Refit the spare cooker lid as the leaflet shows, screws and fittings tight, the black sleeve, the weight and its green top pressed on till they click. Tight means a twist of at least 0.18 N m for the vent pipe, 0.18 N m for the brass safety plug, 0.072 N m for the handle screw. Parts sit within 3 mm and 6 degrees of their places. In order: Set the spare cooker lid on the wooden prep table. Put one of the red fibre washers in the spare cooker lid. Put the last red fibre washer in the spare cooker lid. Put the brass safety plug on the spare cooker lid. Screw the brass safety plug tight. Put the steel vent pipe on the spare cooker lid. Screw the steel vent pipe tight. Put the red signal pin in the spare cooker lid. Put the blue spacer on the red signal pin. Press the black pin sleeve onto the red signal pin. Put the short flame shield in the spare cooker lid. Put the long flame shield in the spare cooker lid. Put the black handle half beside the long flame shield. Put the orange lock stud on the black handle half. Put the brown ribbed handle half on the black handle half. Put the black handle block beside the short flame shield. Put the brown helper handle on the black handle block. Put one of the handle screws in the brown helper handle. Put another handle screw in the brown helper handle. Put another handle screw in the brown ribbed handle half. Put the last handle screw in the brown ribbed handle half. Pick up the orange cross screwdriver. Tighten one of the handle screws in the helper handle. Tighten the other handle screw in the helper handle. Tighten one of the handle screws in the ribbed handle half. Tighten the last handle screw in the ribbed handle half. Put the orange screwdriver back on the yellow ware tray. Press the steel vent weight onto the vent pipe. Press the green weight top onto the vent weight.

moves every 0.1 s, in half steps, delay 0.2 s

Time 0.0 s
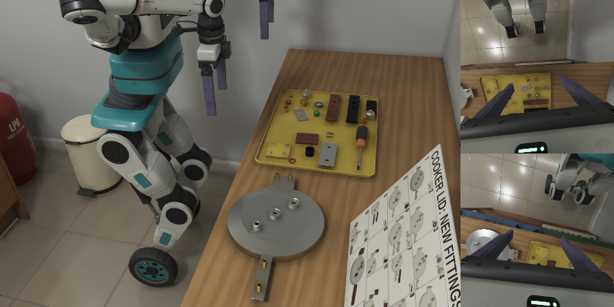C537 R481655517500600500518500598128e420568476 L520638597500600500518500598128e505583670

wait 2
R499498496500502500500
R499496492
R497494486499504498500
R496494482501508497500e477504495
R495492479501510497500e473504495
R494490472501510497500e470508494
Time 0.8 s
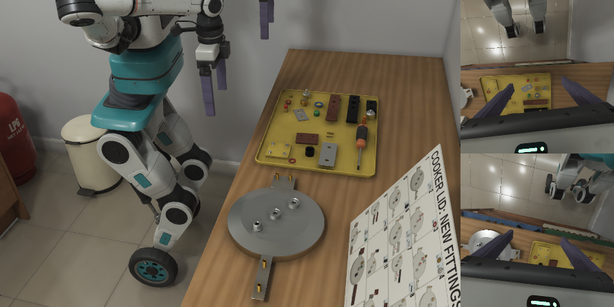C537 R480654514501600500521500598128e419569475 L520638597500600500518500598128e505583670

R492490471501512496500e465512491
R489490470502512495500e463516490
R487490469503512497500e463520490
R488492470505514496500e463526490
R486494473505514496500e462530488
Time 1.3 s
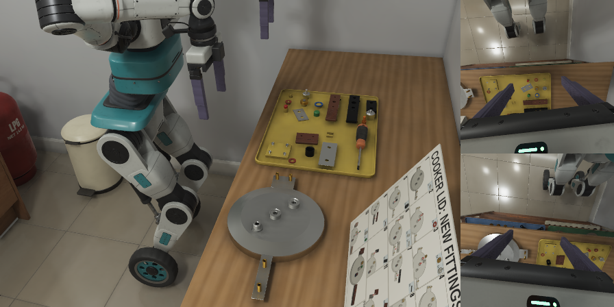C537 R478651507505600502531496595128e409572473 L520638597500600500518500598128e505583670

R485496476508512497500e464534487
R486500479509512497500e466538489
R488502485509510497500e468544488
R488504489510508499500e476548487
R490506497512506498500e483552487
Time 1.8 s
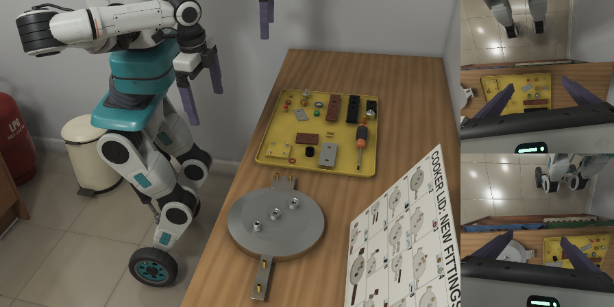C537 R475650500509599509542487590128e398581469 L520638597500600500518500598128e505583670

R495508504512502498500e486554486
R497510510512500498500e498554488
R501510515513496500500e508558487
R505508520511494500500e516558486
R507508525508492499500e523552488
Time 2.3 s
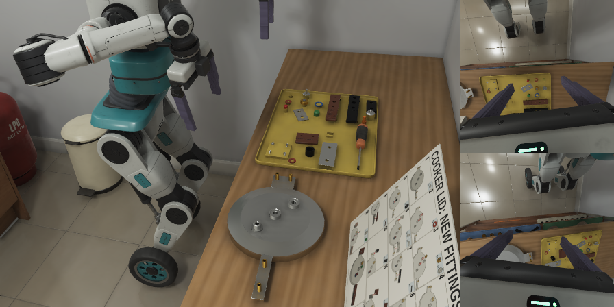C537 R473652501512597521545476586128e394596465 L520638597500600500518500598128e505583670

R511506530508488499500e530548489
R511504532506484500500e539542491
R513502531503484501500e544536493 Le498498501
R515498531500484500500e549528494
R515494531498480501500e554518496 Le500500500
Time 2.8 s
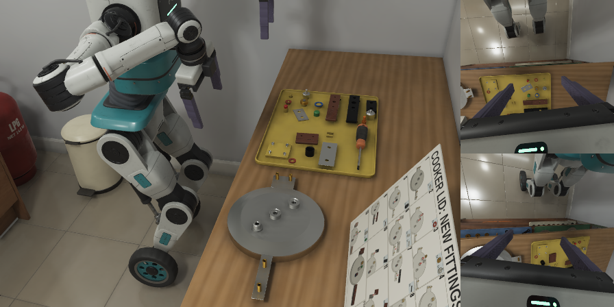C537 R475653508510595529536469588128e401610462 L520638597500600500518500598128e505583670

R514496529496480501500e554508496
R515494524494482500500e551500499
R512490521490482501500e549494502 Le500500500
R510488518487484500500e549488502
R511488513487484500500e544484506 Le500500500
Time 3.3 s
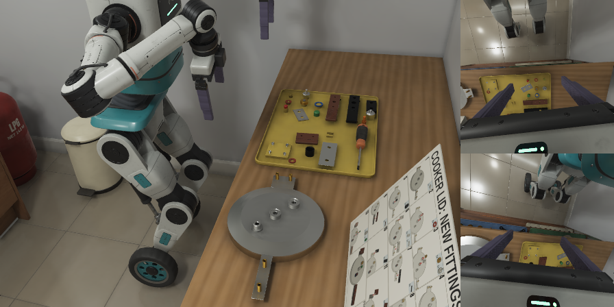C537 R479652515504596528521472594128e415614462 L520638597500600500518500598128e504583670

R510490509487486500500e539482508
R509488507485488501500e536478506
R506488504485488501500e532474508
R507488502487490498500e526476508
R506488498487492498500e522478507
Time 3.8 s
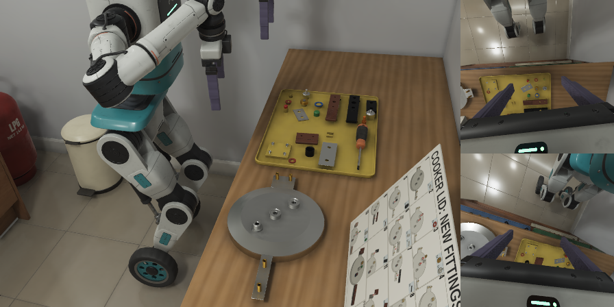C537 R482649519500599514506486599128e427609464 L520638597500600500518500598128e504583670

R504488499487494500500e522480507
R504490499490494501500e520482508
R504492499492496501500e512486504
R503494497494498500500e505486502
R502496499496498499500
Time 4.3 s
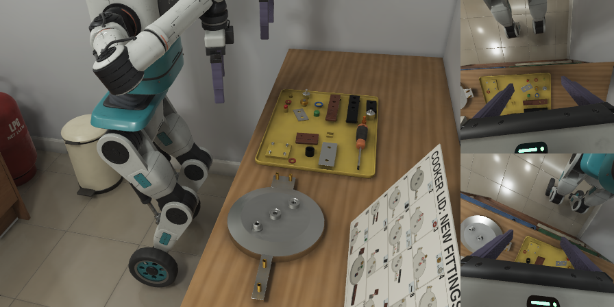C537 R483646519499600502499498600128e434603466 L520638597500600500518500598128e504583670

hold
R500500500
hold
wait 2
B500500498
B500500492
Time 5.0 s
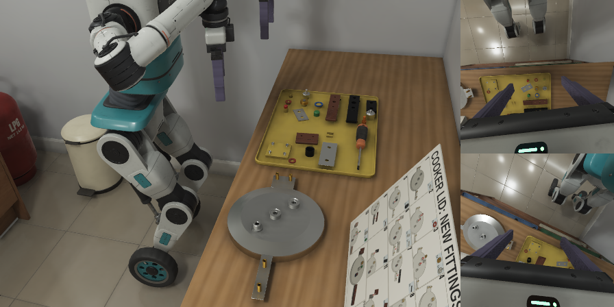C537 R484645518500600500498500600128e435601466 L520638597500600500518500598128e504583670

B501500484
B502500474
R499500498 B503500465
L499500498 B503500457
B503500450
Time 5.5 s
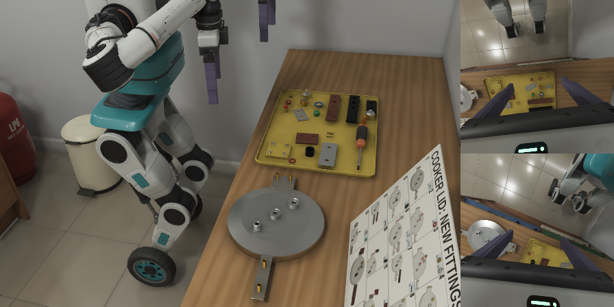C537 R479645514500600500504500600128e429601465 L520638591500600500524500597128e508583665

L499500498 B504500442
B504500436
R499500498 B504499431
R497500499 B505499427
B505500423
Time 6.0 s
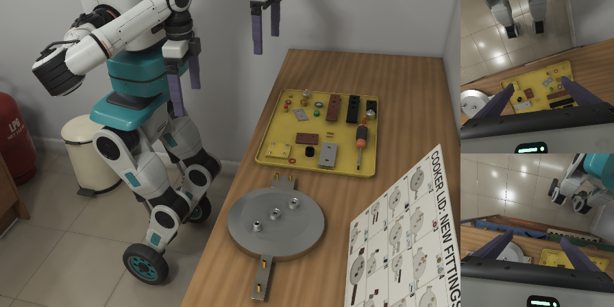C537 R461645501500600500525500597128e403601464 L517638566500600500544500590128e521583643

L499500498 B505500421
B505500420
B505500420
B505499421
B505499423
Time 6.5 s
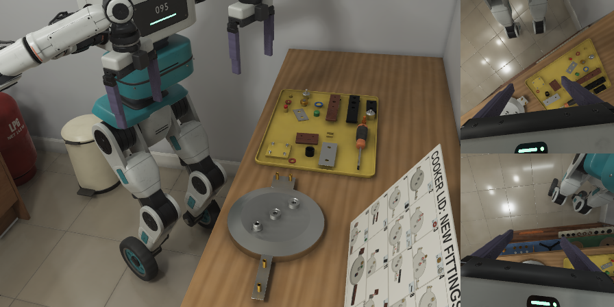C537 R431645489500600500553500585128e365601471 L505638535500600500569500572128e531583608

B505500426
B505500430
B505500435
B504500441
B503500448
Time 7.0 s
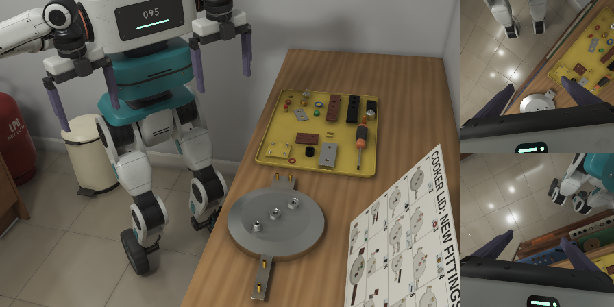C537 R404645487500600500573500569128e332601488 L487638512500600500585500552128e530583572

L503500501 B503500456
R502500499 L503500501 B502500464
B502500472
B501500481
B501500491
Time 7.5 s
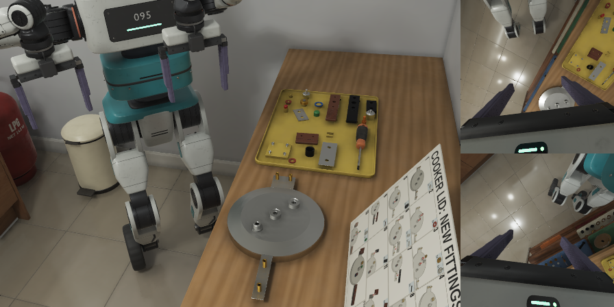C537 R384645489500600500584500554128e314601504 L471638499500600500594500535128e525583550

R503500501 L503500501
hold
hold
hold
hold
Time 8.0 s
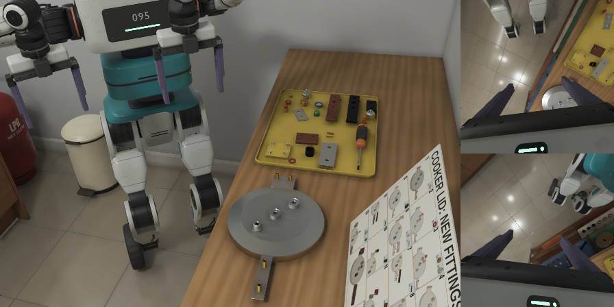C537 R381645490500600500586500551128e312601507 L468638497500600500595500532128e523583546

L498502501501498502500
L491502503502496506500
L479504507501492510500
L470506511503488514500e506500504
L460508514507484519500e506498506
L449506518509478525500e509502507
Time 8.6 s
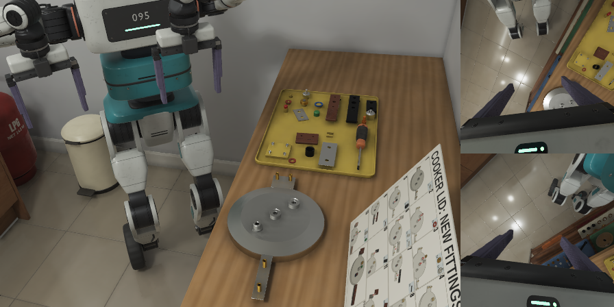C537 R381645490500600500586500551128e312601507 L465639497496600501594504535128e524584546

L440502521511472530500e513506508
L433498526516468533500e513506508
L425492528521462537500e517506511
L419484528527456539500e517510511
L416472527532452544500e519510512
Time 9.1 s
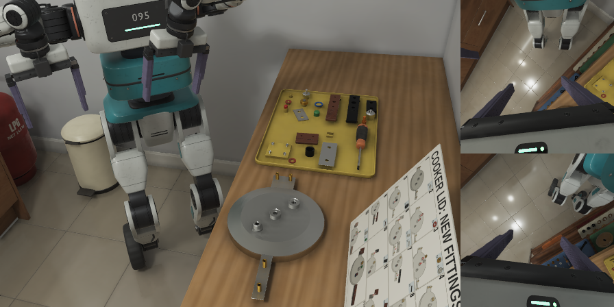C537 R381645490500600500586500551128e312601507 L451640503471596506580521556128e526584548

L416462525540446547500e522512515
L417450518549442549500e522512515
L423438510558438550500e522516515
L432430499566434549500e523514517
L445426483575430550500e524516519
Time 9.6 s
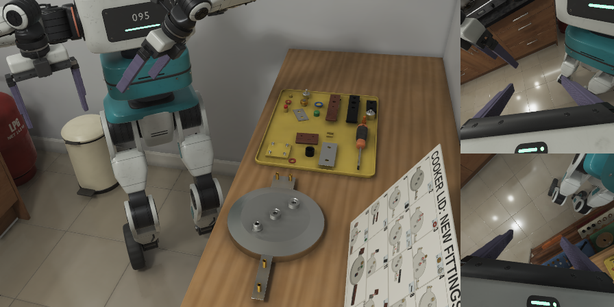C537 R381645490500600500586500551128e312601507 L428631509431572510533519592128e531586551

L462424465584428553500e524516521
L481428447591428555500e522518520
L504432427591430555500e522518522
L528428405586430557500e523516524
L556424387576428560500e524514526
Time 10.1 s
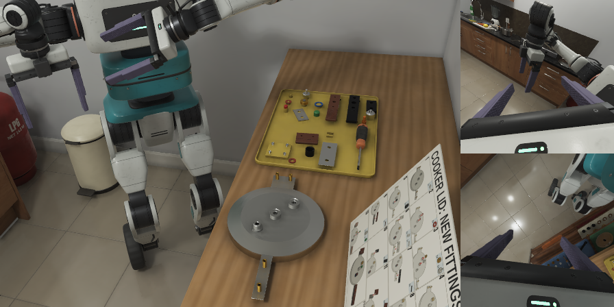C537 R381645490500600500586500551128e312601507 L415611502405529490476449582128e537589557

L585432379570428560500
L607456382569428558500
L624482395569430558500
L637510414569432558500e521516529
L643538435570432556500e517516526
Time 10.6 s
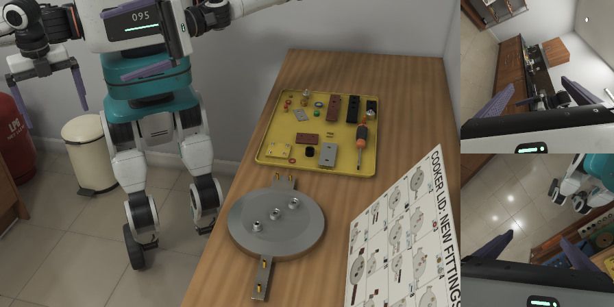C537 R381645490500600500586500551128e312601507 L430595476417503444486402514128e543592564

L641564461572434553500e516512526
L634578489568436550500e513510525
L625588513566438544500e513508525
L614592536565440539500e514506527
L599592559563444535500e511504526
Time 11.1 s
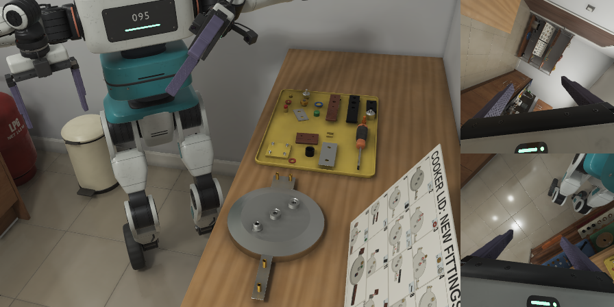C537 R381645490500600500586500551128e312601507 L471606459466526410554427459128e548595572

L585588578562448531500e508504523
L570580592560452526500e507504519
L555572603559456522500e506504517
L543562610555460519500e507502519
L535550613551464514500e507502521
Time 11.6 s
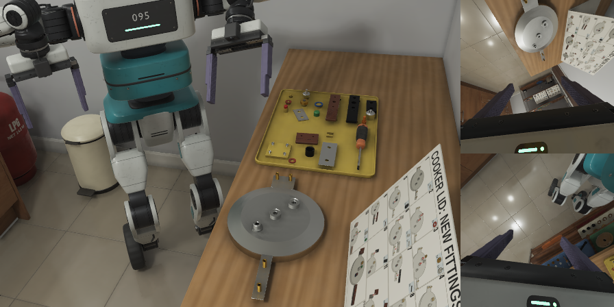C537 R381645490500600500586500551128e312601507 L497631476494569428592476469128e551597579

L528538611548470511500e506506517
L521528607545474508500
L518518600542478504500
L515510590537482504500
L511506579531486504500
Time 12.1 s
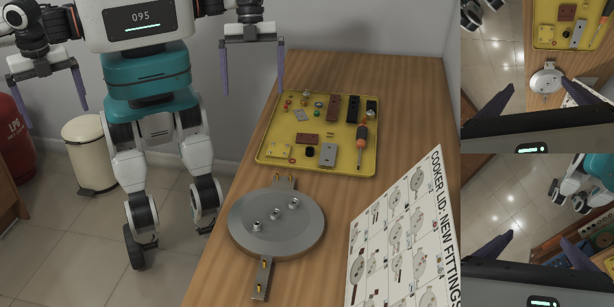C537 R381645490500600500586500551128e312601507 L505643504499593462600498493128e553599585

L509502567526488501500
L507498555523492500500
L507496544519494500500
L505498532513496500500e500506500
L502498518508498499500
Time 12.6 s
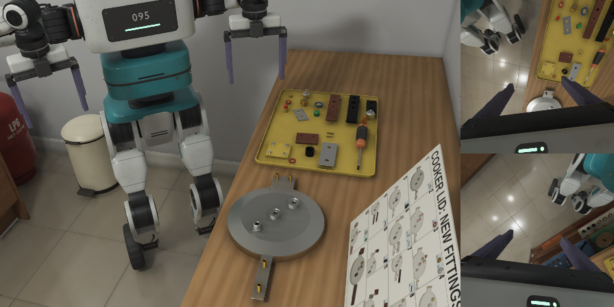C537 R381645490500600500586500551128e312601507 L508645528500600493600501509128e554599589

L503500508
hold
L500500500
hold
hold
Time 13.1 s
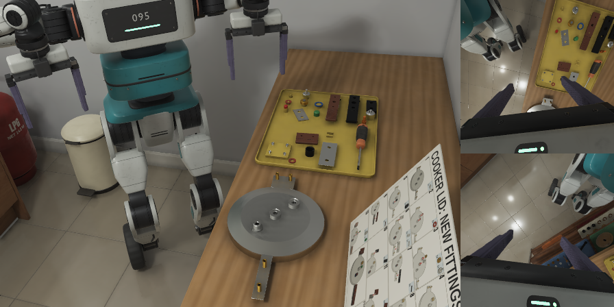C537 R381645490500600500586500551128e312601507 L509645533500600500599500511128e554600589

B504500494
B512500481
L499502496 B522499465
R499502496 L498502494 B531499450
B538498440
L499500498 B541498434
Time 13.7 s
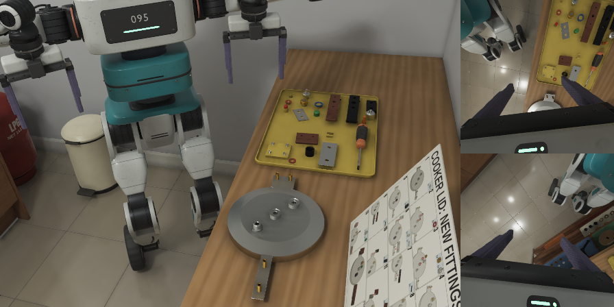C537 R377645488500600500589500546128e309601509 L507645524500600500600500505128e555600577

R498500501 B541497433
B539497437
B534498446
B526499459
R503500501 B515500474
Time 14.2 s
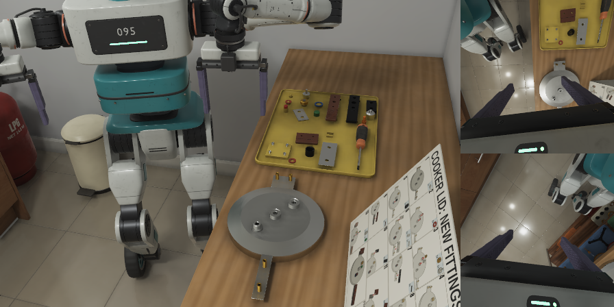C537 R356645480500600500597500523128e295601516 L491645482500600500598500481128e551599523

B507500490
R503498501 L504498505 B511500499
B525500501
B539500500
L497504492 B546500500
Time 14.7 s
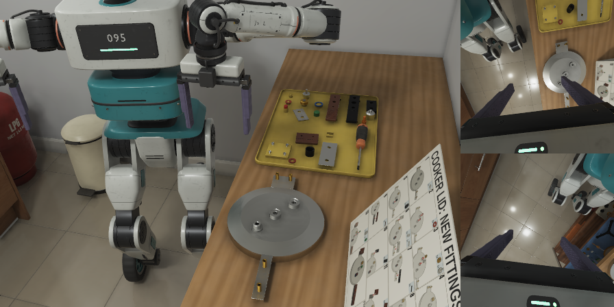C537 R349645477500600500599500515128e291601518 L484645468500600500596500473128e546599502

B545500500
B534500500
B517500500
B503500504
B498500512
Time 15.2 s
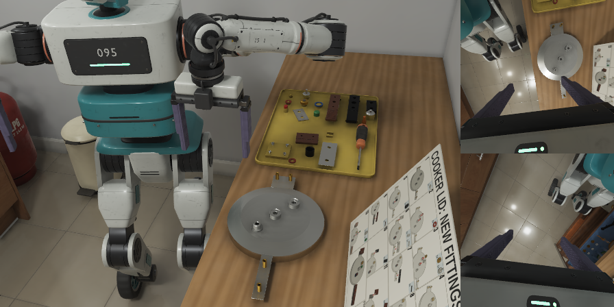C537 R348645454500600500599500515128e290601496 L482645445500600500596500473128e545600481

B498500523
B500500535
R501500497 L502500499 B501500545
R502500499 B501500553
L503500501500498500500 B500500561
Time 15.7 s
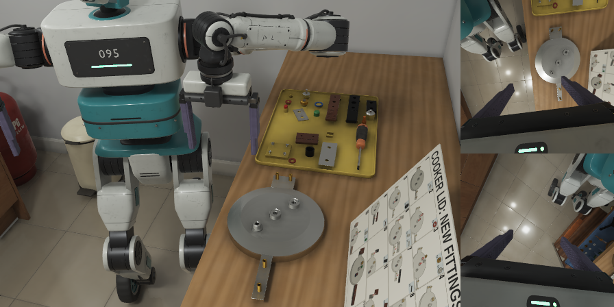C537 R353645449500600500598500521128e293601487 L488645450500600500598500479128e548600489

B500500568
B500500573
R502500499 B500500576
B500500577
B500500577
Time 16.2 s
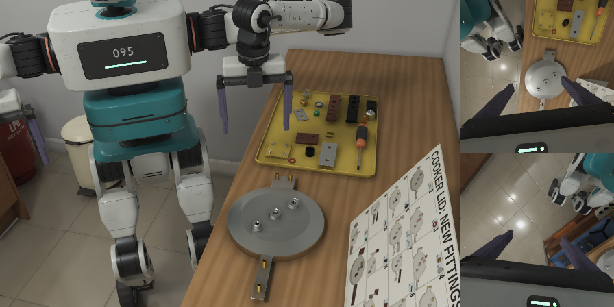C537 R376645435500600500590500544128e309601457 L507645469500600500600500504128e556600521

B500500576
B500500573
B500500568
B500500561
B500500554
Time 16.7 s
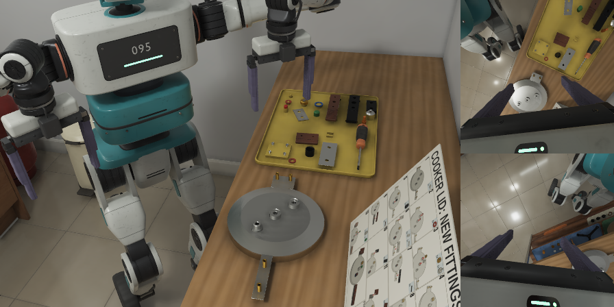C537 R408645427500600500573500568128e337601428 L523645497500600500594500533128e555600561

B500500545
R498500501 B500500535
L499500498 B500500524
B500500514
R497500499 L499500498500502500500
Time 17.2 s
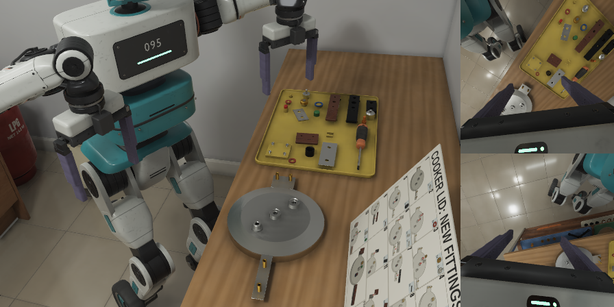C537 R428645427500600500560500580128e359601414 L529645516500600500587500549128e548600587

hold
L500500500500500500500
L500500500
hold
hold
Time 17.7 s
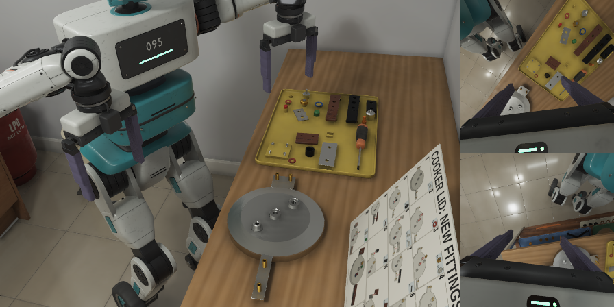C537 R431645427500600500557500582128e361601413 L529645519500600500586500552128e547600589

R514506504500500500460 L509500507500494500460
R530512506500502500460 L521502518500486500460
R553522511500504500460 L538502531500478500460
R571530515 L551502542500468500460
R585536519500504500460 L562504550500460500460
R592538521499504498464 L571504558500456500460
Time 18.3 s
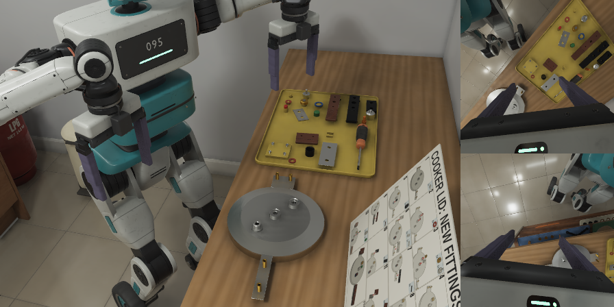C537 R436647428500600500558500582120e368601411 L533645522500600500581500558116e545601594

R596540521499504498500e590502496 L574504559500456500468
R596540519499506498500 L572504560502456499500
R596540519499506498500 L563504554502460499500
R594542520499504498500 L553502543501466497500
R595540522499504498500 L538500531501476497500
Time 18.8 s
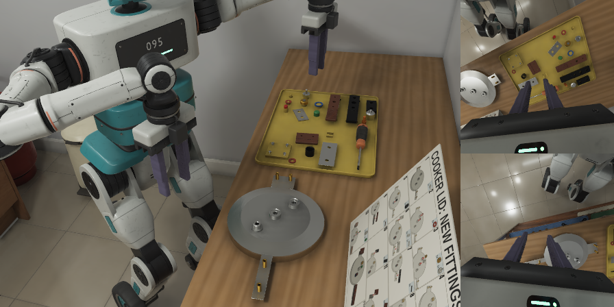C537 R463658434499600500562500579052e393602410 L553646539499600500550501587034e540606608

R596540519499506498500 L524500519500484500500
R596540519 L512500509
R596540519499504498500 L503500503
R596540519499506496500
R594540520499506496500
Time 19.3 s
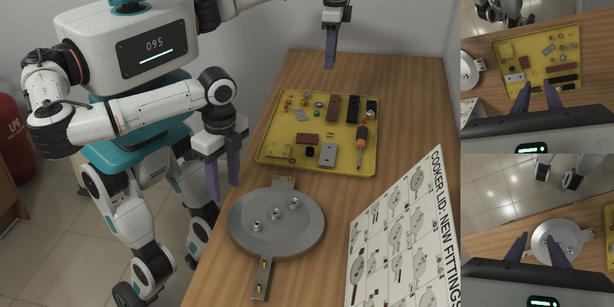C537 R488670440499600500565501576052e418607416 L562647546499600500531501595034e537607612

R589536518
R577530515499504498500
R556522510
R535514504
R517506500
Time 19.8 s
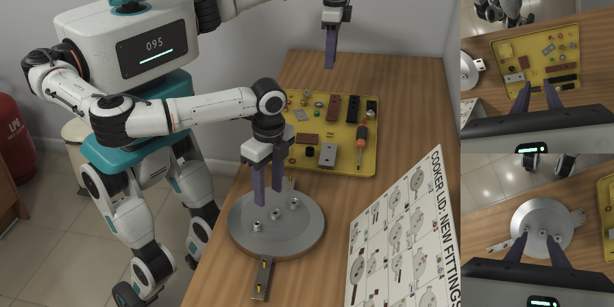C537 R511679445499600500568501573052e440612431 L562647547500600500531500595034e537607612

hold
hold
hold
hold
R496514501
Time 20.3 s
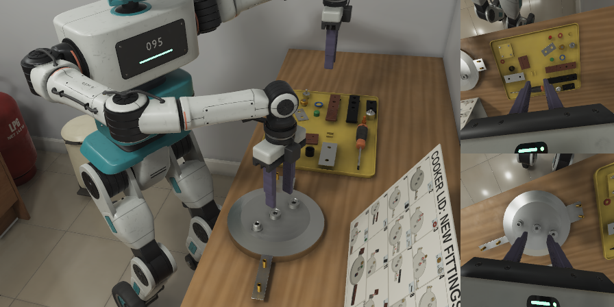C537 R517682446500600500569500573052e443613435 L562647547500600500531500595034e537607612

R492528503
R491542505
R491548505
R492546503
R496538501
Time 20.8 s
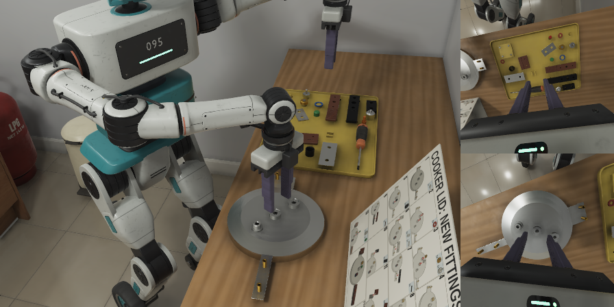C537 R516687447500600500569500573052e442616434 L562647547500600500531500595034e537607612

R500526500
R500516500
R500508500
hold
hold
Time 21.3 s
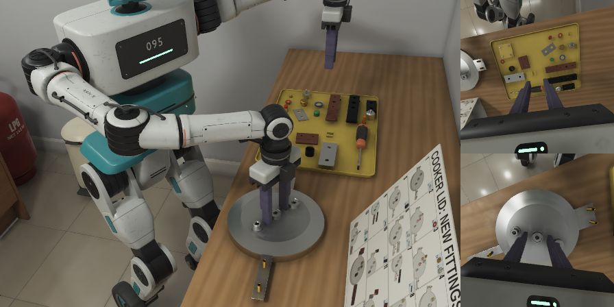C537 R515696447500600500569500573052e442620434 L562647547500600500531500595034e537607612

R500498500500500500460
R500498500500500500460
R500500500500500500460
hold
R500500500500500500460
R500500500500500500471
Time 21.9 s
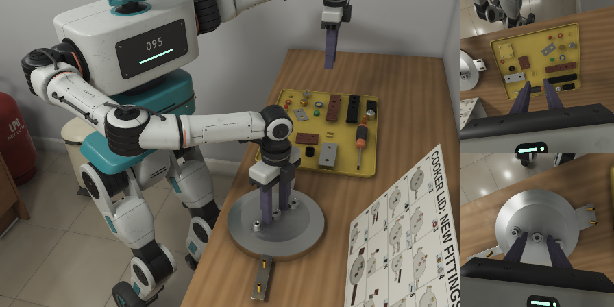C537 R515696447500600500569500573046e442620434 L562647547500600500531500595034e537607612

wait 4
R500490500
R501482502500502500500
R503474509500512500500
R504474522499526498500
R505478539499546498500
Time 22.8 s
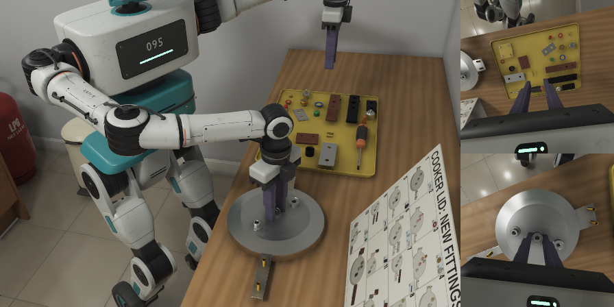C537 R515696447500600500569500572029e442620434 L562647546499600500531500595034e537607612

R506486549502560499500
R507492550502560499500
R507496544500552500500
R504500528500534500500
R501506515500516500500
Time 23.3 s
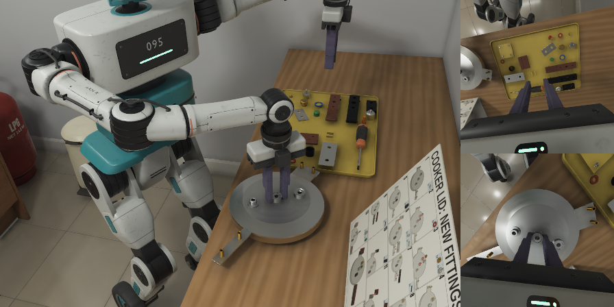C537 R516692457500600500594500535029e444618436 L562647547499600500531500595034e537607612

R500510506502506499500
R501512504
R500510500500502500500
R500508500
hold
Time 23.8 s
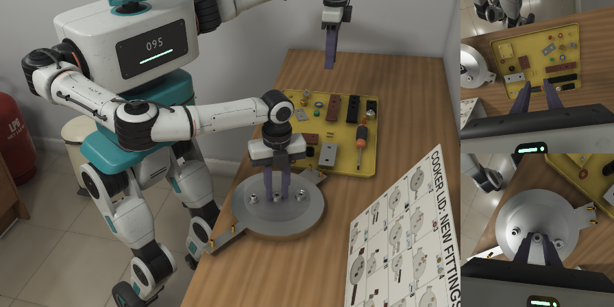C537 R517695462500600501598500518029e446620438 L562647547499600500531500595034e537607612

hold
hold
R498504501500500500517 L495512510
R497500499 L486526522499502498500
R497488499 L478544540500506500500
R495474498500500500521 L472556552500508500500
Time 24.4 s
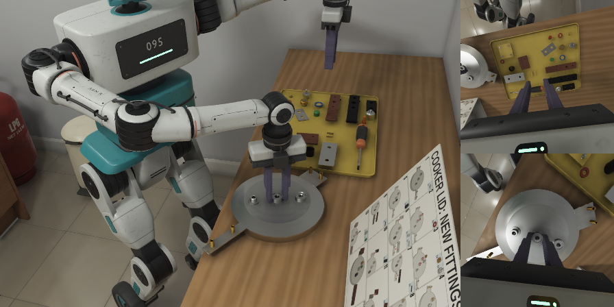C537 R517696462500600500598500518029e446621439 L562647547500600500531500595034e537608613

R480462490500496500500 L467566563500508500500
R460460478500492500500 L462574566500510500500
R436466463500486500500 L460574567500510500500e424526561
R418474454500482500500 L463574568500510500500e423528552
R411478451501482502500 L462574566500510500500
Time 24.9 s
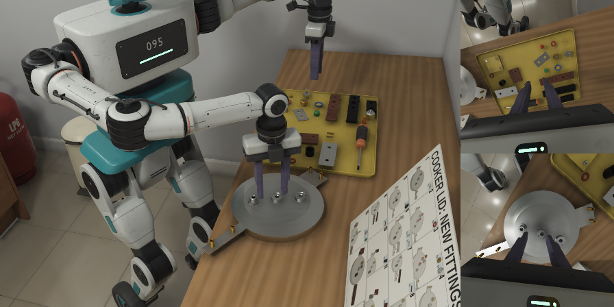C537 R513689459500600500598500521050e442617433 L553664562500600500538500593034e523613629

R409478451501482502500 L461576569500508500500
R409478451501480502500 L463574568500508500500
R409478451501480502500 L464572566502510499500e419506528
R410478449501482502500 L470564553502508499500
R410478449501482502500 L478554540500504500500
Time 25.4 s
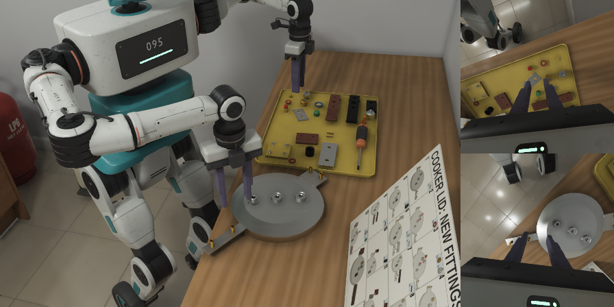C537 R489682446501600500593499537050e419613416 L543685580500600499546500589034e499617642

R411480451501482504500e408484479 L487542524
R411480451499482504500 L495532510500502500500
R410478449499482503500 L501518502
R409478451501480502500
R409478451501480502500
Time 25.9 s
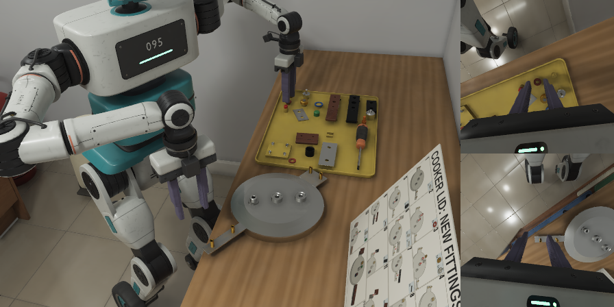C537 R465676432501600500585499553050e393610409 L537699589500600500550500587034e488617645

R410478449501482502500
R411478451501482502500
R411478451499482503500
R411478451499482503500
R413478452501482502500
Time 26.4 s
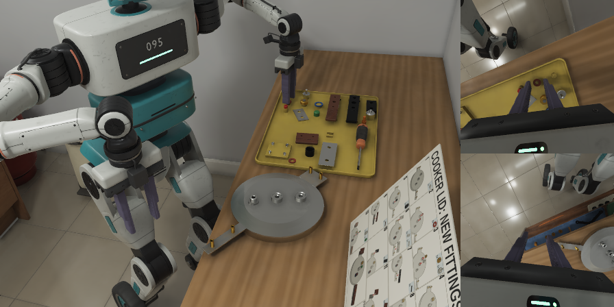C537 R440670418501600500574499567050e365609411 L537699590500600500550500587034e488617645

R420480454500484500500
R429482459498486501500
R448486472499490503500
R469492483501494502500
R486498490
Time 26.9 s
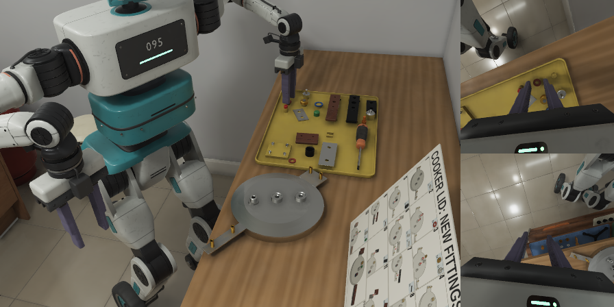C537 R419665406501600500563499577050e344610420 L537699589500600500550500587034e488617645

hold
R500500500
hold
hold
L498504501
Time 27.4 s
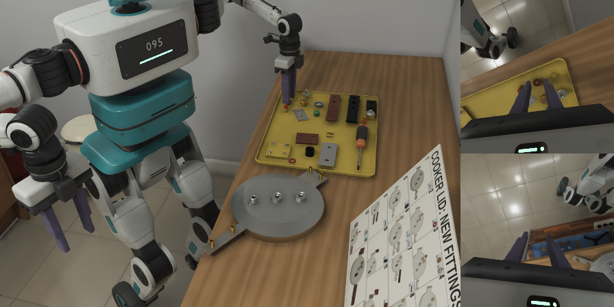C537 R413663403500600500560499580050e341610422 L538699589500600500550500587034e488617645

L498508501
L498510501
L500508500
L500504500
R500500500500498500500 L500502500
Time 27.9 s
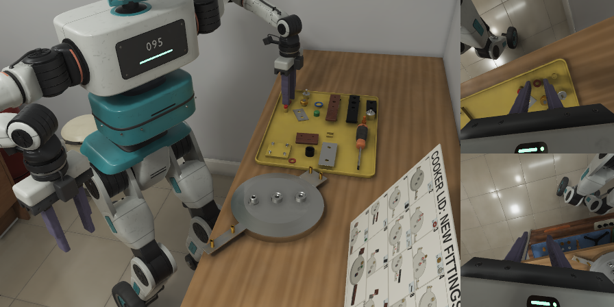C537 R413663403500600500560500580050e341610422 L537701590500600500550500587034e489617645

L500500500500500500466
L500500500
hold
hold
hold
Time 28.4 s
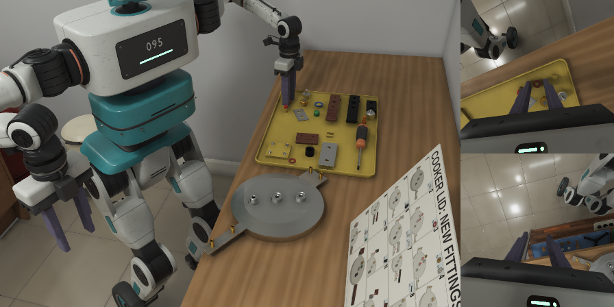C537 R413663403500600500559500580050e341610422 L537701590500600500550500587034e489617645

hold
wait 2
L500484500
L501466496e499502498
L498456477e513504495
L500454451e542504487
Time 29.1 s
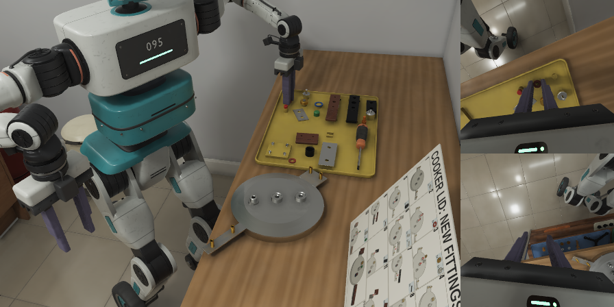C537 R413663403500600500559500580050e341610422 L537700590501600500550500587020e488617645

L500462422e575500478
L500476403501500502500e603498462
L500486392e617494446
L501494389
L500500390
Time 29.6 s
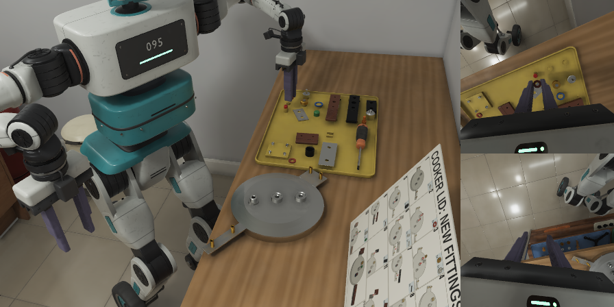C537 R413663403500600500559500580050e341610422 L537690574500600501550499587020e503617640

L500500390
L499500388
L501500387
L501500389
L500500390
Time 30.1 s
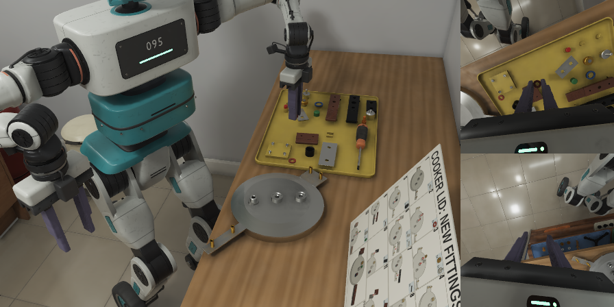C537 R413663403500600500559500580050e341610422 L538689543500600501550499587020e534612617

L500500390e542482385
L500500390e532482385
L501498389e522490393
L501500389
L501500389
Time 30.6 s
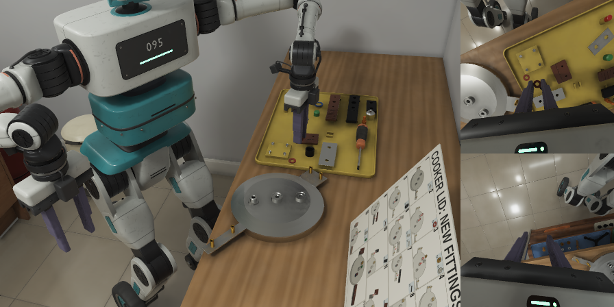C537 R413663403500600500559500580050e341610422 L538689513500600501550499587020e548608585

L500500390
L500502390
L502506391
L503508399
L501510413e472508421
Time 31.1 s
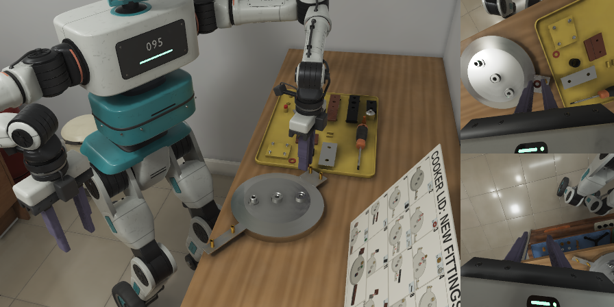C537 R413663403500600500559500580050e341610422 L538689482499600501550499587020e549608555

L502508434e476502443
L503508459
L502504482
hold
hold
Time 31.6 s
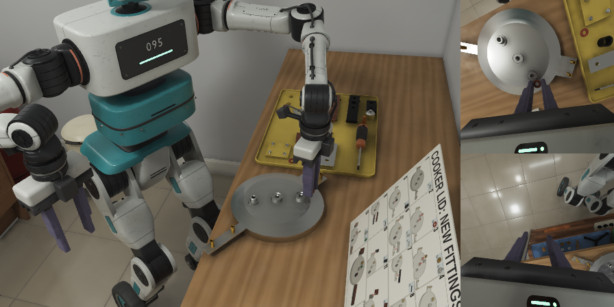C537 R413663403500600500559500580050e341610422 L538691461500600500550500587020e542610535

hold
L492502503
L480502505
L475502507
L475504507
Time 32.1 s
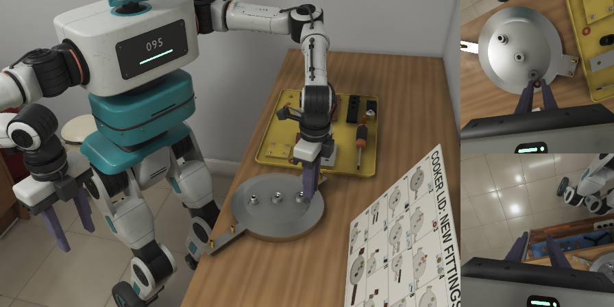C537 R413663403500600500559500580050e341610422 L538691461500600500550500587020e542611535

L484508503
L492510501
L496508501
hold
hold
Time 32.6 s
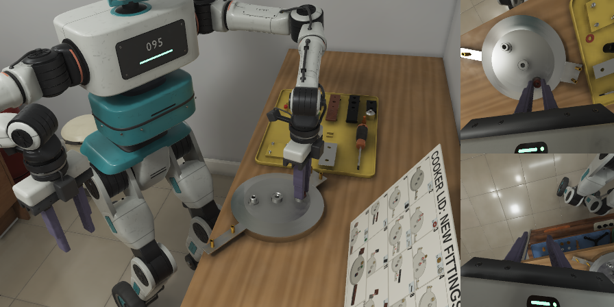C537 R413663403500600500559500580050e341610422 L533693462500600500550500587020e542611535

hold
hold
L500504500
L500506500
hold
hold
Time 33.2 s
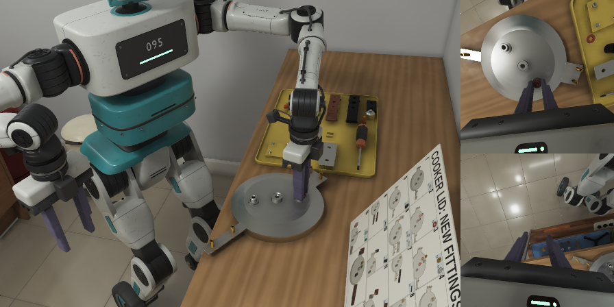C537 R413663403500600500559500580050e341610422 L532694462500600500550500587020e542611535

L499502498500500500511
hold
hold
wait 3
L500492500
L500480500
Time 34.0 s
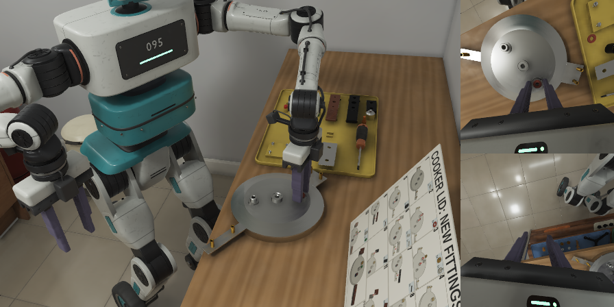C537 R413663403500600500559500580050e341610422 L532694462500600500550500587031e542612535

L501474515500502500500
L501476540500508500500
L500484566500512500500
L499494583500516500500
L498500592500518500500e523488585
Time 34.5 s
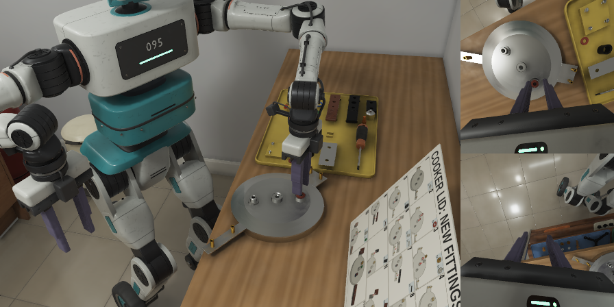C537 R413663403500600500559499580050e341610422 L532690466500600500552500585031e544609539

Re503494501 L498502596503518501500
L498504596503516501500
L500510596503516501500
L500518589503516501500
L497520577503516501500
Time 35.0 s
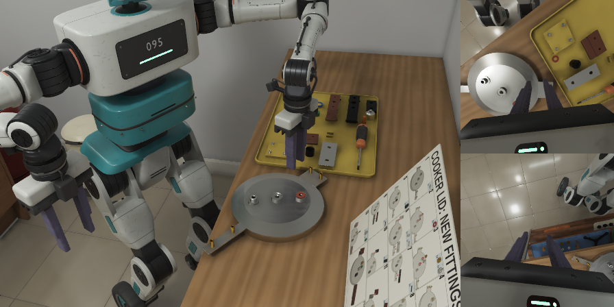C537 R413663403500600500559499580050e341609422 L532689490501600499565500576031e550606562

L497520558501512502500
L499514539500508500500
L499508522
L501502508
hold
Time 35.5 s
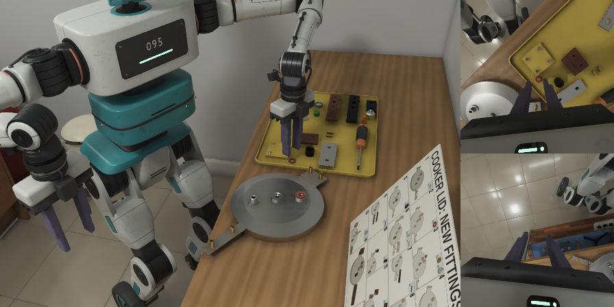C537 R413663403500600500559499580050e341609422 L531694508500600499573501568031e549609580

hold
L500500500
L500506500500500500494
L500516500
L500522500
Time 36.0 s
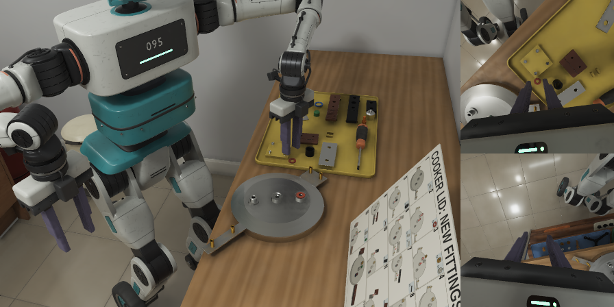C537 R413663403500600500559500580050e341609422 L531694510500600500574500567031e549609581

L500526500
L502526499
L500522500
L500520500
L500516500500500500500
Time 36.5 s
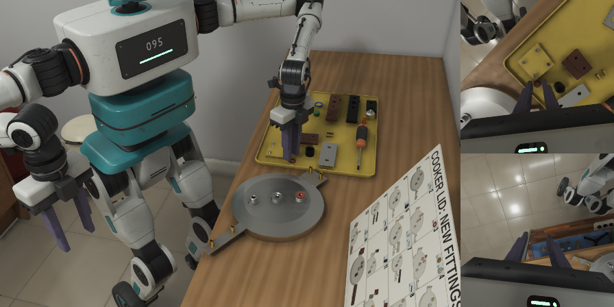C537 R413663403500600500559500580050e341609422 L531700510500600500574500567025e550612580

L500510500
hold
hold
L500500500500500500475
hold
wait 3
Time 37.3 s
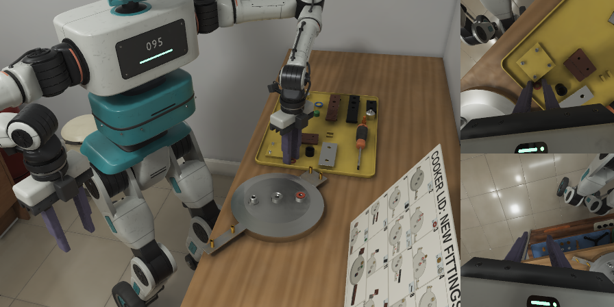C537 R413663403500600500559500580050e341609422 L531703510500600500574500567025e550613579

hold
hold
hold
L500486500
L499470496
L495456480
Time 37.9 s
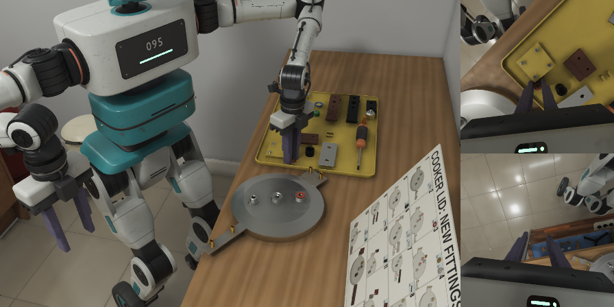C537 R413663403500600500559500580050e341609422 L531703510500600500574500567020e550613579

L492448460
L488452434e503476437
Re500500500 L485462414e500478411
L481476403e494490398
L479490399e487498396
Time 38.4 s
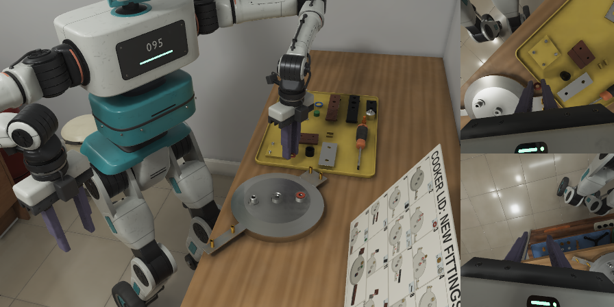C537 R413663403500600500559500580050e341610422 L529691499500600500574500567020e550609572

L479502397e480500401
L481504398
L482508407
L484512419
L490512442
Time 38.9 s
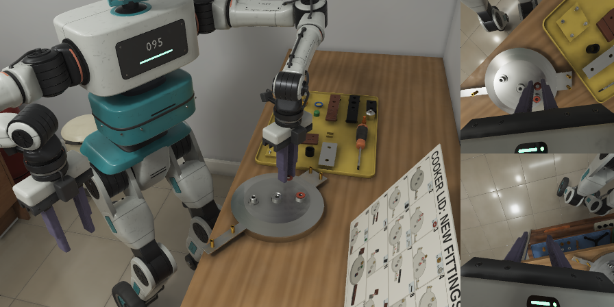C537 R413663403500600500559500580050e341610422 L524689471500600501574500567020e546608544

L496506463
L498504482
hold
hold
hold
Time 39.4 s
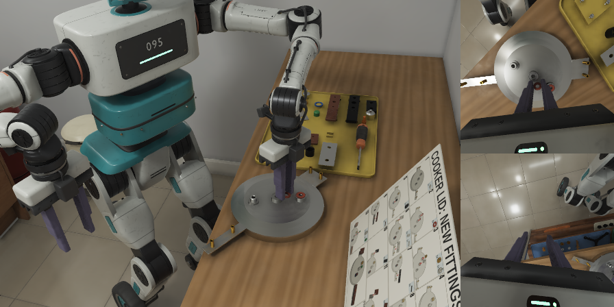C537 R413663403500600500559500580050e341609422 L522692460500600500574500567020e540610531

L491500505
L482500510
L477502514
L477504514
L482508510
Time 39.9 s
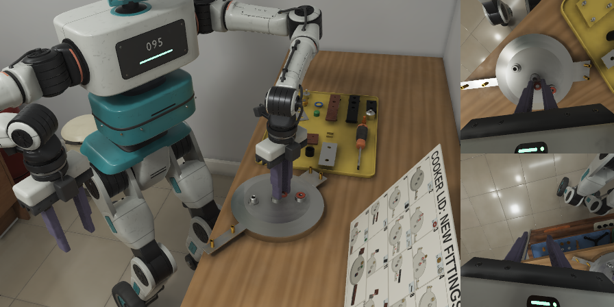C537 R413663403500600500559500580050e341610422 L519692461500600500574500567020e541610532

L491510505
hold
hold
hold
L500502500
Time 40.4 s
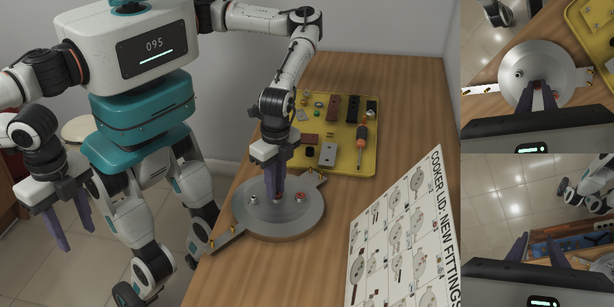C537 R413663403500600500559500580050e341610422 L516693463500600500574500567020e541611532

L500506500
L500506500
hold
hold
L500502500500500500511
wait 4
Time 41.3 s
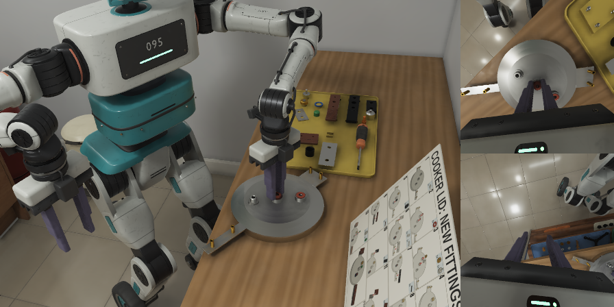C537 R413663403500600500559500580050e341610422 L516694463500600500574500567020e541612532

hold
L500490500
L500476500
L506470517500496500507e508476516
L515476550500486500500
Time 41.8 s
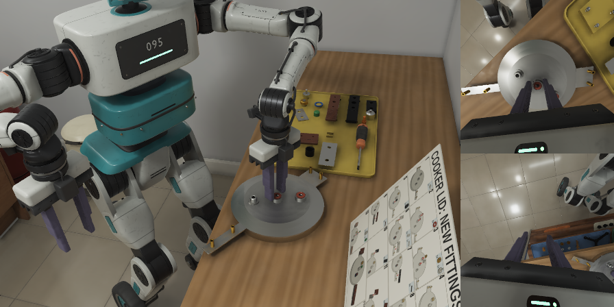C537 R413663403500600500559500580050e341610422 L516693463500600500574500567031e541611532

L523486579500478500500
L527494596500474500500
L529496602501474502500
L529498602503472501500
L529500602502472499500e512494602
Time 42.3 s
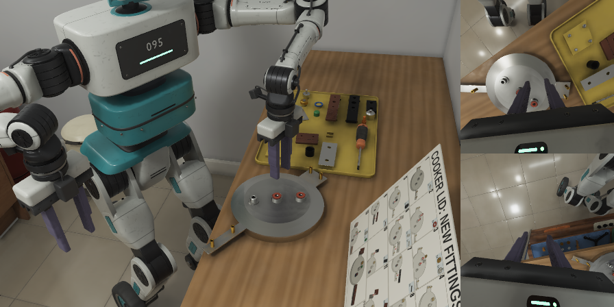C537 R413663403500600500559499580050e341610422 L521688478500600499564500577038e547607548

L528502605502472499500e505496604
L528500605503472501500e497502611
L529502602503472501500e488506610
L529500602502472499500
L530500604502474499500
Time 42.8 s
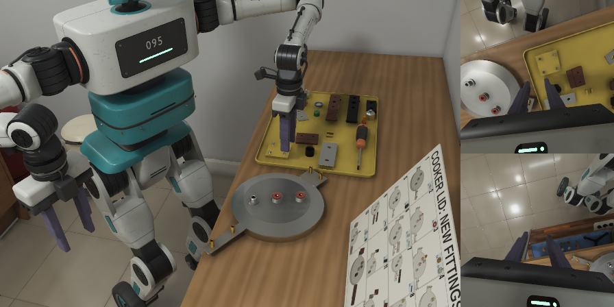C537 R413663403500600500559499580050e341609422 L528688507500600499541500591038e550607578

L530502604503474501500
L529500602503472501500
L529500602502472499500
L529500602502472499500
L529500602500472500500e418526586
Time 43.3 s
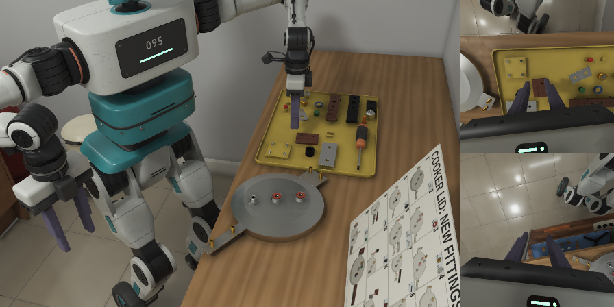C537 R413663403500600500559499580050e341609422 L536688535500600500516500599038e539610610

L529500602502474499500e416526580
L529502602502474499500e417522565
L531506601502472499500e419518554
L530512598502474499500
L525514589502476499500
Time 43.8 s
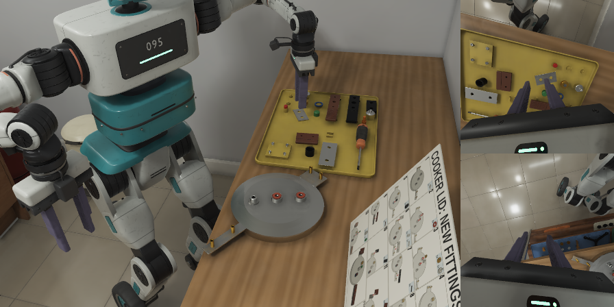C537 R413663403500600500559499580050e341609422 L544688563500600499490501599038e516616633

L521514571502480499500
L515512548502486499500
L507506527
L503502509
hold
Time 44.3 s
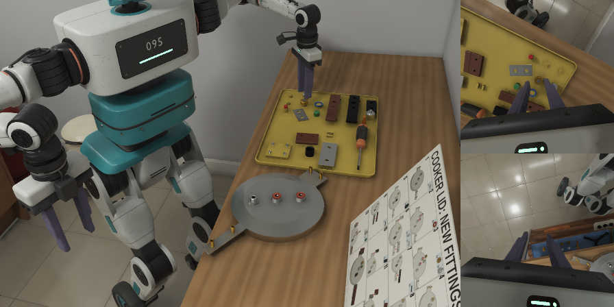C537 R413663403500600500559499580050e341609422 L550692585500600500470500595038e501618641

hold
hold
L498512501
L498524501e503506497
L500530500
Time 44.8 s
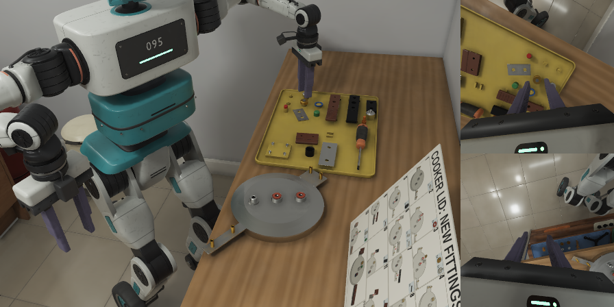C537 R413663403500600500559500580050e341609422 L551692586500600500469500595038e500618641

L501532497
L500528500
L500518500
L500510500
hold
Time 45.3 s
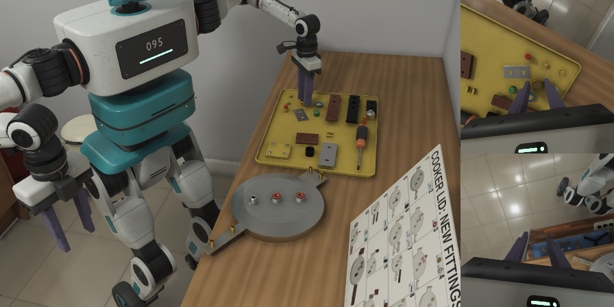C537 R413663403500600500559500580050e341609422 L551700586500600500469500595038e501619641

hold
L500498500500498500462
hold
hold
hold
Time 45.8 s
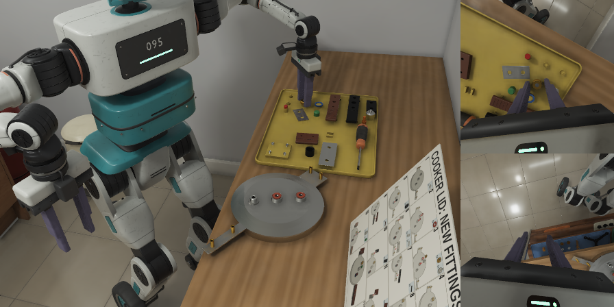C537 R413663403500600500559500580050e341609422 L551701586500600500469500595038e501618641

hold
hold
L500486500
L499468496
L497454484
L495448468e518504491
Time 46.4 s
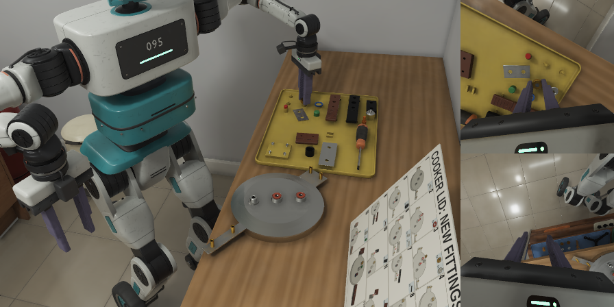C537 R413663403500600500559500580050e341609422 L551700586500600500469500595024e501618641

L493454439e542506481
L491466414
L489478402
L487488396
L487496396
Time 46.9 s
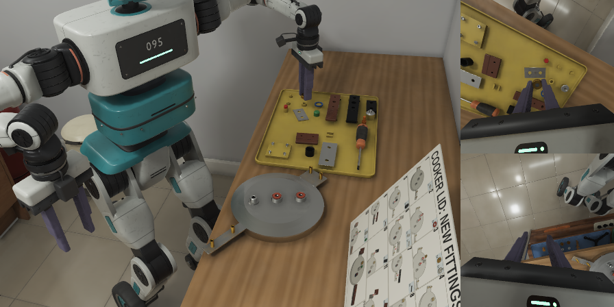C537 R413663403500600500559500580050e341609422 L549687570500600501469499595024e510618637

L487500396
L487500396
L486500395
L486500395
L487500396e552480401
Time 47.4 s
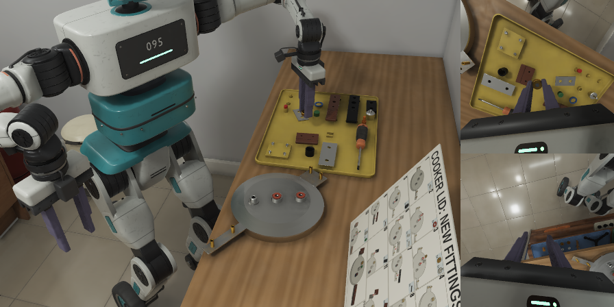C537 R413663403500600500559500580050e341609422 L546686545500600501469499595024e533612618

L489498396e543478400
L489498396e534480399
L487500396
L487500396
L487500396
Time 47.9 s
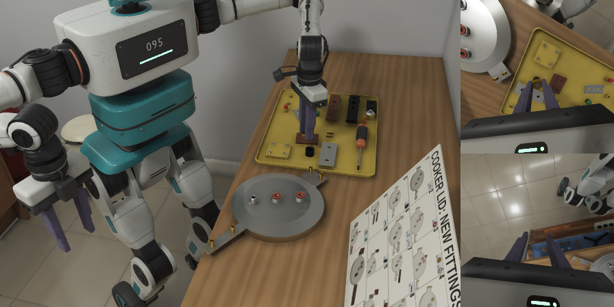C537 R413663403500600500559500580050e341610422 L542686513500600501469499595024e547607589

L487500396
L487502396
L488506398
L490508406e482500413
L490508419
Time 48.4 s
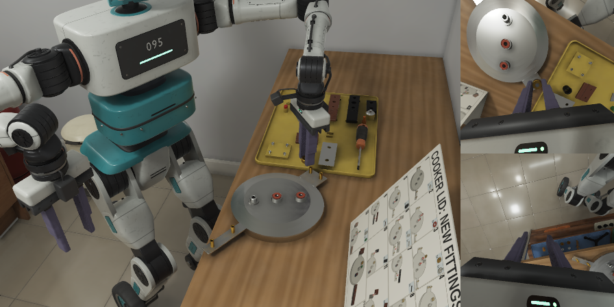C537 R413663403500600500559500580050e341610422 L539687484500600501469499595024e550606560

L494506441
L496506463
L500502483
hold
hold
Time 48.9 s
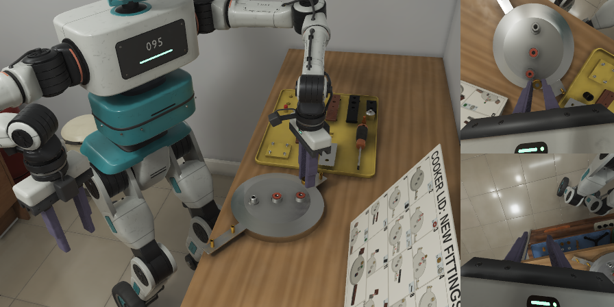C537 R413663403500600500559500580050e341609422 L537688467500600501469499595024e545608541

hold
L493502492
L485502482
L481502477
L481504477
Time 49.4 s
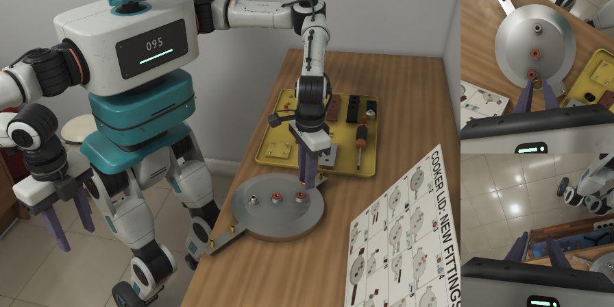C537 R413663403500600500559500580050e341609422 L536689466500600500469500595024e545608540

L488508485
L495508491
L499506498498500501500
hold
L500500500
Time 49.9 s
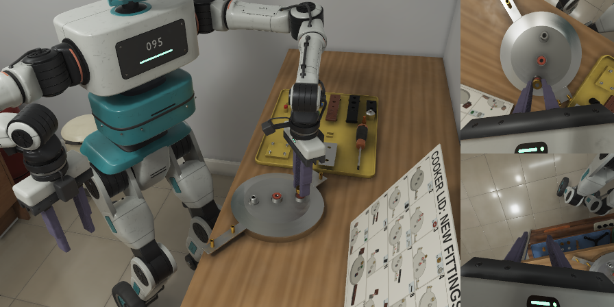C537 R413663403500600500559500580050e341609422 L533690462500600500469500595024e542609535

hold
hold
L500504500
L500508500
L500510500
L498508501
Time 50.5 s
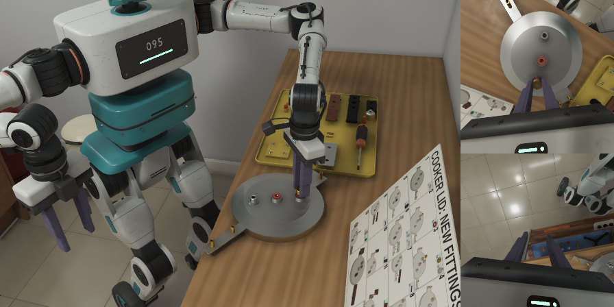C537 R413663403500600500559500580050e341609422 L533691462500600500469500595024e542610535

L500506500
hold
hold
L500502500500546500500
L500502500500592500500e499500498
L500502500500608500500
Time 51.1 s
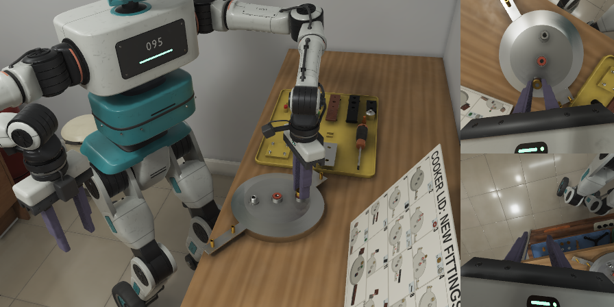C537 R413663403500600500559500580050e341609422 L533692462500600500473500596024e542610535

L500502500500608500500
L500502500500608500500e499504498
L500502500500608500500
L500502500500608500500e499502496
L501502502500608500500
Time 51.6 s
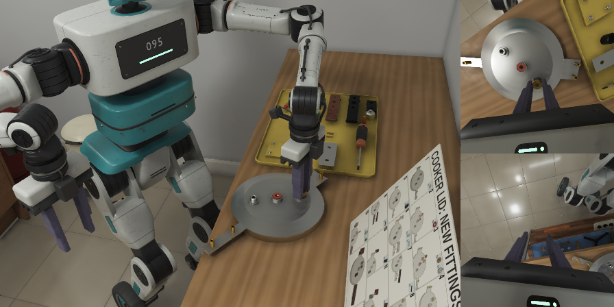C537 R413663403500600500559500580050e341609422 L533692462500600500567500574024e542611535

L501502502500610500500
L501502502500610500500e501502497
L501502502500608500500
L501502502500608500500
L501502502500608500500e501500497
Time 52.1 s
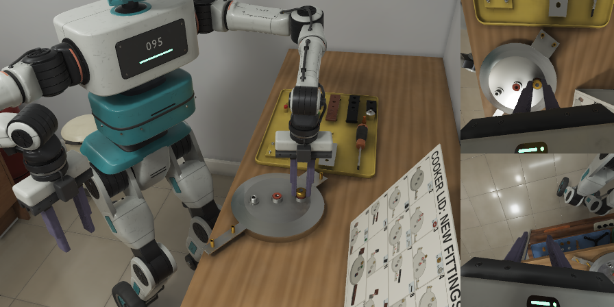C537 R413663403500600500559500580050e341609422 L532692462500600500598500480024e543612535

L501502502500608500500
L501502502500608500500
L501502502500608500500e501498497
L501502502500608500500
L501502502500608500500
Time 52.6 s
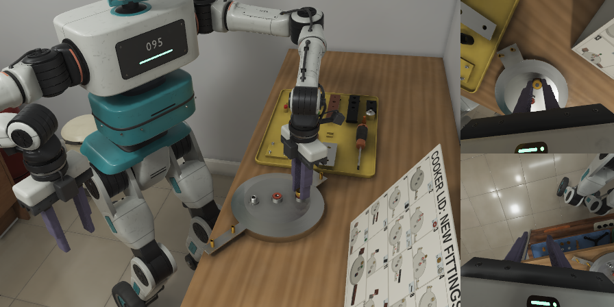C537 R413663403500600500559499580050e341610422 L532692462500600500534500406024e543613535

L500502500500608500500
L500502500500608500500e500500500
L500502500500608500500
L500502500500608500500
L500502500500608500500e500500500
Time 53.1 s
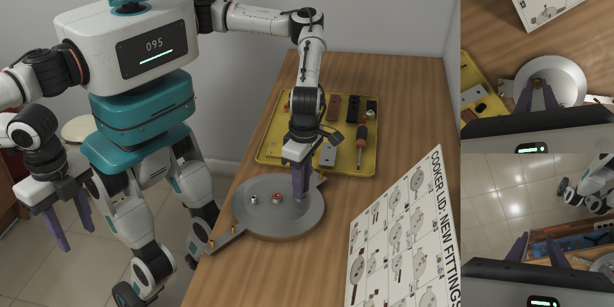C537 R413663403500600500559500580050e341610422 L532692462500600500437500423024e542613535

L500504500500602500511
L500504500500564500500
hold
hold
hold
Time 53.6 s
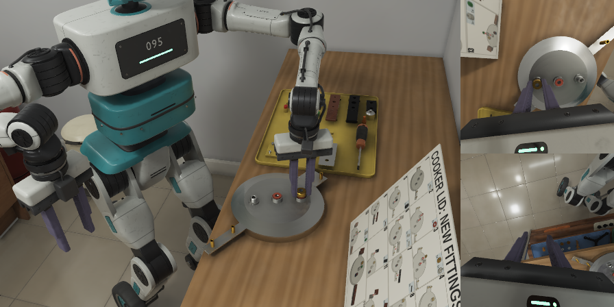C537 R413663403500600500559500580050e341609422 L532692462500600500400500491024e542613535

hold
L500498500500492500500
L500498500500456500500
L501498497500414500500e499492498
L502500499500396500500
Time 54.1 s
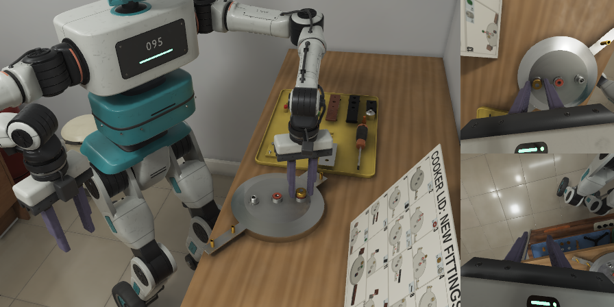C537 R413663403500600500559500580050e341609422 L532693462500600500401500484035e542614535

L500498500500394500500
L498500501500394500500
L500500500500392500500e502492499
L500500500500392500500
L500498500500394500500
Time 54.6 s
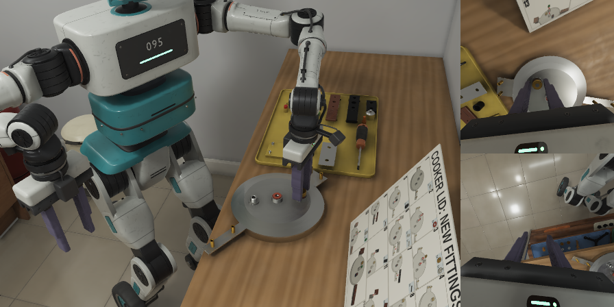C537 R413663403500600500559500580050e341609422 L532693462500600500458500409035e542613535

L500500500500394500500
L500500500502392499500e499496498
L500500500502392499500
L500500500500394500500
L500502500500394500500e502498499
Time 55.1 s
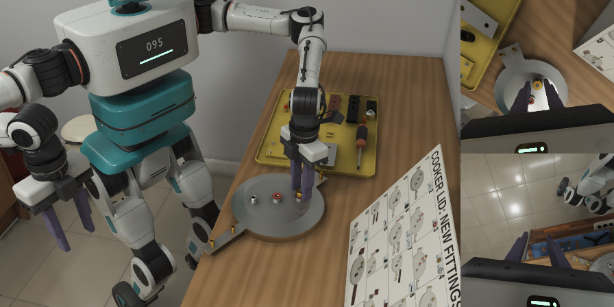C537 R413663403500600500559500580050e341610422 L532693462500600500547500411035e542612535

L500500500500394500500
L500498500500394500500
L500500500500392500500e501498497
L500500500500392500500
L500500500500394500500e499494498
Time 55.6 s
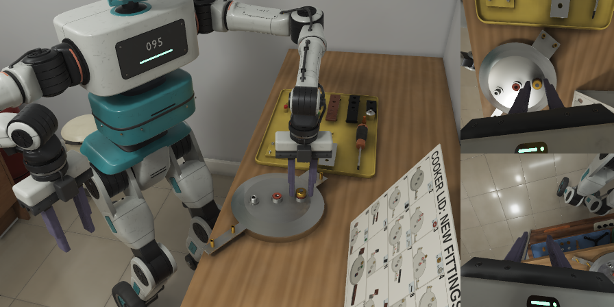C537 R413663403500600500559500580050e341609422 L533693462500600500600500503035e543612535

L500502500500394500500
L500500500500392500500
Re501500502 L498500501500392500500e500496500
L500500500500394500500
Re501500502 L500498500500394500500e500494500
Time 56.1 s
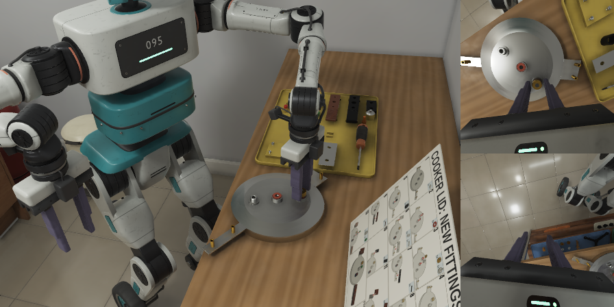C537 R413663403500600500559500580050e341609422 L533693462500600500559500581035e542612535

L500498500500392500500
L500500500500394500500
L500500500500402500500e499496498
Re501504497 L500500500500438500500
L500500500498478501500
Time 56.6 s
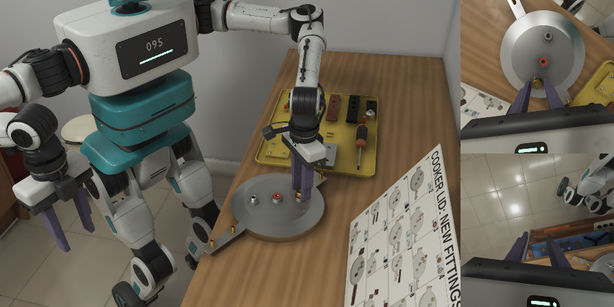C537 R413663403500600500559500580050e341609422 L533693462500600500454500589035e542611535

hold
hold
L500500500500500500465
hold
hold
hold
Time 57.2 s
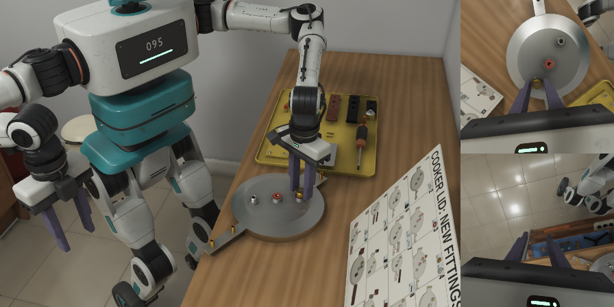C537 R413663403500600500559500580050e341609422 L533692462500600500438500578035e542610535

hold
hold
L500500500500508500500
L500500500500546500500e499498498
L500500500500586500500
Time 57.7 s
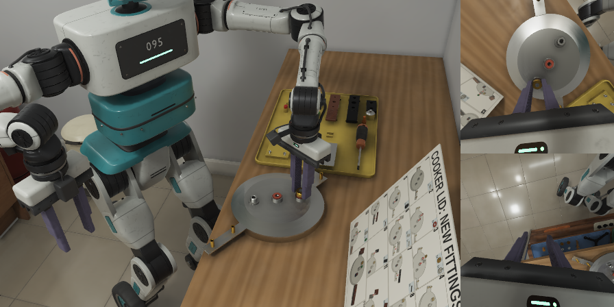C537 R413663403500600500559500580050e341609422 L533693462500600500438500579025e542610535

L500500500500604500500
L498500501500606500500e499502496
L498500501500606500500
L498500501500608500500
L498500501500608500500e499502498
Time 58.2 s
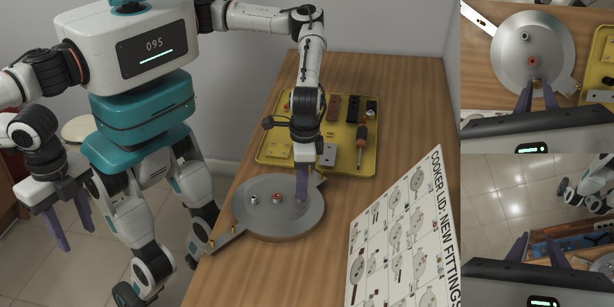C537 R413663403500600500559500580050e341609422 L533693462500600500517500599025e542611535

L500500500500606500500
L500502500500606500500e499498503
L500502500500608500500
L500502500500608500500
L500502500500606500500e501504504
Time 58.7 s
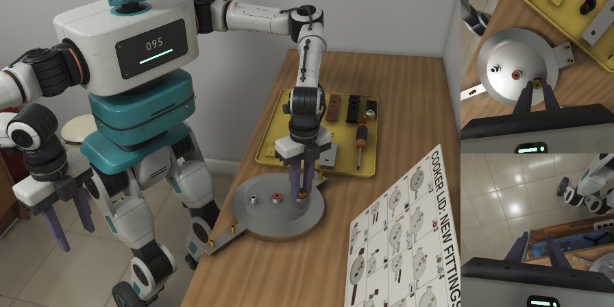C537 R413663403500600500559500580050e341609422 L532693462500600500593500537025e542611535

L501502502500606500500
L501502502500608500500e502500499
L501502502500608500500
L501502502500606500500
L500502500500606500500e501500502
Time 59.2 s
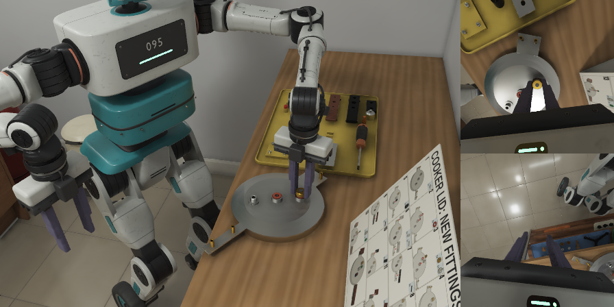C537 R413663403500600500559500580050e341609422 L532693462500600500580500440025e542612535

L502502499500608500500
L502502499500608500500
L502502499500606500500e501500502
L502502499500606500500
L502502499500608500500
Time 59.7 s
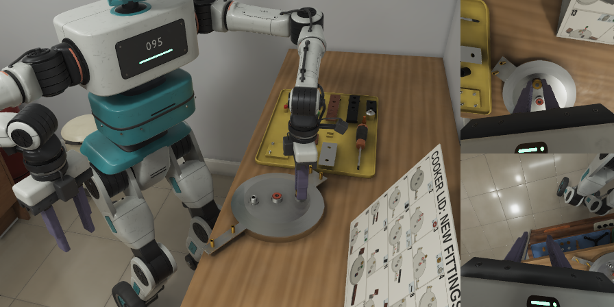C537 R413663403500600500559500580050e341609422 L532693462500600500492500400025e542613535

L502502499500608500500e500500500
L502502499500606500500
L502502499500606500500
L502502499500600500510
L502502499500562500500e500498500
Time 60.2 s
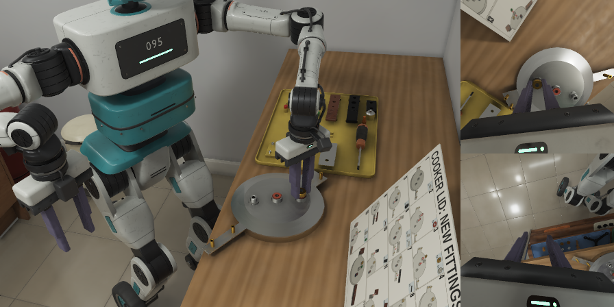C537 R413663403500600500559500580050e341609422 L532693462500600500416500446025e543613535

L502502499500522500500
hold
hold
L499500498
L497500499500492500500
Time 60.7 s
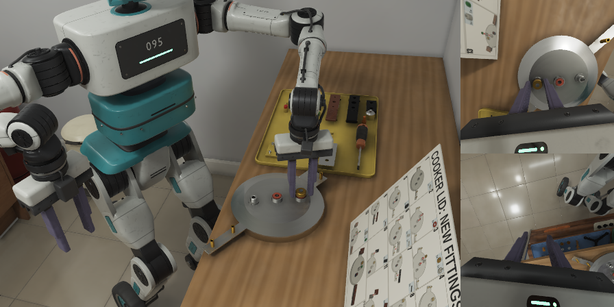C537 R413663403500600500559500580050e341609422 L533693462500600500400500491035e543613535

L499500498500454500500
L500500500500414500500
L500498500500396500500e501496502
L500500500500394500500
L500500500500394500500e501494502
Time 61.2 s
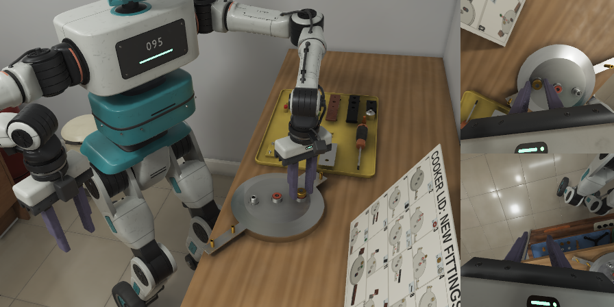C537 R413663403500600500559500580050e341609422 L532693462500600500414500450035e542614535

L500500500500392500500
L500498500500392500500
Re501500502 L500500500500394500500e499496498
L500500500502394499500
L500498500500394500500
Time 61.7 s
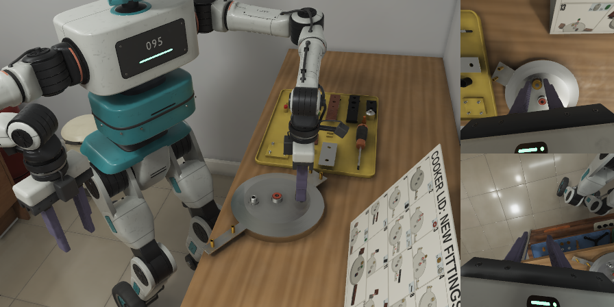C537 R413663403500600500559500580050e341609422 L532693462500600500487500401035e543613535

L500500500500392500500
L500502500500392500500e501494497
L500500500500394500500
L500498500500394500500
L500500500500392500500e501500497
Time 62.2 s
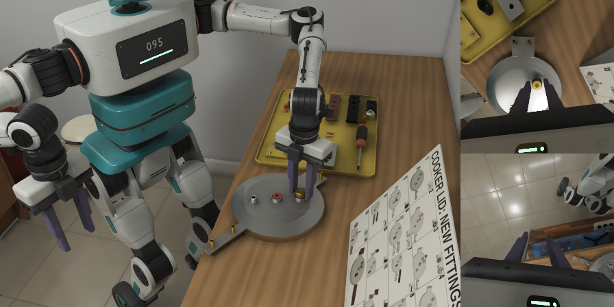C537 R413663403500600500559500580050e341609422 L533693462500600500578500437035e542612535

L500500500500392500500
L500500500500394500500e501496497
L500500500501394502500
Re500502500 L500500500501394502500e499494498
L498500501500392500500
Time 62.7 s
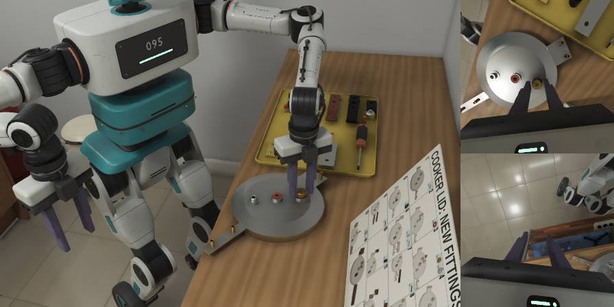C537 R413663403500600500559500580050e341608422 L533693462501600500594500533035e542612535

L500498500500392500500
L500500500500394500500
Re502500499 L500502500500394500500e499494498
L500500500500394500500
L500498500500392500500
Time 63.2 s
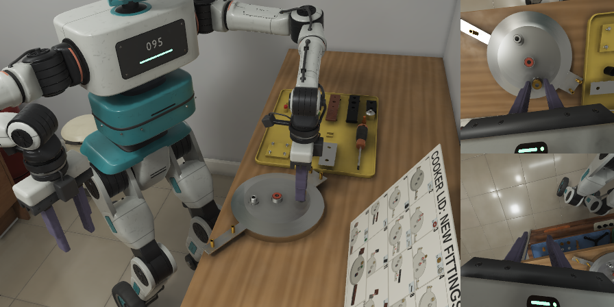C537 R413663403500600500559500580050e341609422 L533693462500600500522500598035e542611535

L500500500500400500500e499498498
L500500500500438500500
hold
hold
L500500500500500500500
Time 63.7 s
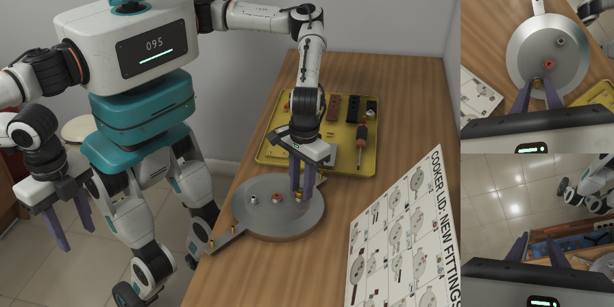C537 R413663403500600500559500580050e341609422 L532693462500600500438500579035e542610535

hold
L500500500500500500466
hold
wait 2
L500500500500508500500
L500500500500546500500
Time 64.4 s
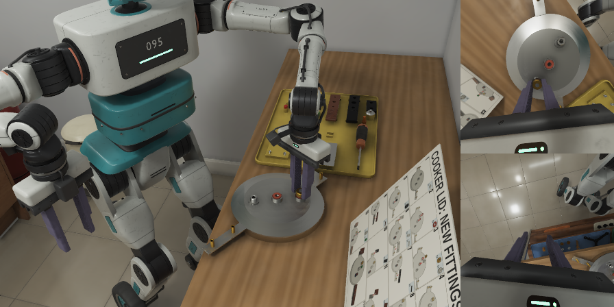C537 R413663403500600500559500580050e341609422 L532693462500600500438500578024e542610535

L500500500500586500500e499502498
L500502500500604500500
L500502500500606500500
L500502500500606500500e499502498
L500502500500606500500
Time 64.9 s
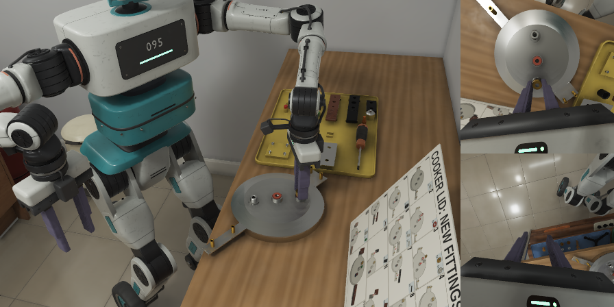C537 R413663403500600500559500580050e341609422 L532693462500600500497500600024e542611535

L500502500500608500500
L500502500500608500500e502502499
L500502500500606500500
L500502500500606500500e502500499
L500502500500608500500
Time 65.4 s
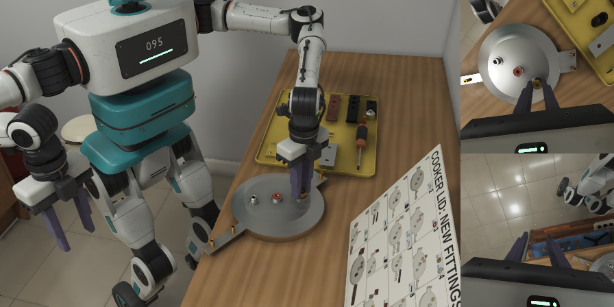C537 R413663403500600500559500580050e341609422 L532693462500600500584500555024e542612535

L500502500500608500500
L500502500500606500500e502500499
L500502500500606500500
L500502500500608500500
L500502500500608500500e501500497
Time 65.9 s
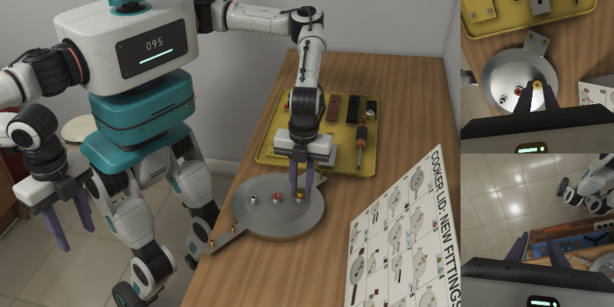C537 R413663403500600500559500580050e341609422 L532693462500600500591500458024e542612535

L500502500500608500500
L500502500500606500500
L500502500500606500500
L500502500500608500500e500498500
L500502500500608500500
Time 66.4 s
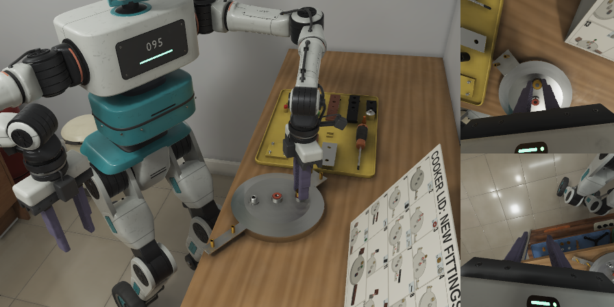C537 R413663403500600500559500580050e341609422 L532693462500600500512500401024e543613535

L500502500500606500500
L500502500500606500500
L500502500500608500500e500498500
L500504500500608500500
L500504500500600500511
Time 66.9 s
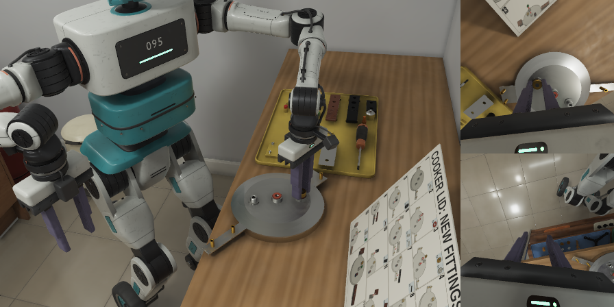C537 R413663403500600500559500580050e341609422 L532693462500600500422500438024e543614535

L500502500500562500500
hold
hold
L500500500500492500500
L500500500500456500500e500494500
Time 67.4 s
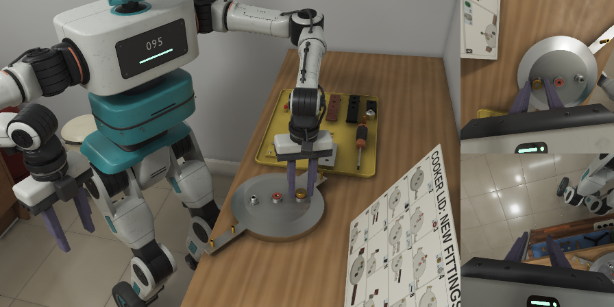C537 R413663403500600500559500580050e341609422 L532693462500600500400500491035e543614535

L502500499500414500500
L502500499500396500500
Re501500502 L500500500500394500500e499496498
L500500500502392499500
L500498500502392499500
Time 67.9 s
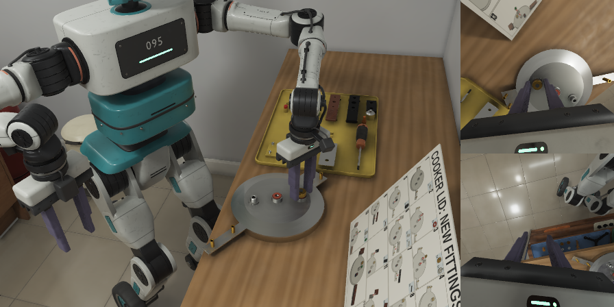C537 R413663403500600500559500580050e341608422 L532693462500600500425500433035e543614535

L500498500500394500500
L500500500500394500500e501494504
L500500500500392500500
L500500500500392500500
L500500500500394500500e501494497
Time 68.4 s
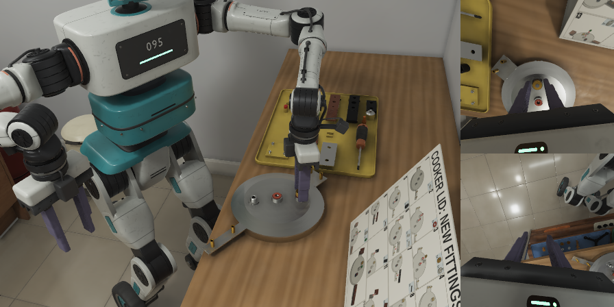C537 R413663403500600500559500580050e341608422 L533693462500600500517500402035e542613535

Re501506497 L500500500502394499500
L498500501502394499500
L500500500500392500500
L500498500500392500500
L500500500500394500500e501498502
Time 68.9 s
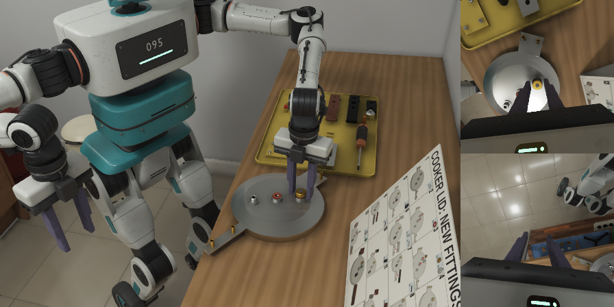C537 R413663403500600500559499580050e341609422 L532693462500600500589500454035e542612535

L500502500500394500500
L500500500500394500500e501496497
L500500500500392500500
L500500500500392500500e499494498
Re500502500 L500500500500394500500
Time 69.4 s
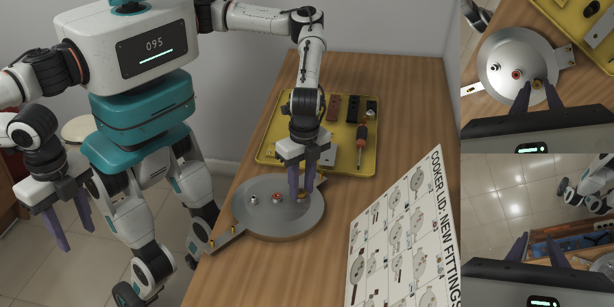C537 R413663403500600500559500580050e341609422 L533693462500600500580500560035e542612535

L500500500500394500500
Re498504501 L498500501500394500500e500494500
L500498500500392500500
L500498500500392500500
L500500500500400500500e499498498
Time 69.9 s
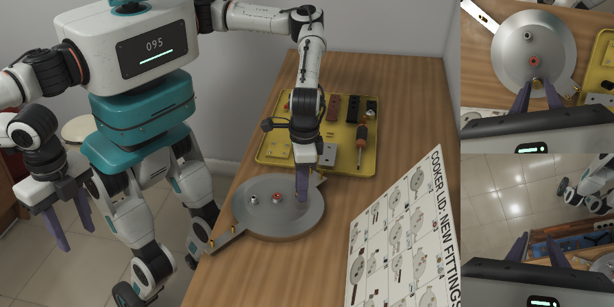C537 R413663403500600500559500580050e341609422 L532693462500600500492500600035e542611535

L500500500500438500500
hold
hold
hold
L500500500500500500465
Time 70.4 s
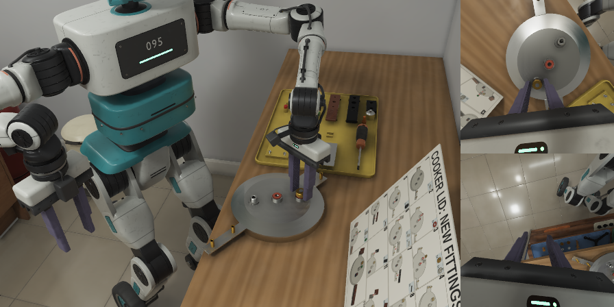C537 R413663403500600500559500580050e341609422 L532693462500600500438500579035e542610534

hold
hold
hold
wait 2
L500500500500524500500
L500500500500568500500
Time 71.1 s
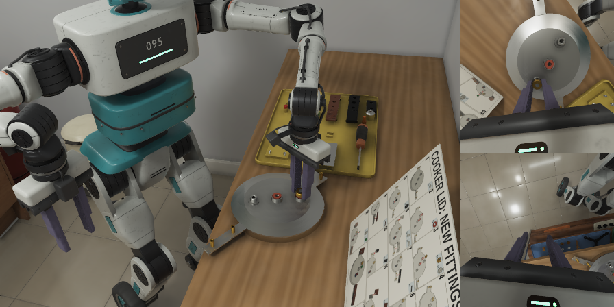C537 R413663403500600500559500580050e341609422 L532693462500600500438500578025e542610534

L500502500500598500500e500502500
L500502500500606500500
L500502500500606500500
L500502500500606500500e503502501
L500502500500608500500
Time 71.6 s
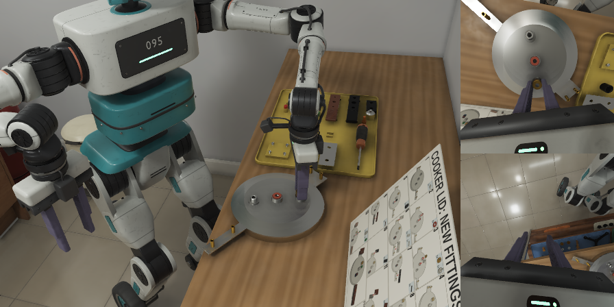C537 R413663403500600500559500580050e341608422 L532693462500600500507500600025e542611535

L500502500500608500500
L500502500500606500500e503500501
L500502500501606502500
L500502500501608502500
L500502500500608500500e502500499
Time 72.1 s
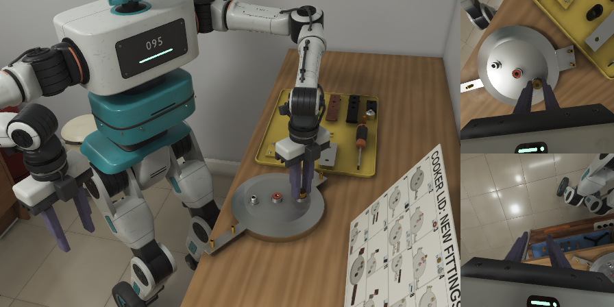C537 R413663403500600500559500580050e341609422 L532693462500600500589500547025e542612535

L500502500500606500500
L500502500500606500500
L500502500500608500500e503498501
L500502500500608500500
L500502500500608500500
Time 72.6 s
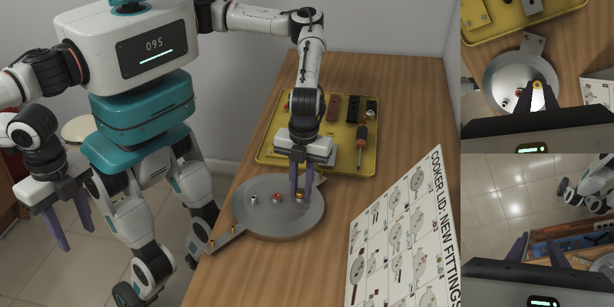C537 R413663403500600500559500580050e341609422 L532693462500600500586500449025e542613535

R500500500 L500502500500606500500
L500502500501606502500e500500500
L500502500501608502500
L500502500500608500500
L500502500500606500500e500500500
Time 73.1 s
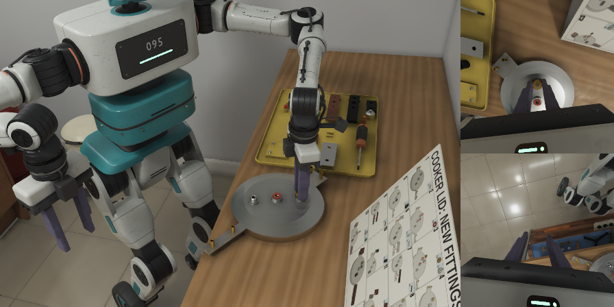C537 R413663403500600500559500580050e341609422 L532693462500600500502500400025e542613535

L500502500500606500500
L500502500500608500500
L500502500500608500500e501500502
L500504500500608500500
L500504500500582500510
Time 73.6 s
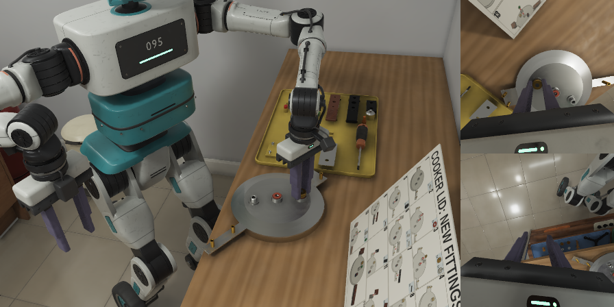C537 R413663403500600500559500580050e341609422 L532693462500600500422500438025e542613535

L500502500500538500500
L500502500500510500500
hold
hold
hold
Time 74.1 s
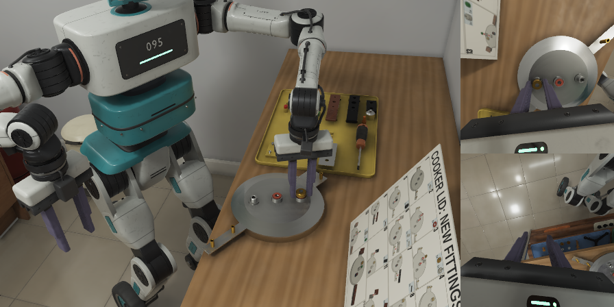C537 R413663403500600500559500580050e341609422 L532693462500600500400500491035e542614535

L500500500500476500500
L500500500500432500500e500496500
L502500499500402500500
L502500499500394500500
L500500500500394500500e500496500
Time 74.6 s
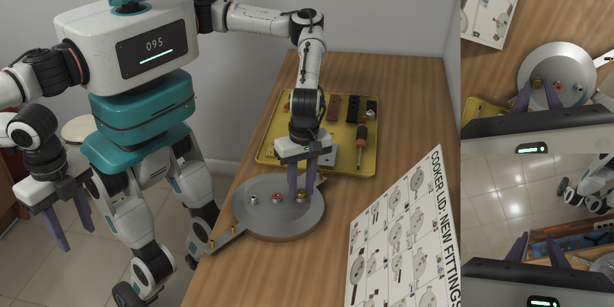C537 R413663403500600500559500580050e341609422 L532693462500600500405500468035e542613535

L500500500500392500500
L500500500500392500500
L500500500500394500500e501496497
L500500500502394499500
L498498501500394500500
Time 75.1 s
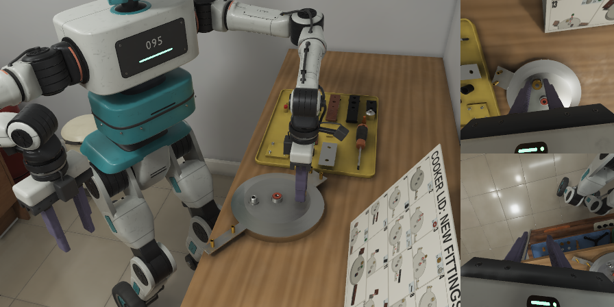C537 R413663403500600500559500580050e341608422 L533693462500600500487500401035e543613535

L500498500500392500500
L501500502500392500500e501492497
L500500500500394500500
L499500498500394500500
L500502500500392500500
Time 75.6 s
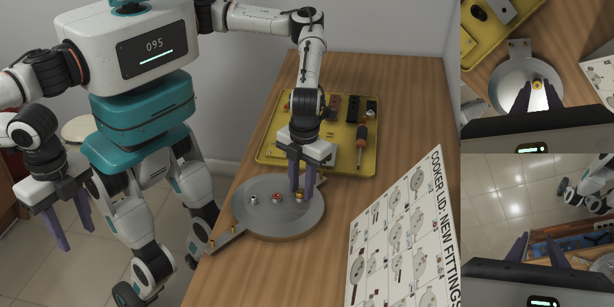C537 R413663403500600500559500580050e341609422 L533693462500600500571500430035e543612535

L500500500500392500500e501496497
L498500501500394500500
L500500500500394500500
L500500500501394502500e501498497
L500500500501392502500
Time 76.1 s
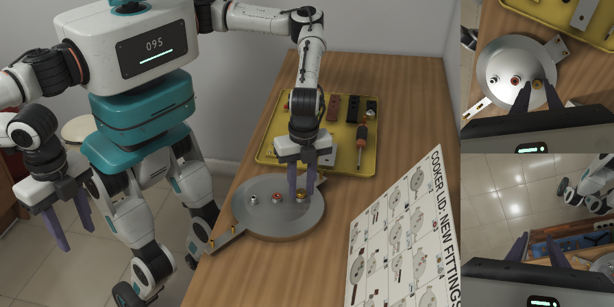C537 R413663403500600500559500580050e341609422 L532693462501600500597500523035e542612535

L500500500500392500500
Re500502500 L500500500500394500500e500494500
L500500500500394500500
L500498500500394500500
L500498500500392500500e499496498
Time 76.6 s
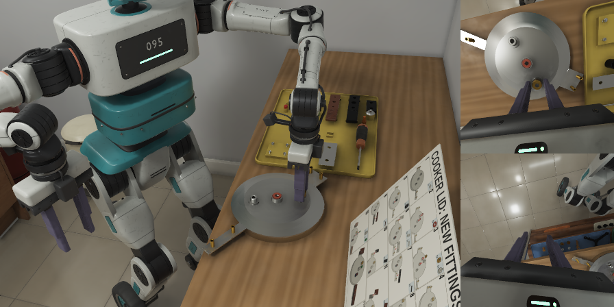C537 R413663403500600500559500580050e341609422 L533693462500600500522500598035e542611535

L500500500500392500500
L500500500500418500500
L500500500500462500500
L500500500500490500500
hold
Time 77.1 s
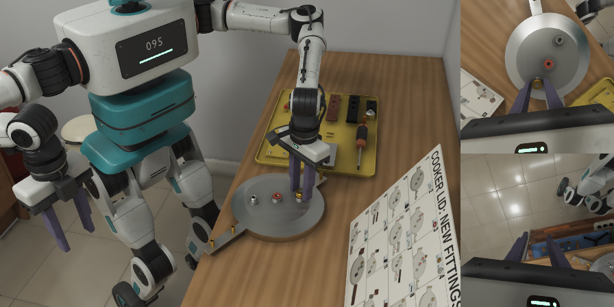C537 R413663403500600500559500580050e341609422 L532693462500600500439500579035e542611535

hold
L500500500500500500466
hold
hold
hold
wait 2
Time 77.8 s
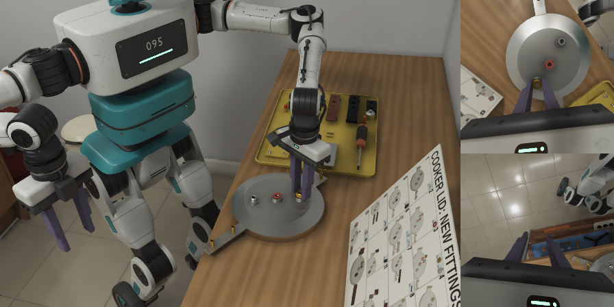C537 R413663403500600500559500580050e341609422 L532693462500600500438500578025e542611535

L500500500500526500500
L500500500500568500500e499498498
L500500500500596500500
L500500500500604500500
L500502500500606500500e501500502
Re502506499 L500502500500606500500
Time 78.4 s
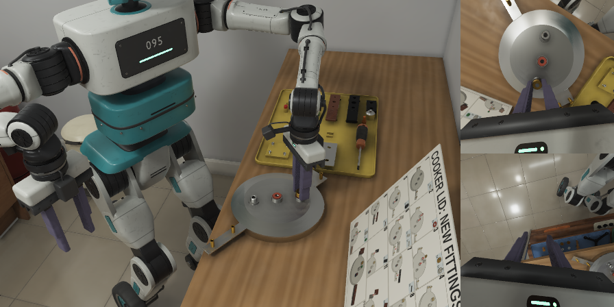C537 R413663403500600500559499580050e341608422 L532693462500600500467500594024e542611535

L500502500500606500500
L500502500500606500500e503502501
L500502500500606500500
L500502500500606500500
L500502500500606500500e503500501
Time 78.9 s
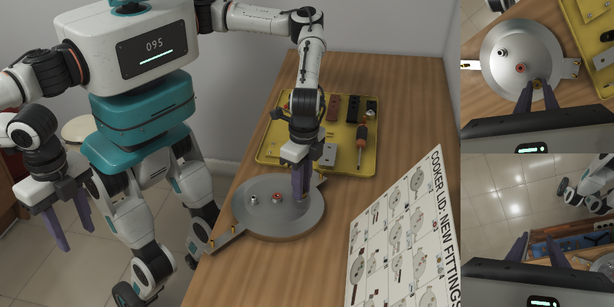C537 R413663403500600500559500580050e341609422 L532693462500600500570500572024e542612535

L500502500500606500500
L500504500501606502500
L500504500501606502500e500502500
L500504500500606500500
L500504500500606500500
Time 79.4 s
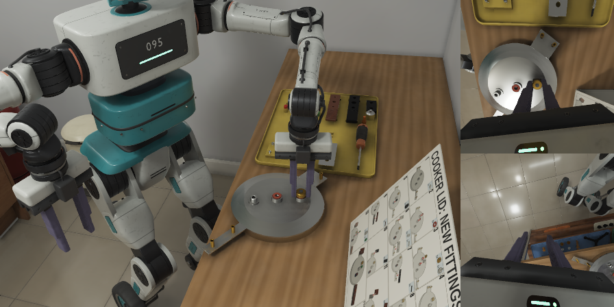C537 R413663403500600500559500580050e341609422 L532693462500600500598500479024e542613535

L500504500500606500500e501500502
L500504500500606500500
L500504500500606500500
L500504500500606500500e501502502
L500504500500596500500
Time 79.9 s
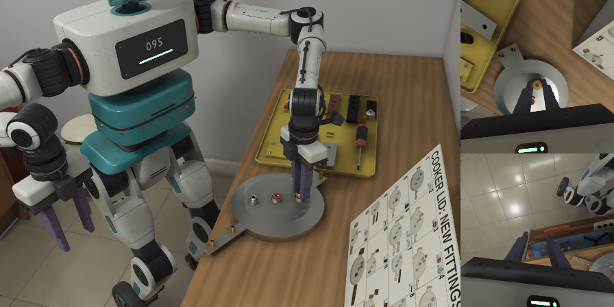C537 R413663403500600500559500580050e341609422 L532693462500600500535500406024e542613535

L500504500500574500500
L500504500500560500500
L500504500500556500500
L500504500500556500500e500496500
L500504500500556500500
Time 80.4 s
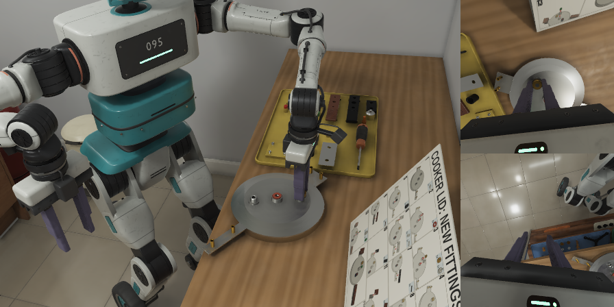C537 R413663403500600500559500580050e341609422 L532693462500600500457500410024e542613535

L500504500500548500500
L500500500500494500500
hold
L500500500500488500500
hold
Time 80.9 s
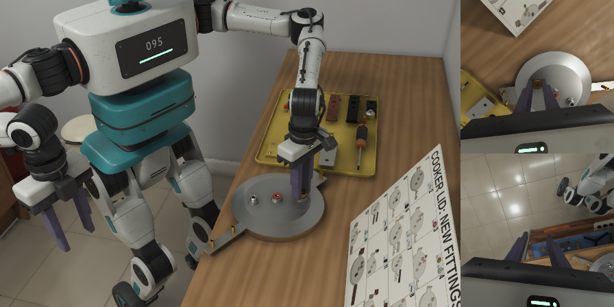C537 R413663403500600500559500580050e341609422 L532693462500600500426500432025e543613535

hold
L500500500500518500500
L500500500500538500500
L500500500500548500500
L500500500500544500500e500494500
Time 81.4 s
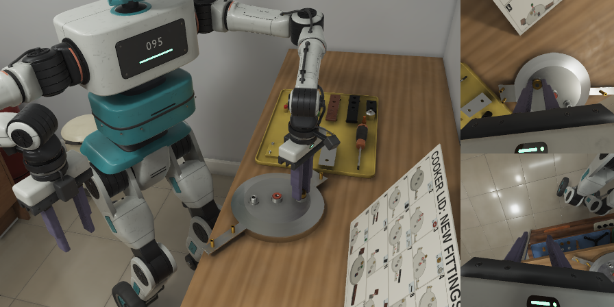C537 R413663403500600500559500580050e341609422 L532693462500600500430500428025e543613535

L500500500500528500500
R500500500
hold
hold
L500500500500500500511
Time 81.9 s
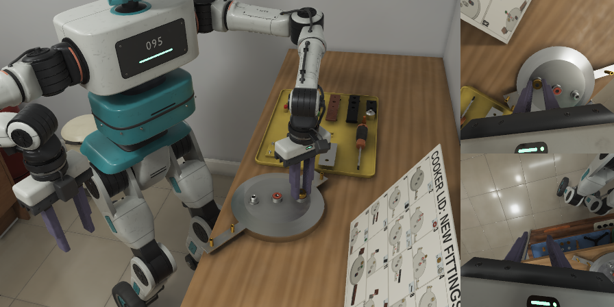C537 R413663403500600500559500580050e341609422 L532693462500600500412500452024e542613535

hold
hold
hold
L502500499500480500500
L502500499500442500500
L500500500500416500500
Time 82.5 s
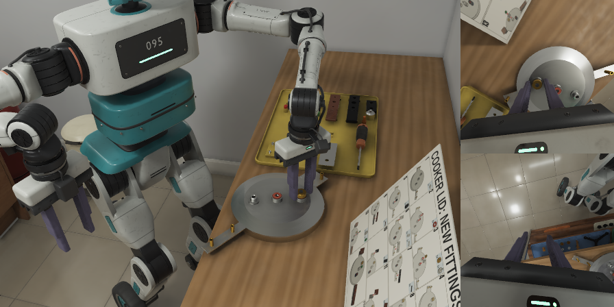C537 R413663403500600500559500580050e341609422 L532693462500600500413500450035e543613535

L500500500500408500500e500496500
L500500500500406500500
L500498500500406500500
L498500501500408500500e500496500
L500500500500408500500
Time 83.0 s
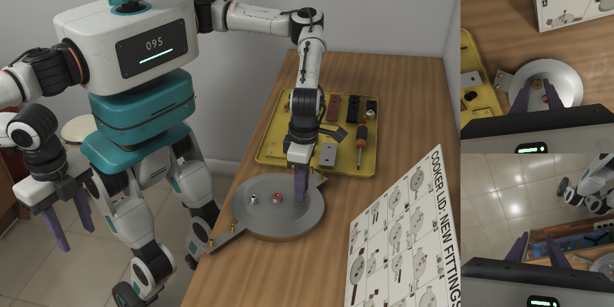C537 R413663403500600500559500580050e341609422 L533693462500600500475500403035e542613535

L500498500500418500500
L500500500500436500500
L500500500500460500500
L500500500500482500500
hold
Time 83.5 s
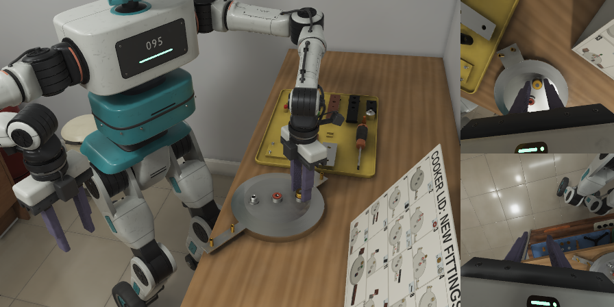C537 R413663403500600500559500580050e341609422 L532693462500600500546500411035e542613535

hold
L500500500500502500465
hold
hold
hold
hold
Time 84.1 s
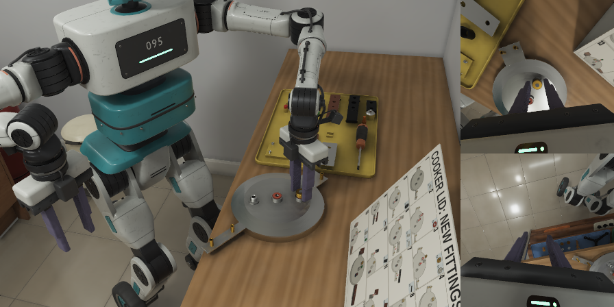C537 R413663403500600500559500580050e341609422 L532693462500600500550499413035e542613535

hold
L500500500500504500500
L500502500500526500500
L500502500500548500500e500496500
L500504500500546500500
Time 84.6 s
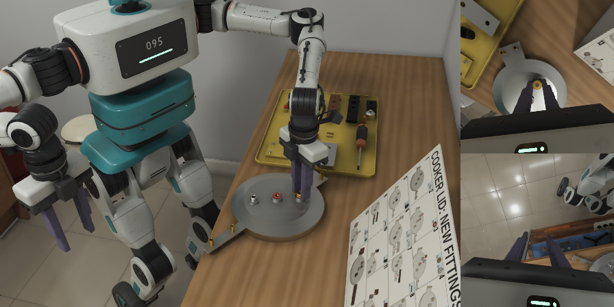C537 R413663403500600500559500580050e341609422 L532693462500600500549499413024e543613535

L500500500500480500500
hold
L500500500
hold
hold
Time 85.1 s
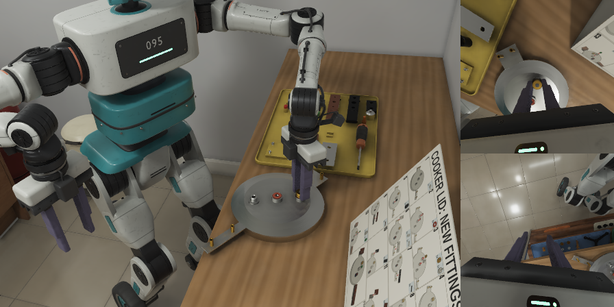C537 R413663403500600500559500580050e341608422 L532693462500600500540500409025e542613535

L500500500500518500500
L500500500500536500500
L500500500500546500500
L500500500500546500500
L500500500500528500500
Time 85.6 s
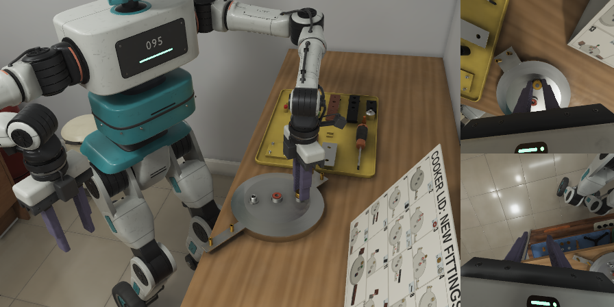C537 R413663403500600500559500580050e341608422 L533693462500600500526500403025e542613535

L498500501500510500500
hold
hold
L500500500500500500511
hold
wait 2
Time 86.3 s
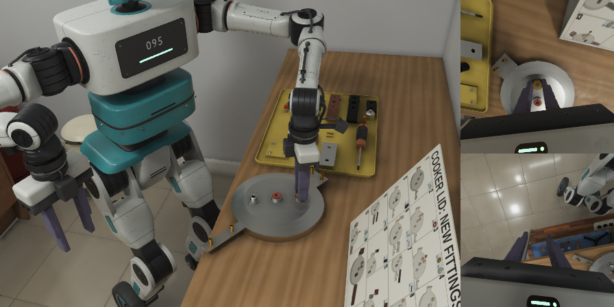C537 R413663403500600500559500580050e341608422 L533693462500600500509500400024e542614535

hold
hold
L500492500
L500478500
L502468516500494500503
L508468546500480500500
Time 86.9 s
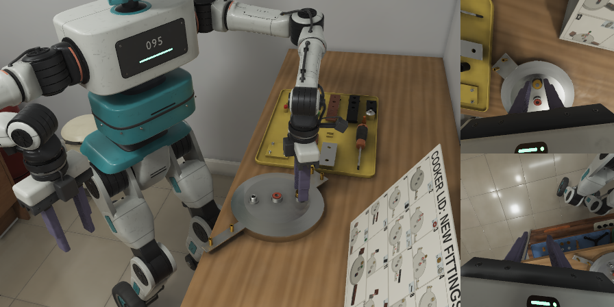C537 R413663403500600500559500580050e341608422 L532692462500600500509500400035e542613535

L513476574500468500500
Re500502500 L516488594501458502500e529484589
L515494603501454502500
L516498607501454502500
L516500607503454501500
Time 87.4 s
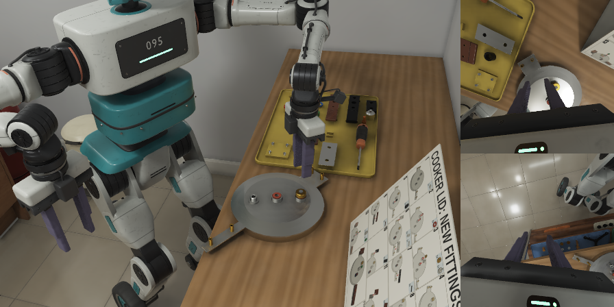C537 R413663403500600500559499580050e341609422 L535686476500600499531499405038e548609550

L516500607503452501500
L516502607503452501500
L518502606503454501500
L516500607503454501500
L516500607503454501500
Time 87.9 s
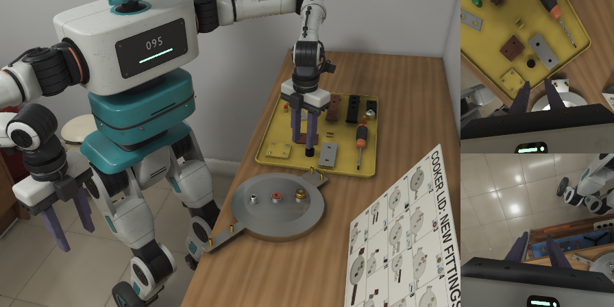C537 R413663403500600500559499580050e341609422 L539686508500600499572499431038e550609580

L516500607502454499500
L516500605502454499500
L516500605503454501500
L517502604501454502500
L517502604500454500500
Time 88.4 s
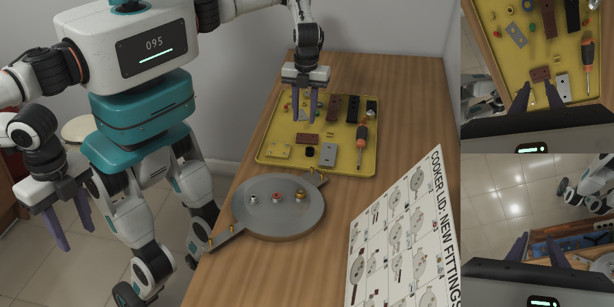C537 R413663403500600500559499580050e341609422 L544685537500600499595499469038e539611610

L516500605502454499500e420512575
L516500605503454501500e418518567
L517500604503454501500
L517502604502454499500
L516506607502454499500
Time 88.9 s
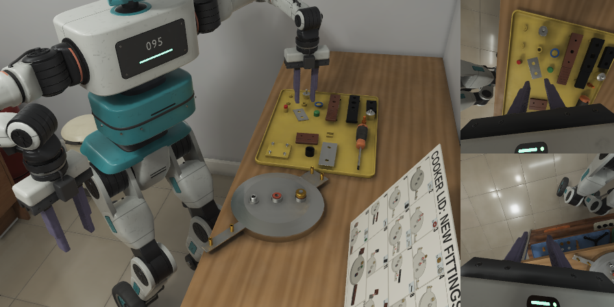C537 R413663403500600500559499580050e341609422 L548686566500600499599500513038e517614633

L516508600502456499500
L515512590502460499500e442506522
L513512572502470499500e457508515
L508510548500480500500e477504506
L505506526500488500500e490502501
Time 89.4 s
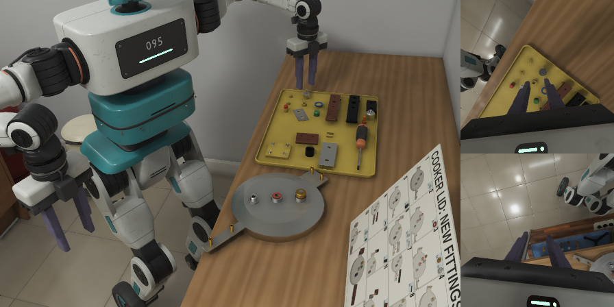C537 R413663403500600500559499580050e341609422 L552688593500600500586500551038e497616643

L501504510
hold
L500500500
hold
L502504499
L506514498
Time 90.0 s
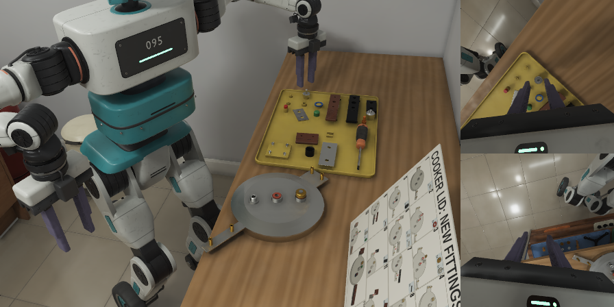C537 R413663403500600500559500580050e341608422 L553689598500600499582500557038e493616644

L506524498
L504530499
L500534500
L500534500
L500528500
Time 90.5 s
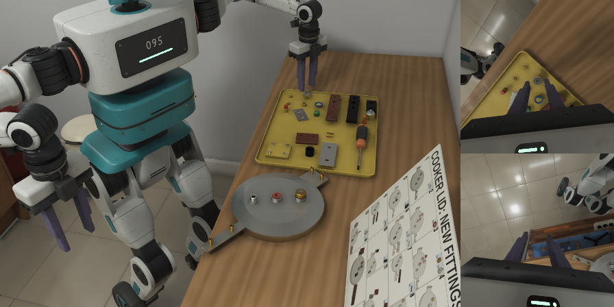C537 R413663403500600500559500580050e341608422 L554694598500600500582500557038e495616643

L500520500
L500512500
hold
hold
L500500500500500500462
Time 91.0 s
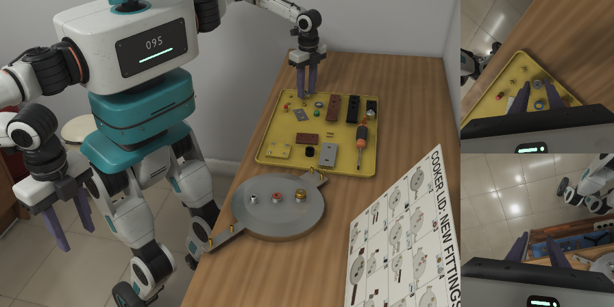C537 R413663403500600500559500580050e341608422 L554701598500600500582500557038e496616643

hold
hold
hold
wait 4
L500484500e496504501
L499468498e497506499
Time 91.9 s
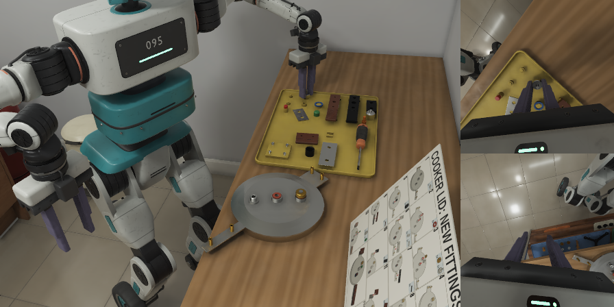C537 R413663403500600500559500580050e341608422 L554701598500600500582500557024e496616643

L495454480e502500499
L492444458e515498495
L484444438503500501500e534498488
L480448418e547498483
L478464408e561498474
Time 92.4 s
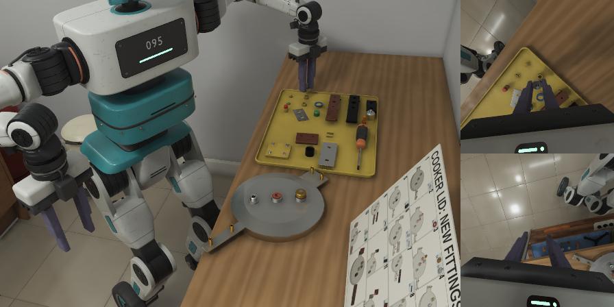C537 R413663403500600500559500580050e341609422 L553693595500600500582500557024e496616643

L478480402
L477492398
L476498396
L476500396
L475500399
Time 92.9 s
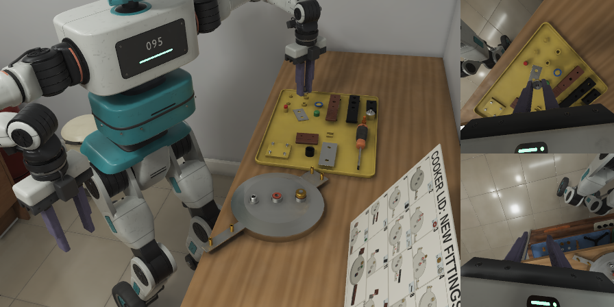C537 R413663403500600500559500580050e341609422 L547683568500600501582499557024e514615635

L475500399
L477500398
L477500398
L477500398e554484400
L477500398e548484396
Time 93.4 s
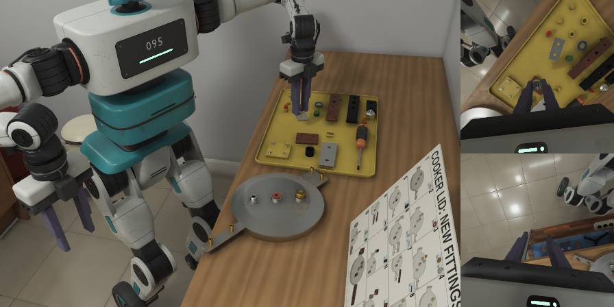C537 R413663403500600500559500580050e341609422 L541683540500600501582499557024e536611614

L477498398e538488391
L475500399e529488395
L477500398
L476500396
L477500398
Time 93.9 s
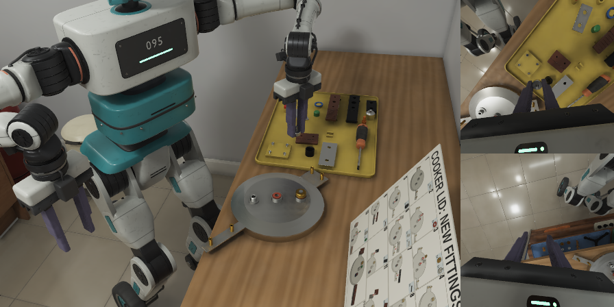C537 R413663403500600500559500580050e341609422 L535683514500600501582499557024e549608584

L477500398
L477500398
L477504398
L478508400e473502406
L480512407e470504413
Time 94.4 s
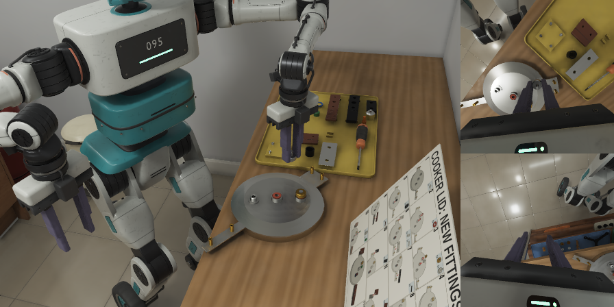C537 R413663403500600500559500580050e341609422 L528683483500600501582499557024e549608554

Re500498500 L484514419e468508428
L488514443
L494510466
L498502484
hold
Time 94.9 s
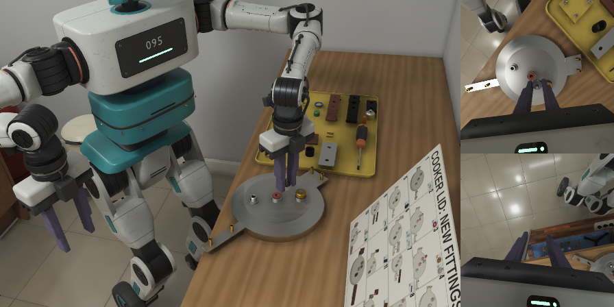C537 R413663403500600500559500580050e341609422 L523686461500600501582500557024e541610532

hold
hold
L492504507
L484508514
L481510517
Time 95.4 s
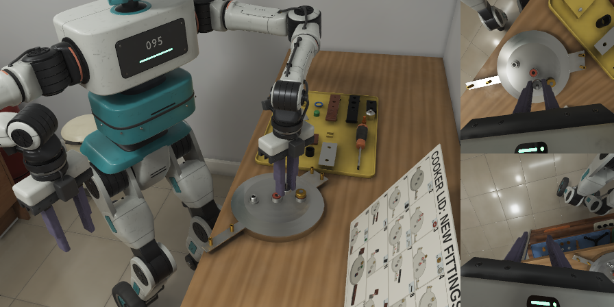C537 R413663403500600500559500580050e341609422 L522687458500600500582500557024e540610531

L480512516
L485512512
L494512506
L499508503
hold
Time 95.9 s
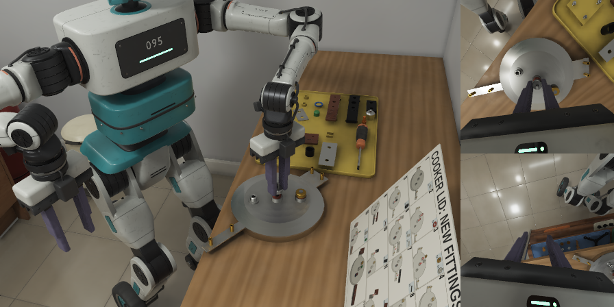C537 R413663403500600500559499580050e341609422 L518690462500600500582500557024e541611532

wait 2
L500504500
L500508500
L500510500
L499508498
L500504500
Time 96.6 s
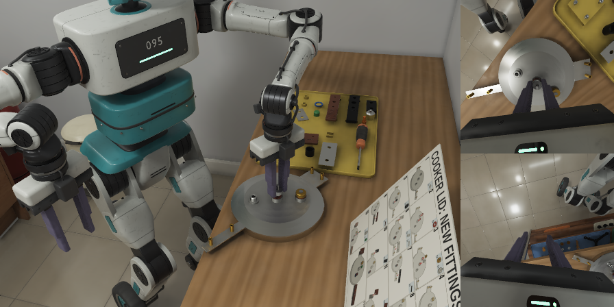C537 R413663403500600500559500580050e341609422 L518691462500600500582500557024e541612532

L500502500499500498500
hold
hold
L500502500500542500500e499496498
L500502500500586500500
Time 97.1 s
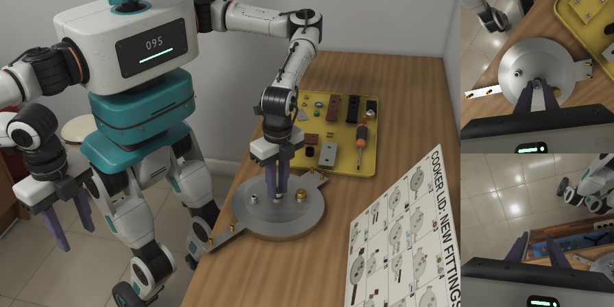C537 R413663403500600500559500580050e341609422 L518692462500600500582500557024e541613532

L500502500500600500500
L500502500500600500500e499502498
L500502500500602500500
L498502501500602500500
L498502501500602500500e499496498
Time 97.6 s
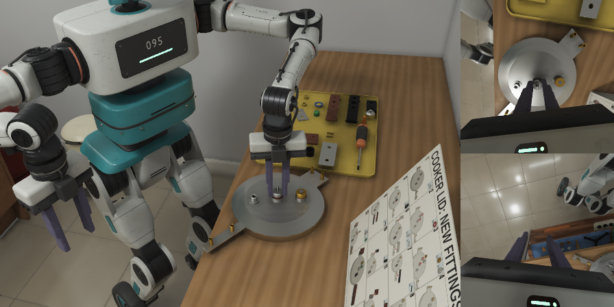C537 R413663403500600500559500580050e341609422 L518692462500600500600500491024e541613532

L498502501500602500500
L498502501500600500500
L498502501500600500500
L498502501500602500500e499500496
L498502501500602500500
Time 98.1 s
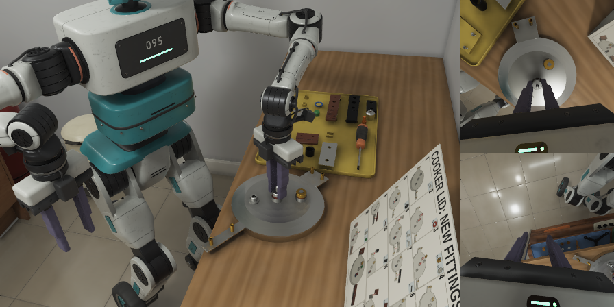C537 R413663403500600500559500580050e341608422 L518692462500600500550500413024e541613532

L498502501500602500500
L498502501501602502500e499498498
L498502501501600502500
L498502501500600500500
L498502501500602500500
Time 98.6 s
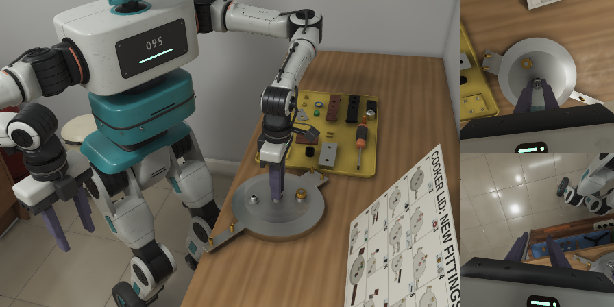C537 R413663403500600500559500580050e341609422 L518692462500600500457500410024e541613532

L498502501500602500500e499498498
L498502501500600500500
L498502501501594502511
L498502501501560502500
hold
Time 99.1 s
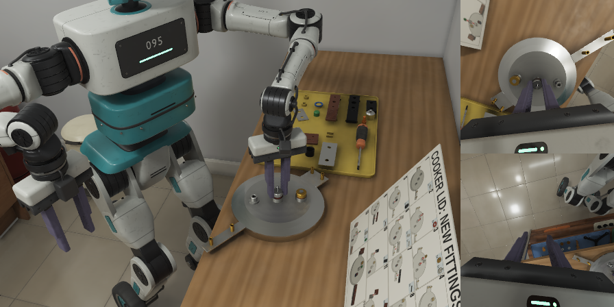C537 R413663403500600500559500580050e341608422 L518692462500600500401500483024e541613533

L498502501500502500500
L502500499500492500500
L502500499500456500500e499496496
L500500500500416500500
L500498500500398500500
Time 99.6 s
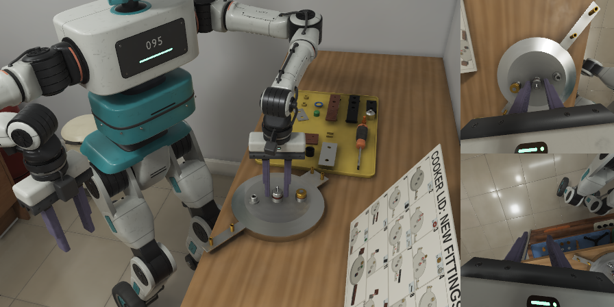C537 R413663403500600500559500580050e341609422 L517693462500600500400500508035e541613533

L500498500500396500500e499498498
L502500499500396500500
L500500500500396500500
L501502502502394499500e499496498
L500500500502396499500
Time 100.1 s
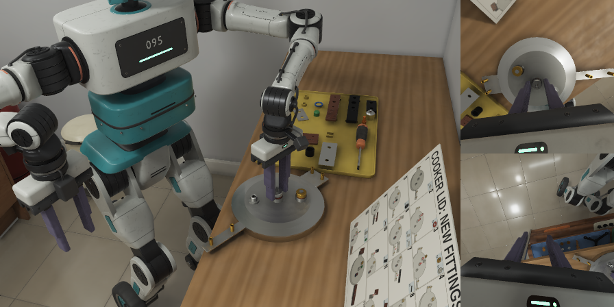C537 R413663403500600500559500580050e341608422 L517692462500600500432499427035e541613533

L500498500500396500500
L500498500500396500500
L500500500500396500500e499496496
L499500498500396500500
L500500500500396500500
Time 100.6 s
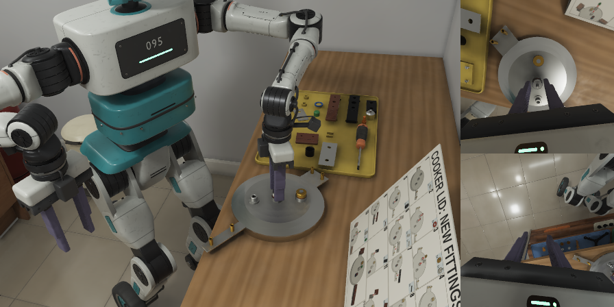C537 R413663403500600500559500580050e341609422 L517692462500600500525500403035e541613533

L501500502502394499500e500496500
L500500500502394499500
L499500498500396500500
L500500500500396500500
L501500502500396500500e499498498
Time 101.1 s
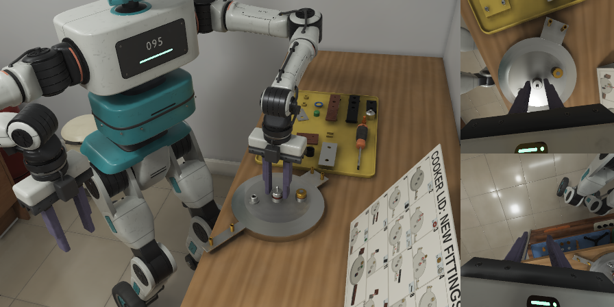C537 R413663403500600500559500580050e341609422 L517692462500600500595500468035e541612532

L500500500500396500500
L500500500500396500500
L500502500500396500500e502496499
L500500500500396500500
L498498501500396500500
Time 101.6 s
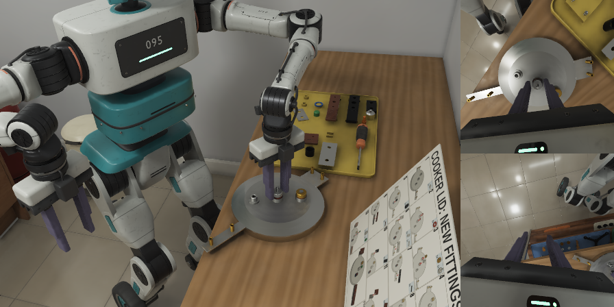C537 R413663403500600500559500580050e341608422 L517692462500600500579500562035e541613532

L500498500500396500500
L500500500500396500500e501496502
L500500500500396500500
L500500500500396500500
L500502500500402500500
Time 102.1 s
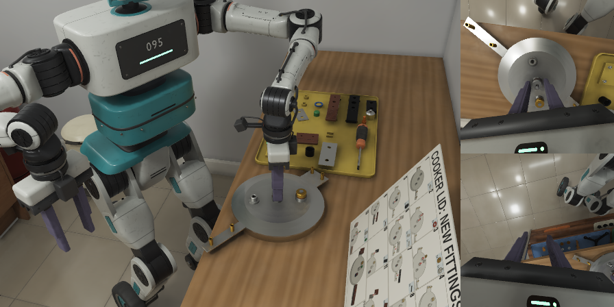C537 R413663403500600500559500580050e341609422 L517692462500600500501500600035e541612532

L500500500500438500500e499498498
hold
hold
hold
L500500500500500500465
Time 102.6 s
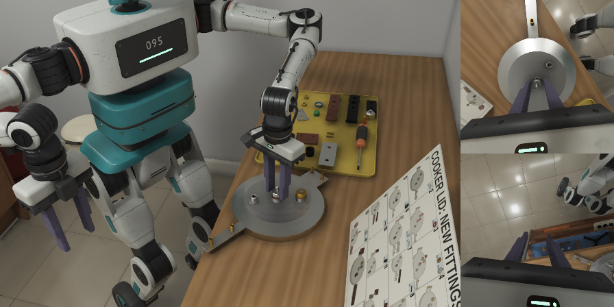C537 R413663403500600500559500580050e341608422 L517692462500600500431500573035e541612532

hold
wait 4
L500500500
hold
L500500500500524500500
L500500500500566500500
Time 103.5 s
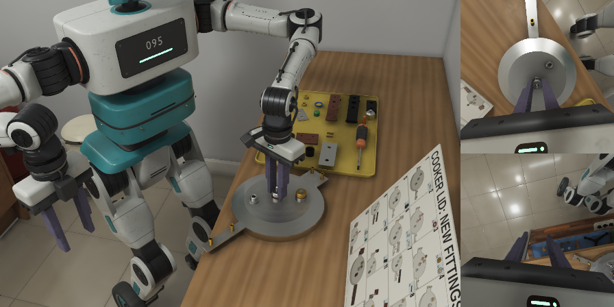C537 R413663403500600500559500580050e341608422 L517692462500600500431500573024e541612532

L500500500500594500500e500498500
L500500500500604500500
L500500500500604500500
L500500500500604500500e503496501
L500500500500604500500
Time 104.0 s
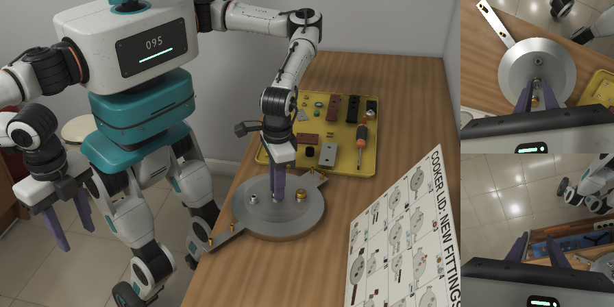C537 R413663403500600500559500580050e341608422 L517692462500600500487500599024e541612532

L500500500501604502500
L500500500501606502500
L499500498500606500500e501496502
L499500498498604501500
L499500498498604501500
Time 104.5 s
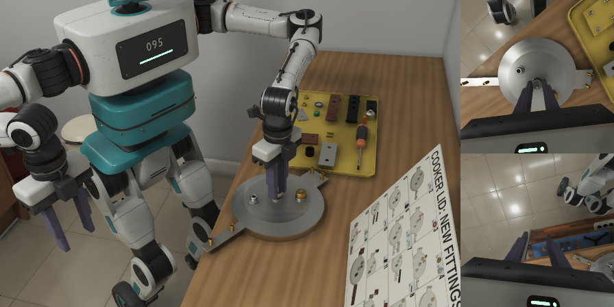C537 R413663403500600500559500580050e341609422 L517692462500600500576500565024e541613532

L499500498500604500500e501498502
L499500498500604500500
L499502498498604501500
L499502498501606502500e501498504
L499502498500606500500
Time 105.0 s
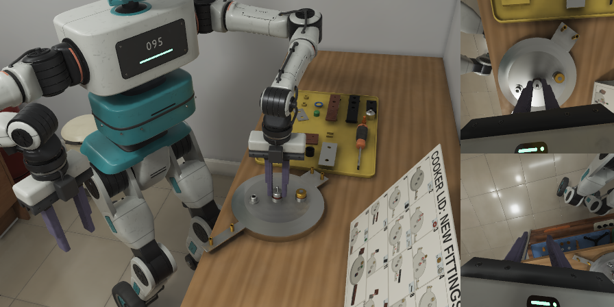C537 R413663403500600500559500580050e341609422 L518692462500600500596500472024e541613532

L499502498500604500500
L498502501501604502500
L498502501500604500500e500500500
L498502501500604500500
L498502501501606502500
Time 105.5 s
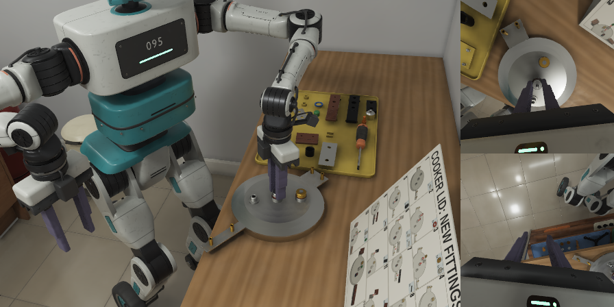C537 R413663403500600500559500580050e341609422 L518693462500600500538500408024e541613532

L498502501501606502500e499500498
L498502501501604502500
L498502501500604500500
L498502501500604500500e499500498
L498502501501604502500
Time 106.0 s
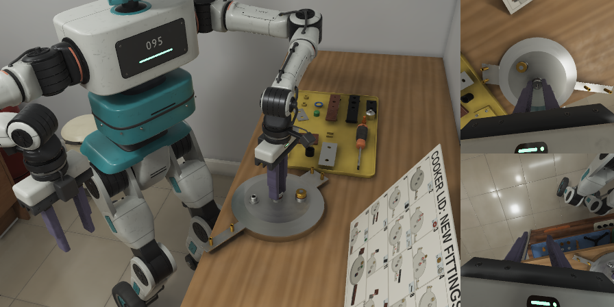C537 R413663403500600500559500580050e341609422 L518693462500600500436500424024e541613532

L498502501501604502500
L498502501500582500511e499500498
L500502500500540500500
hold
hold
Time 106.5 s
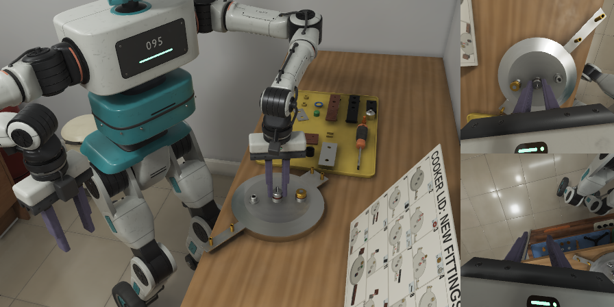C537 R413663403500600500559500580050e341609422 L517693462500600500400500500024e541613532

hold
hold
L500500500500476500500
L500500500500434500500
L501500502500404500500e499498498
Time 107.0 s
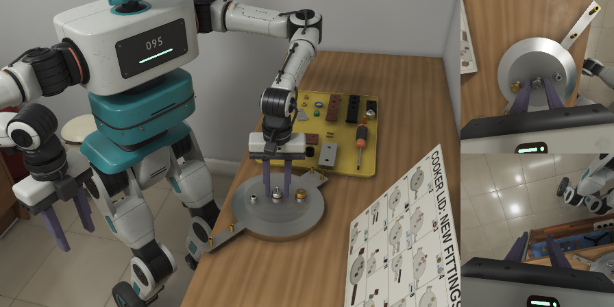C537 R413663403500600500559500580050e341609422 L517693462500600500400500507035e541613532

L500500500500396500500
L500500500500396500500
Re501500502 L500500500500396500500e500498500
L500498500500396500500
L500498500500396500500
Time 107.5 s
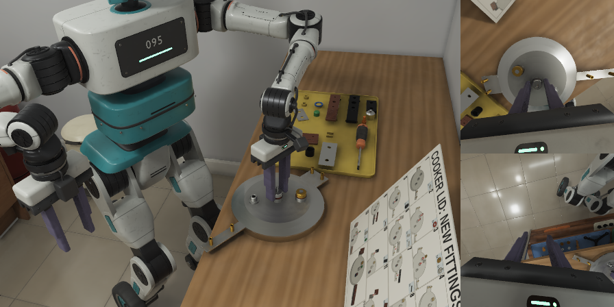C537 R413663403500600500559500580050e341608422 L517693462500600500432500426035e541614532

L500500500500396500500e499498498
L500502500500396500500
L500500500500396500500
L501500502502394499500e500496500
L500500500500394500500
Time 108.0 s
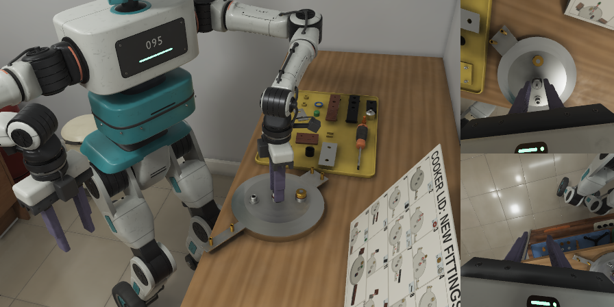C537 R413663403500600500559500580050e341608422 L517693462500600500524500403035e541613532

L499500498500396500500
L500498500500396500500e499498498
L500500500500396500500
L500500500500396500500
L501500502501396502500e502496499
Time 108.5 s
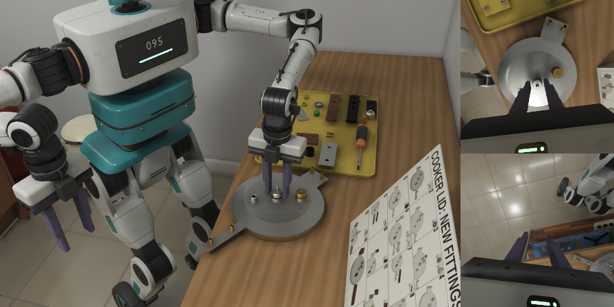C537 R413663403500600500559500580050e341608422 L517693462500600500595500468035e541613532

L500500500500396500500
L500498500500396500500
L500498500500396500500
L500500500501396502500e500496500
L500502500501396502500
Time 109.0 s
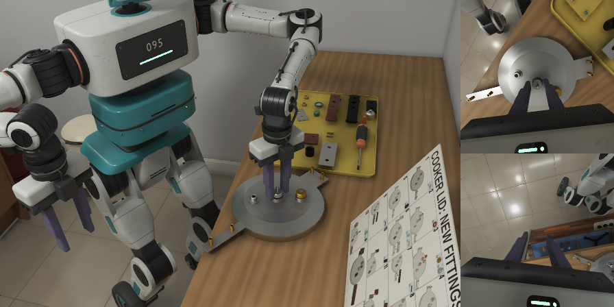C537 R413663403500600500559500580050e341609422 L517692462500600500579500562035e541613532

L500500500500396500500
L500500500500394500500
L500500500500394500500e499500496
L500500500500396500500
L500500500500396500500
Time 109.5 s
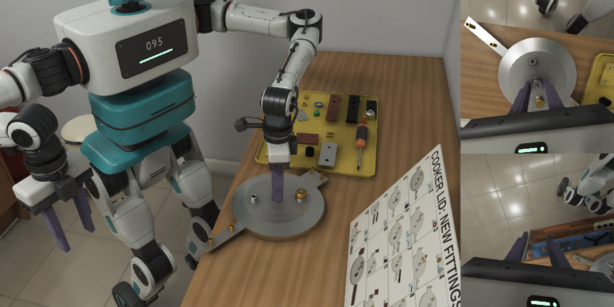C537 R413663403500600500559500580050e341608422 L517693462500600500491500600035e541613533

L500500500500420500500e499498498
L500500500500462500500
hold
L500500500500500500500
L500500500
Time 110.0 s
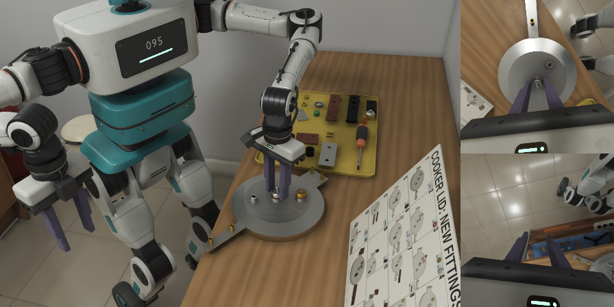C537 R413663403500600500559500580050e341608422 L517693462500600500431500573035e541612532

L500500500500500500465
hold
hold
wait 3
L500500500500524500500
L500500500500566500500
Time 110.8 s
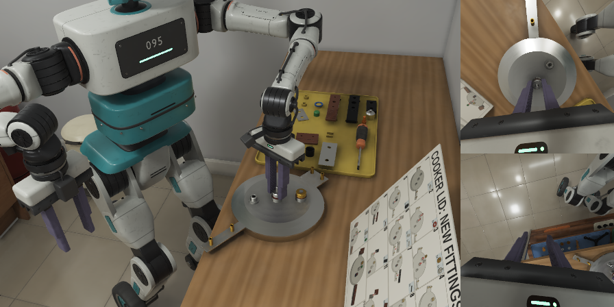C537 R413663403500600500559500580050e341608422 L517693462500600500431500573024e541612532

L500500500500594500500
L500500500500604500500e499498498
L500500500500606500500
L500500500500604500500
L500500500500604500500e499498498
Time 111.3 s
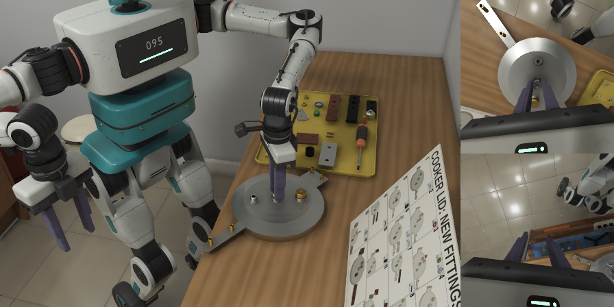C537 R413663403500600500559500580050e341608422 L517693462500600500487500599024e541613532

L500500500500604500500
L500500500500604500500
L500500500500604500500e500498500
L500500500500606500500
L500500500500606500500
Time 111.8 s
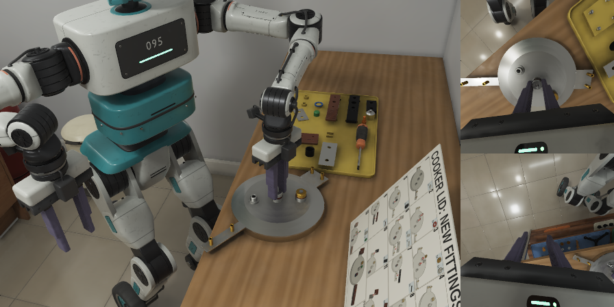C537 R413663403500600500559500580050e341608422 L517693462500600500569500572024e541613532

L500502500500604500500e499500498
L500502500500604500500
L500502500500604500500
L500502500500604500500e499500498
L500502500500604500500
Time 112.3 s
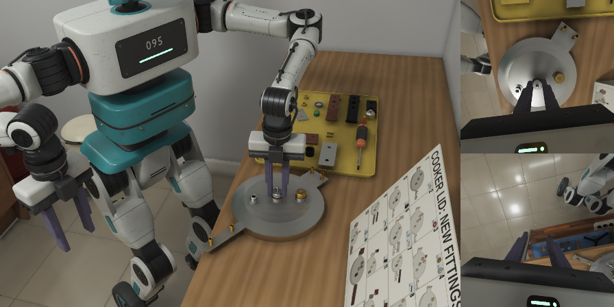C537 R413663403500600500559500580050e341608422 L517693462500600500596500472024e541613532

L500502500500606500500
L500502500500606500500e499498496
L498502501500604500500
L498502501500604500500
L498502501501604502500e499500498
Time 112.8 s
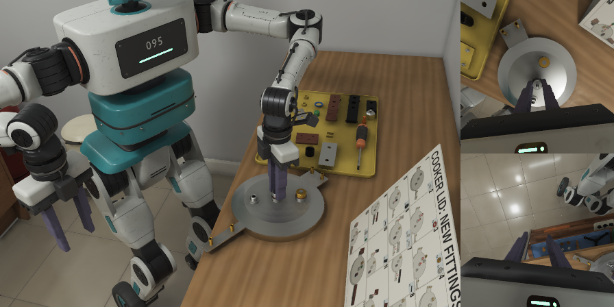C537 R413663403500600500559500580050e341608422 L518693462500600500529500404024e541613532

L498502501501604502500
L498502501500604500500
L498502501500606500500e500498500
L498502501500606500500
L498502501500604500500
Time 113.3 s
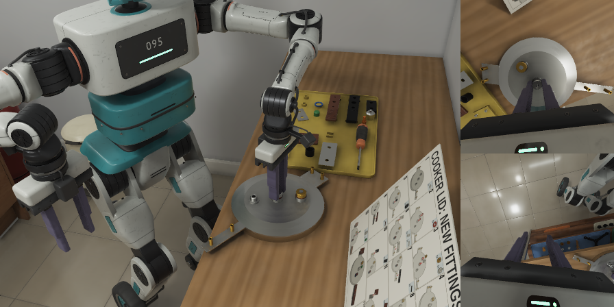C537 R413663403500600500559500580050e341608422 L518693462500600500444500417024e541613533

L500502500500604500500
L500502500500580500511e499498498
L500502500500538500500
L500502500500510500500
hold
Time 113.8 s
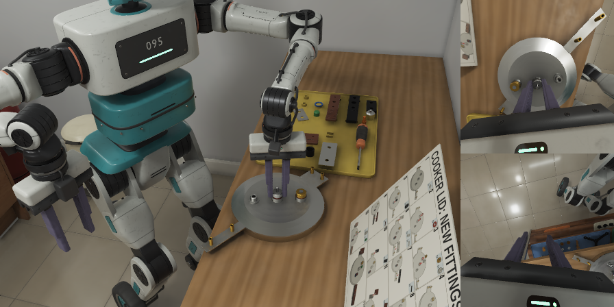C537 R413663403500600500559500580050e341608422 L517693462500600500400500505024e541613532

L500500500500476500500
L500498500500434500500
L500498500500404500500
L500500500500396500500e499496498
L500502500500396500500
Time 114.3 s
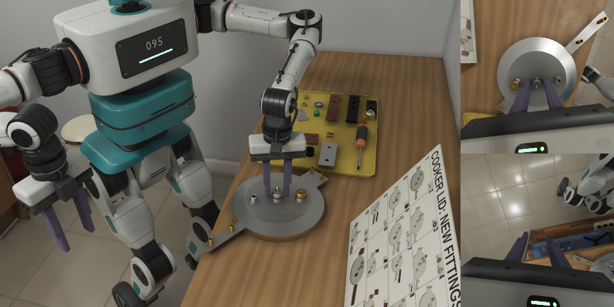C537 R413663403500600500559500580050e341608422 L517693462500600500401500487035e541613532

L500500500500396500500
L500500500500396500500e499500498
L500500500500396500500
L500500500500396500500
L501500502502396499500e500496500
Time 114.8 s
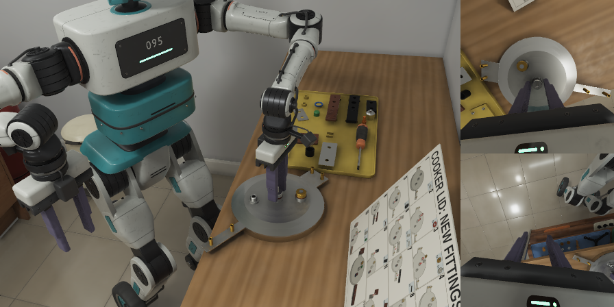C537 R413663403500600500559500580050e341608422 L517693462500600500448500415035e541613533

L500500500502394499500
L499498498500394500500
L500498500500396500500e499500498
L501500502500396500500
L500500500500396500500e499498498
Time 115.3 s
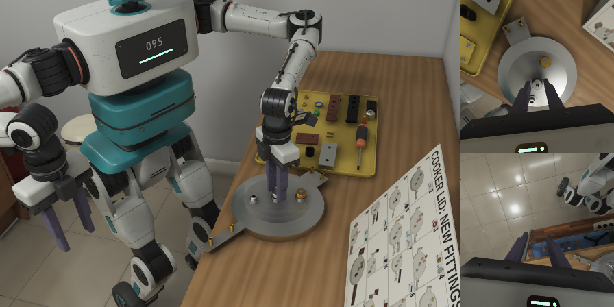C537 R413663403500600500559500580050e341608422 L517693462500600500552500415035e541613532

L500500500500396500500
L500500500500396500500e499496496
L500500500500396500500
L500500500500396500500
L500500500500396500500e500500500
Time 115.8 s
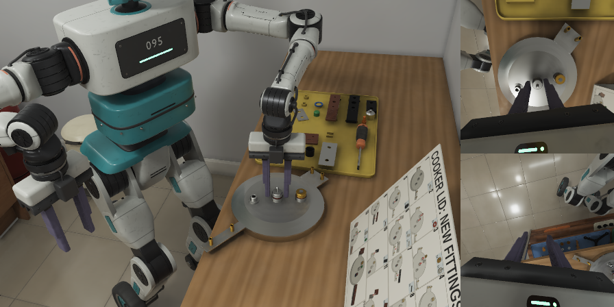C537 R413663403500600500559500580050e341608422 L517693462500600500599500487035e541613532

L500500500500396500500
L500500500500396500500
L500500500500396500500e499500498
L500500500500394500500
L500500500500394500500e499498498
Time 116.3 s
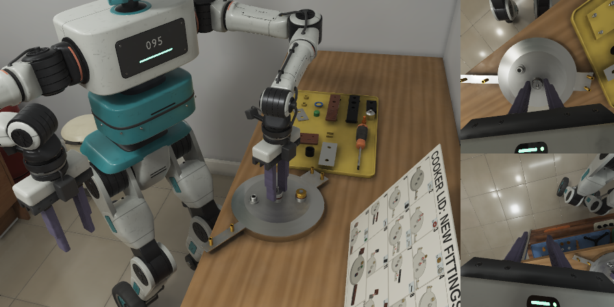C537 R413663403500600500559500580050e341608422 L517693462500600500557500582035e541613532

L500500500500396500500
L500500500498396501500e503494501
L500500500500396500500
L500498500500420500500
L500500500500462500500
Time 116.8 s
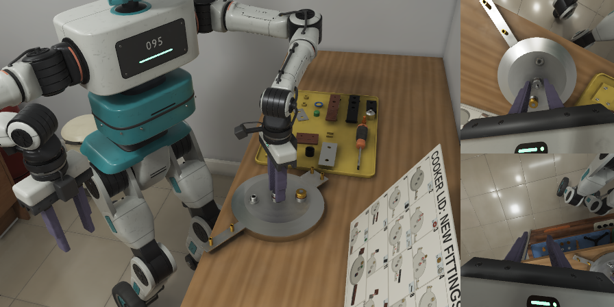C537 R413663403500600500559500580050e341609422 L517693462500600500462500593035e541612532

L500500500
hold
hold
L500500500500500500465
hold
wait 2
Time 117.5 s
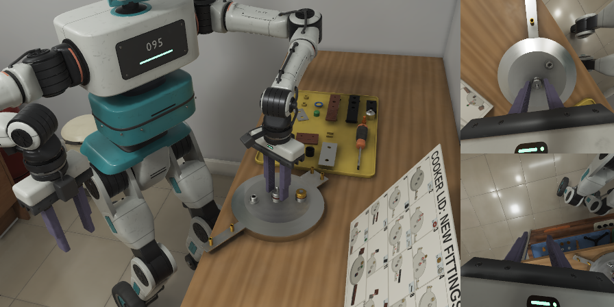C537 R413663403500600500559500580050e341609422 L517693462500600500432500573035e541612532

hold
hold
L500500500500524500500
L500500500500566500500
L500500500500594500500e501496504
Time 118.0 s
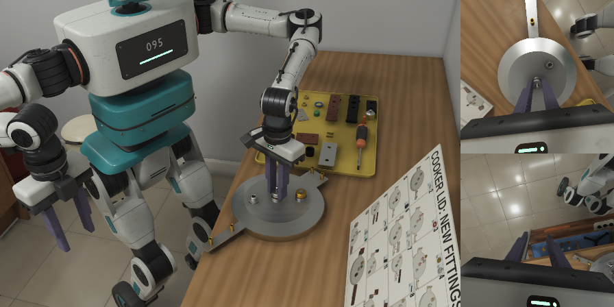C537 R413663403500600500559500580050e341609422 L517693462500600500433500574024e541613532

L500502500500604500500
L500502500500604500500
L500502500500604500500
L500502500500604500500e499500498
L500502500501604502500
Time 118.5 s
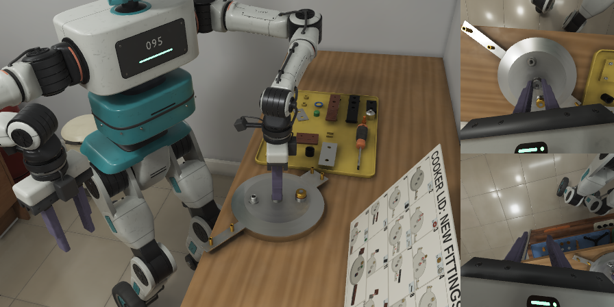C537 R413663403500600500559499580050e341608422 L517693462500600500507500600024e541613532

L500502500501606502500
L500502500500606500500e499498498
L500502500500604500500
L500502500500604500500
L500502500500604500500e500498500
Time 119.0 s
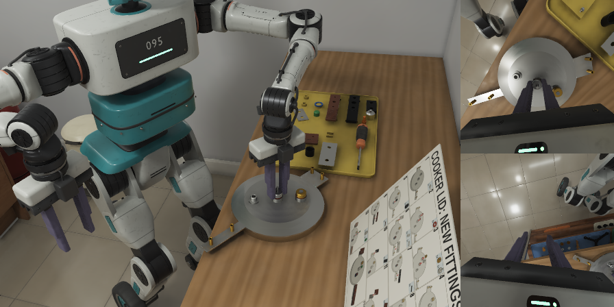C537 R413663403500600500559500580050e341608422 L517693462500600500592500540024e541613532

L500502500498604501500
L500502500498604501500
L500502500500606500500e499500498
L500502500500606500500
L500502500500604500500
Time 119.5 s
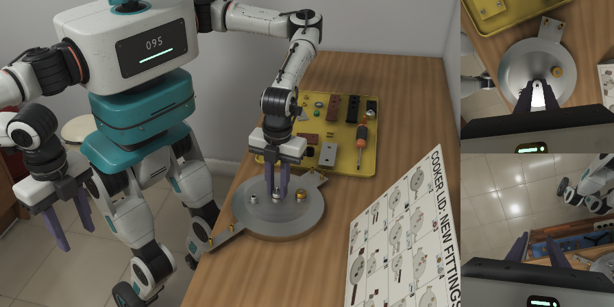C537 R413663403500600500559500580050e341608422 L517693462500600500584500445024e541613533

L500502500500604500500e499498498
L500502500500604500500
L500502500500604500500
L500502500500604500500
L500502500500604500500e499498498
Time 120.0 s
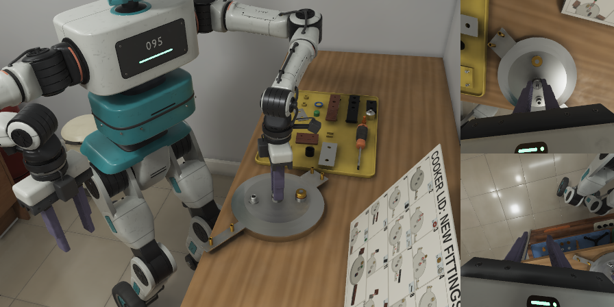C537 R413663403500600500559500580050e341608422 L518693462500600500500500400024e541613532

L500502500500606500500
L500502500500606500500
L500502500500604500500e500498500
L500504500500604500500
L500504500500604500500
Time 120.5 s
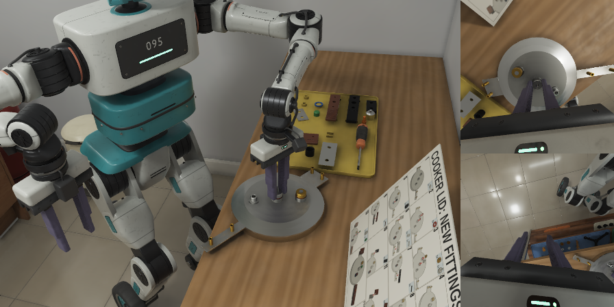C537 R413663403500600500559500580050e341608422 L517693462500600500422500438024e541613532

L500504500500580500511
L500504500500538500500
L500504500500510500500
hold
hold
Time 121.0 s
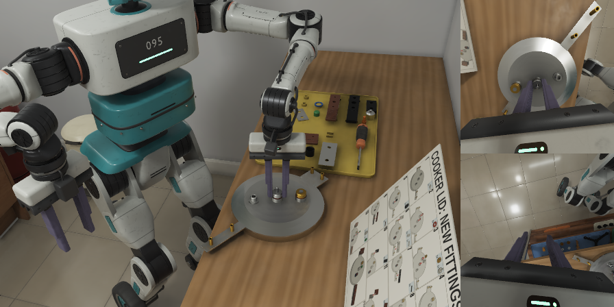C537 R413663403500600500559500580050e341608422 L517693462500600500400500510025e541613532

L500498500
L500498500500476500500e499494498
L500498500500434500500
L500500500500406500500
L500500500500396500500e499500498
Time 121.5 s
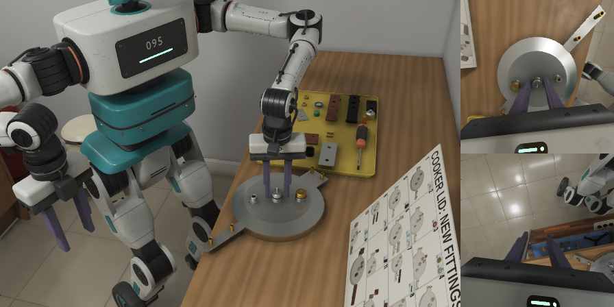C537 R413663403500600500559500580050e341608422 L517693462500600500400500496035e541613532

L500500500500394500500
L500500500500396500500e499498498
L500500500500396500500
L500500500500396500500
L501500502500396500500e499498496
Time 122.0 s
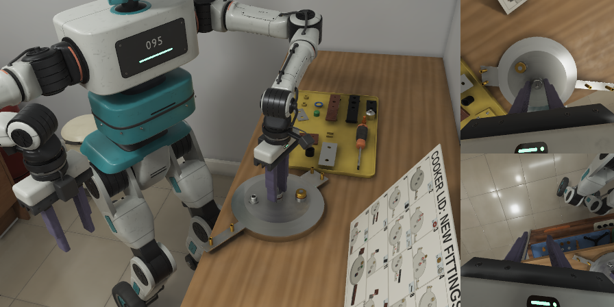C537 R413663403500600500559500580050e341608422 L517693462500600500448500415035e541613532

Re499508498 L500500500500396500500
L500500500500396500500e499498496
L500500500502396499500
L500498500500396500500
L500502500500396500500e499500498
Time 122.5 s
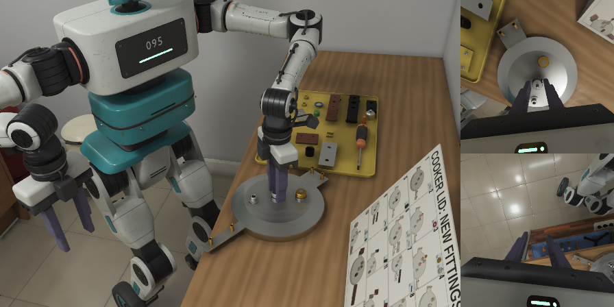C537 R413663403500600500559500580050e341609422 L517693462500600500543500410035e541613533

L500500500500394500500
L500498500500394500500
L500500500500396500500e499498498
L500500500500396500500
L500500500500396500500
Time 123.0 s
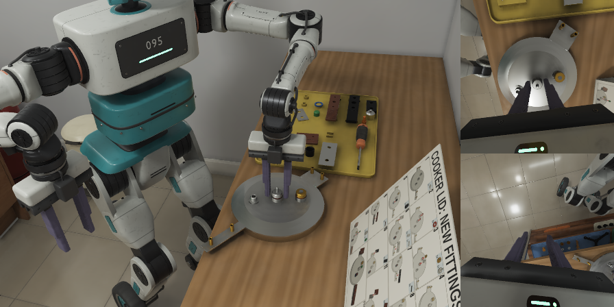C537 R413663403500600500559500580050e341609422 L517693462500600500597500478035e541614533

L500500500501396502500e499498498
L500500500501396502500
L500500500500396500500
L500500500500396500500e499500498
L500500500500396500500
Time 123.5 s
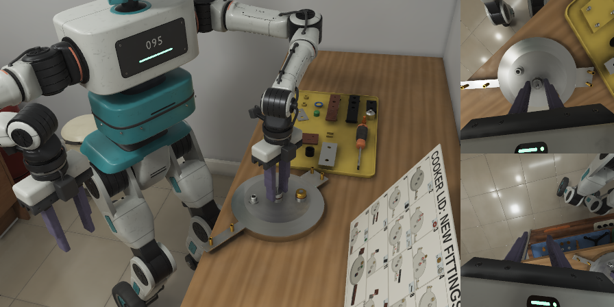C537 R413663403500600500559500580050e341608422 L517693462500600500572500569035e541613532

L500500500500396500500
Re501500502 L501500502500396500500e500496500
L500500500500396500500
L500500500500396500500
L500500500500418500500
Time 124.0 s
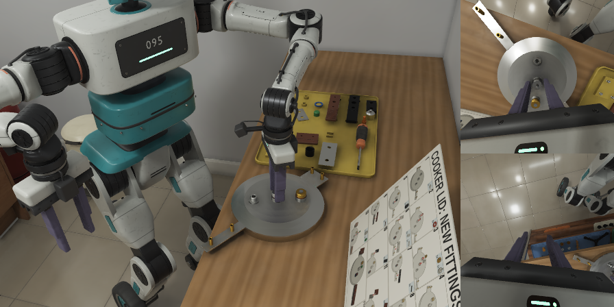C537 R413663403500600500559500580050e341608422 L518693462500600500472500596035e541613532

L500500500500460500500
hold
hold
L500500500500502500465
hold
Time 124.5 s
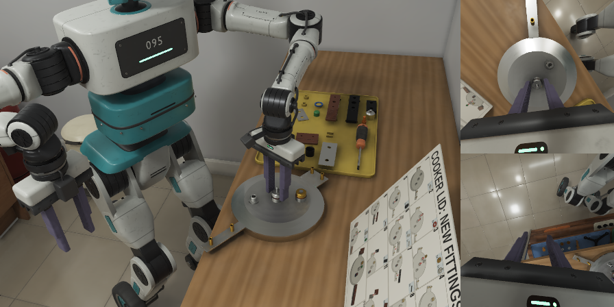C537 R413663403500600500559500580050e341608422 L517693462500600500431500573035e541614533

L500500500500500500500
hold
hold
hold
L500500500500508500500
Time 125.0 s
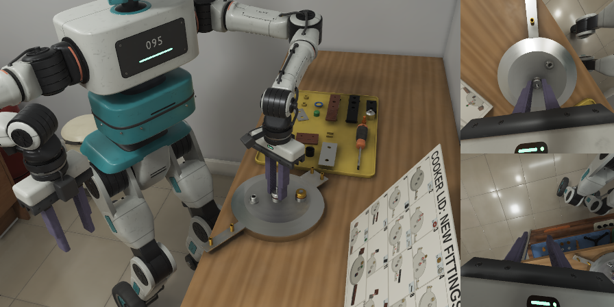C537 R413663403500600500559500580050e341608422 L517693462500600500431500573025e541614532

L500500500500544500500e499494496
L500500500500582500500
L500500500500598500500
L500500500500598500500e500498500
L500500500500574500500
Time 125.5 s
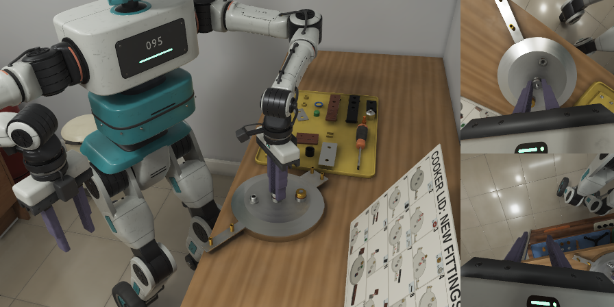C537 R413663403500600500559500580050e341608422 L517693462500600500467500594024e541613532

L500500500500548500500
L500500500500536500500
L500500500500534500500
L500502500500534500500
L500502500500534500500
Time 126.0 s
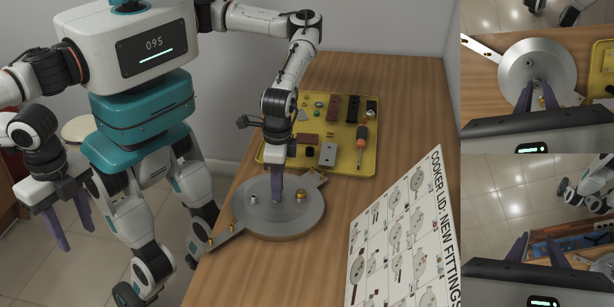C537 R413663403500600500559500580050e341608422 L517693462500600500523500597024e541613532

L500502500500534500500
L500502500500534500500e499496498
L500502500500534500500
L500502500500534500500
L500502500500532500500
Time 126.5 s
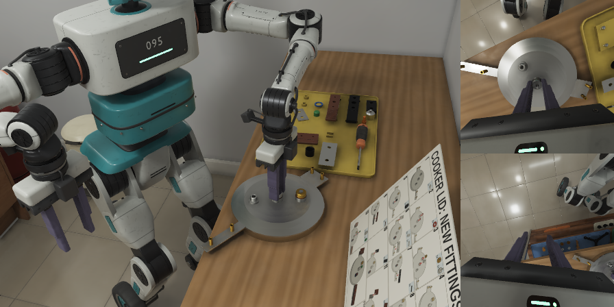C537 R413663403500600500559500580050e341608422 L517693462500600500551500586024e541613532

L500502500500532500500
L500502500500534500500
L500502500500534500500
L500502500500534500500
L500502500500534500500e499496498
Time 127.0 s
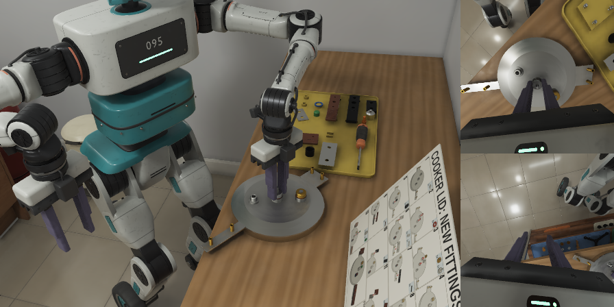C537 R413663403500600500559500580050e341608422 L517693462500600500578500563024e541613532

L500502500500534500500
L500502500500538500500
L500502500500562500500
L500502500500588500500
L500502500500600500500e499500498
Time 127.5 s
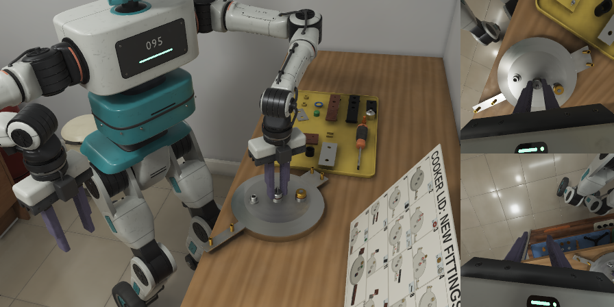C537 R413663403500600500559500580050e341608422 L517693462500600500593500537024e541613532

L500504500501604502500
L500504500501604502500e500496500
L500504500500598500500
L500504500500574500500
L500504500500548500500
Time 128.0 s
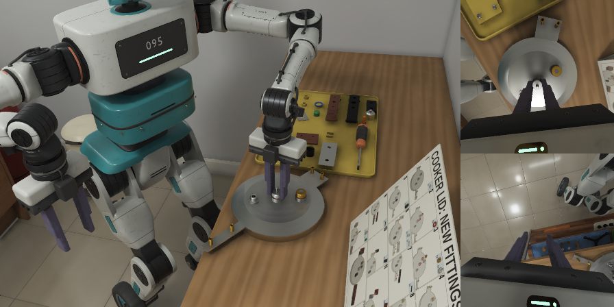C537 R413663403500600500559500580050e341608422 L517693462500600500586500448024e541613532

L500504500500536500500
L500504500500534500500
L500504500500534500500
L500504500500534500500
L500504500500534500500
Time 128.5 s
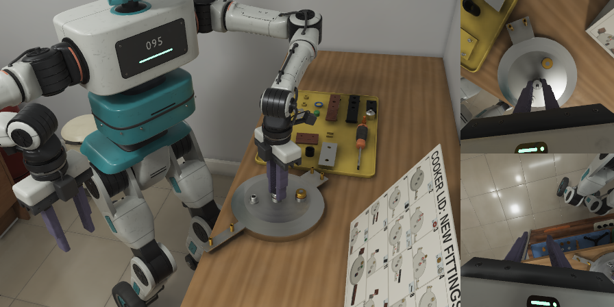C537 R413663403500600500559500580050e341608422 L517693462500600500550500413024e541613532

L500504500500532500500e500496500
L500504500500532500500
L500504500500534500500
L500504500501534502500
L500504500501538502500
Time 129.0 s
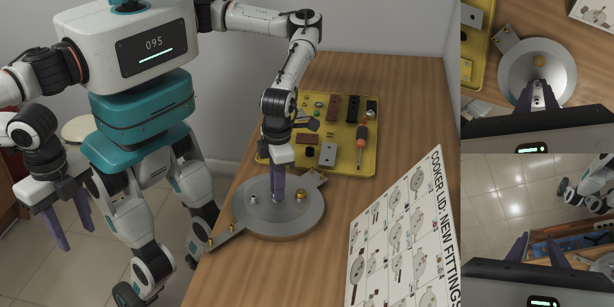C537 R413663403500600500559500580050e341608422 L517693462500600500517500401024e541613532

L500504500500562500500
L500504500500582500500e499498498
L500504500500566500500
L500504500500536500500
L500504500500520500500
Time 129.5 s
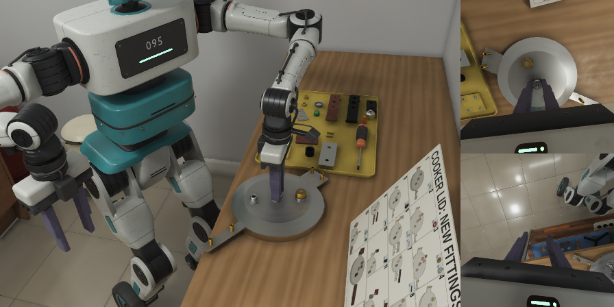C537 R413663403500600500559500580050e341608422 L517693462500600500469500405024e541613532

L500504500500518500500
L500504500500518500500
L500504500500518500500
L500504500500518500500
L500504500500518500500
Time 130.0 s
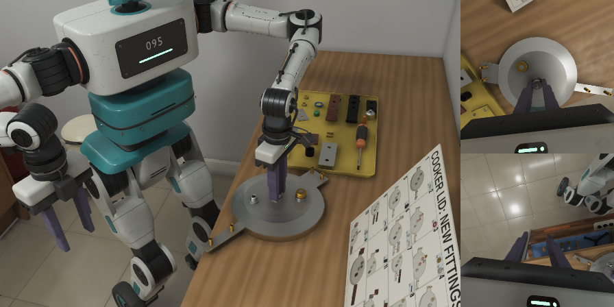C537 R413663403500600500559500580050e341608422 L517693462500600500444500417024e541613532

L500504500500518500500
L500504500500518500500
L500504500500518500500
L500504500500518500500
L500500500500494500500
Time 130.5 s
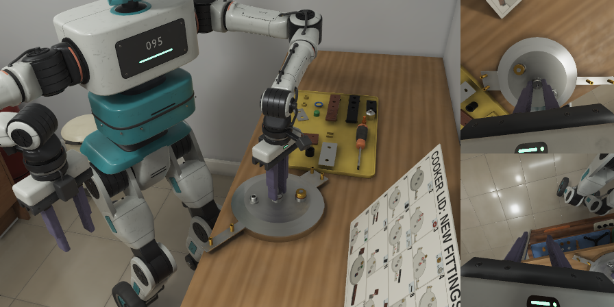C537 R413663403500600500559500580050e341608422 L517693462500600500431500428024e541613532

hold
hold
hold
hold
L500500500500518500500
L500500500500538500500
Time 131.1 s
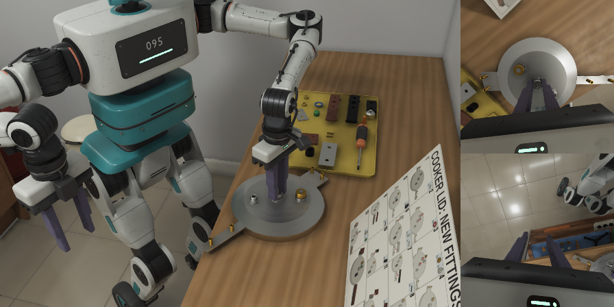C537 R413663403500600500559500580050e341608422 L517693462500600500431500427024e541614533

L500500500500546500500
L500500500500544500500
L500500500500528500500
hold
L500500500500504500500
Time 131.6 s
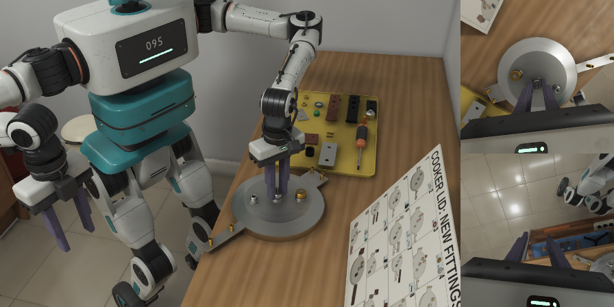C537 R413663403500600500559500580050e341608422 L517693462500600500412500453024e541614533

hold
hold
L500500500500502500511
hold
hold
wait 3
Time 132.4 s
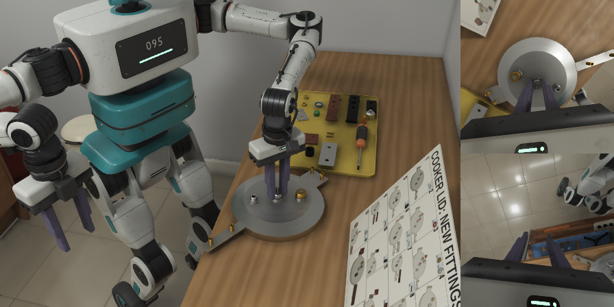C537 R413663403500600500559500580050e341608422 L517693462500600500411500455032e541614533

L500498500
L500486500
L501470502500500500490e503478503
L502456512500496500500
L504452528500492500500
L510466560500484500500
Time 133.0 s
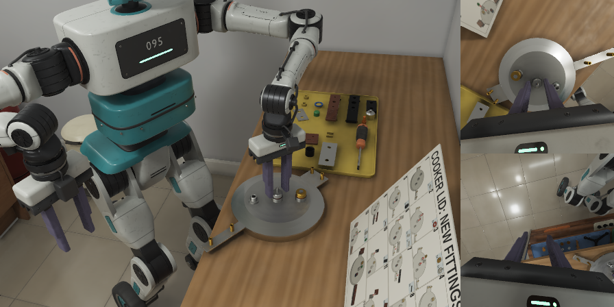C537 R413663403500600500559500580050e341608422 L517690462500600500411500455035e541612533

L514482588503478501500
L514492601503474501500
L515498603501472502500e523490596
L515500603500472500500e516492600
Re500498500 L516500605503474501500
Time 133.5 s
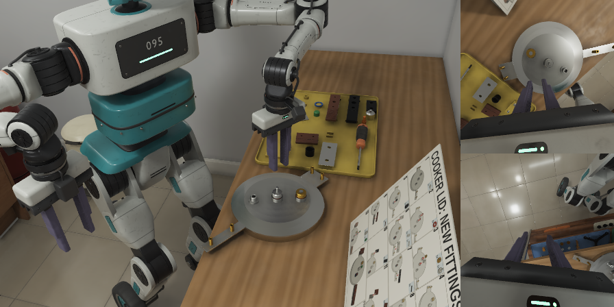C537 R413663403500600500559499580050e341608422 L520682480500600500419500441025e548608550

L516500605503474501500
L515500603503472501500
L516504605503472501500
L515500603502474499500
L516500605502474499500
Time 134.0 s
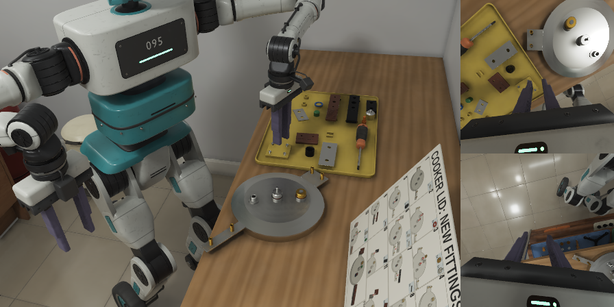C537 R413663403500600500559499580050e341608422 L524682509500600499437499422025e549607579

L515500603503474501500
L515500603503474501500
L515500603502472499500
L515502603502472499500
L517506602502474499500
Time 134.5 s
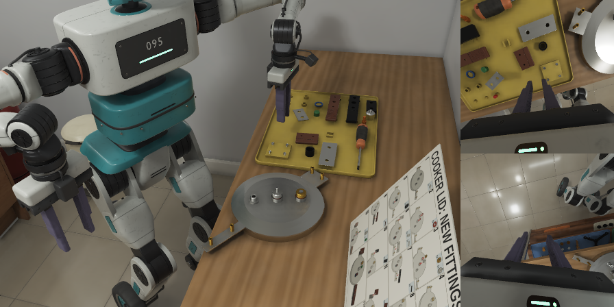C537 R413663403500600500559499580050e341608422 L527682534500600499456499410025e537611612

L517516602503474501500
L514526599503474501500e399512567
L512532587502478499500e409512549
L511534573502482499500
L510528552502486499500
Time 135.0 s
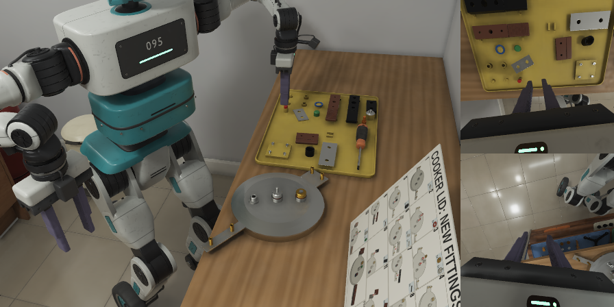C537 R413663403500600500559499580050e341609422 L532686565499600499483499401025e510614637

L506520534502492499500
hold
L501502504
hold
L500500500500498500500
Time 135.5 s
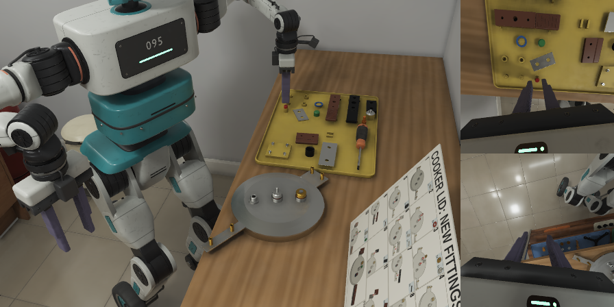C537 R413663403500600500559499580050e341608422 L533692578500600500494500400025e497615643

hold
hold
L500510500
L502520499
L502526499
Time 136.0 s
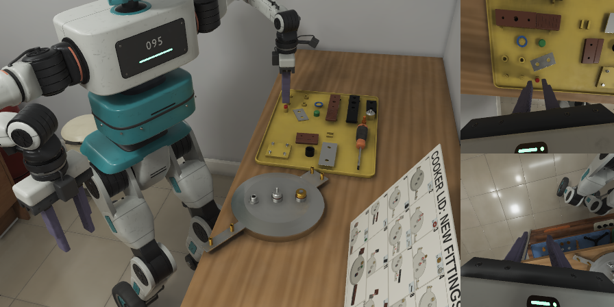C537 R413663403500600500559500580050e341608422 L534692578500600500495500400025e497615643

L500528500e506502498
L500524500e504506499
L502516499
hold
L500502500
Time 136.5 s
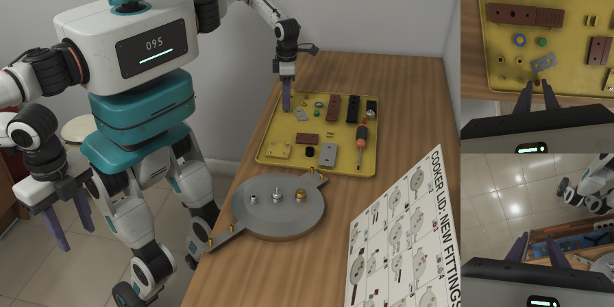C537 R413663403500600500559500580050e341608422 L534698578500600500495500400025e499615642

L500500500500500500475
hold
hold
hold
hold
hold
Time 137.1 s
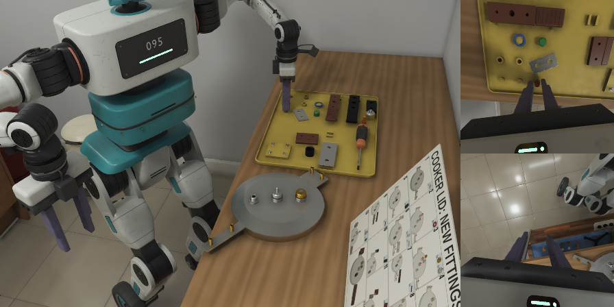C537 R413663403500600500559500580050e341608422 L534699578500600500495500400013e499615642

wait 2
L500486500
L499470496
L493456481
L486450460
L480452437
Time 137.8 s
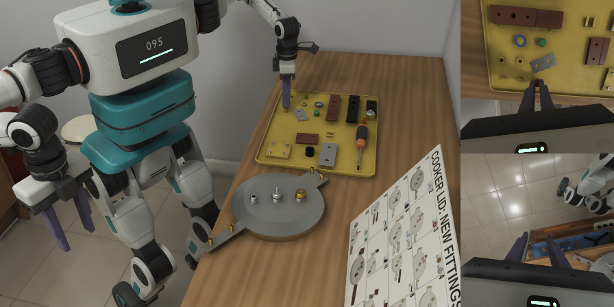C537 R413663403500600500559500580050e341608422 L534697578500600500495500400012e499615642

L475460418
L473474406
L472488402
L467496401
L466498402
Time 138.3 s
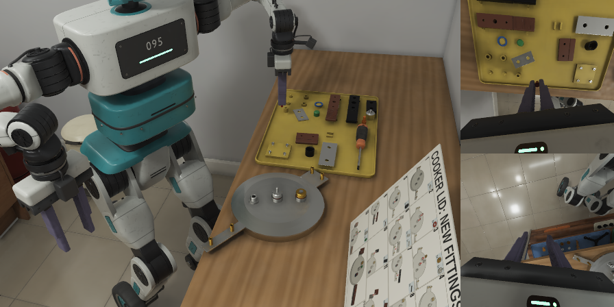C537 R413663403500600500559500580050e341608422 L529685562500600501495501400012e517614633

Re501500502 L466500402e583484386
L467500401e571480377
L469500401
L467500401
L467500399
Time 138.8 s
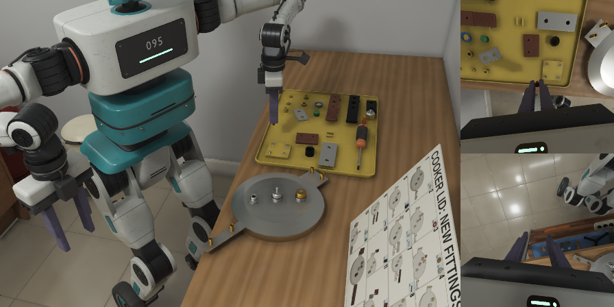C537 R413663403500600500559500580050e341608422 L520684532500600501495501400012e543609602

L469500401
L469500401e506492384
L467498401e494488386
L469500401
L469500401
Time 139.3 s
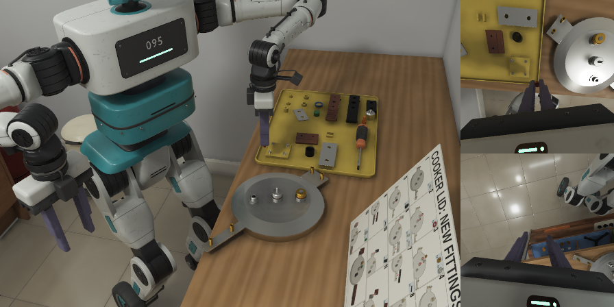C537 R413663403500600500559500580050e341608422 L512684507500600501495501400012e550608567

L469502401
L468506403
L471508411
L475510424
L485508444
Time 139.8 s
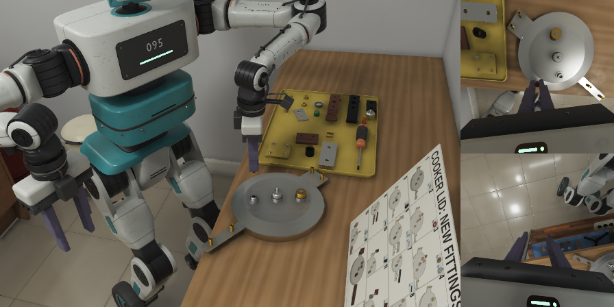C537 R413663403500600500559500580050e341609422 L503685477500600501495501400012e544608539

L492506465
L497504484
hold
hold
hold
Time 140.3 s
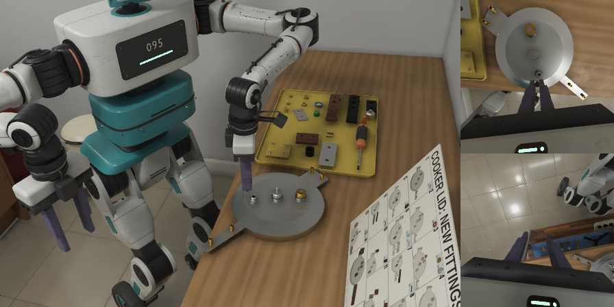C537 R413663403500600500559500580050e341609422 L498687464500600500495500400012e538610527

L513502493e500492500
L523504488
L519508489
L511512496499500498500
L506506498
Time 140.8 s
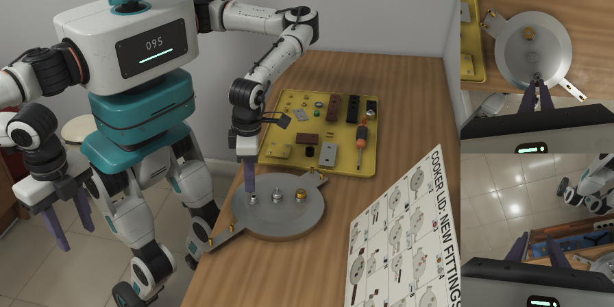C537 R413663403500600500559499580050e341608422 L501687462500600500495500400012e538609527

hold
hold
hold
L500504500
L500508500
L500510500
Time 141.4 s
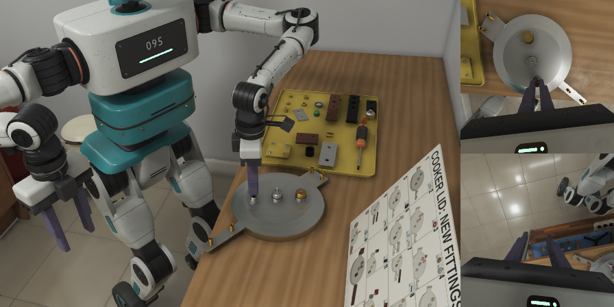C537 R413663403500600500559500580050e341609422 L503688462500600500495500400012e538610527

L500510500
L500510500
L500510500
L500510500
L500508500
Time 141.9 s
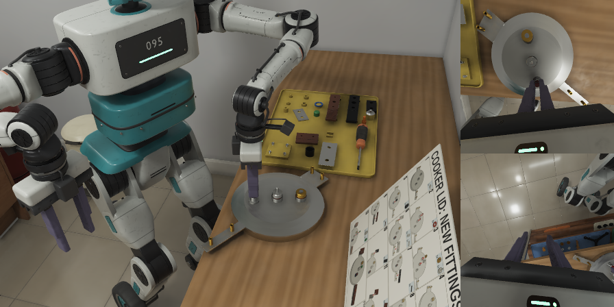C537 R413663403500600500559500580050e341609422 L503691462500600500495500400012e538611527

L500504500
hold
hold
L500500500500500500510
hold
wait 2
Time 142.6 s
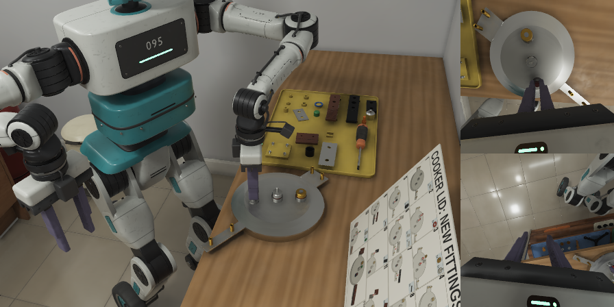C537 R413663403500600500559500580050e341609422 L503693462500600500495500400012e538612527

L500492500
L500476500
L505462509500500500519
L513456525
L524462551500498500500
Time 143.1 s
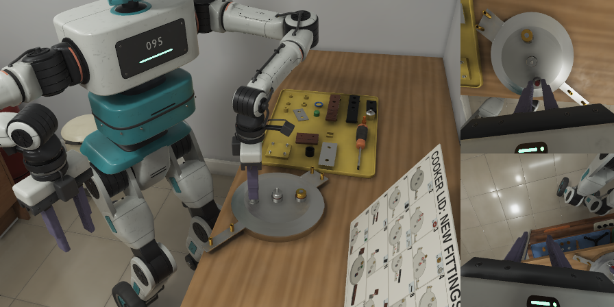C537 R413663403500600500559500580050e341609422 L503690462500600500495500400022e538611527

L538478578501496502500
L548490593501494502500e539488594
L551496597e533488599
L549500597502496499500
L549502597502494499500
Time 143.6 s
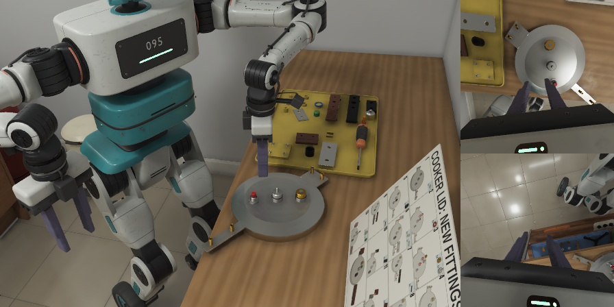C537 R413663403500600500559499580050e341609422 L511682478500600499497499400041e546607544

L550502599503494501500
L550500599503496501500
L549500597502496499500
L549500597502496499500
L549500597502494499500
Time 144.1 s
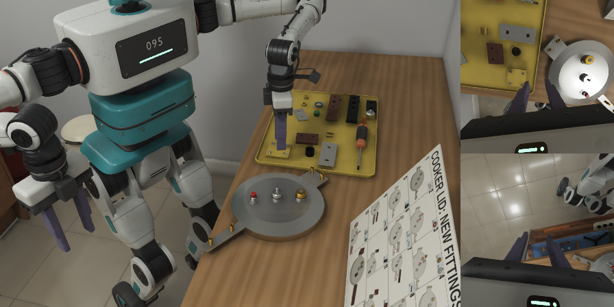C537 R413663403500600500559499580050e341609422 L524682505500600499502499400041e550607575

L549502597502494499500
L551502597502496499500
L549500597502496499500
L549498597502494499500
L551500597502494499500
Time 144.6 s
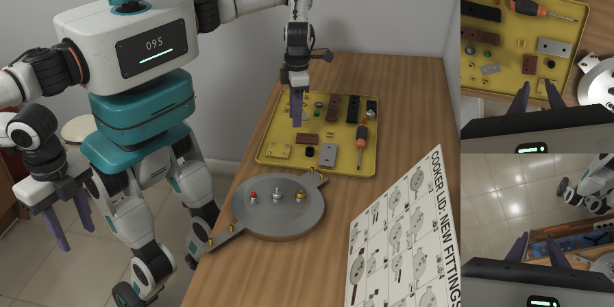C537 R413663403500600500559499580050e341609422 L536682529500600499506499400041e540610607

L551502597
L549504597502496499500e436514559
L548514595500494500500e441514548
L547526592500494500500e446514540
L544538584502496499500
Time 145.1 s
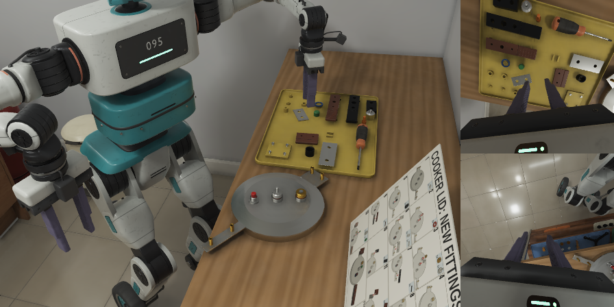C537 R413663403500600500559499580050e341609422 L551683559500600500511500401041e523613628

L537548574502496499500
L529544558
L520532538
L511518519
L505506507
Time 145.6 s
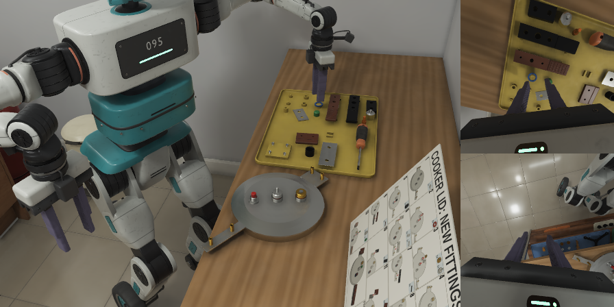C537 R413663403500600500559499580050e341609422 L561693580499600500515500401041e512615636

hold
hold
L499508498
L497518499
L498524501
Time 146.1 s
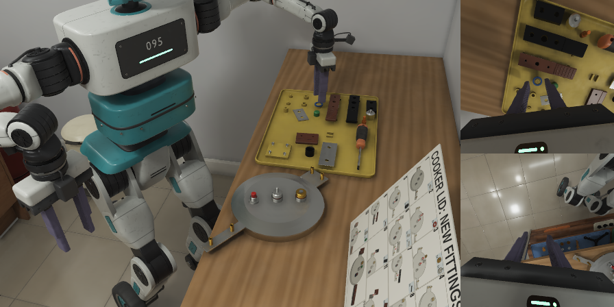C537 R413663403500600500559500580050e341609422 L563695583500600500515500401041e512615636

L500524500
L500518500
L500512500500498500500
L499506498
L499502498
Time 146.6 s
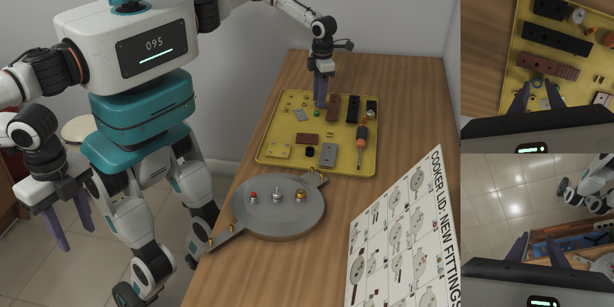C537 R413663403500600500559500580050e341609422 L563700582500600500515500401041e513614635

hold
L500500500500500500460
hold
hold
hold
hold
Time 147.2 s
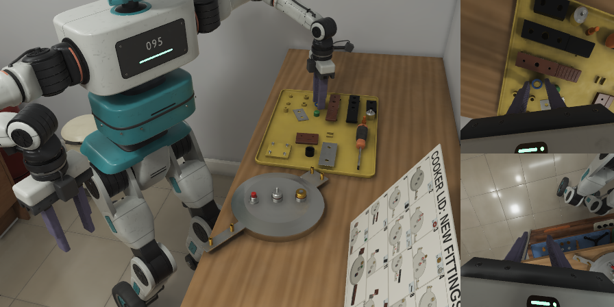C537 R413663403500600500559500580050e341609422 L562701582500600500516500401037e513614635

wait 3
L500484500
L497468497e489510506
L486456479
L477450457
L465450436
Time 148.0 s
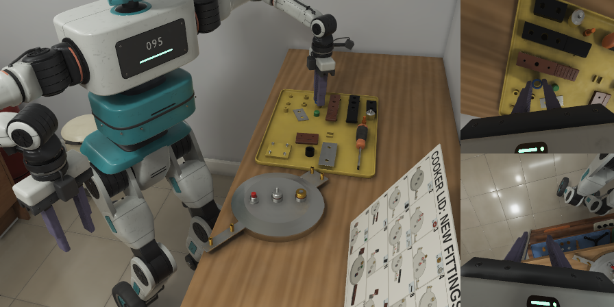C537 R413663403500600500559500580050e341609422 L562698582500600500516500401028e512615636

L458456422
L452470413
L449486410
L449496408
L449500408
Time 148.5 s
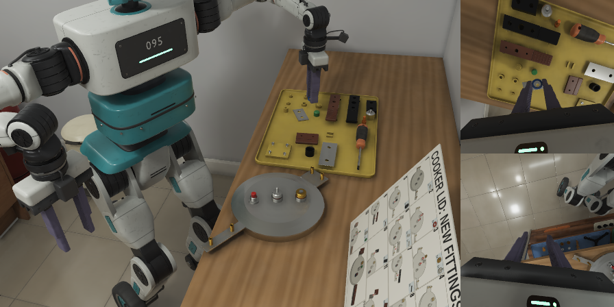C537 R413663403500600500559500580050e341608422 L552686564500600500516500401028e519614631

L449500408
L449500408
L447500409
Re501500502 L447500409e555484402
L449500408
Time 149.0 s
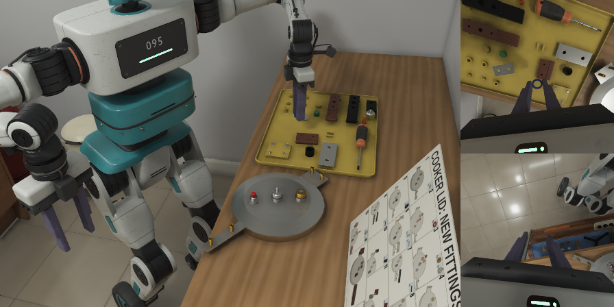C537 R413663403500600500559500580050e341608422 L539685539500600501516500401028e537611613

L450500407
L449500410
L449500408
L449500408e509494387
L449500408e498488384
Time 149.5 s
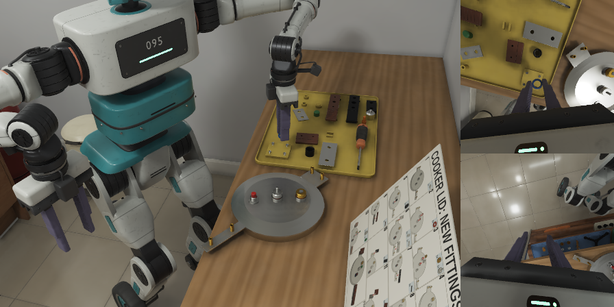C537 R413663403500600500559500580050e341608422 L526686516500600501516501401028e549609583

Re500498500 L449498408e491494391
L449500408e484504395
L449504410e475502399
L449508410
L454508417
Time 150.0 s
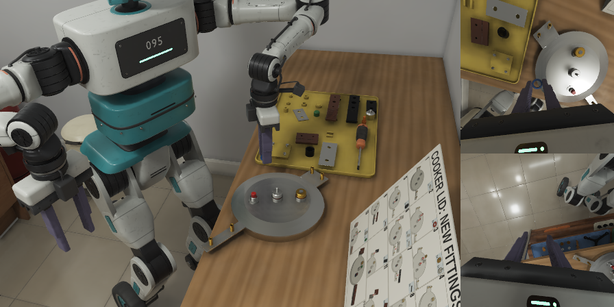C537 R413663403500600500559500580050e341608422 L510685488500600501516501401028e548607551

L460508427
L473508446
L484506465
L493504486
L499502496
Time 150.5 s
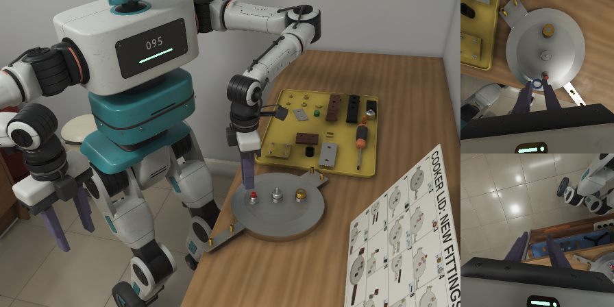C537 R413663403500600500559500580050e341609422 L499687468500600501516501401028e539610529

L500500500
hold
L502500499
L509500495
L516500490
L519502487
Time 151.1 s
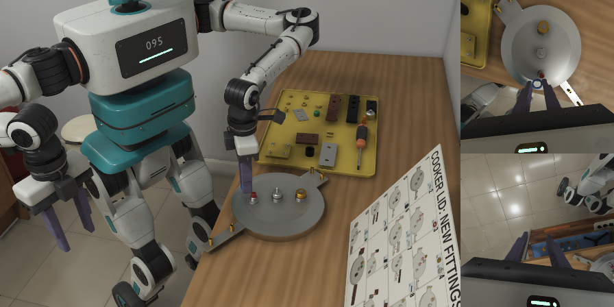C537 R413663403500600500559500580050e341609422 L498688465500600500516500401028e538610527

L518504485
L511508490
L505510496
hold
L502502499
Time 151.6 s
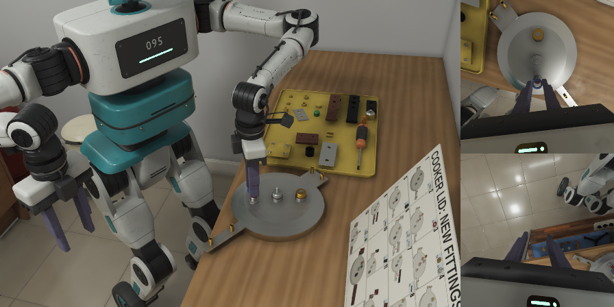C537 R413663403500600500559500580050e341609422 L502689462500600500516500401028e538611527

hold
hold
hold
L500504500
L500508500
L500510500
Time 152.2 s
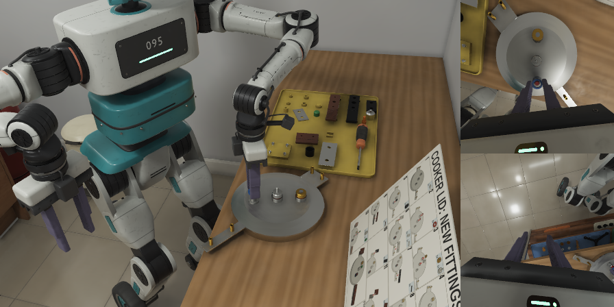C537 R413663403500600500559500580050e341609422 L502690462500600500516500401028e538611527

L500510500
L500510500
L500510500
L500508500
L500508500e499494498
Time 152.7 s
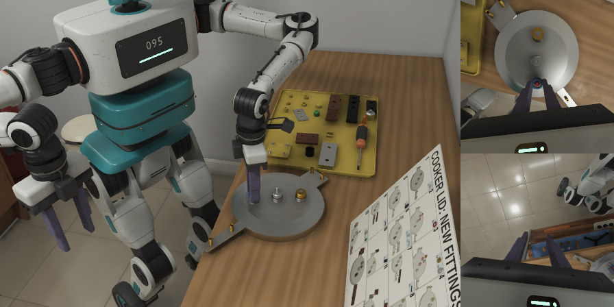C537 R413663403500600500559500580050e341609422 L502692462500600500516500401028e538613527

L500510500e499496498
Re500498500 L499508498
L498508501
L500508500
L500508500
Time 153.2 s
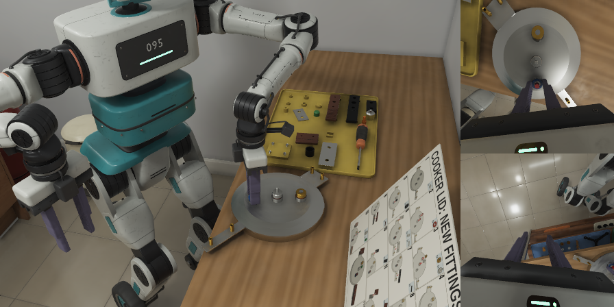C537 R413663403500600500559500580050e341609422 L502695462500600500516500401028e538613526

hold
hold
L500500500500500500510
hold
hold
hold
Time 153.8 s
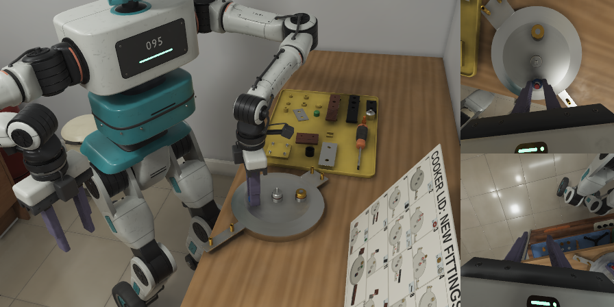C537 R413663403500600500559500580050e341609422 L502696462500600500516500401028e537613526

L500492500
L500478500
L503458503
L506444506
L519448525
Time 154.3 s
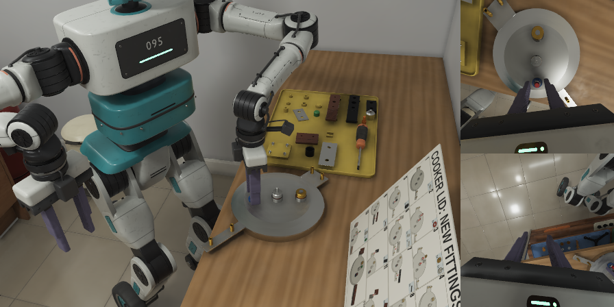C537 R413663403500600500559500580050e341609422 L502694462500600500516500401038e538612526

L539464550
L559480571
L566492579
L567498582
L566500585e524494598
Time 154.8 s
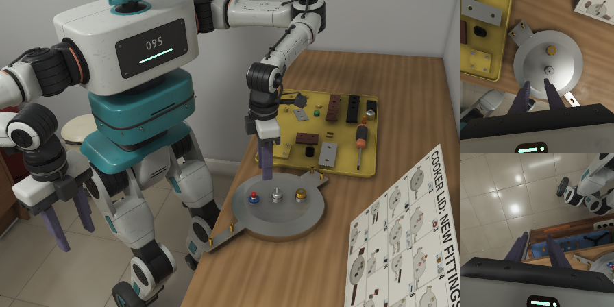C537 R413663403500600500559499580050e341609422 L512682474500600499516499401038e544607539

Re500500500 L568502584
L567502582
L566510581
L565524581
L562532574
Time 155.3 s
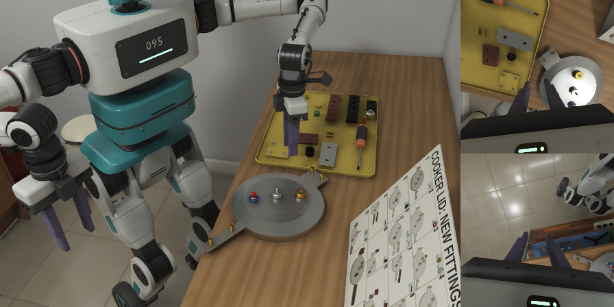C537 R413663403501600500559499580050e341609422 L529682494500600499516499401038e550606567

L553540566
L541538551
L526528533
L515516518
hold
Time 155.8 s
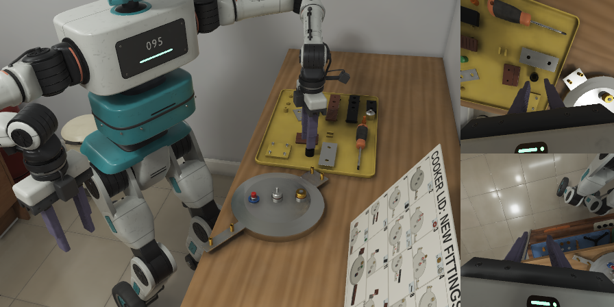C537 R413663403500600500559499580050e341609422 L545692514500600500516500401038e548611588

hold
hold
L502500499
hold
L500510500
L498522501
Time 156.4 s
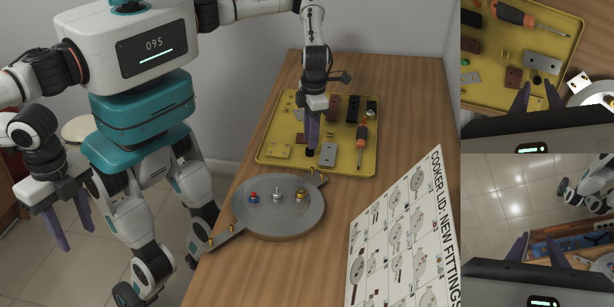C537 R413663403500600500559500580050e341609422 L546693516500600500516500401038e548611590

L500530500
L500532500
L499528498
L500518500
L500510500
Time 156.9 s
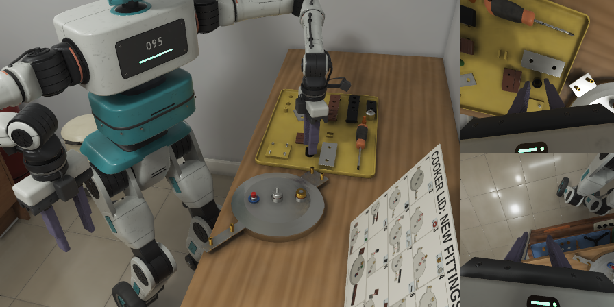C537 R413663403500600500559500580050e341609422 L546699516500600500516500401038e548613589

hold
hold
L500498500500502500462
hold
hold
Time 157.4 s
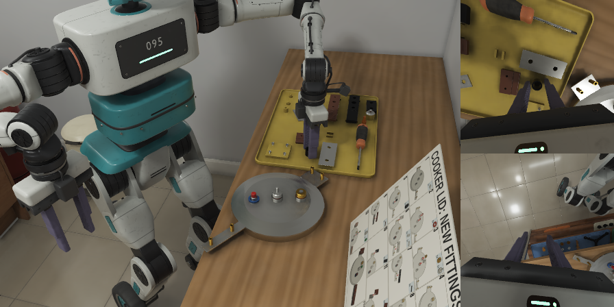C537 R413663403500600500559500580050e341609422 L546702516500600500516500401038e548614588

hold
hold
hold
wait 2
L500486500
L497470499
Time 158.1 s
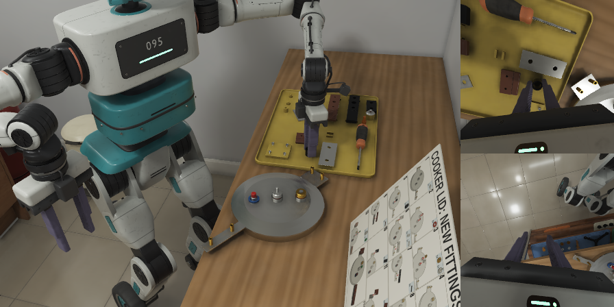C537 R413663403500600500559500580050e341609422 L546702516500600500515500401026e548614588

L487456488
L474448473e507480476
L457444456e508474457
L446448443
L439462435
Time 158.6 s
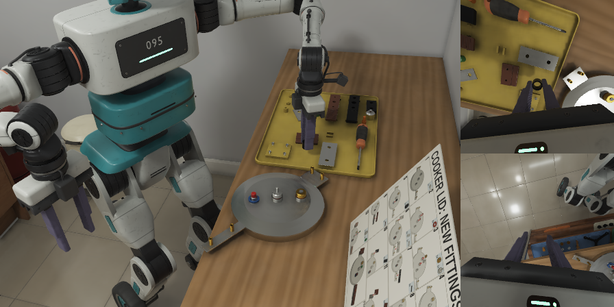C537 R413663403500600500559500580050e341608422 L542691512500600500515500401026e548611587

L433476430
L432490428
L430496427e493492407
Re500500500 L430500427
L432500426
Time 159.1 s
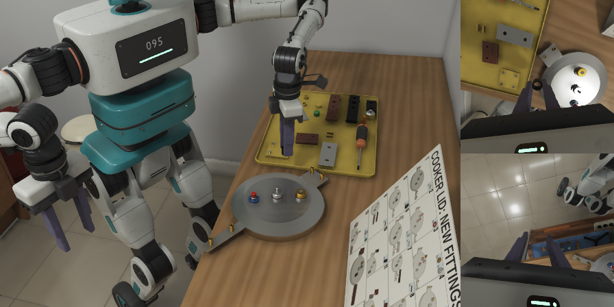C537 R413663403500600500559500580050e341609422 L524684493500600501515501401026e550608565

L430504427
L431508429
L438508433
L446510443
L461508461
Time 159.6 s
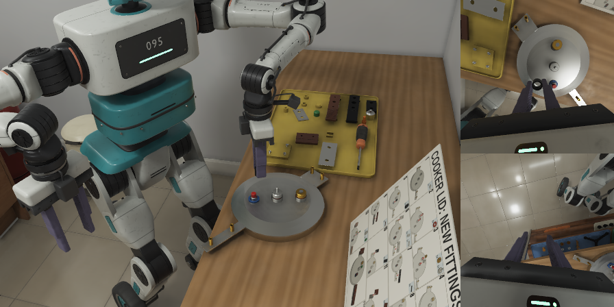C537 R413663403500600500559500580050e341609422 L507684475500600501515501401026e544607539

L476504474
L489502487
hold
hold
hold
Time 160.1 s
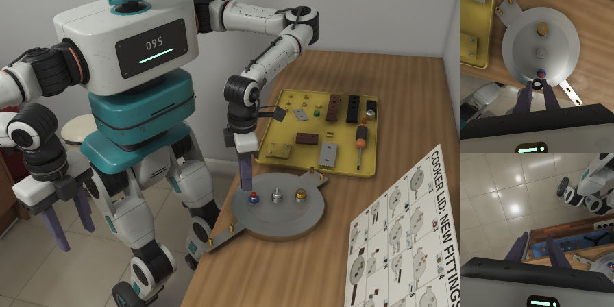C537 R413663403500600500559500580050e341609422 L498686465500600500515500401026e538609527

L509500495
L516502490
L519504487
L520504484
L513506489
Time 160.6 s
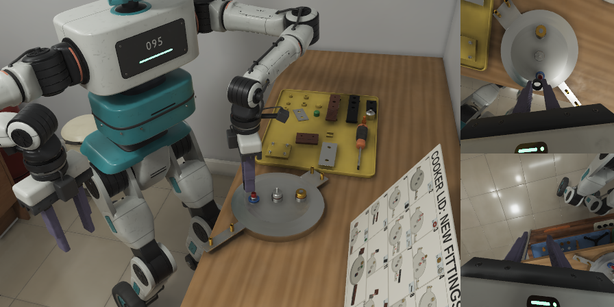C537 R413663403500600500559500580050e341609422 L500686463500600500515500401026e538610528

L505508496
L502506499
hold
hold
L500502500
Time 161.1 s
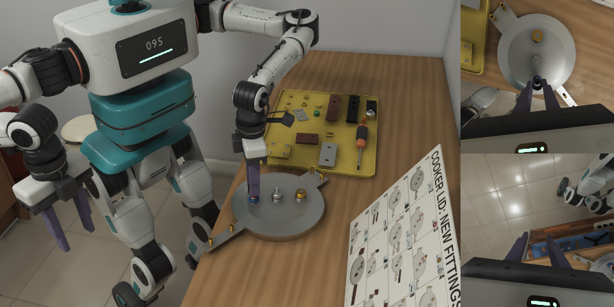C537 R413663403500600500559500580050e341609422 L502688462500600500515500401026e538611527

L500504500
L500508500
L500510500
L500510500
L500508500
L500508500e499496498
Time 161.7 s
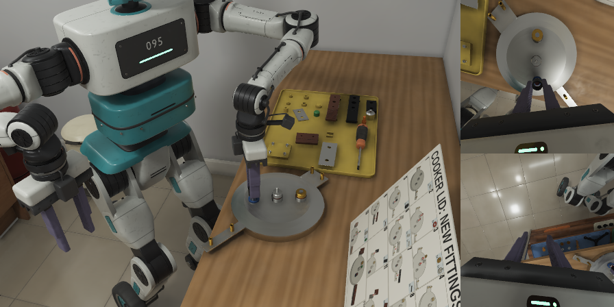C537 R413663403500600500559500580050e341609422 L503690462500600500515500401026e538612527

L500510500
L500510500
L500510500
L500508500
L500504500
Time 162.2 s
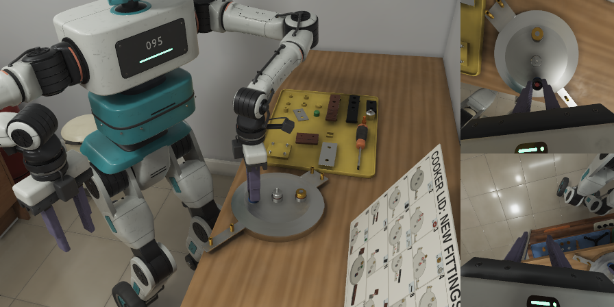C537 R413663403500600500559500580050e341608422 L503692462500600500515500401026e538612527

hold
hold
L500506500
L500510500
L500514500
L500518500
L500522500
L500526500
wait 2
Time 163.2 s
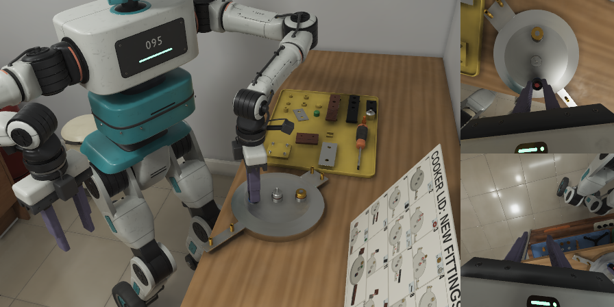C537 R413663403500600500559500580050e341608422 L503693462500600500515500401026e538613527

L502522499500498500500
hold
hold
L502514499
L502508499
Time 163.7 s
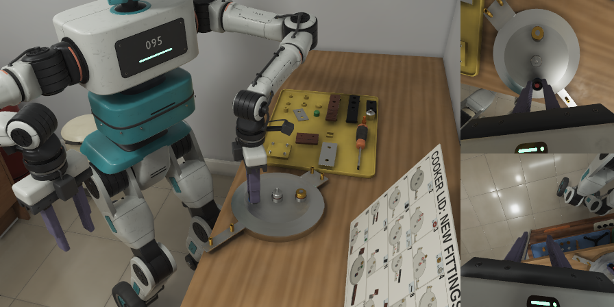C537 R413663403500600500559500580050e341608422 L502694462500600500515500401026e538613527

L502502499
L502498499
L502496499
hold
hold
L500500500
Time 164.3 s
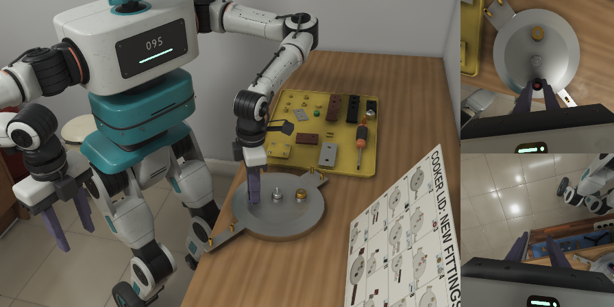C537 R413663403500600500559500580050e341609422 L503694462500600500515500401026e538613527

hold
hold
hold
L500500500500500500510
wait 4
L500486500
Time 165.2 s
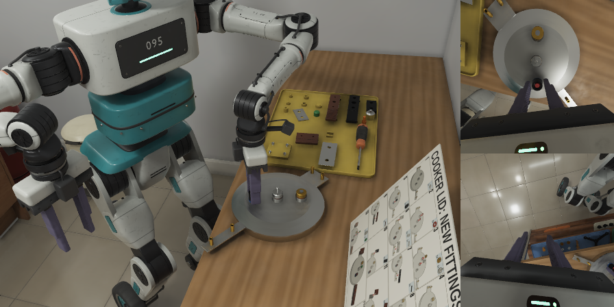C537 R413663403500600500559500580050e341608422 L503694462500600500516500401036e538613527

L501470502500500500540
L504456511500500500540
L509452526500500500527
L520462552
L533482577
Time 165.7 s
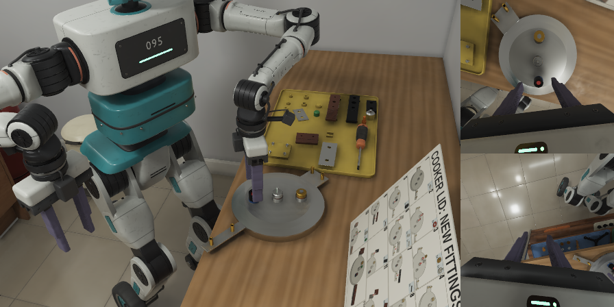C537 R413663403500600500559499580050e341608422 L503688463500600500516500401076e539610528

L539494594e538490590
L539498599e531490595
Re500500500 L539498599
L541500598
L541502598
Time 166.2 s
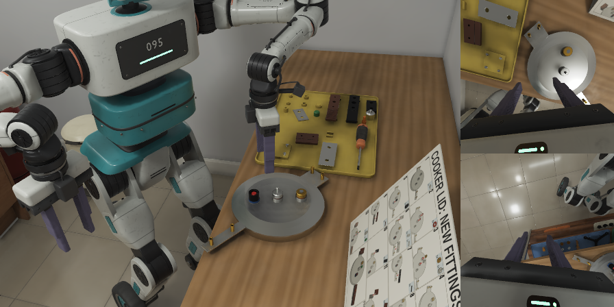C537 R413663403500600500559499580050e341609422 L512682486500600499516499401084e548607549

L539504599
L539500599
L539500599
L541500598
L540500596
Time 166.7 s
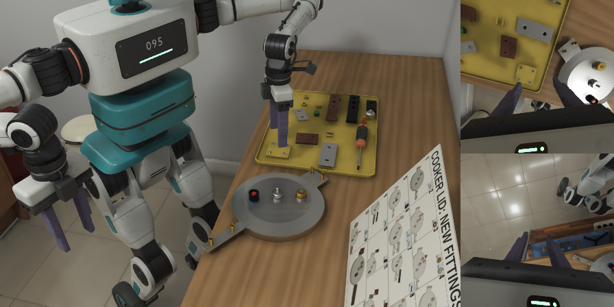C537 R413663403500600500559499580050e341609422 L522682510500600499516499401084e549608581

L538500597
L539500599
L539502599
L540508596
L539518594
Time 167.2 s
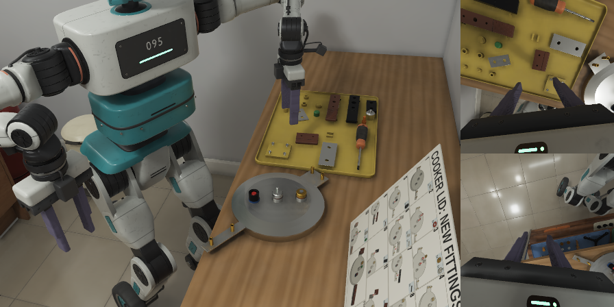C537 R413663403500600500559499580050e341609422 L533682537500600499515499401084e537611613

L539528592e426512562
L534538584e436512548
L528542568e451504534
L520536550e466500523
L513526531502498499500e482504510
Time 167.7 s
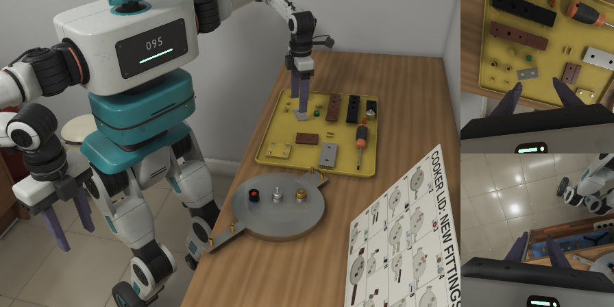C537 R413663403500600500559499580050e341609422 L543689565500600499516499401084e516614633

L508514516e493500505
hold
hold
hold
L500508500
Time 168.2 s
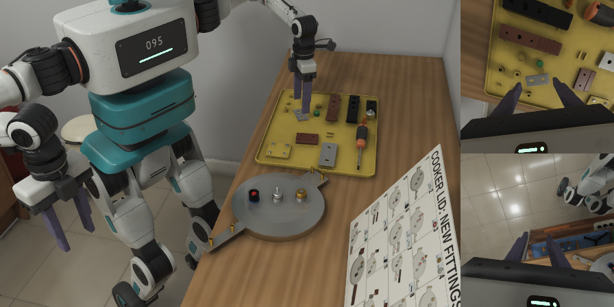C537 R413663403500600500559500580050e341608422 L546694571500600500516500401084e511614636

L498518501
L497524499
L499524498
L500524500
L500524500
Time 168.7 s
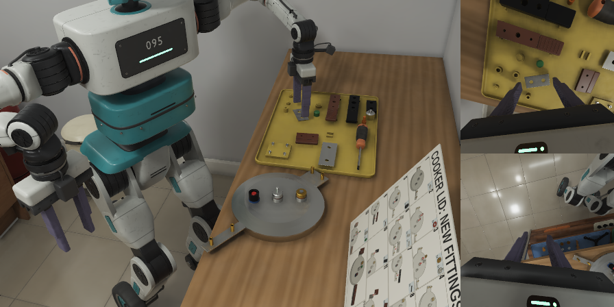C537 R413663403500600500559500580050e341608422 L546698571500600500516500401084e512614636

L500520500
L500514500
hold
L500502500
hold
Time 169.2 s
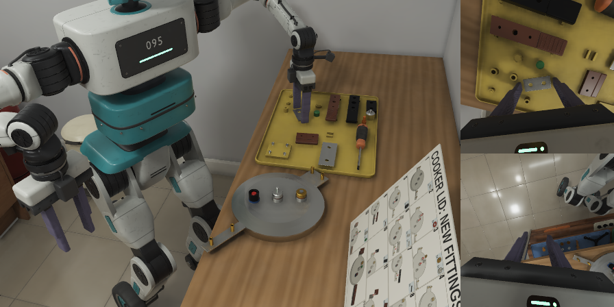C537 R413663403500600500559500580050e341608422 L546703571500600500516500401084e514613635

L500500500500498500460
L500500500500498500460
L500500500500500500460
L500500500500500500460
L500500500500500500490
L500500500500500500490
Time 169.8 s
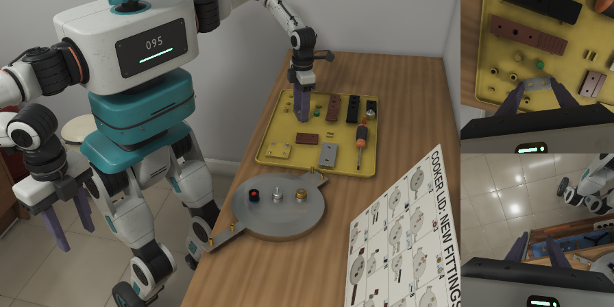C537 R413663403500600500559500580050e341608422 L546703571500600500517500401071e514613635

L500500500500500500490
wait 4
L500484500
L501468496
L501456478500496500500
L503450454500492500500
L506456426500486500500
L507466404500482500500
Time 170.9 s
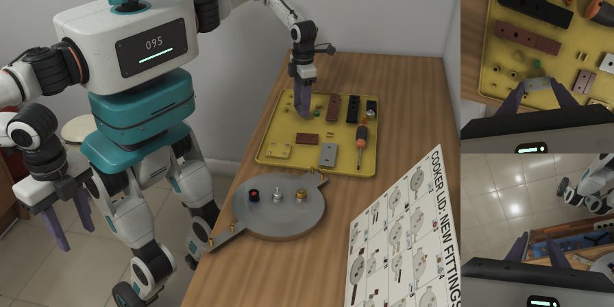C537 R413663403500600500559500580050e341608422 L546696568500600500519500402071e514613635

L507480394500480500500
L506490392500480500500
L506498392498480501500
Re501500502 L506500392498480501500e561488402
L506500392497480499500
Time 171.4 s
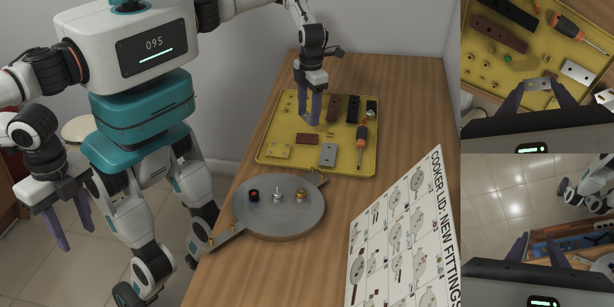C537 R413663403500600500559500580050e341608422 L548689544500600501534501406071e534612616

L508500391497480499500
L506504392498480501500
L507504394499480498500
L505508401499482498500e515498404
L507510413497484499500e507498417
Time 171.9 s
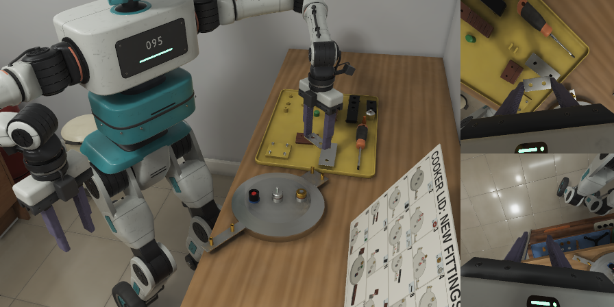C537 R413663403500600500559500580050e341608422 L550690511499600500554501416071e548610587

L505508437497488499500
L503504461497492499500
L502502480
L500500494500500500500
L500500500
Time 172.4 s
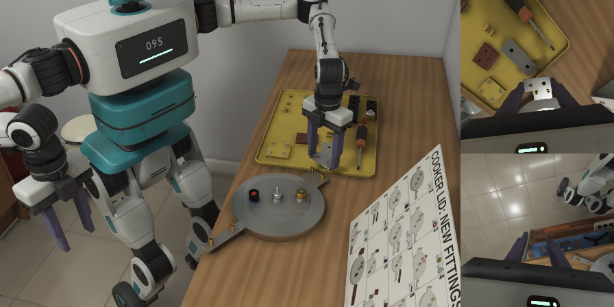C537 R413663403500600500559500580050e341609422 L551692493500600500563500423071e550610567

hold
L500500500
L493502492
L485502482500498500500
L480502473
L479502471500498500500
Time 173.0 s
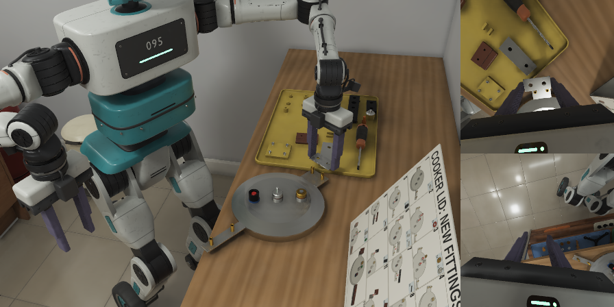C537 R413663403500600500559500580050e341609422 L551692492500600500563500422071e550610565

L485506482
L493510492
L499508496
hold
hold
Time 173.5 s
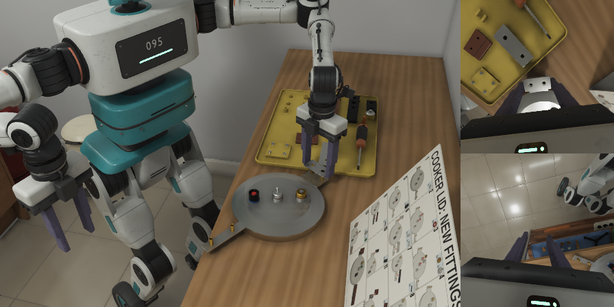C537 R413663403500600500559500580050e341609422 L547693486500600500564500423071e550611560

hold
L500502500
L500506500
L500510500
L500510500
L498510501
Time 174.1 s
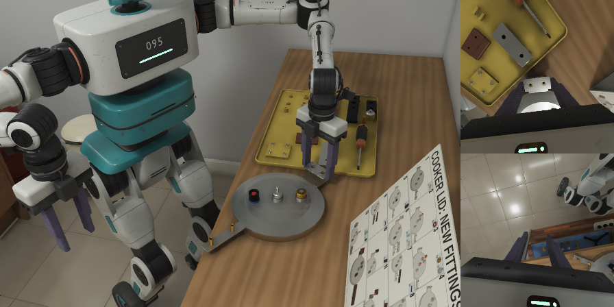C537 R413663403500600500559500580050e341609422 L547695486500600500564500423071e550612559

L498510501
L500510500
L502510499
L500510500
L500508500
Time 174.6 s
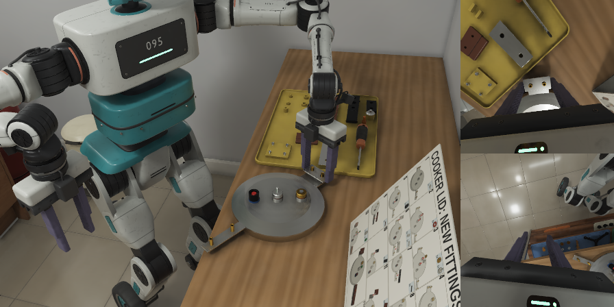C537 R413663403500600500559500580050e341609422 L547697486500600500564500423071e550613559

L500506500
hold
hold
hold
L500500500500500500510
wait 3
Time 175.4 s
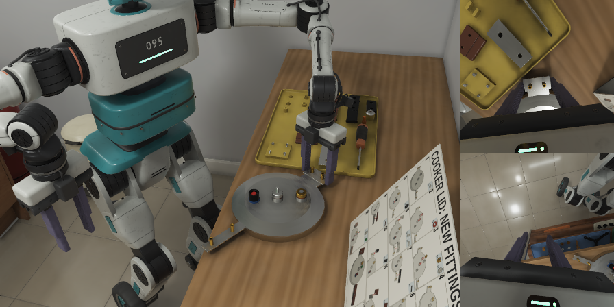C537 R413663403500600500559500580050e341609422 L547699486500600500564500423071e550614559

hold
hold
L500492500
L500478500e501484502
L504464511500494500475
L512458530500480500500
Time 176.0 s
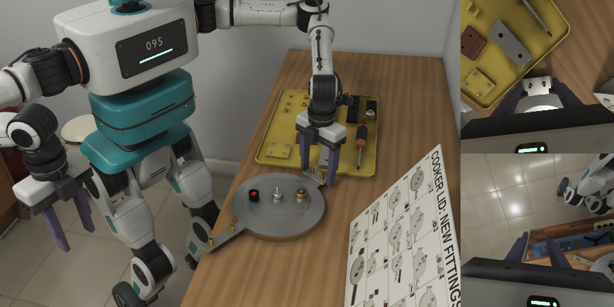C537 R413663403500600500559500580050e341609422 L547698486500600500564500423081e550614559

L526466555500464500500
L538482578500450500500
L541502587501444502500
L539520580501448502500
L528528562502460499500
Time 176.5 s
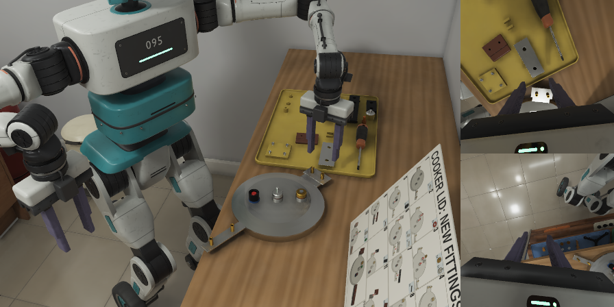C537 R413663403500600500559499580050e341608422 L553690500500600499585499447056e550610572

L519524542502474499500
L511514524500486500500e498498518
L505506509500494500500
hold
hold
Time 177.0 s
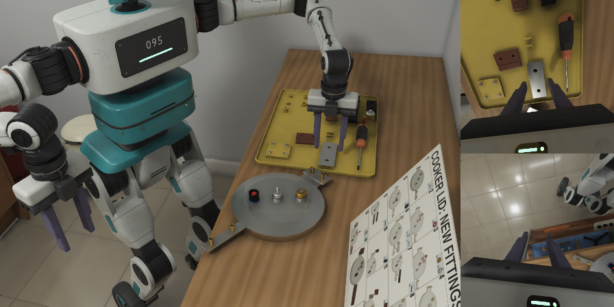C537 R413663403500600500559499580050e341608422 L559695512500600499596500473056e549611585

hold
L500508500
L500516500
L500522500
L500524500
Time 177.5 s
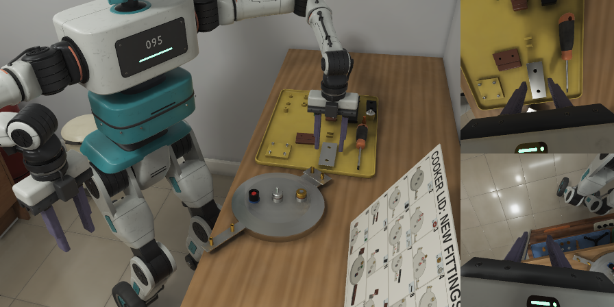C537 R413663403500600500559500580050e341608422 L559697512500600500596500473056e549611585

L500520500
L500512500
L500506500
hold
hold
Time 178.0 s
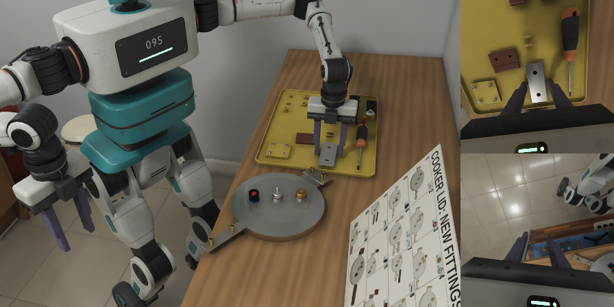C537 R413663403500600500559500580050e341608422 L559701512500600500596500473056e549613584

L499500498500500500460
L499500498500500500460
L500500500500500500460
hold
L500500500500500500460
L500500500500500500490
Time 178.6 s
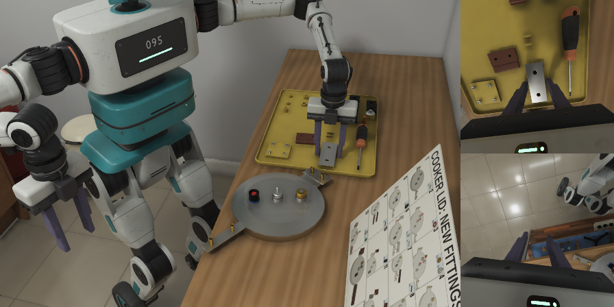C537 R413663403500600500559500580050e341608422 L559702512500600500596500473044e549613584

L500500500500500500490
L500500500500500500490
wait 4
L498484501
L495466498500502500500
L480448484500504500500
L461436467500508500500
L444436454502512499500e505472460
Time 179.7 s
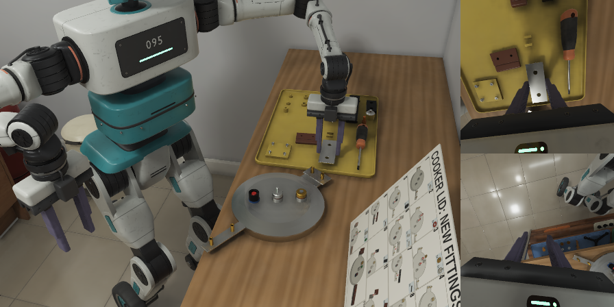C537 R413663403500600500559500580050e341608422 L558698512500600500596500472043e549612585

L430444446503514501500
L422462441501514502500
L417478434500516500500
L413494433500518500500
L412498431499516503500e492494412
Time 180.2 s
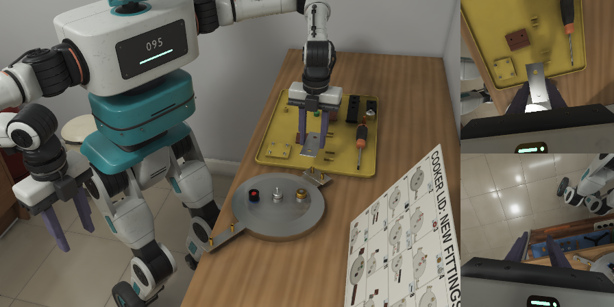C537 R413663403500600500559500580050e341609422 L545684501501600500593499463043e550606573

L413500433499516503500e487490414
L415500432498518501500
L414502431498518501500
L414500431498516501500
L413500433498516501500
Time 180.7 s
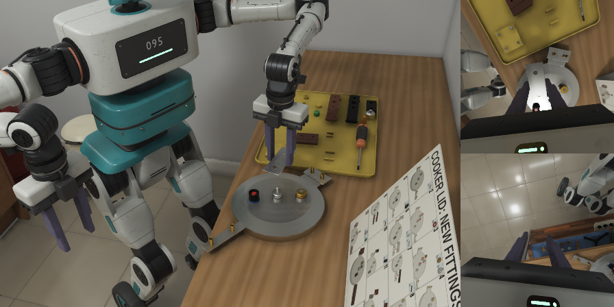C537 R413663403500600500559500580050e341609422 L519682481500600500585500447043e547605549

L413500433500516500500e452498411
L414500431500518500500e444494414
L414504431498518501500
L415514434498516501500
L418522436498516501500
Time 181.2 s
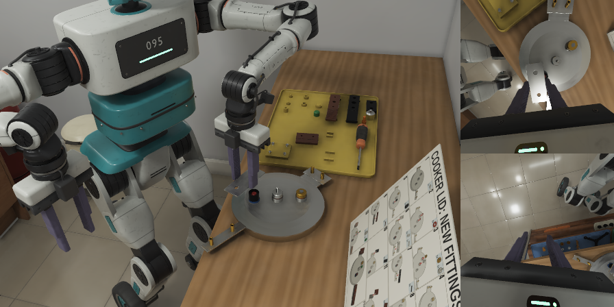C537 R413663403500600500559500580050e341608422 L497682463500600501577500436043e535605523

L426532441498514501500
L437538448498512501500
L455532463496510501500
L473522478e472506480
L490512491497502499500e487498492
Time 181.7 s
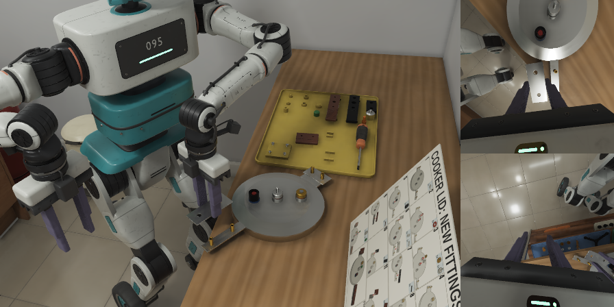C537 R413663403500600500559500580050e341609422 L474689445500600501565501424043e516612505

hold
L500500500
hold
L502500499
L511500494
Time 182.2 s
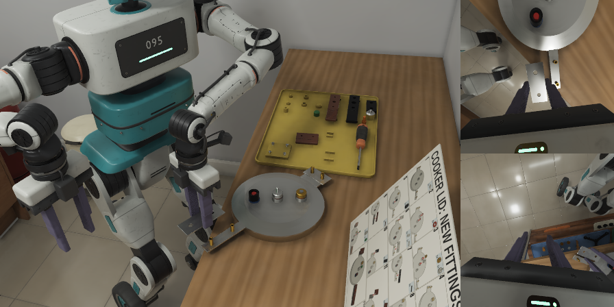C537 R413663403500600500559500580050e341608422 L470692442500600500563499423043e513612502

L519500487
L524500483
L528500482
L529500481
L529502479
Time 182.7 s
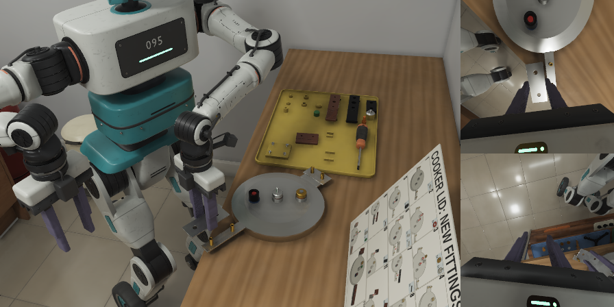C537 R413663403500600500559500580050e341608422 L473692440500600500563500423043e513613502

L527502480
L526502483
L517506488
L509510495
hold
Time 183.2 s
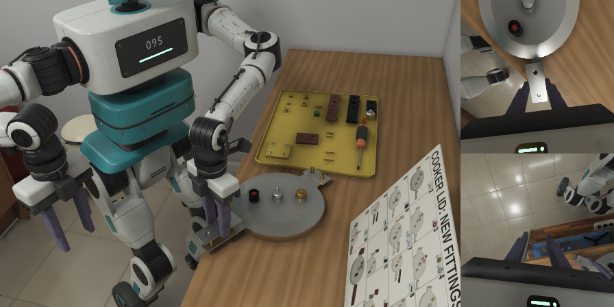C537 R413663403500600500559500580050e341608422 L481693434500600500563500423043e512614502

L502502499
hold
hold
hold
L500504500
L500508500
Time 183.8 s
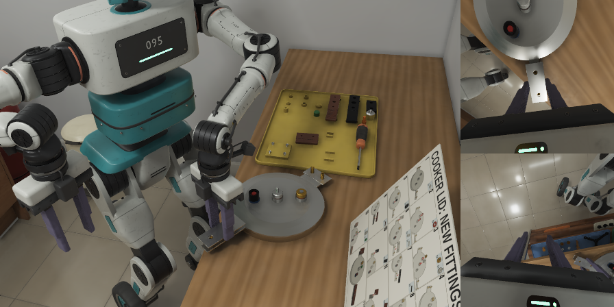C537 R413663403500600500559500580050e341608422 L483694433500600500563499423043e511615502

L500510500
L500510500
L500510500
L500510500
L500510500
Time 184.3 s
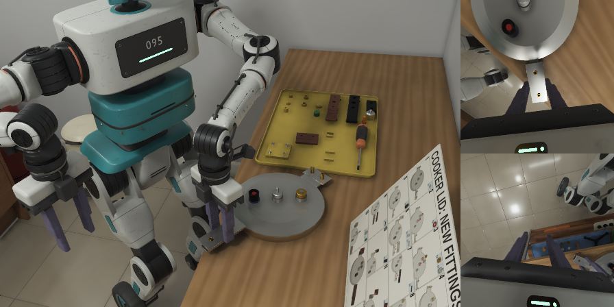C537 R413663403500600500559500580050e341608422 L483696433500600500563500423043e511616502

L500510500
L500508500
L500508500
hold
hold
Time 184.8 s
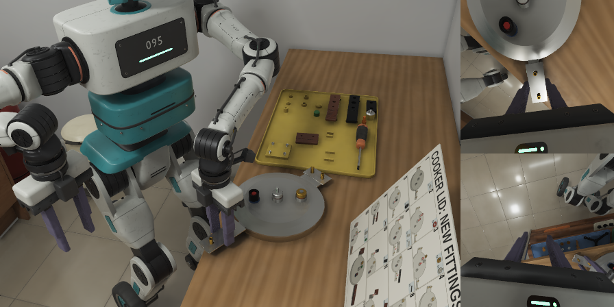C537 R413663403500600500559500580050e341608422 L483699433501600500563499423043e511618502

hold
L498500501501500502510
hold
hold
hold
L502492499
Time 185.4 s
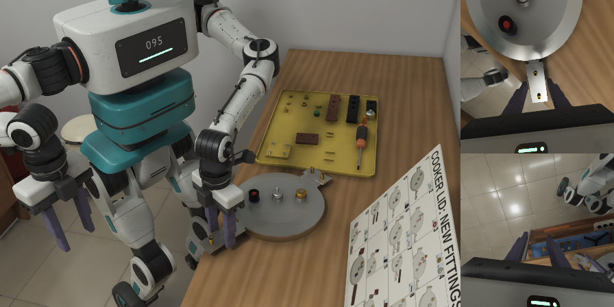C537 R413663403500600500559500580050e341608422 L482699433500600500563500423053e511618502

L502478499
L505462507500500500493e511474502
L512450517499498498500e525464512
L529444534500494500500e548464528
L545448556500492500500e565462545
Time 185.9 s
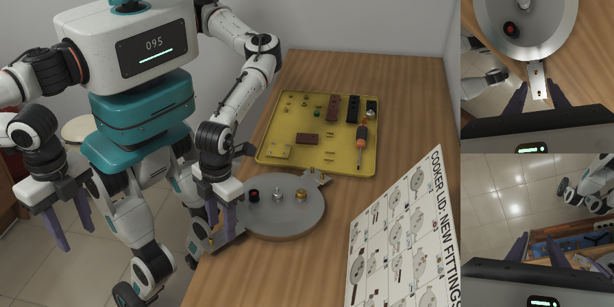C537 R413663403500600500559500580050e341608422 L483693434500600500563500423051e512616502

L557460573502492499500
L562476580503490501500
L565486581503490501500
L565496583503490501500
L565500583503490501500e557494584
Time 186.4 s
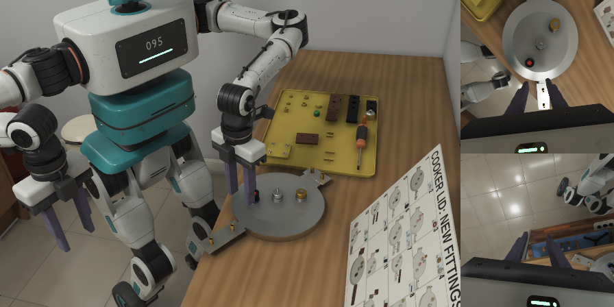C537 R413663403500600500559499580050e341609422 L495683450500600499569499427046e529607516

L565502583502488499500e549488586
L565502583502488499500
L565502583503490501500
L567502582503490501500
L565500583502490499500
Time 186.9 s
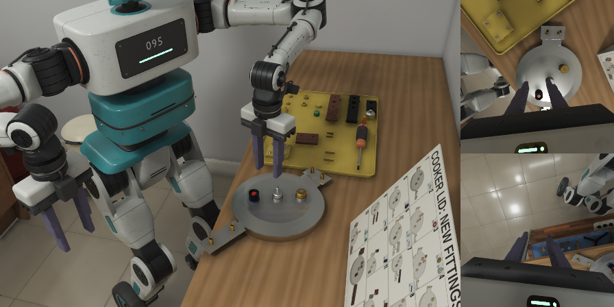C537 R413663403500600500559499580050e341609422 L514682475500600499576499436046e544605540

L565500583502490499500e515494598
L565500583502490499500
L565500581502490499500
L565500581502488499500
L565500583502488499500
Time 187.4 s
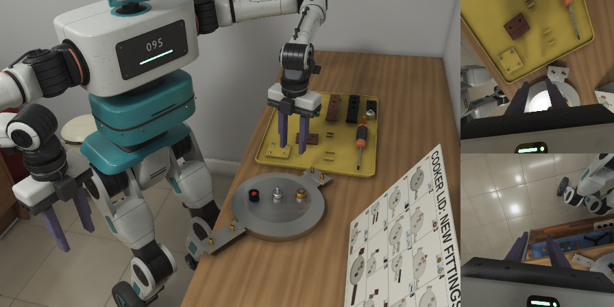C537 R413663403500600500559499580050e341609422 L532682498500600499582500443046e550606568

L565500583502490499500
L565500581500490500500e479500584
L565500581500490500500
L567500582502490499500
L565502583502490499500
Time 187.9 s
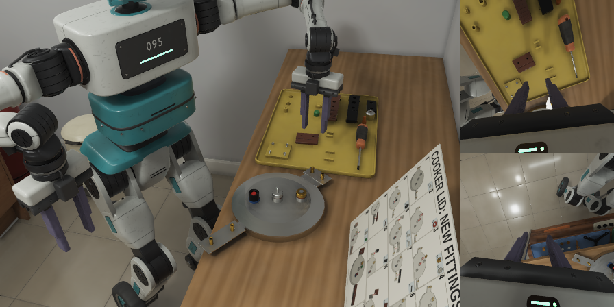C537 R413663403500600500559499580050e341609422 L550682520500600499588500452046e546608593

L565500581502488499500
L565500583502488499500
L565502581500490500500
L565504581500490500500
L565510581502490499500
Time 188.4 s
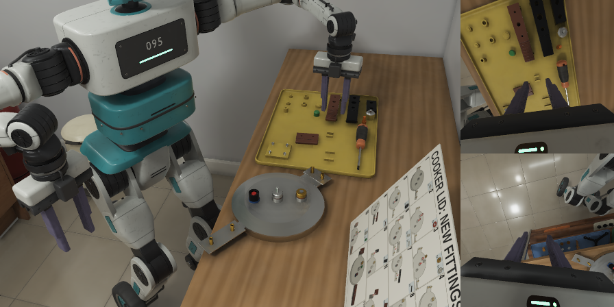C537 R413663403500600500559499580050e341609422 L568682543500600500592500461046e538610611

L564522579501490497500
L557532573501490497500
L550540563502492499500
L540536547502494499500
L526528531499496498500
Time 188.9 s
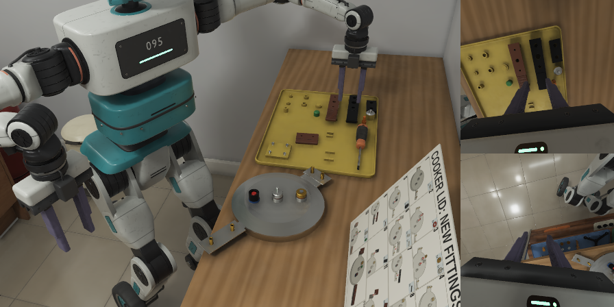C537 R413663403500600500559499580050e341609422 L583687563500600500595500469046e533612618

L513516519
L505506509
hold
hold
hold
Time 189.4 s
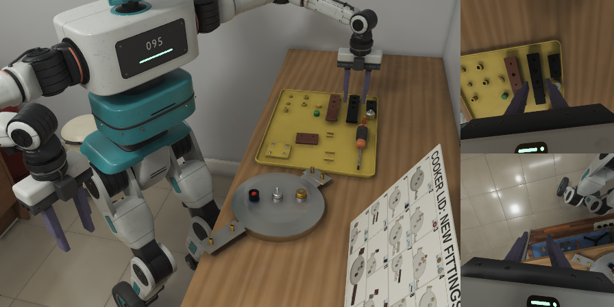C537 R413663403500600500559500580050e341609422 L589693571500600499596500472046e532612619

hold
hold
L501498497
hold
L499500498
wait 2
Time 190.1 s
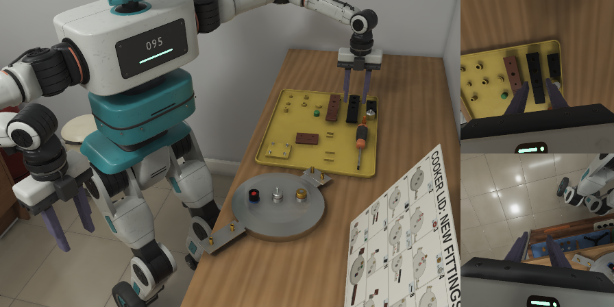C537 R413663403500600500559500580050e341609422 L589693571500600500596500472046e533612618

L498510501
L498520501500498500500
L500528500
L501532502
L500526500
L500516500
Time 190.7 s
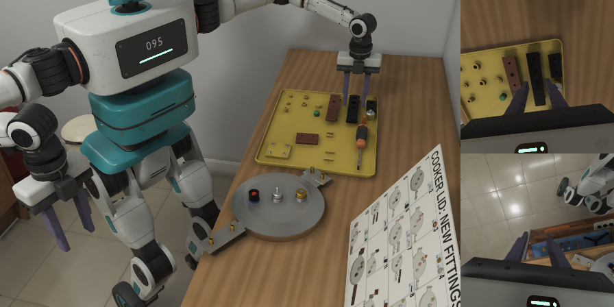C537 R413663403500600500559500580050e341609422 L589697571500600500596500473046e533613618

hold
L500502500
L500500500500500500460
L500500500500500500460
L500500500500500500460
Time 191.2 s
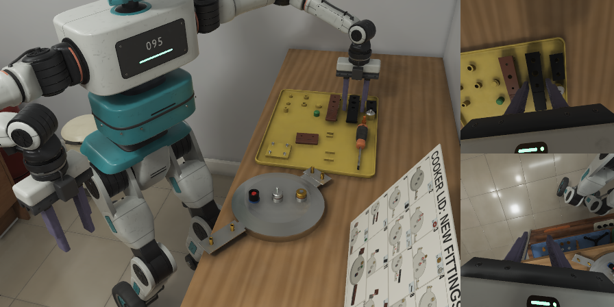C537 R413663403500600500559500580050e341609422 L589701571500600500596500473046e534613617

L500500500500500500465
hold
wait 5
L500484500
L499468498
L495452493
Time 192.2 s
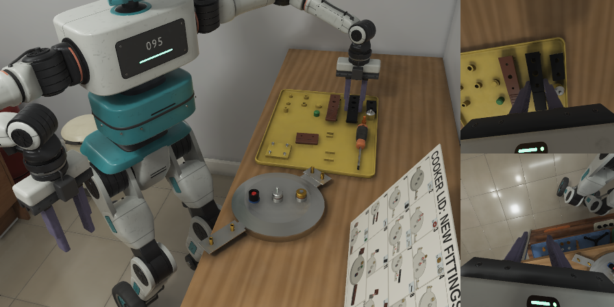C537 R413663403500600500559500580050e341609422 L589701571500600500596500473033e534613617

L486442484500502500500
L468440463500506500500
L450446443501508502500
L439458430501508502500
L433474424501510502500
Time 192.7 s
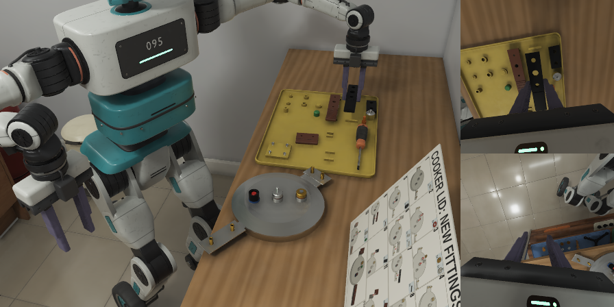C537 R413663403500600500559500580050e341609422 L586688566501600499596499471033e532612619

L432488422501510502500
Re501500502 L432496420501510502500e523490469
L432500420498510501500e523490462
Re501500502 L432500420498510501500e527488457
L430500421501510502500e530492447
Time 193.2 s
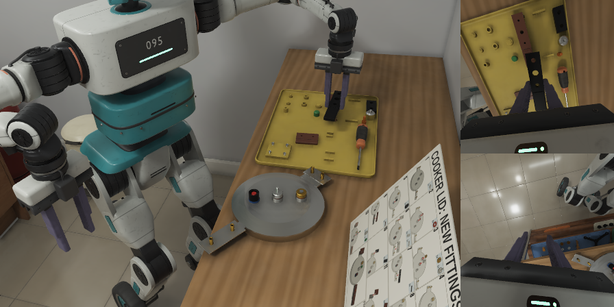C537 R413663403500600500559500580050e341609422 L568681546500600501593500463033e536611613

L432498420501510502500e531490438
L430500421498510501500e528488435
L430500421498510501500
L430500421499510503500
L432500420498510501500
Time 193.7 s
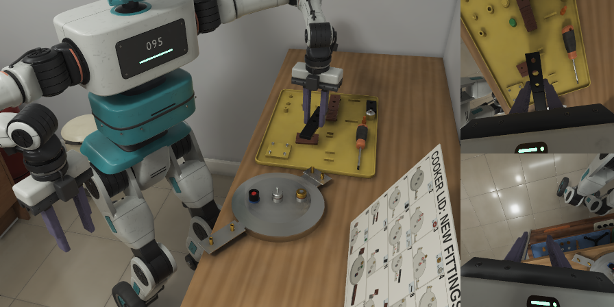C537 R413663403500600500559500580050e341609422 L549681523501600500589500454033e545608598

L432500420498510501500
L432500420498510501500
L432500420500510500500e503488401
Re501494502 L432500420500510500500
L432498420498510501500
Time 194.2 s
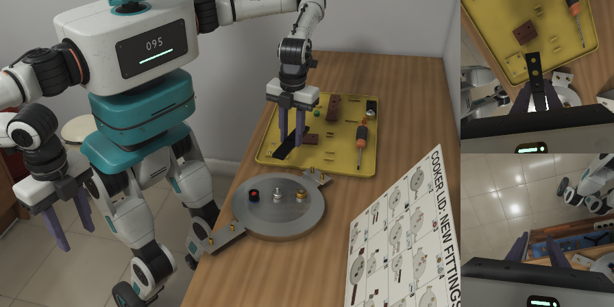C537 R413663403500600500559500580050e341609422 L528682499500600500584500445033e550606573

L430500421498510501500
L430500421498510501500
L432498420498510501500
L432500422498510501500
L432500420498510501500e454500412
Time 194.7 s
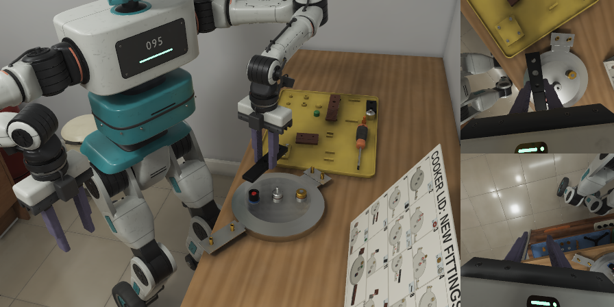C537 R413663403500600500559500580050e341609422 L509681477500600501578500437033e546605545

L432500420498510501500e446500413
L432500420498510501500e442502421
L432502420498510501500e434508421
L432504420498510501500e431510429
L432514422497510499500e423516432
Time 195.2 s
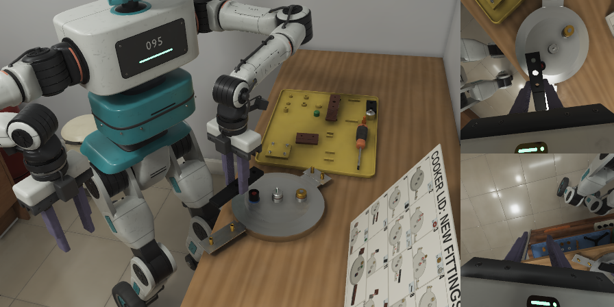C537 R413663403500600500559500580050e341609422 L491682455500600501572501430033e532606520

L436524425497510499500e419522437
L445534433498510501500e423522451
L455538444498508501500
L468530458497504499500
L480520473497502499500
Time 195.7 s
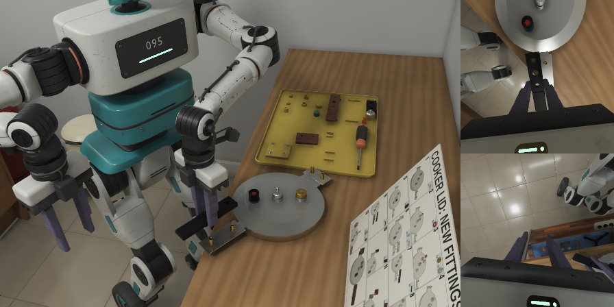C537 R413663403500600500559500580050e341609422 L473688435500600501565501424033e511610501

L493510487
hold
hold
hold
hold
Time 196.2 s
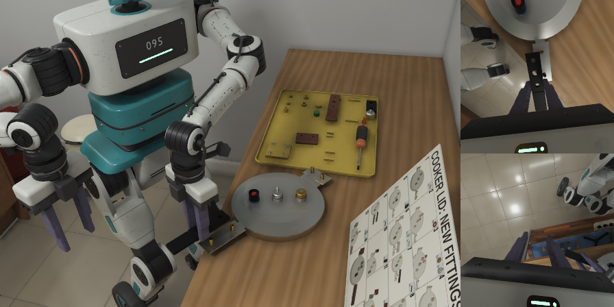C537 R413663403500600500559500580050e341609422 L469691430500600500564500423033e502614497

hold
hold
L501500502
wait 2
L500500500
hold
L506500498
L516502497
L525502493
L530502489
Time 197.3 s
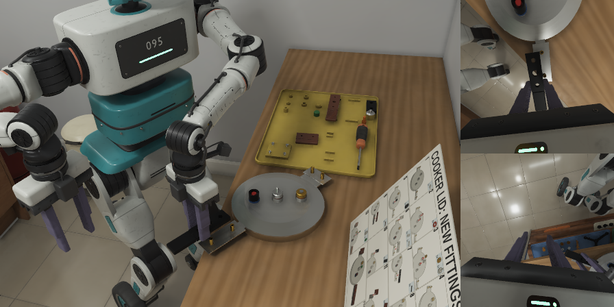C537 R413663403500600500559500580050e341609422 L470691430500600500564500423033e502614497

L526504491
L515508495
L506508498
hold
hold
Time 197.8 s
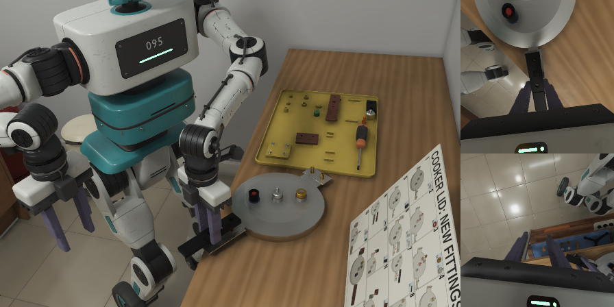C537 R413663403500600500559500580050e341609422 L476692429500600500564500423033e503615498

hold
L500502500
L500506500
L500510500
L500512500
L500512500
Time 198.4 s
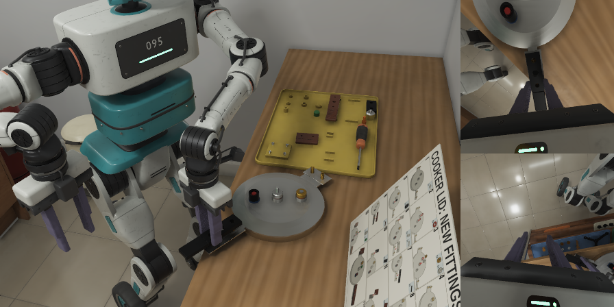C537 R413663403500600500559500580050e341609422 L476694428500600500564500423033e503616498

L500510500
L500510500
L500510500
L500506500
hold
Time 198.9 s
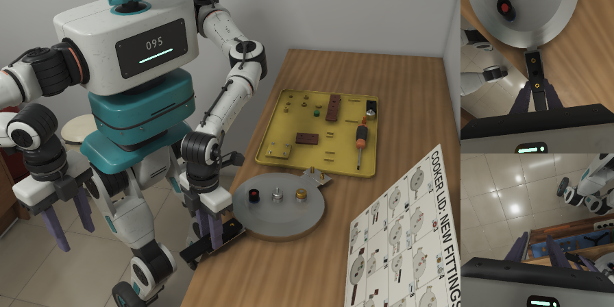C537 R413663403500600500559500580050e341609422 L477697429500600500564500423033e503618498

hold
L498502501500502500510
hold
L500500500500500500500
L500500500
hold
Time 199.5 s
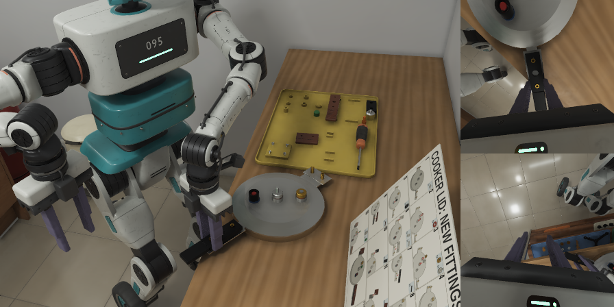C537 R413663403500600500559500580050e341609422 L476698428500600500563500423033e503618498

hold
L500492500
L500478500
L510462509500500500478
L524450526e545460520
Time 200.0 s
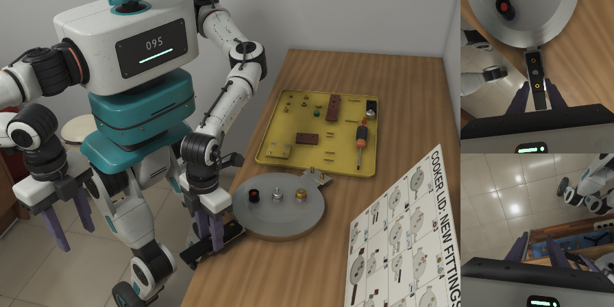C537 R413663403500600500559500580050e341609422 L476697429500600500563500423043e503618498

L541448543
L559452560
L569464571
L573480576
L574494578e574488572
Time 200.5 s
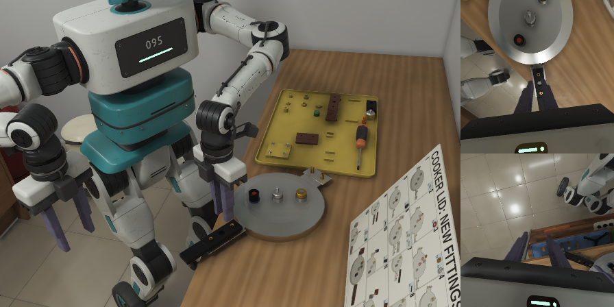C537 R413663403500600500559499580050e341608422 L487684439500600499563499423021e517609505

L574498578e566488574
L575500580e562494580
L577500579e558498586
L577502579e550500588
L574502578e541500587
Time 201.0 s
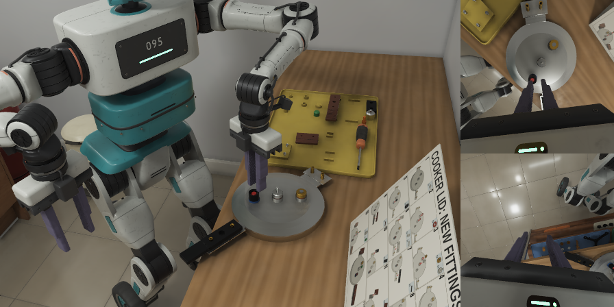C537 R413663403500600500559499580050e341609422 L507682461500600499563499423021e537606526

L574502578e534496590
L576498577
L576498577
L574500578
L574502578
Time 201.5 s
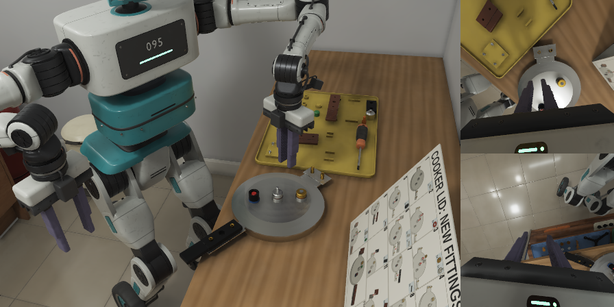C537 R413663403500600500559499580050e341609422 L527682482500600499563500423021e548606552

L574500578e503500586
L574500578e498500584
L574500578e492500581
L574502578
L573500576
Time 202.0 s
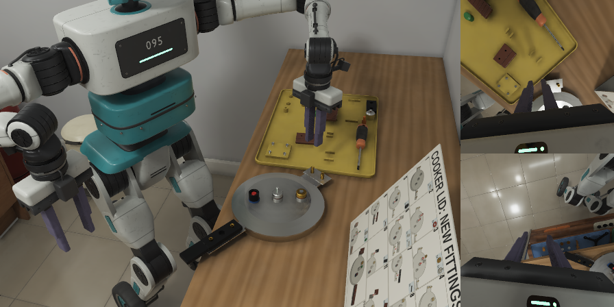C537 R413663403500600500559499580050e341609422 L548682504500600500563500423021e550607577

L575498575
L576500577
L576502577
L574502578
L574504578
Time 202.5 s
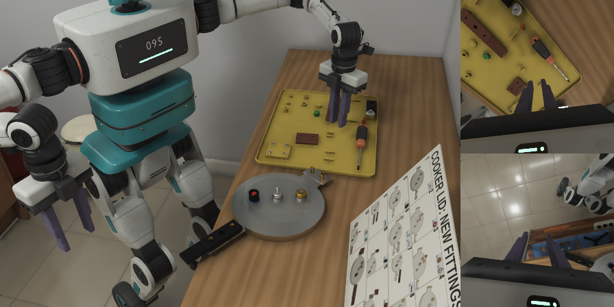C537 R413663403500600500559499580050e341609422 L568682525500600500563500423021e546609595

L573510576
L570520573
L563526565
L550524550e498500507
L533518535e499498504
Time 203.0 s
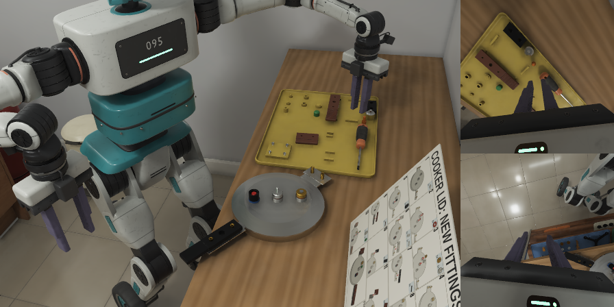C537 R413663403500600500559499580050e341609422 L588686546499600500563500423021e542611605

L517512519e501500502
hold
L502500499
hold
hold
L500508500
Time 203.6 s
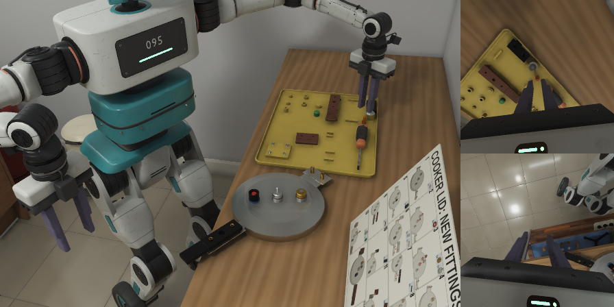C537 R413663403500600500559500580050e341608422 L594689553500600500563500423021e541611605

L502518499
L502526499
L500528500
L500530500
L499530498
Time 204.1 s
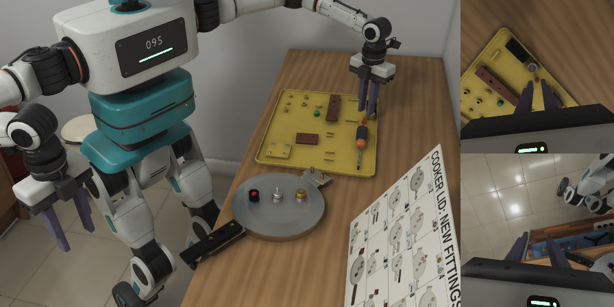C537 R413663403500600500559500580050e341608422 L594693553500600500563500423021e542612605

L500524500
L500514500
L500506500
hold
hold
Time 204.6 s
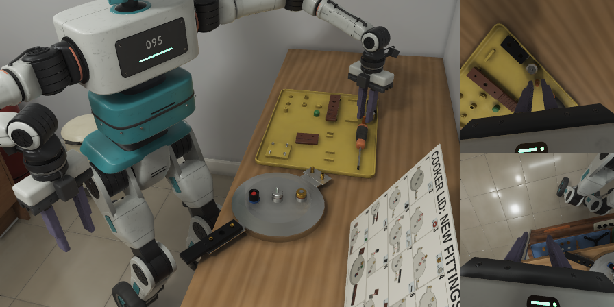C537 R413663403500600500559500580050e341608422 L594699553500600500563500423021e542613604

L500500500500500500479
hold
hold
hold
hold
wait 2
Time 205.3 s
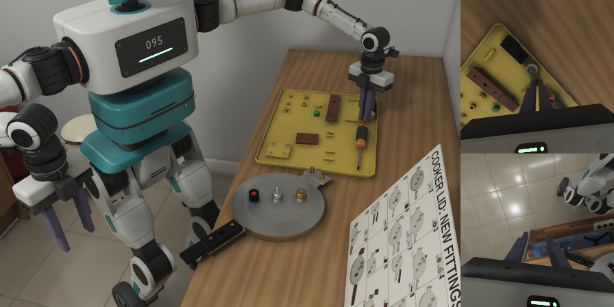C537 R413663403500600500559500580050e341608422 L594699553500600500563500423008e542613604

hold
L500484500
L500466500
L496450495
L487442488
L467442467
L446452449
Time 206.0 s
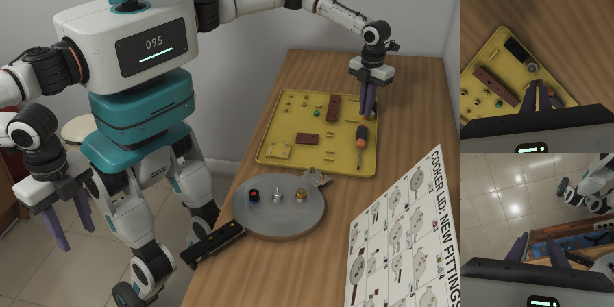C537 R413663403500600500559500580050e341608422 L594695553500600500563500423008e542612605

Re501500502 L433466435e505486490
L426478428e509484478
L423488425
L423498425
L423502425
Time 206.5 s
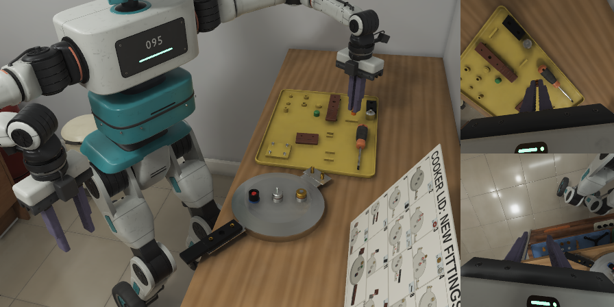C537 R413663403500600500559500580050e341609422 L579681538501600500563500423008e542609603

L423500425
L423500425
L423500425e517492439
L424500423e515486433
L425500425
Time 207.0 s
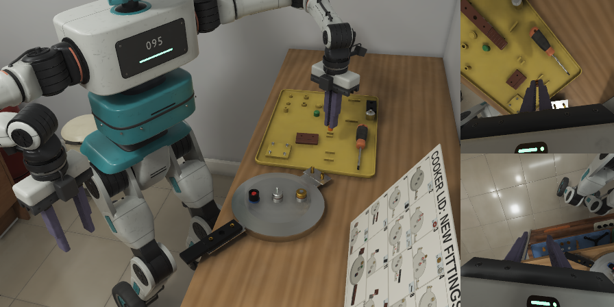C537 R413663403500600500559500580050e341609422 L558681517501600501563500423008e547608591

L423500425
L423500425
L423500425
L423500425e493492413
Re500498500 L423500425
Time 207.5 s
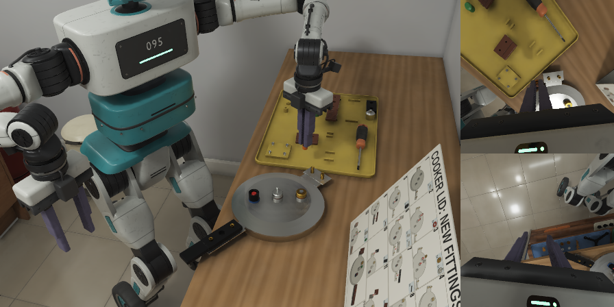C537 R413663403500600500559500580050e341609422 L537681496501600501563500423008e550606570

L425498425
L423500425
L423502425
L422500423
L423500425
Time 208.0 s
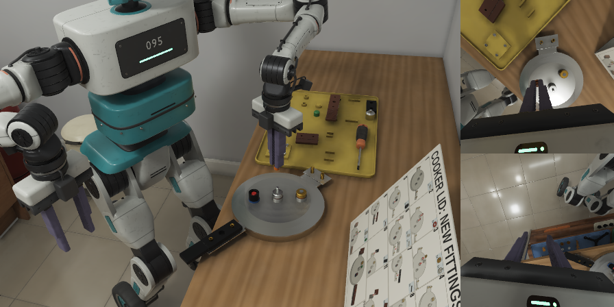C537 R413663403500600500559500580050e341609422 L516681476500600501563501423008e546604543

L425500425
L425502425e440502419
L425510427e436504425
L426520428e431514431
L433528435e433522441
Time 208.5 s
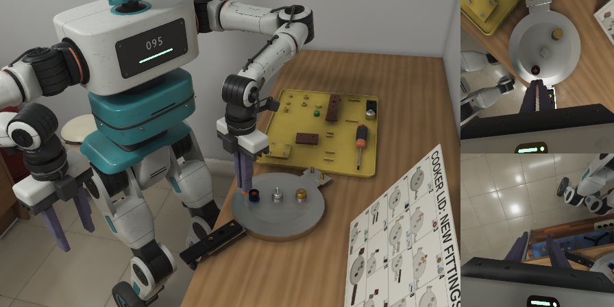C537 R413663403500600500559500580050e341609422 L495681455500600501563501423008e532606519

L444530443e436520450
L460526459
L476518474
L491508486
L499504496
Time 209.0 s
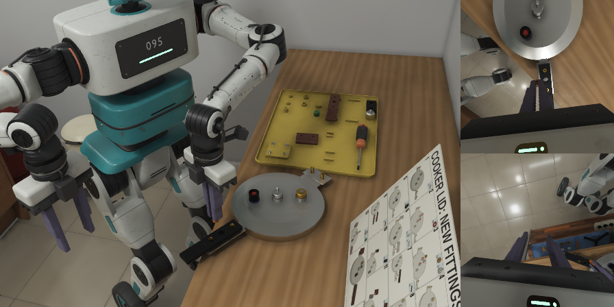C537 R413663403500600500559500580050e341609422 L478688438500600501563501423008e514611503

hold
hold
L509500495
L518502490
L523502488
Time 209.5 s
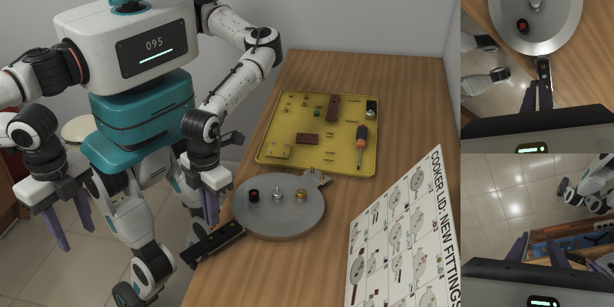C537 R413663403500600500559500580050e341609422 L477689437500600500563500423008e512612502

L523504486
L516506490
L507508495
L504506499
hold
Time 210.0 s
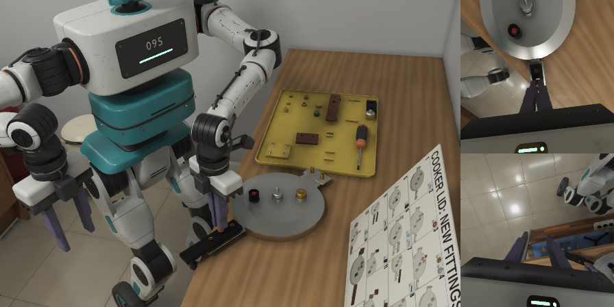C537 R413663403500600500559500580050e341609422 L482690434500600501563501423008e512613502

hold
hold
L500502500
L500506500
L500508500
L500508500
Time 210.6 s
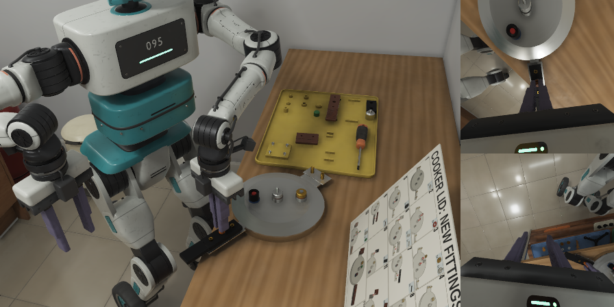C537 R413663403500600500559500580050e341609422 L483691434500600500563500423008e512613502

L500510500
L500510500
L500508500
L500508500
hold
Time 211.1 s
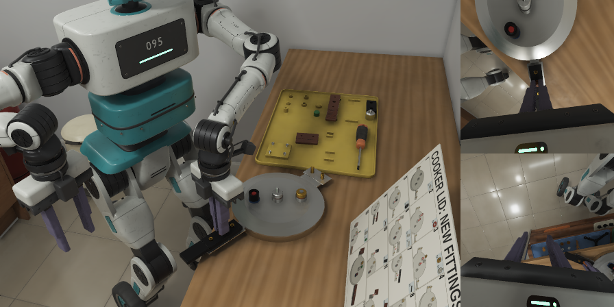C537 R413663403500600500559500580050e341609422 L483694434500600500563500423008e512615502

hold
hold
L500500500500500500511
hold
hold
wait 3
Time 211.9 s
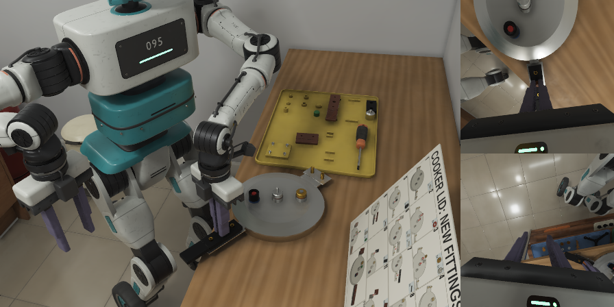C537 R413663403500600500559500580050e341609422 L483694434500600500563500423008e511616502

L500494500
L500480500
L505466507500498500527
L518458528500496500500e537470521
L533458552500494500500e558464539
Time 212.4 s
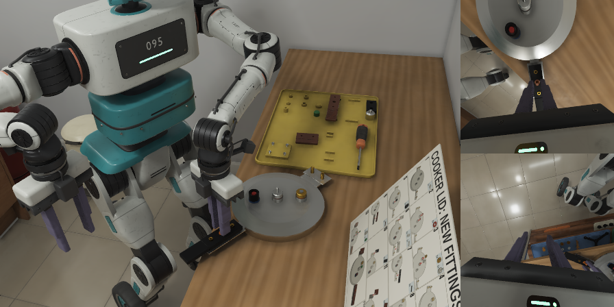C537 R413663403500600500559500580050e341609422 L482693434500600500563500423019e512615502

L548466570500492500500e572470555
L554476583501490502500e580480571
L558486588501490502500e576484577
L557496590503490501500
L557500590503488501500
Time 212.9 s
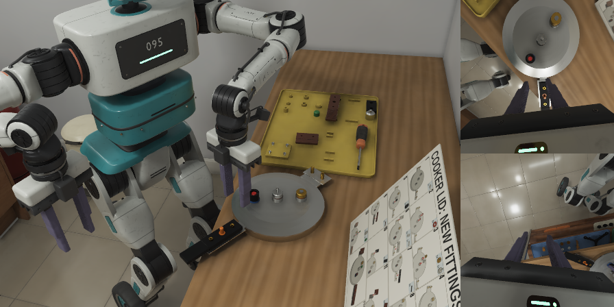C537 R413663403500600500559499580050e341609422 L492683448500600499568499427046e528607515

L559500590502488499500
L560500591502490499500
L560502591503490501500e540494596
L559502590503488501500
L559500590504488499500
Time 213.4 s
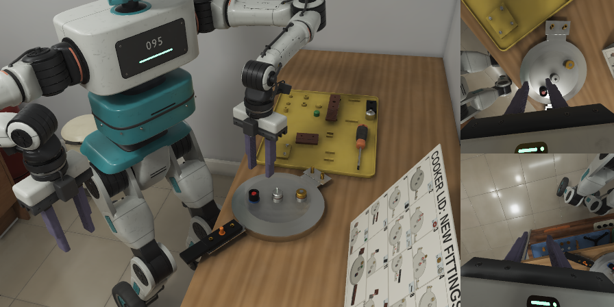C537 R413663403500600500559499580050e341609422 L508682473500600499575499434046e544606539

L559500590502490499500
L557500590502490499500
L557502590502488499500
L559500590502488499500e492498604
L559500590503490501500
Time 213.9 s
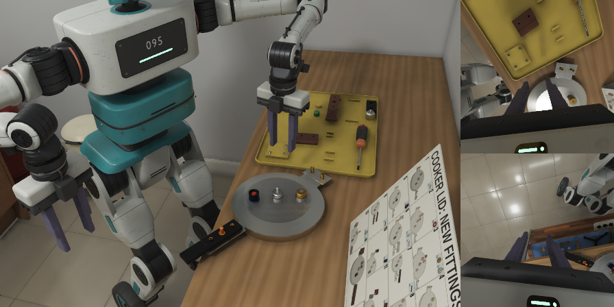C537 R413663403500600500559499580050e341609422 L525682500500600499583499444046e550606568

L558500588503490501500
L558500588502488499500
L557500590502488499500
L557500590502490499500
L559502590502490499500
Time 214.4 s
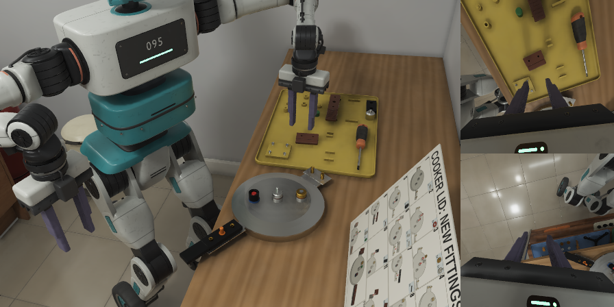C537 R413663403500600500559499580050e341609422 L541682525500600499588500453046e545608597

L558500588502488499500
L558500588502488499500
L558504588502490499500
L558512588500490500500
L558522586499490498500
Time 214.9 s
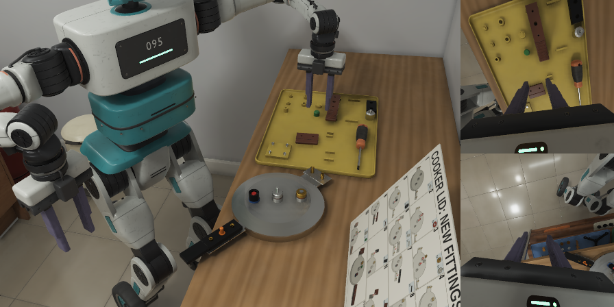C537 R413663403500600500559499580050e341609422 L557682550499600500593500462046e532612619

L554532581501490497500
L546540571502490499500e479508518
L537540557502492499500e486506509
L526530538e490504508
L514518521499498498500
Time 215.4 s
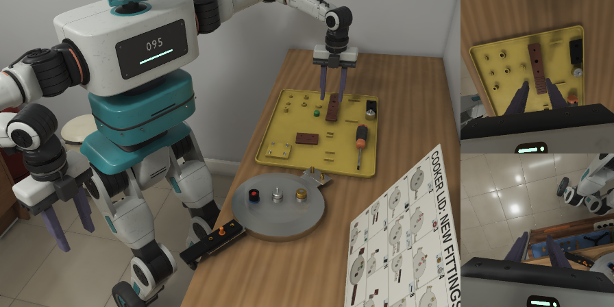C537 R413663403500600500559499580050e341609422 L571691571499600500596501471046e523614628

L505510509
hold
hold
hold
hold
hold
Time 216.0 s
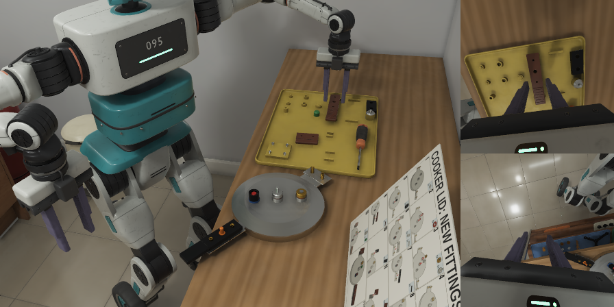C537 R413663403500600500559500580050e341609422 L574694575500600500596500472046e522614629

L499498498
hold
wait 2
L497510499
L497520499
L498528501
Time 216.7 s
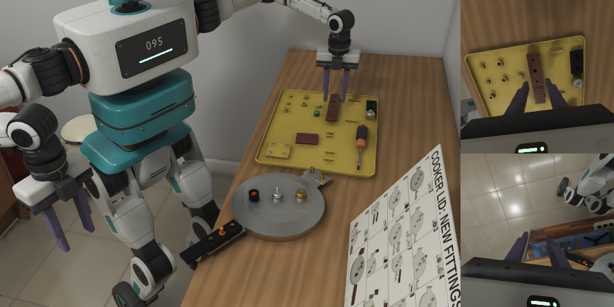C537 R413663403500600500559500580050e341609422 L574694575500600500596500472046e522614629

L500530500500498500500
L500524500
L500516500
hold
hold
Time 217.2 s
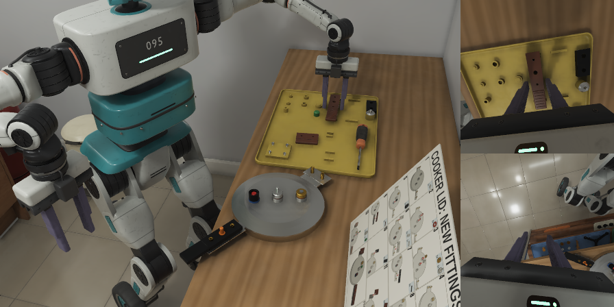C537 R413663403500600500559500580050e341609422 L573701575500600500596500473046e523614628

L500500500500500500460
L500500500500500500460
L500500500500500500460
hold
L500500500500500500466
hold
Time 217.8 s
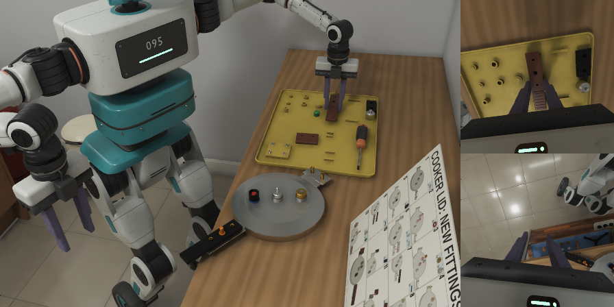C537 R413663403500600500559500580050e341609422 L573701575500600500596500473034e524614628

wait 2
L500484500
L497464497
L484448478500504500500
L470438457500506500500
L458436441502506499500
L448444429501508502500
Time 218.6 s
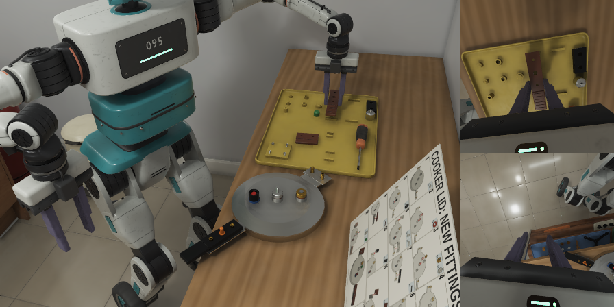C537 R413663403500600500559500580050e341609422 L572694573500600499596500472034e523614628

L440462419501510502500
L438480414501512502500
L435494411499512503500
L435500411499510503500
L435500411498510501500
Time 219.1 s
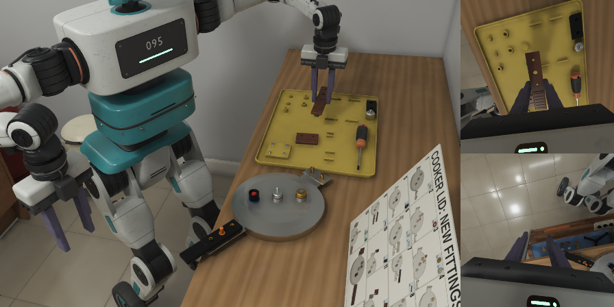C537 R413663403500600500559500580050e341609422 L558682553501600501593500464034e529612622

Re501500502 L435500411498512501500e548482426
L435500411498512501500e545478416
L437500410498510501500
L435500411500510500500
L435498411498512501500
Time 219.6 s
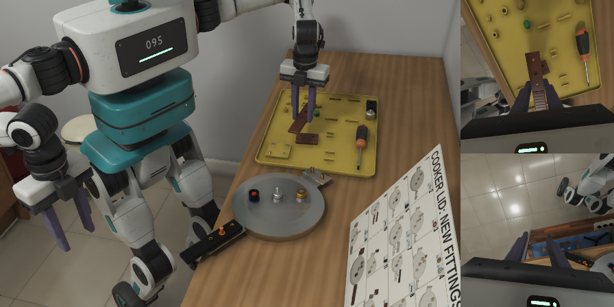C537 R413663403500600500559500580050e341609422 L540682528500600500589500454034e543608603

L435500411499512503500
L437500410499510503500e511486388
L437500410498510501500
L435500411497512499500
L435500411498512501500
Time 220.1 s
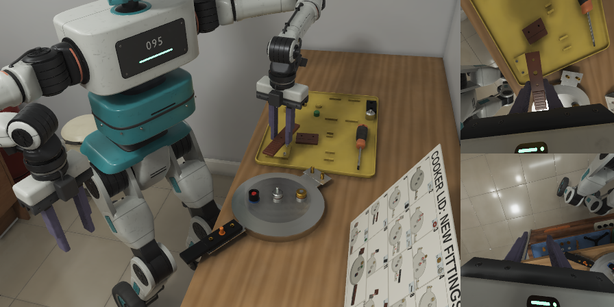C537 R413663403500600500559500580050e341609422 L522682503500600501584501445034e550605572

L435500412498510501500
L435498411498510501500e465494394
L437498410498512501500
L437500410498512501500
L435500412498510501500
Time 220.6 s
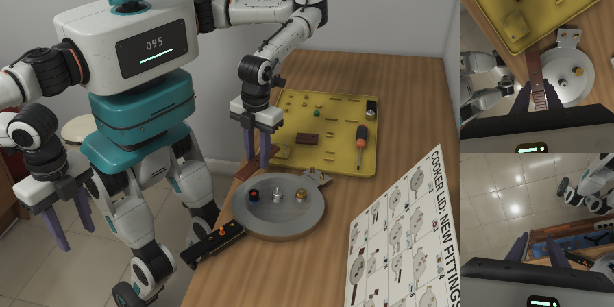C537 R413663403500600500559500580050e341609422 L504682479500600501578500437034e545604541

L437500412497510499500
L437500410497512499500e431504418
L437504410498512501500e424506423
L439510411498510501500e421512432
L444516418497510499500
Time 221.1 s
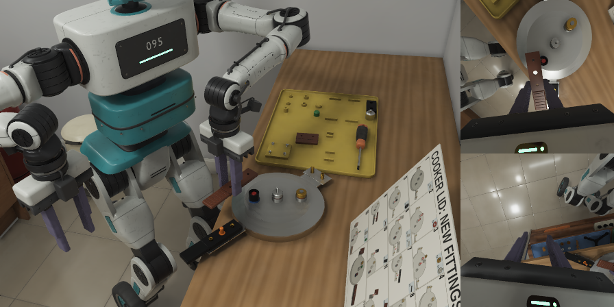C537 R413663403500600500559500580050e341610422 L486682454500600501570501429034e528606515

L451520428497510499500
L464516447
L480512467498504501500
L494506483
hold
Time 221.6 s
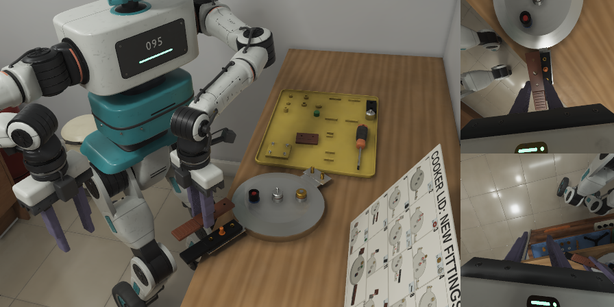C537 R413663403500600500559500580050e341609422 L472686434500600501564501423034e506611499

L502500499497500499500
hold
hold
hold
hold
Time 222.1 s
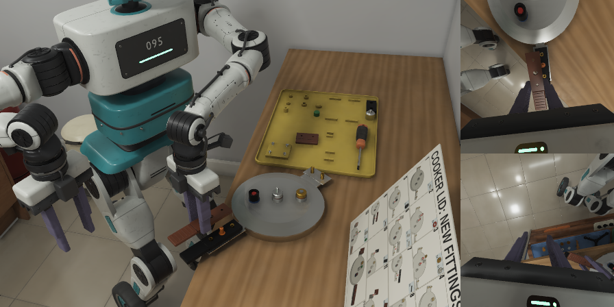C537 R413663403500600500559500580050e341609422 L471687431500600500563499422034e505612498

hold
L503500501
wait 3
L507504495
L518508490
L523510486
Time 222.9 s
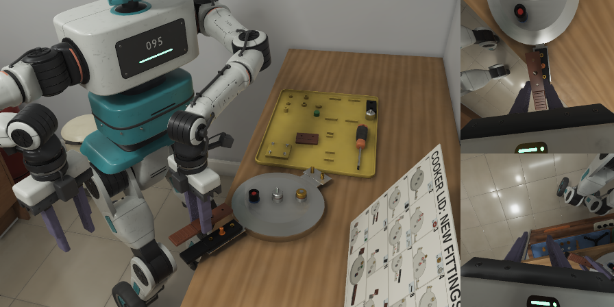C537 R413663403500600500559500580050e341609422 L471687432500600500563500423034e505612498

L522512484
L513512489
L505512496
L502508499
hold
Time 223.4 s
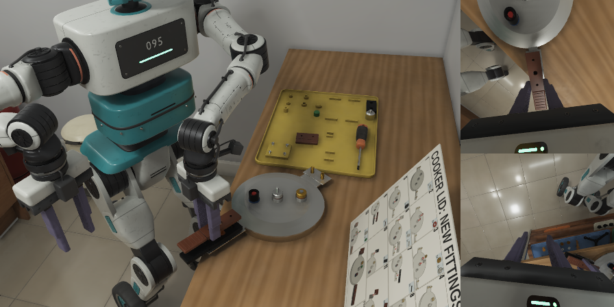C537 R413663403500600500559500580050e341609422 L476689429500600500563500423034e504614498

hold
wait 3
L499502498
L499506498
L500510500
L500510500
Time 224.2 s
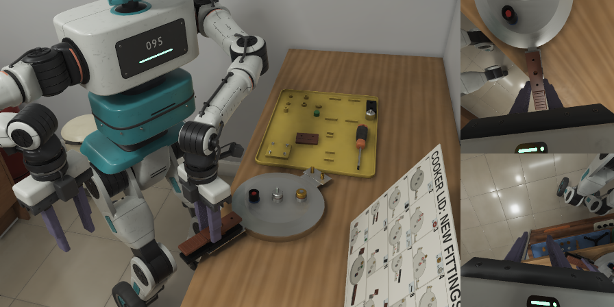C537 R413663403500600500559500580050e341609422 L476691428500600500563500423034e504615498

L500508500
L500508500
L500510500
L500510500
L500508500
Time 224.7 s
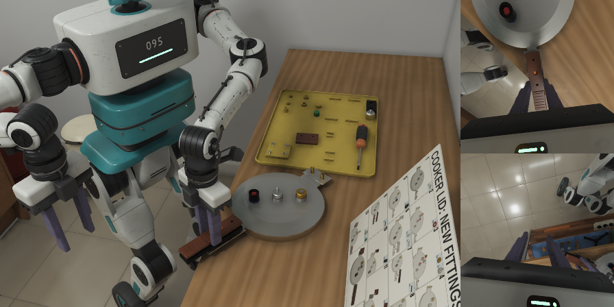C537 R413663403500600500559500580050e341609422 L476694428500600500563500423034e503616498

L500506500
L500504500
hold
hold
L500500500500500500510
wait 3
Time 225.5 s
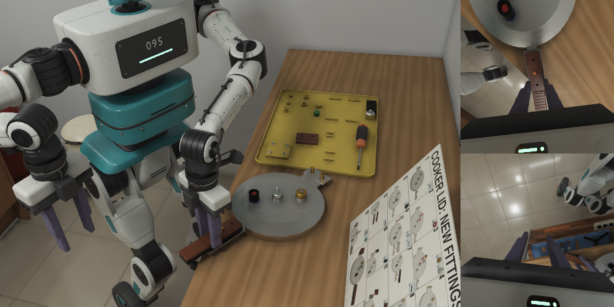C537 R413663403500600500559500580050e341609422 L476695428500600500563500423034e503617498

hold
hold
L500492500
L500478500e502480499
L510462509500496500528
L524454526500488500500
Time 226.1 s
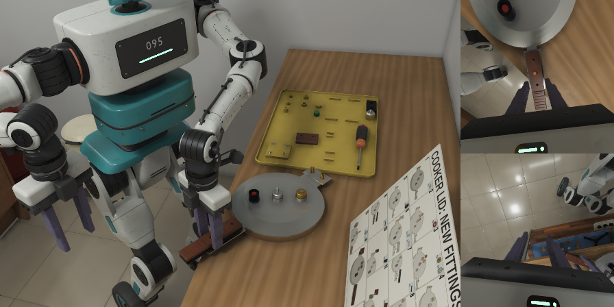C537 R413663403500600500559500580050e341609422 L476695428500600500563500422044e503617498

L542456547501480502500
L559464564501472502500
L567476576503468501500e588476564
L571488581502466499500e581476569
L573496582502464499500
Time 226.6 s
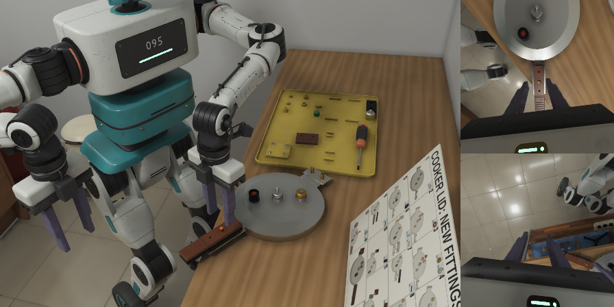C537 R413663403500600500559499580050e341609422 L485684438500600499574499432058e517609506

L573500582503464501500
L573500580503464501500
L573500580503464501500
L573502582503466501500e548494589
L573502582502466499500e540490590
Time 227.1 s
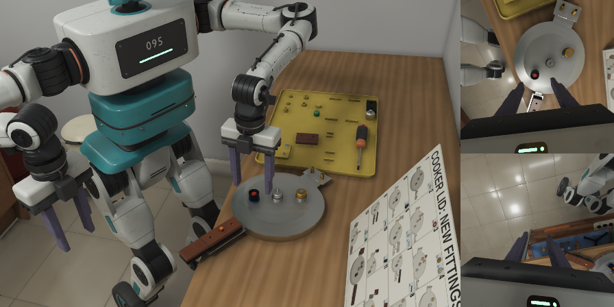C537 R413663403500600500559499580050e341609422 L502682458500600499590500457072e538606527

L571500581502464499500e532492591
Re501496502 L571500581503464501500
L571500581503466501500
L573500580502466499500
L571502581502466499500
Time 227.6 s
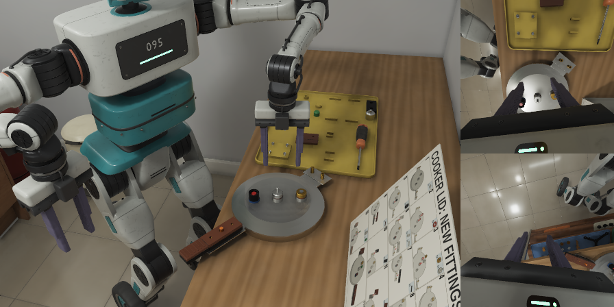C537 R413663403500600501559499580050e341609422 L524682482500600499600500493072e548604553

L573500580502466499500
L573500580502464499500
L573500580502464499500
L571500581502466499500
L571500581502466499500
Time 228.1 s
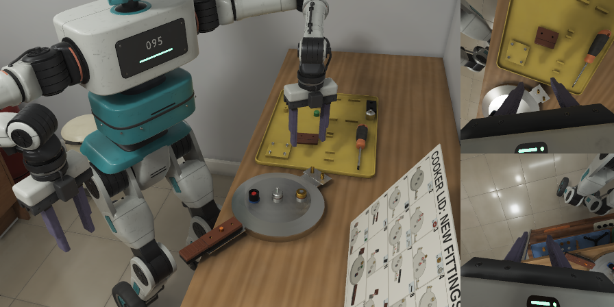C537 R413663403500600500559499580050e341609422 L544682505500600499596500526072e549606579

L573500580500466500500
L573502580500466500500
L573502580502464499500
L573500580502464499500
L573498580502466499500
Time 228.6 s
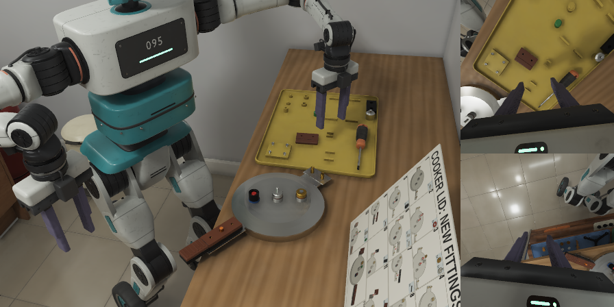C537 R413663403500600500559499580050e341609422 L563682527499600499583501556072e544609600

L573500580501466497500
L572502579501464497500
L570502579502464499500
L570506579500466500500
L572514579499466498500
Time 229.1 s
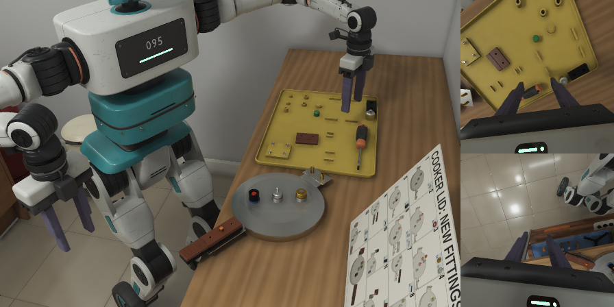C537 R413663403500600500559499580050e341609422 L583682550500600500559500581072e539611610

L569522575501468497500
Re501500502 L559528566502472499500e507496489
L546528552502478499500
L533522533501484497500
L517516519501492497500
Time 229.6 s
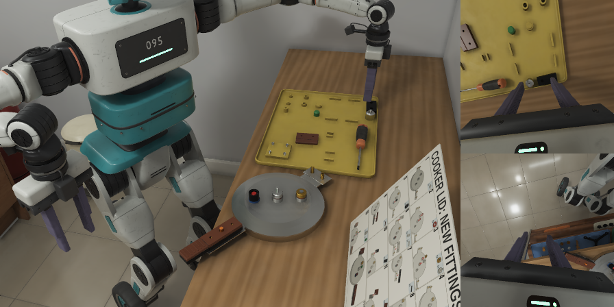C537 R413663403500600500559499580050e341609422 L601687571499600500531501595072e538611610

hold
L502500499
hold
hold
hold
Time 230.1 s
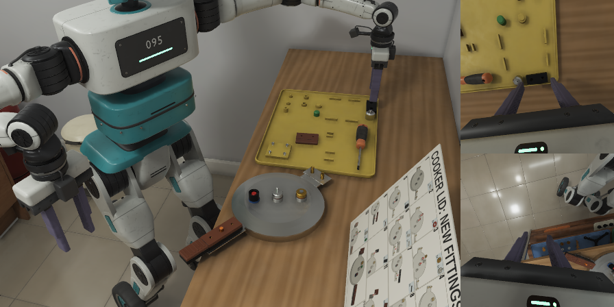C537 R413663403500600500559500580050e341609422 L606690576500600500524500597072e539611609

L500510500
L500522500
L498528501
L498528501
L498526501
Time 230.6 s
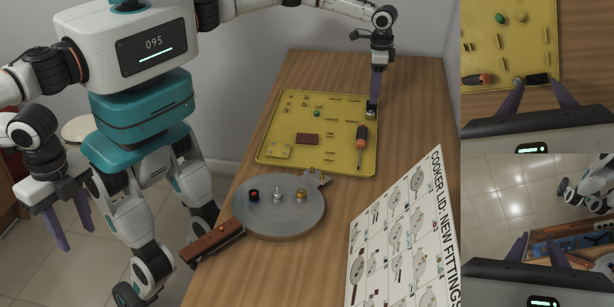C537 R413663403500600500559500580050e341609422 L606692576500600500524500597072e540612608

L500526500
L500524500
L500522500
L500518500
L500514500
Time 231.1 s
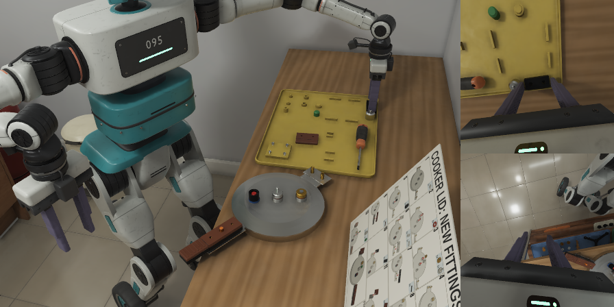C537 R413663403500600500559500580050e341609422 L606700576500600500524500597072e540613607

L500508500
hold
hold
L500500500500498500460
L500500500500498500460
L500500500500500500460
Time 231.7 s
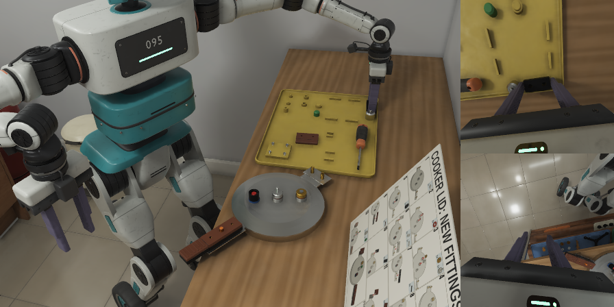C537 R413663403500600500559500580050e341609422 L606703576500600500524500597072e541614607

hold
L500500500500500500490
L500500500500500500490
L500500500500500500490
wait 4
L500486500
L499470498
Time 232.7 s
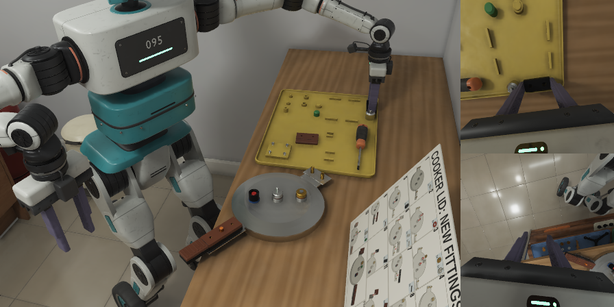C537 R413663403500600500559500580050e341609422 L605703576500600500524500597067e541614607

L496452495
L491444486500496500500
L477454464500488500500
L462470439501480502500
L451484422501476502500
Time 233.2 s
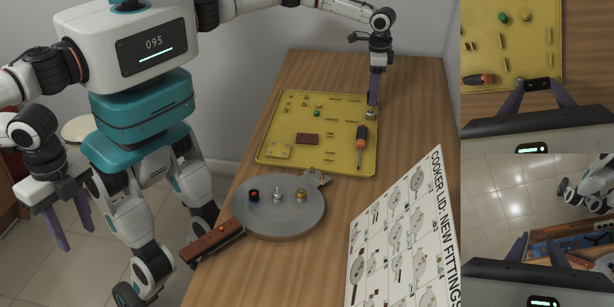C537 R413663403500600500559500580050e341609422 L604692573501600500521500598067e539612609

L445492415500474500500
L442496414498474501500
L444498414499474503500
L444500414499474503500
L446500413498474501500
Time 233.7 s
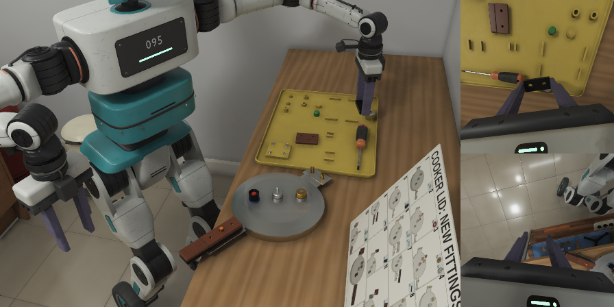C537 R413663403500600500559500580050e341609422 L592689554501600500500500600067e540611608

L446500413500472500500
L444502414500472500500
L444502414498474501500
L445500415498474501500
L445498415498472501500
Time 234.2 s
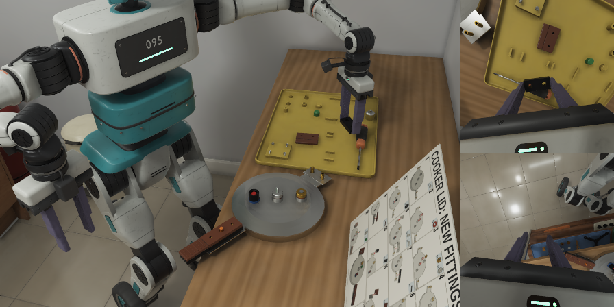C537 R413663403500600500559500580050e341609422 L575689527501600501473499596067e545612597

L444500414500472500500
Re501500502 L444504414500474500500e512456419
L447506415498474501500e509450416
L454504423498476501500e503484431
L457510437499480503500e501506436
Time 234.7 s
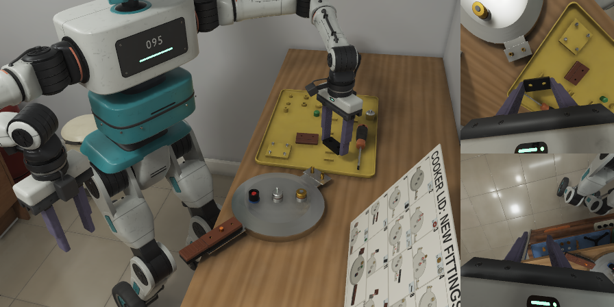C537 R413663403500600500559500580050e341609422 L561690506500600501452499588067e550610578

L471508453498484501500
L482504468499490498500
L492502484
hold
L499500503498500501500
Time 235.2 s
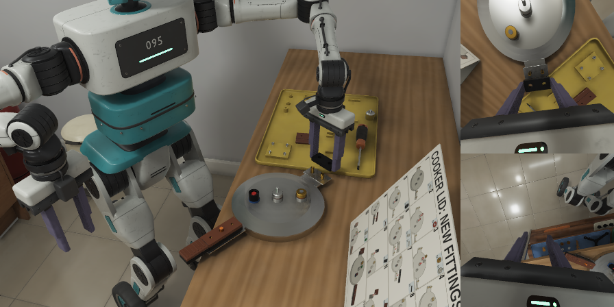C537 R413663403500600500559500580050e341609422 L552691490500600501437500578067e550608563

hold
L500500500
L499500498
L494500494
L485500488
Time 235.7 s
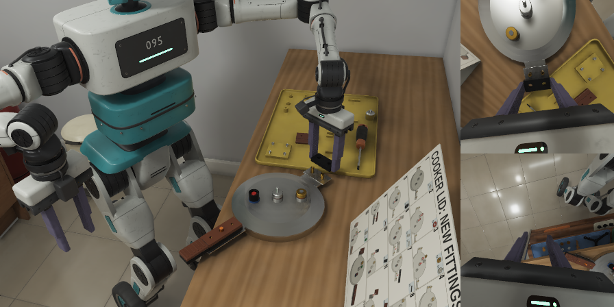C537 R413663403500600500559500580050e341609422 L551691490500600500437500577067e550608563

L480502486
L480504486
L486508490
L494510494
L497506499
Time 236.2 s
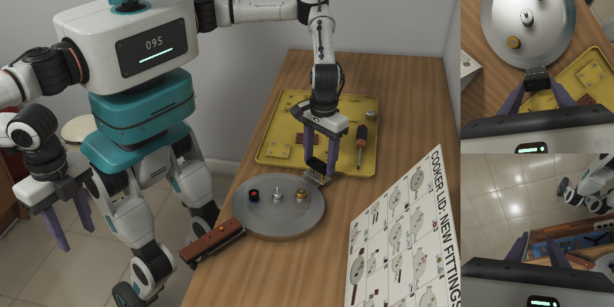C537 R413663403500600500559500580050e341609422 L548692487500600500437500578067e550609560

hold
hold
hold
L502500499
L502504499
L500510500
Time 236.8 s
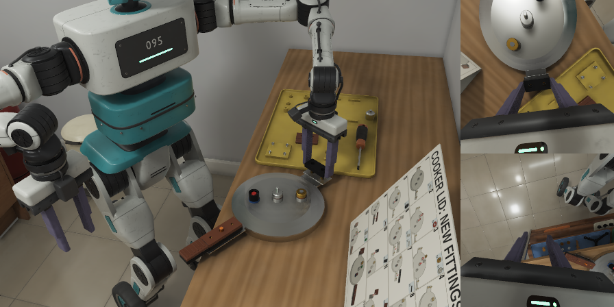C537 R413663403500600500559500580050e341609422 L547693486500600500437500577067e550609559

L498512501
L498514501
L500500500
hold
hold
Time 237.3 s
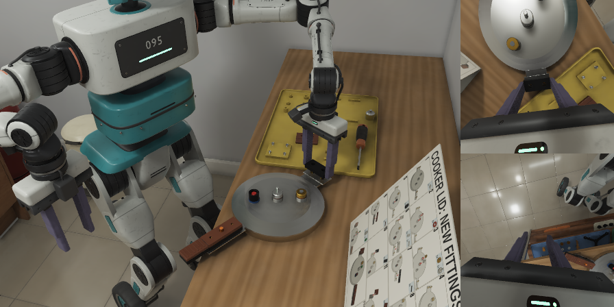C537 R413663403500600500559500580050e341609422 L547694486500600500437500577067e550610559

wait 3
L500502500
L498504501
L498508501
L498514501
L499518503
L500500500
hold
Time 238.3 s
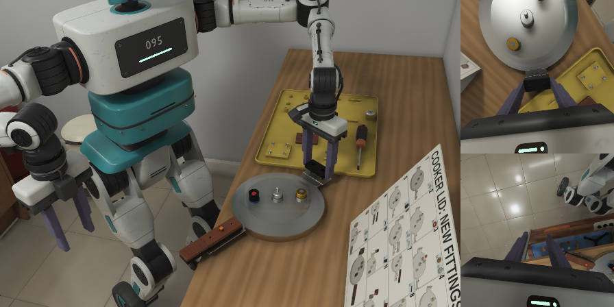C537 R413663403500600500559500580050e341609422 L547694486500600500437500577067e550610559

hold
hold
hold
hold
L500490500
L501480502
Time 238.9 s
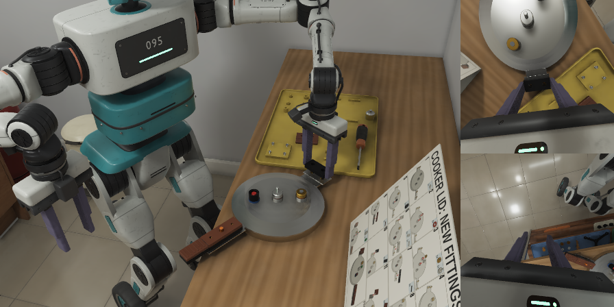C537 R413663403500600500559500580050e341609422 L547694486500600500437500577067e550610559

L511474502501498502500
L521476505
L521488505
L514502504
L507506502
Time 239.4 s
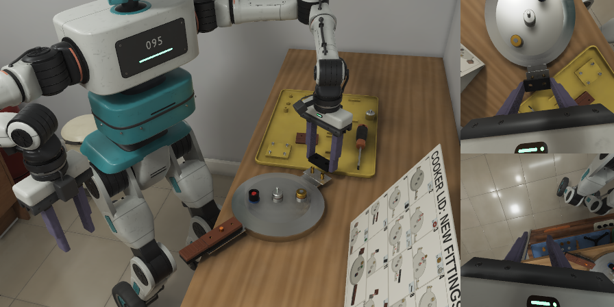C537 R413663403500600500559500580050e341609422 L550689487499600500436499577067e550608561

L503504501
hold
hold
L491504499
L484508497
L481512494
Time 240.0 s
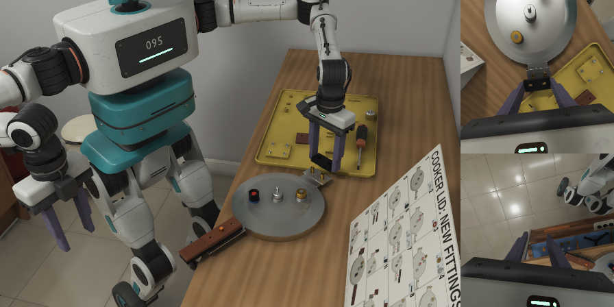C537 R413663403500600500559500580050e341609422 L551690487499600500436499577067e550609561

L482512496
L487512498
L493510498
L499506498
hold
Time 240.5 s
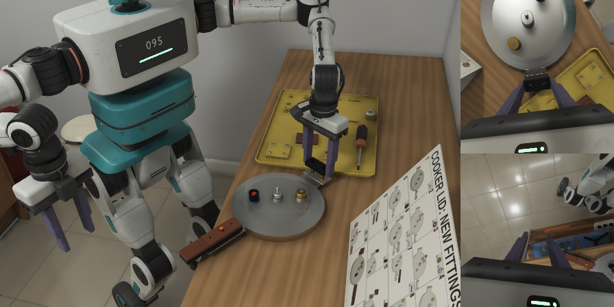C537 R413663403500600500559500580050e341609422 L547692486499600500436500577067e550610560

L500500500
hold
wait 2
L500502500
L500506500
L500510500
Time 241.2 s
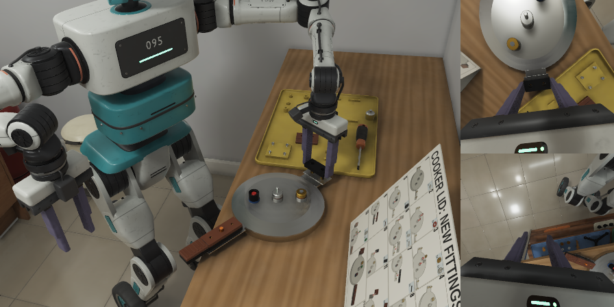C537 R413663403500600500559500580050e341609422 L547693486499600500436499577067e550610559

L500512500
L500512500499500498500
L500510500
L500510500
L500510500
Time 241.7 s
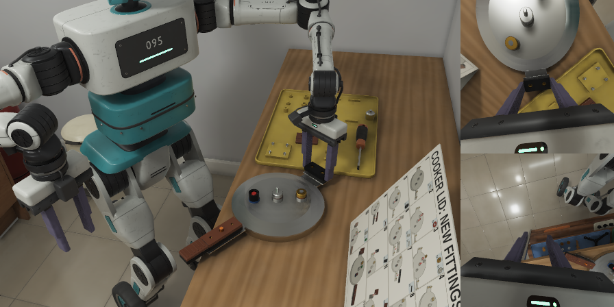C537 R413663403500600500559500580050e341609422 L547696486500600500436500577067e550611559

L500508500
hold
hold
L500500500500500500510
hold
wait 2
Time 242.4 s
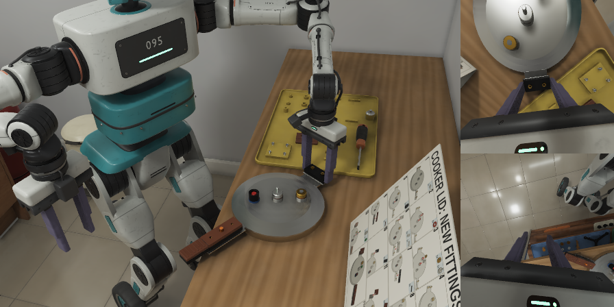C537 R413663403500600500559500580050e341609422 L547698486500600500436500577067e550612559

L500498500
L500486500
L501474504500504500503e501482504
L500468517500524500500
L499468532500548500500
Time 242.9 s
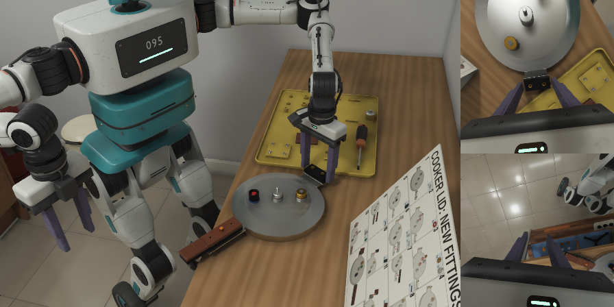C537 R413663403500600500559500580050e341609422 L547696486500600500436500577080e550612559

L501478544500566500500
L501490551501574502500
L500496553503578501500
L500498553502578499500e498496547
L500498553500578500500e496494554
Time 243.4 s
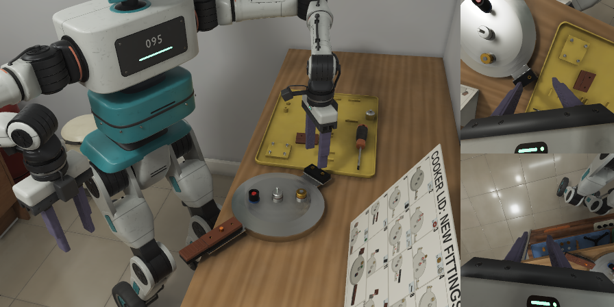C537 R413663403500600500559499580050e341608422 L547690497500600500485500599080e550609569

L500498553501578502500e494496555
L502500554503580501500
L500502553502580499500
L500504553500578500500
L500506553500578500500
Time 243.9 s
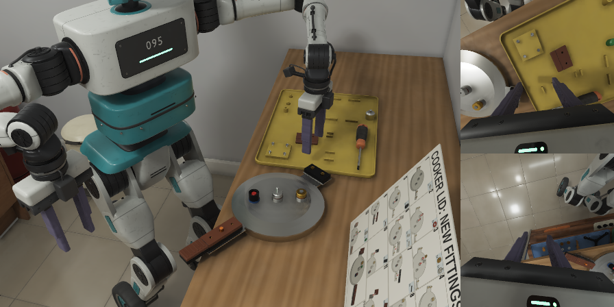C537 R413663403500600500559499580050e341609422 L547690512500600500557500582080e549608584

L500512553502578499500
L500514553503578501500
L500518553501578502500
L501520551500576500500e481502547
L500516542502562499500
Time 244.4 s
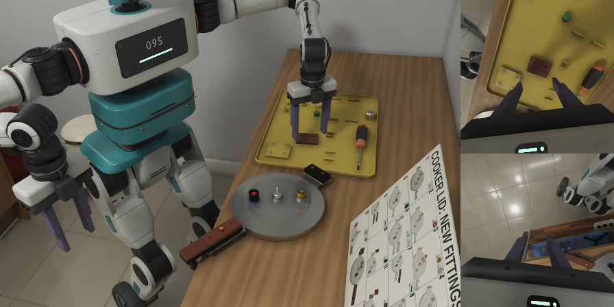C537 R413663403500600500559499580050e341609422 L546692526500600500598500522080e545610598

L500512530502544499500
L501508515500524500500
hold
hold
hold
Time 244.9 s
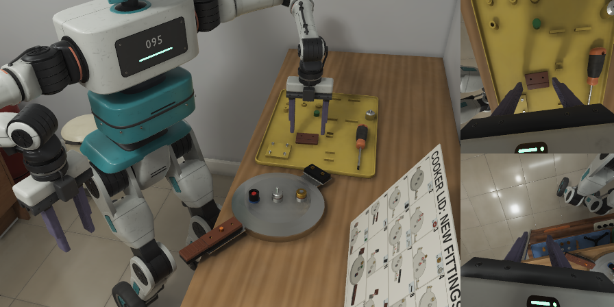C537 R413663403500600500559500580050e341608422 L546696535500600500598500479080e540611607

L500508500
L497518499
L497526499
L500528500
L500524500
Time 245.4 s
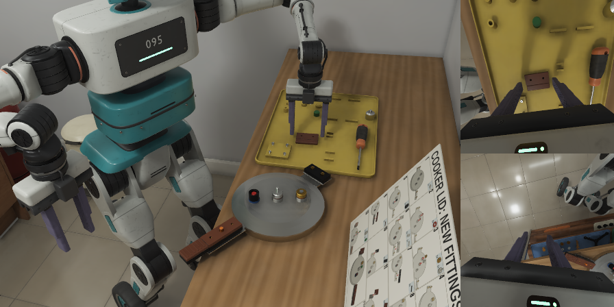C537 R413663403500600500559500580050e341608422 L546698534500600500598500479080e541611607

L500516500
hold
hold
L500500500500498500460
L500500500500498500460
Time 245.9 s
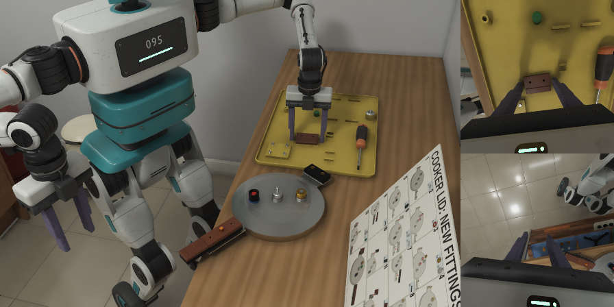C537 R413663403500600500559500580050e341608422 L546703534500600500598500479080e541613605

L500500500500500500460
hold
L500500500500500500460
L500500500500500500490
L500500500500500500490
L500500500500500500490
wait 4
L500486500
L499470498500496500500
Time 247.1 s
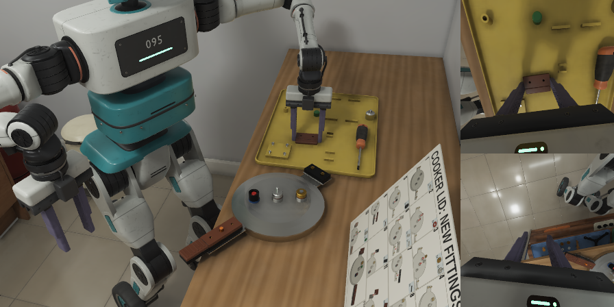C537 R413663403500600500559500580050e341608422 L546703534500600500598500480068e541613605

L502460489500480500500
L504456475500460500500
Re501500502 L504464463500440500500e516486467
L503474454500426500500
L504480452500422500500
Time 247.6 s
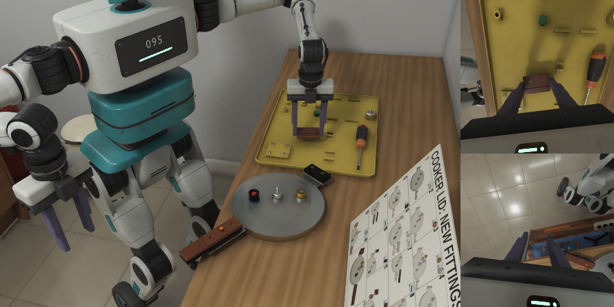C537 R413663403500600500559500580050e341608422 L546695532500600500600500495068e542611605

L504484452500420500500
L504488452500420500500
L504492452500422500500e513490453
L504496452498422501500
L504496452498420501500
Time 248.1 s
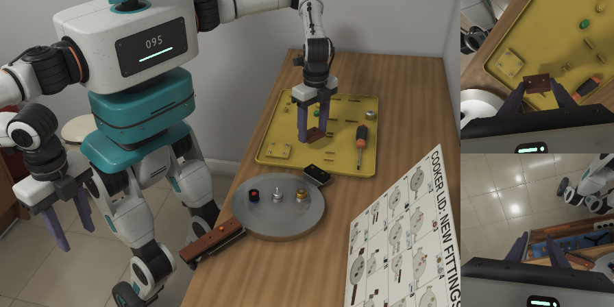C537 R413663403500600500559500580050e341608422 L548690519500600501577499564068e547609592

L505498454500420500500
L504500452499420498500
L504502452499420498500e506494449
L505502454500420500500
L504502452498422501500
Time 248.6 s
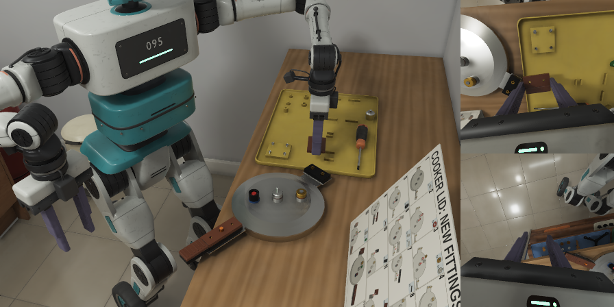C537 R413663403500600500559500580050e341609422 L549689506500600500512500599068e550608579

L503502454497424499500
L502500463499438498500
L501500474499456498500
L502500487500476500500
L501500496
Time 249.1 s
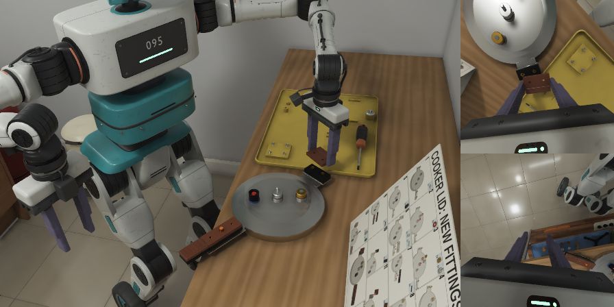C537 R413663403500600500559500580050e341609422 L550689493500600501445500584068e550608567

hold
L500500500
hold
L497504492
L493508486
L491512482
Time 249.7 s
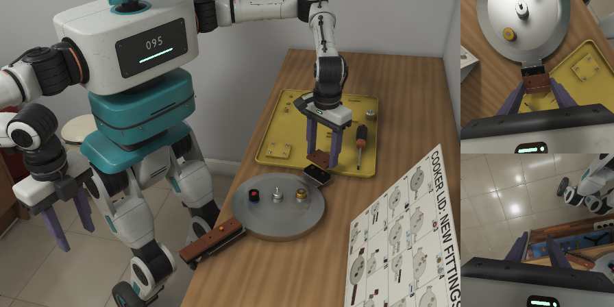C537 R413663403500600500559500580050e341609422 L550690492500600500437500577068e550609565

L494512483
L496512489
L499512496e499500492
Le500498500
hold
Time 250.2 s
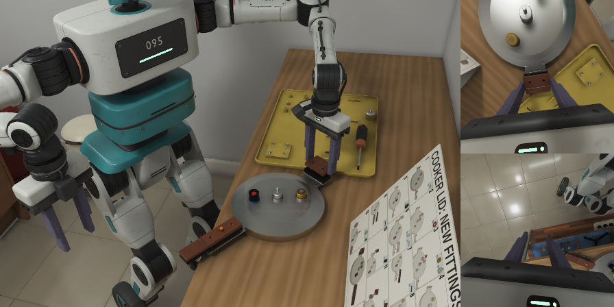C537 R413663403500600500559500580050e341609422 L549693488500600501437499577068e550610561

hold
L499500498
hold
L500502500
L500506500
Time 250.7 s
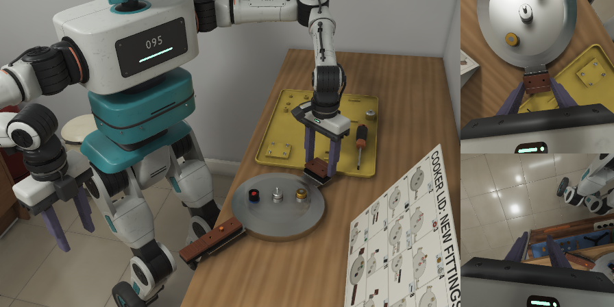C537 R413663403500600500559500580050e341609422 L549694488500600500437500577068e550610561

L500508500
L500506500
L500504500
hold
L500500500500498500500
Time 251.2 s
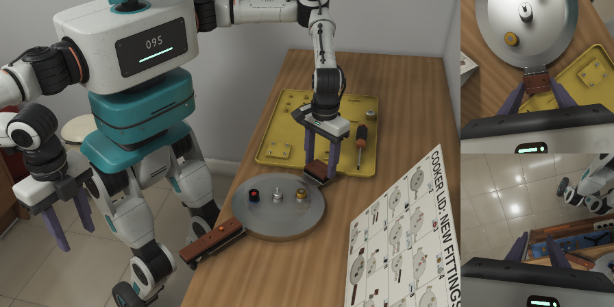C537 R413663403500600500559500580050e341609422 L549695488500600501437499577068e550611560

hold
hold
L500500500500500500510
hold
hold
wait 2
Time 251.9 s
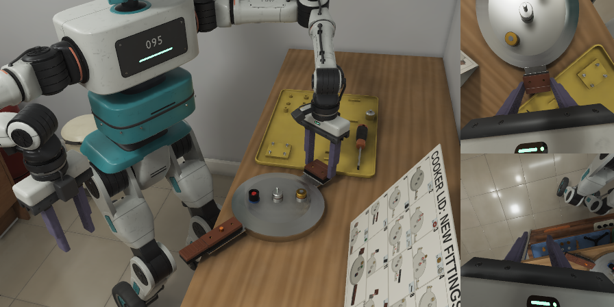C537 R413663403500600500559500580050e341609422 L549695487500600500436500577068e550611561

hold
L500498500
L500486500
L498474505500504500460
L487472528500518500460
L473476556500534500460
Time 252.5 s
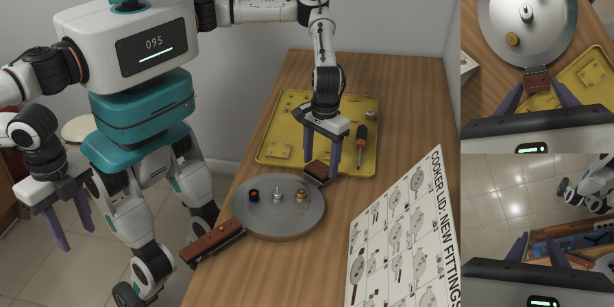C537 R413663403500600500559500580050e341609422 L548693488500600500436500577078e550610561

L463484576500548500460e501484574
L458494587500556500471
L455504590501560502500
L455510590503558501500
L459520582503552501500
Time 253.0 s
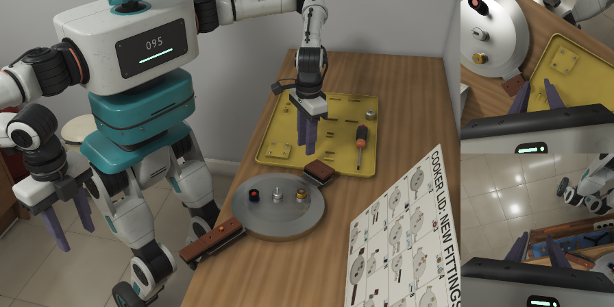C537 R413663403500600500559499580050e341609422 L541689503501600499466501594038e550607577

L467526569503544501500
L477522548503532501500
L485514531501520502500
L493506515
L498502505502502499500
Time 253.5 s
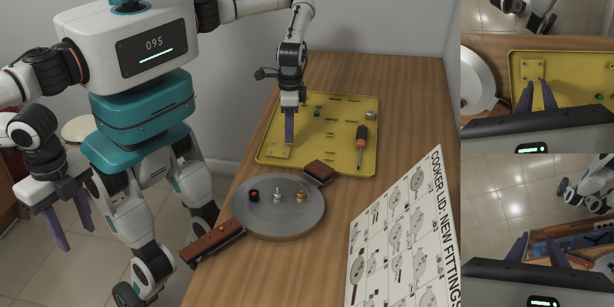C537 R413663403500600500559499580050e341609422 L531694523500600500512500599021e546610595

hold
hold
L500508500
L500518500
L500524500
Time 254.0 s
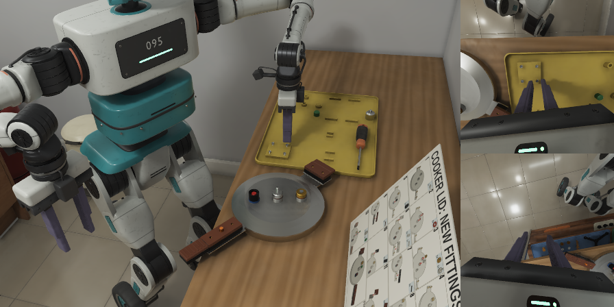C537 R413663403500600500559500580050e341609422 L530694525500600500515500599021e545611596

L499524498
L499520498
L500512500
L502506499
Le502492499
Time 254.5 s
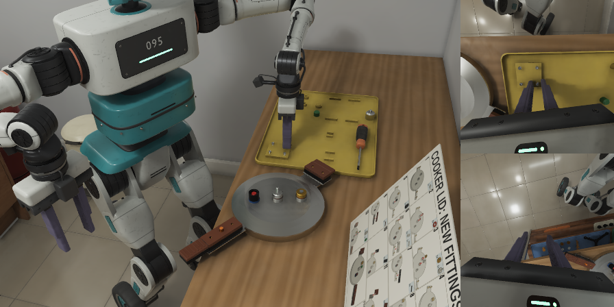C537 R413663403500600500559500580050e341609422 L530700525500600501515499599021e546612595

hold
L500500500500500500479
hold
hold
hold
hold
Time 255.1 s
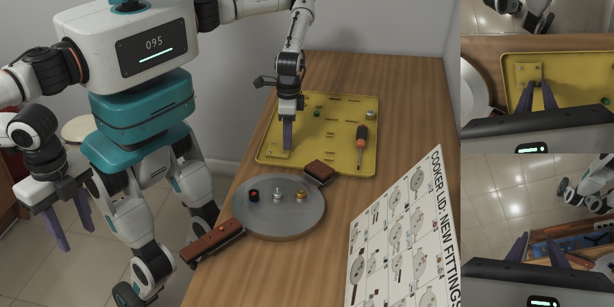C537 R413663403500600500559500580050e341609422 L530701525500600500515499599021e546612594

hold
hold
hold
L500486500
L501470497
L505456485
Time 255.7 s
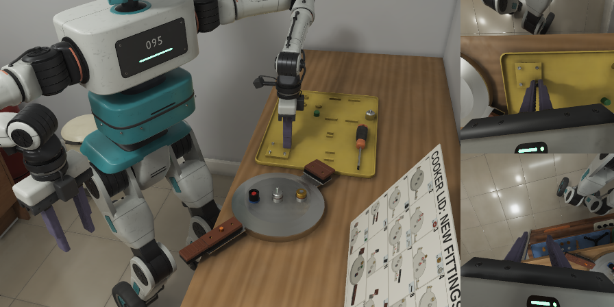C537 R413663403500600500559500580050e341609422 L530700525500600501515499599008e546612594

L515450469
L528454446
L538460427
L540472416
L543486411e511486418
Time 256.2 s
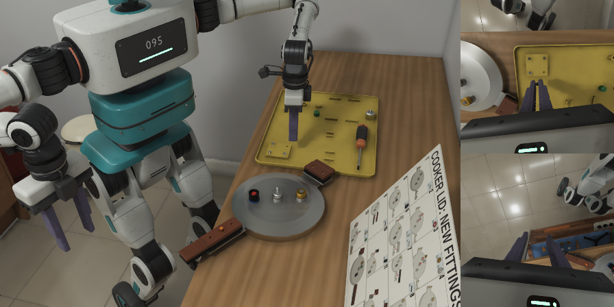C537 R413663403500600500559500580050e341609422 L535688516500600501515499599008e547608590

L545498410e507490417
L545504412497500499500e502500421
L540510420e498504427
L535512430
L525510451
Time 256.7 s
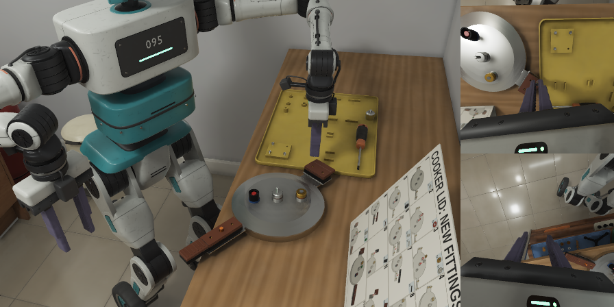C537 R413663403500600500559500580050e341609422 L546686492499600501515499599008e550606567

L517506471
L510502486
hold
hold
hold
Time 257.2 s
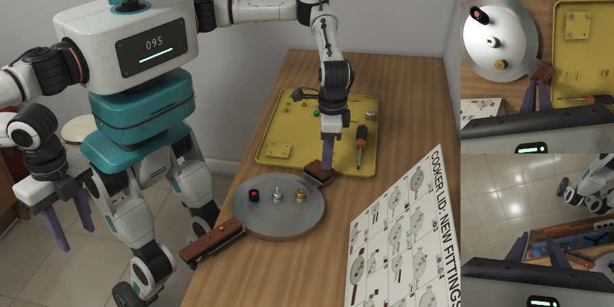C537 R413663403500600500559500580050e341609422 L552688482500600500515500599008e549607556

hold
L494504502
L488506502
L490508501
L496510501
L498508501
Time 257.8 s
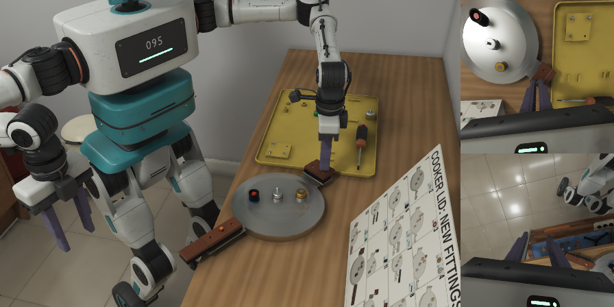C537 R413663403500600500559500580050e341609422 L550689482500600500515500599008e549608556

hold
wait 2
L500502500
L500506500
L500510500
L500510500
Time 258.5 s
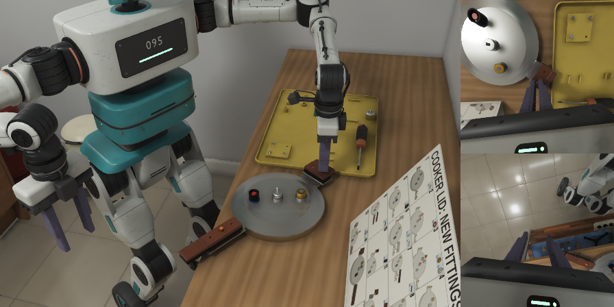C537 R413663403500600500559500580050e341609422 L550690483500600500515500599008e549608556

L500508500
L500508500
hold
hold
L500502500500546500500
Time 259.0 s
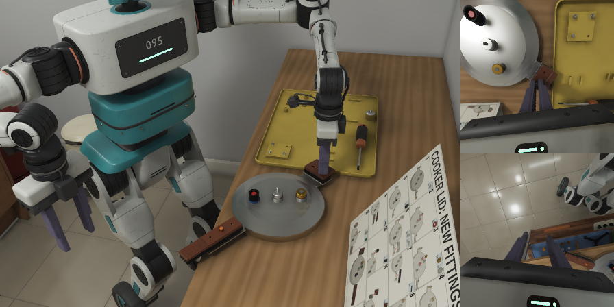C537 R413663403500600500559500580050e341609422 L550693483500600500515500599008e549610556

L500502500500592500500e500502500
L500502500500606500500
L500502500500608500500
L500502500500608500500e498498501
L500502500500608500500
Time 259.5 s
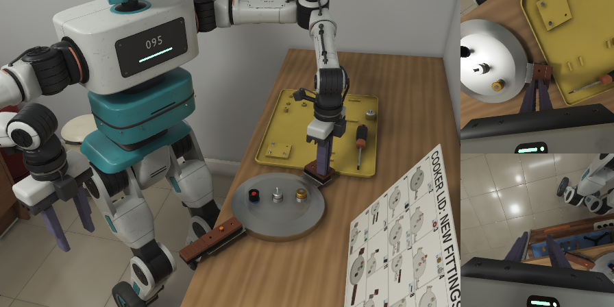C537 R413663403500600500559500580050e341609422 L550693482500600500564500577008e549610556

L500502500500608500500
L500502500500608500500e499500498
L502502499500610500500
L502502499500610500500
L502502499500608500500e499502498
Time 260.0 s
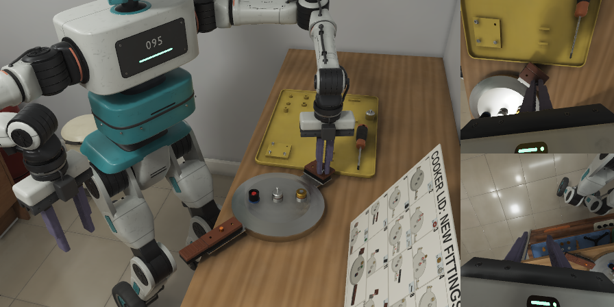C537 R413663403500600500559500580050e341609422 L549693482500600500600500496008e549610556

L502502499500608500500
L502502499500608500500
L502502499500608500500e502500499
L502502499500608500500
L502502499500608500500
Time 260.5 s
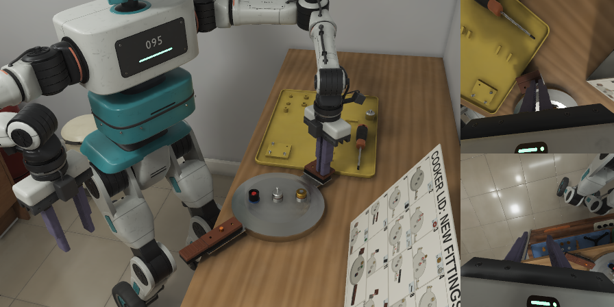C537 R413663403500600500559500580050e341609422 L549693483500600500538500407008e549611556

L502502499500608500500e501500502
L502502499498608501500
L502502499500608500500
L502502499500606500500e503498501
L502502499500586500500
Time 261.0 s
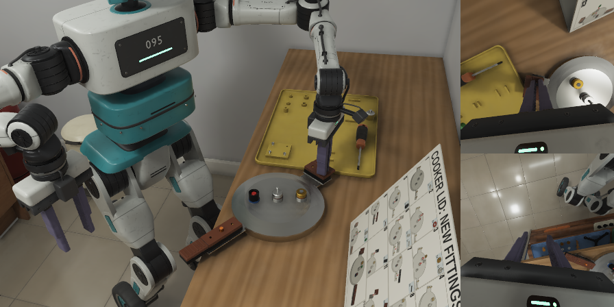C537 R413663403500600500559500580050e341609422 L549693483500600500440500420008e549611556

L502502499500562500500
L502502499500534500500
hold
hold
L502502499498498501510
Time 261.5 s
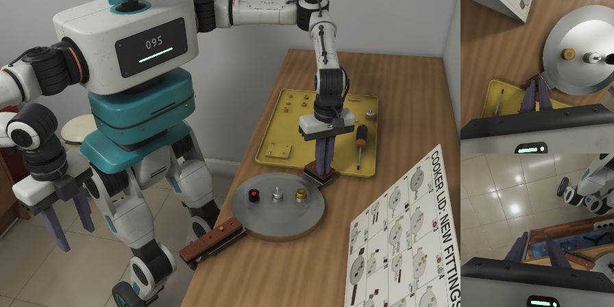C537 R413663403500600500559500580050e341609422 L549693483500600501403500475008e549611556

hold
hold
hold
hold
hold
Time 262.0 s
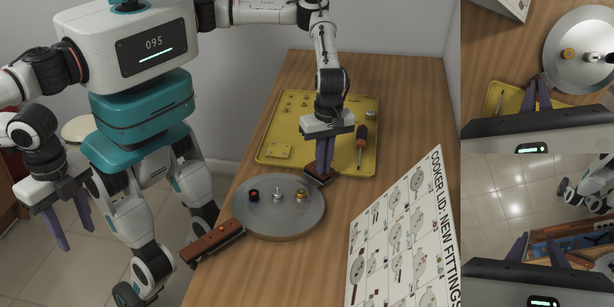C537 R413663403500600500559500580050e341609422 L550693483500600500403500477014e549611556

L498496501
L498484501
L499472503500494500503
L491474512502468499500
Re501500502 L483480525502440499500e504484522
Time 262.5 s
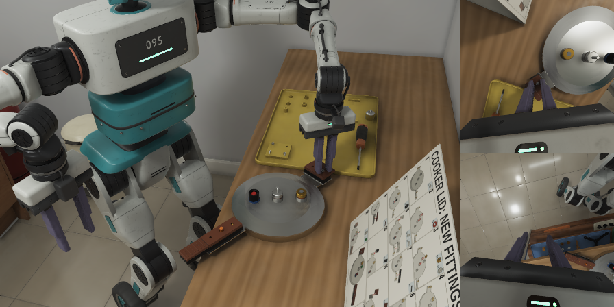C537 R413663403500600500559500580050e341609422 L550691483500600500403500476018e549611557

L479488531500426500500e504488528
L478496533500420500500e503490533
L478500533500418500500
L478500533500418500500
L480498533500418500500
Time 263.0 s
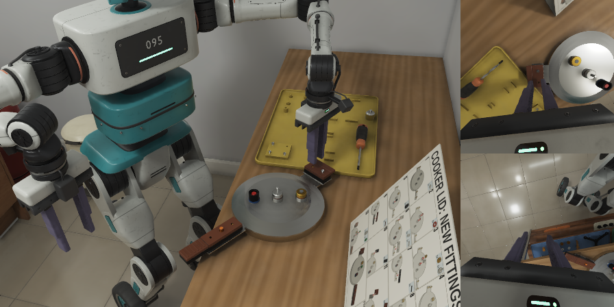C537 R413663403500600500559500580050e341609422 L545687489500600500429500430021e550608563

L480498533501418502500
L478500533501418502500e500496530
L478500533501418502500e499492526
L478500533502418499500
L478500533502418499500
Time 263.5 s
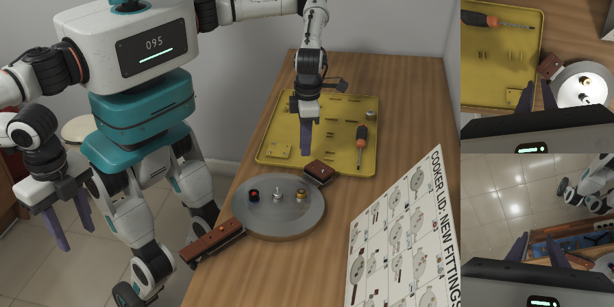C537 R413663403500600500559499580050e341609422 L539687499500600499506499400021e550608572

L478500533501418502500
L478500533501418502500
L478502533500418500500
L478504533500418500500e495498529
L478506533501418502500
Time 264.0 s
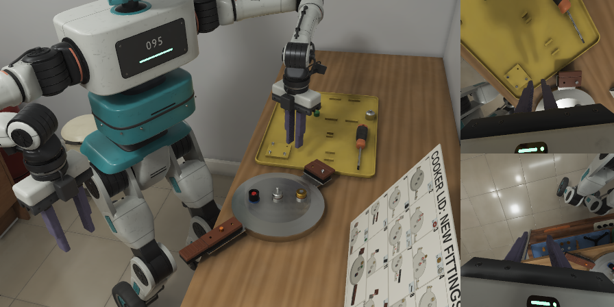C537 R413663403500600500559499580050e341609422 L533687508500600500575500434021e550608580

L480506533501418502500
L480508533502418499500
L478510533502418499500
L478514533501418502500
L478516533501418502500e495506527
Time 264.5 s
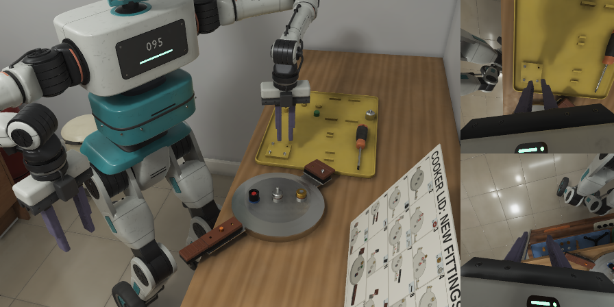C537 R413663403500600500559499580050e341610422 L527689517501600500600499506021e548609587

L478518533500418500500e490504527
L479518531500422500500e492504524
L484516527500436500500
L488510519500454500500
L493506509501476502500
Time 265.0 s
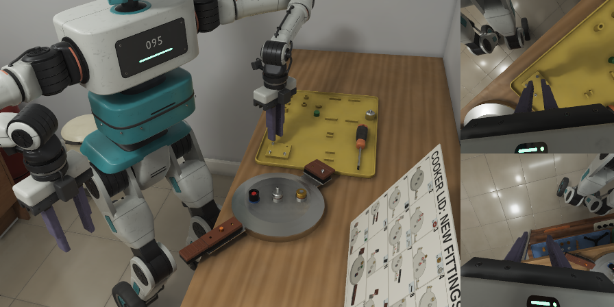C537 R413663403500600500559500580050e341609422 L521693526500600500569500572021e546611595

hold
L500500500500498500500
hold
hold
L500508500
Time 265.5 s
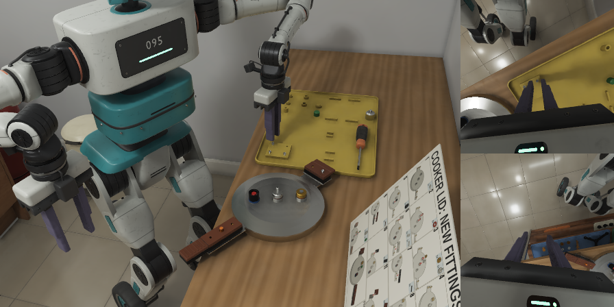C537 R413663403500600500559500580050e341609422 L519694528500600500556500583021e545612597

L500518500
L500524500
L500524500
L500518500
L500512500
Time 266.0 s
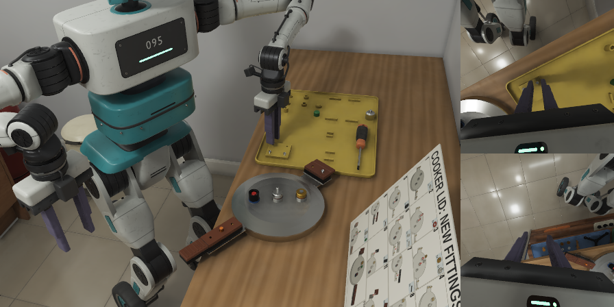C537 R413663403500600500559500580050e341609422 L519698528500600500556500583021e545613596

L502506499
L500502500
hold
L500500500500500500479
hold
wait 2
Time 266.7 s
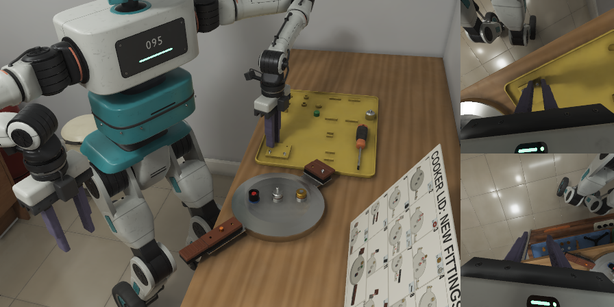C537 R413663403500600500559500580050e341609422 L519700528500600500556500583021e546614595

hold
hold
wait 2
L500486500
L501470497
L508456487
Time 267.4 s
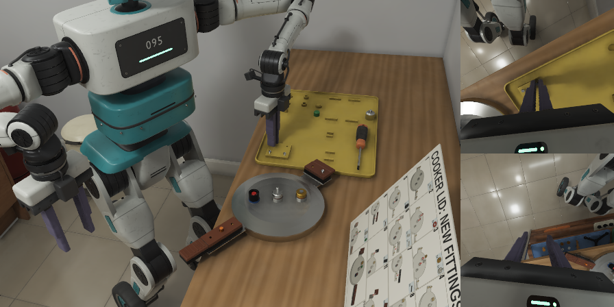C537 R413663403500600500559500580050e341609422 L519700528500600500556500583008e546614595

L516448473
L531448451
L544454434e515476446
L551468423e515476435
L554482418
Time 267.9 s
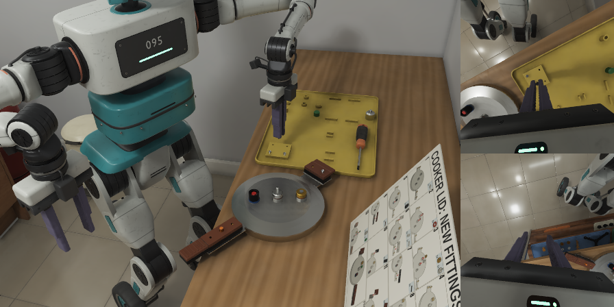C537 R413663403500600500559500580050e341609422 L523689521500600500556500583008e547610592

L553496416
L554506418
L550514425
L543518436
L532516453
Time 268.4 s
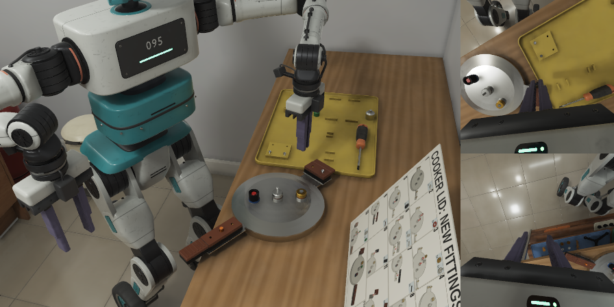C537 R413663403500600500559500580050e341609422 L539685497499600501556500583008e550608573

L521512469
L510506486
hold
hold
hold
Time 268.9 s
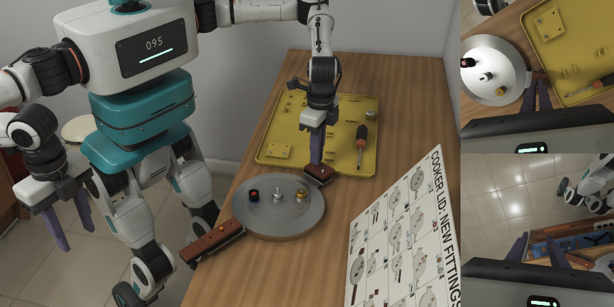C537 R413663403500600500559500580050e341609422 L546688488500600500556500583008e550610562

hold
L495502504
L490506508
L492508507
L497510503
L498506501e500498500
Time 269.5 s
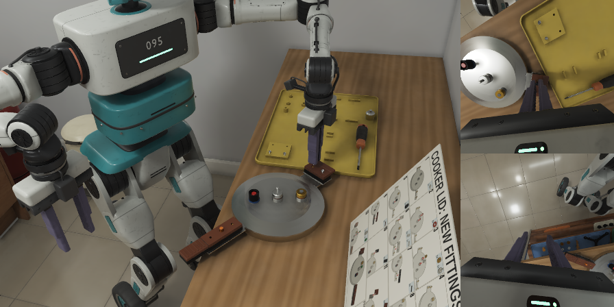C537 R413663403500600500559500580050e341609422 L545688489500600500556500583008e550610563

Le499490498
hold
hold
L502500499
L502504499
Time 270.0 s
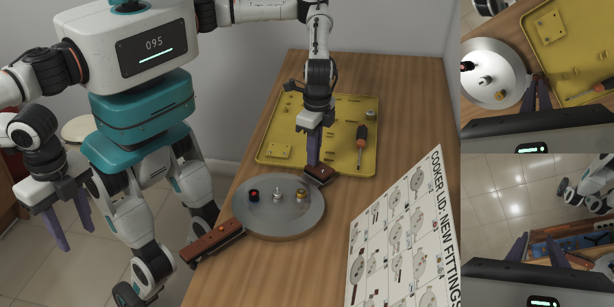C537 R413663403500600500559500580050e341609422 L544690489500600500556500583008e550609563

L500508500
L500510500
L500510500
L500510500
L498508501
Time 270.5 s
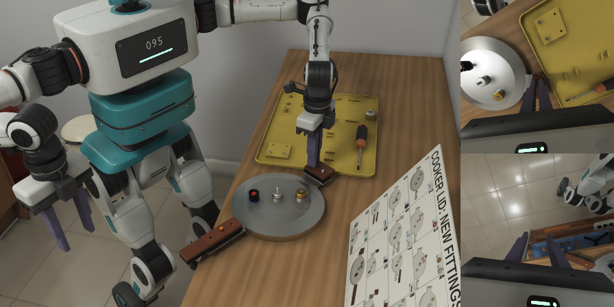C537 R413663403500600500559500580050e341609422 L544691489500600500556500583008e550610563

L500504500
hold
hold
L500502500500542500500
L500502500500584500500
L500502500500600500500
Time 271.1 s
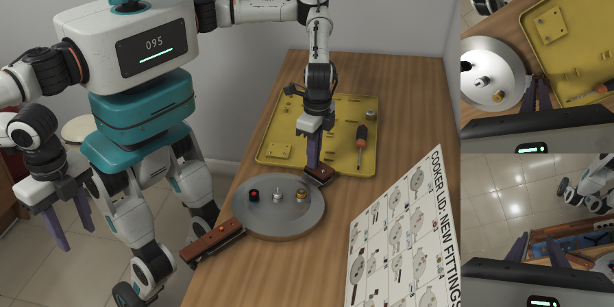C537 R413663403500600500559500580050e341609422 L544692489500600500556500583008e550610563

L500502500500600500500e501500497
L500502500500600500500
L500502500500600500500
L500502500500598500500e501498497
L500502500500598500500
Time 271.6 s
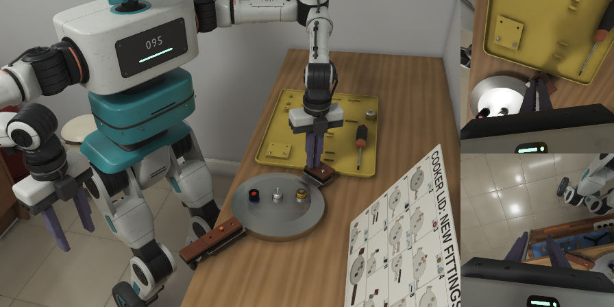C537 R413663403500600500559500580050e341609422 L544693489500600500600500509008e550611563

L502502499500600500500
L502502499500600500500
L502502499499600498500e502496499
L502502499499598498500
L502502499500598500500
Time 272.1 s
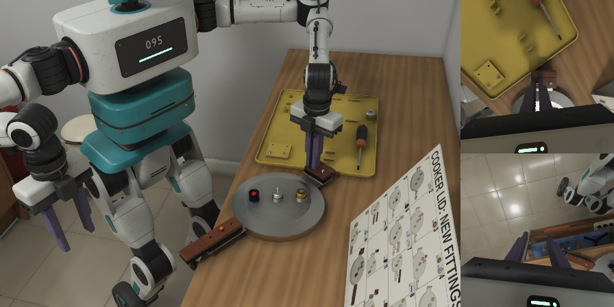C537 R413663403500600500559500580050e341609422 L544693489500600500572500431008e550611563

L502502499500600500500
L502502499500600500500e502498499
L502502499500600500500
L502502499500598500500
L501502497500598500500e502500499
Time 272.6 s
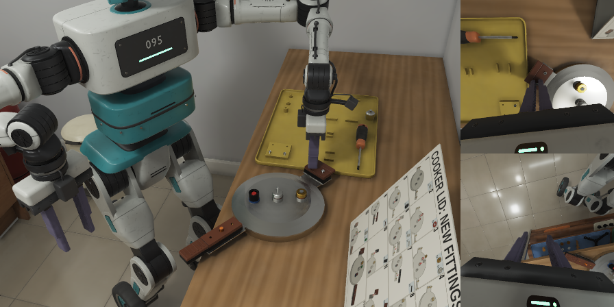C537 R413663403500600500559500580050e341609422 L544693489500600500486500401008e550611563

L501502497500600500500
L501502497498596501500
L501502497498578501500e503498501
L501502497500556500500
L501502497500530500500
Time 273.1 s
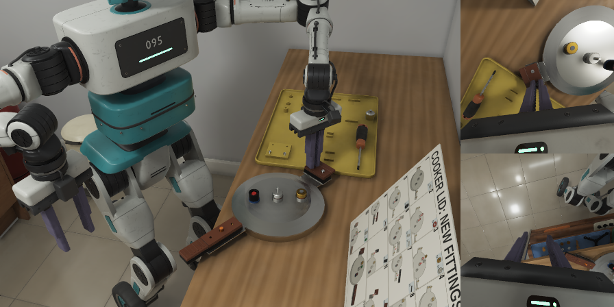C537 R413663403500600500559500580050e341609422 L544693490500600501408500460008e550611563

hold
hold
L500500500500500500500
hold
hold
hold
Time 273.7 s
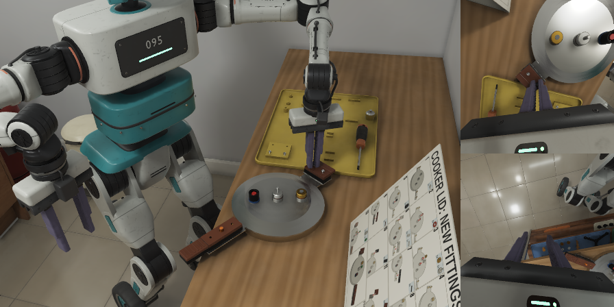C537 R413663403500600500559500580050e341608422 L544693490500600501401500486008e550611562

L500500500500500500510
hold
hold
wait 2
L499488498
L499474498498496501503
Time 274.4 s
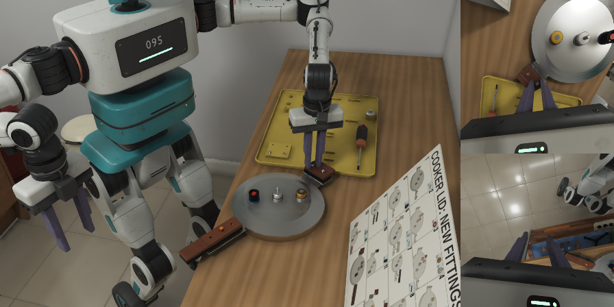C537 R413663403500600500559500580050e341608422 L544693490500600501401500486018e550611563

L498472505498472501500
L493480515500440500500
L488490519500422500500
L485496518500418500500e500494513
L486500520502416499500e500490513
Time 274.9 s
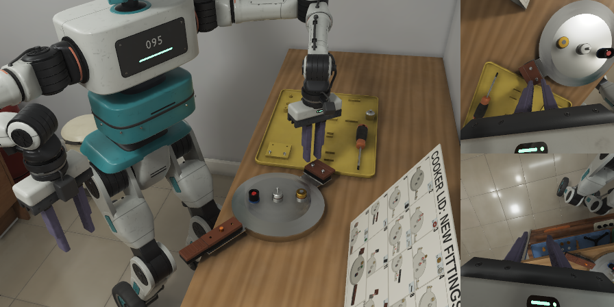C537 R413663403500600500559500580050e341608422 L543687491500600500410500457021e550609565

L488500519500416500500
L488500519500416500500
L486498520501416502500
L486500520501416502500
L488500521500416500500e499498515
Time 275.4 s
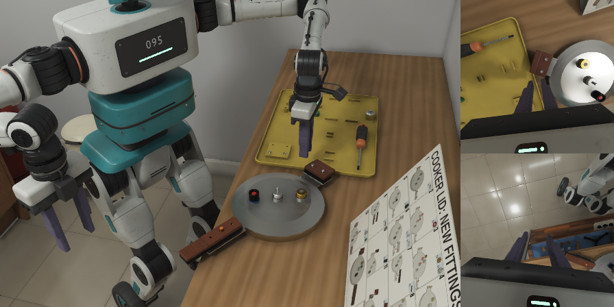C537 R413663403500600500559500580050e341608422 L539687497500600500467500405021e550608570

L488500521502416499500e500494517
L486500520500416500500e499498515
L486502520500416500500e498500513
L488502519500416500500
L488504519501416502500
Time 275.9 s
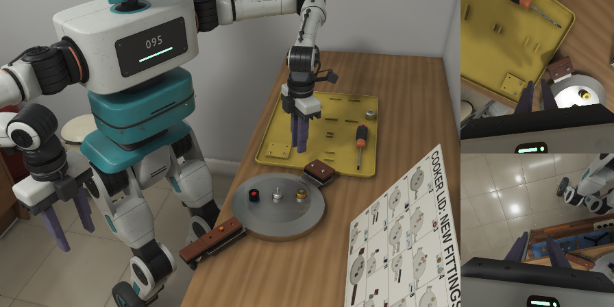C537 R413663403500600500559499580050e341608422 L535687502500600500545499411021e550608575

L486508520501418502500
L486510520500418500500
L488512519500416500500e498504511
L486514520501416502500e497502510
L486516520501416502500e498504513
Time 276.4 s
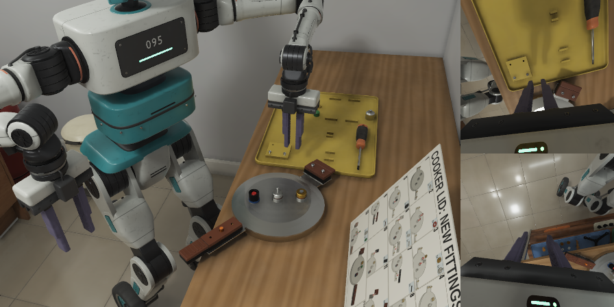C537 R413663403500600500559499580050e341608422 L532689507500600499595499470021e550610579

L488516519500416500500
L488516519502418499500
L489514517500430500500
L492510513500448500500
L496506508500470500500
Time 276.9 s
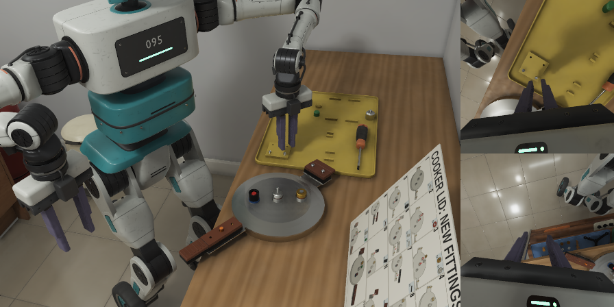C537 R413663403500600500559500580050e341608422 L528693513500600500589500545021e549611583

hold
hold
L499508498501500502500
L499516498
L498524501
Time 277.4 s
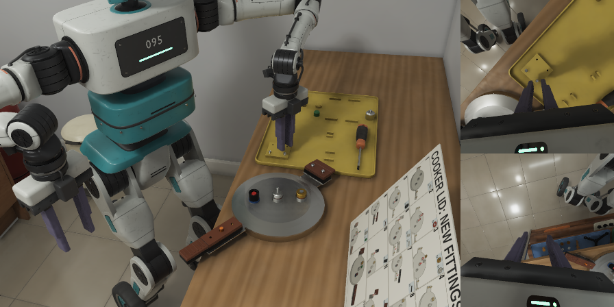C537 R413663403500600500559500580050e341608422 L527694514500600500579500562021e549612585

L498524501
L500520500
L502514499
hold
hold
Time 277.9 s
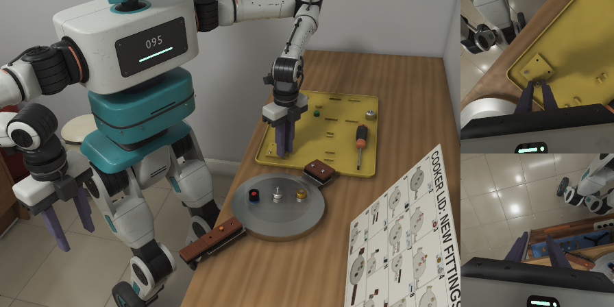C537 R413663403500600500559500580050e341608422 L527700514500600500579500562021e549615583

L500500500499500498479
hold
L500500500500500500500
hold
hold
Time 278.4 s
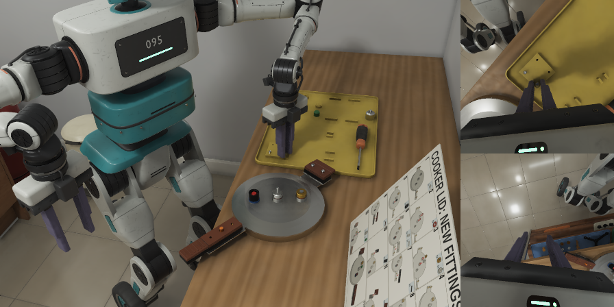C537 R413663403500600500559500580050e341608422 L527701514500600500579500562008e549615583

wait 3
L500484500
L497468497e501480497
L489452481
L479444459
L470442438
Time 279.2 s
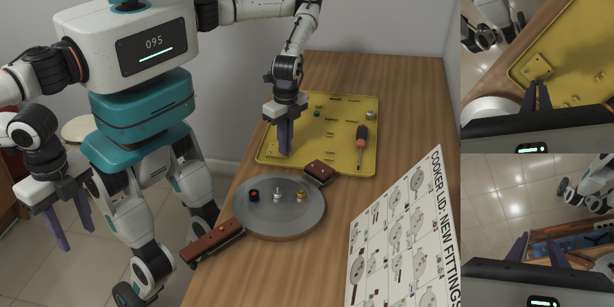C537 R413663403500600500559500580050e341608422 L527698514500600500579500562008e549613584

L463446426
L459462415
L455480408e491486395
L454492406
L454496406
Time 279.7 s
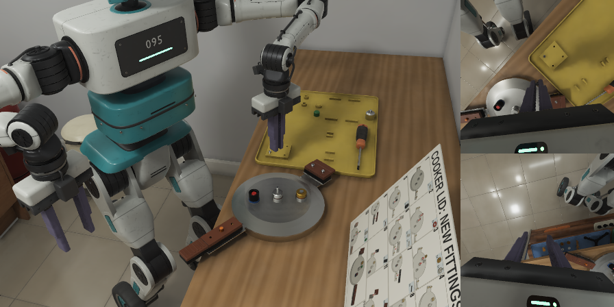C537 R413663403500600500559500580050e341608422 L519683496500600501579499562008e550608564

L454500404
L454502404
L454502406e453498408
L454502406
L454506406
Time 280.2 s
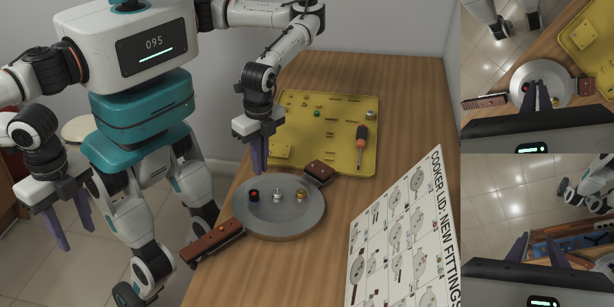C537 R413663403500600500559500580050e341609422 L506682470500600501579499562008e542608535

L455514408
L461522414
L467524425
L477520447
L486514467
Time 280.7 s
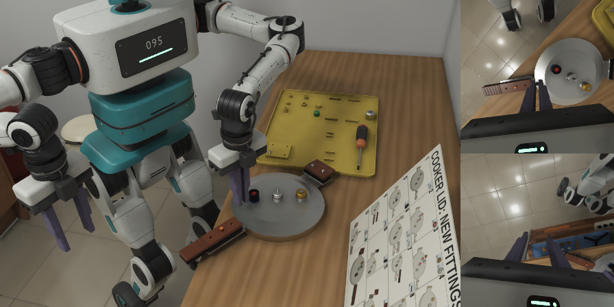C537 R413663403500600500559500580050e341609422 L495684447500600501579499562008e525610512

L497508484
hold
hold
hold
L496502506
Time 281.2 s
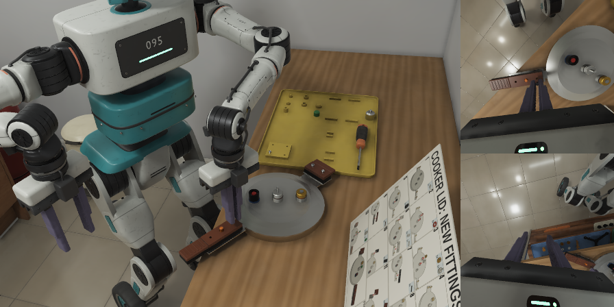C537 R413663403500600500559500580050e341609422 L490688437500600500579500562008e518613506

L493506509
L494510506
L497510503
hold
hold
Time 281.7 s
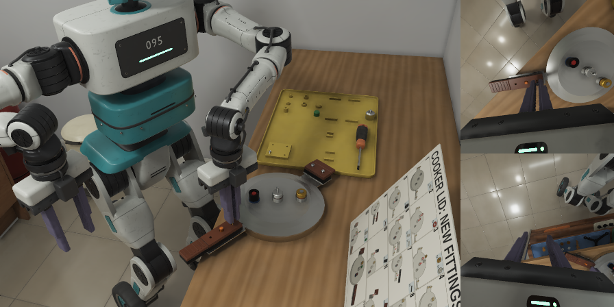C537 R413663403500600500559500580050e341609422 L489689438500600500579500562008e519614507

L500500500
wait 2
L500504500
L500508500e497496497
L500510500
L498510501
L500510500
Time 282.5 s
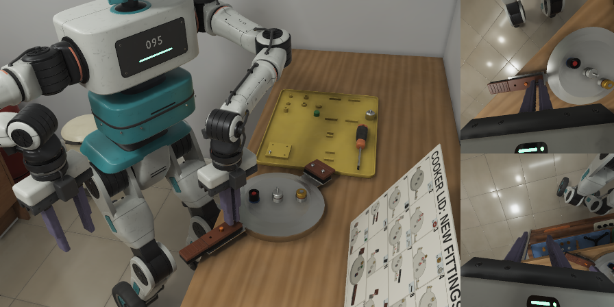C537 R413663403500600500559500580050e341608422 L489691438500600500579500562008e518614506

L500508500
hold
hold
L499502498500542500500
L499502498500584500500
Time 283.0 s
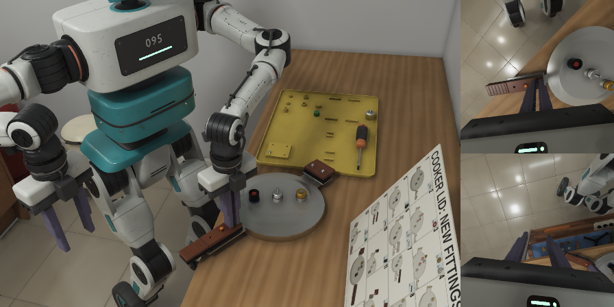C537 R413663403500600500559500580050e341608422 L489693438500600500579500562008e518615506

L500502500500598500500
L500502500500600500500e500498500
L500502500501600502500
L500502500501600502500
L500502500500600500500e500500500
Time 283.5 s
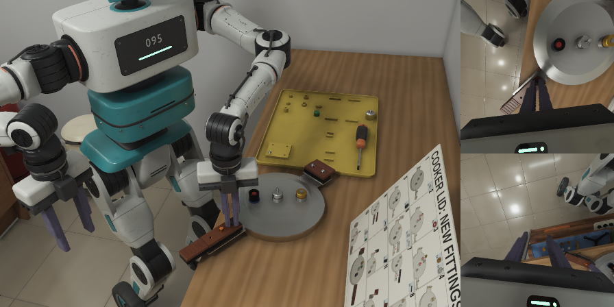C537 R413663403500600500559500580050e341607422 L489693438500600500600500507008e518615506

L502502499498600501500
L502502499498600501500
L502502499500600500500e500496500
L502502499499600498500
L502502499499600498500
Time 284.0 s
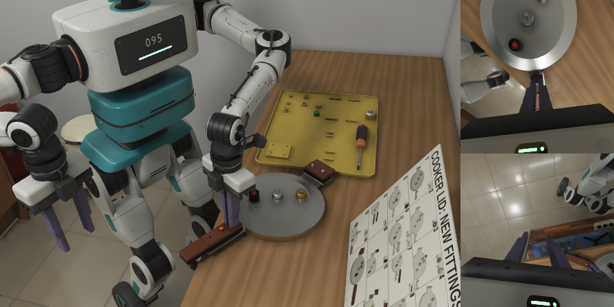C537 R413663403500600500559500580050e341607422 L489693438499600500564500423008e519616507

L501502497500600500500
L501502497500598500500e497496499
L501502497498598501500
L501502497498600501500
L501502497498600501500
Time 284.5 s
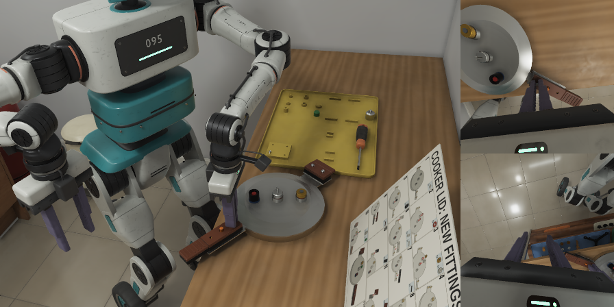C537 R413663403500600500559500580050e341607422 L489693438500600501466501406008e518615506

L501502497500600500500e501498502
L501502497500600500500
L501502497498596501500
L501502497498578501500
L499502498498556501500e503496501
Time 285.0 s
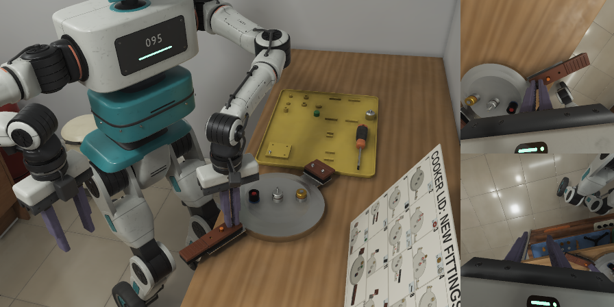C537 R413663403500600500559500580050e341608422 L489693438500600501404500474008e518615506

L499502498500530500500
L499502498500510500500
hold
hold
L500500500500500500500
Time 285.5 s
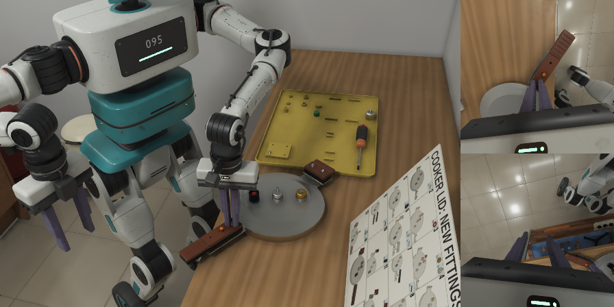C537 R413663403500600500559500580050e341608422 L489693438500600501402500518008e518615506

hold
hold
hold
L500500500500500500510
hold
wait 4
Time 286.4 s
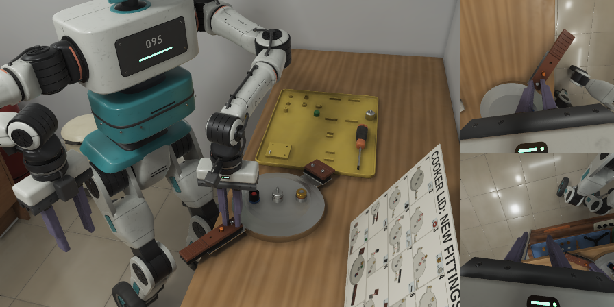C537 R413663403500600500559500580050e341608422 L489693438500600500402500518018e518615506

L500496500
L499482498500498500500
L503470509500488500503
L513470538500466500500
L525476565500444500500
L531484582500428500500e566482562
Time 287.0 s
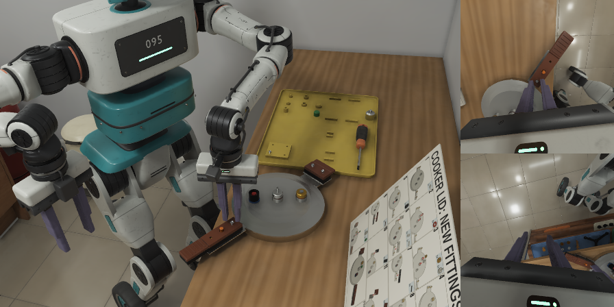C537 R413663403500600500559499580050e341608422 L489689439500600500401500515018e519613507

L533490588500420500500e563482571
L532496592502418499500e560490574
L533500594503418501500e555494578
Re500502500 L534500592503418501500e549494580
L533502594503418501500e541494581
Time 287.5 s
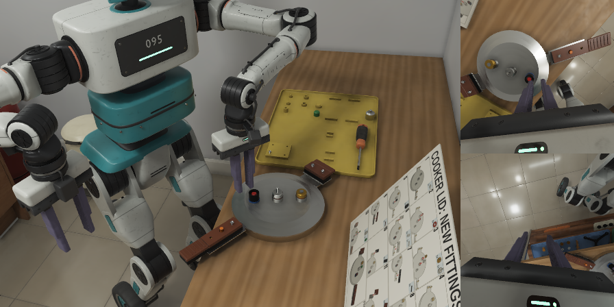C537 R413663403500600500559499580050e341608422 L497685463500600499417500444021e536609524

L533502594503420501500
L534500592503420501500
L535502594502418499500
L533508594502418499500
L532518592503418501500
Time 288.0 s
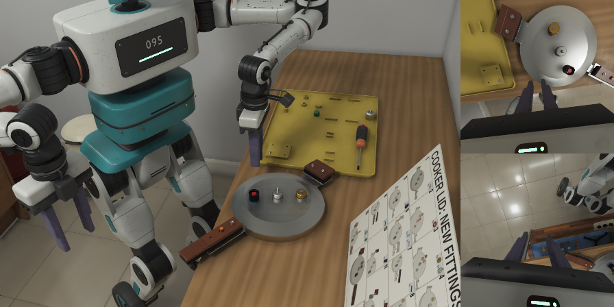C537 R413663403500600500559499580050e341609422 L507685489500600499479499402021e548608549

L533526588503422501500e506512595
L528532581503430501500e498510585
L521532565503444501500
L515526543502462499500
L511516526502478499500
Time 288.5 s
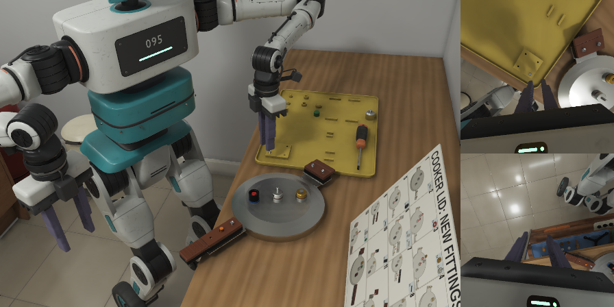C537 R413663403500600500559499580050e341608422 L514690511500600499544499410021e550610576

L504506511502490499500
hold
hold
hold
L500510500
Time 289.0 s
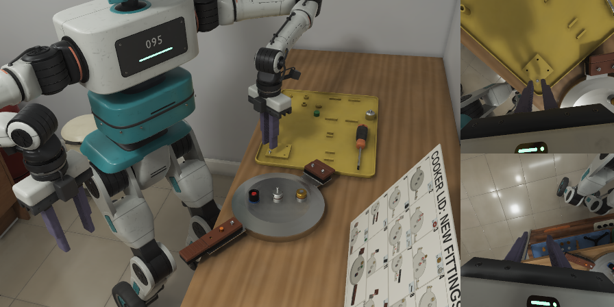C537 R413663403500600500559500580050e341608422 L516694517500600500561500421021e549612583

L499518498
L499524498
L500524500
L500520500
L500514500
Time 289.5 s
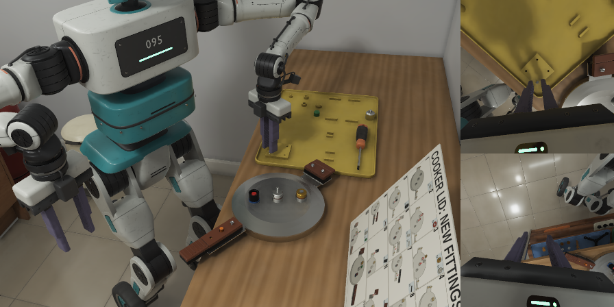C537 R413663403500600500559500580050e341608422 L516697517500600500561500421021e549614582

hold
hold
L500500500500500500479
hold
hold
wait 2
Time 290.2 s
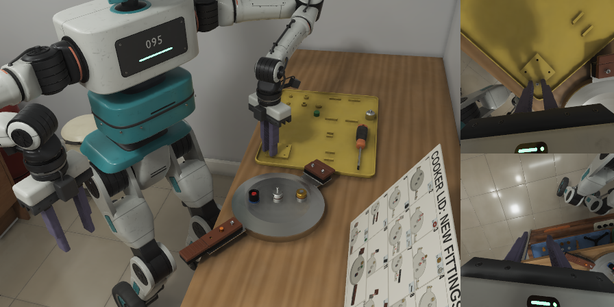C537 R413663403500600500559500580050e341608422 L516701517500600500561500421021e549615582

hold
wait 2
L500484500
L499466496
L490452478
L480444456
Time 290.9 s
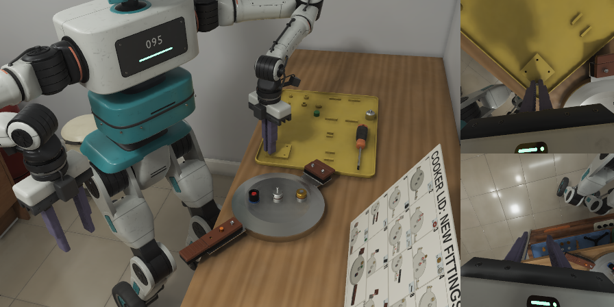C537 R413663403500600500559500580050e341608422 L516698517500600500561500421008e549614582

Re500498500 L470440434e506470421
L464446422e503468406
Re500498500 L459464413e493480394
L455482408e485492391
L454492404e478498395
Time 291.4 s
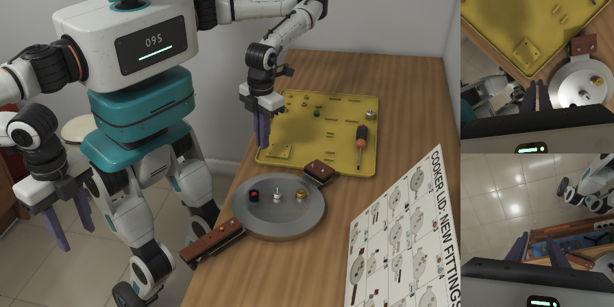C537 R413663403500600500559500580050e341607422 L509683501500600501561500421008e550608566

L455496401e468496397
L454502404
L455500403
L455500403
L455502401
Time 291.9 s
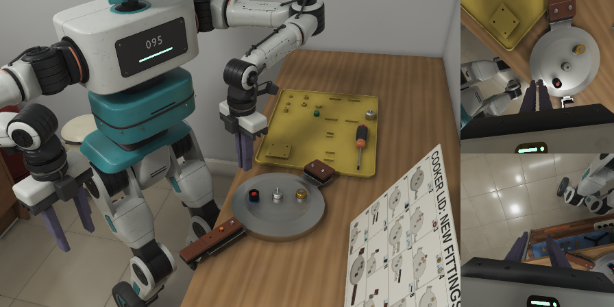C537 R413663403500600500559500580050e341608422 L498682477500600501561501421008e543607536

L455502401
L455504403
L455508403e426504433
L458514405
L463520411
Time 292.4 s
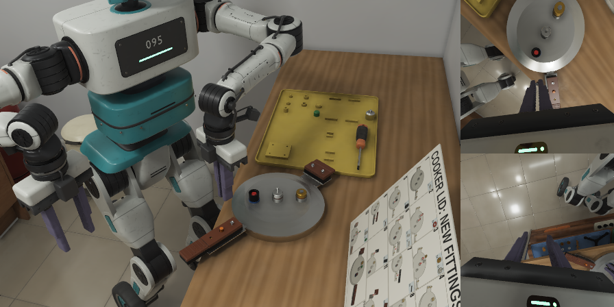C537 R413663403500600500559500580050e341608422 L484682448500600502561502421008e526609513

L467524423
L478522444
L490516465
L498508484
hold
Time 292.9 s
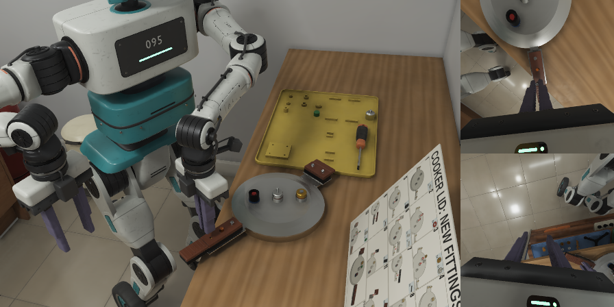C537 R413663403500600500559500580050e341608422 L475687428500600501561501421008e503613498

hold
hold
L506504504
L511506507
L508508506
L505510502
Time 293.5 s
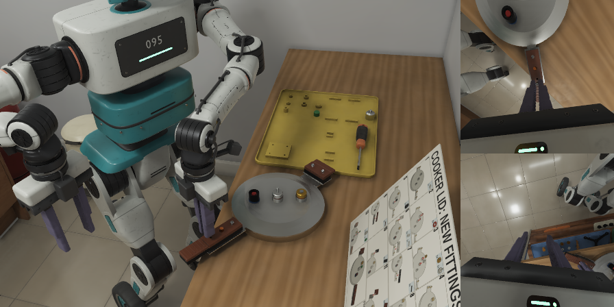C537 R413663403500600500559499580050e341608422 L475688427500600500561500421008e502614497

hold
L500502500
hold
hold
hold
hold
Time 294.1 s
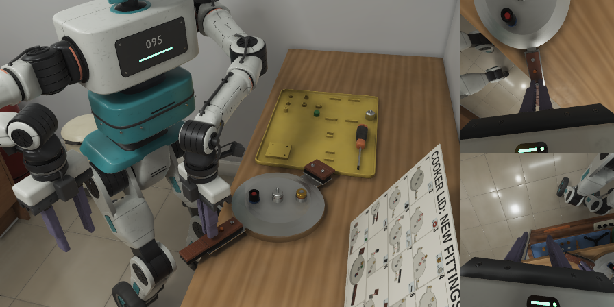C537 R413663403500600500559500580050e341608422 L476690428500600500561500421008e503615498

L500504500
L500508500
L500510500
L500510500
L500510500
L500508500
hold
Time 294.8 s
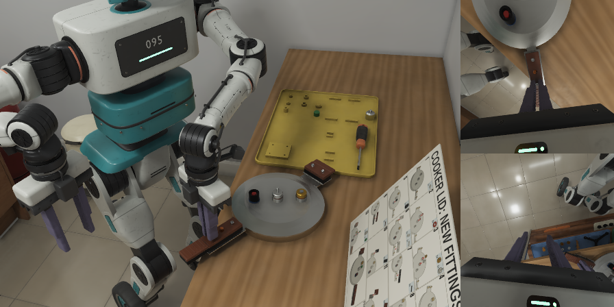C537 R413663403500600500559500580050e341608422 L476691428500600500561500421008e503616498

hold
L500502500500540500500e500494500
L500502500500580500500
L500502500500594500500
L500502500498596501500
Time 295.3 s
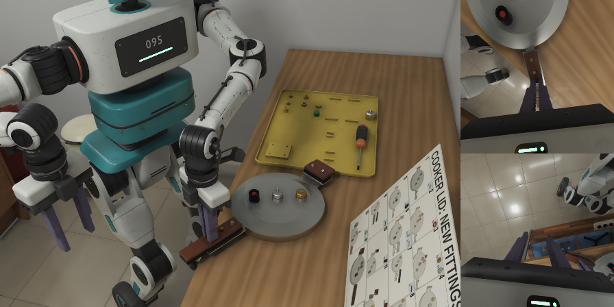C537 R413663403500600500559500580050e341608422 L476693428500600500558500419008e503616498

L500502500498596501500e505498502
L500502500500596500500
L500502500500594500500
L500502500500594500500
L500502500500596500500e500498500
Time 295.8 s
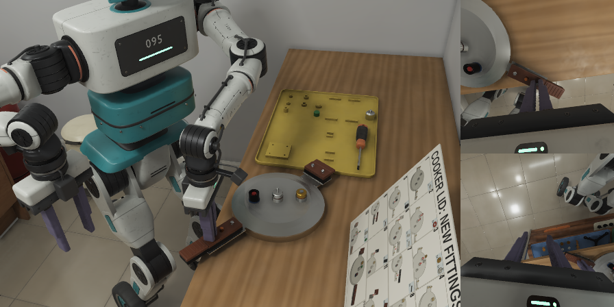C537 R413663403500600500559500580050e341608422 L476693428500600500464500407008e503616498

L499502498500596500500
L499502498500596500500
L499502498500592500500
L499502498498574501500
L499502498498554501500e505496502
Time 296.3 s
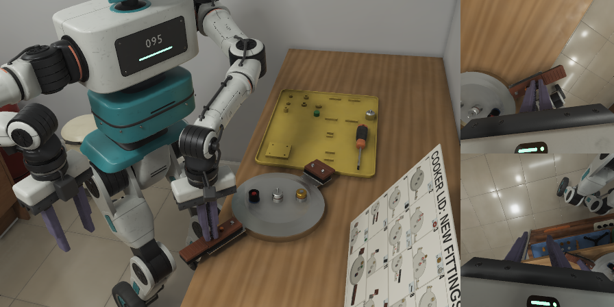C537 R413663403500600500559500580050e341608422 L476693428500600500407500462008e503616498

L499502498501530502500
hold
hold
hold
L500500500500500500500
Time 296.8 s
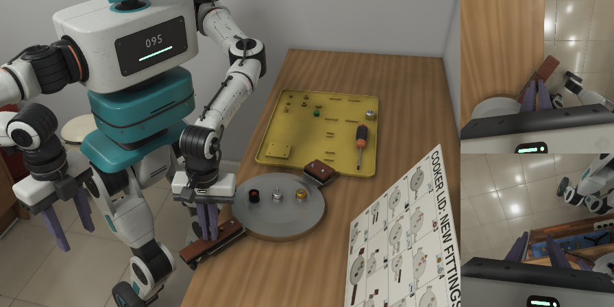C537 R413663403500600500559500580050e341608422 L476693428500600501401500513008e502616498

hold
hold
hold
L500500500500500500510
hold
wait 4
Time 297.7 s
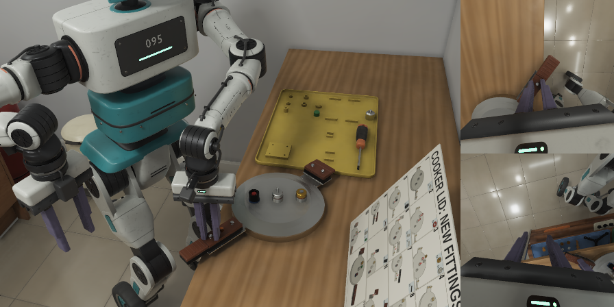C537 R413663403500600500559500580050e341608422 L476693428500600501401500514018e503616498

L500494500
L500482500498498501500
L509470507498492501530
L530462525500476500500
L552464545502460499500
L569472558500448500500e586476551
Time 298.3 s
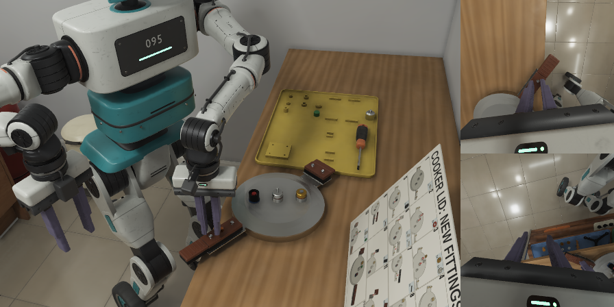C537 R413663403500600500559499580050e341608422 L478688430500600500400500509021e505614499

L576480566500442500500
L578490570503440501500
L578498570503438501500
L580502570503438501500e566496574
L580500571502438499500e558492575
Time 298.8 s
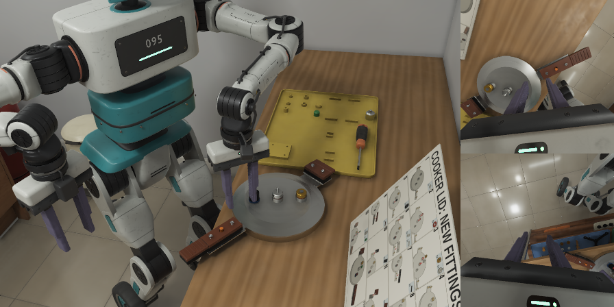C537 R413663403500600500559499580050e341608422 L497682447500600499409500458048e527609513

L578500572502438499500e553496579
L578502570503438501500e544496578
L580500570503438501500
L580500570502440499500
L577498568502440499500
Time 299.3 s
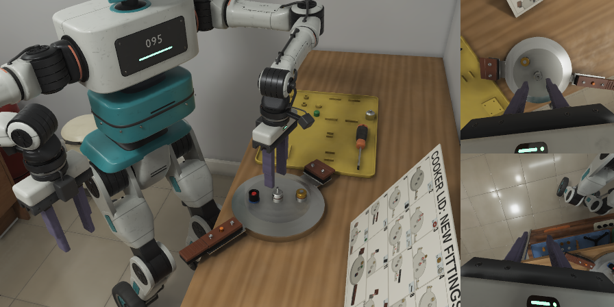C537 R413663403500600500559499580050e341608422 L519682466500600499448499414048e542608535

L578502570502438499500
L580502570502438499500e516498577
L580500570502440499500e511494574
L580500570500440500500e507496574
L580500570500440500500e503502575
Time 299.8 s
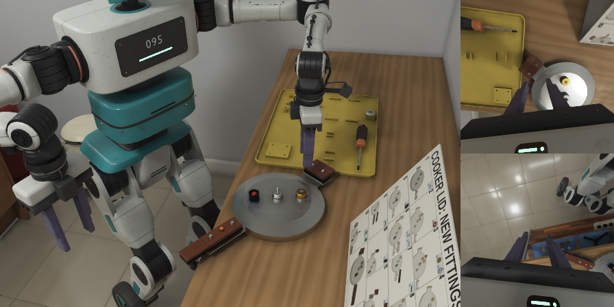C537 R413663403500600500559499580050e341608422 L540682486500600500505500400048e549608558

L580500570502440499500e499500564
L578500570502438499500e496496561
L578500570502438499500
L579504568500440500500
L577512568500440500500
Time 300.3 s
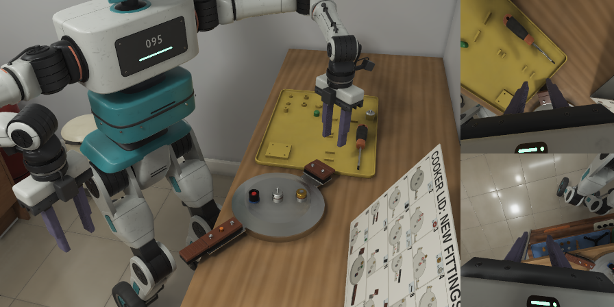C537 R413663403500600500559499580050e341608422 L562682505500600500560500420048e550608577

L574518565502442499500
L567524559501448497500
L555526548501458497500
L537520534502472499500
L522514520500484500500
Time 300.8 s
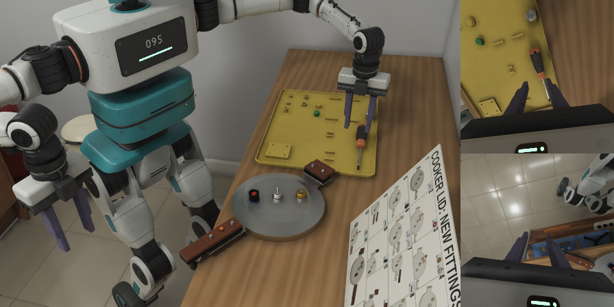C537 R413663403500600500559499580050e341608422 L580686521500600500591500458048e548610589

hold
hold
hold
L502500499
hold
L499508498
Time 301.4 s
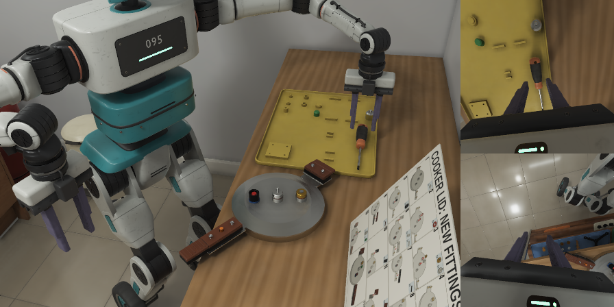C537 R413663403500600500559500580050e341608422 L586689526500600500596500471048e547611590

L499516496500498500500
L499524496
L499526496e502502493
L499528498e502502493
L499532498e502508493
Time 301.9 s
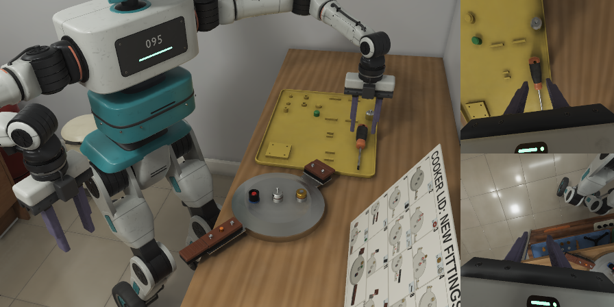C537 R413663403500600500559500580050e341608422 L586692526500600500596500472048e548612589

L500534500e502510493
L502530499
L500524500
L498518501
L500510500
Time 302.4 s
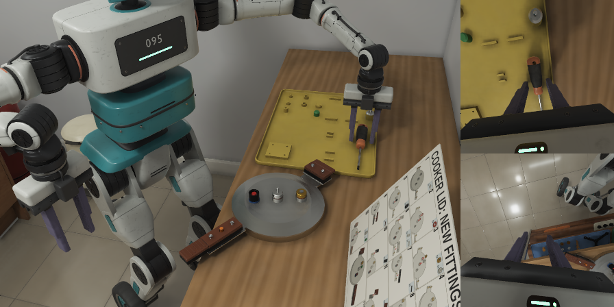C537 R413663403500600500559500580050e341607422 L586701525500600500596500472048e548614587

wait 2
L500498500500500500460
L500498500500500500460
L500500500500500500460
hold
L500500500500500500460
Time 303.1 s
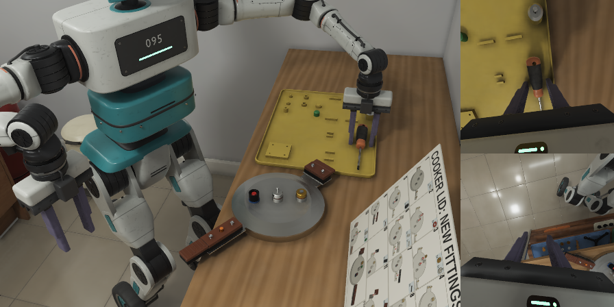C537 R413663403500600500559500580050e341607422 L586703526500600500596500472048e548615587

hold
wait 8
L500484500
L499466498
L499442498500498500500
L496426499500496500500
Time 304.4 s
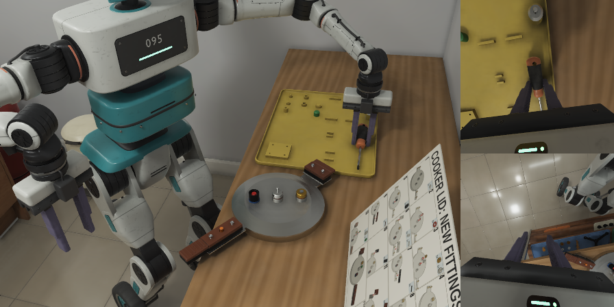C537 R413663403500600500559500580050e341607422 L586703526500600500596500472031e548614587

L483420493500482500500
L469422483500466500500
L456436477501452502500e499476498
L448448472501442502500
L443456469501440502500
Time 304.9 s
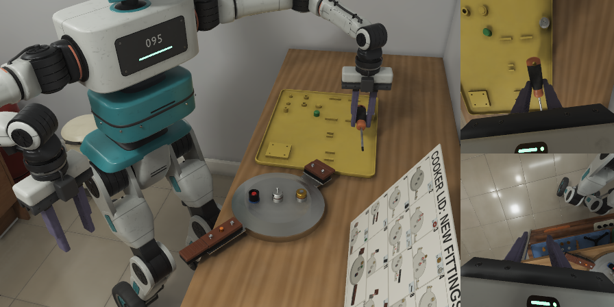C537 R413663403500600500559500580050e341607422 L582683524501600500599499486031e547609591

R503500501 L443458471501438502500
R512494509500502500500 L443458471501438502500
R526486519 L443458469500438500500
R545474531500506500500 L444460469500438500500e503478478
R561466542500508500500 L447464470501438502500
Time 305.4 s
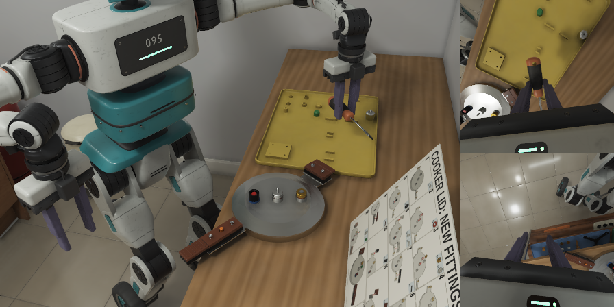C537 R414663404500600500560499580050e342607422 L567670516500600500591500542031e548605588

R573462551500508500500 L449468469499440504500
R579458557500510500500 L447474470499444509500
R580456559500510500500e583468471 L443478469501454527500
R579456557502510499500e586462478 L437480467501464544500
R581458556502510499500 L437482465500468553500
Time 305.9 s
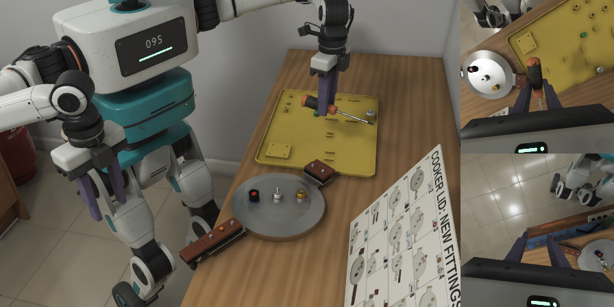C537 R431653416500600500566500576050e358604414 L552661507498600500554501584031e549601582

R581458556502510499500 L438484462498468554500
R580456559499510498500 L440484462498470554500
R580458559499510498500 L441486464498470554500
R580458559502510499500e587446518 L442486461498470554500
R581458556502510499500e582438528 L444486460498468554500
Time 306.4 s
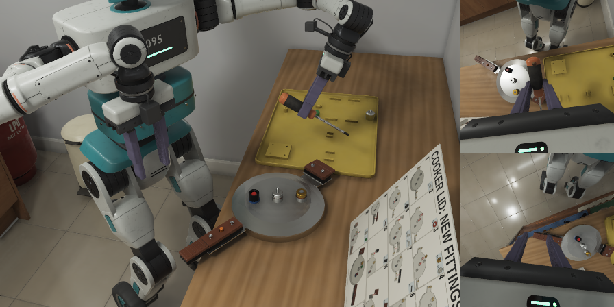C537 R453641432500600500573500569050e384594410 L535656497453588493520519596031e550604575

R581456554499510498500e581448533 L446484460500468553500
R579456557499510498500e585462538 L448484461500470553500
R579456557501510497500e584466545 L450484460498470554500
R580460559501510497500e581468550 L452482460498468554500e493552524
R581464561499508498500e579472557 L451480458498468554500e488564527
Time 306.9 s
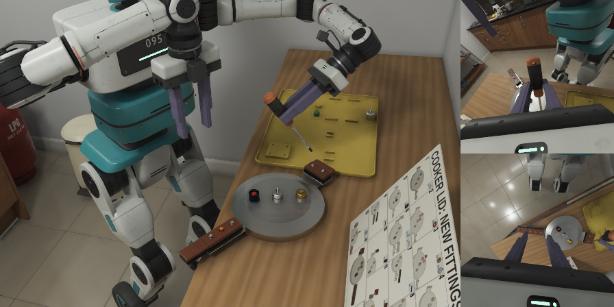C537 R473631446500600500578501562050e408580419 L521652487423559475484520597031e550613576

R581472563499506498500e579478563 L454482461499470551500e484572527
R581484567e577486568 L465486468498476543500e483564525
R577494568e571492570 L475490477499482532500e485548518
R565506558 L485494488500490517500
R549516544 L494496496500496506500
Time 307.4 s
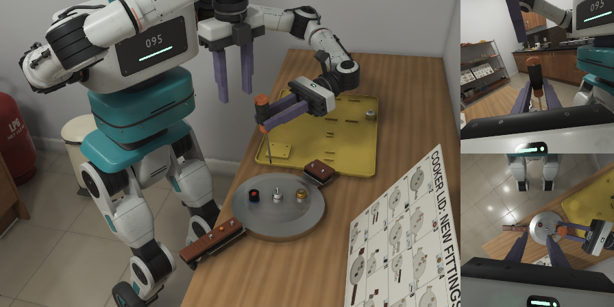C537 R495621463499600500583500556050e431573436 L508647476415517451451505587031e547629582

R528526524
R511528507
R502518499
R499506498502502499500
hold
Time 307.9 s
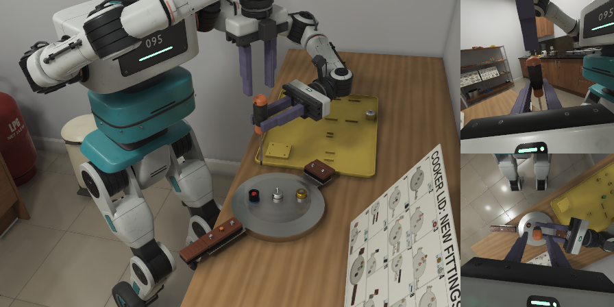C537 R508625476500600500583500556050e441575446 L506646474417507445445499583031e546633583

R500500500500500500500
hold
hold
L498500501
hold
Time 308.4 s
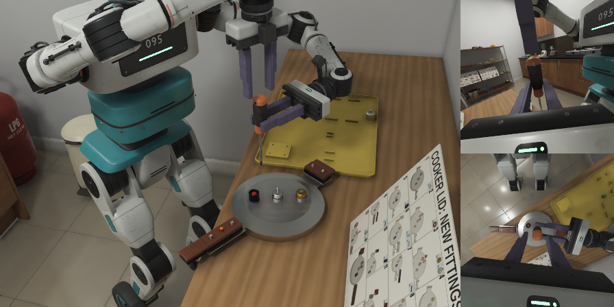C537 R508626475500600500583500555050e441575445 L506646474417507445445499583031e546633583

L498500501
hold
hold
hold
R500512500
R500524500
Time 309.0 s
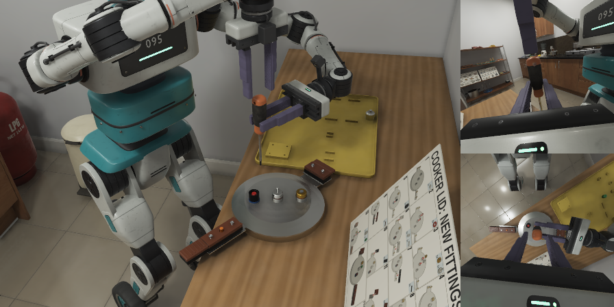C537 R508626475500600500583500555050e441575445 L505646474417507445445499584031e545633584

R500538500
R500546500
R502544499
R502536499
R500528500
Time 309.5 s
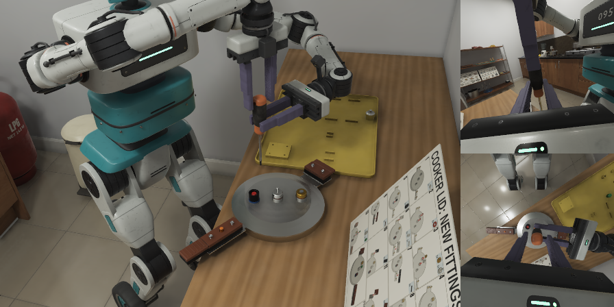C537 R508635476500600500583500555050e441579443 L505646474417507445445499583031e545633584

R497518499
R500508500
hold
hold
R500500500500500500460
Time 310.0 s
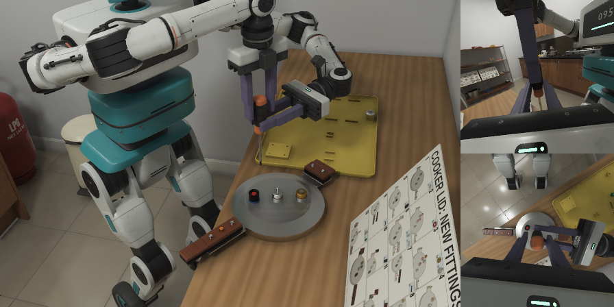C537 R508640475500600500583500555050e442582441 L505646474417507445445499583031e546633584

R500500500500500500460
R500500500500500500460
R498500501500500500460
R500500500500500500490
R500498500500500500490
R500500500500500500490
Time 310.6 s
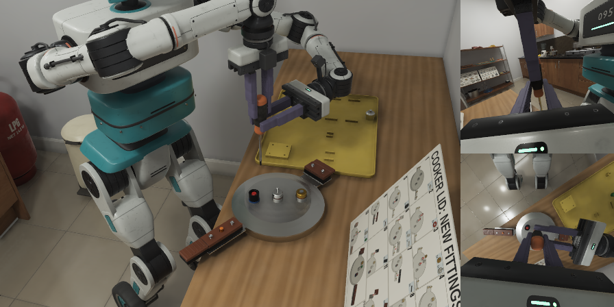C537 R508640475500600500583500555028e442582441 L505646474417507445445499584031e545633584

hold
hold
hold
hold
L500500500500500500526
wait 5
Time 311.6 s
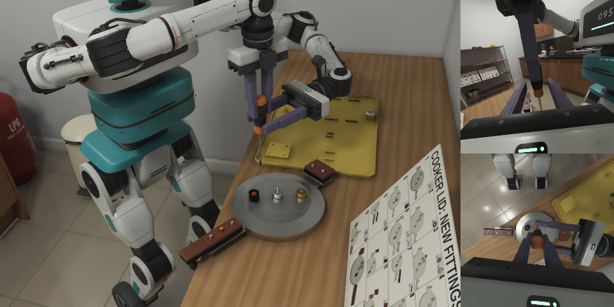C537 R508641475500600500583500555028e442582441 L505646474417507445445500583057e545633584

L506500504
L519498510e496506508
L535496522e492516513
L549496531e491516516
L549496531e492514513
L536496525e493514509
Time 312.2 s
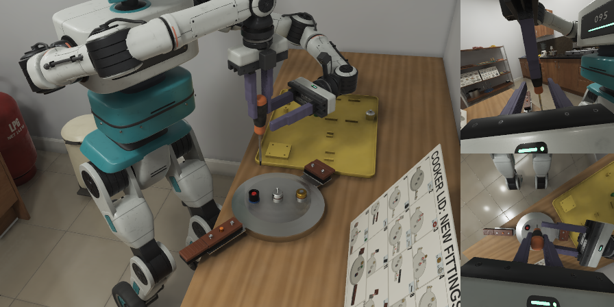C537 R508641475500600500583500555028e442582441 L511646477417507445445500583057e545634585

L522500514e495512504
L508500506
hold
hold
B500500501
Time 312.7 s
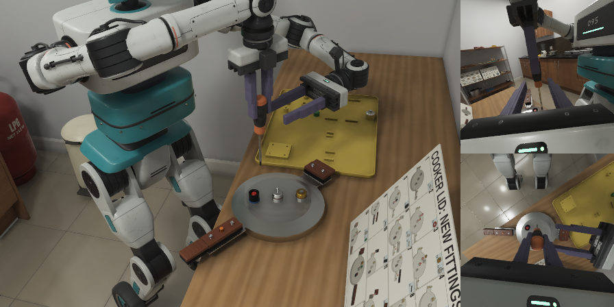C537 R508641475500600500583500555028e442582441 L518645482417507445445499583057e543637587

B500500509
B500500524
R501498502 B500500541
R501498504 L503500503 B500500554
R501500504 B500500562
R501500502 B500500565
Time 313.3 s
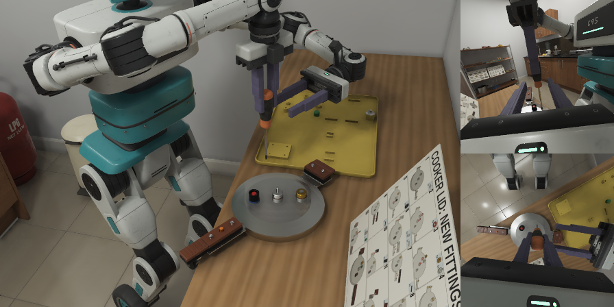C537 R513640483500600500578500563028e448582443 L522645491422507438438499578057e539637596

B500500563
L498500501 B500500556
B500500544
L499500498 B500500528
B500500512
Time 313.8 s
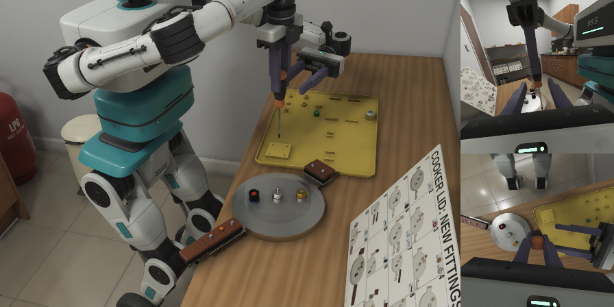C537 R523640507500600500562500579028e469582452 L530645516438507422421500562057e522637622

R499500496 L499500496
hold
hold
hold
L504500511e495506504
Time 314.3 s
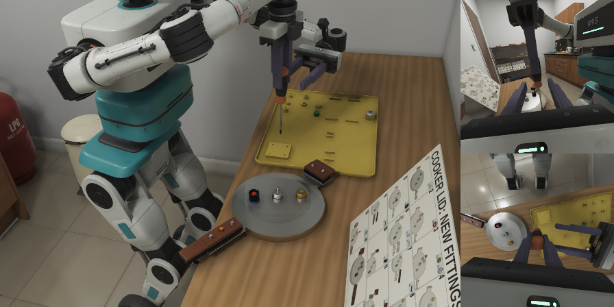C537 R524640510500600500559500581028e474582455 L531645519441507420419500559057e518637627

L509500525e490510508
L515500543e485512512
R502500499 L519500561e482514515
R507504491500494500500 L525500576e480516516
R519506481500488500500 L529500583e481508517
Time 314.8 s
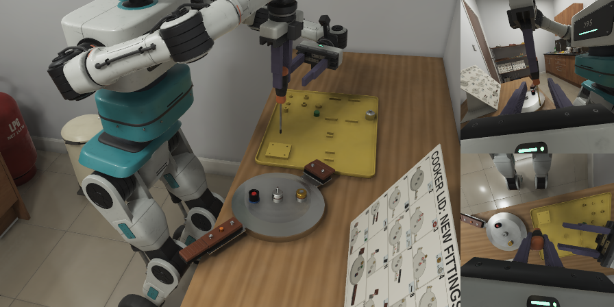C537 R524640510500600500559500581028e474582455 L533645525441507419419500559057e516639629

R533506467500482500500 L530500587e489496517
R545508454500474500500 L528500586e495488515
R557508444500466500500 L525500576
R563506438497460499500 L523500564
R564512435497460499500 L516498545
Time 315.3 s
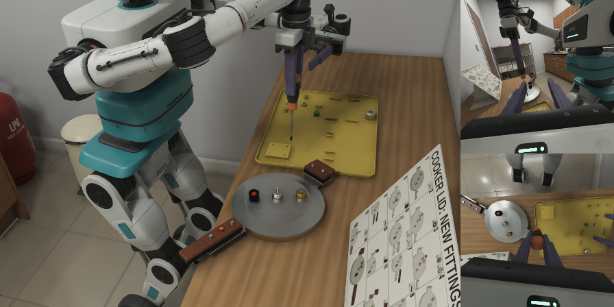C537 R532642501499600501544500590028e475585454 L541645549441507419419499559057e511639634

R563520438499462498500 L508500529
R553528445499466498500 L505500513
R542532458499474498500
R530526470499482498500
R519518483497488499500
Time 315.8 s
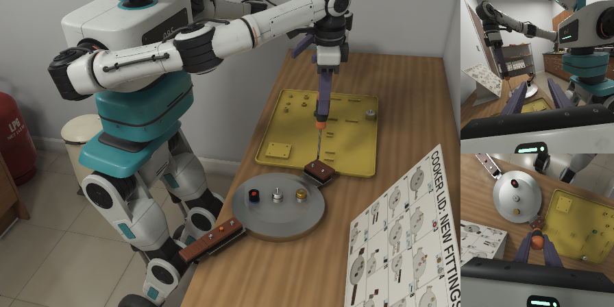C537 R548648485499600501511500599028e478591460 L544645559441507419419500559057e512637635

R508508493
hold
hold
hold
hold
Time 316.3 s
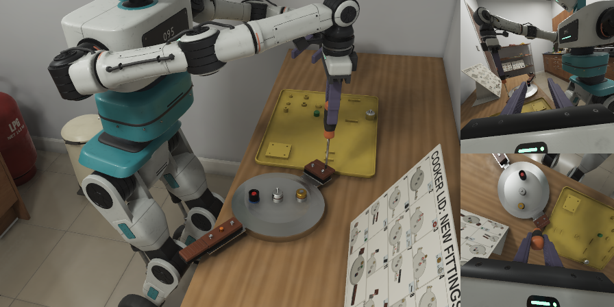C537 R552651482500600499503501600028e480594464 L544645559441507420419499559057e512638634

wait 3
R496504501
R491508503
R490510501502500499500
R494508500
R498508501
R499506503
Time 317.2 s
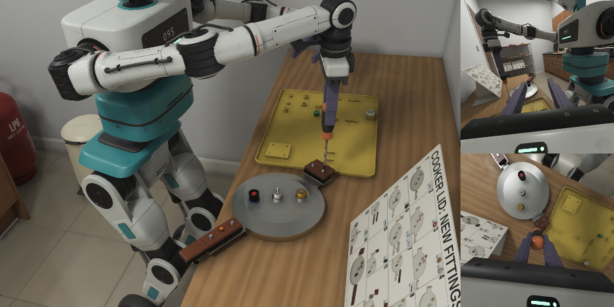C537 R550652483500600500503500600028e479594460 L544645558441507420419500559057e512638634

R500504500
hold
hold
hold
R502504499500546500500
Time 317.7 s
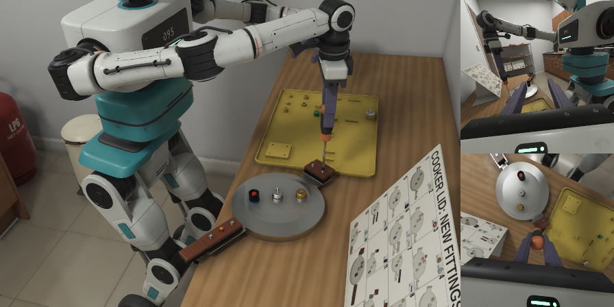C537 R550653483500600500503500600028e479595459 L544645559441507420419500559057e512638634

R502504499500592500500
R500504500500608500500
R500504500500608500500 L502502499
R500504500500610500500
R500504500500610500500
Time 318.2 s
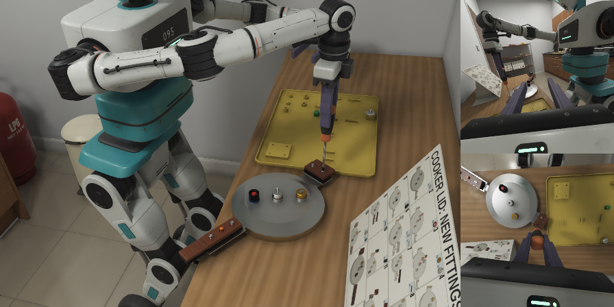C537 R550653482500600500554500584028e479595459 L544645559441507420419500559057e512638634

R500504500500610500500
R500504500500610500500
R500504500502610499500
R500504500502610499500
R500504500500610500500
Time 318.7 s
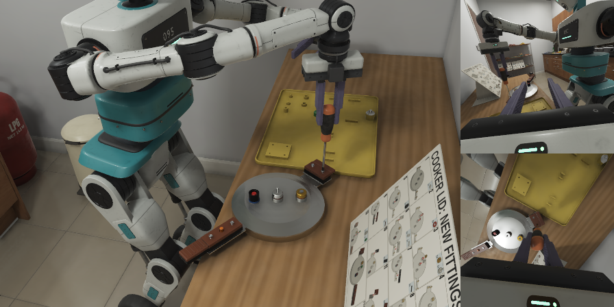C537 R550653482500600500600500496028e479594460 L544645558441507420419500559057e512638634

R501504502500610500500
R499504503500610500500e494490496
R499504503499610498500
R501504502500608500500
R503504501502608499500
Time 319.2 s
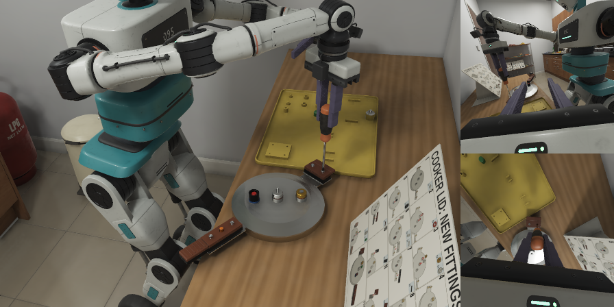C537 R549654482500600500548500412028e478592459 L544645558441507420419500559057e512638634

R501504502500610500500
R501504502499610498500
R501504502500608500500
R503504501502608499500
R503504501500610500500
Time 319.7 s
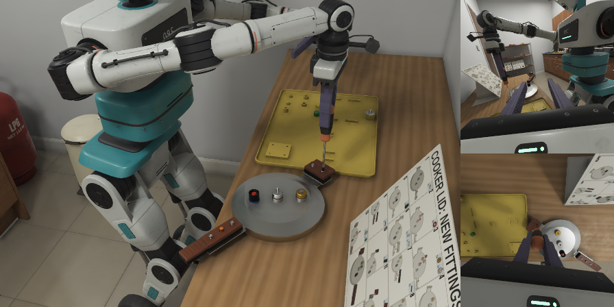C537 R549654483500600500449500414028e478591460 L544645558441507420419500559057e512638634

R503504501500610500500
R503504501500610500500
R503504501500608500500
R503504501500608500500
R502504499500606500500
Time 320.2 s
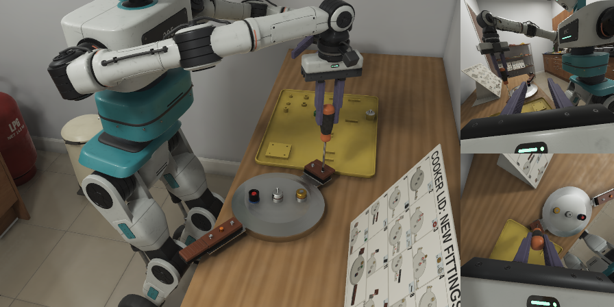C537 R549654483500600500400500499028e478590461 L544645558441507420419500559057e512638634

R502504499500586500500
R502504499500562500500
R500504500499534498500
hold
hold
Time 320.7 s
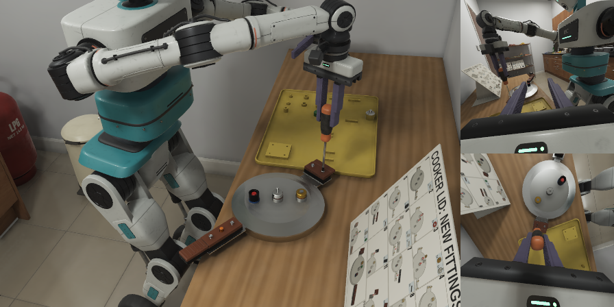C537 R550654483499600500433500575028e478589462 L544645558441507420419500559057e512638634

hold
R502498499500488500500
R502494499500472500500
R500492500500442500500
R500494500500412500500
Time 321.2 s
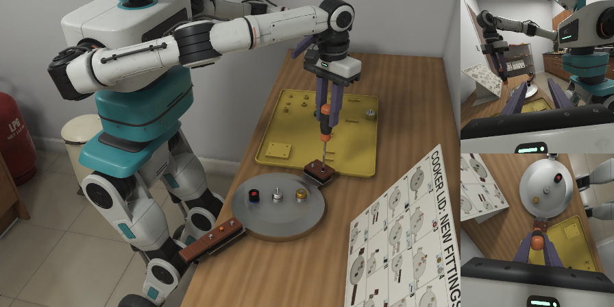C537 R550654483500600500436500577028e478589461 L544645558441507420419500559057e512638634

R500496500500398500500
R498498501500396500500
R497500499500398500500
R499500498500398500500
R500500500500396500500
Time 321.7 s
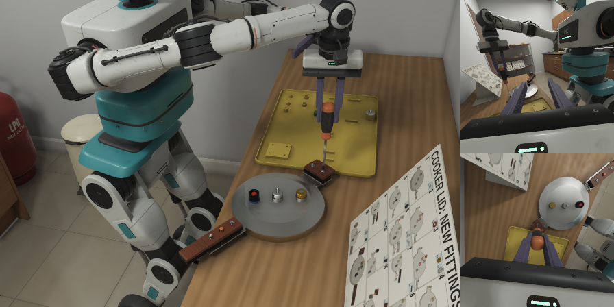C537 R550652483500600500400500507028e478590461 L544645558441507420419499559057e512638634

R500500500500396500500
R498500501500396500500
R499500498500396500500
R499500498500396500500
R500500500502398499500
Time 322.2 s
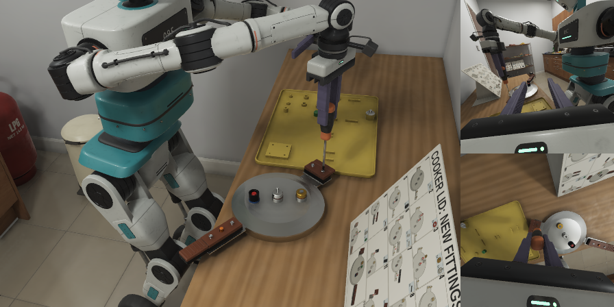C537 R549652483500600500432500427028e478591460 L544645558441507420419499559057e512638634

R500500500502398499500
R499500498500396500500
R501498497500396500500
R502498499500396500500
R500500500500396500500
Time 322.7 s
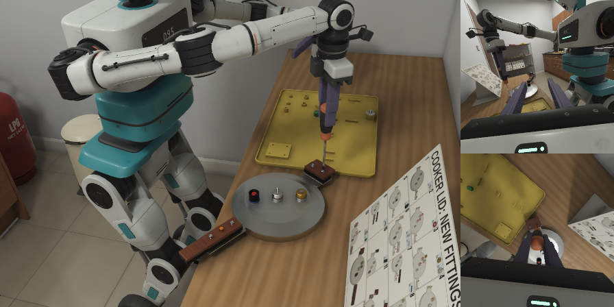C537 R549653482500600500532500405028e478592459 L544645558441507420419499559057e512638634

R500500500500396500500
R502500499500398500500
R502500499500398500500
R500500500500396500500
R501500502500396500500
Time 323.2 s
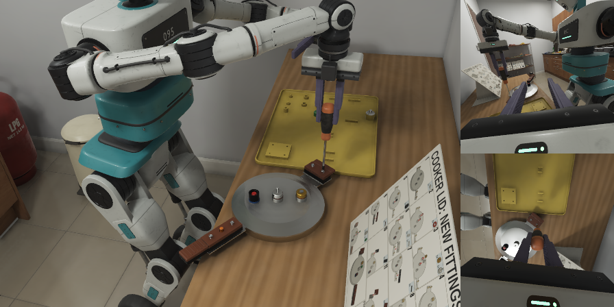C537 R550652482500600500597500475028e479594459 L544645558441507420419499559057e512638634

R501500502500396500500
R501502502500402500500
R500506500500428500500
R500510500500466500500
R500506500500526500500e497494499
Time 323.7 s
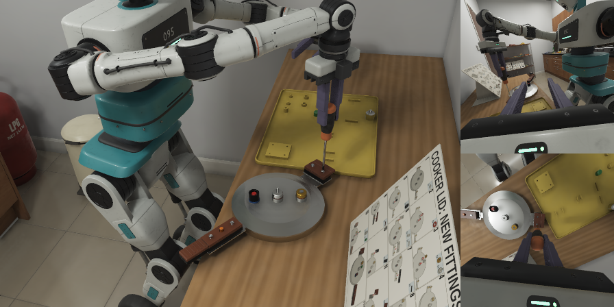C537 R550653482500600500576500565028e479595460 L544645558441507420419499559057e512638634

R500506500500578500500
R500504500500602500500
R500504500500606500500
R500504500500606500500
R500504500500604500500
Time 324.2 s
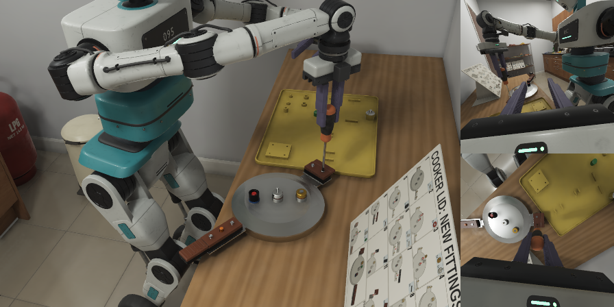C537 R550654482500600500593500538028e479594460 L544645558441507420419499559057e512638634

R498504501500604500500
R498504501500606500500
R500504500502606499500
R500504500502604499500
R501504502500604500500
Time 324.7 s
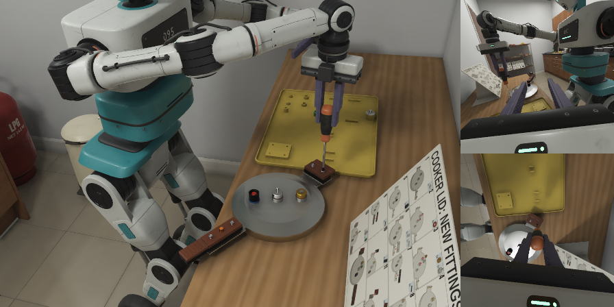C537 R549654482500600500582500443028e478593459 L544645558441507420419500559057e512638634

R501504502500606500500
R501504502500606500500
R501504502500606500500
R501504502500606500500
R501504502500604500500
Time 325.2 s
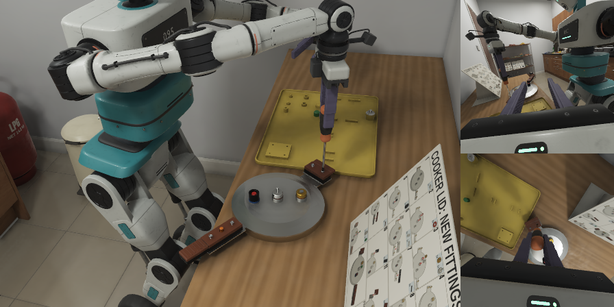C537 R549654483500600500497500400028e478592459 L544645558441507420419500559057e512638634

R501504502500604500500
R501504502500606500500
R503504501500606500500
R503504501500604500500
R503504501500604500500e495488504
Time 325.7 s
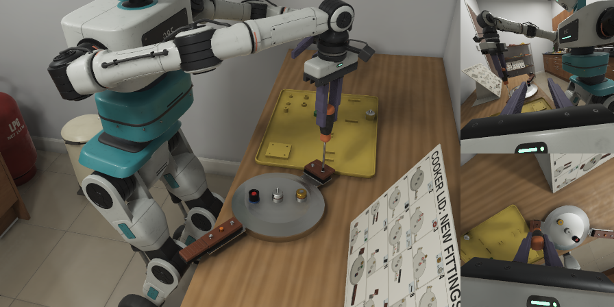C537 R549654483500600500414500448028e478591460 L544645558441507420419500559057e512638634

R503504501499604498500
R502504499500606500500
R502504499500602500500
R502504499500582500500
R502504499500560500500
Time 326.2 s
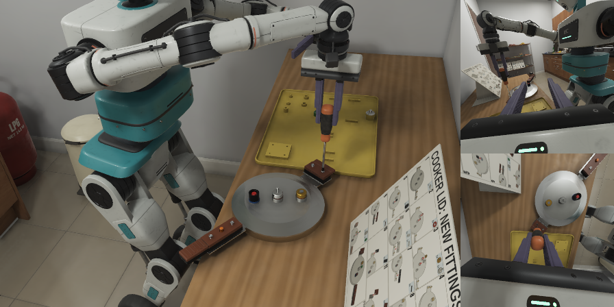C537 R549654483500600500406500534028e478589461 L544645558441507420419500559057e512638634

R502504499500532500500
R500504500500510500500
hold
hold
R502498499500488500500
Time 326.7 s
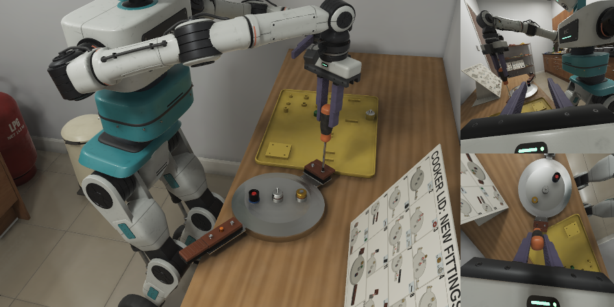C537 R550654483500600500439500580028e478588462 L544645558441507420419500559057e512638634

R502494499500470500500
R500492500500440500500
R498494501500412500500
R498498501500400500500
R499498498500396500500
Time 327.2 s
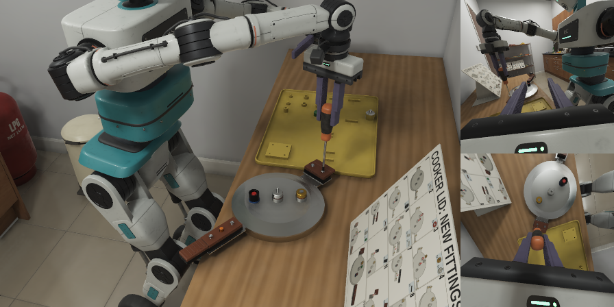C537 R550653483500600500427500569028e478589462 L544645558441507420419499559057e512638634

R500498500502396499500
R500500500502398499500
R498500501499398498500
R497500499499396498500
R499498498500396500500
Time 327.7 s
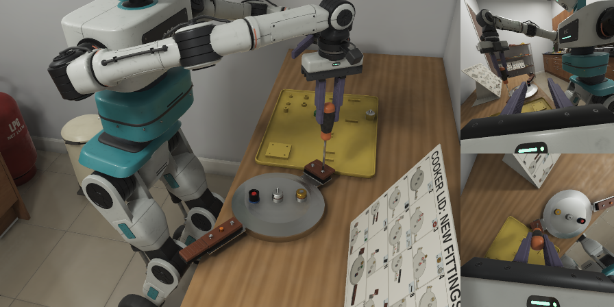C537 R550653483500600501402500480028e478590461 L544645558441507420419500559057e512638634

R499500498500396500500
R500500500500396500500
R500500500500396500500
R500500500500398500500
R499500498500398500500
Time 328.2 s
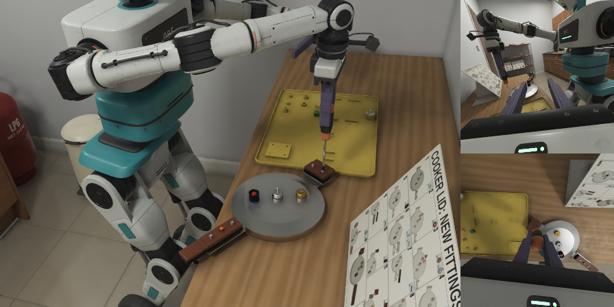C537 R549653483500600500463500407028e478591459 L544645558441507420419499559057e512638634

R501500497500396500500
R502500499500396500500
R500500500500396500500
R500498500500396500500
R502498499500396500500
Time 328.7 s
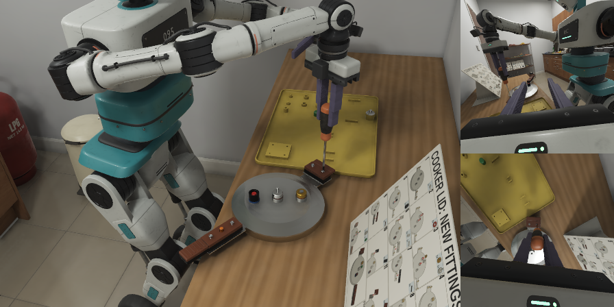C537 R549653482500600500556500417028e478593459 L544645558441507420419499559057e512638634

R502500499500396500500
R500500500500398500500
R500500500500398500500
R501502502500396500500
R501504502500402500500
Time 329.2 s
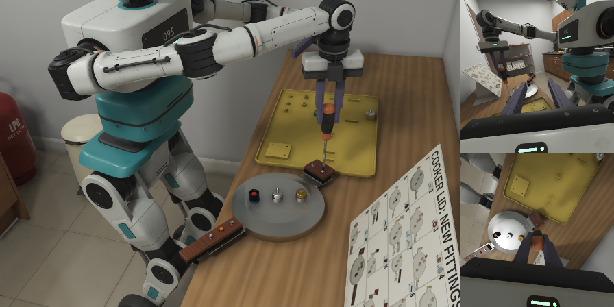C537 R550653482500600500600500502028e479594459 L544645558441507420419499559057e512638634

R502506499500428500500
R502508499500466500500
R500506500500526500500
R500506500500578500500
R500504500500600500500
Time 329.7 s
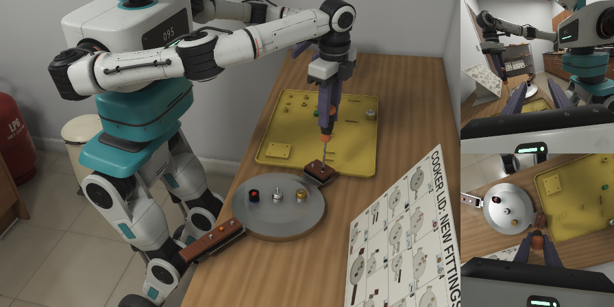C537 R550654482500600500567500574028e479595459 L544645558441507420419500559057e512638634

R500504500500604500500
R500504500500606500500
R500504500500606500500e495490498
R498504501500606500500
R498504501500606500500
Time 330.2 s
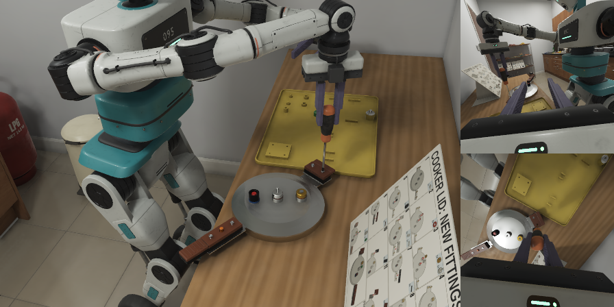C537 R550654482500600500600500497028e479595459 L544645558441507420419500559057e512638634

R501504502500606500500
R501504502500606500500
R501504502500606500500
R500504500500604500500
R501504502499604498500
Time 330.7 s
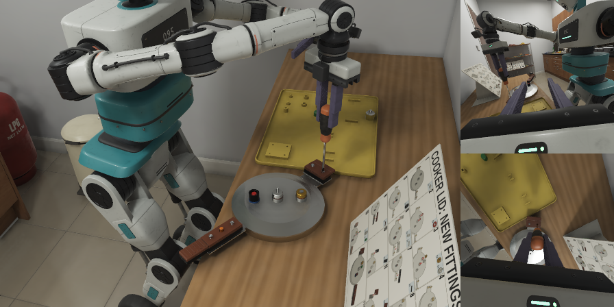C537 R549654482500600500560500420028e478592459 L544645558441507420419500559057e512638634

R501504502499606498500
R501504502500606500500
R503504501500606500500
R501504502500606500500
R501504502499604498500
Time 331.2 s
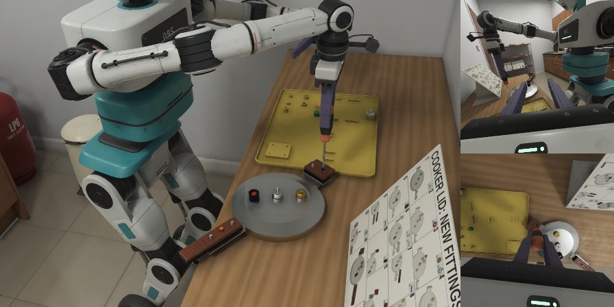C537 R549654483500600500457500410028e478591459 L544645558441507420419500559057e512638634

R503504501500604500500
R502504499500606500500
R503504501500606500500
R502504499500606500500
R502504499500606500500
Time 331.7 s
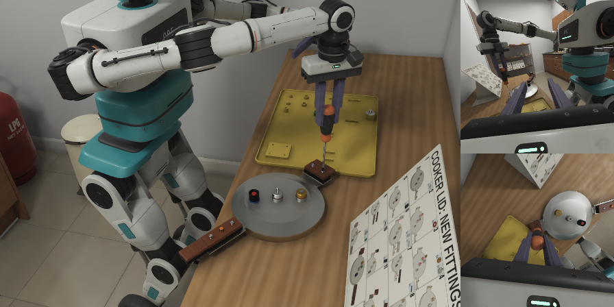C537 R549654483500600500401500486028e478590460 L544645558441507420419500559057e512638634

R502504499500602500500
R502504499500582500500
R500504500500560500500
R500504500500534500500
hold
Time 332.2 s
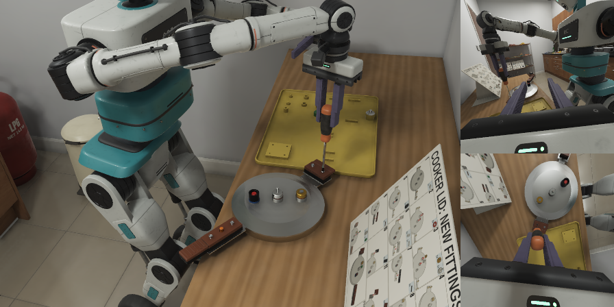C537 R550654483500600500429500570028e478590461 L544645558441507420419500559057e512638634

hold
R500498500500488500500
R500494500500472500500
R500492500500442500500
R500492500500412500500
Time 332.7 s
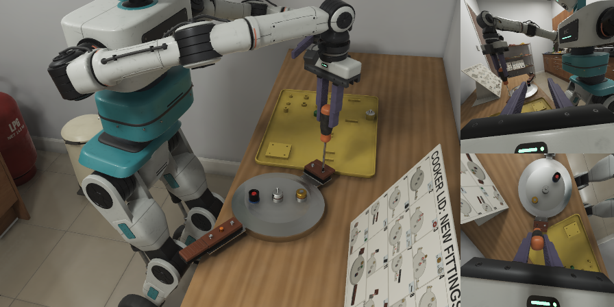C537 R550654483500600500437500578028e478589461 L544645558441507420419499559057e512638634

R498498501500398500500
R498500501500396500500
R500500500499398498500
R500500500500398500500
R498500501500396500500
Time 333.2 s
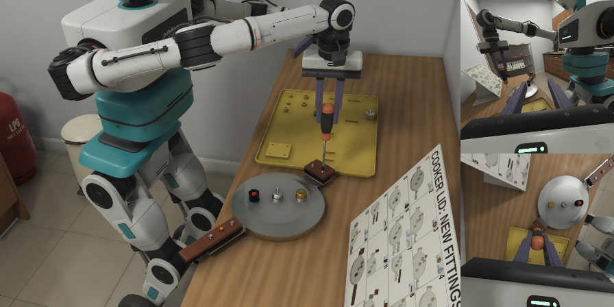C537 R549653483500600500401500510028e478590461 L544645558441507420419499559057e512638634

R498500501500396500500
R499498498500396500500
R499498498500396500500
R500500500500396500500
R500500500500396500500
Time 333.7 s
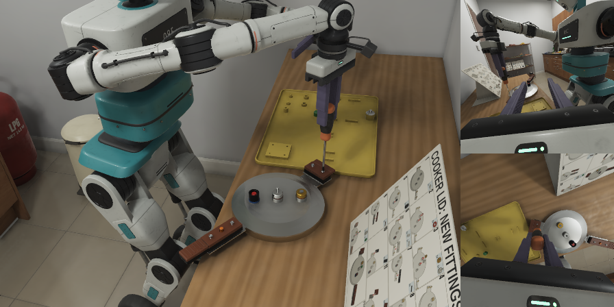C537 R549653483500600500429500430028e478591460 L544645558441507420419499559057e512638634

R500500500500398500500
R501500497500398500500
R501500497500396500500
R499500498500396500500
R500500500500396500500
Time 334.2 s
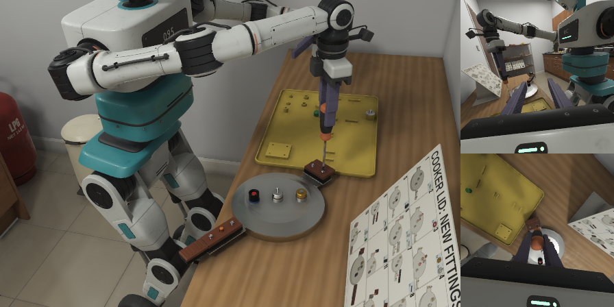C537 R549653483500600500519500402028e478592459 L544645558441507420419499559057e512638634

R502498499500396500500
R502500499500398500500
R500500500500398500500
R500500500501396502500
R500500500500396500500
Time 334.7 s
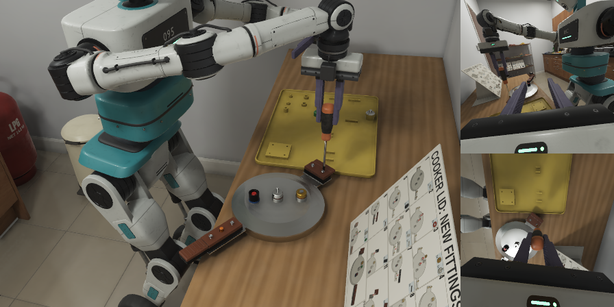C537 R550653482501600500596499471028e478594459 L544645558441507420419499559057e512638634

R503502501500396500500
R502502499500402500500
R501506502500428500500
R500508500500466500500
R500506500500526500500e497494499
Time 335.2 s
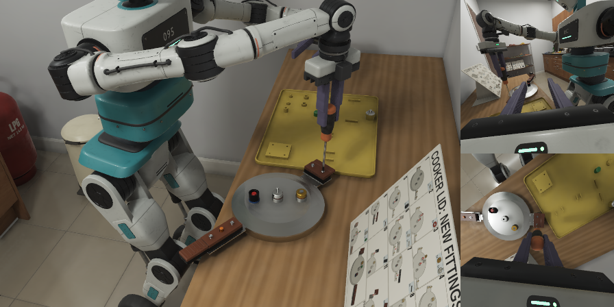C537 R550653482500600501578500563028e479595459 L544645558441507420419499559057e512638634

R500506500500578500500
R500504500500600500500
R500504500500604500500
R500504500500606500500
R500504500500606500500
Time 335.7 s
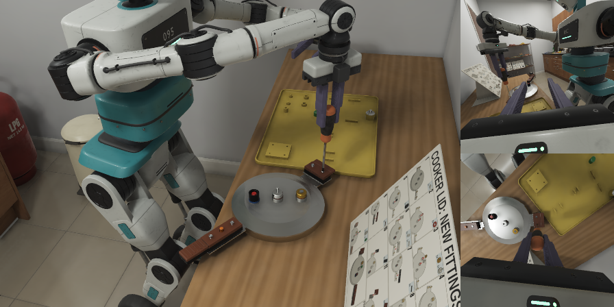C537 R550654482500600500594500535028e479594459 L544645558441507420419500559057e512638634

R498504501500606500500
R498504501500606500500
R500504500500606500500
R501504502500606500500
R501504502500606500500
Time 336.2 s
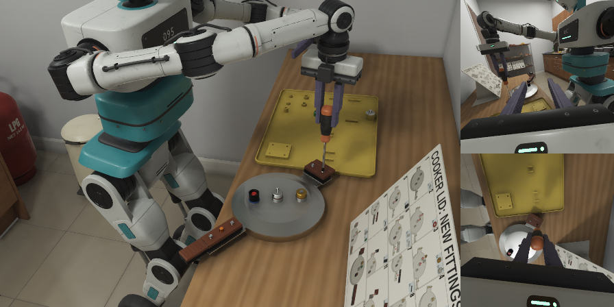C537 R549654482500600500586500449028e478593459 L544645558441507420419500559057e512638634

R501504502500606500500
R501504502500606500500
R501504502499606498500
R501504502499604498500
R501504502500604500500
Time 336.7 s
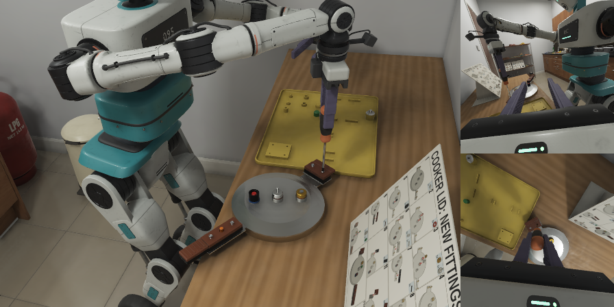C537 R549654482499600500505500400028e478592459 L544645558441507420419500559057e512638634

R503504501500606500500
R503504501500606500500
R502504499500606500500
R503504501500606500500
R503504501500606500500e495488504
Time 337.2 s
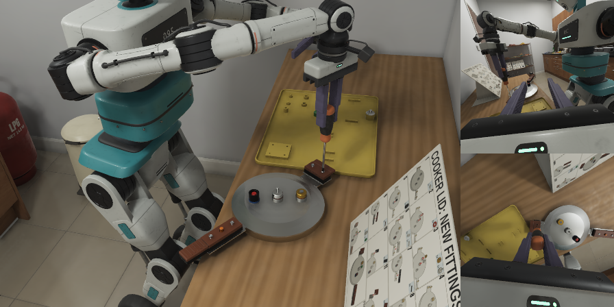C537 R549654483500600500420500441028e478591460 L544645558441507420419500559057e512638634

R503504501499606498500
R502504499500604500500
R502504499500600500500
R502504499500584500500
R502504499500560500500
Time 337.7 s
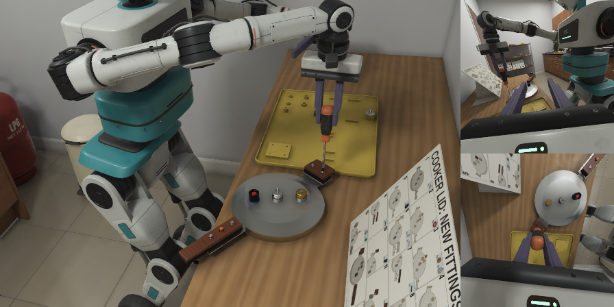C537 R549654483500600500406500535028e478589461 L544645558441507420419500559057e512638634

R502504499500532500500
R500504500500512500500
hold
hold
R500498500500488500500
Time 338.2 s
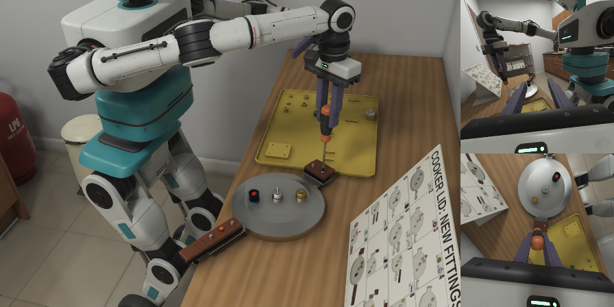C537 R550654483500600500439500580028e478589462 L544645558441507420419500559057e512638634

R500494500500472500500
R500492500500440500500
R500494500500412500500
R500498500500400500500
R500498500500396500500
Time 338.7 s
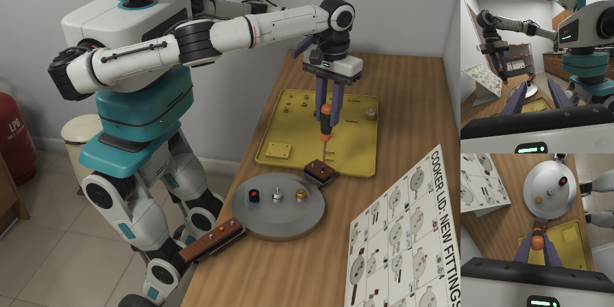C537 R550653483500600500428500569028e478589462 L544645558441507420419499559057e512638634

R498498501500396500500
R497500499500398500500
R499500498502396499500
R500500500502396499500
R500500500500396500500
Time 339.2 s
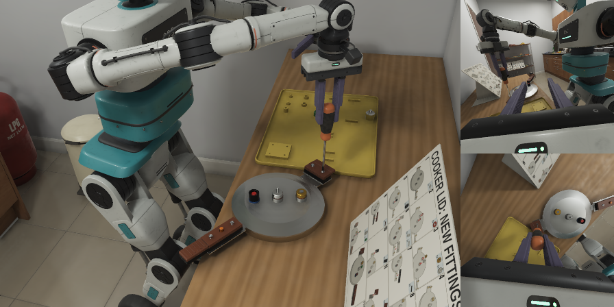C537 R549653483500600500402500481028e478590461 L544645558441507420419500559057e512638634

R500500500499396498500
R500500500499396498500
R499500498500398500500
R499498498500398500500
R499498498500396500500
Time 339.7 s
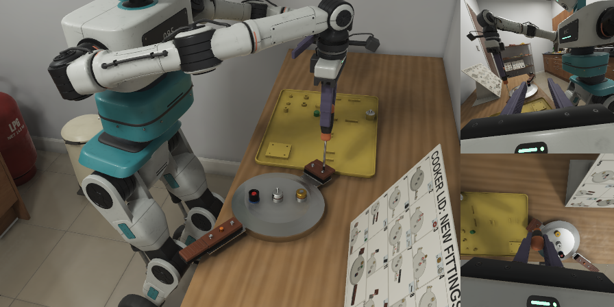C537 R549653483500600500462500407028e478591459 L544645558441507420419499559057e512638634

R499500498500396500500
R502500499500396500500
R502500499500396500500
R500500500500398500500
R500500500500398500500
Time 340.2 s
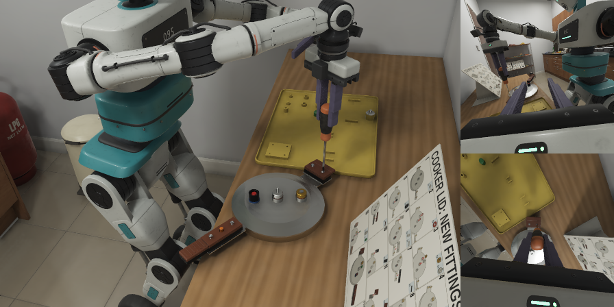C537 R549653482500600500556500417028e478593459 L544645558441507420419499559057e512638634

R500500500500396500500
R501500502500396500500
R502500499500396500500
R502500499500396500500
R501502502500402500500
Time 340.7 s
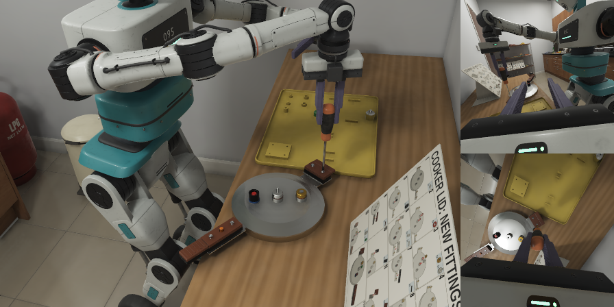C537 R550653482500600500600500501028e479594459 L544645558441507420419499559057e512638634

R501506502500428500500
R500510500499460498500
R500506500499482498500
R500504500500494500500
hold
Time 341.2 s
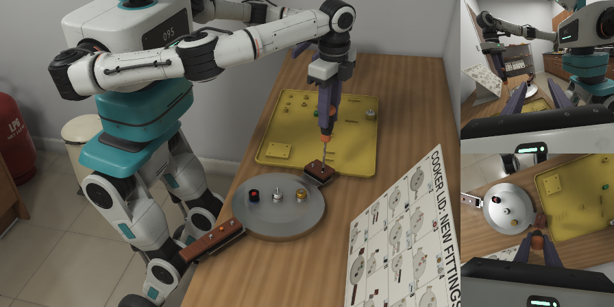C537 R550654482500600500566500575028e479595459 L544645558441507420419499559057e512638634

hold
R500504500500540500500
R500504500500580500500
R500504500500592500500
R500504500500594500500
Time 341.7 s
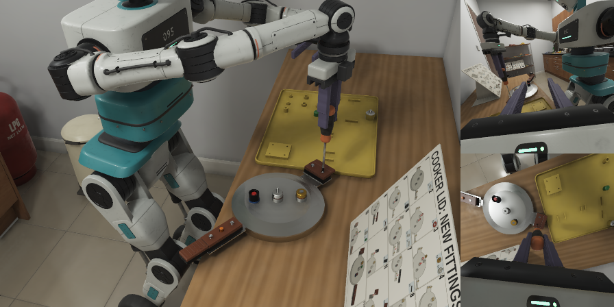C537 R550654482500600500572500569028e479595459 L544645558441507420419500559057e512638634

R500504500500594500500
R500504500500594500500
R500504500502594499500e499490496
R500504500502592499500
R500504500500578500500
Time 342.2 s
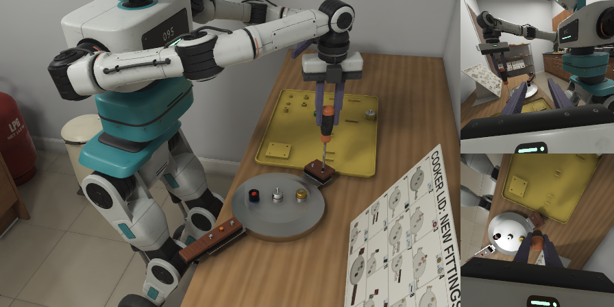C537 R549654482500600500599500489028e479595459 L544645558441507420419500559057e512638634

R501504502500564500500
R500504500500558500500
R500504500500556500500
R500504500500556500500
R500504500500554500500
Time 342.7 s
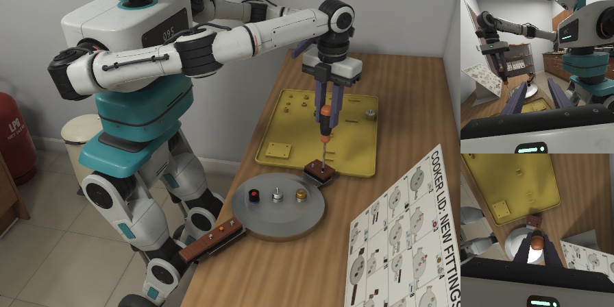C537 R549654482500600500570500428028e478593459 L544645558441507420419500559057e512638634

R500504500500542500500
R500504500500528500500
R500504500500522500500
R500504500500520500500
R500500500500498500500
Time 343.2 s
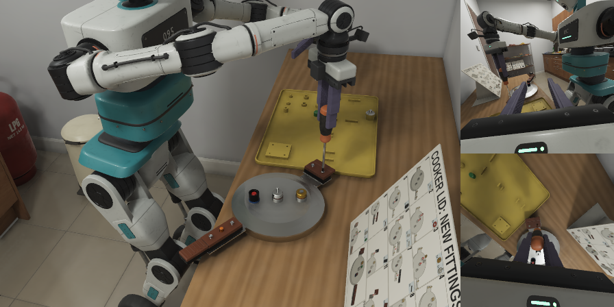C537 R549654482500600500536500407028e478592459 L544645558441507420419500559057e512638634

hold
hold
hold
hold
R500502500500522500500
R500502500500540500500
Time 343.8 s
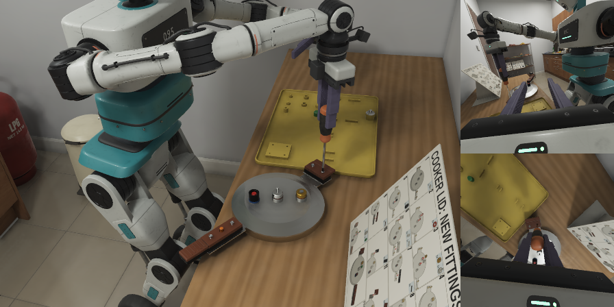C537 R549654483500600500533500406028e478592459 L544645558441507420419499559057e512638634

R500504500500530500500
hold
hold
R502500499500490500500
R502496499500480500500
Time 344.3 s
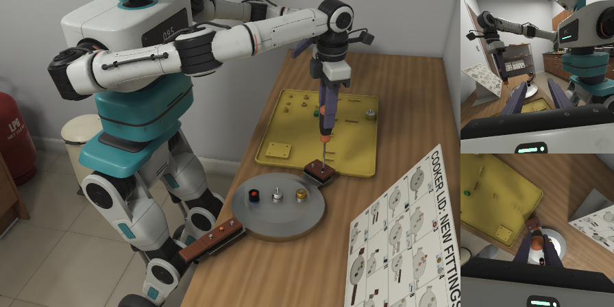C537 R549654483500600500515500401028e478592459 L544645558441507420419500559057e512638634

R500490500500484500500
R500482500500492500500
R498480501500490500500
R497482503500478500500
R496488506500456500500
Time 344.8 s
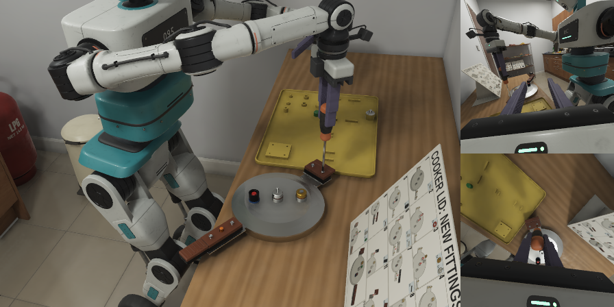C537 R549652482500600500525500403028e478592460 L544645558441507420419499559057e512638634

R494494508500436500500
R494500508500426500500
R494500506500424500500
R492502507500426500500
R492502507502426499500
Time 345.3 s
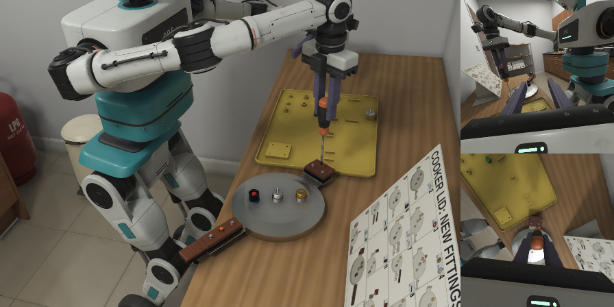C537 R548650484500600499566500425028e478590459 L544645558441507420419499559057e512638634

R493502509501424502500
R492502507501424502500
R493504509500426500500
R494504506500430500500
R494502506500444500500
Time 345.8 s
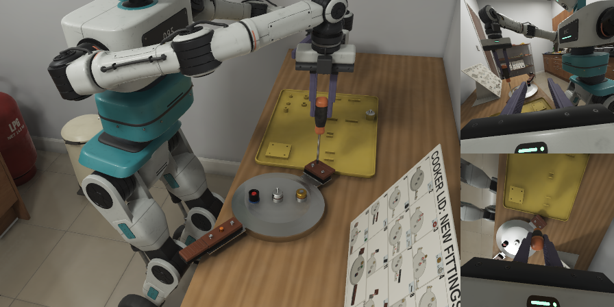C537 R546650486500600500598500480028e477591457 L544645558441507420419499559057e512638634

R496500506500460500500
R499500503500478500500
hold
R500500500
hold
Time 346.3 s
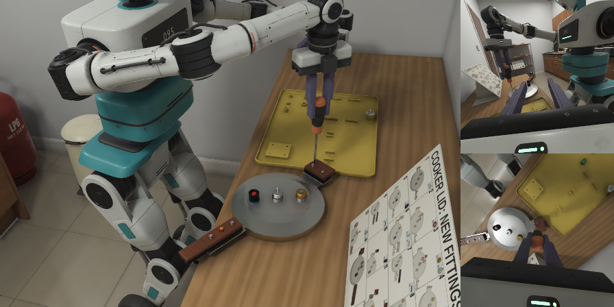C537 R545651488500600500594500533028e477592455 L544645558441507420419499559057e512638634

hold
R498504505
R495508510
R496508508
R497508503
R498508501
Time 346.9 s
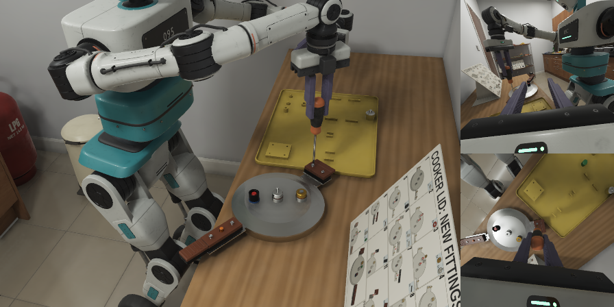C537 R544652489500600500595500533028e477592455 L544645558441507420419499559057e512638634

R500508500
hold
hold
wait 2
R500504500500544500500
R500504500500588500500
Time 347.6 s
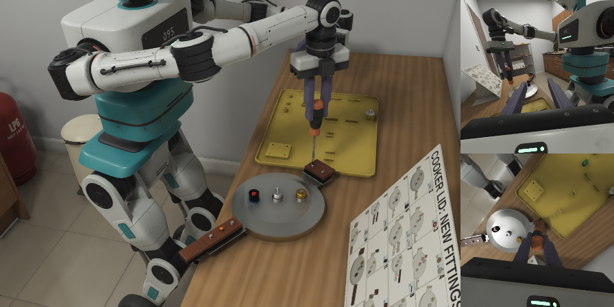C537 R544653489500600500595500533028e477593455 L544645558441507420419500559057e512638634

R500504500500604500500
R500504500500606500500
R498504501500606500500
R498504501500606500500e498488501
R500504500500608500500
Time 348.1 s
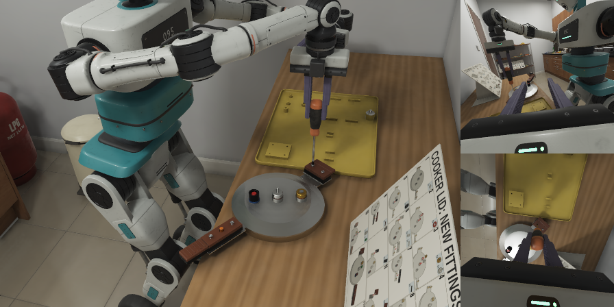C537 R544653489500600500596500472028e477592455 L544645558441507420419500559057e512638634

R501504502500608500500
R501504502500606500500
R501504502500606500500
R501504502500606500500
R501504502500606500500
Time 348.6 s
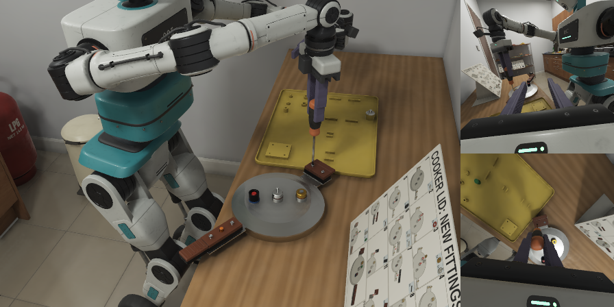C537 R543653489500600500527500404028e476590455 L544645558441507420419500559057e512638634

R501504502498606501500
R501504502498606501500
R500504500500606500500
R500504500500608500500
R502504499500608500500
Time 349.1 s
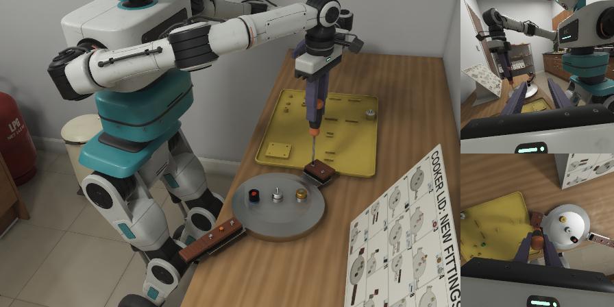C537 R543654490500600500434500425028e476588456 L544645558441507420419500559057e512638634

R503504501498606501500
R502504499498606501500e498486511
R502504499500602500500
R500504500500584500500
R500504500500562500500
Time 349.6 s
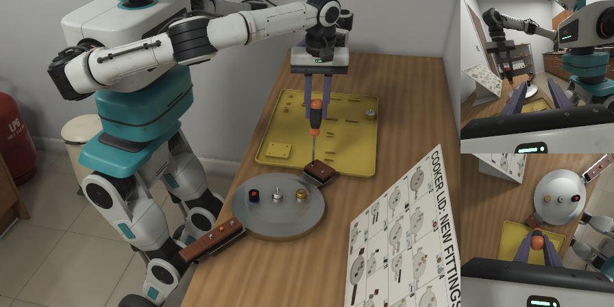C537 R544654490500600500401500515028e476585458 L544645558441507420419500559057e512638634

R500504500500534500500
hold
hold
R500498500498488501500
R500494500498472501500
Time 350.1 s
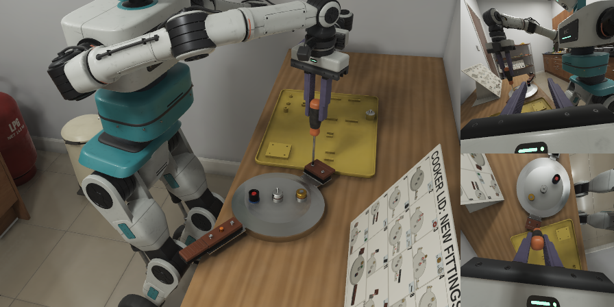C537 R544654490500600500426500567028e475583458 L544645558441507420419500559057e512638634

R500492500500440500500
R500494500500412500500
R498498501500400500500
R498498501500396500500
R499498498500396500500
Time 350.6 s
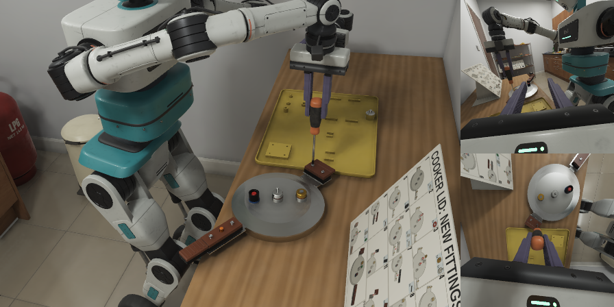C537 R544653490500600500404500530028e476584458 L544645558441507420419499559057e512638634

R499500498500398500500
R500500500500398500500
R500500500500396500500
R499500498500396500500
R499500498500396500500
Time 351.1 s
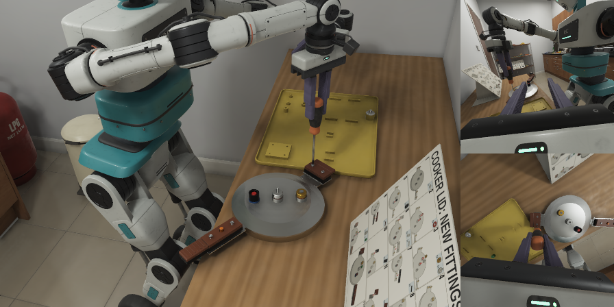C537 R543652490500600500422500437028e476587457 L544645558441507420419499559057e512638634

R499500498500396500500
R500500500500396500500
R500500500500398500500
R500500500500398500500
R500500500501396502500
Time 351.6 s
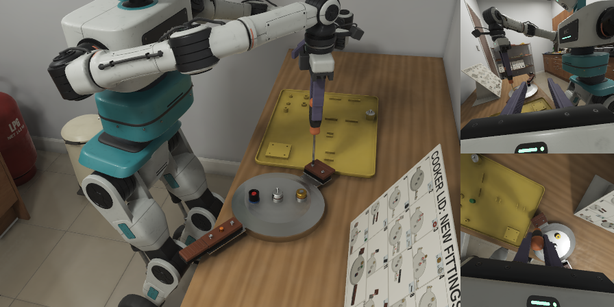C537 R543652489500600500510500400028e476589455 L544645558441507420419499559057e512638634

R502500499500396500500
R502498499500396500500
R500500500500396500500
R500500500500396500500
R502500499500396500500
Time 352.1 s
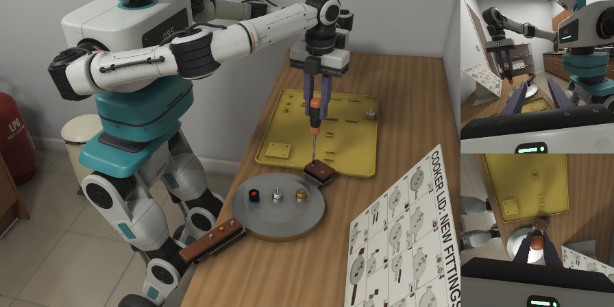C537 R544652489500600500588500453028e477591455 L544645558441507420419499559057e512638634

R502498499500398500500
R501500502500398500500
R500502500500396500500
R500504500498402501500
R500506500498428501500
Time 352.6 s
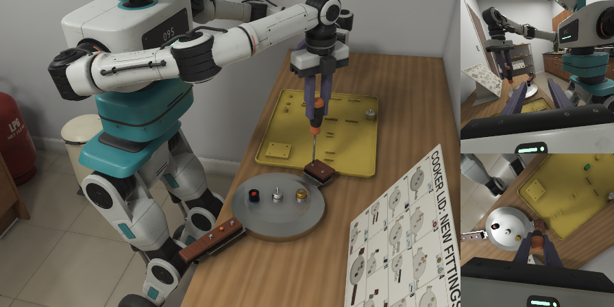C537 R544652489500600500588499547028e477593455 L544645558441507420419499559057e512638634

R501508502500466500500
R500506500500526500500e497494499
R499506498500578500500
R500504500500602500500
R499504498500608500500
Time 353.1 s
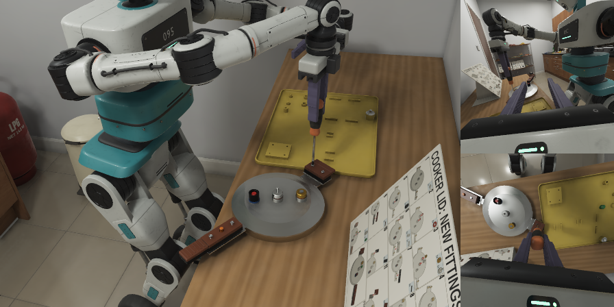C537 R544653489500600500560500580028e477594455 L544645558441507420419500559057e512638634

R500504500500608500500
R500504500500606500500
R500504500500606500500
R500504500500606500500
R500504500500608500500
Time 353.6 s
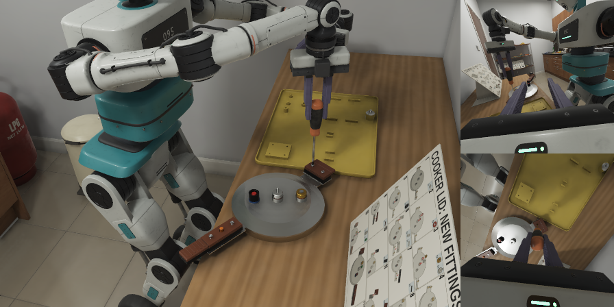C537 R544654489500600500600500495028e477592455 L544645558441507420419500559057e512638634

R498504501500608500500
R498504501500606500500
R500504500500606500500
R501504502500608500500
R501504502500608500500
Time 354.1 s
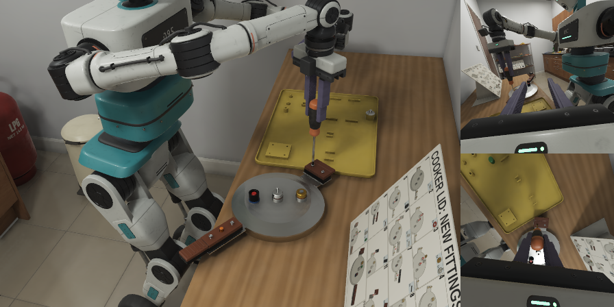C537 R543654489500600500550500413028e477591455 L544645558441507420419500559057e512638634

R501504502500606500500e497486503
R501504502500606500500
R501504502500606500500
R501504502498606501500
R501504502500606500500
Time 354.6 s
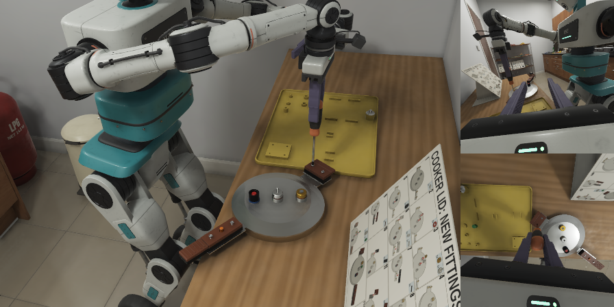C537 R543654489500600500453500412028e476588456 L544645558441507420419500559057e512638634

R500504500500606500500
R502504499500606500500
R503504501500606500500
R502504499500606500500
R502504499500602500500
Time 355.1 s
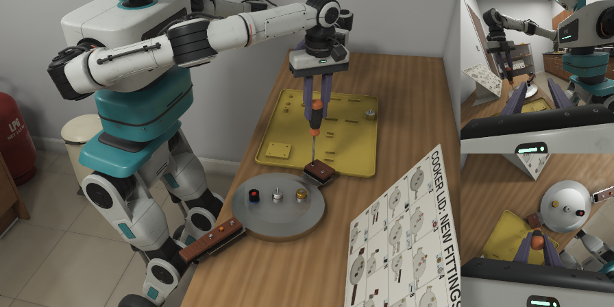C537 R544654490500600500400500491028e476586457 L544645558441507420419500559057e512638634

R502504499500584500500
R502504499500562500500
R500504500500534500500
hold
hold
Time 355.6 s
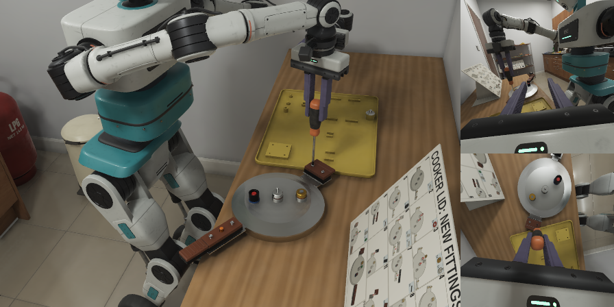C537 R544654490500600500426500568028e476584458 L544645558441507420419500559057e512638634

hold
R500498500500488500500
R500494500500472500500
R500492500500440500500
R500494500500412500500
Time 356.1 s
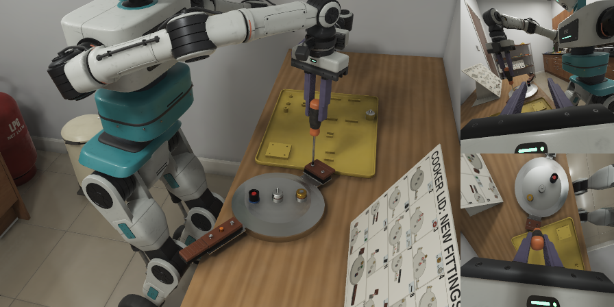C537 R544654490500600500427500569028e475584458 L544645558441507420419499559057e512638634

R500496500500400500500
R498498501500396500500
R497500499500396500500
R499500498500398500500
R500500500500398500500
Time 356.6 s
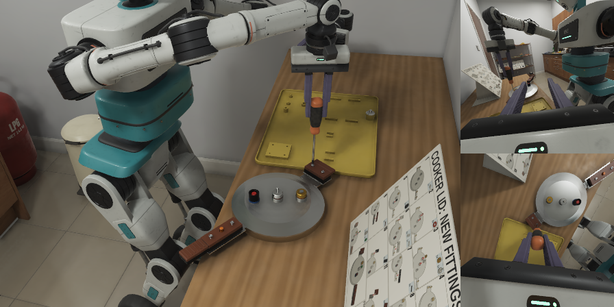C537 R544652490500600500400500497028e476586457 L544645558441507420419499559057e512638634

R500500500499396498500
R499500498499396498500
R499500498500396500500
R500500500500396500500
R500500500500396500500
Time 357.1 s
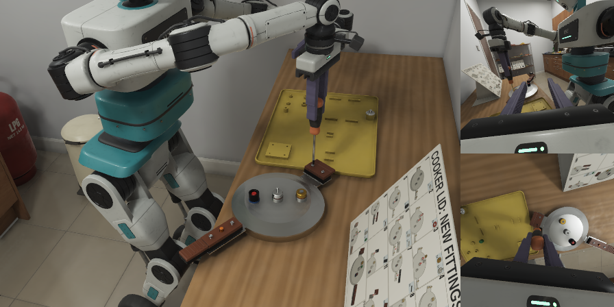C537 R543653489500600500447500415028e476588456 L544645558441507420419499559057e512638634

R499500498500396500500
R500500500500398500500
R502500499500398500500
R500498500500396500500
R500500500500396500500
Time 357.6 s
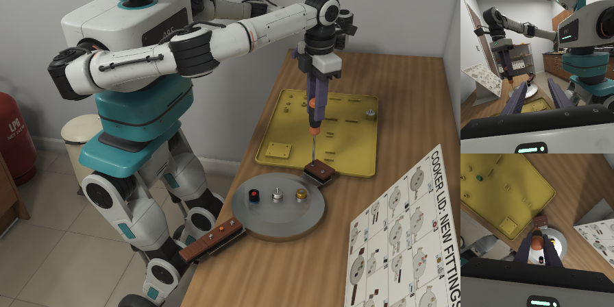C537 R543653489500600500533500406028e477591455 L544645558441507420419499559057e512638634

R502500499500396500500
R502500499500396500500
R500500500498396501500
R500498500498398501500
R501500502500398500500
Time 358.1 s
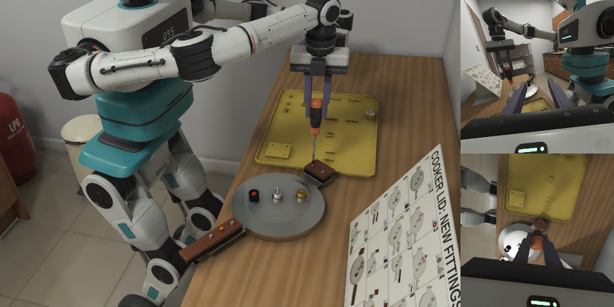C537 R544653489500600500599500485028e477593454 L544645558441507420419499559057e512638634

R502502499500396500500
R502504499500400500500
R501506502500428500500
R501508502500466500500
R500506500500526500500e501494502
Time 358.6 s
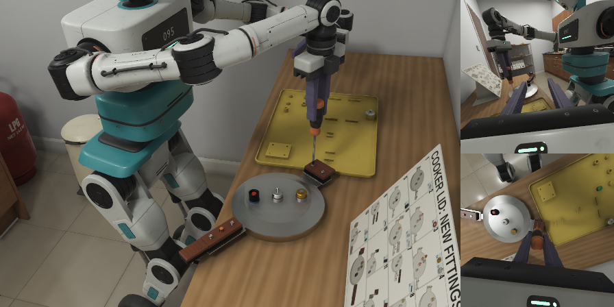C537 R544653489500600500575500567028e478594455 L544645558441507420419499559057e512638634

R500506500500578500500
R499504498500602500500
R499504498500606500500
R499504498500606500500
R498504501500606500500
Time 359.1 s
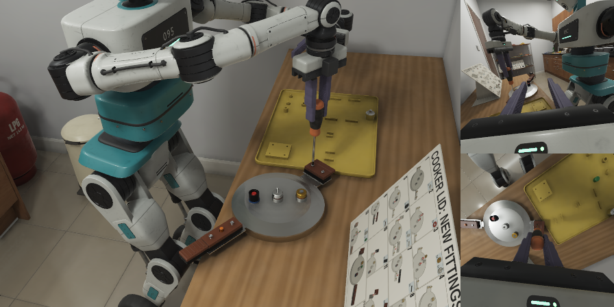C537 R544654489500600500588500547028e477593455 L544645558441507420419500559057e512638634

R498504501500606500500
R500504500500604500500
R500504500500604500500
R500504500500606500500
R498504501500606500500
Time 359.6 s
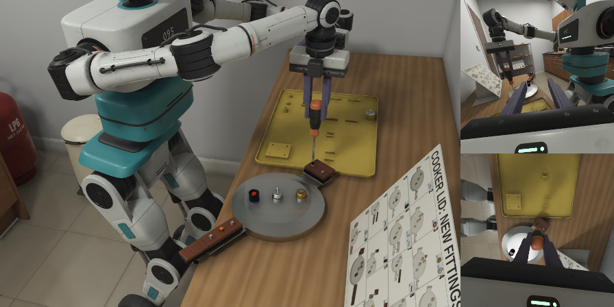C537 R544654489500600500592500462028e477592455 L544645558441507420419500559057e512638634

R498504501500606500500
R501504502500606500500
R501504502500606500500
R501504502500606500500e498486505
R501504502500606500500
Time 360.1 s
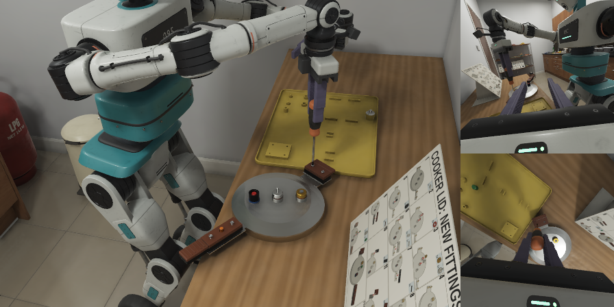C537 R543654489500600500509500400028e477591455 L544645558441507420419500559057e512638634

R501504502500606500500
R501504502500604500500
R500504500500604500500
R502504499500606500500
R502504499500606500500
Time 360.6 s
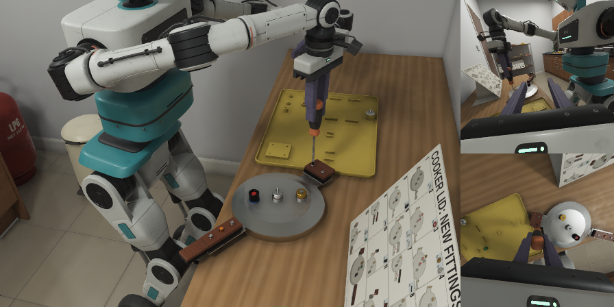C537 R543654490500600500428500430028e476588456 L544645558441507420419500559057e512638634

R503504501498606501500
R503504501498604501500
R502504499500602500500
R499504498500584500500
R500504500500560500500
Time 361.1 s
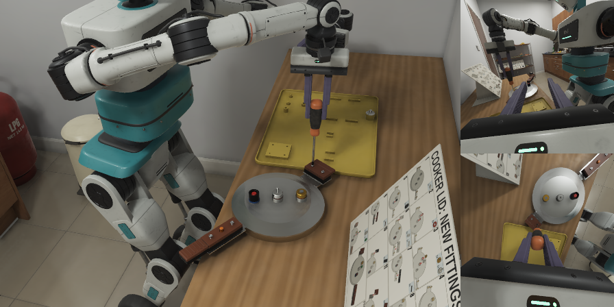C537 R544654490500600500405500531028e476586458 L544645559441507420419500559057e512638634

R500504500500532500500
hold
R500504500500502500500
hold
R500502500
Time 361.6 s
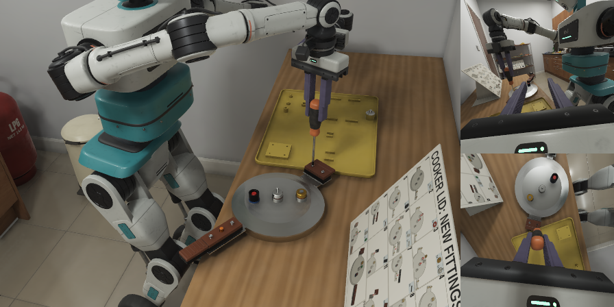C537 R544654490500600500429500570028e476584458 L544645558441507420419500559057e512638634

R500498500500490500500
R500494500500472500500
R500492500500440500500
R500494500500412500500
R499498498500400500500
R497498499500398500500
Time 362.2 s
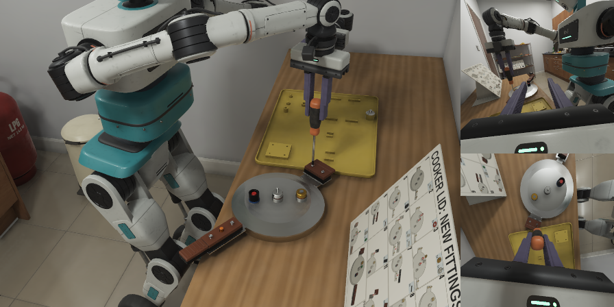C537 R544653490500600500414500551028e476585458 L544645558441507420419499559057e512638634

R498500501500396500500
R500500500500396500500
R499500498500398500500
R499500498500398500500
R500500500500396500500
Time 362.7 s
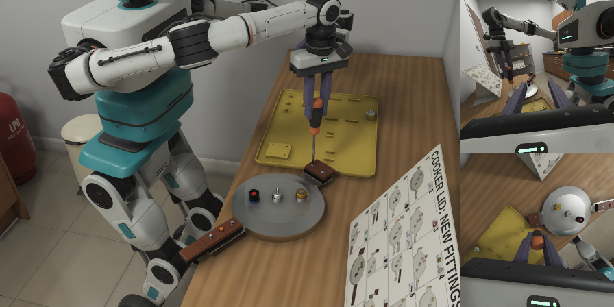C537 R543653490500600500409500458028e476587457 L544645558441507420419500559057e512638634

R500498500500396500500
R499498498500396500500
R499500498502396499500
R500502500502396499500
R500500500500396500500
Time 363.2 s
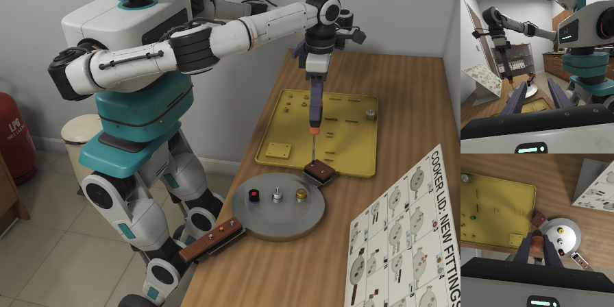C537 R543653489500600500485499401028e477589456 L544645558441507420419499559057e512638634

R500498500500398500500
R500500500500398500500
R501500497500396500500
R502500499500396500500
R503500501500396500500e501500504
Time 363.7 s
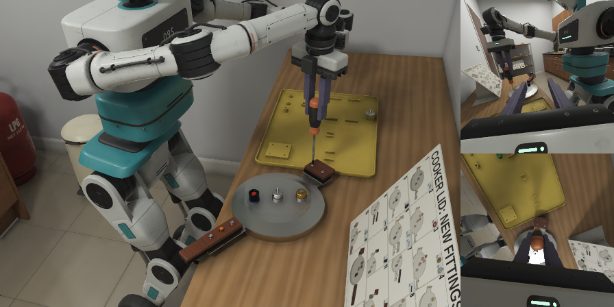C537 R543653489500600500574500432028e477592455 L544645558441507420419499559057e512638634

R500500500500396500500
R500498500500396500500
R502500499500398500500
R503502501500398500500
R501504502500402500500
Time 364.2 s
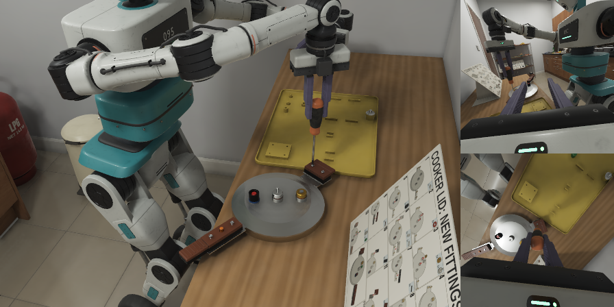C537 R544653489500600500597500525028e477593455 L544645558441507420419500559057e512638634

R498506501500428500500
R500508500500466500500
R500506500500526500500
R500506500500578500500
R500504500500600500500
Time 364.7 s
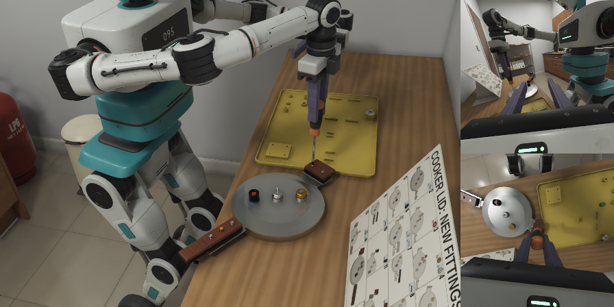C537 R544654489500600500557500582028e478594455 L544645558441507420419499559057e512638634

R500504500500606500500
R500504500500606500500
R500504500500606500500
R498504501500606500500
R498504501500606500500
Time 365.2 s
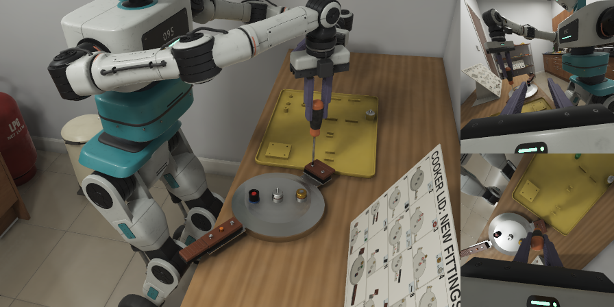C537 R544654489500600500599500510028e477594455 L544645558441507420419500559057e512638634

R500504500500606500500e496490499
R500504500500606500500
R500504500500606500500
R498504501500606500500
R500504500500606500500
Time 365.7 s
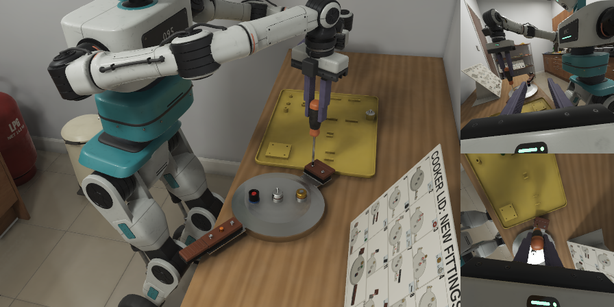C537 R543654489500600500563500423028e477591455 L544645558441507420419500559057e512638634

R501504502500606500500
R501504502500606500500
R501504502500606500500
R501504502500606500500
R501504502500606500500
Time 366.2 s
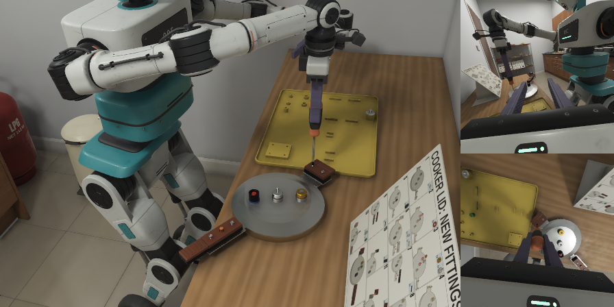C537 R543654489500600500470500405028e477590455 L544645558441507420419500559057e512638634

R501504502500604500500
R503504501500604500500
R503504501500606500500e499486509
R502504499500606500500
R502504499500606500500
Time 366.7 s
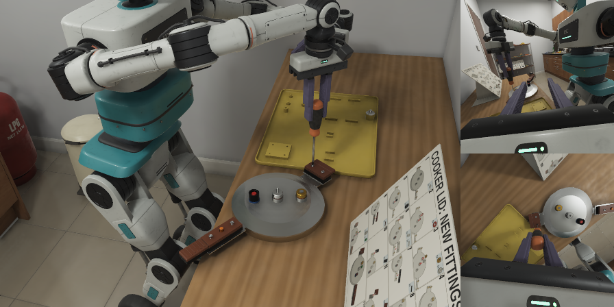C537 R543654490500600500407500463028e476588456 L544645558441507420419500559057e512638634

R502504499500602500500
R502504499500584500500
R502504499500560500500
R500504500500534500500
hold
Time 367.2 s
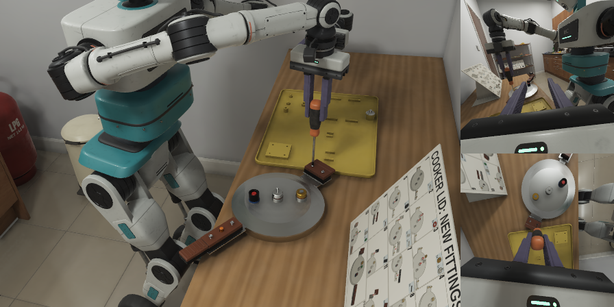C537 R544654490500600500416500555028e476585458 L544645558441507420419500559057e512638634

hold
hold
R500498500500488500500
R500494500500472500500
R500492500500442500500
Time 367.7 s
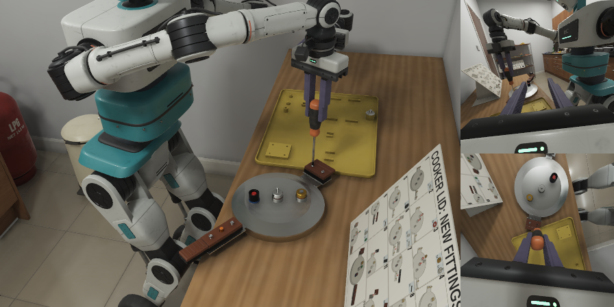C537 R544654490500600500430500571028e475584458 L544645558441507420419500559057e512638634

R500494500500412500500
R500498500500400500500
R499498498500398500500
R497500499500396500500
R498500501500396500500
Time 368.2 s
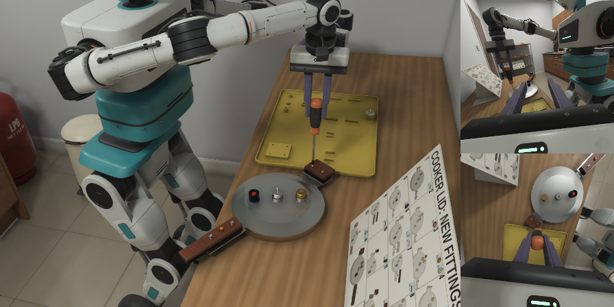C537 R544653490500600500401500517028e476586457 L544645558441507420419499559057e512638634

R500500500500396500500
R500500500499396498500
R499500498499396498500
R499498498500396500500
R500498500500398500500
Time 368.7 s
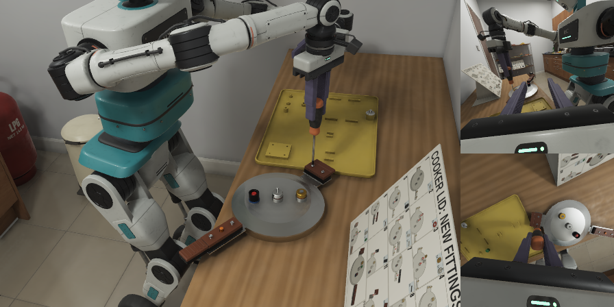C537 R543653490500600500432500427028e476588456 L544645558441507420419499559057e512638634

R500500500500398500500
R499500498500396500500
R500500500500396500500
R502500499500396500500
R502500499500396500500
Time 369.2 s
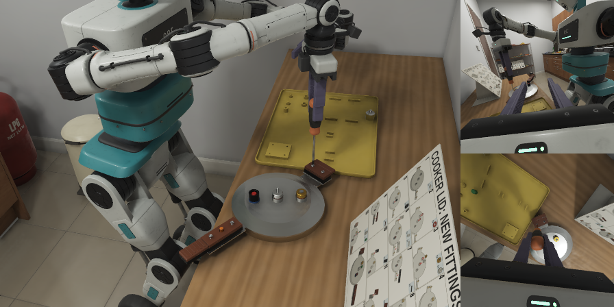C537 R543653489500600500523500403028e477590455 L544645558441507420419499559057e512638634

R500500500500396500500
R500500500500396500500
R502500499500398500500
R502500499500398500500
R500500500498396501500
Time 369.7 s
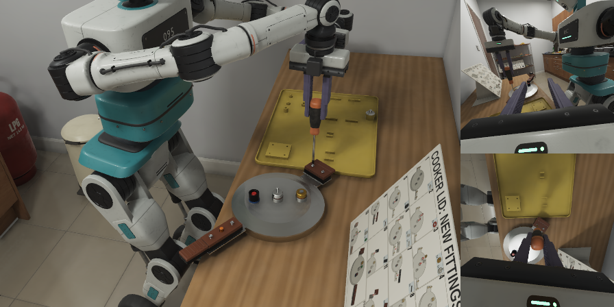C537 R544653489500600500594500466028e477593454 L544645558441507420419499559057e512638634

R500500500498396501500
R501500502500396500500
R501502502500402500500
R500506500500430500500
R500510500500460500500
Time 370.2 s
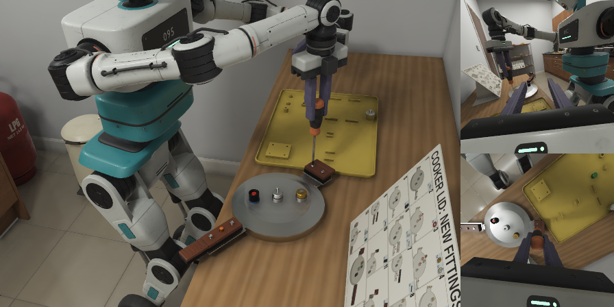C537 R544653489500600500586500551028e478594455 L544645558441507420419499559057e512638634

R502506499500482500500
hold
R500506500
R500506500500500500500
hold
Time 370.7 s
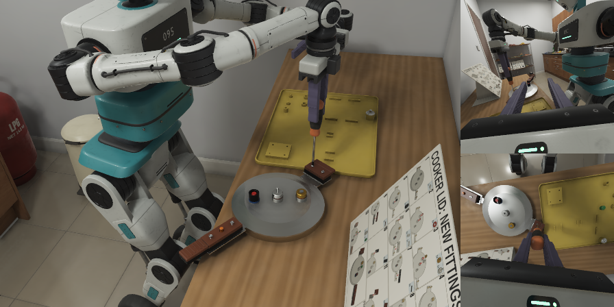C537 R544654489500600500553500585028e478595455 L544645558441507420419500559057e512638634

hold
R500506500500544500500
R500506500500588500500e500494500
R499504498500602500500
R499504498500604500500
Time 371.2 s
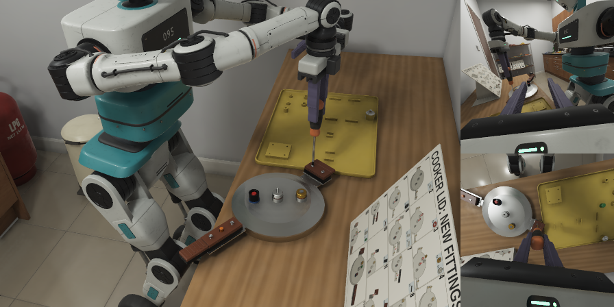C537 R544654489500600500563500577028e478595455 L544645558441507420419500559057e512638634

R500504500500604500500
R500504500500604500500
R498504501500604500500
R498504501500604500500
R500504500500604500500
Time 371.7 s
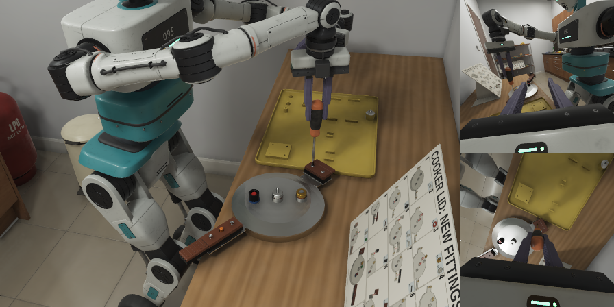C537 R544654489500600500600500492028e477593455 L544645558441507420419500559057e512638634

R500504500500604500500
R500504500500604500500e499488503
R500504500500604500500
R499504503500604500500
R499504503500604500500
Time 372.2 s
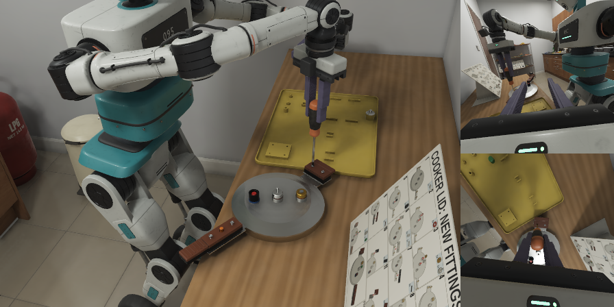C537 R543654489500600500550500413028e477591455 L544645558441507420419500559057e512638634

R501504502500604500500
R501504502500600500500
R500504500500584500500
R500504500500566500500
R500504500500556500500
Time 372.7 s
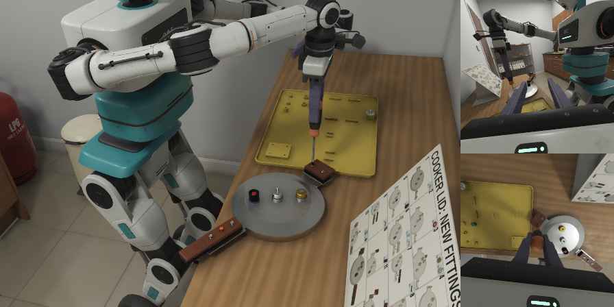C537 R543654490500600500457500410028e476589455 L544645558441507420419500559057e512638634

R503504501498554501500
R503504501498554501500
R500504500500556500500
R499504498500556500500
R502504499500554500500
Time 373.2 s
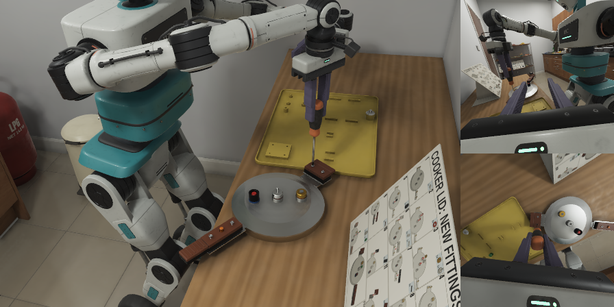C537 R543654490500600500419500441028e476588456 L544645558441507420419500559057e512638634

R502504499500556500500
R500504500500554500500
R500504500500540500500
R500504500500528500500
R500500500500494500500
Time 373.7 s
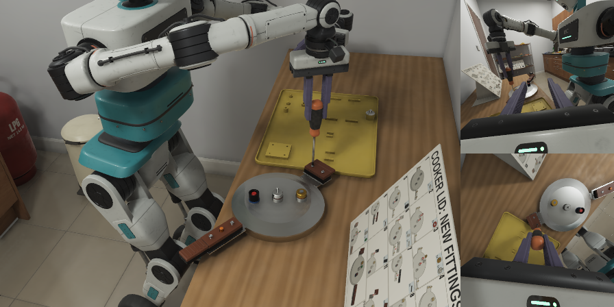C537 R544654490500600500400500492028e476587456 L544645558441507420419500559057e512638634

hold
hold
hold
hold
R500502500500522500500
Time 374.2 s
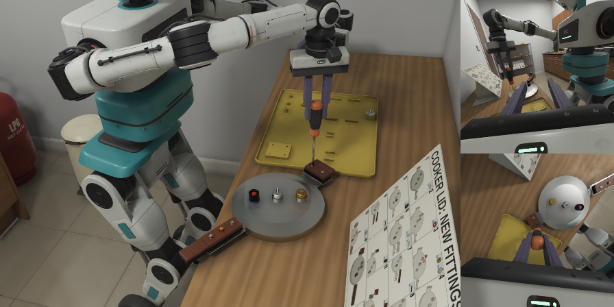C537 R544654490500600500400500494028e476587456 L544645558441507420419499559057e512638634

R502502499500540500500
R500502500500530500500
hold
hold
hold
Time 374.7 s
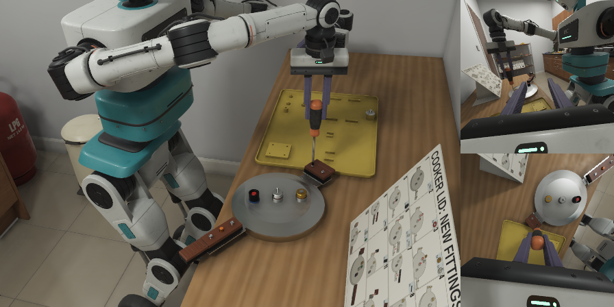C537 R544654490500600500401500513028e476587457 L544645558441507420419500559057e512638634

R502500499500490500500
R500496500500480500500
R500490500500486500500
R500482500
R500474500
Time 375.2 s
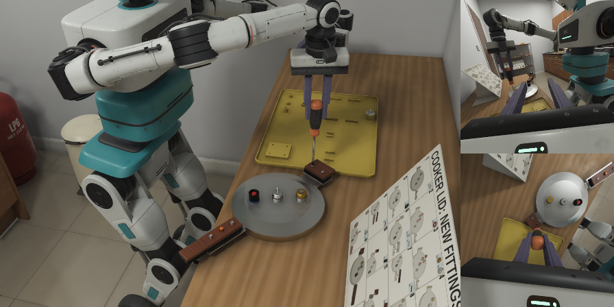C537 R544654490500600500400500504028e476587457 L544645558441507420419499559057e512638634

R500470500500496500500
R494468494500486500500
R484472484500470500500
R469478471500446500500
R458486460500426500500
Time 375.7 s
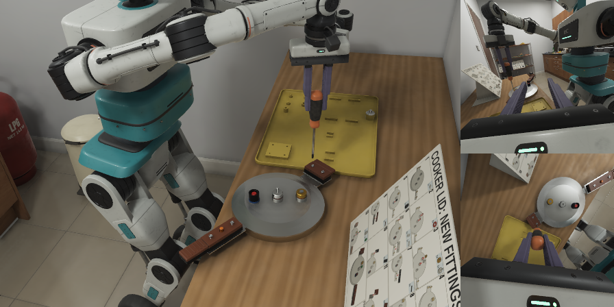C537 R543646489500600500400500496028e475584457 L544645559441507420419499559057e512638634

R455490456500418500500
R452492455499418503500
R453494457499416503500
R455496456501416502500
R452498455501416502500
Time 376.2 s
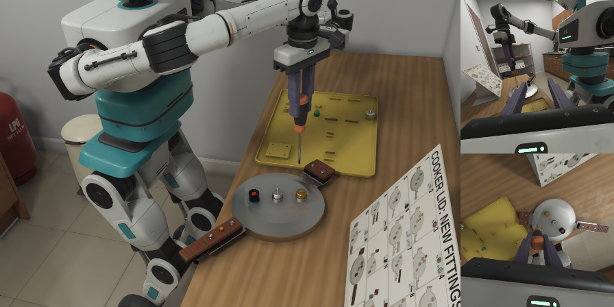C537 R531643478500600500427500432028e467581441 L544645558441507420419500559057e512638634

R452498455500416500500
R455498456500416500500
R455500456499416503500
R455500456499416503500
R453500457501416502500e456508460
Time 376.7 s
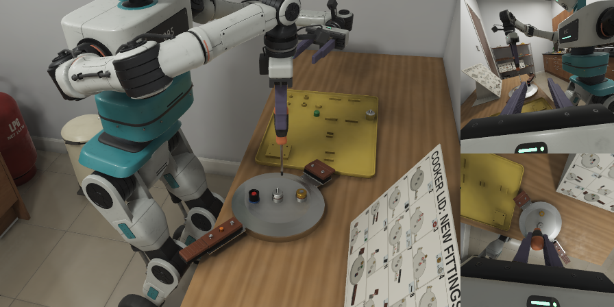C537 R520643467501600500491500400028e457584426 L544645558441507420419499559057e512638634

R452500455501416502500
R452502455500416500500
R455506456500416500500
R455508456499416503500
R453514457499416503500
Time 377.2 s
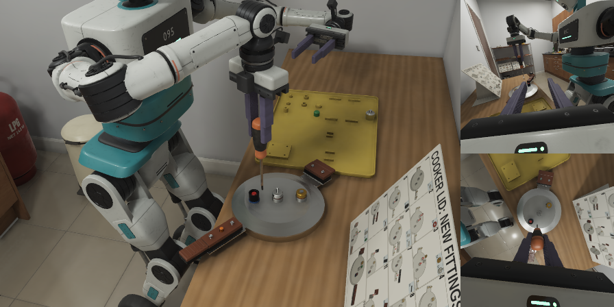C537 R506643453501600500571499430028e444588414 L544645558441507420419499559057e512638634

R453520457501416502500
R454524455501416502500
R456524458500418500500e448520478
R465520468500434500500e456514484
R475514477498456501500e471508491
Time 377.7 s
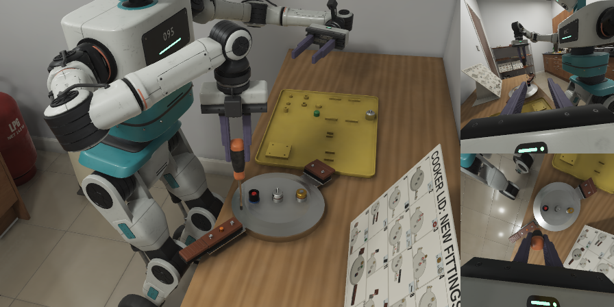C537 R493648441500600500600500502028e431595405 L544645558441507420419499559057e512638634

R487508488499478503500
R497500497500492500500
hold
R500500500500500500500
hold
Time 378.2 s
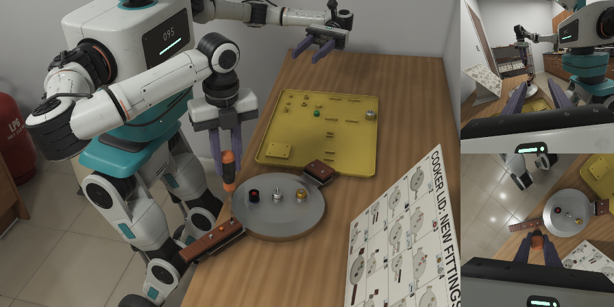C537 R489651437500600500595500531028e423598403 L544645558441507420419499559057e512638634

R499504504
R499508509
R499510509
R499508504
R501508502
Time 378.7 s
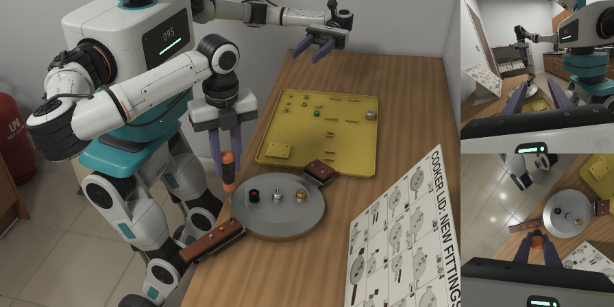C537 R489652438500600500595500531028e424598403 L544645558441507420419500559057e512638634

R500506500
R500504500
hold
hold
R500502500500544500500
R500504500500588500500
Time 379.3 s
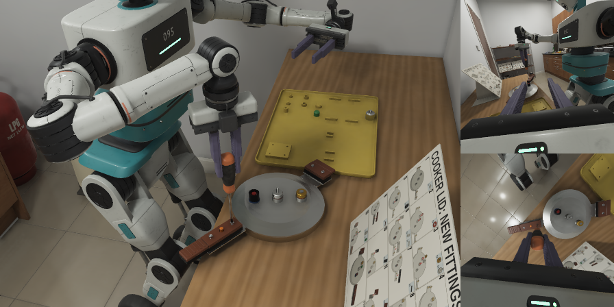C537 R489653438500600500595500530028e424599403 L544645558441507420419500559057e512638634

R500504500500602500500
R498504501500604500500
R498504501500606500500e494490500
R498504501500606500500
R498504501500606500500
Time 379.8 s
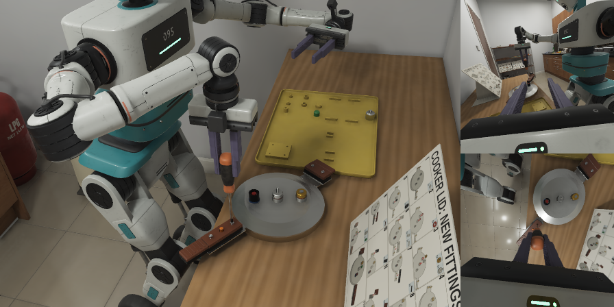C537 R489653438500600500592500461028e424598403 L544645558441507420419500559057e512638634

R498504501500606500500
R500504500500604500500
R500504500500604500500e496488501
R500504500500606500500
R500504500500606500500
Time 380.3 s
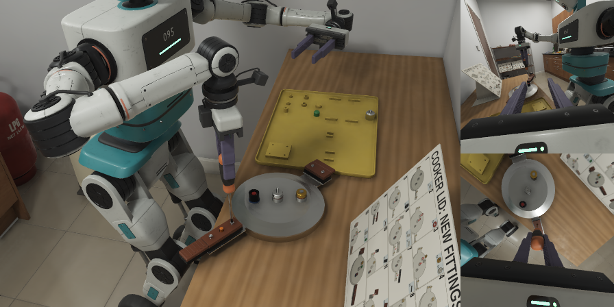C537 R488653438500600500518500402028e423596403 L544645558441507420419500559057e512638634

R501504502500606500500
R501504502500606500500
R501504502500604500500e496488501
R500504500500604500500
R500504500500606500500
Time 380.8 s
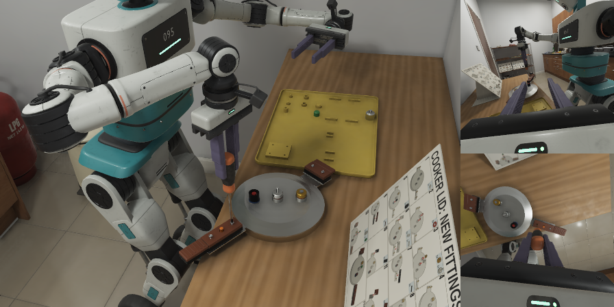C537 R488653439500600500427500432028e423594403 L544645558441507420419500559057e512638634

R502504499500606500500
R502504499500604500500
R502504499498600501500e501486504
R502504499498584501500
R500504500500562500500
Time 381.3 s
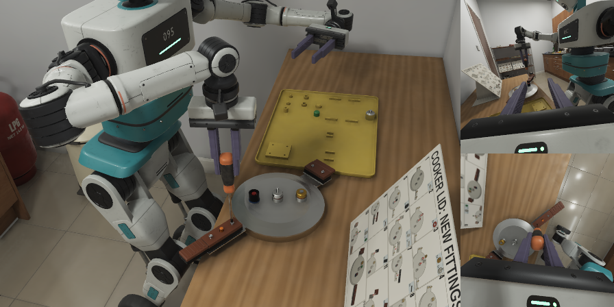C537 R489654439500600500403500523028e422592404 L544645559441507420419500559057e512638634

R499504498500532500500
R500504500500510500500
hold
hold
R499498498500490500500
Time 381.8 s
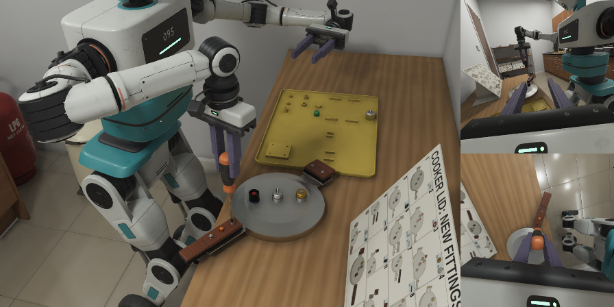C537 R489654439500600500424500565028e422590404 L544645558441507420419500559057e512638634

R499494498500472500500
R498492501500440500500
R498494501500412500500
R500496500500400500500
R500498500500396500500e502504499
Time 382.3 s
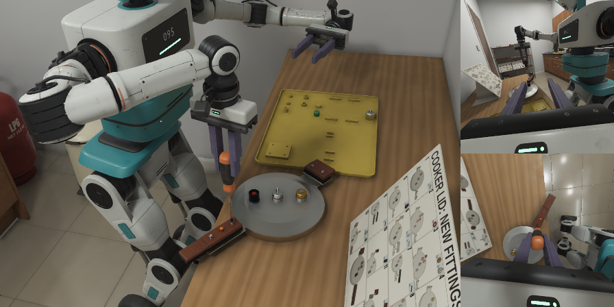C537 R489653439500600500411500545028e422590404 L544645558441507420419499559057e512638634

R498500501500396500500
R498500501500396500500
R499500498500396500500
R499500498500398500500e499506498
R499500498500398500500
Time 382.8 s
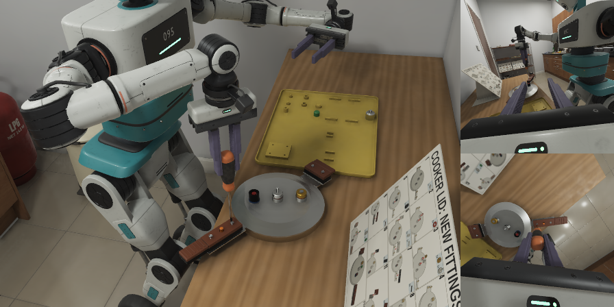C537 R488652439500600500413500451028e423593404 L544645558441507420419500559057e512638634

R500500500500396500500
R500500500502396499500
R499498498502396499500e497504499
R499500498500396500500
R502500499500396500500
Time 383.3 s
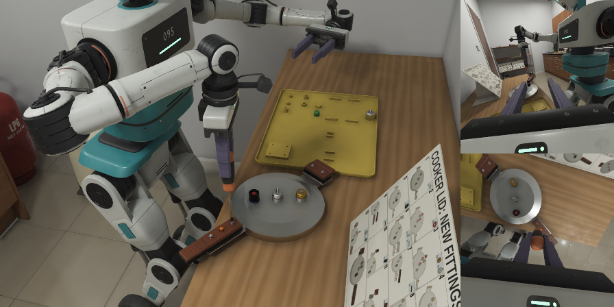C537 R488652438500600500493500400028e423595403 L544645558441507420419499559057e512638634

R502500499500396500500
R502500499500398500500
R500500500500398500500e503500501
R500500500500396500500
R500498500500396500500
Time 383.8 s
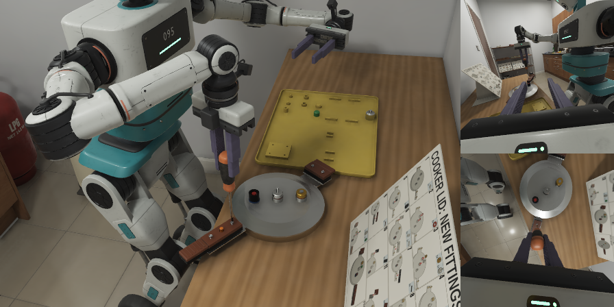C537 R489652438500600500579500439028e423598403 L544645558441507420419499559057e512638634

R500500500500396500500
R502500499500396500500
R502500499500396500500
R503500501500398500500e503498501
R501504502498402501500
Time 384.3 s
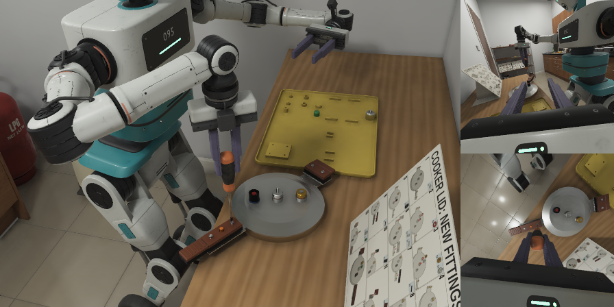C537 R489652438500600500597500523028e424599403 L544645558441507420419499559057e512638634

R500506500498428501500
R500508500500466500500
R500506500500526500500
R500504500500578500500
R499504498500602500500
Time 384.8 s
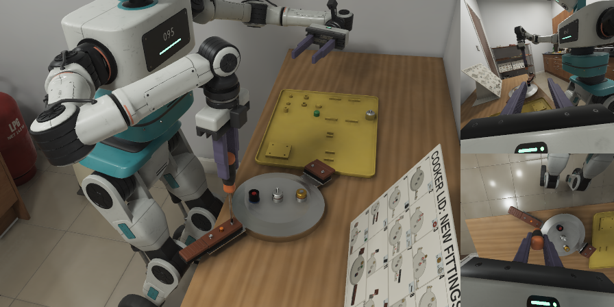C537 R489653438500600500550500587028e424600403 L544645558441507420419500559057e512638634

R497504499500606500500
R497504499500606500500e494488500
R498502501500606500500
R498504501500606500500
R498504501500606500500
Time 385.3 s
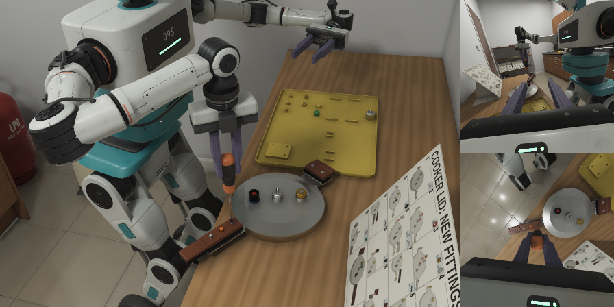C537 R489654438500600500598500518028e424599403 L544645558441507420419500559057e512638634

R500504500500606500500
R500502500500604500500
R498504501500604500500e494488500
R498504501500606500500
R498504501500606500500
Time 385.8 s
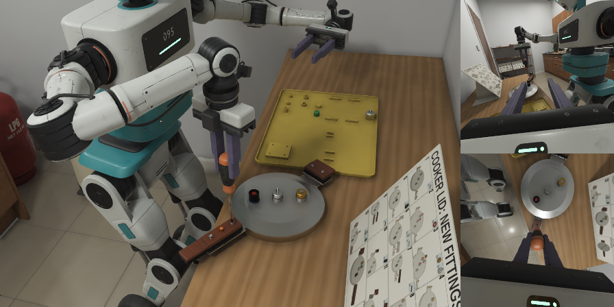C537 R489654438500600500575500434028e424598403 L544645558441507420419500559057e512638634

R500502500500604500500
R500504500500604500500
R500504500500606500500
R501504502500606500500e496488501
R501502502500604500500
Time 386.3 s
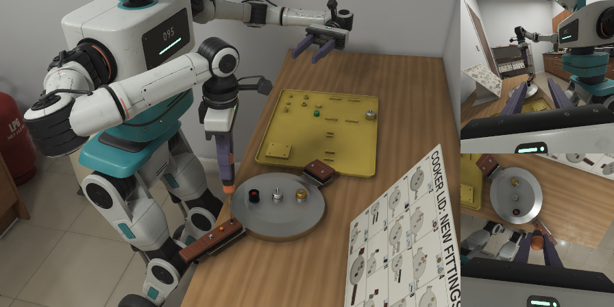C537 R488654438500600500485500401028e423596403 L544645558441507420419499559057e512638634

R501504502500604500500
R500504500500604500500
R502502499500604500500
R502502499500604500500e499488503
R502502499498604501500
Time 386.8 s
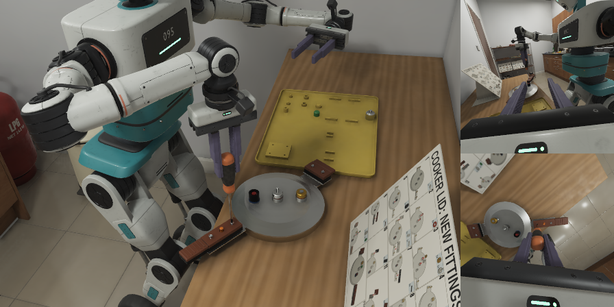C537 R488654439500600500405500468028e423594403 L544645558441507420419500559057e512638634

R500504500498602501500
R500504500500584500500
R499502498500558500500
R500502500500530500500
hold
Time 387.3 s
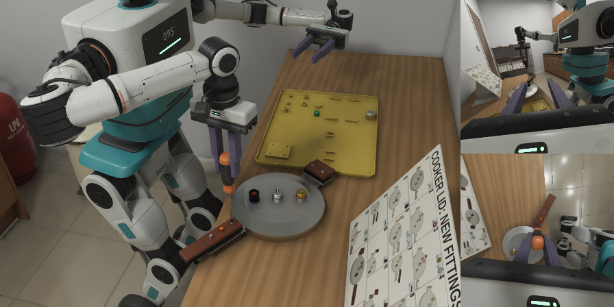C537 R489654439500600500417500556028e422591404 L544645559441507420419500559057e512638634

R500502500500502500500
hold
hold
R500498500501486502500
R500494500501470502500
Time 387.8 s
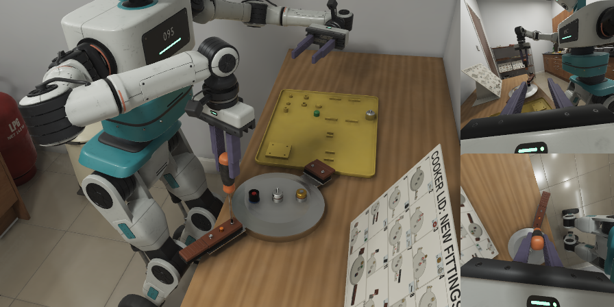C537 R489654439500600500426500568028e422591404 L544645558441507420419500559057e512638634

R500492500500440500500e501496502
R498494501500412500500
R498496501500398500500
R499498498500396500500
R499500498500398500500
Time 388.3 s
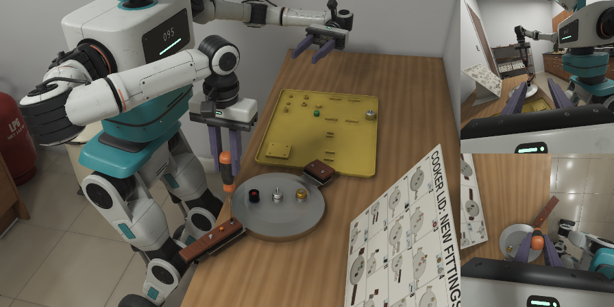C537 R489653439500600500408500539028e422591404 L544645558441507420419499559057e512638634

R500500500500398500500e499504498
R500500500500396500500
R500498500500396500500
R499500498502396499500
R499500498502396499500
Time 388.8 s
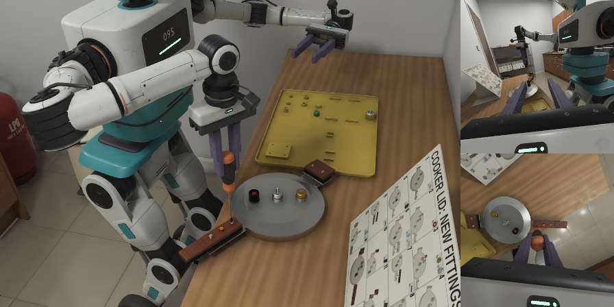C537 R488652439499600500416499446028e423594403 L544645558441507420419500559057e512638634

R499500498500396500500e497502499
R500500500500396500500
R500498500500398500500
R500500500500398500500
R502500499500396500500
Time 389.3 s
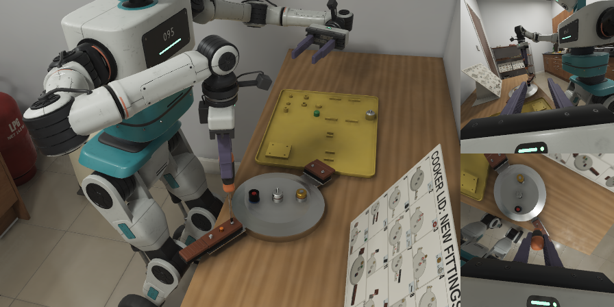C537 R488653438500600500500500400028e423596403 L544645558441507420419499559057e512638634

R502500499500396500500e499506498
R500500500500396500500
R500500500500396500500
R502500499500396500500
R502500499501398502500e504502501
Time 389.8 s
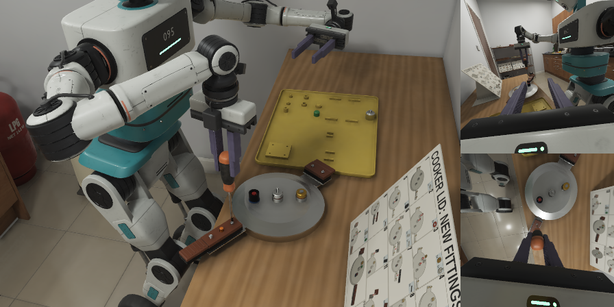C537 R489653438500600500583500444028e424598403 L544645558441507420419500559057e512638634

R500498500500398500500
R500498500500396500500
R500502500500396500500
R503504501500402500500e503500501
R501506502500428500500
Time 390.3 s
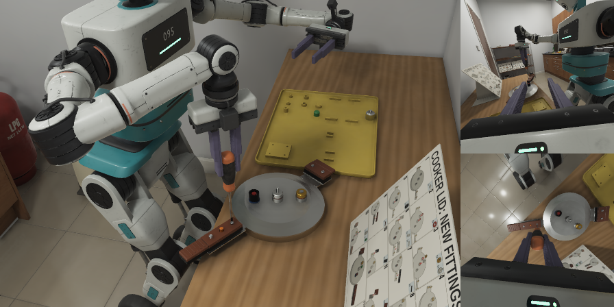C537 R489652438500600500588500547028e424600403 L544645558441507420419500559057e512638634

R500508500500466500500
R500506500500526500500
R500504500500578500500
R500504500500600500500
R497504499500604500500
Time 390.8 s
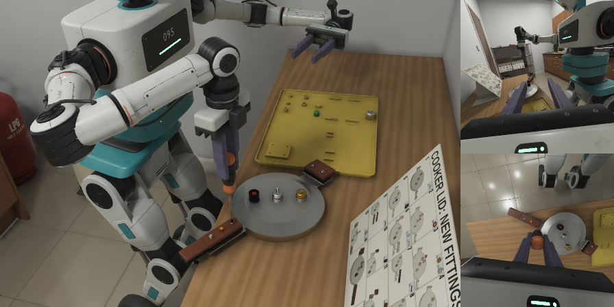C537 R489653438500600500561500580028e424601403 L544645558441507420419500559057e512638634

R497504499500604500500
R497502499500604500500e496492499
R498504501500606500500
R498504501500606500500
R500504500500604500500
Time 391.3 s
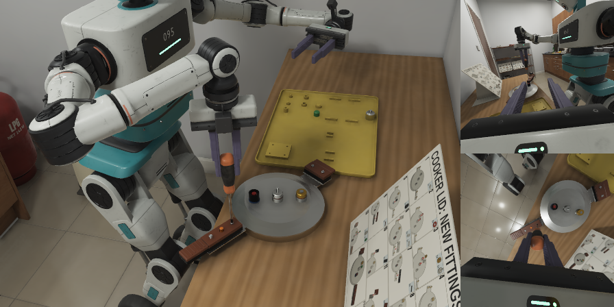C537 R489654438500600500600500506028e424600403 L544645559441507420419500559057e512638634

R500502500500604500500e496488501
R500504500500604500500
R498504501500602500500
R498504501500602500500
R500502500500604500500
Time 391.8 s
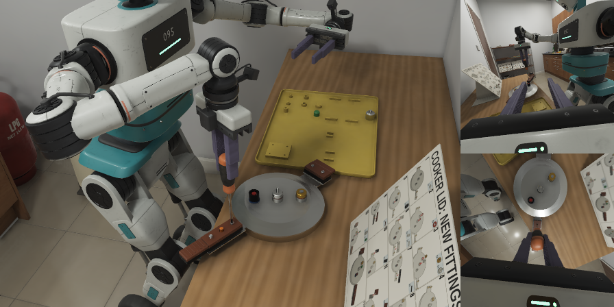C537 R488654438499600500551500414028e423597403 L544646558441507420419499559057e512638634

R500504500500604500500e496488501
R501504502500604500500
R501504502500604500500
R501502502500602500500
R500504500500602500500
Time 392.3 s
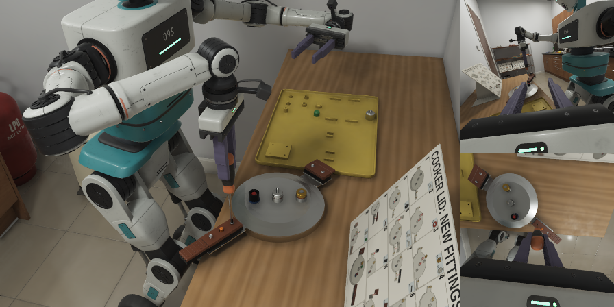C537 R488654438500600500466500406028e423595403 L544645559441507420419500559057e512638634

R500504500500604500500
R502504499500604500500e499488503
R502502499500604500500
R502504499498604501500
R502504499498600501500
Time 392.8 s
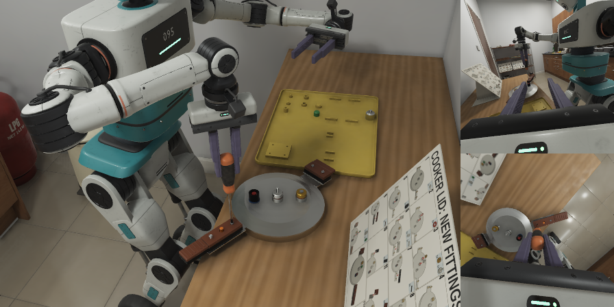C537 R488654439500600500401500486028e422594403 L544645558441507420419500559057e512638634

R502502499500582500500
R499502498500558500500
R499502498500530500500
R500502500500510500500
hold
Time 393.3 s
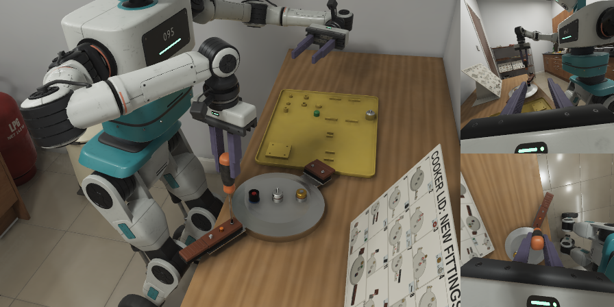C537 R489654439500600500422500562028e423592404 L544645558441507420419499559057e512638634

hold
R500498500500488500500
R500494500500470500500
R500492500500440500500e500498500
R500494500500412500500e500498500
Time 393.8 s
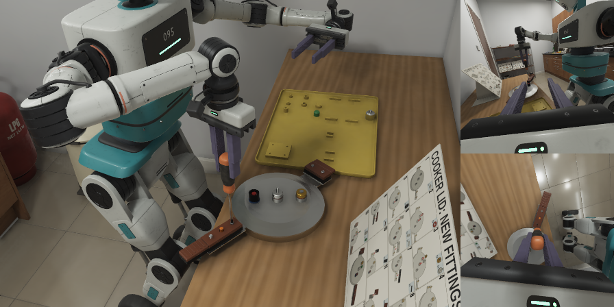C537 R489654439500600500424500565028e423592404 L544645558441507420419500559057e512638634

R499496498500398500500
R497498499500396500500
R498500501500396500500
R498500501500396500500
R500500500500396500500
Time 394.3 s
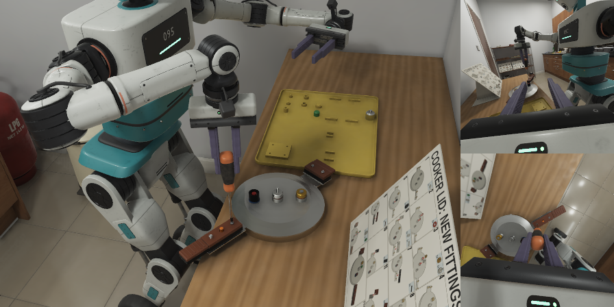C537 R489653439500600500400500499028e423593403 L544645558441507420419500559057e512638634

R499500498500398500500e497502499
R499498498500398500500
R500498500500396500500
R500500500500396500500
R499500498500396500500
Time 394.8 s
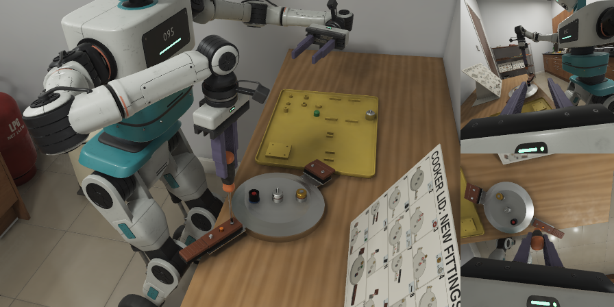C537 R488652438500600500454500411028e423595403 L544645558441507420419499559057e512638634

R499500498500396500500e497502499
R502500499502396499500
R502500499500398500500
R499500498500398500500
R500500500501396502500
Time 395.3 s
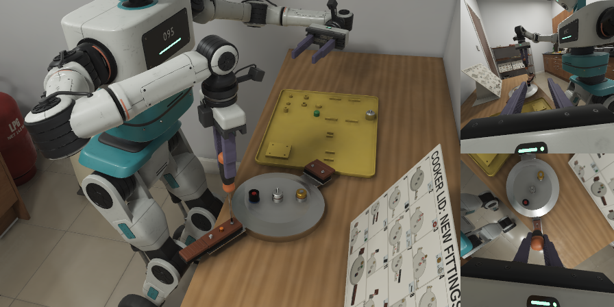C537 R488653438500600500549500413028e423597403 L544645558441507420419500559057e512638634

R502500499500396500500
R502500499500396500500e503500501
R500498500500396500500
R503498501500396500500
R503500501500396500500
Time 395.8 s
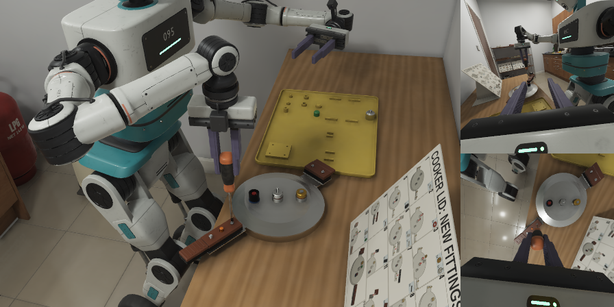C537 R489653438500600500598500482028e424599403 L544645558441507420419499559057e512638634

R500502500500398500500
R500504500500402500500e500500500
R501506502500428500500
R501508502500466500500
R500506500500526500500
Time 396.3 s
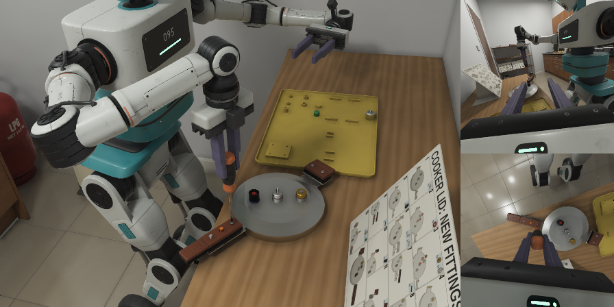C537 R489653438500600500563500578028e424601403 L544645558441507420419500559057e512638634

R499504498500578500500
R499504498500602500500
R497504499500606500500
R498504501500604500500
R498502501500604500500e496492499
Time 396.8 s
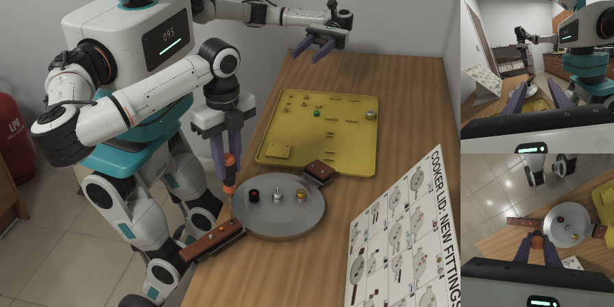C537 R489654438500600500585500553028e424601403 L544645558441507420419500559057e512638634

R500504500500606500500
R498504501500606500500
R498504501500604500500
R498502501500604500500e494488500
R500504500500604500500
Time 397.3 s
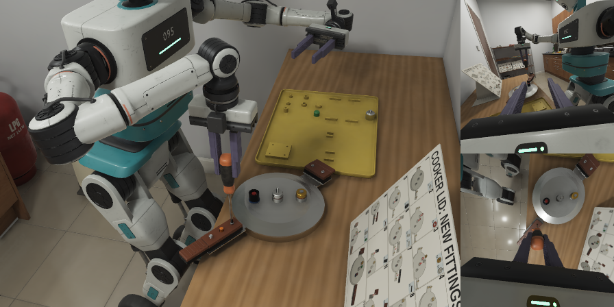C537 R489654438500600500591500458028e424600403 L544645559441507420419500559057e512638634

R500504500500604500500
R500504500500604500500
R498502501500604500500
R500504500499604498500
R500504500500604500500e496488501
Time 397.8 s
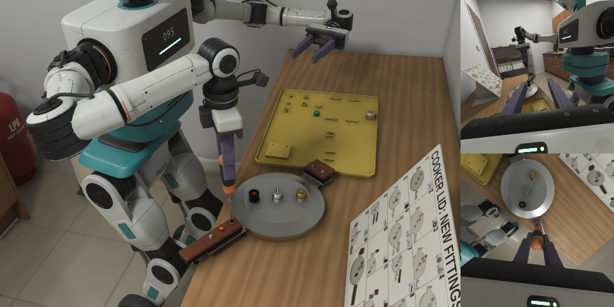C537 R488654438499600500525500403028e424598403 L544645559441507420419500559057e512638634

R500504500500604500500
R501502502500604500500
R501504502500604500500
R502504499500604500500
R502502499500604500500
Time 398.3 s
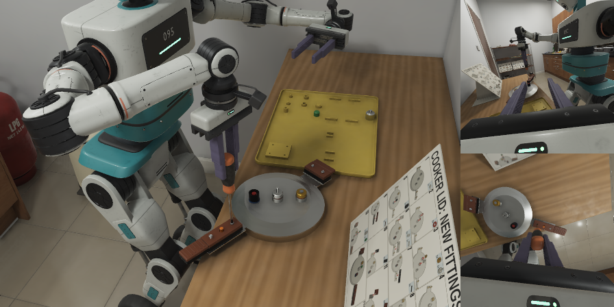C537 R488654439500600500426500433028e423595403 L544645559441507420419500559057e512638634

R502502499500604500500e501486504
R502502499500604500500
R502504499500600500500
R502502499500582500500
R502502499500558500500
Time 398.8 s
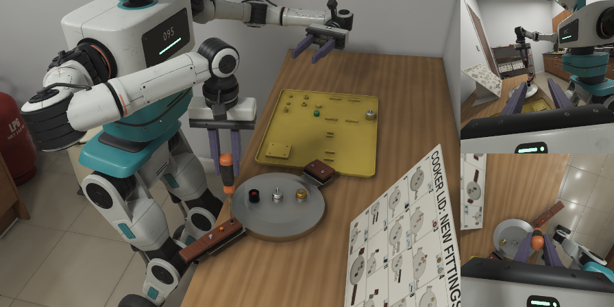C537 R489654439500600500403500525028e422593403 L544645559441507420419500559057e512638634

R500502500500532500500
hold
hold
hold
R500498500500488500500
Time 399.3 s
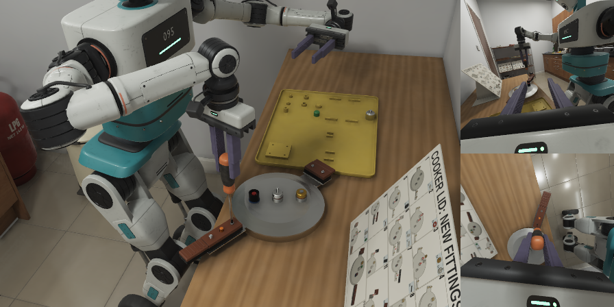C537 R489654439500600500425500566028e423593403 L544645558441507420419500559057e512638634

R500494500500470500500
R500492500500440500500
R500494500500412500500
R500496500500398500500e500500500
R498498501500396500500
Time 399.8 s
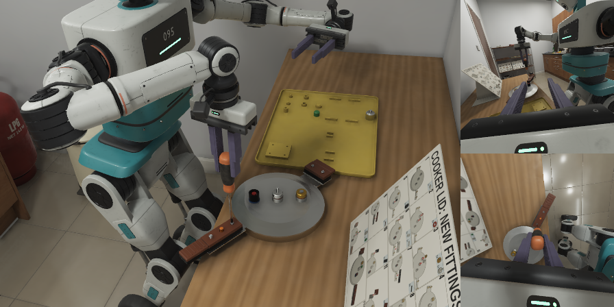C537 R489653439500600500411500546028e423593403 L544645558441507420419499559057e512638634

R498498501500396500500
R497500499500396500500
R499500498500396500500
R499500498500398500500
R500500500500398500500e497500499
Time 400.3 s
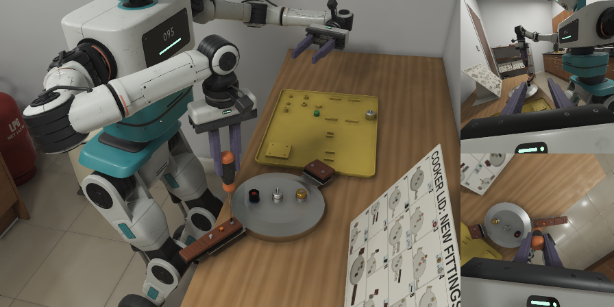C537 R488653439500600500412500452028e423595403 L544645558441507420419499559057e512638634

R500500500500396500500
R500498500500396500500
R499500498502396499500
R501500497502396499500
R501500497500396500500
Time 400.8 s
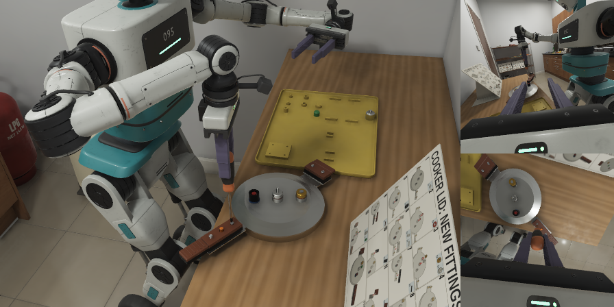C537 R488653438499600500482500402028e423597403 L544645558441507420419500559057e512638634

R500500500500396500500e500500500
R500500500500398500500
R502500499500398500500
R502500499500396500500
R502500499500396500500
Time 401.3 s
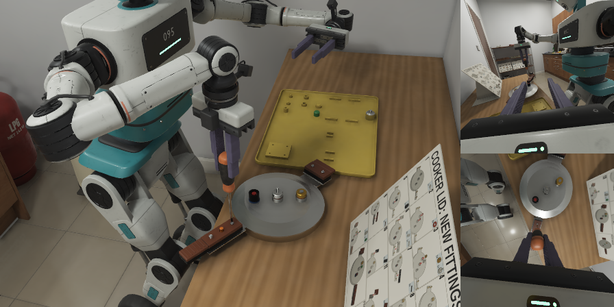C537 R488653438500600500578500438028e424598403 L544645558441507420419499559057e512638634

R500498500500396500500
R501500502500396500500e504504501
R503500501500396500500
R501502502500396500500
R500504500500402500500
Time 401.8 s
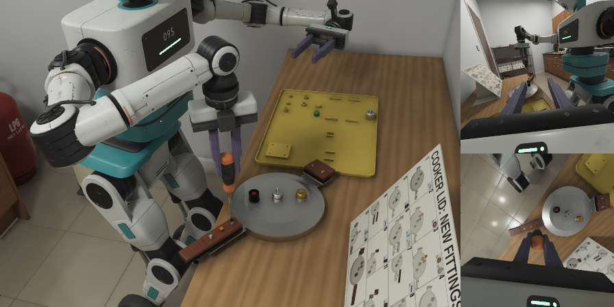C537 R489653438500600500595500531028e424601402 L544645558441507420419500559057e512638634

R500506500500430500500e500502500
R500508500500460500500
R500506500500482500500
hold
hold
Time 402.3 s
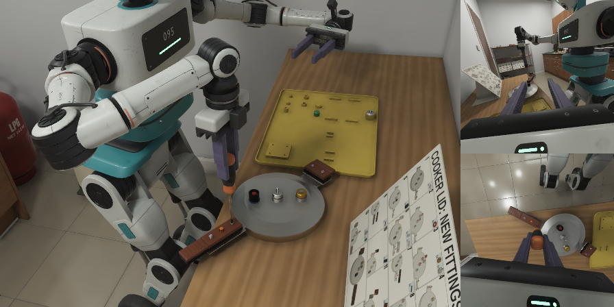C537 R489654438500600500551500586028e425602402 L544646558441507420419499559057e512638634

R500504500500544500500
R500506500500590500500
R500504500500606500500
R498504501500606500500e498492501
R497504499500606500500
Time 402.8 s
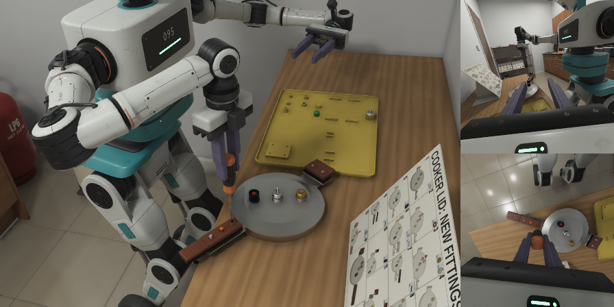C537 R489654438500600500565500576028e425602402 L544645558441507420419500559057e512638634

R497504499500606500500
R499504498500606500500
R500504500500606500500e498492501
R498504501500606500500
R498504501500606500500
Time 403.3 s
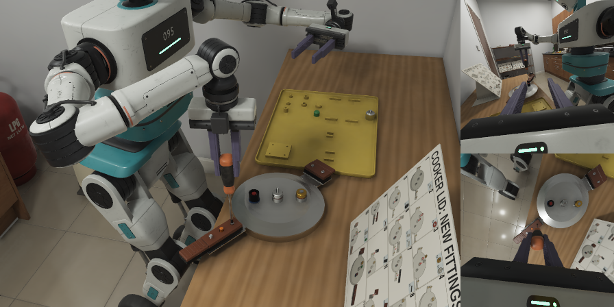C537 R489654438500600500597500477028e424601402 L544645559441507420419500559057e512638634

R498504501500606500500
R500504500500608500500e496488501
R500504500500608500500
R500504500500606500500
R500504500500606500500
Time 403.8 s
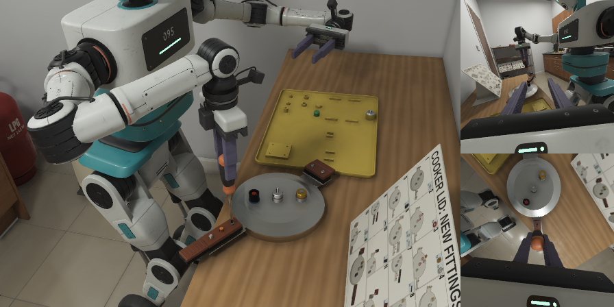C537 R488654438500600500533500406028e424598403 L544645558441507420419499559057e512638634

R501504502499604498500
R501504502499584498500
R500504500500564500500
R502504499500556500500
R500504500500554500500e498492501
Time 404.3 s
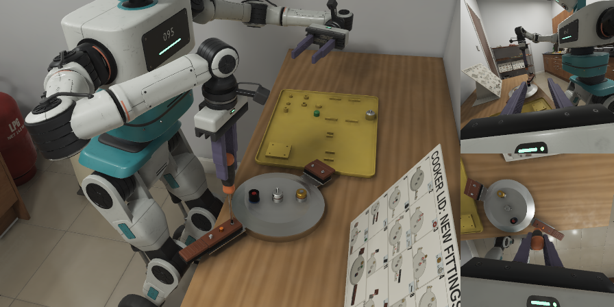C537 R488654439500600500450500413028e423597403 L544645558441507420419500559057e512638634

R500504500500552500500
R500504500500550500500
R500504500500538500500
R500504500500526500500
R500504500500520500500
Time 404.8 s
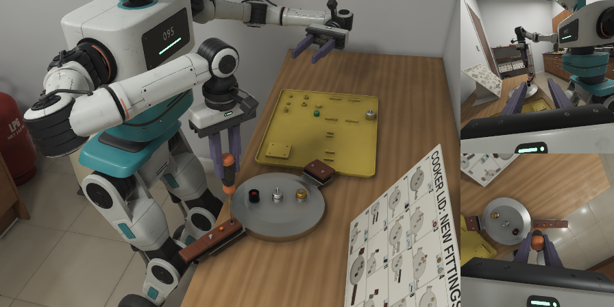C537 R488654439500600500412500452028e423596403 L544645559441507420419500559057e512638634

R502504499500520500500
R502504499500518500500
R499504498500520500500
R499504498500534500500
R500504500500544500500
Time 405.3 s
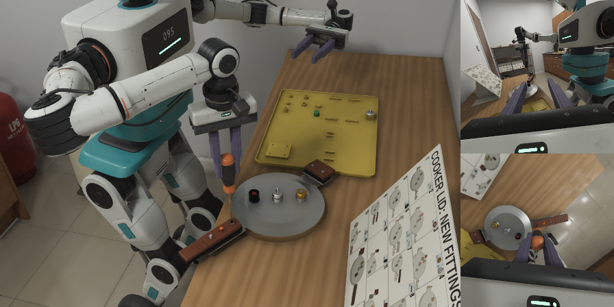C537 R488654439500600500405500468028e423596403 L544645558441507420419500559057e512638634

R502504499500538500500
R502504499500526500500
R500504500500520500500
R500504500500520500500
R499504498500520500500e499490503
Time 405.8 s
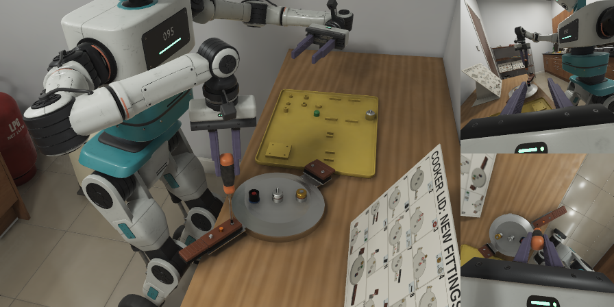C537 R489654439500600500400500498028e423595403 L544645559441507420419500559057e512638634

R501504497500522500500
R500504500500534500500
R500504500500546500500
R500504500500552500500
R501504497500552500500
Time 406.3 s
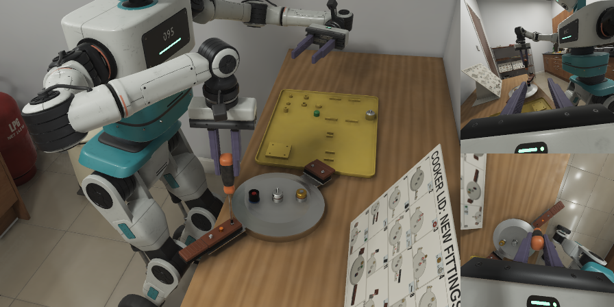C537 R489654439500600500401500515028e423594403 L544645559441507420419500559057e512638634

R501504497500540500500
R500500500500482500500
hold
hold
hold
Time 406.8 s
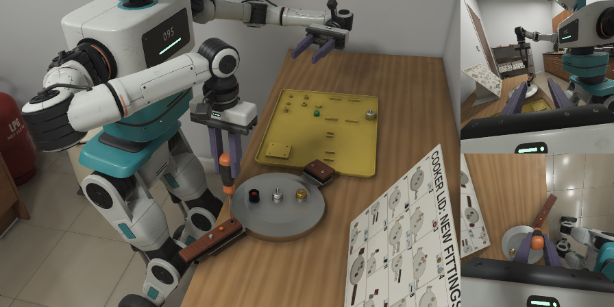C537 R489654439500600500412500548028e423594403 L544645559441507420419500559057e512638634

hold
R500502500500522500500
R500502500500538500500
R500502500500528500500
hold
hold
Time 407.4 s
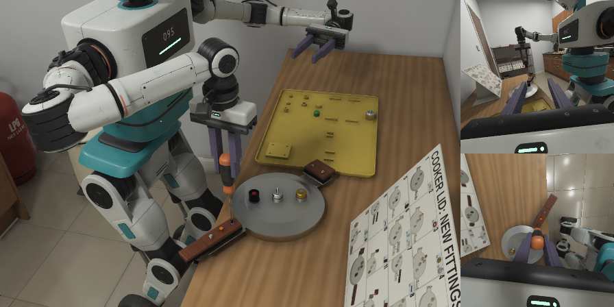C537 R489654439500600500412500548028e423594403 L544645558441507420419500559057e512638634

R500500500500492500500
R500496500500482500500
R500490500500486500500
R500482500500492500500
R499480498500486500500
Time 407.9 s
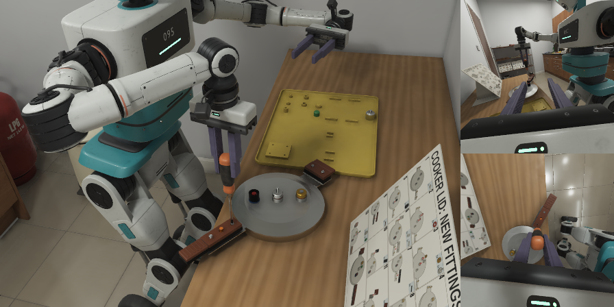C537 R489654439500600500412500548028e423594403 L544645558441507420419499559057e512638634

R499482496500474500500
R496488495500450500500
R493496492500430500500e489498498
R490500491500420500500e489502498
R490500491500418500500
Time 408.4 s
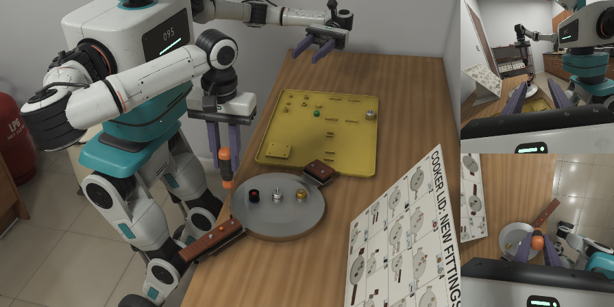C537 R488650438500600500403500525028e422593403 L544645558441507420419499559057e512638634

R490500491500420500500
R493498492500420500500
R493500492500418500500
R493500492500418500500
R490500491500420500500
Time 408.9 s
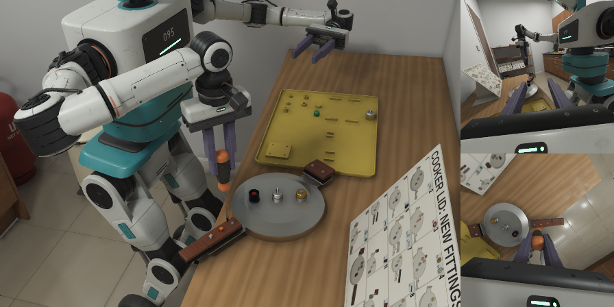C537 R486649436500600500413500451028e420595402 L544645558441507420419499559057e512638634

R490500491500420500500e489502498
R490500491500418500500e489502498
R493500492500418500500e490506497
R493500492500418500500e493506498
R492500490500420500500e489504498
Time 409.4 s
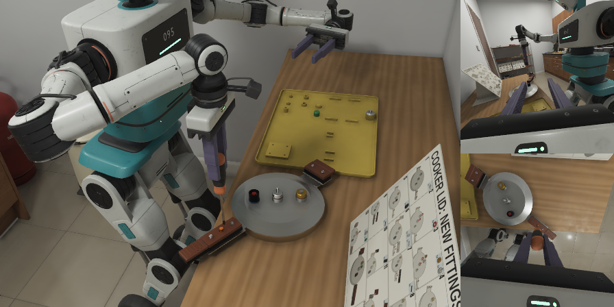C537 R483650433500600500472500404028e417597401 L544645558441507420419500559057e512638634

R490500491500420500500
R491500493500418500500
R493502492500418500500
R492502490500418500500
R490502491500420500500
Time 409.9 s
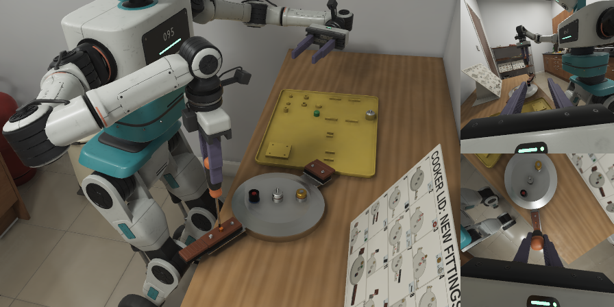C537 R481650431500600500547500412028e414599401 L544645558441507420419499559057e512638634

R491502493500420500500
R493500492500418500500e491502499
R493500492500418500500e489496500
R491502493500420500500
R490502491500422500500
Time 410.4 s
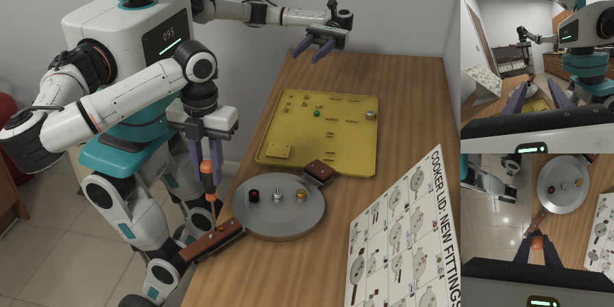C537 R479650428500600500595500470028e412601400 L544645558441507420419500559057e512638634

R493500492500436500500
R496500495500454500500
R499500498498476501500
hold
hold
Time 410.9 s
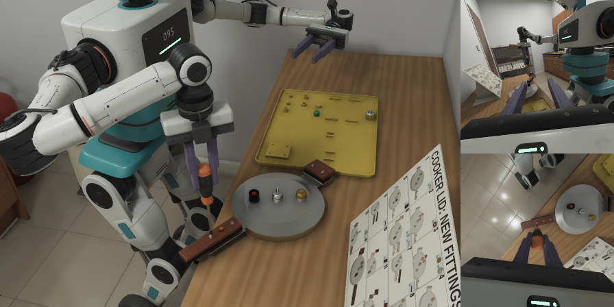C537 R477651426500600500596500529028e409602400 L544645558441507420419499559057e512638634

hold
R498504505
R495508510
R496508508
R497508503502500499500
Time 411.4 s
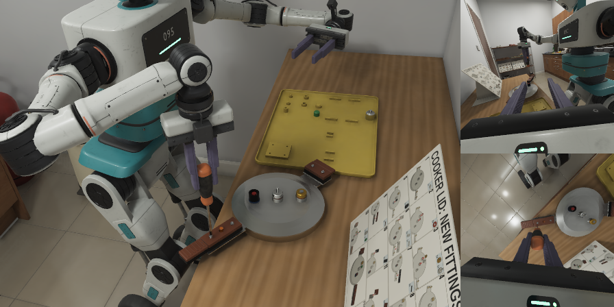C537 R477651427500600500594500535028e410602400 L544645558441507420419499559057e512638634

R499508503
R501508502
hold
R500502500
hold
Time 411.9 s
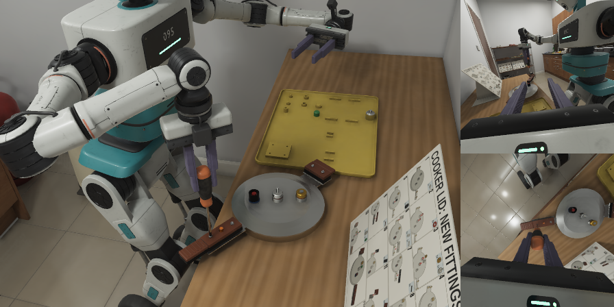C537 R476653428500600500594500535028e409603400 L544645558441507420419500559057e512638634

hold
R500504500500544500500
R498504501500590500500
R498504501500608500500
R497504499500610500500e494494500
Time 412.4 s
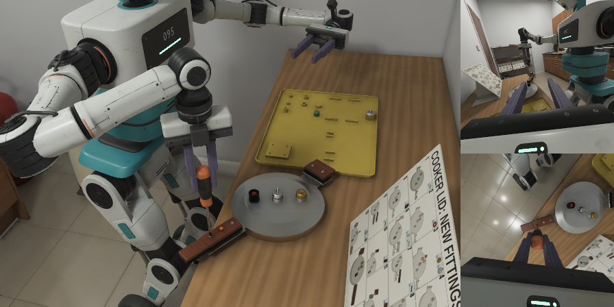C537 R476653428500600500599500513028e409603400 L544645559441507420419500559057e512638634

R500504500500610500500
R500504500500610500500
R498504501500608500500
R498504501500608500500e494494500
R498504501500610500500
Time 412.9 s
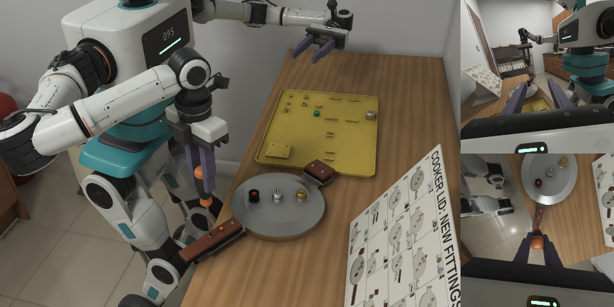C537 R476653428500600500563500422028e409602400 L544645558441507420419500559057e512638634

R500504500500610500500
R500504500500610500500
R500504500500610500500
R501504502500610500500e498492501
R501504502500610500500
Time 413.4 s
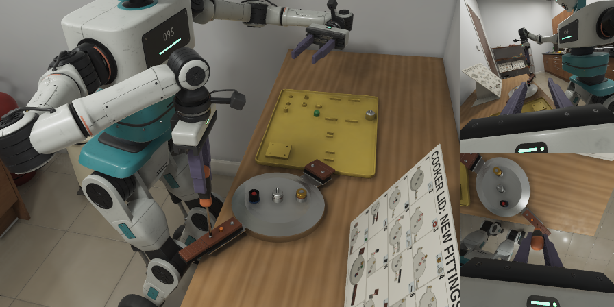C537 R476653428500600500466500406028e408601400 L544645558441507420419500559057e512638634

R503504501500608500500
R502504499500608500500
R502504499500610500500
R502504499500610500500e496490501
R502504499500608500500
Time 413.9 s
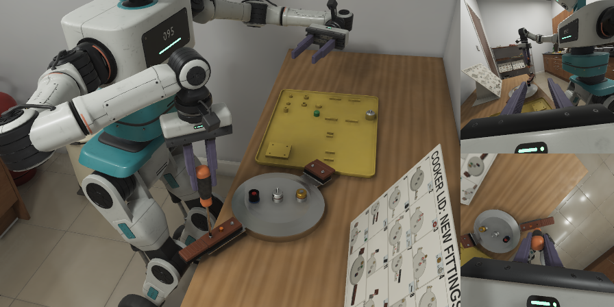C537 R476653429500600500404500471028e408600400 L544645559441507420419500559057e512638634

R502504499500604500500
R500504500500586500500
R500504500500562500500
R500504500500534500500
R500504500500512500500
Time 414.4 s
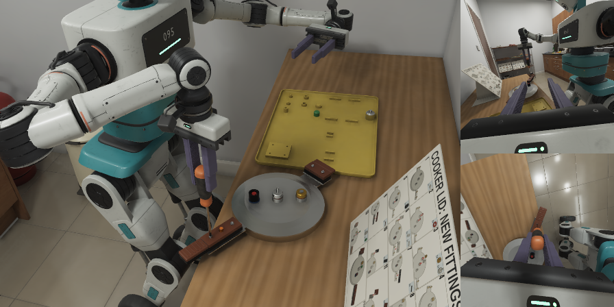C537 R476653429500600500424500565028e408599400 L544645558441507420419500559057e512638634

hold
hold
R499500498500488500500
R499494498500472500500
R499492498500440500500
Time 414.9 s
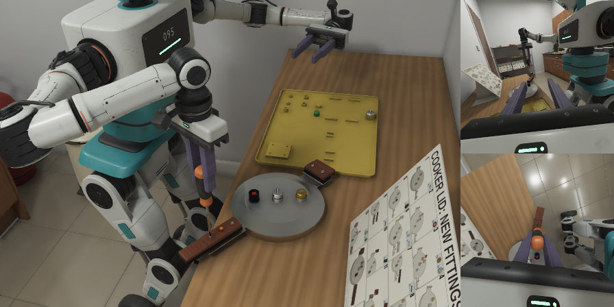C537 R476653429500600500430500572028e408599400 L544645559441507420419500559057e512638634

R500494500500412500500
R501496502500400500500e500496500
R498498501500396500500
R498500501499396498500
R499500498499396498500
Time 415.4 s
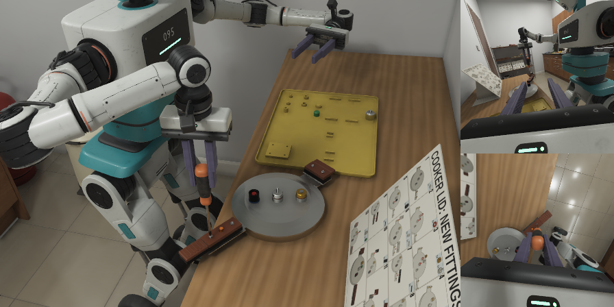C537 R476652428500600501402500519028e408599400 L544645558441507420419499559057e512638634

R499500498500396500500
R500500500500398500500
R500500500500398500500e500500500
R499498498500396500500
R499498498500396500500
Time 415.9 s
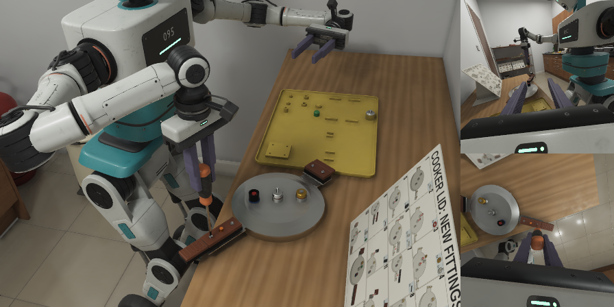C537 R476652428500600500437500422028e408601400 L544645558441507420419499559057e512638634

R500500500500396500500
R500500500500396500500
R500500500500396500500e497502499
R499500498500396500500
R501500497500398500500
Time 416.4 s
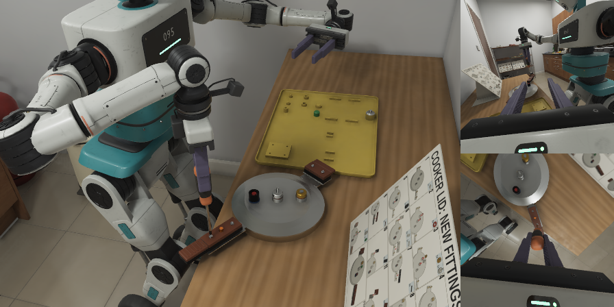C537 R476652428500600500521500402028e408602400 L544645558441507420419499559057e512638634

R502500499500398500500
R502500499500396500500e500498500
R500500500500396500500
R500498500500396500500
R502500499500396500500
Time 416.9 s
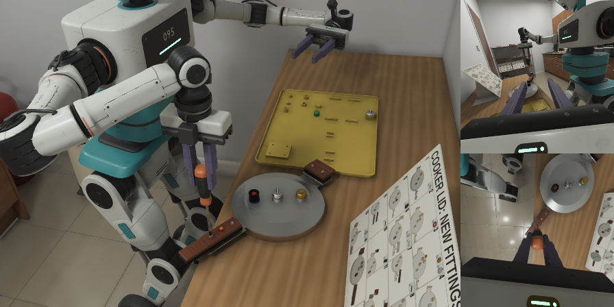C537 R476652428500600500593500464028e409602400 L544645558441507420419499559057e512638634

R503500501500396500500
R501500502500398500500
R500502500500402500500e500500500
R500506500500428500500
R500510500500466500500
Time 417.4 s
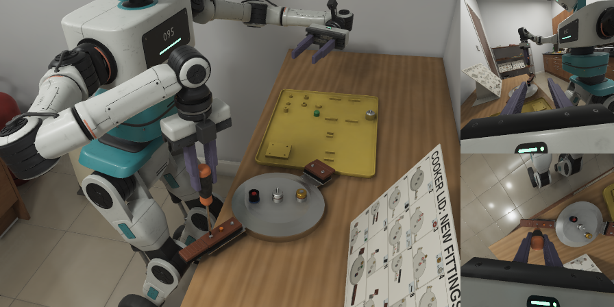C537 R477652428500600500576500565028e409604400 L544645558441507420419499559057e512638634

R500506500500526500500
R500506500500578500500
R500504500500600500500
R500504500500606500500e498494501
R497504499500606500500
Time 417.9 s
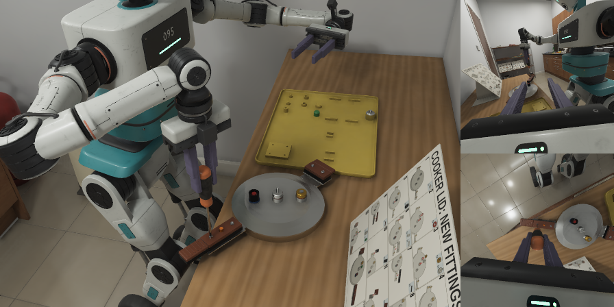C537 R476653428500600500584500554028e409604400 L544645558441507420419500559057e512638634

R497504499502606499500
R497504499502606499500
R500504500500606500500
R501504502500606500500e498492501
R499504503500606500500
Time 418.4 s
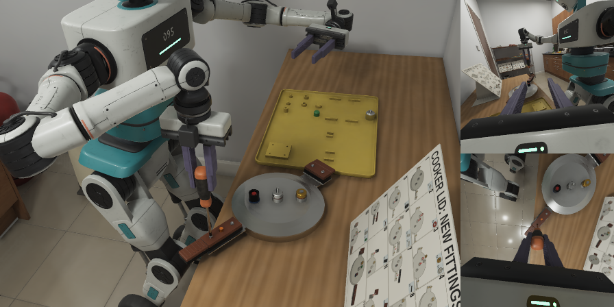C537 R476654428500600500591500459028e408603400 L544645558441507420419500559057e512638634

R498504501500604500500
R500504500500604500500
R500504500500606500500
R501504502500606500500e498496501
R501504502500606500500
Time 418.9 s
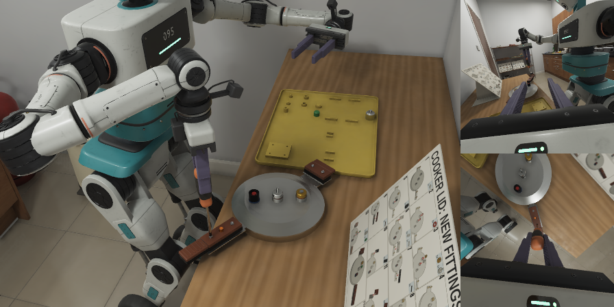C537 R476654428500600500516500401028e408602400 L544645559441507420419500559057e512638634

R501504502500606500500
R500504500500604500500
R500504500500604500500e498494501
R500504500500606500500
R501504502500606500500
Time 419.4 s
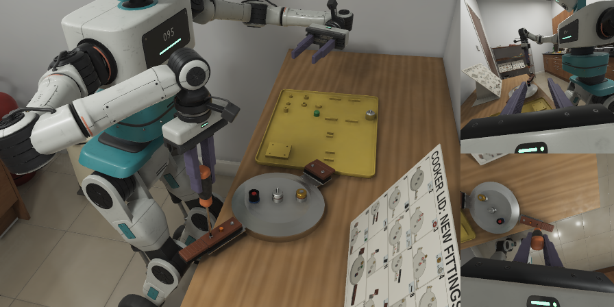C537 R476654428500600500427500432028e408602400 L544645559441507420419500559057e512638634

R502504499500606500500
R502504499500606500500e501490502
R502504499500606500500
R502504499498602501500
R502504499498582501500
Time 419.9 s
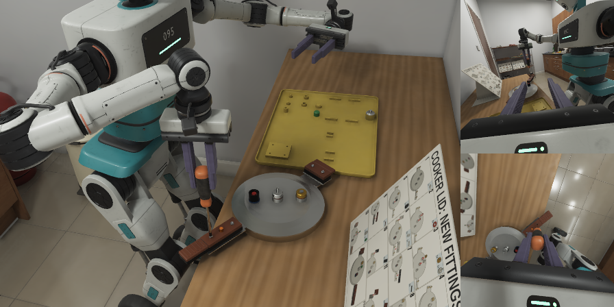C537 R476654428500600501401500515028e408600400 L544645559441507420419500559057e512638634

R500504500500560500500
R499504498500534500500
hold
hold
hold
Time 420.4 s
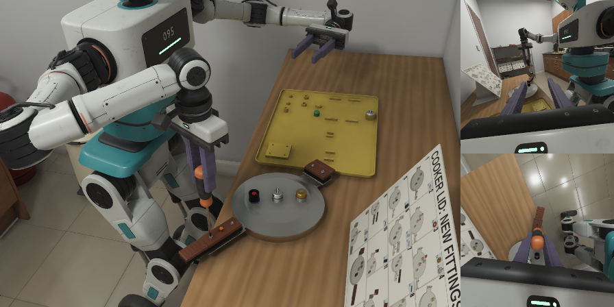C537 R476654428500600500431500573028e408599400 L544645558441507420419500559057e512638634

R500498500500488500500
R500494500500472500500
R498492501500442500500
R498494501498412501500e500496500
R500498500500398500500
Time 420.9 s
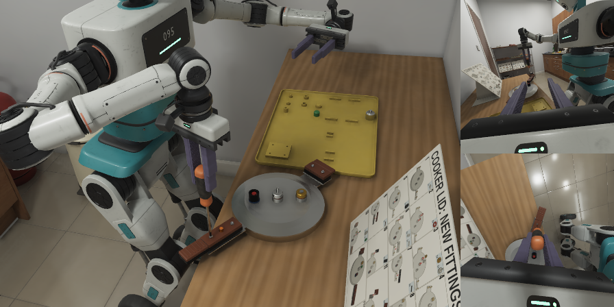C537 R476653428500600500421500561028e408599400 L544645558441507420419499559057e512638634

R500498500500396500500
R498500501500398500500
R498500501499398498500
R497500499500396500500
R499500498500396500500e498498501
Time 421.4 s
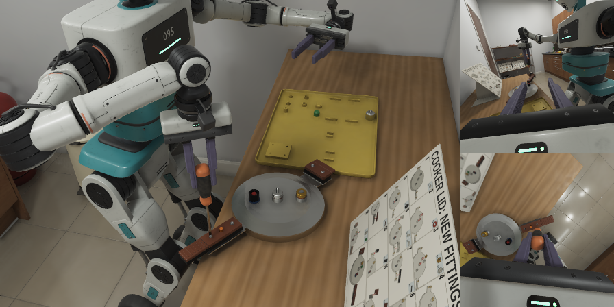C537 R476652429500600500402500480028e408600400 L544645558441507420419499559057e512638634

R502500499500396500500
R500498500500396500500
R499500498500396500500
R499500498500396500500
R499500498500398500500
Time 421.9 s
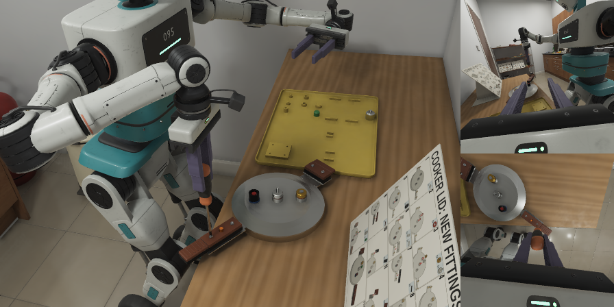C537 R476652428500600500472500404028e408601400 L544645558441507420419499559057e512638634

R500500500500398500500e500500500
R502500499500396500500
R502498499500396500500
R500500500500396500500
R500500500500396500500e500502500
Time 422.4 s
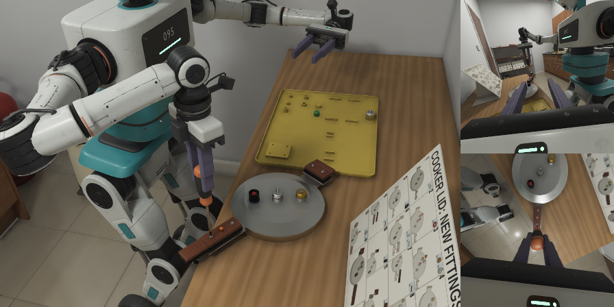C537 R476652428500600500564500424028e408602400 L544645558441507420419500559057e512638634

R502500499500396500500
R502500499500396500500
R500500500500398500500
R500500500500398500500e503498501
R501500502500396500500
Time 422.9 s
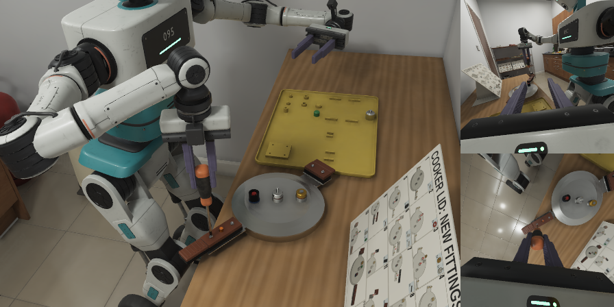C537 R476653428500600500599500512028e409604400 L544645558441507420419499559057e512638634

R503502501500402500500
R500506500498428501500
R500508500500466500500
R500506500500526500500
R500506500500578500500
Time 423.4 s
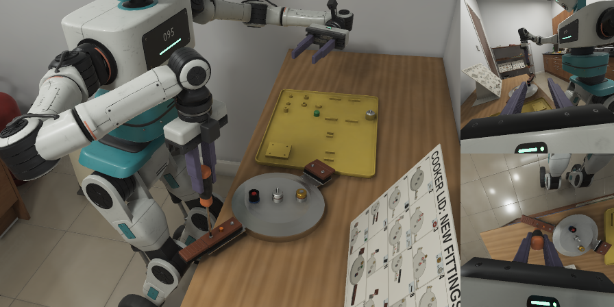C537 R477653428500600500560500580028e409605400 L544645558441507420419499559057e512638634

R499506498500600500500e498494501
R499504498500604500500
R497504499502606499500
R497504499500606500500
R498504501500606500500
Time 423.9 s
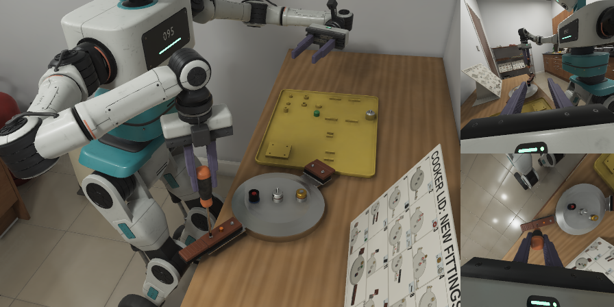C537 R476654428500600500599500517028e409604400 L544645559441507420419500559057e512637634

R500504500500606500500e498494501
R500504500500606500500
R500504500500606500500
R498504501500606500500
R498504501499606498500e492492501
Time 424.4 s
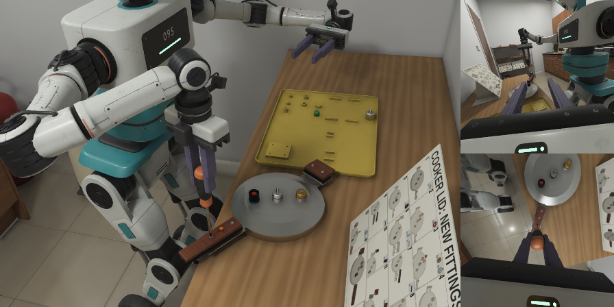C537 R476654428500600500568500427028e409603400 L544645558441507420419500559057e512638634

R498504501499606498500
R500504500500606500500
R503504501500604500500
R501504502500604500500
R501504502500606500500
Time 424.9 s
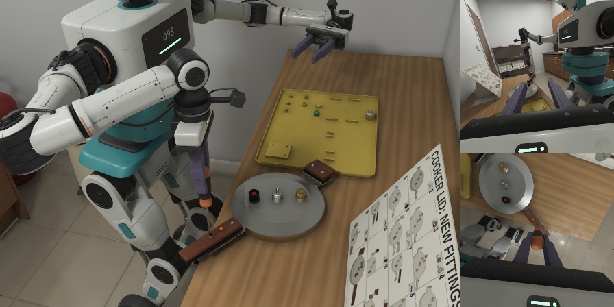C537 R476654428500600500486500401028e408602400 L544645559441507420419500559057e512638634

R502504499500606500500e498492501
R502504499500606500500
R502504499500606500500
R502504499500606500500
R502504499500606500500
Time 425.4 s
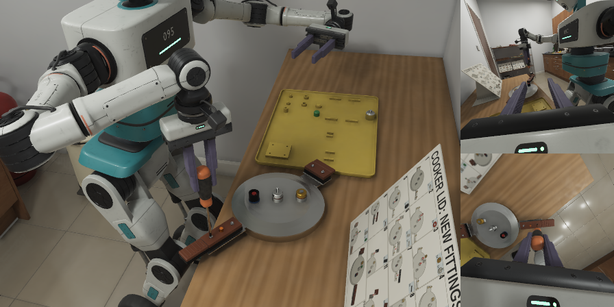C537 R476654429500600500406500466028e408601400 L544645559441507420419500559057e512638634

R500504500500606500500e496490501
R500504500500602500500
R500504500500584500500
R502504499500560500500
R500504500500532500500
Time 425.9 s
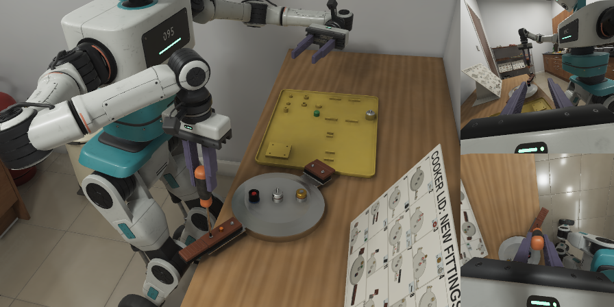C537 R476654428500600500418500558028e408599400 L544645559441507420419500559057e512638634

R500504500500512500500
hold
hold
R500498500500488500500
R500494500500472500500
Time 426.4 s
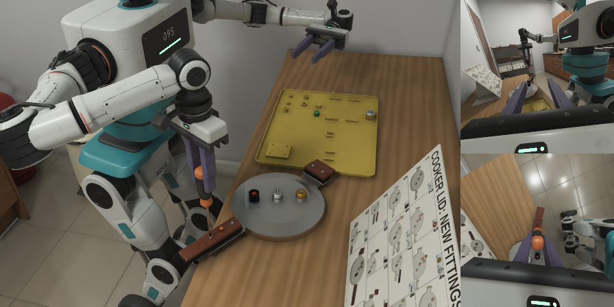C537 R476654428500600500432500573028e408599400 L544645558441507420419500559057e512638634

R500492500500442500500
R498494501500412500500
R498498501500398500500
R497500499498396501500
R500500500499398498500e498498501
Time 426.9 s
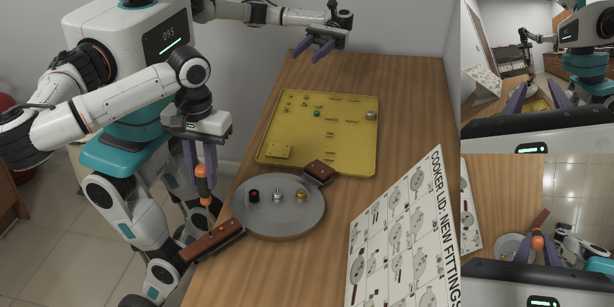C537 R476653429500600501408500538028e408600400 L544645558441507420419499559057e512638634

R500498500499398498500
R497498499500396500500
R497500499500396500500
R502500499500396500500
R500500500500396500500
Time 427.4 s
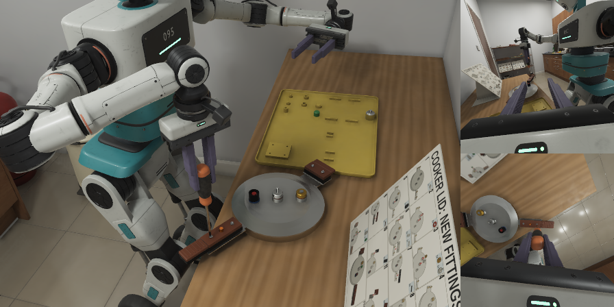C537 R476653428500600500423500436028e408601400 L544645558441507420419499559057e512638634

R499500498500396500500e498496501
R499500498500398500500
R502498499500398500500
R502500499500396500500
R499500498500396500500
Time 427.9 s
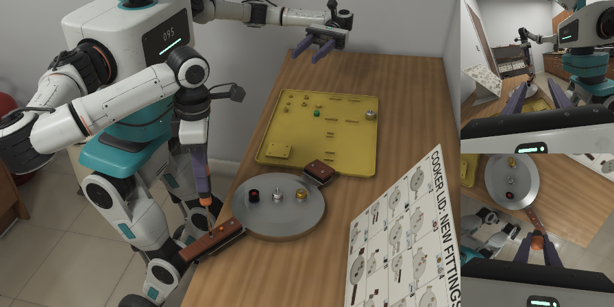C537 R476653428500600500510500401028e408601400 L544645558441507420419499559057e512638634

R499500498500396500500
R500500500500396500500
R503500501500396500500e500496500
R502500499500396500500
R502498499500398500500
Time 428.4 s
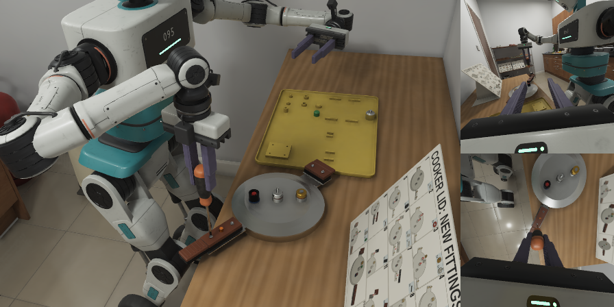C537 R476653428500600500589500454028e409604400 L544645558441507420419499559057e512638634

R500500500500398500500
R501500502500396500500
R501502502500396500500
R500502500500402500500
R500506500500428500500
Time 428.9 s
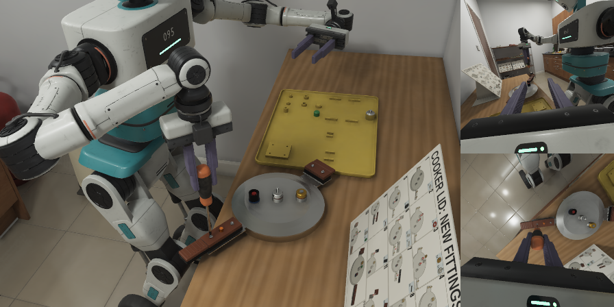C537 R476653428500600500587500549028e409604400 L544645558441507420419499559057e512638634

R500508500500466500500e496498499
R500508500500526500500e498494501
R500506500500578500500e498494501
R499506498500602500500
R499504498500606500500
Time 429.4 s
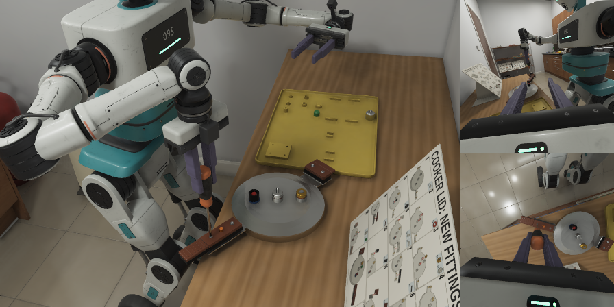C537 R476654428500600500567500574028e409604400 L544645559441507420419500559057e512638634

R497504499500606500500
R498504501500606500500
R498504501500606500500
R500504500500604500500
R500504500500604500500e494490500
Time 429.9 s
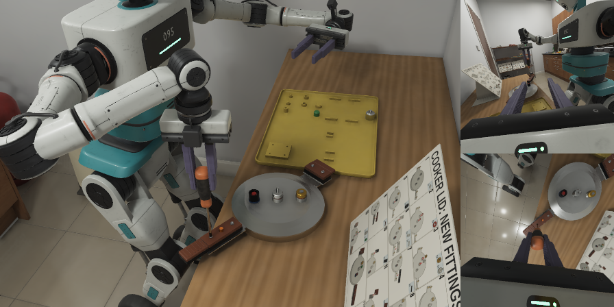C537 R476654428500600500597500477028e409604400 L544645558441507420419500559057e512638634

R500504500500606500500
R498504501500606500500
R498504501499606498500
R498504501499606498500
R500504500500606500500
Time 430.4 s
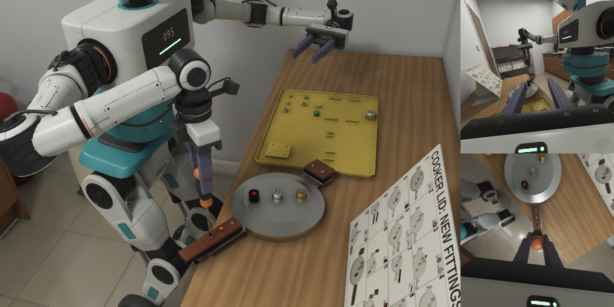C537 R476654428500600500544500410028e409603400 L544645559441507420419500559057e512638634

R502504499500606500500
R503504501500606500500e498490501
R501504502500606500500
R501504502500606500500
R502504499500606500500
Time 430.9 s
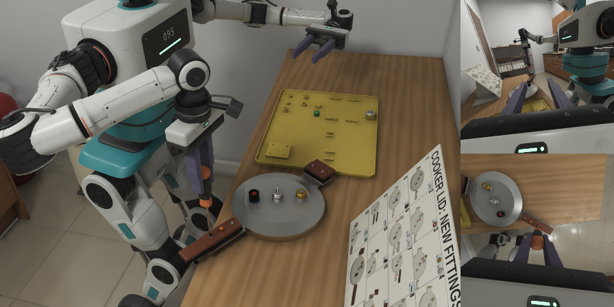C537 R476654428500600500441500419028e408602400 L544645559441507420419500559057e512638634

R502504499500606500500
R502504499500604500500
R502504499500604500500
R502504499500606500500e498494501
R500504500498602501500
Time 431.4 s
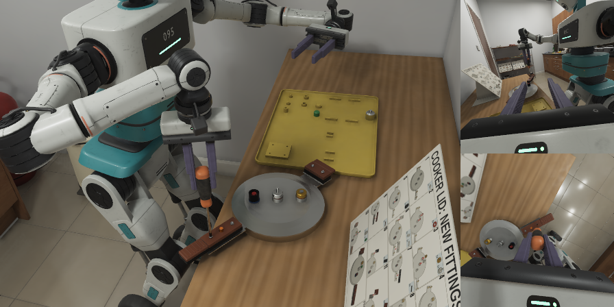C537 R476654429500600500400500495028e408601400 L544645559441507420419500559057e512638634

R500504500498584501500
R499504498500560500500
R499504498500532500500
R500504500500512500500
hold
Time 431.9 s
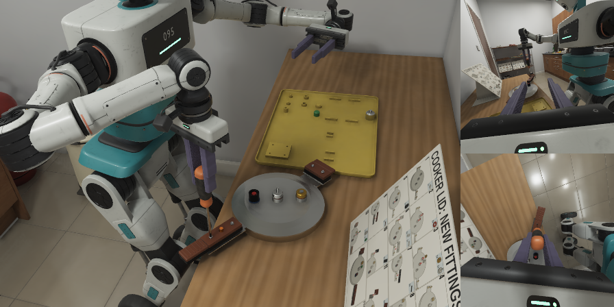C537 R476654429500600500428500570028e408600400 L544645559441507420419500559057e512638634

hold
R500498500500488500500
R500494500500472500500
R500492500500442500500
R500494500500412500500e500498500
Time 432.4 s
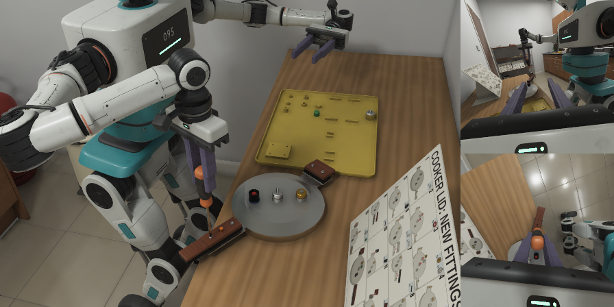C537 R476654429500600500427500568028e408600400 L544645558441507420419499559057e512638634

R498498501500398500500
R498498501500396500500
R497500499498396501500
R499500498499398498500e498500501
R500500500500398500500
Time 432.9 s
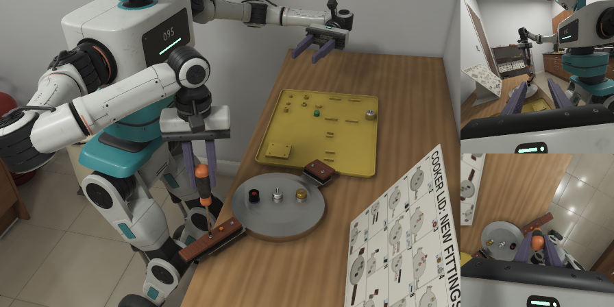C537 R476653429500600500401500490028e408601400 L544645558441507420419499559057e512638634

R500498500500396500500
R500500500500396500500
R499500498500396500500
R499500498500396500500e496498499
R499500498500396500500
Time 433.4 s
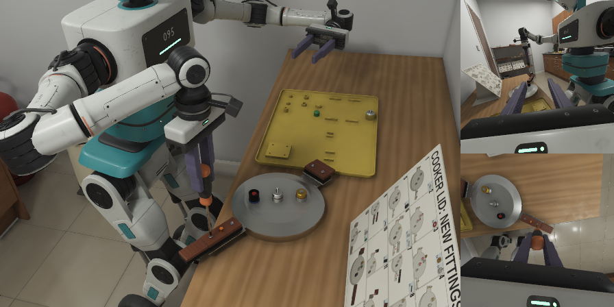C537 R476653428500600500453500412028e409602400 L544645558441507420419499559057e512638634

R499498498500398500500
R499500498500398500500
R502500499500396500500
R502500499500396500500
R502500499500396500500e500498500
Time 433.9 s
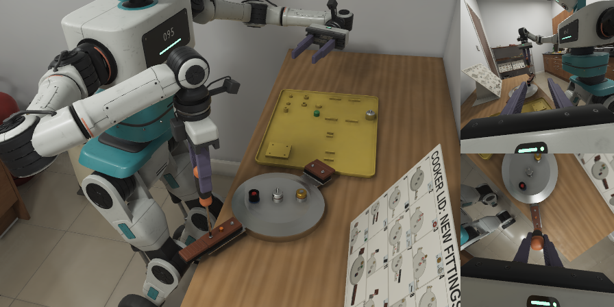C537 R476653428500600500548500412028e408603400 L544645558441507420419499559057e512638634

R500500500500396500500
R501498502500396500500
R500500500500396500500
R502500499500396500500
R502500499500398500500
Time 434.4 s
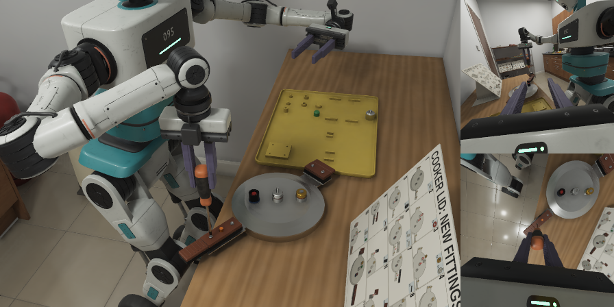C537 R476653428500600500600500492028e409604400 L544645558441507420419500559057e512638634

R501502502500398500500e500498500
R501502502500402500500
R500504500498428501500
R500510500498458501500
R500506500500482500500
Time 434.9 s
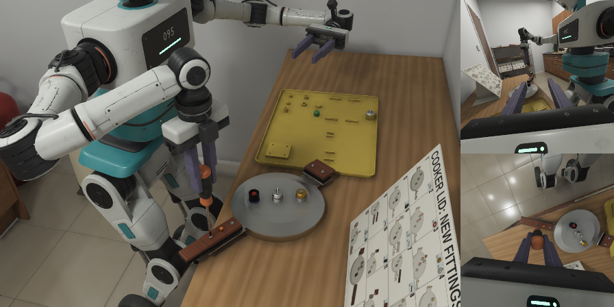C537 R476653428500600501571499571028e409605400 L544645558441507420419500559057e512638634

hold
hold
R500506500
R500506500500508500500
R500506500500544500500
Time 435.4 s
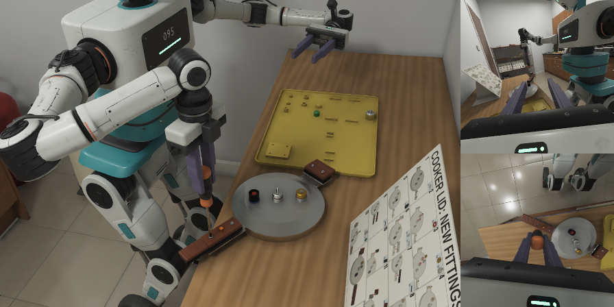C537 R477654428500600500556500583028e409605400 L544645558441507420419500559057e512638634

R499506498500582500500
R499504498500600500500
R497504499500604500500
R497504499500604500500e494494500
R498504501500604500500
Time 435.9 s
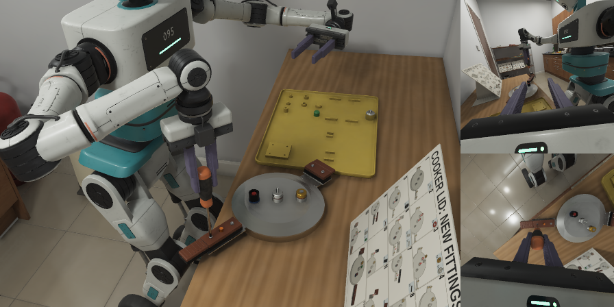C537 R476654428500600500593500537028e409605400 L544645558441507420419500559057e512638634

R500504500500604500500
R500504500500604500500
R498504501502604499500
R498504501500604500500e491494499
R500504500500604500500
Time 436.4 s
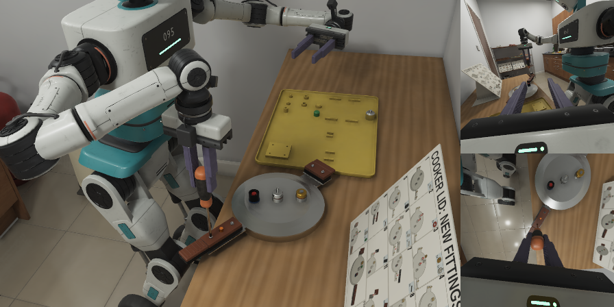C537 R476654428500600500583500444028e409604400 L544645558441507420419500559057e512638634

R500504500500604500500
R500504500500604500500
R501504502499604498500
R501504502499604498500e496492501
R500504500500604500500
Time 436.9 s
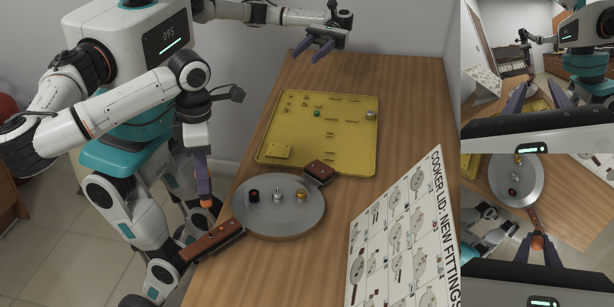C537 R476654428500600500501500400028e408603400 L544645559441507420419500559057e512638634

R500504500500604500500
R500504500500604500500
R503504501500604500500
R502504499500604500500
R502504499498604501500e496492499
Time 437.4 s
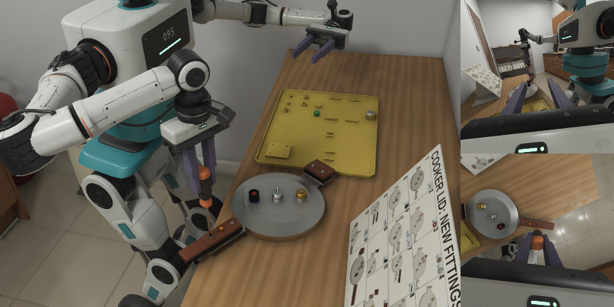C537 R476654428500600501418500443028e408602400 L544645558441507420419500559057e512638634

R502504499500604500500
R502504499500604500500
R502504499498598501500
R500504500498576501500
R499504498500552500500
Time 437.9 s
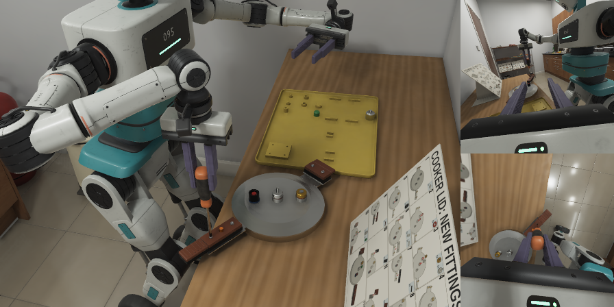C537 R476654428500600501406500535028e408601400 L544645558441507420419500559057e512638634

R499504498500540500500
R500504500500536500500
R500504500500522500500
hold
hold
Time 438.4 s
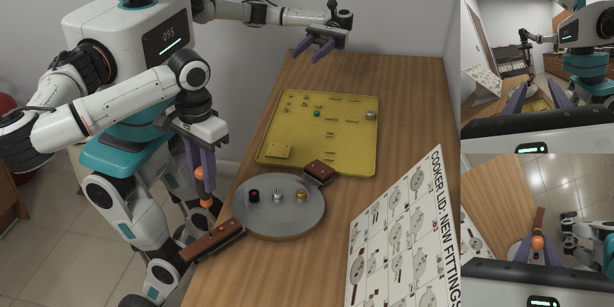C537 R476654429500600500430500572028e408601400 L544645559441507420419500559057e512638634

R500500500500490500500
R500494500500472500500
R500492500500442500500e503494501
R500494500498412501500e500494500
R498496501498400501500
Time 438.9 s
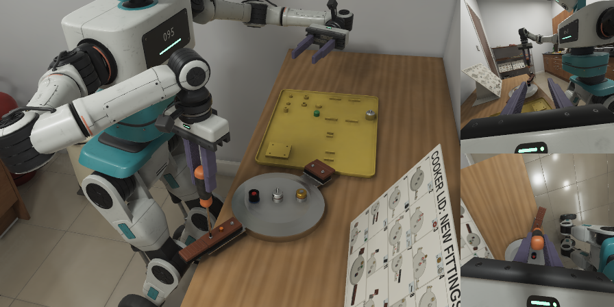C537 R476653428500600500420500561028e408601400 L544645558441507420419499559057e512638634

R498500501500396500500
R500500500500396500500
R499500498500396500500
R499500498500396500500e496498499
R499500498500398500500
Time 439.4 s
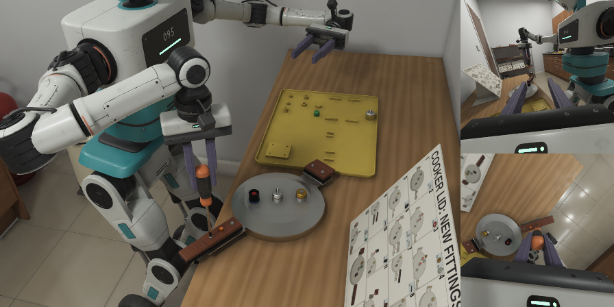C537 R476653428500600500405500470028e408601400 L544645558441507420419499559057e512638634

R500498500500396500500
R500500500500396500500
R499500498500396500500
R497500499500396500500
R500500500500396500500
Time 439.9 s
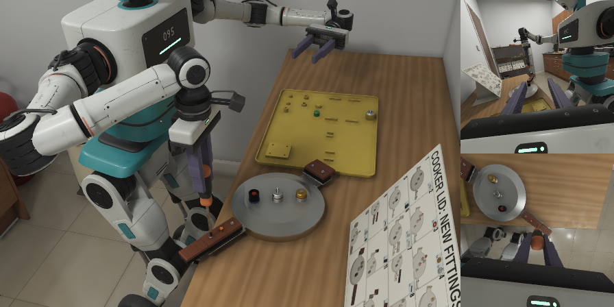C537 R476653428500600500472500404028e409602400 L544645558441507420419499559057e512638634

R502500499500396500500e500498500
R502500499500396500500
R500502500500402500500
R500508500500430500500
R500510500500460500500
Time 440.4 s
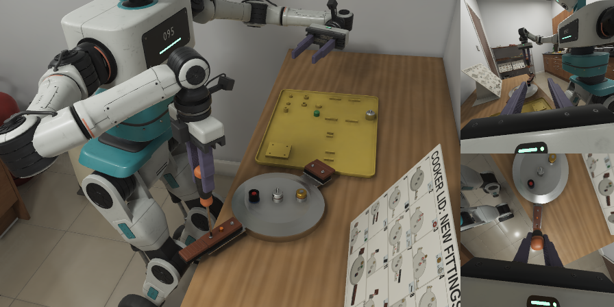C537 R476653428500600500565500424028e409603400 L544645558441507420419500559057e512638634

R502506499500482500500
hold
hold
R500504500
R500504500500504500500
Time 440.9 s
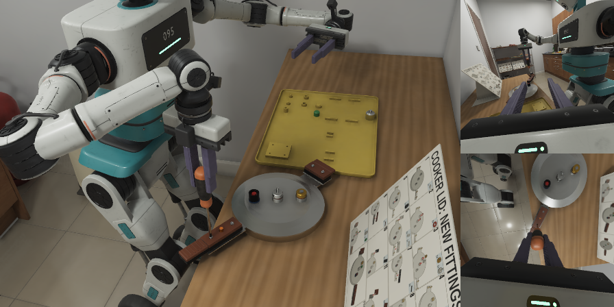C537 R476654428500600500583500445028e409604400 L544645559441507420419500559057e512638634

R500504500500524500500
R500504500500544500500
R500504500500554500500
R500504500500556500500
R500504500499556498500
R500504500499556498500e494496500
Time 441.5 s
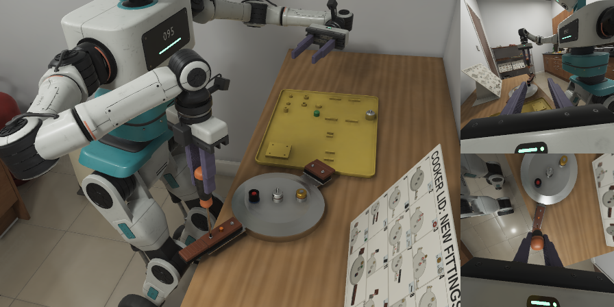C537 R476654428500600500566500425028e409604400 L544645558441507420419500559057e512638634

R500504500502556499500
R500504500500554500500
R500504500500542500500
R500504500499528498500
R500504500499522498500
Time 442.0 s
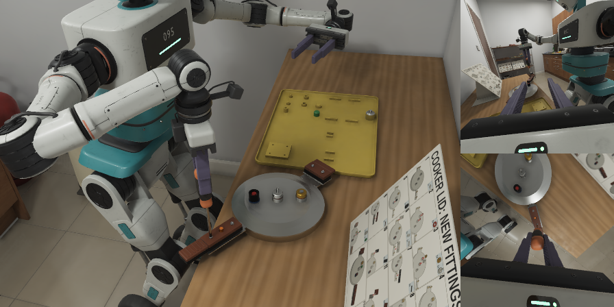C537 R476654428500600500521500402028e409604400 L544645558441507420419499559057e512638634

R500504500500520500500
R502504499500520500500
R500504500500524500500
R500504500499536498500
R500504500499546498500
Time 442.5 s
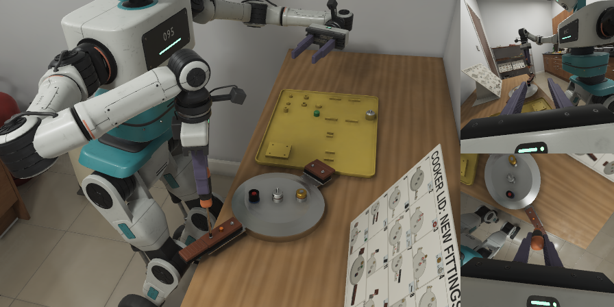C537 R476654428500600500501500400028e409604400 L544645558441507420419500559057e512638634

R502504499500540500500
R501504497500530500500e498494501
R499504498500524500500
R500504500499522498500
R500504500499520498500
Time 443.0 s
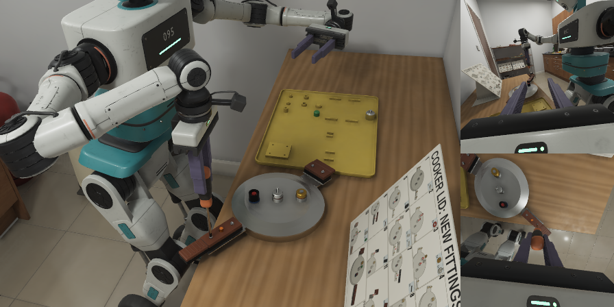C537 R476654428500600500471500404028e409603400 L544645559441507420419500559057e512638634

R502504499500520500500
R502504499500522500500
R500504500500522500500
R500504500499522498500
R499504498500522500500
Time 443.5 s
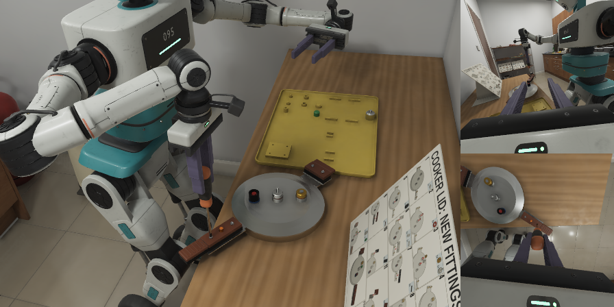C537 R476654428500600500455500411028e409603400 L544645558441507420419500559057e512638634

R501504497500520500500
R500504500500520500500
R500504500500522500500
R500500500500496500500
hold
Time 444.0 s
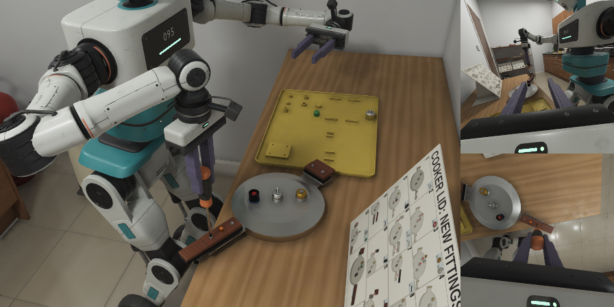C537 R476654428500600500441500420028e408603400 L544645559441507420419500559057e512638634

hold
hold
hold
R500502500500522500500
R500502500500538500500
R500502500500528500500
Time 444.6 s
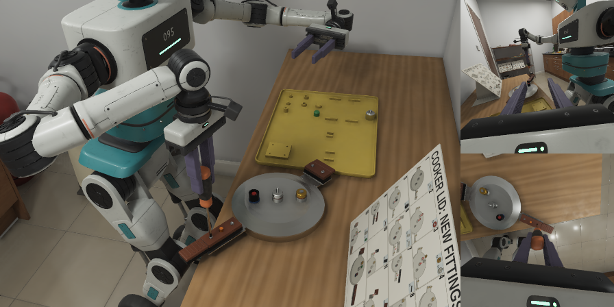C537 R476654428500600500442500418028e408603400 L544645558441507420419499559057e512638634

hold
R500502500500504500500
hold
R500502500500500500500
R501500497500490500500
R499496498500482500500
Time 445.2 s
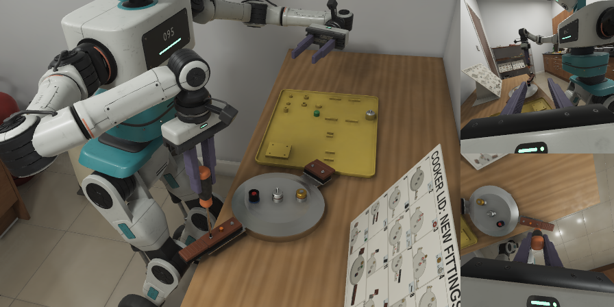C537 R476654429500600500428500430028e408603400 L544645558441507420419500559057e512638634

R500490500500486500500
R500482500
R500472500
R503464501500496500500
R510460516500482500500
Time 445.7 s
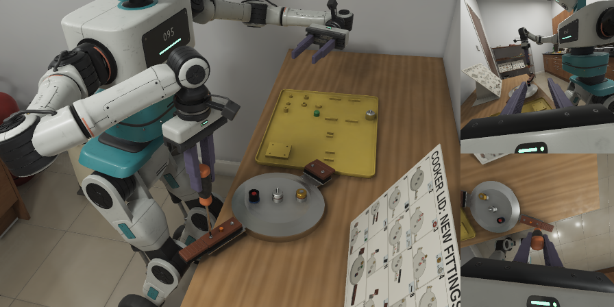C537 R476652428500600500435500424028e409602400 L544645558441507420419499559057e512638634

R519460531500466500500
R531474551500442500500
R542488566500424500500e569482514
R545498575500416500500e569470520
R546498577502414499500e566470524
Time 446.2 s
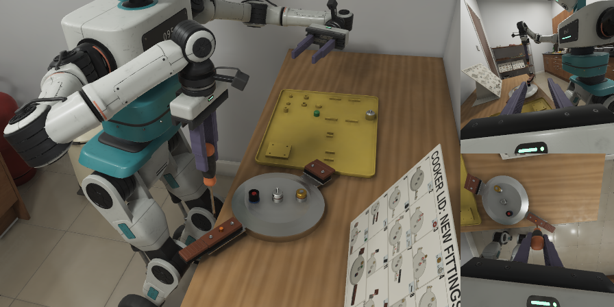C537 R480643435500600500458500409028e417599401 L544645558441507420419500559057e512638634

R545498573502414499500e569482527
R545498573502414499500
R545498575501414497500e570490535
R545498575501416497500e565480541
R547496573499416498500e565482545
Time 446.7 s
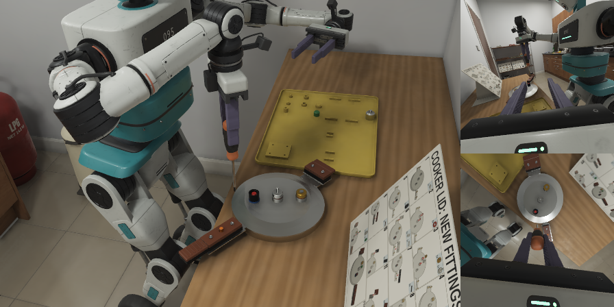C537 R491642453499600500529500404028e437593409 L544645558441507420419500559057e512638634

R545498573500414500500e566492549 L499500498
R545498575502414499500 L497500486
R547498575502414499500 L493500473
R547498573501414497500 L485500452
R545498573501414497500e547484562 L481500433
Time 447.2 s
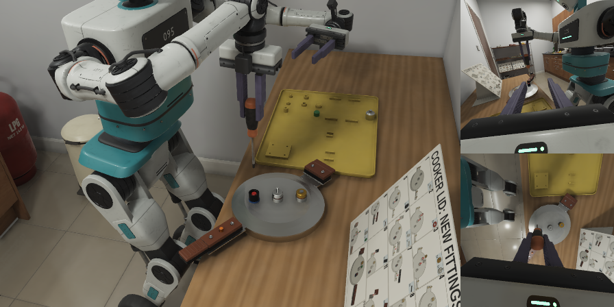C537 R503642474499600500590501456028e456590422 L544645558441507420419499559057e512638634

R545498573501414497500e543478568 L477500417
R545496573501416497500 L476498409
R544498571500418500500 L474498407
R540498566500422500500 L472500408
R531498553501438497500 L470502420
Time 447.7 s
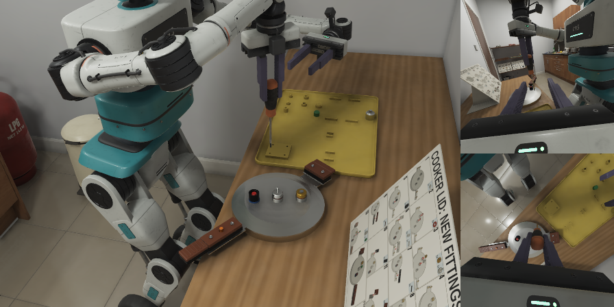C537 R516641495500600500593500536028e470588440 L539645541441507420420499559057e513642630

R521498535501460497500 L469502430
R510500516501480497500 L466502440
R504500505 L464502445
L464504451e500508489
L468504458e501506491
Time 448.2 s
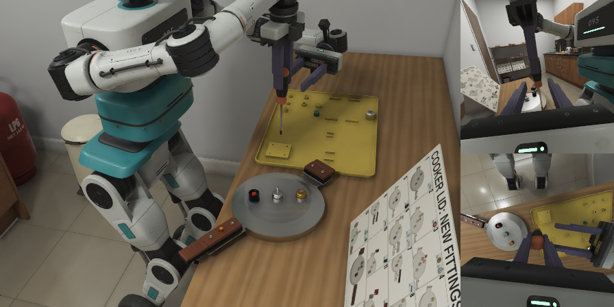C537 R524641509500600500559500580028e476589454 L530646517441507420420499559057e515647622

L477504472
L488502483499500498460
L495500491499500498460
L497500499500500500460
L500500500
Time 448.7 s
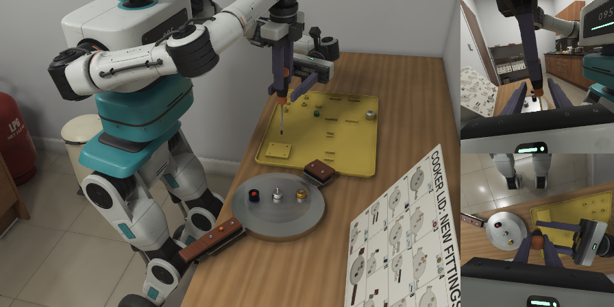C537 R524641509500600501559499581028e476589454 L523647507441507420419500559057e516649619

L500500500500500500460
L500500500500500500469
hold
hold
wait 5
R500500500500500500518
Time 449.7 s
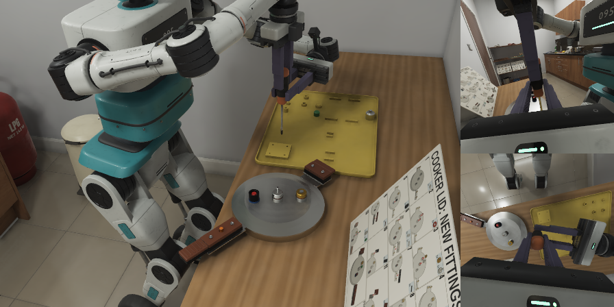C537 R524641509500600500559500580028e476589454 L523647507441507420419500559030e516650619

hold
hold
hold
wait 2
R500492500
R500476500
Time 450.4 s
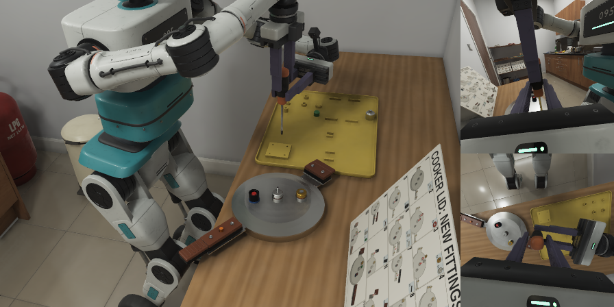C537 R524641509500600500559499580046e476589454 L523647507441507420419500559030e516650619

R500458500e493468511
R499440498e489450517
R499438498e488450519
R500454500e487458517
R500474500e489470512
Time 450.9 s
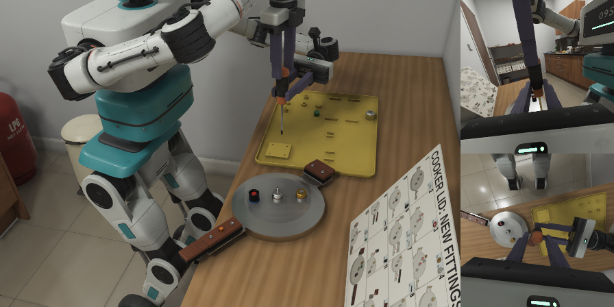C537 R524632509500600500559500580046e474583456 L523647507441507420420500559030e516650619

R500488500
hold
hold
L510498511
L521498524501502497500
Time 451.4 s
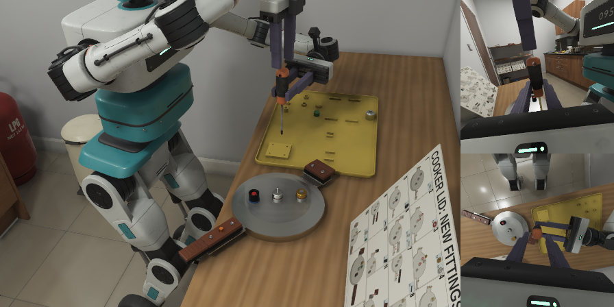C537 R524625509500600500559500580046e472576458 L523647507441507420419500559030e516650619

L532502537505508485500
L537508540510518473500
L537514532516524461500
R499502498500500500504 L531518521519528453500
R491506486500498500500 L529518515521530450500
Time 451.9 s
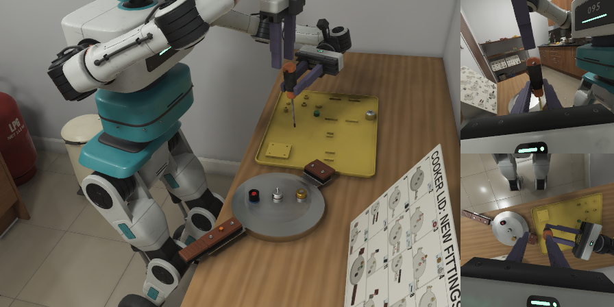C537 R524625509500600500559500580046e472576458 L530648515436520426426508566030e519646618

R481510471 L527518512519530451500
R468518450500496500500 L529518511518530449500
R455526433501492502500 L530516513520530448500
R449530420501492502500 L532514512521530450500e523446462
R444532414500492500500 L534516511521530450500e519436474
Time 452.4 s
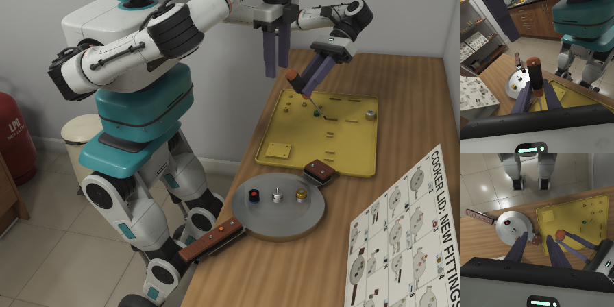C537 R519628501500600500557500582050e469577450 L538653519438562452455522587030e530634605

R442534412498490501500 L536516513519530451500e515434482
R442532412499490503500 L539516514518530449500e510444486
R444532412499492503500 L541516513518530449500e506454487
R444534412501492502500 L542516511519530451500e504458488
R442534412501492502500 L543518508519530451500e502464489
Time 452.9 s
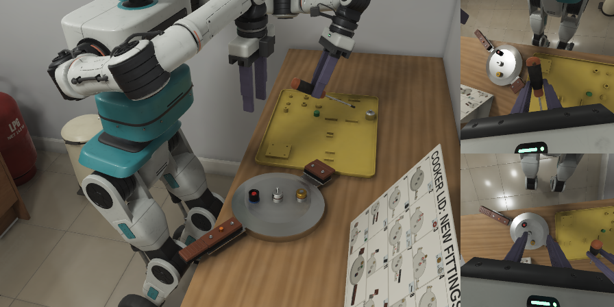C537 R506636479501600500550499586050e456584425 L547657522462590479489518598030e534618597

R442532412499490503500 L543518508518532454500
R442532412499490503500 L541518507508542470500
R444532412499492503500 L535520503502552489500
R444532412498492501500e405526465 L535524503499558498500
R444534412498492501500 L534526501500560500500
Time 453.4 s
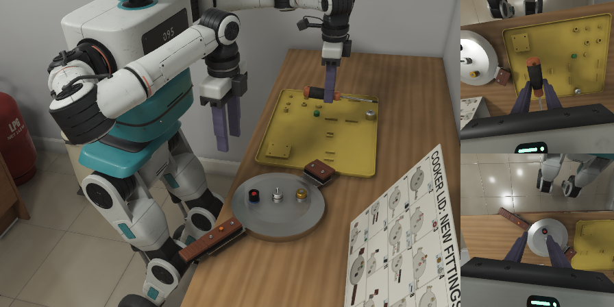C537 R488646452500600501542499591050e433593407 L560662525500600500531500595030e535610595

R442532414498492501500 L532528501500560500500
R442534412499492503500 L534530501500562500500
R444534412498490501500 L537534502499562498500
R444532414500490500500 L536534500499560498500
R446530419500492500500 L536534500499560498500
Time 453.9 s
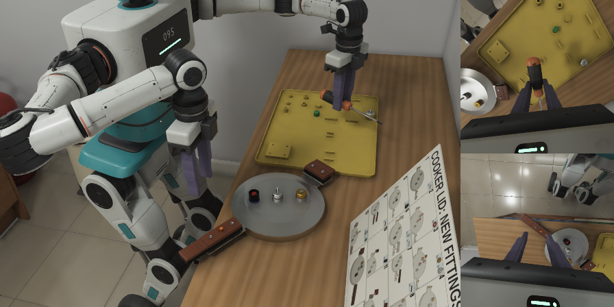C537 R473656428500600500535500594050e407602400 L569670526499600500578501563030e535613592

R453526427498494501500 L538534499499562498500e500506483
R467520448498496501500 L538536499499562498500e502500480
R478512467499496503500 L536536500499560498500e501508478
R490506482 L534542501499556498500e499520479
L530550500499550498500e498526477
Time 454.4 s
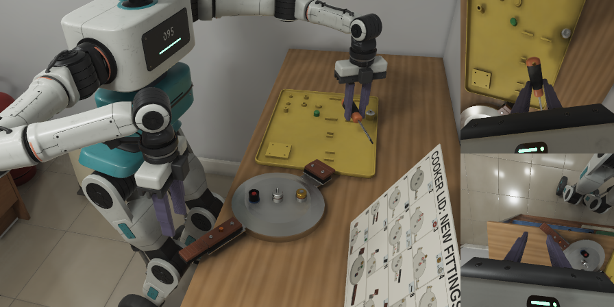C537 R461663410500600501528499596050e387607401 L579680526500600500600500510030e536615587

L523552500499538498500
L515550501499526498500
L508550499500514500500
L504548499
L500542500
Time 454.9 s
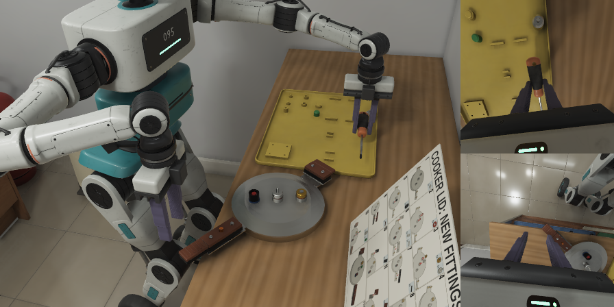C537 R460663408499600500528500596050e386608402 L585694526500600500596500473030e535622581

L500532500499500498500
L500518500
L500504500
hold
hold
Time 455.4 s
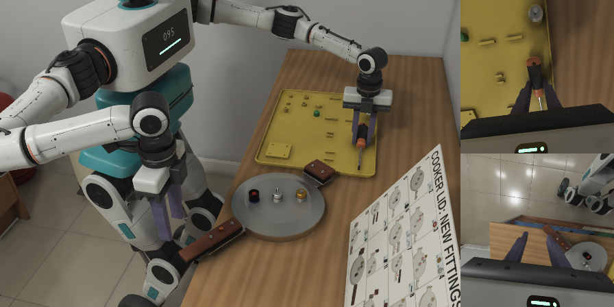C537 R460663408499600500528500596050e387608402 L586702526500600500596500473030e534626580

hold
hold
L500500500
L500502500
L500506500
L500506500
hold
L500504500
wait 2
L500504500500500500514
hold
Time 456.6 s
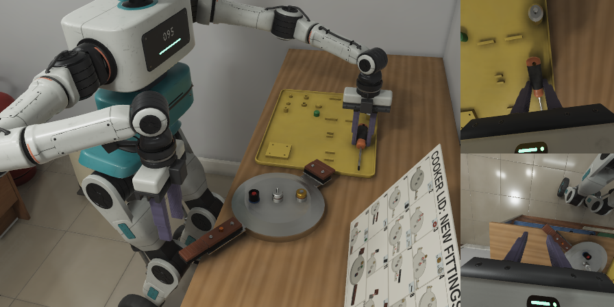C537 R460663408499600500528500596050e387608402 L586703526500600500596500473030e534627580

hold
hold
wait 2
L500492500
L500478500
L501460504500494500497
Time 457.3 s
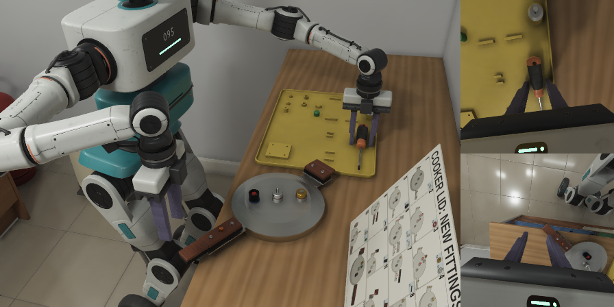C537 R460663408499600500528500596050e387608402 L586703526500600500596500473044e534627580

L506446511500486500500
L512450530500466500500
L522470552501440502500e502482531
L530486566501422502500e501486534
L530492568500418500500
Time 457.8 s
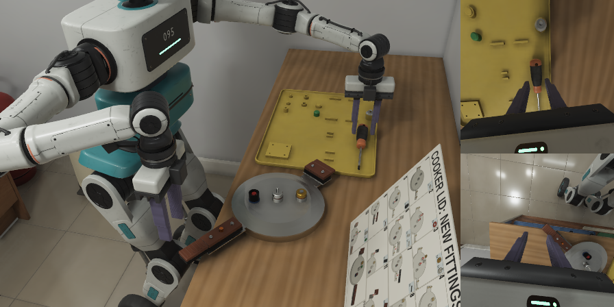C537 R460663408499600500528500596050e387608402 L587694527501600500598499481041e535623583

L531496570500418500500
L531500570500418500500
L530500568500418500500
L528498567500420500500
L525498559500432500500
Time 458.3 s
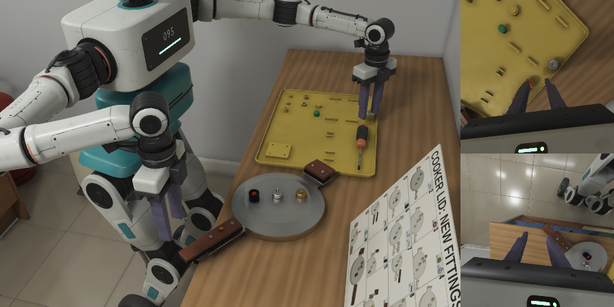C537 R460663408499600500528500596050e387607402 L595691547500600500581500558041e535621592

L519498542502450499500
L511498524502470499500
L505498509500488500500
hold
hold
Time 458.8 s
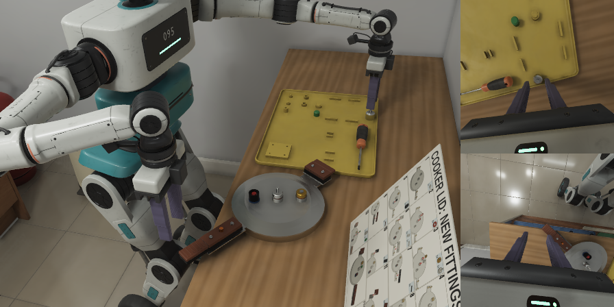C537 R460663408499600500528500596050e387607402 L601690561500600500538500592041e534621596

hold
L499510498
L499522498
L499530498e501506496
L500534500
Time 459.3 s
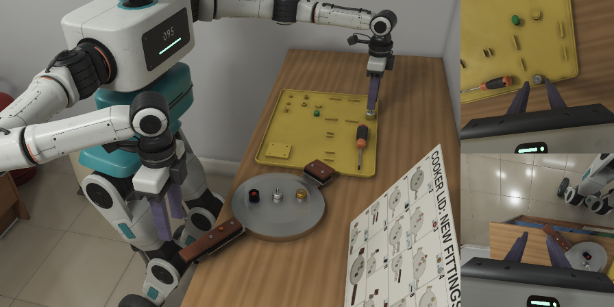C537 R460663408499600500528500596050e387607402 L601692561500600500537500593041e534621596

L500534500
L500532500
L500524500
L500516500
L500510500
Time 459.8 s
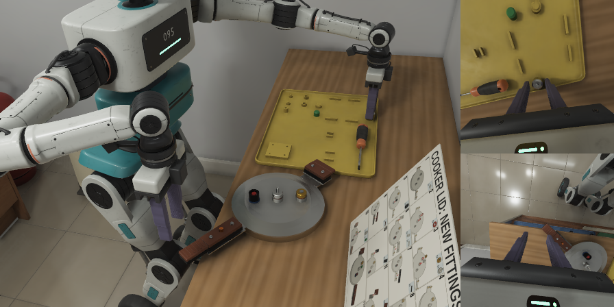C537 R460663408499600500528500596050e387608402 L601700561500600500537500593041e534624594

hold
hold
L500498500500500500460
hold
hold
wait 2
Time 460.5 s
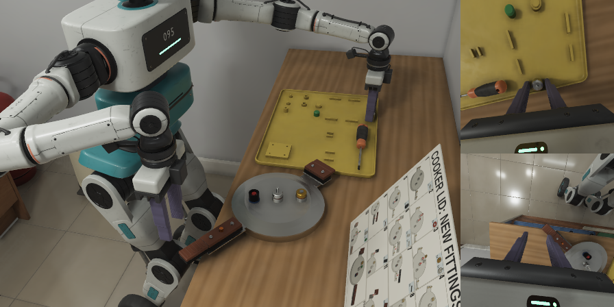C537 R460663408499600500528500596050e387608402 L601702561500600500537500593041e534626594

hold
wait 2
L500484500
L499468496
L488448483
L471436466
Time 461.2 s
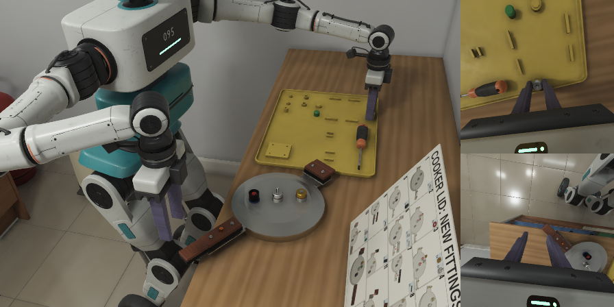C537 R460663408499600500528500596050e387608402 L601701561500600500537500593028e534625594

L459430451
L449436439e504474505
L441452429
L435470423
L432486420
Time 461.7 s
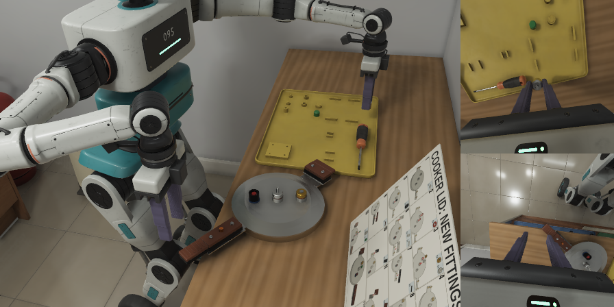C537 R460663408499600500528500596050e387608402 L593684550501600500537500593028e534619598

L431496418
L430502416
L430502416e503504459
L430500416e502498453
L433498418
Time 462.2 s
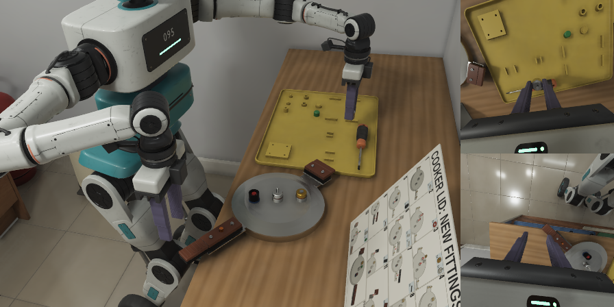C537 R460663408499600500528500596050e387608402 L574680528501600500537500593028e535620592

L433500418
L431500418
L431500418
L431500418
L430500416e484498429
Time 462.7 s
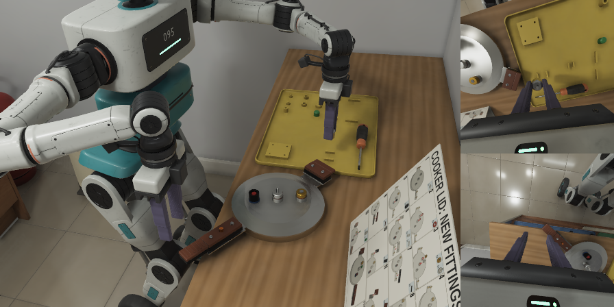C537 R460663408499600500528500596050e387608402 L556680505500600500537500593028e535621577

L432500416e479494423
L433500418e474498426
L432504420e469500424
L437508424e465502432
L445510434e465502438
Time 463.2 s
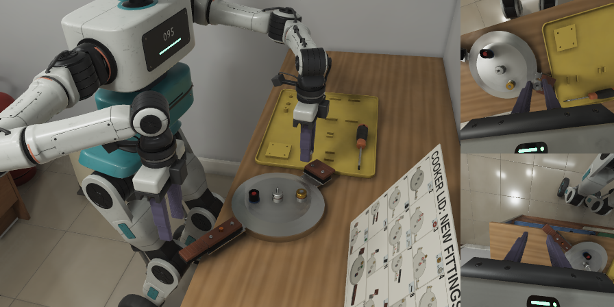C537 R460663408499600500528500596050e387608402 L537681482500600500537500593028e529621556

L460508453e473498454
L476506468
L488502485
hold
hold
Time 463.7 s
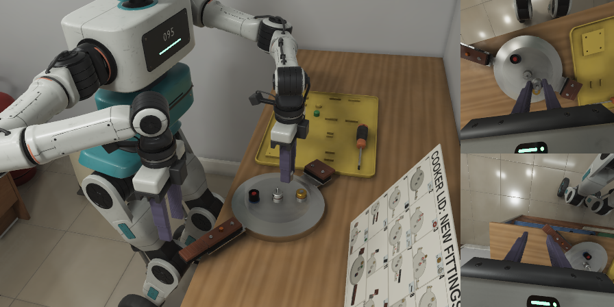C537 R460663408499600500528500596050e387608402 L524683467500600500537500593028e521620541

hold
L492500494
L481500488
L475502483
L477504483
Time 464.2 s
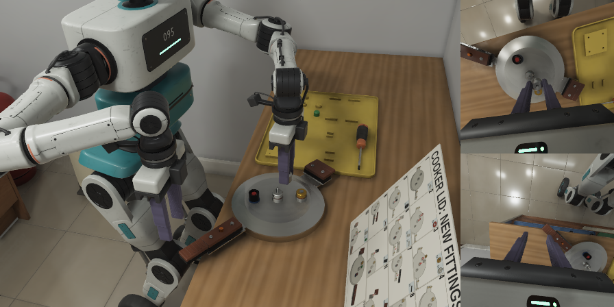C537 R460663408499600500528500596050e387608402 L523683466500600500537500593028e521621541

L483506489
L492510494
hold
hold
hold
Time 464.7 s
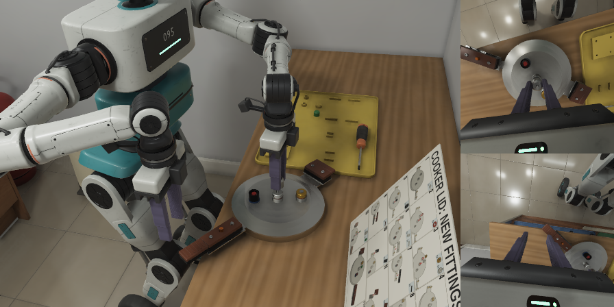C537 R460663408499600500528500596050e387608402 L518684462500600500537500593028e518622537

L500502500
L500506500
L500510500
L500510500
L500510500
L500510500
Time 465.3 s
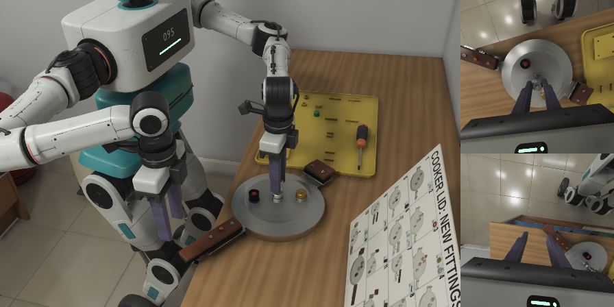C537 R460663408499600500528500596050e387608402 L518686462500600500537500593028e518622537

L500510500
L500510500
L500508500
hold
L500502500
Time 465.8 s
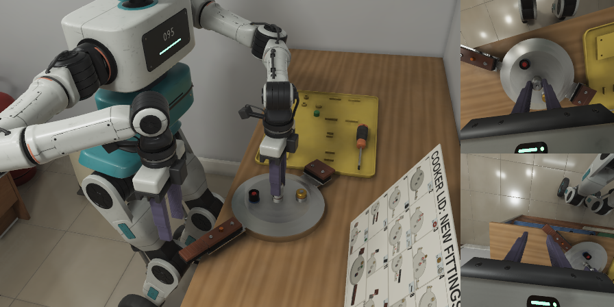C537 R460663408499600500528500596050e387608402 L518689462500600500537500593028e518624537

hold
hold
L500506500
L500508500
L500512500
L500516500
L500520500
L500522500
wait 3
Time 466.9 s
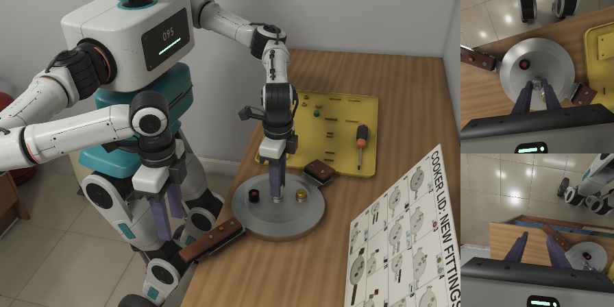C537 R460663408500600500528500596050e387608402 L518690462500600500538500593028e517624537

L500512500
L500506500
L500502500
L500496500
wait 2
L500496500501500502510
hold
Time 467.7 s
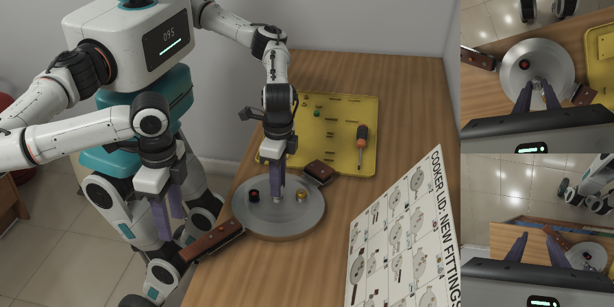C537 R460663408499600500528500596050e387608402 L518690462500600500538500593028e518625537

hold
hold
hold
hold
L500494500
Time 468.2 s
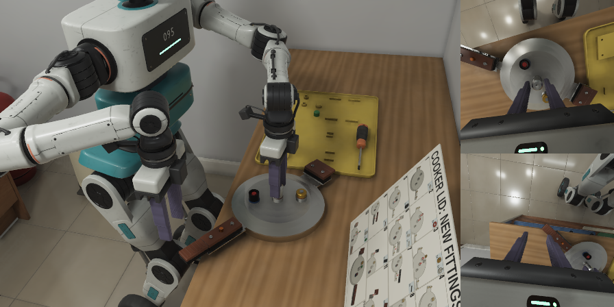C537 R460663408499600500528500596050e387608402 L518689462500600500538500593038e518624537

L500478500
L503462508500500500494
L507452521
L517458543500502500500e533480539
L529476570500504500500e547488566
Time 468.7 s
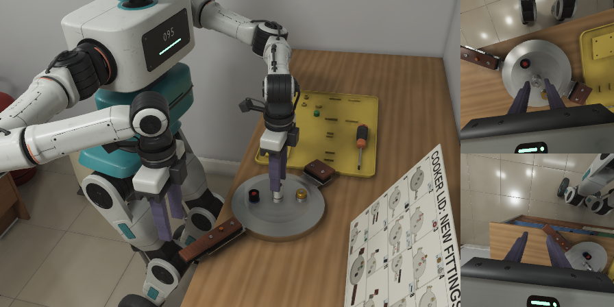C537 R460663408499600500528500596050e387608402 L518685463500600500538500593038e518622538

L537492593502506499500e549504586
L539496599500506500500e545512597
L539500599501506502500e537506593
L537502599503506501500
L537502599503506501500
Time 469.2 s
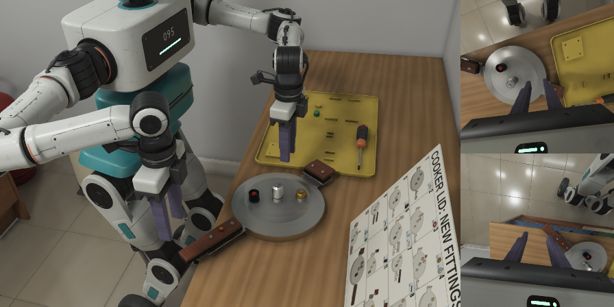C537 R460663408499600500528500596050e387608402 L527678485501600499542501591032e530621557

L539500599
L539500599503504501500
L539502599503506501500
L539502599501506502500
L539500599500506500500
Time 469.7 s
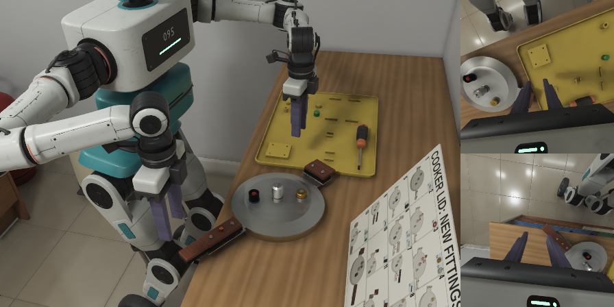C537 R460663408499600500528500596050e386608402 L537678512500600500546500589032e535622584

L538500597502506499500e486488586
L538500597503506501500
L538504597503504501500
L538510597502504499500
L538522595500506500500
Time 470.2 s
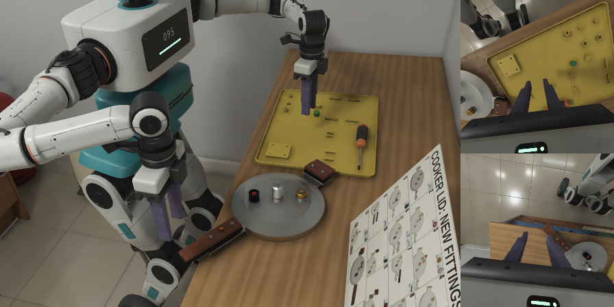C537 R460663408499600500528500596050e386608402 L548678539500600500551500586032e531621610

L536536589500506500500
L530548580
L526556567502502499500
L520550550502502499500
L514536533502502499500
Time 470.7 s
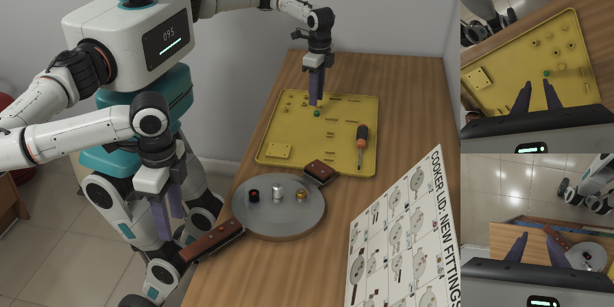C537 R460663408499600500528500596050e387608402 L557687563500600500555501584032e522621628

L506520517
hold
hold
hold
L499510498
L499522498
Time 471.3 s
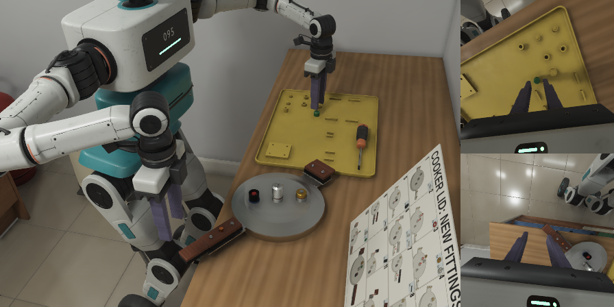C537 R460663408499600500528500596050e387608402 L559694570500600500556500583032e519622632

L502530499
L502534499
L498528501e500500500
L499518498
hold
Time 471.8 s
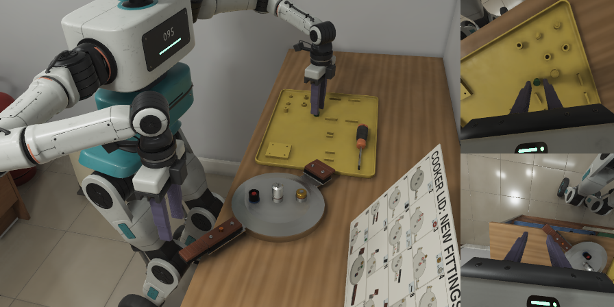C537 R460663408499600500528500596050e387608402 L559699569500600501556500583032e519624632

L500504500
L501500502500500500468
hold
hold
hold
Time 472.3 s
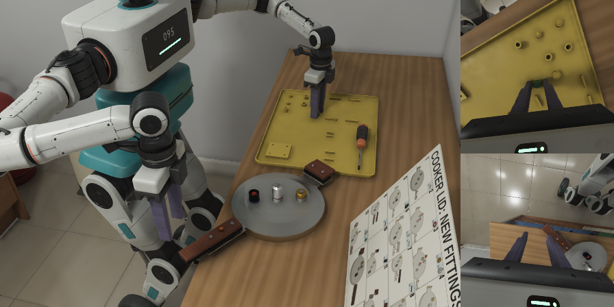C537 R460663408499600500528500596050e387607402 L559703569500600501556500583032e519624631

hold
hold
hold
hold
L499486498
L499470496
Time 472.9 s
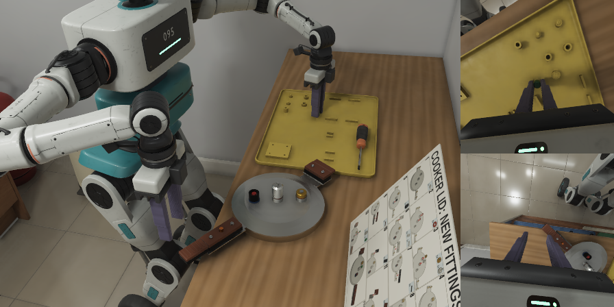C537 R460663408499600500528500596050e387607402 L559703569500600501556500583019e519624631

L495450485
L487436469
L483426451
L479426440
L475438428
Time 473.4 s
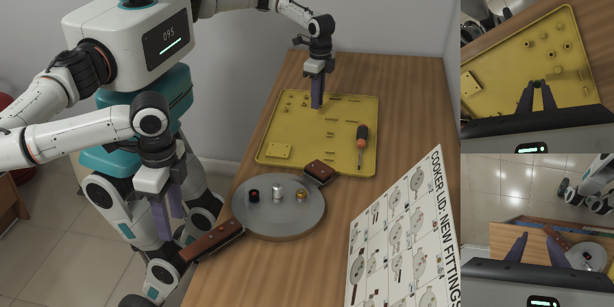C537 R460663408499600500528500596050e387607402 L557690564500600500556500583019e520622631

L471452417
L468472408e534496433
L466488404e531498425
L466498402e527502420
L467500401
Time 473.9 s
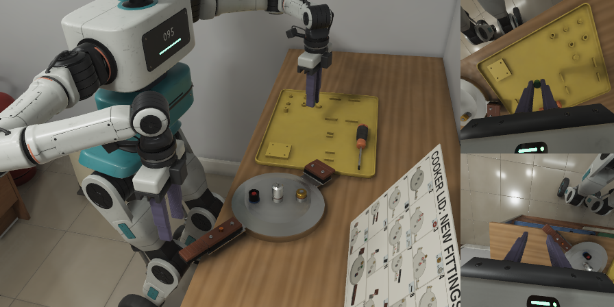C537 R460663408499600500528500596050e387608402 L550677542500600501556499583019e529620616

L467500401
L466500402
L466500404
L466500404
L466500402
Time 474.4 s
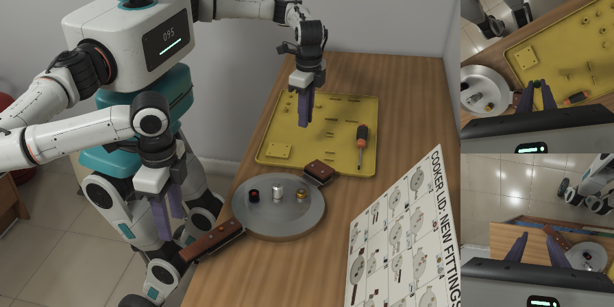C537 R460663408499600500528500596050e387608402 L542677518500600501556499583019e535621591

L466500402497500499500
L466500402e482490411
L466500404
L466504402
L468506403
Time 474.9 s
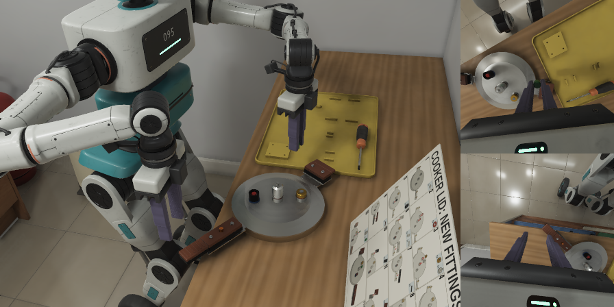C537 R460663408499600500528500596050e387608402 L531677488500600501556499583019e532620565

L471508411
L473510425
L481508445
L490506465
L496504482
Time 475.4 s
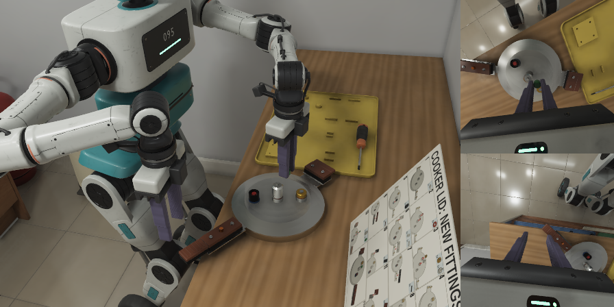C537 R460663408499600500528500596050e387608402 L523679465499600501556499583019e521619540

hold
hold
hold
L492500503
L484500503
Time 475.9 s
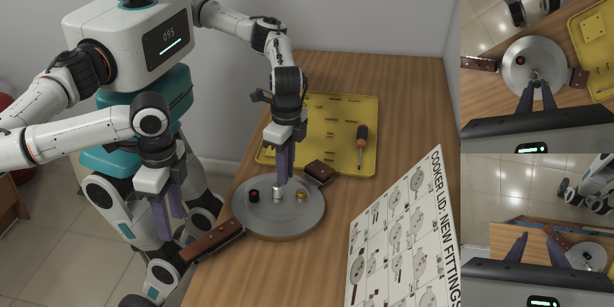C537 R460663408499600500528500596050e387608402 L522680461500600500556500583019e517619536

L480502505
L482506504
L488508502
L494508500
hold
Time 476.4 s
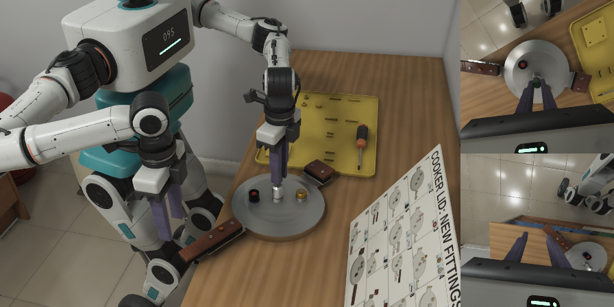C537 R460663408499600500528500596050e387608402 L519680462500600500556500583019e518620537

hold
L500500500
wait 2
L500504500
L500508500
L500510500
L500508500
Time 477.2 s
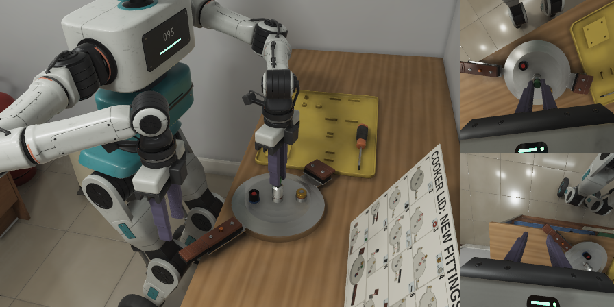C537 R460663408499600500528500596050e387608402 L518682462500600500556500583019e518621537

L500508500
L500508500e501498502
Le501496502
hold
hold
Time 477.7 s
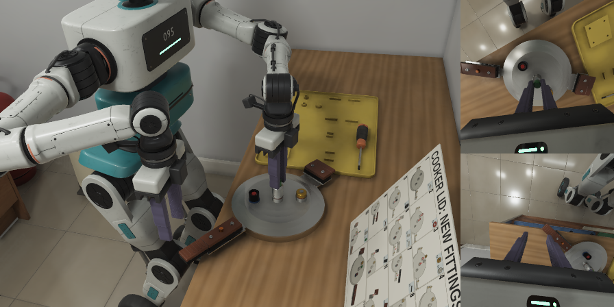C537 R460663408499600500528500596050e387607402 L518684462500600500556500583019e518621537

L500506500
L500510500
L500516500
L500520500
hold
hold
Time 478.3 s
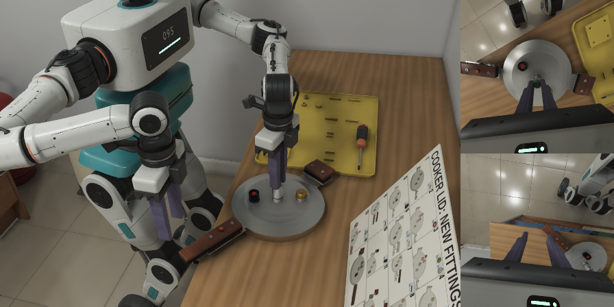C537 R460663408500600500528500596050e387607402 L518684462500600500556500583019e518621537

L498512501
L498506501
L498502501
L498496501
hold
hold
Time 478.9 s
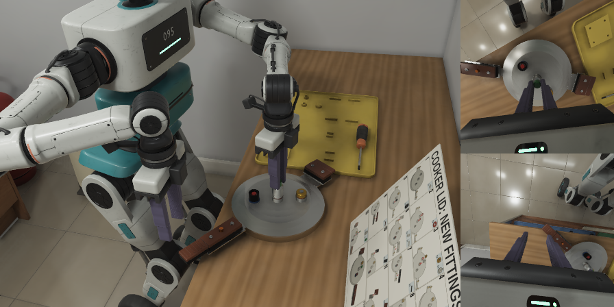C537 R460663408499600500528500596050e386607402 L518684462500600500556500583019e518621537

L500500500
hold
hold
hold
L500500500500500500510
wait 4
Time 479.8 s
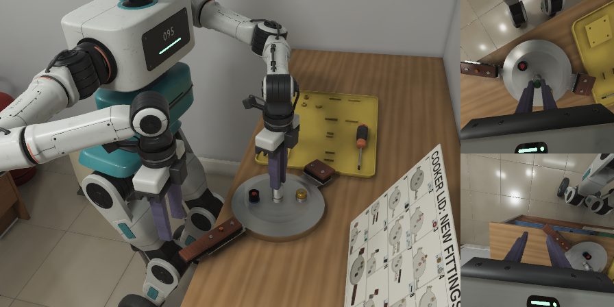C537 R460663408499600500528500596050e387607402 L518684462500600500556500583019e518621537

hold
L500492500
L500476500
L498456501
L498438501
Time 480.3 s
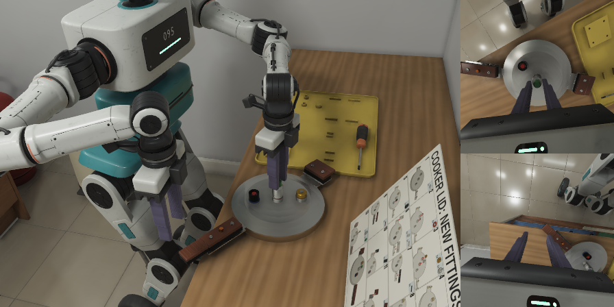C537 R460663408499600500528500596050e387607402 L518684462500600500556500583029e518621537

L493426505
L482420509
L471420514e508454506
L460424520e509436514
L457436523e509432518
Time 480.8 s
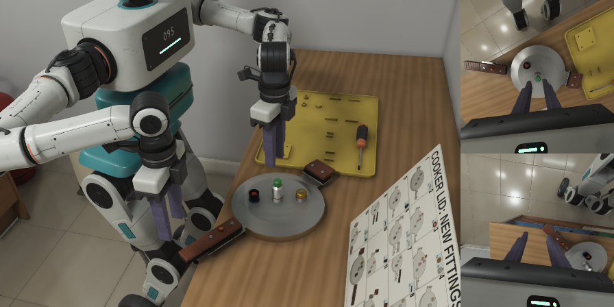C537 R460663408499600500528500596050e387607402 L516666463500600500556500583029e519613537

L468456518
L481474511
L491490505
hold
hold
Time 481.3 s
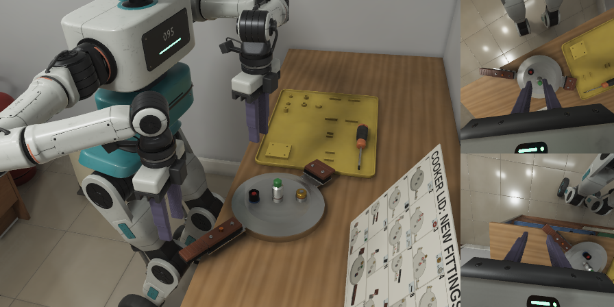C537 R460663408499600500528500596050e387607402 L507651468500600500556500583029e520601540

hold
hold
hold
hold
hold
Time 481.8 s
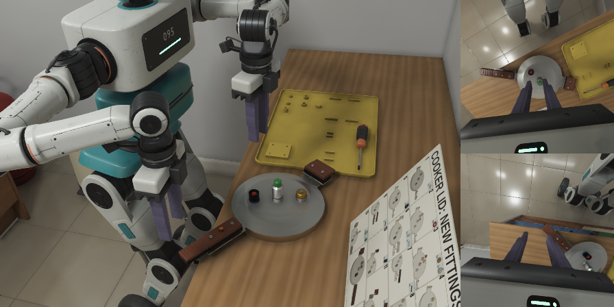C537 R460663408499600500528500596050e387607402 L507651468500600500556500583029e520600540

hold
hold
hold
hold
hold
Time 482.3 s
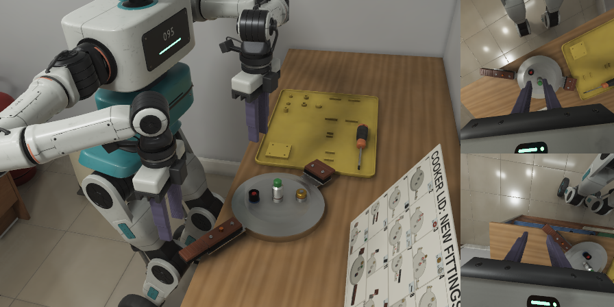C537 R460663408499600500528500596050e387607402 L507651468500600500556500583029e520600540

done
